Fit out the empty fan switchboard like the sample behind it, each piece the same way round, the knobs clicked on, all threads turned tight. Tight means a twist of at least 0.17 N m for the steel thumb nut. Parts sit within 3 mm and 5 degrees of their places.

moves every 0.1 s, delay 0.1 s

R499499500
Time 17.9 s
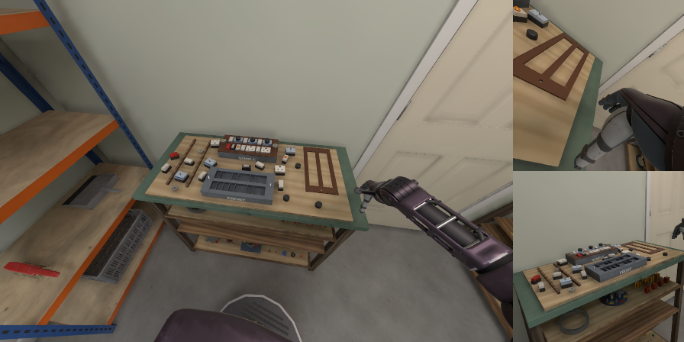C548 R597629334500600500541500591081t513490603i518589604m503590605r489590602l476588586e606576247 E524548

R499494500
R499487499
R499482499
R499482499
R498487500
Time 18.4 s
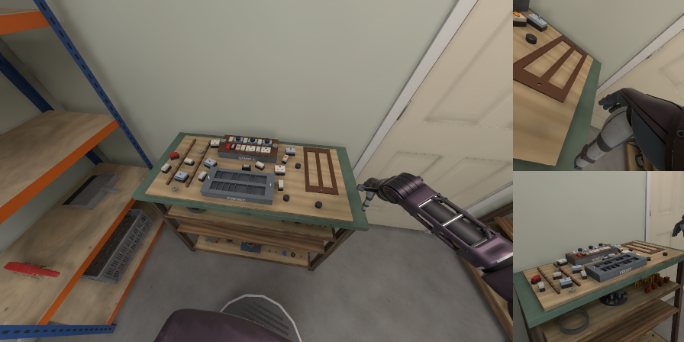C548 R597625334500600500541500591081t513490603i518589604m503590605r489590602l476588586e607575247 E524548

R498493500
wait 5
R498499499
hold
hold
hold
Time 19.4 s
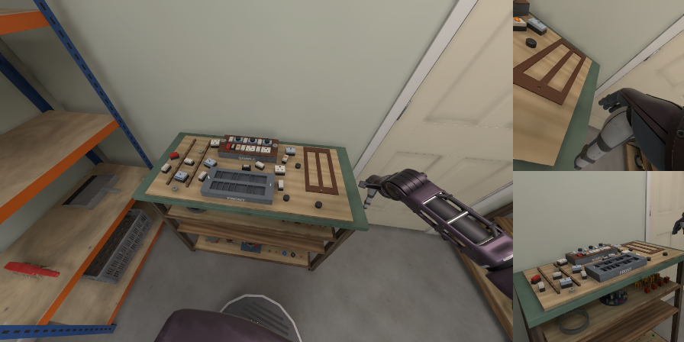C548 R596622334500600500541500591081t513490603i518589604m503590605r489590602l476588586e607573247 E524548

hold
Ri501500500r500491501l500498501
Rm501500500r500464495l502480506
Ri502500500m502500500r502446473l505455497
Rr502456456l506448473
Rl504466460
hold
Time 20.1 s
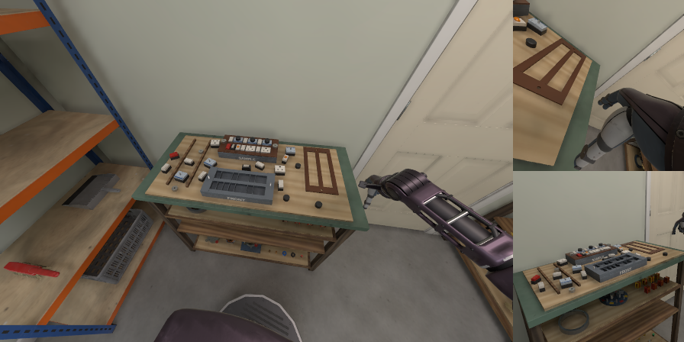C548 R596622334500600500541500591081t513490603i520589604m505590605r491537578l480544583e607573247 E524548

Rl500500487
Rr500500498l501500498
Rr500500498l500500498 B501500503
B504501510
Rr500500498 B507501521
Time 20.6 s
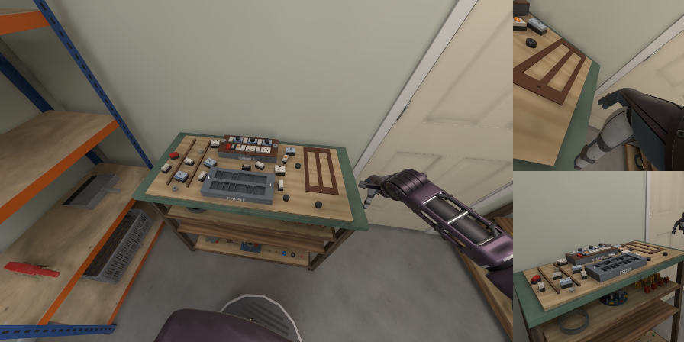C548 R596622334500600500541500591081t513489603i520589604m505590605r491533558l482532552e607573247 E524548

B511502532
B515503543
Rr500500499 B519504552
B521504560
B523505566
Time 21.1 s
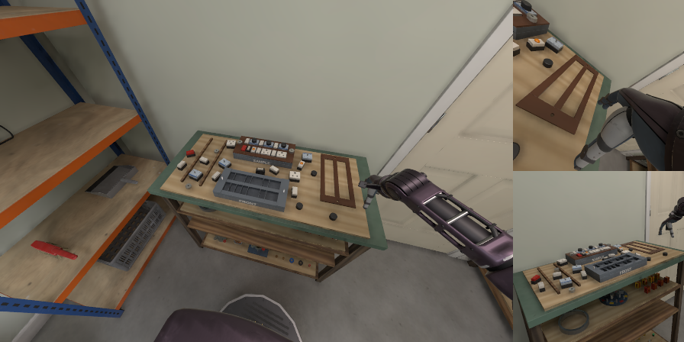C548 R596622334500600500541500591081t513489603i520589604m505590605r491533557l482532550e607573248 E524548

B525506573
B526506578
B528506582
B529506583
B529507583
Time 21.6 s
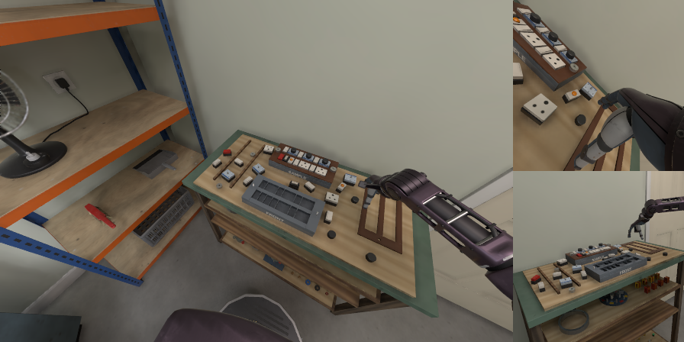C548 R596622334500600500541500591081t513489603i520589604m505590605r491533556l482532550e607573247 E524548

B527507581
B526506578
B526506574
R499499499 B524505568
B522505563
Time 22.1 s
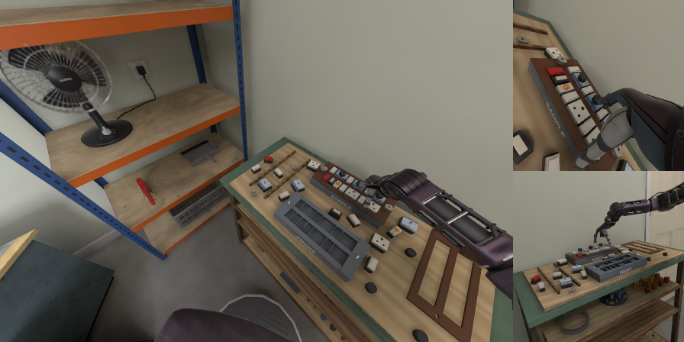C548 R596622333500600500541500591081t513489603i520589604m505590605r491533556l482532550e607573247 E524548

B518504555
B515503545
B512502535
B509501524
B505501513
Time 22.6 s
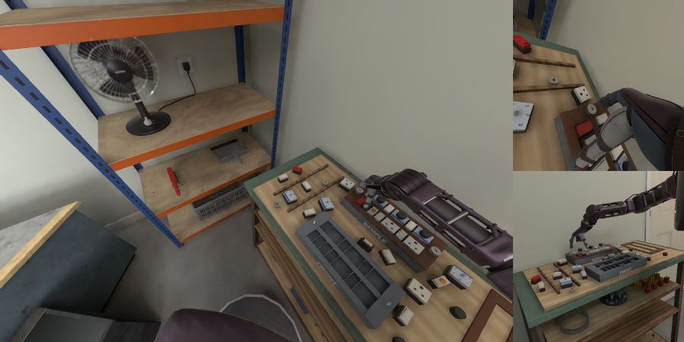C548 R596622333500600500541500591081t513489603i520589604m505590605r491533556l482532550e607573247 E524548

hold
hold
hold
hold
hold
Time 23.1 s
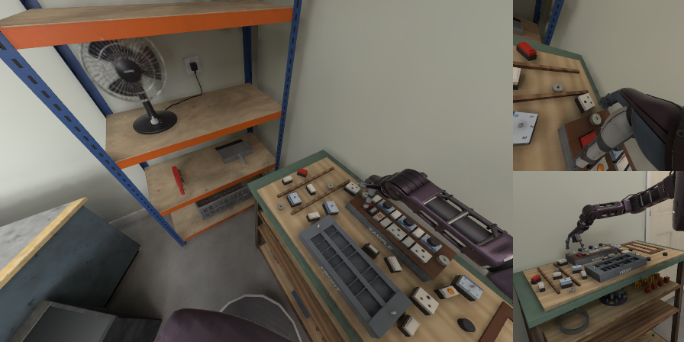C548 R596622333500600500541500591081t513489603i520589604m505590605r491533556l482532550e607573247 E524548

hold
hold
E499500
E485503
E459508
E424515
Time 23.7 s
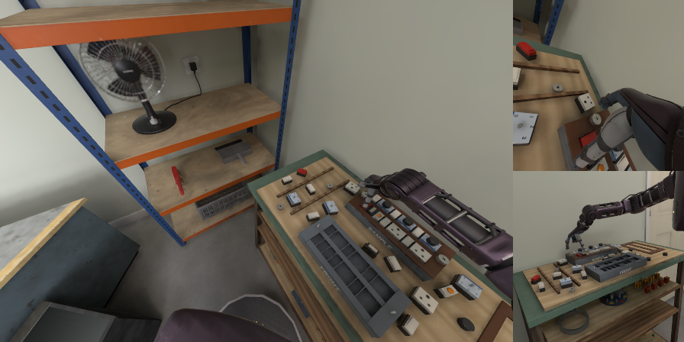C548 R595622335500600500540500592081t513489603i520589604m505590605r491533556l482532550e607573248 E524548

E392521
E368526
E357528
E360527
E377523
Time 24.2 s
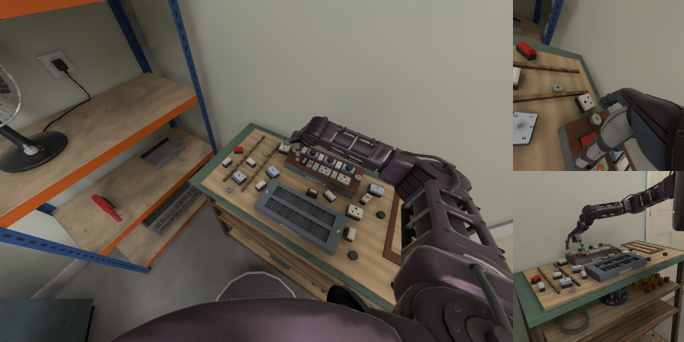C554 R528620370500600500488500599081t513489603i520589604m505590605r491533556l482532550e582571302 E493554

E407518
E445511
hold
hold
hold
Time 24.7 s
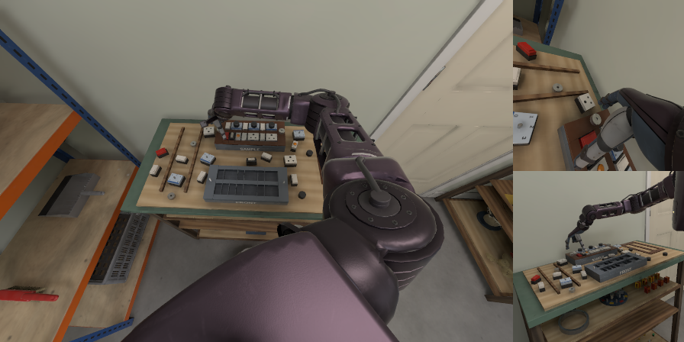C559 R463619369500600500444500583081t513489603i520589604m505590605r491533556l482532550e542570332 E466559

hold
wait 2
R508499500500502500500t500506501i500492501m500493500
R519499502500504500500t500512501i500485501m500488500
R537500504500507500500t500513501m500488500
R550500506500509500500t500512500i500489500m500488500
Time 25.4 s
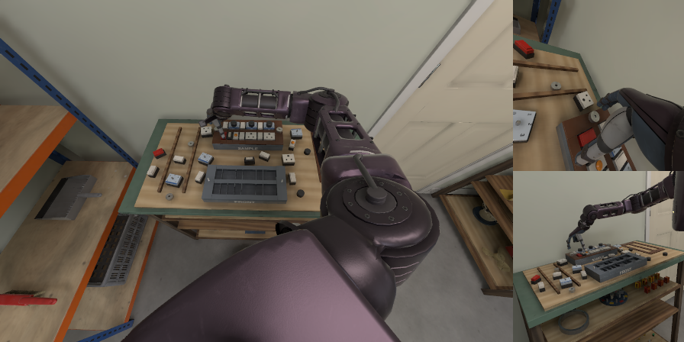C559 R465618369500600500445500584075t513495604i520581606m505584605r491533556l482532550e544569333 E465559

R560499507500511500500t500510500i500496500m500489500
R564499508500512500500t500506500i500495500m500495500
R565499508500513500500t500502500i500499500m500500499
R566500509500513500500t501516499i500492500m500494499r500501498l501500499
R566500508500513499500t500501500i500499500m500499500r500501499
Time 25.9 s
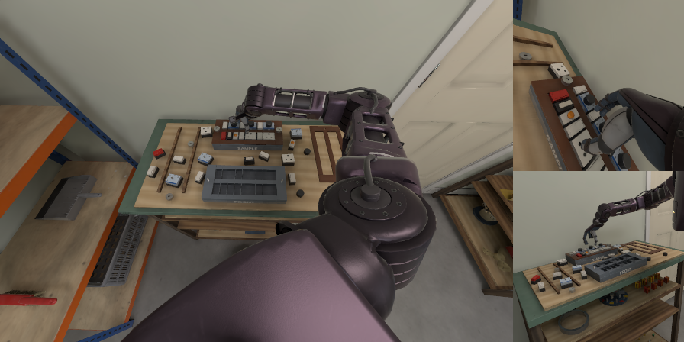C559 R492619373499600500461500592049t513508605i520570605m505571605r491533556l482532550e564566327 E465559

R566499509500512499500t501519497i499490499m500489499r500501498
R566499509500512500500t499494500i500502500m500501501r500500501
R566500509500513500500l500500501
R564503508500513500500
R559506508500512499500m500502500
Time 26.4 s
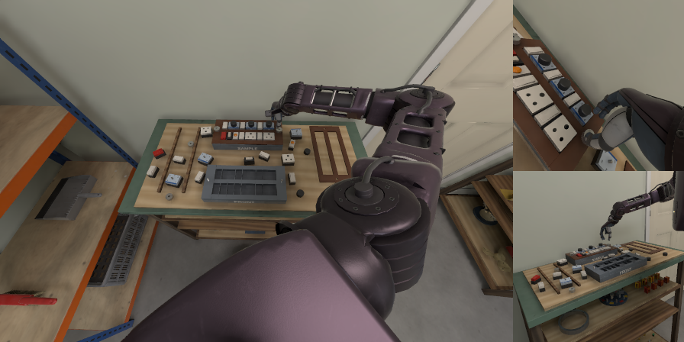C559 R524619377499600500481500598039t513515604i520566605m505567605r492534555l482532550e582557317 E465559

R548513506500509499500
R534519504500506499500
R518521502500504500500
R506517501
R500510499
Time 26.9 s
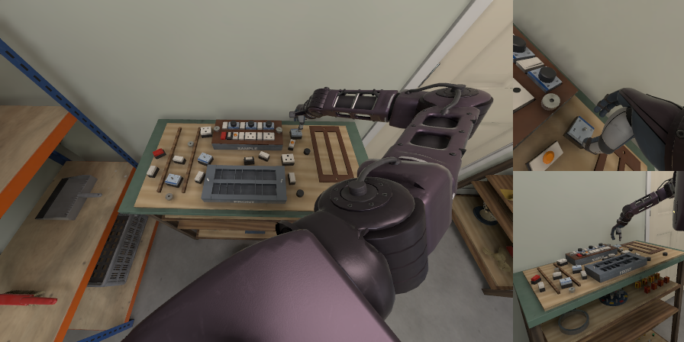C559 R544625380500600500495500600045t512511604i520568606m505569605r492534556l482532550e588553312 E465559

R499504499
hold
hold
hold
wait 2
R498504501
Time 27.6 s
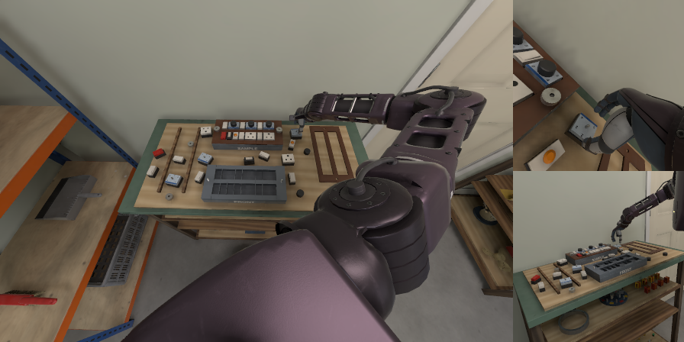C559 R545628380500600500495500600045t512510604i520568606m505569605r492534556l482532550e587554312 E465559

R498509502
R498514502
R499515501t500502500m500499500
R499513501t501509499i500496499m500496499r500500499l500500499
R499510500t500505500i500495500m500495500
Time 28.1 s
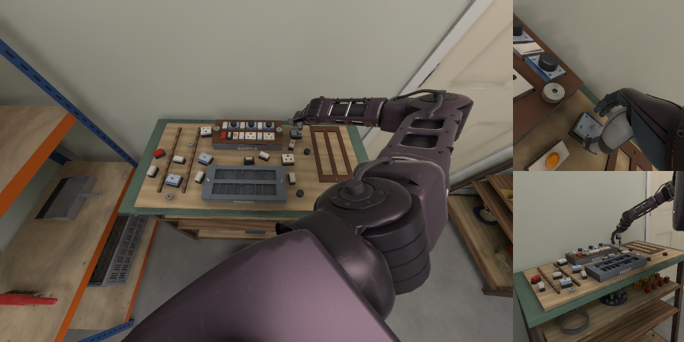C559 R544633381500600500495500600044t512511604i520568606m505568605r492534556l482532550e586557313 E465559

R500507499t500505500i500495500m500495500
R500504499t500497500i500495500m500496500
Ri500495500m500495500r500500501
Rt500505500i500498500m500498500
Rt501518497i500496499m500495498r500500498l500501499
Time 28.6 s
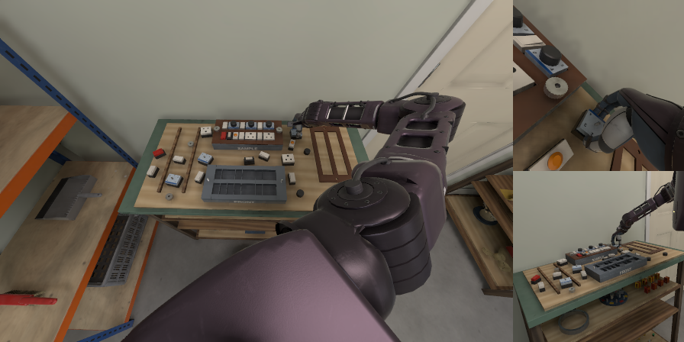C559 R544636381500600500495500600036t512513604i520561605m505561605r492534555l482533550e585559314 E465559

Rt502528493i499492498m500491497l501500498
Rt503527492i499489497m500489496
R499494499t502526492i499486497m499486496r500500498l501500498
R499485499500499499500m499485495r500500498l501500498
R498472497501495499500r500500498
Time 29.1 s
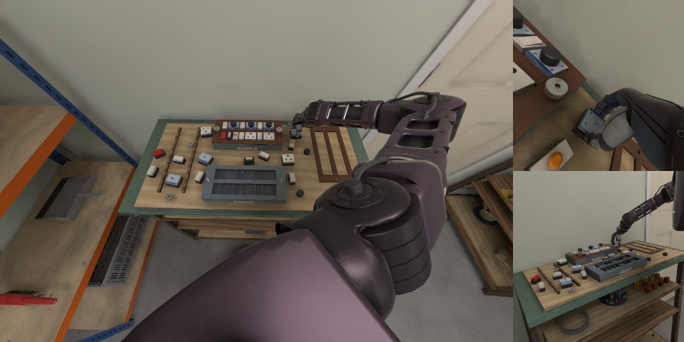C559 R544635381500600500495500600031t513518604i520562605m505562605r492534553l483533547e585558314 E465559

R495460492501489500500m500486496r500500498l500500498
R492459485500479500500
R488469479499469500500t503527491i498487497r500500498l500500498
R486485475499462500500
R484495474500460500500r500501498l500501499
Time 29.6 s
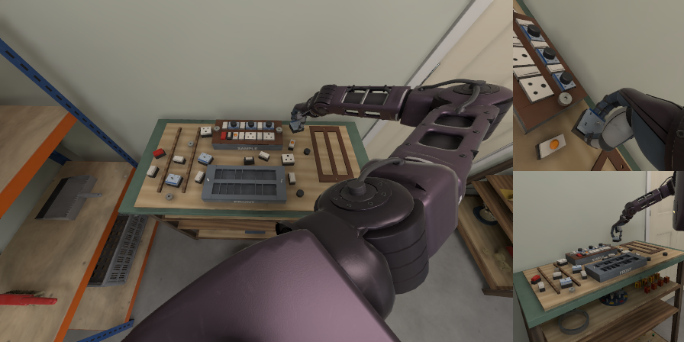C559 R541620376501600500465500594031t513518604i520562605m506562605r492533550l482533545e591550309 E465559

R484499474500458500500
R484500473500458500500
R484500473500458501500
R484500473499458501500m499486495r500501499l500501499
R484500473499458500500
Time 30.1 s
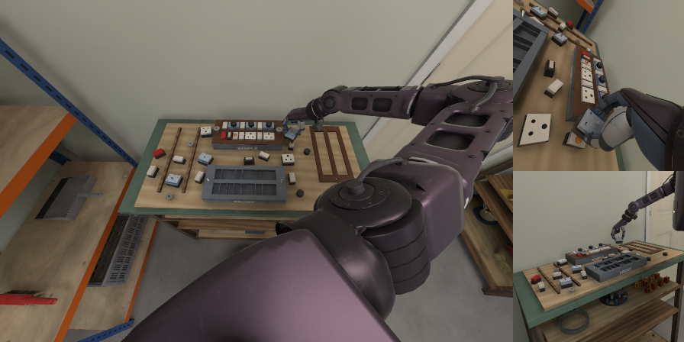C559 R534619363501600501414500551031t513518604i520562605m506562605r492534548l482534544e593547306 E465559

R483500473499458500500
R483500473500458500500
R484500473499458500500
R484500473500458500500
R484500473500458500500e487512514
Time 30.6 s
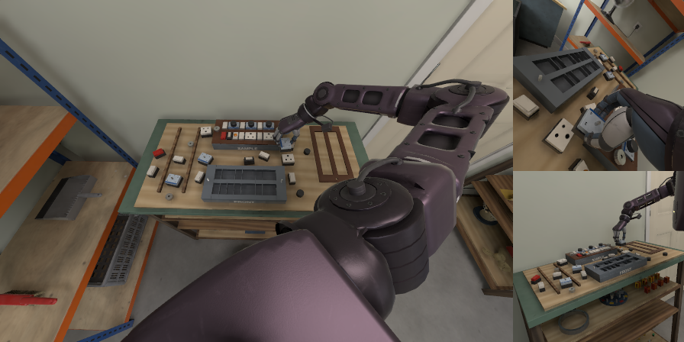C559 R527619351501600500401501485031t513518604i520562605m505562605r492535548l482535543e590551310 E465559

R484500473500458500500e485509515
R484500473499458499500e482511516
R485500473499459499500e481512516
R485500473499459499500
R485500474500460500500
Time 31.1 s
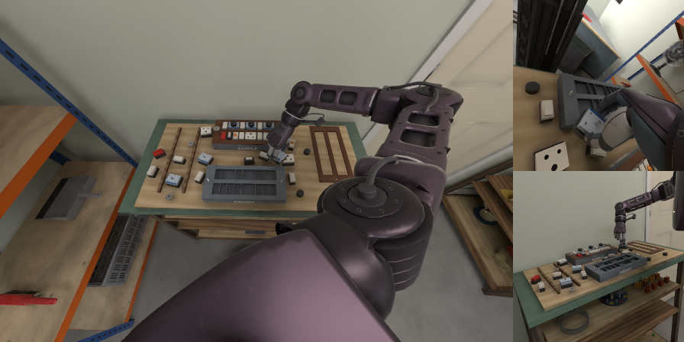C559 R520620338501600500434501425031t513518604i520562605m505562605r492535548l482535543e582556317 E465559

R485500475500462500500e475499519
R486501477500465500500e475485520
R489501481500470499500e475481519
R492504484499476499500e478486515
R494507488499484500500e483495510
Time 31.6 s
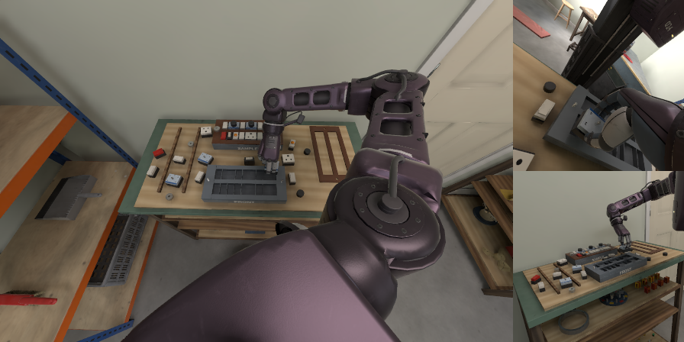C559 R514620328501600501486501401031t513518604i520562605m505562605r492535548l482535543e571555325 E465559

R496507493500491500500e491499505
Re496500502
R500502498
hold
Rt501526491r499501499
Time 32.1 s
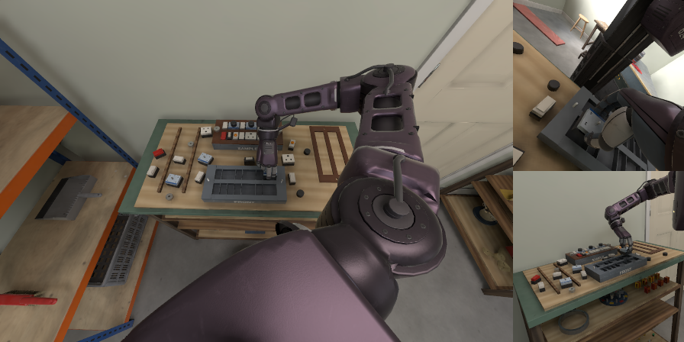C559 R513623325501600500498501400031t513518604i520562605m505562605r492535548l482535543e566553328 E465559

hold
hold
R499499499
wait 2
R499500500
R500502500500500501500
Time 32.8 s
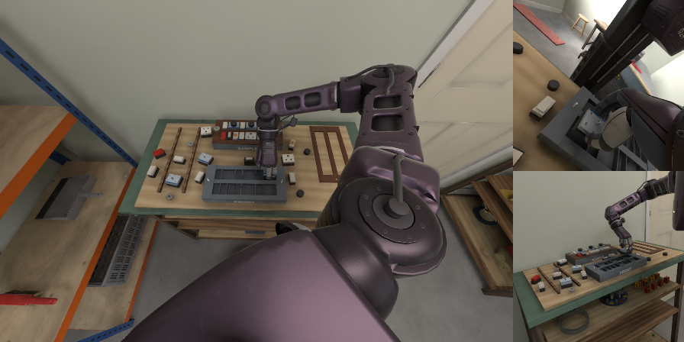C559 R513623325501600500498501400031t512518604i520562605m505562605r491536547l482535543e566553328 E465559

R500505501
R501506501
R500506501e499497501
R500505500e497496502
R499505500e497496502
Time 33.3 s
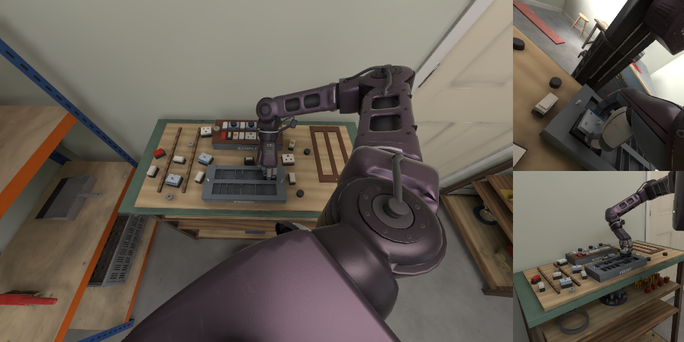C559 R513625326500600500498500400031t512518604i520562605m505562605r491536547l482535543e566553328 E465559

R499505499500500501500e498499501
R500506499e498499501
R500506499e498499501
R500506499e496499502
R499505499t503526492
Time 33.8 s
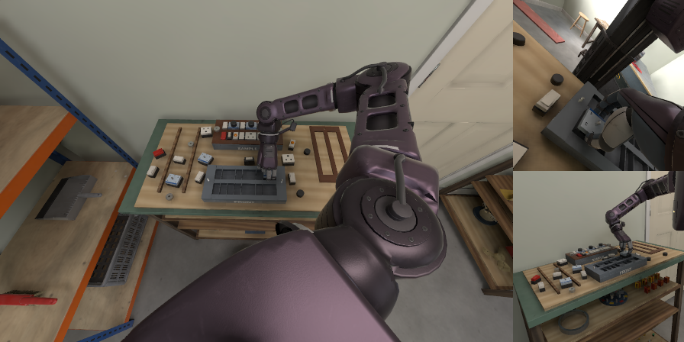C559 R513628326499600500497500400031t512518604i520562605m505562605r491536547l482535543e564553329 E465559

R499505499
R500505499
R500504499
hold
hold
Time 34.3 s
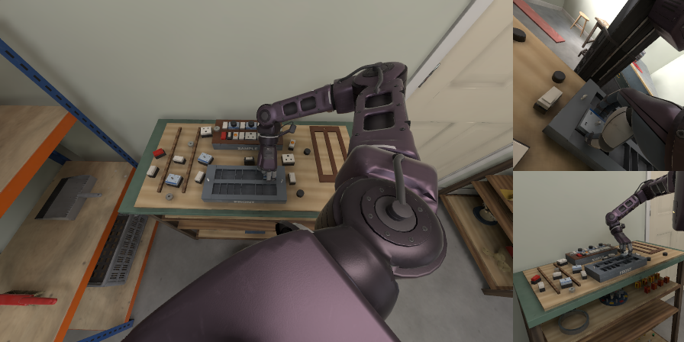C559 R513630326499600500498500400031t512518604i520562605m505562605r491536547l482535543e563553330 E465559

hold
Rt501515497i499493499m500492498
Rt500501500i500499500m500499500
R499499499t500498500i500502500m500502500
Rt500497500i500504500m500504500
Rt500496500i500505500m500504500
Ri500503500m500503500
R500499499i500501500m500501500r500500501l500499502
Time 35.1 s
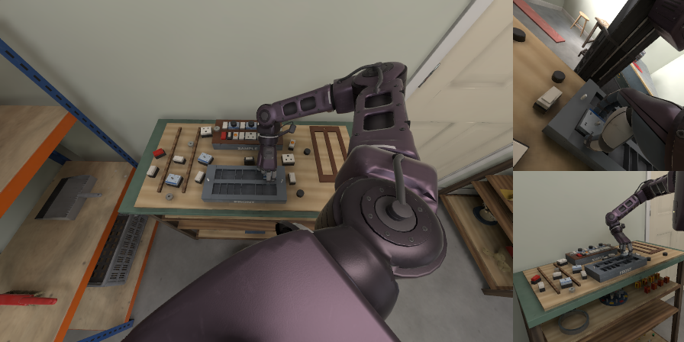C559 R513630326499600500498500400039t512514604i520566605m505565605r491536547l482535543e563553330 E465559

R500494499i500499500r500498505l500498505
R500485500r500499504l500499504
R498476507500504500500t500506500i500495500m500495500r500498507l501499505
R496470518500511499500t500505500
R493475534499519499500t500505500i500495500m500495500e498486502
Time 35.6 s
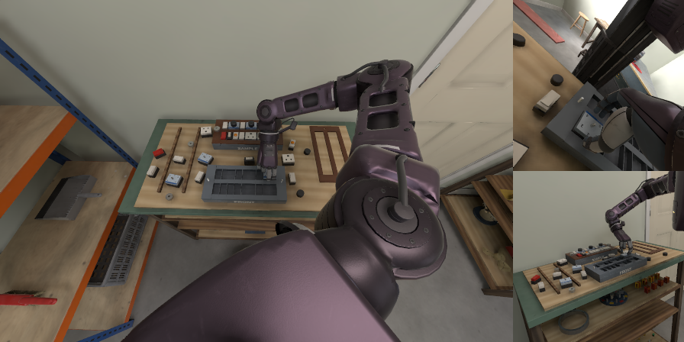C559 R513626327499600500496500400040t512513605i520565605m505566606r491534552l482533547e565551329 E465559

R491486549499526499500t500504499m500498499e490489505
R490501552500527500500t501512498i500494499m500494498r500501499l500500499e483498508
R492515543501523499500t501505499i500497499m500497499r500501500l500500501
R495522527501515499500t501513497i500493498m500493498r500501498l500500499
R497521513501507500500t500494501i500503501m500502501r500500501l500500501
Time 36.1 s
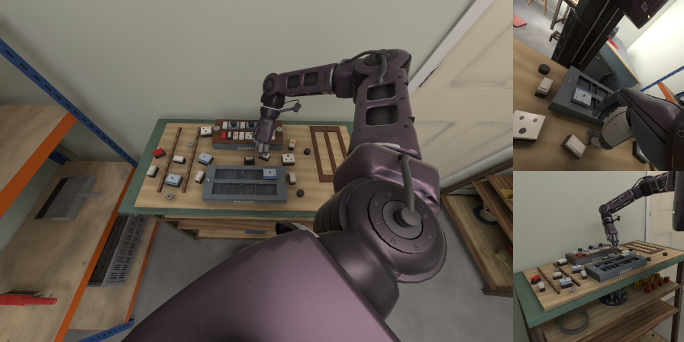C559 R510621347500600499461499408021t513524603i520558605m505558604r491534555l482533549e560548331 E465559

R498515503
Rt499491502
hold
hold
hold
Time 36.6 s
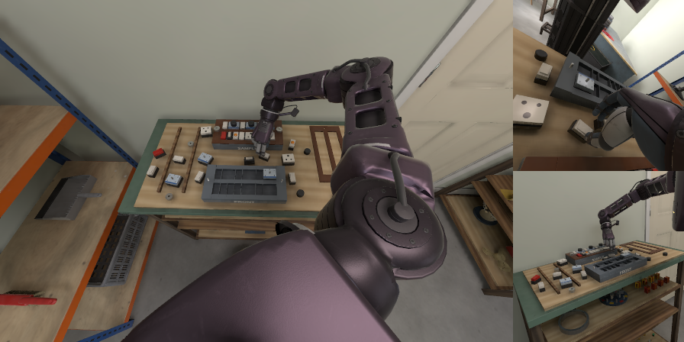C559 R509627350500600500455500411029t513518605i520560606m505560605r491534556l482533550e557552332 E465559

hold
R500500499
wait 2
R500504499
R500509498
R500514498
R500516499500501500500t500502500i500498500
R500514500t501509498i500495499m500497499r500500499l501500499
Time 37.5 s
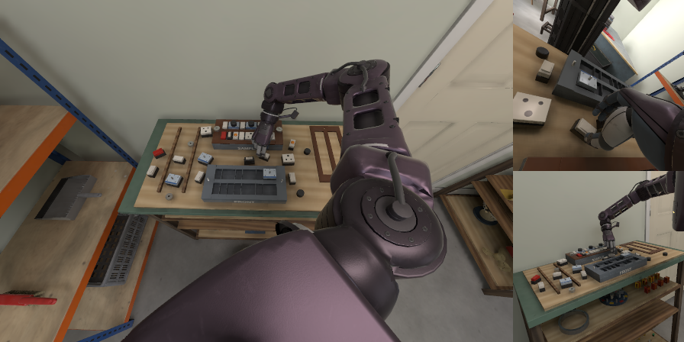C559 R509631350500600500455500411029t513518605i520560606m505560605r491534556l482533550e557554332 E465559

R499511499t500506500i500494500m500496500r501500500l501500500
R499507499i500494500m500496500
Rt499502501i500496500m500496501
R500501499t500503500i500498499m500496500
Rt500499500i500500499m500495500r499500500
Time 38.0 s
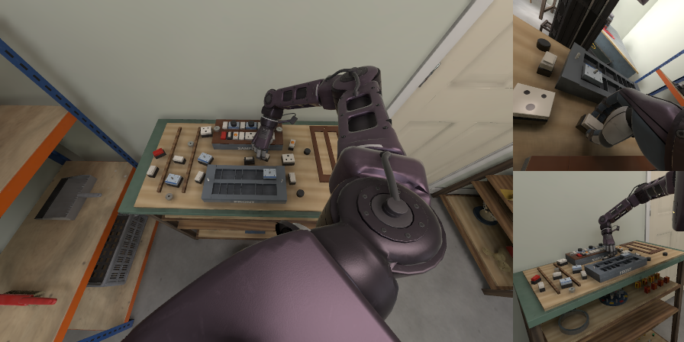C559 R509636350500600500454500411018t513524605i520554606m505555605r492534555l482533550e555556333 E465559

Rt500505498i500497499m500498499
Rt501516495i499492498m500494497r499500498l500500498
Rt503526490i498488496m500491495
R500495499t503527489i498487496m499489495r500500497
R499485499l501500498
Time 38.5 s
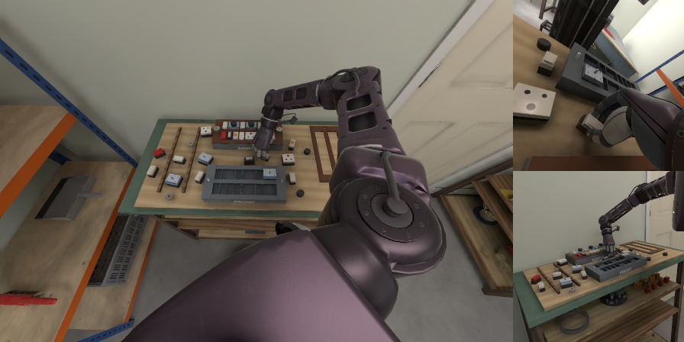C559 R509636350500600500454500411015t512526604i520553605m506553605r491534554l482533549e555556333 E465559

R497472496500503500500t503525490i498486496r500500498e509483499
R492460492500509500500i498486495r500500498l501500498
R486461485500518500500r500500498l500500498
R478471478500528500500
R473484472500536500500r500500498l500500498
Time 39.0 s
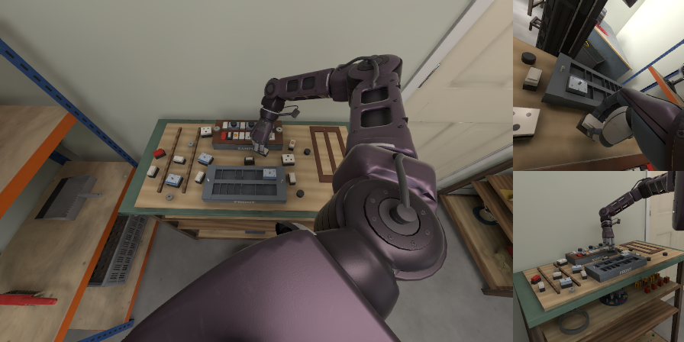C559 R506623348500600500445500417014t512526604i519553605m504553605r492534551l483533546e561550331 E465559

R470493470500541500500
R470498470500541500500
R471500471500538500500r500501498l500501499
R473501474500534500500
R476502476500531501500e498499502
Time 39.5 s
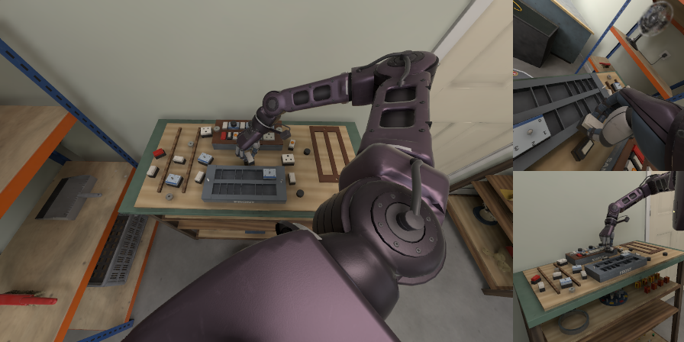C559 R493620335502600501407502464014t512526604i519553605m504553605r492534549l482533544e569546327 E465559

R479503479499527501500
R485506485499520501500
R491507491500512501500
R496506496e502513498
R498503498500502500500e504510498
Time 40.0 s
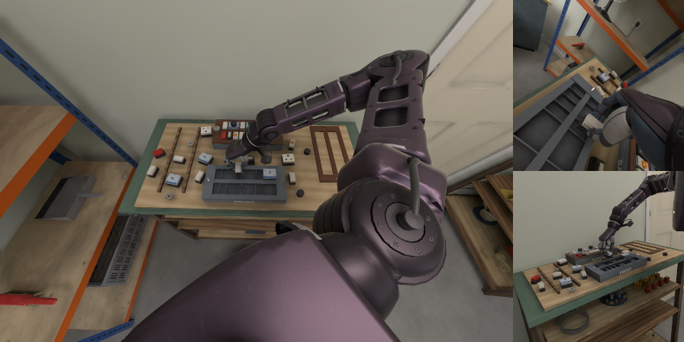C559 R485621327500600500400500501014t512526604i519553605m504553605r492534548l482534544e567547328 E465559

R500501499500501500500e501503499
Re501501499
hold
hold
hold
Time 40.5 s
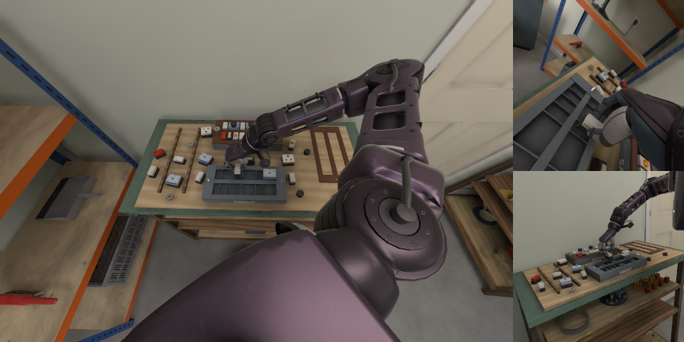C559 R485623327500600500400500503014t512526604i519553605m504553605r492534548l482534544e568551328 E465559

hold
Rt502524490i499485494r500501499l500501499
hold
hold
hold
R499502499499500500500
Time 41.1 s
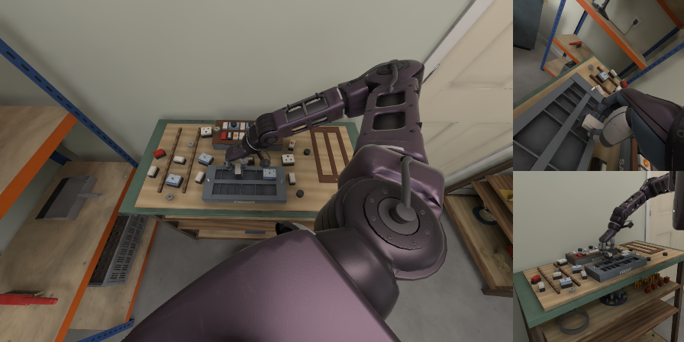C559 R485623327500600500400500503014t511526604i521552605m505553605r492535547l482535543e568551328 E465559

R499504499498499500500
R499506499497499501500
R499506499497499501500
R500507498498500501500
R499506498t505525490r500501500
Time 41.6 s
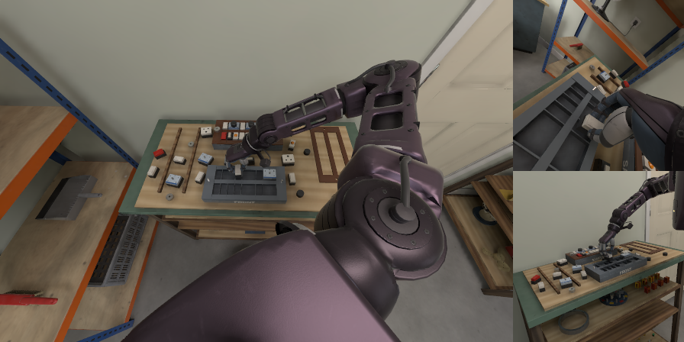C559 R485625327499600496400499502014t511526604i521552605m505553605r492535547l482535543e567551328 E465559

R499506499
R499505500
R500506499
R500506499
R500507499
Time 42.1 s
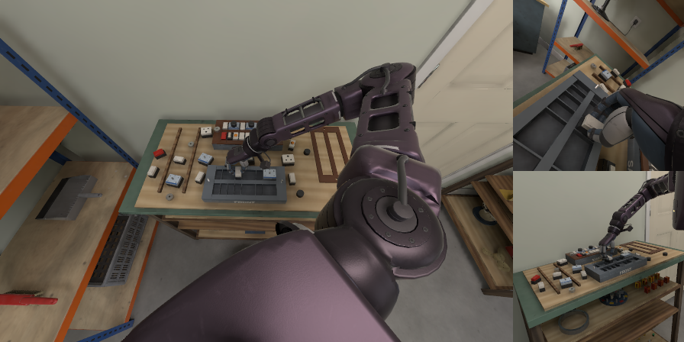C559 R485628327499600496400499503014t512526604i521552605m505553605r492536547l482535543e566552328 E465559

R499507499
R499506499
R499505498
hold
hold
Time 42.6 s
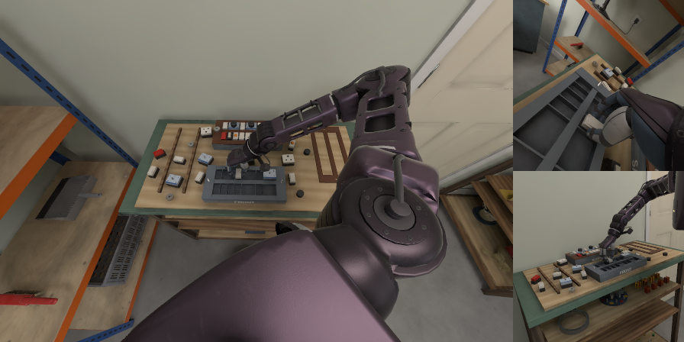C559 R485631326499600496400499503014t513526604i521552605m505553604r492536547l482535543e566554329 E465559

R500500499m500490496
hold
hold
Rt503521492i497488495m500492497
R500499499t501508498i499495499m500497499
Rt500499500i500501500m500501500
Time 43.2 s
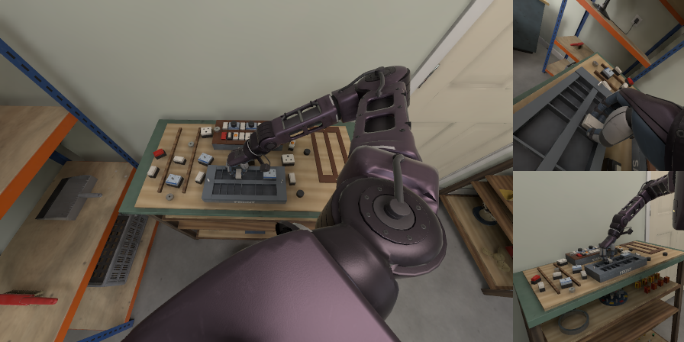C559 R485631327499600496400499503015t513526604i520552605m505553605r492536547l482535543e566554329 E465559

Rt500497500i501503500m500503500
Rt500496500i500504500m500504500
hold
Rm500501500
R499495499r500500503l501498502
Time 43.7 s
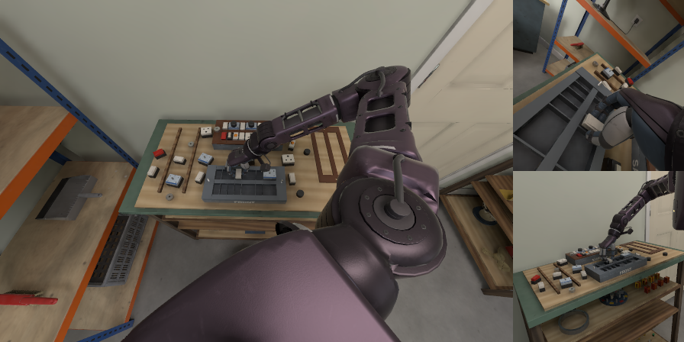C559 R485631327499600496400499502023t513521604i521557605m505558605r492536547l482535543e566554329 E465559

R498486500500501499500r500499503l500499504
R493478508500506499500t500489500i500511500m500511500r500498506l500499503
R485476520500515499500r500499503l500500505
R474480535501525499500r499500503e484497508
R466489547501534499500i499504500r500500502e470502513
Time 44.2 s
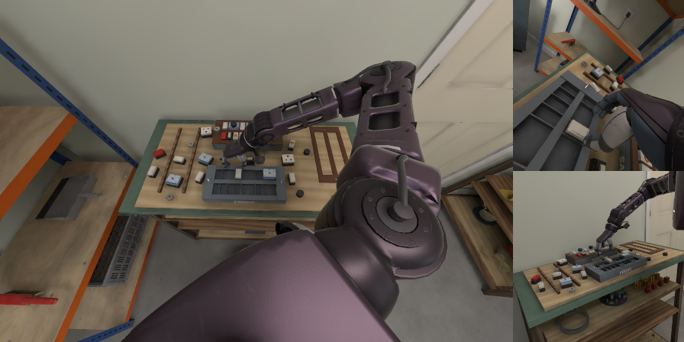C559 R481623332499600496401500515042t512512605i521566605m505567605r492534552l482533548e566552329 E465559

R461496555502539499500
R459499558502541500500
R459499558502541500500r500500501
R459499557502541499500e440509510
R460500557502541499500e434508506
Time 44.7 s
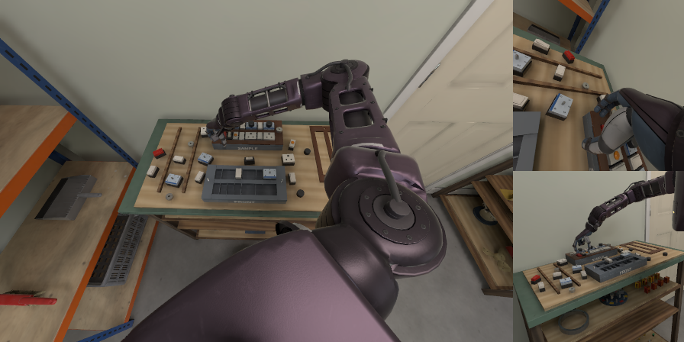C559 R464621358499600497429501570046t512510604i520569606m505568605r492534554l482533549e547554335 E465559

R460501556502540499500r500499501l500499501e430510500
R464505550502536499500e429512494
R471512540502530499500
R480515527502521499500
R490517513501511499500
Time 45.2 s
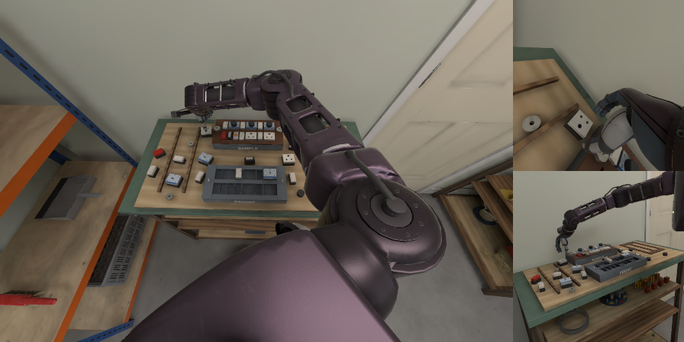C559 R447623381500600499479501598046t512510604i520569606m505568605r492534556l482532550e516559334 E465559

R497513504501504500500
hold
hold
hold
hold
hold
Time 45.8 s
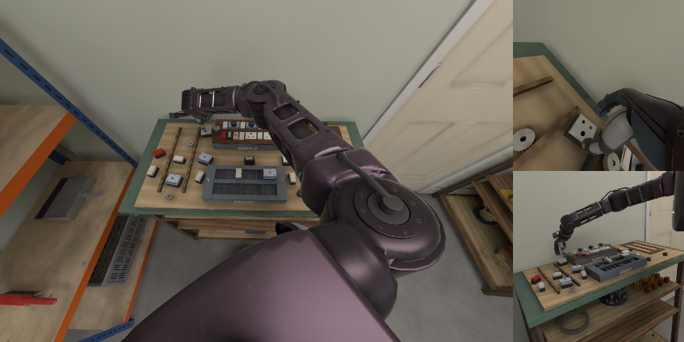C559 R446628384500600500485500599046t512510604i520569606m505568605r492534556l482532550e508563332 E465559

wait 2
R499504499
R499509500
R499514500
R500516499t500501500
R500514499t501508500i500496500m500497500r500500499l501501499
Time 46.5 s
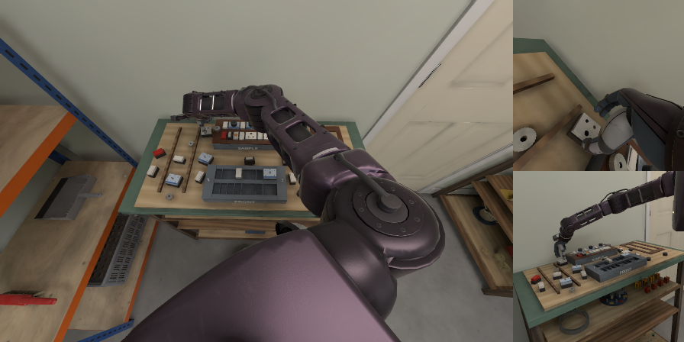C559 R446632384500600500485500599046t512510604i520569606m505568605r492534556l482532550e507565331 E465559

R500511498t500505500i500495500m500496500r499500500l501500500
R500506499t500505500m500495500
R500503499t500504500i500494500m500495500
Rt500504500i500495500m500496500
Rt500499500i500497500m500500501r501500500
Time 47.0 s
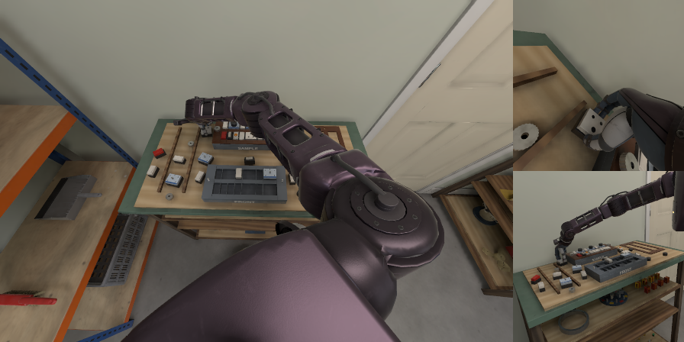C559 R446636384500600500485500599035t513516605i520563606m505563605r491533556l482532550e505568329 E465559

Rt500509498i500495499m500496499r501500499l500501499
Rt501520495i499491498m500491497r500500497l500500498
Rt502528492i499487497m500488496
R500495499t503526492l501500498
R500485499t503527492i499485496m499487496r500500498l501501498
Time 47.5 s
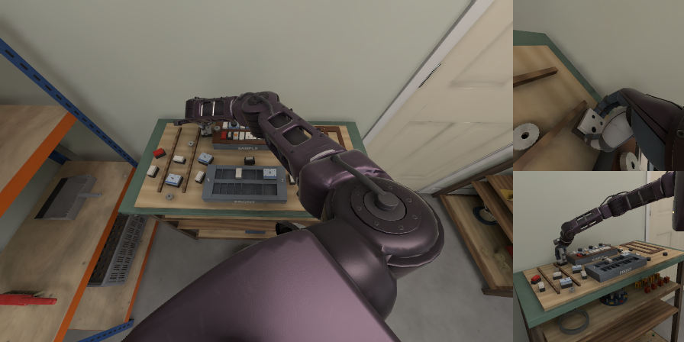C559 R446636384500600500485500599032t512518604i520562605m506562605r491533553l482533549e505568329 E465559

R500470497500498500500i498485496r500500498
R502454495500495500500r500500498l500500498e520471513
R507451488500487500500e531467516
R514459478500476500500t503527491r500500498l500500498
R520475469500466499500
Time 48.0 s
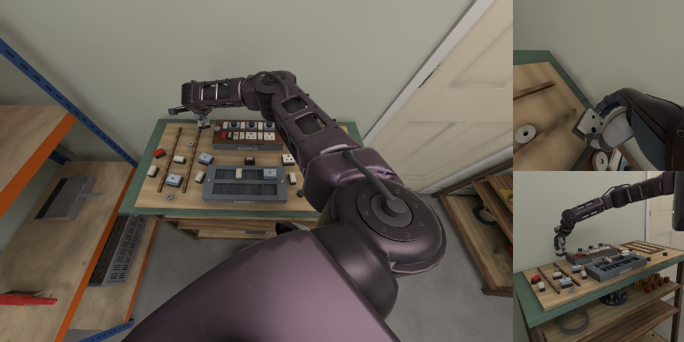C559 R447620382500600500475500597031t512517604i520561605m505561605r492533551l482533546e513559334 E465559

R524488464500460499500
R524496463499458500500r500501498l500501498
R523499462499458500500e547491499
R523499462499457500500
R523499463499457500500
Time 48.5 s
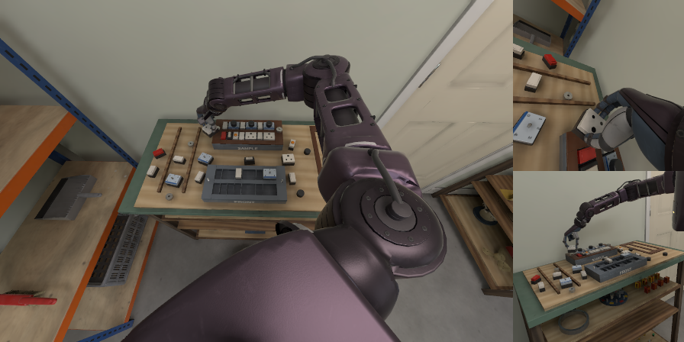C559 R458615365500600500422500562031t513518604i520561605m505562605r492534548l482534543e537553336 E465559

R524500463499457500500
R524500463500457500500r500501499l500501499
R524499463500458500500
R523499463499457500500
R523500462499457500500
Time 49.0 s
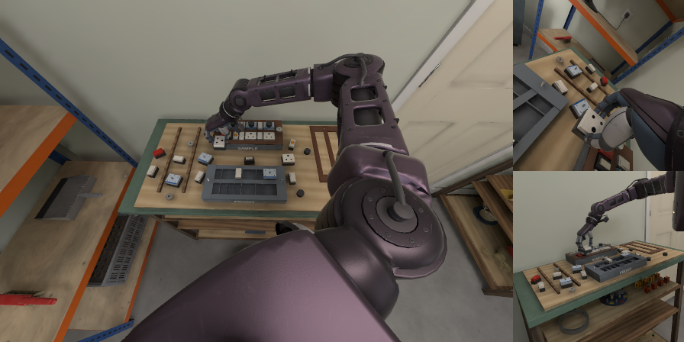C559 R469615349501600501400501498031t513518604i520561605m505562605r492535547l481535542e552551334 E465559

R523500462499457500500
R523500463499457500500e507505497
R524500463499457500500e502502499
R523500463499457500500e500500500
R523500463499458500500
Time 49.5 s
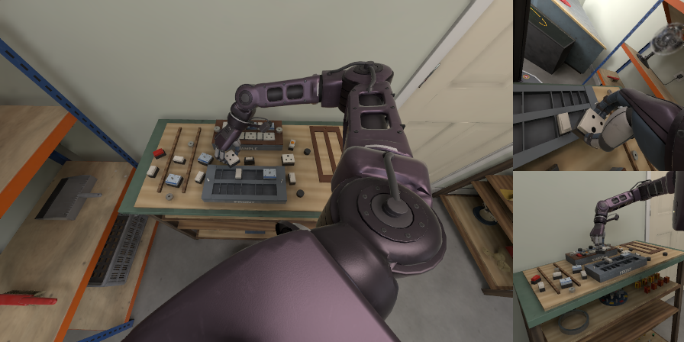C559 R481615332500600501425501434031t513518604i520561605m505562605r492535547l481535542e557554332 E465559

R523500463499458500500
R523501464499458499500
R521505467500462499500e490500503
R517511471500467499500e490496504
R512515480499477500500e489494504
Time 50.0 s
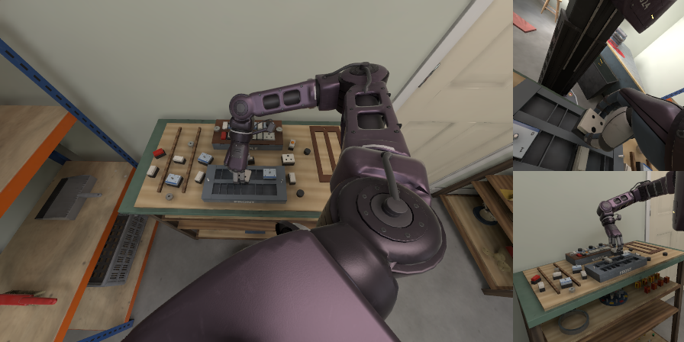C559 R491616315500600501481501402031t513518604i520561605m505562605r492535547l481535542e556555333 E465559

R506517489499487500500e491497503
R502513496e494499502
R500507498
R500502499
hold
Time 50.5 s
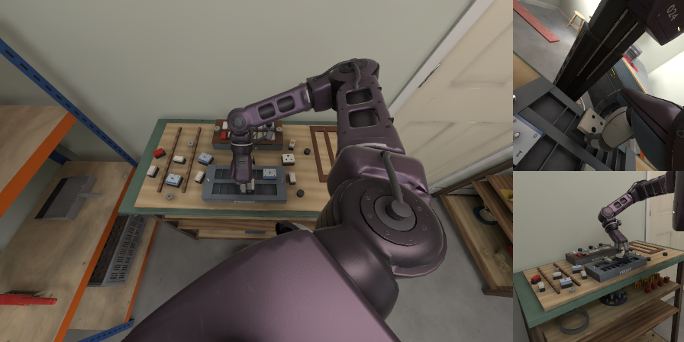C559 R494622312500600500497500400031t513518604i520561605m505562605r492535547l481535542e552553334 E465559

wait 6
R500501499
R500503499
R500505499501499499500
R500506499
R500506499
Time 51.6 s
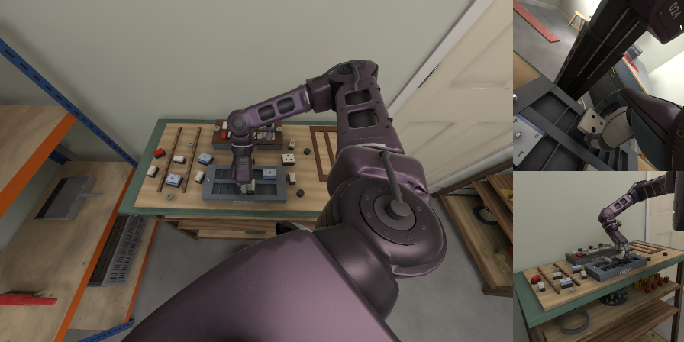C559 R494623312501600500498500400031t513518604i520561605m505562605r492535547l481535542e551554334 E465559

R500506499501500500500
R500506499
R499505499
R499505499
R499506499
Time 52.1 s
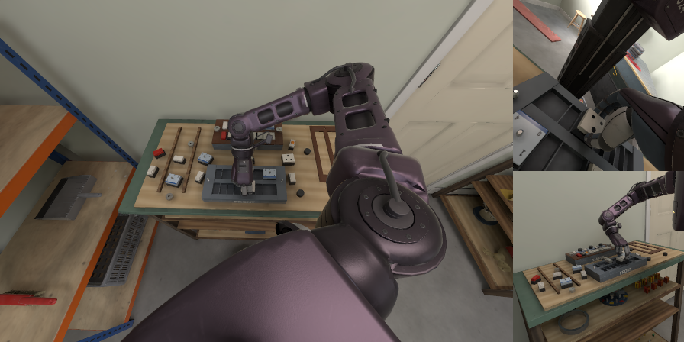C559 R494626312501600501498501400031t513518604i520561605m505562605r492535547l481535542e551555334 E465559

R500506499
R500506499
R500506499
R500506499
R500505499
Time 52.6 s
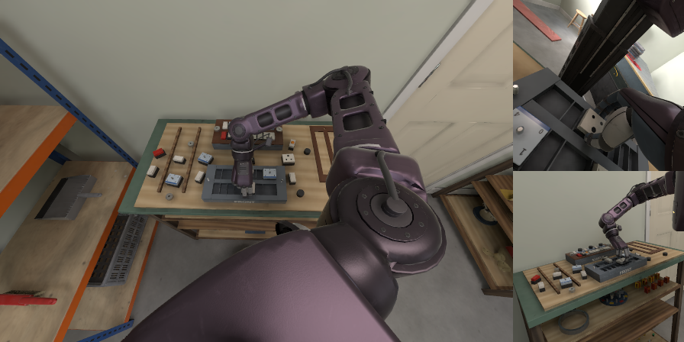C559 R494629312501600501498501400031t513518604i519561605m505562605r492535547l481535542e550557334 E465559

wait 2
Rt502522494i499488498m500491498r500501500
R500499500t500509498i500495499m500496499
Rt500499500i500501500m500501500r500499500
Rt500497500i500503500m500503500r500499500
Rt500495500i500505500m500505500
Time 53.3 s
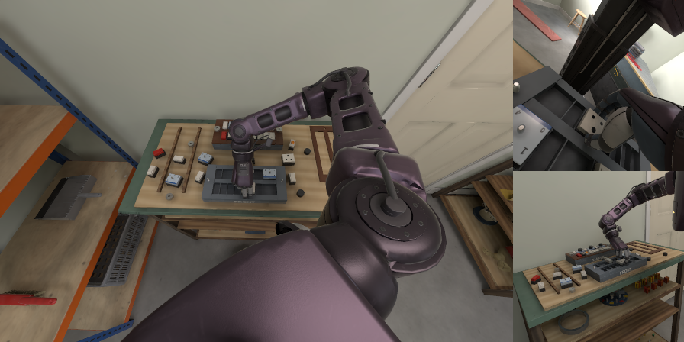C559 R494630312501600501498501400034t512516604i520563606m505563605r492535547l481535542e550557334 E465559

hold
Ri500502500m500501500r500500501l500500501
R498495499r500499503l500499503
R495487500499501500500r499501505l501497504
R484481504499503500500t500498500i500502500m500502500r500499505l500499504
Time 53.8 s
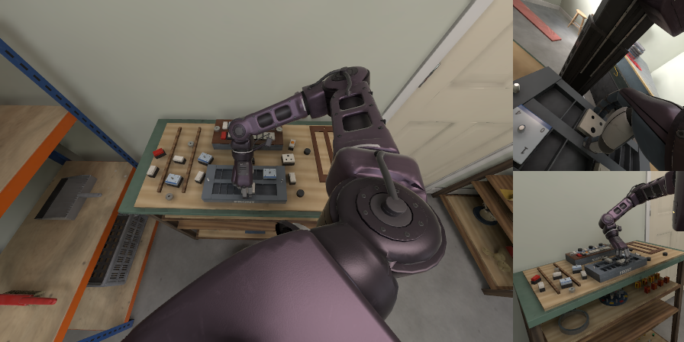C559 R494629312501600501498501400042t512512604i520567606m505566605r492534549l481535544e550557334 E465559

R468481509499506500500l500500502
R450485514500509501500r500500502l500500501e463496507
R437492518500511501500r500500502l500500501e452500506
R432497520500513501500e447503503
R431500520500513500500r500500502l500500501e444506499
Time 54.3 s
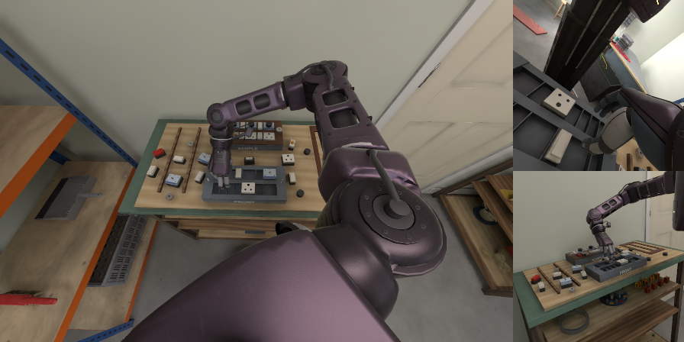C559 R474623318500600500485500401046t512510604i520568606m505568605r492534554l481533547e538555336 E465559

R438502518501512501500l501499502e448508496
R446506515501510501500r500500501e453509493
R461509510501508501500l501500501
R477512506l500500501
R491511502
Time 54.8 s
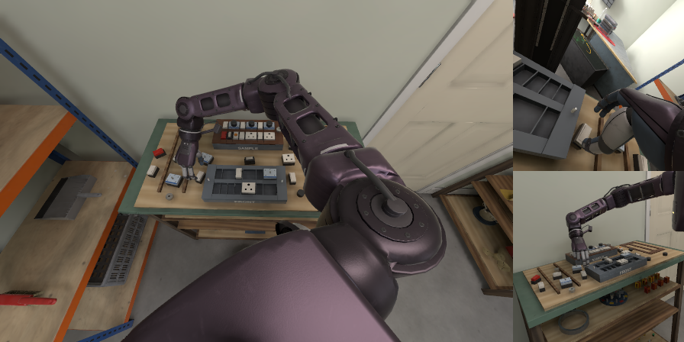C559 R449625326500600500469500405046t512510604i520568606m505568605r492534555l482533549e515559334 E465559

R498507500
hold
hold
R500500499500501500500
hold
hold
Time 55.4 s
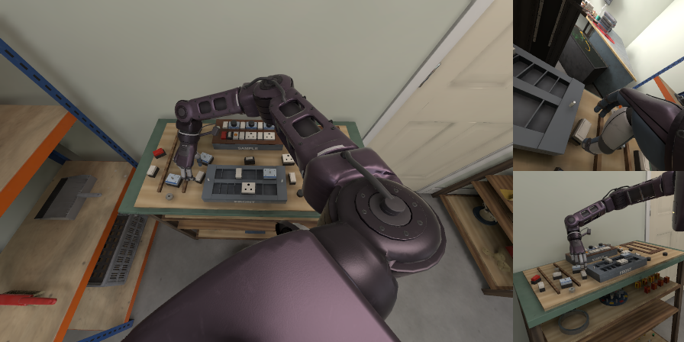C559 R448627326500600500468500405046t512510604i520568606m505568605r492534555l482533550e512561333 E465559

hold
R500504498
R500510498
R500515499
R500517499t500501500
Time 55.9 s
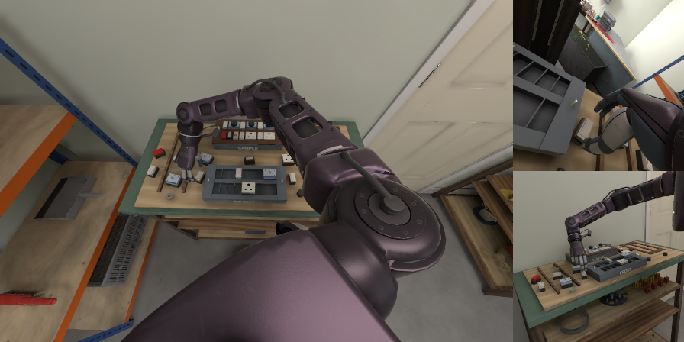C559 R448630326500600500467500406046t512510604i520568606m505568605r492534555l482533550e512562333 E465559

R500514499t501508500i500496500m500496500r500500499l500500499
R500511498t500505500i500495500r500500501l501500500
R500507499t500505500m500495500r500500501
R500504499t500504500i500495500m501495500r500500501
Ri500495500m501495500
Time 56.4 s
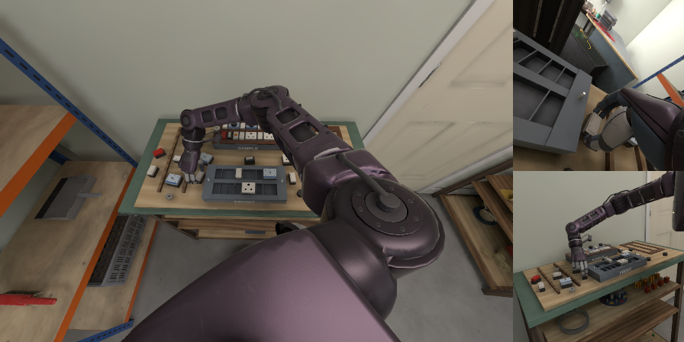C559 R448635327500600500467500406036t513515604i520564606m505564605r492534556l483533550e511566332 E465559

Rt500499500i500497500m501500500
Rt501509498i500496499m500496499r500500499l500500499
Rt502520495i499492498m499492497r500500497l500500498
Rt503528492i499488497m499488496
R500496498t502526492i499487497m499488496l500500498
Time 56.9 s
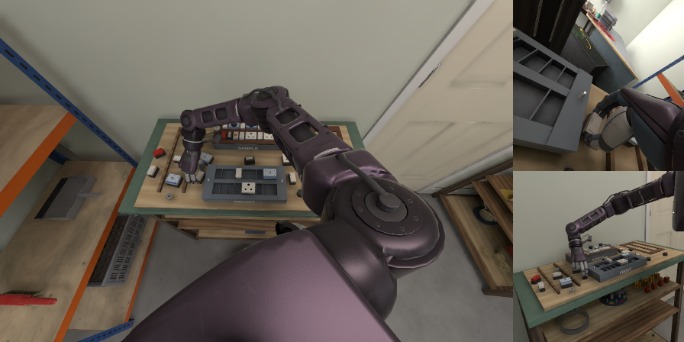C559 R448636327500600500467500406032t513517604i520562605m505562605r492534554l482533549e511566332 E465559

R500489498t502526492i499486497m499486496r500500498l501500498
R499477498r500500498
R499466499r500500498l501500498e506477506
R499460499r500500498l500500498
R500461499
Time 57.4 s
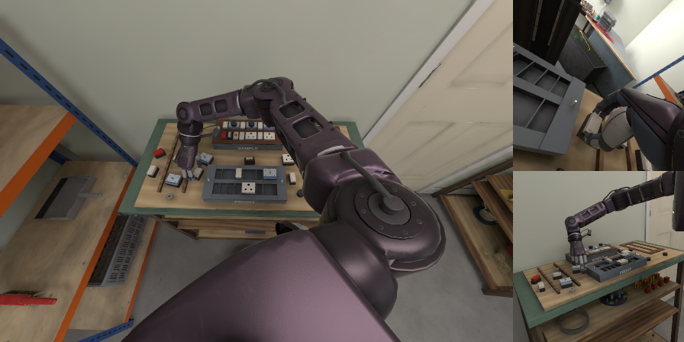C559 R448627326500600500467500405031t513517604i520561605m505561605r492534551l483533546e512562333 E465559

R500469498t502527492r500500498l500500498
R500477499
R500486499
Rr500501498l500501499
hold
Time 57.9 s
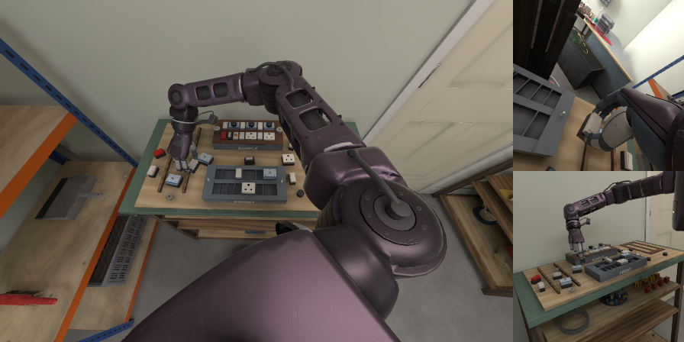C559 R448615326500600500467500406031t513517604i520561605m505561605r492533549l483533544e515555335 E465559

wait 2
Rr499501499l500501500
B500503497
B501512487
B502526474
B504540460
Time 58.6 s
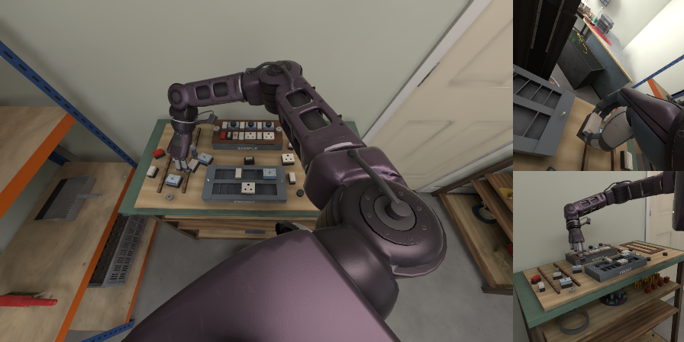C560 R448615326500600500467500406031t513517604i520561605m505561605r491535547l482535543e514555334 E465559

R496499496501500499500 B505551449
B506558440
B507563435
B508565433
B507563435
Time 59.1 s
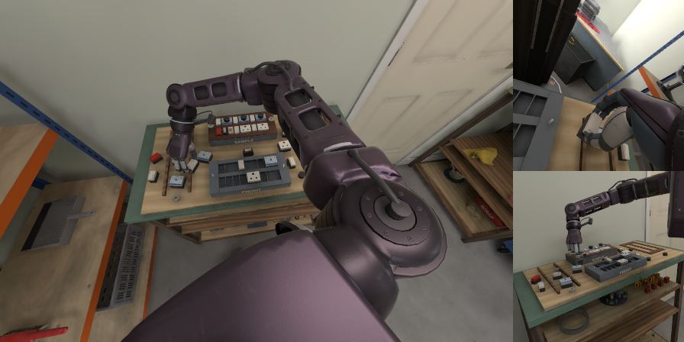C559 R447615326500600501467501406031t513517604i520561605m505561605r491535547l482535543e514554335 E465559

B506558440
B505550448
B504539459
B503527472
B502514486
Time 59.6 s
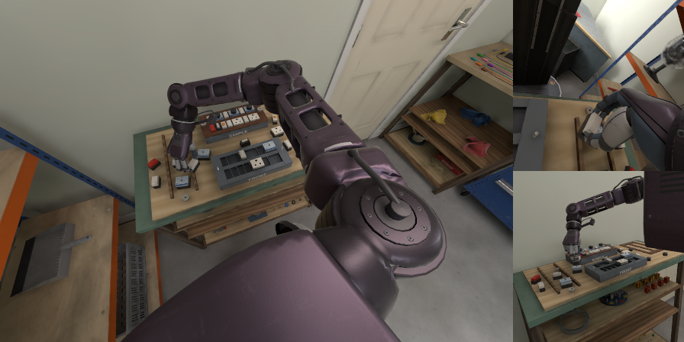C559 R448615327501600501467501406031t513517604i520561605m505561605r491535547l482535543e515554336 E465559

hold
hold
hold
hold
hold
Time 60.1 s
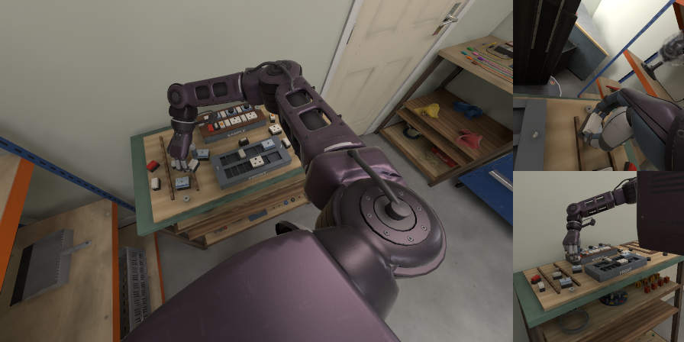C560 R448615326500600500467500406031t513517604i520561605m505561605r491535547l482535543e514554334 E465559

hold
hold
hold
R503499499500506500500
R508499500500512500500
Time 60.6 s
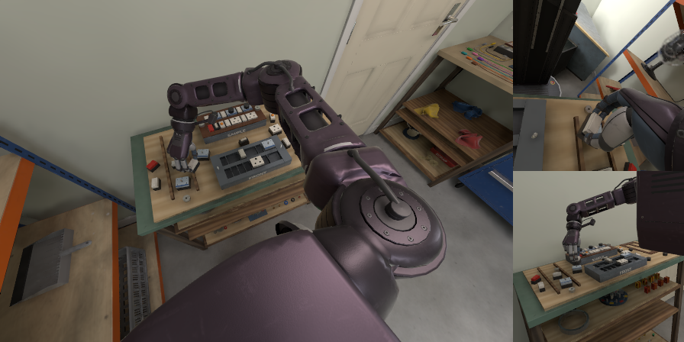C559 R448615326500600500467500406031t513517604i520561605m505561605r491535547l482535543e514554335 E465559

R515499502500523500500
R521500503500531500500
R524499504500537501500e550488504
R526499504500540501500
R526499504500541500500
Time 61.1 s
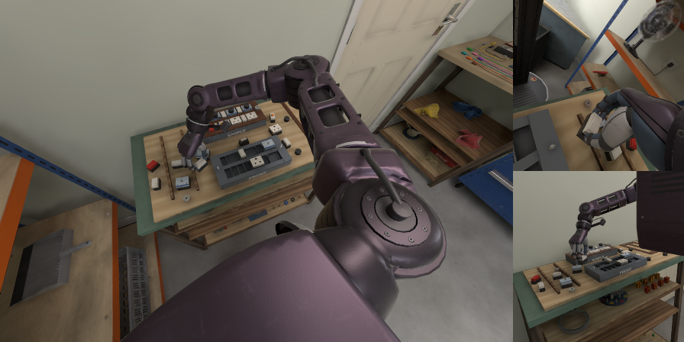C559 R455615328500600500434501425031t513517604i520561605m505561605r491535547l482535543e530552337 E465559

R526500504500541500500
R526499504500542500500
R526499503499541500500
R526499502499541500500e538502490
R526500503499541500500e537514489
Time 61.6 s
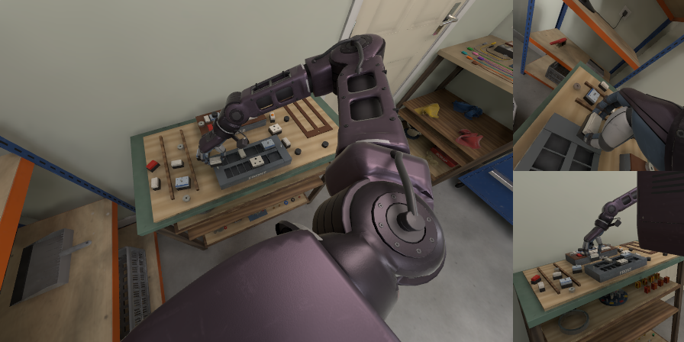C559 R468615330500600500401500483031t513517604i520561605m505561605r491535547l482535543e550543335 E465559

R526500505500542500500
R525499506501542500500
R525499506501542500500
R525499505501542500500t501527491i498486496m501487495r500501500l500501500
R525501505500541500500e506505496
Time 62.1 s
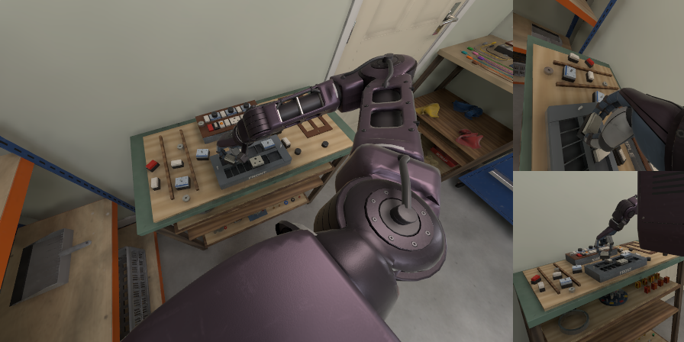C559 R480615333500600500412500548031t513517604i520561605m505561605r491535547l482535543e565550329 E465559

R524503505500540500500e500503499
R520508504500534500500e497504501
R516514502500527499500
R510517501500517499500
R504515500
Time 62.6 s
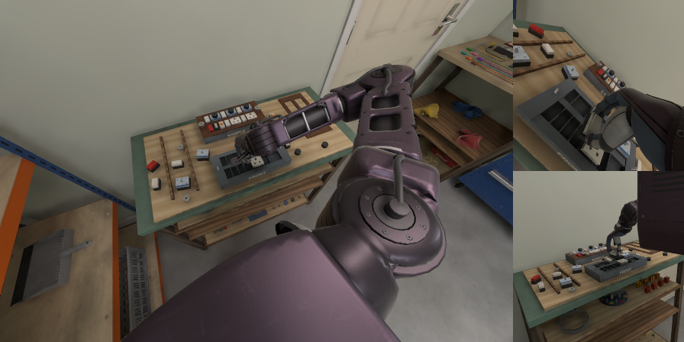C559 R491618335500600500455500589031t511517604i519561605m506561605r491536547l482535543e566554329 E465559

R501510499
Rt504527492i499487497
R499501499500500500500
hold
hold
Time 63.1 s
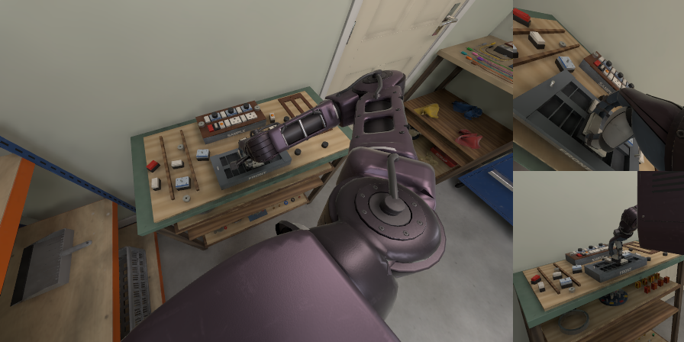C559 R493622335500600500461500592031t512517604i520561605m506561605r491536547l482535543e564556329 E465559

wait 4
R499500500500501500500
R499503500t504527491m498487496
R499505500499502499500
R500506500499503499500
R500506501
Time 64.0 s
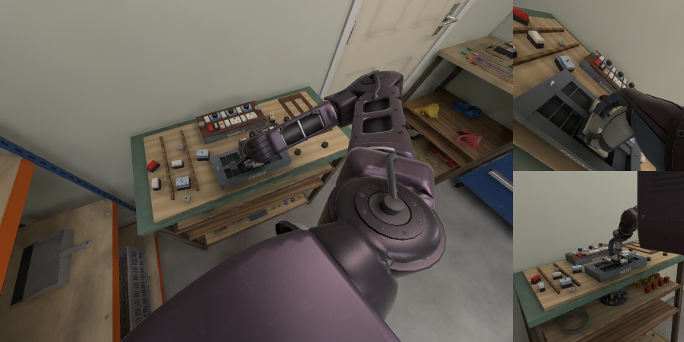C559 R492624335500600499462501593031t513517604i520561605m505561605r491536547l482535543e564557329 E465559

R499506501499502500500
R499506500
R499505499
R500505499
R499505499
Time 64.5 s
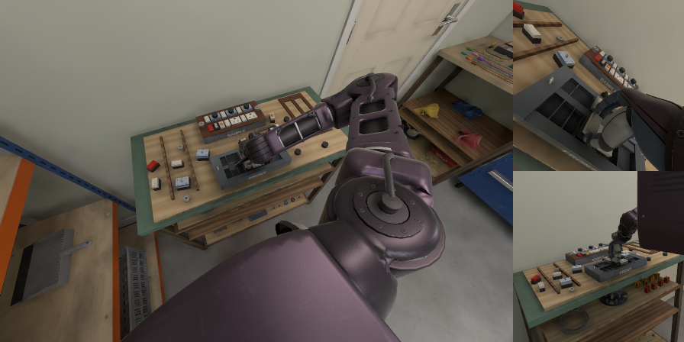C559 R492626336501600498465502594031t514517604i520561605m505561605r491536547l482535543e563558330 E465559

R499506499
R499507499
R499508499
R499499499
hold
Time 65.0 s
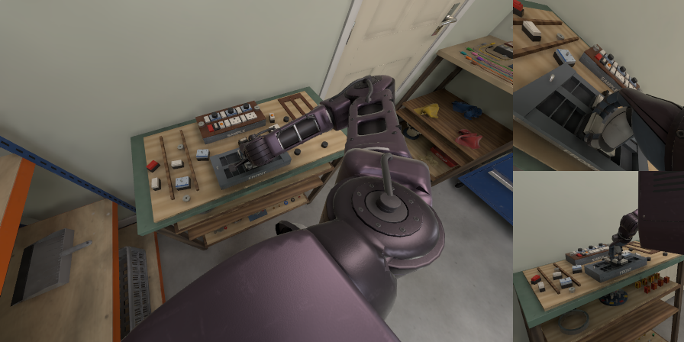C559 R492628336500600498465502594031t512517604i520561605m505561605r491536547l482535543e562559330 E465559

hold
hold
hold
hold
R499498499
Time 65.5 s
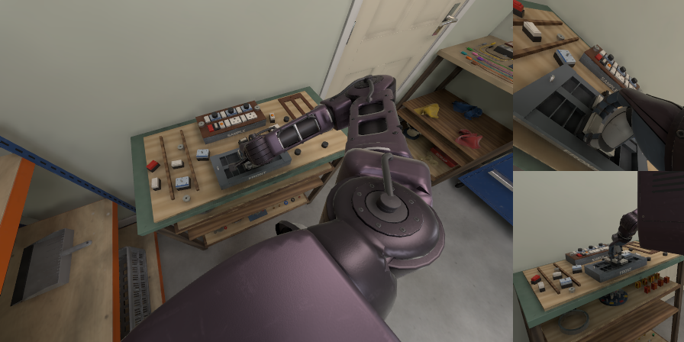C559 R492628336501600498465502594031t513517604i520561605m505561605r491536547l482535543e562559330 E465559

R499495499
hold
hold
hold
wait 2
R499499499501498498500t501527492
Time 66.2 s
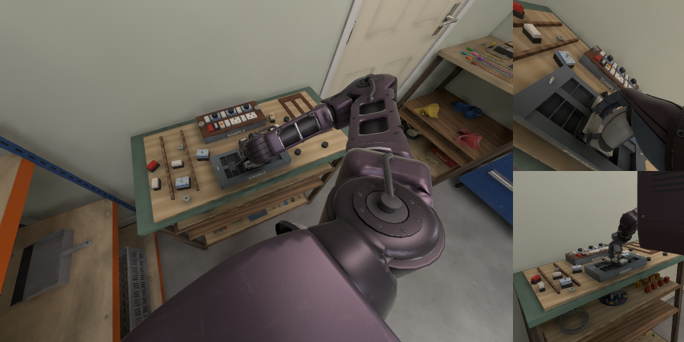C559 R492627336501600498465502594031t514517604i520561605m505561605r491536547l482535543e563558329 E465559

R499499499503495496500
R499501499503494495500
R500503499
R500505499
R500506499
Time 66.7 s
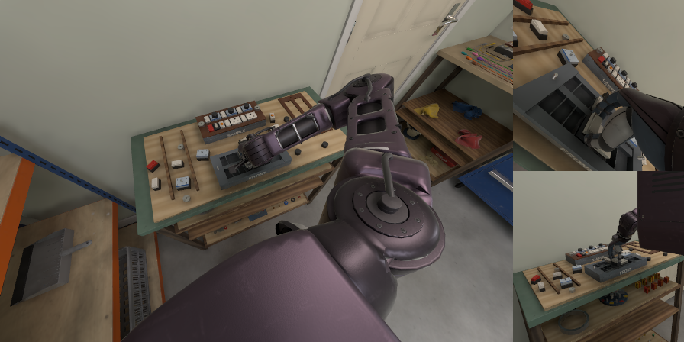C559 R493627336506600501459502591031t513517604i520561605m505561605r491536547l482535543e561558330 E465559

R499506499
R499506499
R499506499
R500506499
hold
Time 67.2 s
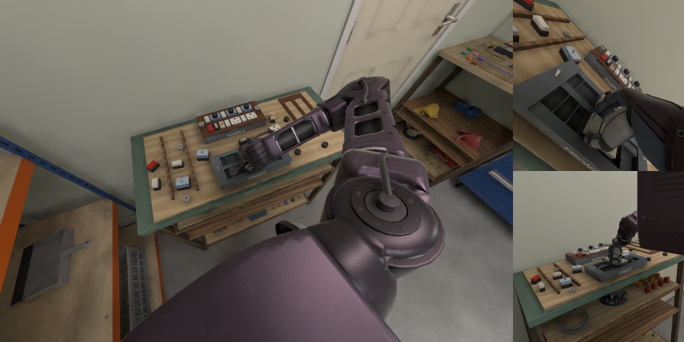C559 R492630336506600501459502591031t513517604i520561605m505561605r491536547l482535543e561560330 E465559

hold
Rt502524493i499488497m500488496
R500499499t501511498i499494499m500494498
Rt500499500i500501500m500501500
Rt500498500i500503500m500503500
Rt500496500i500505500m500504500
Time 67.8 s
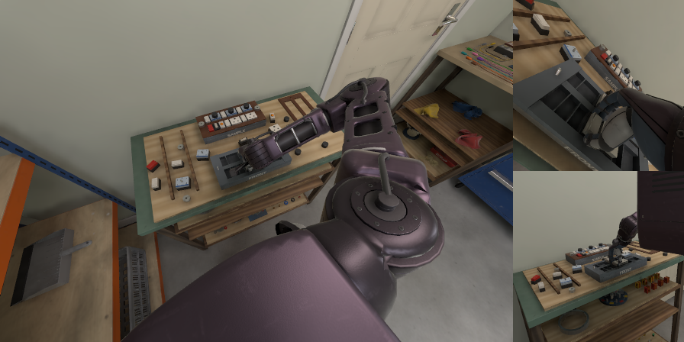C559 R493631336506600501460502591033t513516605i520562605m505562605r491536547l482535543e561560330 E465559

Rt500495500i500505500m500505500r500499502l500499501
Rt500497500i500502500m500505500r500499503l500498504
R498495499501499500500t500499500l500499503
R497487499501498500500m500504500r500499505l501499504
R490481500501491501500t500498500i500502500l500500502
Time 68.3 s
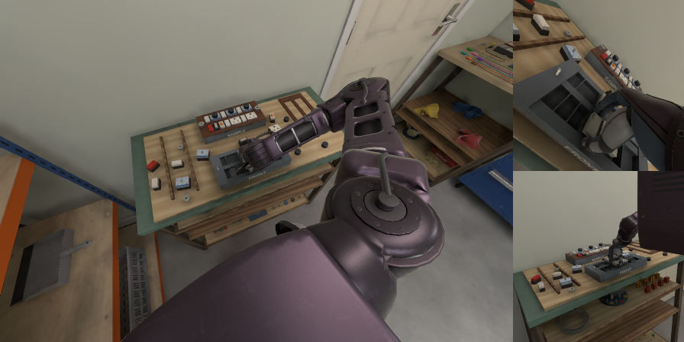C559 R493630336506600501459501591043t513511605i520567605m505567605r491535550l481534546e561560330 E465559

R479480500500480501500m500501500r500499504e499486502
R468485502500469501500l500500501e493486504
R461492502500463500500m500499500e487486507
R457497503499460501500r500500501
R455500502499459501500l500500501
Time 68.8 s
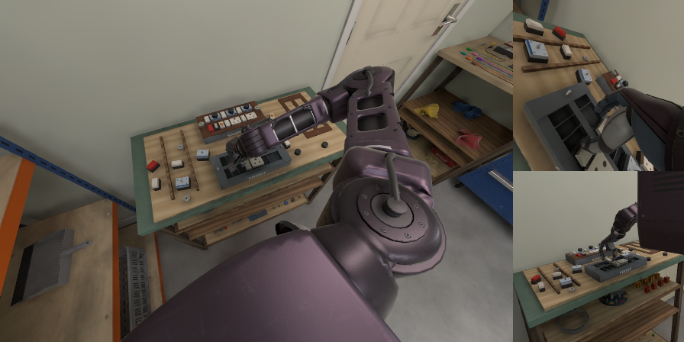C559 R482623336504600503430500572047t513510605i520568605m505569605r492534555l482534548e559555332 E465559

R451500503498458501500
R446500502498459500500
R440499504499462501500l501500501
R435499506500468501500e434491506
R433498507500475501500e440513499
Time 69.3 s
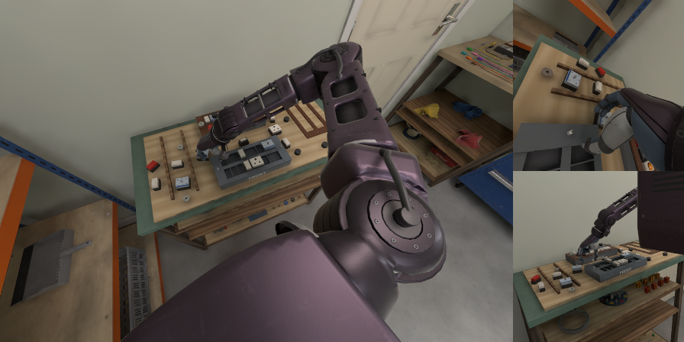C559 R458624338502600502401502513046t513510605i520568605m505569605r492534555l482534549e538546337 E465559

R434500504498481501500l500499500e445529495
R440503502498486501500
R448507500498490500500
R461508500499493500500
R478512499
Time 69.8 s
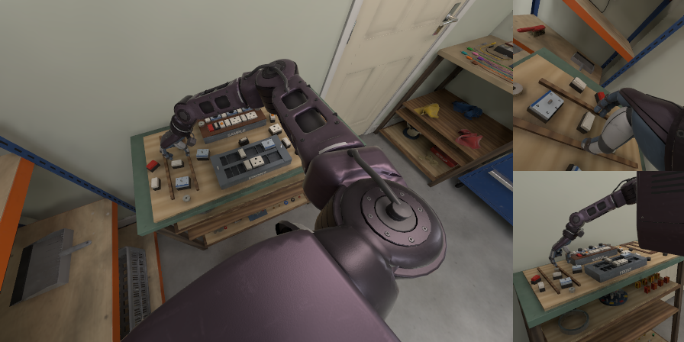C559 R429624341501600500402501482046t513510605i520568605m505569605r492534556l482533550e511555334 E465559

R491512499
hold
hold
hold
hold
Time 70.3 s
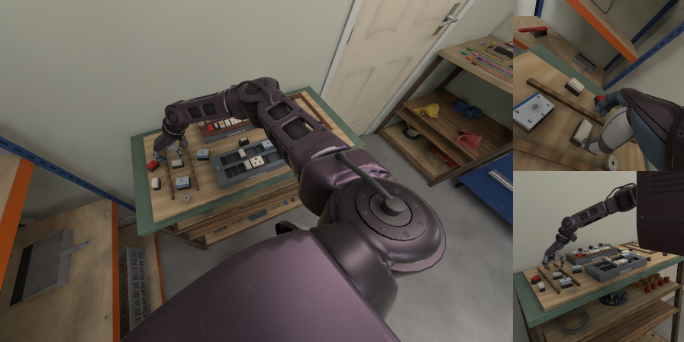C559 R423628341500600500402500479046t513510605i520568605m505569605r492534556l482533550e505561331 E465559

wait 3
R500504500500499500500
R500509500500498501500
R500515500
R500516499t500501500
R500514499t500508500i500496500m500496500r500500499
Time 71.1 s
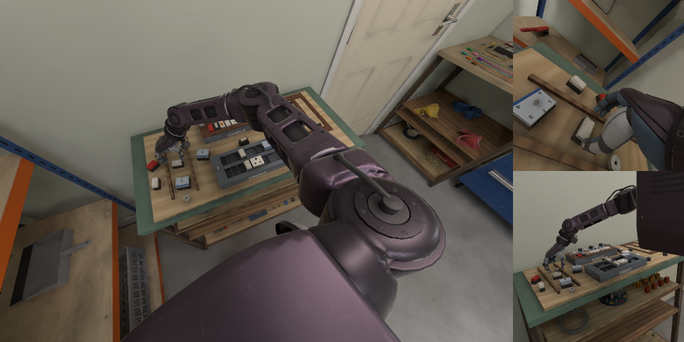C559 R423631341500600500403500477046t513510605i520568605m505569605r492534556l482533550e504564330 E465559

R500511498t500505500i500495500m500495500r500501500
R500507499t500505500i500495500m500495500r500500501
R500504499t500504500i500495500m500495500r500500501
Rt500504500i500495500m500495500
Rt499500500i500499500m501500500
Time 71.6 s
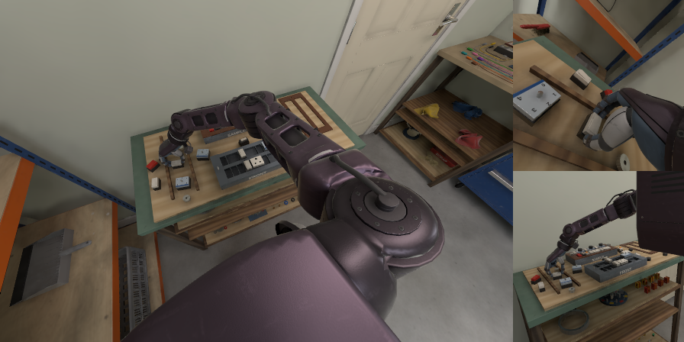C559 R423636341500600500403499477035t513515605i520563605m505563605r492534556l482533550e503568329 E465559

R500500499t500510498i500496499m500496499r500500498
Rt501521495i499491498m500492497l501500498
Rt503528492i499487497m499487496r500500497
R499495498t503526492
R499485498t503527492i498485497m499486496r500500498l501500498e501487504
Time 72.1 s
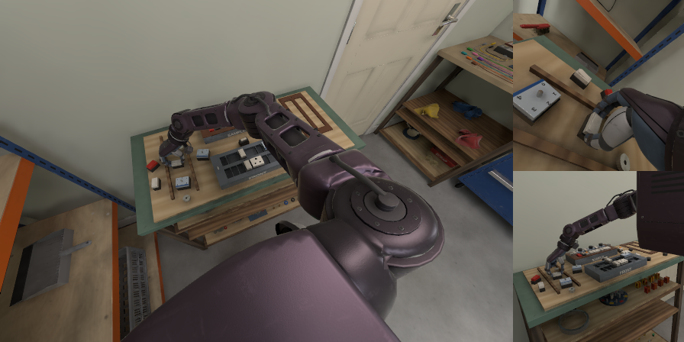C559 R423636342500600500403500478032t513517604i520562605m505562605r492534554l482533548e503568329 E465559

R503472499501503499500r500500498
R510460499500508499500r500500498l500500498
R518460499500516499500t503527491r500500498l500500498
R526471499500523500500
R532484498500527500500r500500498l500501498
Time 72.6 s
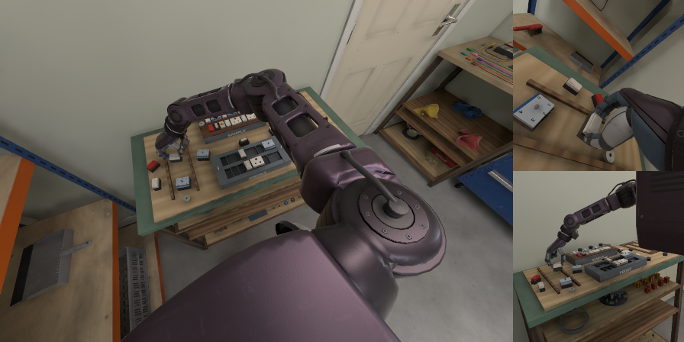C559 R426624342500600501401501487031t513517605i519561606m504561605r492534551l482533546e509555333 E465559

R534493497499528500500
R533496497499528500500
R532499498499528500500t501527491r500501498l500501499
R537499499500533500500
R543499500500538500500
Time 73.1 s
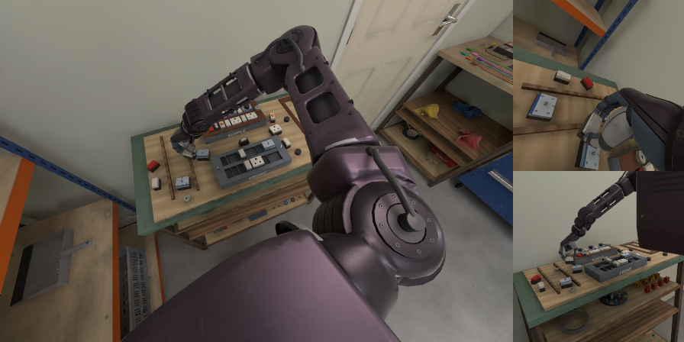C559 R442619341501600500405501531031t513518605i519562606m504561605r492534549l482534544e522542337 E465559

R546499499501541500500e534514500
R546499499501540500500e526510499
R541501499500536500500r499501499l500501499e521506499
R535503499500531500500
R525506499500522499500
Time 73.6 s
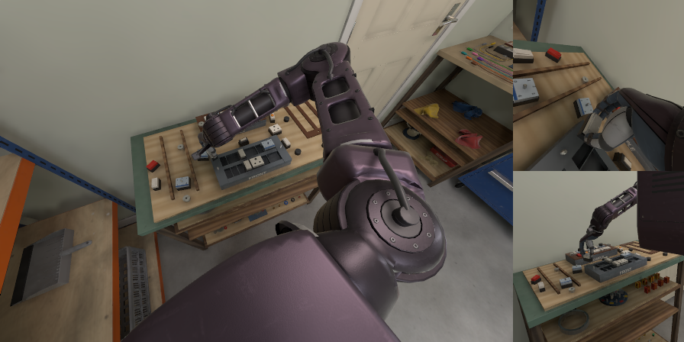C559 R462619341500600500441500580031t513518605i519561606m504561605r492535548l482535543e537548337 E465559

R515508499500514499500
R506507499500507499500
R502504499
hold
hold
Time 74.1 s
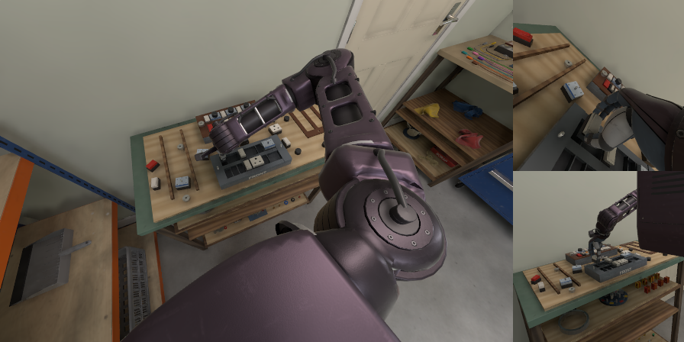C559 R470621341500600500460500592031t513518605i519561606m504561605r491535547l482535542e539550337 E465559

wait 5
R499500499
R499503499500500501500
R499505499499500501500
R499506499
R499506499499500501500
R499506499
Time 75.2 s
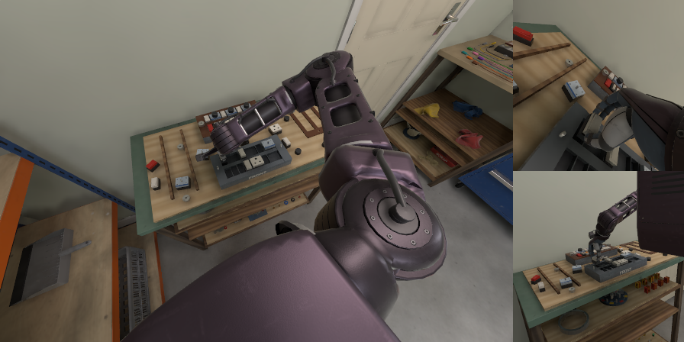C559 R470623342500600499460501592031t513518605i519561606m504561605r491535547l482535542e539551336 E465559

R499506499
R499506499
R499506499
R500505499
R500506498
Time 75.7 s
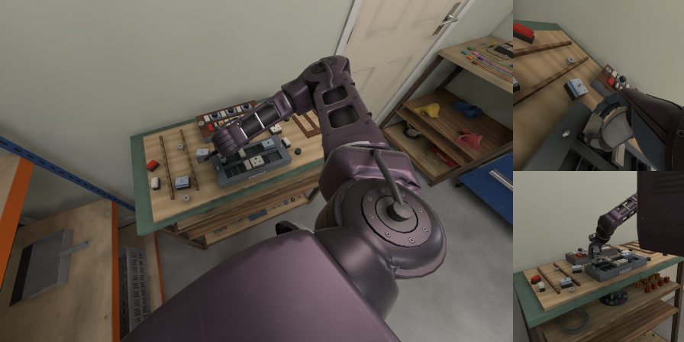C559 R469626342499600499460501592031t512518604i519561606m504561605r491535547l482535542e539554336 E465559

R500506499
R499506499
R499506499
R499506499
hold
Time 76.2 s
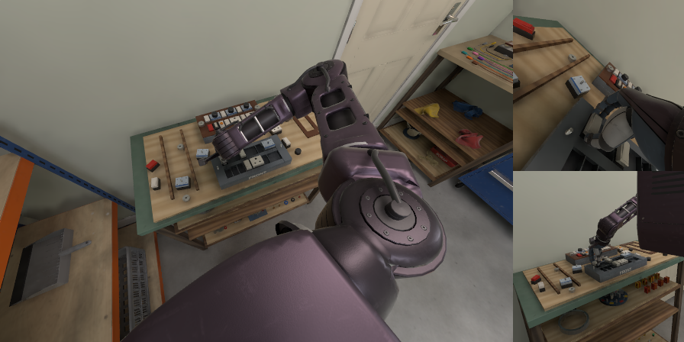C559 R469629342499600499460501592031t512518604i519561606m504561605r491535547l482535542e539555336 E465559

hold
R500500499t502522494i500489497m500489496r500501500
R500500498t501508499i500496499m500496499
Rt500499500i500501500m500501500r500499500
Rt500497500i499503500m500503500r500499500
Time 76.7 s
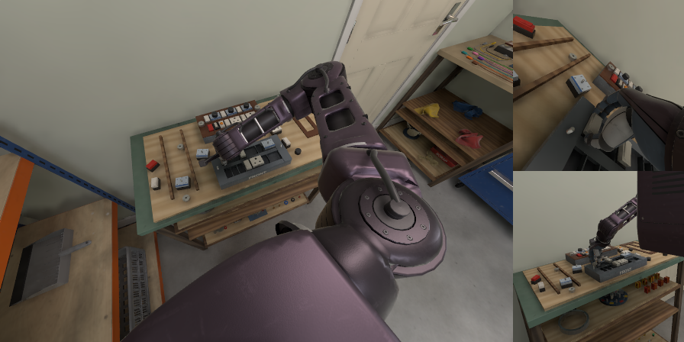C559 R469630341499600499460501592032t512517605i520561605m504561605r491536547l482535542e539556336 E465559

Rt500496500i499505500m500505500
Rt500495500i500505500m500505500r500499502l500499501
Rt500497500i501502500m501503500r500499505l500498504
R499495500t500499500m501500500r500499504
R498487500l501499505
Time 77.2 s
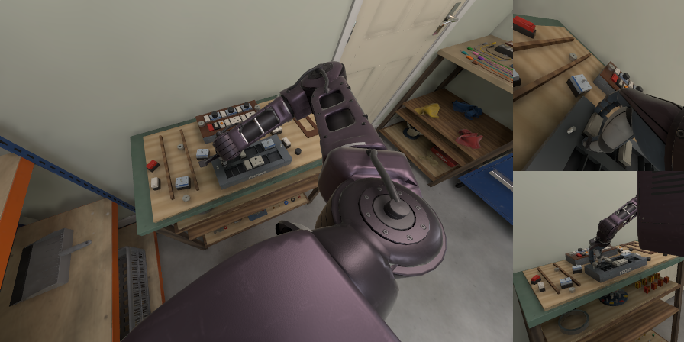C559 R469630341499600499460501592043t512511605i519567606m505567605r491534549l481534544e539556336 E465559

R491481503501504500500t501498500i500502500m500501500r500501503e493487502
R481480508501510500500m500502500r500501503l501500503
R467485515500516499500r500500503e459487502
R456492520500521499500r500500502e439486498
R453499521500522499500l500500501e431484493
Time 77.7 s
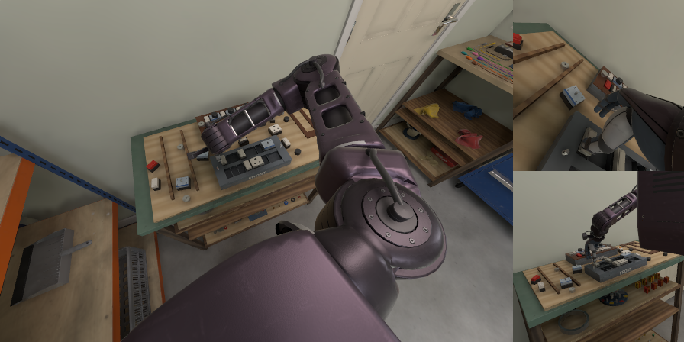C559 R463624345499600499471501596046t513510605i520568606m505568605r492534554l482533549e531552337 E465559

R459505518501520499500r500500501e438488489
R471509512501514500500
R485511506501508500500
R495509502
hold
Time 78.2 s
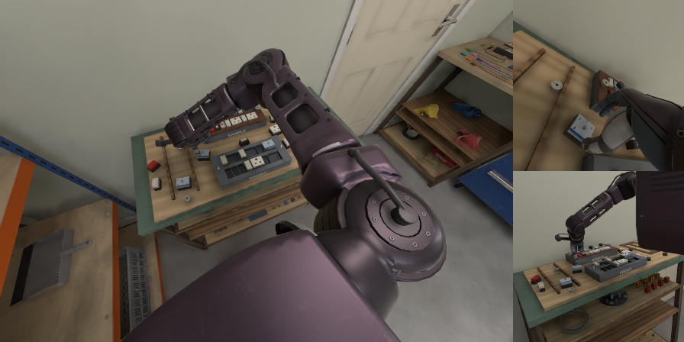C559 R447627352500600499498501600046t513510605i520569606m505569605r492534555l482533550e508550333 E465559

hold
hold
hold
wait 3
R500504499
R501509500
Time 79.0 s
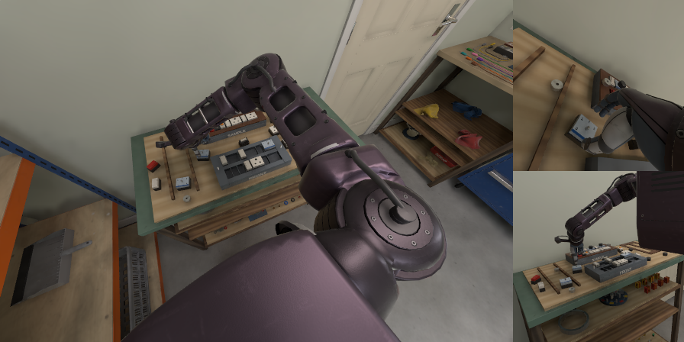C559 R447628353500600500498500600046t513510605i520569606m505569605r492534555l482533550e507551333 E465559

R501515501
R500516500t500501500m500499500
R500514499t500508499i500496499m500496499r500500499l500500499
R500511498t500505500i500495500m500495500r500499500l500499500
R500507498501499500500t500505500i500495500m500495500r500500501
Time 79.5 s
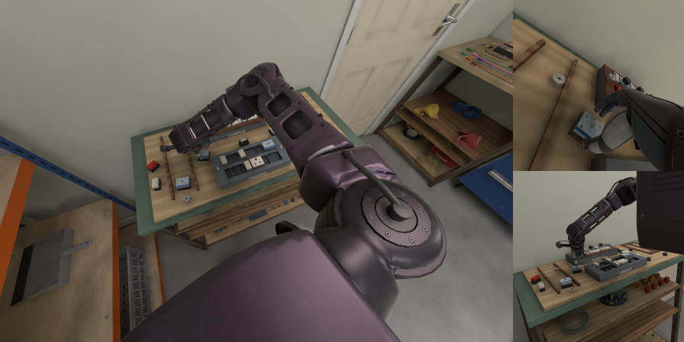C559 R447634353500600499498501600044t513511605i520568605m505567605r492534555l482533550e506555332 E465559

R499504499t500504500i500495500m500496500r500500501
Ri500495500m500495500
Rt500499500i500495500m500500501
Rt500509498m500497499r500500499l500501499
Rt501520495i499492498m500492497r500500497l501501498
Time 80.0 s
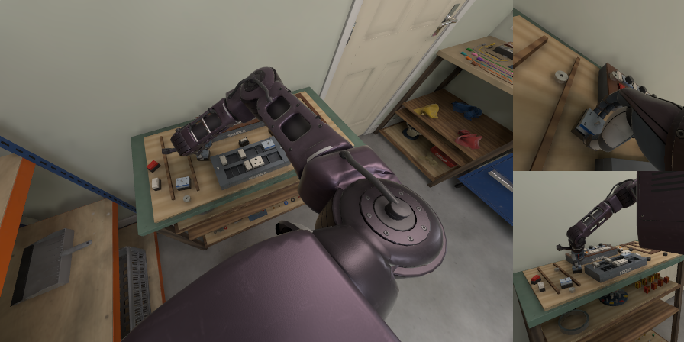C559 R447636353500600500497500600035t513515605i520562606m505562606r492534556l482532550e506557332 E465559

Rt502528492i499489497m500488496
R500495499i499488497l501500498
R500486499t503527492i499486497m499487496r500500498l500500498e501488502
R502473498499500500500r500500498
R506461497499498500500r500500498l500500498
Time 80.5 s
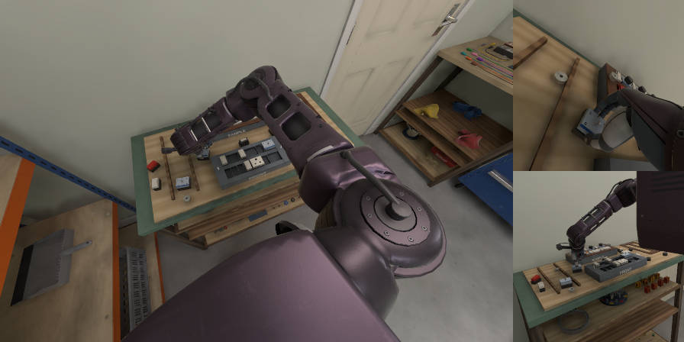C559 R447635353500600500498500600031t513517604i520561605m506562605r492534553l482533547e506556332 E465559

R517457494500494500500
R533463491500489499500r500500498l500501498
R547476488500484499500e554476509
R556488485500480500500e566483506
R555499484500480500500r500501498l500501498e564493501
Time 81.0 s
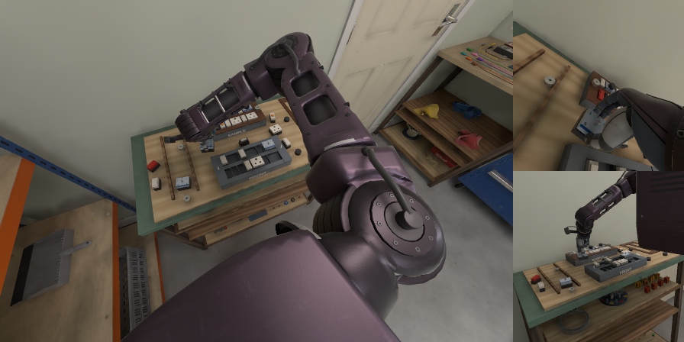C559 R458618351500600500485500599031t513517604i520561605m505561605r492534550l482534545e521543336 E465559

R548505485499483500500
R534509489499488500500e544509496
R519511493e528514497
R507511496500498499500r500501499
R501508498
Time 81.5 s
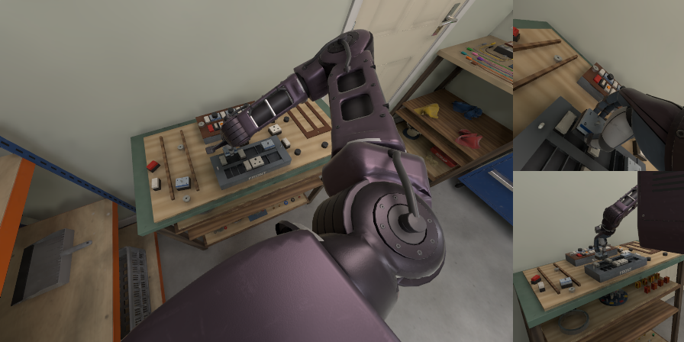C559 R477621345500600500461500592031t513517604i520561605m505561605r492534548l482535543e545544336 E465559

hold
R500500500500500500500
hold
hold
hold
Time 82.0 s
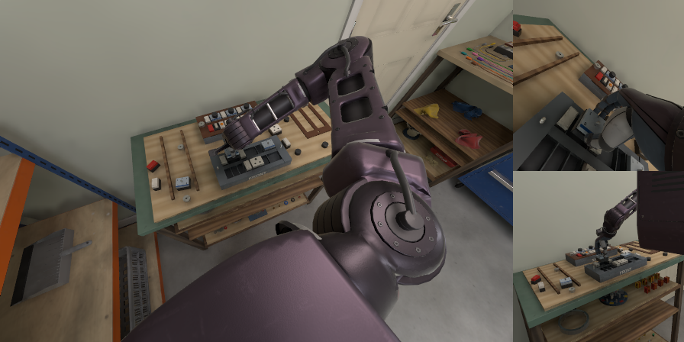C559 R478622345500600500461501592031t513517604i520561605m505561605r492535547l482535543e545545336 E465559

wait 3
R500500498
R500503499500500501500
R500505499
R500506499500500501500
R499506499500500501500
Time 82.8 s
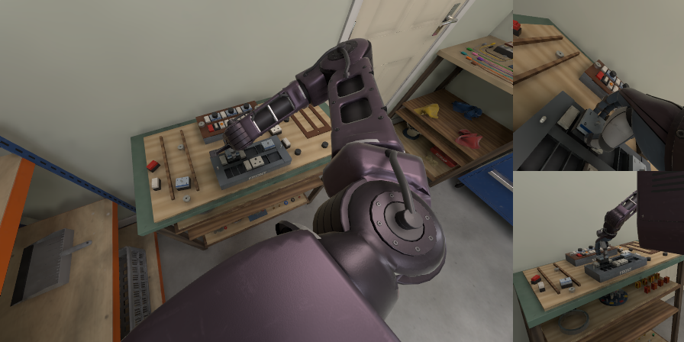C559 R478624345500600499461500592031t513517604i520561605m505561605r492535547l482535543e546546336 E465559

R499506499500500501500t504527491i498486496r499501500
R500506499
R500505499
R500505499
R499505499
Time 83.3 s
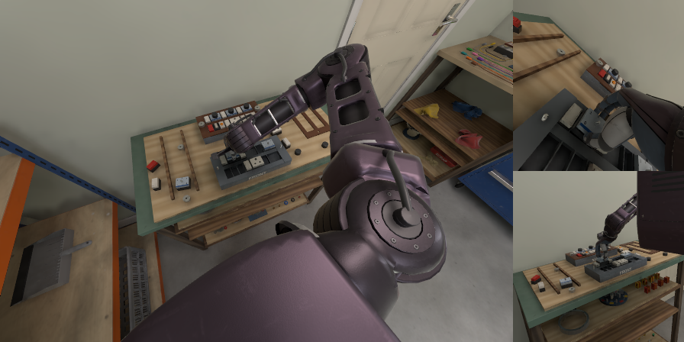C559 R478627345498600499461500592031t514518604i519562605m505561605r491536547l482535543e546548336 E465559

R499506499
R499506499
R499507498e502510499
R499508498e504511499
R499500500e502499500
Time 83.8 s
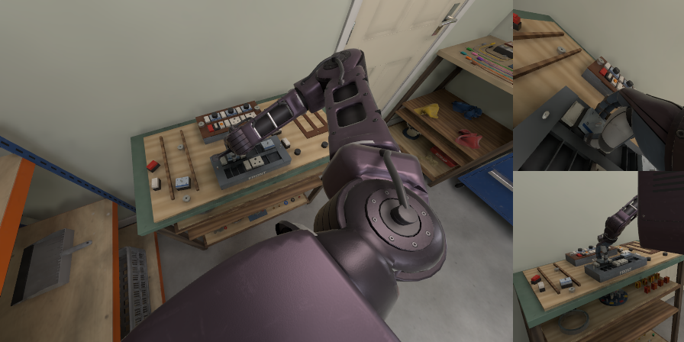C559 R478629345498600500461500592031t513517604i519561605m505561605r491536547l482535543e545550336 E465559

R498498499
hold
hold
hold
hold
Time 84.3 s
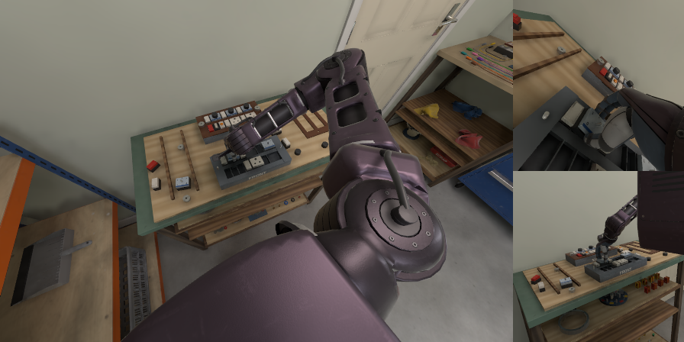C559 R478629345498600499461500592031t513517604i519561605m505561605r491536547l482535543e545550336 E465559

hold
R499496498
R499492498t502527492m500488496
R499492499
hold
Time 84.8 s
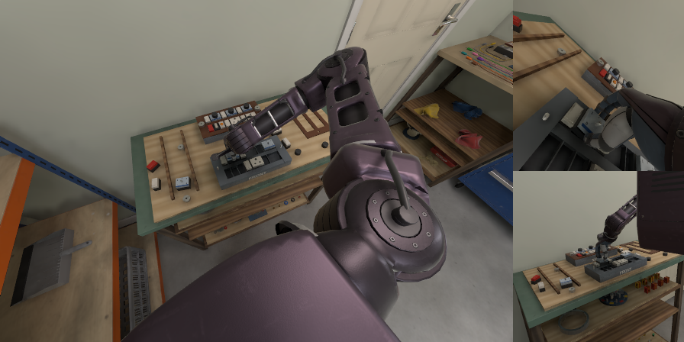C559 R478627345498600499461500592031t513517604i519561605m505561605r491536547l482535543e546549335 E465559

hold
hold
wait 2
R499494498501499498500
R499489498503499496500
R499490498504498495500
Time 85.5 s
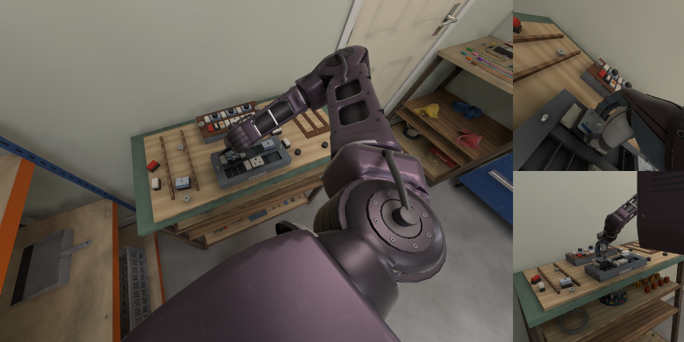C559 R478626345499600499461500592031t513517604i519561605m505561605r491536547l482535543e546549336 E465559

R499495498503498494500
R499503498503498494500
R498507499503498494500
R499507499
hold
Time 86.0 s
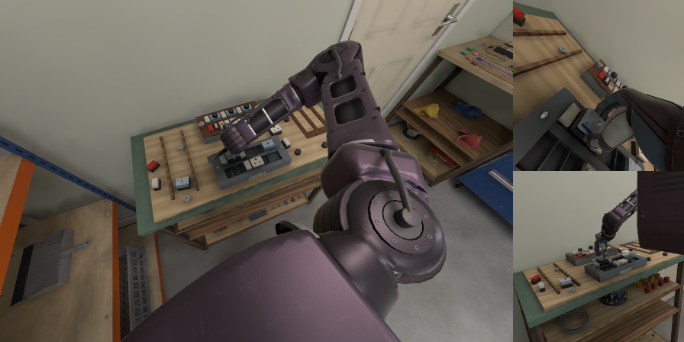C559 R478625345508600505458499591031t513517604i519561605m505561605r491536547l482535543e542547336 E465559

hold
hold
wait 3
R499500499500501499500
R499502499500501498500
R499504498500501497500
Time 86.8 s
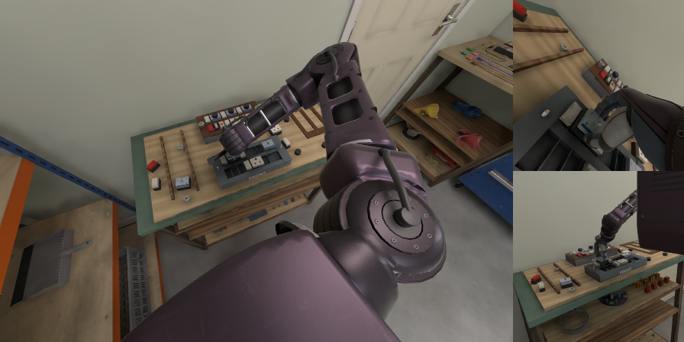C559 R478626345510599505458499591031t513517604i519561605m505561605r491536547l482535543e541548336 E465559

R499505498
R499505498
R500506499
R500506499
R500506499t501527491
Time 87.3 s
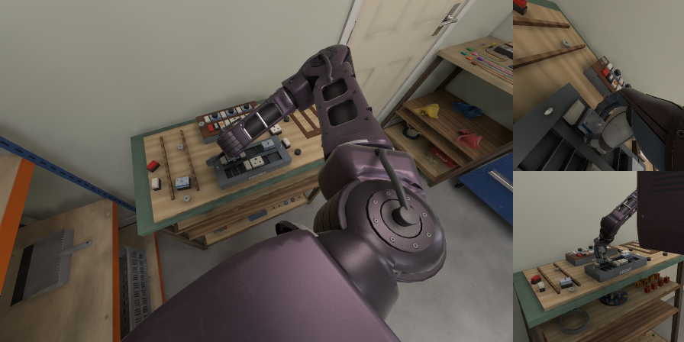C559 R478628345512599505458500591031t513517604i519561605m505561605r491536547l482535543e539549337 E465559

R499506499
R500505499
R500503499
hold
hold
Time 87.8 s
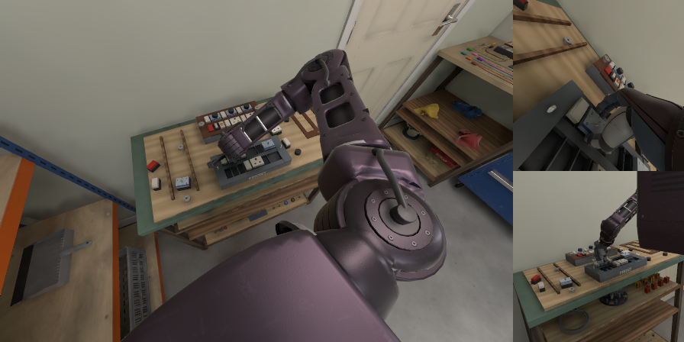C559 R478631345512599505458500591031t512517604i519561605m505561605r491536547l482535543e538551337 E465559

R500500499t501518496i500491499m500492498
R500499498t500504500i500498500m500498500
Rt500498500i500501500m500501500
Rt500496500i499503500m500503500
Rt500496500i500504500m500504500
Rt500497500
Rt500497500r500499501l500500501
R499495499t500499500i500499500r500500503e498495500
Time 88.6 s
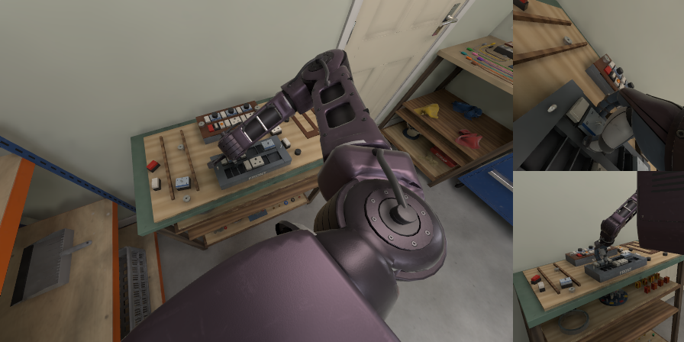C559 R478631345512599505458500591040t512513605i519566605m505566606r491536547l482535543e538551337 E465559

R498487499i500499500r500499505l500498504e499491500
R491480495500501501500t500498500i501502500m500502500r500499503l500499503e496487501
R480477488500503502500r501498504l501499505e485489502
R465479480499505503500e466491502
R452486473499507503500r500499503l501499502
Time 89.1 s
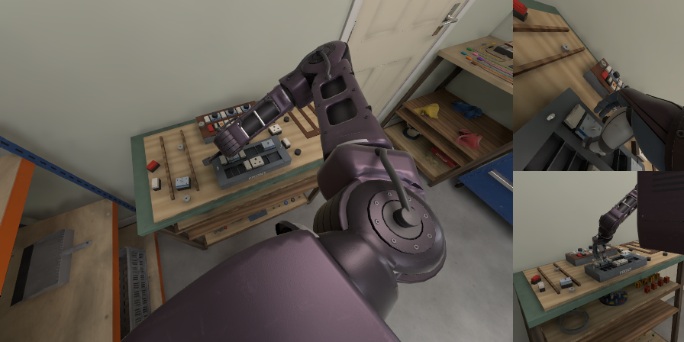C559 R475625343511599505460500592044t512511605i520567605m505568606r491534552l481534547e536547337 E465559

R444493469498508504500l500500501
R442498468498509504500
R443500468499509505500l500500501
R445502469499508505500
R451505472499507505500
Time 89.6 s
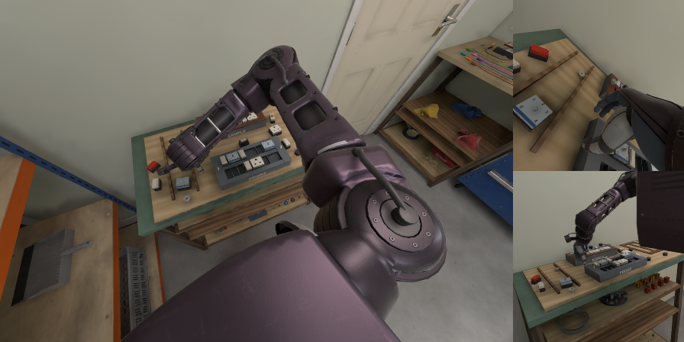C559 R450622330505600501472500596046t512510605i520568605m505568606r491533555l482533550e509548334 E465559

R460511477499506504500
R473514484500504503500
R486515492
R496512497
R500506499500500500500
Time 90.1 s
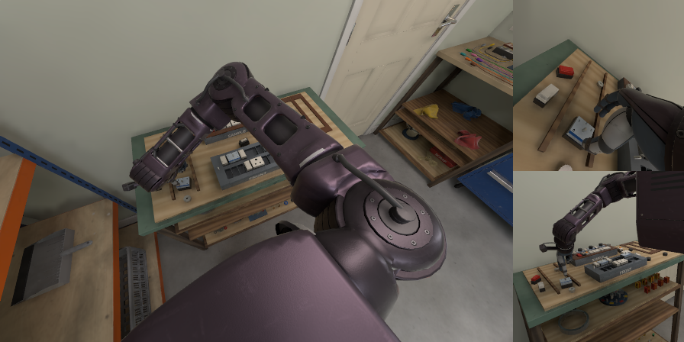C559 R433627321500600500481500598046t512510605i520568605m505568606r491533555l482533550e491552326 E465559

hold
hold
hold
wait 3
R501505500e498497499
R501510500e495497497
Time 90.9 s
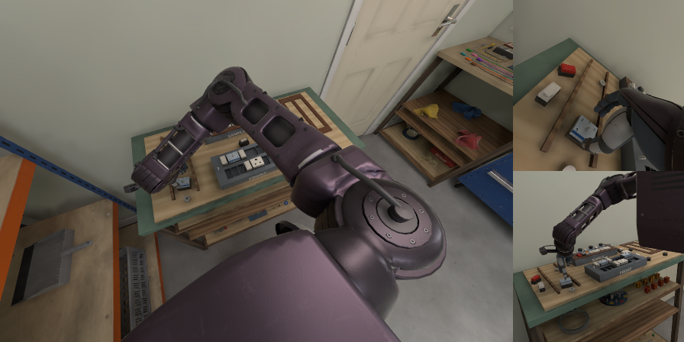C559 R433629320500600500481500598046t512510605i520568605m505568606r491533555l482533550e491553325 E465559

R501515500e492498495
R501516500t500501500i500499500m500499500e494502496
R501514499t501508499i499496500m500496499l500500499
R500511499t500505500i500495500m500495500l501500500
R500507499t500505500i500495500m500495500
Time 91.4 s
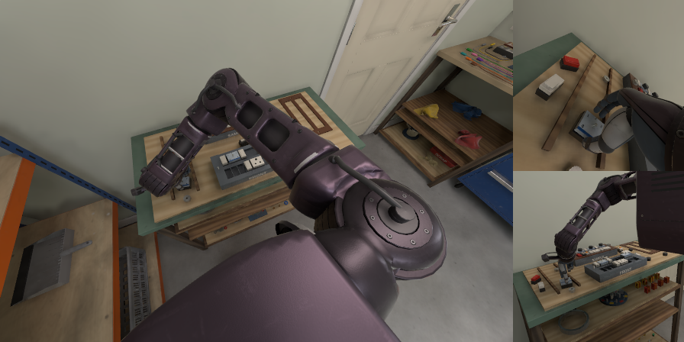C559 R433635321500600500481500598040t513513604i520566605m505566605r491533555l482533550e488553324 E465559

R500504499t500503500i500495500m500495500
Rt500504500i500495500m500495500
Ri500498499m500498499
Rt501514497i499494499m500494498r500501499l500500499
Rt502524493i499489497m500490496r500500497l500500498
R500500499t502527492i499487497m500488496
Rt502527492i499486497m499486496r500500498l501500498
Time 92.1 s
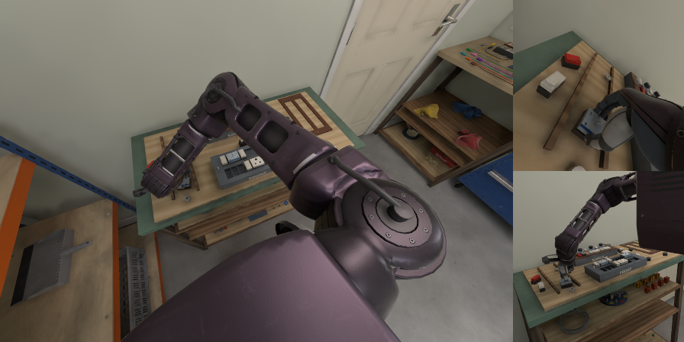C559 R433637321500600500481500598032t513517604i520562605m505562605r492534553l482533549e488555323 E465559

Rt502526492r500500498l501500498
R500500500r500500498
Rr500500498l500500498
hold
Rr500500498l500500498
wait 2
R501492499
R501482499r500501499l500501499
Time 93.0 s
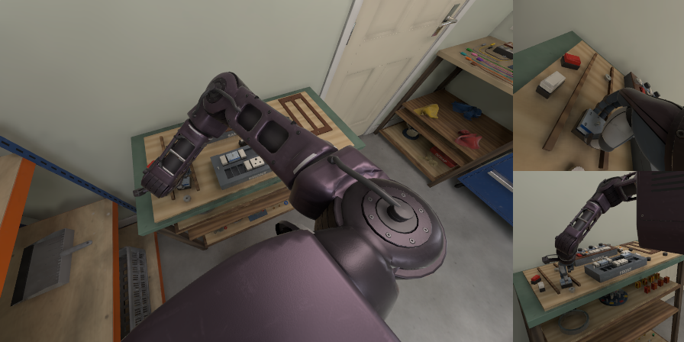C559 R433637321500600500481500598031t512517604i520561605m505561605r492533549l482533544e488555324 E465559

R504468501500499500500e508474507
R510459505499498500500
R524460513495497499500e526455514
R538469520490497498500r500501499l500501499e544460520
R550482526486496496500e562475524
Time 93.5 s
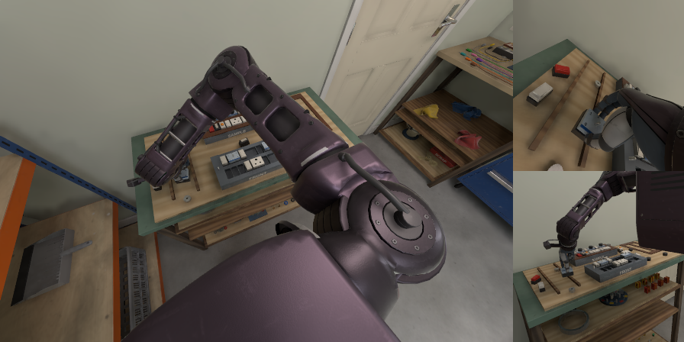C559 R438623323500600498478502598031t512517604i520561605m505561605r492534548l482534544e494543328 E465559

R556491530485495496500
R558497531488494496500
R558498530493495498500r499501500e571502510
R558499527500495500500e575511505
R558500527507495502500e576514499
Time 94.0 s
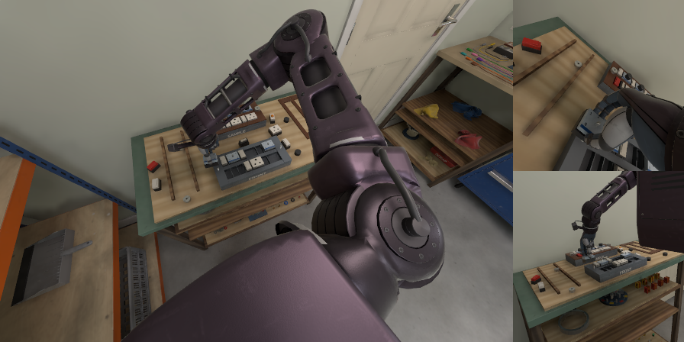C559 R463618336506598479471522593031t512517604i520561605m505561605r492535547l482535543e525537336 E465559

R558500526512495504500e575520491
R555503524514495505500
R546505520513496504500
R537507517510497503500
R523510510
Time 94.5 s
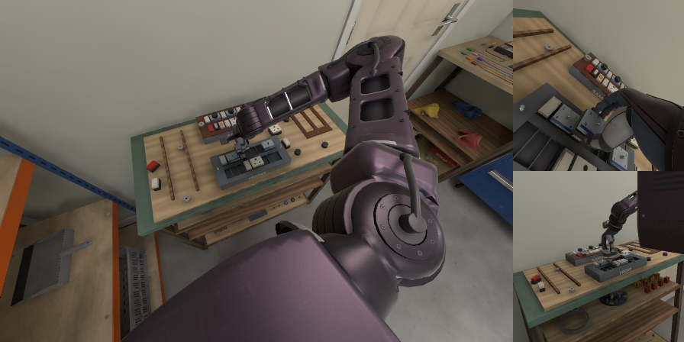C559 R489619349501600495463505593031t512517604i520561605m505561605r491536547l482535543e558544332 E465559

R511511505502499500500
R503509501
Re503506498
hold
hold
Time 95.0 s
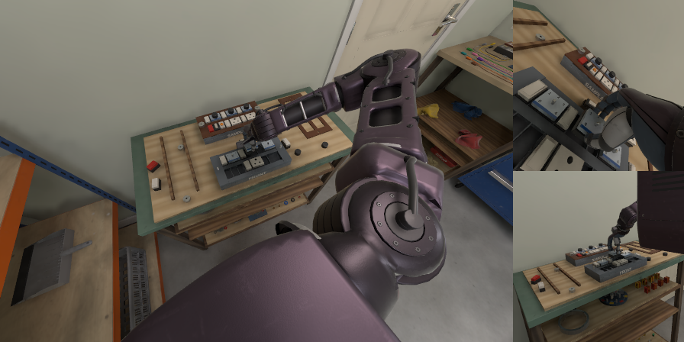C559 R495623353500600500461500592031t512517604i520561605m505561605r491536547l482535543e565548329 E465559

hold
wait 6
R498499499
hold
hold
hold
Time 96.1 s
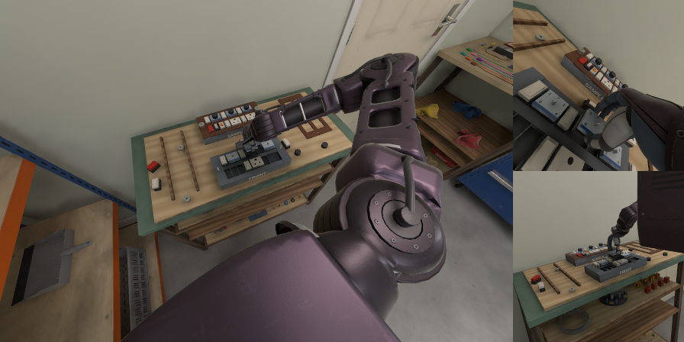C559 R495623353500600500461500592031t512517604i520561605m505561605r491536547l482535543e565549329 E465559

hold
R499502499
R499504499
R499506498
R499506498
R498506498501499501500
R499505499
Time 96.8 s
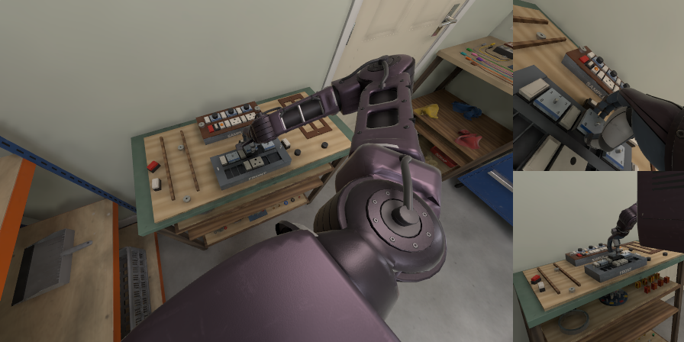C559 R495626352500600500461500592031t512517604i520561605m505561605r491536547l482535543e564550330 E465559

R499505499500500500500
R500505499
R499505499
R499505499
R499506499
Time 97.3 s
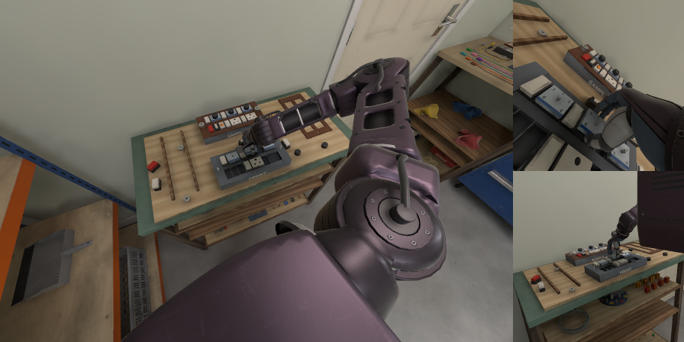C559 R495628352500600500461500592031t512517604i520561605m505561605r491536547l482535543e563551330 E465559

R499508499
R498509499
R498499499
hold
Rt505527491m501487495
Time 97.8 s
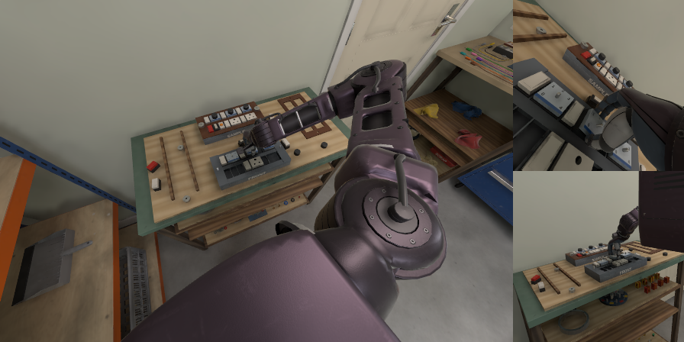C559 R495630353500600501461499592031t511517604i520561605m504561606r491536547l482535543e563552330 E465559

hold
hold
hold
R498494499i498486497
R498490498
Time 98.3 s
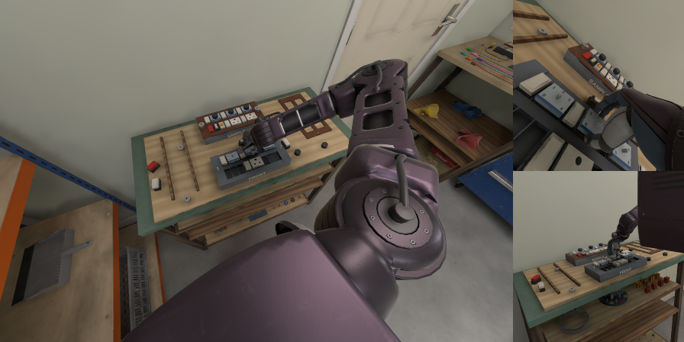C559 R495629353500600500461500592031t513517604i520561605m506561605r491536547l482535543e563552330 E465559

hold
R500496499
hold
hold
hold
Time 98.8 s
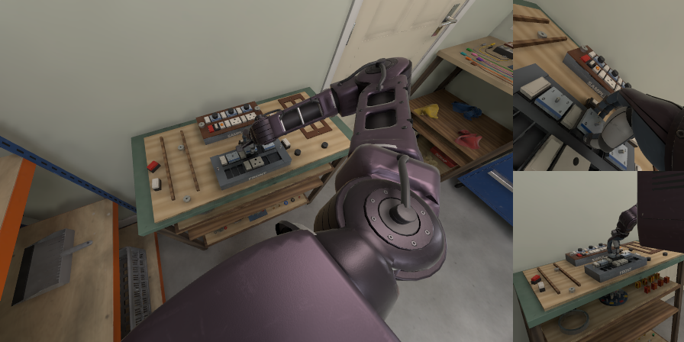C559 R495627352500600500461500592031t514517604i520561606m506561605r491536547l482535543e564551330 E465559

hold
R500500499502499497500
R501501499503498495500
R500503499502498495500
R500505499
R500506499
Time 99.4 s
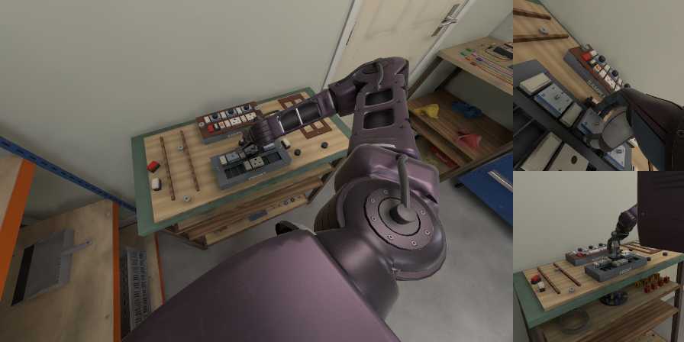C559 R495627353504600503459499591031t514517604i520561606m506561605r491536547l482535543e563551330 E465559

R500506499
R500506499
R500507500
R499506500
R499504499t501527492i498485496m499488496
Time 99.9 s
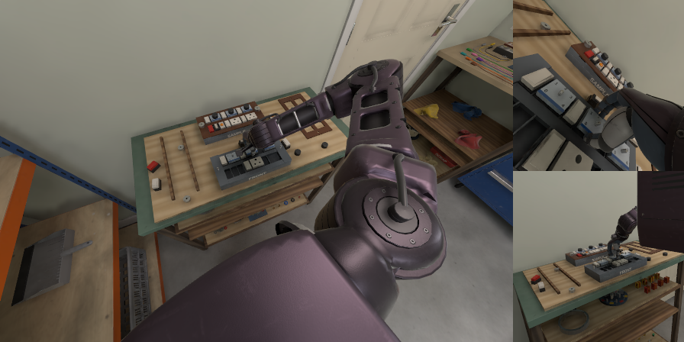C559 R495630353505600502459500591031t514517604i520561606m506561605r491536547l482535543e562552331 E465559

hold
hold
Rt501524493i498487497m500489497
R500499499t501511498i499494499m500495499
Rt500499500i500501500m500501500
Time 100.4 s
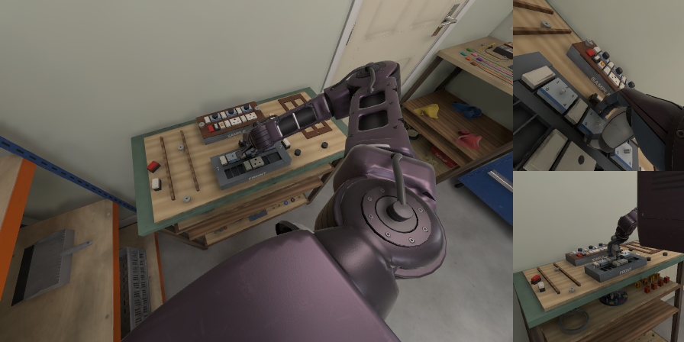C559 R495632353505600502459500591031t513517604i519561606m506561605r491536547l482535543e561553331 E465559

Rt500497500i500503500m500502500
Rt500496500i500505500m500504500
Rt500496500i500505500m500505500r500499502l500500501
Ri500503500r500499503l501498505
R500494499t500499500i500501500m500501500l500499504
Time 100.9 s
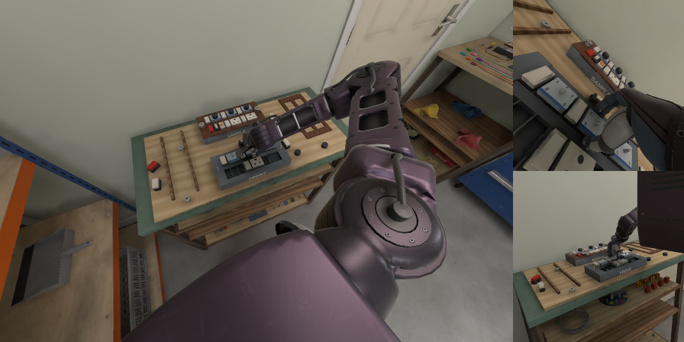C559 R495631353505600502459500591042t513512604i520567606m506566606r491535548l481535543e561553331 E465559

R501486500t500501500i500499500r500499505l501498503
R506479507500499501500t500499500i500502500m500502500l501499502
R516476519r500500504l501499502e522486490
R527480533499498502500r500500502e529485486
R536487545499497502500r500500502l500500501e529493483
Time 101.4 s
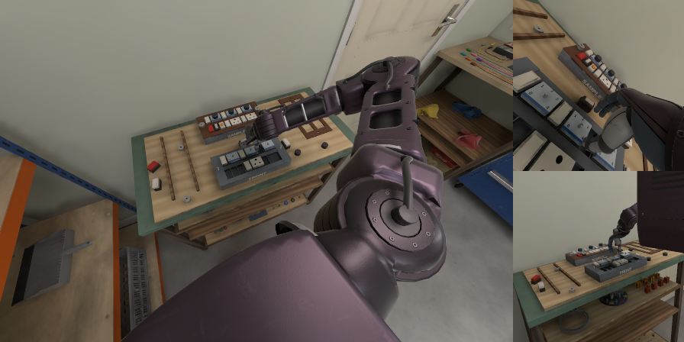C559 R499624357504600502458500591045t513511604i520568606m506568606r491534554l482532548e566550329 E465559

R541495551499497502500l500500501e526500484
R542499552499497502500
R538504547500498502500l500500501
R531510539500498502500
R521515526
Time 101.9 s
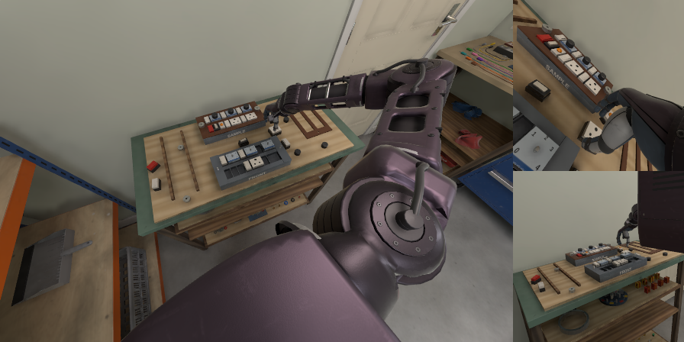C559 R517623380500600500454500589046t513510604i520569606m506569606r491534555l482532550e576548323 E465559

R511515513
R503512504
hold
hold
hold
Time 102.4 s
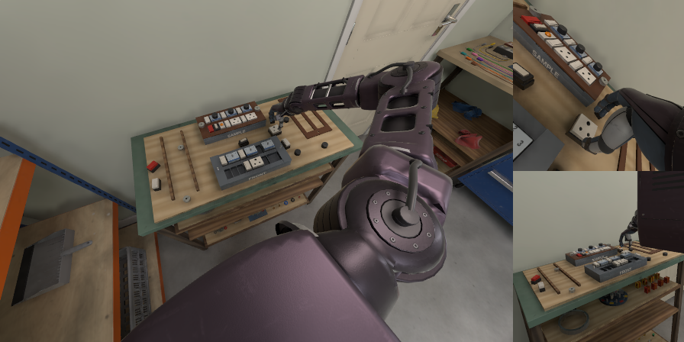C559 R522629386500600500453500589046t513510604i520569606m506569606r491534556l482532550e573550324 E465559

hold
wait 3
R499505500500499500500
R499510502
R499515503
R499516502500500499500t500501500m500499500
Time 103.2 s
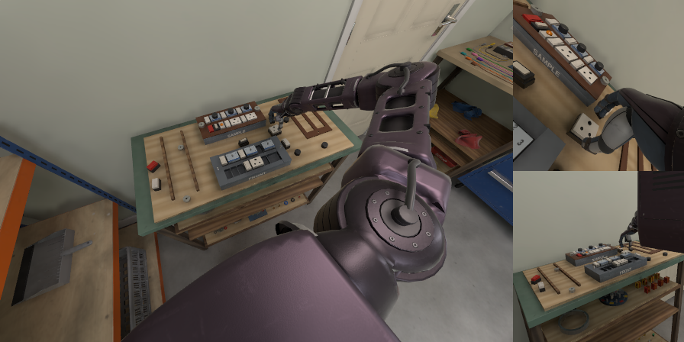C559 R522630386500600500453500588046t513510604i520569606m506569606r491534556l482532550e572550325 E465559

R499515500t500508499i500496499m500496499r500500499
R499511499t500505500m500495500r501500500
R500507499t500504500i500495500m500495500
Rt500503500i500495500m500495500
R499501499t500503500m500495500
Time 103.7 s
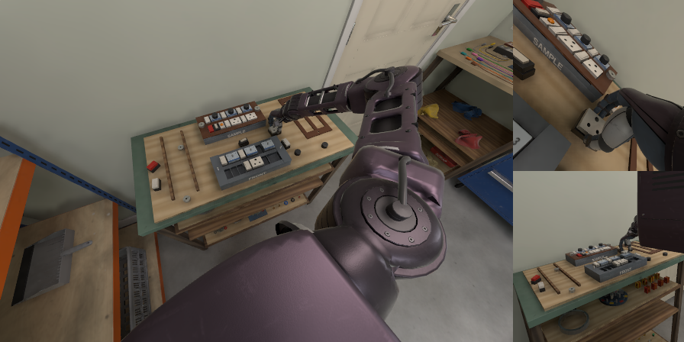C559 R522637387500600500453500588037t513515604i520565605m506564605r492534555l482532550e569553327 E465559

Rt500499500i500495500m500499500r499500500
Rt500509499m500496499r499500499
Rt501520495i499492498m499492497r499500498l501500498
Rt502528492i499489497m499488496r500500497
hold
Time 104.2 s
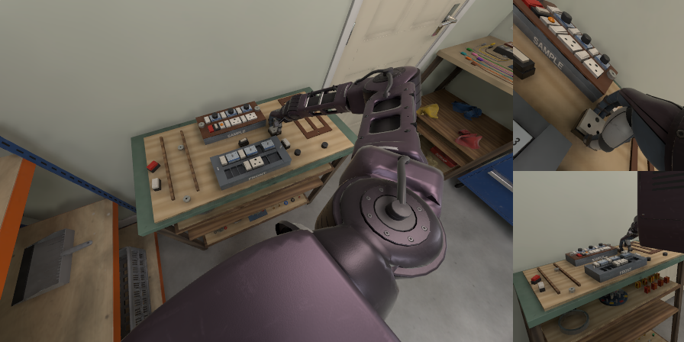C559 R521637387500600500453500588033t513516604i520562605m505562605r491534555l482532550e569553327 E465559

R500499499t503527492i499487497m500486496r500500498l501500498
R500492499r500500498
R500482498r500500498l500500498
R499469495
R499461489r500500498l500500498
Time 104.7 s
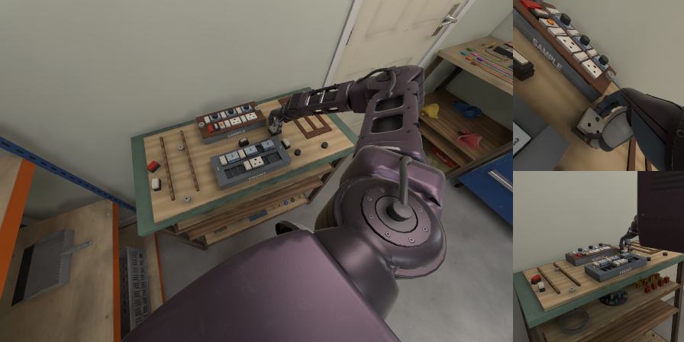C559 R522634387500600500453500588031t513517604i520562605m506561605r492534551l483532547e570552326 E465559

R497462476500501500500
R496468462500502500500
R495479449500504500500r500501498l500501499
R495489441500504500500
R495497439500504500500
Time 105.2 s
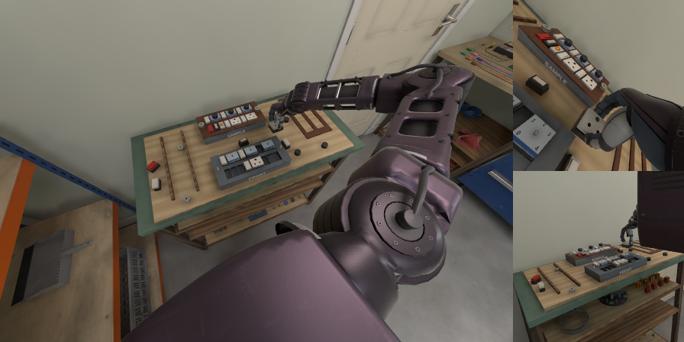C559 R521619374500600500455500589031t513517604i520561605m506561605r492534549l482533545e582548318 E465559

R495501441500504500500
R495506450499503500500
R495509461499502500500r500501499l500501499
R497512475
R498512487
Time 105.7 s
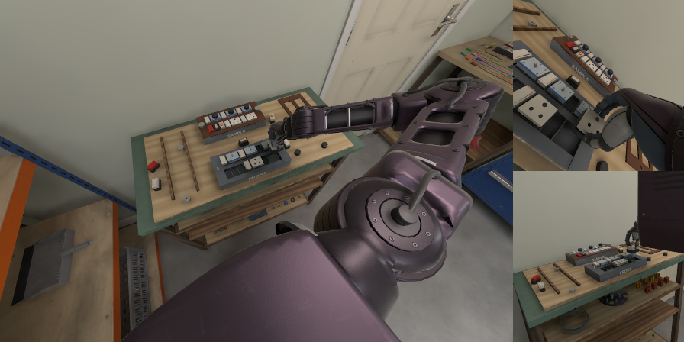C559 R519620350500600501460499592031t513517604i520561605m506561605r492534548l482534544e588550312 E465559

R499508496
hold
hold
hold
hold
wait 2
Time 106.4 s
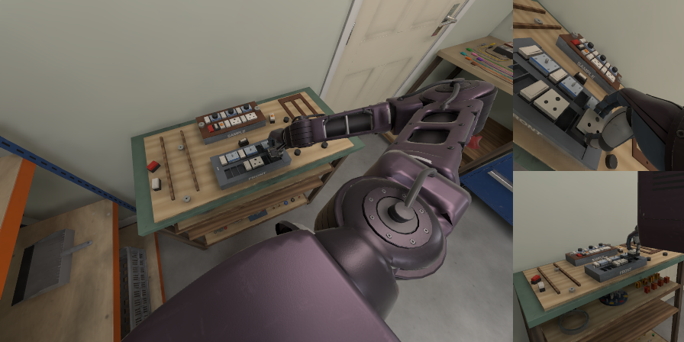C559 R518623346500600500460500592031t513517604i520561605m506561605r492535547l482534543e588551312 E465559

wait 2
R499501499
R499503499
R498505500
R498506500501499499500
R498506500
R499506499
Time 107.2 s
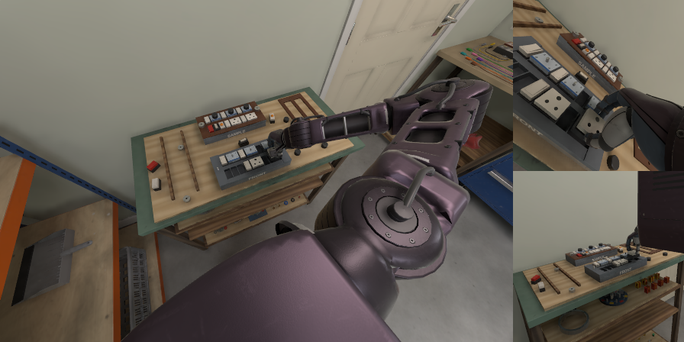C559 R518625347501600500460500592031t513517604i520561605m506561605r492535547l482534543e587551313 E465559

R499506500500500499500
R499506500
R499506500
R500506499
R500506499
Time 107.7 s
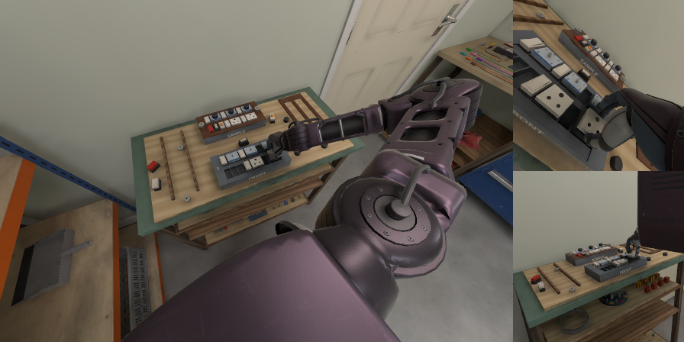C559 R518628347502600501460500591031t513517604i520561605m506561605r492535547l482534543e585552314 E465559

R499507499
R498507499
R498508498
R499505499
R500503499
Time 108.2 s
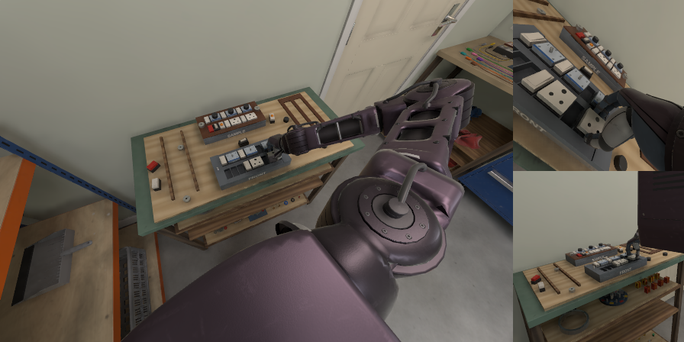C559 R518631347502600501460500591031t513517604i520561605m506561605r492535547l482534543e584552315 E465559

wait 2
Rt501517496i499492498m499492497r500501500
R499500499t500503500i500499500m500498500r500501500
Rt500498500i500502500m500502500r500499500
Rt500496500i500504500m500504500r500499500
Rt500496500i500504500m500504500
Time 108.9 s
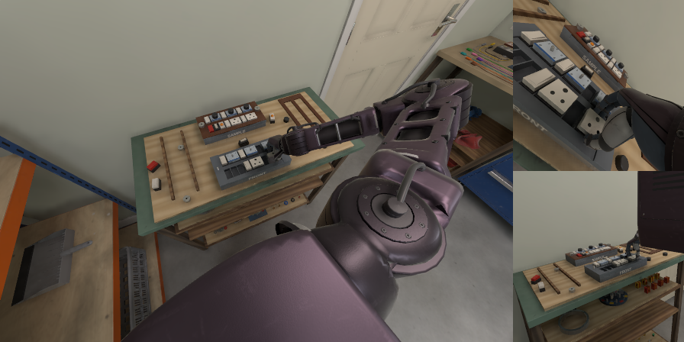C559 R518632347502600501460500591035t513515605i520563605m506563606r492535547l482534543e584552316 E465559

hold
Ri500501500m500503500
R500495501i500499500m500503500
R500488501m500503500
R504482507t500497500i500502500m500504500r500499503l500500502
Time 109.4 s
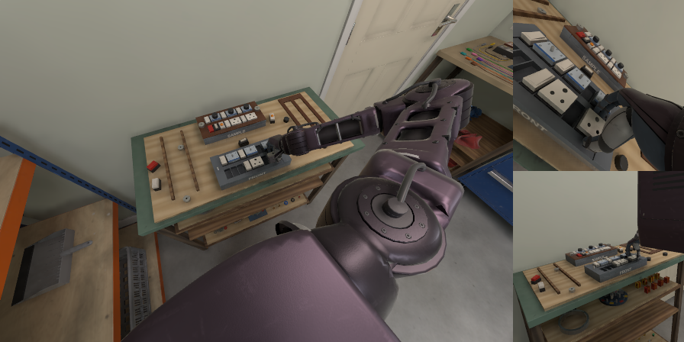C559 R518631347502600501460500591042t513512605i520566605m506567605r492535547l482534543e584552316 E465559

R511480516500498501500m500502500l500499503
R519484528500497501500t500498500r499501504l500499505
R527491538500497501500r500500505
R528499540500497501500i500501500
R524505536500497501500r500499503l500500501
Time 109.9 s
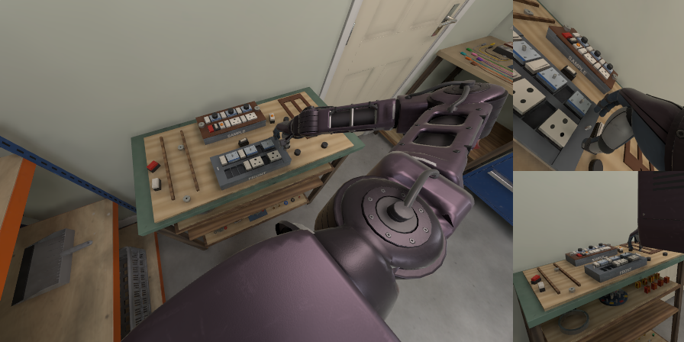C559 R526624358501600500457500590046t513510605i520568605m506569605r492534553l482533548e590550310 E465559

R516510525l500500501
R508512513500499500500l501499502
R503510504r500500501l501500501
R500505500
hold
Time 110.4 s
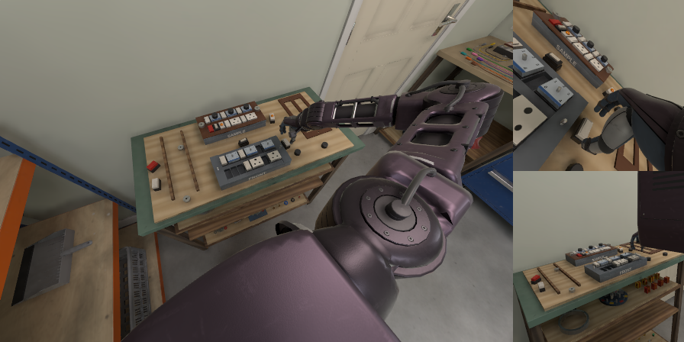C559 R532628367500600500454500589047t513510605i520569605m506569605r492534555l482533550e589551311 E465559

hold
Rl500500501
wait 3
R499505501
R499510503
R499515504
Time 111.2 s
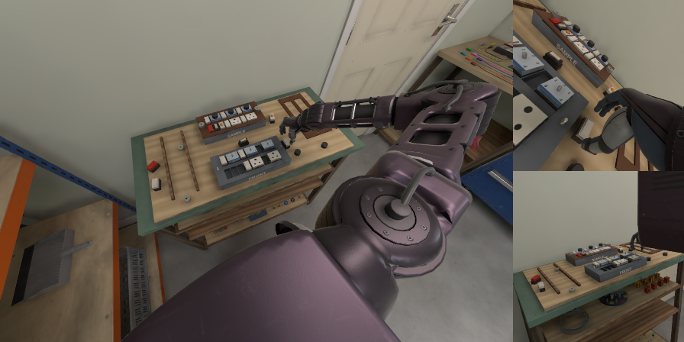C559 R532630367500600500454500589047t513510605i520569605m506569605r492534556l482533550e589551311 E465559

R498516502500499500500t500501500i500499500
R499515500t500508499i500496500m500496499r500500499l500500499
R499511499t500505500i500495500m500495500r500500499
R500507500t500505500i500495500m500495500r500501500
Rt500504500i500495500m500496500r500500501
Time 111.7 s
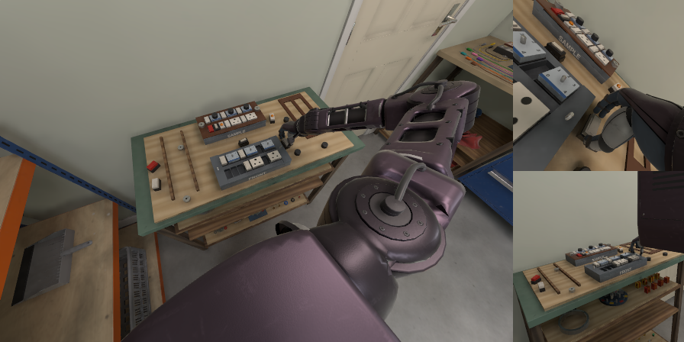C559 R532636368500600500454500589038t513515604i520565605m506565605r492534555l482533550e586552314 E465559

R499501500i500495500m500495500l500500501
R499500499t500499500i500501500m500495500
Rt500505499i500498499m500498499r500500499
Rt501517497i499493499m500495498r500500498l500500498
Rt502527492i499488497m499490496r500500497
Rt502527492i499487497m499489496l501500498
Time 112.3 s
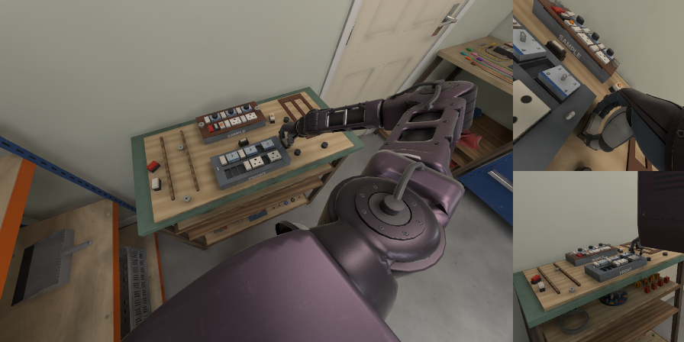C559 R532637368500600500454500589033t513517604i520562605m506562605r492534555l482533549e585553315 E465559

R499498499t503526492i499486497m499487496r500500498l501500498
R499491499r500500498
R499480499r500500498l500500498
R496464498r500500498l500500498
R491454496500501500500
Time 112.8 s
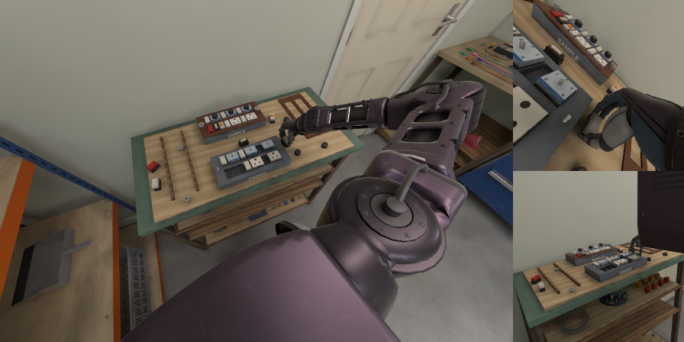C559 R532632368500600500454500589031t513518604i520561605m505562605r492533551l482533547e587552313 E465559

R478456490500502500500r500500498l500500498
R464466484500503499500
R450482479500504499500e481496521
R443494477500504500500r500501498l500501499e470496531
R448506479500504500500
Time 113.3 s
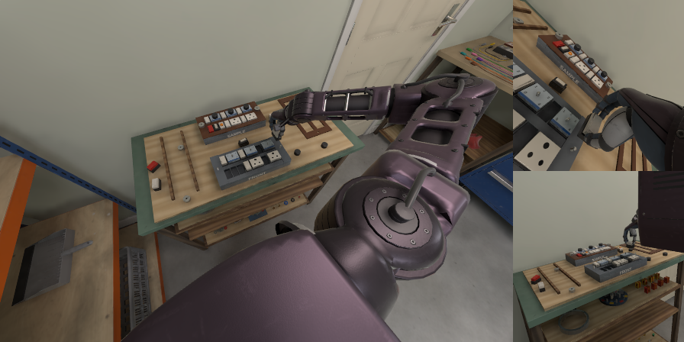C559 R517617362500600500458500591031t513518604i520561605m505562605r492533549l482533544e587550313 E465559

R460513483500503500500
R476517489
R490516494
R498510498t502526491r499501499l500501499
hold
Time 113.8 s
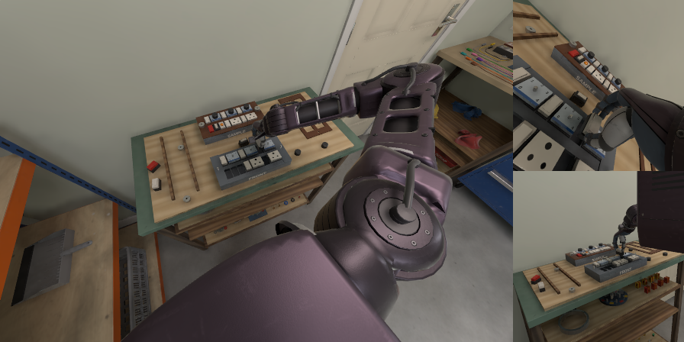C559 R504623356500600500461500592031t513518604i520561605m505562605r492534548l482534544e574550324 E465559

hold
hold
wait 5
R499501499
R499503499500501500500
R499505498499501501500
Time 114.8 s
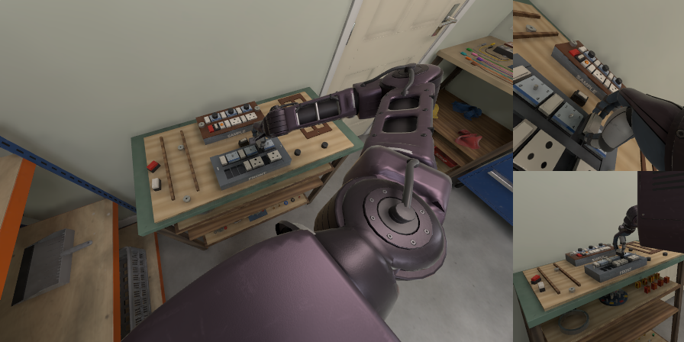C559 R504624356500600500461500592031t513518604i520562605m505562605r491535547l482535543e574551324 E465559

R499506499
R500506499
R500506499
R499506499t502526492i498485496r500501500
R499505499
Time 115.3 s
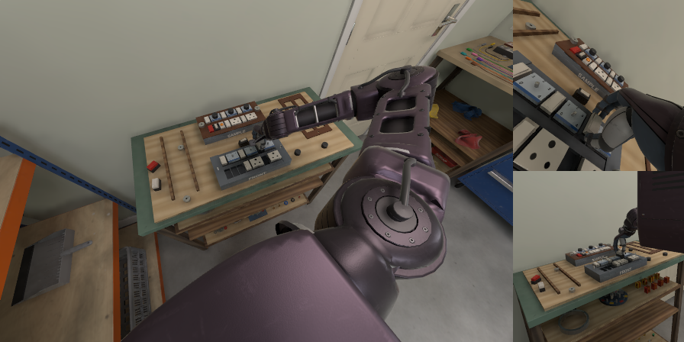C559 R504626356499600499462501592031t513518604i520562605m505562605r491535547l482535543e573552324 E465559

R499505499
R500505499
R500506499
R499506499
R499506499
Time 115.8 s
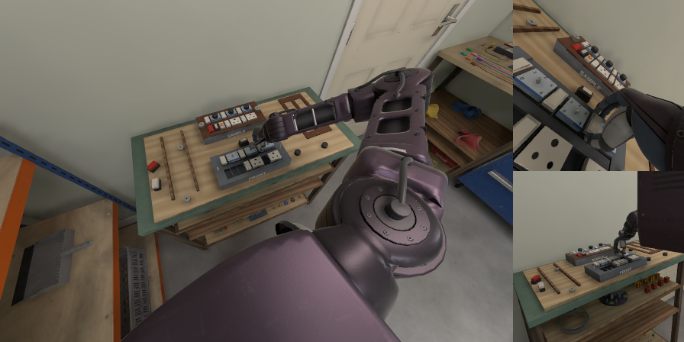C559 R504629356499600499462501592031t513518604i520561605m505562605r491536547l482535543e572553325 E465559

R499506499
hold
R500502499
hold
hold
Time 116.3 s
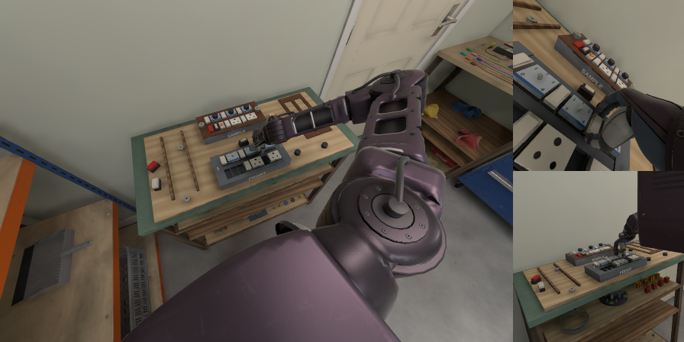C559 R504632356499600499462500592031t512518604i520561605m505562605r491536547l482535543e571554325 E465559

R499500499t502523494i499488497m500489497
Rt501510498i499495499m500495499
R500499499t500499500i500501500m500501500
Rt500497500i500503500m500503500
Rt500496500i500505500m500505500
R499500499
Rt500497500i500501500m500501500r500499501l500499501
R499495500r500498503l500500502
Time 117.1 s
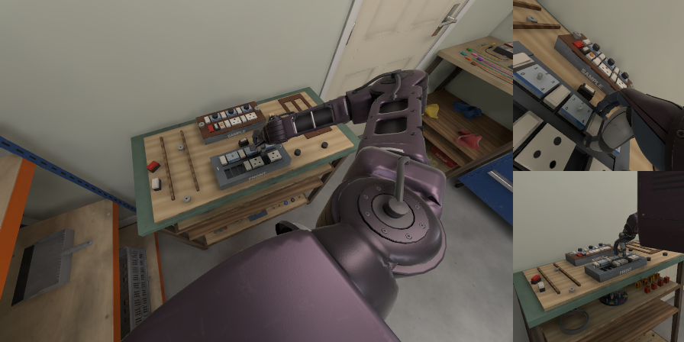C559 R504631356499600499462501592040t512513604i520566605m505566605r491536547l482535543e572554325 E465559

R500487500t500499500r500499505l500499503
R502479508501502501500t500498500i500503500m500502500l501498504
R507477521501504501500m500503500r500500502l501498504
R512480538501507500500r500500502l500500502
R516487552500509499500l500500501e497490503
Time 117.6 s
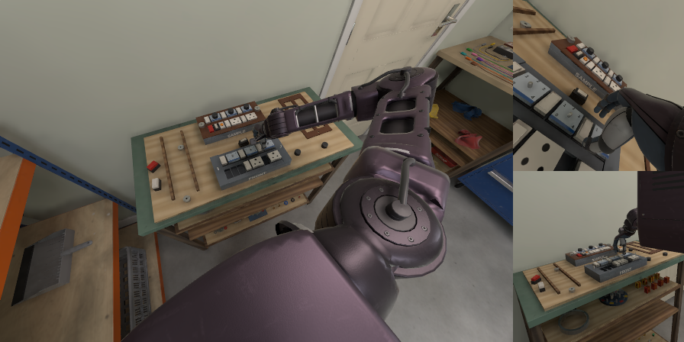C559 R505625359498600500464500593044t512511604i520568605m505567605r491534552l482533547e574552324 E465559

R518493560500510499500r500500502l500500501
R519497563500510500500
R519499561501510500500r500500502l500500501
R519501560501511499500l500500501
R517506553501510499500
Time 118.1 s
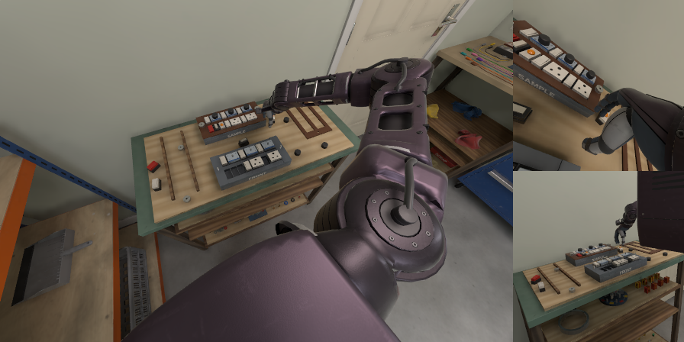C559 R514622387499600499478500598046t512510604i520569605m505569605r491534554l482533549e569549327 E465559

R514511544501508499500l501500501
R509515530501505500500
R504516514e483508506
R501513503
R500506499
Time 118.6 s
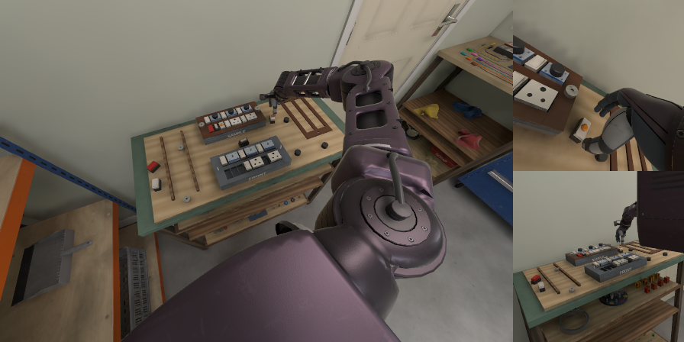C560 R520627405499600500490500599046t512510604i520569605m505569605r491534555l482533550e557553332 E465559

hold
R500500498500500499500
hold
hold
hold
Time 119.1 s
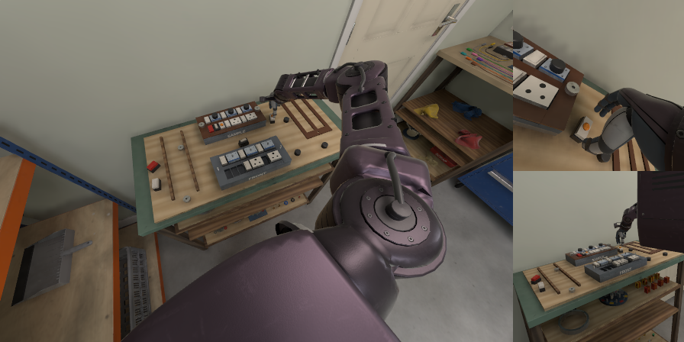C559 R520629405500600500490500599046t512510604i520569605m505569605r491534555l482533550e556554332 E465559

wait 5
R499503500
R499508502
R499513502
R499515502t500501500
R499514500t501508500i500496500m500497500l500500499
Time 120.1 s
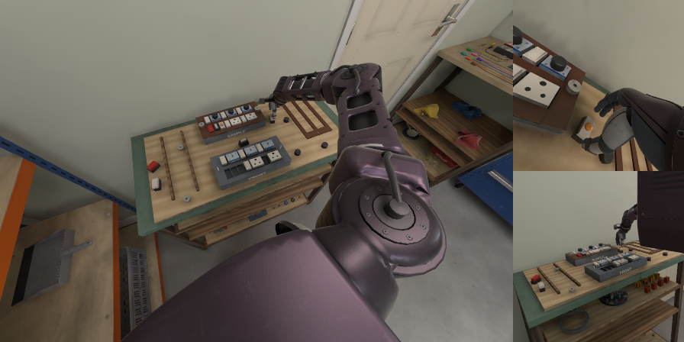C559 R519632406500600500490500599046t512510604i520569605m505569605r491534555l482533550e554556333 E465559

R499510499t500505500i500495500m500496500l500499500
R500506498t500505500i500495500m500495500
R500503499t500504500i500495500m500495500
Ri500496500m500496500
Rt500499500i500501500m500498500l500501500
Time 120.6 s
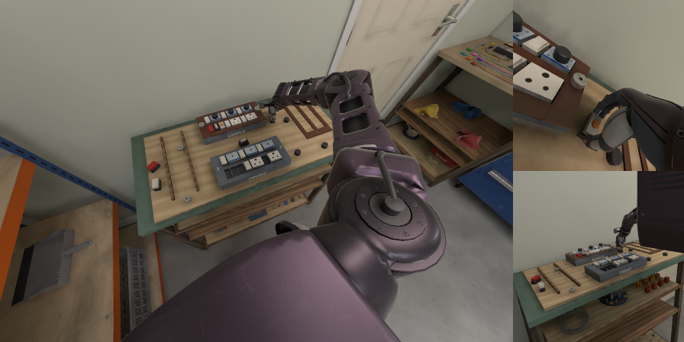C559 R519637407500600500490500599035t513516604i520564605m505564605r491534555l482532550e552559333 E465559

Rt501509498i500497499m500497499r500500499l500501499
Rt502520495i499491498m500492497r500500498l501500498
Rt502527491i499487497m500488496l501500498
R500494498t502525493r500500498l501500498
R500484498t502526492i499486497m499487496r500500498l501500498
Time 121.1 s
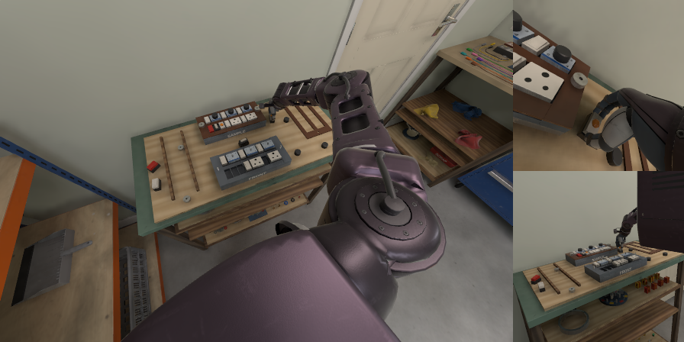C559 R519637407500600500490500599032t513518604i520562605m505562605r492534554l483533548e552559333 E465559

R498470495t502525492r500500498l500500498
R495458488501499500500r500500498l500500498
R489457474500497500500r500500498l500500498
R482466457500495500500e529478490
R476479443500493500500r500500498l500501498
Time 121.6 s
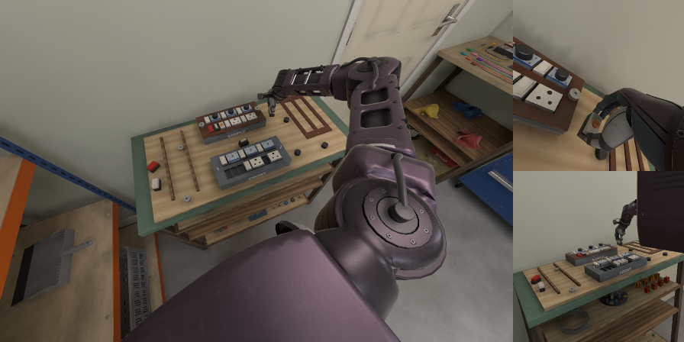C559 R517622401500600500487500599031t513518604i520562605m505562605r492534551l482533545e560551331 E465559

R472490435500492500500
R470497432499492500500
R469500431499492500500r500501498l500501499
R469501431499492500500
R470501432499492500500e494502503
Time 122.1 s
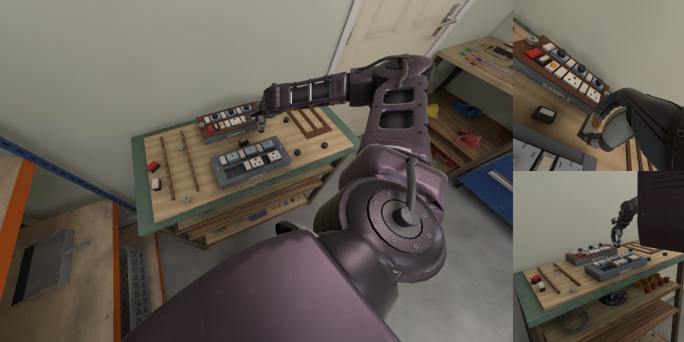C559 R504618371500600501475499597031t513518604i520562605m505562605r492535548l482534543e569548327 E465559

R470501432499493500500e489503506
R471501433499493500500e482504509
R473504438499493500500e477506511
R477507448499494500500
R483510461499495500500
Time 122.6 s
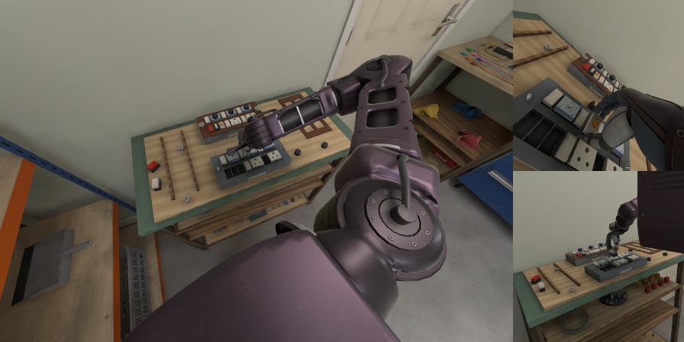C559 R490618341499600501464499593031t513518604i520562605m505562605r492535547l482535543e563550330 E465559

R490513477
R495512489
hold
hold
hold
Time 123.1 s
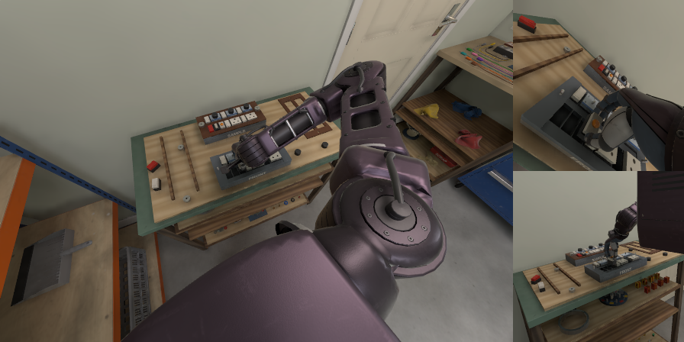C559 R487623333499600500461500592031t513518604i520562605m505562605r492535547l482535543e556554333 E465559

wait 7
Rt501526492m500488497r500501499l500501500
R500500500
hold
hold
R499500499
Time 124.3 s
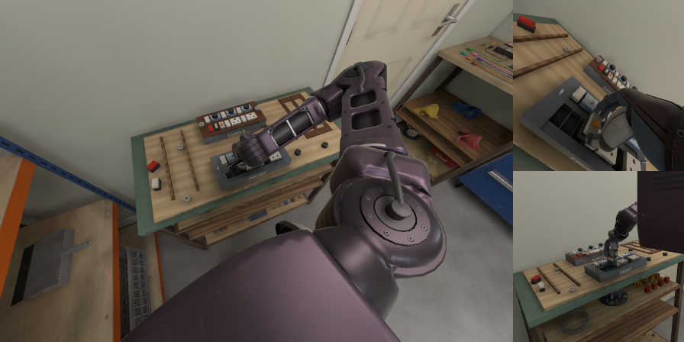C559 R487623333499600500461500592031t511518604i520562605m505562605r492536547l482535543e556554333 E465559

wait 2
R499501499501500500500
R499503499501500499500
R499505499501501499500
R499506499501501499500
R499506499502501499500
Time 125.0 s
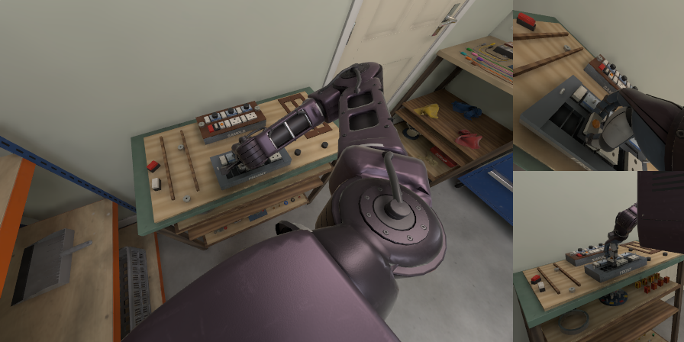C559 R487625333500600501462499592031t511518604i520562605m505563605r492536547l482535543e555555333 E465559

R499506499
R499506499
R499505499t504525492m500487496
R499505499
R500505499
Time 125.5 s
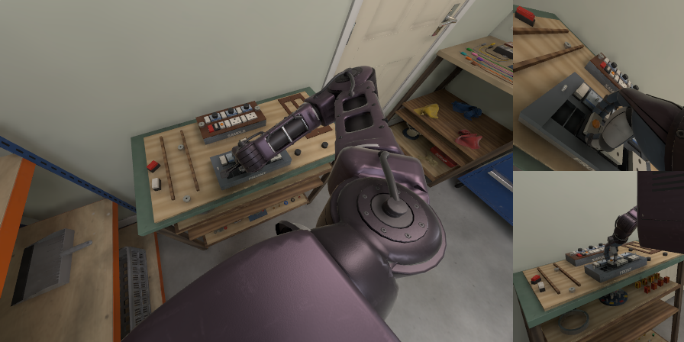C559 R487627333501600502462498593031t512518604i520562605m505562605r492536547l482535543e553557333 E465559

R500506499
R500507499
R499506499
R499506499
R499504499
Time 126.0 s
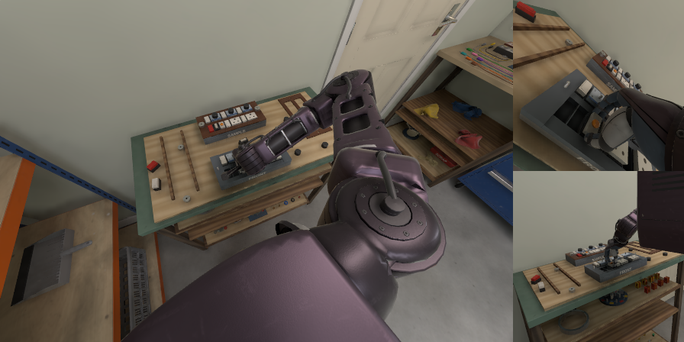C559 R487630333501600502462498593031t513518604i520562605m505562605r492536547l482535543e553559333 E465559

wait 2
Rt502518495i499491498m500491497
R499500499t501505499i500497499m500497499
Rt500499500i500501500m500501500
Rt500497500i500503500m500503500
Rt500496500i500504500m500504500
hold
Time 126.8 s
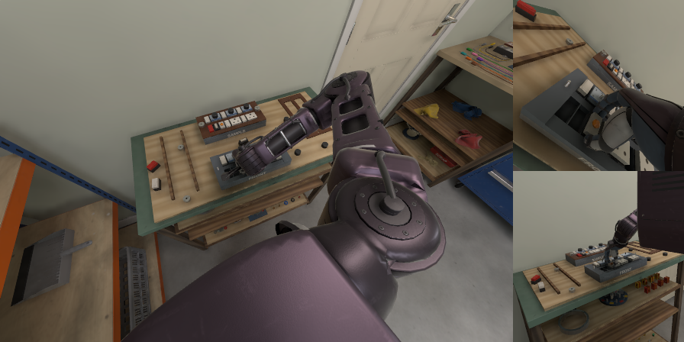C559 R486631333501600502462498593036t512515604i520564605m506565605r492536547l482535543e552559333 E465559

Rt500497500i500501500m500501500r500500501l500500501
R499494499499500500500i500499500
R498485500e501488501
R486477501498497499500t500506500i500496500m500495500r500498508l501497507
R469476502499494499500t500505500i500495500
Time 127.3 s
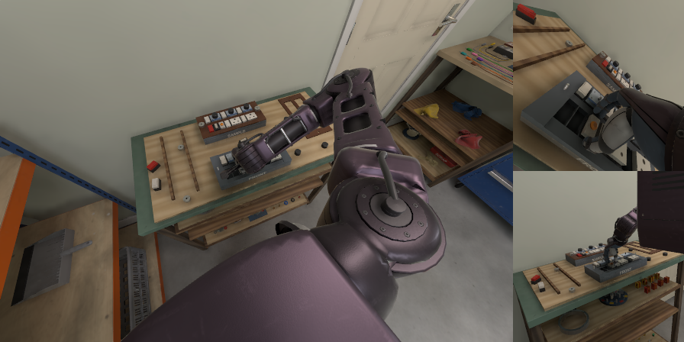C559 R486628333501600501462499593041t512512604i520565605m506566605r492536548l481535544e553558333 E465559

R450481503500490500500t500505500m500495500
R437489504500487500500t501503500i500499500m500499500l500500501
R429495504500485501500t501511498i499496500m499495499r500500499l500501499e445494506
R427498504500485501500t501503499i500499500m500498499r499500500l500500499
R427499504500486501500t501512497i499493499m500493498r500500498l500500499
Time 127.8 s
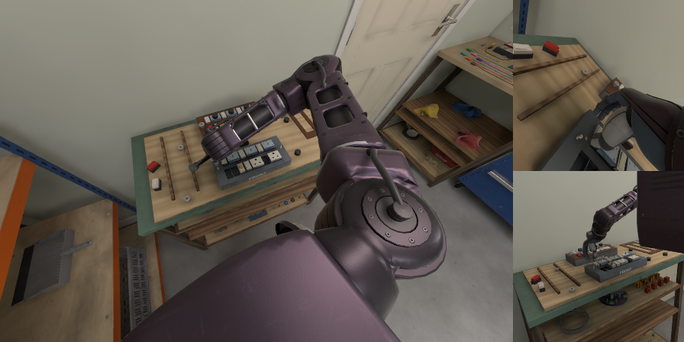C559 R460622335501600500445500584025t513522604i520560605m505559605r492534555l482533550e535553337 E465559

R427499505500486501500t499495502i500501501m500502501r500500501l500500501
R428499505500485501500t499495502i500502501e444501489
R428500505500485501500e444500485
R428500504500485501500
R429502504500485501500
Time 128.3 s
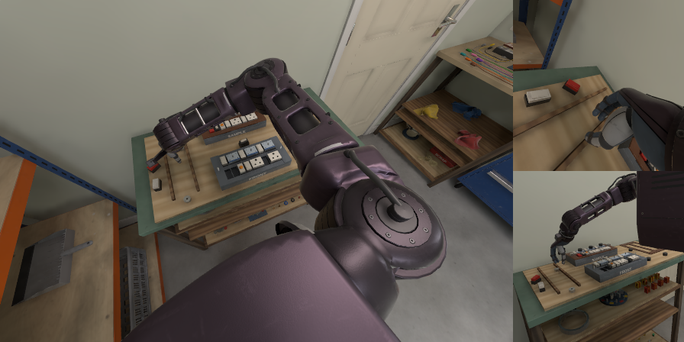C559 R426622338501600500427501568028t512519605i520560606m505560605r492534555l482533550e508553333 E465559

R436504504500487501500
R446510503501489501500
R462515502501492501500
R480517501
R494514501
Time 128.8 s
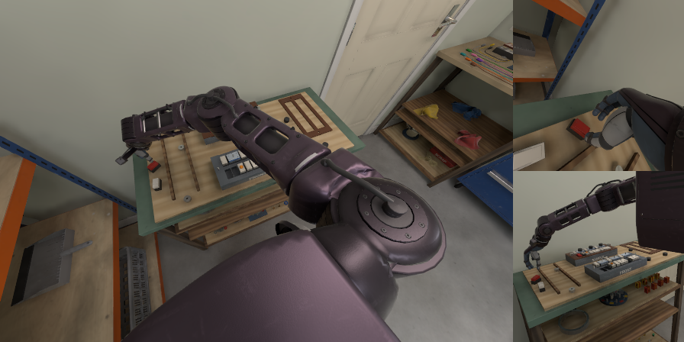C559 R400626339501600499416501554029t512519605i520560606m505560605r492534556l482533550e485559320 E465559

R500508500
hold
hold
hold
R500500500
hold
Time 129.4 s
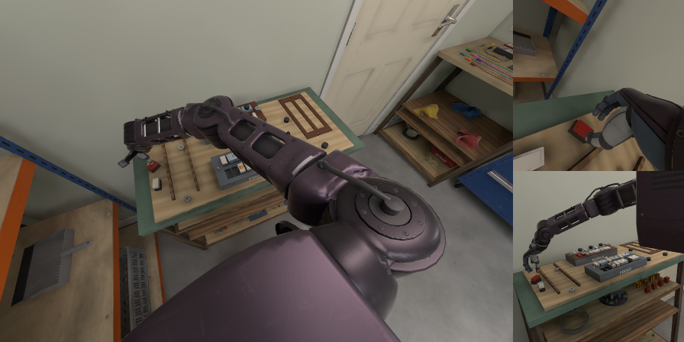C559 R400629340500600500416500554029t512519605i520560606m505560605r492534556l482533550e482563317 E465559

hold
hold
R500504498
R500509499
R500515499
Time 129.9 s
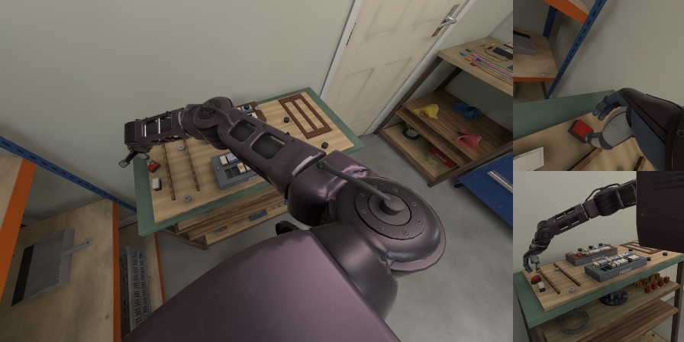C559 R399630340500600500416500554029t512519605i520560606m505560605r492534556l482533550e482563317 E465559

R500516499t500501500i500498500m500498500
R500515498e499515493
R500511499t500507500i500494500m500495500e500514494
R501507500i500494500m500495500e501511496
R500504499t500506500i500494500m500495500
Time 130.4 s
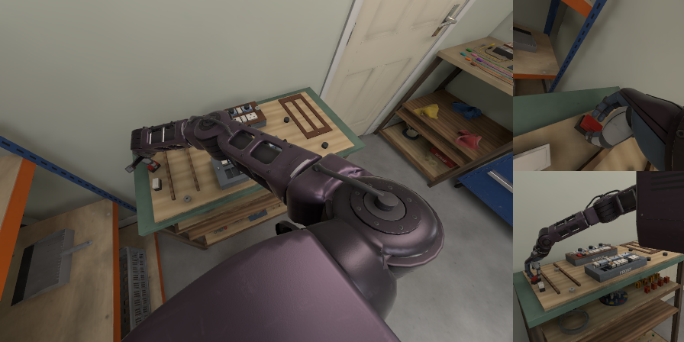C559 R400637340500600500416500554022t512522605i520556606m505557605r492534556l482533550e481569314 E465559

Rt500506500i500494500m500495500
Rt501506498i500496499m500498499
R500500499t502516494i499492497m500494497r500500498l500500498
Rt503525489i498488495m500489495l501500498
Rt503527488i498486494m499488494r500500497
R500494499500499501500i498486495l501500498
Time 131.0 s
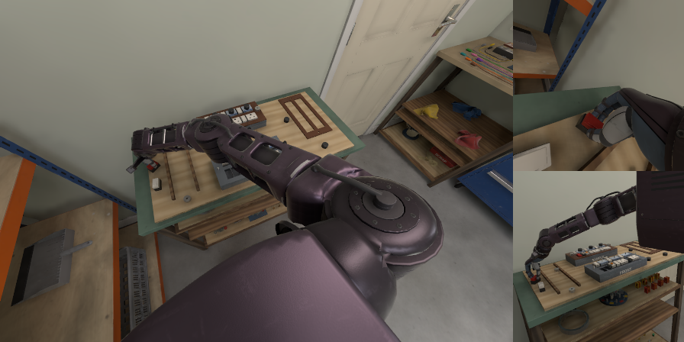C559 R399637340500600500416500554015t512526604i520553606m505554605r492534554l482533549e481571313 E465559

R500485498r500500498e507496508
R504471498501499501500t504526489m500488495r500500498l500500498e514490517
R510459498501497500500r500500498l500500498e521481524
R523457497500492500500
R540465493500485500500r500500498l500500498
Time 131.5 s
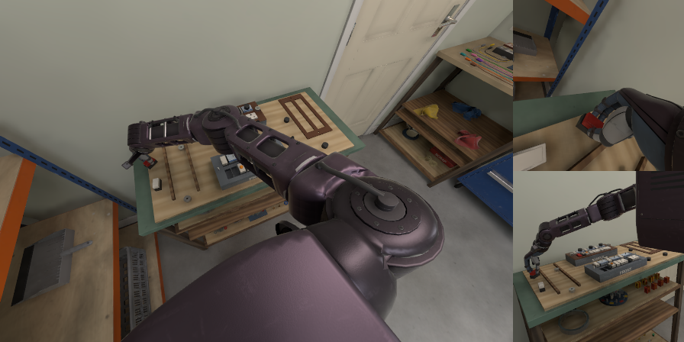C559 R401628339499600501415499552014t512527604i520553605m505554605r492534551l482533546e486567319 E465559

R557478491500480500500
R567490489500476499500
R570497488499475499500r500501498l500501499e570490523
R571500487499474499500e570490516
R571501488499474499500e568489510
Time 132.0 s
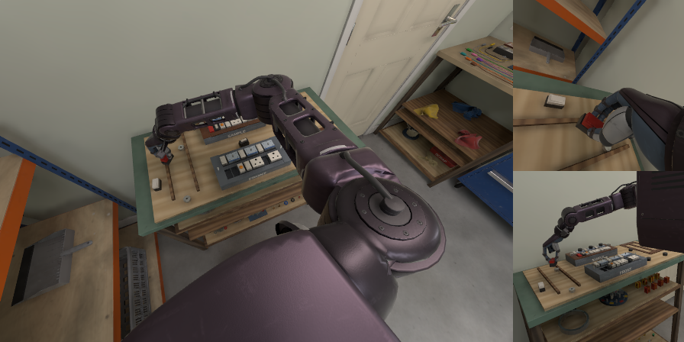C559 R426618336499600501403499523014t512527604i520553605m506554605r492534549l482533544e514560334 E465559

R572501488499473499500
R571502488499474499500
R569501488500474500500r499501499l500501499
R563504489500476500500
R553507490499480499500
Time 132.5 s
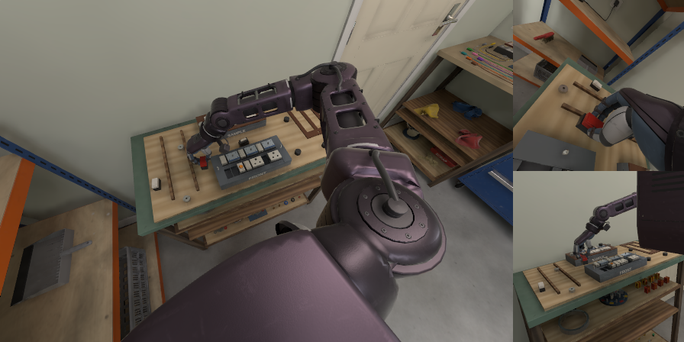C559 R459618331499600501402499481014t512527604i520553605m506554605r492535548l482534543e545556335 E465559

R538510493499486499500
R522513495499491499500
R509512498
hold
R500502499
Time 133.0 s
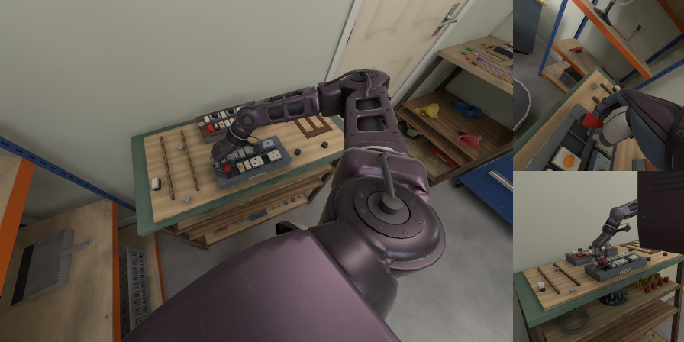C559 R475623328499600500408499460014t512527604i520553605m506554605r491535547l482535543e558557332 E465559

hold
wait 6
R499501499
R499503499500501500500
R499506499500503500500
R500506499t505525489i497485494r500501500
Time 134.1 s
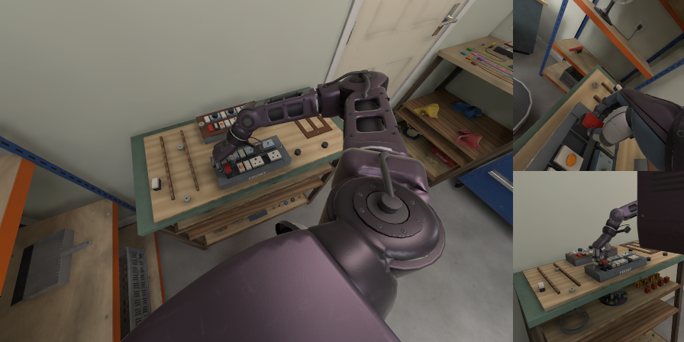C559 R475624328499600500408499461014t512527604i520553605m506554605r491535547l482535543e558558332 E465559

R500506499500503500500
R499506499
R499506499e499500500
R499506499501500500500e499500500
R500505499e499500500
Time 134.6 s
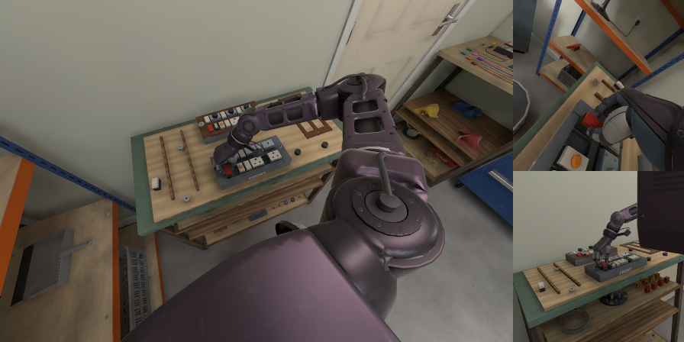C559 R475627328499600500407499464014t514526604i519553605m505553605r491536547l482535543e557559331 E465559

R500506499e499502500
R500506499
R500507499
R500507499
R500506499
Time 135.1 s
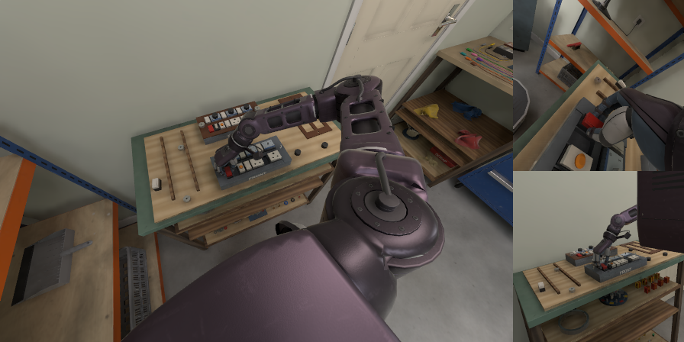C559 R475630328499600500407499464014t513526604i519553605m505553605r491536547l482535543e557560332 E465559

R500504499
Rt503526489
hold
hold
Rt502516494i499491497m499493497
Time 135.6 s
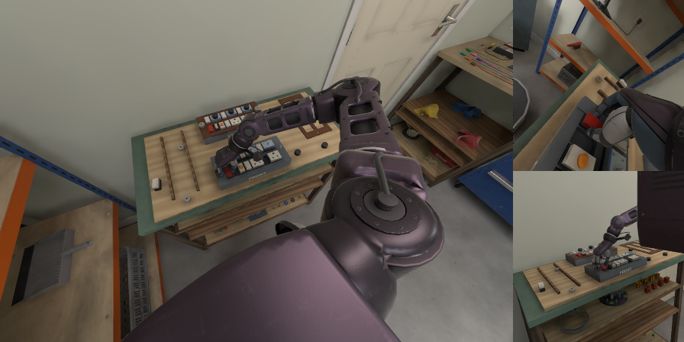C559 R475632328499600500407499464014t513526604i519553605m505553605r491536547l482535543e556561332 E465559

R499501499t500503500i500498500m500499500
Rt500498500i500502500m500502500
Rt500497500i500504500m500504500
Rt501498499i500505500m500504500
hold
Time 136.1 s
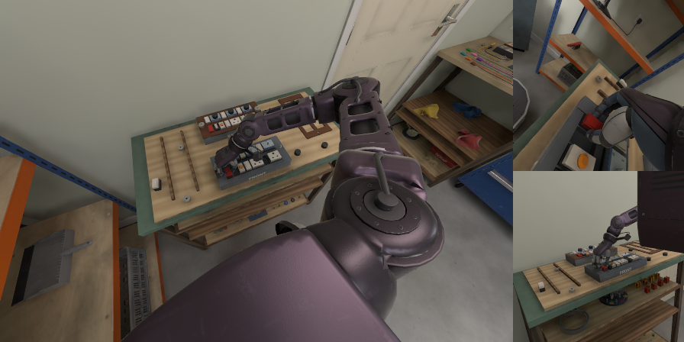C559 R475632328499600500407499464019t512523605i519554605m505555605r491536547l482535543e556561332 E465559

Ri500504501
Ri500504501m500502500
R499500499i500504501
R500493500i500505501
R500484502t500494500i500509500m500503500r500499501l500500501
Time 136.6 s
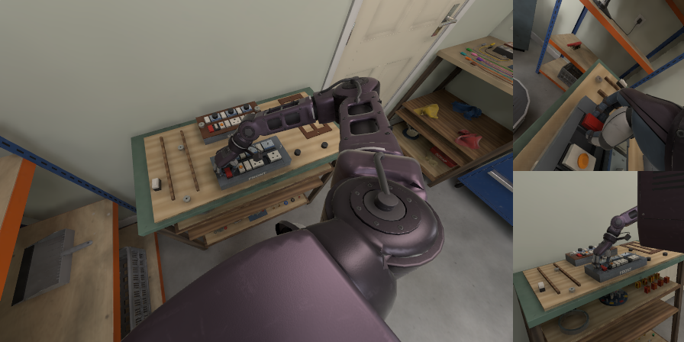C559 R475632328499600500407499464022t513522604i519556605m505558605r491536547l482535543e556561332 E465559

R503477514500498499500t500488501i500512500m500510501r500500503l500500502
R508477528500497499500i501509500r500499503l500499503
R513482546500495500500i501505500m500507500r500498504l501498505
R517489558500494500500t500497500r500499505l500499503
R518497563500493500500r500499504
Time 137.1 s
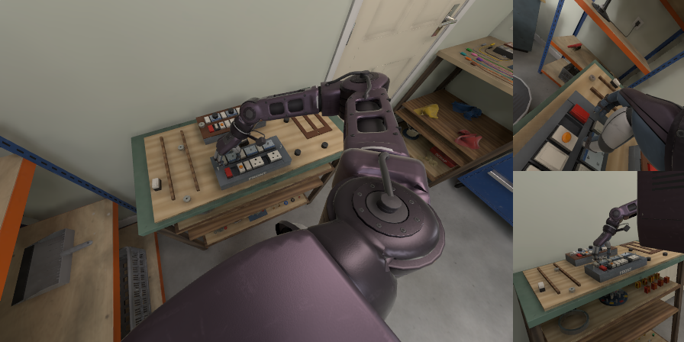C559 R478623338500600500408500461045t513511605i520569605m505568606r491535550l482534546e558558331 E465559

R518501562500492500500r500500503l500500501
R515507554500493500500e473507506
R512512543501495500500r500500501l501500501
R507515527501497499500l501500501
R504516512
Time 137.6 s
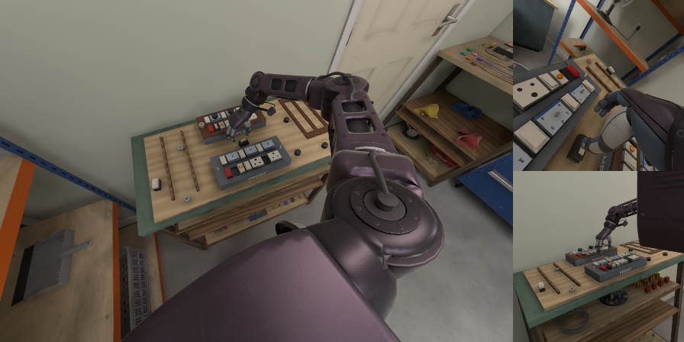C559 R486625365499600499413499451046t513510605i520569605m505569605r491534555l482533549e548561333 E465559

R501511502
R501505499l500499501
hold
hold
hold
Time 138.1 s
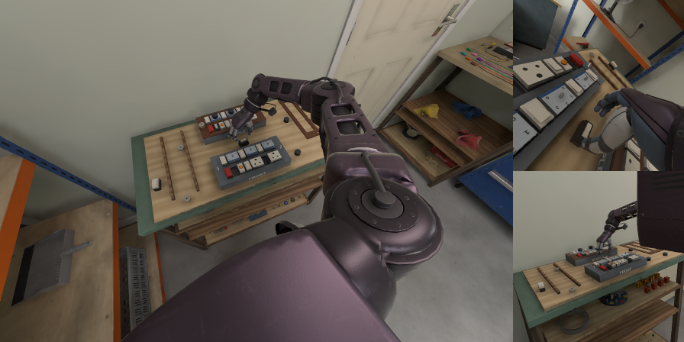C559 R487629369500600500413500450046t513510605i520569605m505569605r492534555l482532550e544564334 E465559

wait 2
R499504500
R499509501501499500500
R499514501
R499515500t500501500
R499514499t500508499i500496500m500496500l500500499
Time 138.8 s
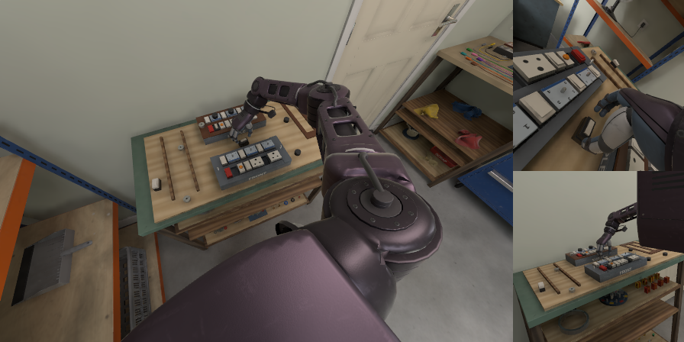C559 R487633369500600500414500450046t513510605i520569605m505569605r492534555l482532550e543566334 E465559

R499511499t500505500i500495500l501500500
R500507499t500505500i500495500m500495500
Rt500503500i500495500m500495500l500500501
Rt500504500i500495500m500495500
Rt500499500i500498500m500501500
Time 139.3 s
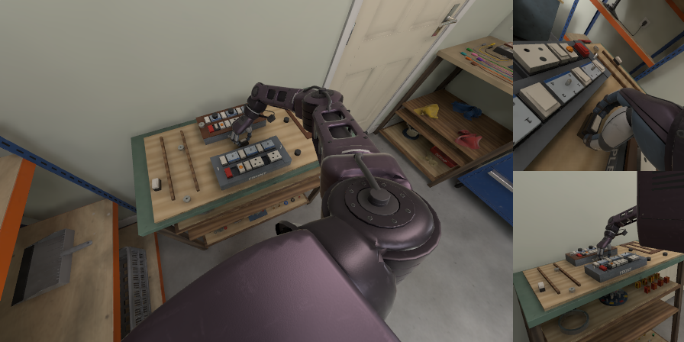C559 R487637369500600500414500450035t513516605i520563605m505563605r492534555l482532550e540569333 E465559

R500500499t500510498i499496499m500497499r500500499l500500499
Rt501520495i499492498m500492497r500500497l501500498
Rt502528491i499488497m500487496
R499494499t503526492l501501498
R499486499t503526492i499486497m499486496r500500498l501500498
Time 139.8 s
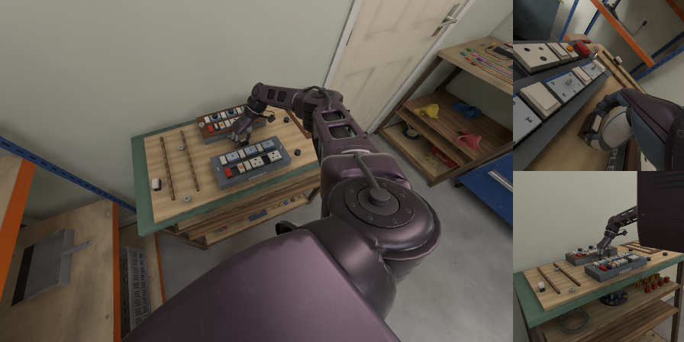C559 R487637369500600500414500450032t512518604i520562605m506563605r492534553l482533548e540569333 E465559

R500472498500502501500r500500498l501500498
R500458495500507501500r500500498l500500498e526474502
R500455492500515500500i498487497r500500498l500500498
R499464486500525499500
R498479483500533500500r500500498l500500498
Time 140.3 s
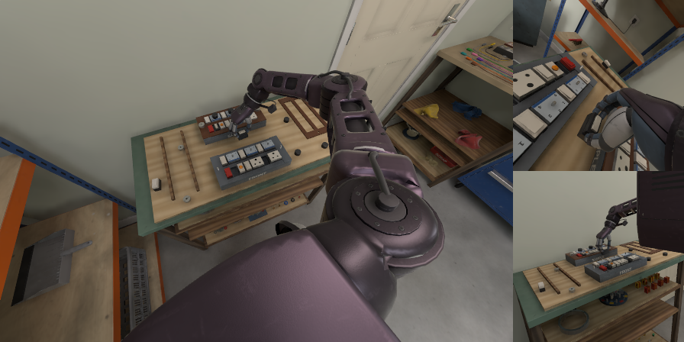C559 R487622368500600501408500461031t512518604i520562605m505562605r492534550l482533545e549560334 E465559

R497490481500538500500
R497496480499539500500
R496498480499537501500
R496499480499536501500r500501499l500501499
R496500479499536501500
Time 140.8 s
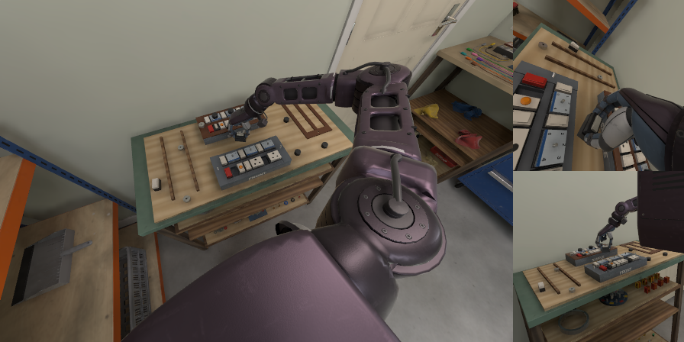C559 R486618360501600501402501519031t513518604i520562605m505562605r492534549l482533544e564553329 E465559

R496500478500537500500
R496500475500539500500
R494499471501540500500
R493499463501538501500r500501499l500501500
R492499456501535501500
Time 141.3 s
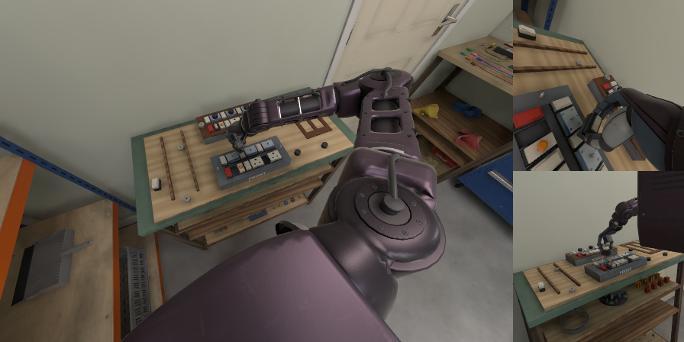C559 R484619348501600500431501573031t513518604i520562605m505562605r492534548l482534543e566555328 E465559

R493502458500526501500e473512509
R493506463500518500500e466500512
R496510475500511500500e468486512
R498512486e477488508
R499510494
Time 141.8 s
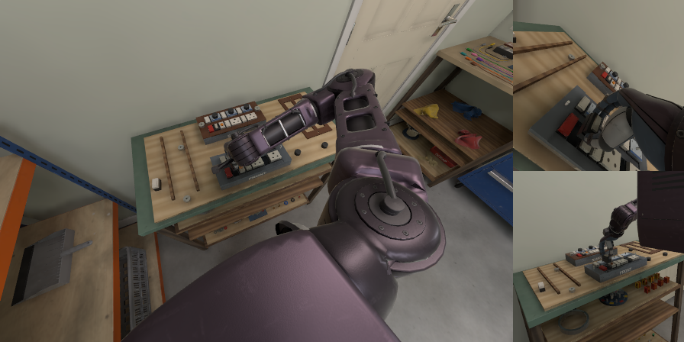C559 R481621331499600501460499592031t513518604i520562605m505562605r492535547l482535543e553558333 E465559

R500506498499501499500
hold
hold
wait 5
R499500499
R499502499501500500500
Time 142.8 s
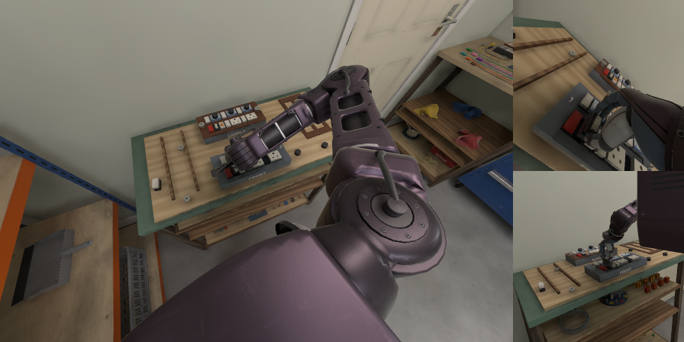C559 R481623331500600500461500592031t513518604i520562605m505562605r492535547l482535543e550557334 E465559

R499505498
R499506498501500499500
R499506498501500499500
R499506499501500499500
R499506500501500499500
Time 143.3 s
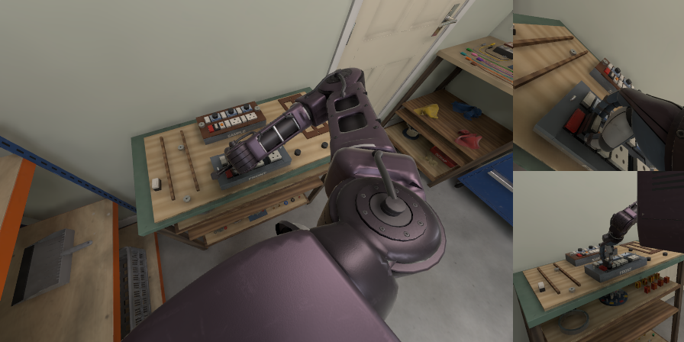C559 R481626330501600501461499592031t513518604i520562605m505562605r492535547l482535543e548558334 E465559

R499506500
R499506499
R500506498
R500505499
R500505499
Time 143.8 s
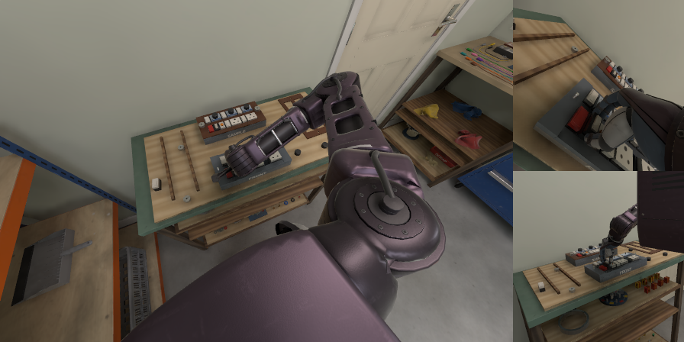C559 R481629330502600502461499592031t512518604i520562605m505562605r492535547l482535543e547560334 E465559

R499506499
R499507499e498502500
R499506499e498499501
Re500501500
R499501499
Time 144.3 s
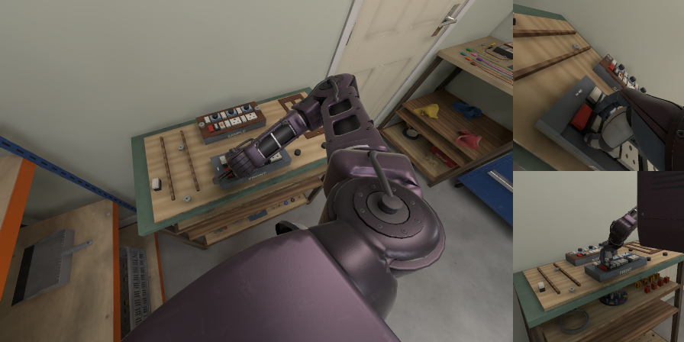C559 R481632330502600502461499592031t513518604i520562605m505562605r492535547l482535543e546561334 E465559

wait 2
Rt502520495i499490498m500490497r500501500
R499499499t501507499i500497499m500497499r500501500
Rt500499500i500501500m500501500r500499500
Rt500497500i500503500m500503500r500499500
Rt500496500i500504500m500504500
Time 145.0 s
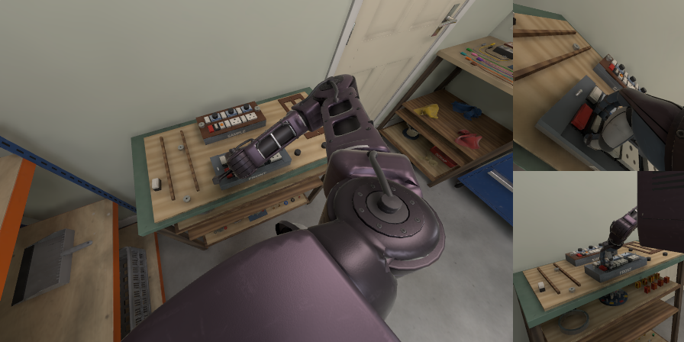C559 R481632330502600502461499592035t512516604i520563605m505563605r492535547l482535543e546562334 E465559

R500499499
Ri500501500
Rm500502500
R499495499t500499500m500499500r500500501l500499502
R497485499m500499500r500499502l500499503e499487503
R486478497499500500500t500497500i500503500m500502500r500499505e483478506
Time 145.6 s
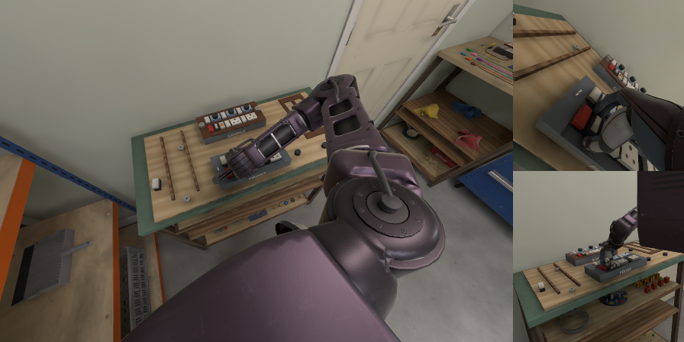C559 R481631330502600502461499592041t512513604i520566605m505567605r492535547l482535543e547561334 E465559

R469476494499501500500r500499503e459470509
R451481492500502500500r500500502l501499503e438469508
R438488490500503500500r500500504l501499504e421469501
R430494489500504500500r500499503l500500501e418477493
R428497489500504500500r500500502l500500502e424490486
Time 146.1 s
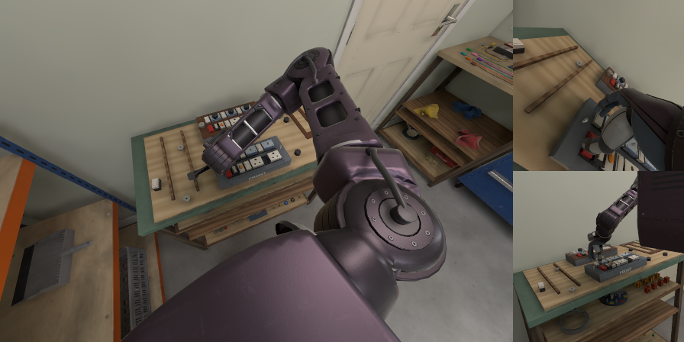C559 R465622328501600501463500593046t512510604i520568605m505568605r492534552l482533548e526549337 E465559

R428498488500504501500r499500501e432500480
R428499488500504501500
R428500488500503501500r500500501
R430502488500503501500
R437505489500503501500
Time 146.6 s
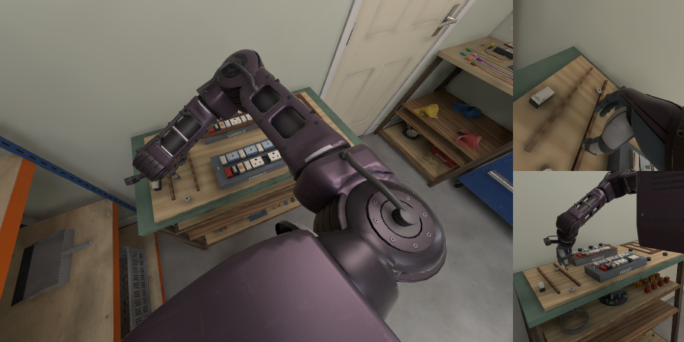C559 R431622323501600500469500595046t512510604i520568605m505569605r491533555l482533550e493548327 E465559

R447510490500503501500e463527467
R463514493e476532474
R481517497e490531484
R494514500501500501500e499522493
R500508500
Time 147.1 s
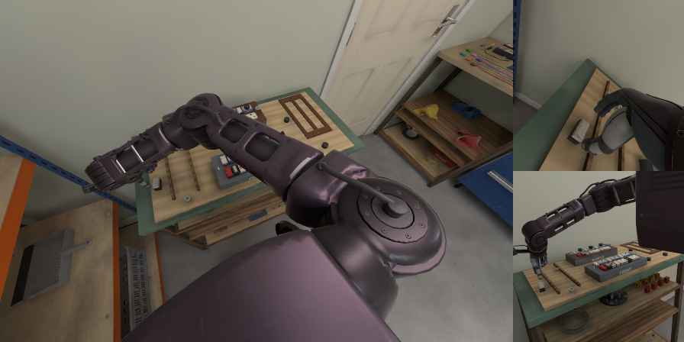C559 R409626320501600499473501596046t512510604i520568605m505569605r492533555l482533550e478560314 E465559

hold
hold
hold
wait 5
R501499499
hold
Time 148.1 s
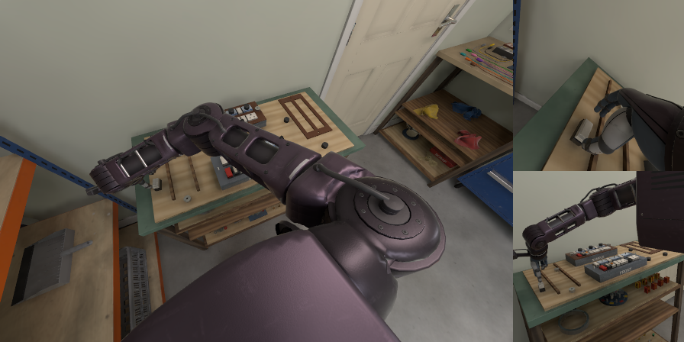C559 R408629320500600500473500596046t512510604i520568605m505569605r492533555l482533550e478563313 E465559

hold
hold
R501505500
R501510501e504511499
R501515501e504518497
R501516500t500501500e505520496
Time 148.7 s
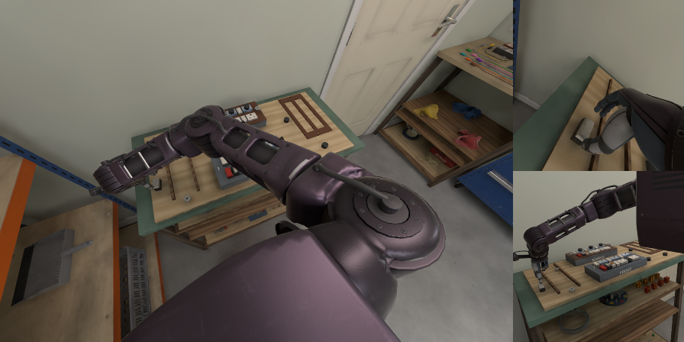C559 R409631320500600500473500596046t512510604i520568605m505569605r492533555l482533550e478565313 E465559

R501514499500500500500t501508500i500496500m500497500e503518495
R501511499t500505500i500495500m500496500e503514496
R500507499t500505500i500495500m500495500
R500504499t500504500i500495500m500495500
Rt500504500i500496500m500496500
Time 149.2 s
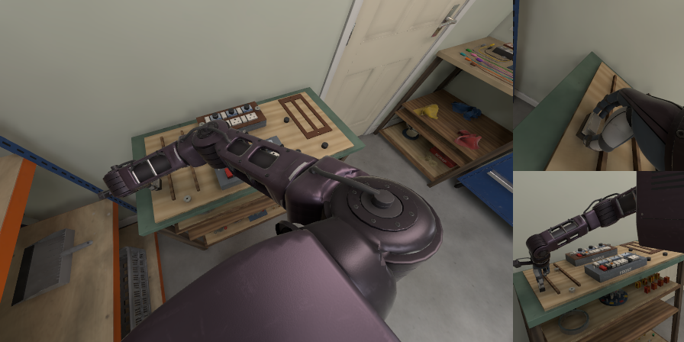C559 R409637320500600500473500596036t513515605i520564605m505564605r492533555l482533550e480573311 E465559

R500501499t500499500i500501500m500495500
Rt501509498i500496499m500497499
Rt502519495i499491498m500493497r500500498l500500498
Rt502528491i499487497m500489496l501500498
R500495499t502526492r500500497
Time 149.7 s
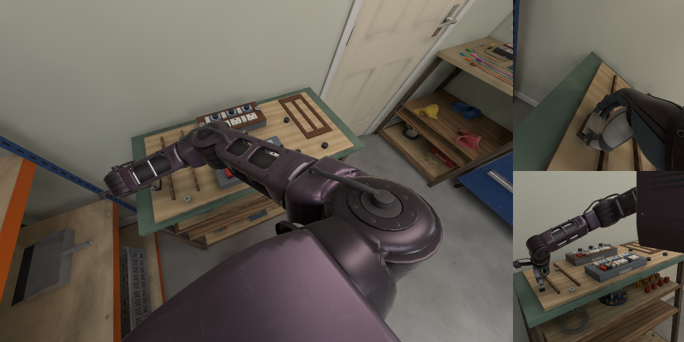C559 R409637320500600500473500596032t513517604i520562605m505562605r492533554l482533549e479573311 E465559

R500488499t502526492i499486497m500487496l501501498
R500477499r500500498e500484508
R500465499r500500498l500500498e498469511
R501460499e496460511
R501461499r500500498l500500498e498459509
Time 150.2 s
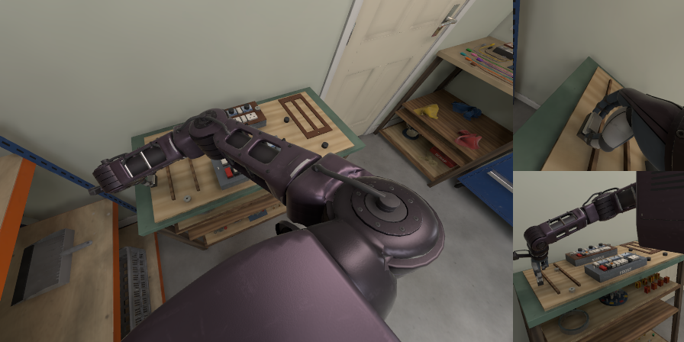C559 R409628320500600500473500596031t513518604i520561605m506562605r492533551l482533546e479567313 E465559

R501469499e497467505
R500477499r500500498l500500498e499478503
R500486499e499487501
hold
Rr499501499l500501499
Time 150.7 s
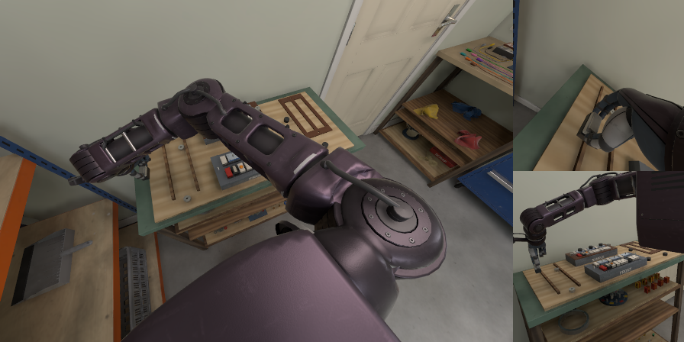C559 R409616320500600500473500596031t513518604i520561605m506562605r492533549l482533544e479553316 E465559

hold
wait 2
Rt503526492r500501499l500501499 B500494503
B501483509
B502469516
B503457522
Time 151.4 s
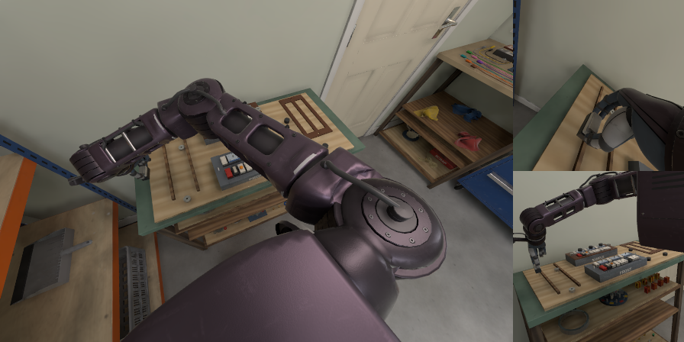C559 R409616321500600500473500596031t513518604i520561605m506562605r491535547l482535543e480553317 E465559

B503448527
B504443531
B504439533
B504439533
B504440532
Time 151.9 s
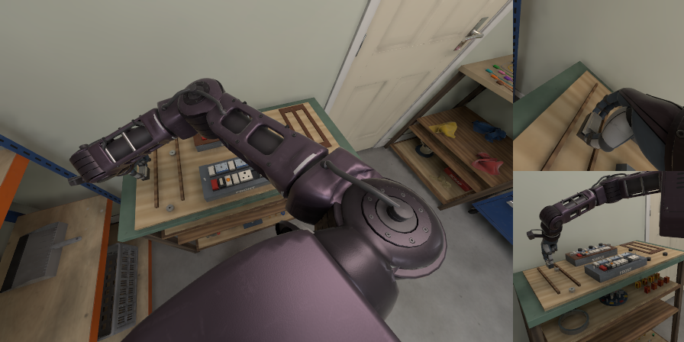C559 R409616320500600500473500596031t513518604i520561605m506562605r491535547l482535542e478553316 E465559

B504445529
B503452526
B502462521
B502473515
B501486507
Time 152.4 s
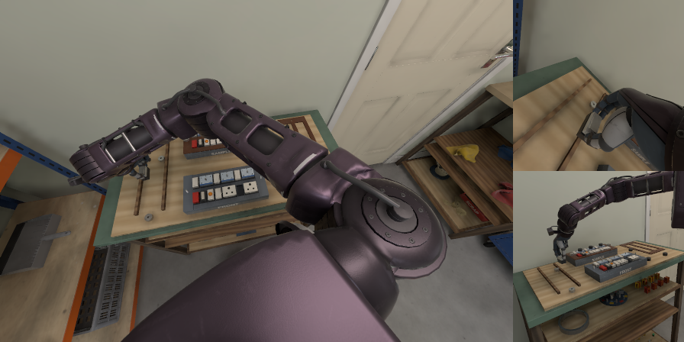C560 R408616320500600500473500596031t513518604i520561605m506562605r491535547l482535542e477553315 E465559

hold
hold
hold
hold
hold
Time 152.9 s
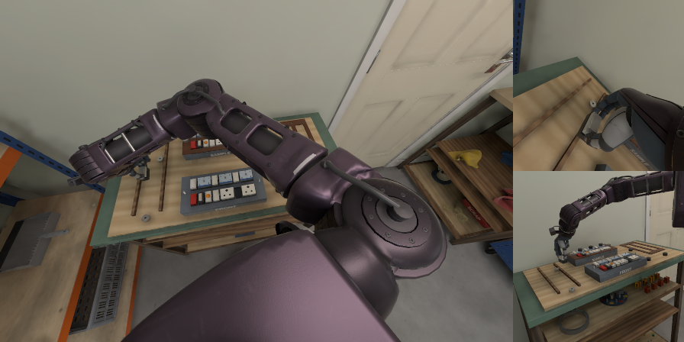C559 R409616320500600500473500596031t513518604i520561605m506562605r491535547l482535542e479553316 E465559

hold
hold
R500499498500499500500
R503500498500494500500e507503506
R507500498500488500500
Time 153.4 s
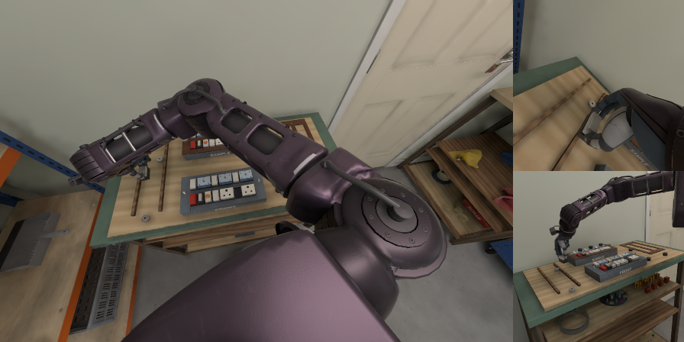C559 R409616320500600500473500596031t513518604i520561605m506562605r491535547l482535542e479553316 E465559

R513500498500478500500
R517499497500468500500
R520499497500462500500
R522499496500459500500
R522499496500458500500
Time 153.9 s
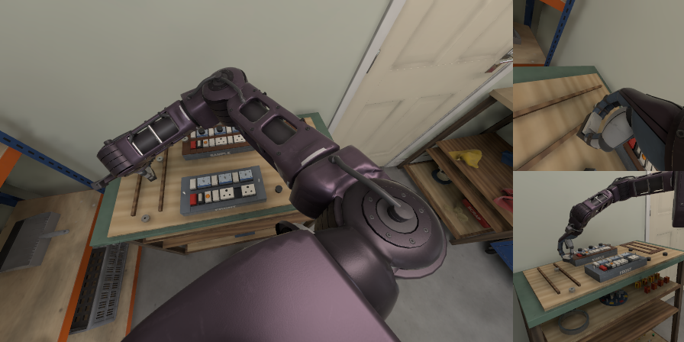C559 R415616319500600500438500579031t513518604i520561605m506562605r491535547l482535542e490552325 E465559

R522499496500458500500
R522500496499458500500e535487515
R521500495499458500500e528482511
R521499495499459500500
R520499496500460500500
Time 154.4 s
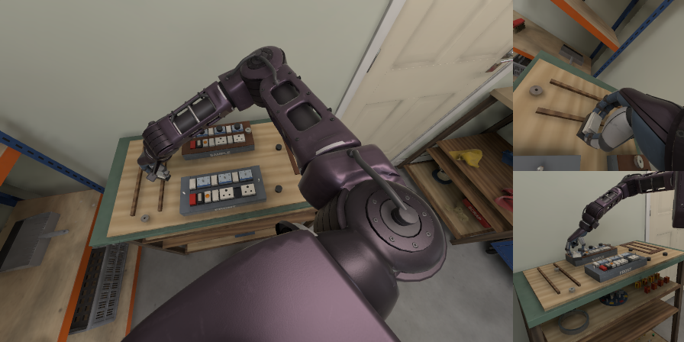C559 R425616318500600500402500521031t513518604i520561605m506562605r491535547l482535542e507547333 E465559

R519500497500462500500e514490503
R517499498500464500500e517512505
R519499497500463500500
R522499495500460500500
R526500494500458500500
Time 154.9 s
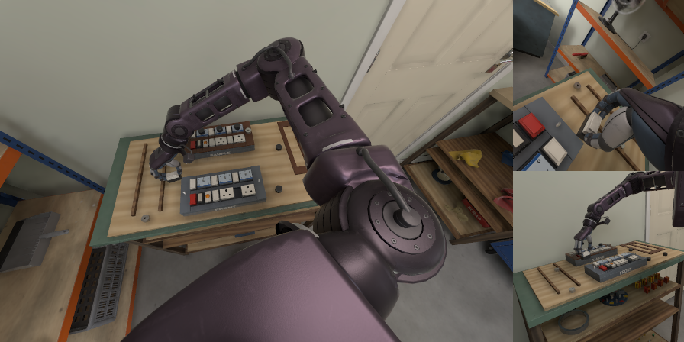C559 R434616317500600500408500460031t513518604i520561605m506562605r491535547l482535542e516547335 E465559

R528500494500457500500
R532499494500457500500e506512500
R537499493500457500500e505503501
R545499492500458500500e510496502
R554500491500460499500e518495502
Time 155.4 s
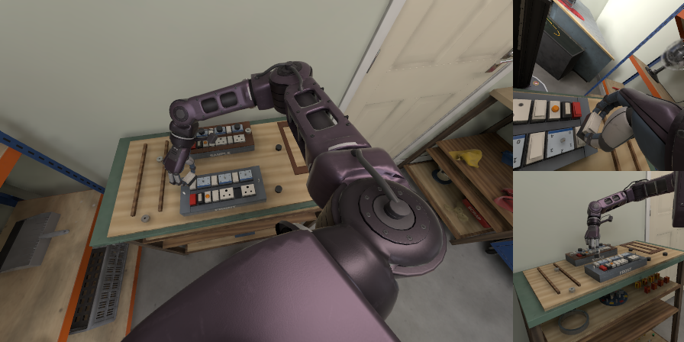C559 R449616314500600500455500411031t513518604i520561605m506562605r491535547l482535542e520555336 E465559

R562500490501464499500t504526492m499488497r500501500e526488503
R566503490501470499500e534483503
R561506491501476499500e533482502
R551511492500482499500e524488500
R535515494500487499500e515494500
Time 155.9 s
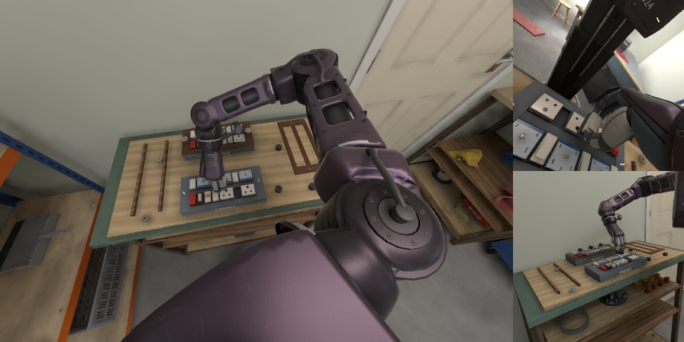C559 R476617311499600500507500400031t514517604i520562605m505561605r492536547l482535542e533549337 E465559

R518517496
R506514498
hold
hold
Rt501526492
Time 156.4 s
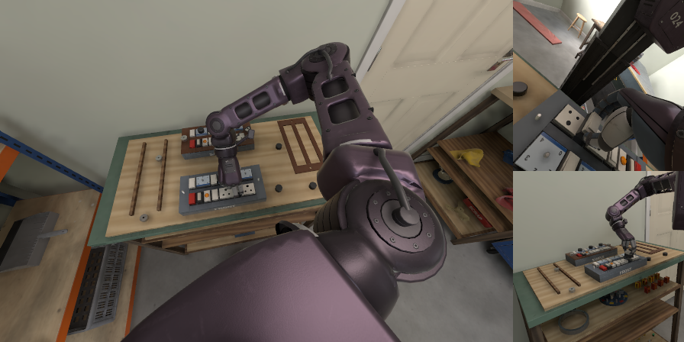C559 R486622309500600500519500402031t515517604i520562605m505561605r492536547l482535542e536548337 E465559

hold
hold
hold
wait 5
R498500499
hold
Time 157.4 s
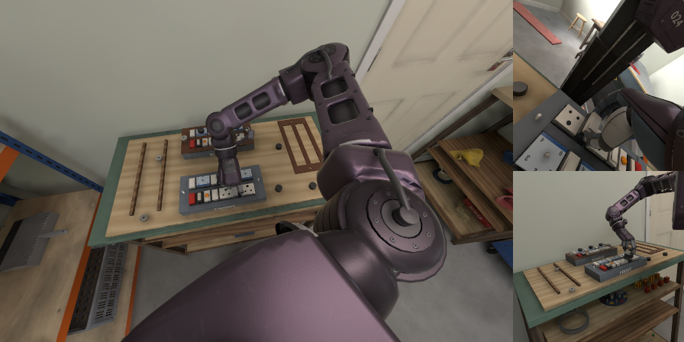C559 R486622309500600500519500402031t514518604i520562605m505561605r492536547l482535542e536548337 E465559

hold
hold
hold
R499501499
R498503498500499500500
R497504498500499501500t501526492
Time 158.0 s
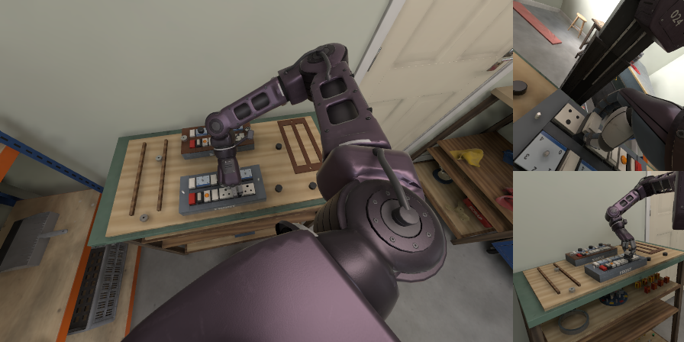C559 R485622309500600500519500402031t514518604i520562605m505561605r492536547l482535542e536548337 E465559

R497505498
R497505499500499501500
R497506498
R498506499
R499506499
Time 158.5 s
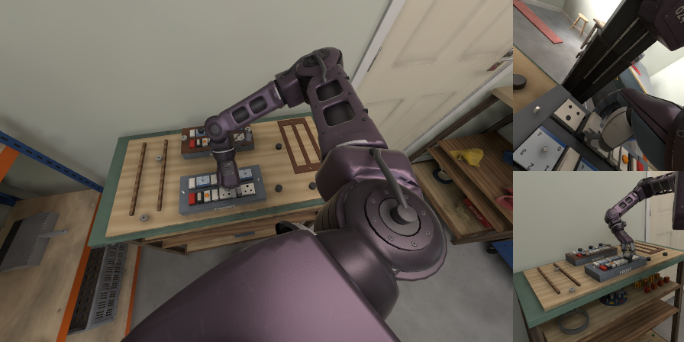C559 R484625309499600499520500402031t513518604i520561605m505562605r492536547l482535542e534550337 E465559

R500506499
R500505498
R500505498
R500506499
R499507499
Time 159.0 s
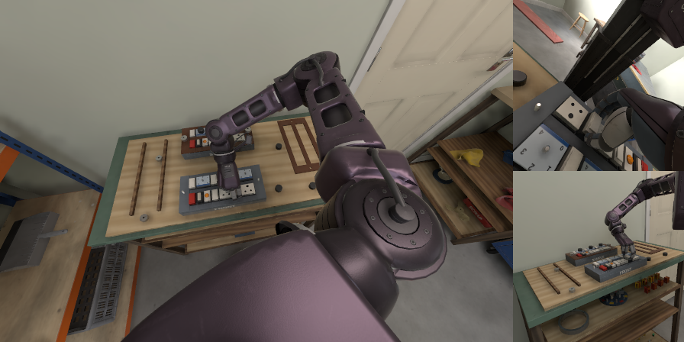C559 R484627309499600500520500402031t513518604i520561605m505562605r492536547l482535542e534552337 E465559

R499506499
R499506499
R500505499
R499503499
R499501499
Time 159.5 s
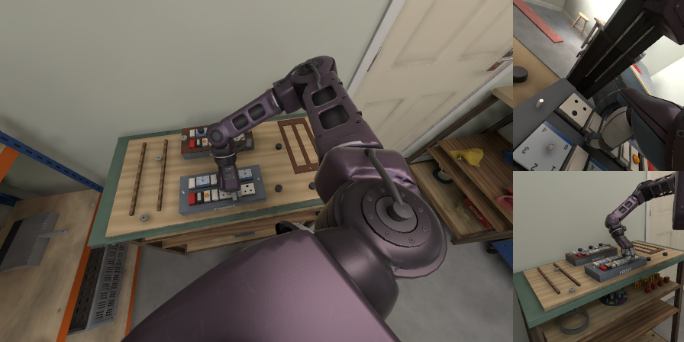C559 R484630309499600499520500402031t513518604i520562605m505561605r492536547l482535542e533554337 E465559

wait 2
Rt500516497i499492499m500492498
R499500499t500503500i500499500m500499500
Rt500498500i500502500m500502500
Rt500497500i500504500m500504500
Rt500496500i500504500m500504500
hold
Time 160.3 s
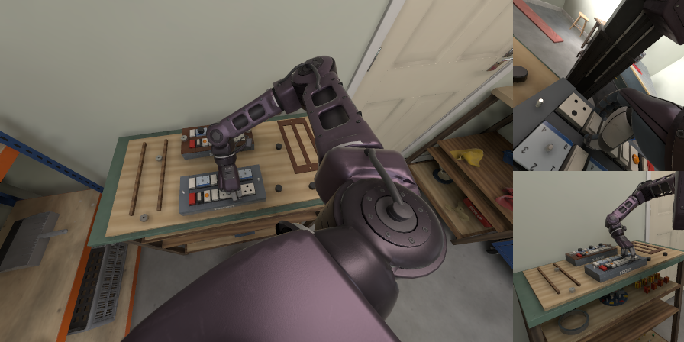C559 R484630309499600499520500402036t513515604i520564605m505564605r492536547l482535542e533554337 E465559

Ri500501500r500499502l500499501
R500494499t499499500r500498505l500498504
R500486499t499500500r500500504l500499503
R500479499r500500503l501499505e506485501
R500479499r500500502
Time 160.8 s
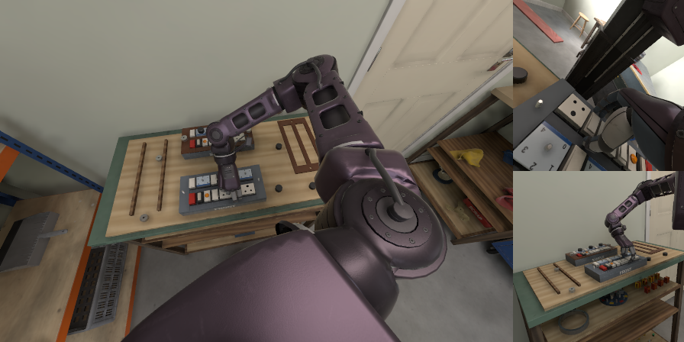C559 R484628309499600500520500402042t513512605i520566605m505566605r492534551l481534545e534553337 E465559

R500484499500500500500l501499503
Rr500500502l500499502
Rl500500502
Rr500500502
hold
hold
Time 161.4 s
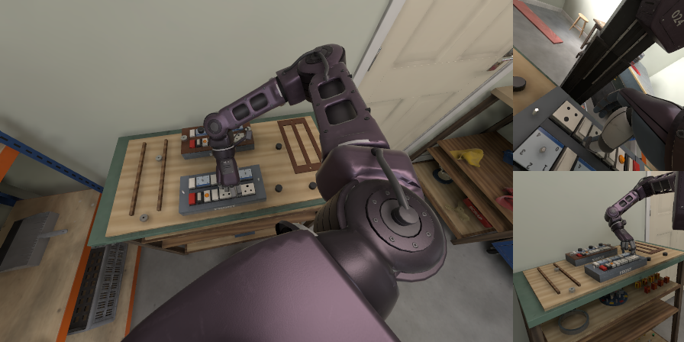C559 R484622309499600500520500402042t513512605i520566605m505566605r492534554l482533550e535549337 E465559

Rt500498500i499503501m500496498
Rt500491501i497511501m499482489
Rt500483500i495518500m499472473
Rt500480499i494518498m500477465
Ri495512497m501487472
Rt500493498m501497483r500499501
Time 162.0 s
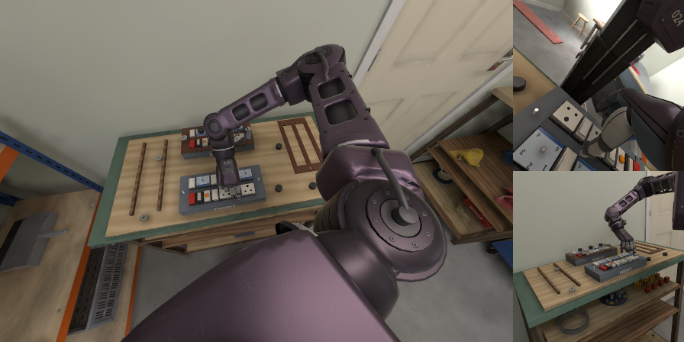C559 R484622309499600500520500402052t512497605i516584606m504540580r492534555l482533550e535549337 E465559

hold
Rm500500496
hold
hold
hold
hold
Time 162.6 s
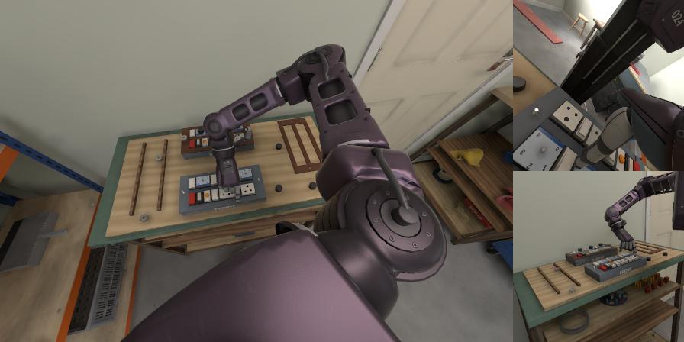C559 R484622309499600500520500402060t512490603i513589604m505536563r492533556l482533550e535549337 E465559

hold
R504494503500503500500t500505501i499494501
R510489509499508500500t500511498i499485494
R523488522496517500500t500515492i500483489
R536493533491524500500t500514487i501487487e552500491
R546497543488531500500t500511489i501491492
R550499546486534501500t501511493i501490497
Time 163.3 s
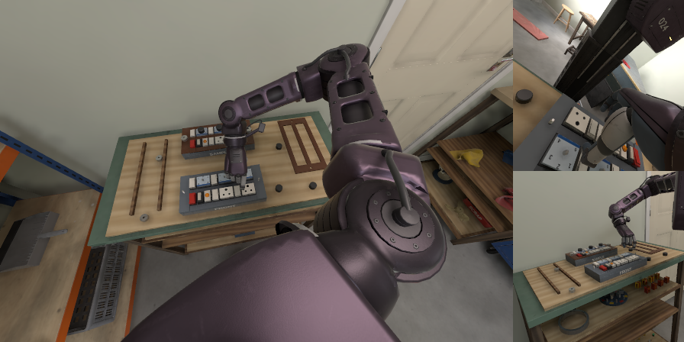C559 R492619316498600494501494400035t513505597i513570594m505536563r492533556l482533550e548548335 E465559

R552500548488536502500t501511498i500495500
R552500548491535503500t501506499i501495500
R552500547496535502500i500497500e538501479
R552499546500536499500e532498481
R550499545505536495500
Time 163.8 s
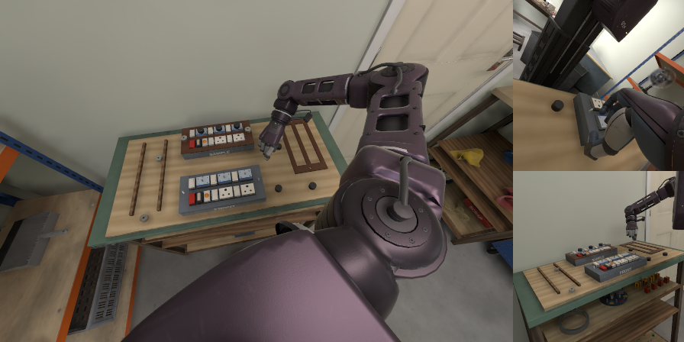C559 R516619339486597481448476418018t514518591i514561592m505536563r492533556l482533550e571551326 E465559

R549500545507536491500
R549501545508535488500t500502499i501495498m500500499r500500499l500500499
R547505544507534487500t500502500i500499500m500501500l501500500
R539517538505529489500t500504499i500496499m500500499l500500499
R530529530503523492500t500500501i499503501m500500501l500500501
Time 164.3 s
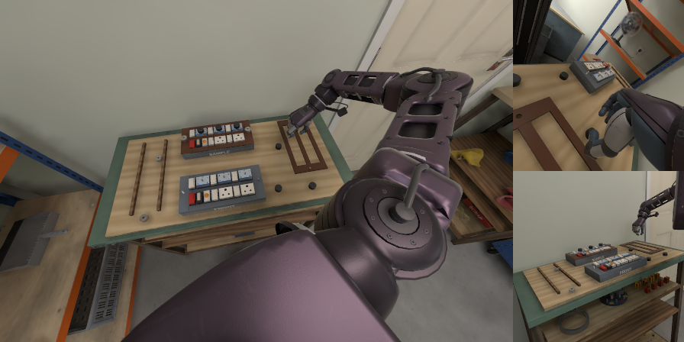C559 R540619361493600497409492460015t514519590i514557590m505537562r492533555l482533550e582550318 E465559

R517538518502514495500
R507541509501507498500r500500501
R501534502i500501500e486521508
R499523499e491518504
R499511498l500500499e496511502
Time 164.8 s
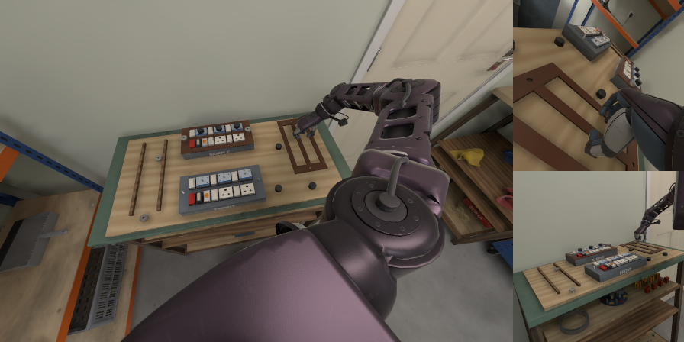C559 R549635370499600500402499482016t514519591i514560591m505537563r492533556l482533551e577557321 E465559

Re498505501
R498500499
hold
hold
hold
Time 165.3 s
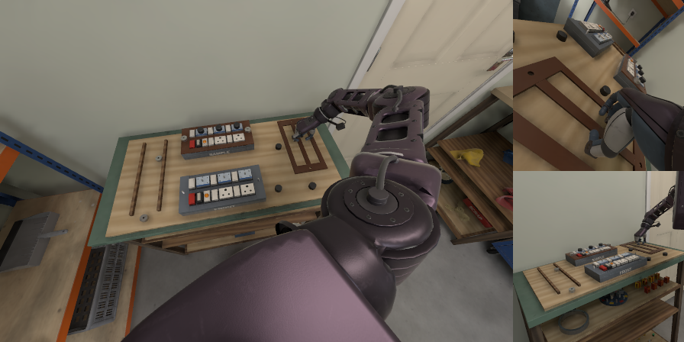C559 R549639370499600500402499482017t514519591i514560591m505537563r492533556l482533550e576560321 E465559

hold
R499500499
R498502498
R497504497500500499500
R497505497
R497505497
R498505498
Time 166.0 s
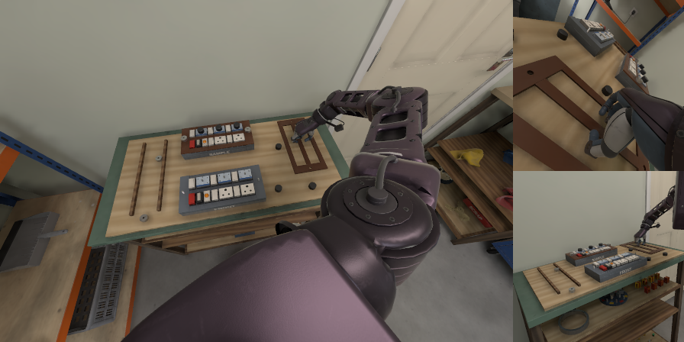C559 R548640369500600500402500482017t514519591i514560591m505537563r492533556l482533550e575560321 E465559

R499506499
R499506499
R499506499e498509499
R499506499
R500505499
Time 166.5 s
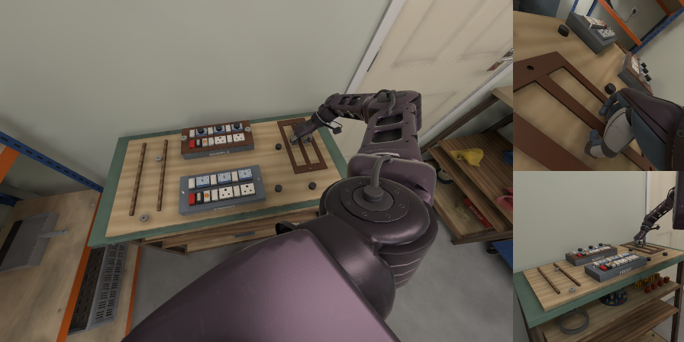C559 R548643369500600500402500482017t514519591i514560591m505537563r492533556l482533550e574562322 E465559

R499499499
Ri500500501
hold
hold
hold
hold
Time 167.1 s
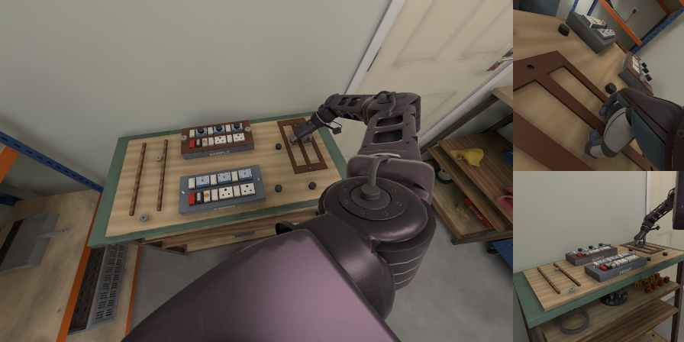C559 R548643369500600500402500482017t514519591i514560591m505537563r492533556l482533550e574563322 E465559

Rt501504499i500497500
Rt501505499i501495500
Rt501505500
Ri500495500
Rt500498500i500495500
Rt499496500i500495500
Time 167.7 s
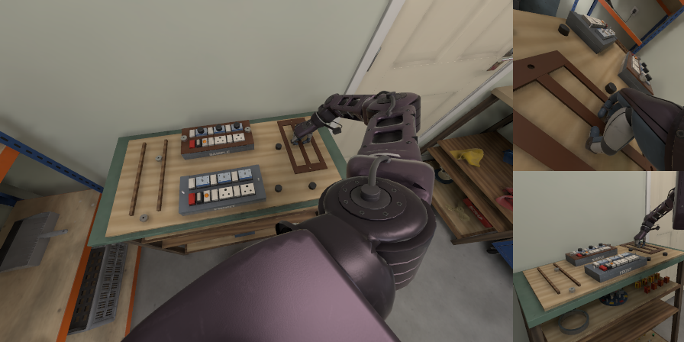C559 R548643369500600500402500482009t515524591i515554591m505537563r492533556l482533550e574563321 E465559

Ri501495500
R500500499t500500499i500499500m500500499
Rt500504499i500498499r500501499
Rt501507498i501497497m500500497r500500497l501500498
Ri501496498
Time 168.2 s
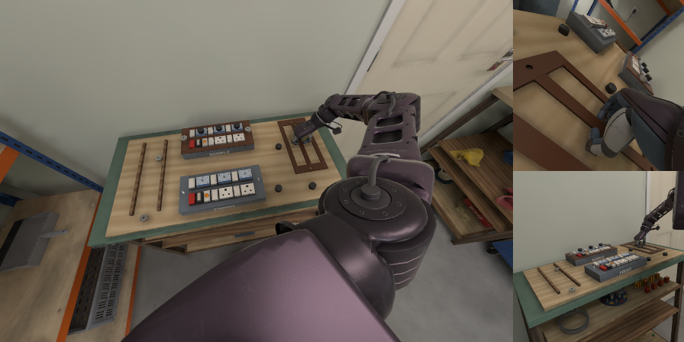C559 R548643369500600500402500482008t514522590i515550591m505537562r492534555l482533550e574563322 E465559

Rt501505499i501495498m500500497
R499500499m500500497r500500498l500500498
Rr500500498
R499501499i501494497m500500497r500500498l500500498
hold
Rm500500497r500500498l500501498
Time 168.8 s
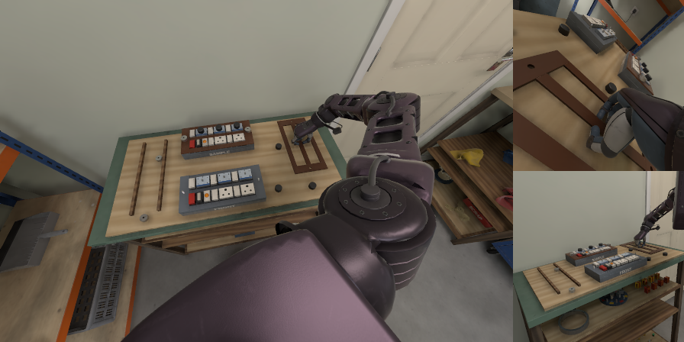C559 R548643369500600500402500482007t515524590i515551591m505537557r492533551l482533546e574563322 E465559

hold
hold
R499491499i501494498m500501498r500501498l500501498
R500481499
R500467499500501501500
R499459498
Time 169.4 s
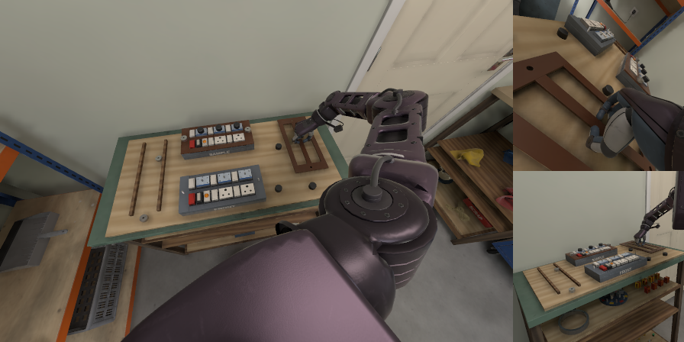C560 R548639369500600500402500482007t515524591i516550592m505538553r492534548l482535543e576561321 E465559

R495454496500498500500i500494497r499501499
R490456493500495500500
R481463487500489500500
R473473481499484500500
R467484476499481500500
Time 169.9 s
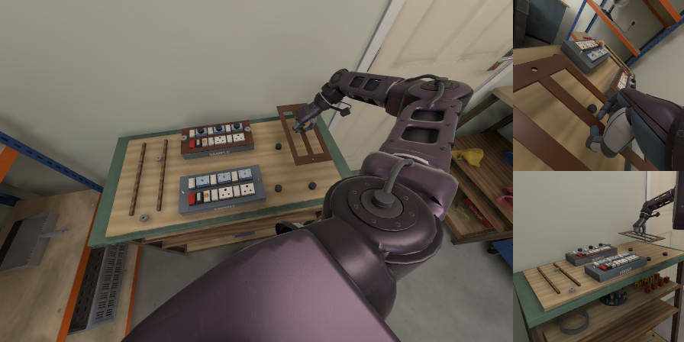C559 R543620366500600501404500473007t515524591i515550592m505538553r491535547l482535543e583553316 E465559

R464492473500479500500
R462496473500479500500
R461498472500478500500t499504497r500501499e488499511
R462499473499478500500
R463499473500478501500
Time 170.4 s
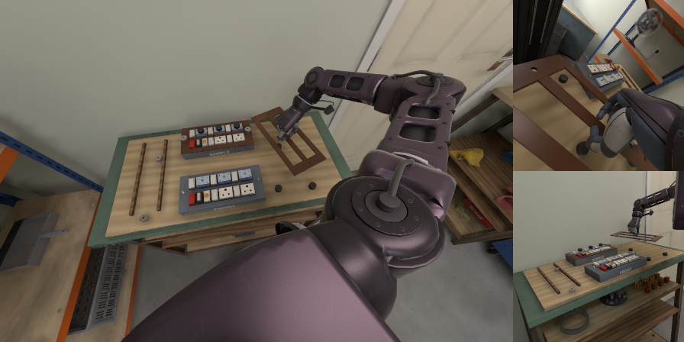C559 R526617354500600500418500442007t515524591i515550592m505538553r491535547l482535543e581552319 E465559

R463499472500478501500
R463499472500479500500
R462499472500479500500
R462499473500478500500
R462499473500478500500
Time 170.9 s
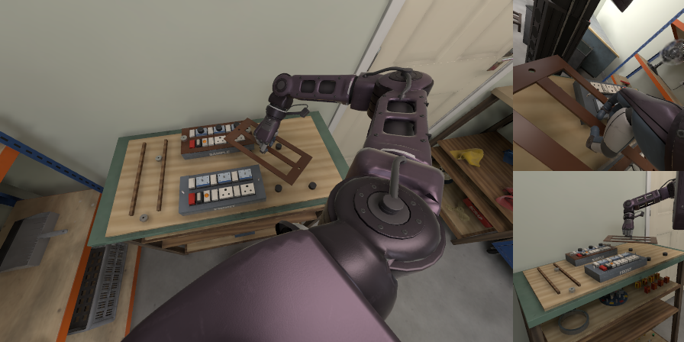C559 R509617341500600500444500417007t515524591i515550592m505538553r491536547l482535543e572554325 E465559

R462499472499478500500e465501517
R463499472499479500500e462493517
R463499472500479501500e459490516
R462499472500479501500e454486515
R462499472500479501500e452487512
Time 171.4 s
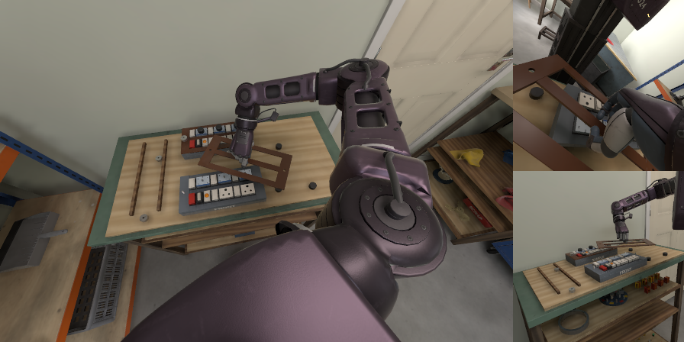C559 R491617328500600500477500403007t515524591i515550592m505538553r491536547l482535543e555553333 E465559

R463500473500479500500e448488510
R464502473500479500500e448494505
R467508475500480500500e450498502
R471511479500483501500e454500499
R482517485500489500500e469505498
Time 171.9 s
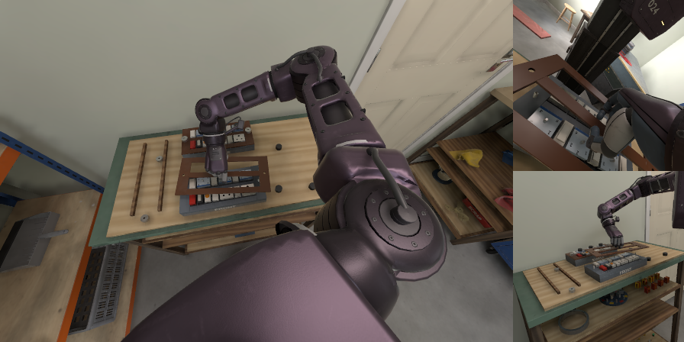C559 R474620316500600499511499401007t515524591i515550592m505538553r491536547l482535543e531549337 E465559

R491514493e485508498
R499509498e496505500
hold
hold
hold
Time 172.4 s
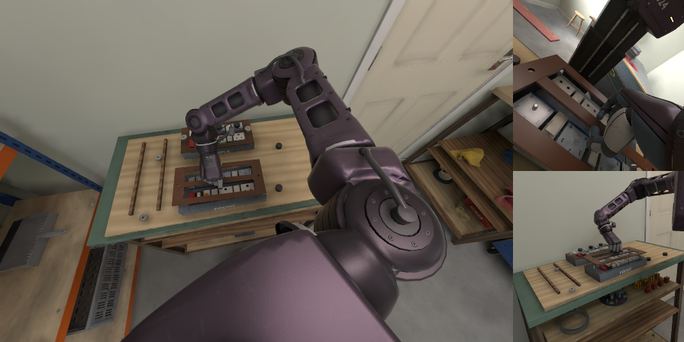C559 R471623314500600499518499402007t515524591i515550592m505538553r491536547l482535543e522550336 E465559

hold
hold
hold
hold
hold
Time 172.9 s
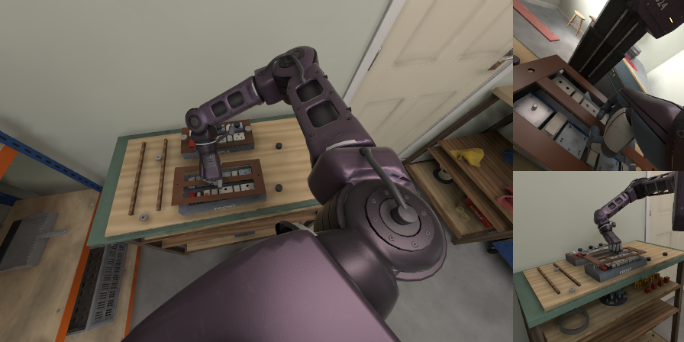C559 R471623314500600499517499402007t515524591i515550592m505538553r491536547l482535543e522549336 E465559

R500503497501498497500
R501506495501497494500
R501510495t498504497
R500510498
R500507499
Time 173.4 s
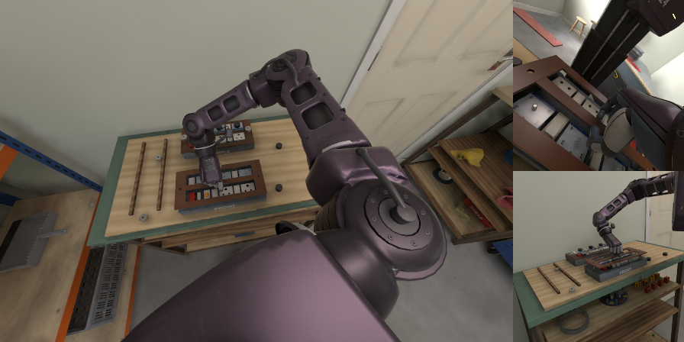C559 R472626313505600500520499402007t514524591i515550592m505538553r491536547l482535543e519551336 E465559

hold
hold
hold
hold
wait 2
R500499499500503499500
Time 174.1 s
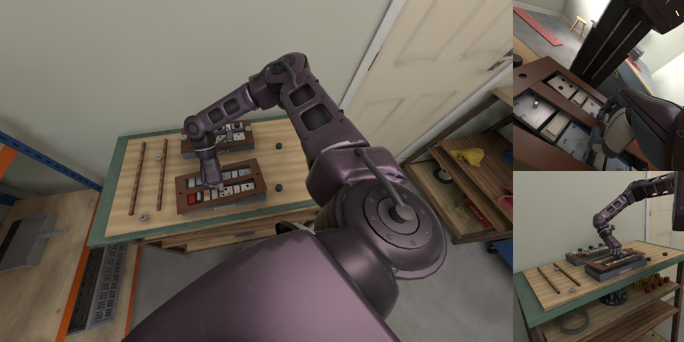C559 R472627313505600500520499402007t513525591i515551592m505538553r491536547l482535543e519552336 E465559

R500499499500508498500
R500501500500510498500
R500502499
R499504499
R499504498t501504497i501494497
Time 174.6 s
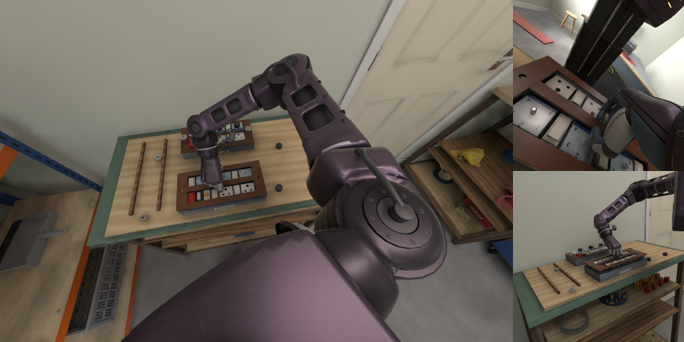C559 R472628313507600499510498401007t513525591i515551592m505538553r491536547l482535543e520553336 E465559

R499505499
R500505499
hold
hold
Rt501503498i501495498
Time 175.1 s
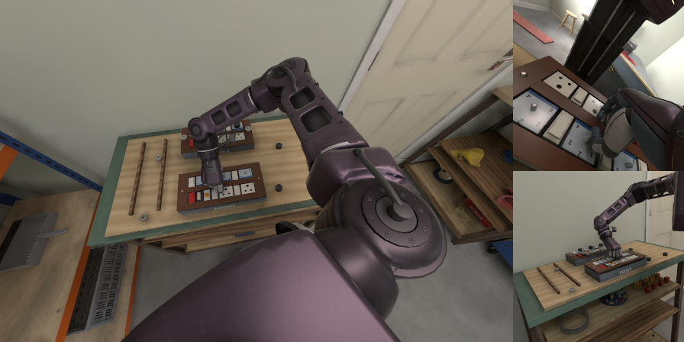C559 R472630314507600499510498401007t513525591i515551592m505538553r491536547l482535543e520554336 E465559

Rt500501499i500498499
Rt500499500i500501500
Rt500497500i500503500
Rt499494501i499505500
Rt499495501i499505500
Rt499496500i499504500
Rt500497500
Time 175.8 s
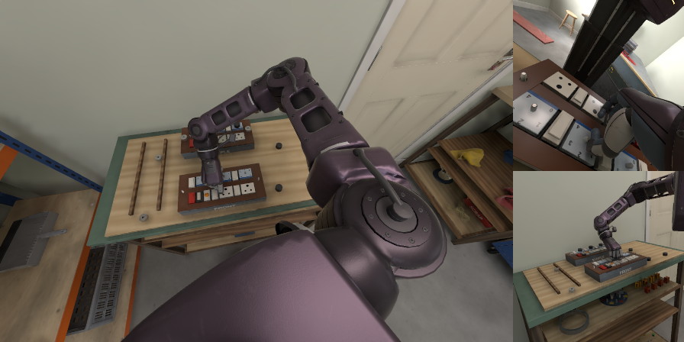C559 R472630314507600499510498401013t512521591i514555592m505538553r491536547l482535543e520554336 E465559

hold
Rt500498500
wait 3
Ri500501501
hold
Rt500500501
hold
Rt500502500
R500497498t500503500
R500487498501500500500
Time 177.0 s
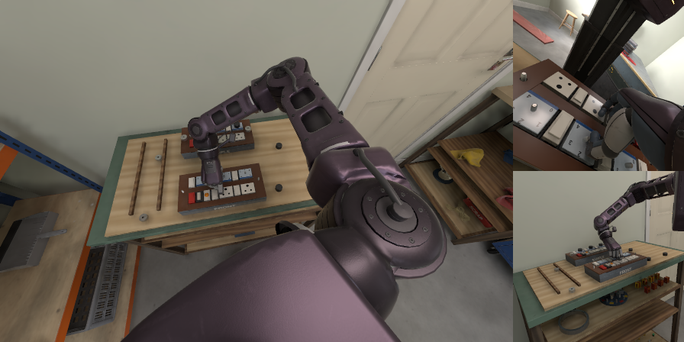C559 R472630314507600499510498401016t512518591i514557592m505538553r491536547l482535543e520554336 E465559

R500479498t501502500i500502500m500500501r500500501l500500501e504484501
R500476499i500501499m500499504r500500503l500500502
R500481499m500498506r500497504l500499503
Rt501500500m500499506r500499505l501498505
R499496499m500500505r500499503l500499503
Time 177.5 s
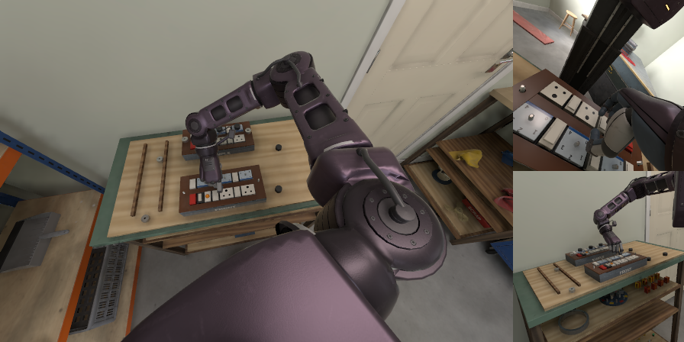C559 R472625314507600500510499401013t513521591i514558592m505536556r491535549l482535545e521551336 E465559

Rm500501504r500500502
R499499499r500500502l500500501
hold
Rt501499502i500502503m500500502
Rt501492509i500510511m499502515l501500501
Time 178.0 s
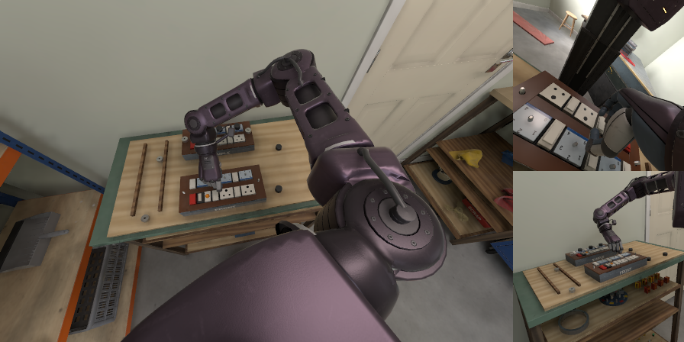C559 R472624314507600500510499401014t514521591i514558592m505537562r491534554l482533548e521551336 E465559

Rt500480513i502522513m499519534r500500501
Rt501473510i503527508m499538538
Rt499477504i504517503m501546528r500500501l500500501
Rt498487500i504509499m501537510r500500501
Rt498494499m501521501
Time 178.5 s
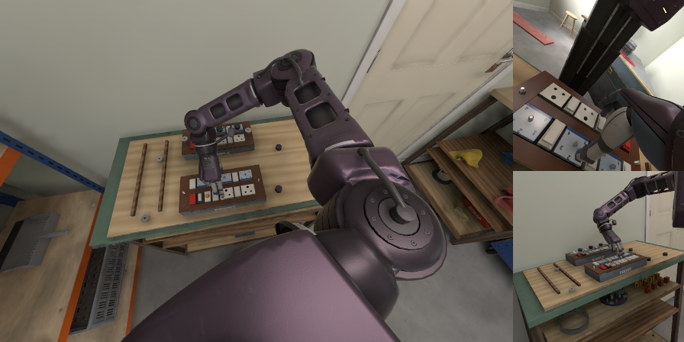C559 R472624314507600500510499401076t514493604i517587605m505576606r492534555l482533549e521551336 E465559

hold
Ri501503499m500503500
hold
hold
hold
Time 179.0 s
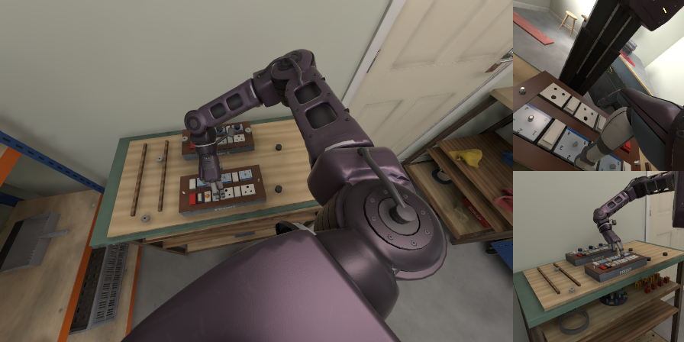C559 R472624314507600500510499401081t513490603i520588605m505590605r492534555l482533550e521551336 E465559

R494495496501502500500t500509502i500495501m500494500
R487491493502505501500t500517502i500488501m500488500
R472491487501509501500t500516501i500489500m500488500
R458494482501513501500t500511500m500488500e474500495
R446497477500517502500t500509499i500494499m500488500e464502492
R440498476500519503500t500511500i500489500m500488500e462503490
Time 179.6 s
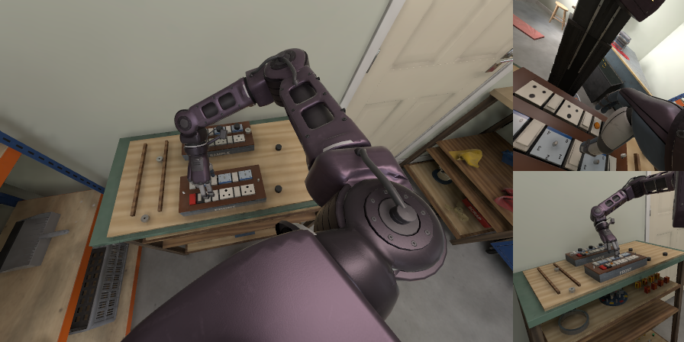C559 R462621310506600501500501400057t513506605i520575606m505577605r492534555l482533550e516550335 E465559

R439500474500520503500t500507500i500488500m500488500e462505488
R438500474501520502500t500504500i500490500m500495500e459505484
R438499474501520502500t500503500m500496500e458502481
R437500474501520503500t500504499i500499499m500498499e458502478
R439504474501520503500t500502500i500499500m500498500e460507476
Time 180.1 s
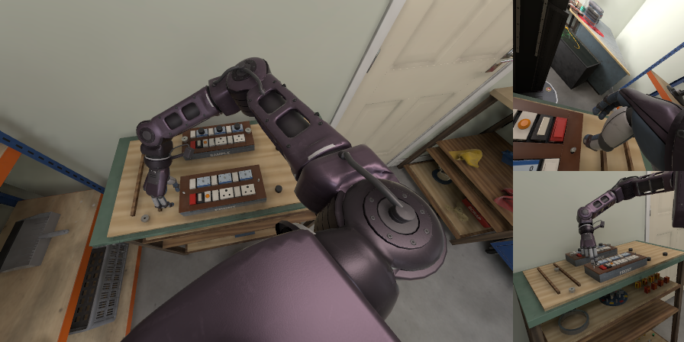C559 R434621299503600500469501405034t513515605i520562606m505563605r492534555l482533550e497552329 E465559

R443506476501518503500t500502500i500498500m500498500e463508474
R455514481501515502500t500499500i500501500m500501500e471515476
R468520486501510502500i501500500m501500500e480521480
R483522492501506501500i500501500e489523486
R494517497e497518493
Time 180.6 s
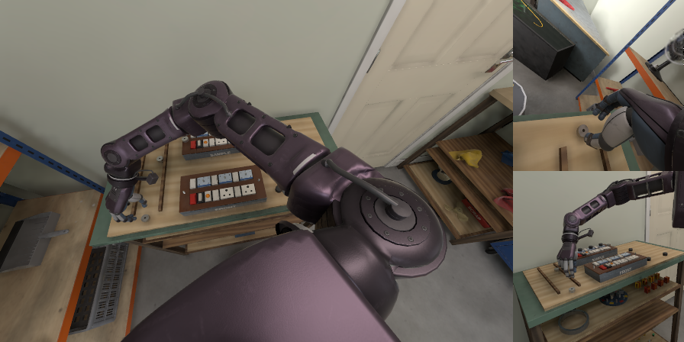C559 R410625289501600500445501416031t513518604i520561605m505561605r492534555l482533550e481557318 E465559

R500510499
R501505499500500501500m499500500
hold
hold
hold
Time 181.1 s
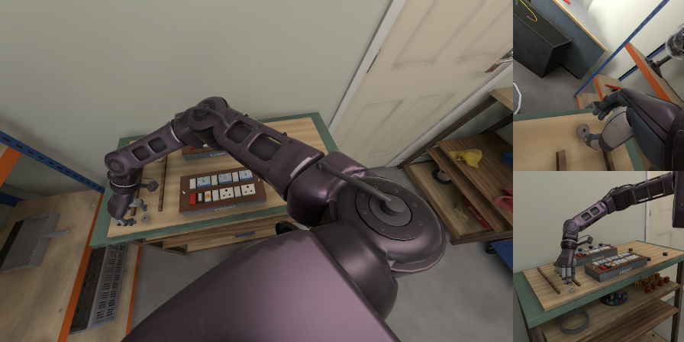C559 R408630288500600501443500418031t513517604i520561605m505561605r492534555l482533550e480562316 E465559

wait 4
R501499500
hold
hold
hold
R498505499
R497512499
R497518499e499519492
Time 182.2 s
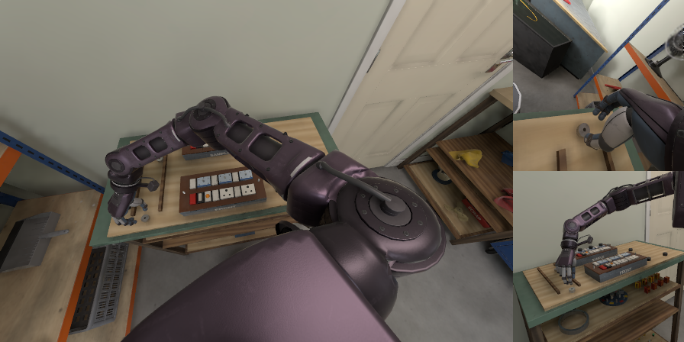C559 R408631289500600501443500418031t513517604i520561605m505561605r492534555l482533550e480562316 E465559

R499519499e499523492
R500518499t500505500i500498500m500498500r500500499e500522492
R500514499500500500500t500504500i500495500m500495500r500499500e501516493
R500509499t500504500r500500501e500511495
R500505499t500503500i500495500m500495500r500500501e501508497
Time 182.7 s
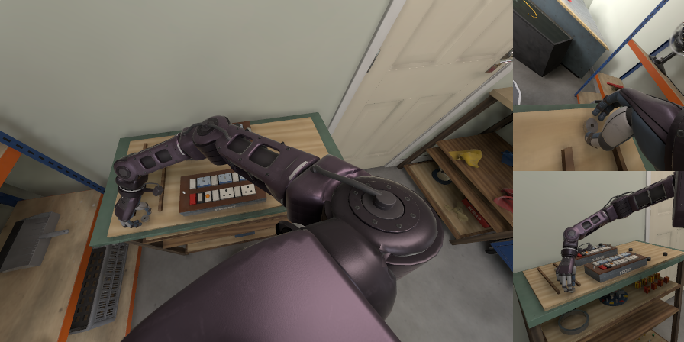C559 R408639289500600500443500418027t513520604i520559605m505559605r492534555l482533550e480572312 E465559

Rt500503500i500495500m500495500
Rt500501500i500495500m500495500
Rt500499500i500499500m501500500
Rt500505499i500498499m500499499r500500499
Rt501511498i500497499m500498499r500500497l500500498
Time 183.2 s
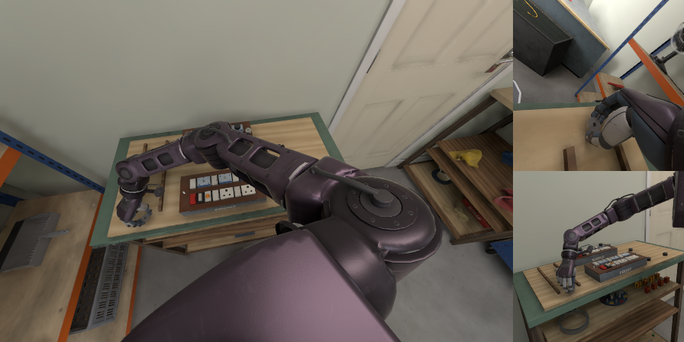C559 R407640289500600500443500418021t513520605i520554606m505553606r492534556l482533550e480574311 E465559

R500498499t501514497i499495498m500495498
R500494499t501512497l501500498e500494500
R500488499t501512497i499492498m500494498r500500498l501501498e500488500
R500482499t501510497i499493498r500500498e500481500
R501476499t501508499i499494499m500496499r500500498l500500498e500478501
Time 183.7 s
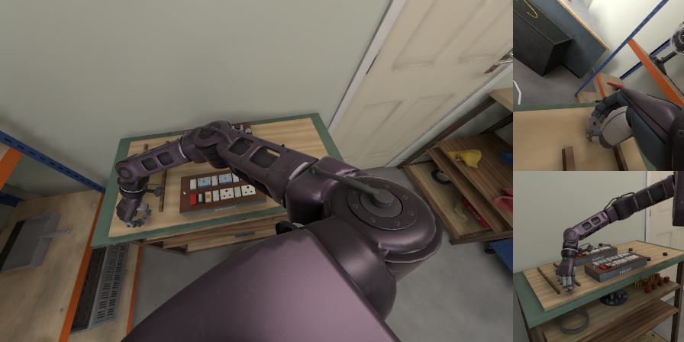C559 R408640289500600500443500418019t513523604i520555605m505554605r492534553l482533548e480573311 E465559

R500470499t501508498r500500498l500500498e501473502
R500470499r500500498e501473502
R500474498r500500498l500500498e500475501
R501478499e500478500
R500476499e500476500
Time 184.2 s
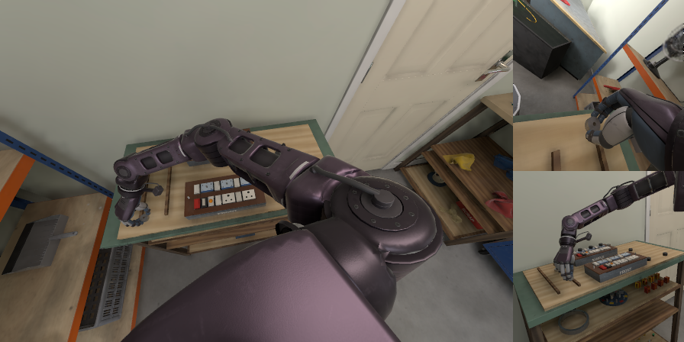C559 R408638289500600500443500418019t513522604i520555606m506554605r492534550l482534545e481572312 E465559

R500476499r500501499l500501499e500477500
R500477498e500478500
R500477499e500478500
R501478499e500478500
R500477499t502509498r500501499e500477499
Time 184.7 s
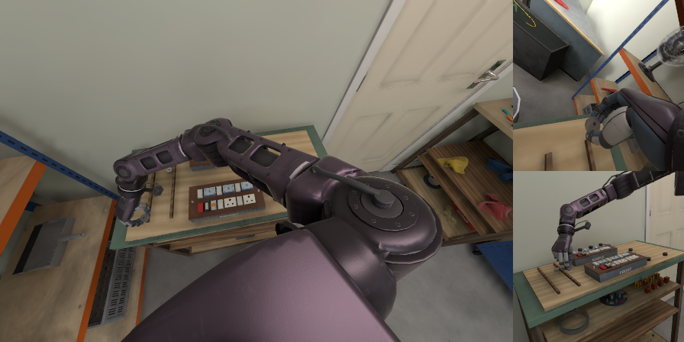C559 R408638289500600500443500418019t513522604i520555606m506554605r492534548l482535543e481572312 E465559

R500477499e500476499
R500475499e500475500
R501475499e500475500
R501475499e500476500
R500475499e500475499
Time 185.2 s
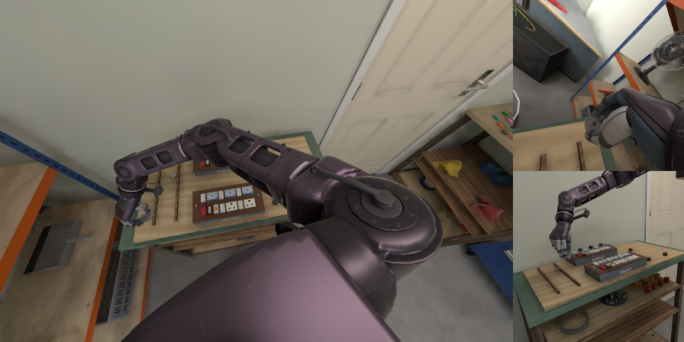C559 R408639289500600500443500418019t514522604i520555606m506553605r492535548l482535543e481572312 E465559

R500478499e499477498
R500483498e499481497
R500490498e499488498
hold
hold
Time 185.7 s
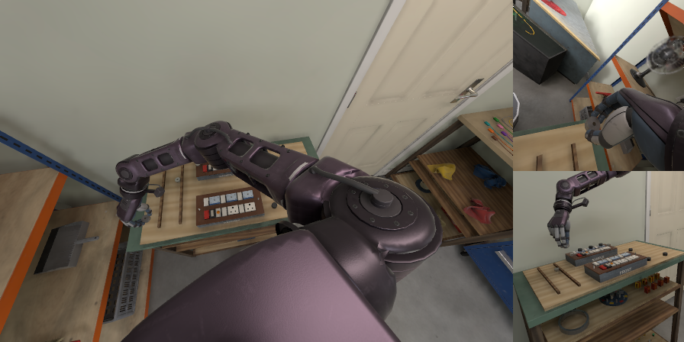C559 R408641289500600500443500418019t514522604i520555606m506553605r492535548l482535543e480574311 E465559

hold
hold
hold
R509499502500499500500
R519499505500497500500e518505514
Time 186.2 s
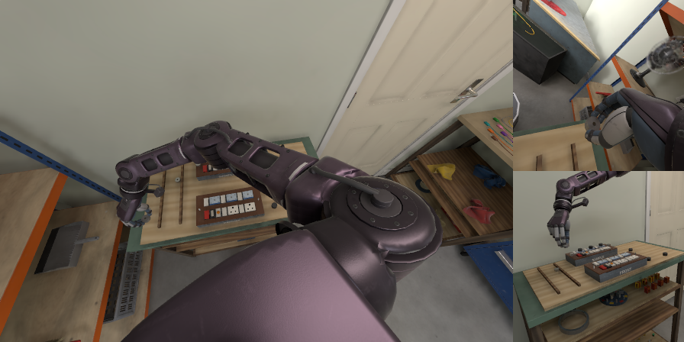C559 R408640289500600500443500418019t514522604i520555606m506553605r492535548l482535543e480573311 E465559

R536499511500494500500t500509498r500501500
R549499514500491500500
R558499518500489500500
R562499519499488500500t500511497m499496498e550496529
R564500519499488499500t501512497i499494498m499495498e552494526
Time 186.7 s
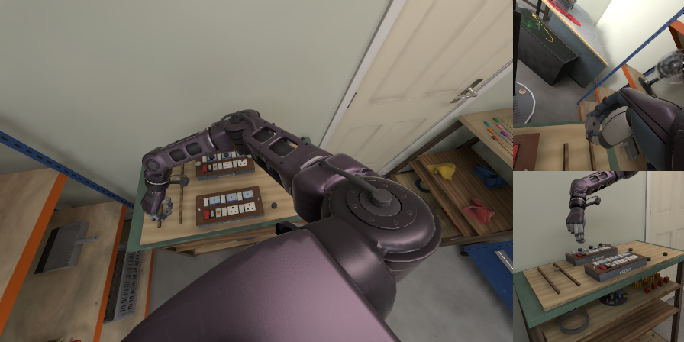C559 R427640295499600500454500411019t513522604i520555606m506553605r492536548l482535543e495575322 E465559

R564499519500488499500t501513497i499493498r499500499e552493522
R564499519500488499500t501512497e552494517
R564499519500488500500e552493513
R565500519500488499500e552494509
R565500519500488499500e551493506
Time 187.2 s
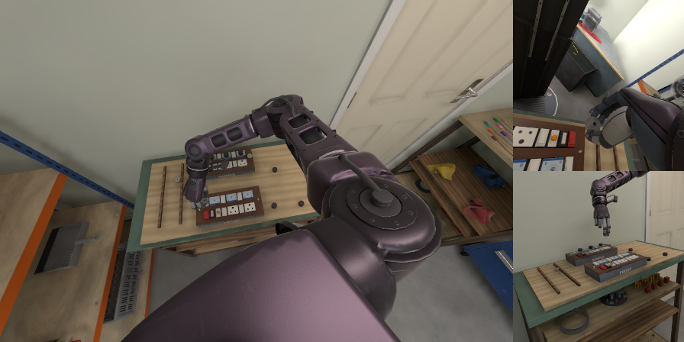C559 R458640305499600500472500404018t513523604i520555605m505553605r491536547l482535543e520572332 E465559

R564500519500488499500e549489504
R564500519499488499500e546485502
R564503519500488499500e545488498
R562507518500488499500e541492495
R553518516500490499500e531500493
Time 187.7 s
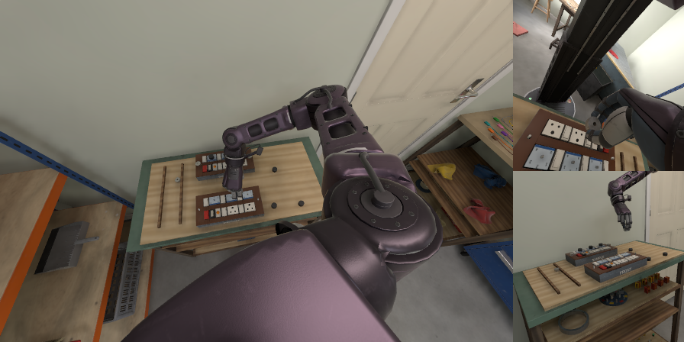C559 R488641314499600500491500400018t513523604i520555605m505553605r491536547l482535543e543567333 E465559

R542530513500492499500e518508493
R525545507500495499500e501519494
R512553503e489527494
R503552500500499500500
R500544499
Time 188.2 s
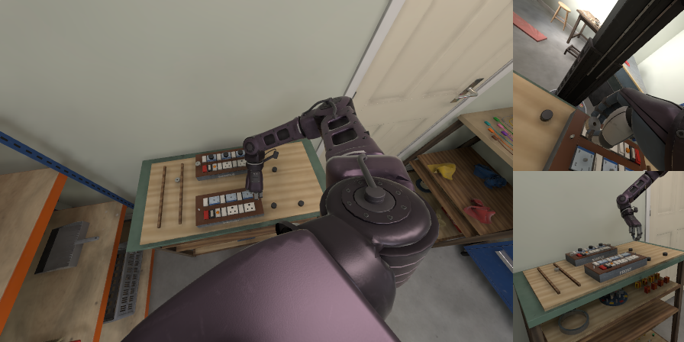C559 R503659319500600499500499400018t513523604i520555605m505553605r491536547l482535543e549572330 E465559

R499531499
R500520498
R500509499
hold
hold
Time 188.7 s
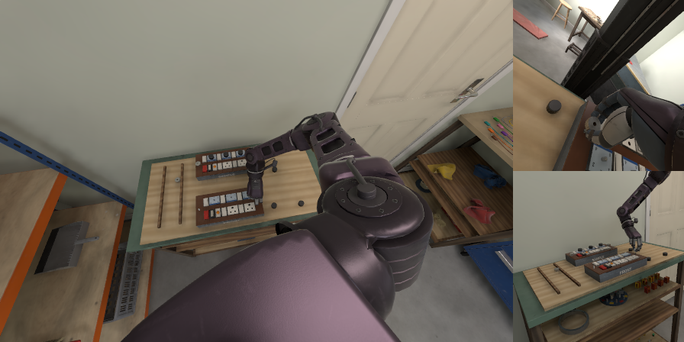C559 R503671319500600499501499400018t513523604i520555605m505553605r491536547l482535543e544581328 E465559

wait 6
R499501499
R497502501500500499500
R497504501
R498505501
R499505499
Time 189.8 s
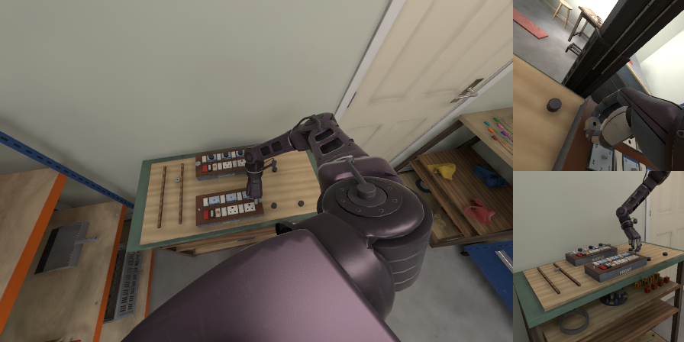C559 R502672320500600500501500400018t513523604i520555605m505553605r491536547l482535543e543582327 E465559

R500505499
R500505499
hold
hold
hold
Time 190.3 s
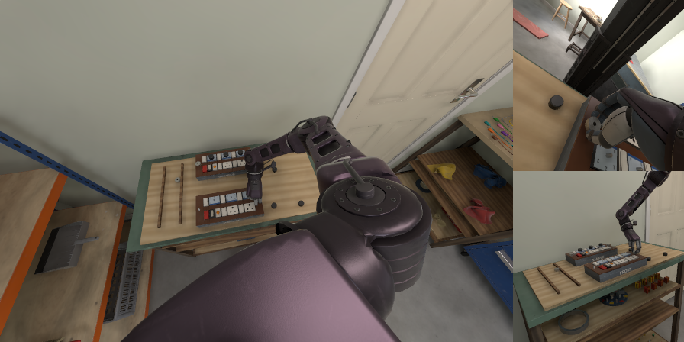C559 R502674320500600499501499400018t513523604i520555605m505553605r491536547l482535543e542584327 E465559

R500500499500508500500
R500500500500517500500
R500500500501530500500
R500499500501538500500t501510497i499494498m501496499
R500499500501543500500t501511497i499493498
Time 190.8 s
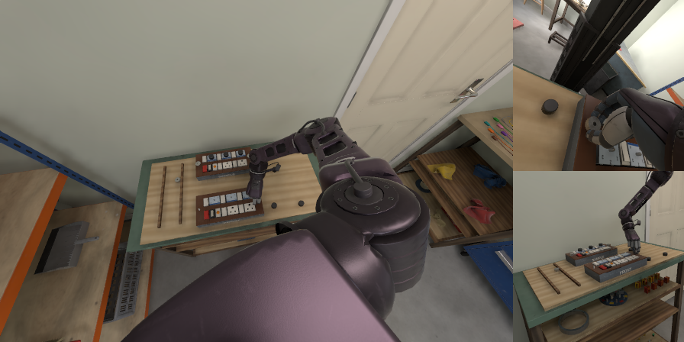C559 R503674320501600500474500403018t512523604i520555605m505553605r491536547l482535543e546584326 E465559

R500499500500542500500t502512497m500495498e530494493
R500499500500536500500
R500499499500525500500t502509498i499495499m500496499
R500498499500505500500t501503500i500498500m500499500
R499497499500483501500t500499500i500501500m500501500
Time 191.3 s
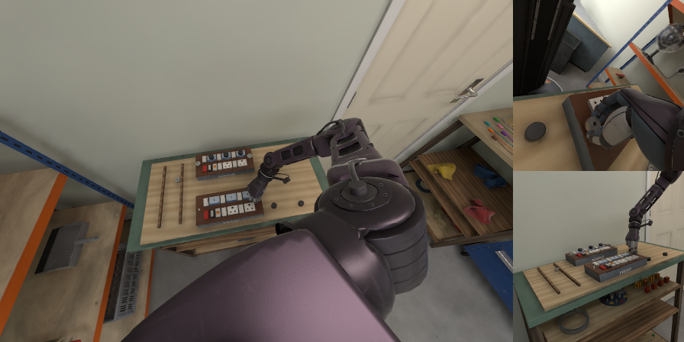C559 R503674320501600500427500432019t511523604i520555606m505554606r491536547l482535543e558582323 E465559

R499497499500462500500t500497500i500503500m500503500e475503508
R499498498500448500500
R499499499500441500500e456503511
R499500498500439500500m500502500r500499502l500500501
R499499499500439500500t501500500r500499503l501498503
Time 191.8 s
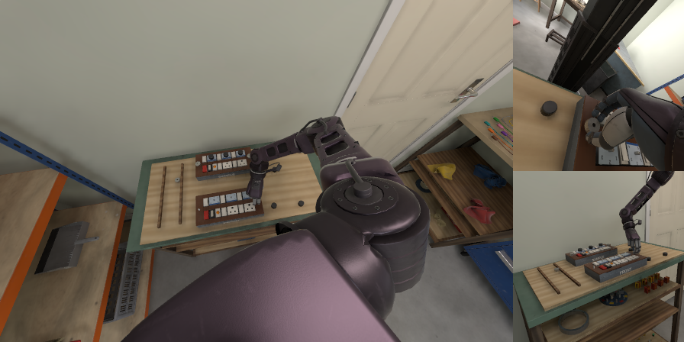C559 R503674320500600500488500401025t511520604i520558606m505557606r491536547l482535543e547583326 E465559

R500499498500439499500m500501499r501497504l501498505e455496506
R500499499500438499500r500499505l500499503e454490507
R500499500500438500500e455486506
R500500499500439500500r500501503l500500501
R501499499500439500500r500500502e469490501
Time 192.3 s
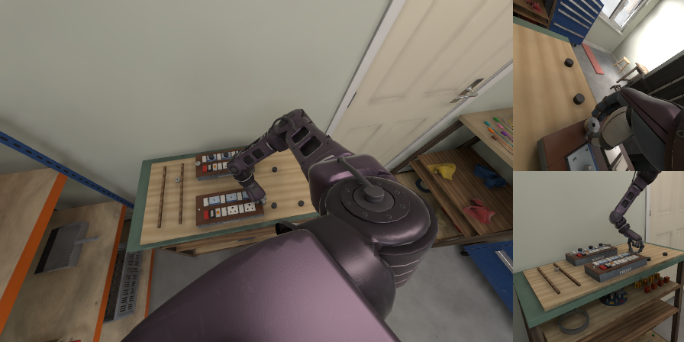C559 R503674320500600499577500437026t512520604i520558606m505558605r491534553l481533547e527581329 E465559

R501500499501439500500r500500502l501500501
R500499499500441500500t500505500i500495499m500496500l501500502
R500501499500451500500
R500502499500465499500t500501500i500498500m500498500
R500502499501490499500t500504499i499499500
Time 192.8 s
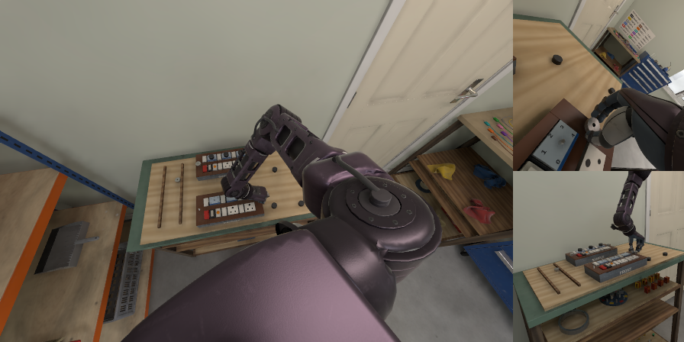C559 R503674320500600499597500523021t513522605i520555605m505555605r491534555l482533550e516577329 E465559

R500501499501515500500t501509497i499497499m500499499r500500498l500500498
R500500499500539500500t501512496i499495498m500497498e510504501
R500500499500553500500t501511497r500500497
R500500498500560500500t502512497i499495499m500496499l501500498
R500499498500561500500r500500498
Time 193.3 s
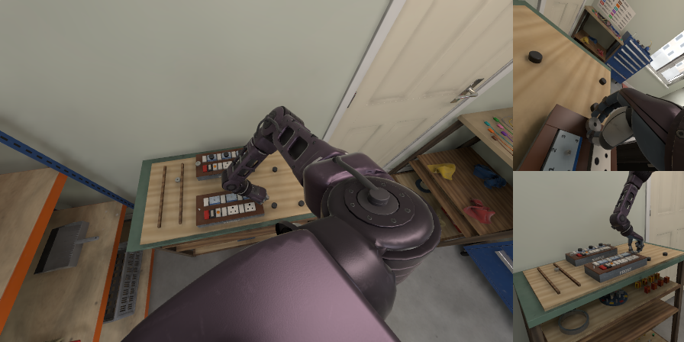C559 R503674320500600500598500481019t511523604i520554605m505555604r492534553l482533548e518578329 E465559

R500499498500562500500i499494499r500500498l501501498e526505501
R499500498500562500500r500500498l500500498
R499500499501562500500r500500498l500500498
R499500499500562500500
R499500499500562500500t503512497r500500498l500501498e542500497
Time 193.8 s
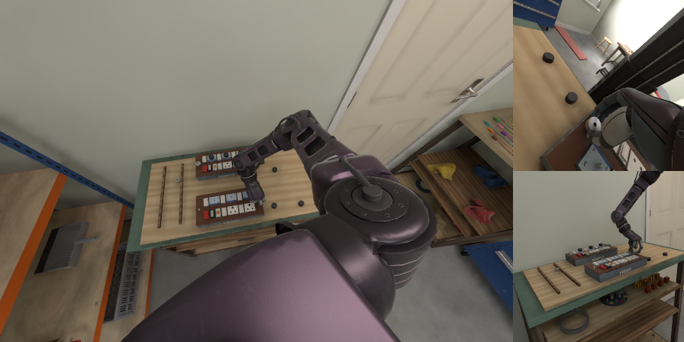C559 R503674320500600500537500407019t512523604i520554605m505555604r492534550l482533545e531581329 E465559

R499500499500560500500
R499500500501560500500
R500500500500559500500r500501499l500501499e543495492
R500499500500550500500
R500499500500535500500t502508498i499495499m500497499
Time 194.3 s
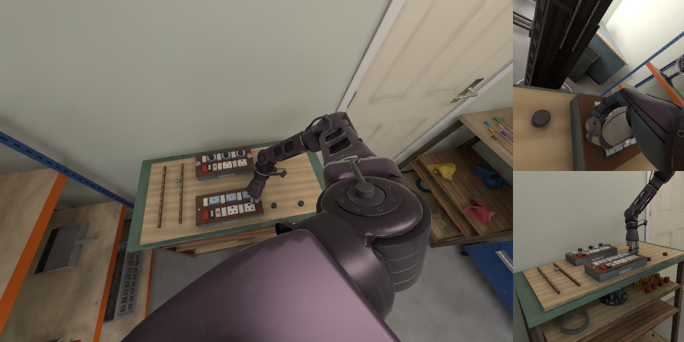C559 R502674320501600499443500418018t512523604i520554605m505555605r492534548l482535543e551580326 E465559

R499498499501510500500t501503500i500498500m500499500
R499497499500485501500t500499500i500501500m500501500r500499501l500499501
R499498499500462501500t500497500i500502500m500502500
R499499499500448500500e463504509
R499499498500441500500
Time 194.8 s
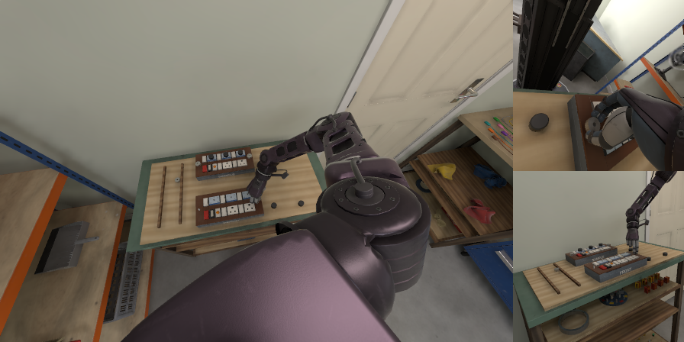C559 R502674320500600500451500413023t513521604i520556606m505557605r492534549l482534544e553580326 E465559

R499499499500439500500t500501500i500502500
R500499499500438500500t500501500r500500502l500500501e455501505
R500499499500439499500r500500503l501499503
R500499498500438499500
R500500498500438499500l501499503e464497500
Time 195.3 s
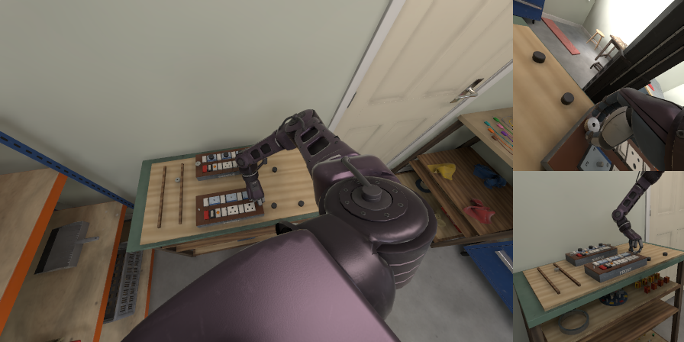C559 R503674320500600499546500411024t513521604i520558606m506557605r492533551l482533546e533581329 E465559

R501500499500438500500r500500501l500500501
R501500499501439500500t500500501r500500501e472491501
R501499499501439500500t499500500
R500499499500441500500t500499500i500495499m500496500r500500503l500500503
R500501499500451500500t500505499i499496499m500498500
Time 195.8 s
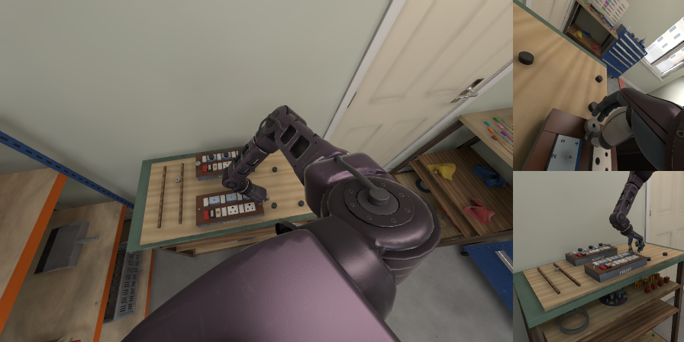C559 R503673320500600500600500492025t512520605i520558606m506557605r492533553l482533547e519578329 E465559

R500502499500465500500t501510498i499495499m500497499r500501500l500500501
R500502499500491500500t501514497i499495499m500496499r500500497l501500498
R500501499500515499500
R500501499501538499500i500494498r500500498
R500501498501552500500m499496498r500500498l500500498e514506500
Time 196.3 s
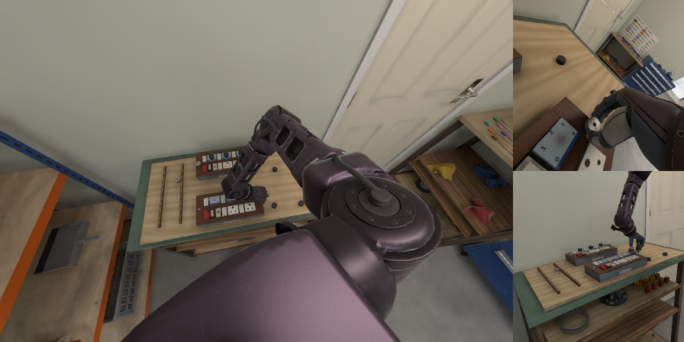C559 R503674320500600500599500517019t512523604i520554605m506554605r492534552l483533547e516578329 E465559

R500500498500560500500i499495499r500500498
R500500499500562500500t503512497r500500498l500500498
R500500499500562500500
R500500499500562500500r500501498l500501498e530504500
R500500499500562500500
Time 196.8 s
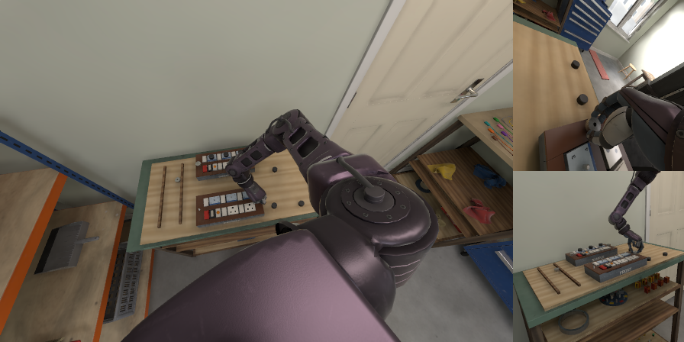C559 R503674320500600500571500429019t511523604i520554605m505554604r492534550l482533545e525581329 E465559

R500501499500562500500
R500501499500562500500e543501497
R500500499500562500500t503511497i499494498r499501499l500501499
R499500499500562500500
R500500499500560500500e544495491
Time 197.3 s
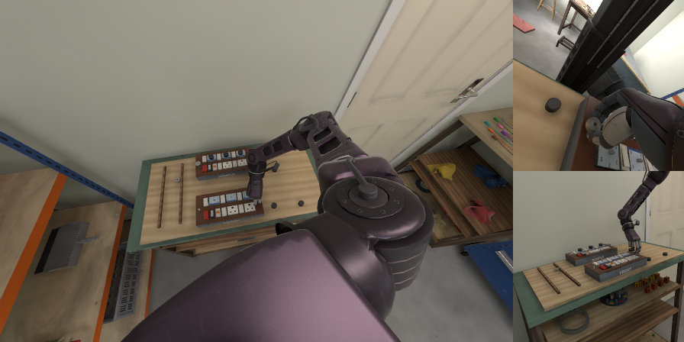C559 R503674320501600500479500402019t511523604i520554605m505554604r492535548l482534543e543581328 E465559

R500500500500551500500
R500500500500539500500
R499500500500523500500
hold
hold
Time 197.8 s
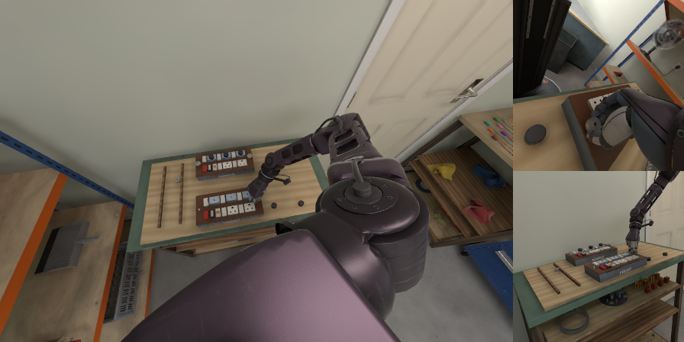C559 R503674320501600499424500435019t512523604i520555605m505554604r491535547l482535543e557580325 E465559

Rt503507499i499495499m501498500r500501499
hold
R499499499501494500500t501503500i499498500m500499500
R499498498501483501500t499500500i500499500m499500500r500499501
R499498498501468501500t499498500i500502500m499502500
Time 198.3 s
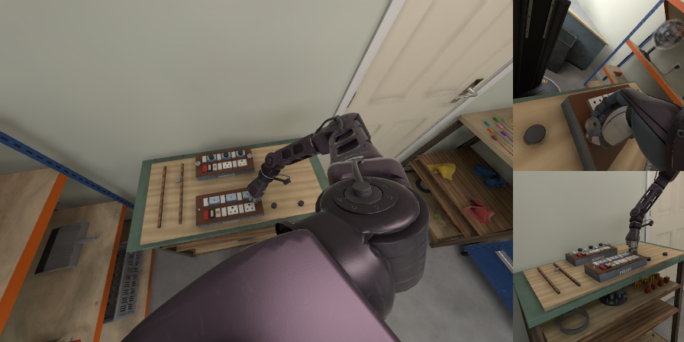C559 R503674320500600500427500432020t512522604i520555605m505555605r491536547l482535543e558580325 E465559

R499499498500454500500e468503509
R499499499500444499500m500501499
R498499499500440499500
R499499499500439500500e455501506
R500499499501439500500t500501499
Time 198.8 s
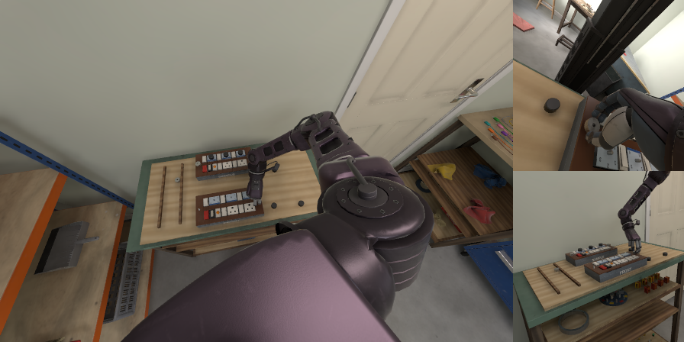C559 R503674319499600500498500400024t512520604i520557605m504556604r492535548l482535543e544581328 E465559

R501499499501439499500
R500500499501439499500e462496502
R500500499501439499500
R500499499500439499500
R500499499500439499500
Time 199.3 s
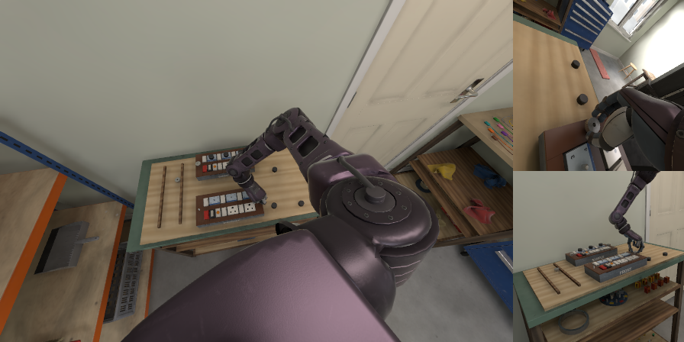C559 R503674320499600500583501445023t512521604i520557605m504556604r492535548l482535543e525580329 E465559

R500500499501440499500e477493499
R500500499501445500500t501498501i500497500m501498501r500499508l500498507
R500502499500456500500
Rt501499501i500499500m501500501
R500502499500503500500t501506499i500498499m500500499r500500501
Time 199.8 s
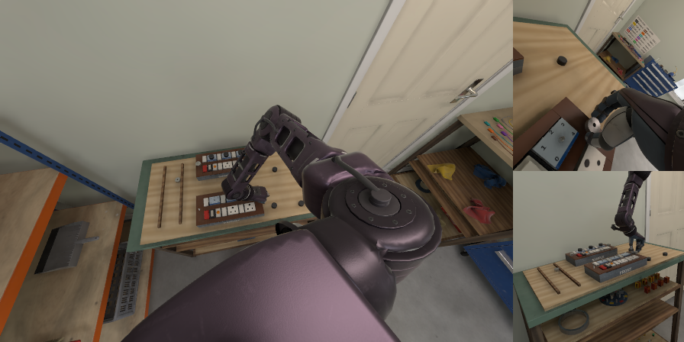C559 R503674320500600500596500528023t512519604i520555605m505555605r492534555l482533549e516578329 E465559

R500500499501528500500t501511498i499496499m500498499r500500498l501501498
R500500499500546500500t501513497i499494499m500495499
R500500499500556500500i499494499m500496499r500500497e518506501
R500500498500560500500t502511497m500496498l500500498
R499500498500561500500t503512497i499494498m499496498r500500498
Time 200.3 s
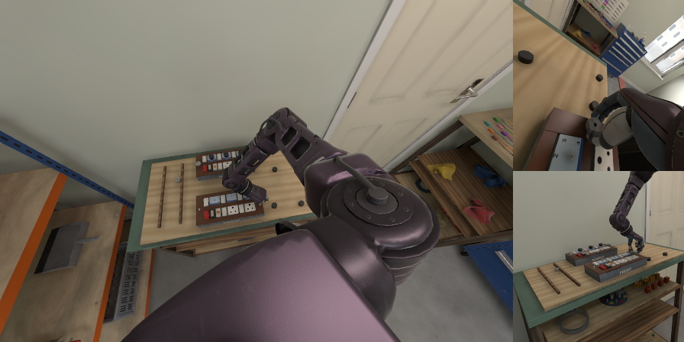C559 R503674320500600500596500471019t512522604i520554605m506554605r492534553l482534548e520579329 E465559

R499500498500561501500r500500498l500500498e529505500
R499499499500561501500r500500498
R499500499500561501500
R499500499500560500500m500496499r500500498l500501498e539501497
R499500499500560500500
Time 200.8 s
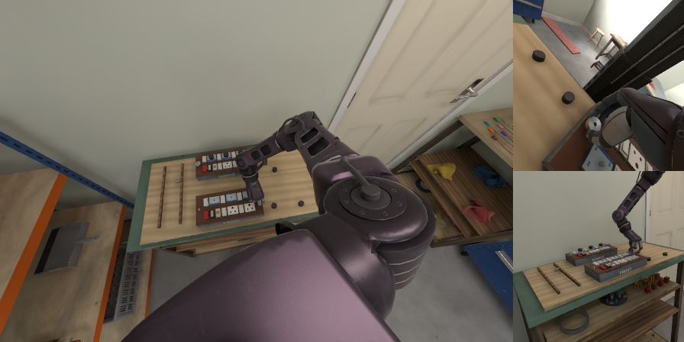C559 R503675319500600501526501404018t513523604i520554605m505554604r492534550l482534545e534582328 E465559

R499499499500559501500
R499500499500560501500t501511497i499493498r500501499l500501499e546496492
R499500499500554501500
R499500499500544501500
R499499500t501506499i499497499m500498499
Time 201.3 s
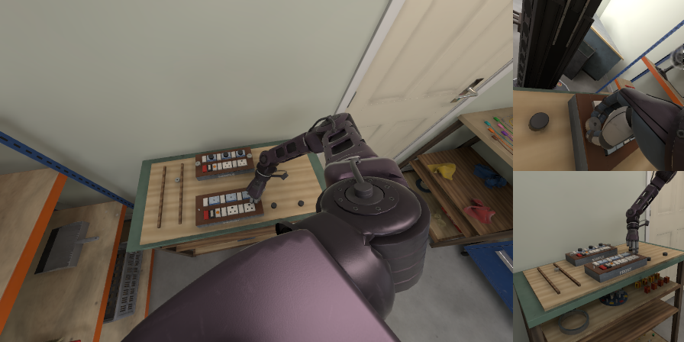C559 R502675320500600500437500422018t512523604i520554605m505554604r492534548l482535543e553581326 E465559

R499497499500498500500t501500500i500501500m500499500r500499500
R499497499500473500500t501498500i500502500m500502500l500499500e482500506
R499498499500454500500t501498500i500502500
R499499499500443500500
R499499499500439499500e455503509
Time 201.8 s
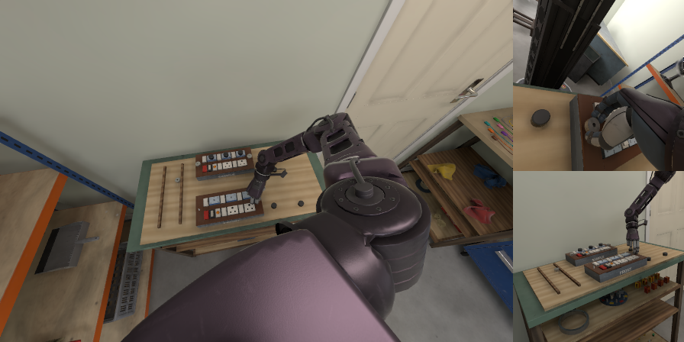C559 R502674319499600500460500409023t513520604i520556605m505556604r492534548l481534543e552581326 E465559

R500499499501438499500
R501499499501439499500
R501500499501438499500t500501500i500501500m500501500r500500501l500500501e460499502
R500500499500438499500r500500502l500500502
R500499500500438499500i500501500m500502501r500501504l501499503e464494501
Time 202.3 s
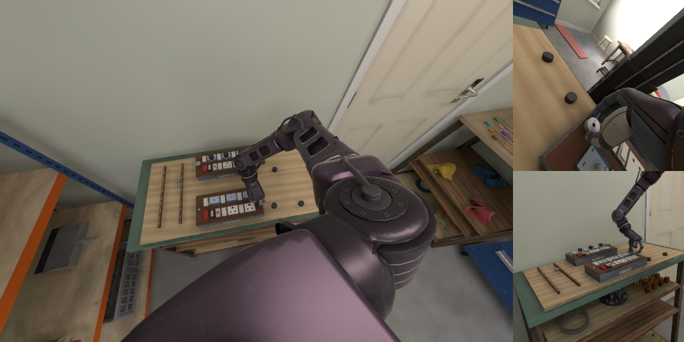C559 R503674319499600501555501416024t513520604i520557605m505556604r492533549l481534544e533582329 E465559

R500499500501439499500i500501500
R500499500501439499500r500500503l500500501
R500500499501439499500l500500501e476493499
R500500499500445499500t500502500i500499500m501499500r500500503l500499504
R500501499500456500500t500507499i500497500m500497499r500500502l501499503
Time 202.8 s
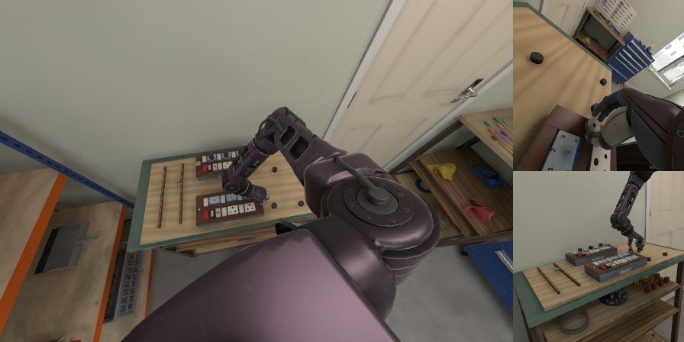C559 R503674320500600500600500502025t513521604i520558605m505558605r492534553l482534547e519579329 E465559

R500502499500478500500t500511497i499495499m500495498r500501499l501500500
R500502499500503500500t500511497i499495499m500495498r500500497
R501501499500528500500t500511497i499495499m500495499
R501500498500547500500r500500498l500500498
R501500498500557500500r500500498
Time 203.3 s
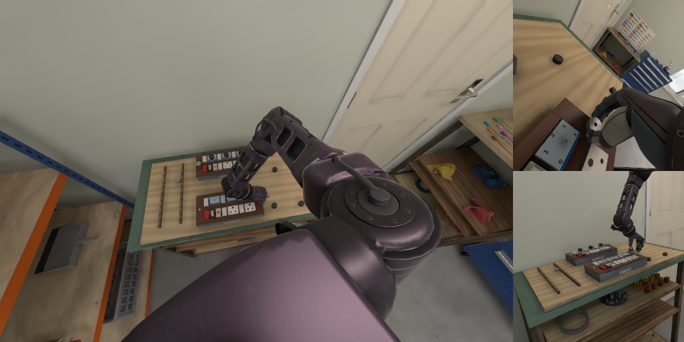C559 R503675320499600500600501509019t513524604i520555605m505555605r492534552l483533547e517579329 E465559

R500501498500561500500r500500498l500500498e520507500
R500501498500562500500r500500498l500500498
R499500498500561500500
R499500498500562500500r500501498l500501498
R499501498500563501500e536503499
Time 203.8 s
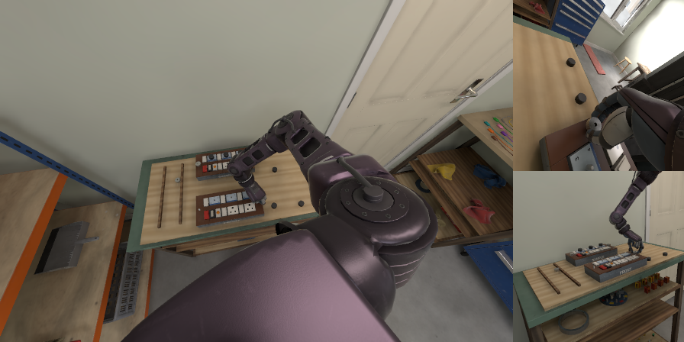C559 R503675320500600501564501423019t513523604i520554605m505555605r492534549l482533545e527581328 E465559

R499501498500562501500
R498500498500562501500
R498500499499562501500t502511498r499501499l500501499e545499493
R498500499499562501500
R499500499499556500500
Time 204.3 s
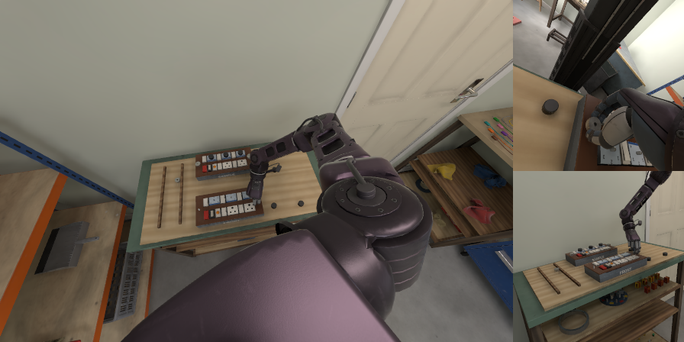C559 R502675320500600501470500405019t513523604i520555605m505555605r492535547l482535543e545582327 E465559

R499500499500546500500
R498500500500531500500e520496495
R498500500500516501500
hold
hold
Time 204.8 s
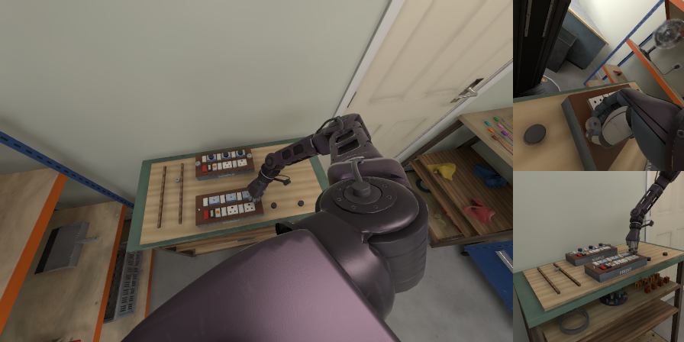C559 R502675320500600500424500434019t513523604i520555605m505555605r491536547l482535543e558580324 E465559

R498499499500490500500t501508498i500497499m500497499
R499498499499477500500t500503500i500499500m500499500
R498498499499460500500t500499500i500501500m500501500e472503508
R499498498500448500500t499497500i500503500m500503500
R499498499501441500500
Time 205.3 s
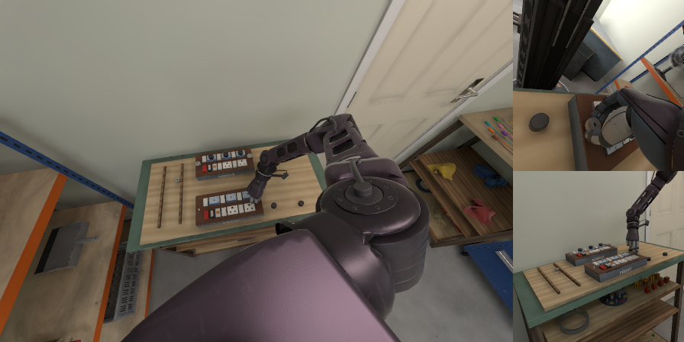C559 R502674320499600500451499413021t514522605i520556605m505556605r491536547l482535543e553581325 E465559

R500499499500439499500i500502500e455503507
R500499500500439499500
R500499500500439499500r500500501l500499501
R500499500501440500500e461497503
R500500499501439500500
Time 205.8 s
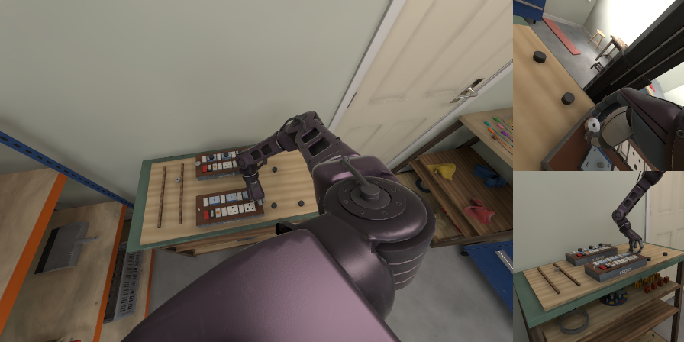C559 R503674319500600499546500411025t513520605i520558605m505558605r491536548l482535543e534582328 E465559

R500499500500439500500r500499502l501499502
R500499500500439499500r500499504l501498502
R500499500501440499500e475493500
R499500499501442500500t500505500i500496500m500496500r500499506l500499505
R499501499500451500500t500505499i500498500m500498500r500499504l500500504
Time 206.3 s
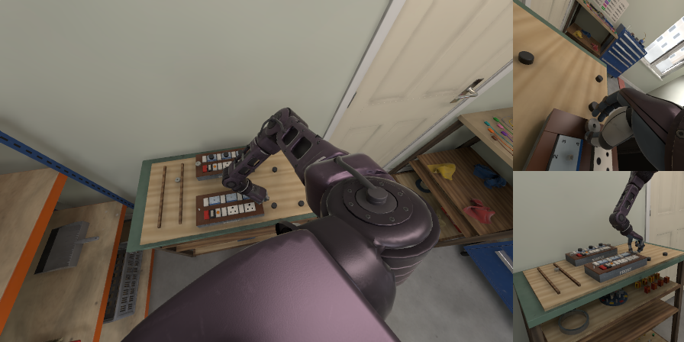C559 R503674320500600500600500491025t513520605i520558605m505558605r492534552l482532546e520580329 E465559

R500502498500465500500t500510498i500496499m500496499r500500501l500501502
R500502499500490500500t500512497i499496499m500496498r500500497l501501498
R501501499500515500500r500500497
R501501499500538500500t499511497i499496499m500495498
R501501498500552500500r500500498l500500498
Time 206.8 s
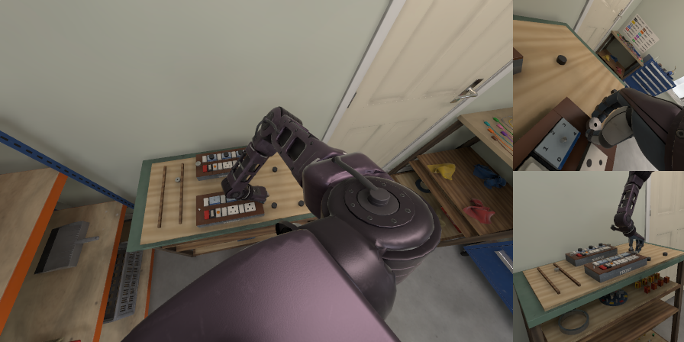C559 R503674320500600500599501517019t513523604i519554605m505555605r492534552l482533547e517579329 E465559

R500501497500560499500r500500498e519507499
R500500497500562499500t501511497r500500498l500500498
R499500497500563500500
R499500497500562500500r500501498l500501498e530504500
R499500497500562500500
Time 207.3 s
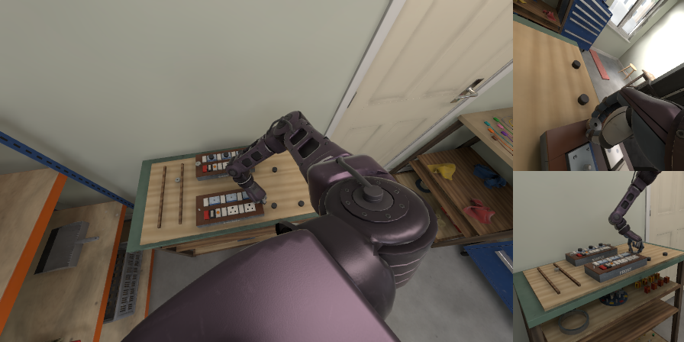C559 R503675320500600500571500429019t513523604i519554605m505555604r492534550l482533545e526582328 E465559

R499501497500561500500
R498500498500562500500e542501496
R498500498500562501500m500495499r500501499l500501499
R498500499500562501500e544496493
R498500499500560501500
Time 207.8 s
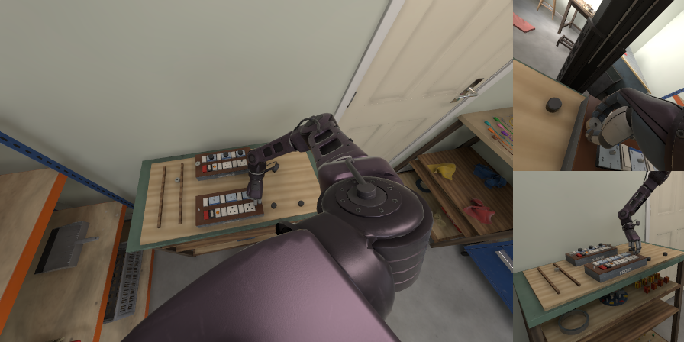C559 R503675319500600500479500402019t514523604i519554605m505555605r492535548l482535543e543582327 E465559

R497500500499550500500
R498500500499537500500t500508498i500497499m500496499r500501499
R498499500500512500500t500503500i500499500m500499500r500501500
R498498500500487500500t500499500i500501500m500501500r500499500
R498498500500463500500t500498500i500502500m500502500r500499501e475502508
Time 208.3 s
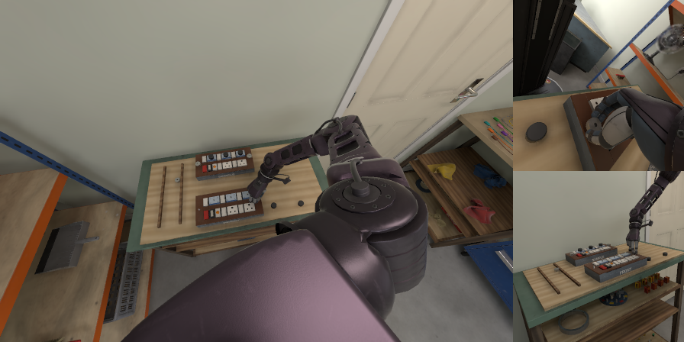C559 R502675320500600500430500428020t513522604i520554605m505555605r492536547l482535542e557581324 E465559

R498499500500449500500
R499499499500441500500e456503510
R499499499500439500500
R500499499500439500500t500501500
R500499499500439500500e458499504
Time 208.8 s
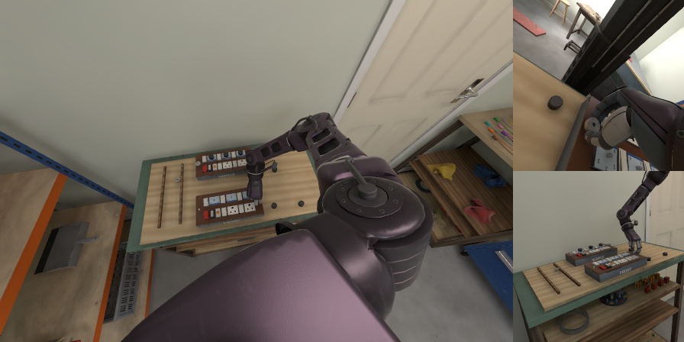C559 R503674319499600500508500400024t514520604i520556605m506557605r492535548l482535542e542582327 E465559

R501499500500439499500
R500499500500439499500
R500499500501439499500e470495500
R500499499501439500500e468491501
R500499500501440500500e468486502
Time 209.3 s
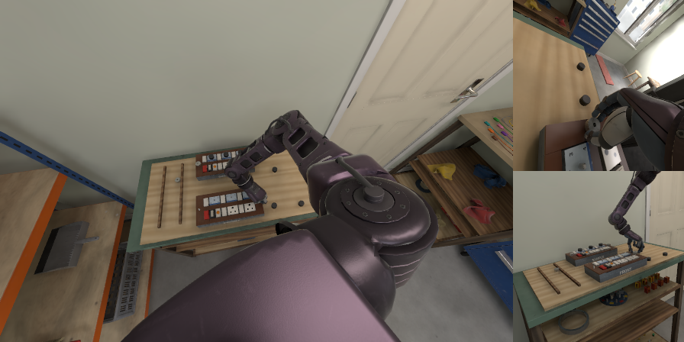C559 R503674320500600500588500453023t514521604i520556605m506557605r492535548l482535542e525581328 E465559

R500500499500442500500t499500500i500497501m500496500r500499508l501498508
R500501499500451499500t499505499i500499500m500498499r500499507l501498507
R500502499500464499500t500509498i500498499m500497499r500500504l500499504
R500501499500490500500t500513497i499497499m500496499r500500498l500500498
R500501499500515500500t500511497m500496499l500500498
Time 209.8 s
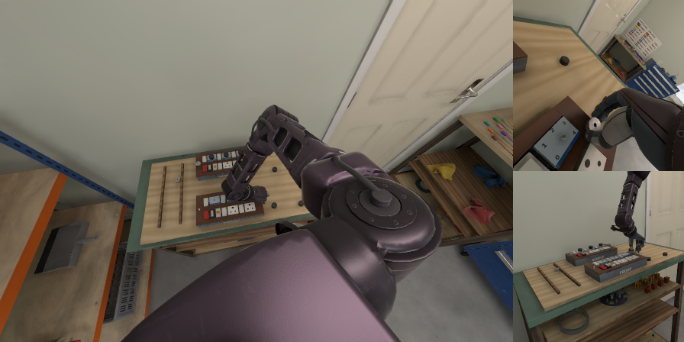C559 R503675320500600500595500530020t514522604i520555605m505555604r492534554l482533548e514577329 E465559

R500501499500539500500t500511497i499496499l501501498e510504500
R500501498500552500500m499495498r500500498l501501498
R500500498500559500500i500496499r500500498
R500500498500561500500r500500498l500500498
R500500498500561500500r500500498e527506501
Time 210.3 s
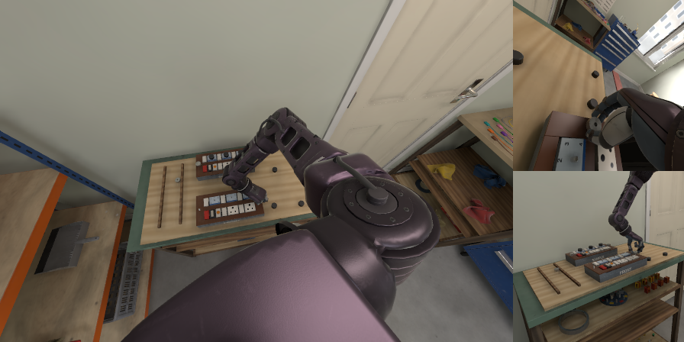C559 R503675320500600500592500462019t513524604i520555605m505555605r492534550l483534545e519579329 E465559

R500500498500562500500
R499500498500561500500
R499500498500561500500r499501499l500501499e538503499
R499500498500560500500
R498500498500561500500
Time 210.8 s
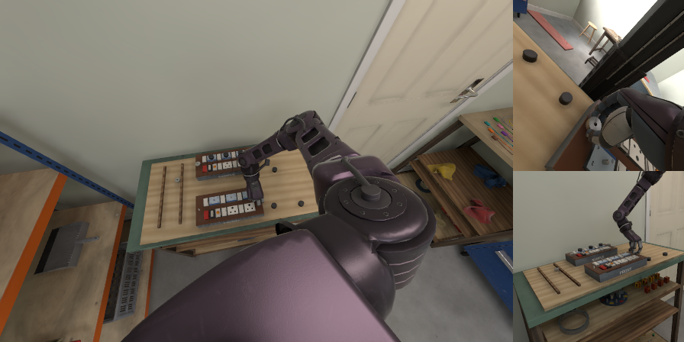C559 R503675320500600500517500401018t513524604i520555605m505555604r492534548l482534543e534581328 E465559

R498500498500560500500e544497493
R498500499500558501500r500501499
R499500499500548501500
R499500499500537501500
R498500499500521500500
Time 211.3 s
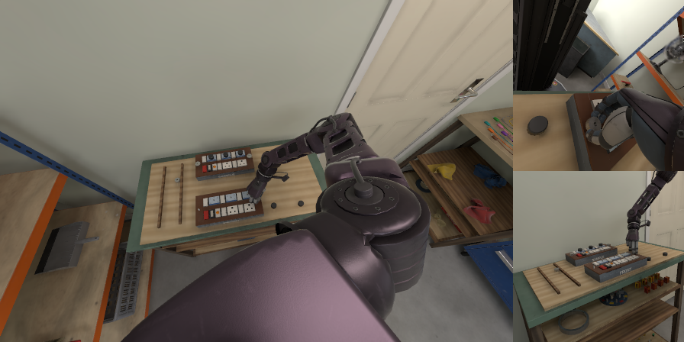C559 R502675320500600500433500426018t513523604i520555605m505554604r491535547l482535543e553580326 E465559

hold
hold
hold
R499498499501488500500t501506499i499498499m500498499e492499504
R499497499501475501500t499500500i500499500m500499500
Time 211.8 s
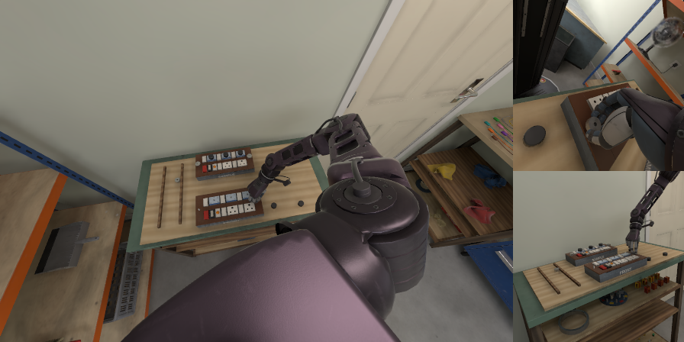C559 R502675320500600500424500435019t513523604i520554605m505554604r491535547l482535543e557580324 E465559

R499497499501458500500t500498500i500502500m500502500
R499498499500447500500e463503509
R500499499500440499500
R500499499500439499500
R500499499501438499500e455499506
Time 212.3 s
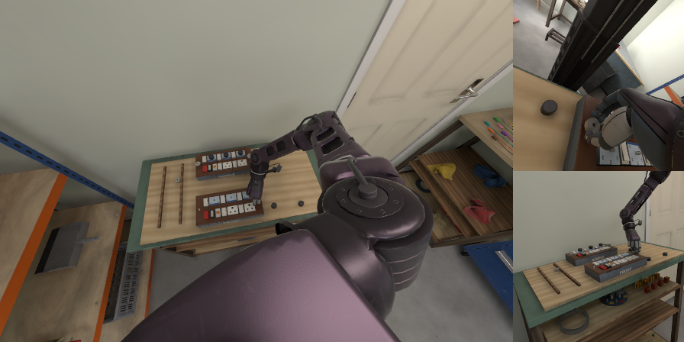C559 R503674319499600500489500401023t513520604i520556605m505556604r491535547l482535543e545581328 E465559

R501500499501438499500
R501499500500438499500t499501500
R501499500500438499500e464497500
R500499500500439499500
R500500500501439499500t500501500
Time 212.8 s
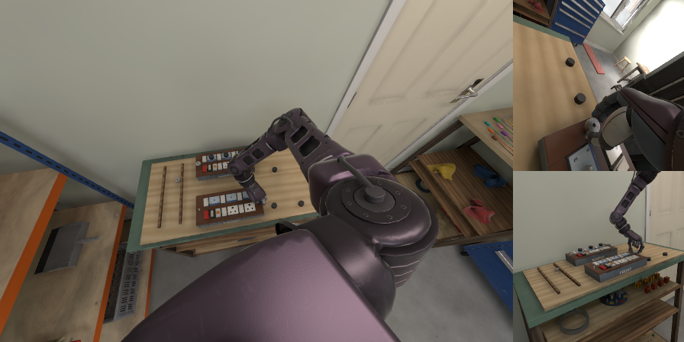C559 R503674320499600500578501437023t513521604i520557605m505556604r491535547l482535543e526580329 E465559

R500500499501439499500e474493499
R500500499501441500500t500504500i500497500m501497501r500498508l500498507
R500501499500450500500t500504499i500499500m501500500
R500502499500465500500t500509498i499497499m500498499r500499504l500499504
R500501499500490499500t500512497i499497499m500497498r500501498l500501498
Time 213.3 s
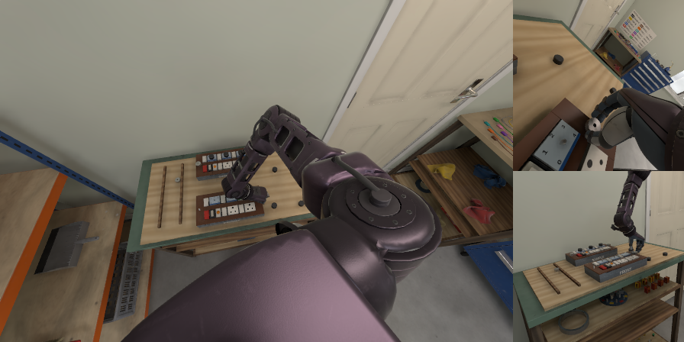C559 R503675320499600500597501524021t514522604i520555605m505556605r492533554l482533549e515577329 E465559

R501501499500515500500t499511497r500500497l501500498
R501500499500538500500i500496499m500496499r500500498l501501498
R501500498500553500500r500500498l501501498e516505501
R501500498500560500500t501510498r500500498l500500498
R501500497500563500500r500500498l500500498
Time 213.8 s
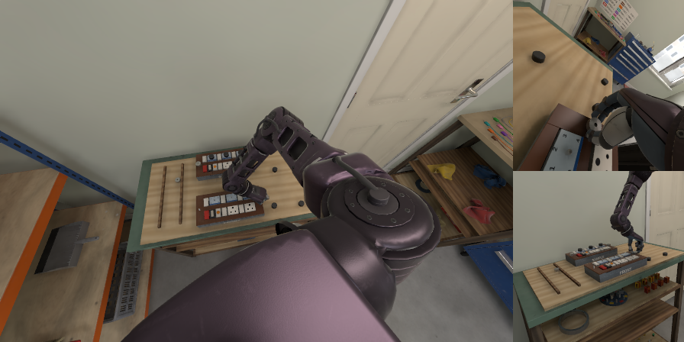C559 R503675320499600500599501483019t512523604i520554604m505556604r492534551l482534546e518579329 E465559

R500500497500562500500r500501498l500500498
R500500497500562500500e531505500
R499500498500562500500
R499500498500562500500
R499500498499562501500r500501499l500501499e542501497
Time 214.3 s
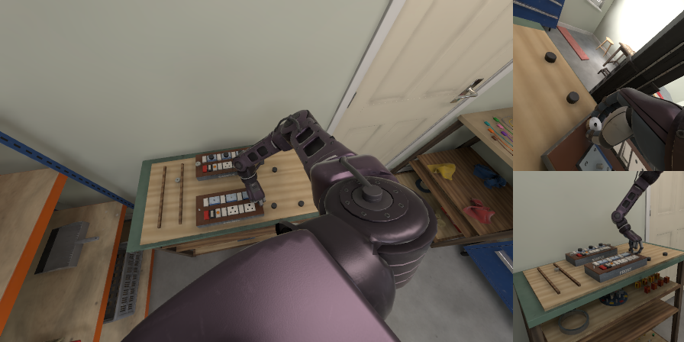C559 R503675320500600501539501408019t513523604i520554604m505555604r492535548l482534543e530581329 E465559

R499500498500561501500
R498500499500562501500
R498500499500560501500e544497491
R498500499499551501500
R498500500499537500500t501508498i499498500m500497499
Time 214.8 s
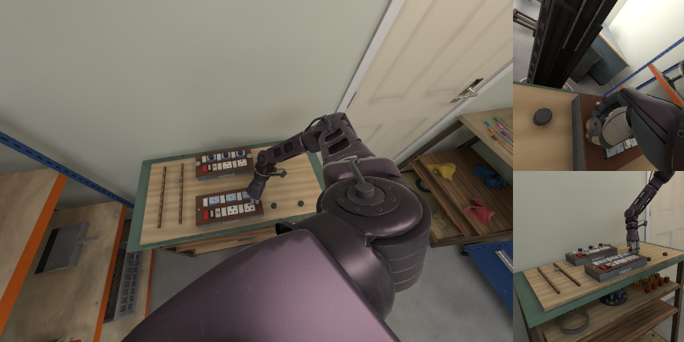C559 R502675320500600501445501416019t513523604i520554604m505555604r492536547l482535543e550581326 E465559

R498499500500511500500t500503500i500499500m500499500
R498498499500486500500t500499500i500501500m500501500
R498498499500463500500t500498500i500501500m500502500e476502507
R499498499500449500500
R499499500500441500500m500501500e455502510
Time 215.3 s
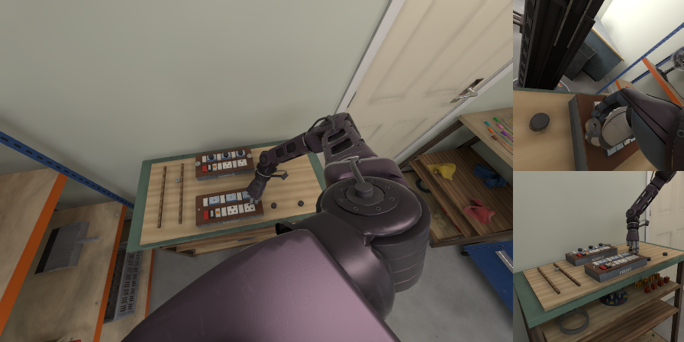C559 R502675319500600500452500412023t513520605i520555605m505557605r492536547l482535543e552580326 E465559

R500499500500439500500
R500499500501438499500
R501499499501438499500t500501500e458499503
R501499499501439499500
R500499500500439499500
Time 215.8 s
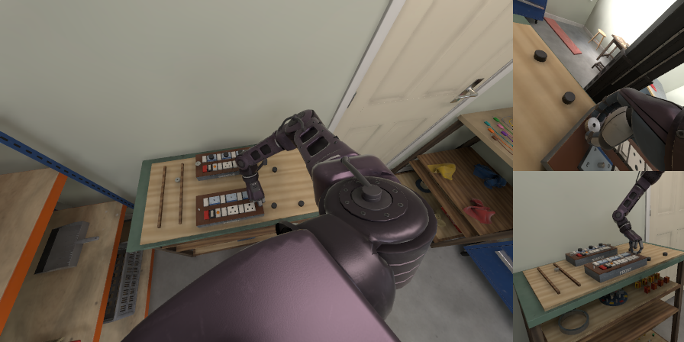C559 R503675319499600501547501412024t513520604i520555605m505557605r492536547l482535543e533581329 E465559

R500499500500439499500e468495500
R500499500500438499500
R500499500501439499500
R500500500501442499500i500498501m500496501r500498508l501498507e478493499
R500501499501451500500t500505499i499500500m500499500
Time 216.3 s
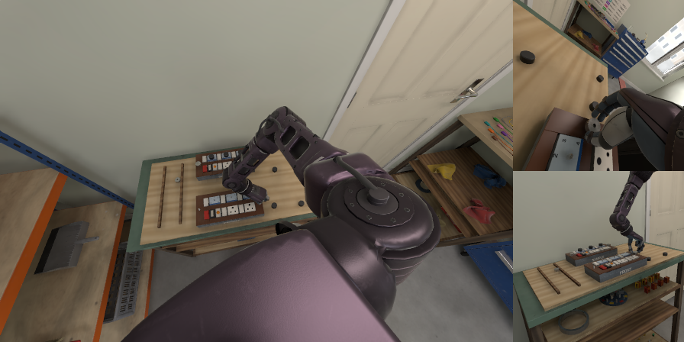C559 R503674320500600500600500492023t513520605i520555605m505557605r492536548l482535543e519579329 E465559

R499502499500465500500t500510498i499498499m500497499r500499504l500499504
R500502498500490500500t500513497i499496499m500497498r500500498l500500498
R500501499500515500500i500496499r500500497l500500498
R501500499500538500500i500495499m500496499r500500498l501500498
R501500499500552500500r500500498l501501498
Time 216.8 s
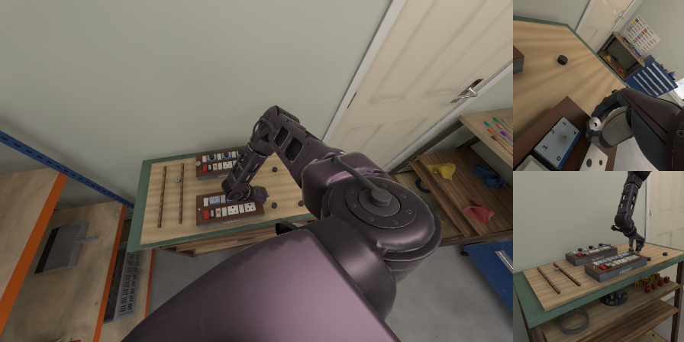C559 R503675320499600500598501518019t513523604i520554605m505555604r492534552l482533547e515578329 E465559

R501500498500560500500t502511497r500500498e520506501
R501500498500561500500r500500498l500500498
R500500498500562500500r500500498l500500498
R500500498499562500500
R500500498499562500500e535504499
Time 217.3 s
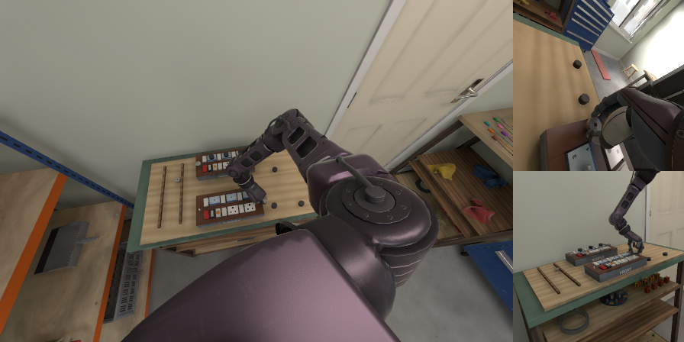C559 R503675320500600501572501430019t512523604i520554605m505555605r492534549l482534544e525581329 E465559

R499500498500562501500r499501499l500501499
R499500498500562500500
R499500498500561500500e544499495
R499500498500562501500
R499500499500560501500t502511498r500501499e544495492
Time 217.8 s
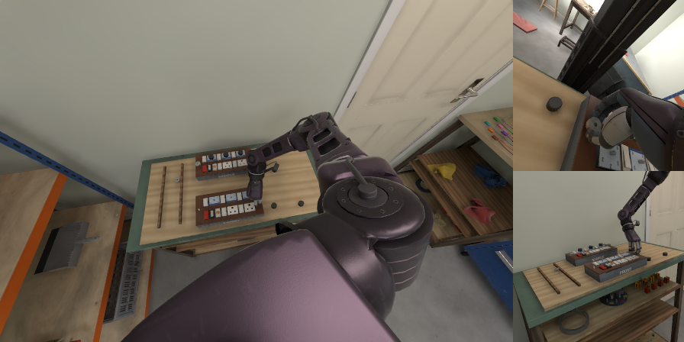C559 R503675319500600501481501402019t513523604i520554605m505555605r491535548l482535543e542582328 E465559

R499500499500551501500
R499500499499538500500
R499500499500522500500
hold
hold
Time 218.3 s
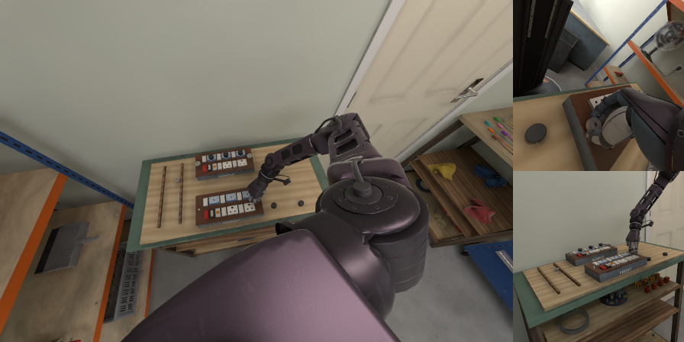C559 R503675320500600500425500434019t513523604i520554605m505555605r491535547l482535542e557580325 E465559

Rt503511497i499495499r500501500
hold
R499499499500494501500t501506498i499498499m500498499
R498498499499483501500t499500500i500500499m500499500r500499500
R498498499499469500500t499498500i500502500m500502500r500499500e478502506
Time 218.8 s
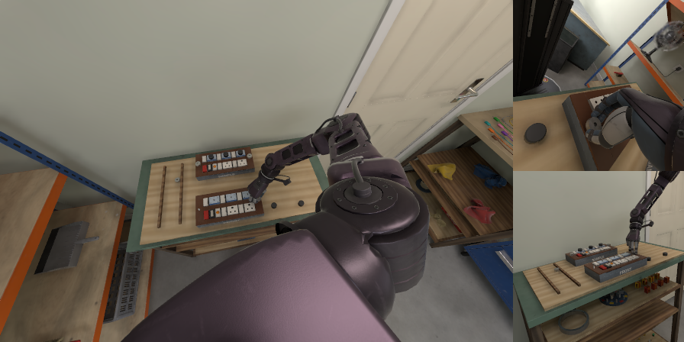C559 R503675320499600500428500431019t513523604i520555605m505555605r492536547l482535542e557580324 E465559

R498498499500454500500t499498500i500502500m500503500
R499499499501444500500
R499499499501440500500i500501500m500501500e456503508
R500499500501439499500
R500499500501439499500
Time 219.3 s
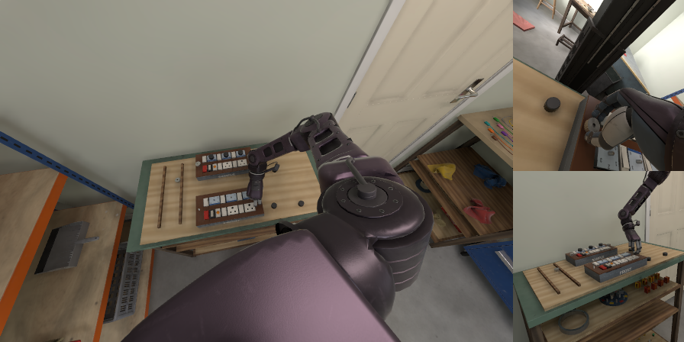C559 R503675319499600500499500400025t513520605i520557605m505558605r492535547l482535542e543582327 E465559

R501499499500439499500e459498503
R501499500500439500500
R500499500501439500500r500500501l500499501
R500500500501439500500e470494500
R500500500501439499500r500500501
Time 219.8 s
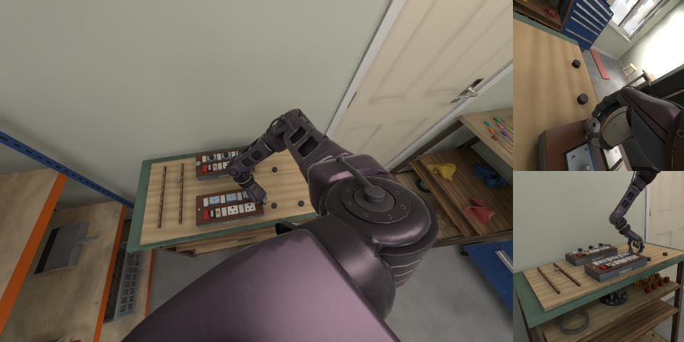C559 R503674319499600499584501445024t513520604i520557605m505558605r492535548l482534543e526581329 E465559

R500499500501440499500r500500501l500500501
R499500500501446500500t500502500r500499507l500499507
R500502499501457500500t500507499i500498500m500498500r500499506l501499505
Rt501511498i499496500m500495499r500500502l501500502
R500501499500502500500t501512497i499496499r500500498l501501498
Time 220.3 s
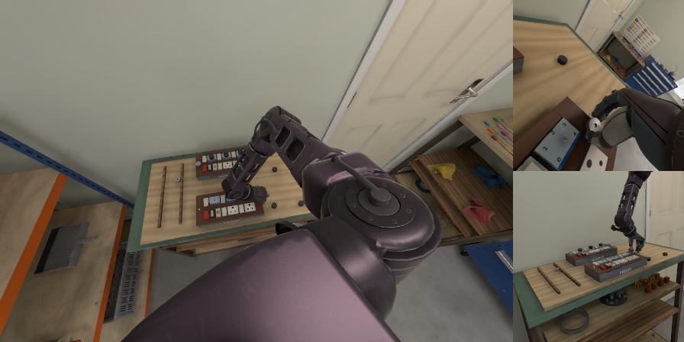C559 R503675320499600500596501528022t513522604i520556605m505557605r492534554l482533548e516578329 E465559

R501500499500527500500t500512497i499496499m500495499e505502500
R501500499500546500500i500496499r500500498l500500498
R501500498500557500500m499495498r500500498l500500498
R501500498499562500500t501511497r500500498
R500500497499562500500r500500498l500500498e525507501
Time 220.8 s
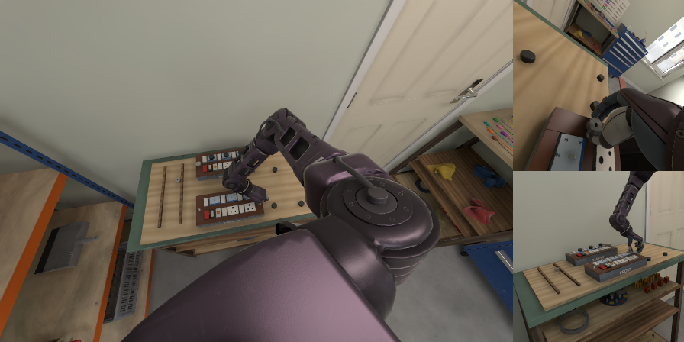C559 R503675320499600500596501472019t512523604i520554605m505556605r492534550l482534545e519580328 E465559

R500500497499562500500r500501498l500501498
R499500497500561500500
R499500498500561500500e536503498
R499500498500562500500
R499500498499562500500t502511497r499501499
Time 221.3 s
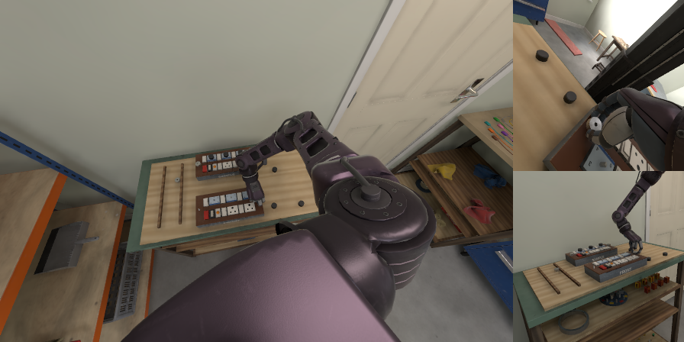C559 R503675320500600500529500404019t513524604i520554605m505555604r492535548l482535543e533582328 E465559

R498500498499561500500e545498494
R498500498500561501500
R498500499500554500500
R498500499500544500500e531495492
R498499499t500506499i499498500m500498500
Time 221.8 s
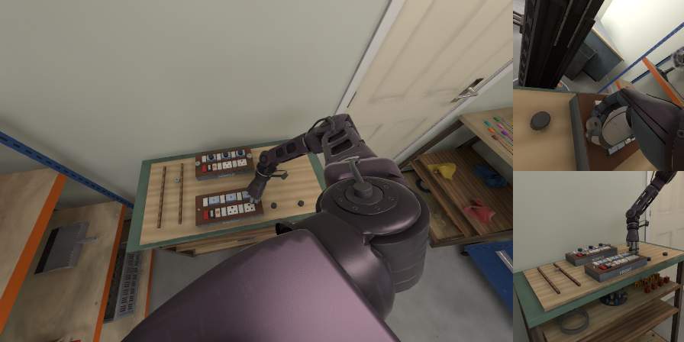C559 R502675320500600500439500421018t513524604i520554605m505555604r491536547l482535543e552581325 E465559

R498498499500498501500t500499500i500499500m500499500
R498497499500473501500t500498500i500502500m500502500
R499498499500454501500e469503508
R499499499501444500500
R500499499501439500500m500500499
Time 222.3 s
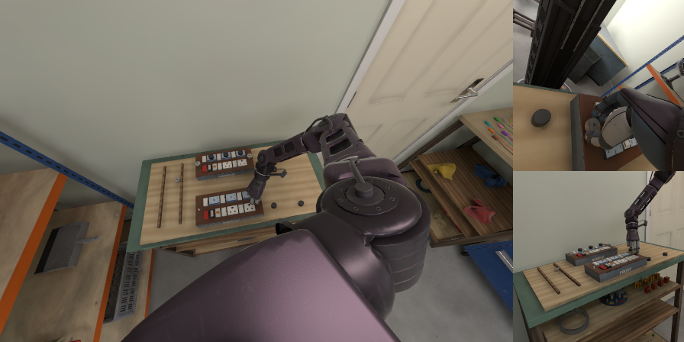C559 R502675319499600500460499408023t513520604i520556605m505557604r491536547l482535543e551581326 E465559

R500499500501438499500m500499500e455502506
R501499500500438499500
R500499500500438499500e458497503
R501499500501438500500t500501500
R500499500501438500500
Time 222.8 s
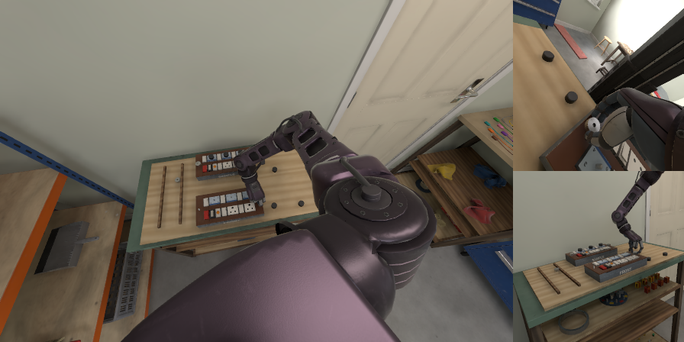C559 R503675319499600500555500416023t513521604i520556605m505556604r491536547l482535543e532582328 E465559

R500499500501438499500e470494500
R500500500501438499500
R500499500501439499500
R500500500500445500500t499502499m501501500r500498508l500498507e481492500
R500501500500456500500t500507499i499498500m501499500r500498507l500498506
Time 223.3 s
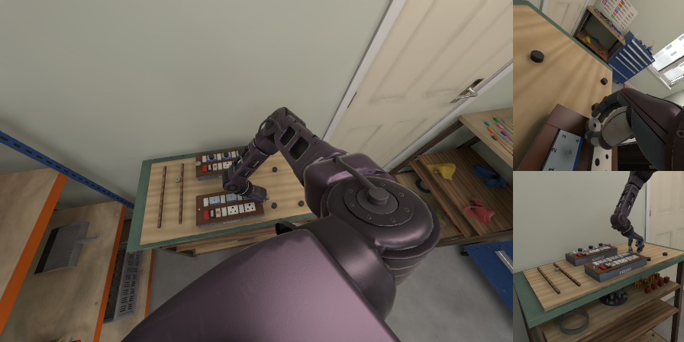C559 R503675320499600500600501502023t514521604i520556605m505556604r491536547l482535543e519579329 E465559

R500502499t500511497i499496499m500496499r500499503l500499503
R500502498501503499500t500512497i499495499r500500498l501501498
R501501499501528499500m500495499
R501500499500547500500r500500498
R501500498500557500500r500500498l500500498
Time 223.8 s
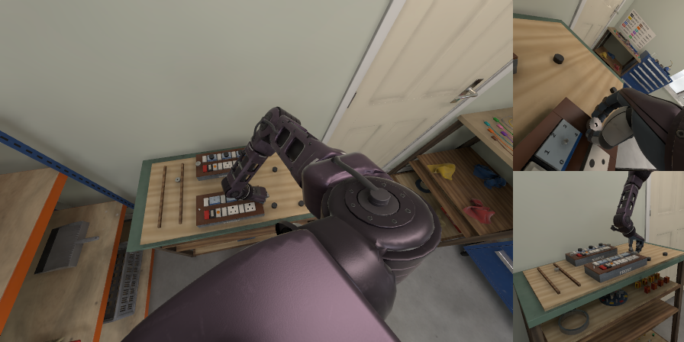C559 R503675320500600500600500510019t513523604i519554605m505555605r491534551l482534546e516579329 E465559

R501500498499561500500
R500500498499561500500r500501498e525506500
R500500498500562500500
R499501498500561500500r500501498l500501499
R499501498500562500500e537503498
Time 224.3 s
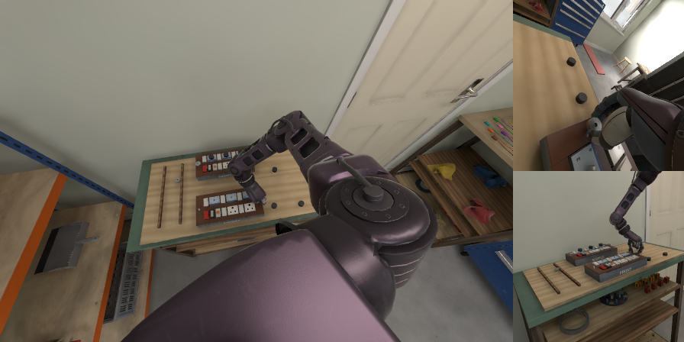C559 R503675320500600500564500423019t513523604i520554605m506555605r491535549l482533544e526582328 E465559

R499500498500561500500
R499500498500561500500e542499496
R498500499499561501500
R498500499499561501500t503510498m499495498r500501499l500501499e544496492
R498500499500555501500
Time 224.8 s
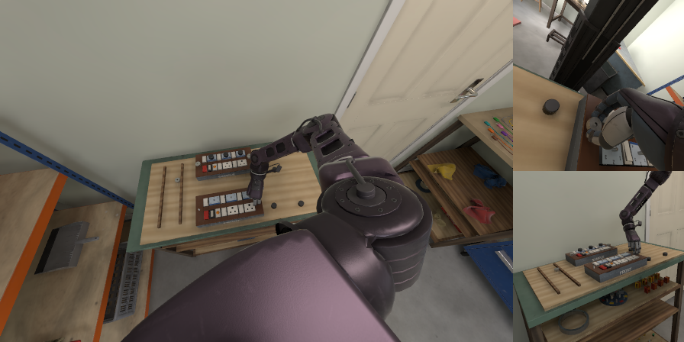C559 R503676320500600500470500405019t513523604i520554605m506555605r492535547l481534543e545582327 E465559

R498500499500544500500
R498499500500524500500t501505499i500498500m500498499
R498498500500502500500t499500500i500501500m501500500r500499501l500499501
R499497500500481500500t500499500i500502500m501502500
R499498499500467500500
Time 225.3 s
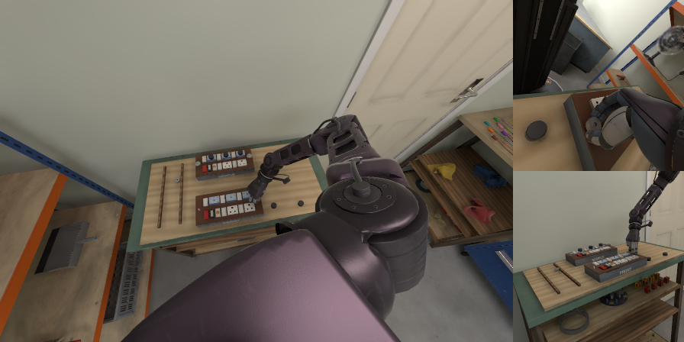C559 R502675320500600500432500427021t513522604i520555605m505556605r492535547l481535543e556581324 E465559

R499499499500459501500m500501500e471502508
R499499499500456500500
R500500499501460500500t500502500r500499508l501498507
R500502499501467499500t500507499i500498500m499497500r500499507l501499506
Rt500511498i499496499m499495499r500500503l501500502
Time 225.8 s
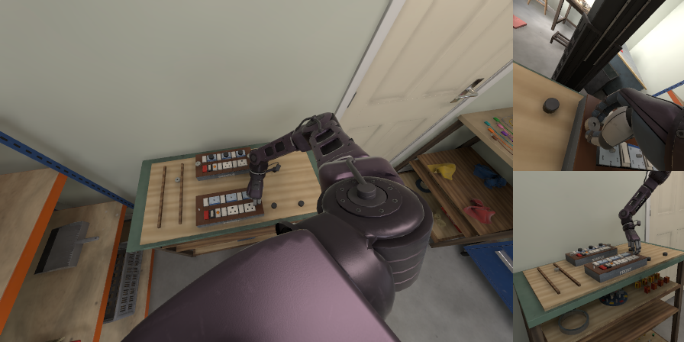C559 R503675320499600500489500401022t513522604i520557605m506557605r492534551l482533547e544582327 E465559

R500501499500501500500t500512497i499495499r500500498
R500500498500520500500i499494499m500496498
R500500498500534500500r500500498l501500498e525498496
R499500498500542500500m500495498r500500498
R499500499499544500500t503511497i500496499r500500498l500500498
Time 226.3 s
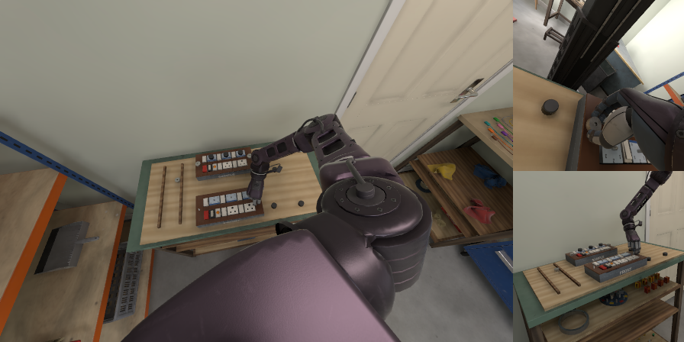C559 R503675320500600500470500405019t510524604i520555605m505556605r492534551l482534546e546582327 E465559

R499500499499540500500t505511498r500500498e528496493
R499500499500532500500
R500500498500522500500t508511497i499495498m500497499r500501498l500501498
R500500498
hold
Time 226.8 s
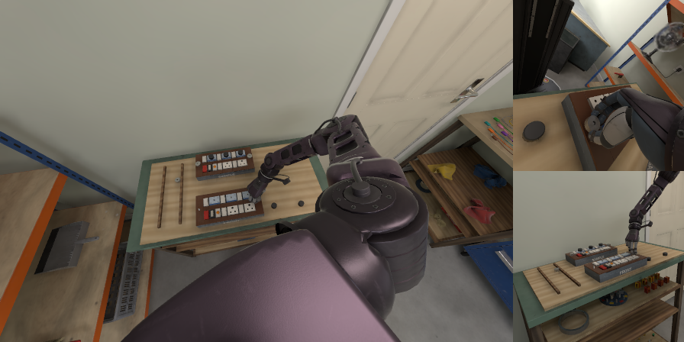C559 R502675320500600500426500433017t509525604i521556605m505554604r492534548l482534544e557581324 E465559

hold
R500500498500498500500t506508498i499495499m500498500r500501500
R500499498500496500500t502503500i499498500m500499500
R500497497501490500500t500499500i500501500m500501500r500499500
R500495496501483500500t499497500i500503500m500503500r500499500
R500495496501473500500t500496500i500504500m500505500
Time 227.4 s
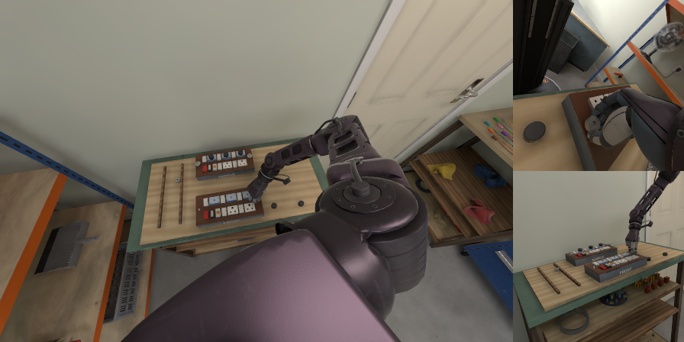C559 R502675320499600500428499430019t510523604i520556605m505554604r492535548l482535543e557581324 E465559

R499497498500465500500i500503500e476500508
R499499499500461499500m500502500
R499499500500460499500t500499500m500501500r500500501l500500501
R500499500500460499500t501499500m500501500r500500503l500499503
R500499499500459500500t502498500i500501500r500499503e470502504
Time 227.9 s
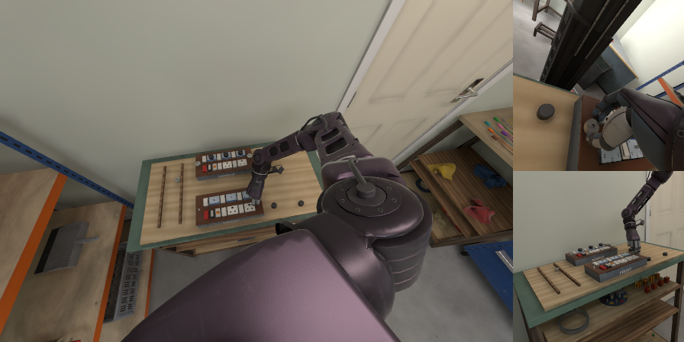C559 R503674319500600500475500403027t510519604i521560605m505559604r492534548l482535543e547581327 E465559

R500500499500459500500m500502500r500500505l501499505
R500500499501459500500
R500500499501460499500m500501501r500500503l500499503e473499502
R500499499501460499500i499500500
R500499499500460499500r499500502l500500501
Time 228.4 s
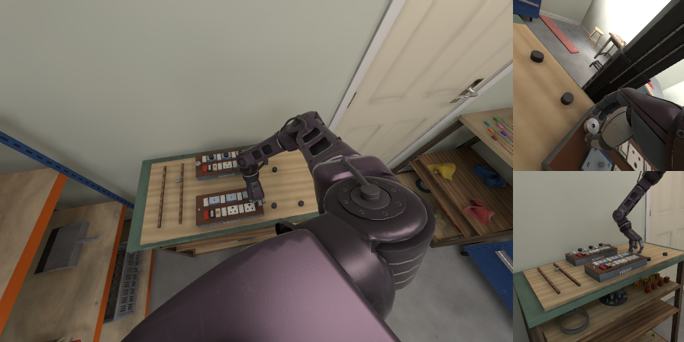C559 R503674319499600500541500409031t512518604i521561605m505561605r492534554l482533549e534582329 E465559

R500500499500463500500e479497501
R500500499500475500500r500500501
hold
hold
hold
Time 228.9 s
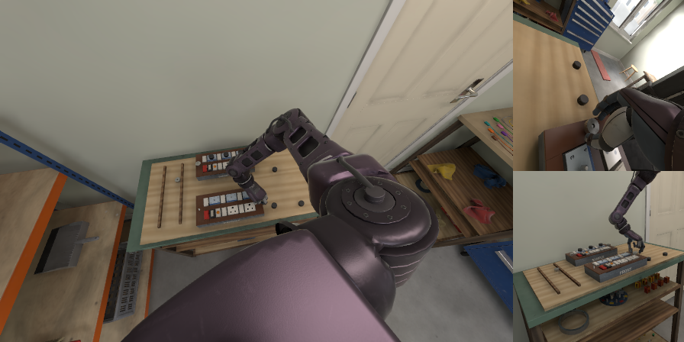C559 R503674320500600500579500439031t512518604i520561605m505561605r492534555l482533550e526580329 E465559

hold
hold
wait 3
R499502499
R499504498
R499504498
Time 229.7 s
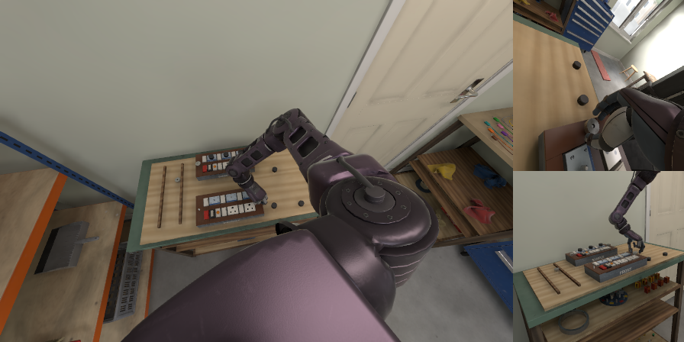C559 R503674320500600500579500438031t512518604i520561605m505561605r492534555l482533550e525581329 E465559

R500503498500499499500
hold
R500500499
hold
Rt500504500i500496500m500495500
hold
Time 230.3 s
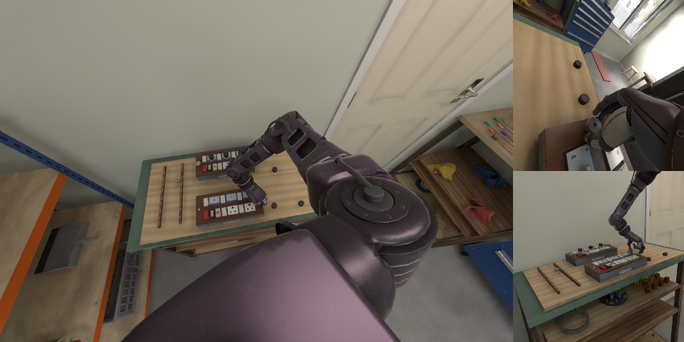C559 R503675319500600500579500439031t512518604i520561605m505561605r492534555l482533550e524582328 E465559

Rt500504500i500496500m500494500
Rt500501500i500496500m500494499
Rt500499500i500496500m500494500
Ri500496500m500495500
Ri500495500m500501500
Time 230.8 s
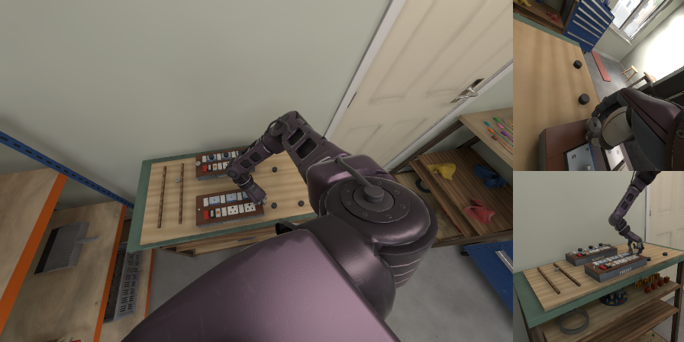C559 R503675319500600500579500439022t512520604i520555605m505554605r492534555l482533550e524582328 E465559

Ri500495500m500501499
Rt501506499i500498499m500496498
Rt502515497i499494498m500491497r500500498l500500499
Ri499494497m500491497l500500498
Rt501516496i499492497m500491497r500500497l501500498
Rt501516495m499490496l501500498
Rr500500498l501500498
Rr500500498l500500498
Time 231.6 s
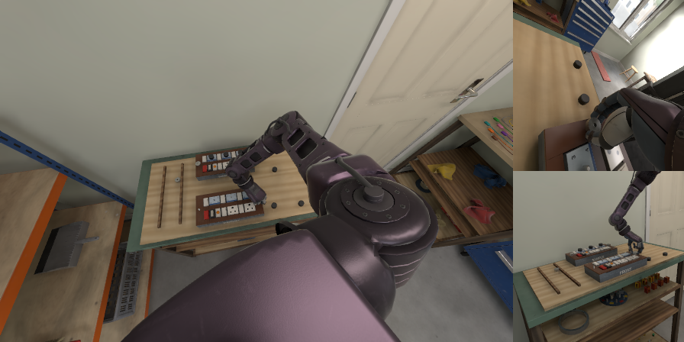C559 R503675319500600500579500439018t512522604i520552605m505552605r492534552l483533547e524582328 E465559

Rt502516495i498492497r500500498l500500498
hold
R499500499500501500500t502517495i498491497m500490496r500500498l500500498
R499500499500506500500t502518495r500500498
R499499499500510500500m500489495l500501499
R499499499500513500500t502519494r499501499l500501499
R499500499501514500500t502520494i498490497m500488495
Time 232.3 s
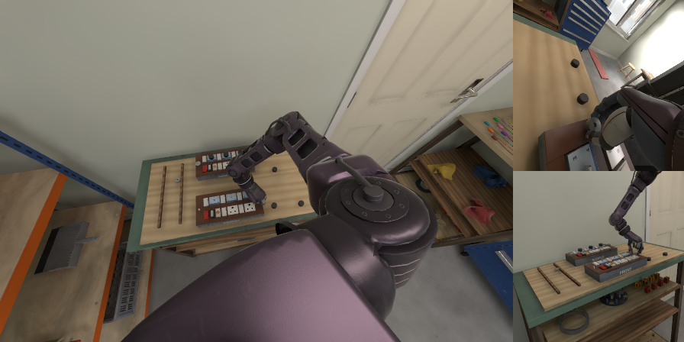C559 R503675319500600500575499434017t512522604i520552605m504552605r492533549l482533544e525582328 E465559

R499500499501514500500t504523492i498489496m500487494l500501499
R499499499500514500500r500501499
R499499499500514500500i498489496
R499500499500515500500t506523492r500501499
R499500499500514501500
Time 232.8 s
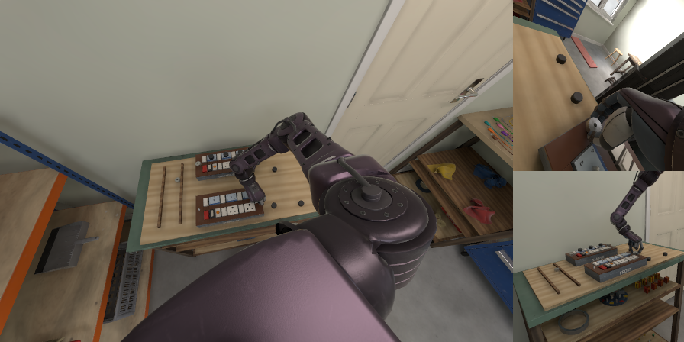C559 R503675319501600500559499419017t510522604i520552605m505552605r492535548l482535543e529583328 E465559

R499499499500513501500
R499499499500511500500
R499500499500508500500
R499500499500506500500e501498501
R499499499501505500500t508523492m499486493r500501500
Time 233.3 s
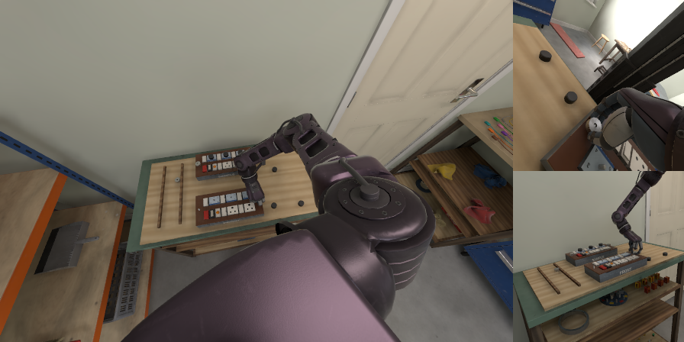C559 R503676319500600500542500409017t509522604i520552605m505552605r492535547l482535543e532583328 E465559

R499499499501505500500
R499499499500505500500
R499500499500505500500t509523492
R499500499500505500500
R499499499500505500500
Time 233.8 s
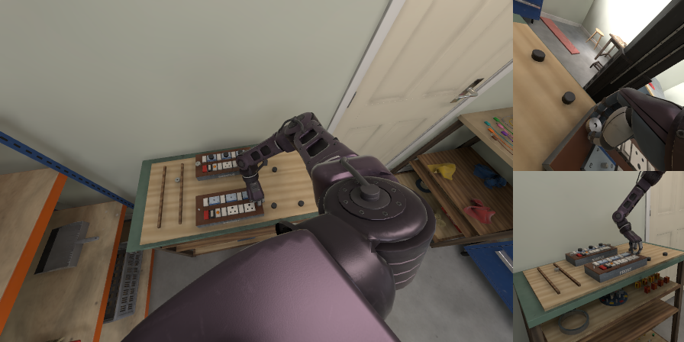C559 R503676319500600500535500406016t509522604i520551605m504551605r492536547l482535543e533583328 E465559

R499499499500505500500
R499499499500505500500t510523492
R499499499500505500500
R499499499500505500500
R499500499500505500500
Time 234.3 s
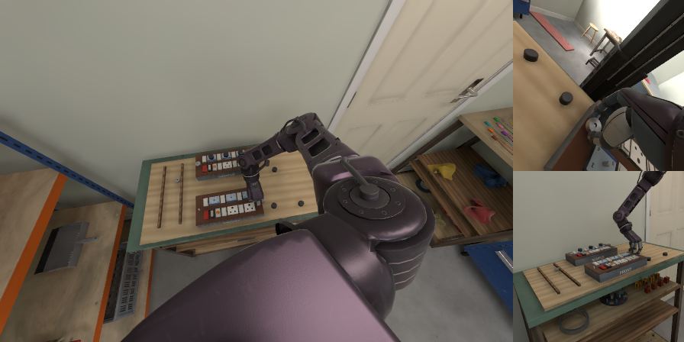C559 R503676319500600500528500404017t510522604i520552605m504551605r492536547l482535543e534583328 E465559

R499500499501505500500
R501500500501505500500
R501499500500505500500
R501499500500506500500
R501500500500509500500
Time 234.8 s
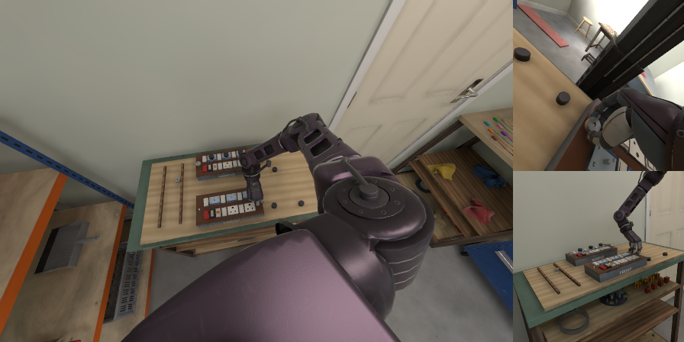C559 R503676319500600500521500402016t510522604i520552605m503550605r492536547l482535543e536583328 E465559

R501500499500511500500t510524491i497487495
R501500499500509500500
hold
hold
R500499499500499499500t507518494i499491497m501491496
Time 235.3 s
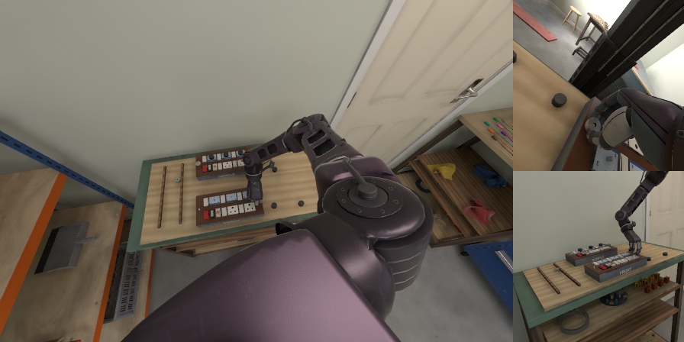C559 R503676319500600500509500400016t511522604i519552605m503550605r492536547l482535543e539583328 E465559

R499499499500498499500t502506499i500497499m501497499
R499499498500497500500t500499500i500501500m500501500
R499499498501496500500t500497500i499503500m499503500
R500496499501496500500t500495500i499505500m499505500
R500494499501495500500t501495500i500508500m500510500r500500501l500500502
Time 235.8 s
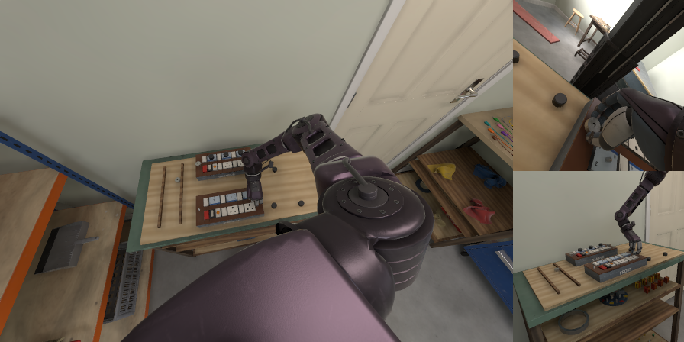C559 R503675319500600500513500401021t511520604i520554605m504552605r492536547l482535543e538583328 E465559

R500495499500497500500t501497500i500506500m501508500r500498505l500499503
Rt501500500m502505500r500499504l501498505
Rr500497504l500499503
Rr500498503l500500503
Ri501500500r500499503l500500502
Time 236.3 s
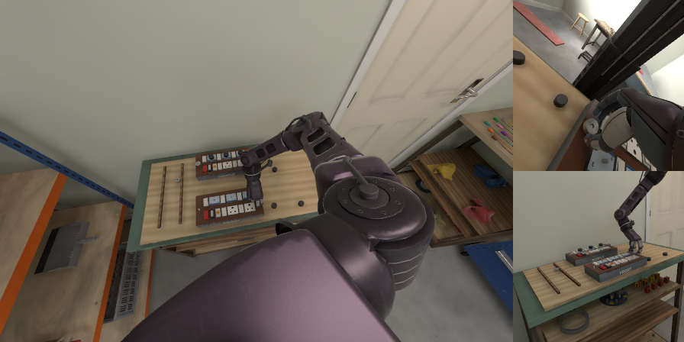C559 R503674319500600500517500401032t512516604i519561605m505561605r492534552l482533547e538582328 E465559

hold
hold
Rr500501501l500500501
R499499499500499500500
R500499499500493500500
R500499499500486500500
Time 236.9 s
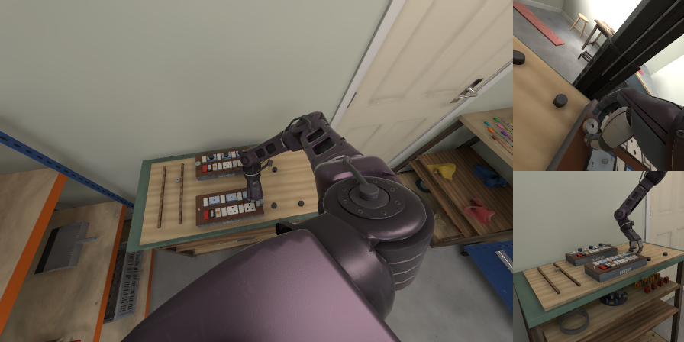C559 R503674319500600500518500402032t512517604i520561605m505561605r492534555l482533550e538582328 E465559

R500499499500478500500e483496503
R499499499500472500500
R499499500500469500500
R500499499500469499500
R501499499500469499500
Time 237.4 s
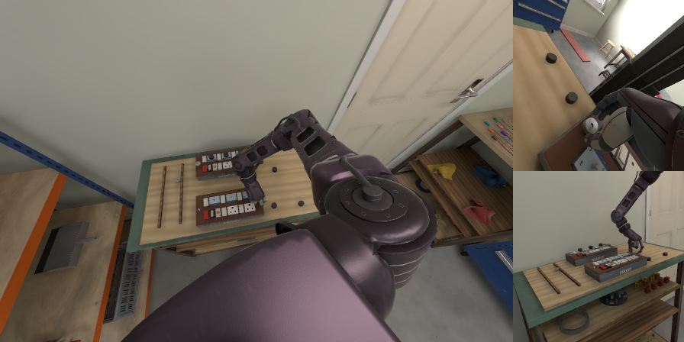C559 R503674319500600500555500417032t512517604i520561605m505561605r492534555l482533550e531581329 E465559

R500500499500471500500
R500500499500481500500
R500500499500491500500
hold
hold
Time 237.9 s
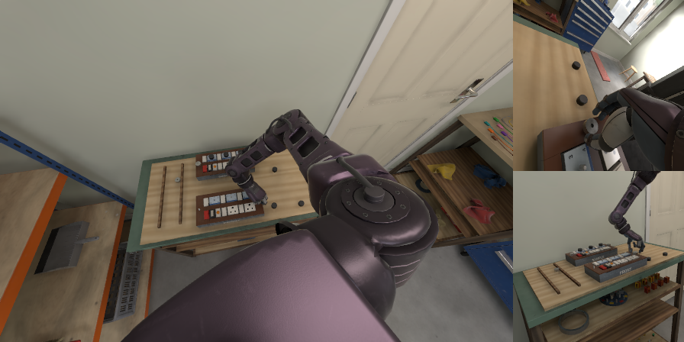C559 R503674319500600500579500439032t512517604i520561605m505561605r492534555l482533550e525581329 E465559

hold
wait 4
R499502499
R499504499501501500500
R500505499
R500503499
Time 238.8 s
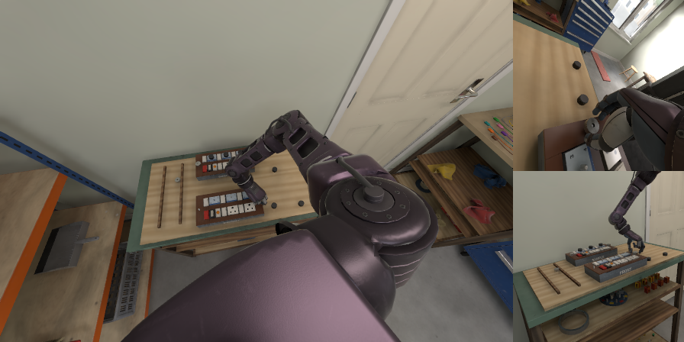C559 R503675319500600500579500439032t512517604i520561605m505561605r492534555l482533550e525581328 E465559

hold
R499500499
Rt500504500i500495500m500496500
hold
Rt500504500m500495500
Rt500504500i500495500m500495500
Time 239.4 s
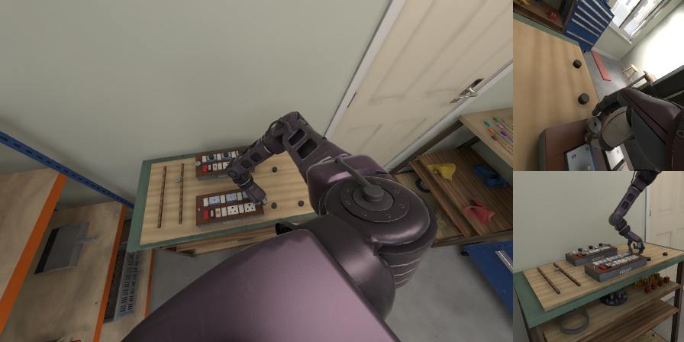C559 R503676319500600500579500438026t512520604i520558605m505558605r492534555l482533550e525582328 E465559

Ri500495500m500496500
Rt500499500i500495500m500495500
Rt500504499i499498499m500498499
Rt501515496i498494498m500495497r500500498l501500499
Rt503525492i498490496m500491495l501500498
Rt503527490i498488496m500489495r500500497
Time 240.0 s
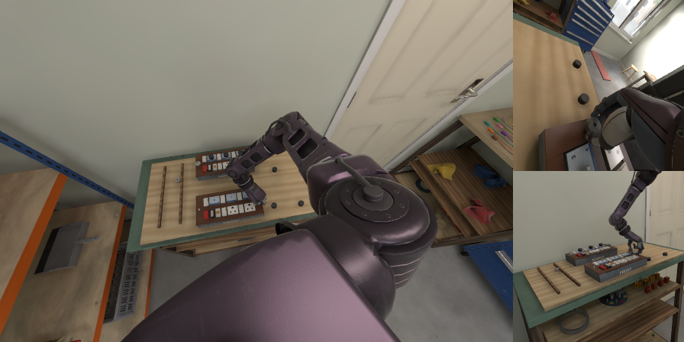C559 R503676319500600500579500438019t512522604i520554605m505553605r492534555l482533550e525582328 E465559

Ri498487495m499488495l500500498
Rr500500498l500500498
Rr500500498
Rr500500498l500500498
hold
Rr500500498l500501498
hold
R500499498
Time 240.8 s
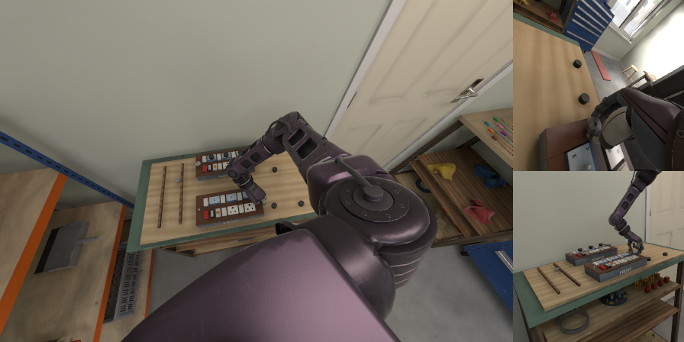C559 R503676319500600500579500438017t512524604i520553605m504553604r492534549l482534545e525582328 E465559

Rr500501498l500501498
R500499497
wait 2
R500499498500504500500r499501500
R500499498500509500500
R500499498500513500500
R500499497500514500500
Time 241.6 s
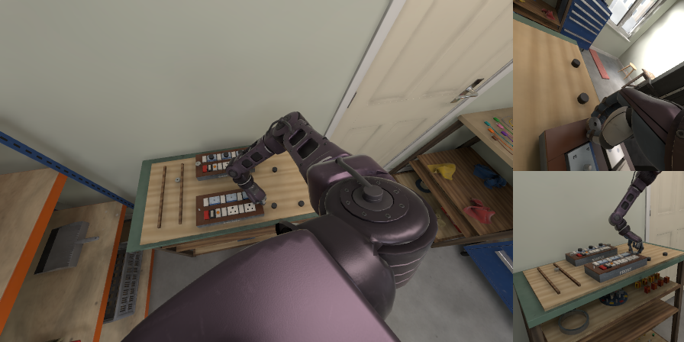C559 R503676319500600500576500435017t511523604i520553605m504552604r491535547l482535543e526582328 E465559

R500499497500513500500
R499499497500513500500e505499501
R499499497500513500500
R499499497500514500500t508525491r500501499
R500499497500514500500
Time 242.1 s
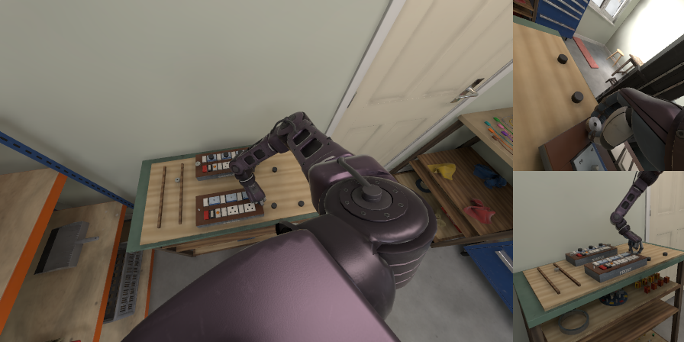C560 R503675319500600500560500420016t509524604i520553605m504552604r491535547l482535543e528582328 E465559

R500499498500514500500t508525490i498487496m501491496
R500499498500514500500
R500499498500513500500
R500499498500513500500t511525490m499490496
R500499498500513500500
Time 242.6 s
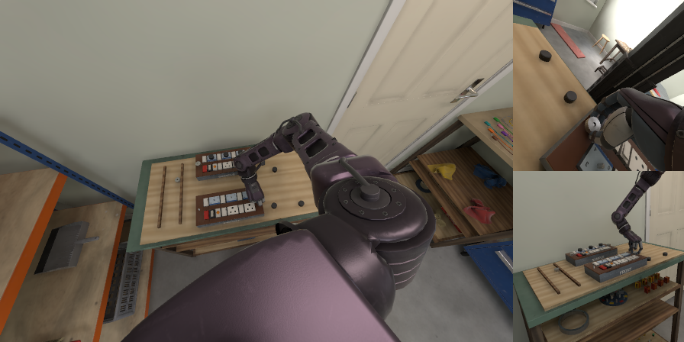C559 R503675319500600500542500409015t507524604i521552605m505552604r491536547l482535542e532583328 E465559

R500499498501509500500
Rt513525490i496487495
hold
Rt513525490i497486494m501494497
hold
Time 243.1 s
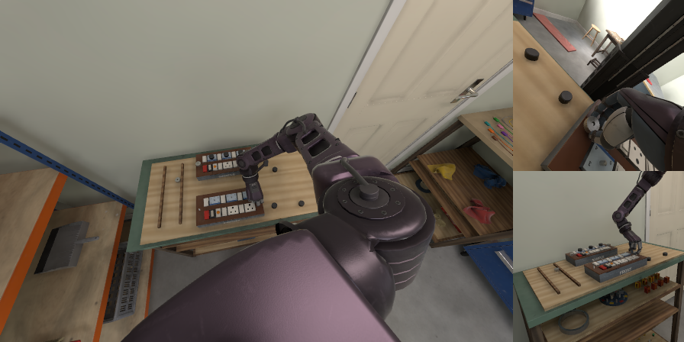C559 R503675319500600500531500405014t508524604i519553605m504549604r491536547l482535542e535583328 E465559

R502499499500500500500t507513497i499492498m500497499
R501499500500498500500t499500500i499500500m499500500
R501499500500497500500t499498500i499502500m499502500
R500499500500496500500t500496500i499504500m499504500
R500497500500494500500t502493500i500507500m500510500r500500501l500500501
R501495500500491500500t504494500m501511501r500497503l501497503
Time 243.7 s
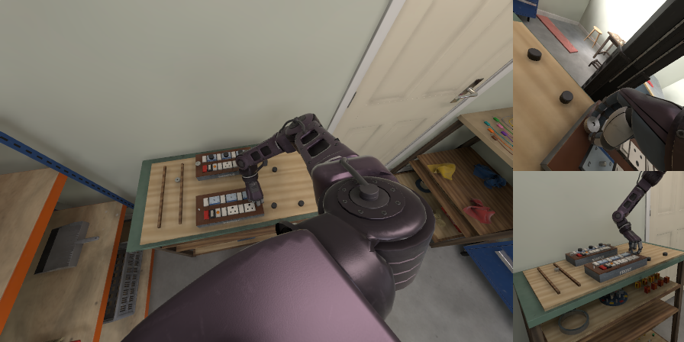C559 R502675319500600500534500406019t507521604i519556605m504551604r491536547l482535542e534583328 E465559

R502494500500484500500t504497500r500498505l500499504e492492504
R502496499500476500500m501503501r500499503l501498504
R500498499500469500500t502501501r500500502l500500505
R499500499500466500500r500501503
R499500500500472500500l500500501
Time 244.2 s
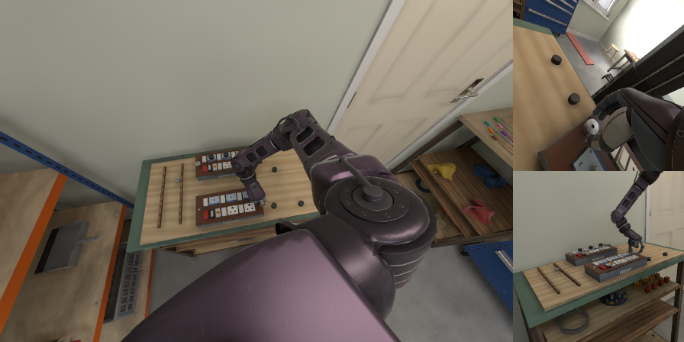C559 R503674319500600500560500420032t512517604i520562605m505561605r491534551l482533547e529581329 E465559

R500500499500484500500r500500503l501500501
hold
hold
hold
hold
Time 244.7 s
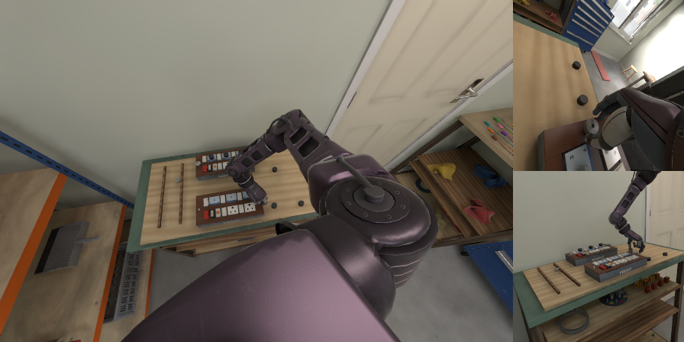C559 R503674319500600500579500439032t512517605i520562605m505561605r492534555l482533550e526581329 E465559

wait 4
R500501499
R499503499501499500500
R499504499
R499503499
R500502499
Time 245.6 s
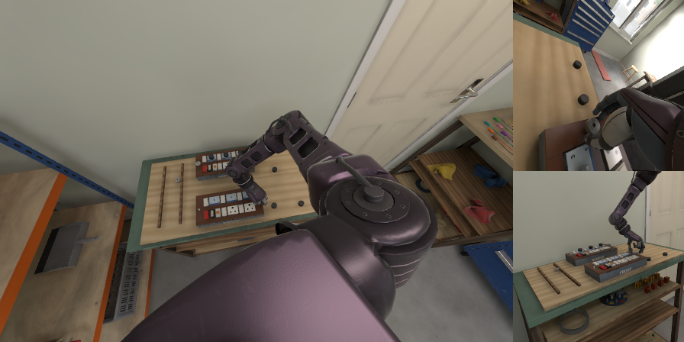C559 R503675320500600500579500439031t512517605i520562605m505561605r492534555l482533550e525582328 E465559

hold
hold
Rt500506500i500495500m500495500
hold
Rt500506500i500495500m500495500
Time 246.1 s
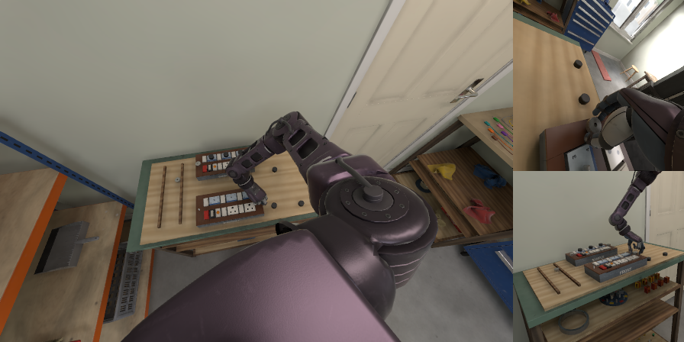C559 R503676320500600500579500439027t512520605i520559606m505559605r492534555l482533550e525582328 E465559

Rt500501500i500494500m500495500
Ri500494500m500495500
Rt500500499i500494500m500495500
Rt501509498i500497499m500498499
Rt502521494i499494497m500494497r500500498l500500498
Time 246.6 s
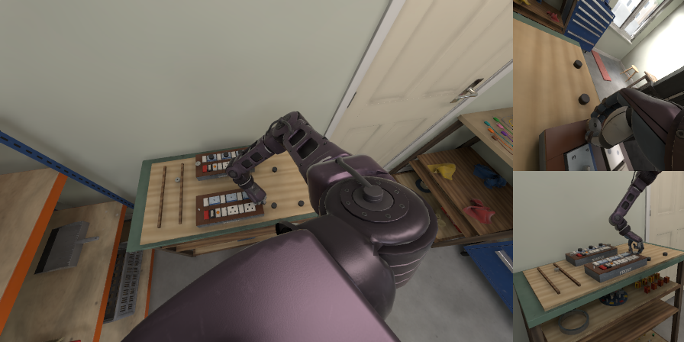C559 R503675320500600500579500439020t512520605i520553606m505553606r492534555l482533550e525582328 E465559

Rt503530489i498489495m500490494
Rt503530488i498487495m500488494r500500498
Ri498486495m500487494r500500498l501500498
Rr500500498
Rr500500498l501500498
Rr500500498l500500498
hold
Rt504528488r500500498l500500498
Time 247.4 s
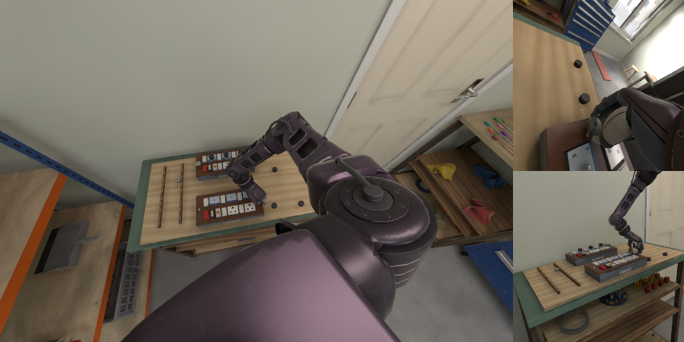C559 R503676320500600500579500439017t512524604i520553605m506554605r492534550l483533546e525582328 E465559

R500499498500503499500
R500499498500507499500
R500499499500511500500r500501498l500501499
R500499499500513500500
R500499498500513500500
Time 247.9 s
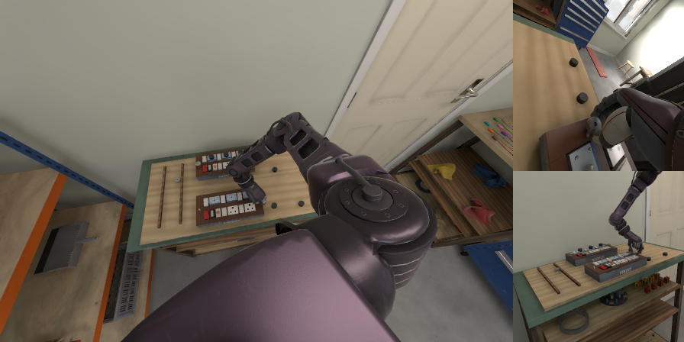C559 R503676319500600500573500432017t511524604i521553605m506554605r492534548l482533544e526582328 E465559

R500499498500513500500
R500499498501513500500t507528488m498486493r499501499l500501499e506498501
R500499498501513500500
R499499498500513500500t510529488
R499499498500513500500
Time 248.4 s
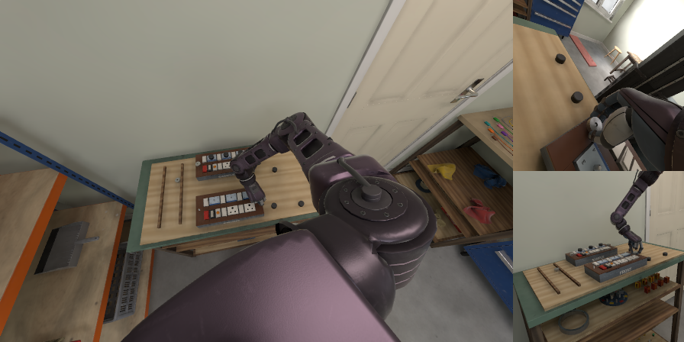C559 R503676319501600501557500418016t508524604i521552605m504554605r491536547l482535543e529583328 E465559

R499499497500512501500
R499499497500509501500
R499499497500506500500
R498499497500505500500t511529488m501486494r500501500
R498499497500505500500
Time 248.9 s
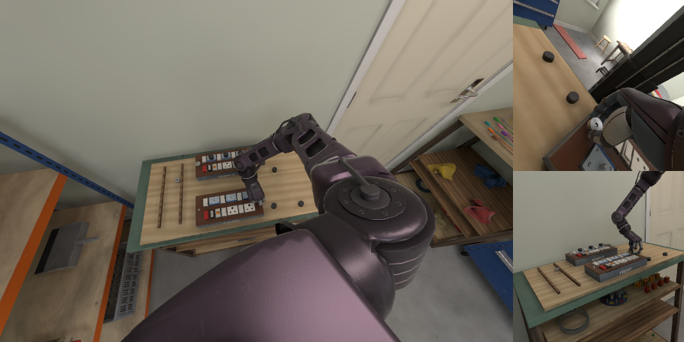C560 R503676319501600500544500410016t509524604i521551605m504554605r491536547l482535543e531583328 E465559

R498499497500505500500
R499499498500505500500
R499499498500505500500
R499499498500505501500
R499499498500505501500t512529487
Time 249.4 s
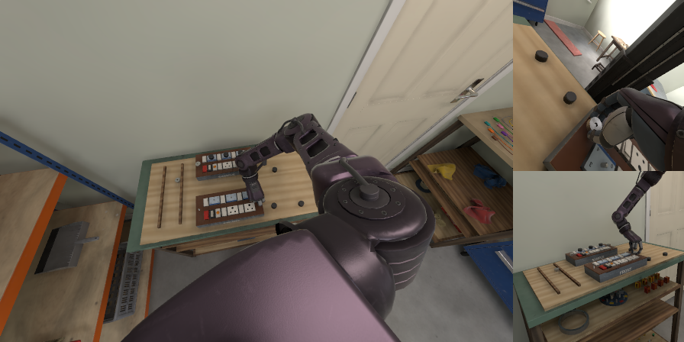C559 R503676319501600500538500407017t510524604i521552605m506554605r491536547l482535543e533583328 E465559

R499499498500505500500
R499499498500505500500
hold
hold
R498499498501500500500t506522492i497490497m499489495
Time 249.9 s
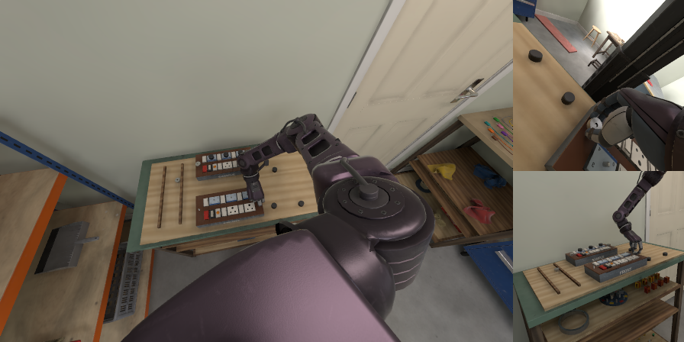C559 R503676319500600500532500405015t517525604i521551605m506554605r491536547l482535543e534583327 E465559

R497498499501498500500t493504500i500498500m500496499
R496498502501496500500t488483506i502505501m501504501
R495498502500496501500t488480505i502507501m501506501
R494496501500495501500t490479504i501509500m500508500
R493494500500495501500t487475503i500509500m500507500r500499503l500499503
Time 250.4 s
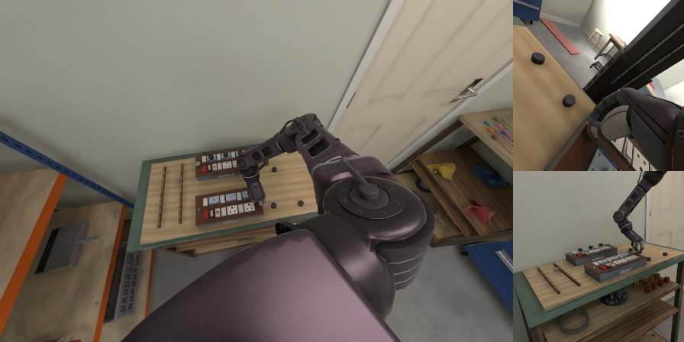C559 R504675319501600500535500406006t523536601i521553605m506555605r491536547l482535543e533583328 E465559

R493494500t485475502
R496498499t487483500r500498506l501498505
Rt498498500i499502500r500500503l500500503
Rt503506501i499501501r500501503l500500503
Rt505508501r500500502
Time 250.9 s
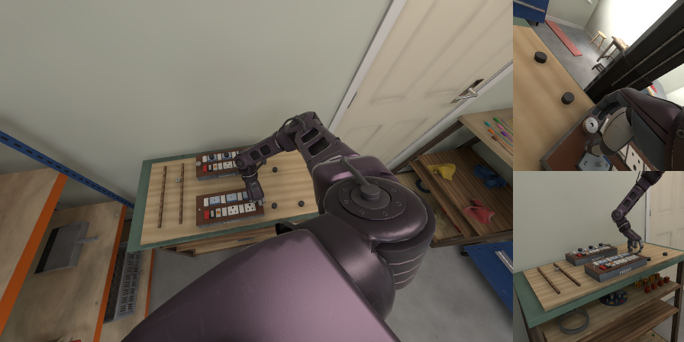C559 R503674319500600500539500408038t508510604i520561605m506561605r491535552l482533548e534582328 E465559

Rr500500502
Rl501500501
Rr500500501
Rt500501500r500499501
hold
R499500500l500499501
hold
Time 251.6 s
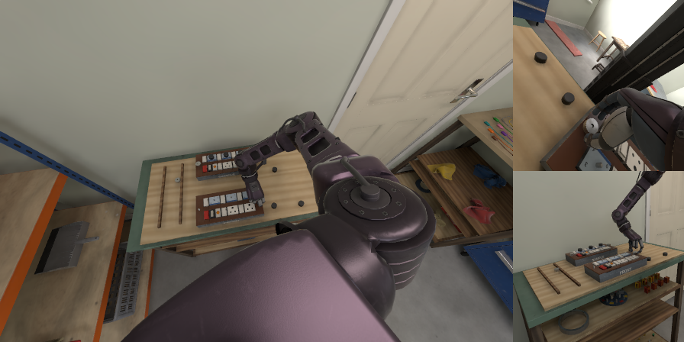C559 R503674319500600500539500408031t512517605i520561606m506561605r491534555l482533549e534582328 E465559

hold
hold
R500490498e503491505
R500481498
R500478499
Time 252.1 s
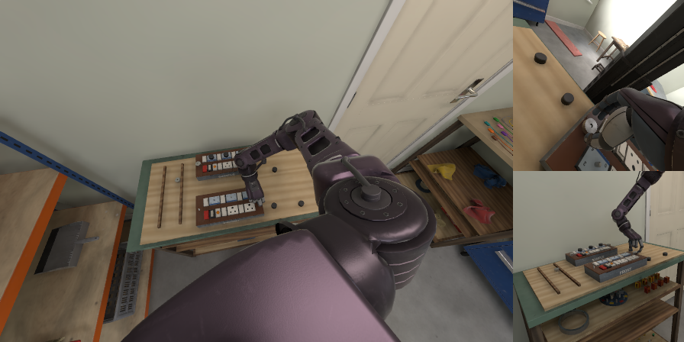C559 R503672319500600500539500408031t512517605i520561606m506561605r491534555l482532550e534581329 E465559

R500481499
R500488499
hold
hold
hold
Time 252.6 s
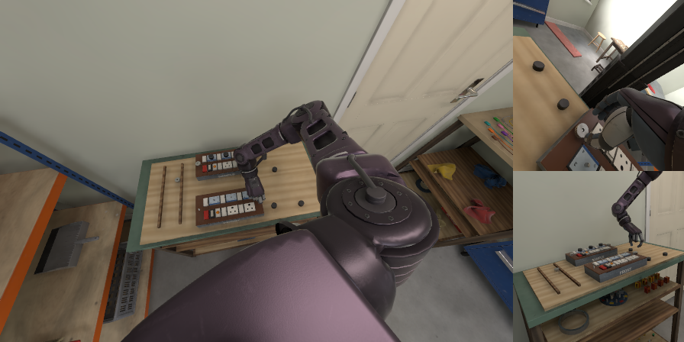C559 R503665319500600500539500408031t512517605i520561606m506561605r491534555l482532550e537576331 E465559

B498497500
B494487500
B488474500
B483461500
B479454501
B477452501
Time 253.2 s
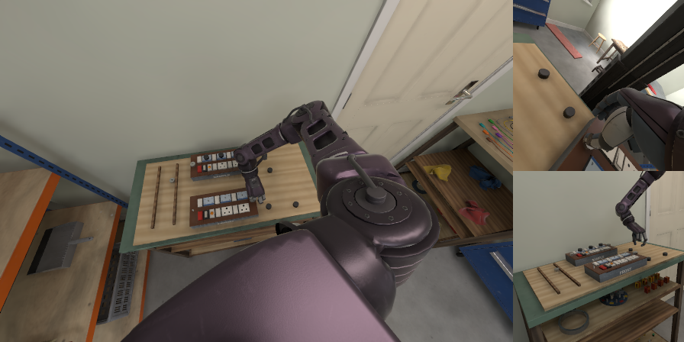C559 R504665319501600500539500408031t512517605i520561606m506561605r491534555l482532550e539576331 E466559

B478455500
B483462500
B489474500
B495488500
hold
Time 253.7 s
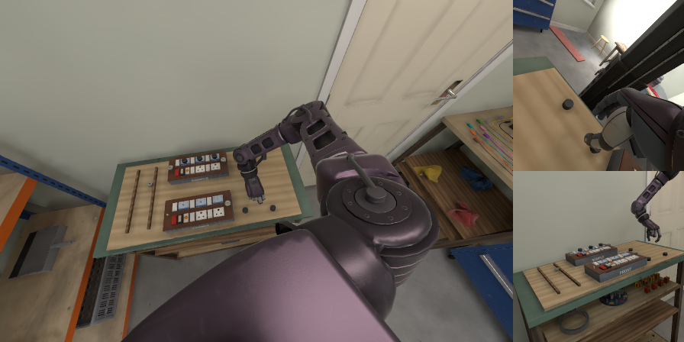C559 R501665319500600500539500408031t512517605i520561606m506561605r491534555l482532550e534576331 E465559

hold
hold
hold
hold
hold
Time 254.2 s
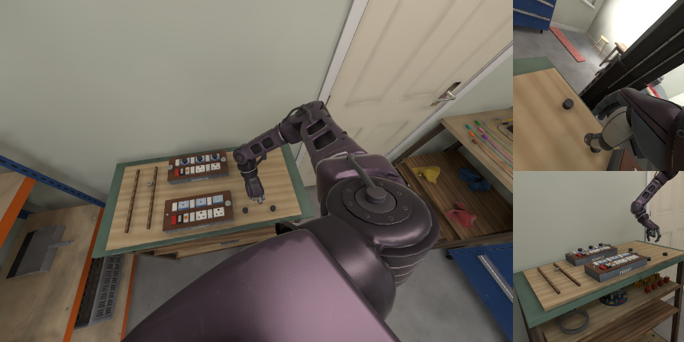C559 R503665319500600500539500408031t512517605i520561606m506561605r491534555l482532550e537576331 E465559

hold
hold
hold
hold
hold
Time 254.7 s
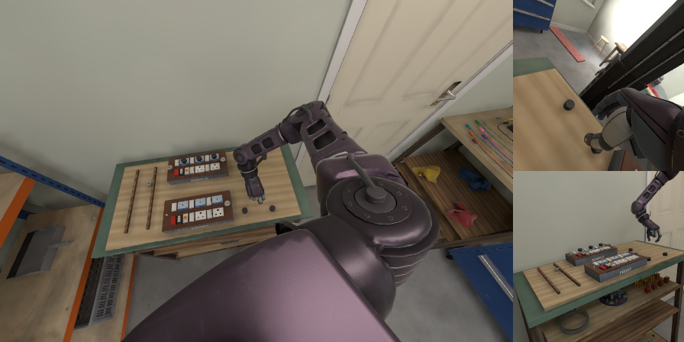C559 R503665319500600500539500408031t512517605i520561606m506561605r491534555l482532550e537576331 E465559

R504500497500506500500t500499500i500501500m499502500
R510499494500513500500
R519499490500524500500
R526500487500533500500t500499500
R530503486500539500500
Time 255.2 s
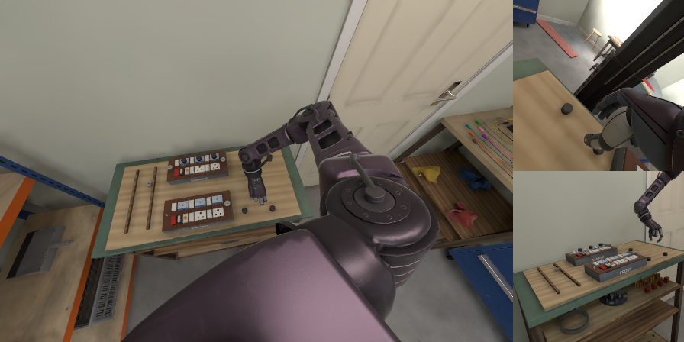C559 R506665318500600500525500403033t512517605i520562606m505563605r491534555l482532550e543576330 E465559

R529507486500538501500e547494487
R523516488500531501500
R516523491500522500500
R509525495500513500500
R503520497500505500500
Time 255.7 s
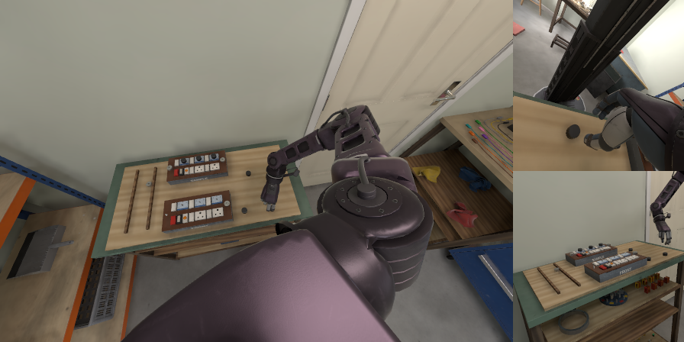C559 R518671313500600500471500404034t512516605i520562606m505563605r491534555l482532550e561575325 E465559

R500512499
hold
hold
hold
hold
hold
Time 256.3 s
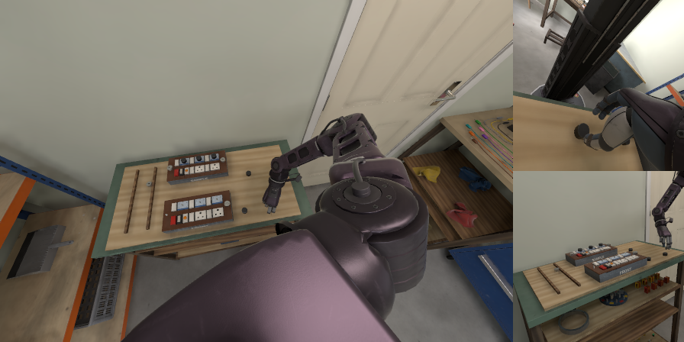C559 R519676312500600500466500406034t512516605i520562606m505563605r491534555l482532550e560579324 E465559

hold
R499505499
R498511499
R498517498
R498519499t500501500i500498500
R499517499t501506499i500496499m500498500l500500499
R500513499t500505500i500494500m500496500l501500500
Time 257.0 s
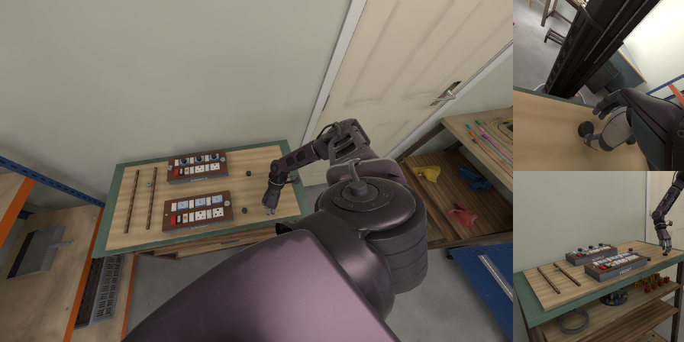C559 R519682312500600500466500406034t512516605i520562606m505563605r491534555l482532550e558583322 E465559

R500508499t500505500i500494500m500496500
R500505499t500503500i500495500m500495500
Rt500504500i500494500m500496500
Rt500499500i500499500m500496500
R499500500m500496500
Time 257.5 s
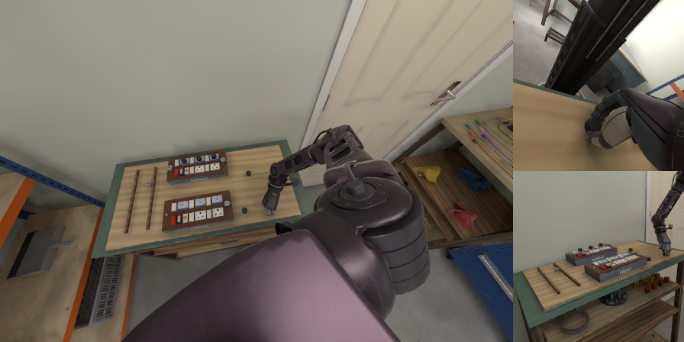C559 R519686312500600500466500406022t512521605i520555606m505557605r491534555l482532550e556587321 E465559

Rm500495500
Rt501504499i500496499m501500500
Rt501510498i499494499m500499499r500500499l500500499
Rt501513497i499493498m500498498r500500497l500500498
Rt500510498i499495499
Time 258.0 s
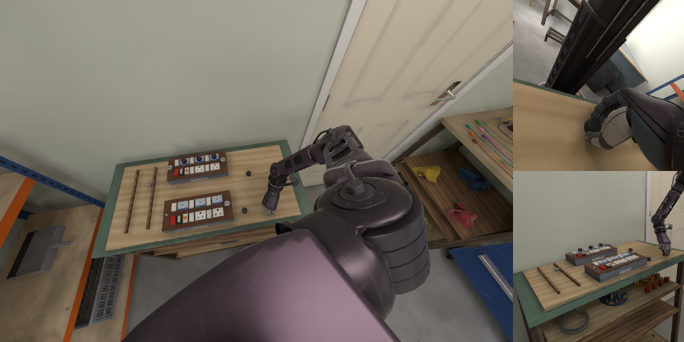C559 R519686312500600500466500406021t513521604i520554606m505555605r491534555l482532550e556587321 E465559

Ri499494498l501500498
Rr500500498l501500498
Rt501509498r500500498
hold
R499498499r500500498l500500498
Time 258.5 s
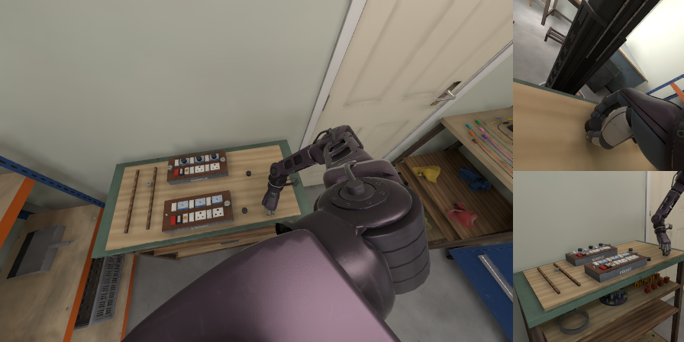C559 R519686312500600500466500406020t512522604i520553605m505555605r492534551l483533547e556587321 E465559

R499490499
R498478499e508483507
R493464500500501500500t502509498r500501498l500501499e512474510
R483456500500503500500e510471511
R465461501500507500500e498479511
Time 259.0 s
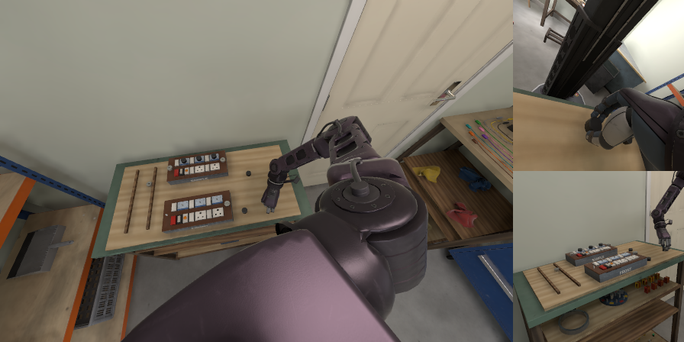C559 R517677312500600500466500406020t512522604i520554605m505555605r492534549l482533545e558581323 E465559

R447472501500510499500t501511497i499494498m500496499r500501499l500501499e481491512
R434486502499512499500t501510498m500497500e466503511
R428494503500513500500t501509498e457509509
R427498503500513500500i499494499m500497499r500501499l500501499e453511506
R427499502500513501500e450511503
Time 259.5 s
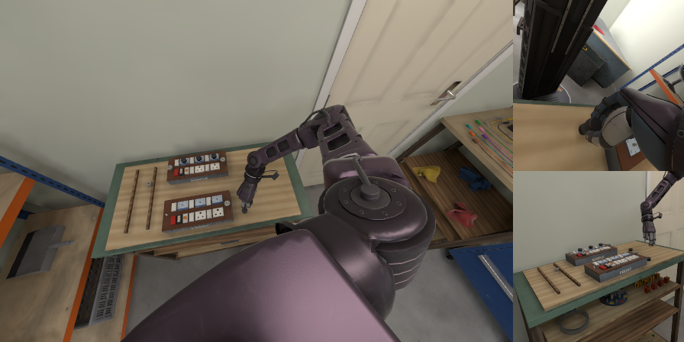C559 R491667313501600500450500413020t512522604i520554605m505555605r492535548l482534543e549577328 E465559

R428500502500513501500t501511497i499493498m500496498
R427500502501514501500t501512497
R428500502501514500500
R430500502501513500500i499493498
R439502501500511500500e451508485
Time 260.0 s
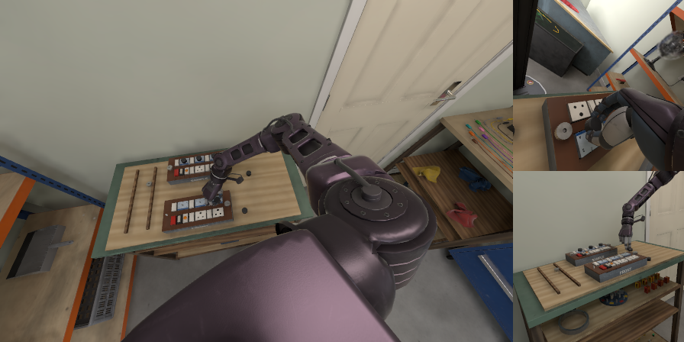C559 R456667315501600500432500427019t512522604i520553605m505555605r492536547l482535543e524583328 E465559

R450504500500509501500e458508484
R467506501501507501500
R481508500
R493506500501502500500t502510498
Rt501509498i499494498m500497499
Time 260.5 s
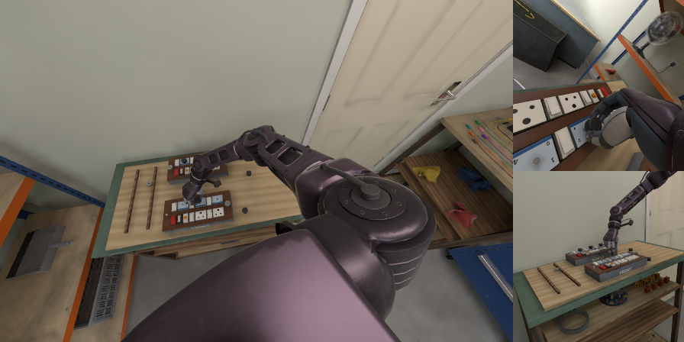C559 R438670316500600500424500435019t512522604i521553605m505555605r492536547l482535543e506587321 E465559

hold
R500500498t501509498
hold
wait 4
R501500499
R503500499
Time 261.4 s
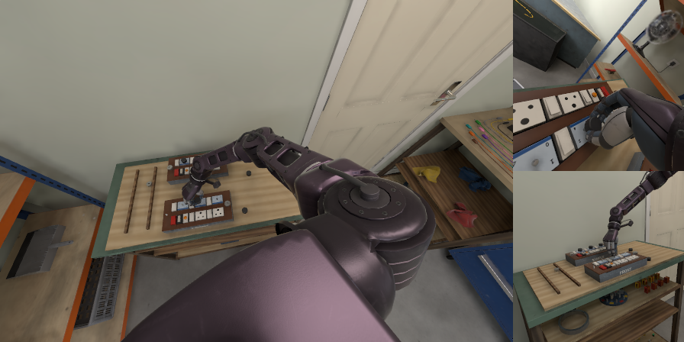C559 R438670316500600500424500435020t512522604i521553605m505555605r492536547l482535543e505587320 E465559

R504501499
R503502499
R501504499
R500505499
R500506499501499500500
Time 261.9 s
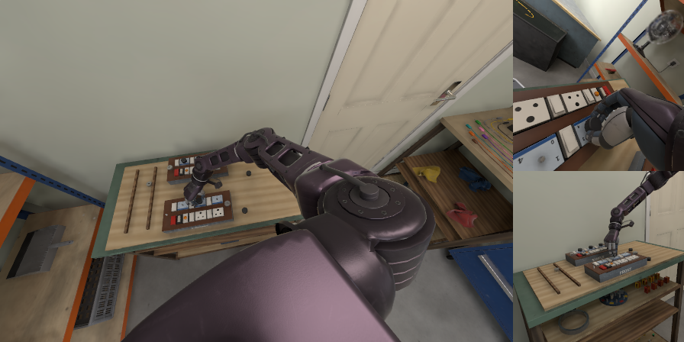C559 R439672316500600500424500435020t512522604i521553605m505555605r492536547l482535543e506588320 E465559

R500505498
R500504498
hold
hold
hold
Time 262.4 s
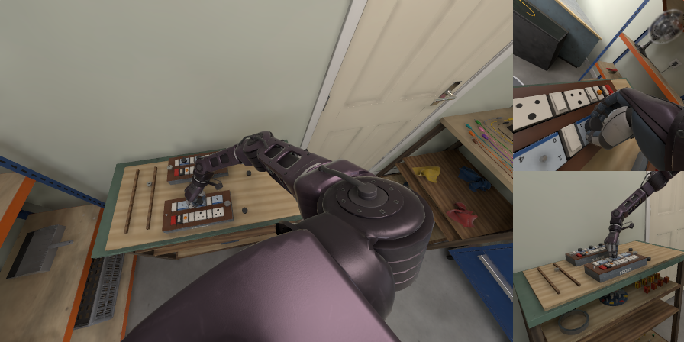C559 R439674316500600501424501435020t512522604i521553605m505555605r492536547l482535543e506589319 E465559

Rt501506499i499496499m500498499
Rt500501500i500499500m500499500
Rt500498500i500502500m500502500
Rt500497500i500504500m500504500
Rt500497500
Rt500498500i500503500
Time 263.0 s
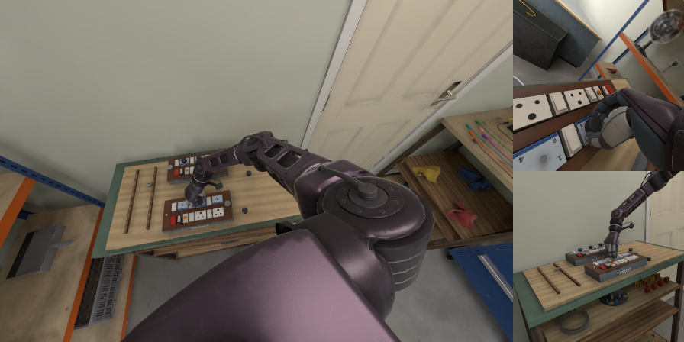C559 R439673316500600501424501435025t512519605i521556605m505557605r492536547l482535543e506589319 E465559

R499500499t501500500i500503500r500500501l500499501
Rt500501500m500501500r500498505l500498504
R499499499i499501500r500499504l500499503
R500497499r500498504l501499505
R500494500499500501500r500499504
R500493499r500499504l501499503
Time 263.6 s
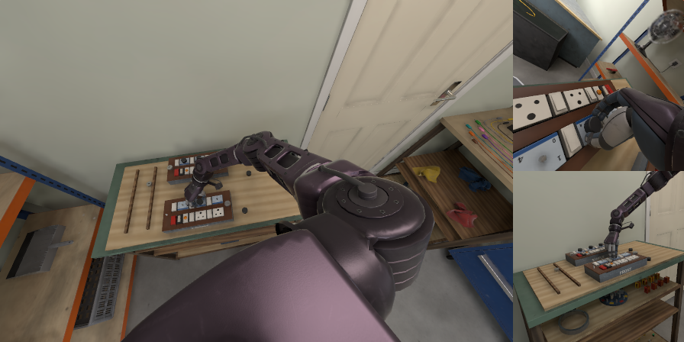C559 R439673316500600501424501435028t512519605i520559605m505559605r492534551l482534546e506589319 E465559

R500493499t500505500i500495500m500496500l500500502
R501493500
R501494500t500505500i500494500m500496501
R501496500t500505500i500494500m500496500
Rt500504500i500494500m500495500
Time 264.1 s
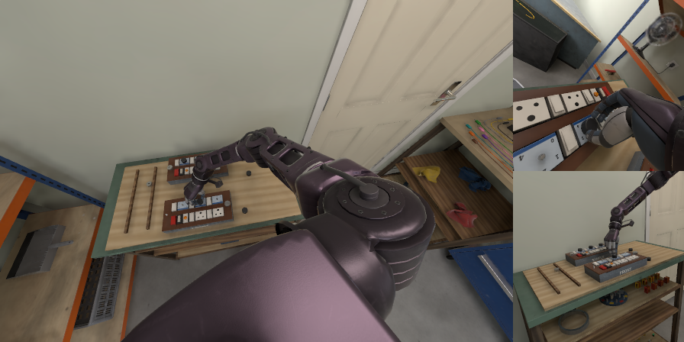C559 R440670316499600500424499435019t512523605i520555605m505556605r492533555l482533550e507588321 E465559

R500501499t500504500i500494500m500495500
R499504499t500505500m500495500
R499506498t500505500m500495500
R499507499t500504499i500497499m500498499
R500509500t501508497i499496498m500496498r500501498l500500499
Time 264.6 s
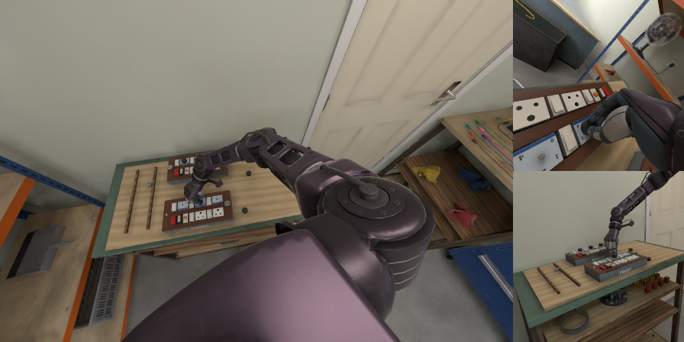C559 R439670316499600500424499435005t513530605i520546605m505549605r492533555l482533550e507588321 E465559

R501512500i499496499r500500498l500500498
R501514500r500500497
R501515500t501508498l501500498
R502518501r500500498l501500498
R502520501
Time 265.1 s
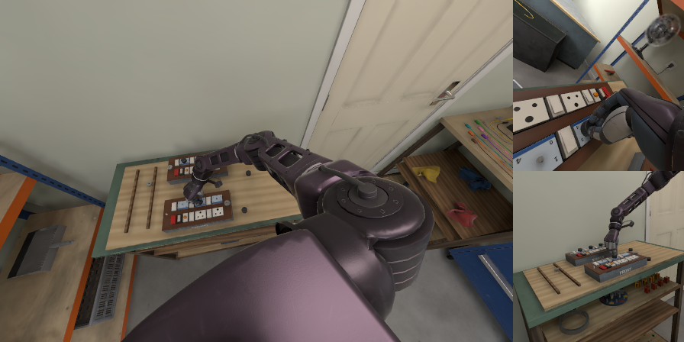C559 R438671317498600499424498435003t512529604i519544605m505545603r492534552l482533548e505589320 E465559

R497502502500500500500
Rr499501499l500501499
R496503503
R498503499
R499502497500500500500
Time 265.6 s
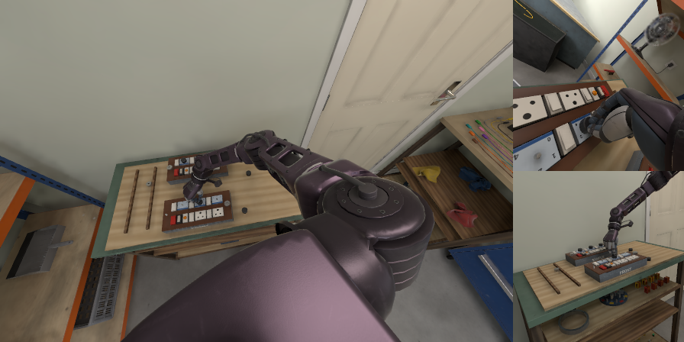C560 R438671317498600499424498435000t515531604i519542604m505545603r491534551l482534546e506589319 E465559

hold
R500498498t499505498m500501501
R503491497501501499500t499502499i501504501m500503501r500500502l500500501
R513486496501505499500t499490500i502515501m500512501r500500503l500499503
R530486494501510499500t499483501i501519501m500517501r500500503
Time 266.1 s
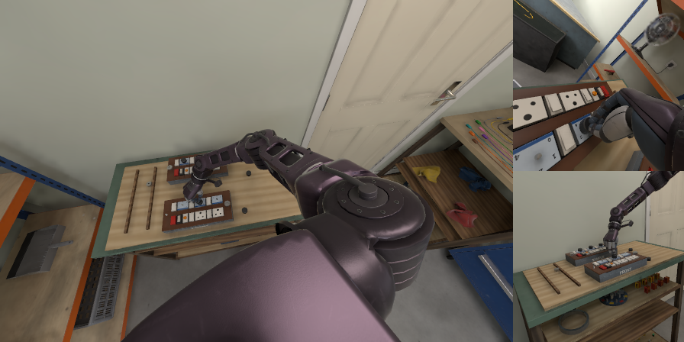C559 R439670316499600500424499435000t513533603i519543604m505546604r491534551l482534546e507588320 E465559

R547491493500514499500r500500503e544473525
R557495491500517500500l500500501
R554498490500516500500l500500501
R542499490499513500500i500501500e521475512
R528499492498509500500e521490505
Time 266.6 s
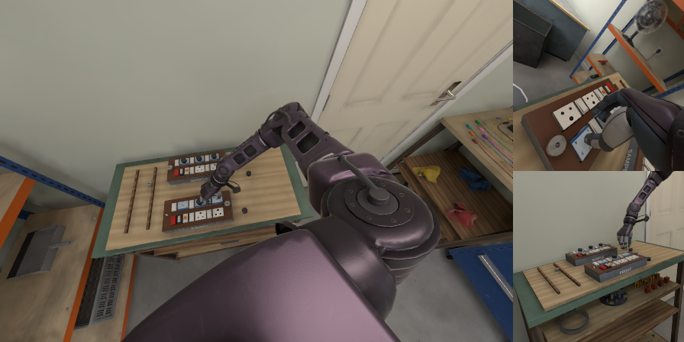C559 R459666314500600501412500453033t512517604i520562605m505563605r491534555l482533549e524575331 E465559

R523500492498508499500e534507498
R524500494499507499500e543516493
R528501494500509500500e549517489
R537505493501512500500e557521481
R543510492501513500500e559521476
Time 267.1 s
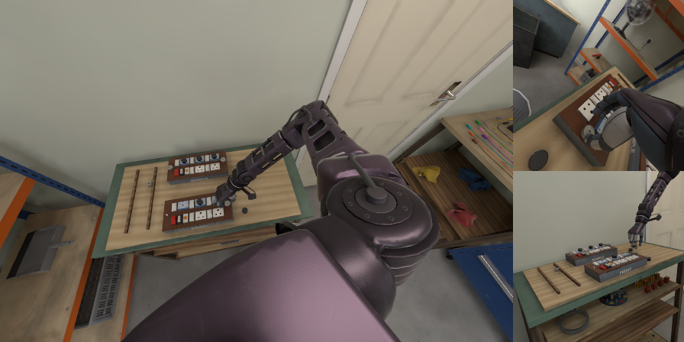C559 R472666311500600499406500466034t512516604i520562606m505563605r491534555l482533550e540577330 E465559

R538518495501511500500
R526522496500508500500
R511521498
R503516499
R499509499
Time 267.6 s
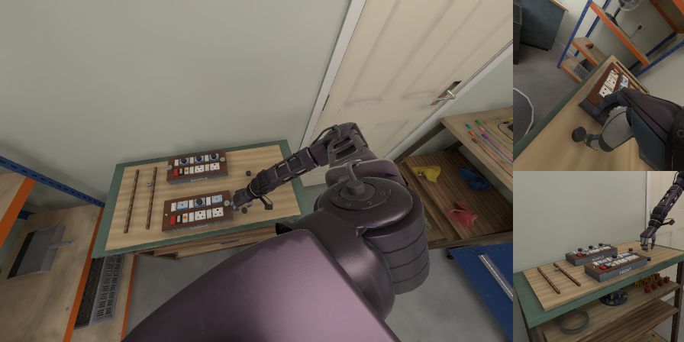C559 R487673309500600499402500482034t512516604i520562606m505563605r491534555l482533550e557585322 E465559

hold
hold
hold
hold
hold
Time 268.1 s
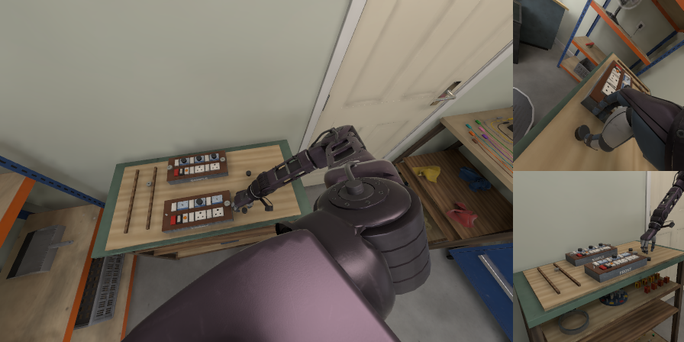C559 R487676309500600500402500482034t512516604i520562606m505563605r491534555l482533550e557586321 E465559

hold
R499506501501500500500
R499512502
R499518502
R499520501t500501500i500499500
R499518500t501506499i500497499m500498499l501500500
R499514499t500505500i500495500m500496500
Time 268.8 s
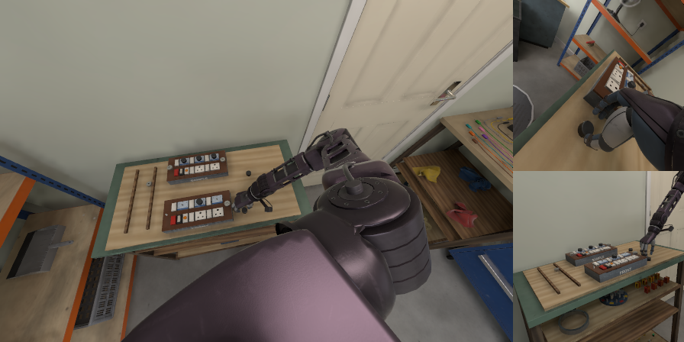C559 R487682310500600500402500482033t512516604i520562606m505563605r491534555l482533550e554589320 E465559

R500509500t500504500i500495500m500496500
R500505499t500503501m500496501
Rt500503500i500495500m500496500
Rt500504500i500495500m500495500
R499500500t500499500i500499500m500495500
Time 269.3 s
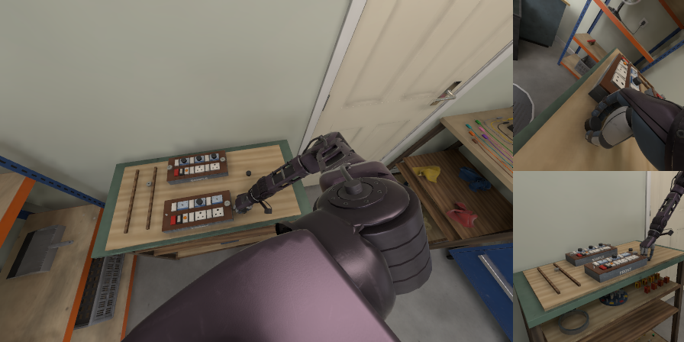C559 R487686310500600500402500482023t513522605i520557605m505558605r491534555l482533550e552591320 E465559

Rt500501500i499498500m500499500
Rt501506498i499496499m500499499
Rt501512497i499494498m500498498r500500498l500500498
Rt501514496i499493498m500496498
Rr500500498
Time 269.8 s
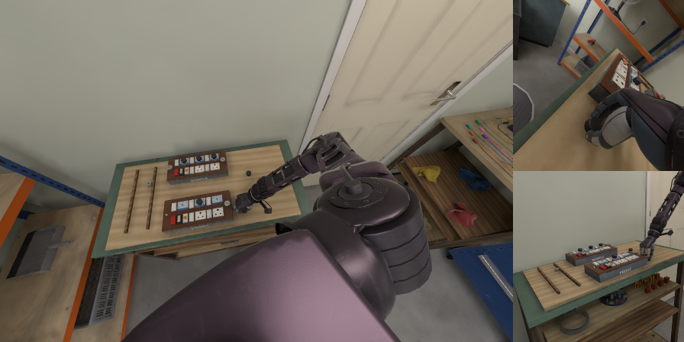C559 R487686310500600500402500482020t513522604i520555606m505555605r491534555l482533549e551591320 E465559

Rt501512497r500500498l501500498
Rm500495499r500500498
Rr500500498l501500498
hold
R500498499r500500498l500500498
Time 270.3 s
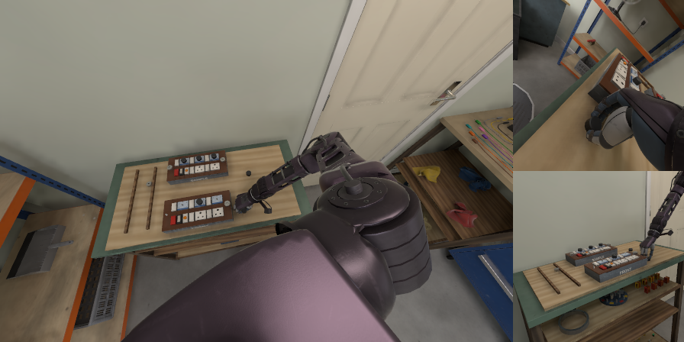C559 R487686310500600500402500482019t512523604i520555606m505555605r492534551l483533546e551591320 E465559

R500491499
R499481499
R495468500r500501498l500501499
R490459502
R478460505
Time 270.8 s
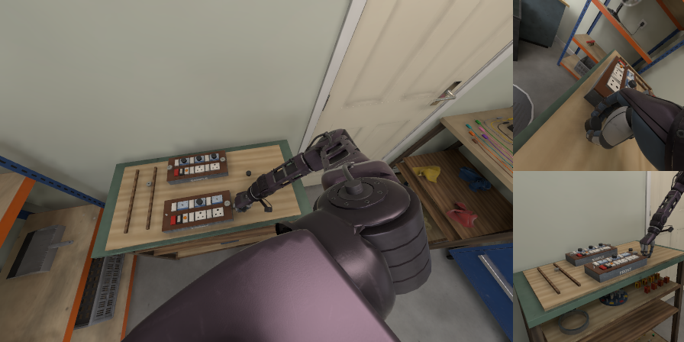C559 R486680310500600500402500482019t512523604i520555606m505555605r492534549l482534544e555588321 E465559

R465469510
R452482513t502512497r500501499l500501499
R445492516
R448499515
R457503513
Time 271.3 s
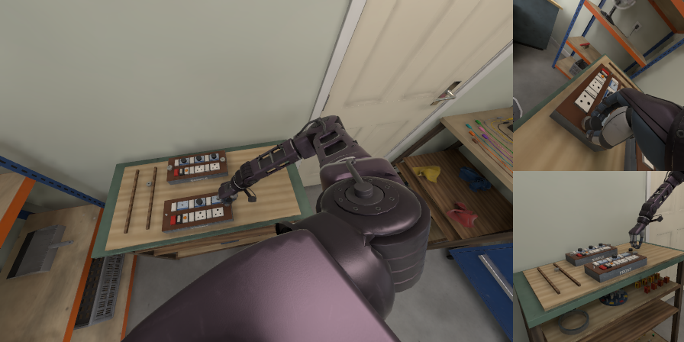C559 R470667315500600500402500482019t512523604i520555606m505555605r492536548l482535543e544583327 E465559

R472506508
R485507504
R494505501
hold
hold
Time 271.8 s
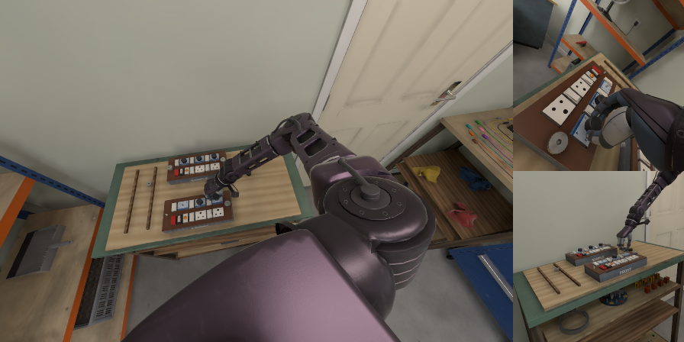C559 R457670319500600500402500482019t513523604i520555606m505555605r492536547l482535543e530583328 E465559

hold
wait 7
R500501498
hold
hold
hold
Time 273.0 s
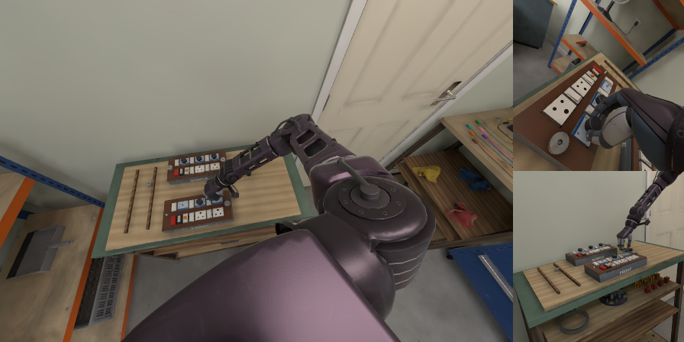C559 R457670319500600500402500482019t513523604i520555606m505555605r492536547l482535543e530583328 E465559

hold
R500501498501500501500
R501502498502501502500
R501504498
R501504499
R500505499501500500500
R500506499
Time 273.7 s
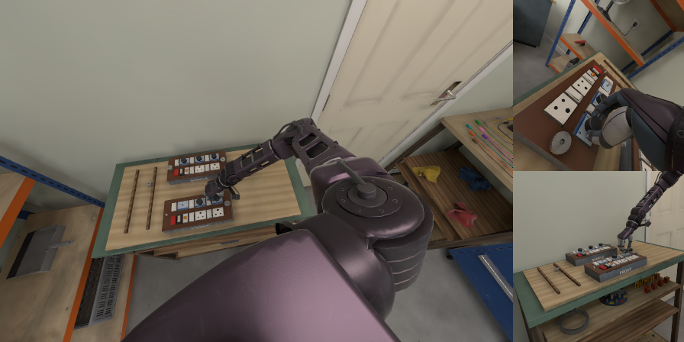C559 R457671319498600502402498483019t513523604i520555606m505555605r492536547l482535543e532586327 E465559

R500506499
R500504499t501511497m499495497
R500502499
R500501499
hold
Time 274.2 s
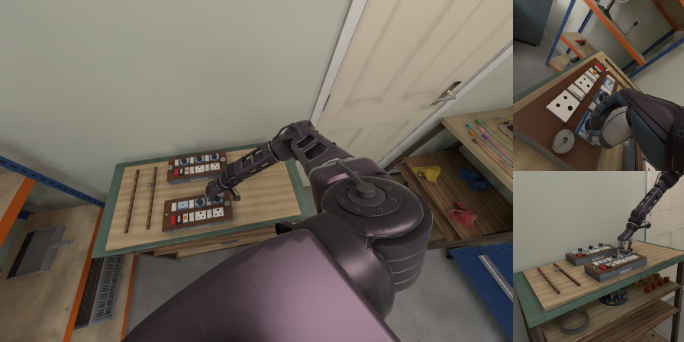C559 R458674319498600502402499483019t513523604i520555606m505555604r492536547l482535543e531587326 E465559

hold
Rt500506499i500496499m500498499
Rt499500500i500499500m500500501
Rt500498500i500502500m500502500
Rt500497500i500504500m500503500
hold
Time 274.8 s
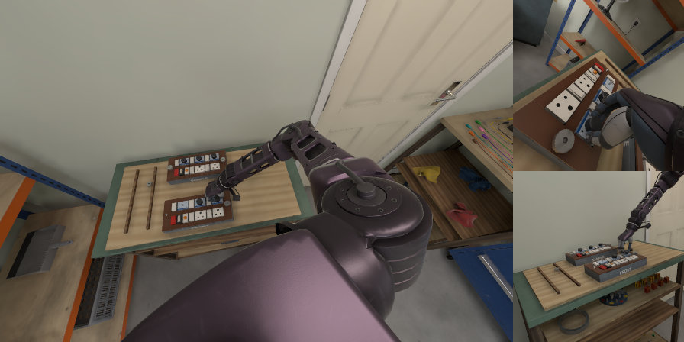C559 R458674319498600503402499482023t512521604i520556606m505557605r492536547l482535543e531587326 E465559

hold
Ri500502500r500499503l500500502
Rl500498504
R499498499m501501501r500498504l500499503
R499496499499500499500r500499505l501498504
R499494499498500499500l501499503
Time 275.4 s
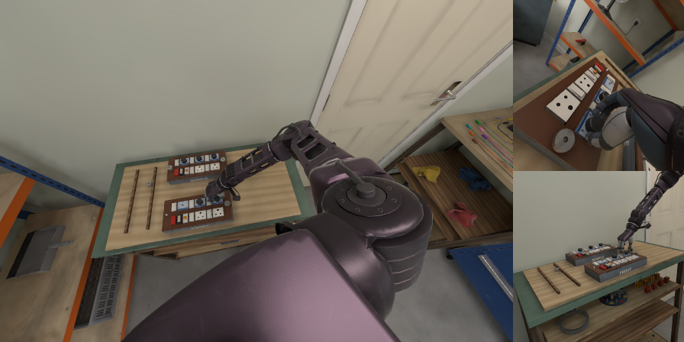C559 R458674319498600503402499482027t512520604i520560606m505559605r492534550l482534546e531587326 E465559

R499493499498500498500t501501500i500497500m500499500r500500503l501499503
R499493499t501505500i500493500m500495500r500500502l500500502
R500493499499500499500m500495500
R501494499t500504500i499493500m500495500
Rt500503500i499493500m500494500
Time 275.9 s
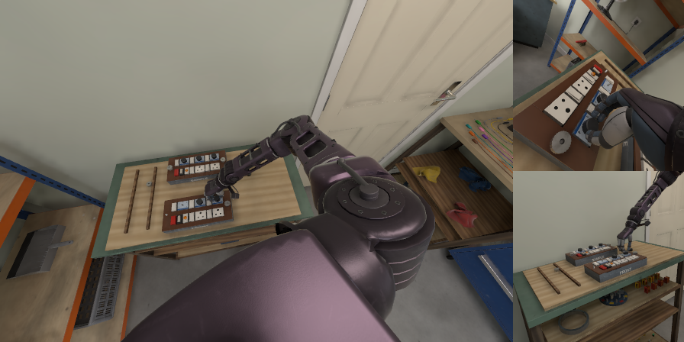C559 R458671319500600500402500483020t513523604i520555606m505556605r492534555l482533550e530584328 E465559

Rt500503500i500493500m500494500
R499502499t500504500m500494499
R499505499t500504500
R500507499t500504500m500497500
R501509499t500504500
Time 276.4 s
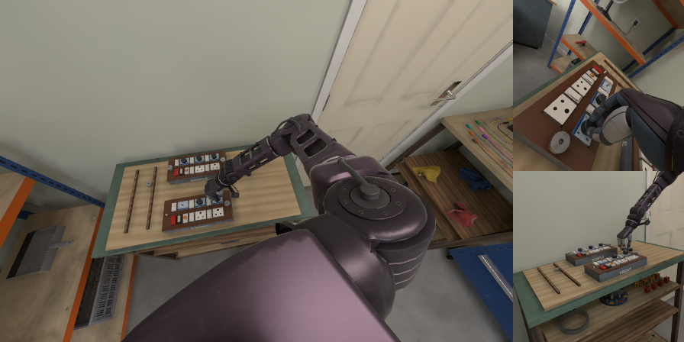C559 R458670319500600500402500483007t513528604i520546606m505548605r492534555l482533550e530583328 E465559

R502511500t500503499i499499499m500499500
R502513500t500507498i499496499m500498499r500500498l500500498
R502515500
R503517500r500500497
R504519500l501500498
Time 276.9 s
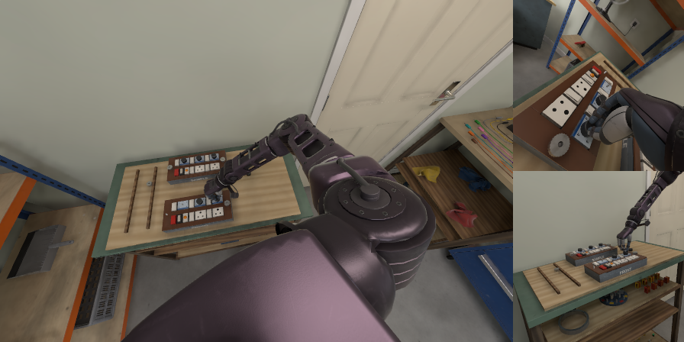C559 R456671320499600500402499483004t513528605i519544605m505545604r492534554l482533549e528584329 E465559

R498501502500500500500
Rr500501498
Rl500501499
Rt500508497i500497499m500498499
Rl500501499
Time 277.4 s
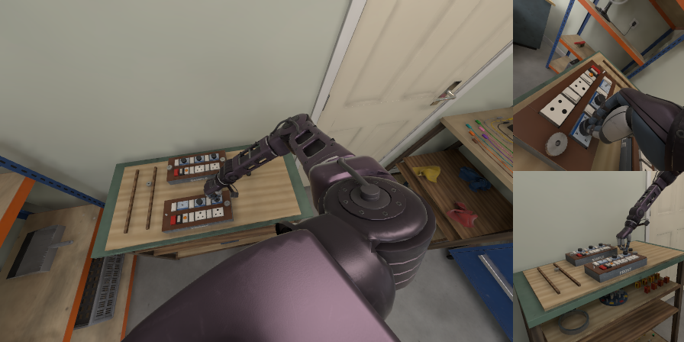C559 R456670320499600499401499483001t515530604i519541604m505545604r492534551l483533547e529583328 E465559

hold
R498501499500500500500t498496501i501509502m500508502r500499504l500499504
R500496502500501499500t498484500i502521501m500519502l500499504
R503489506500502497500t498482500i502521501
R513486516501506492500t499487500i500515500
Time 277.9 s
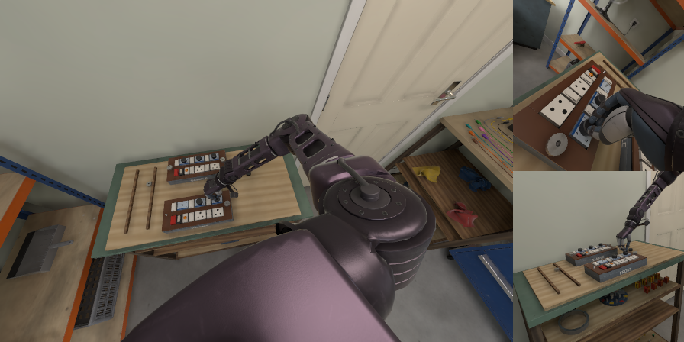C559 R456670320499600500401499483011t513526605i520548605m506551605r492534554l482533549e529583328 E465559

R523488527502511487500t500497500r500500501
R533493538502515483500
R538497545501518483500
R541499548500519492500
R543500548500519502500t500501500e531491500
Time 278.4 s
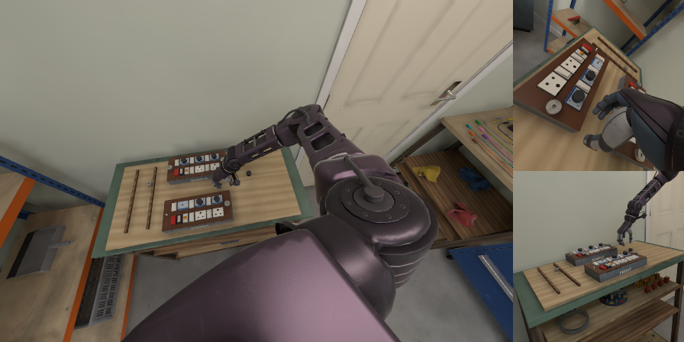C559 R469666334519598500402519501035t512515604i520563605m506562605r492533555l482533550e535577331 E465559

R543503546502518512500e537496496
R541508542504517517500
R532516533505513515500
R521522523504509509500
R510523512
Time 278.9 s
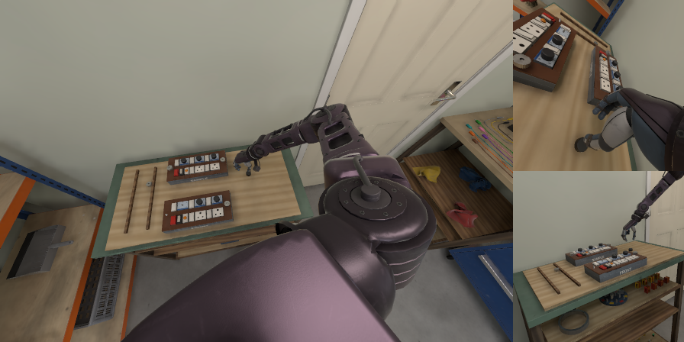C559 R487669355503600498404504529034t512516604i520563605m505562605r492533555l482533550e549577328 E465559

R503519503501502501500
R500511499
hold
hold
hold
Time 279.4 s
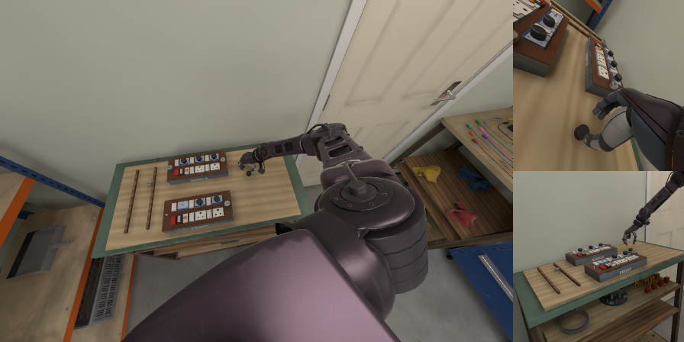C559 R490677358500600500406500534034t512516604i520563605m505562605r492533555l482533550e550586323 E465559

hold
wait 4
R499499498
hold
R499498499
hold
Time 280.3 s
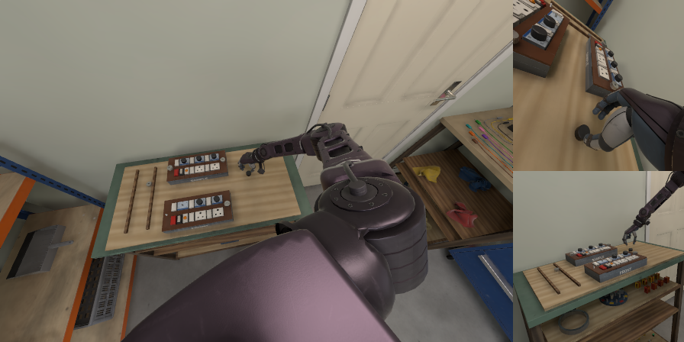C559 R490677358500600500406500534034t512516604i520563605m505562605r492533555l482533550e550586323 E465559

R499499499
hold
R499502499
R500507500
R501513500
R501517501
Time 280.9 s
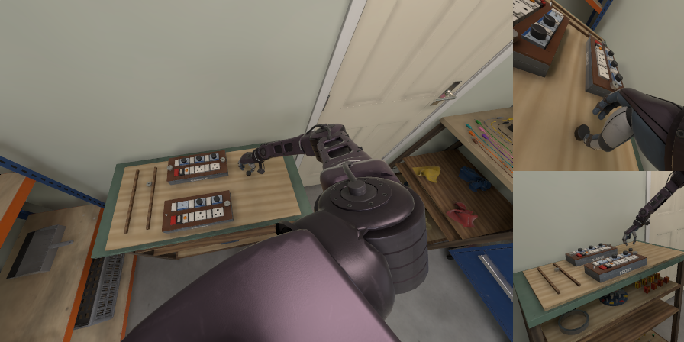C559 R490677358500600500406500534034t512516604i520563605m505562605r492533555l482533550e549587323 E465559

R501518500t500503500i499498500m500498500
R500516499t501508499i499496499m500496499r500501499l500500499
R500511499t500505500i500494500m500495500r499500500l500500501
R500506499t500504500m500495500
R500503499t500503500i500496500m500496500r500500501l500500501
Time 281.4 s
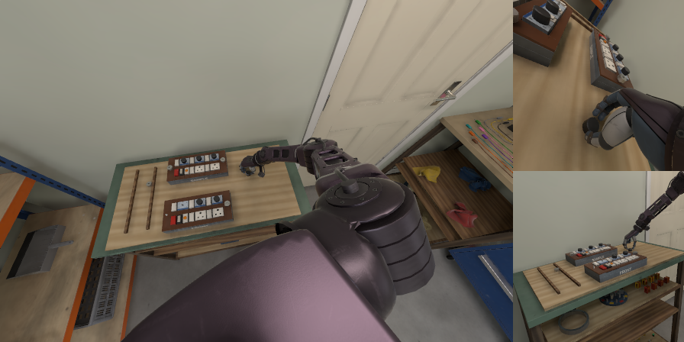C559 R490685359500600500406500534025t513521604i520559605m505559605r492534555l482533549e545596318 E465559

Ri500495500m500495500
R499500499t500499500i500499500m500499500
Rt500504499i500498499m500498499r500500499l500500499
Rt501510498i499497499m500497499r500500497l500500498
R499499499t501513497i499495499m500496498l501500498
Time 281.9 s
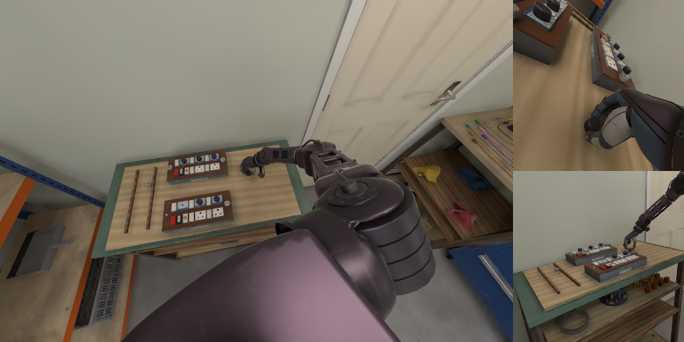C559 R490686359500600500406500534021t513521604i520556605m506556605r492534555l482533550e545597317 E465559

R499492499l501500498
R499482499t501512497i499494499m499494498r500500498l501500498
R496468498r500500498
R491459494r500500498l500500498e511453528
R486465489m500494498r500500498l500500498
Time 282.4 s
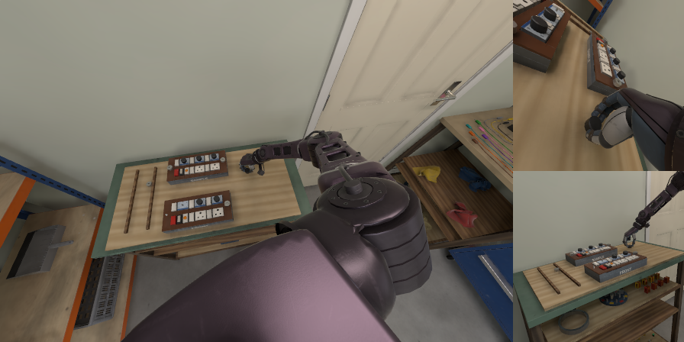C559 R489678359500600500406500534020t513523604i520556606m505555605r492534552l483533547e548591321 E465559

R483476484499500500500e498473515
R480486482t500511497r500500498l500500498
R480488483
R472490479
R459493471r500501498l500501499
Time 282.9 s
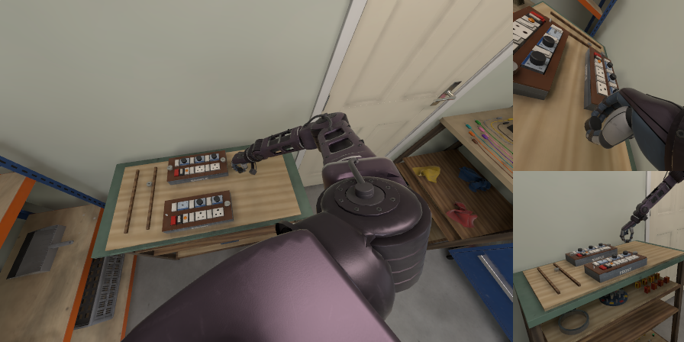C559 R481668352500600500406500533019t513523604i520555606m505555605r492534549l482533544e549581327 E465559

R447496464
R443498462
R443499462
R444500462i499494498r499501499l500501499
R445500462
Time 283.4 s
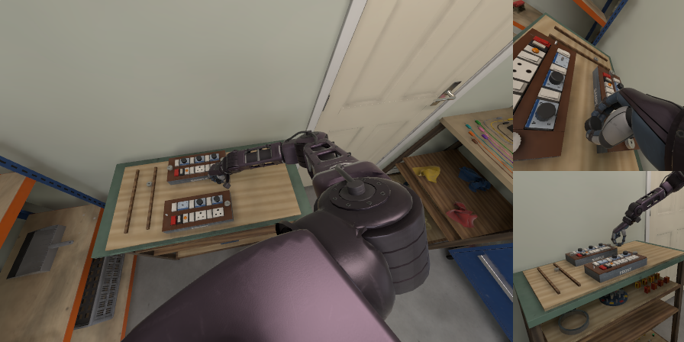C559 R456667336500600500406500533019t512523604i520555606m505555605r492535547l482534543e540592322 E465559

R445500462e456517485
R445500462e454514484
R447500463e453511482
R453501467e457509480
R460502473e462506480
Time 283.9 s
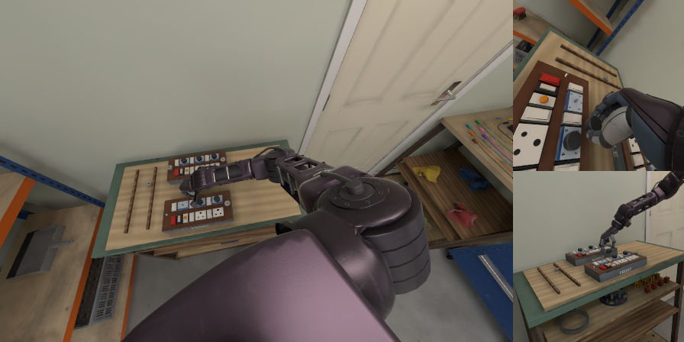C559 R431667319500600499406500533019t512523604i520555605m505555605r491535547l482535543e518600314 E465559

R471505480e472505483
R483507487e482504488
R492507493e491502493
hold
hold
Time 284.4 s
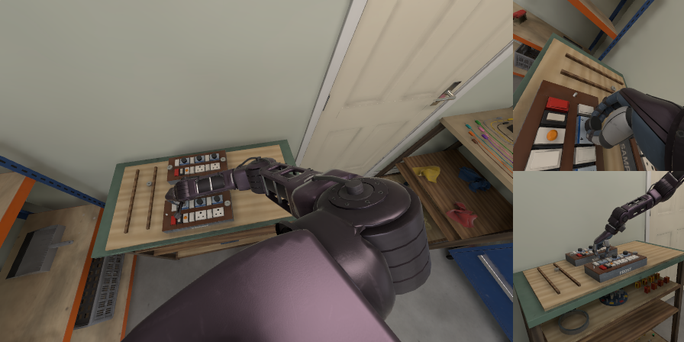C559 R421670312500600500406500533019t512523604i520555605m505555605r491535547l482535543e506602308 E465559

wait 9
R500500500
hold
hold
hold
hold
R500501500
R500502501499500500500
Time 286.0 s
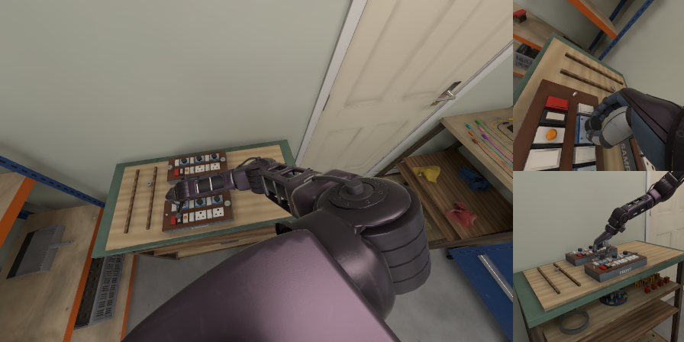C559 R421670312500600500406500533019t512523604i520555605m505555605r491535547l482535543e506602307 E465559

R500504500
R500504499
R500506499
R500506499
R500505499
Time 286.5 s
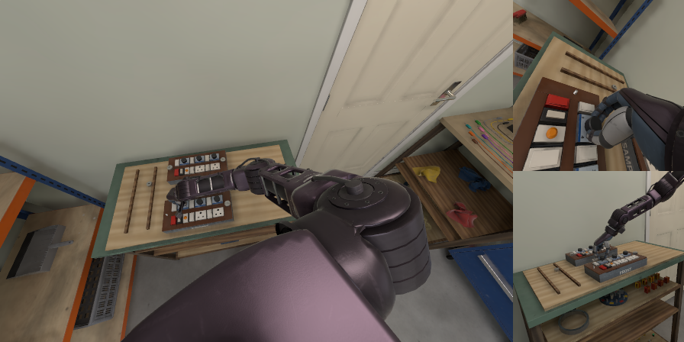C559 R421672313500600499406500533019t512523604i520555605m505555605r491535547l482535543e505602307 E465559

R500504499
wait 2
Rm500495498r500501500
Rt500505499i500497499m500498499
Rt500499500i500501500m500501500r500499500
Rt500498500i500502500m500502500r500499500
Rt500497500i500503500m500503500
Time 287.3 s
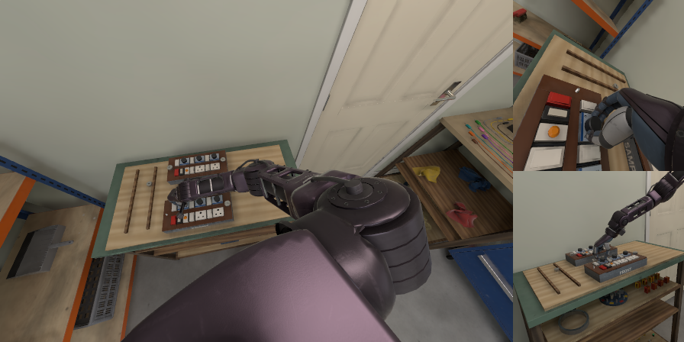C559 R421673313500600499406500533022t512522604i520556605m505556605r491535547l482535543e505603306 E465559

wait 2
Ri500501500m500501500r500500501l500499503
Rr500499505
R499498499r500499504l501498505
R499496499501500500500l500499502
R499494499r500500504l500500501
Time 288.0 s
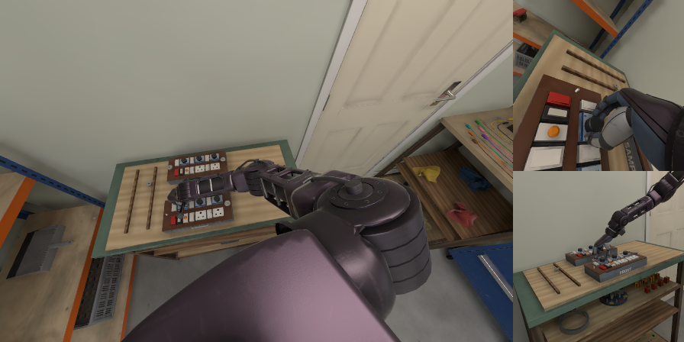C559 R421673313500600499406501533027t512520604i520559605m505559605r492534551l482533547e505603306 E465559

R500493499501500500500t501505500i500496500m500496500r500500505l500500503
R500493499501500500500r500500504
R501493499i500495500m500495500
R501495498t500504500i500495500m500495500
Rt500503500i500495500m500495500
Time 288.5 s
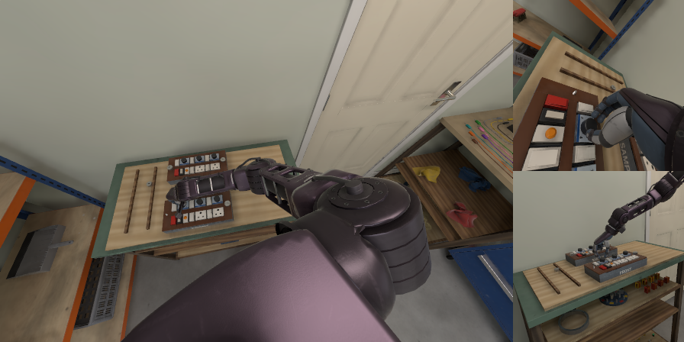C559 R421670313500600500406500533018t513524604i520555605m505555605r492534556l482533550e506602307 E465559

R500501499t500504500i500495500m500495500
R500504499t500504500i500495500m500495500
R499506499t500504500i500496500m500496500
R500507498i500499500m500499500
R501509498t500504499i500498499m500498499r500500499
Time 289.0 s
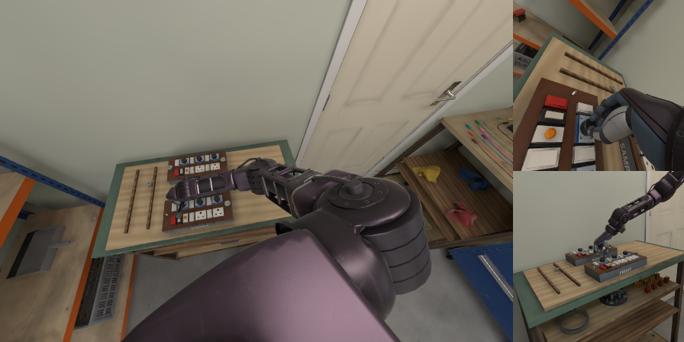C559 R421671313500600500406499533006t513529605i520547605m505547605r492534556l482533550e506602307 E465559

R502511498t500507498i499497499m500497499r500500498l501500498
R501513499
R501516499r500500497
R501518500l500500498
R502519500
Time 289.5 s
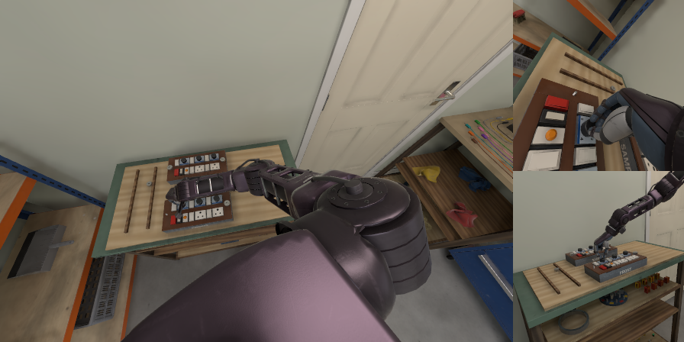C559 R419671314498600501406498533004t511528605i519546605m505545604r492534553l482533548e504603307 E465559

R503522500
R497502502500500500500r500501498l500501499
hold
hold
R499503500
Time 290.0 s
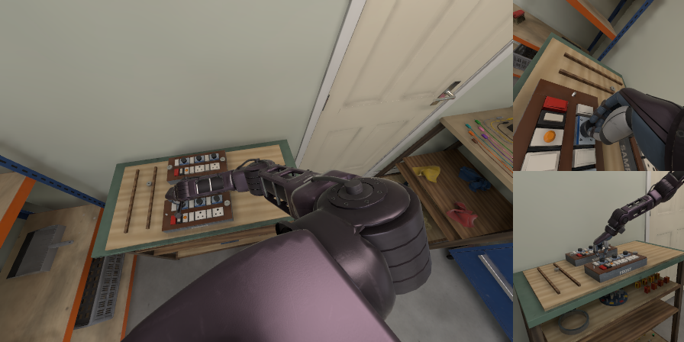C559 R419671313498600500406498533005t512527605i519545604m505544604r492534550l482534546e504603307 E465559

hold
hold
R499492501500501499500m500501500
R503482504499502498500t501504499i501503501m500503501r500500502l500500501
R515477514499508499500t501498500i501505501m500505501r500498503l500500502
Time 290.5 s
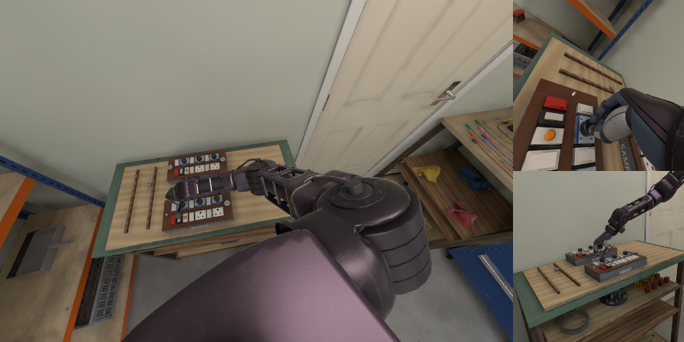C559 R420669313499600500406499534000t512533603i519544604m505545604r492535550l482534546e505603307 E465559

R531480524500514499500t500494501i501506501m500505501r500498503l501498503
R545488534500520500500r500499503e542500514
R552494540500523500500l500499502e544500512
R555499543500525500500e545500508
R553500542501525500500r500501501e541500505
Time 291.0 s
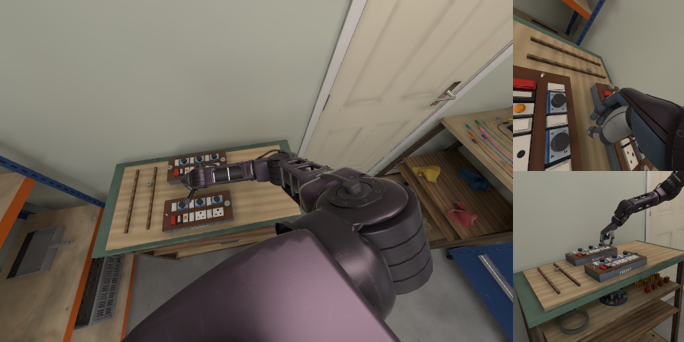C559 R438663327500600499419500558010t513528604i520551605m505550605r492533555l482533549e520602313 E465559

R546502536501522500500
R537503529501518500500
R525507519500512499500
R515508511500507499500
R506506504
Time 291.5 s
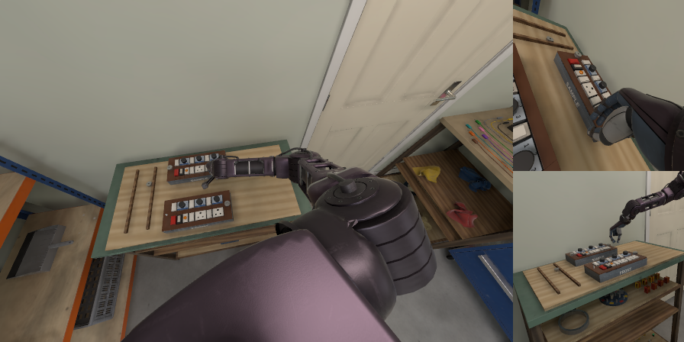C559 R456664342500600500440500580010t513528604i520551605m505550605r492534555l482533550e535602314 E465559

hold
hold
hold
B502502502
R499500498 B507509510
B514520521
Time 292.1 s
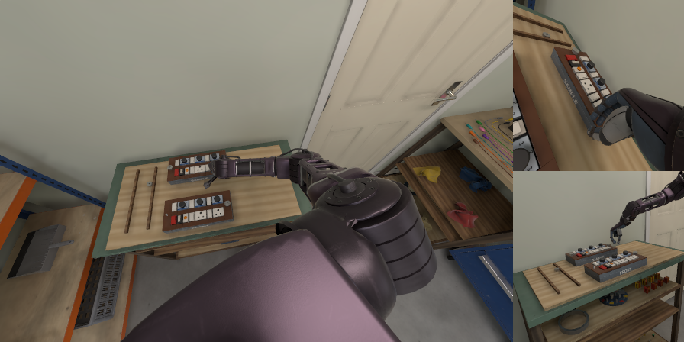C559 R457665343500600500441500581010t513528604i520551605m505550605r492534555l482533550e535602314 E465559

B521531532
B526540541
B531547549
B534552554
B536554557
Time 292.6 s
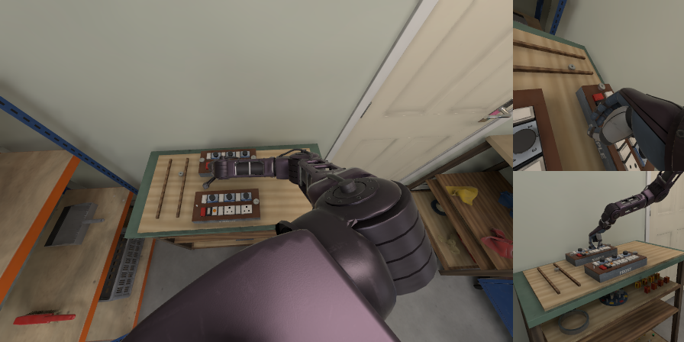C559 R457665342500600500441500581010t513528604i520551605m505550605r492534555l482533550e540602312 E465559

B536555558
B535554557
B533550552
B529544545
B524536538
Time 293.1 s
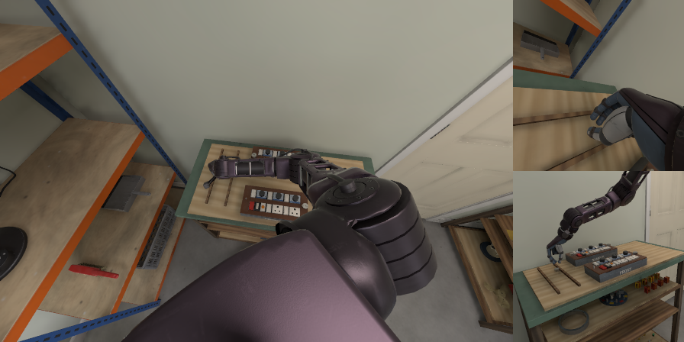C559 R458666342501600500441501581010t513528604i520551605m505550605r492534555l482533550e541602313 E465559

B518527528
B511516517
hold
hold
hold
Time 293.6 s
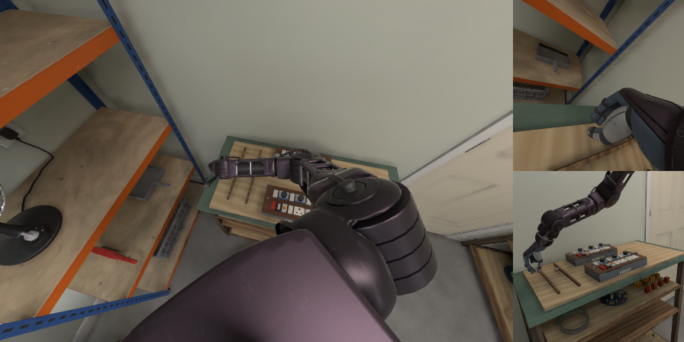C559 R458665343501600500441500581010t513528604i520551605m505550605r492534555l482533550e537602314 E465559

hold
hold
hold
hold
hold
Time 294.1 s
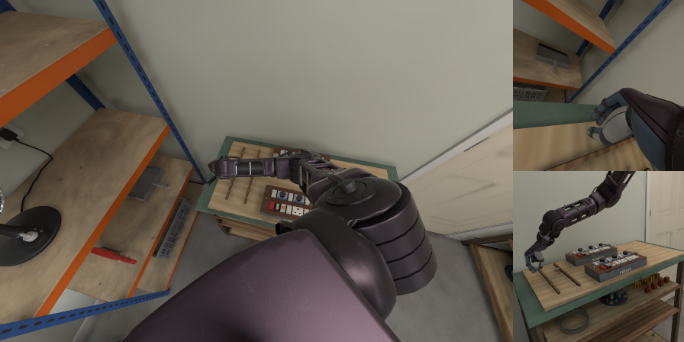C559 R457666343500600500441500581010t513528604i520551605m505550605r492534555l482533550e536602313 E465559

hold
hold
hold
R507500505500503500500t500497500i500503500m500503500
R517500513500508500500t500490500i500510500m500511500
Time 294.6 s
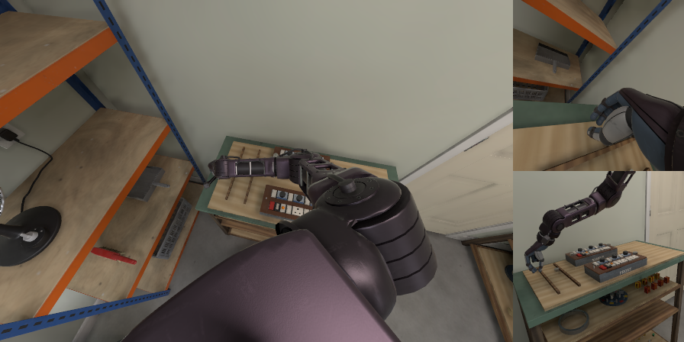C559 R457665343500600500441500581010t513528604i520551605m505550605r492534555l482533550e535602314 E465559

R532499524500514500500t500490500i500510500
R543499533500519500500
R552499540501523500500
R555501542501525500500e523491503
R554503541500525500500
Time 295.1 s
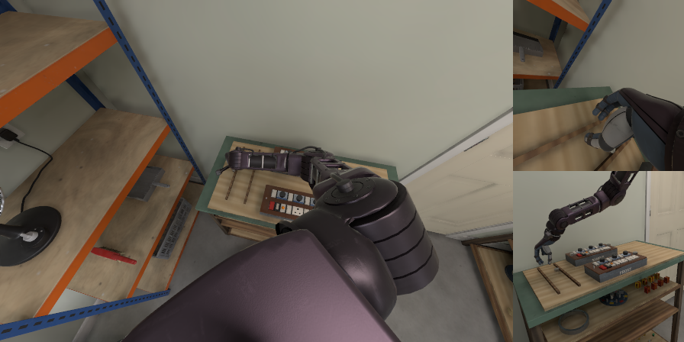C559 R475665357500600500465500594031t513518604i520561605m505561605r492534555l482533550e544601314 E465559

R551506539500524500500
R540515531500519500500
R529522521501513499500
R515523510
R505519503500503500500
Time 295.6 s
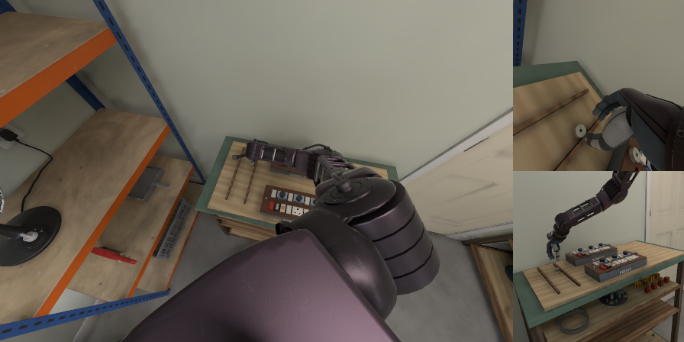C559 R495672372500600500496500600031t513518604i520561605m505561605r492534555l482533550e548599314 E465559

R500510500
R499504499500500500500
hold
hold
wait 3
R498505500
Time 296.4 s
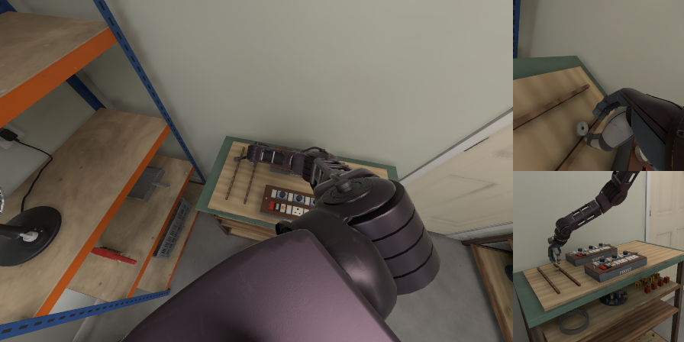C559 R496676373500600500497500600031t513518604i520561605m505561605r492534555l482533550e545601313 E465559

R498511501501500500500
R498517501
R498519500t500501500i500499500
R499517500t500506499i500497499m500497499r500500499
R499512499t500505500i500495500m500495500r499500500
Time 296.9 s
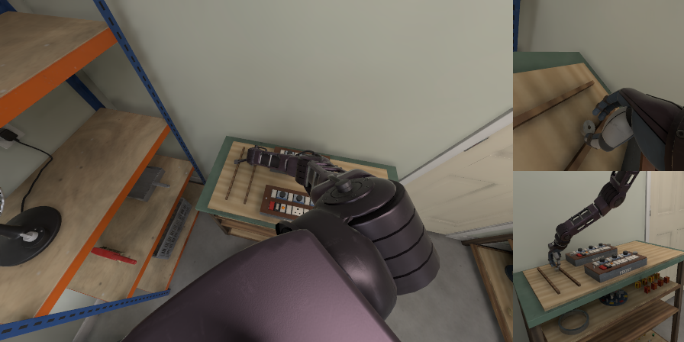C559 R495683373500600500497500600030t513518604i520561605m505561605r492534555l482533550e541603312 E465559

R499508499r499500500
R500504499t500502501i500496501m500496501r500500501
R500502499t500497500i500495500m500495500
Ri500494500m500495500
Rt500503499i500498499m500499499
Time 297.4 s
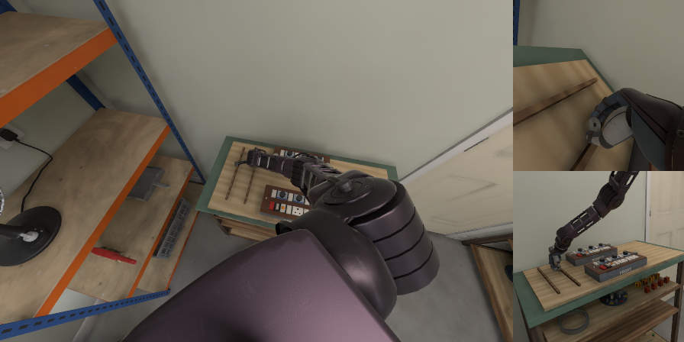C559 R495686374500600500497500600021t512521605i520554606m505555606r492534556l482533550e537604311 E465559

Rt501510498i499498499m500499499r500500499
Rt501515497i499498499m500498499r500500497l501500498
R500494499t501514497i499496499m500496499
R500485499i499494498m500495498
R500471499500499500500i499493498m500494497r500500498l501500498e523488509
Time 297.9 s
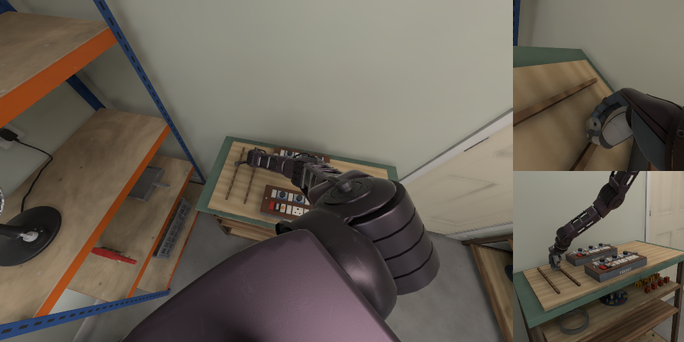C559 R495685373500600500497500600018t513524604i520555606m505555606r492534553l482533548e538604311 E465559

R501456496499495500500t501511497r500500498
R503453490498486499500r500500498l500500498
R505462481495474499500
R507476475493464498500m500495498r500500498l500500498
R508488472491459497500
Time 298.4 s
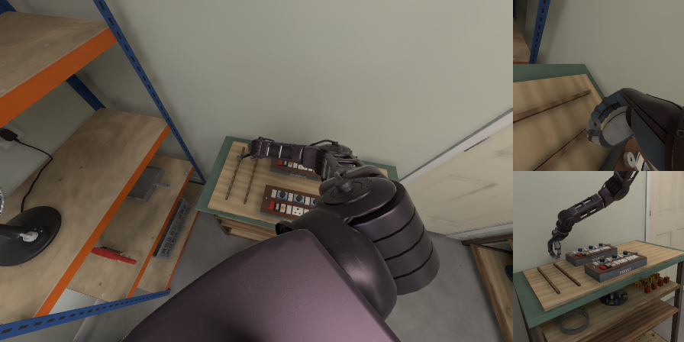C559 R496667369501600497475503597018t513523604i520554605m505555605r492533551l482533546e553596315 E465559

R507496471490458495500
R507499471491458494500r500501498l500501499
R507499471493458493500
R507499470495458494500
R507500470496458495500
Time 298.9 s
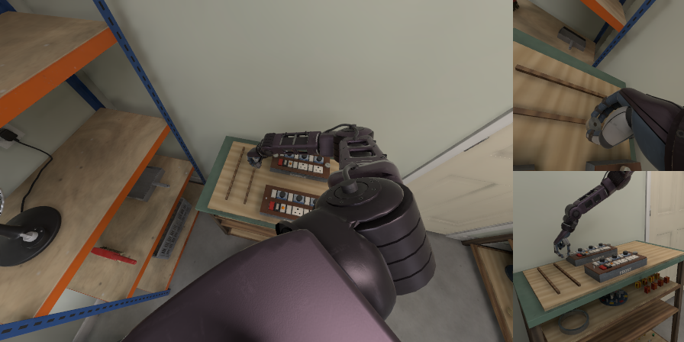C559 R501665355516598489421520558018t513524604i520554605m505555605r492534548l482534544e562584319 E465559

R508500469497458497500
R508499469499458499500r500501499l500501499
R508499469500458502500
R509499470499458504500
R510500470498458506500
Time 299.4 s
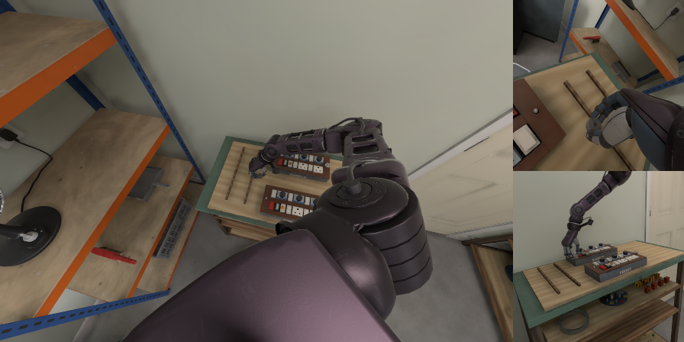C559 R505665342522597501403522495018t513524604i520554605m505555605r492535548l482535543e566580320 E465559

R510499470497458508500r499501499
R510499471496458509500
R509500471494458509500e499503499
R509501472493459508500e494504501
R508503475494463506500
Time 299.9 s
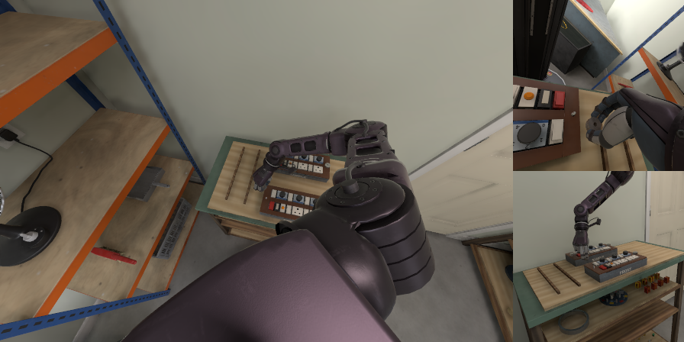C559 R509665328506600505427508433018t513524604i520554605m505555605r491536547l482535543e568580319 E465559

R507506478495468504500
R505510484497476502500
R502513490498486500500
R501512496
R500507498
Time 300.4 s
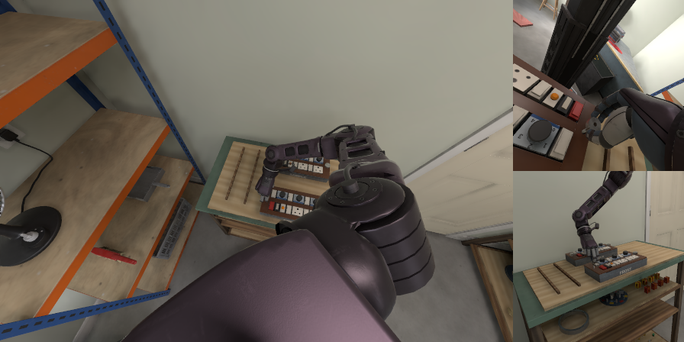C559 R512670320500600500459500409018t513524604i520554605m505555605r491536547l482535543e564584319 E465559

R500502499500500500500
hold
R499499499
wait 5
Re499497503
Re497493507
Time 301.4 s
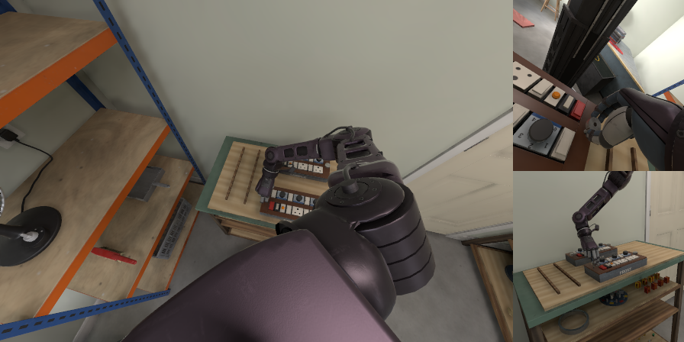C559 R512671320501600500460500409018t513524604i520554605m505555605r491536547l482535543e563585319 E465559

Re495490509
Re493488510
Re492488510
hold
hold
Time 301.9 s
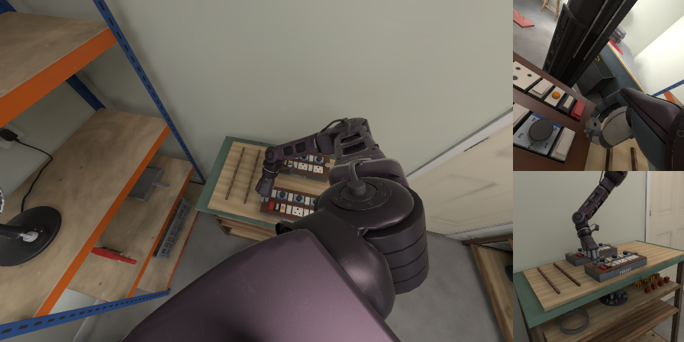C559 R512671320501600500460500409018t513524604i520554605m505555605r491536547l482535543e560580323 E465559

hold
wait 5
R500500500500499499500
R500501503498499498500
R499503504497499498500
R499504502
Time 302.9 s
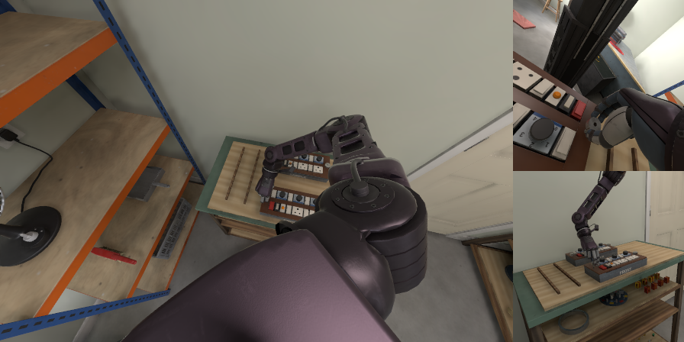C559 R512671320502600499460500408018t513524604i520554605m505555605r491536547l482535543e559580324 E465559

R499505500
R500506499
R500505499
R500503499
hold
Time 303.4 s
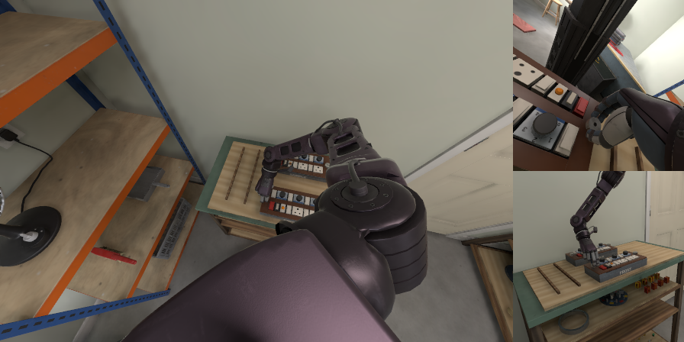C559 R512674321503600497461498408018t512524604i520554605m505555605r491536547l482535543e556582323 E465559

hold
R500499499502507501500e507495500
R500500499504516502500
R500500499504527502500
R500500499502533501500
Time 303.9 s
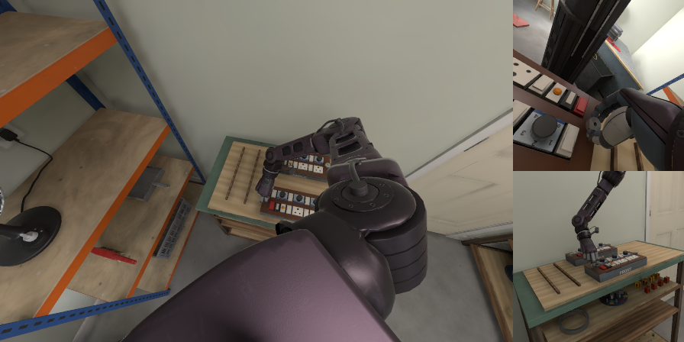C559 R512674321501600499453500412018t512524604i520554605m505555605r491536547l482535543e559581323 E465559

R500500499501531500500
R500500499500523500500t502508498i499495499m500496499
R500498499500503500500t501503500i500498500m500498500
R500497500500484500500t500499500i500501500m500501500e491499506
R499498500500464500500t500497500i500503500m500502500
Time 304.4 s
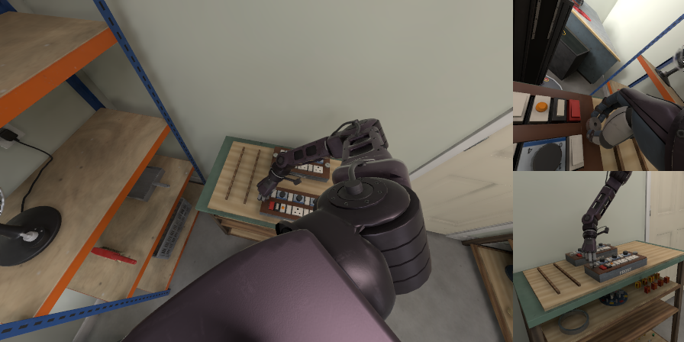C559 R512674321500600500423500436019t511523604i520555606m505556605r491536547l482535543e567580320 E465559

R499498500500451500500
R499499500500444500500
R499499500500443499500i500501500r500499501l500500501e460504512
R499500499500442499500
R498499499500442499500t501500500r500499502l500499502e459500510
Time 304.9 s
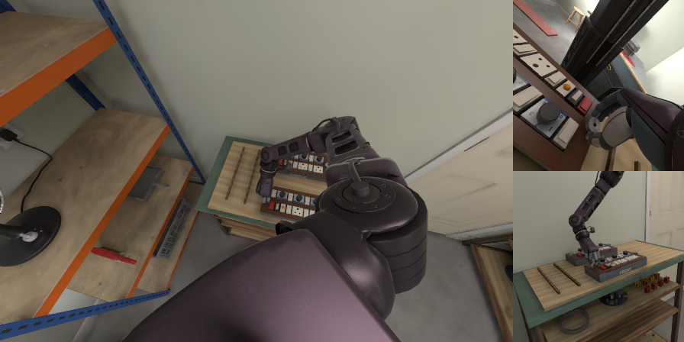C559 R512673321500600501488500401025t512521604i520558606m505558605r491536547l482535543e553582325 E465559

R499500499500442499500e459496510
R499499499500443499500r500499502l501499503e458490511
R499499500500442499500r500498503l501499503e461489509
R499499499500444499500t500504501i500496500m500496500r500499506l501499505
R499501499500453499500
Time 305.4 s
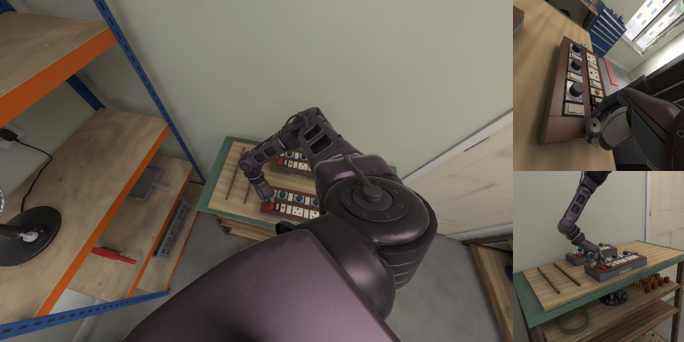C559 R512673321500600500573500432025t512521604i520558606m505558605r491534550l482533546e534579330 E465559

R499502499500467500500t500501500i500498500m500499500
R500502499500491500500t501504499i499497499m500498499r500501500
R500501499500514500500t501509497i499496498m500496498r500500498l500500498
R500501499501536500500l501500498e512502499
R500501499501549500500i500495499m500495499r500500498
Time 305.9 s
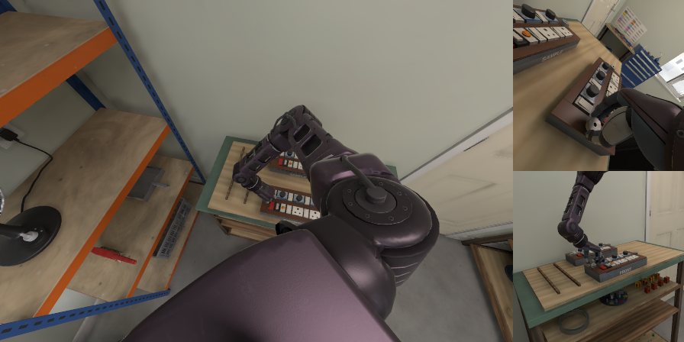C559 R512674322500600500594500465020t512523605i520555605m505556605r491534554l482533550e529579330 E465559

R500500499500556500500m500495499r500500498l501500498
R500500499500558500500r500500498
R500500499500558500500t501509498i499495499m500494498r500500498l500500498e533500496
R500500499501558501500t502511498i499495499r500500498l500500498
R500500499501557501500t502512497i498494498m500493497r500500498
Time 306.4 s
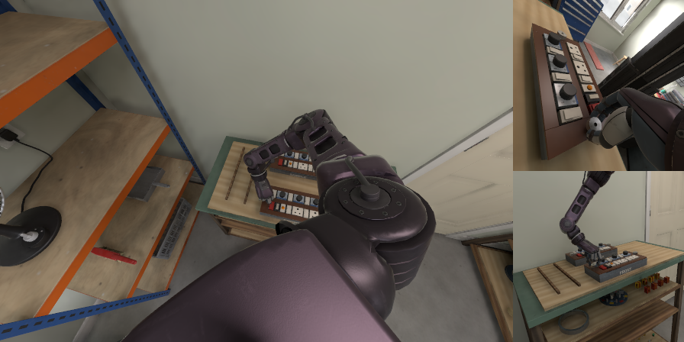C559 R512674321501600500533500406019t512524604i521554605m505555605r492533551l483533547e541580329 E465559

R500500499501557501500r500501498l500500498e540497491
R500500499500557500500t502511497r500501498l500501498
R499500499500556500500m499494498
R500500499500547501500
R500500499501533501500t502509498i499495499m500495499r500501499
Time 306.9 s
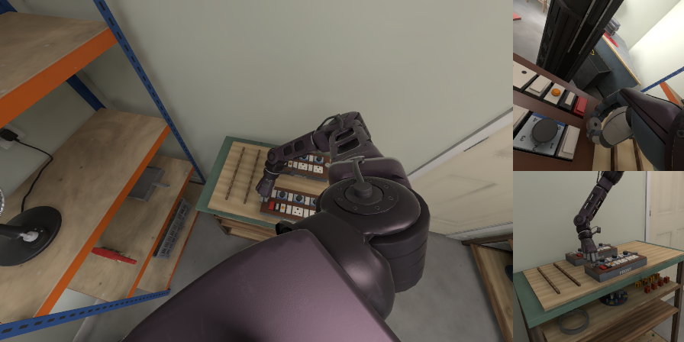C559 R512674321501600500443501418018t512524604i520554605m506555605r492534548l482534544e559579324 E465559

R499499500501509500500t500503500i500498500m501498500r500501500e506496499
R499497500500486500500t500499500i500501500m501501500r500500501
R499498500500464500500t500497500i500503500m500502500r500499501
R499499499500450500500m500502499e468505512
R499499499500444500500
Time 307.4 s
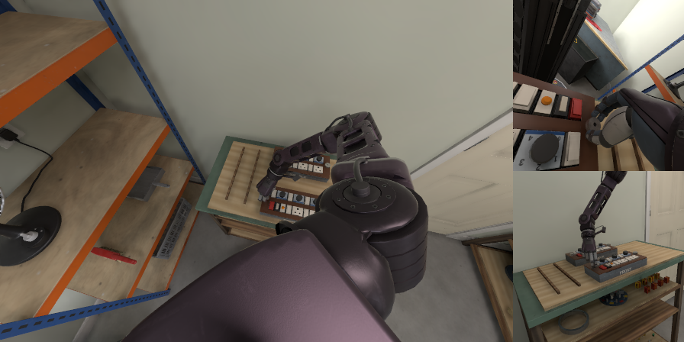C559 R512673321500600500437500422022t512522605i520556606m506558606r492534548l482534544e561578324 E465559

R499499500500442499500
R499499499500442499500t500499500r500500502l500499502e458503510
R499500499500442499500l500499504
R499499499500442499500r500501504
R499500500500441499500r500500503e466499504
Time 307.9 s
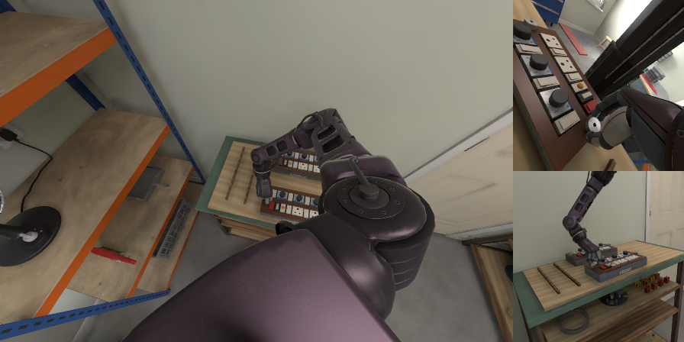C559 R512673321500600500525500403025t512521604i520558606m506559605r492534550l482533545e543580329 E465559

R499499499500442499500r500500503l500500501
R499500499500444499500t501505500i500496500m500496500r500500503l501500503e471496503
R499501499500454499500
R499502499500466500500t500501500i500499500m499500500
R499502499500490500500t500504499i500498499m500499499
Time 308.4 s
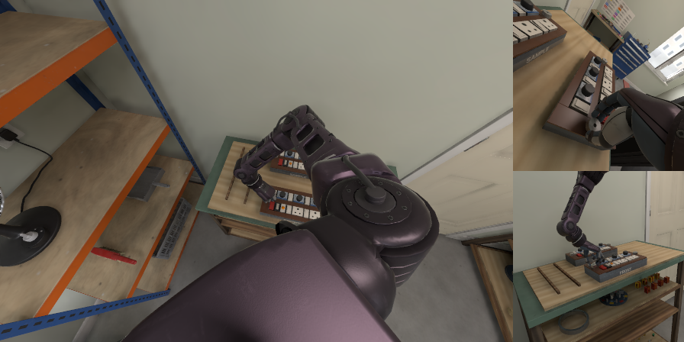C559 R512673321500600500592500460021t513523605i520555606m506557605r492534555l482533550e530579330 E465559

R500501499500514500500t500509497i499496498m500496498r500500497l500500498
R500500499500536500500t500508498i499496499m500496499
R501500498500550500500i499496499m500496499e521503498
R500500498500556500500r500500498l501500498
R500500498501558500500r500500498
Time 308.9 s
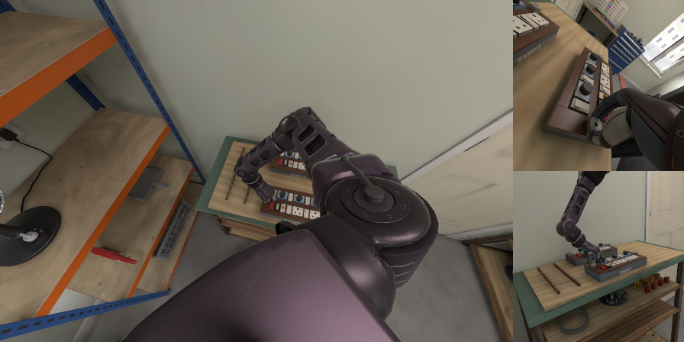C559 R512674321500600500579500439019t512524604i520554605m506557605r492534552l482533548e533580329 E465559

R500500498501557500500t501508498r500500498l501500498
R500500498501558501500e537499495
R500500499500557501500t501507498r499500498l500500498
R499500499500557501500
R499500499500557500500t501508498m499496499r500500498e540496489
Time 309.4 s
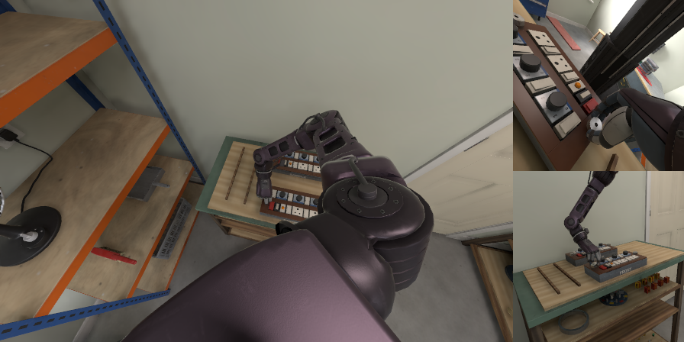C559 R512674321501600500496501400019t512524604i520554605m506556605r492534550l483533546e548580327 E465559

R499500499501556500500t501510498m499495499r500501498l500501499
R499500499500547500500t501511497i499495499
R499500499500535501500t501507499i500497500m500496499l500501499
R499500500500519501500i500497499r500501499l500501499
R499500500501508500500
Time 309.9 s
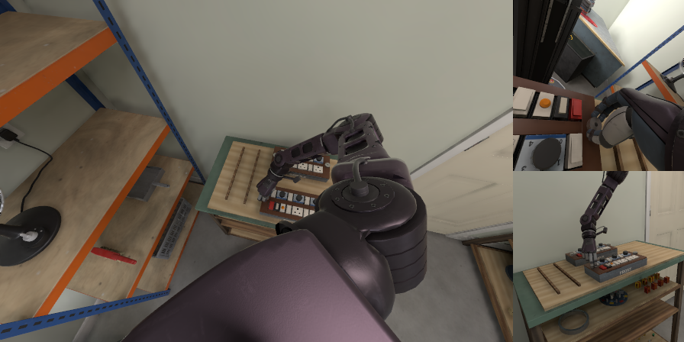C559 R512674321501600500424500435019t512524604i520554605m505556605r492535548l482534544e564578322 E465559

hold
hold
hold
R499498499500489501500t500503499i499498500m500498499e493499504
R498497499500477501500t500499500i500499500m500499500
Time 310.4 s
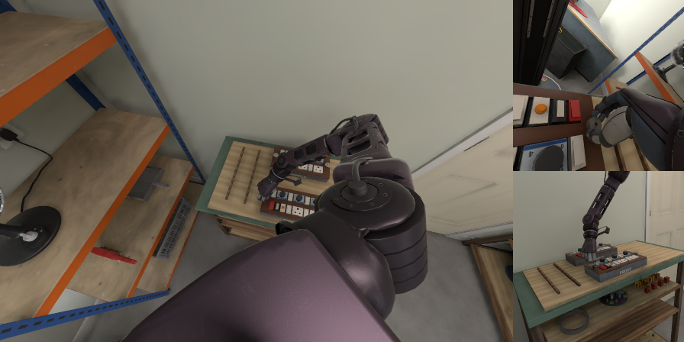C559 R512674321501600500420501440019t513524604i520555605m505556605r492535547l482535543e566578322 E465559

R498498499500462500500t500498500i500502500m500502500
R498499499500451500500t499498500i500502500
R499499499500444499500e461506513
R499499499500442499500
R499499499500441499500
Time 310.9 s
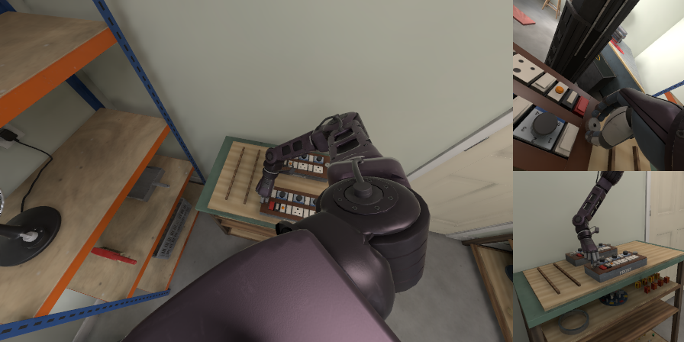C559 R512674321499600500469500405024t513521605i520557605m505558605r492535547l482535543e555579325 E465559

R499499499500442499500m500499500e461501508
R500500500500442499500
R500500500500442499500
R500500499500441499500r500500501l500500501e470497503
R499499499501444500500t500504500i500497500m500496500r500498508l500498507
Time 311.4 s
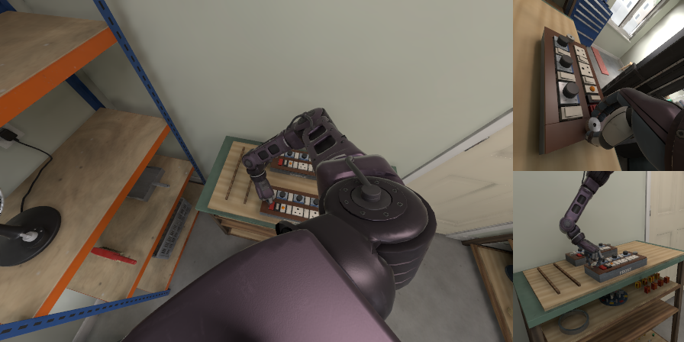C559 R512673321500600500559500419024t512521605i520557605m505558605r492535547l482535543e538580329 E465559

R499501499501453500500t501505499i499498500m500498500
R500502499500467500500t501510498i499496499m500496499r500499504l500499503
R500502499500491499500t501512497i499495499m500495498r500501498l501501498
R500501499500514499500t500511497r500500497l501501498e502500500
R500501498500536500500t500512497i500495499m500495498l501501498
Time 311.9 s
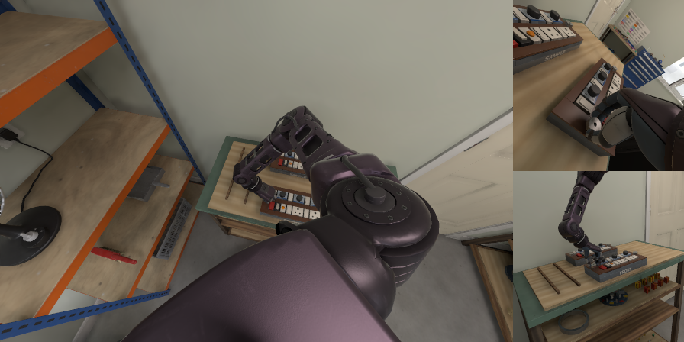C559 R512674321500600500596500472019t513523604i520555605m505555605r492534553l482533548e530579330 E465559

R500501498500549500500r500500498l500500498
R500501498500556500500r500500498
R500500498500558500500r500500498l500500498e529502496
R500500498500559500500r500500498
R500501498500559500500
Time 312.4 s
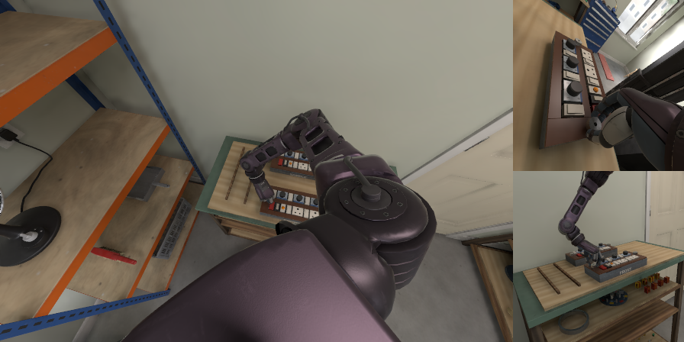C559 R512674321500600500552500414019t512524604i520554605m505555605r492534550l482534545e538581329 E465559

R500501498500558500500e539499492
R499500498500558501500r499501499l500501499
R499500498500558501500
R499500499500557500500e538494488
R499500499500548500500
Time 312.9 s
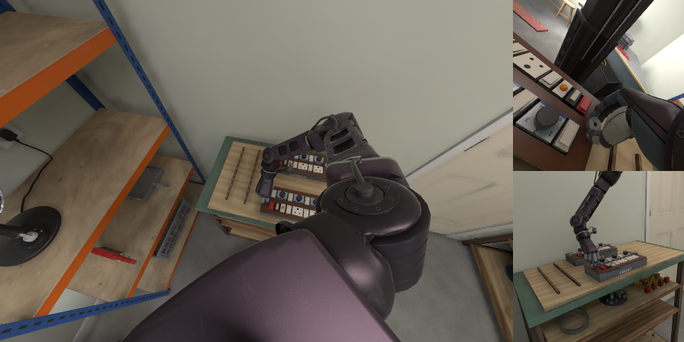C559 R512674321500600500461500408019t512524604i520554605m505555605r492534548l482534544e556580325 E465559

R499500499500535500500t501509498i499497499m500496499r500501499
R499499499500510501500t500503500i500499500m500499500r500501500
R499498499500487501500t500499500i500501500m500501500r500499500
R498498499500464500500t500497500i500503500m500502500r500499500e478503509
R498499500500451500500
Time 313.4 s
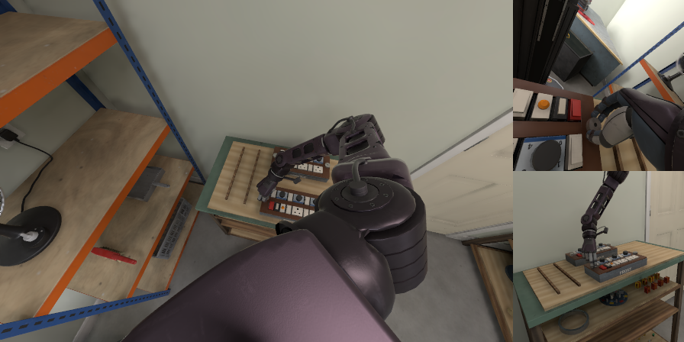C559 R512674321500600500428500430020t512523605i520555605m505556605r491535548l482535543e564578322 E465559

R499499500500444500500
R499499500500443499500e459503512
R500499500501442499500r500500501l500500501
R500499500501441499500
R500500500500442499500r500500502e464500506
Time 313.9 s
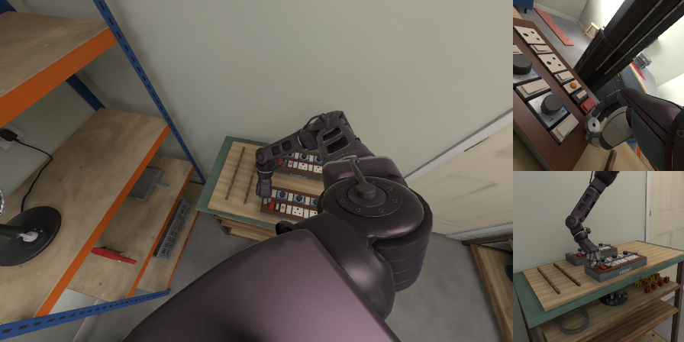C559 R512674321499600500506500400025t512520605i520557605m505558605r492534548l482535544e547580327 E465559

R500500499500442499500t501500500i500501500r500500504l501498503
R499499500500442500500
R499499500500443500500t501505500i500496500m500496500r500500506l500499505e474496503
R499501500501453499500t500505499i499498500m500498500r500500504l500500503
R500502499501467499500t500504500i500496500m500496500l500500503
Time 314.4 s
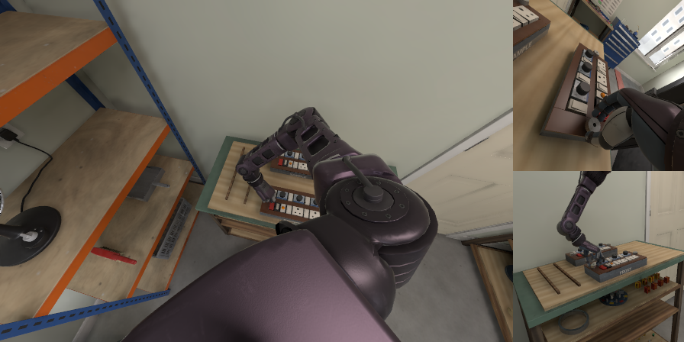C559 R512674321499600500585500447024t513521605i520558605m505557605r492534553l482533547e533580330 E465559

R500502499500491500500t500503499i500500499m500499499l500500501
R500501499500514500500t500507498i500497499m500497498r500500498l500500499
R500500499500536500500t500512497i499496499m500496498l501500498
R500500498500549500500t501511497e519503498
R500500498500556500500i499496499m500495498r500500498l501501498
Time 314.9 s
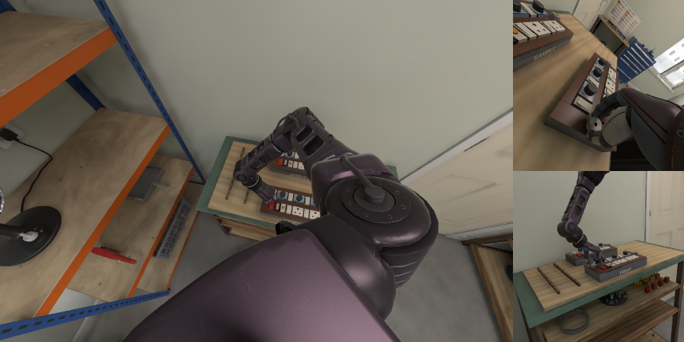C559 R512674321500600500589500454019t512524604i520555605m505556605r492534554l482533549e531580330 E465559

R500500498500558500500t502511497r500500498
R500500498500558500500r500500498l500500498e532501496
R500500498500558500500m499495499r500500498l500500498
R499500498500558500500
R499500498500557501500r500500498l500500498
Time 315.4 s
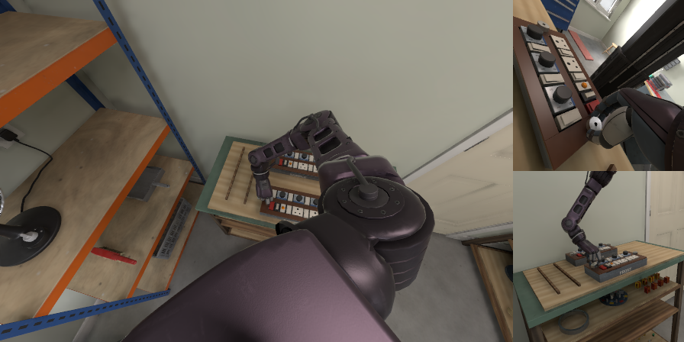C559 R512674321500600500516500401019t512524604i520555605m506555604r492534551l482533546e545581328 E465559

R499500499500557501500e540495489
R499500499500555500500r500501498l500500498
R499500499500547500500
R499500499500535500500
R499500499500520501500
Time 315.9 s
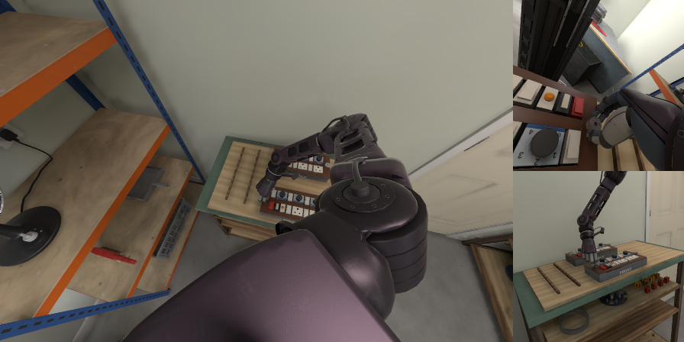C559 R512674321500600500432500427019t513524604i520555605m505555605r492535548l482534544e562579323 E465559

Rr500501499l500501500
hold
hold
R498498499501489499500t501505499i500498500m500498499
R498496499501477499500t499500500i500499500m500499500r500499500l500499500e485499508
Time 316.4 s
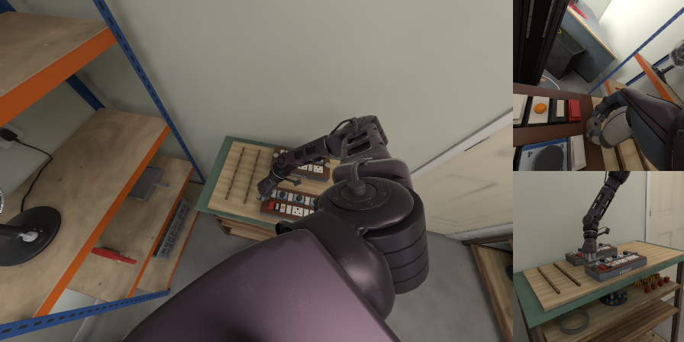C559 R512674321499600500420499440019t513524604i520555605m505555605r492536548l482534543e566578321 E465559

R498497499500461499500t500498500i500502500m500502500e475501511
R499498499500451500500
R499499500500444500500
R500499500500442499500e459504512
R500499499500442499500
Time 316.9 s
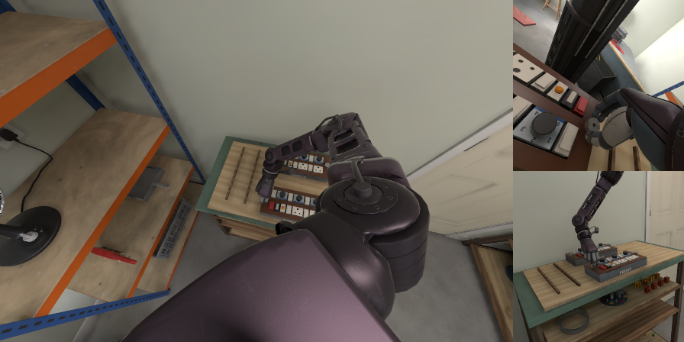C559 R512674321499600500469500405023t513521604i520557605m505557605r492535548l482534543e555580325 E465559

R500500499500442499500i500499500
R500500500500442499500e464500506
R500500500500442499500
R500499500500442499500
R500499499500444499500t500504500i500497500m501497500r500499508l501499507e474496503
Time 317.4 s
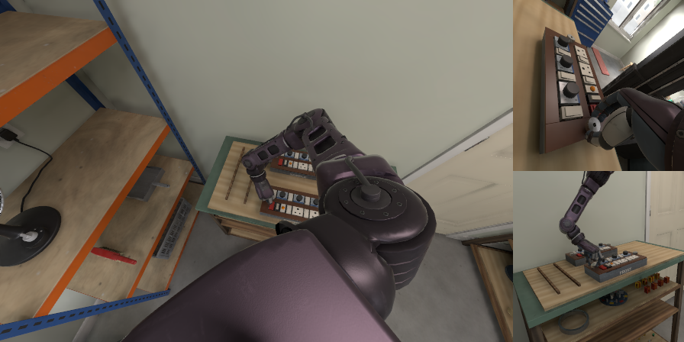C559 R512673321500600500560500420023t513521604i520556605m505557605r492535548l482533543e537580329 E465559

R500501499500453500500i500499500m501499500r500499507
R500502499500467500500t500508498i499498499m500497499r500500504l501500504
R500502499500490500500t500511497i499496499m500496498r500501498l500501498
R500501499501513500500l501500498
R500501498501536500500i500495499m500495498l501500498
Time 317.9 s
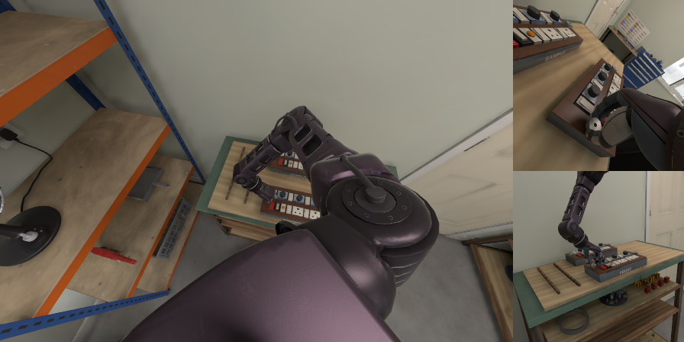C559 R512674321500600500596500472019t514523604i519555605m505556605r492534553l482533548e530579330 E465559

R500500498500549500500r500500498l500500498e519503498
R500500498500557500500r499500498l500500498
R499500498500559500500i499497499r499500498l500500498
R499501498500559500500e532502495
R499500498500558501500t502510497m500495499r500501498l500501498
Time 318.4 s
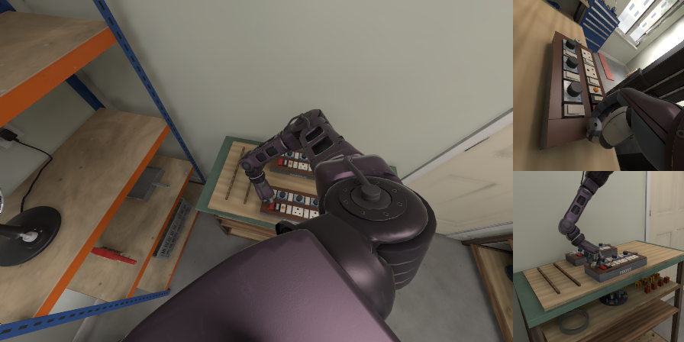C559 R512674321501600500551500414019t512524604i520554605m505556604r492534550l482533545e539581328 E465559

R498500498500558501500
R498500499500557501500e538497491
R498500499500557500500
R498500499500556500500t500510498r500501499l500501500
R498500499500548500500
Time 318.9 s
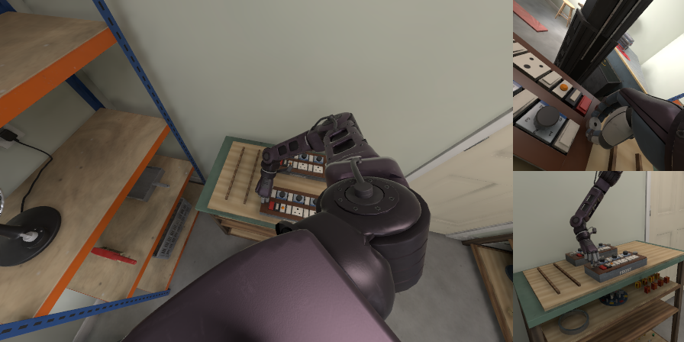C559 R512674321500600500461500408019t514524604i520554605m506555605r492535548l482534543e555580325 E465559

R499500500501534501500t500508498m500497499
R499499500501510500500t500503499i500499500m500499500
R499498500500486500500t500499500i500501500m500501500r500499501l500499500e491499505
R498498500500464500500i500501500m500501500
R498499500500450500500
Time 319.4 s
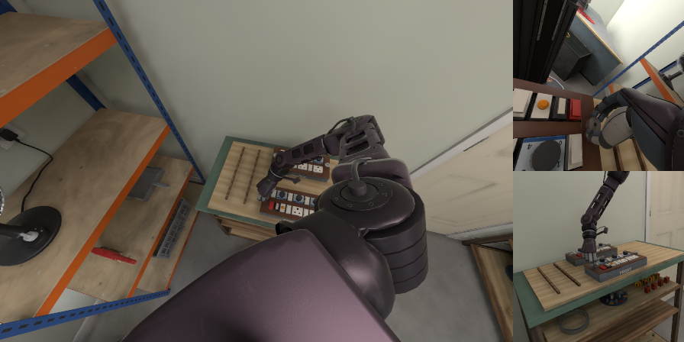C559 R512674321501600500428501430020t514523604i520555605m506556605r492536547l482535543e563579322 E465559

R499499499500444500500
R500499499500442499500e460504512
R501499499500441499500
R500499499500441499500t500501499
R501500499500442499500e464499506
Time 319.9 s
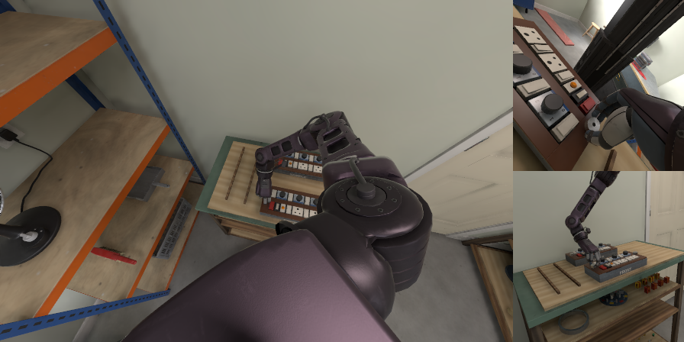C559 R512674321499600501507501400022t514522604i520556605m506557605r492535548l481534543e547580327 E465559

R501499500500441499500
R500499500500441499500
R500500499500443499500t498498501i500498501m500497501r500499507l501499507e467492505
R500501499500452499500t499502500i500499500m500498500
R500502500500466499500t499507499i499498499m499497499r500500504l501500504
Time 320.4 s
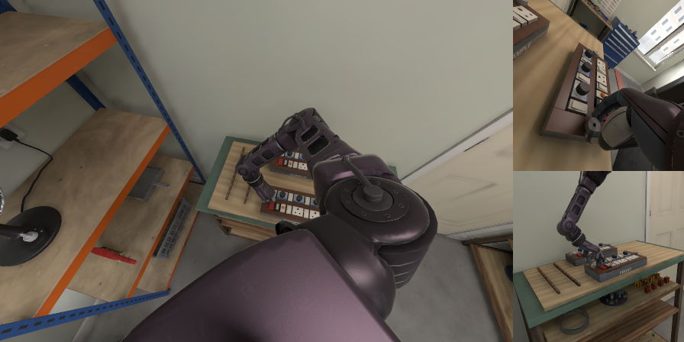C559 R512674321500600500585500447022t514521604i520556605m506557605r492534549l482533544e532580330 E465559

R500501500500490499500t500512497i499495498m499495497r500500498l500501498
R500501499501514500500t500510498l501500498
R500500499501536500500t500510498r500500498l500500498e512501500
R500500498500549500500m500495499r500500498l500500498
R500500498500556500500r500500498
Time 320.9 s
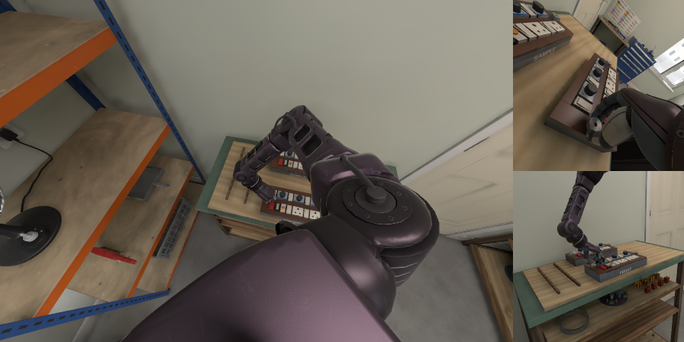C559 R512674321500600501589500454019t512523604i520554604m505555604r492534552l483533547e530579330 E465559

R500500498500557500500t501508498r500500498l500501498
R499500498500558500500t501509498r500500498l500501498e534502495
R499500499500558501500t501510497
R499500499501558501500r500501498l500501498
R499500499501558501500e541497491
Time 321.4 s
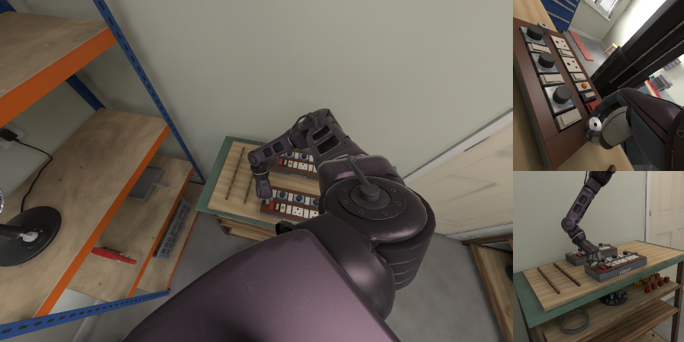C559 R512674321501600500516500401019t512523604i520554604m505555605r492534549l482534544e544580328 E465559

R498500499500557500500
R498500499500555500500
R499500500500546500500r499501499e531494489
R499500500500534501500
R499500500500520501500
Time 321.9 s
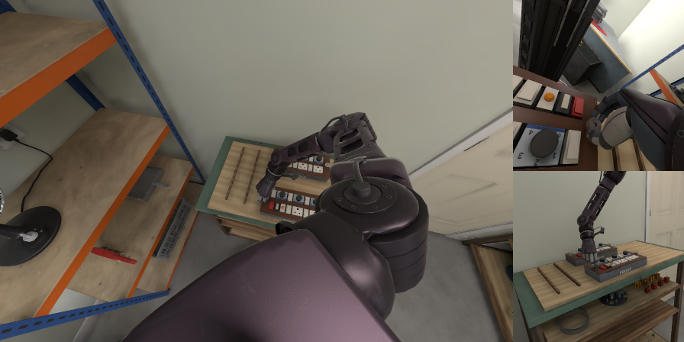C559 R512674321501600500432501427019t513523604i520554605m505555605r492535547l482535543e561578323 E465559

hold
hold
Rt501508498r500501500
Rt501509498
R498499499501494500500t501505499i500498500m500497499
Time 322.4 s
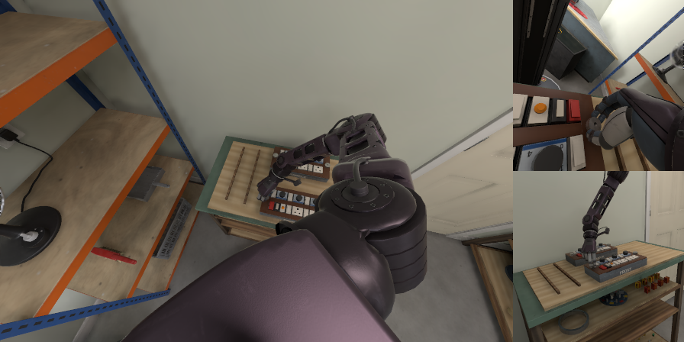C559 R512674321500600500420500440019t513523604i520554605m505555605r491536547l482535543e565578322 E465559

R498498498501484500500t499500500i500500501m500499500r500499500
R498498498500470499500t500499500i500502500m500502500r500499500
R498498498500456499500e471503512
R499499499500447499500
R499499499500443499500e459503513
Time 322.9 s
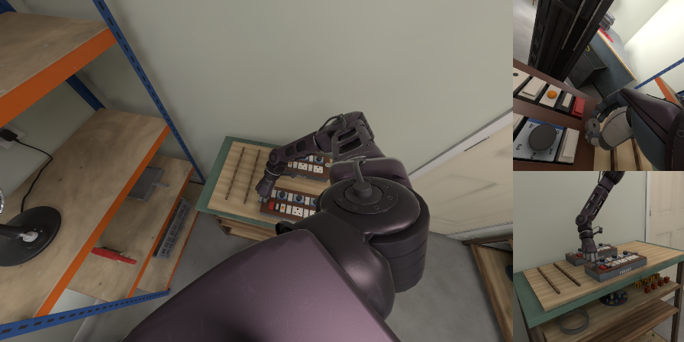C559 R511674321500600501452501412023t513521604i520556605m505557605r491535547l482535543e559578324 E465559

R500499499500442499500
R500499499500442499500t499502499i500499500
R501500499500441499500e461500506
R501500499500441499500
R501499499500442499500
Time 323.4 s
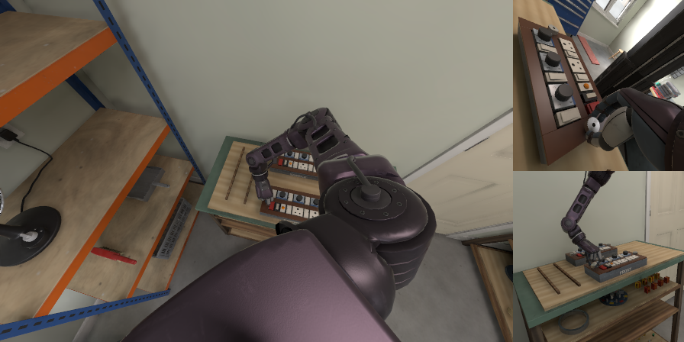C559 R512674321499600501543501410023t513521603i520556605m505557605r491535547l482535543e541580329 E465559

R500499499500442499500t499502500e470497503
R500500499500447499500t500500501i500501501m500499500r500499508l501498507
R500502499500458499500t500504500i499499500m500497499
Rt501509498i499496499m500495498r500500504l500499503
R500501499500502500500t501510497m500495498r500500498l500500498
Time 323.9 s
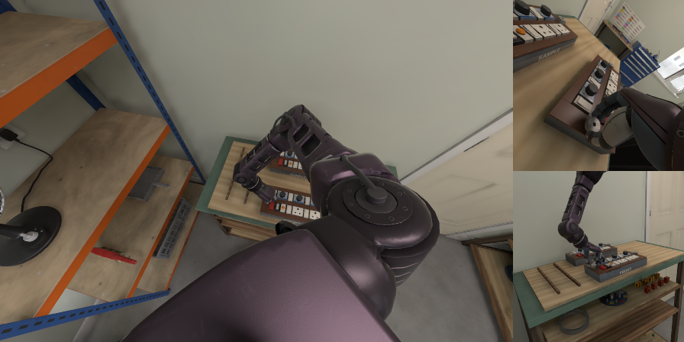C559 R512674321500600500595500470021t513522604i520556605m505555605r492534554l482533549e529579330 E465559

R501501499500525500500t501510498i500494499m500495499r500500498l501500498
R501500499500544500500r500500498l501501498
R501500498500554500500r500500498l501501498e523503499
R500500498501557500500t502511498i499496499
R499500498500558500500i499497499r500500498l500500498
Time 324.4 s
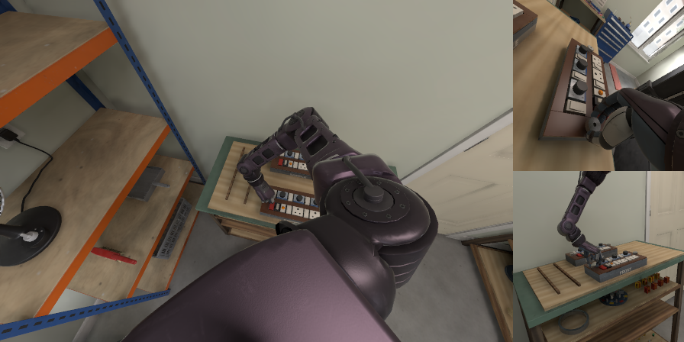C559 R512675321500600500567500425019t512522604i520554605m505553605r492534550l483534545e534580330 E465559

R499500498500558500500
R500501498500558500500e537500493
R500501498500558500500i499496499r500501498l500501499
R500500498500558501500
R499500498500559501500e542495488
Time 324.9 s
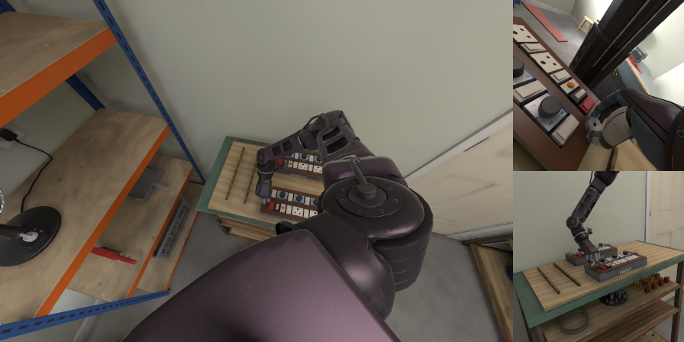C559 R512675321501600500479501402018t512523604i520554605m505553605r492535548l482534543e549580327 E465559

R499500498500553501500
R499500498500543500500
Rt502506499i500498500m500498500
R499498498500499500500t501500500i500499500m500499500
R499498498500475500500t500498500i500502500m500502500
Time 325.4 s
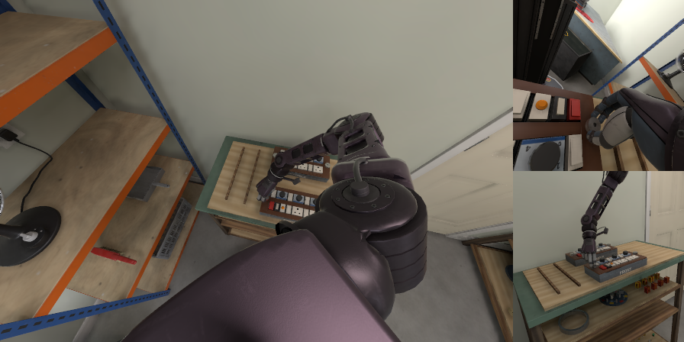C559 R511674321501600501424501435019t511522604i520554605m505554605r492535547l482535543e563578323 E465559

R499498498500457500500t500498500i500503500e472503511
R500499499500447500500m500502500
R499499499500443500500
R500500499500442499500m500501500e459503510
R500499500500442499500
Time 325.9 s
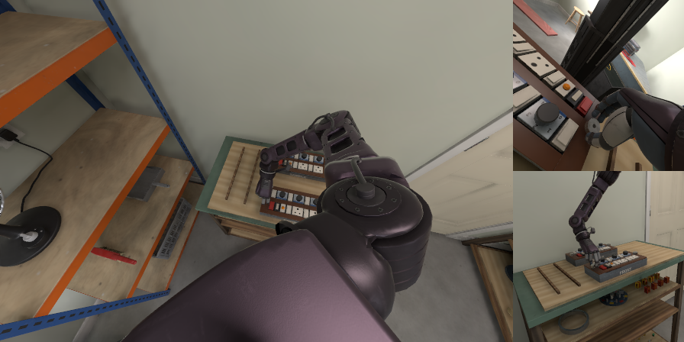C559 R512674320499600501488500401025t511519605i520557605m505556605r492535547l482535543e552579326 E465559

R500499500500442499500
R500499500500442499500e463499506
R499500499500442499500
R499499500501442499500
R499500499501448499500t502504500i500499500m501499500r500499508l500498507
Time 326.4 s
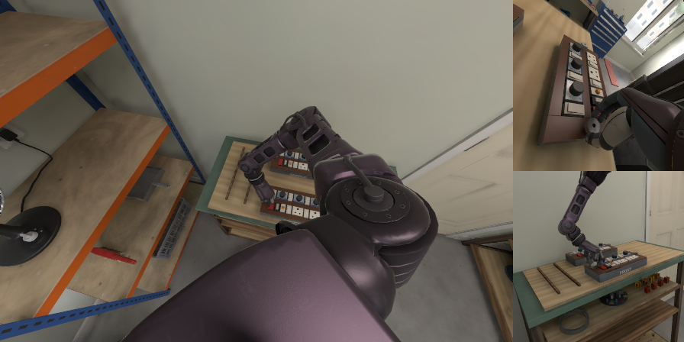C559 R512674321500600500574500433025t511519604i520557605m505556605r492535547l482535543e535579330 E465559

R500501499500459500500t502508498i499496499m500497499r500499507l500498506
R500502499t501502500i500499500m500499500r500499507l500499506
R500502499500502500500t501506499i500498500m500498500r500500502l500500502
R501501499500526500500t500510498i500496499m500497499r500500498l501501498e507501500
R501500498500544500500t500512497i499495498m500496498
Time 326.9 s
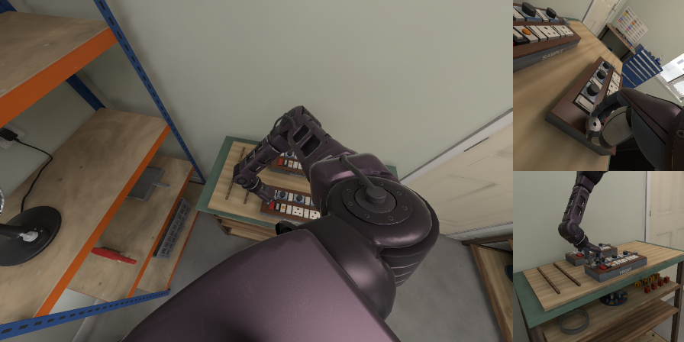C559 R512675321500600500594500466020t513522604i520556605m505555605r492534555l482533550e529579330 E465559

R500500498500554500500t501512497i499494499m500495498
R500500498500557500500t503512497i499495499r500500498l500500498
R500500498500558500500r500500498l500500498
R500500498500559500500r500500498e534500495
R500500498500559500500r500500498l500500498
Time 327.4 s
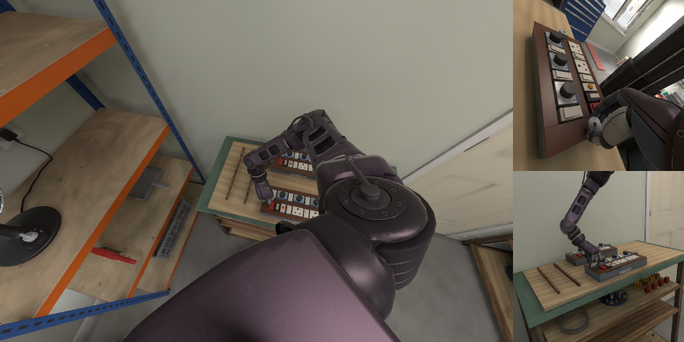C559 R512675321500600500535500406019t511523604i520554605m505554604r492534551l482534546e539581329 E465559

R500500498500559500500
R500500498500559500500r500500498l500500498
R500500498500558501500e540495489
R499500498500553501500
R499500498500543500500
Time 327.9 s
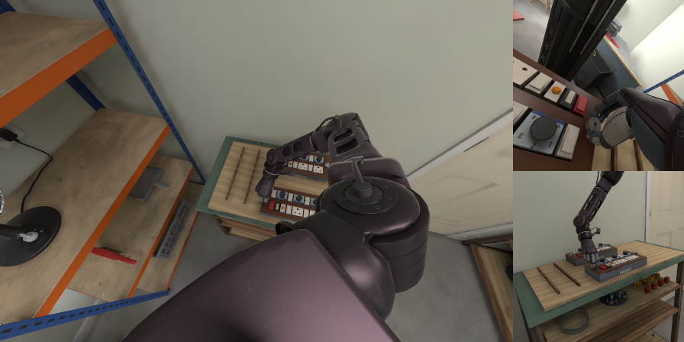C559 R512675321500600500445500417018t511523604i520554605m505554604r492534548l482534543e557580325 E465559

R499499498500529500500t504513497m500496499r500501499l500501500
R499500498500515500500
hold
R499500498
Rt504512497r499501499
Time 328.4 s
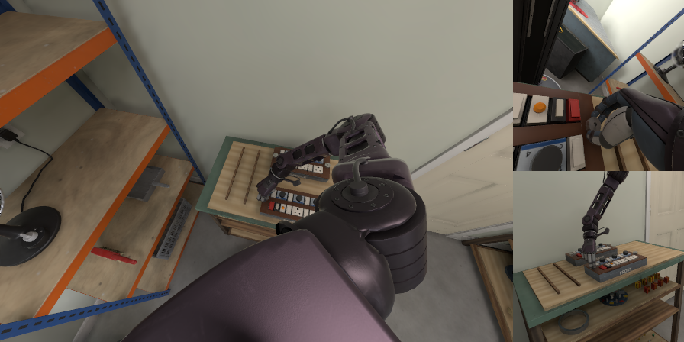C559 R512675321500600501420501440018t511523604i520554605m505554605r492535548l482535543e564578322 E465559

R499499498500498500500t503509498i499497499m500497499
R499498498500490500500t501503500i500499500m500499500r500501500
R499497499499478500500t500499500i500501500m500501500r501499500
R499497499499463500500t500497500i500502500m500503500e477503509
R500498499500451500500i500502500r500499500
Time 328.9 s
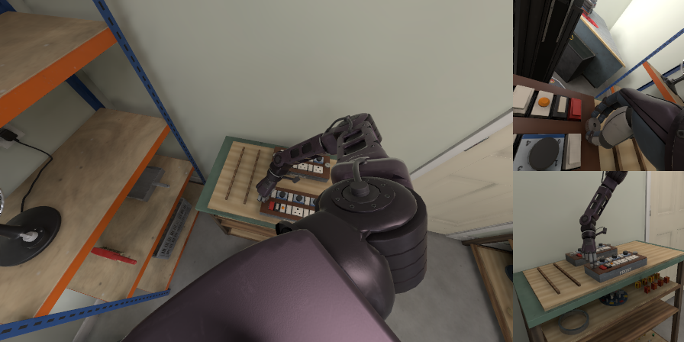C559 R512674321500600500433500426021t512521605i520555605m505555605r492535547l482535543e563578323 E465559

R499499499500445500500
R500499499500443500500i500501500e461504511
R500499500500443500500t500501500i500501500r500500501l500500501
R500499500500442500500
R500500500500442499500e463499506
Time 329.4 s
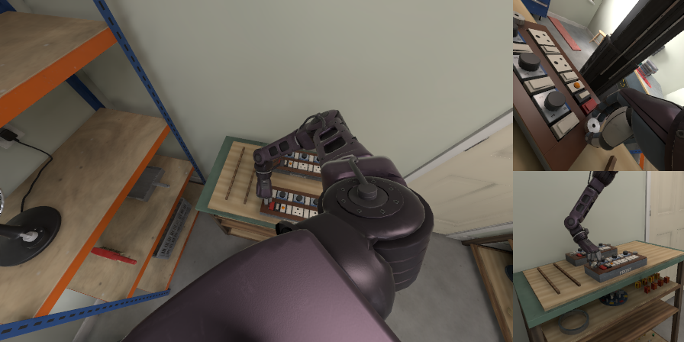C559 R512674321499600500516500401025t512519605i520557605m505557605r492534548l482535544e547580328 E465559

R500500499501442499500r500500502l500500501
R500499500501443500500
R499499499500445500500t501505500i500496500m500497500r500499507l501498506e474495503
R500501499500453500500t501506499i500498500m500498500l501498505
R500502499501467499500t501510498i500496499m500496499r499500502l501499502
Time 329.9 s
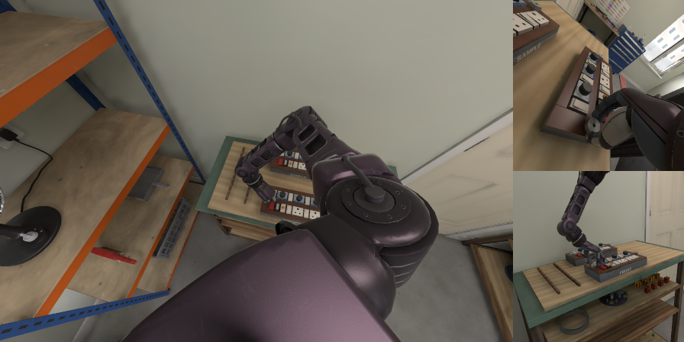C559 R512674321499600499589500454022t512521605i520556605m505556605r492533553l482533547e532579330 E465559

R500502499501491500500t501512496i499496498m500496498r500500498l500500498
R500501498500514500500t500511497i499496499
R501501498500536500500t499511497i499495499m500495498r500500498
R500501498500549500500r500500498l501501498
R500500498500556500500t501511497r500500498e524503498
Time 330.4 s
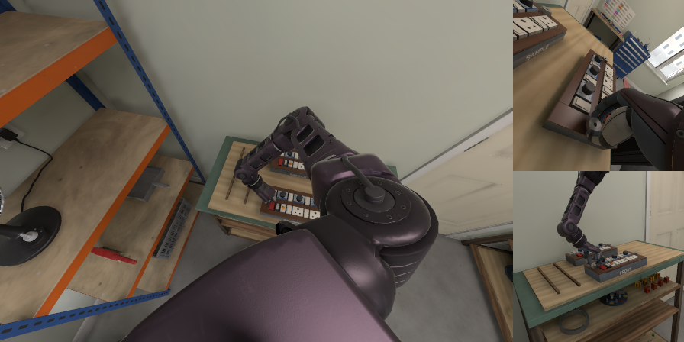C559 R512675321500600500584500446019t512523604i520554605m505555604r492533552l482533547e531580330 E465559

R499500498500558500500r500500498l500501498
R499501498500559500500
R499501498500558500500r500501498l500500498
R499500498500558500500e537499493
R499500498500558500500
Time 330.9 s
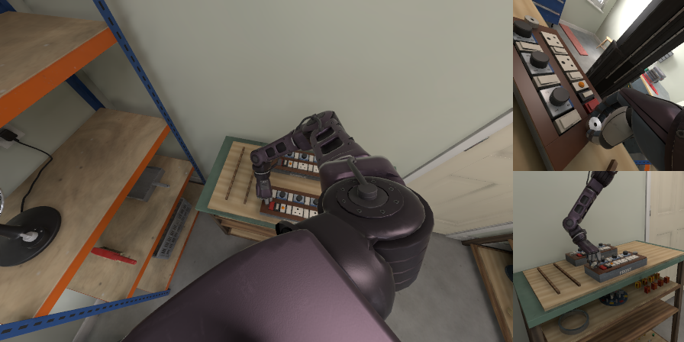C559 R512675321500600500507500400019t512523604i520554605m505555604r492534549l482534544e544581328 E465559

R498500498500558501500
R498500499500557501500r499501499l500501499e538495488
R498500499500548501500
R498500500500535500500t501509498i500497499m500497499
R498499500500510500500t500503500i500499500m500499500r501500500l500499500
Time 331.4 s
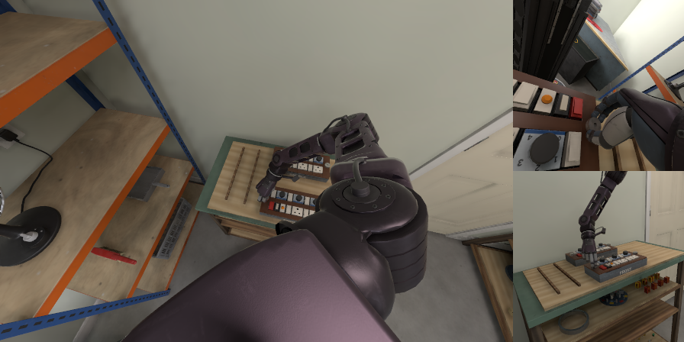C559 R512675321500600500428500430019t512523604i520554605m505555604r491535548l482535543e561579323 E465559

R498498500500487500500t500499500i500501500m500501500r501499501
R498498499500465501500t500498500i500502500m500501500
R499499499500451500500e469504511
R499499499500444500500m500501500
R500499500500442499500
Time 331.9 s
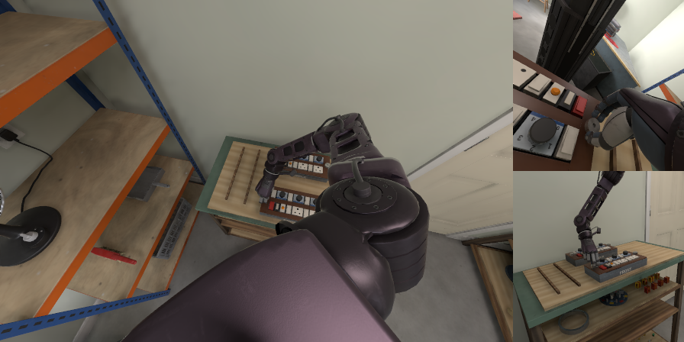C559 R512674321499600500460500408023t512520604i520556605m505556604r492534548l482534543e558579324 E465559

R500499500500442499500t500501500e459502510
R501499499500442499500
R500499499500441500500
R500499499500441500500e467498505
R500499500500441500500
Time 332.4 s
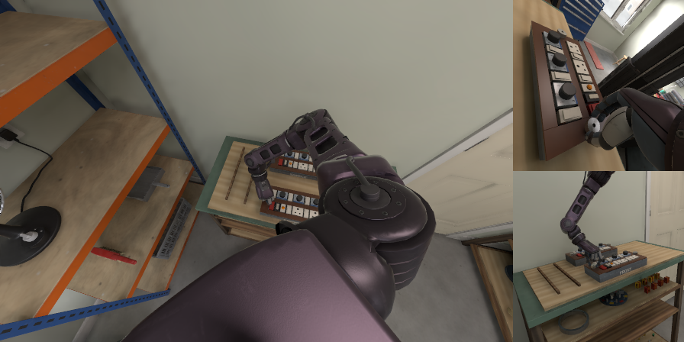C559 R512674321499600500551500414024t512520604i520556605m505557604r492534548l482534543e540580329 E465559

R500499500501444499500i500497501m500497501r499500507l500499507
R500501500501453499500t500505499i500499500m500499500
R500502499501467499500t501510498i499497499m500497499r499500504l500500504e484498500
R500502499500491500500t501514497i499495498m500495498r500500498l501501498
R500501499500514500500t501512497l501501498
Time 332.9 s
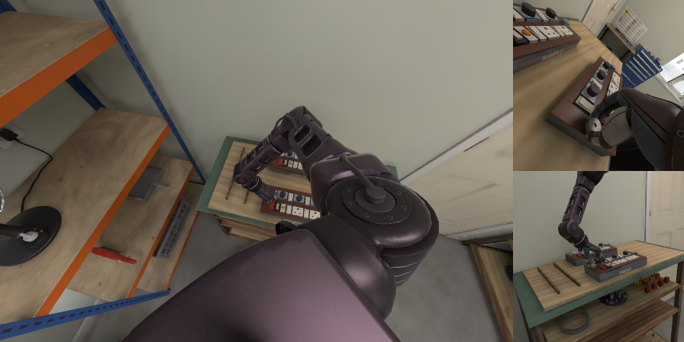C559 R512675321500600500596500472020t513523604i520555605m505555605r491534554l482533549e529580330 E465559

R500501498500536500500t500511498l501501498
R500501498500550500500r500500498l500500498
R500501498500557500500r500500498l500500498e525504498
R500500498500558500500t501511497r500500498
R499500498500559500500r500500498l500500498
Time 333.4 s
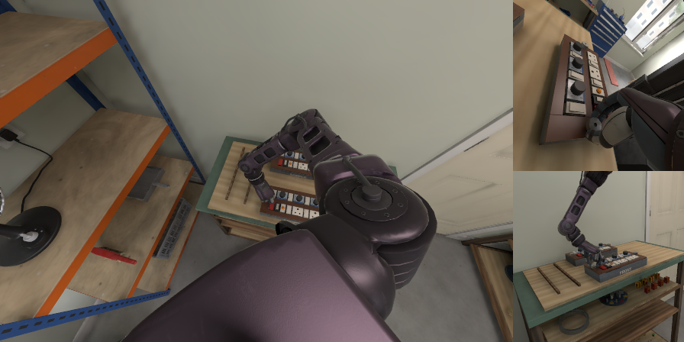C559 R512675321500600500560500420019t512523604i520554605m506555605r492534550l482534545e535581329 E465559

R499500498500559500500
R499501498500558500500e537499492
R498501498500559500500r500501499l500501499
R498500499500559501500
R498500499500558501500e539495488
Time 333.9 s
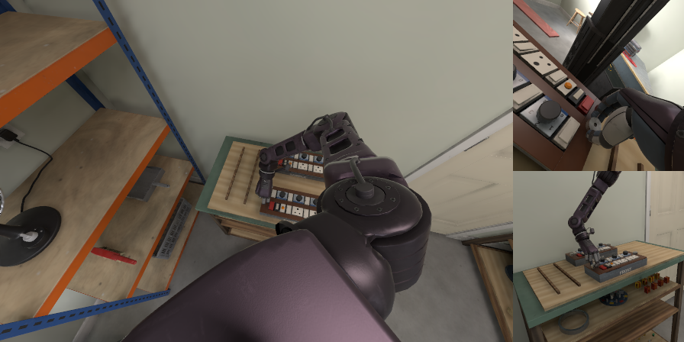C559 R512675321501600500470501405019t512523604i520554605m506555605r492534548l482534543e551580326 E465559

R499500499500548501500
R499500500499537500500r500501499
R498500500499522500500
hold
hold
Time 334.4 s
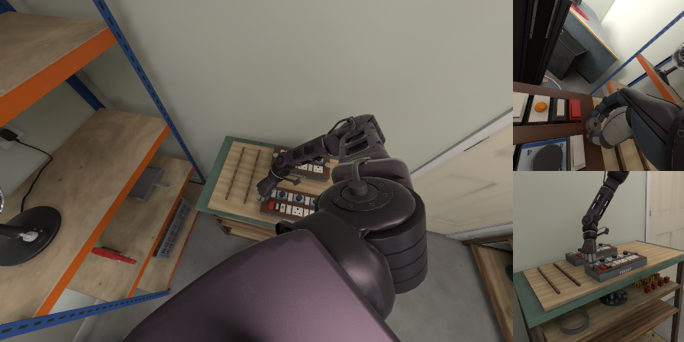C559 R512675321500600500421500439019t512523604i520554605m506555605r492535547l482535543e564578322 E465559

hold
R499499499500489500500t501506499i500498500m500498499
R499498499501477500500t499500500i500499500m500499500
R499498499501462500500t500498500i500502500m500502500e477502510
R499498499500451500500
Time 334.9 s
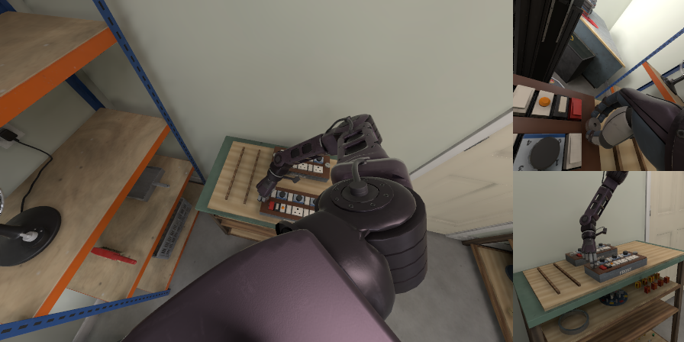C559 R512674321500600500433500426020t512522605i520555605m506555605r492535547l482535543e563579322 E465559

R499499499500444500500t500499500
R500499500500443500500m500501500e460504511
R500500500500443499500
R500499500501442499500
R500500499501442499500i500501500r500499502l500499502e465500506
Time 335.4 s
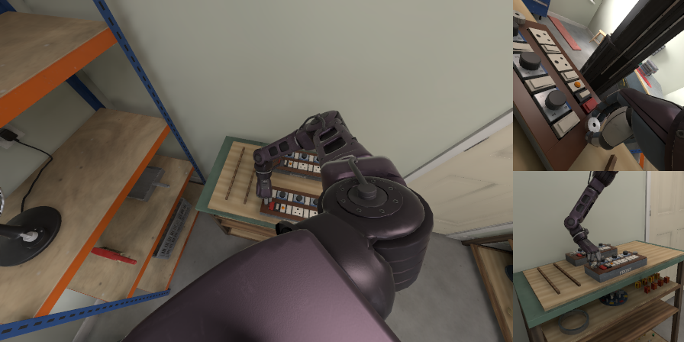C559 R512674321499600500516500401024t512520605i520556605m506557605r492535547l482535543e547580327 E465559

R500499499501442500500m500501500r500498503l501498502
R500499500500442499500i500501500r500499505l500499504
R500499500500444499500t500505500i500497500m500496500r500500507l500499506e473496503
R500501499500454499500t501505499i500499500m500498500r500500505
R500502499501467500500t501509498i499497499m499497499r500500501l500500501
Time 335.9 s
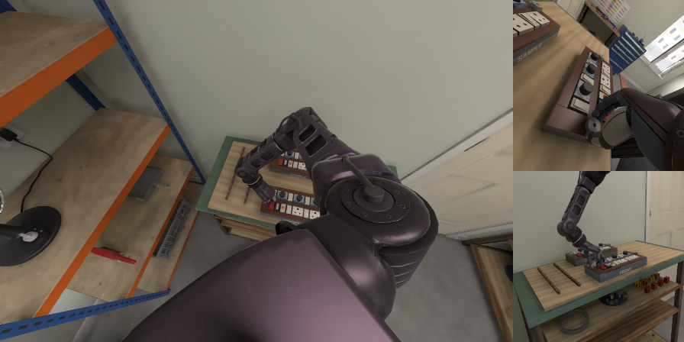C559 R512674321499600500589500455022t512521605i520556605m506556605r492534554l482533548e532580330 E465559

R500502499501491500500t501512497i499497499m499496498r500500497l501501498
R500501498500514500500t500511497
R501501498500536500500i500496499l501501498
R501501498500549500500m500496499r499500498l500500498e520503498
R500501498500557500500r499500498l500500498
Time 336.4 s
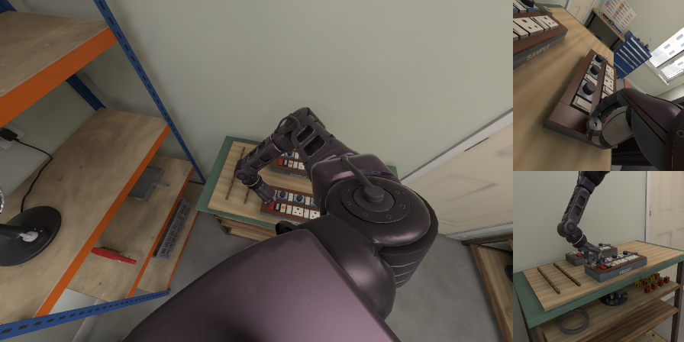C559 R512675321499600501585501447019t513524604i520555604m505555604r492534552l483534547e531580329 E465559

R500500498499559500500r500500498l500500498
R500500497499559500500
R499500498500559500500r500501498l500501498e535500494
R499501498500559500500
R498500498500559501500
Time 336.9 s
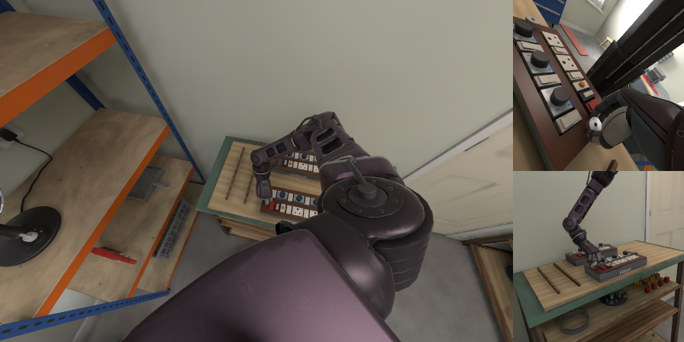C559 R512675321500600500507500400019t512524604i520554604m505555604r492534549l482534544e545581327 E465559

R498500498500559501500e540496489
R498500499500557501500r500501499
R498500499500548500500
R499500499499535500500t500508498i499498500m500497499
R498499500499511500500t500503500i500499500m500499500
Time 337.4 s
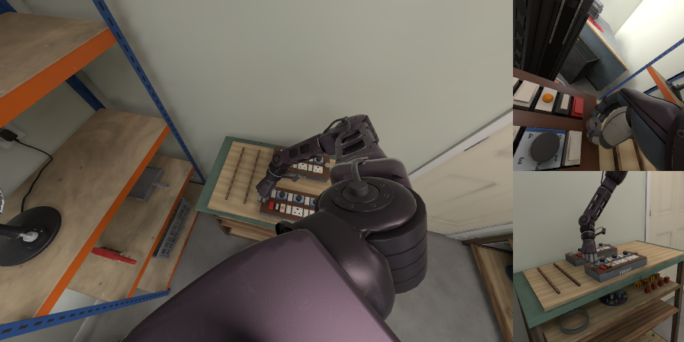C559 R512675321500600501429501429019t512524604i520554604m505555604r492535547l482535543e561579323 E465559

R498497500500488501500t500499500i500501500m500501500r500499501
R498498499501465501500t501499500i500501500m500501500e478502510
R499498499500452500500
R499499500500444499500
R499499500500443499500
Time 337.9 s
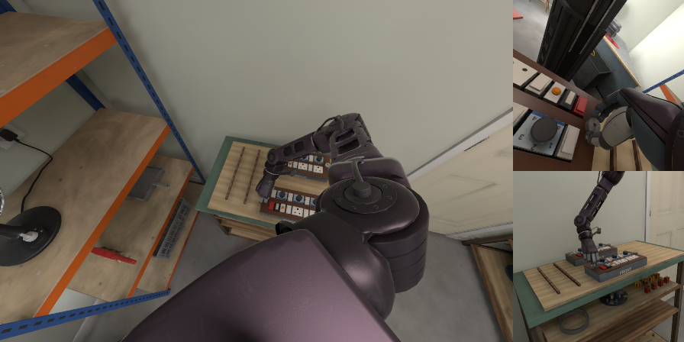C559 R512674321499600500461500408022t513521604i520556605m505556605r492534548l482535543e558579324 E465559

R500500499500442499500e459502510
R500499499500442500500
R500499500501442500500
R500499499501442499500
R500499499501442499500t499502500e469497504
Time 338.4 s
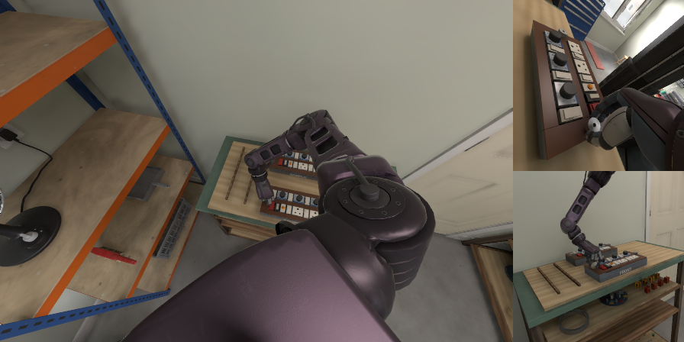C559 R512674321499600500551501414022t513521604i520556605m505556605r492534548l482535543e541581328 E465559

R500500499500444499500t499500500i500498500m500497500r500499507l500498507
R500501500500453499500t500505499i499500500m500499500
R500502499500467499500t501509498i499498500m500497499r500500504l500499504
R500502499501490500500t501512497i499497499m500496498r500501498l501501498
R500501498500514500500i500496499r500500497l501501498
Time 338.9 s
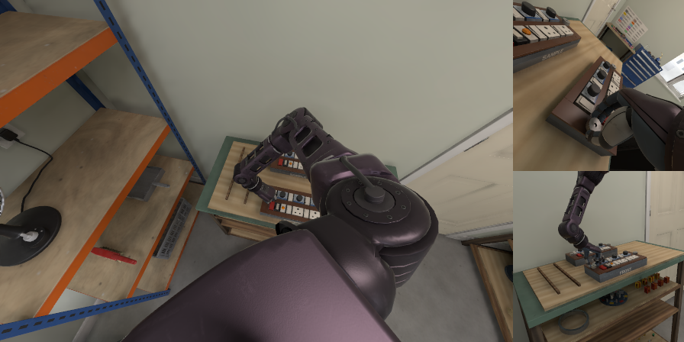C559 R512675321500600500596500472020t513523604i519555605m505555604r492534554l482533549e530580330 E465559

R500500499500536500500i500495499m500496499r500500498l501501498e512502499
R500500498500549500500i500496499r500500498l500500498
R500500498500556500500r500500498
R500500498500558500500r500500498l500500498
R499500498500558501500e532501496
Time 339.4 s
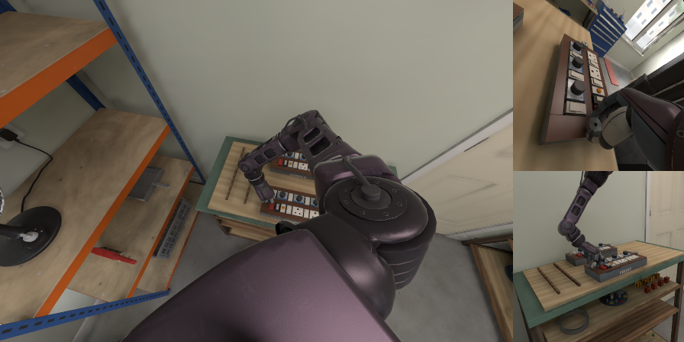C559 R512675321500600500559500419019t512523604i520554605m505555605r492534550l482534545e536581329 E465559

R499500498500558501500r500501498l500501498
R499501498500558500500
R499500499500558500500e538498491
R498500499500557500500
R498500499500555501500r499501499
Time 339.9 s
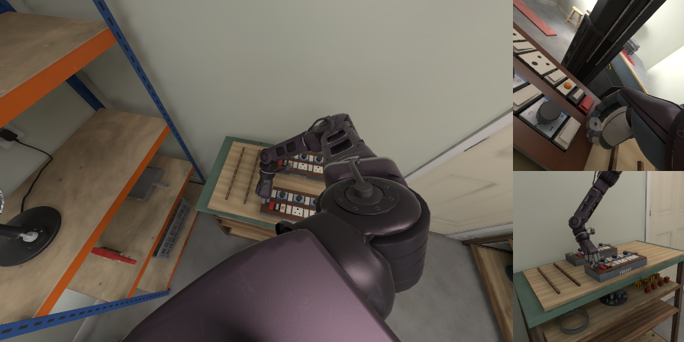C559 R512675321500600500468500405019t512523604i520554605m505555605r492535548l482535543e552581326 E465559

R498500499500546501500
R499500500500535501500
R498500500500520500500e511496496
hold
hold
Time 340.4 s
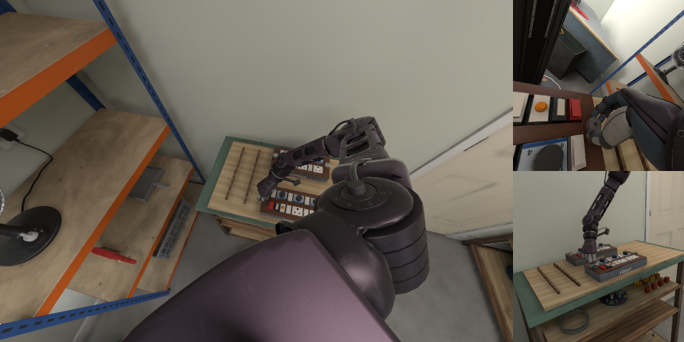C559 R512675321500600500420500440019t512523604i520554605m505555605r491535547l482535543e565579321 E465559

hold
R499499499500489501500t501508499m500497499
R499498498500476501500t500503500i500499500m500499500
R498498498501461500500t500499500i500501500m500501500
R499498498501451500500e468503513
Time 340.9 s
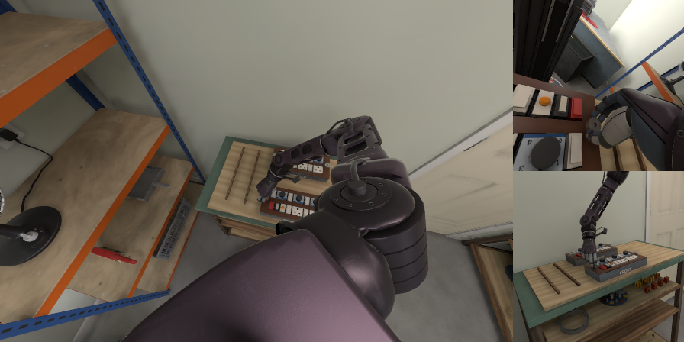C559 R512675321499600500433499426020t513522604i520555605m505555605r491535547l482535543e563579322 E465559

R499499499501444500500t499500499i500501500m500501500
R499499499500442499500m500501500
R500499499500441499500
R500499499500441499500e461500508
R501499499501442499500t499502500
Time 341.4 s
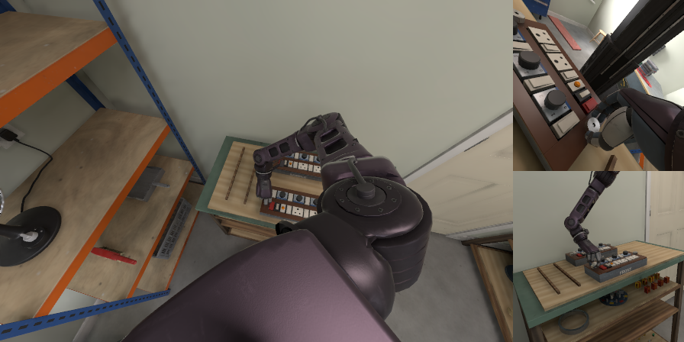C559 R512675320499600500516500401023t513520604i520556605m505556605r491535547l482535543e548581327 E465559

R500499499501442499500
R500500500501442499500e470497504
R500500500500443499500t499499500i500498500m500497500r500498508l500498507
R500501500500452499500t500504500i499500500m500499500
R500502499500466499500t501508499i499497500m500497499r500499505l501499504
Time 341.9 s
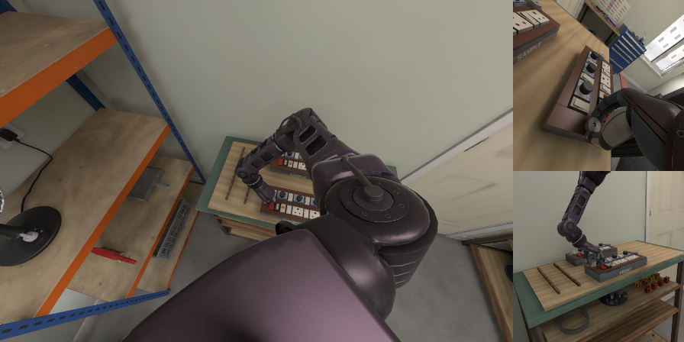C559 R512675321499600500589501455022t513521604i520555605m505555605r491534551l482533546e533580329 E465559

R500502499501490500500t501512497i499496499m500496498r500501498l501501498
R501501499500514500500r500500497l501501498
R501500499500536500500i500494498m500495498r500500498l501500498
R500500498500549500500t500510498m500495499r500500498l500500498e519502499
R500500498500556500500i499495499r500500498
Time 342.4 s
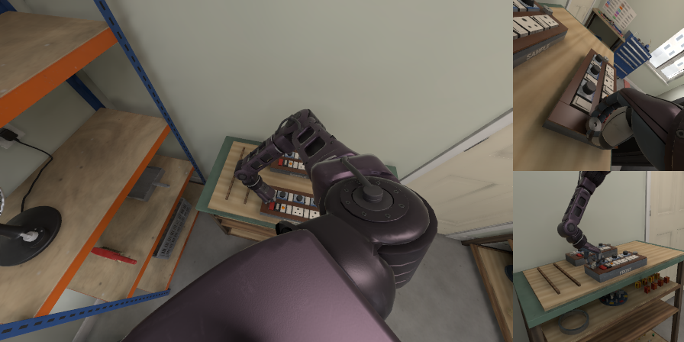C559 R512675321499600500585501447019t512523604i520554605m505554604r491534552l482533547e532581329 E465559

R500500498500558500500t502511498r500500498l500500498
R499500498500558500500r500501498l500501498
R499500498500558500500e534500494
R499500498499558501500
R499500499499559501500t503512497r500501498l500501499
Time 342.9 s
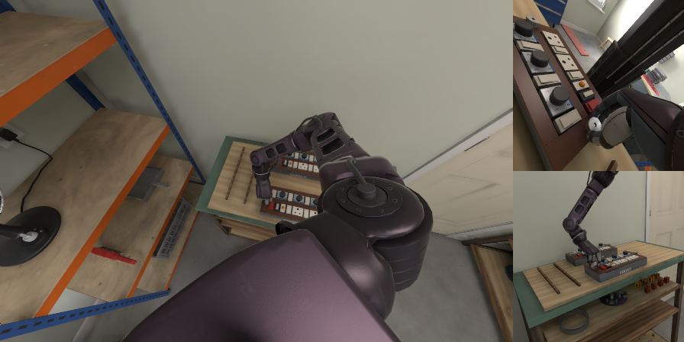C559 R512675321500600501508501400019t511523604i520554605m505554605r492535549l482534544e545582327 E465559

R499500499500558501500e539496489
R499500499500556500500
R500500499500547500500t507511498m500497499r500501499
R501499499500534500500t506508498i499496499m500498499r500501500
R501498498500510500500t503502500i500499500m500499500r499500500
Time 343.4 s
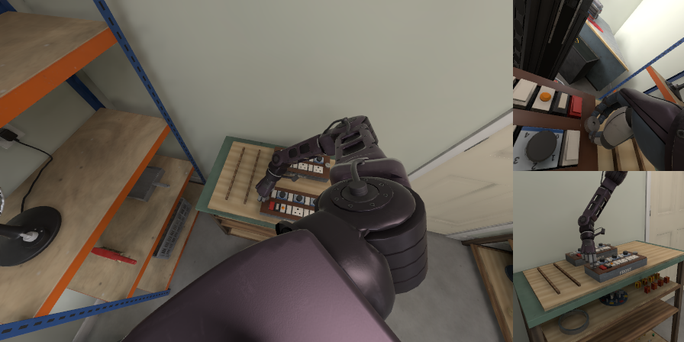C559 R512675321500600500429500429017t508524604i520554605m505553604r492536547l482535543e562580322 E465559

R500497497500486501500t500498500i500501500m500501500r500499500
R500498498500463501500t500497500i500502500m500502500e478502510
R500498498500451500500t504503500i500499500m501500500r500498508l501498507
R499500499500453499500t505509499i500496500m500497500r500499507l501498506
R499502499500465499500t504511498i500495499m500495499r500500503l501499503
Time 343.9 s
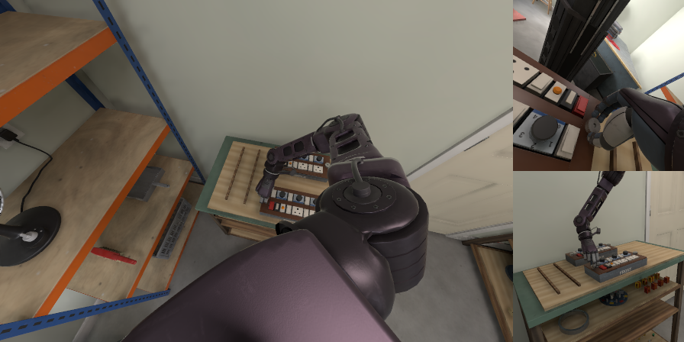C559 R512674321499600500462500407021t510521604i520555605m505555605r492534551l482534546e558580324 E465559

R500502499500489500500t501511498r500500498l500500498
R500501499501513500500t500512497i499495498r500500498
R500501498500537500500t499513497m500496499r500500498e524496493
R500501498500550500500m500495498r500500498l500501498
R499500499500548500500t502513497
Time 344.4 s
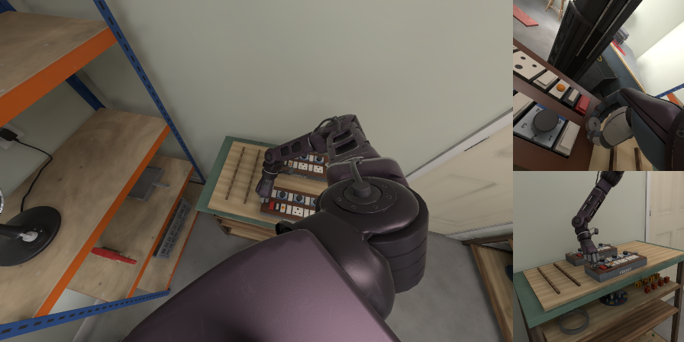C559 R512675321499600500455500411018t510523604i520554605m505554605r492534551l482533546e556581325 E465559

R499500499500538500500t505513497r500501498
R499500499500522500500r500501498l500501498
hold
R500500499500503500500t509511497i499495499r500501499
R500500498
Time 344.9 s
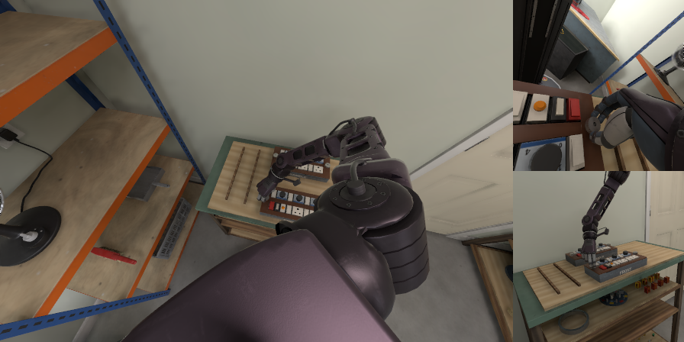C559 R512675321500600500421500438017t507524604i520554605m505554605r492535548l482535543e565579321 E465559

R500500498
R500500498500499500500t504505499i499497499m500497499
R499500498500498500500t499500500i500499500m500501500
R499498498500494500500t499498500i500502500m500503500
R499496498500487500500t500496500i500504500m500505500
R499495498500477499500t502494500i500507500m500506500r500500501l500500501e486499508
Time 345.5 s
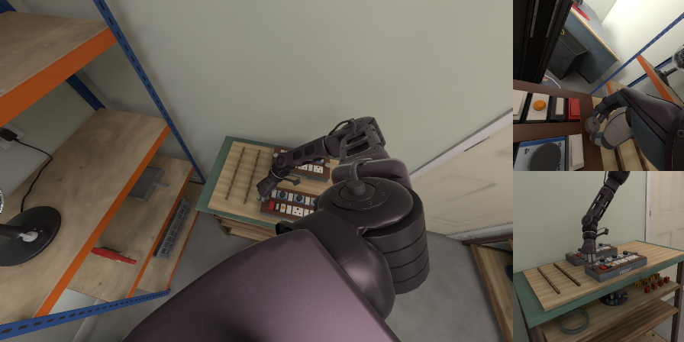C559 R512675321499600500423500436019t506523604i520555605m505555605r492535547l482535543e565579321 E465559

R499496499500468499500t505494500i500505500r500500503l501498503e479500510
R499498500500462500500t505497500r500499503l500499503e474502510
R499500500500459500500r500497504l501498503
R500500499500459500500r500499505l500499504
R500500499500459499500t501501501m500501500
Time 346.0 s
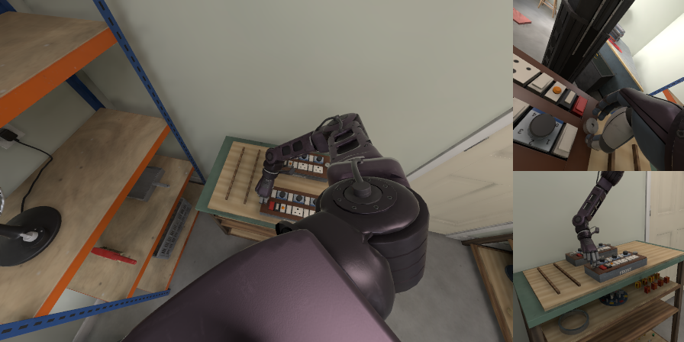C559 R512674321499600500464500407031t511517604i520561605m505560605r492534551l482534546e556580325 E465559

R500499499500467499500
R499499500500481499500l500500501
Rt501500500r500500501
R500500499
hold
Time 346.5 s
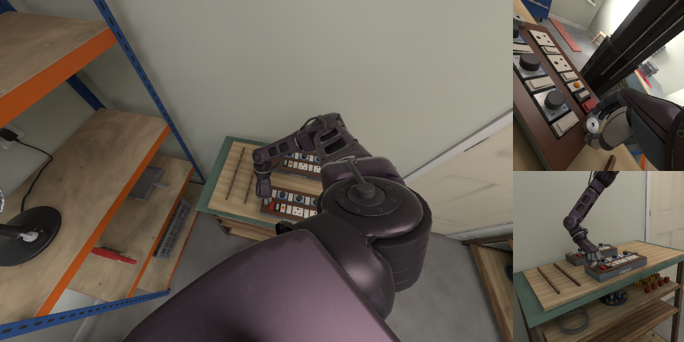C559 R512674321500600499508499400031t512518605i520561605m505561605r492534555l482533549e547582327 E465559

hold
hold
hold
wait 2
R500501498501500501500
R500503498
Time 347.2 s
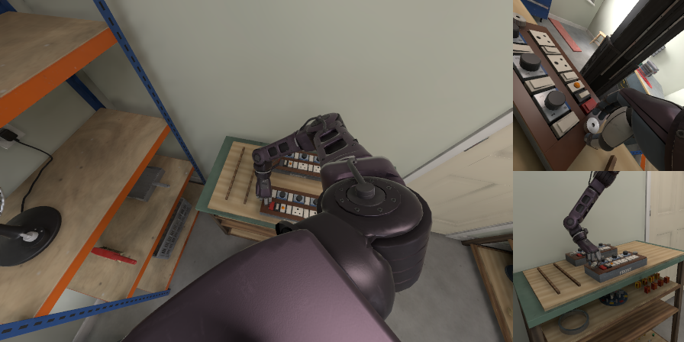C559 R512674321500600500507500400031t512518604i520561605m505561605r492534555l482533550e547582327 E465559

R500504498
R499503498
hold
hold
Rt500505500i499495500m500496500
hold
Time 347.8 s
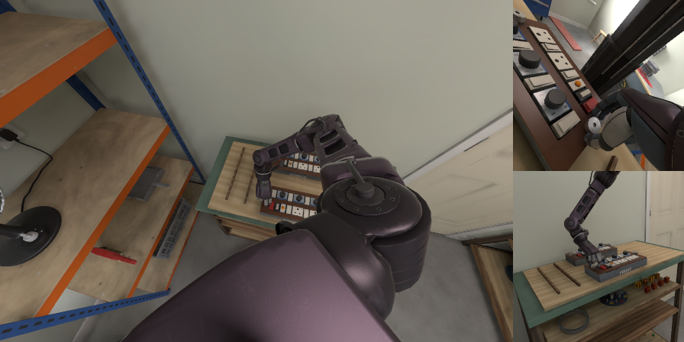C559 R512675320499600500508500400031t512518604i520561605m505561605r492534555l482533550e547582326 E465559

Rt500505500i500495500m500496500
Rt500499500i500495500m500496500
R500500499i500495500m500496500
Ri500495500m500496500
Ri500501500m500496500
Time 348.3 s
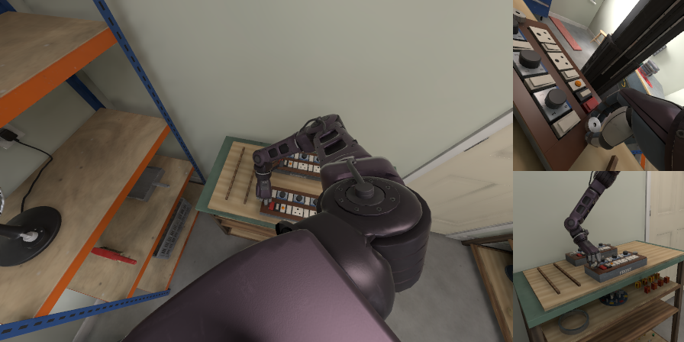C559 R512675320499600500508500400023t512519605i520554605m505555605r492534555l482533550e547582326 E465559

Ri500501500m500496501
Rm500495500
Rt501510498i499494498m500497498r500500499
Rt501516496i499491497m500495496r500500497l501501498
Rt501513497i499493498m500496497
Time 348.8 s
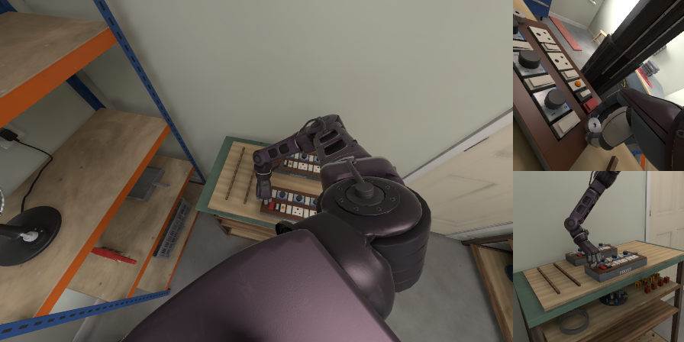C559 R512675320499600500508500400020t512520604i520553605m505552605r492534555l482533549e547582326 E465559

Rt501514496i499492498m499494497
Rt502516496i499491498m499492497r500500498l500500498
Rt502517495r500500498
Ri498490497r500500498l500500498
Rr500500498l500500498
Rr500500498
R499499499500502500500e499497502
R499499499500507500500r500501498l500501498
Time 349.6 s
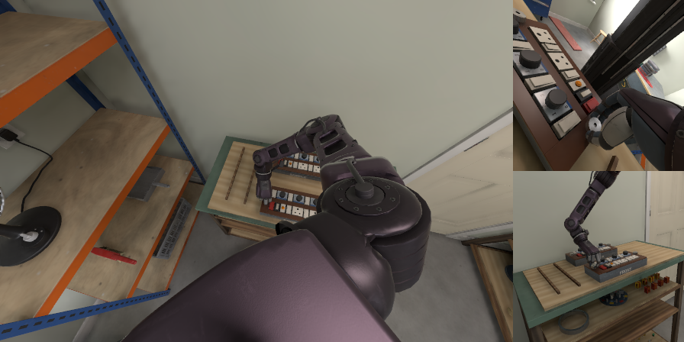C559 R512676320499600500507500400018t513522604i520552605m505552605r492534550l482533545e547582326 E465559

R499499499500512500500
R499500499500514500500
R499500499500514500500
R499499499500514500500t503519494i498489496m500492496r499501499l500501500
R499499499500514500500t504521493i498489496m500490496
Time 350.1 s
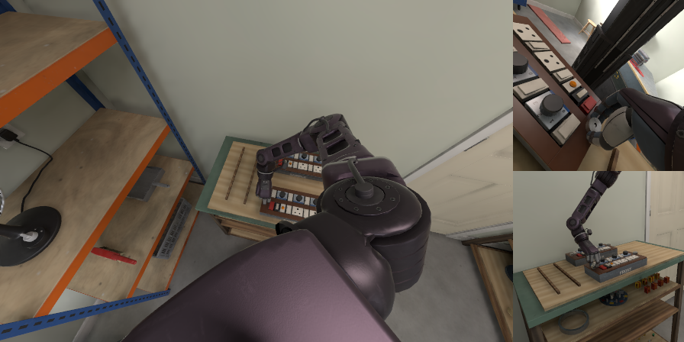C559 R512675320500600500491500400018t511522604i520552605m505552605r492535548l482534543e549582326 E465559

R498499499500514500500t506524492i498488495m500489495
R498499499500514500500
R498499499500514500500t508524492
R499499500500514500500
R499499500501514500500
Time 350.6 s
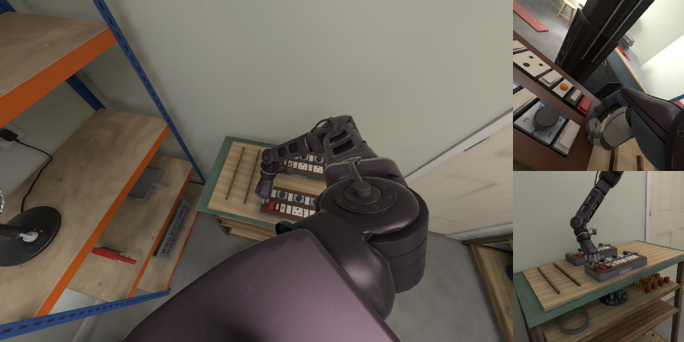C559 R512675320500600500468500405017t509522604i520551605m506552605r491536547l482535543e554582325 E465559

R499500500501513500500
R499499499500509500500t510524492
R499499500500506500500
R499499500500505500500
R499499499500505500500
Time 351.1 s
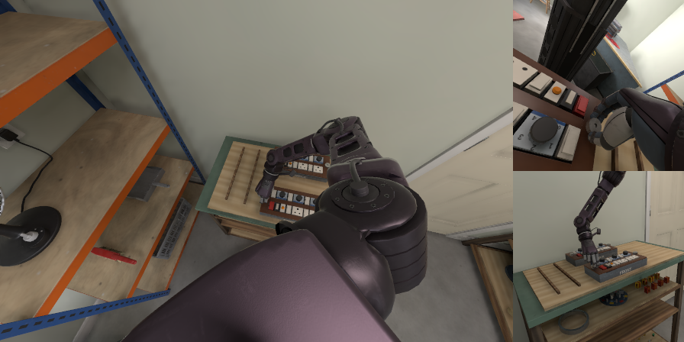C559 R512675320500600500453500412017t508522604i520551605m506553605r491536547l482535543e558581324 E465559

R499499499500505500500t511524491i497488495
R499500499500505500500
R499500499500505500500e502497501
R499499499500505500500t512524491m498488495
R499499499500505500500
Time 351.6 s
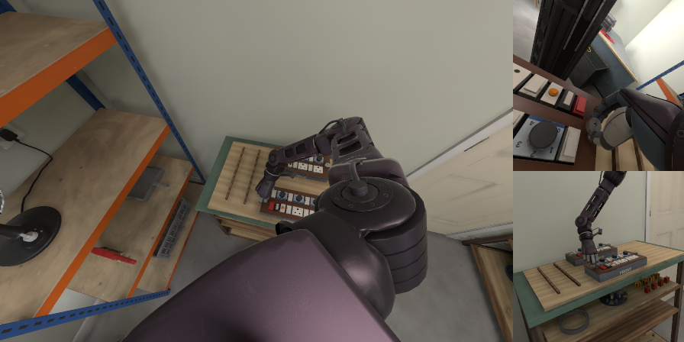C559 R512675320500600500446500416017t509522604i520551605m506553605r491536547l482535543e559581323 E465559

R499499499500505500500
R499499499500506500500
R499499499500506500500t512524491i497487495m501490496
R499499499500505500500
R499500499500505500500
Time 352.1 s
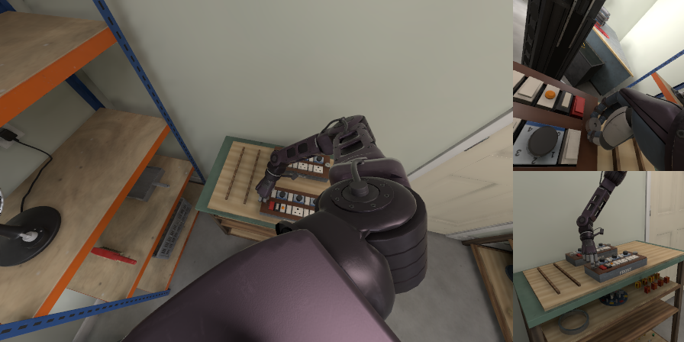C559 R511675321500600500439500421016t510522604i520551605m504552605r491536547l482535543e560580323 E465559

R500500499500505500500
R501500498500505500500
R501500498500505500500
R501500498500504500500
hold
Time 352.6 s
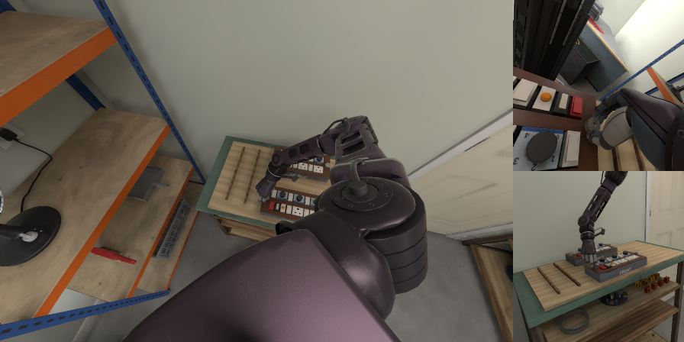C559 R511675321499600500434500425017t511522604i520552605m506551605r491536547l482535543e562580322 E465559

hold
R500499499501500500500t510519494i498489496m499493497
R499499499501498500500t504507499i499496499m500498499
R499499499500497500500t500499500i500501500m500501500
R500499499500496499500t500497500i500503500m500503500
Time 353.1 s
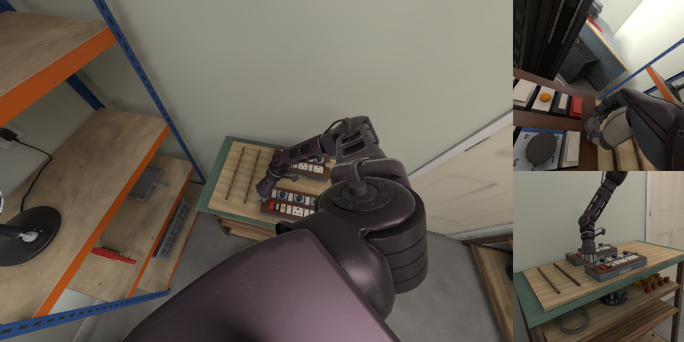C559 R511675321499600501434500425018t511521604i520553605m506552605r491536547l482535543e562580322 E465559

R500497499500496499500t500495500i500505500m500505500
R501494499500496499500t502494500i500508500m500510500r500500503l501498502
R500494499500497499500t502497500i500506500m500508500r500499503l500499502
R500497499t502500500m500504500r500500504l500498504
Rt501502500r500500503
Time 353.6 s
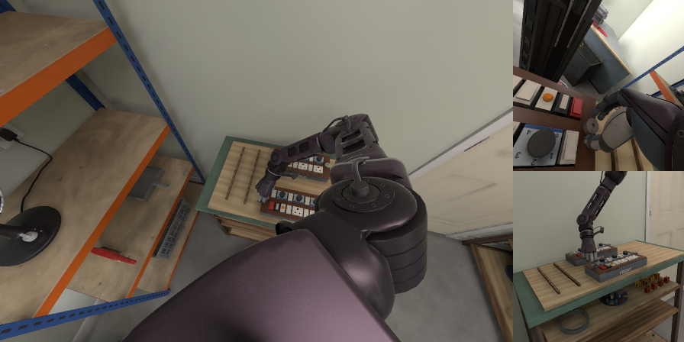C559 R512673321501600500438501421033t512516604i520561605m506561605r491535550l482534545e561579323 E465559

Rr500500503
Rl501500501
Rr500500502l501500501
Rl501500501
R499500499500496501500l500500501
R499500499500490501500r500500501l500500501
R499499498500482501500l500500502
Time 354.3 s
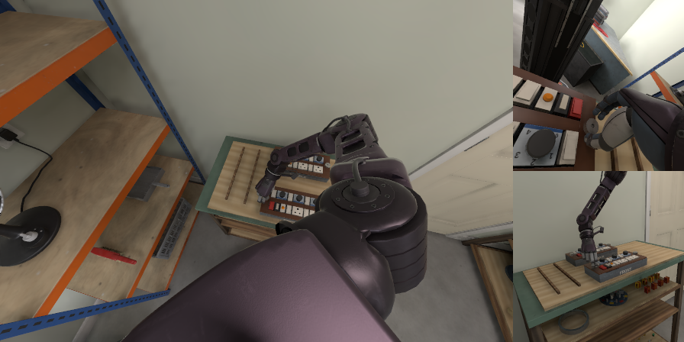C559 R511673321500600500439500420031t513517604i520561605m506561605r491535554l482533548e561579323 E465559

R500499499500475500500r500499501
R500500499500470500500e479501507
R500500499500469499500
R499499499500469500500
R499500499500469500500
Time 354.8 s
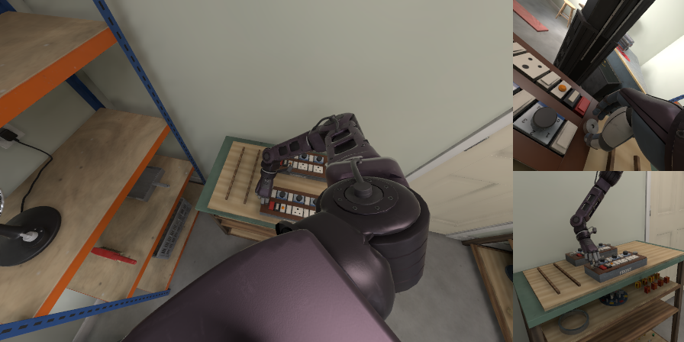C559 R512674320499600500475500403031t513517604i520561605m506561605r491534555l482533550e554580326 E465559

R500500499501475500500
R500500499501486499500
hold
hold
hold
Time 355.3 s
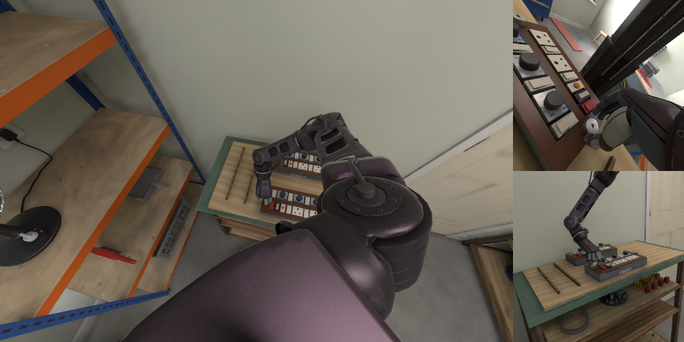C559 R512674320500600500508500400031t513517604i520561605m506561605r491534555l482533550e548581327 E465559

hold
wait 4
R500502500
R500504500
R500504499499500500500
hold
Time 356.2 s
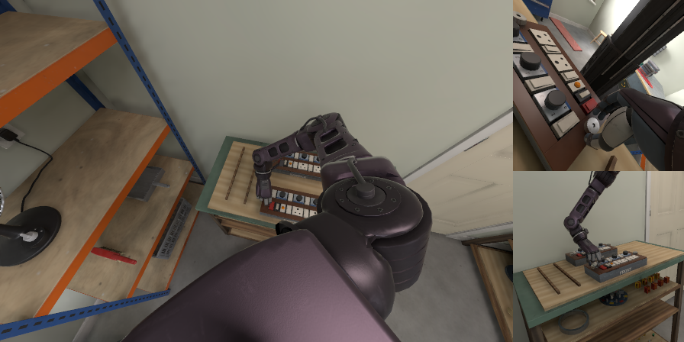C559 R512675321500600500508500400031t513517604i520561605m506561605r491534555l482533550e547582327 E465559

R500501499
hold
hold
Rt500505500i500495500m500495500
hold
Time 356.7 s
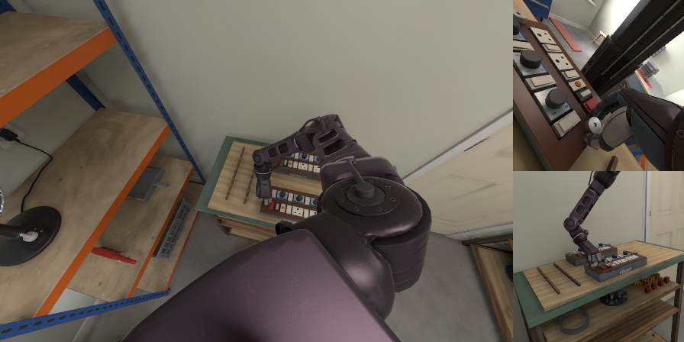C559 R512675321500600499508499400031t513517604i520561605m506561605r491534555l482533550e547582326 E465559

Ri500495500m500495500
Rt500499500i500495500m500495500
Ri500495500m500495500
Ri500495500m500495500
Rt500505499i500498499m499498499
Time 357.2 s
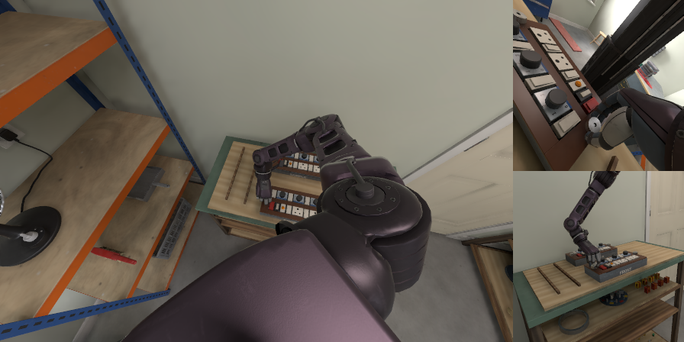C559 R512675320500600499508499400022t513519605i520554606m506554606r491534555l482533550e547582326 E465559

Rt501515497i499494498m499494497r500500499l500500498
Rt502525492i498490496m499490495r500500497l501500498
Rt503526490i498487495m499488494
Rt503526491i498486495m499487494l501501498
Rr500500498l501500498
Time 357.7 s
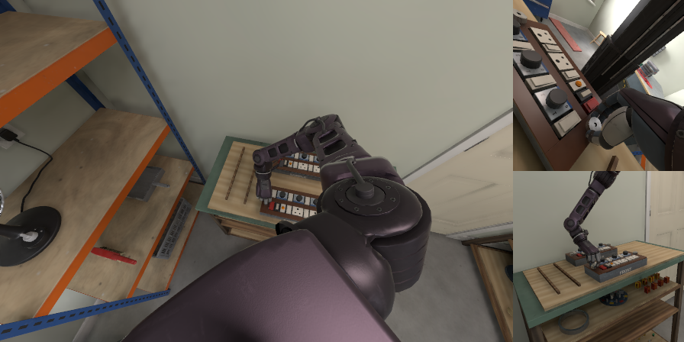C559 R512675321500600499508499400017t513523604i520553605m504552605r491534553l482533548e547582326 E465559

Rt502525491r500500498
Rr500500498l500500498
hold
Rm501488495r500500498l500500498
R499499499500503500500
R499500499500508500500
R499500499500512500500r500501498l500501499
R499500499501514500500e508497500
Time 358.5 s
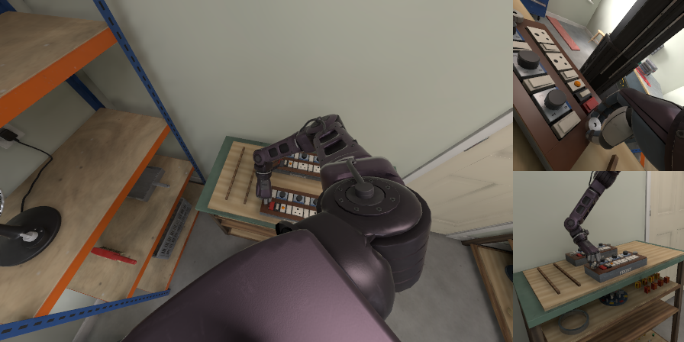C559 R512675321500600499504499400017t512522604i520552605m505552605r492534549l482533544e547582326 E465559

R499499499501514500500
R499499499500514500500
R499500499500514500500
R498500499500514500500t507526490r500501499l500501499
R498499499500514500500
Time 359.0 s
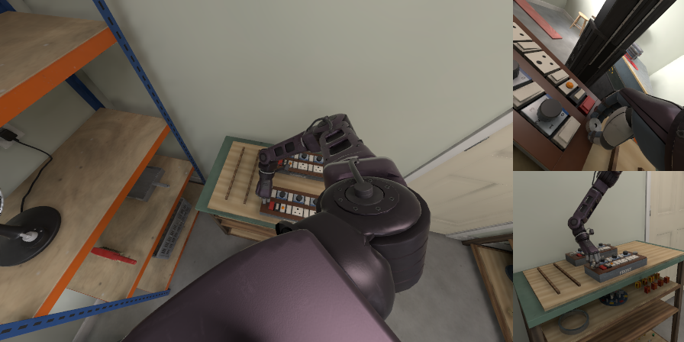C559 R512675320500600500481500402017t508523604i520551605m506553605r492535548l482534544e551581326 E465559

R498499500500515500500
R499500500500513500500t510526490m499486493
R498499499500509500500
R498499499500506500500
R498499500500505500500t513526490
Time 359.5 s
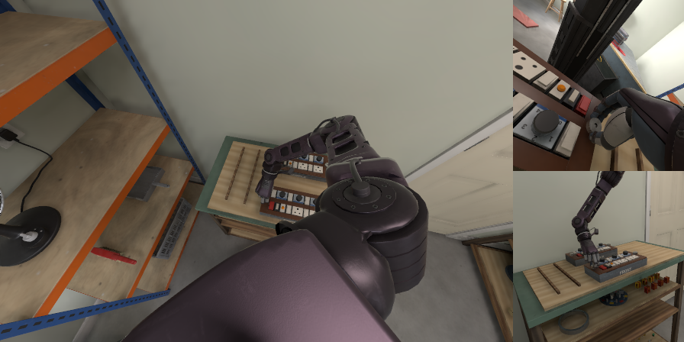C559 R512675321500600500462500408016t507523604i520551605m507553605r492536547l482535543e555581324 E465559

R500500499500505500500
R500500499500505500500
R500500499500505500500t513526490i497487495
hold
hold
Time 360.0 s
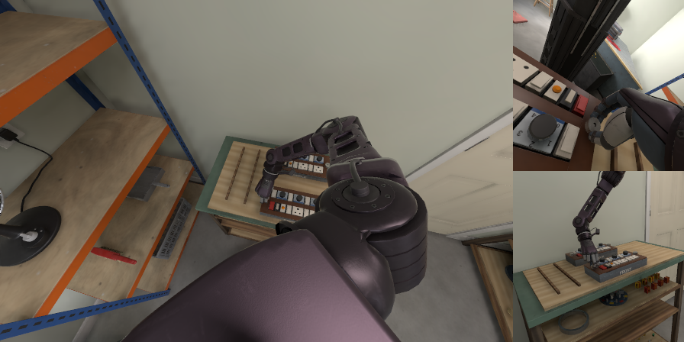C559 R512675321500600499455499411016t508523604i520552605m507552605r492536547l482535543e557581324 E465559

R500499499501499500500t511520494i498490497m498490496
R500499499501497500500t504507499i499496499m499497499
R499499499500496500500t500499500i500501500m500501500
R499499499500496500500t500497500i500503500m501503500
R500496499501496499500t500495500i500505500m501505500
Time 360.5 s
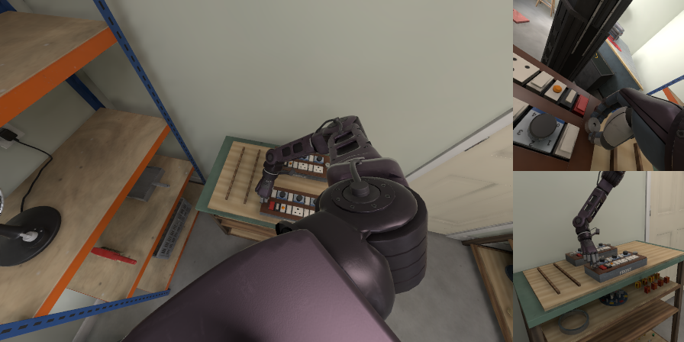C559 R512675321500600500457500410018t507522604i520553605m506553605r492536547l482535543e557581324 E465559

R500494499501496499500t503494500i500508500m500509500r500500503l500499503
R500495499t504496500m499506500r500499503
R500497499500499500500t504499500i500504500r500498506l501498505
Rt503501500i500501500r500500504l500500503
Rm499500500r500500503
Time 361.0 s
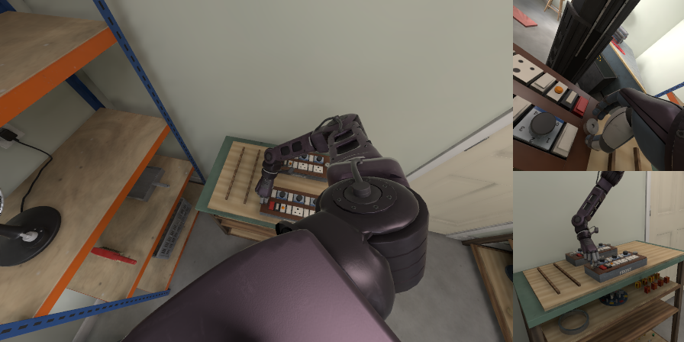C559 R512673321500600500462500408032t511516604i520561605m506561605r492534550l482534546e557580325 E465559

R499500499r500500502l500500501
Rr500499503l500500501
Rr500500502
R499496499r500500501l501499502
R499489499e503491503
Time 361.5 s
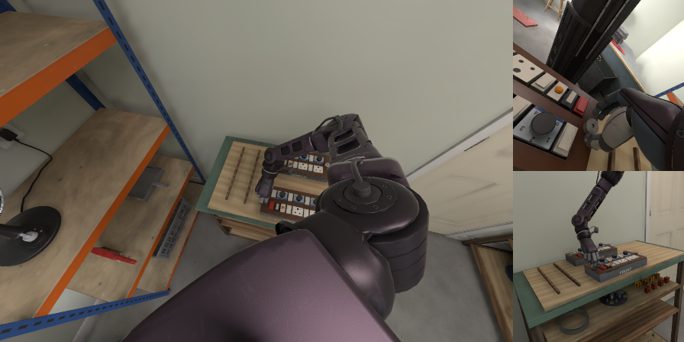C559 R512673321500600500462500408031t512517604i520561605m505561605r492534555l482534549e557580325 E465559

R500476499t500488500i500512500m500513500e509483504
R500463499t500486500i500514500m500515500e516475504
R500454499e521472502
R499449499m500505500e521471501
R499452499499500500500e519474499
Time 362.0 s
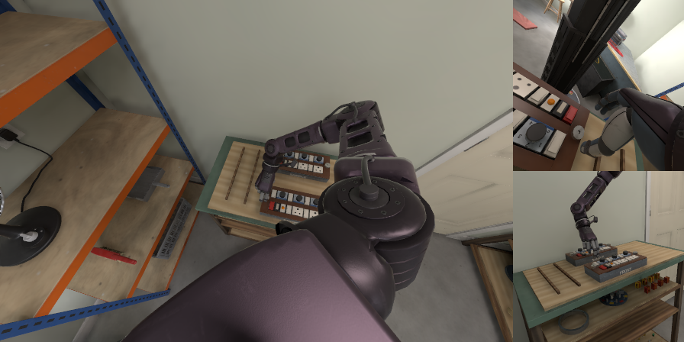C559 R512659321500600501462501408058t512504604i520574605m505575605r492534555l482533550e562572326 E465559

R499459499e515480498
R499469499e511485498
R499478499
R500487499
hold
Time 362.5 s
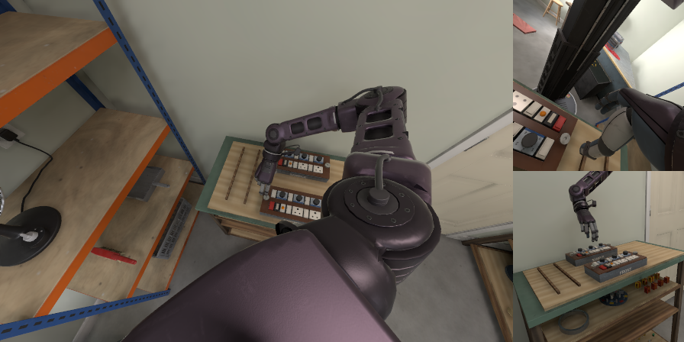C559 R512643320500600500462500408059t512503604i520575605m505576605r492534555l482533550e569562325 E465559

hold
hold
hold
hold
hold
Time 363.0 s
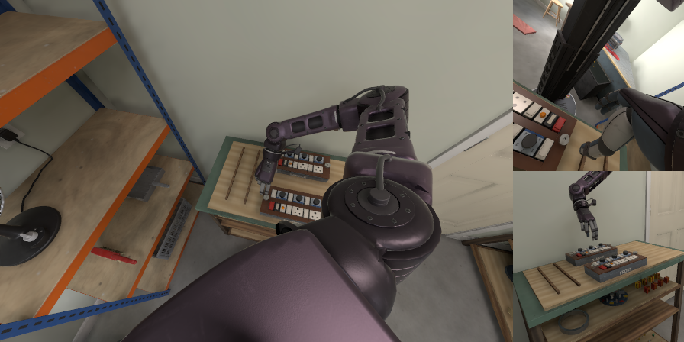C559 R512642320500600500462500408059t512503604i520575605m505576605r492534555l482533550e569562325 E465559

hold
hold
hold
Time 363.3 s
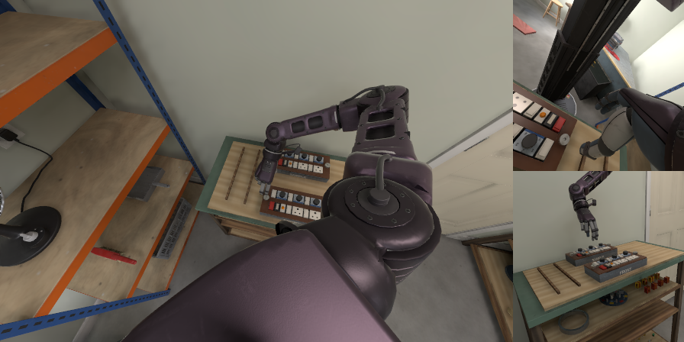C559 R512642320500600500462500408059t512503604i520575605m505576605r492534555l482533550e569562325 E465559

R499499499
done
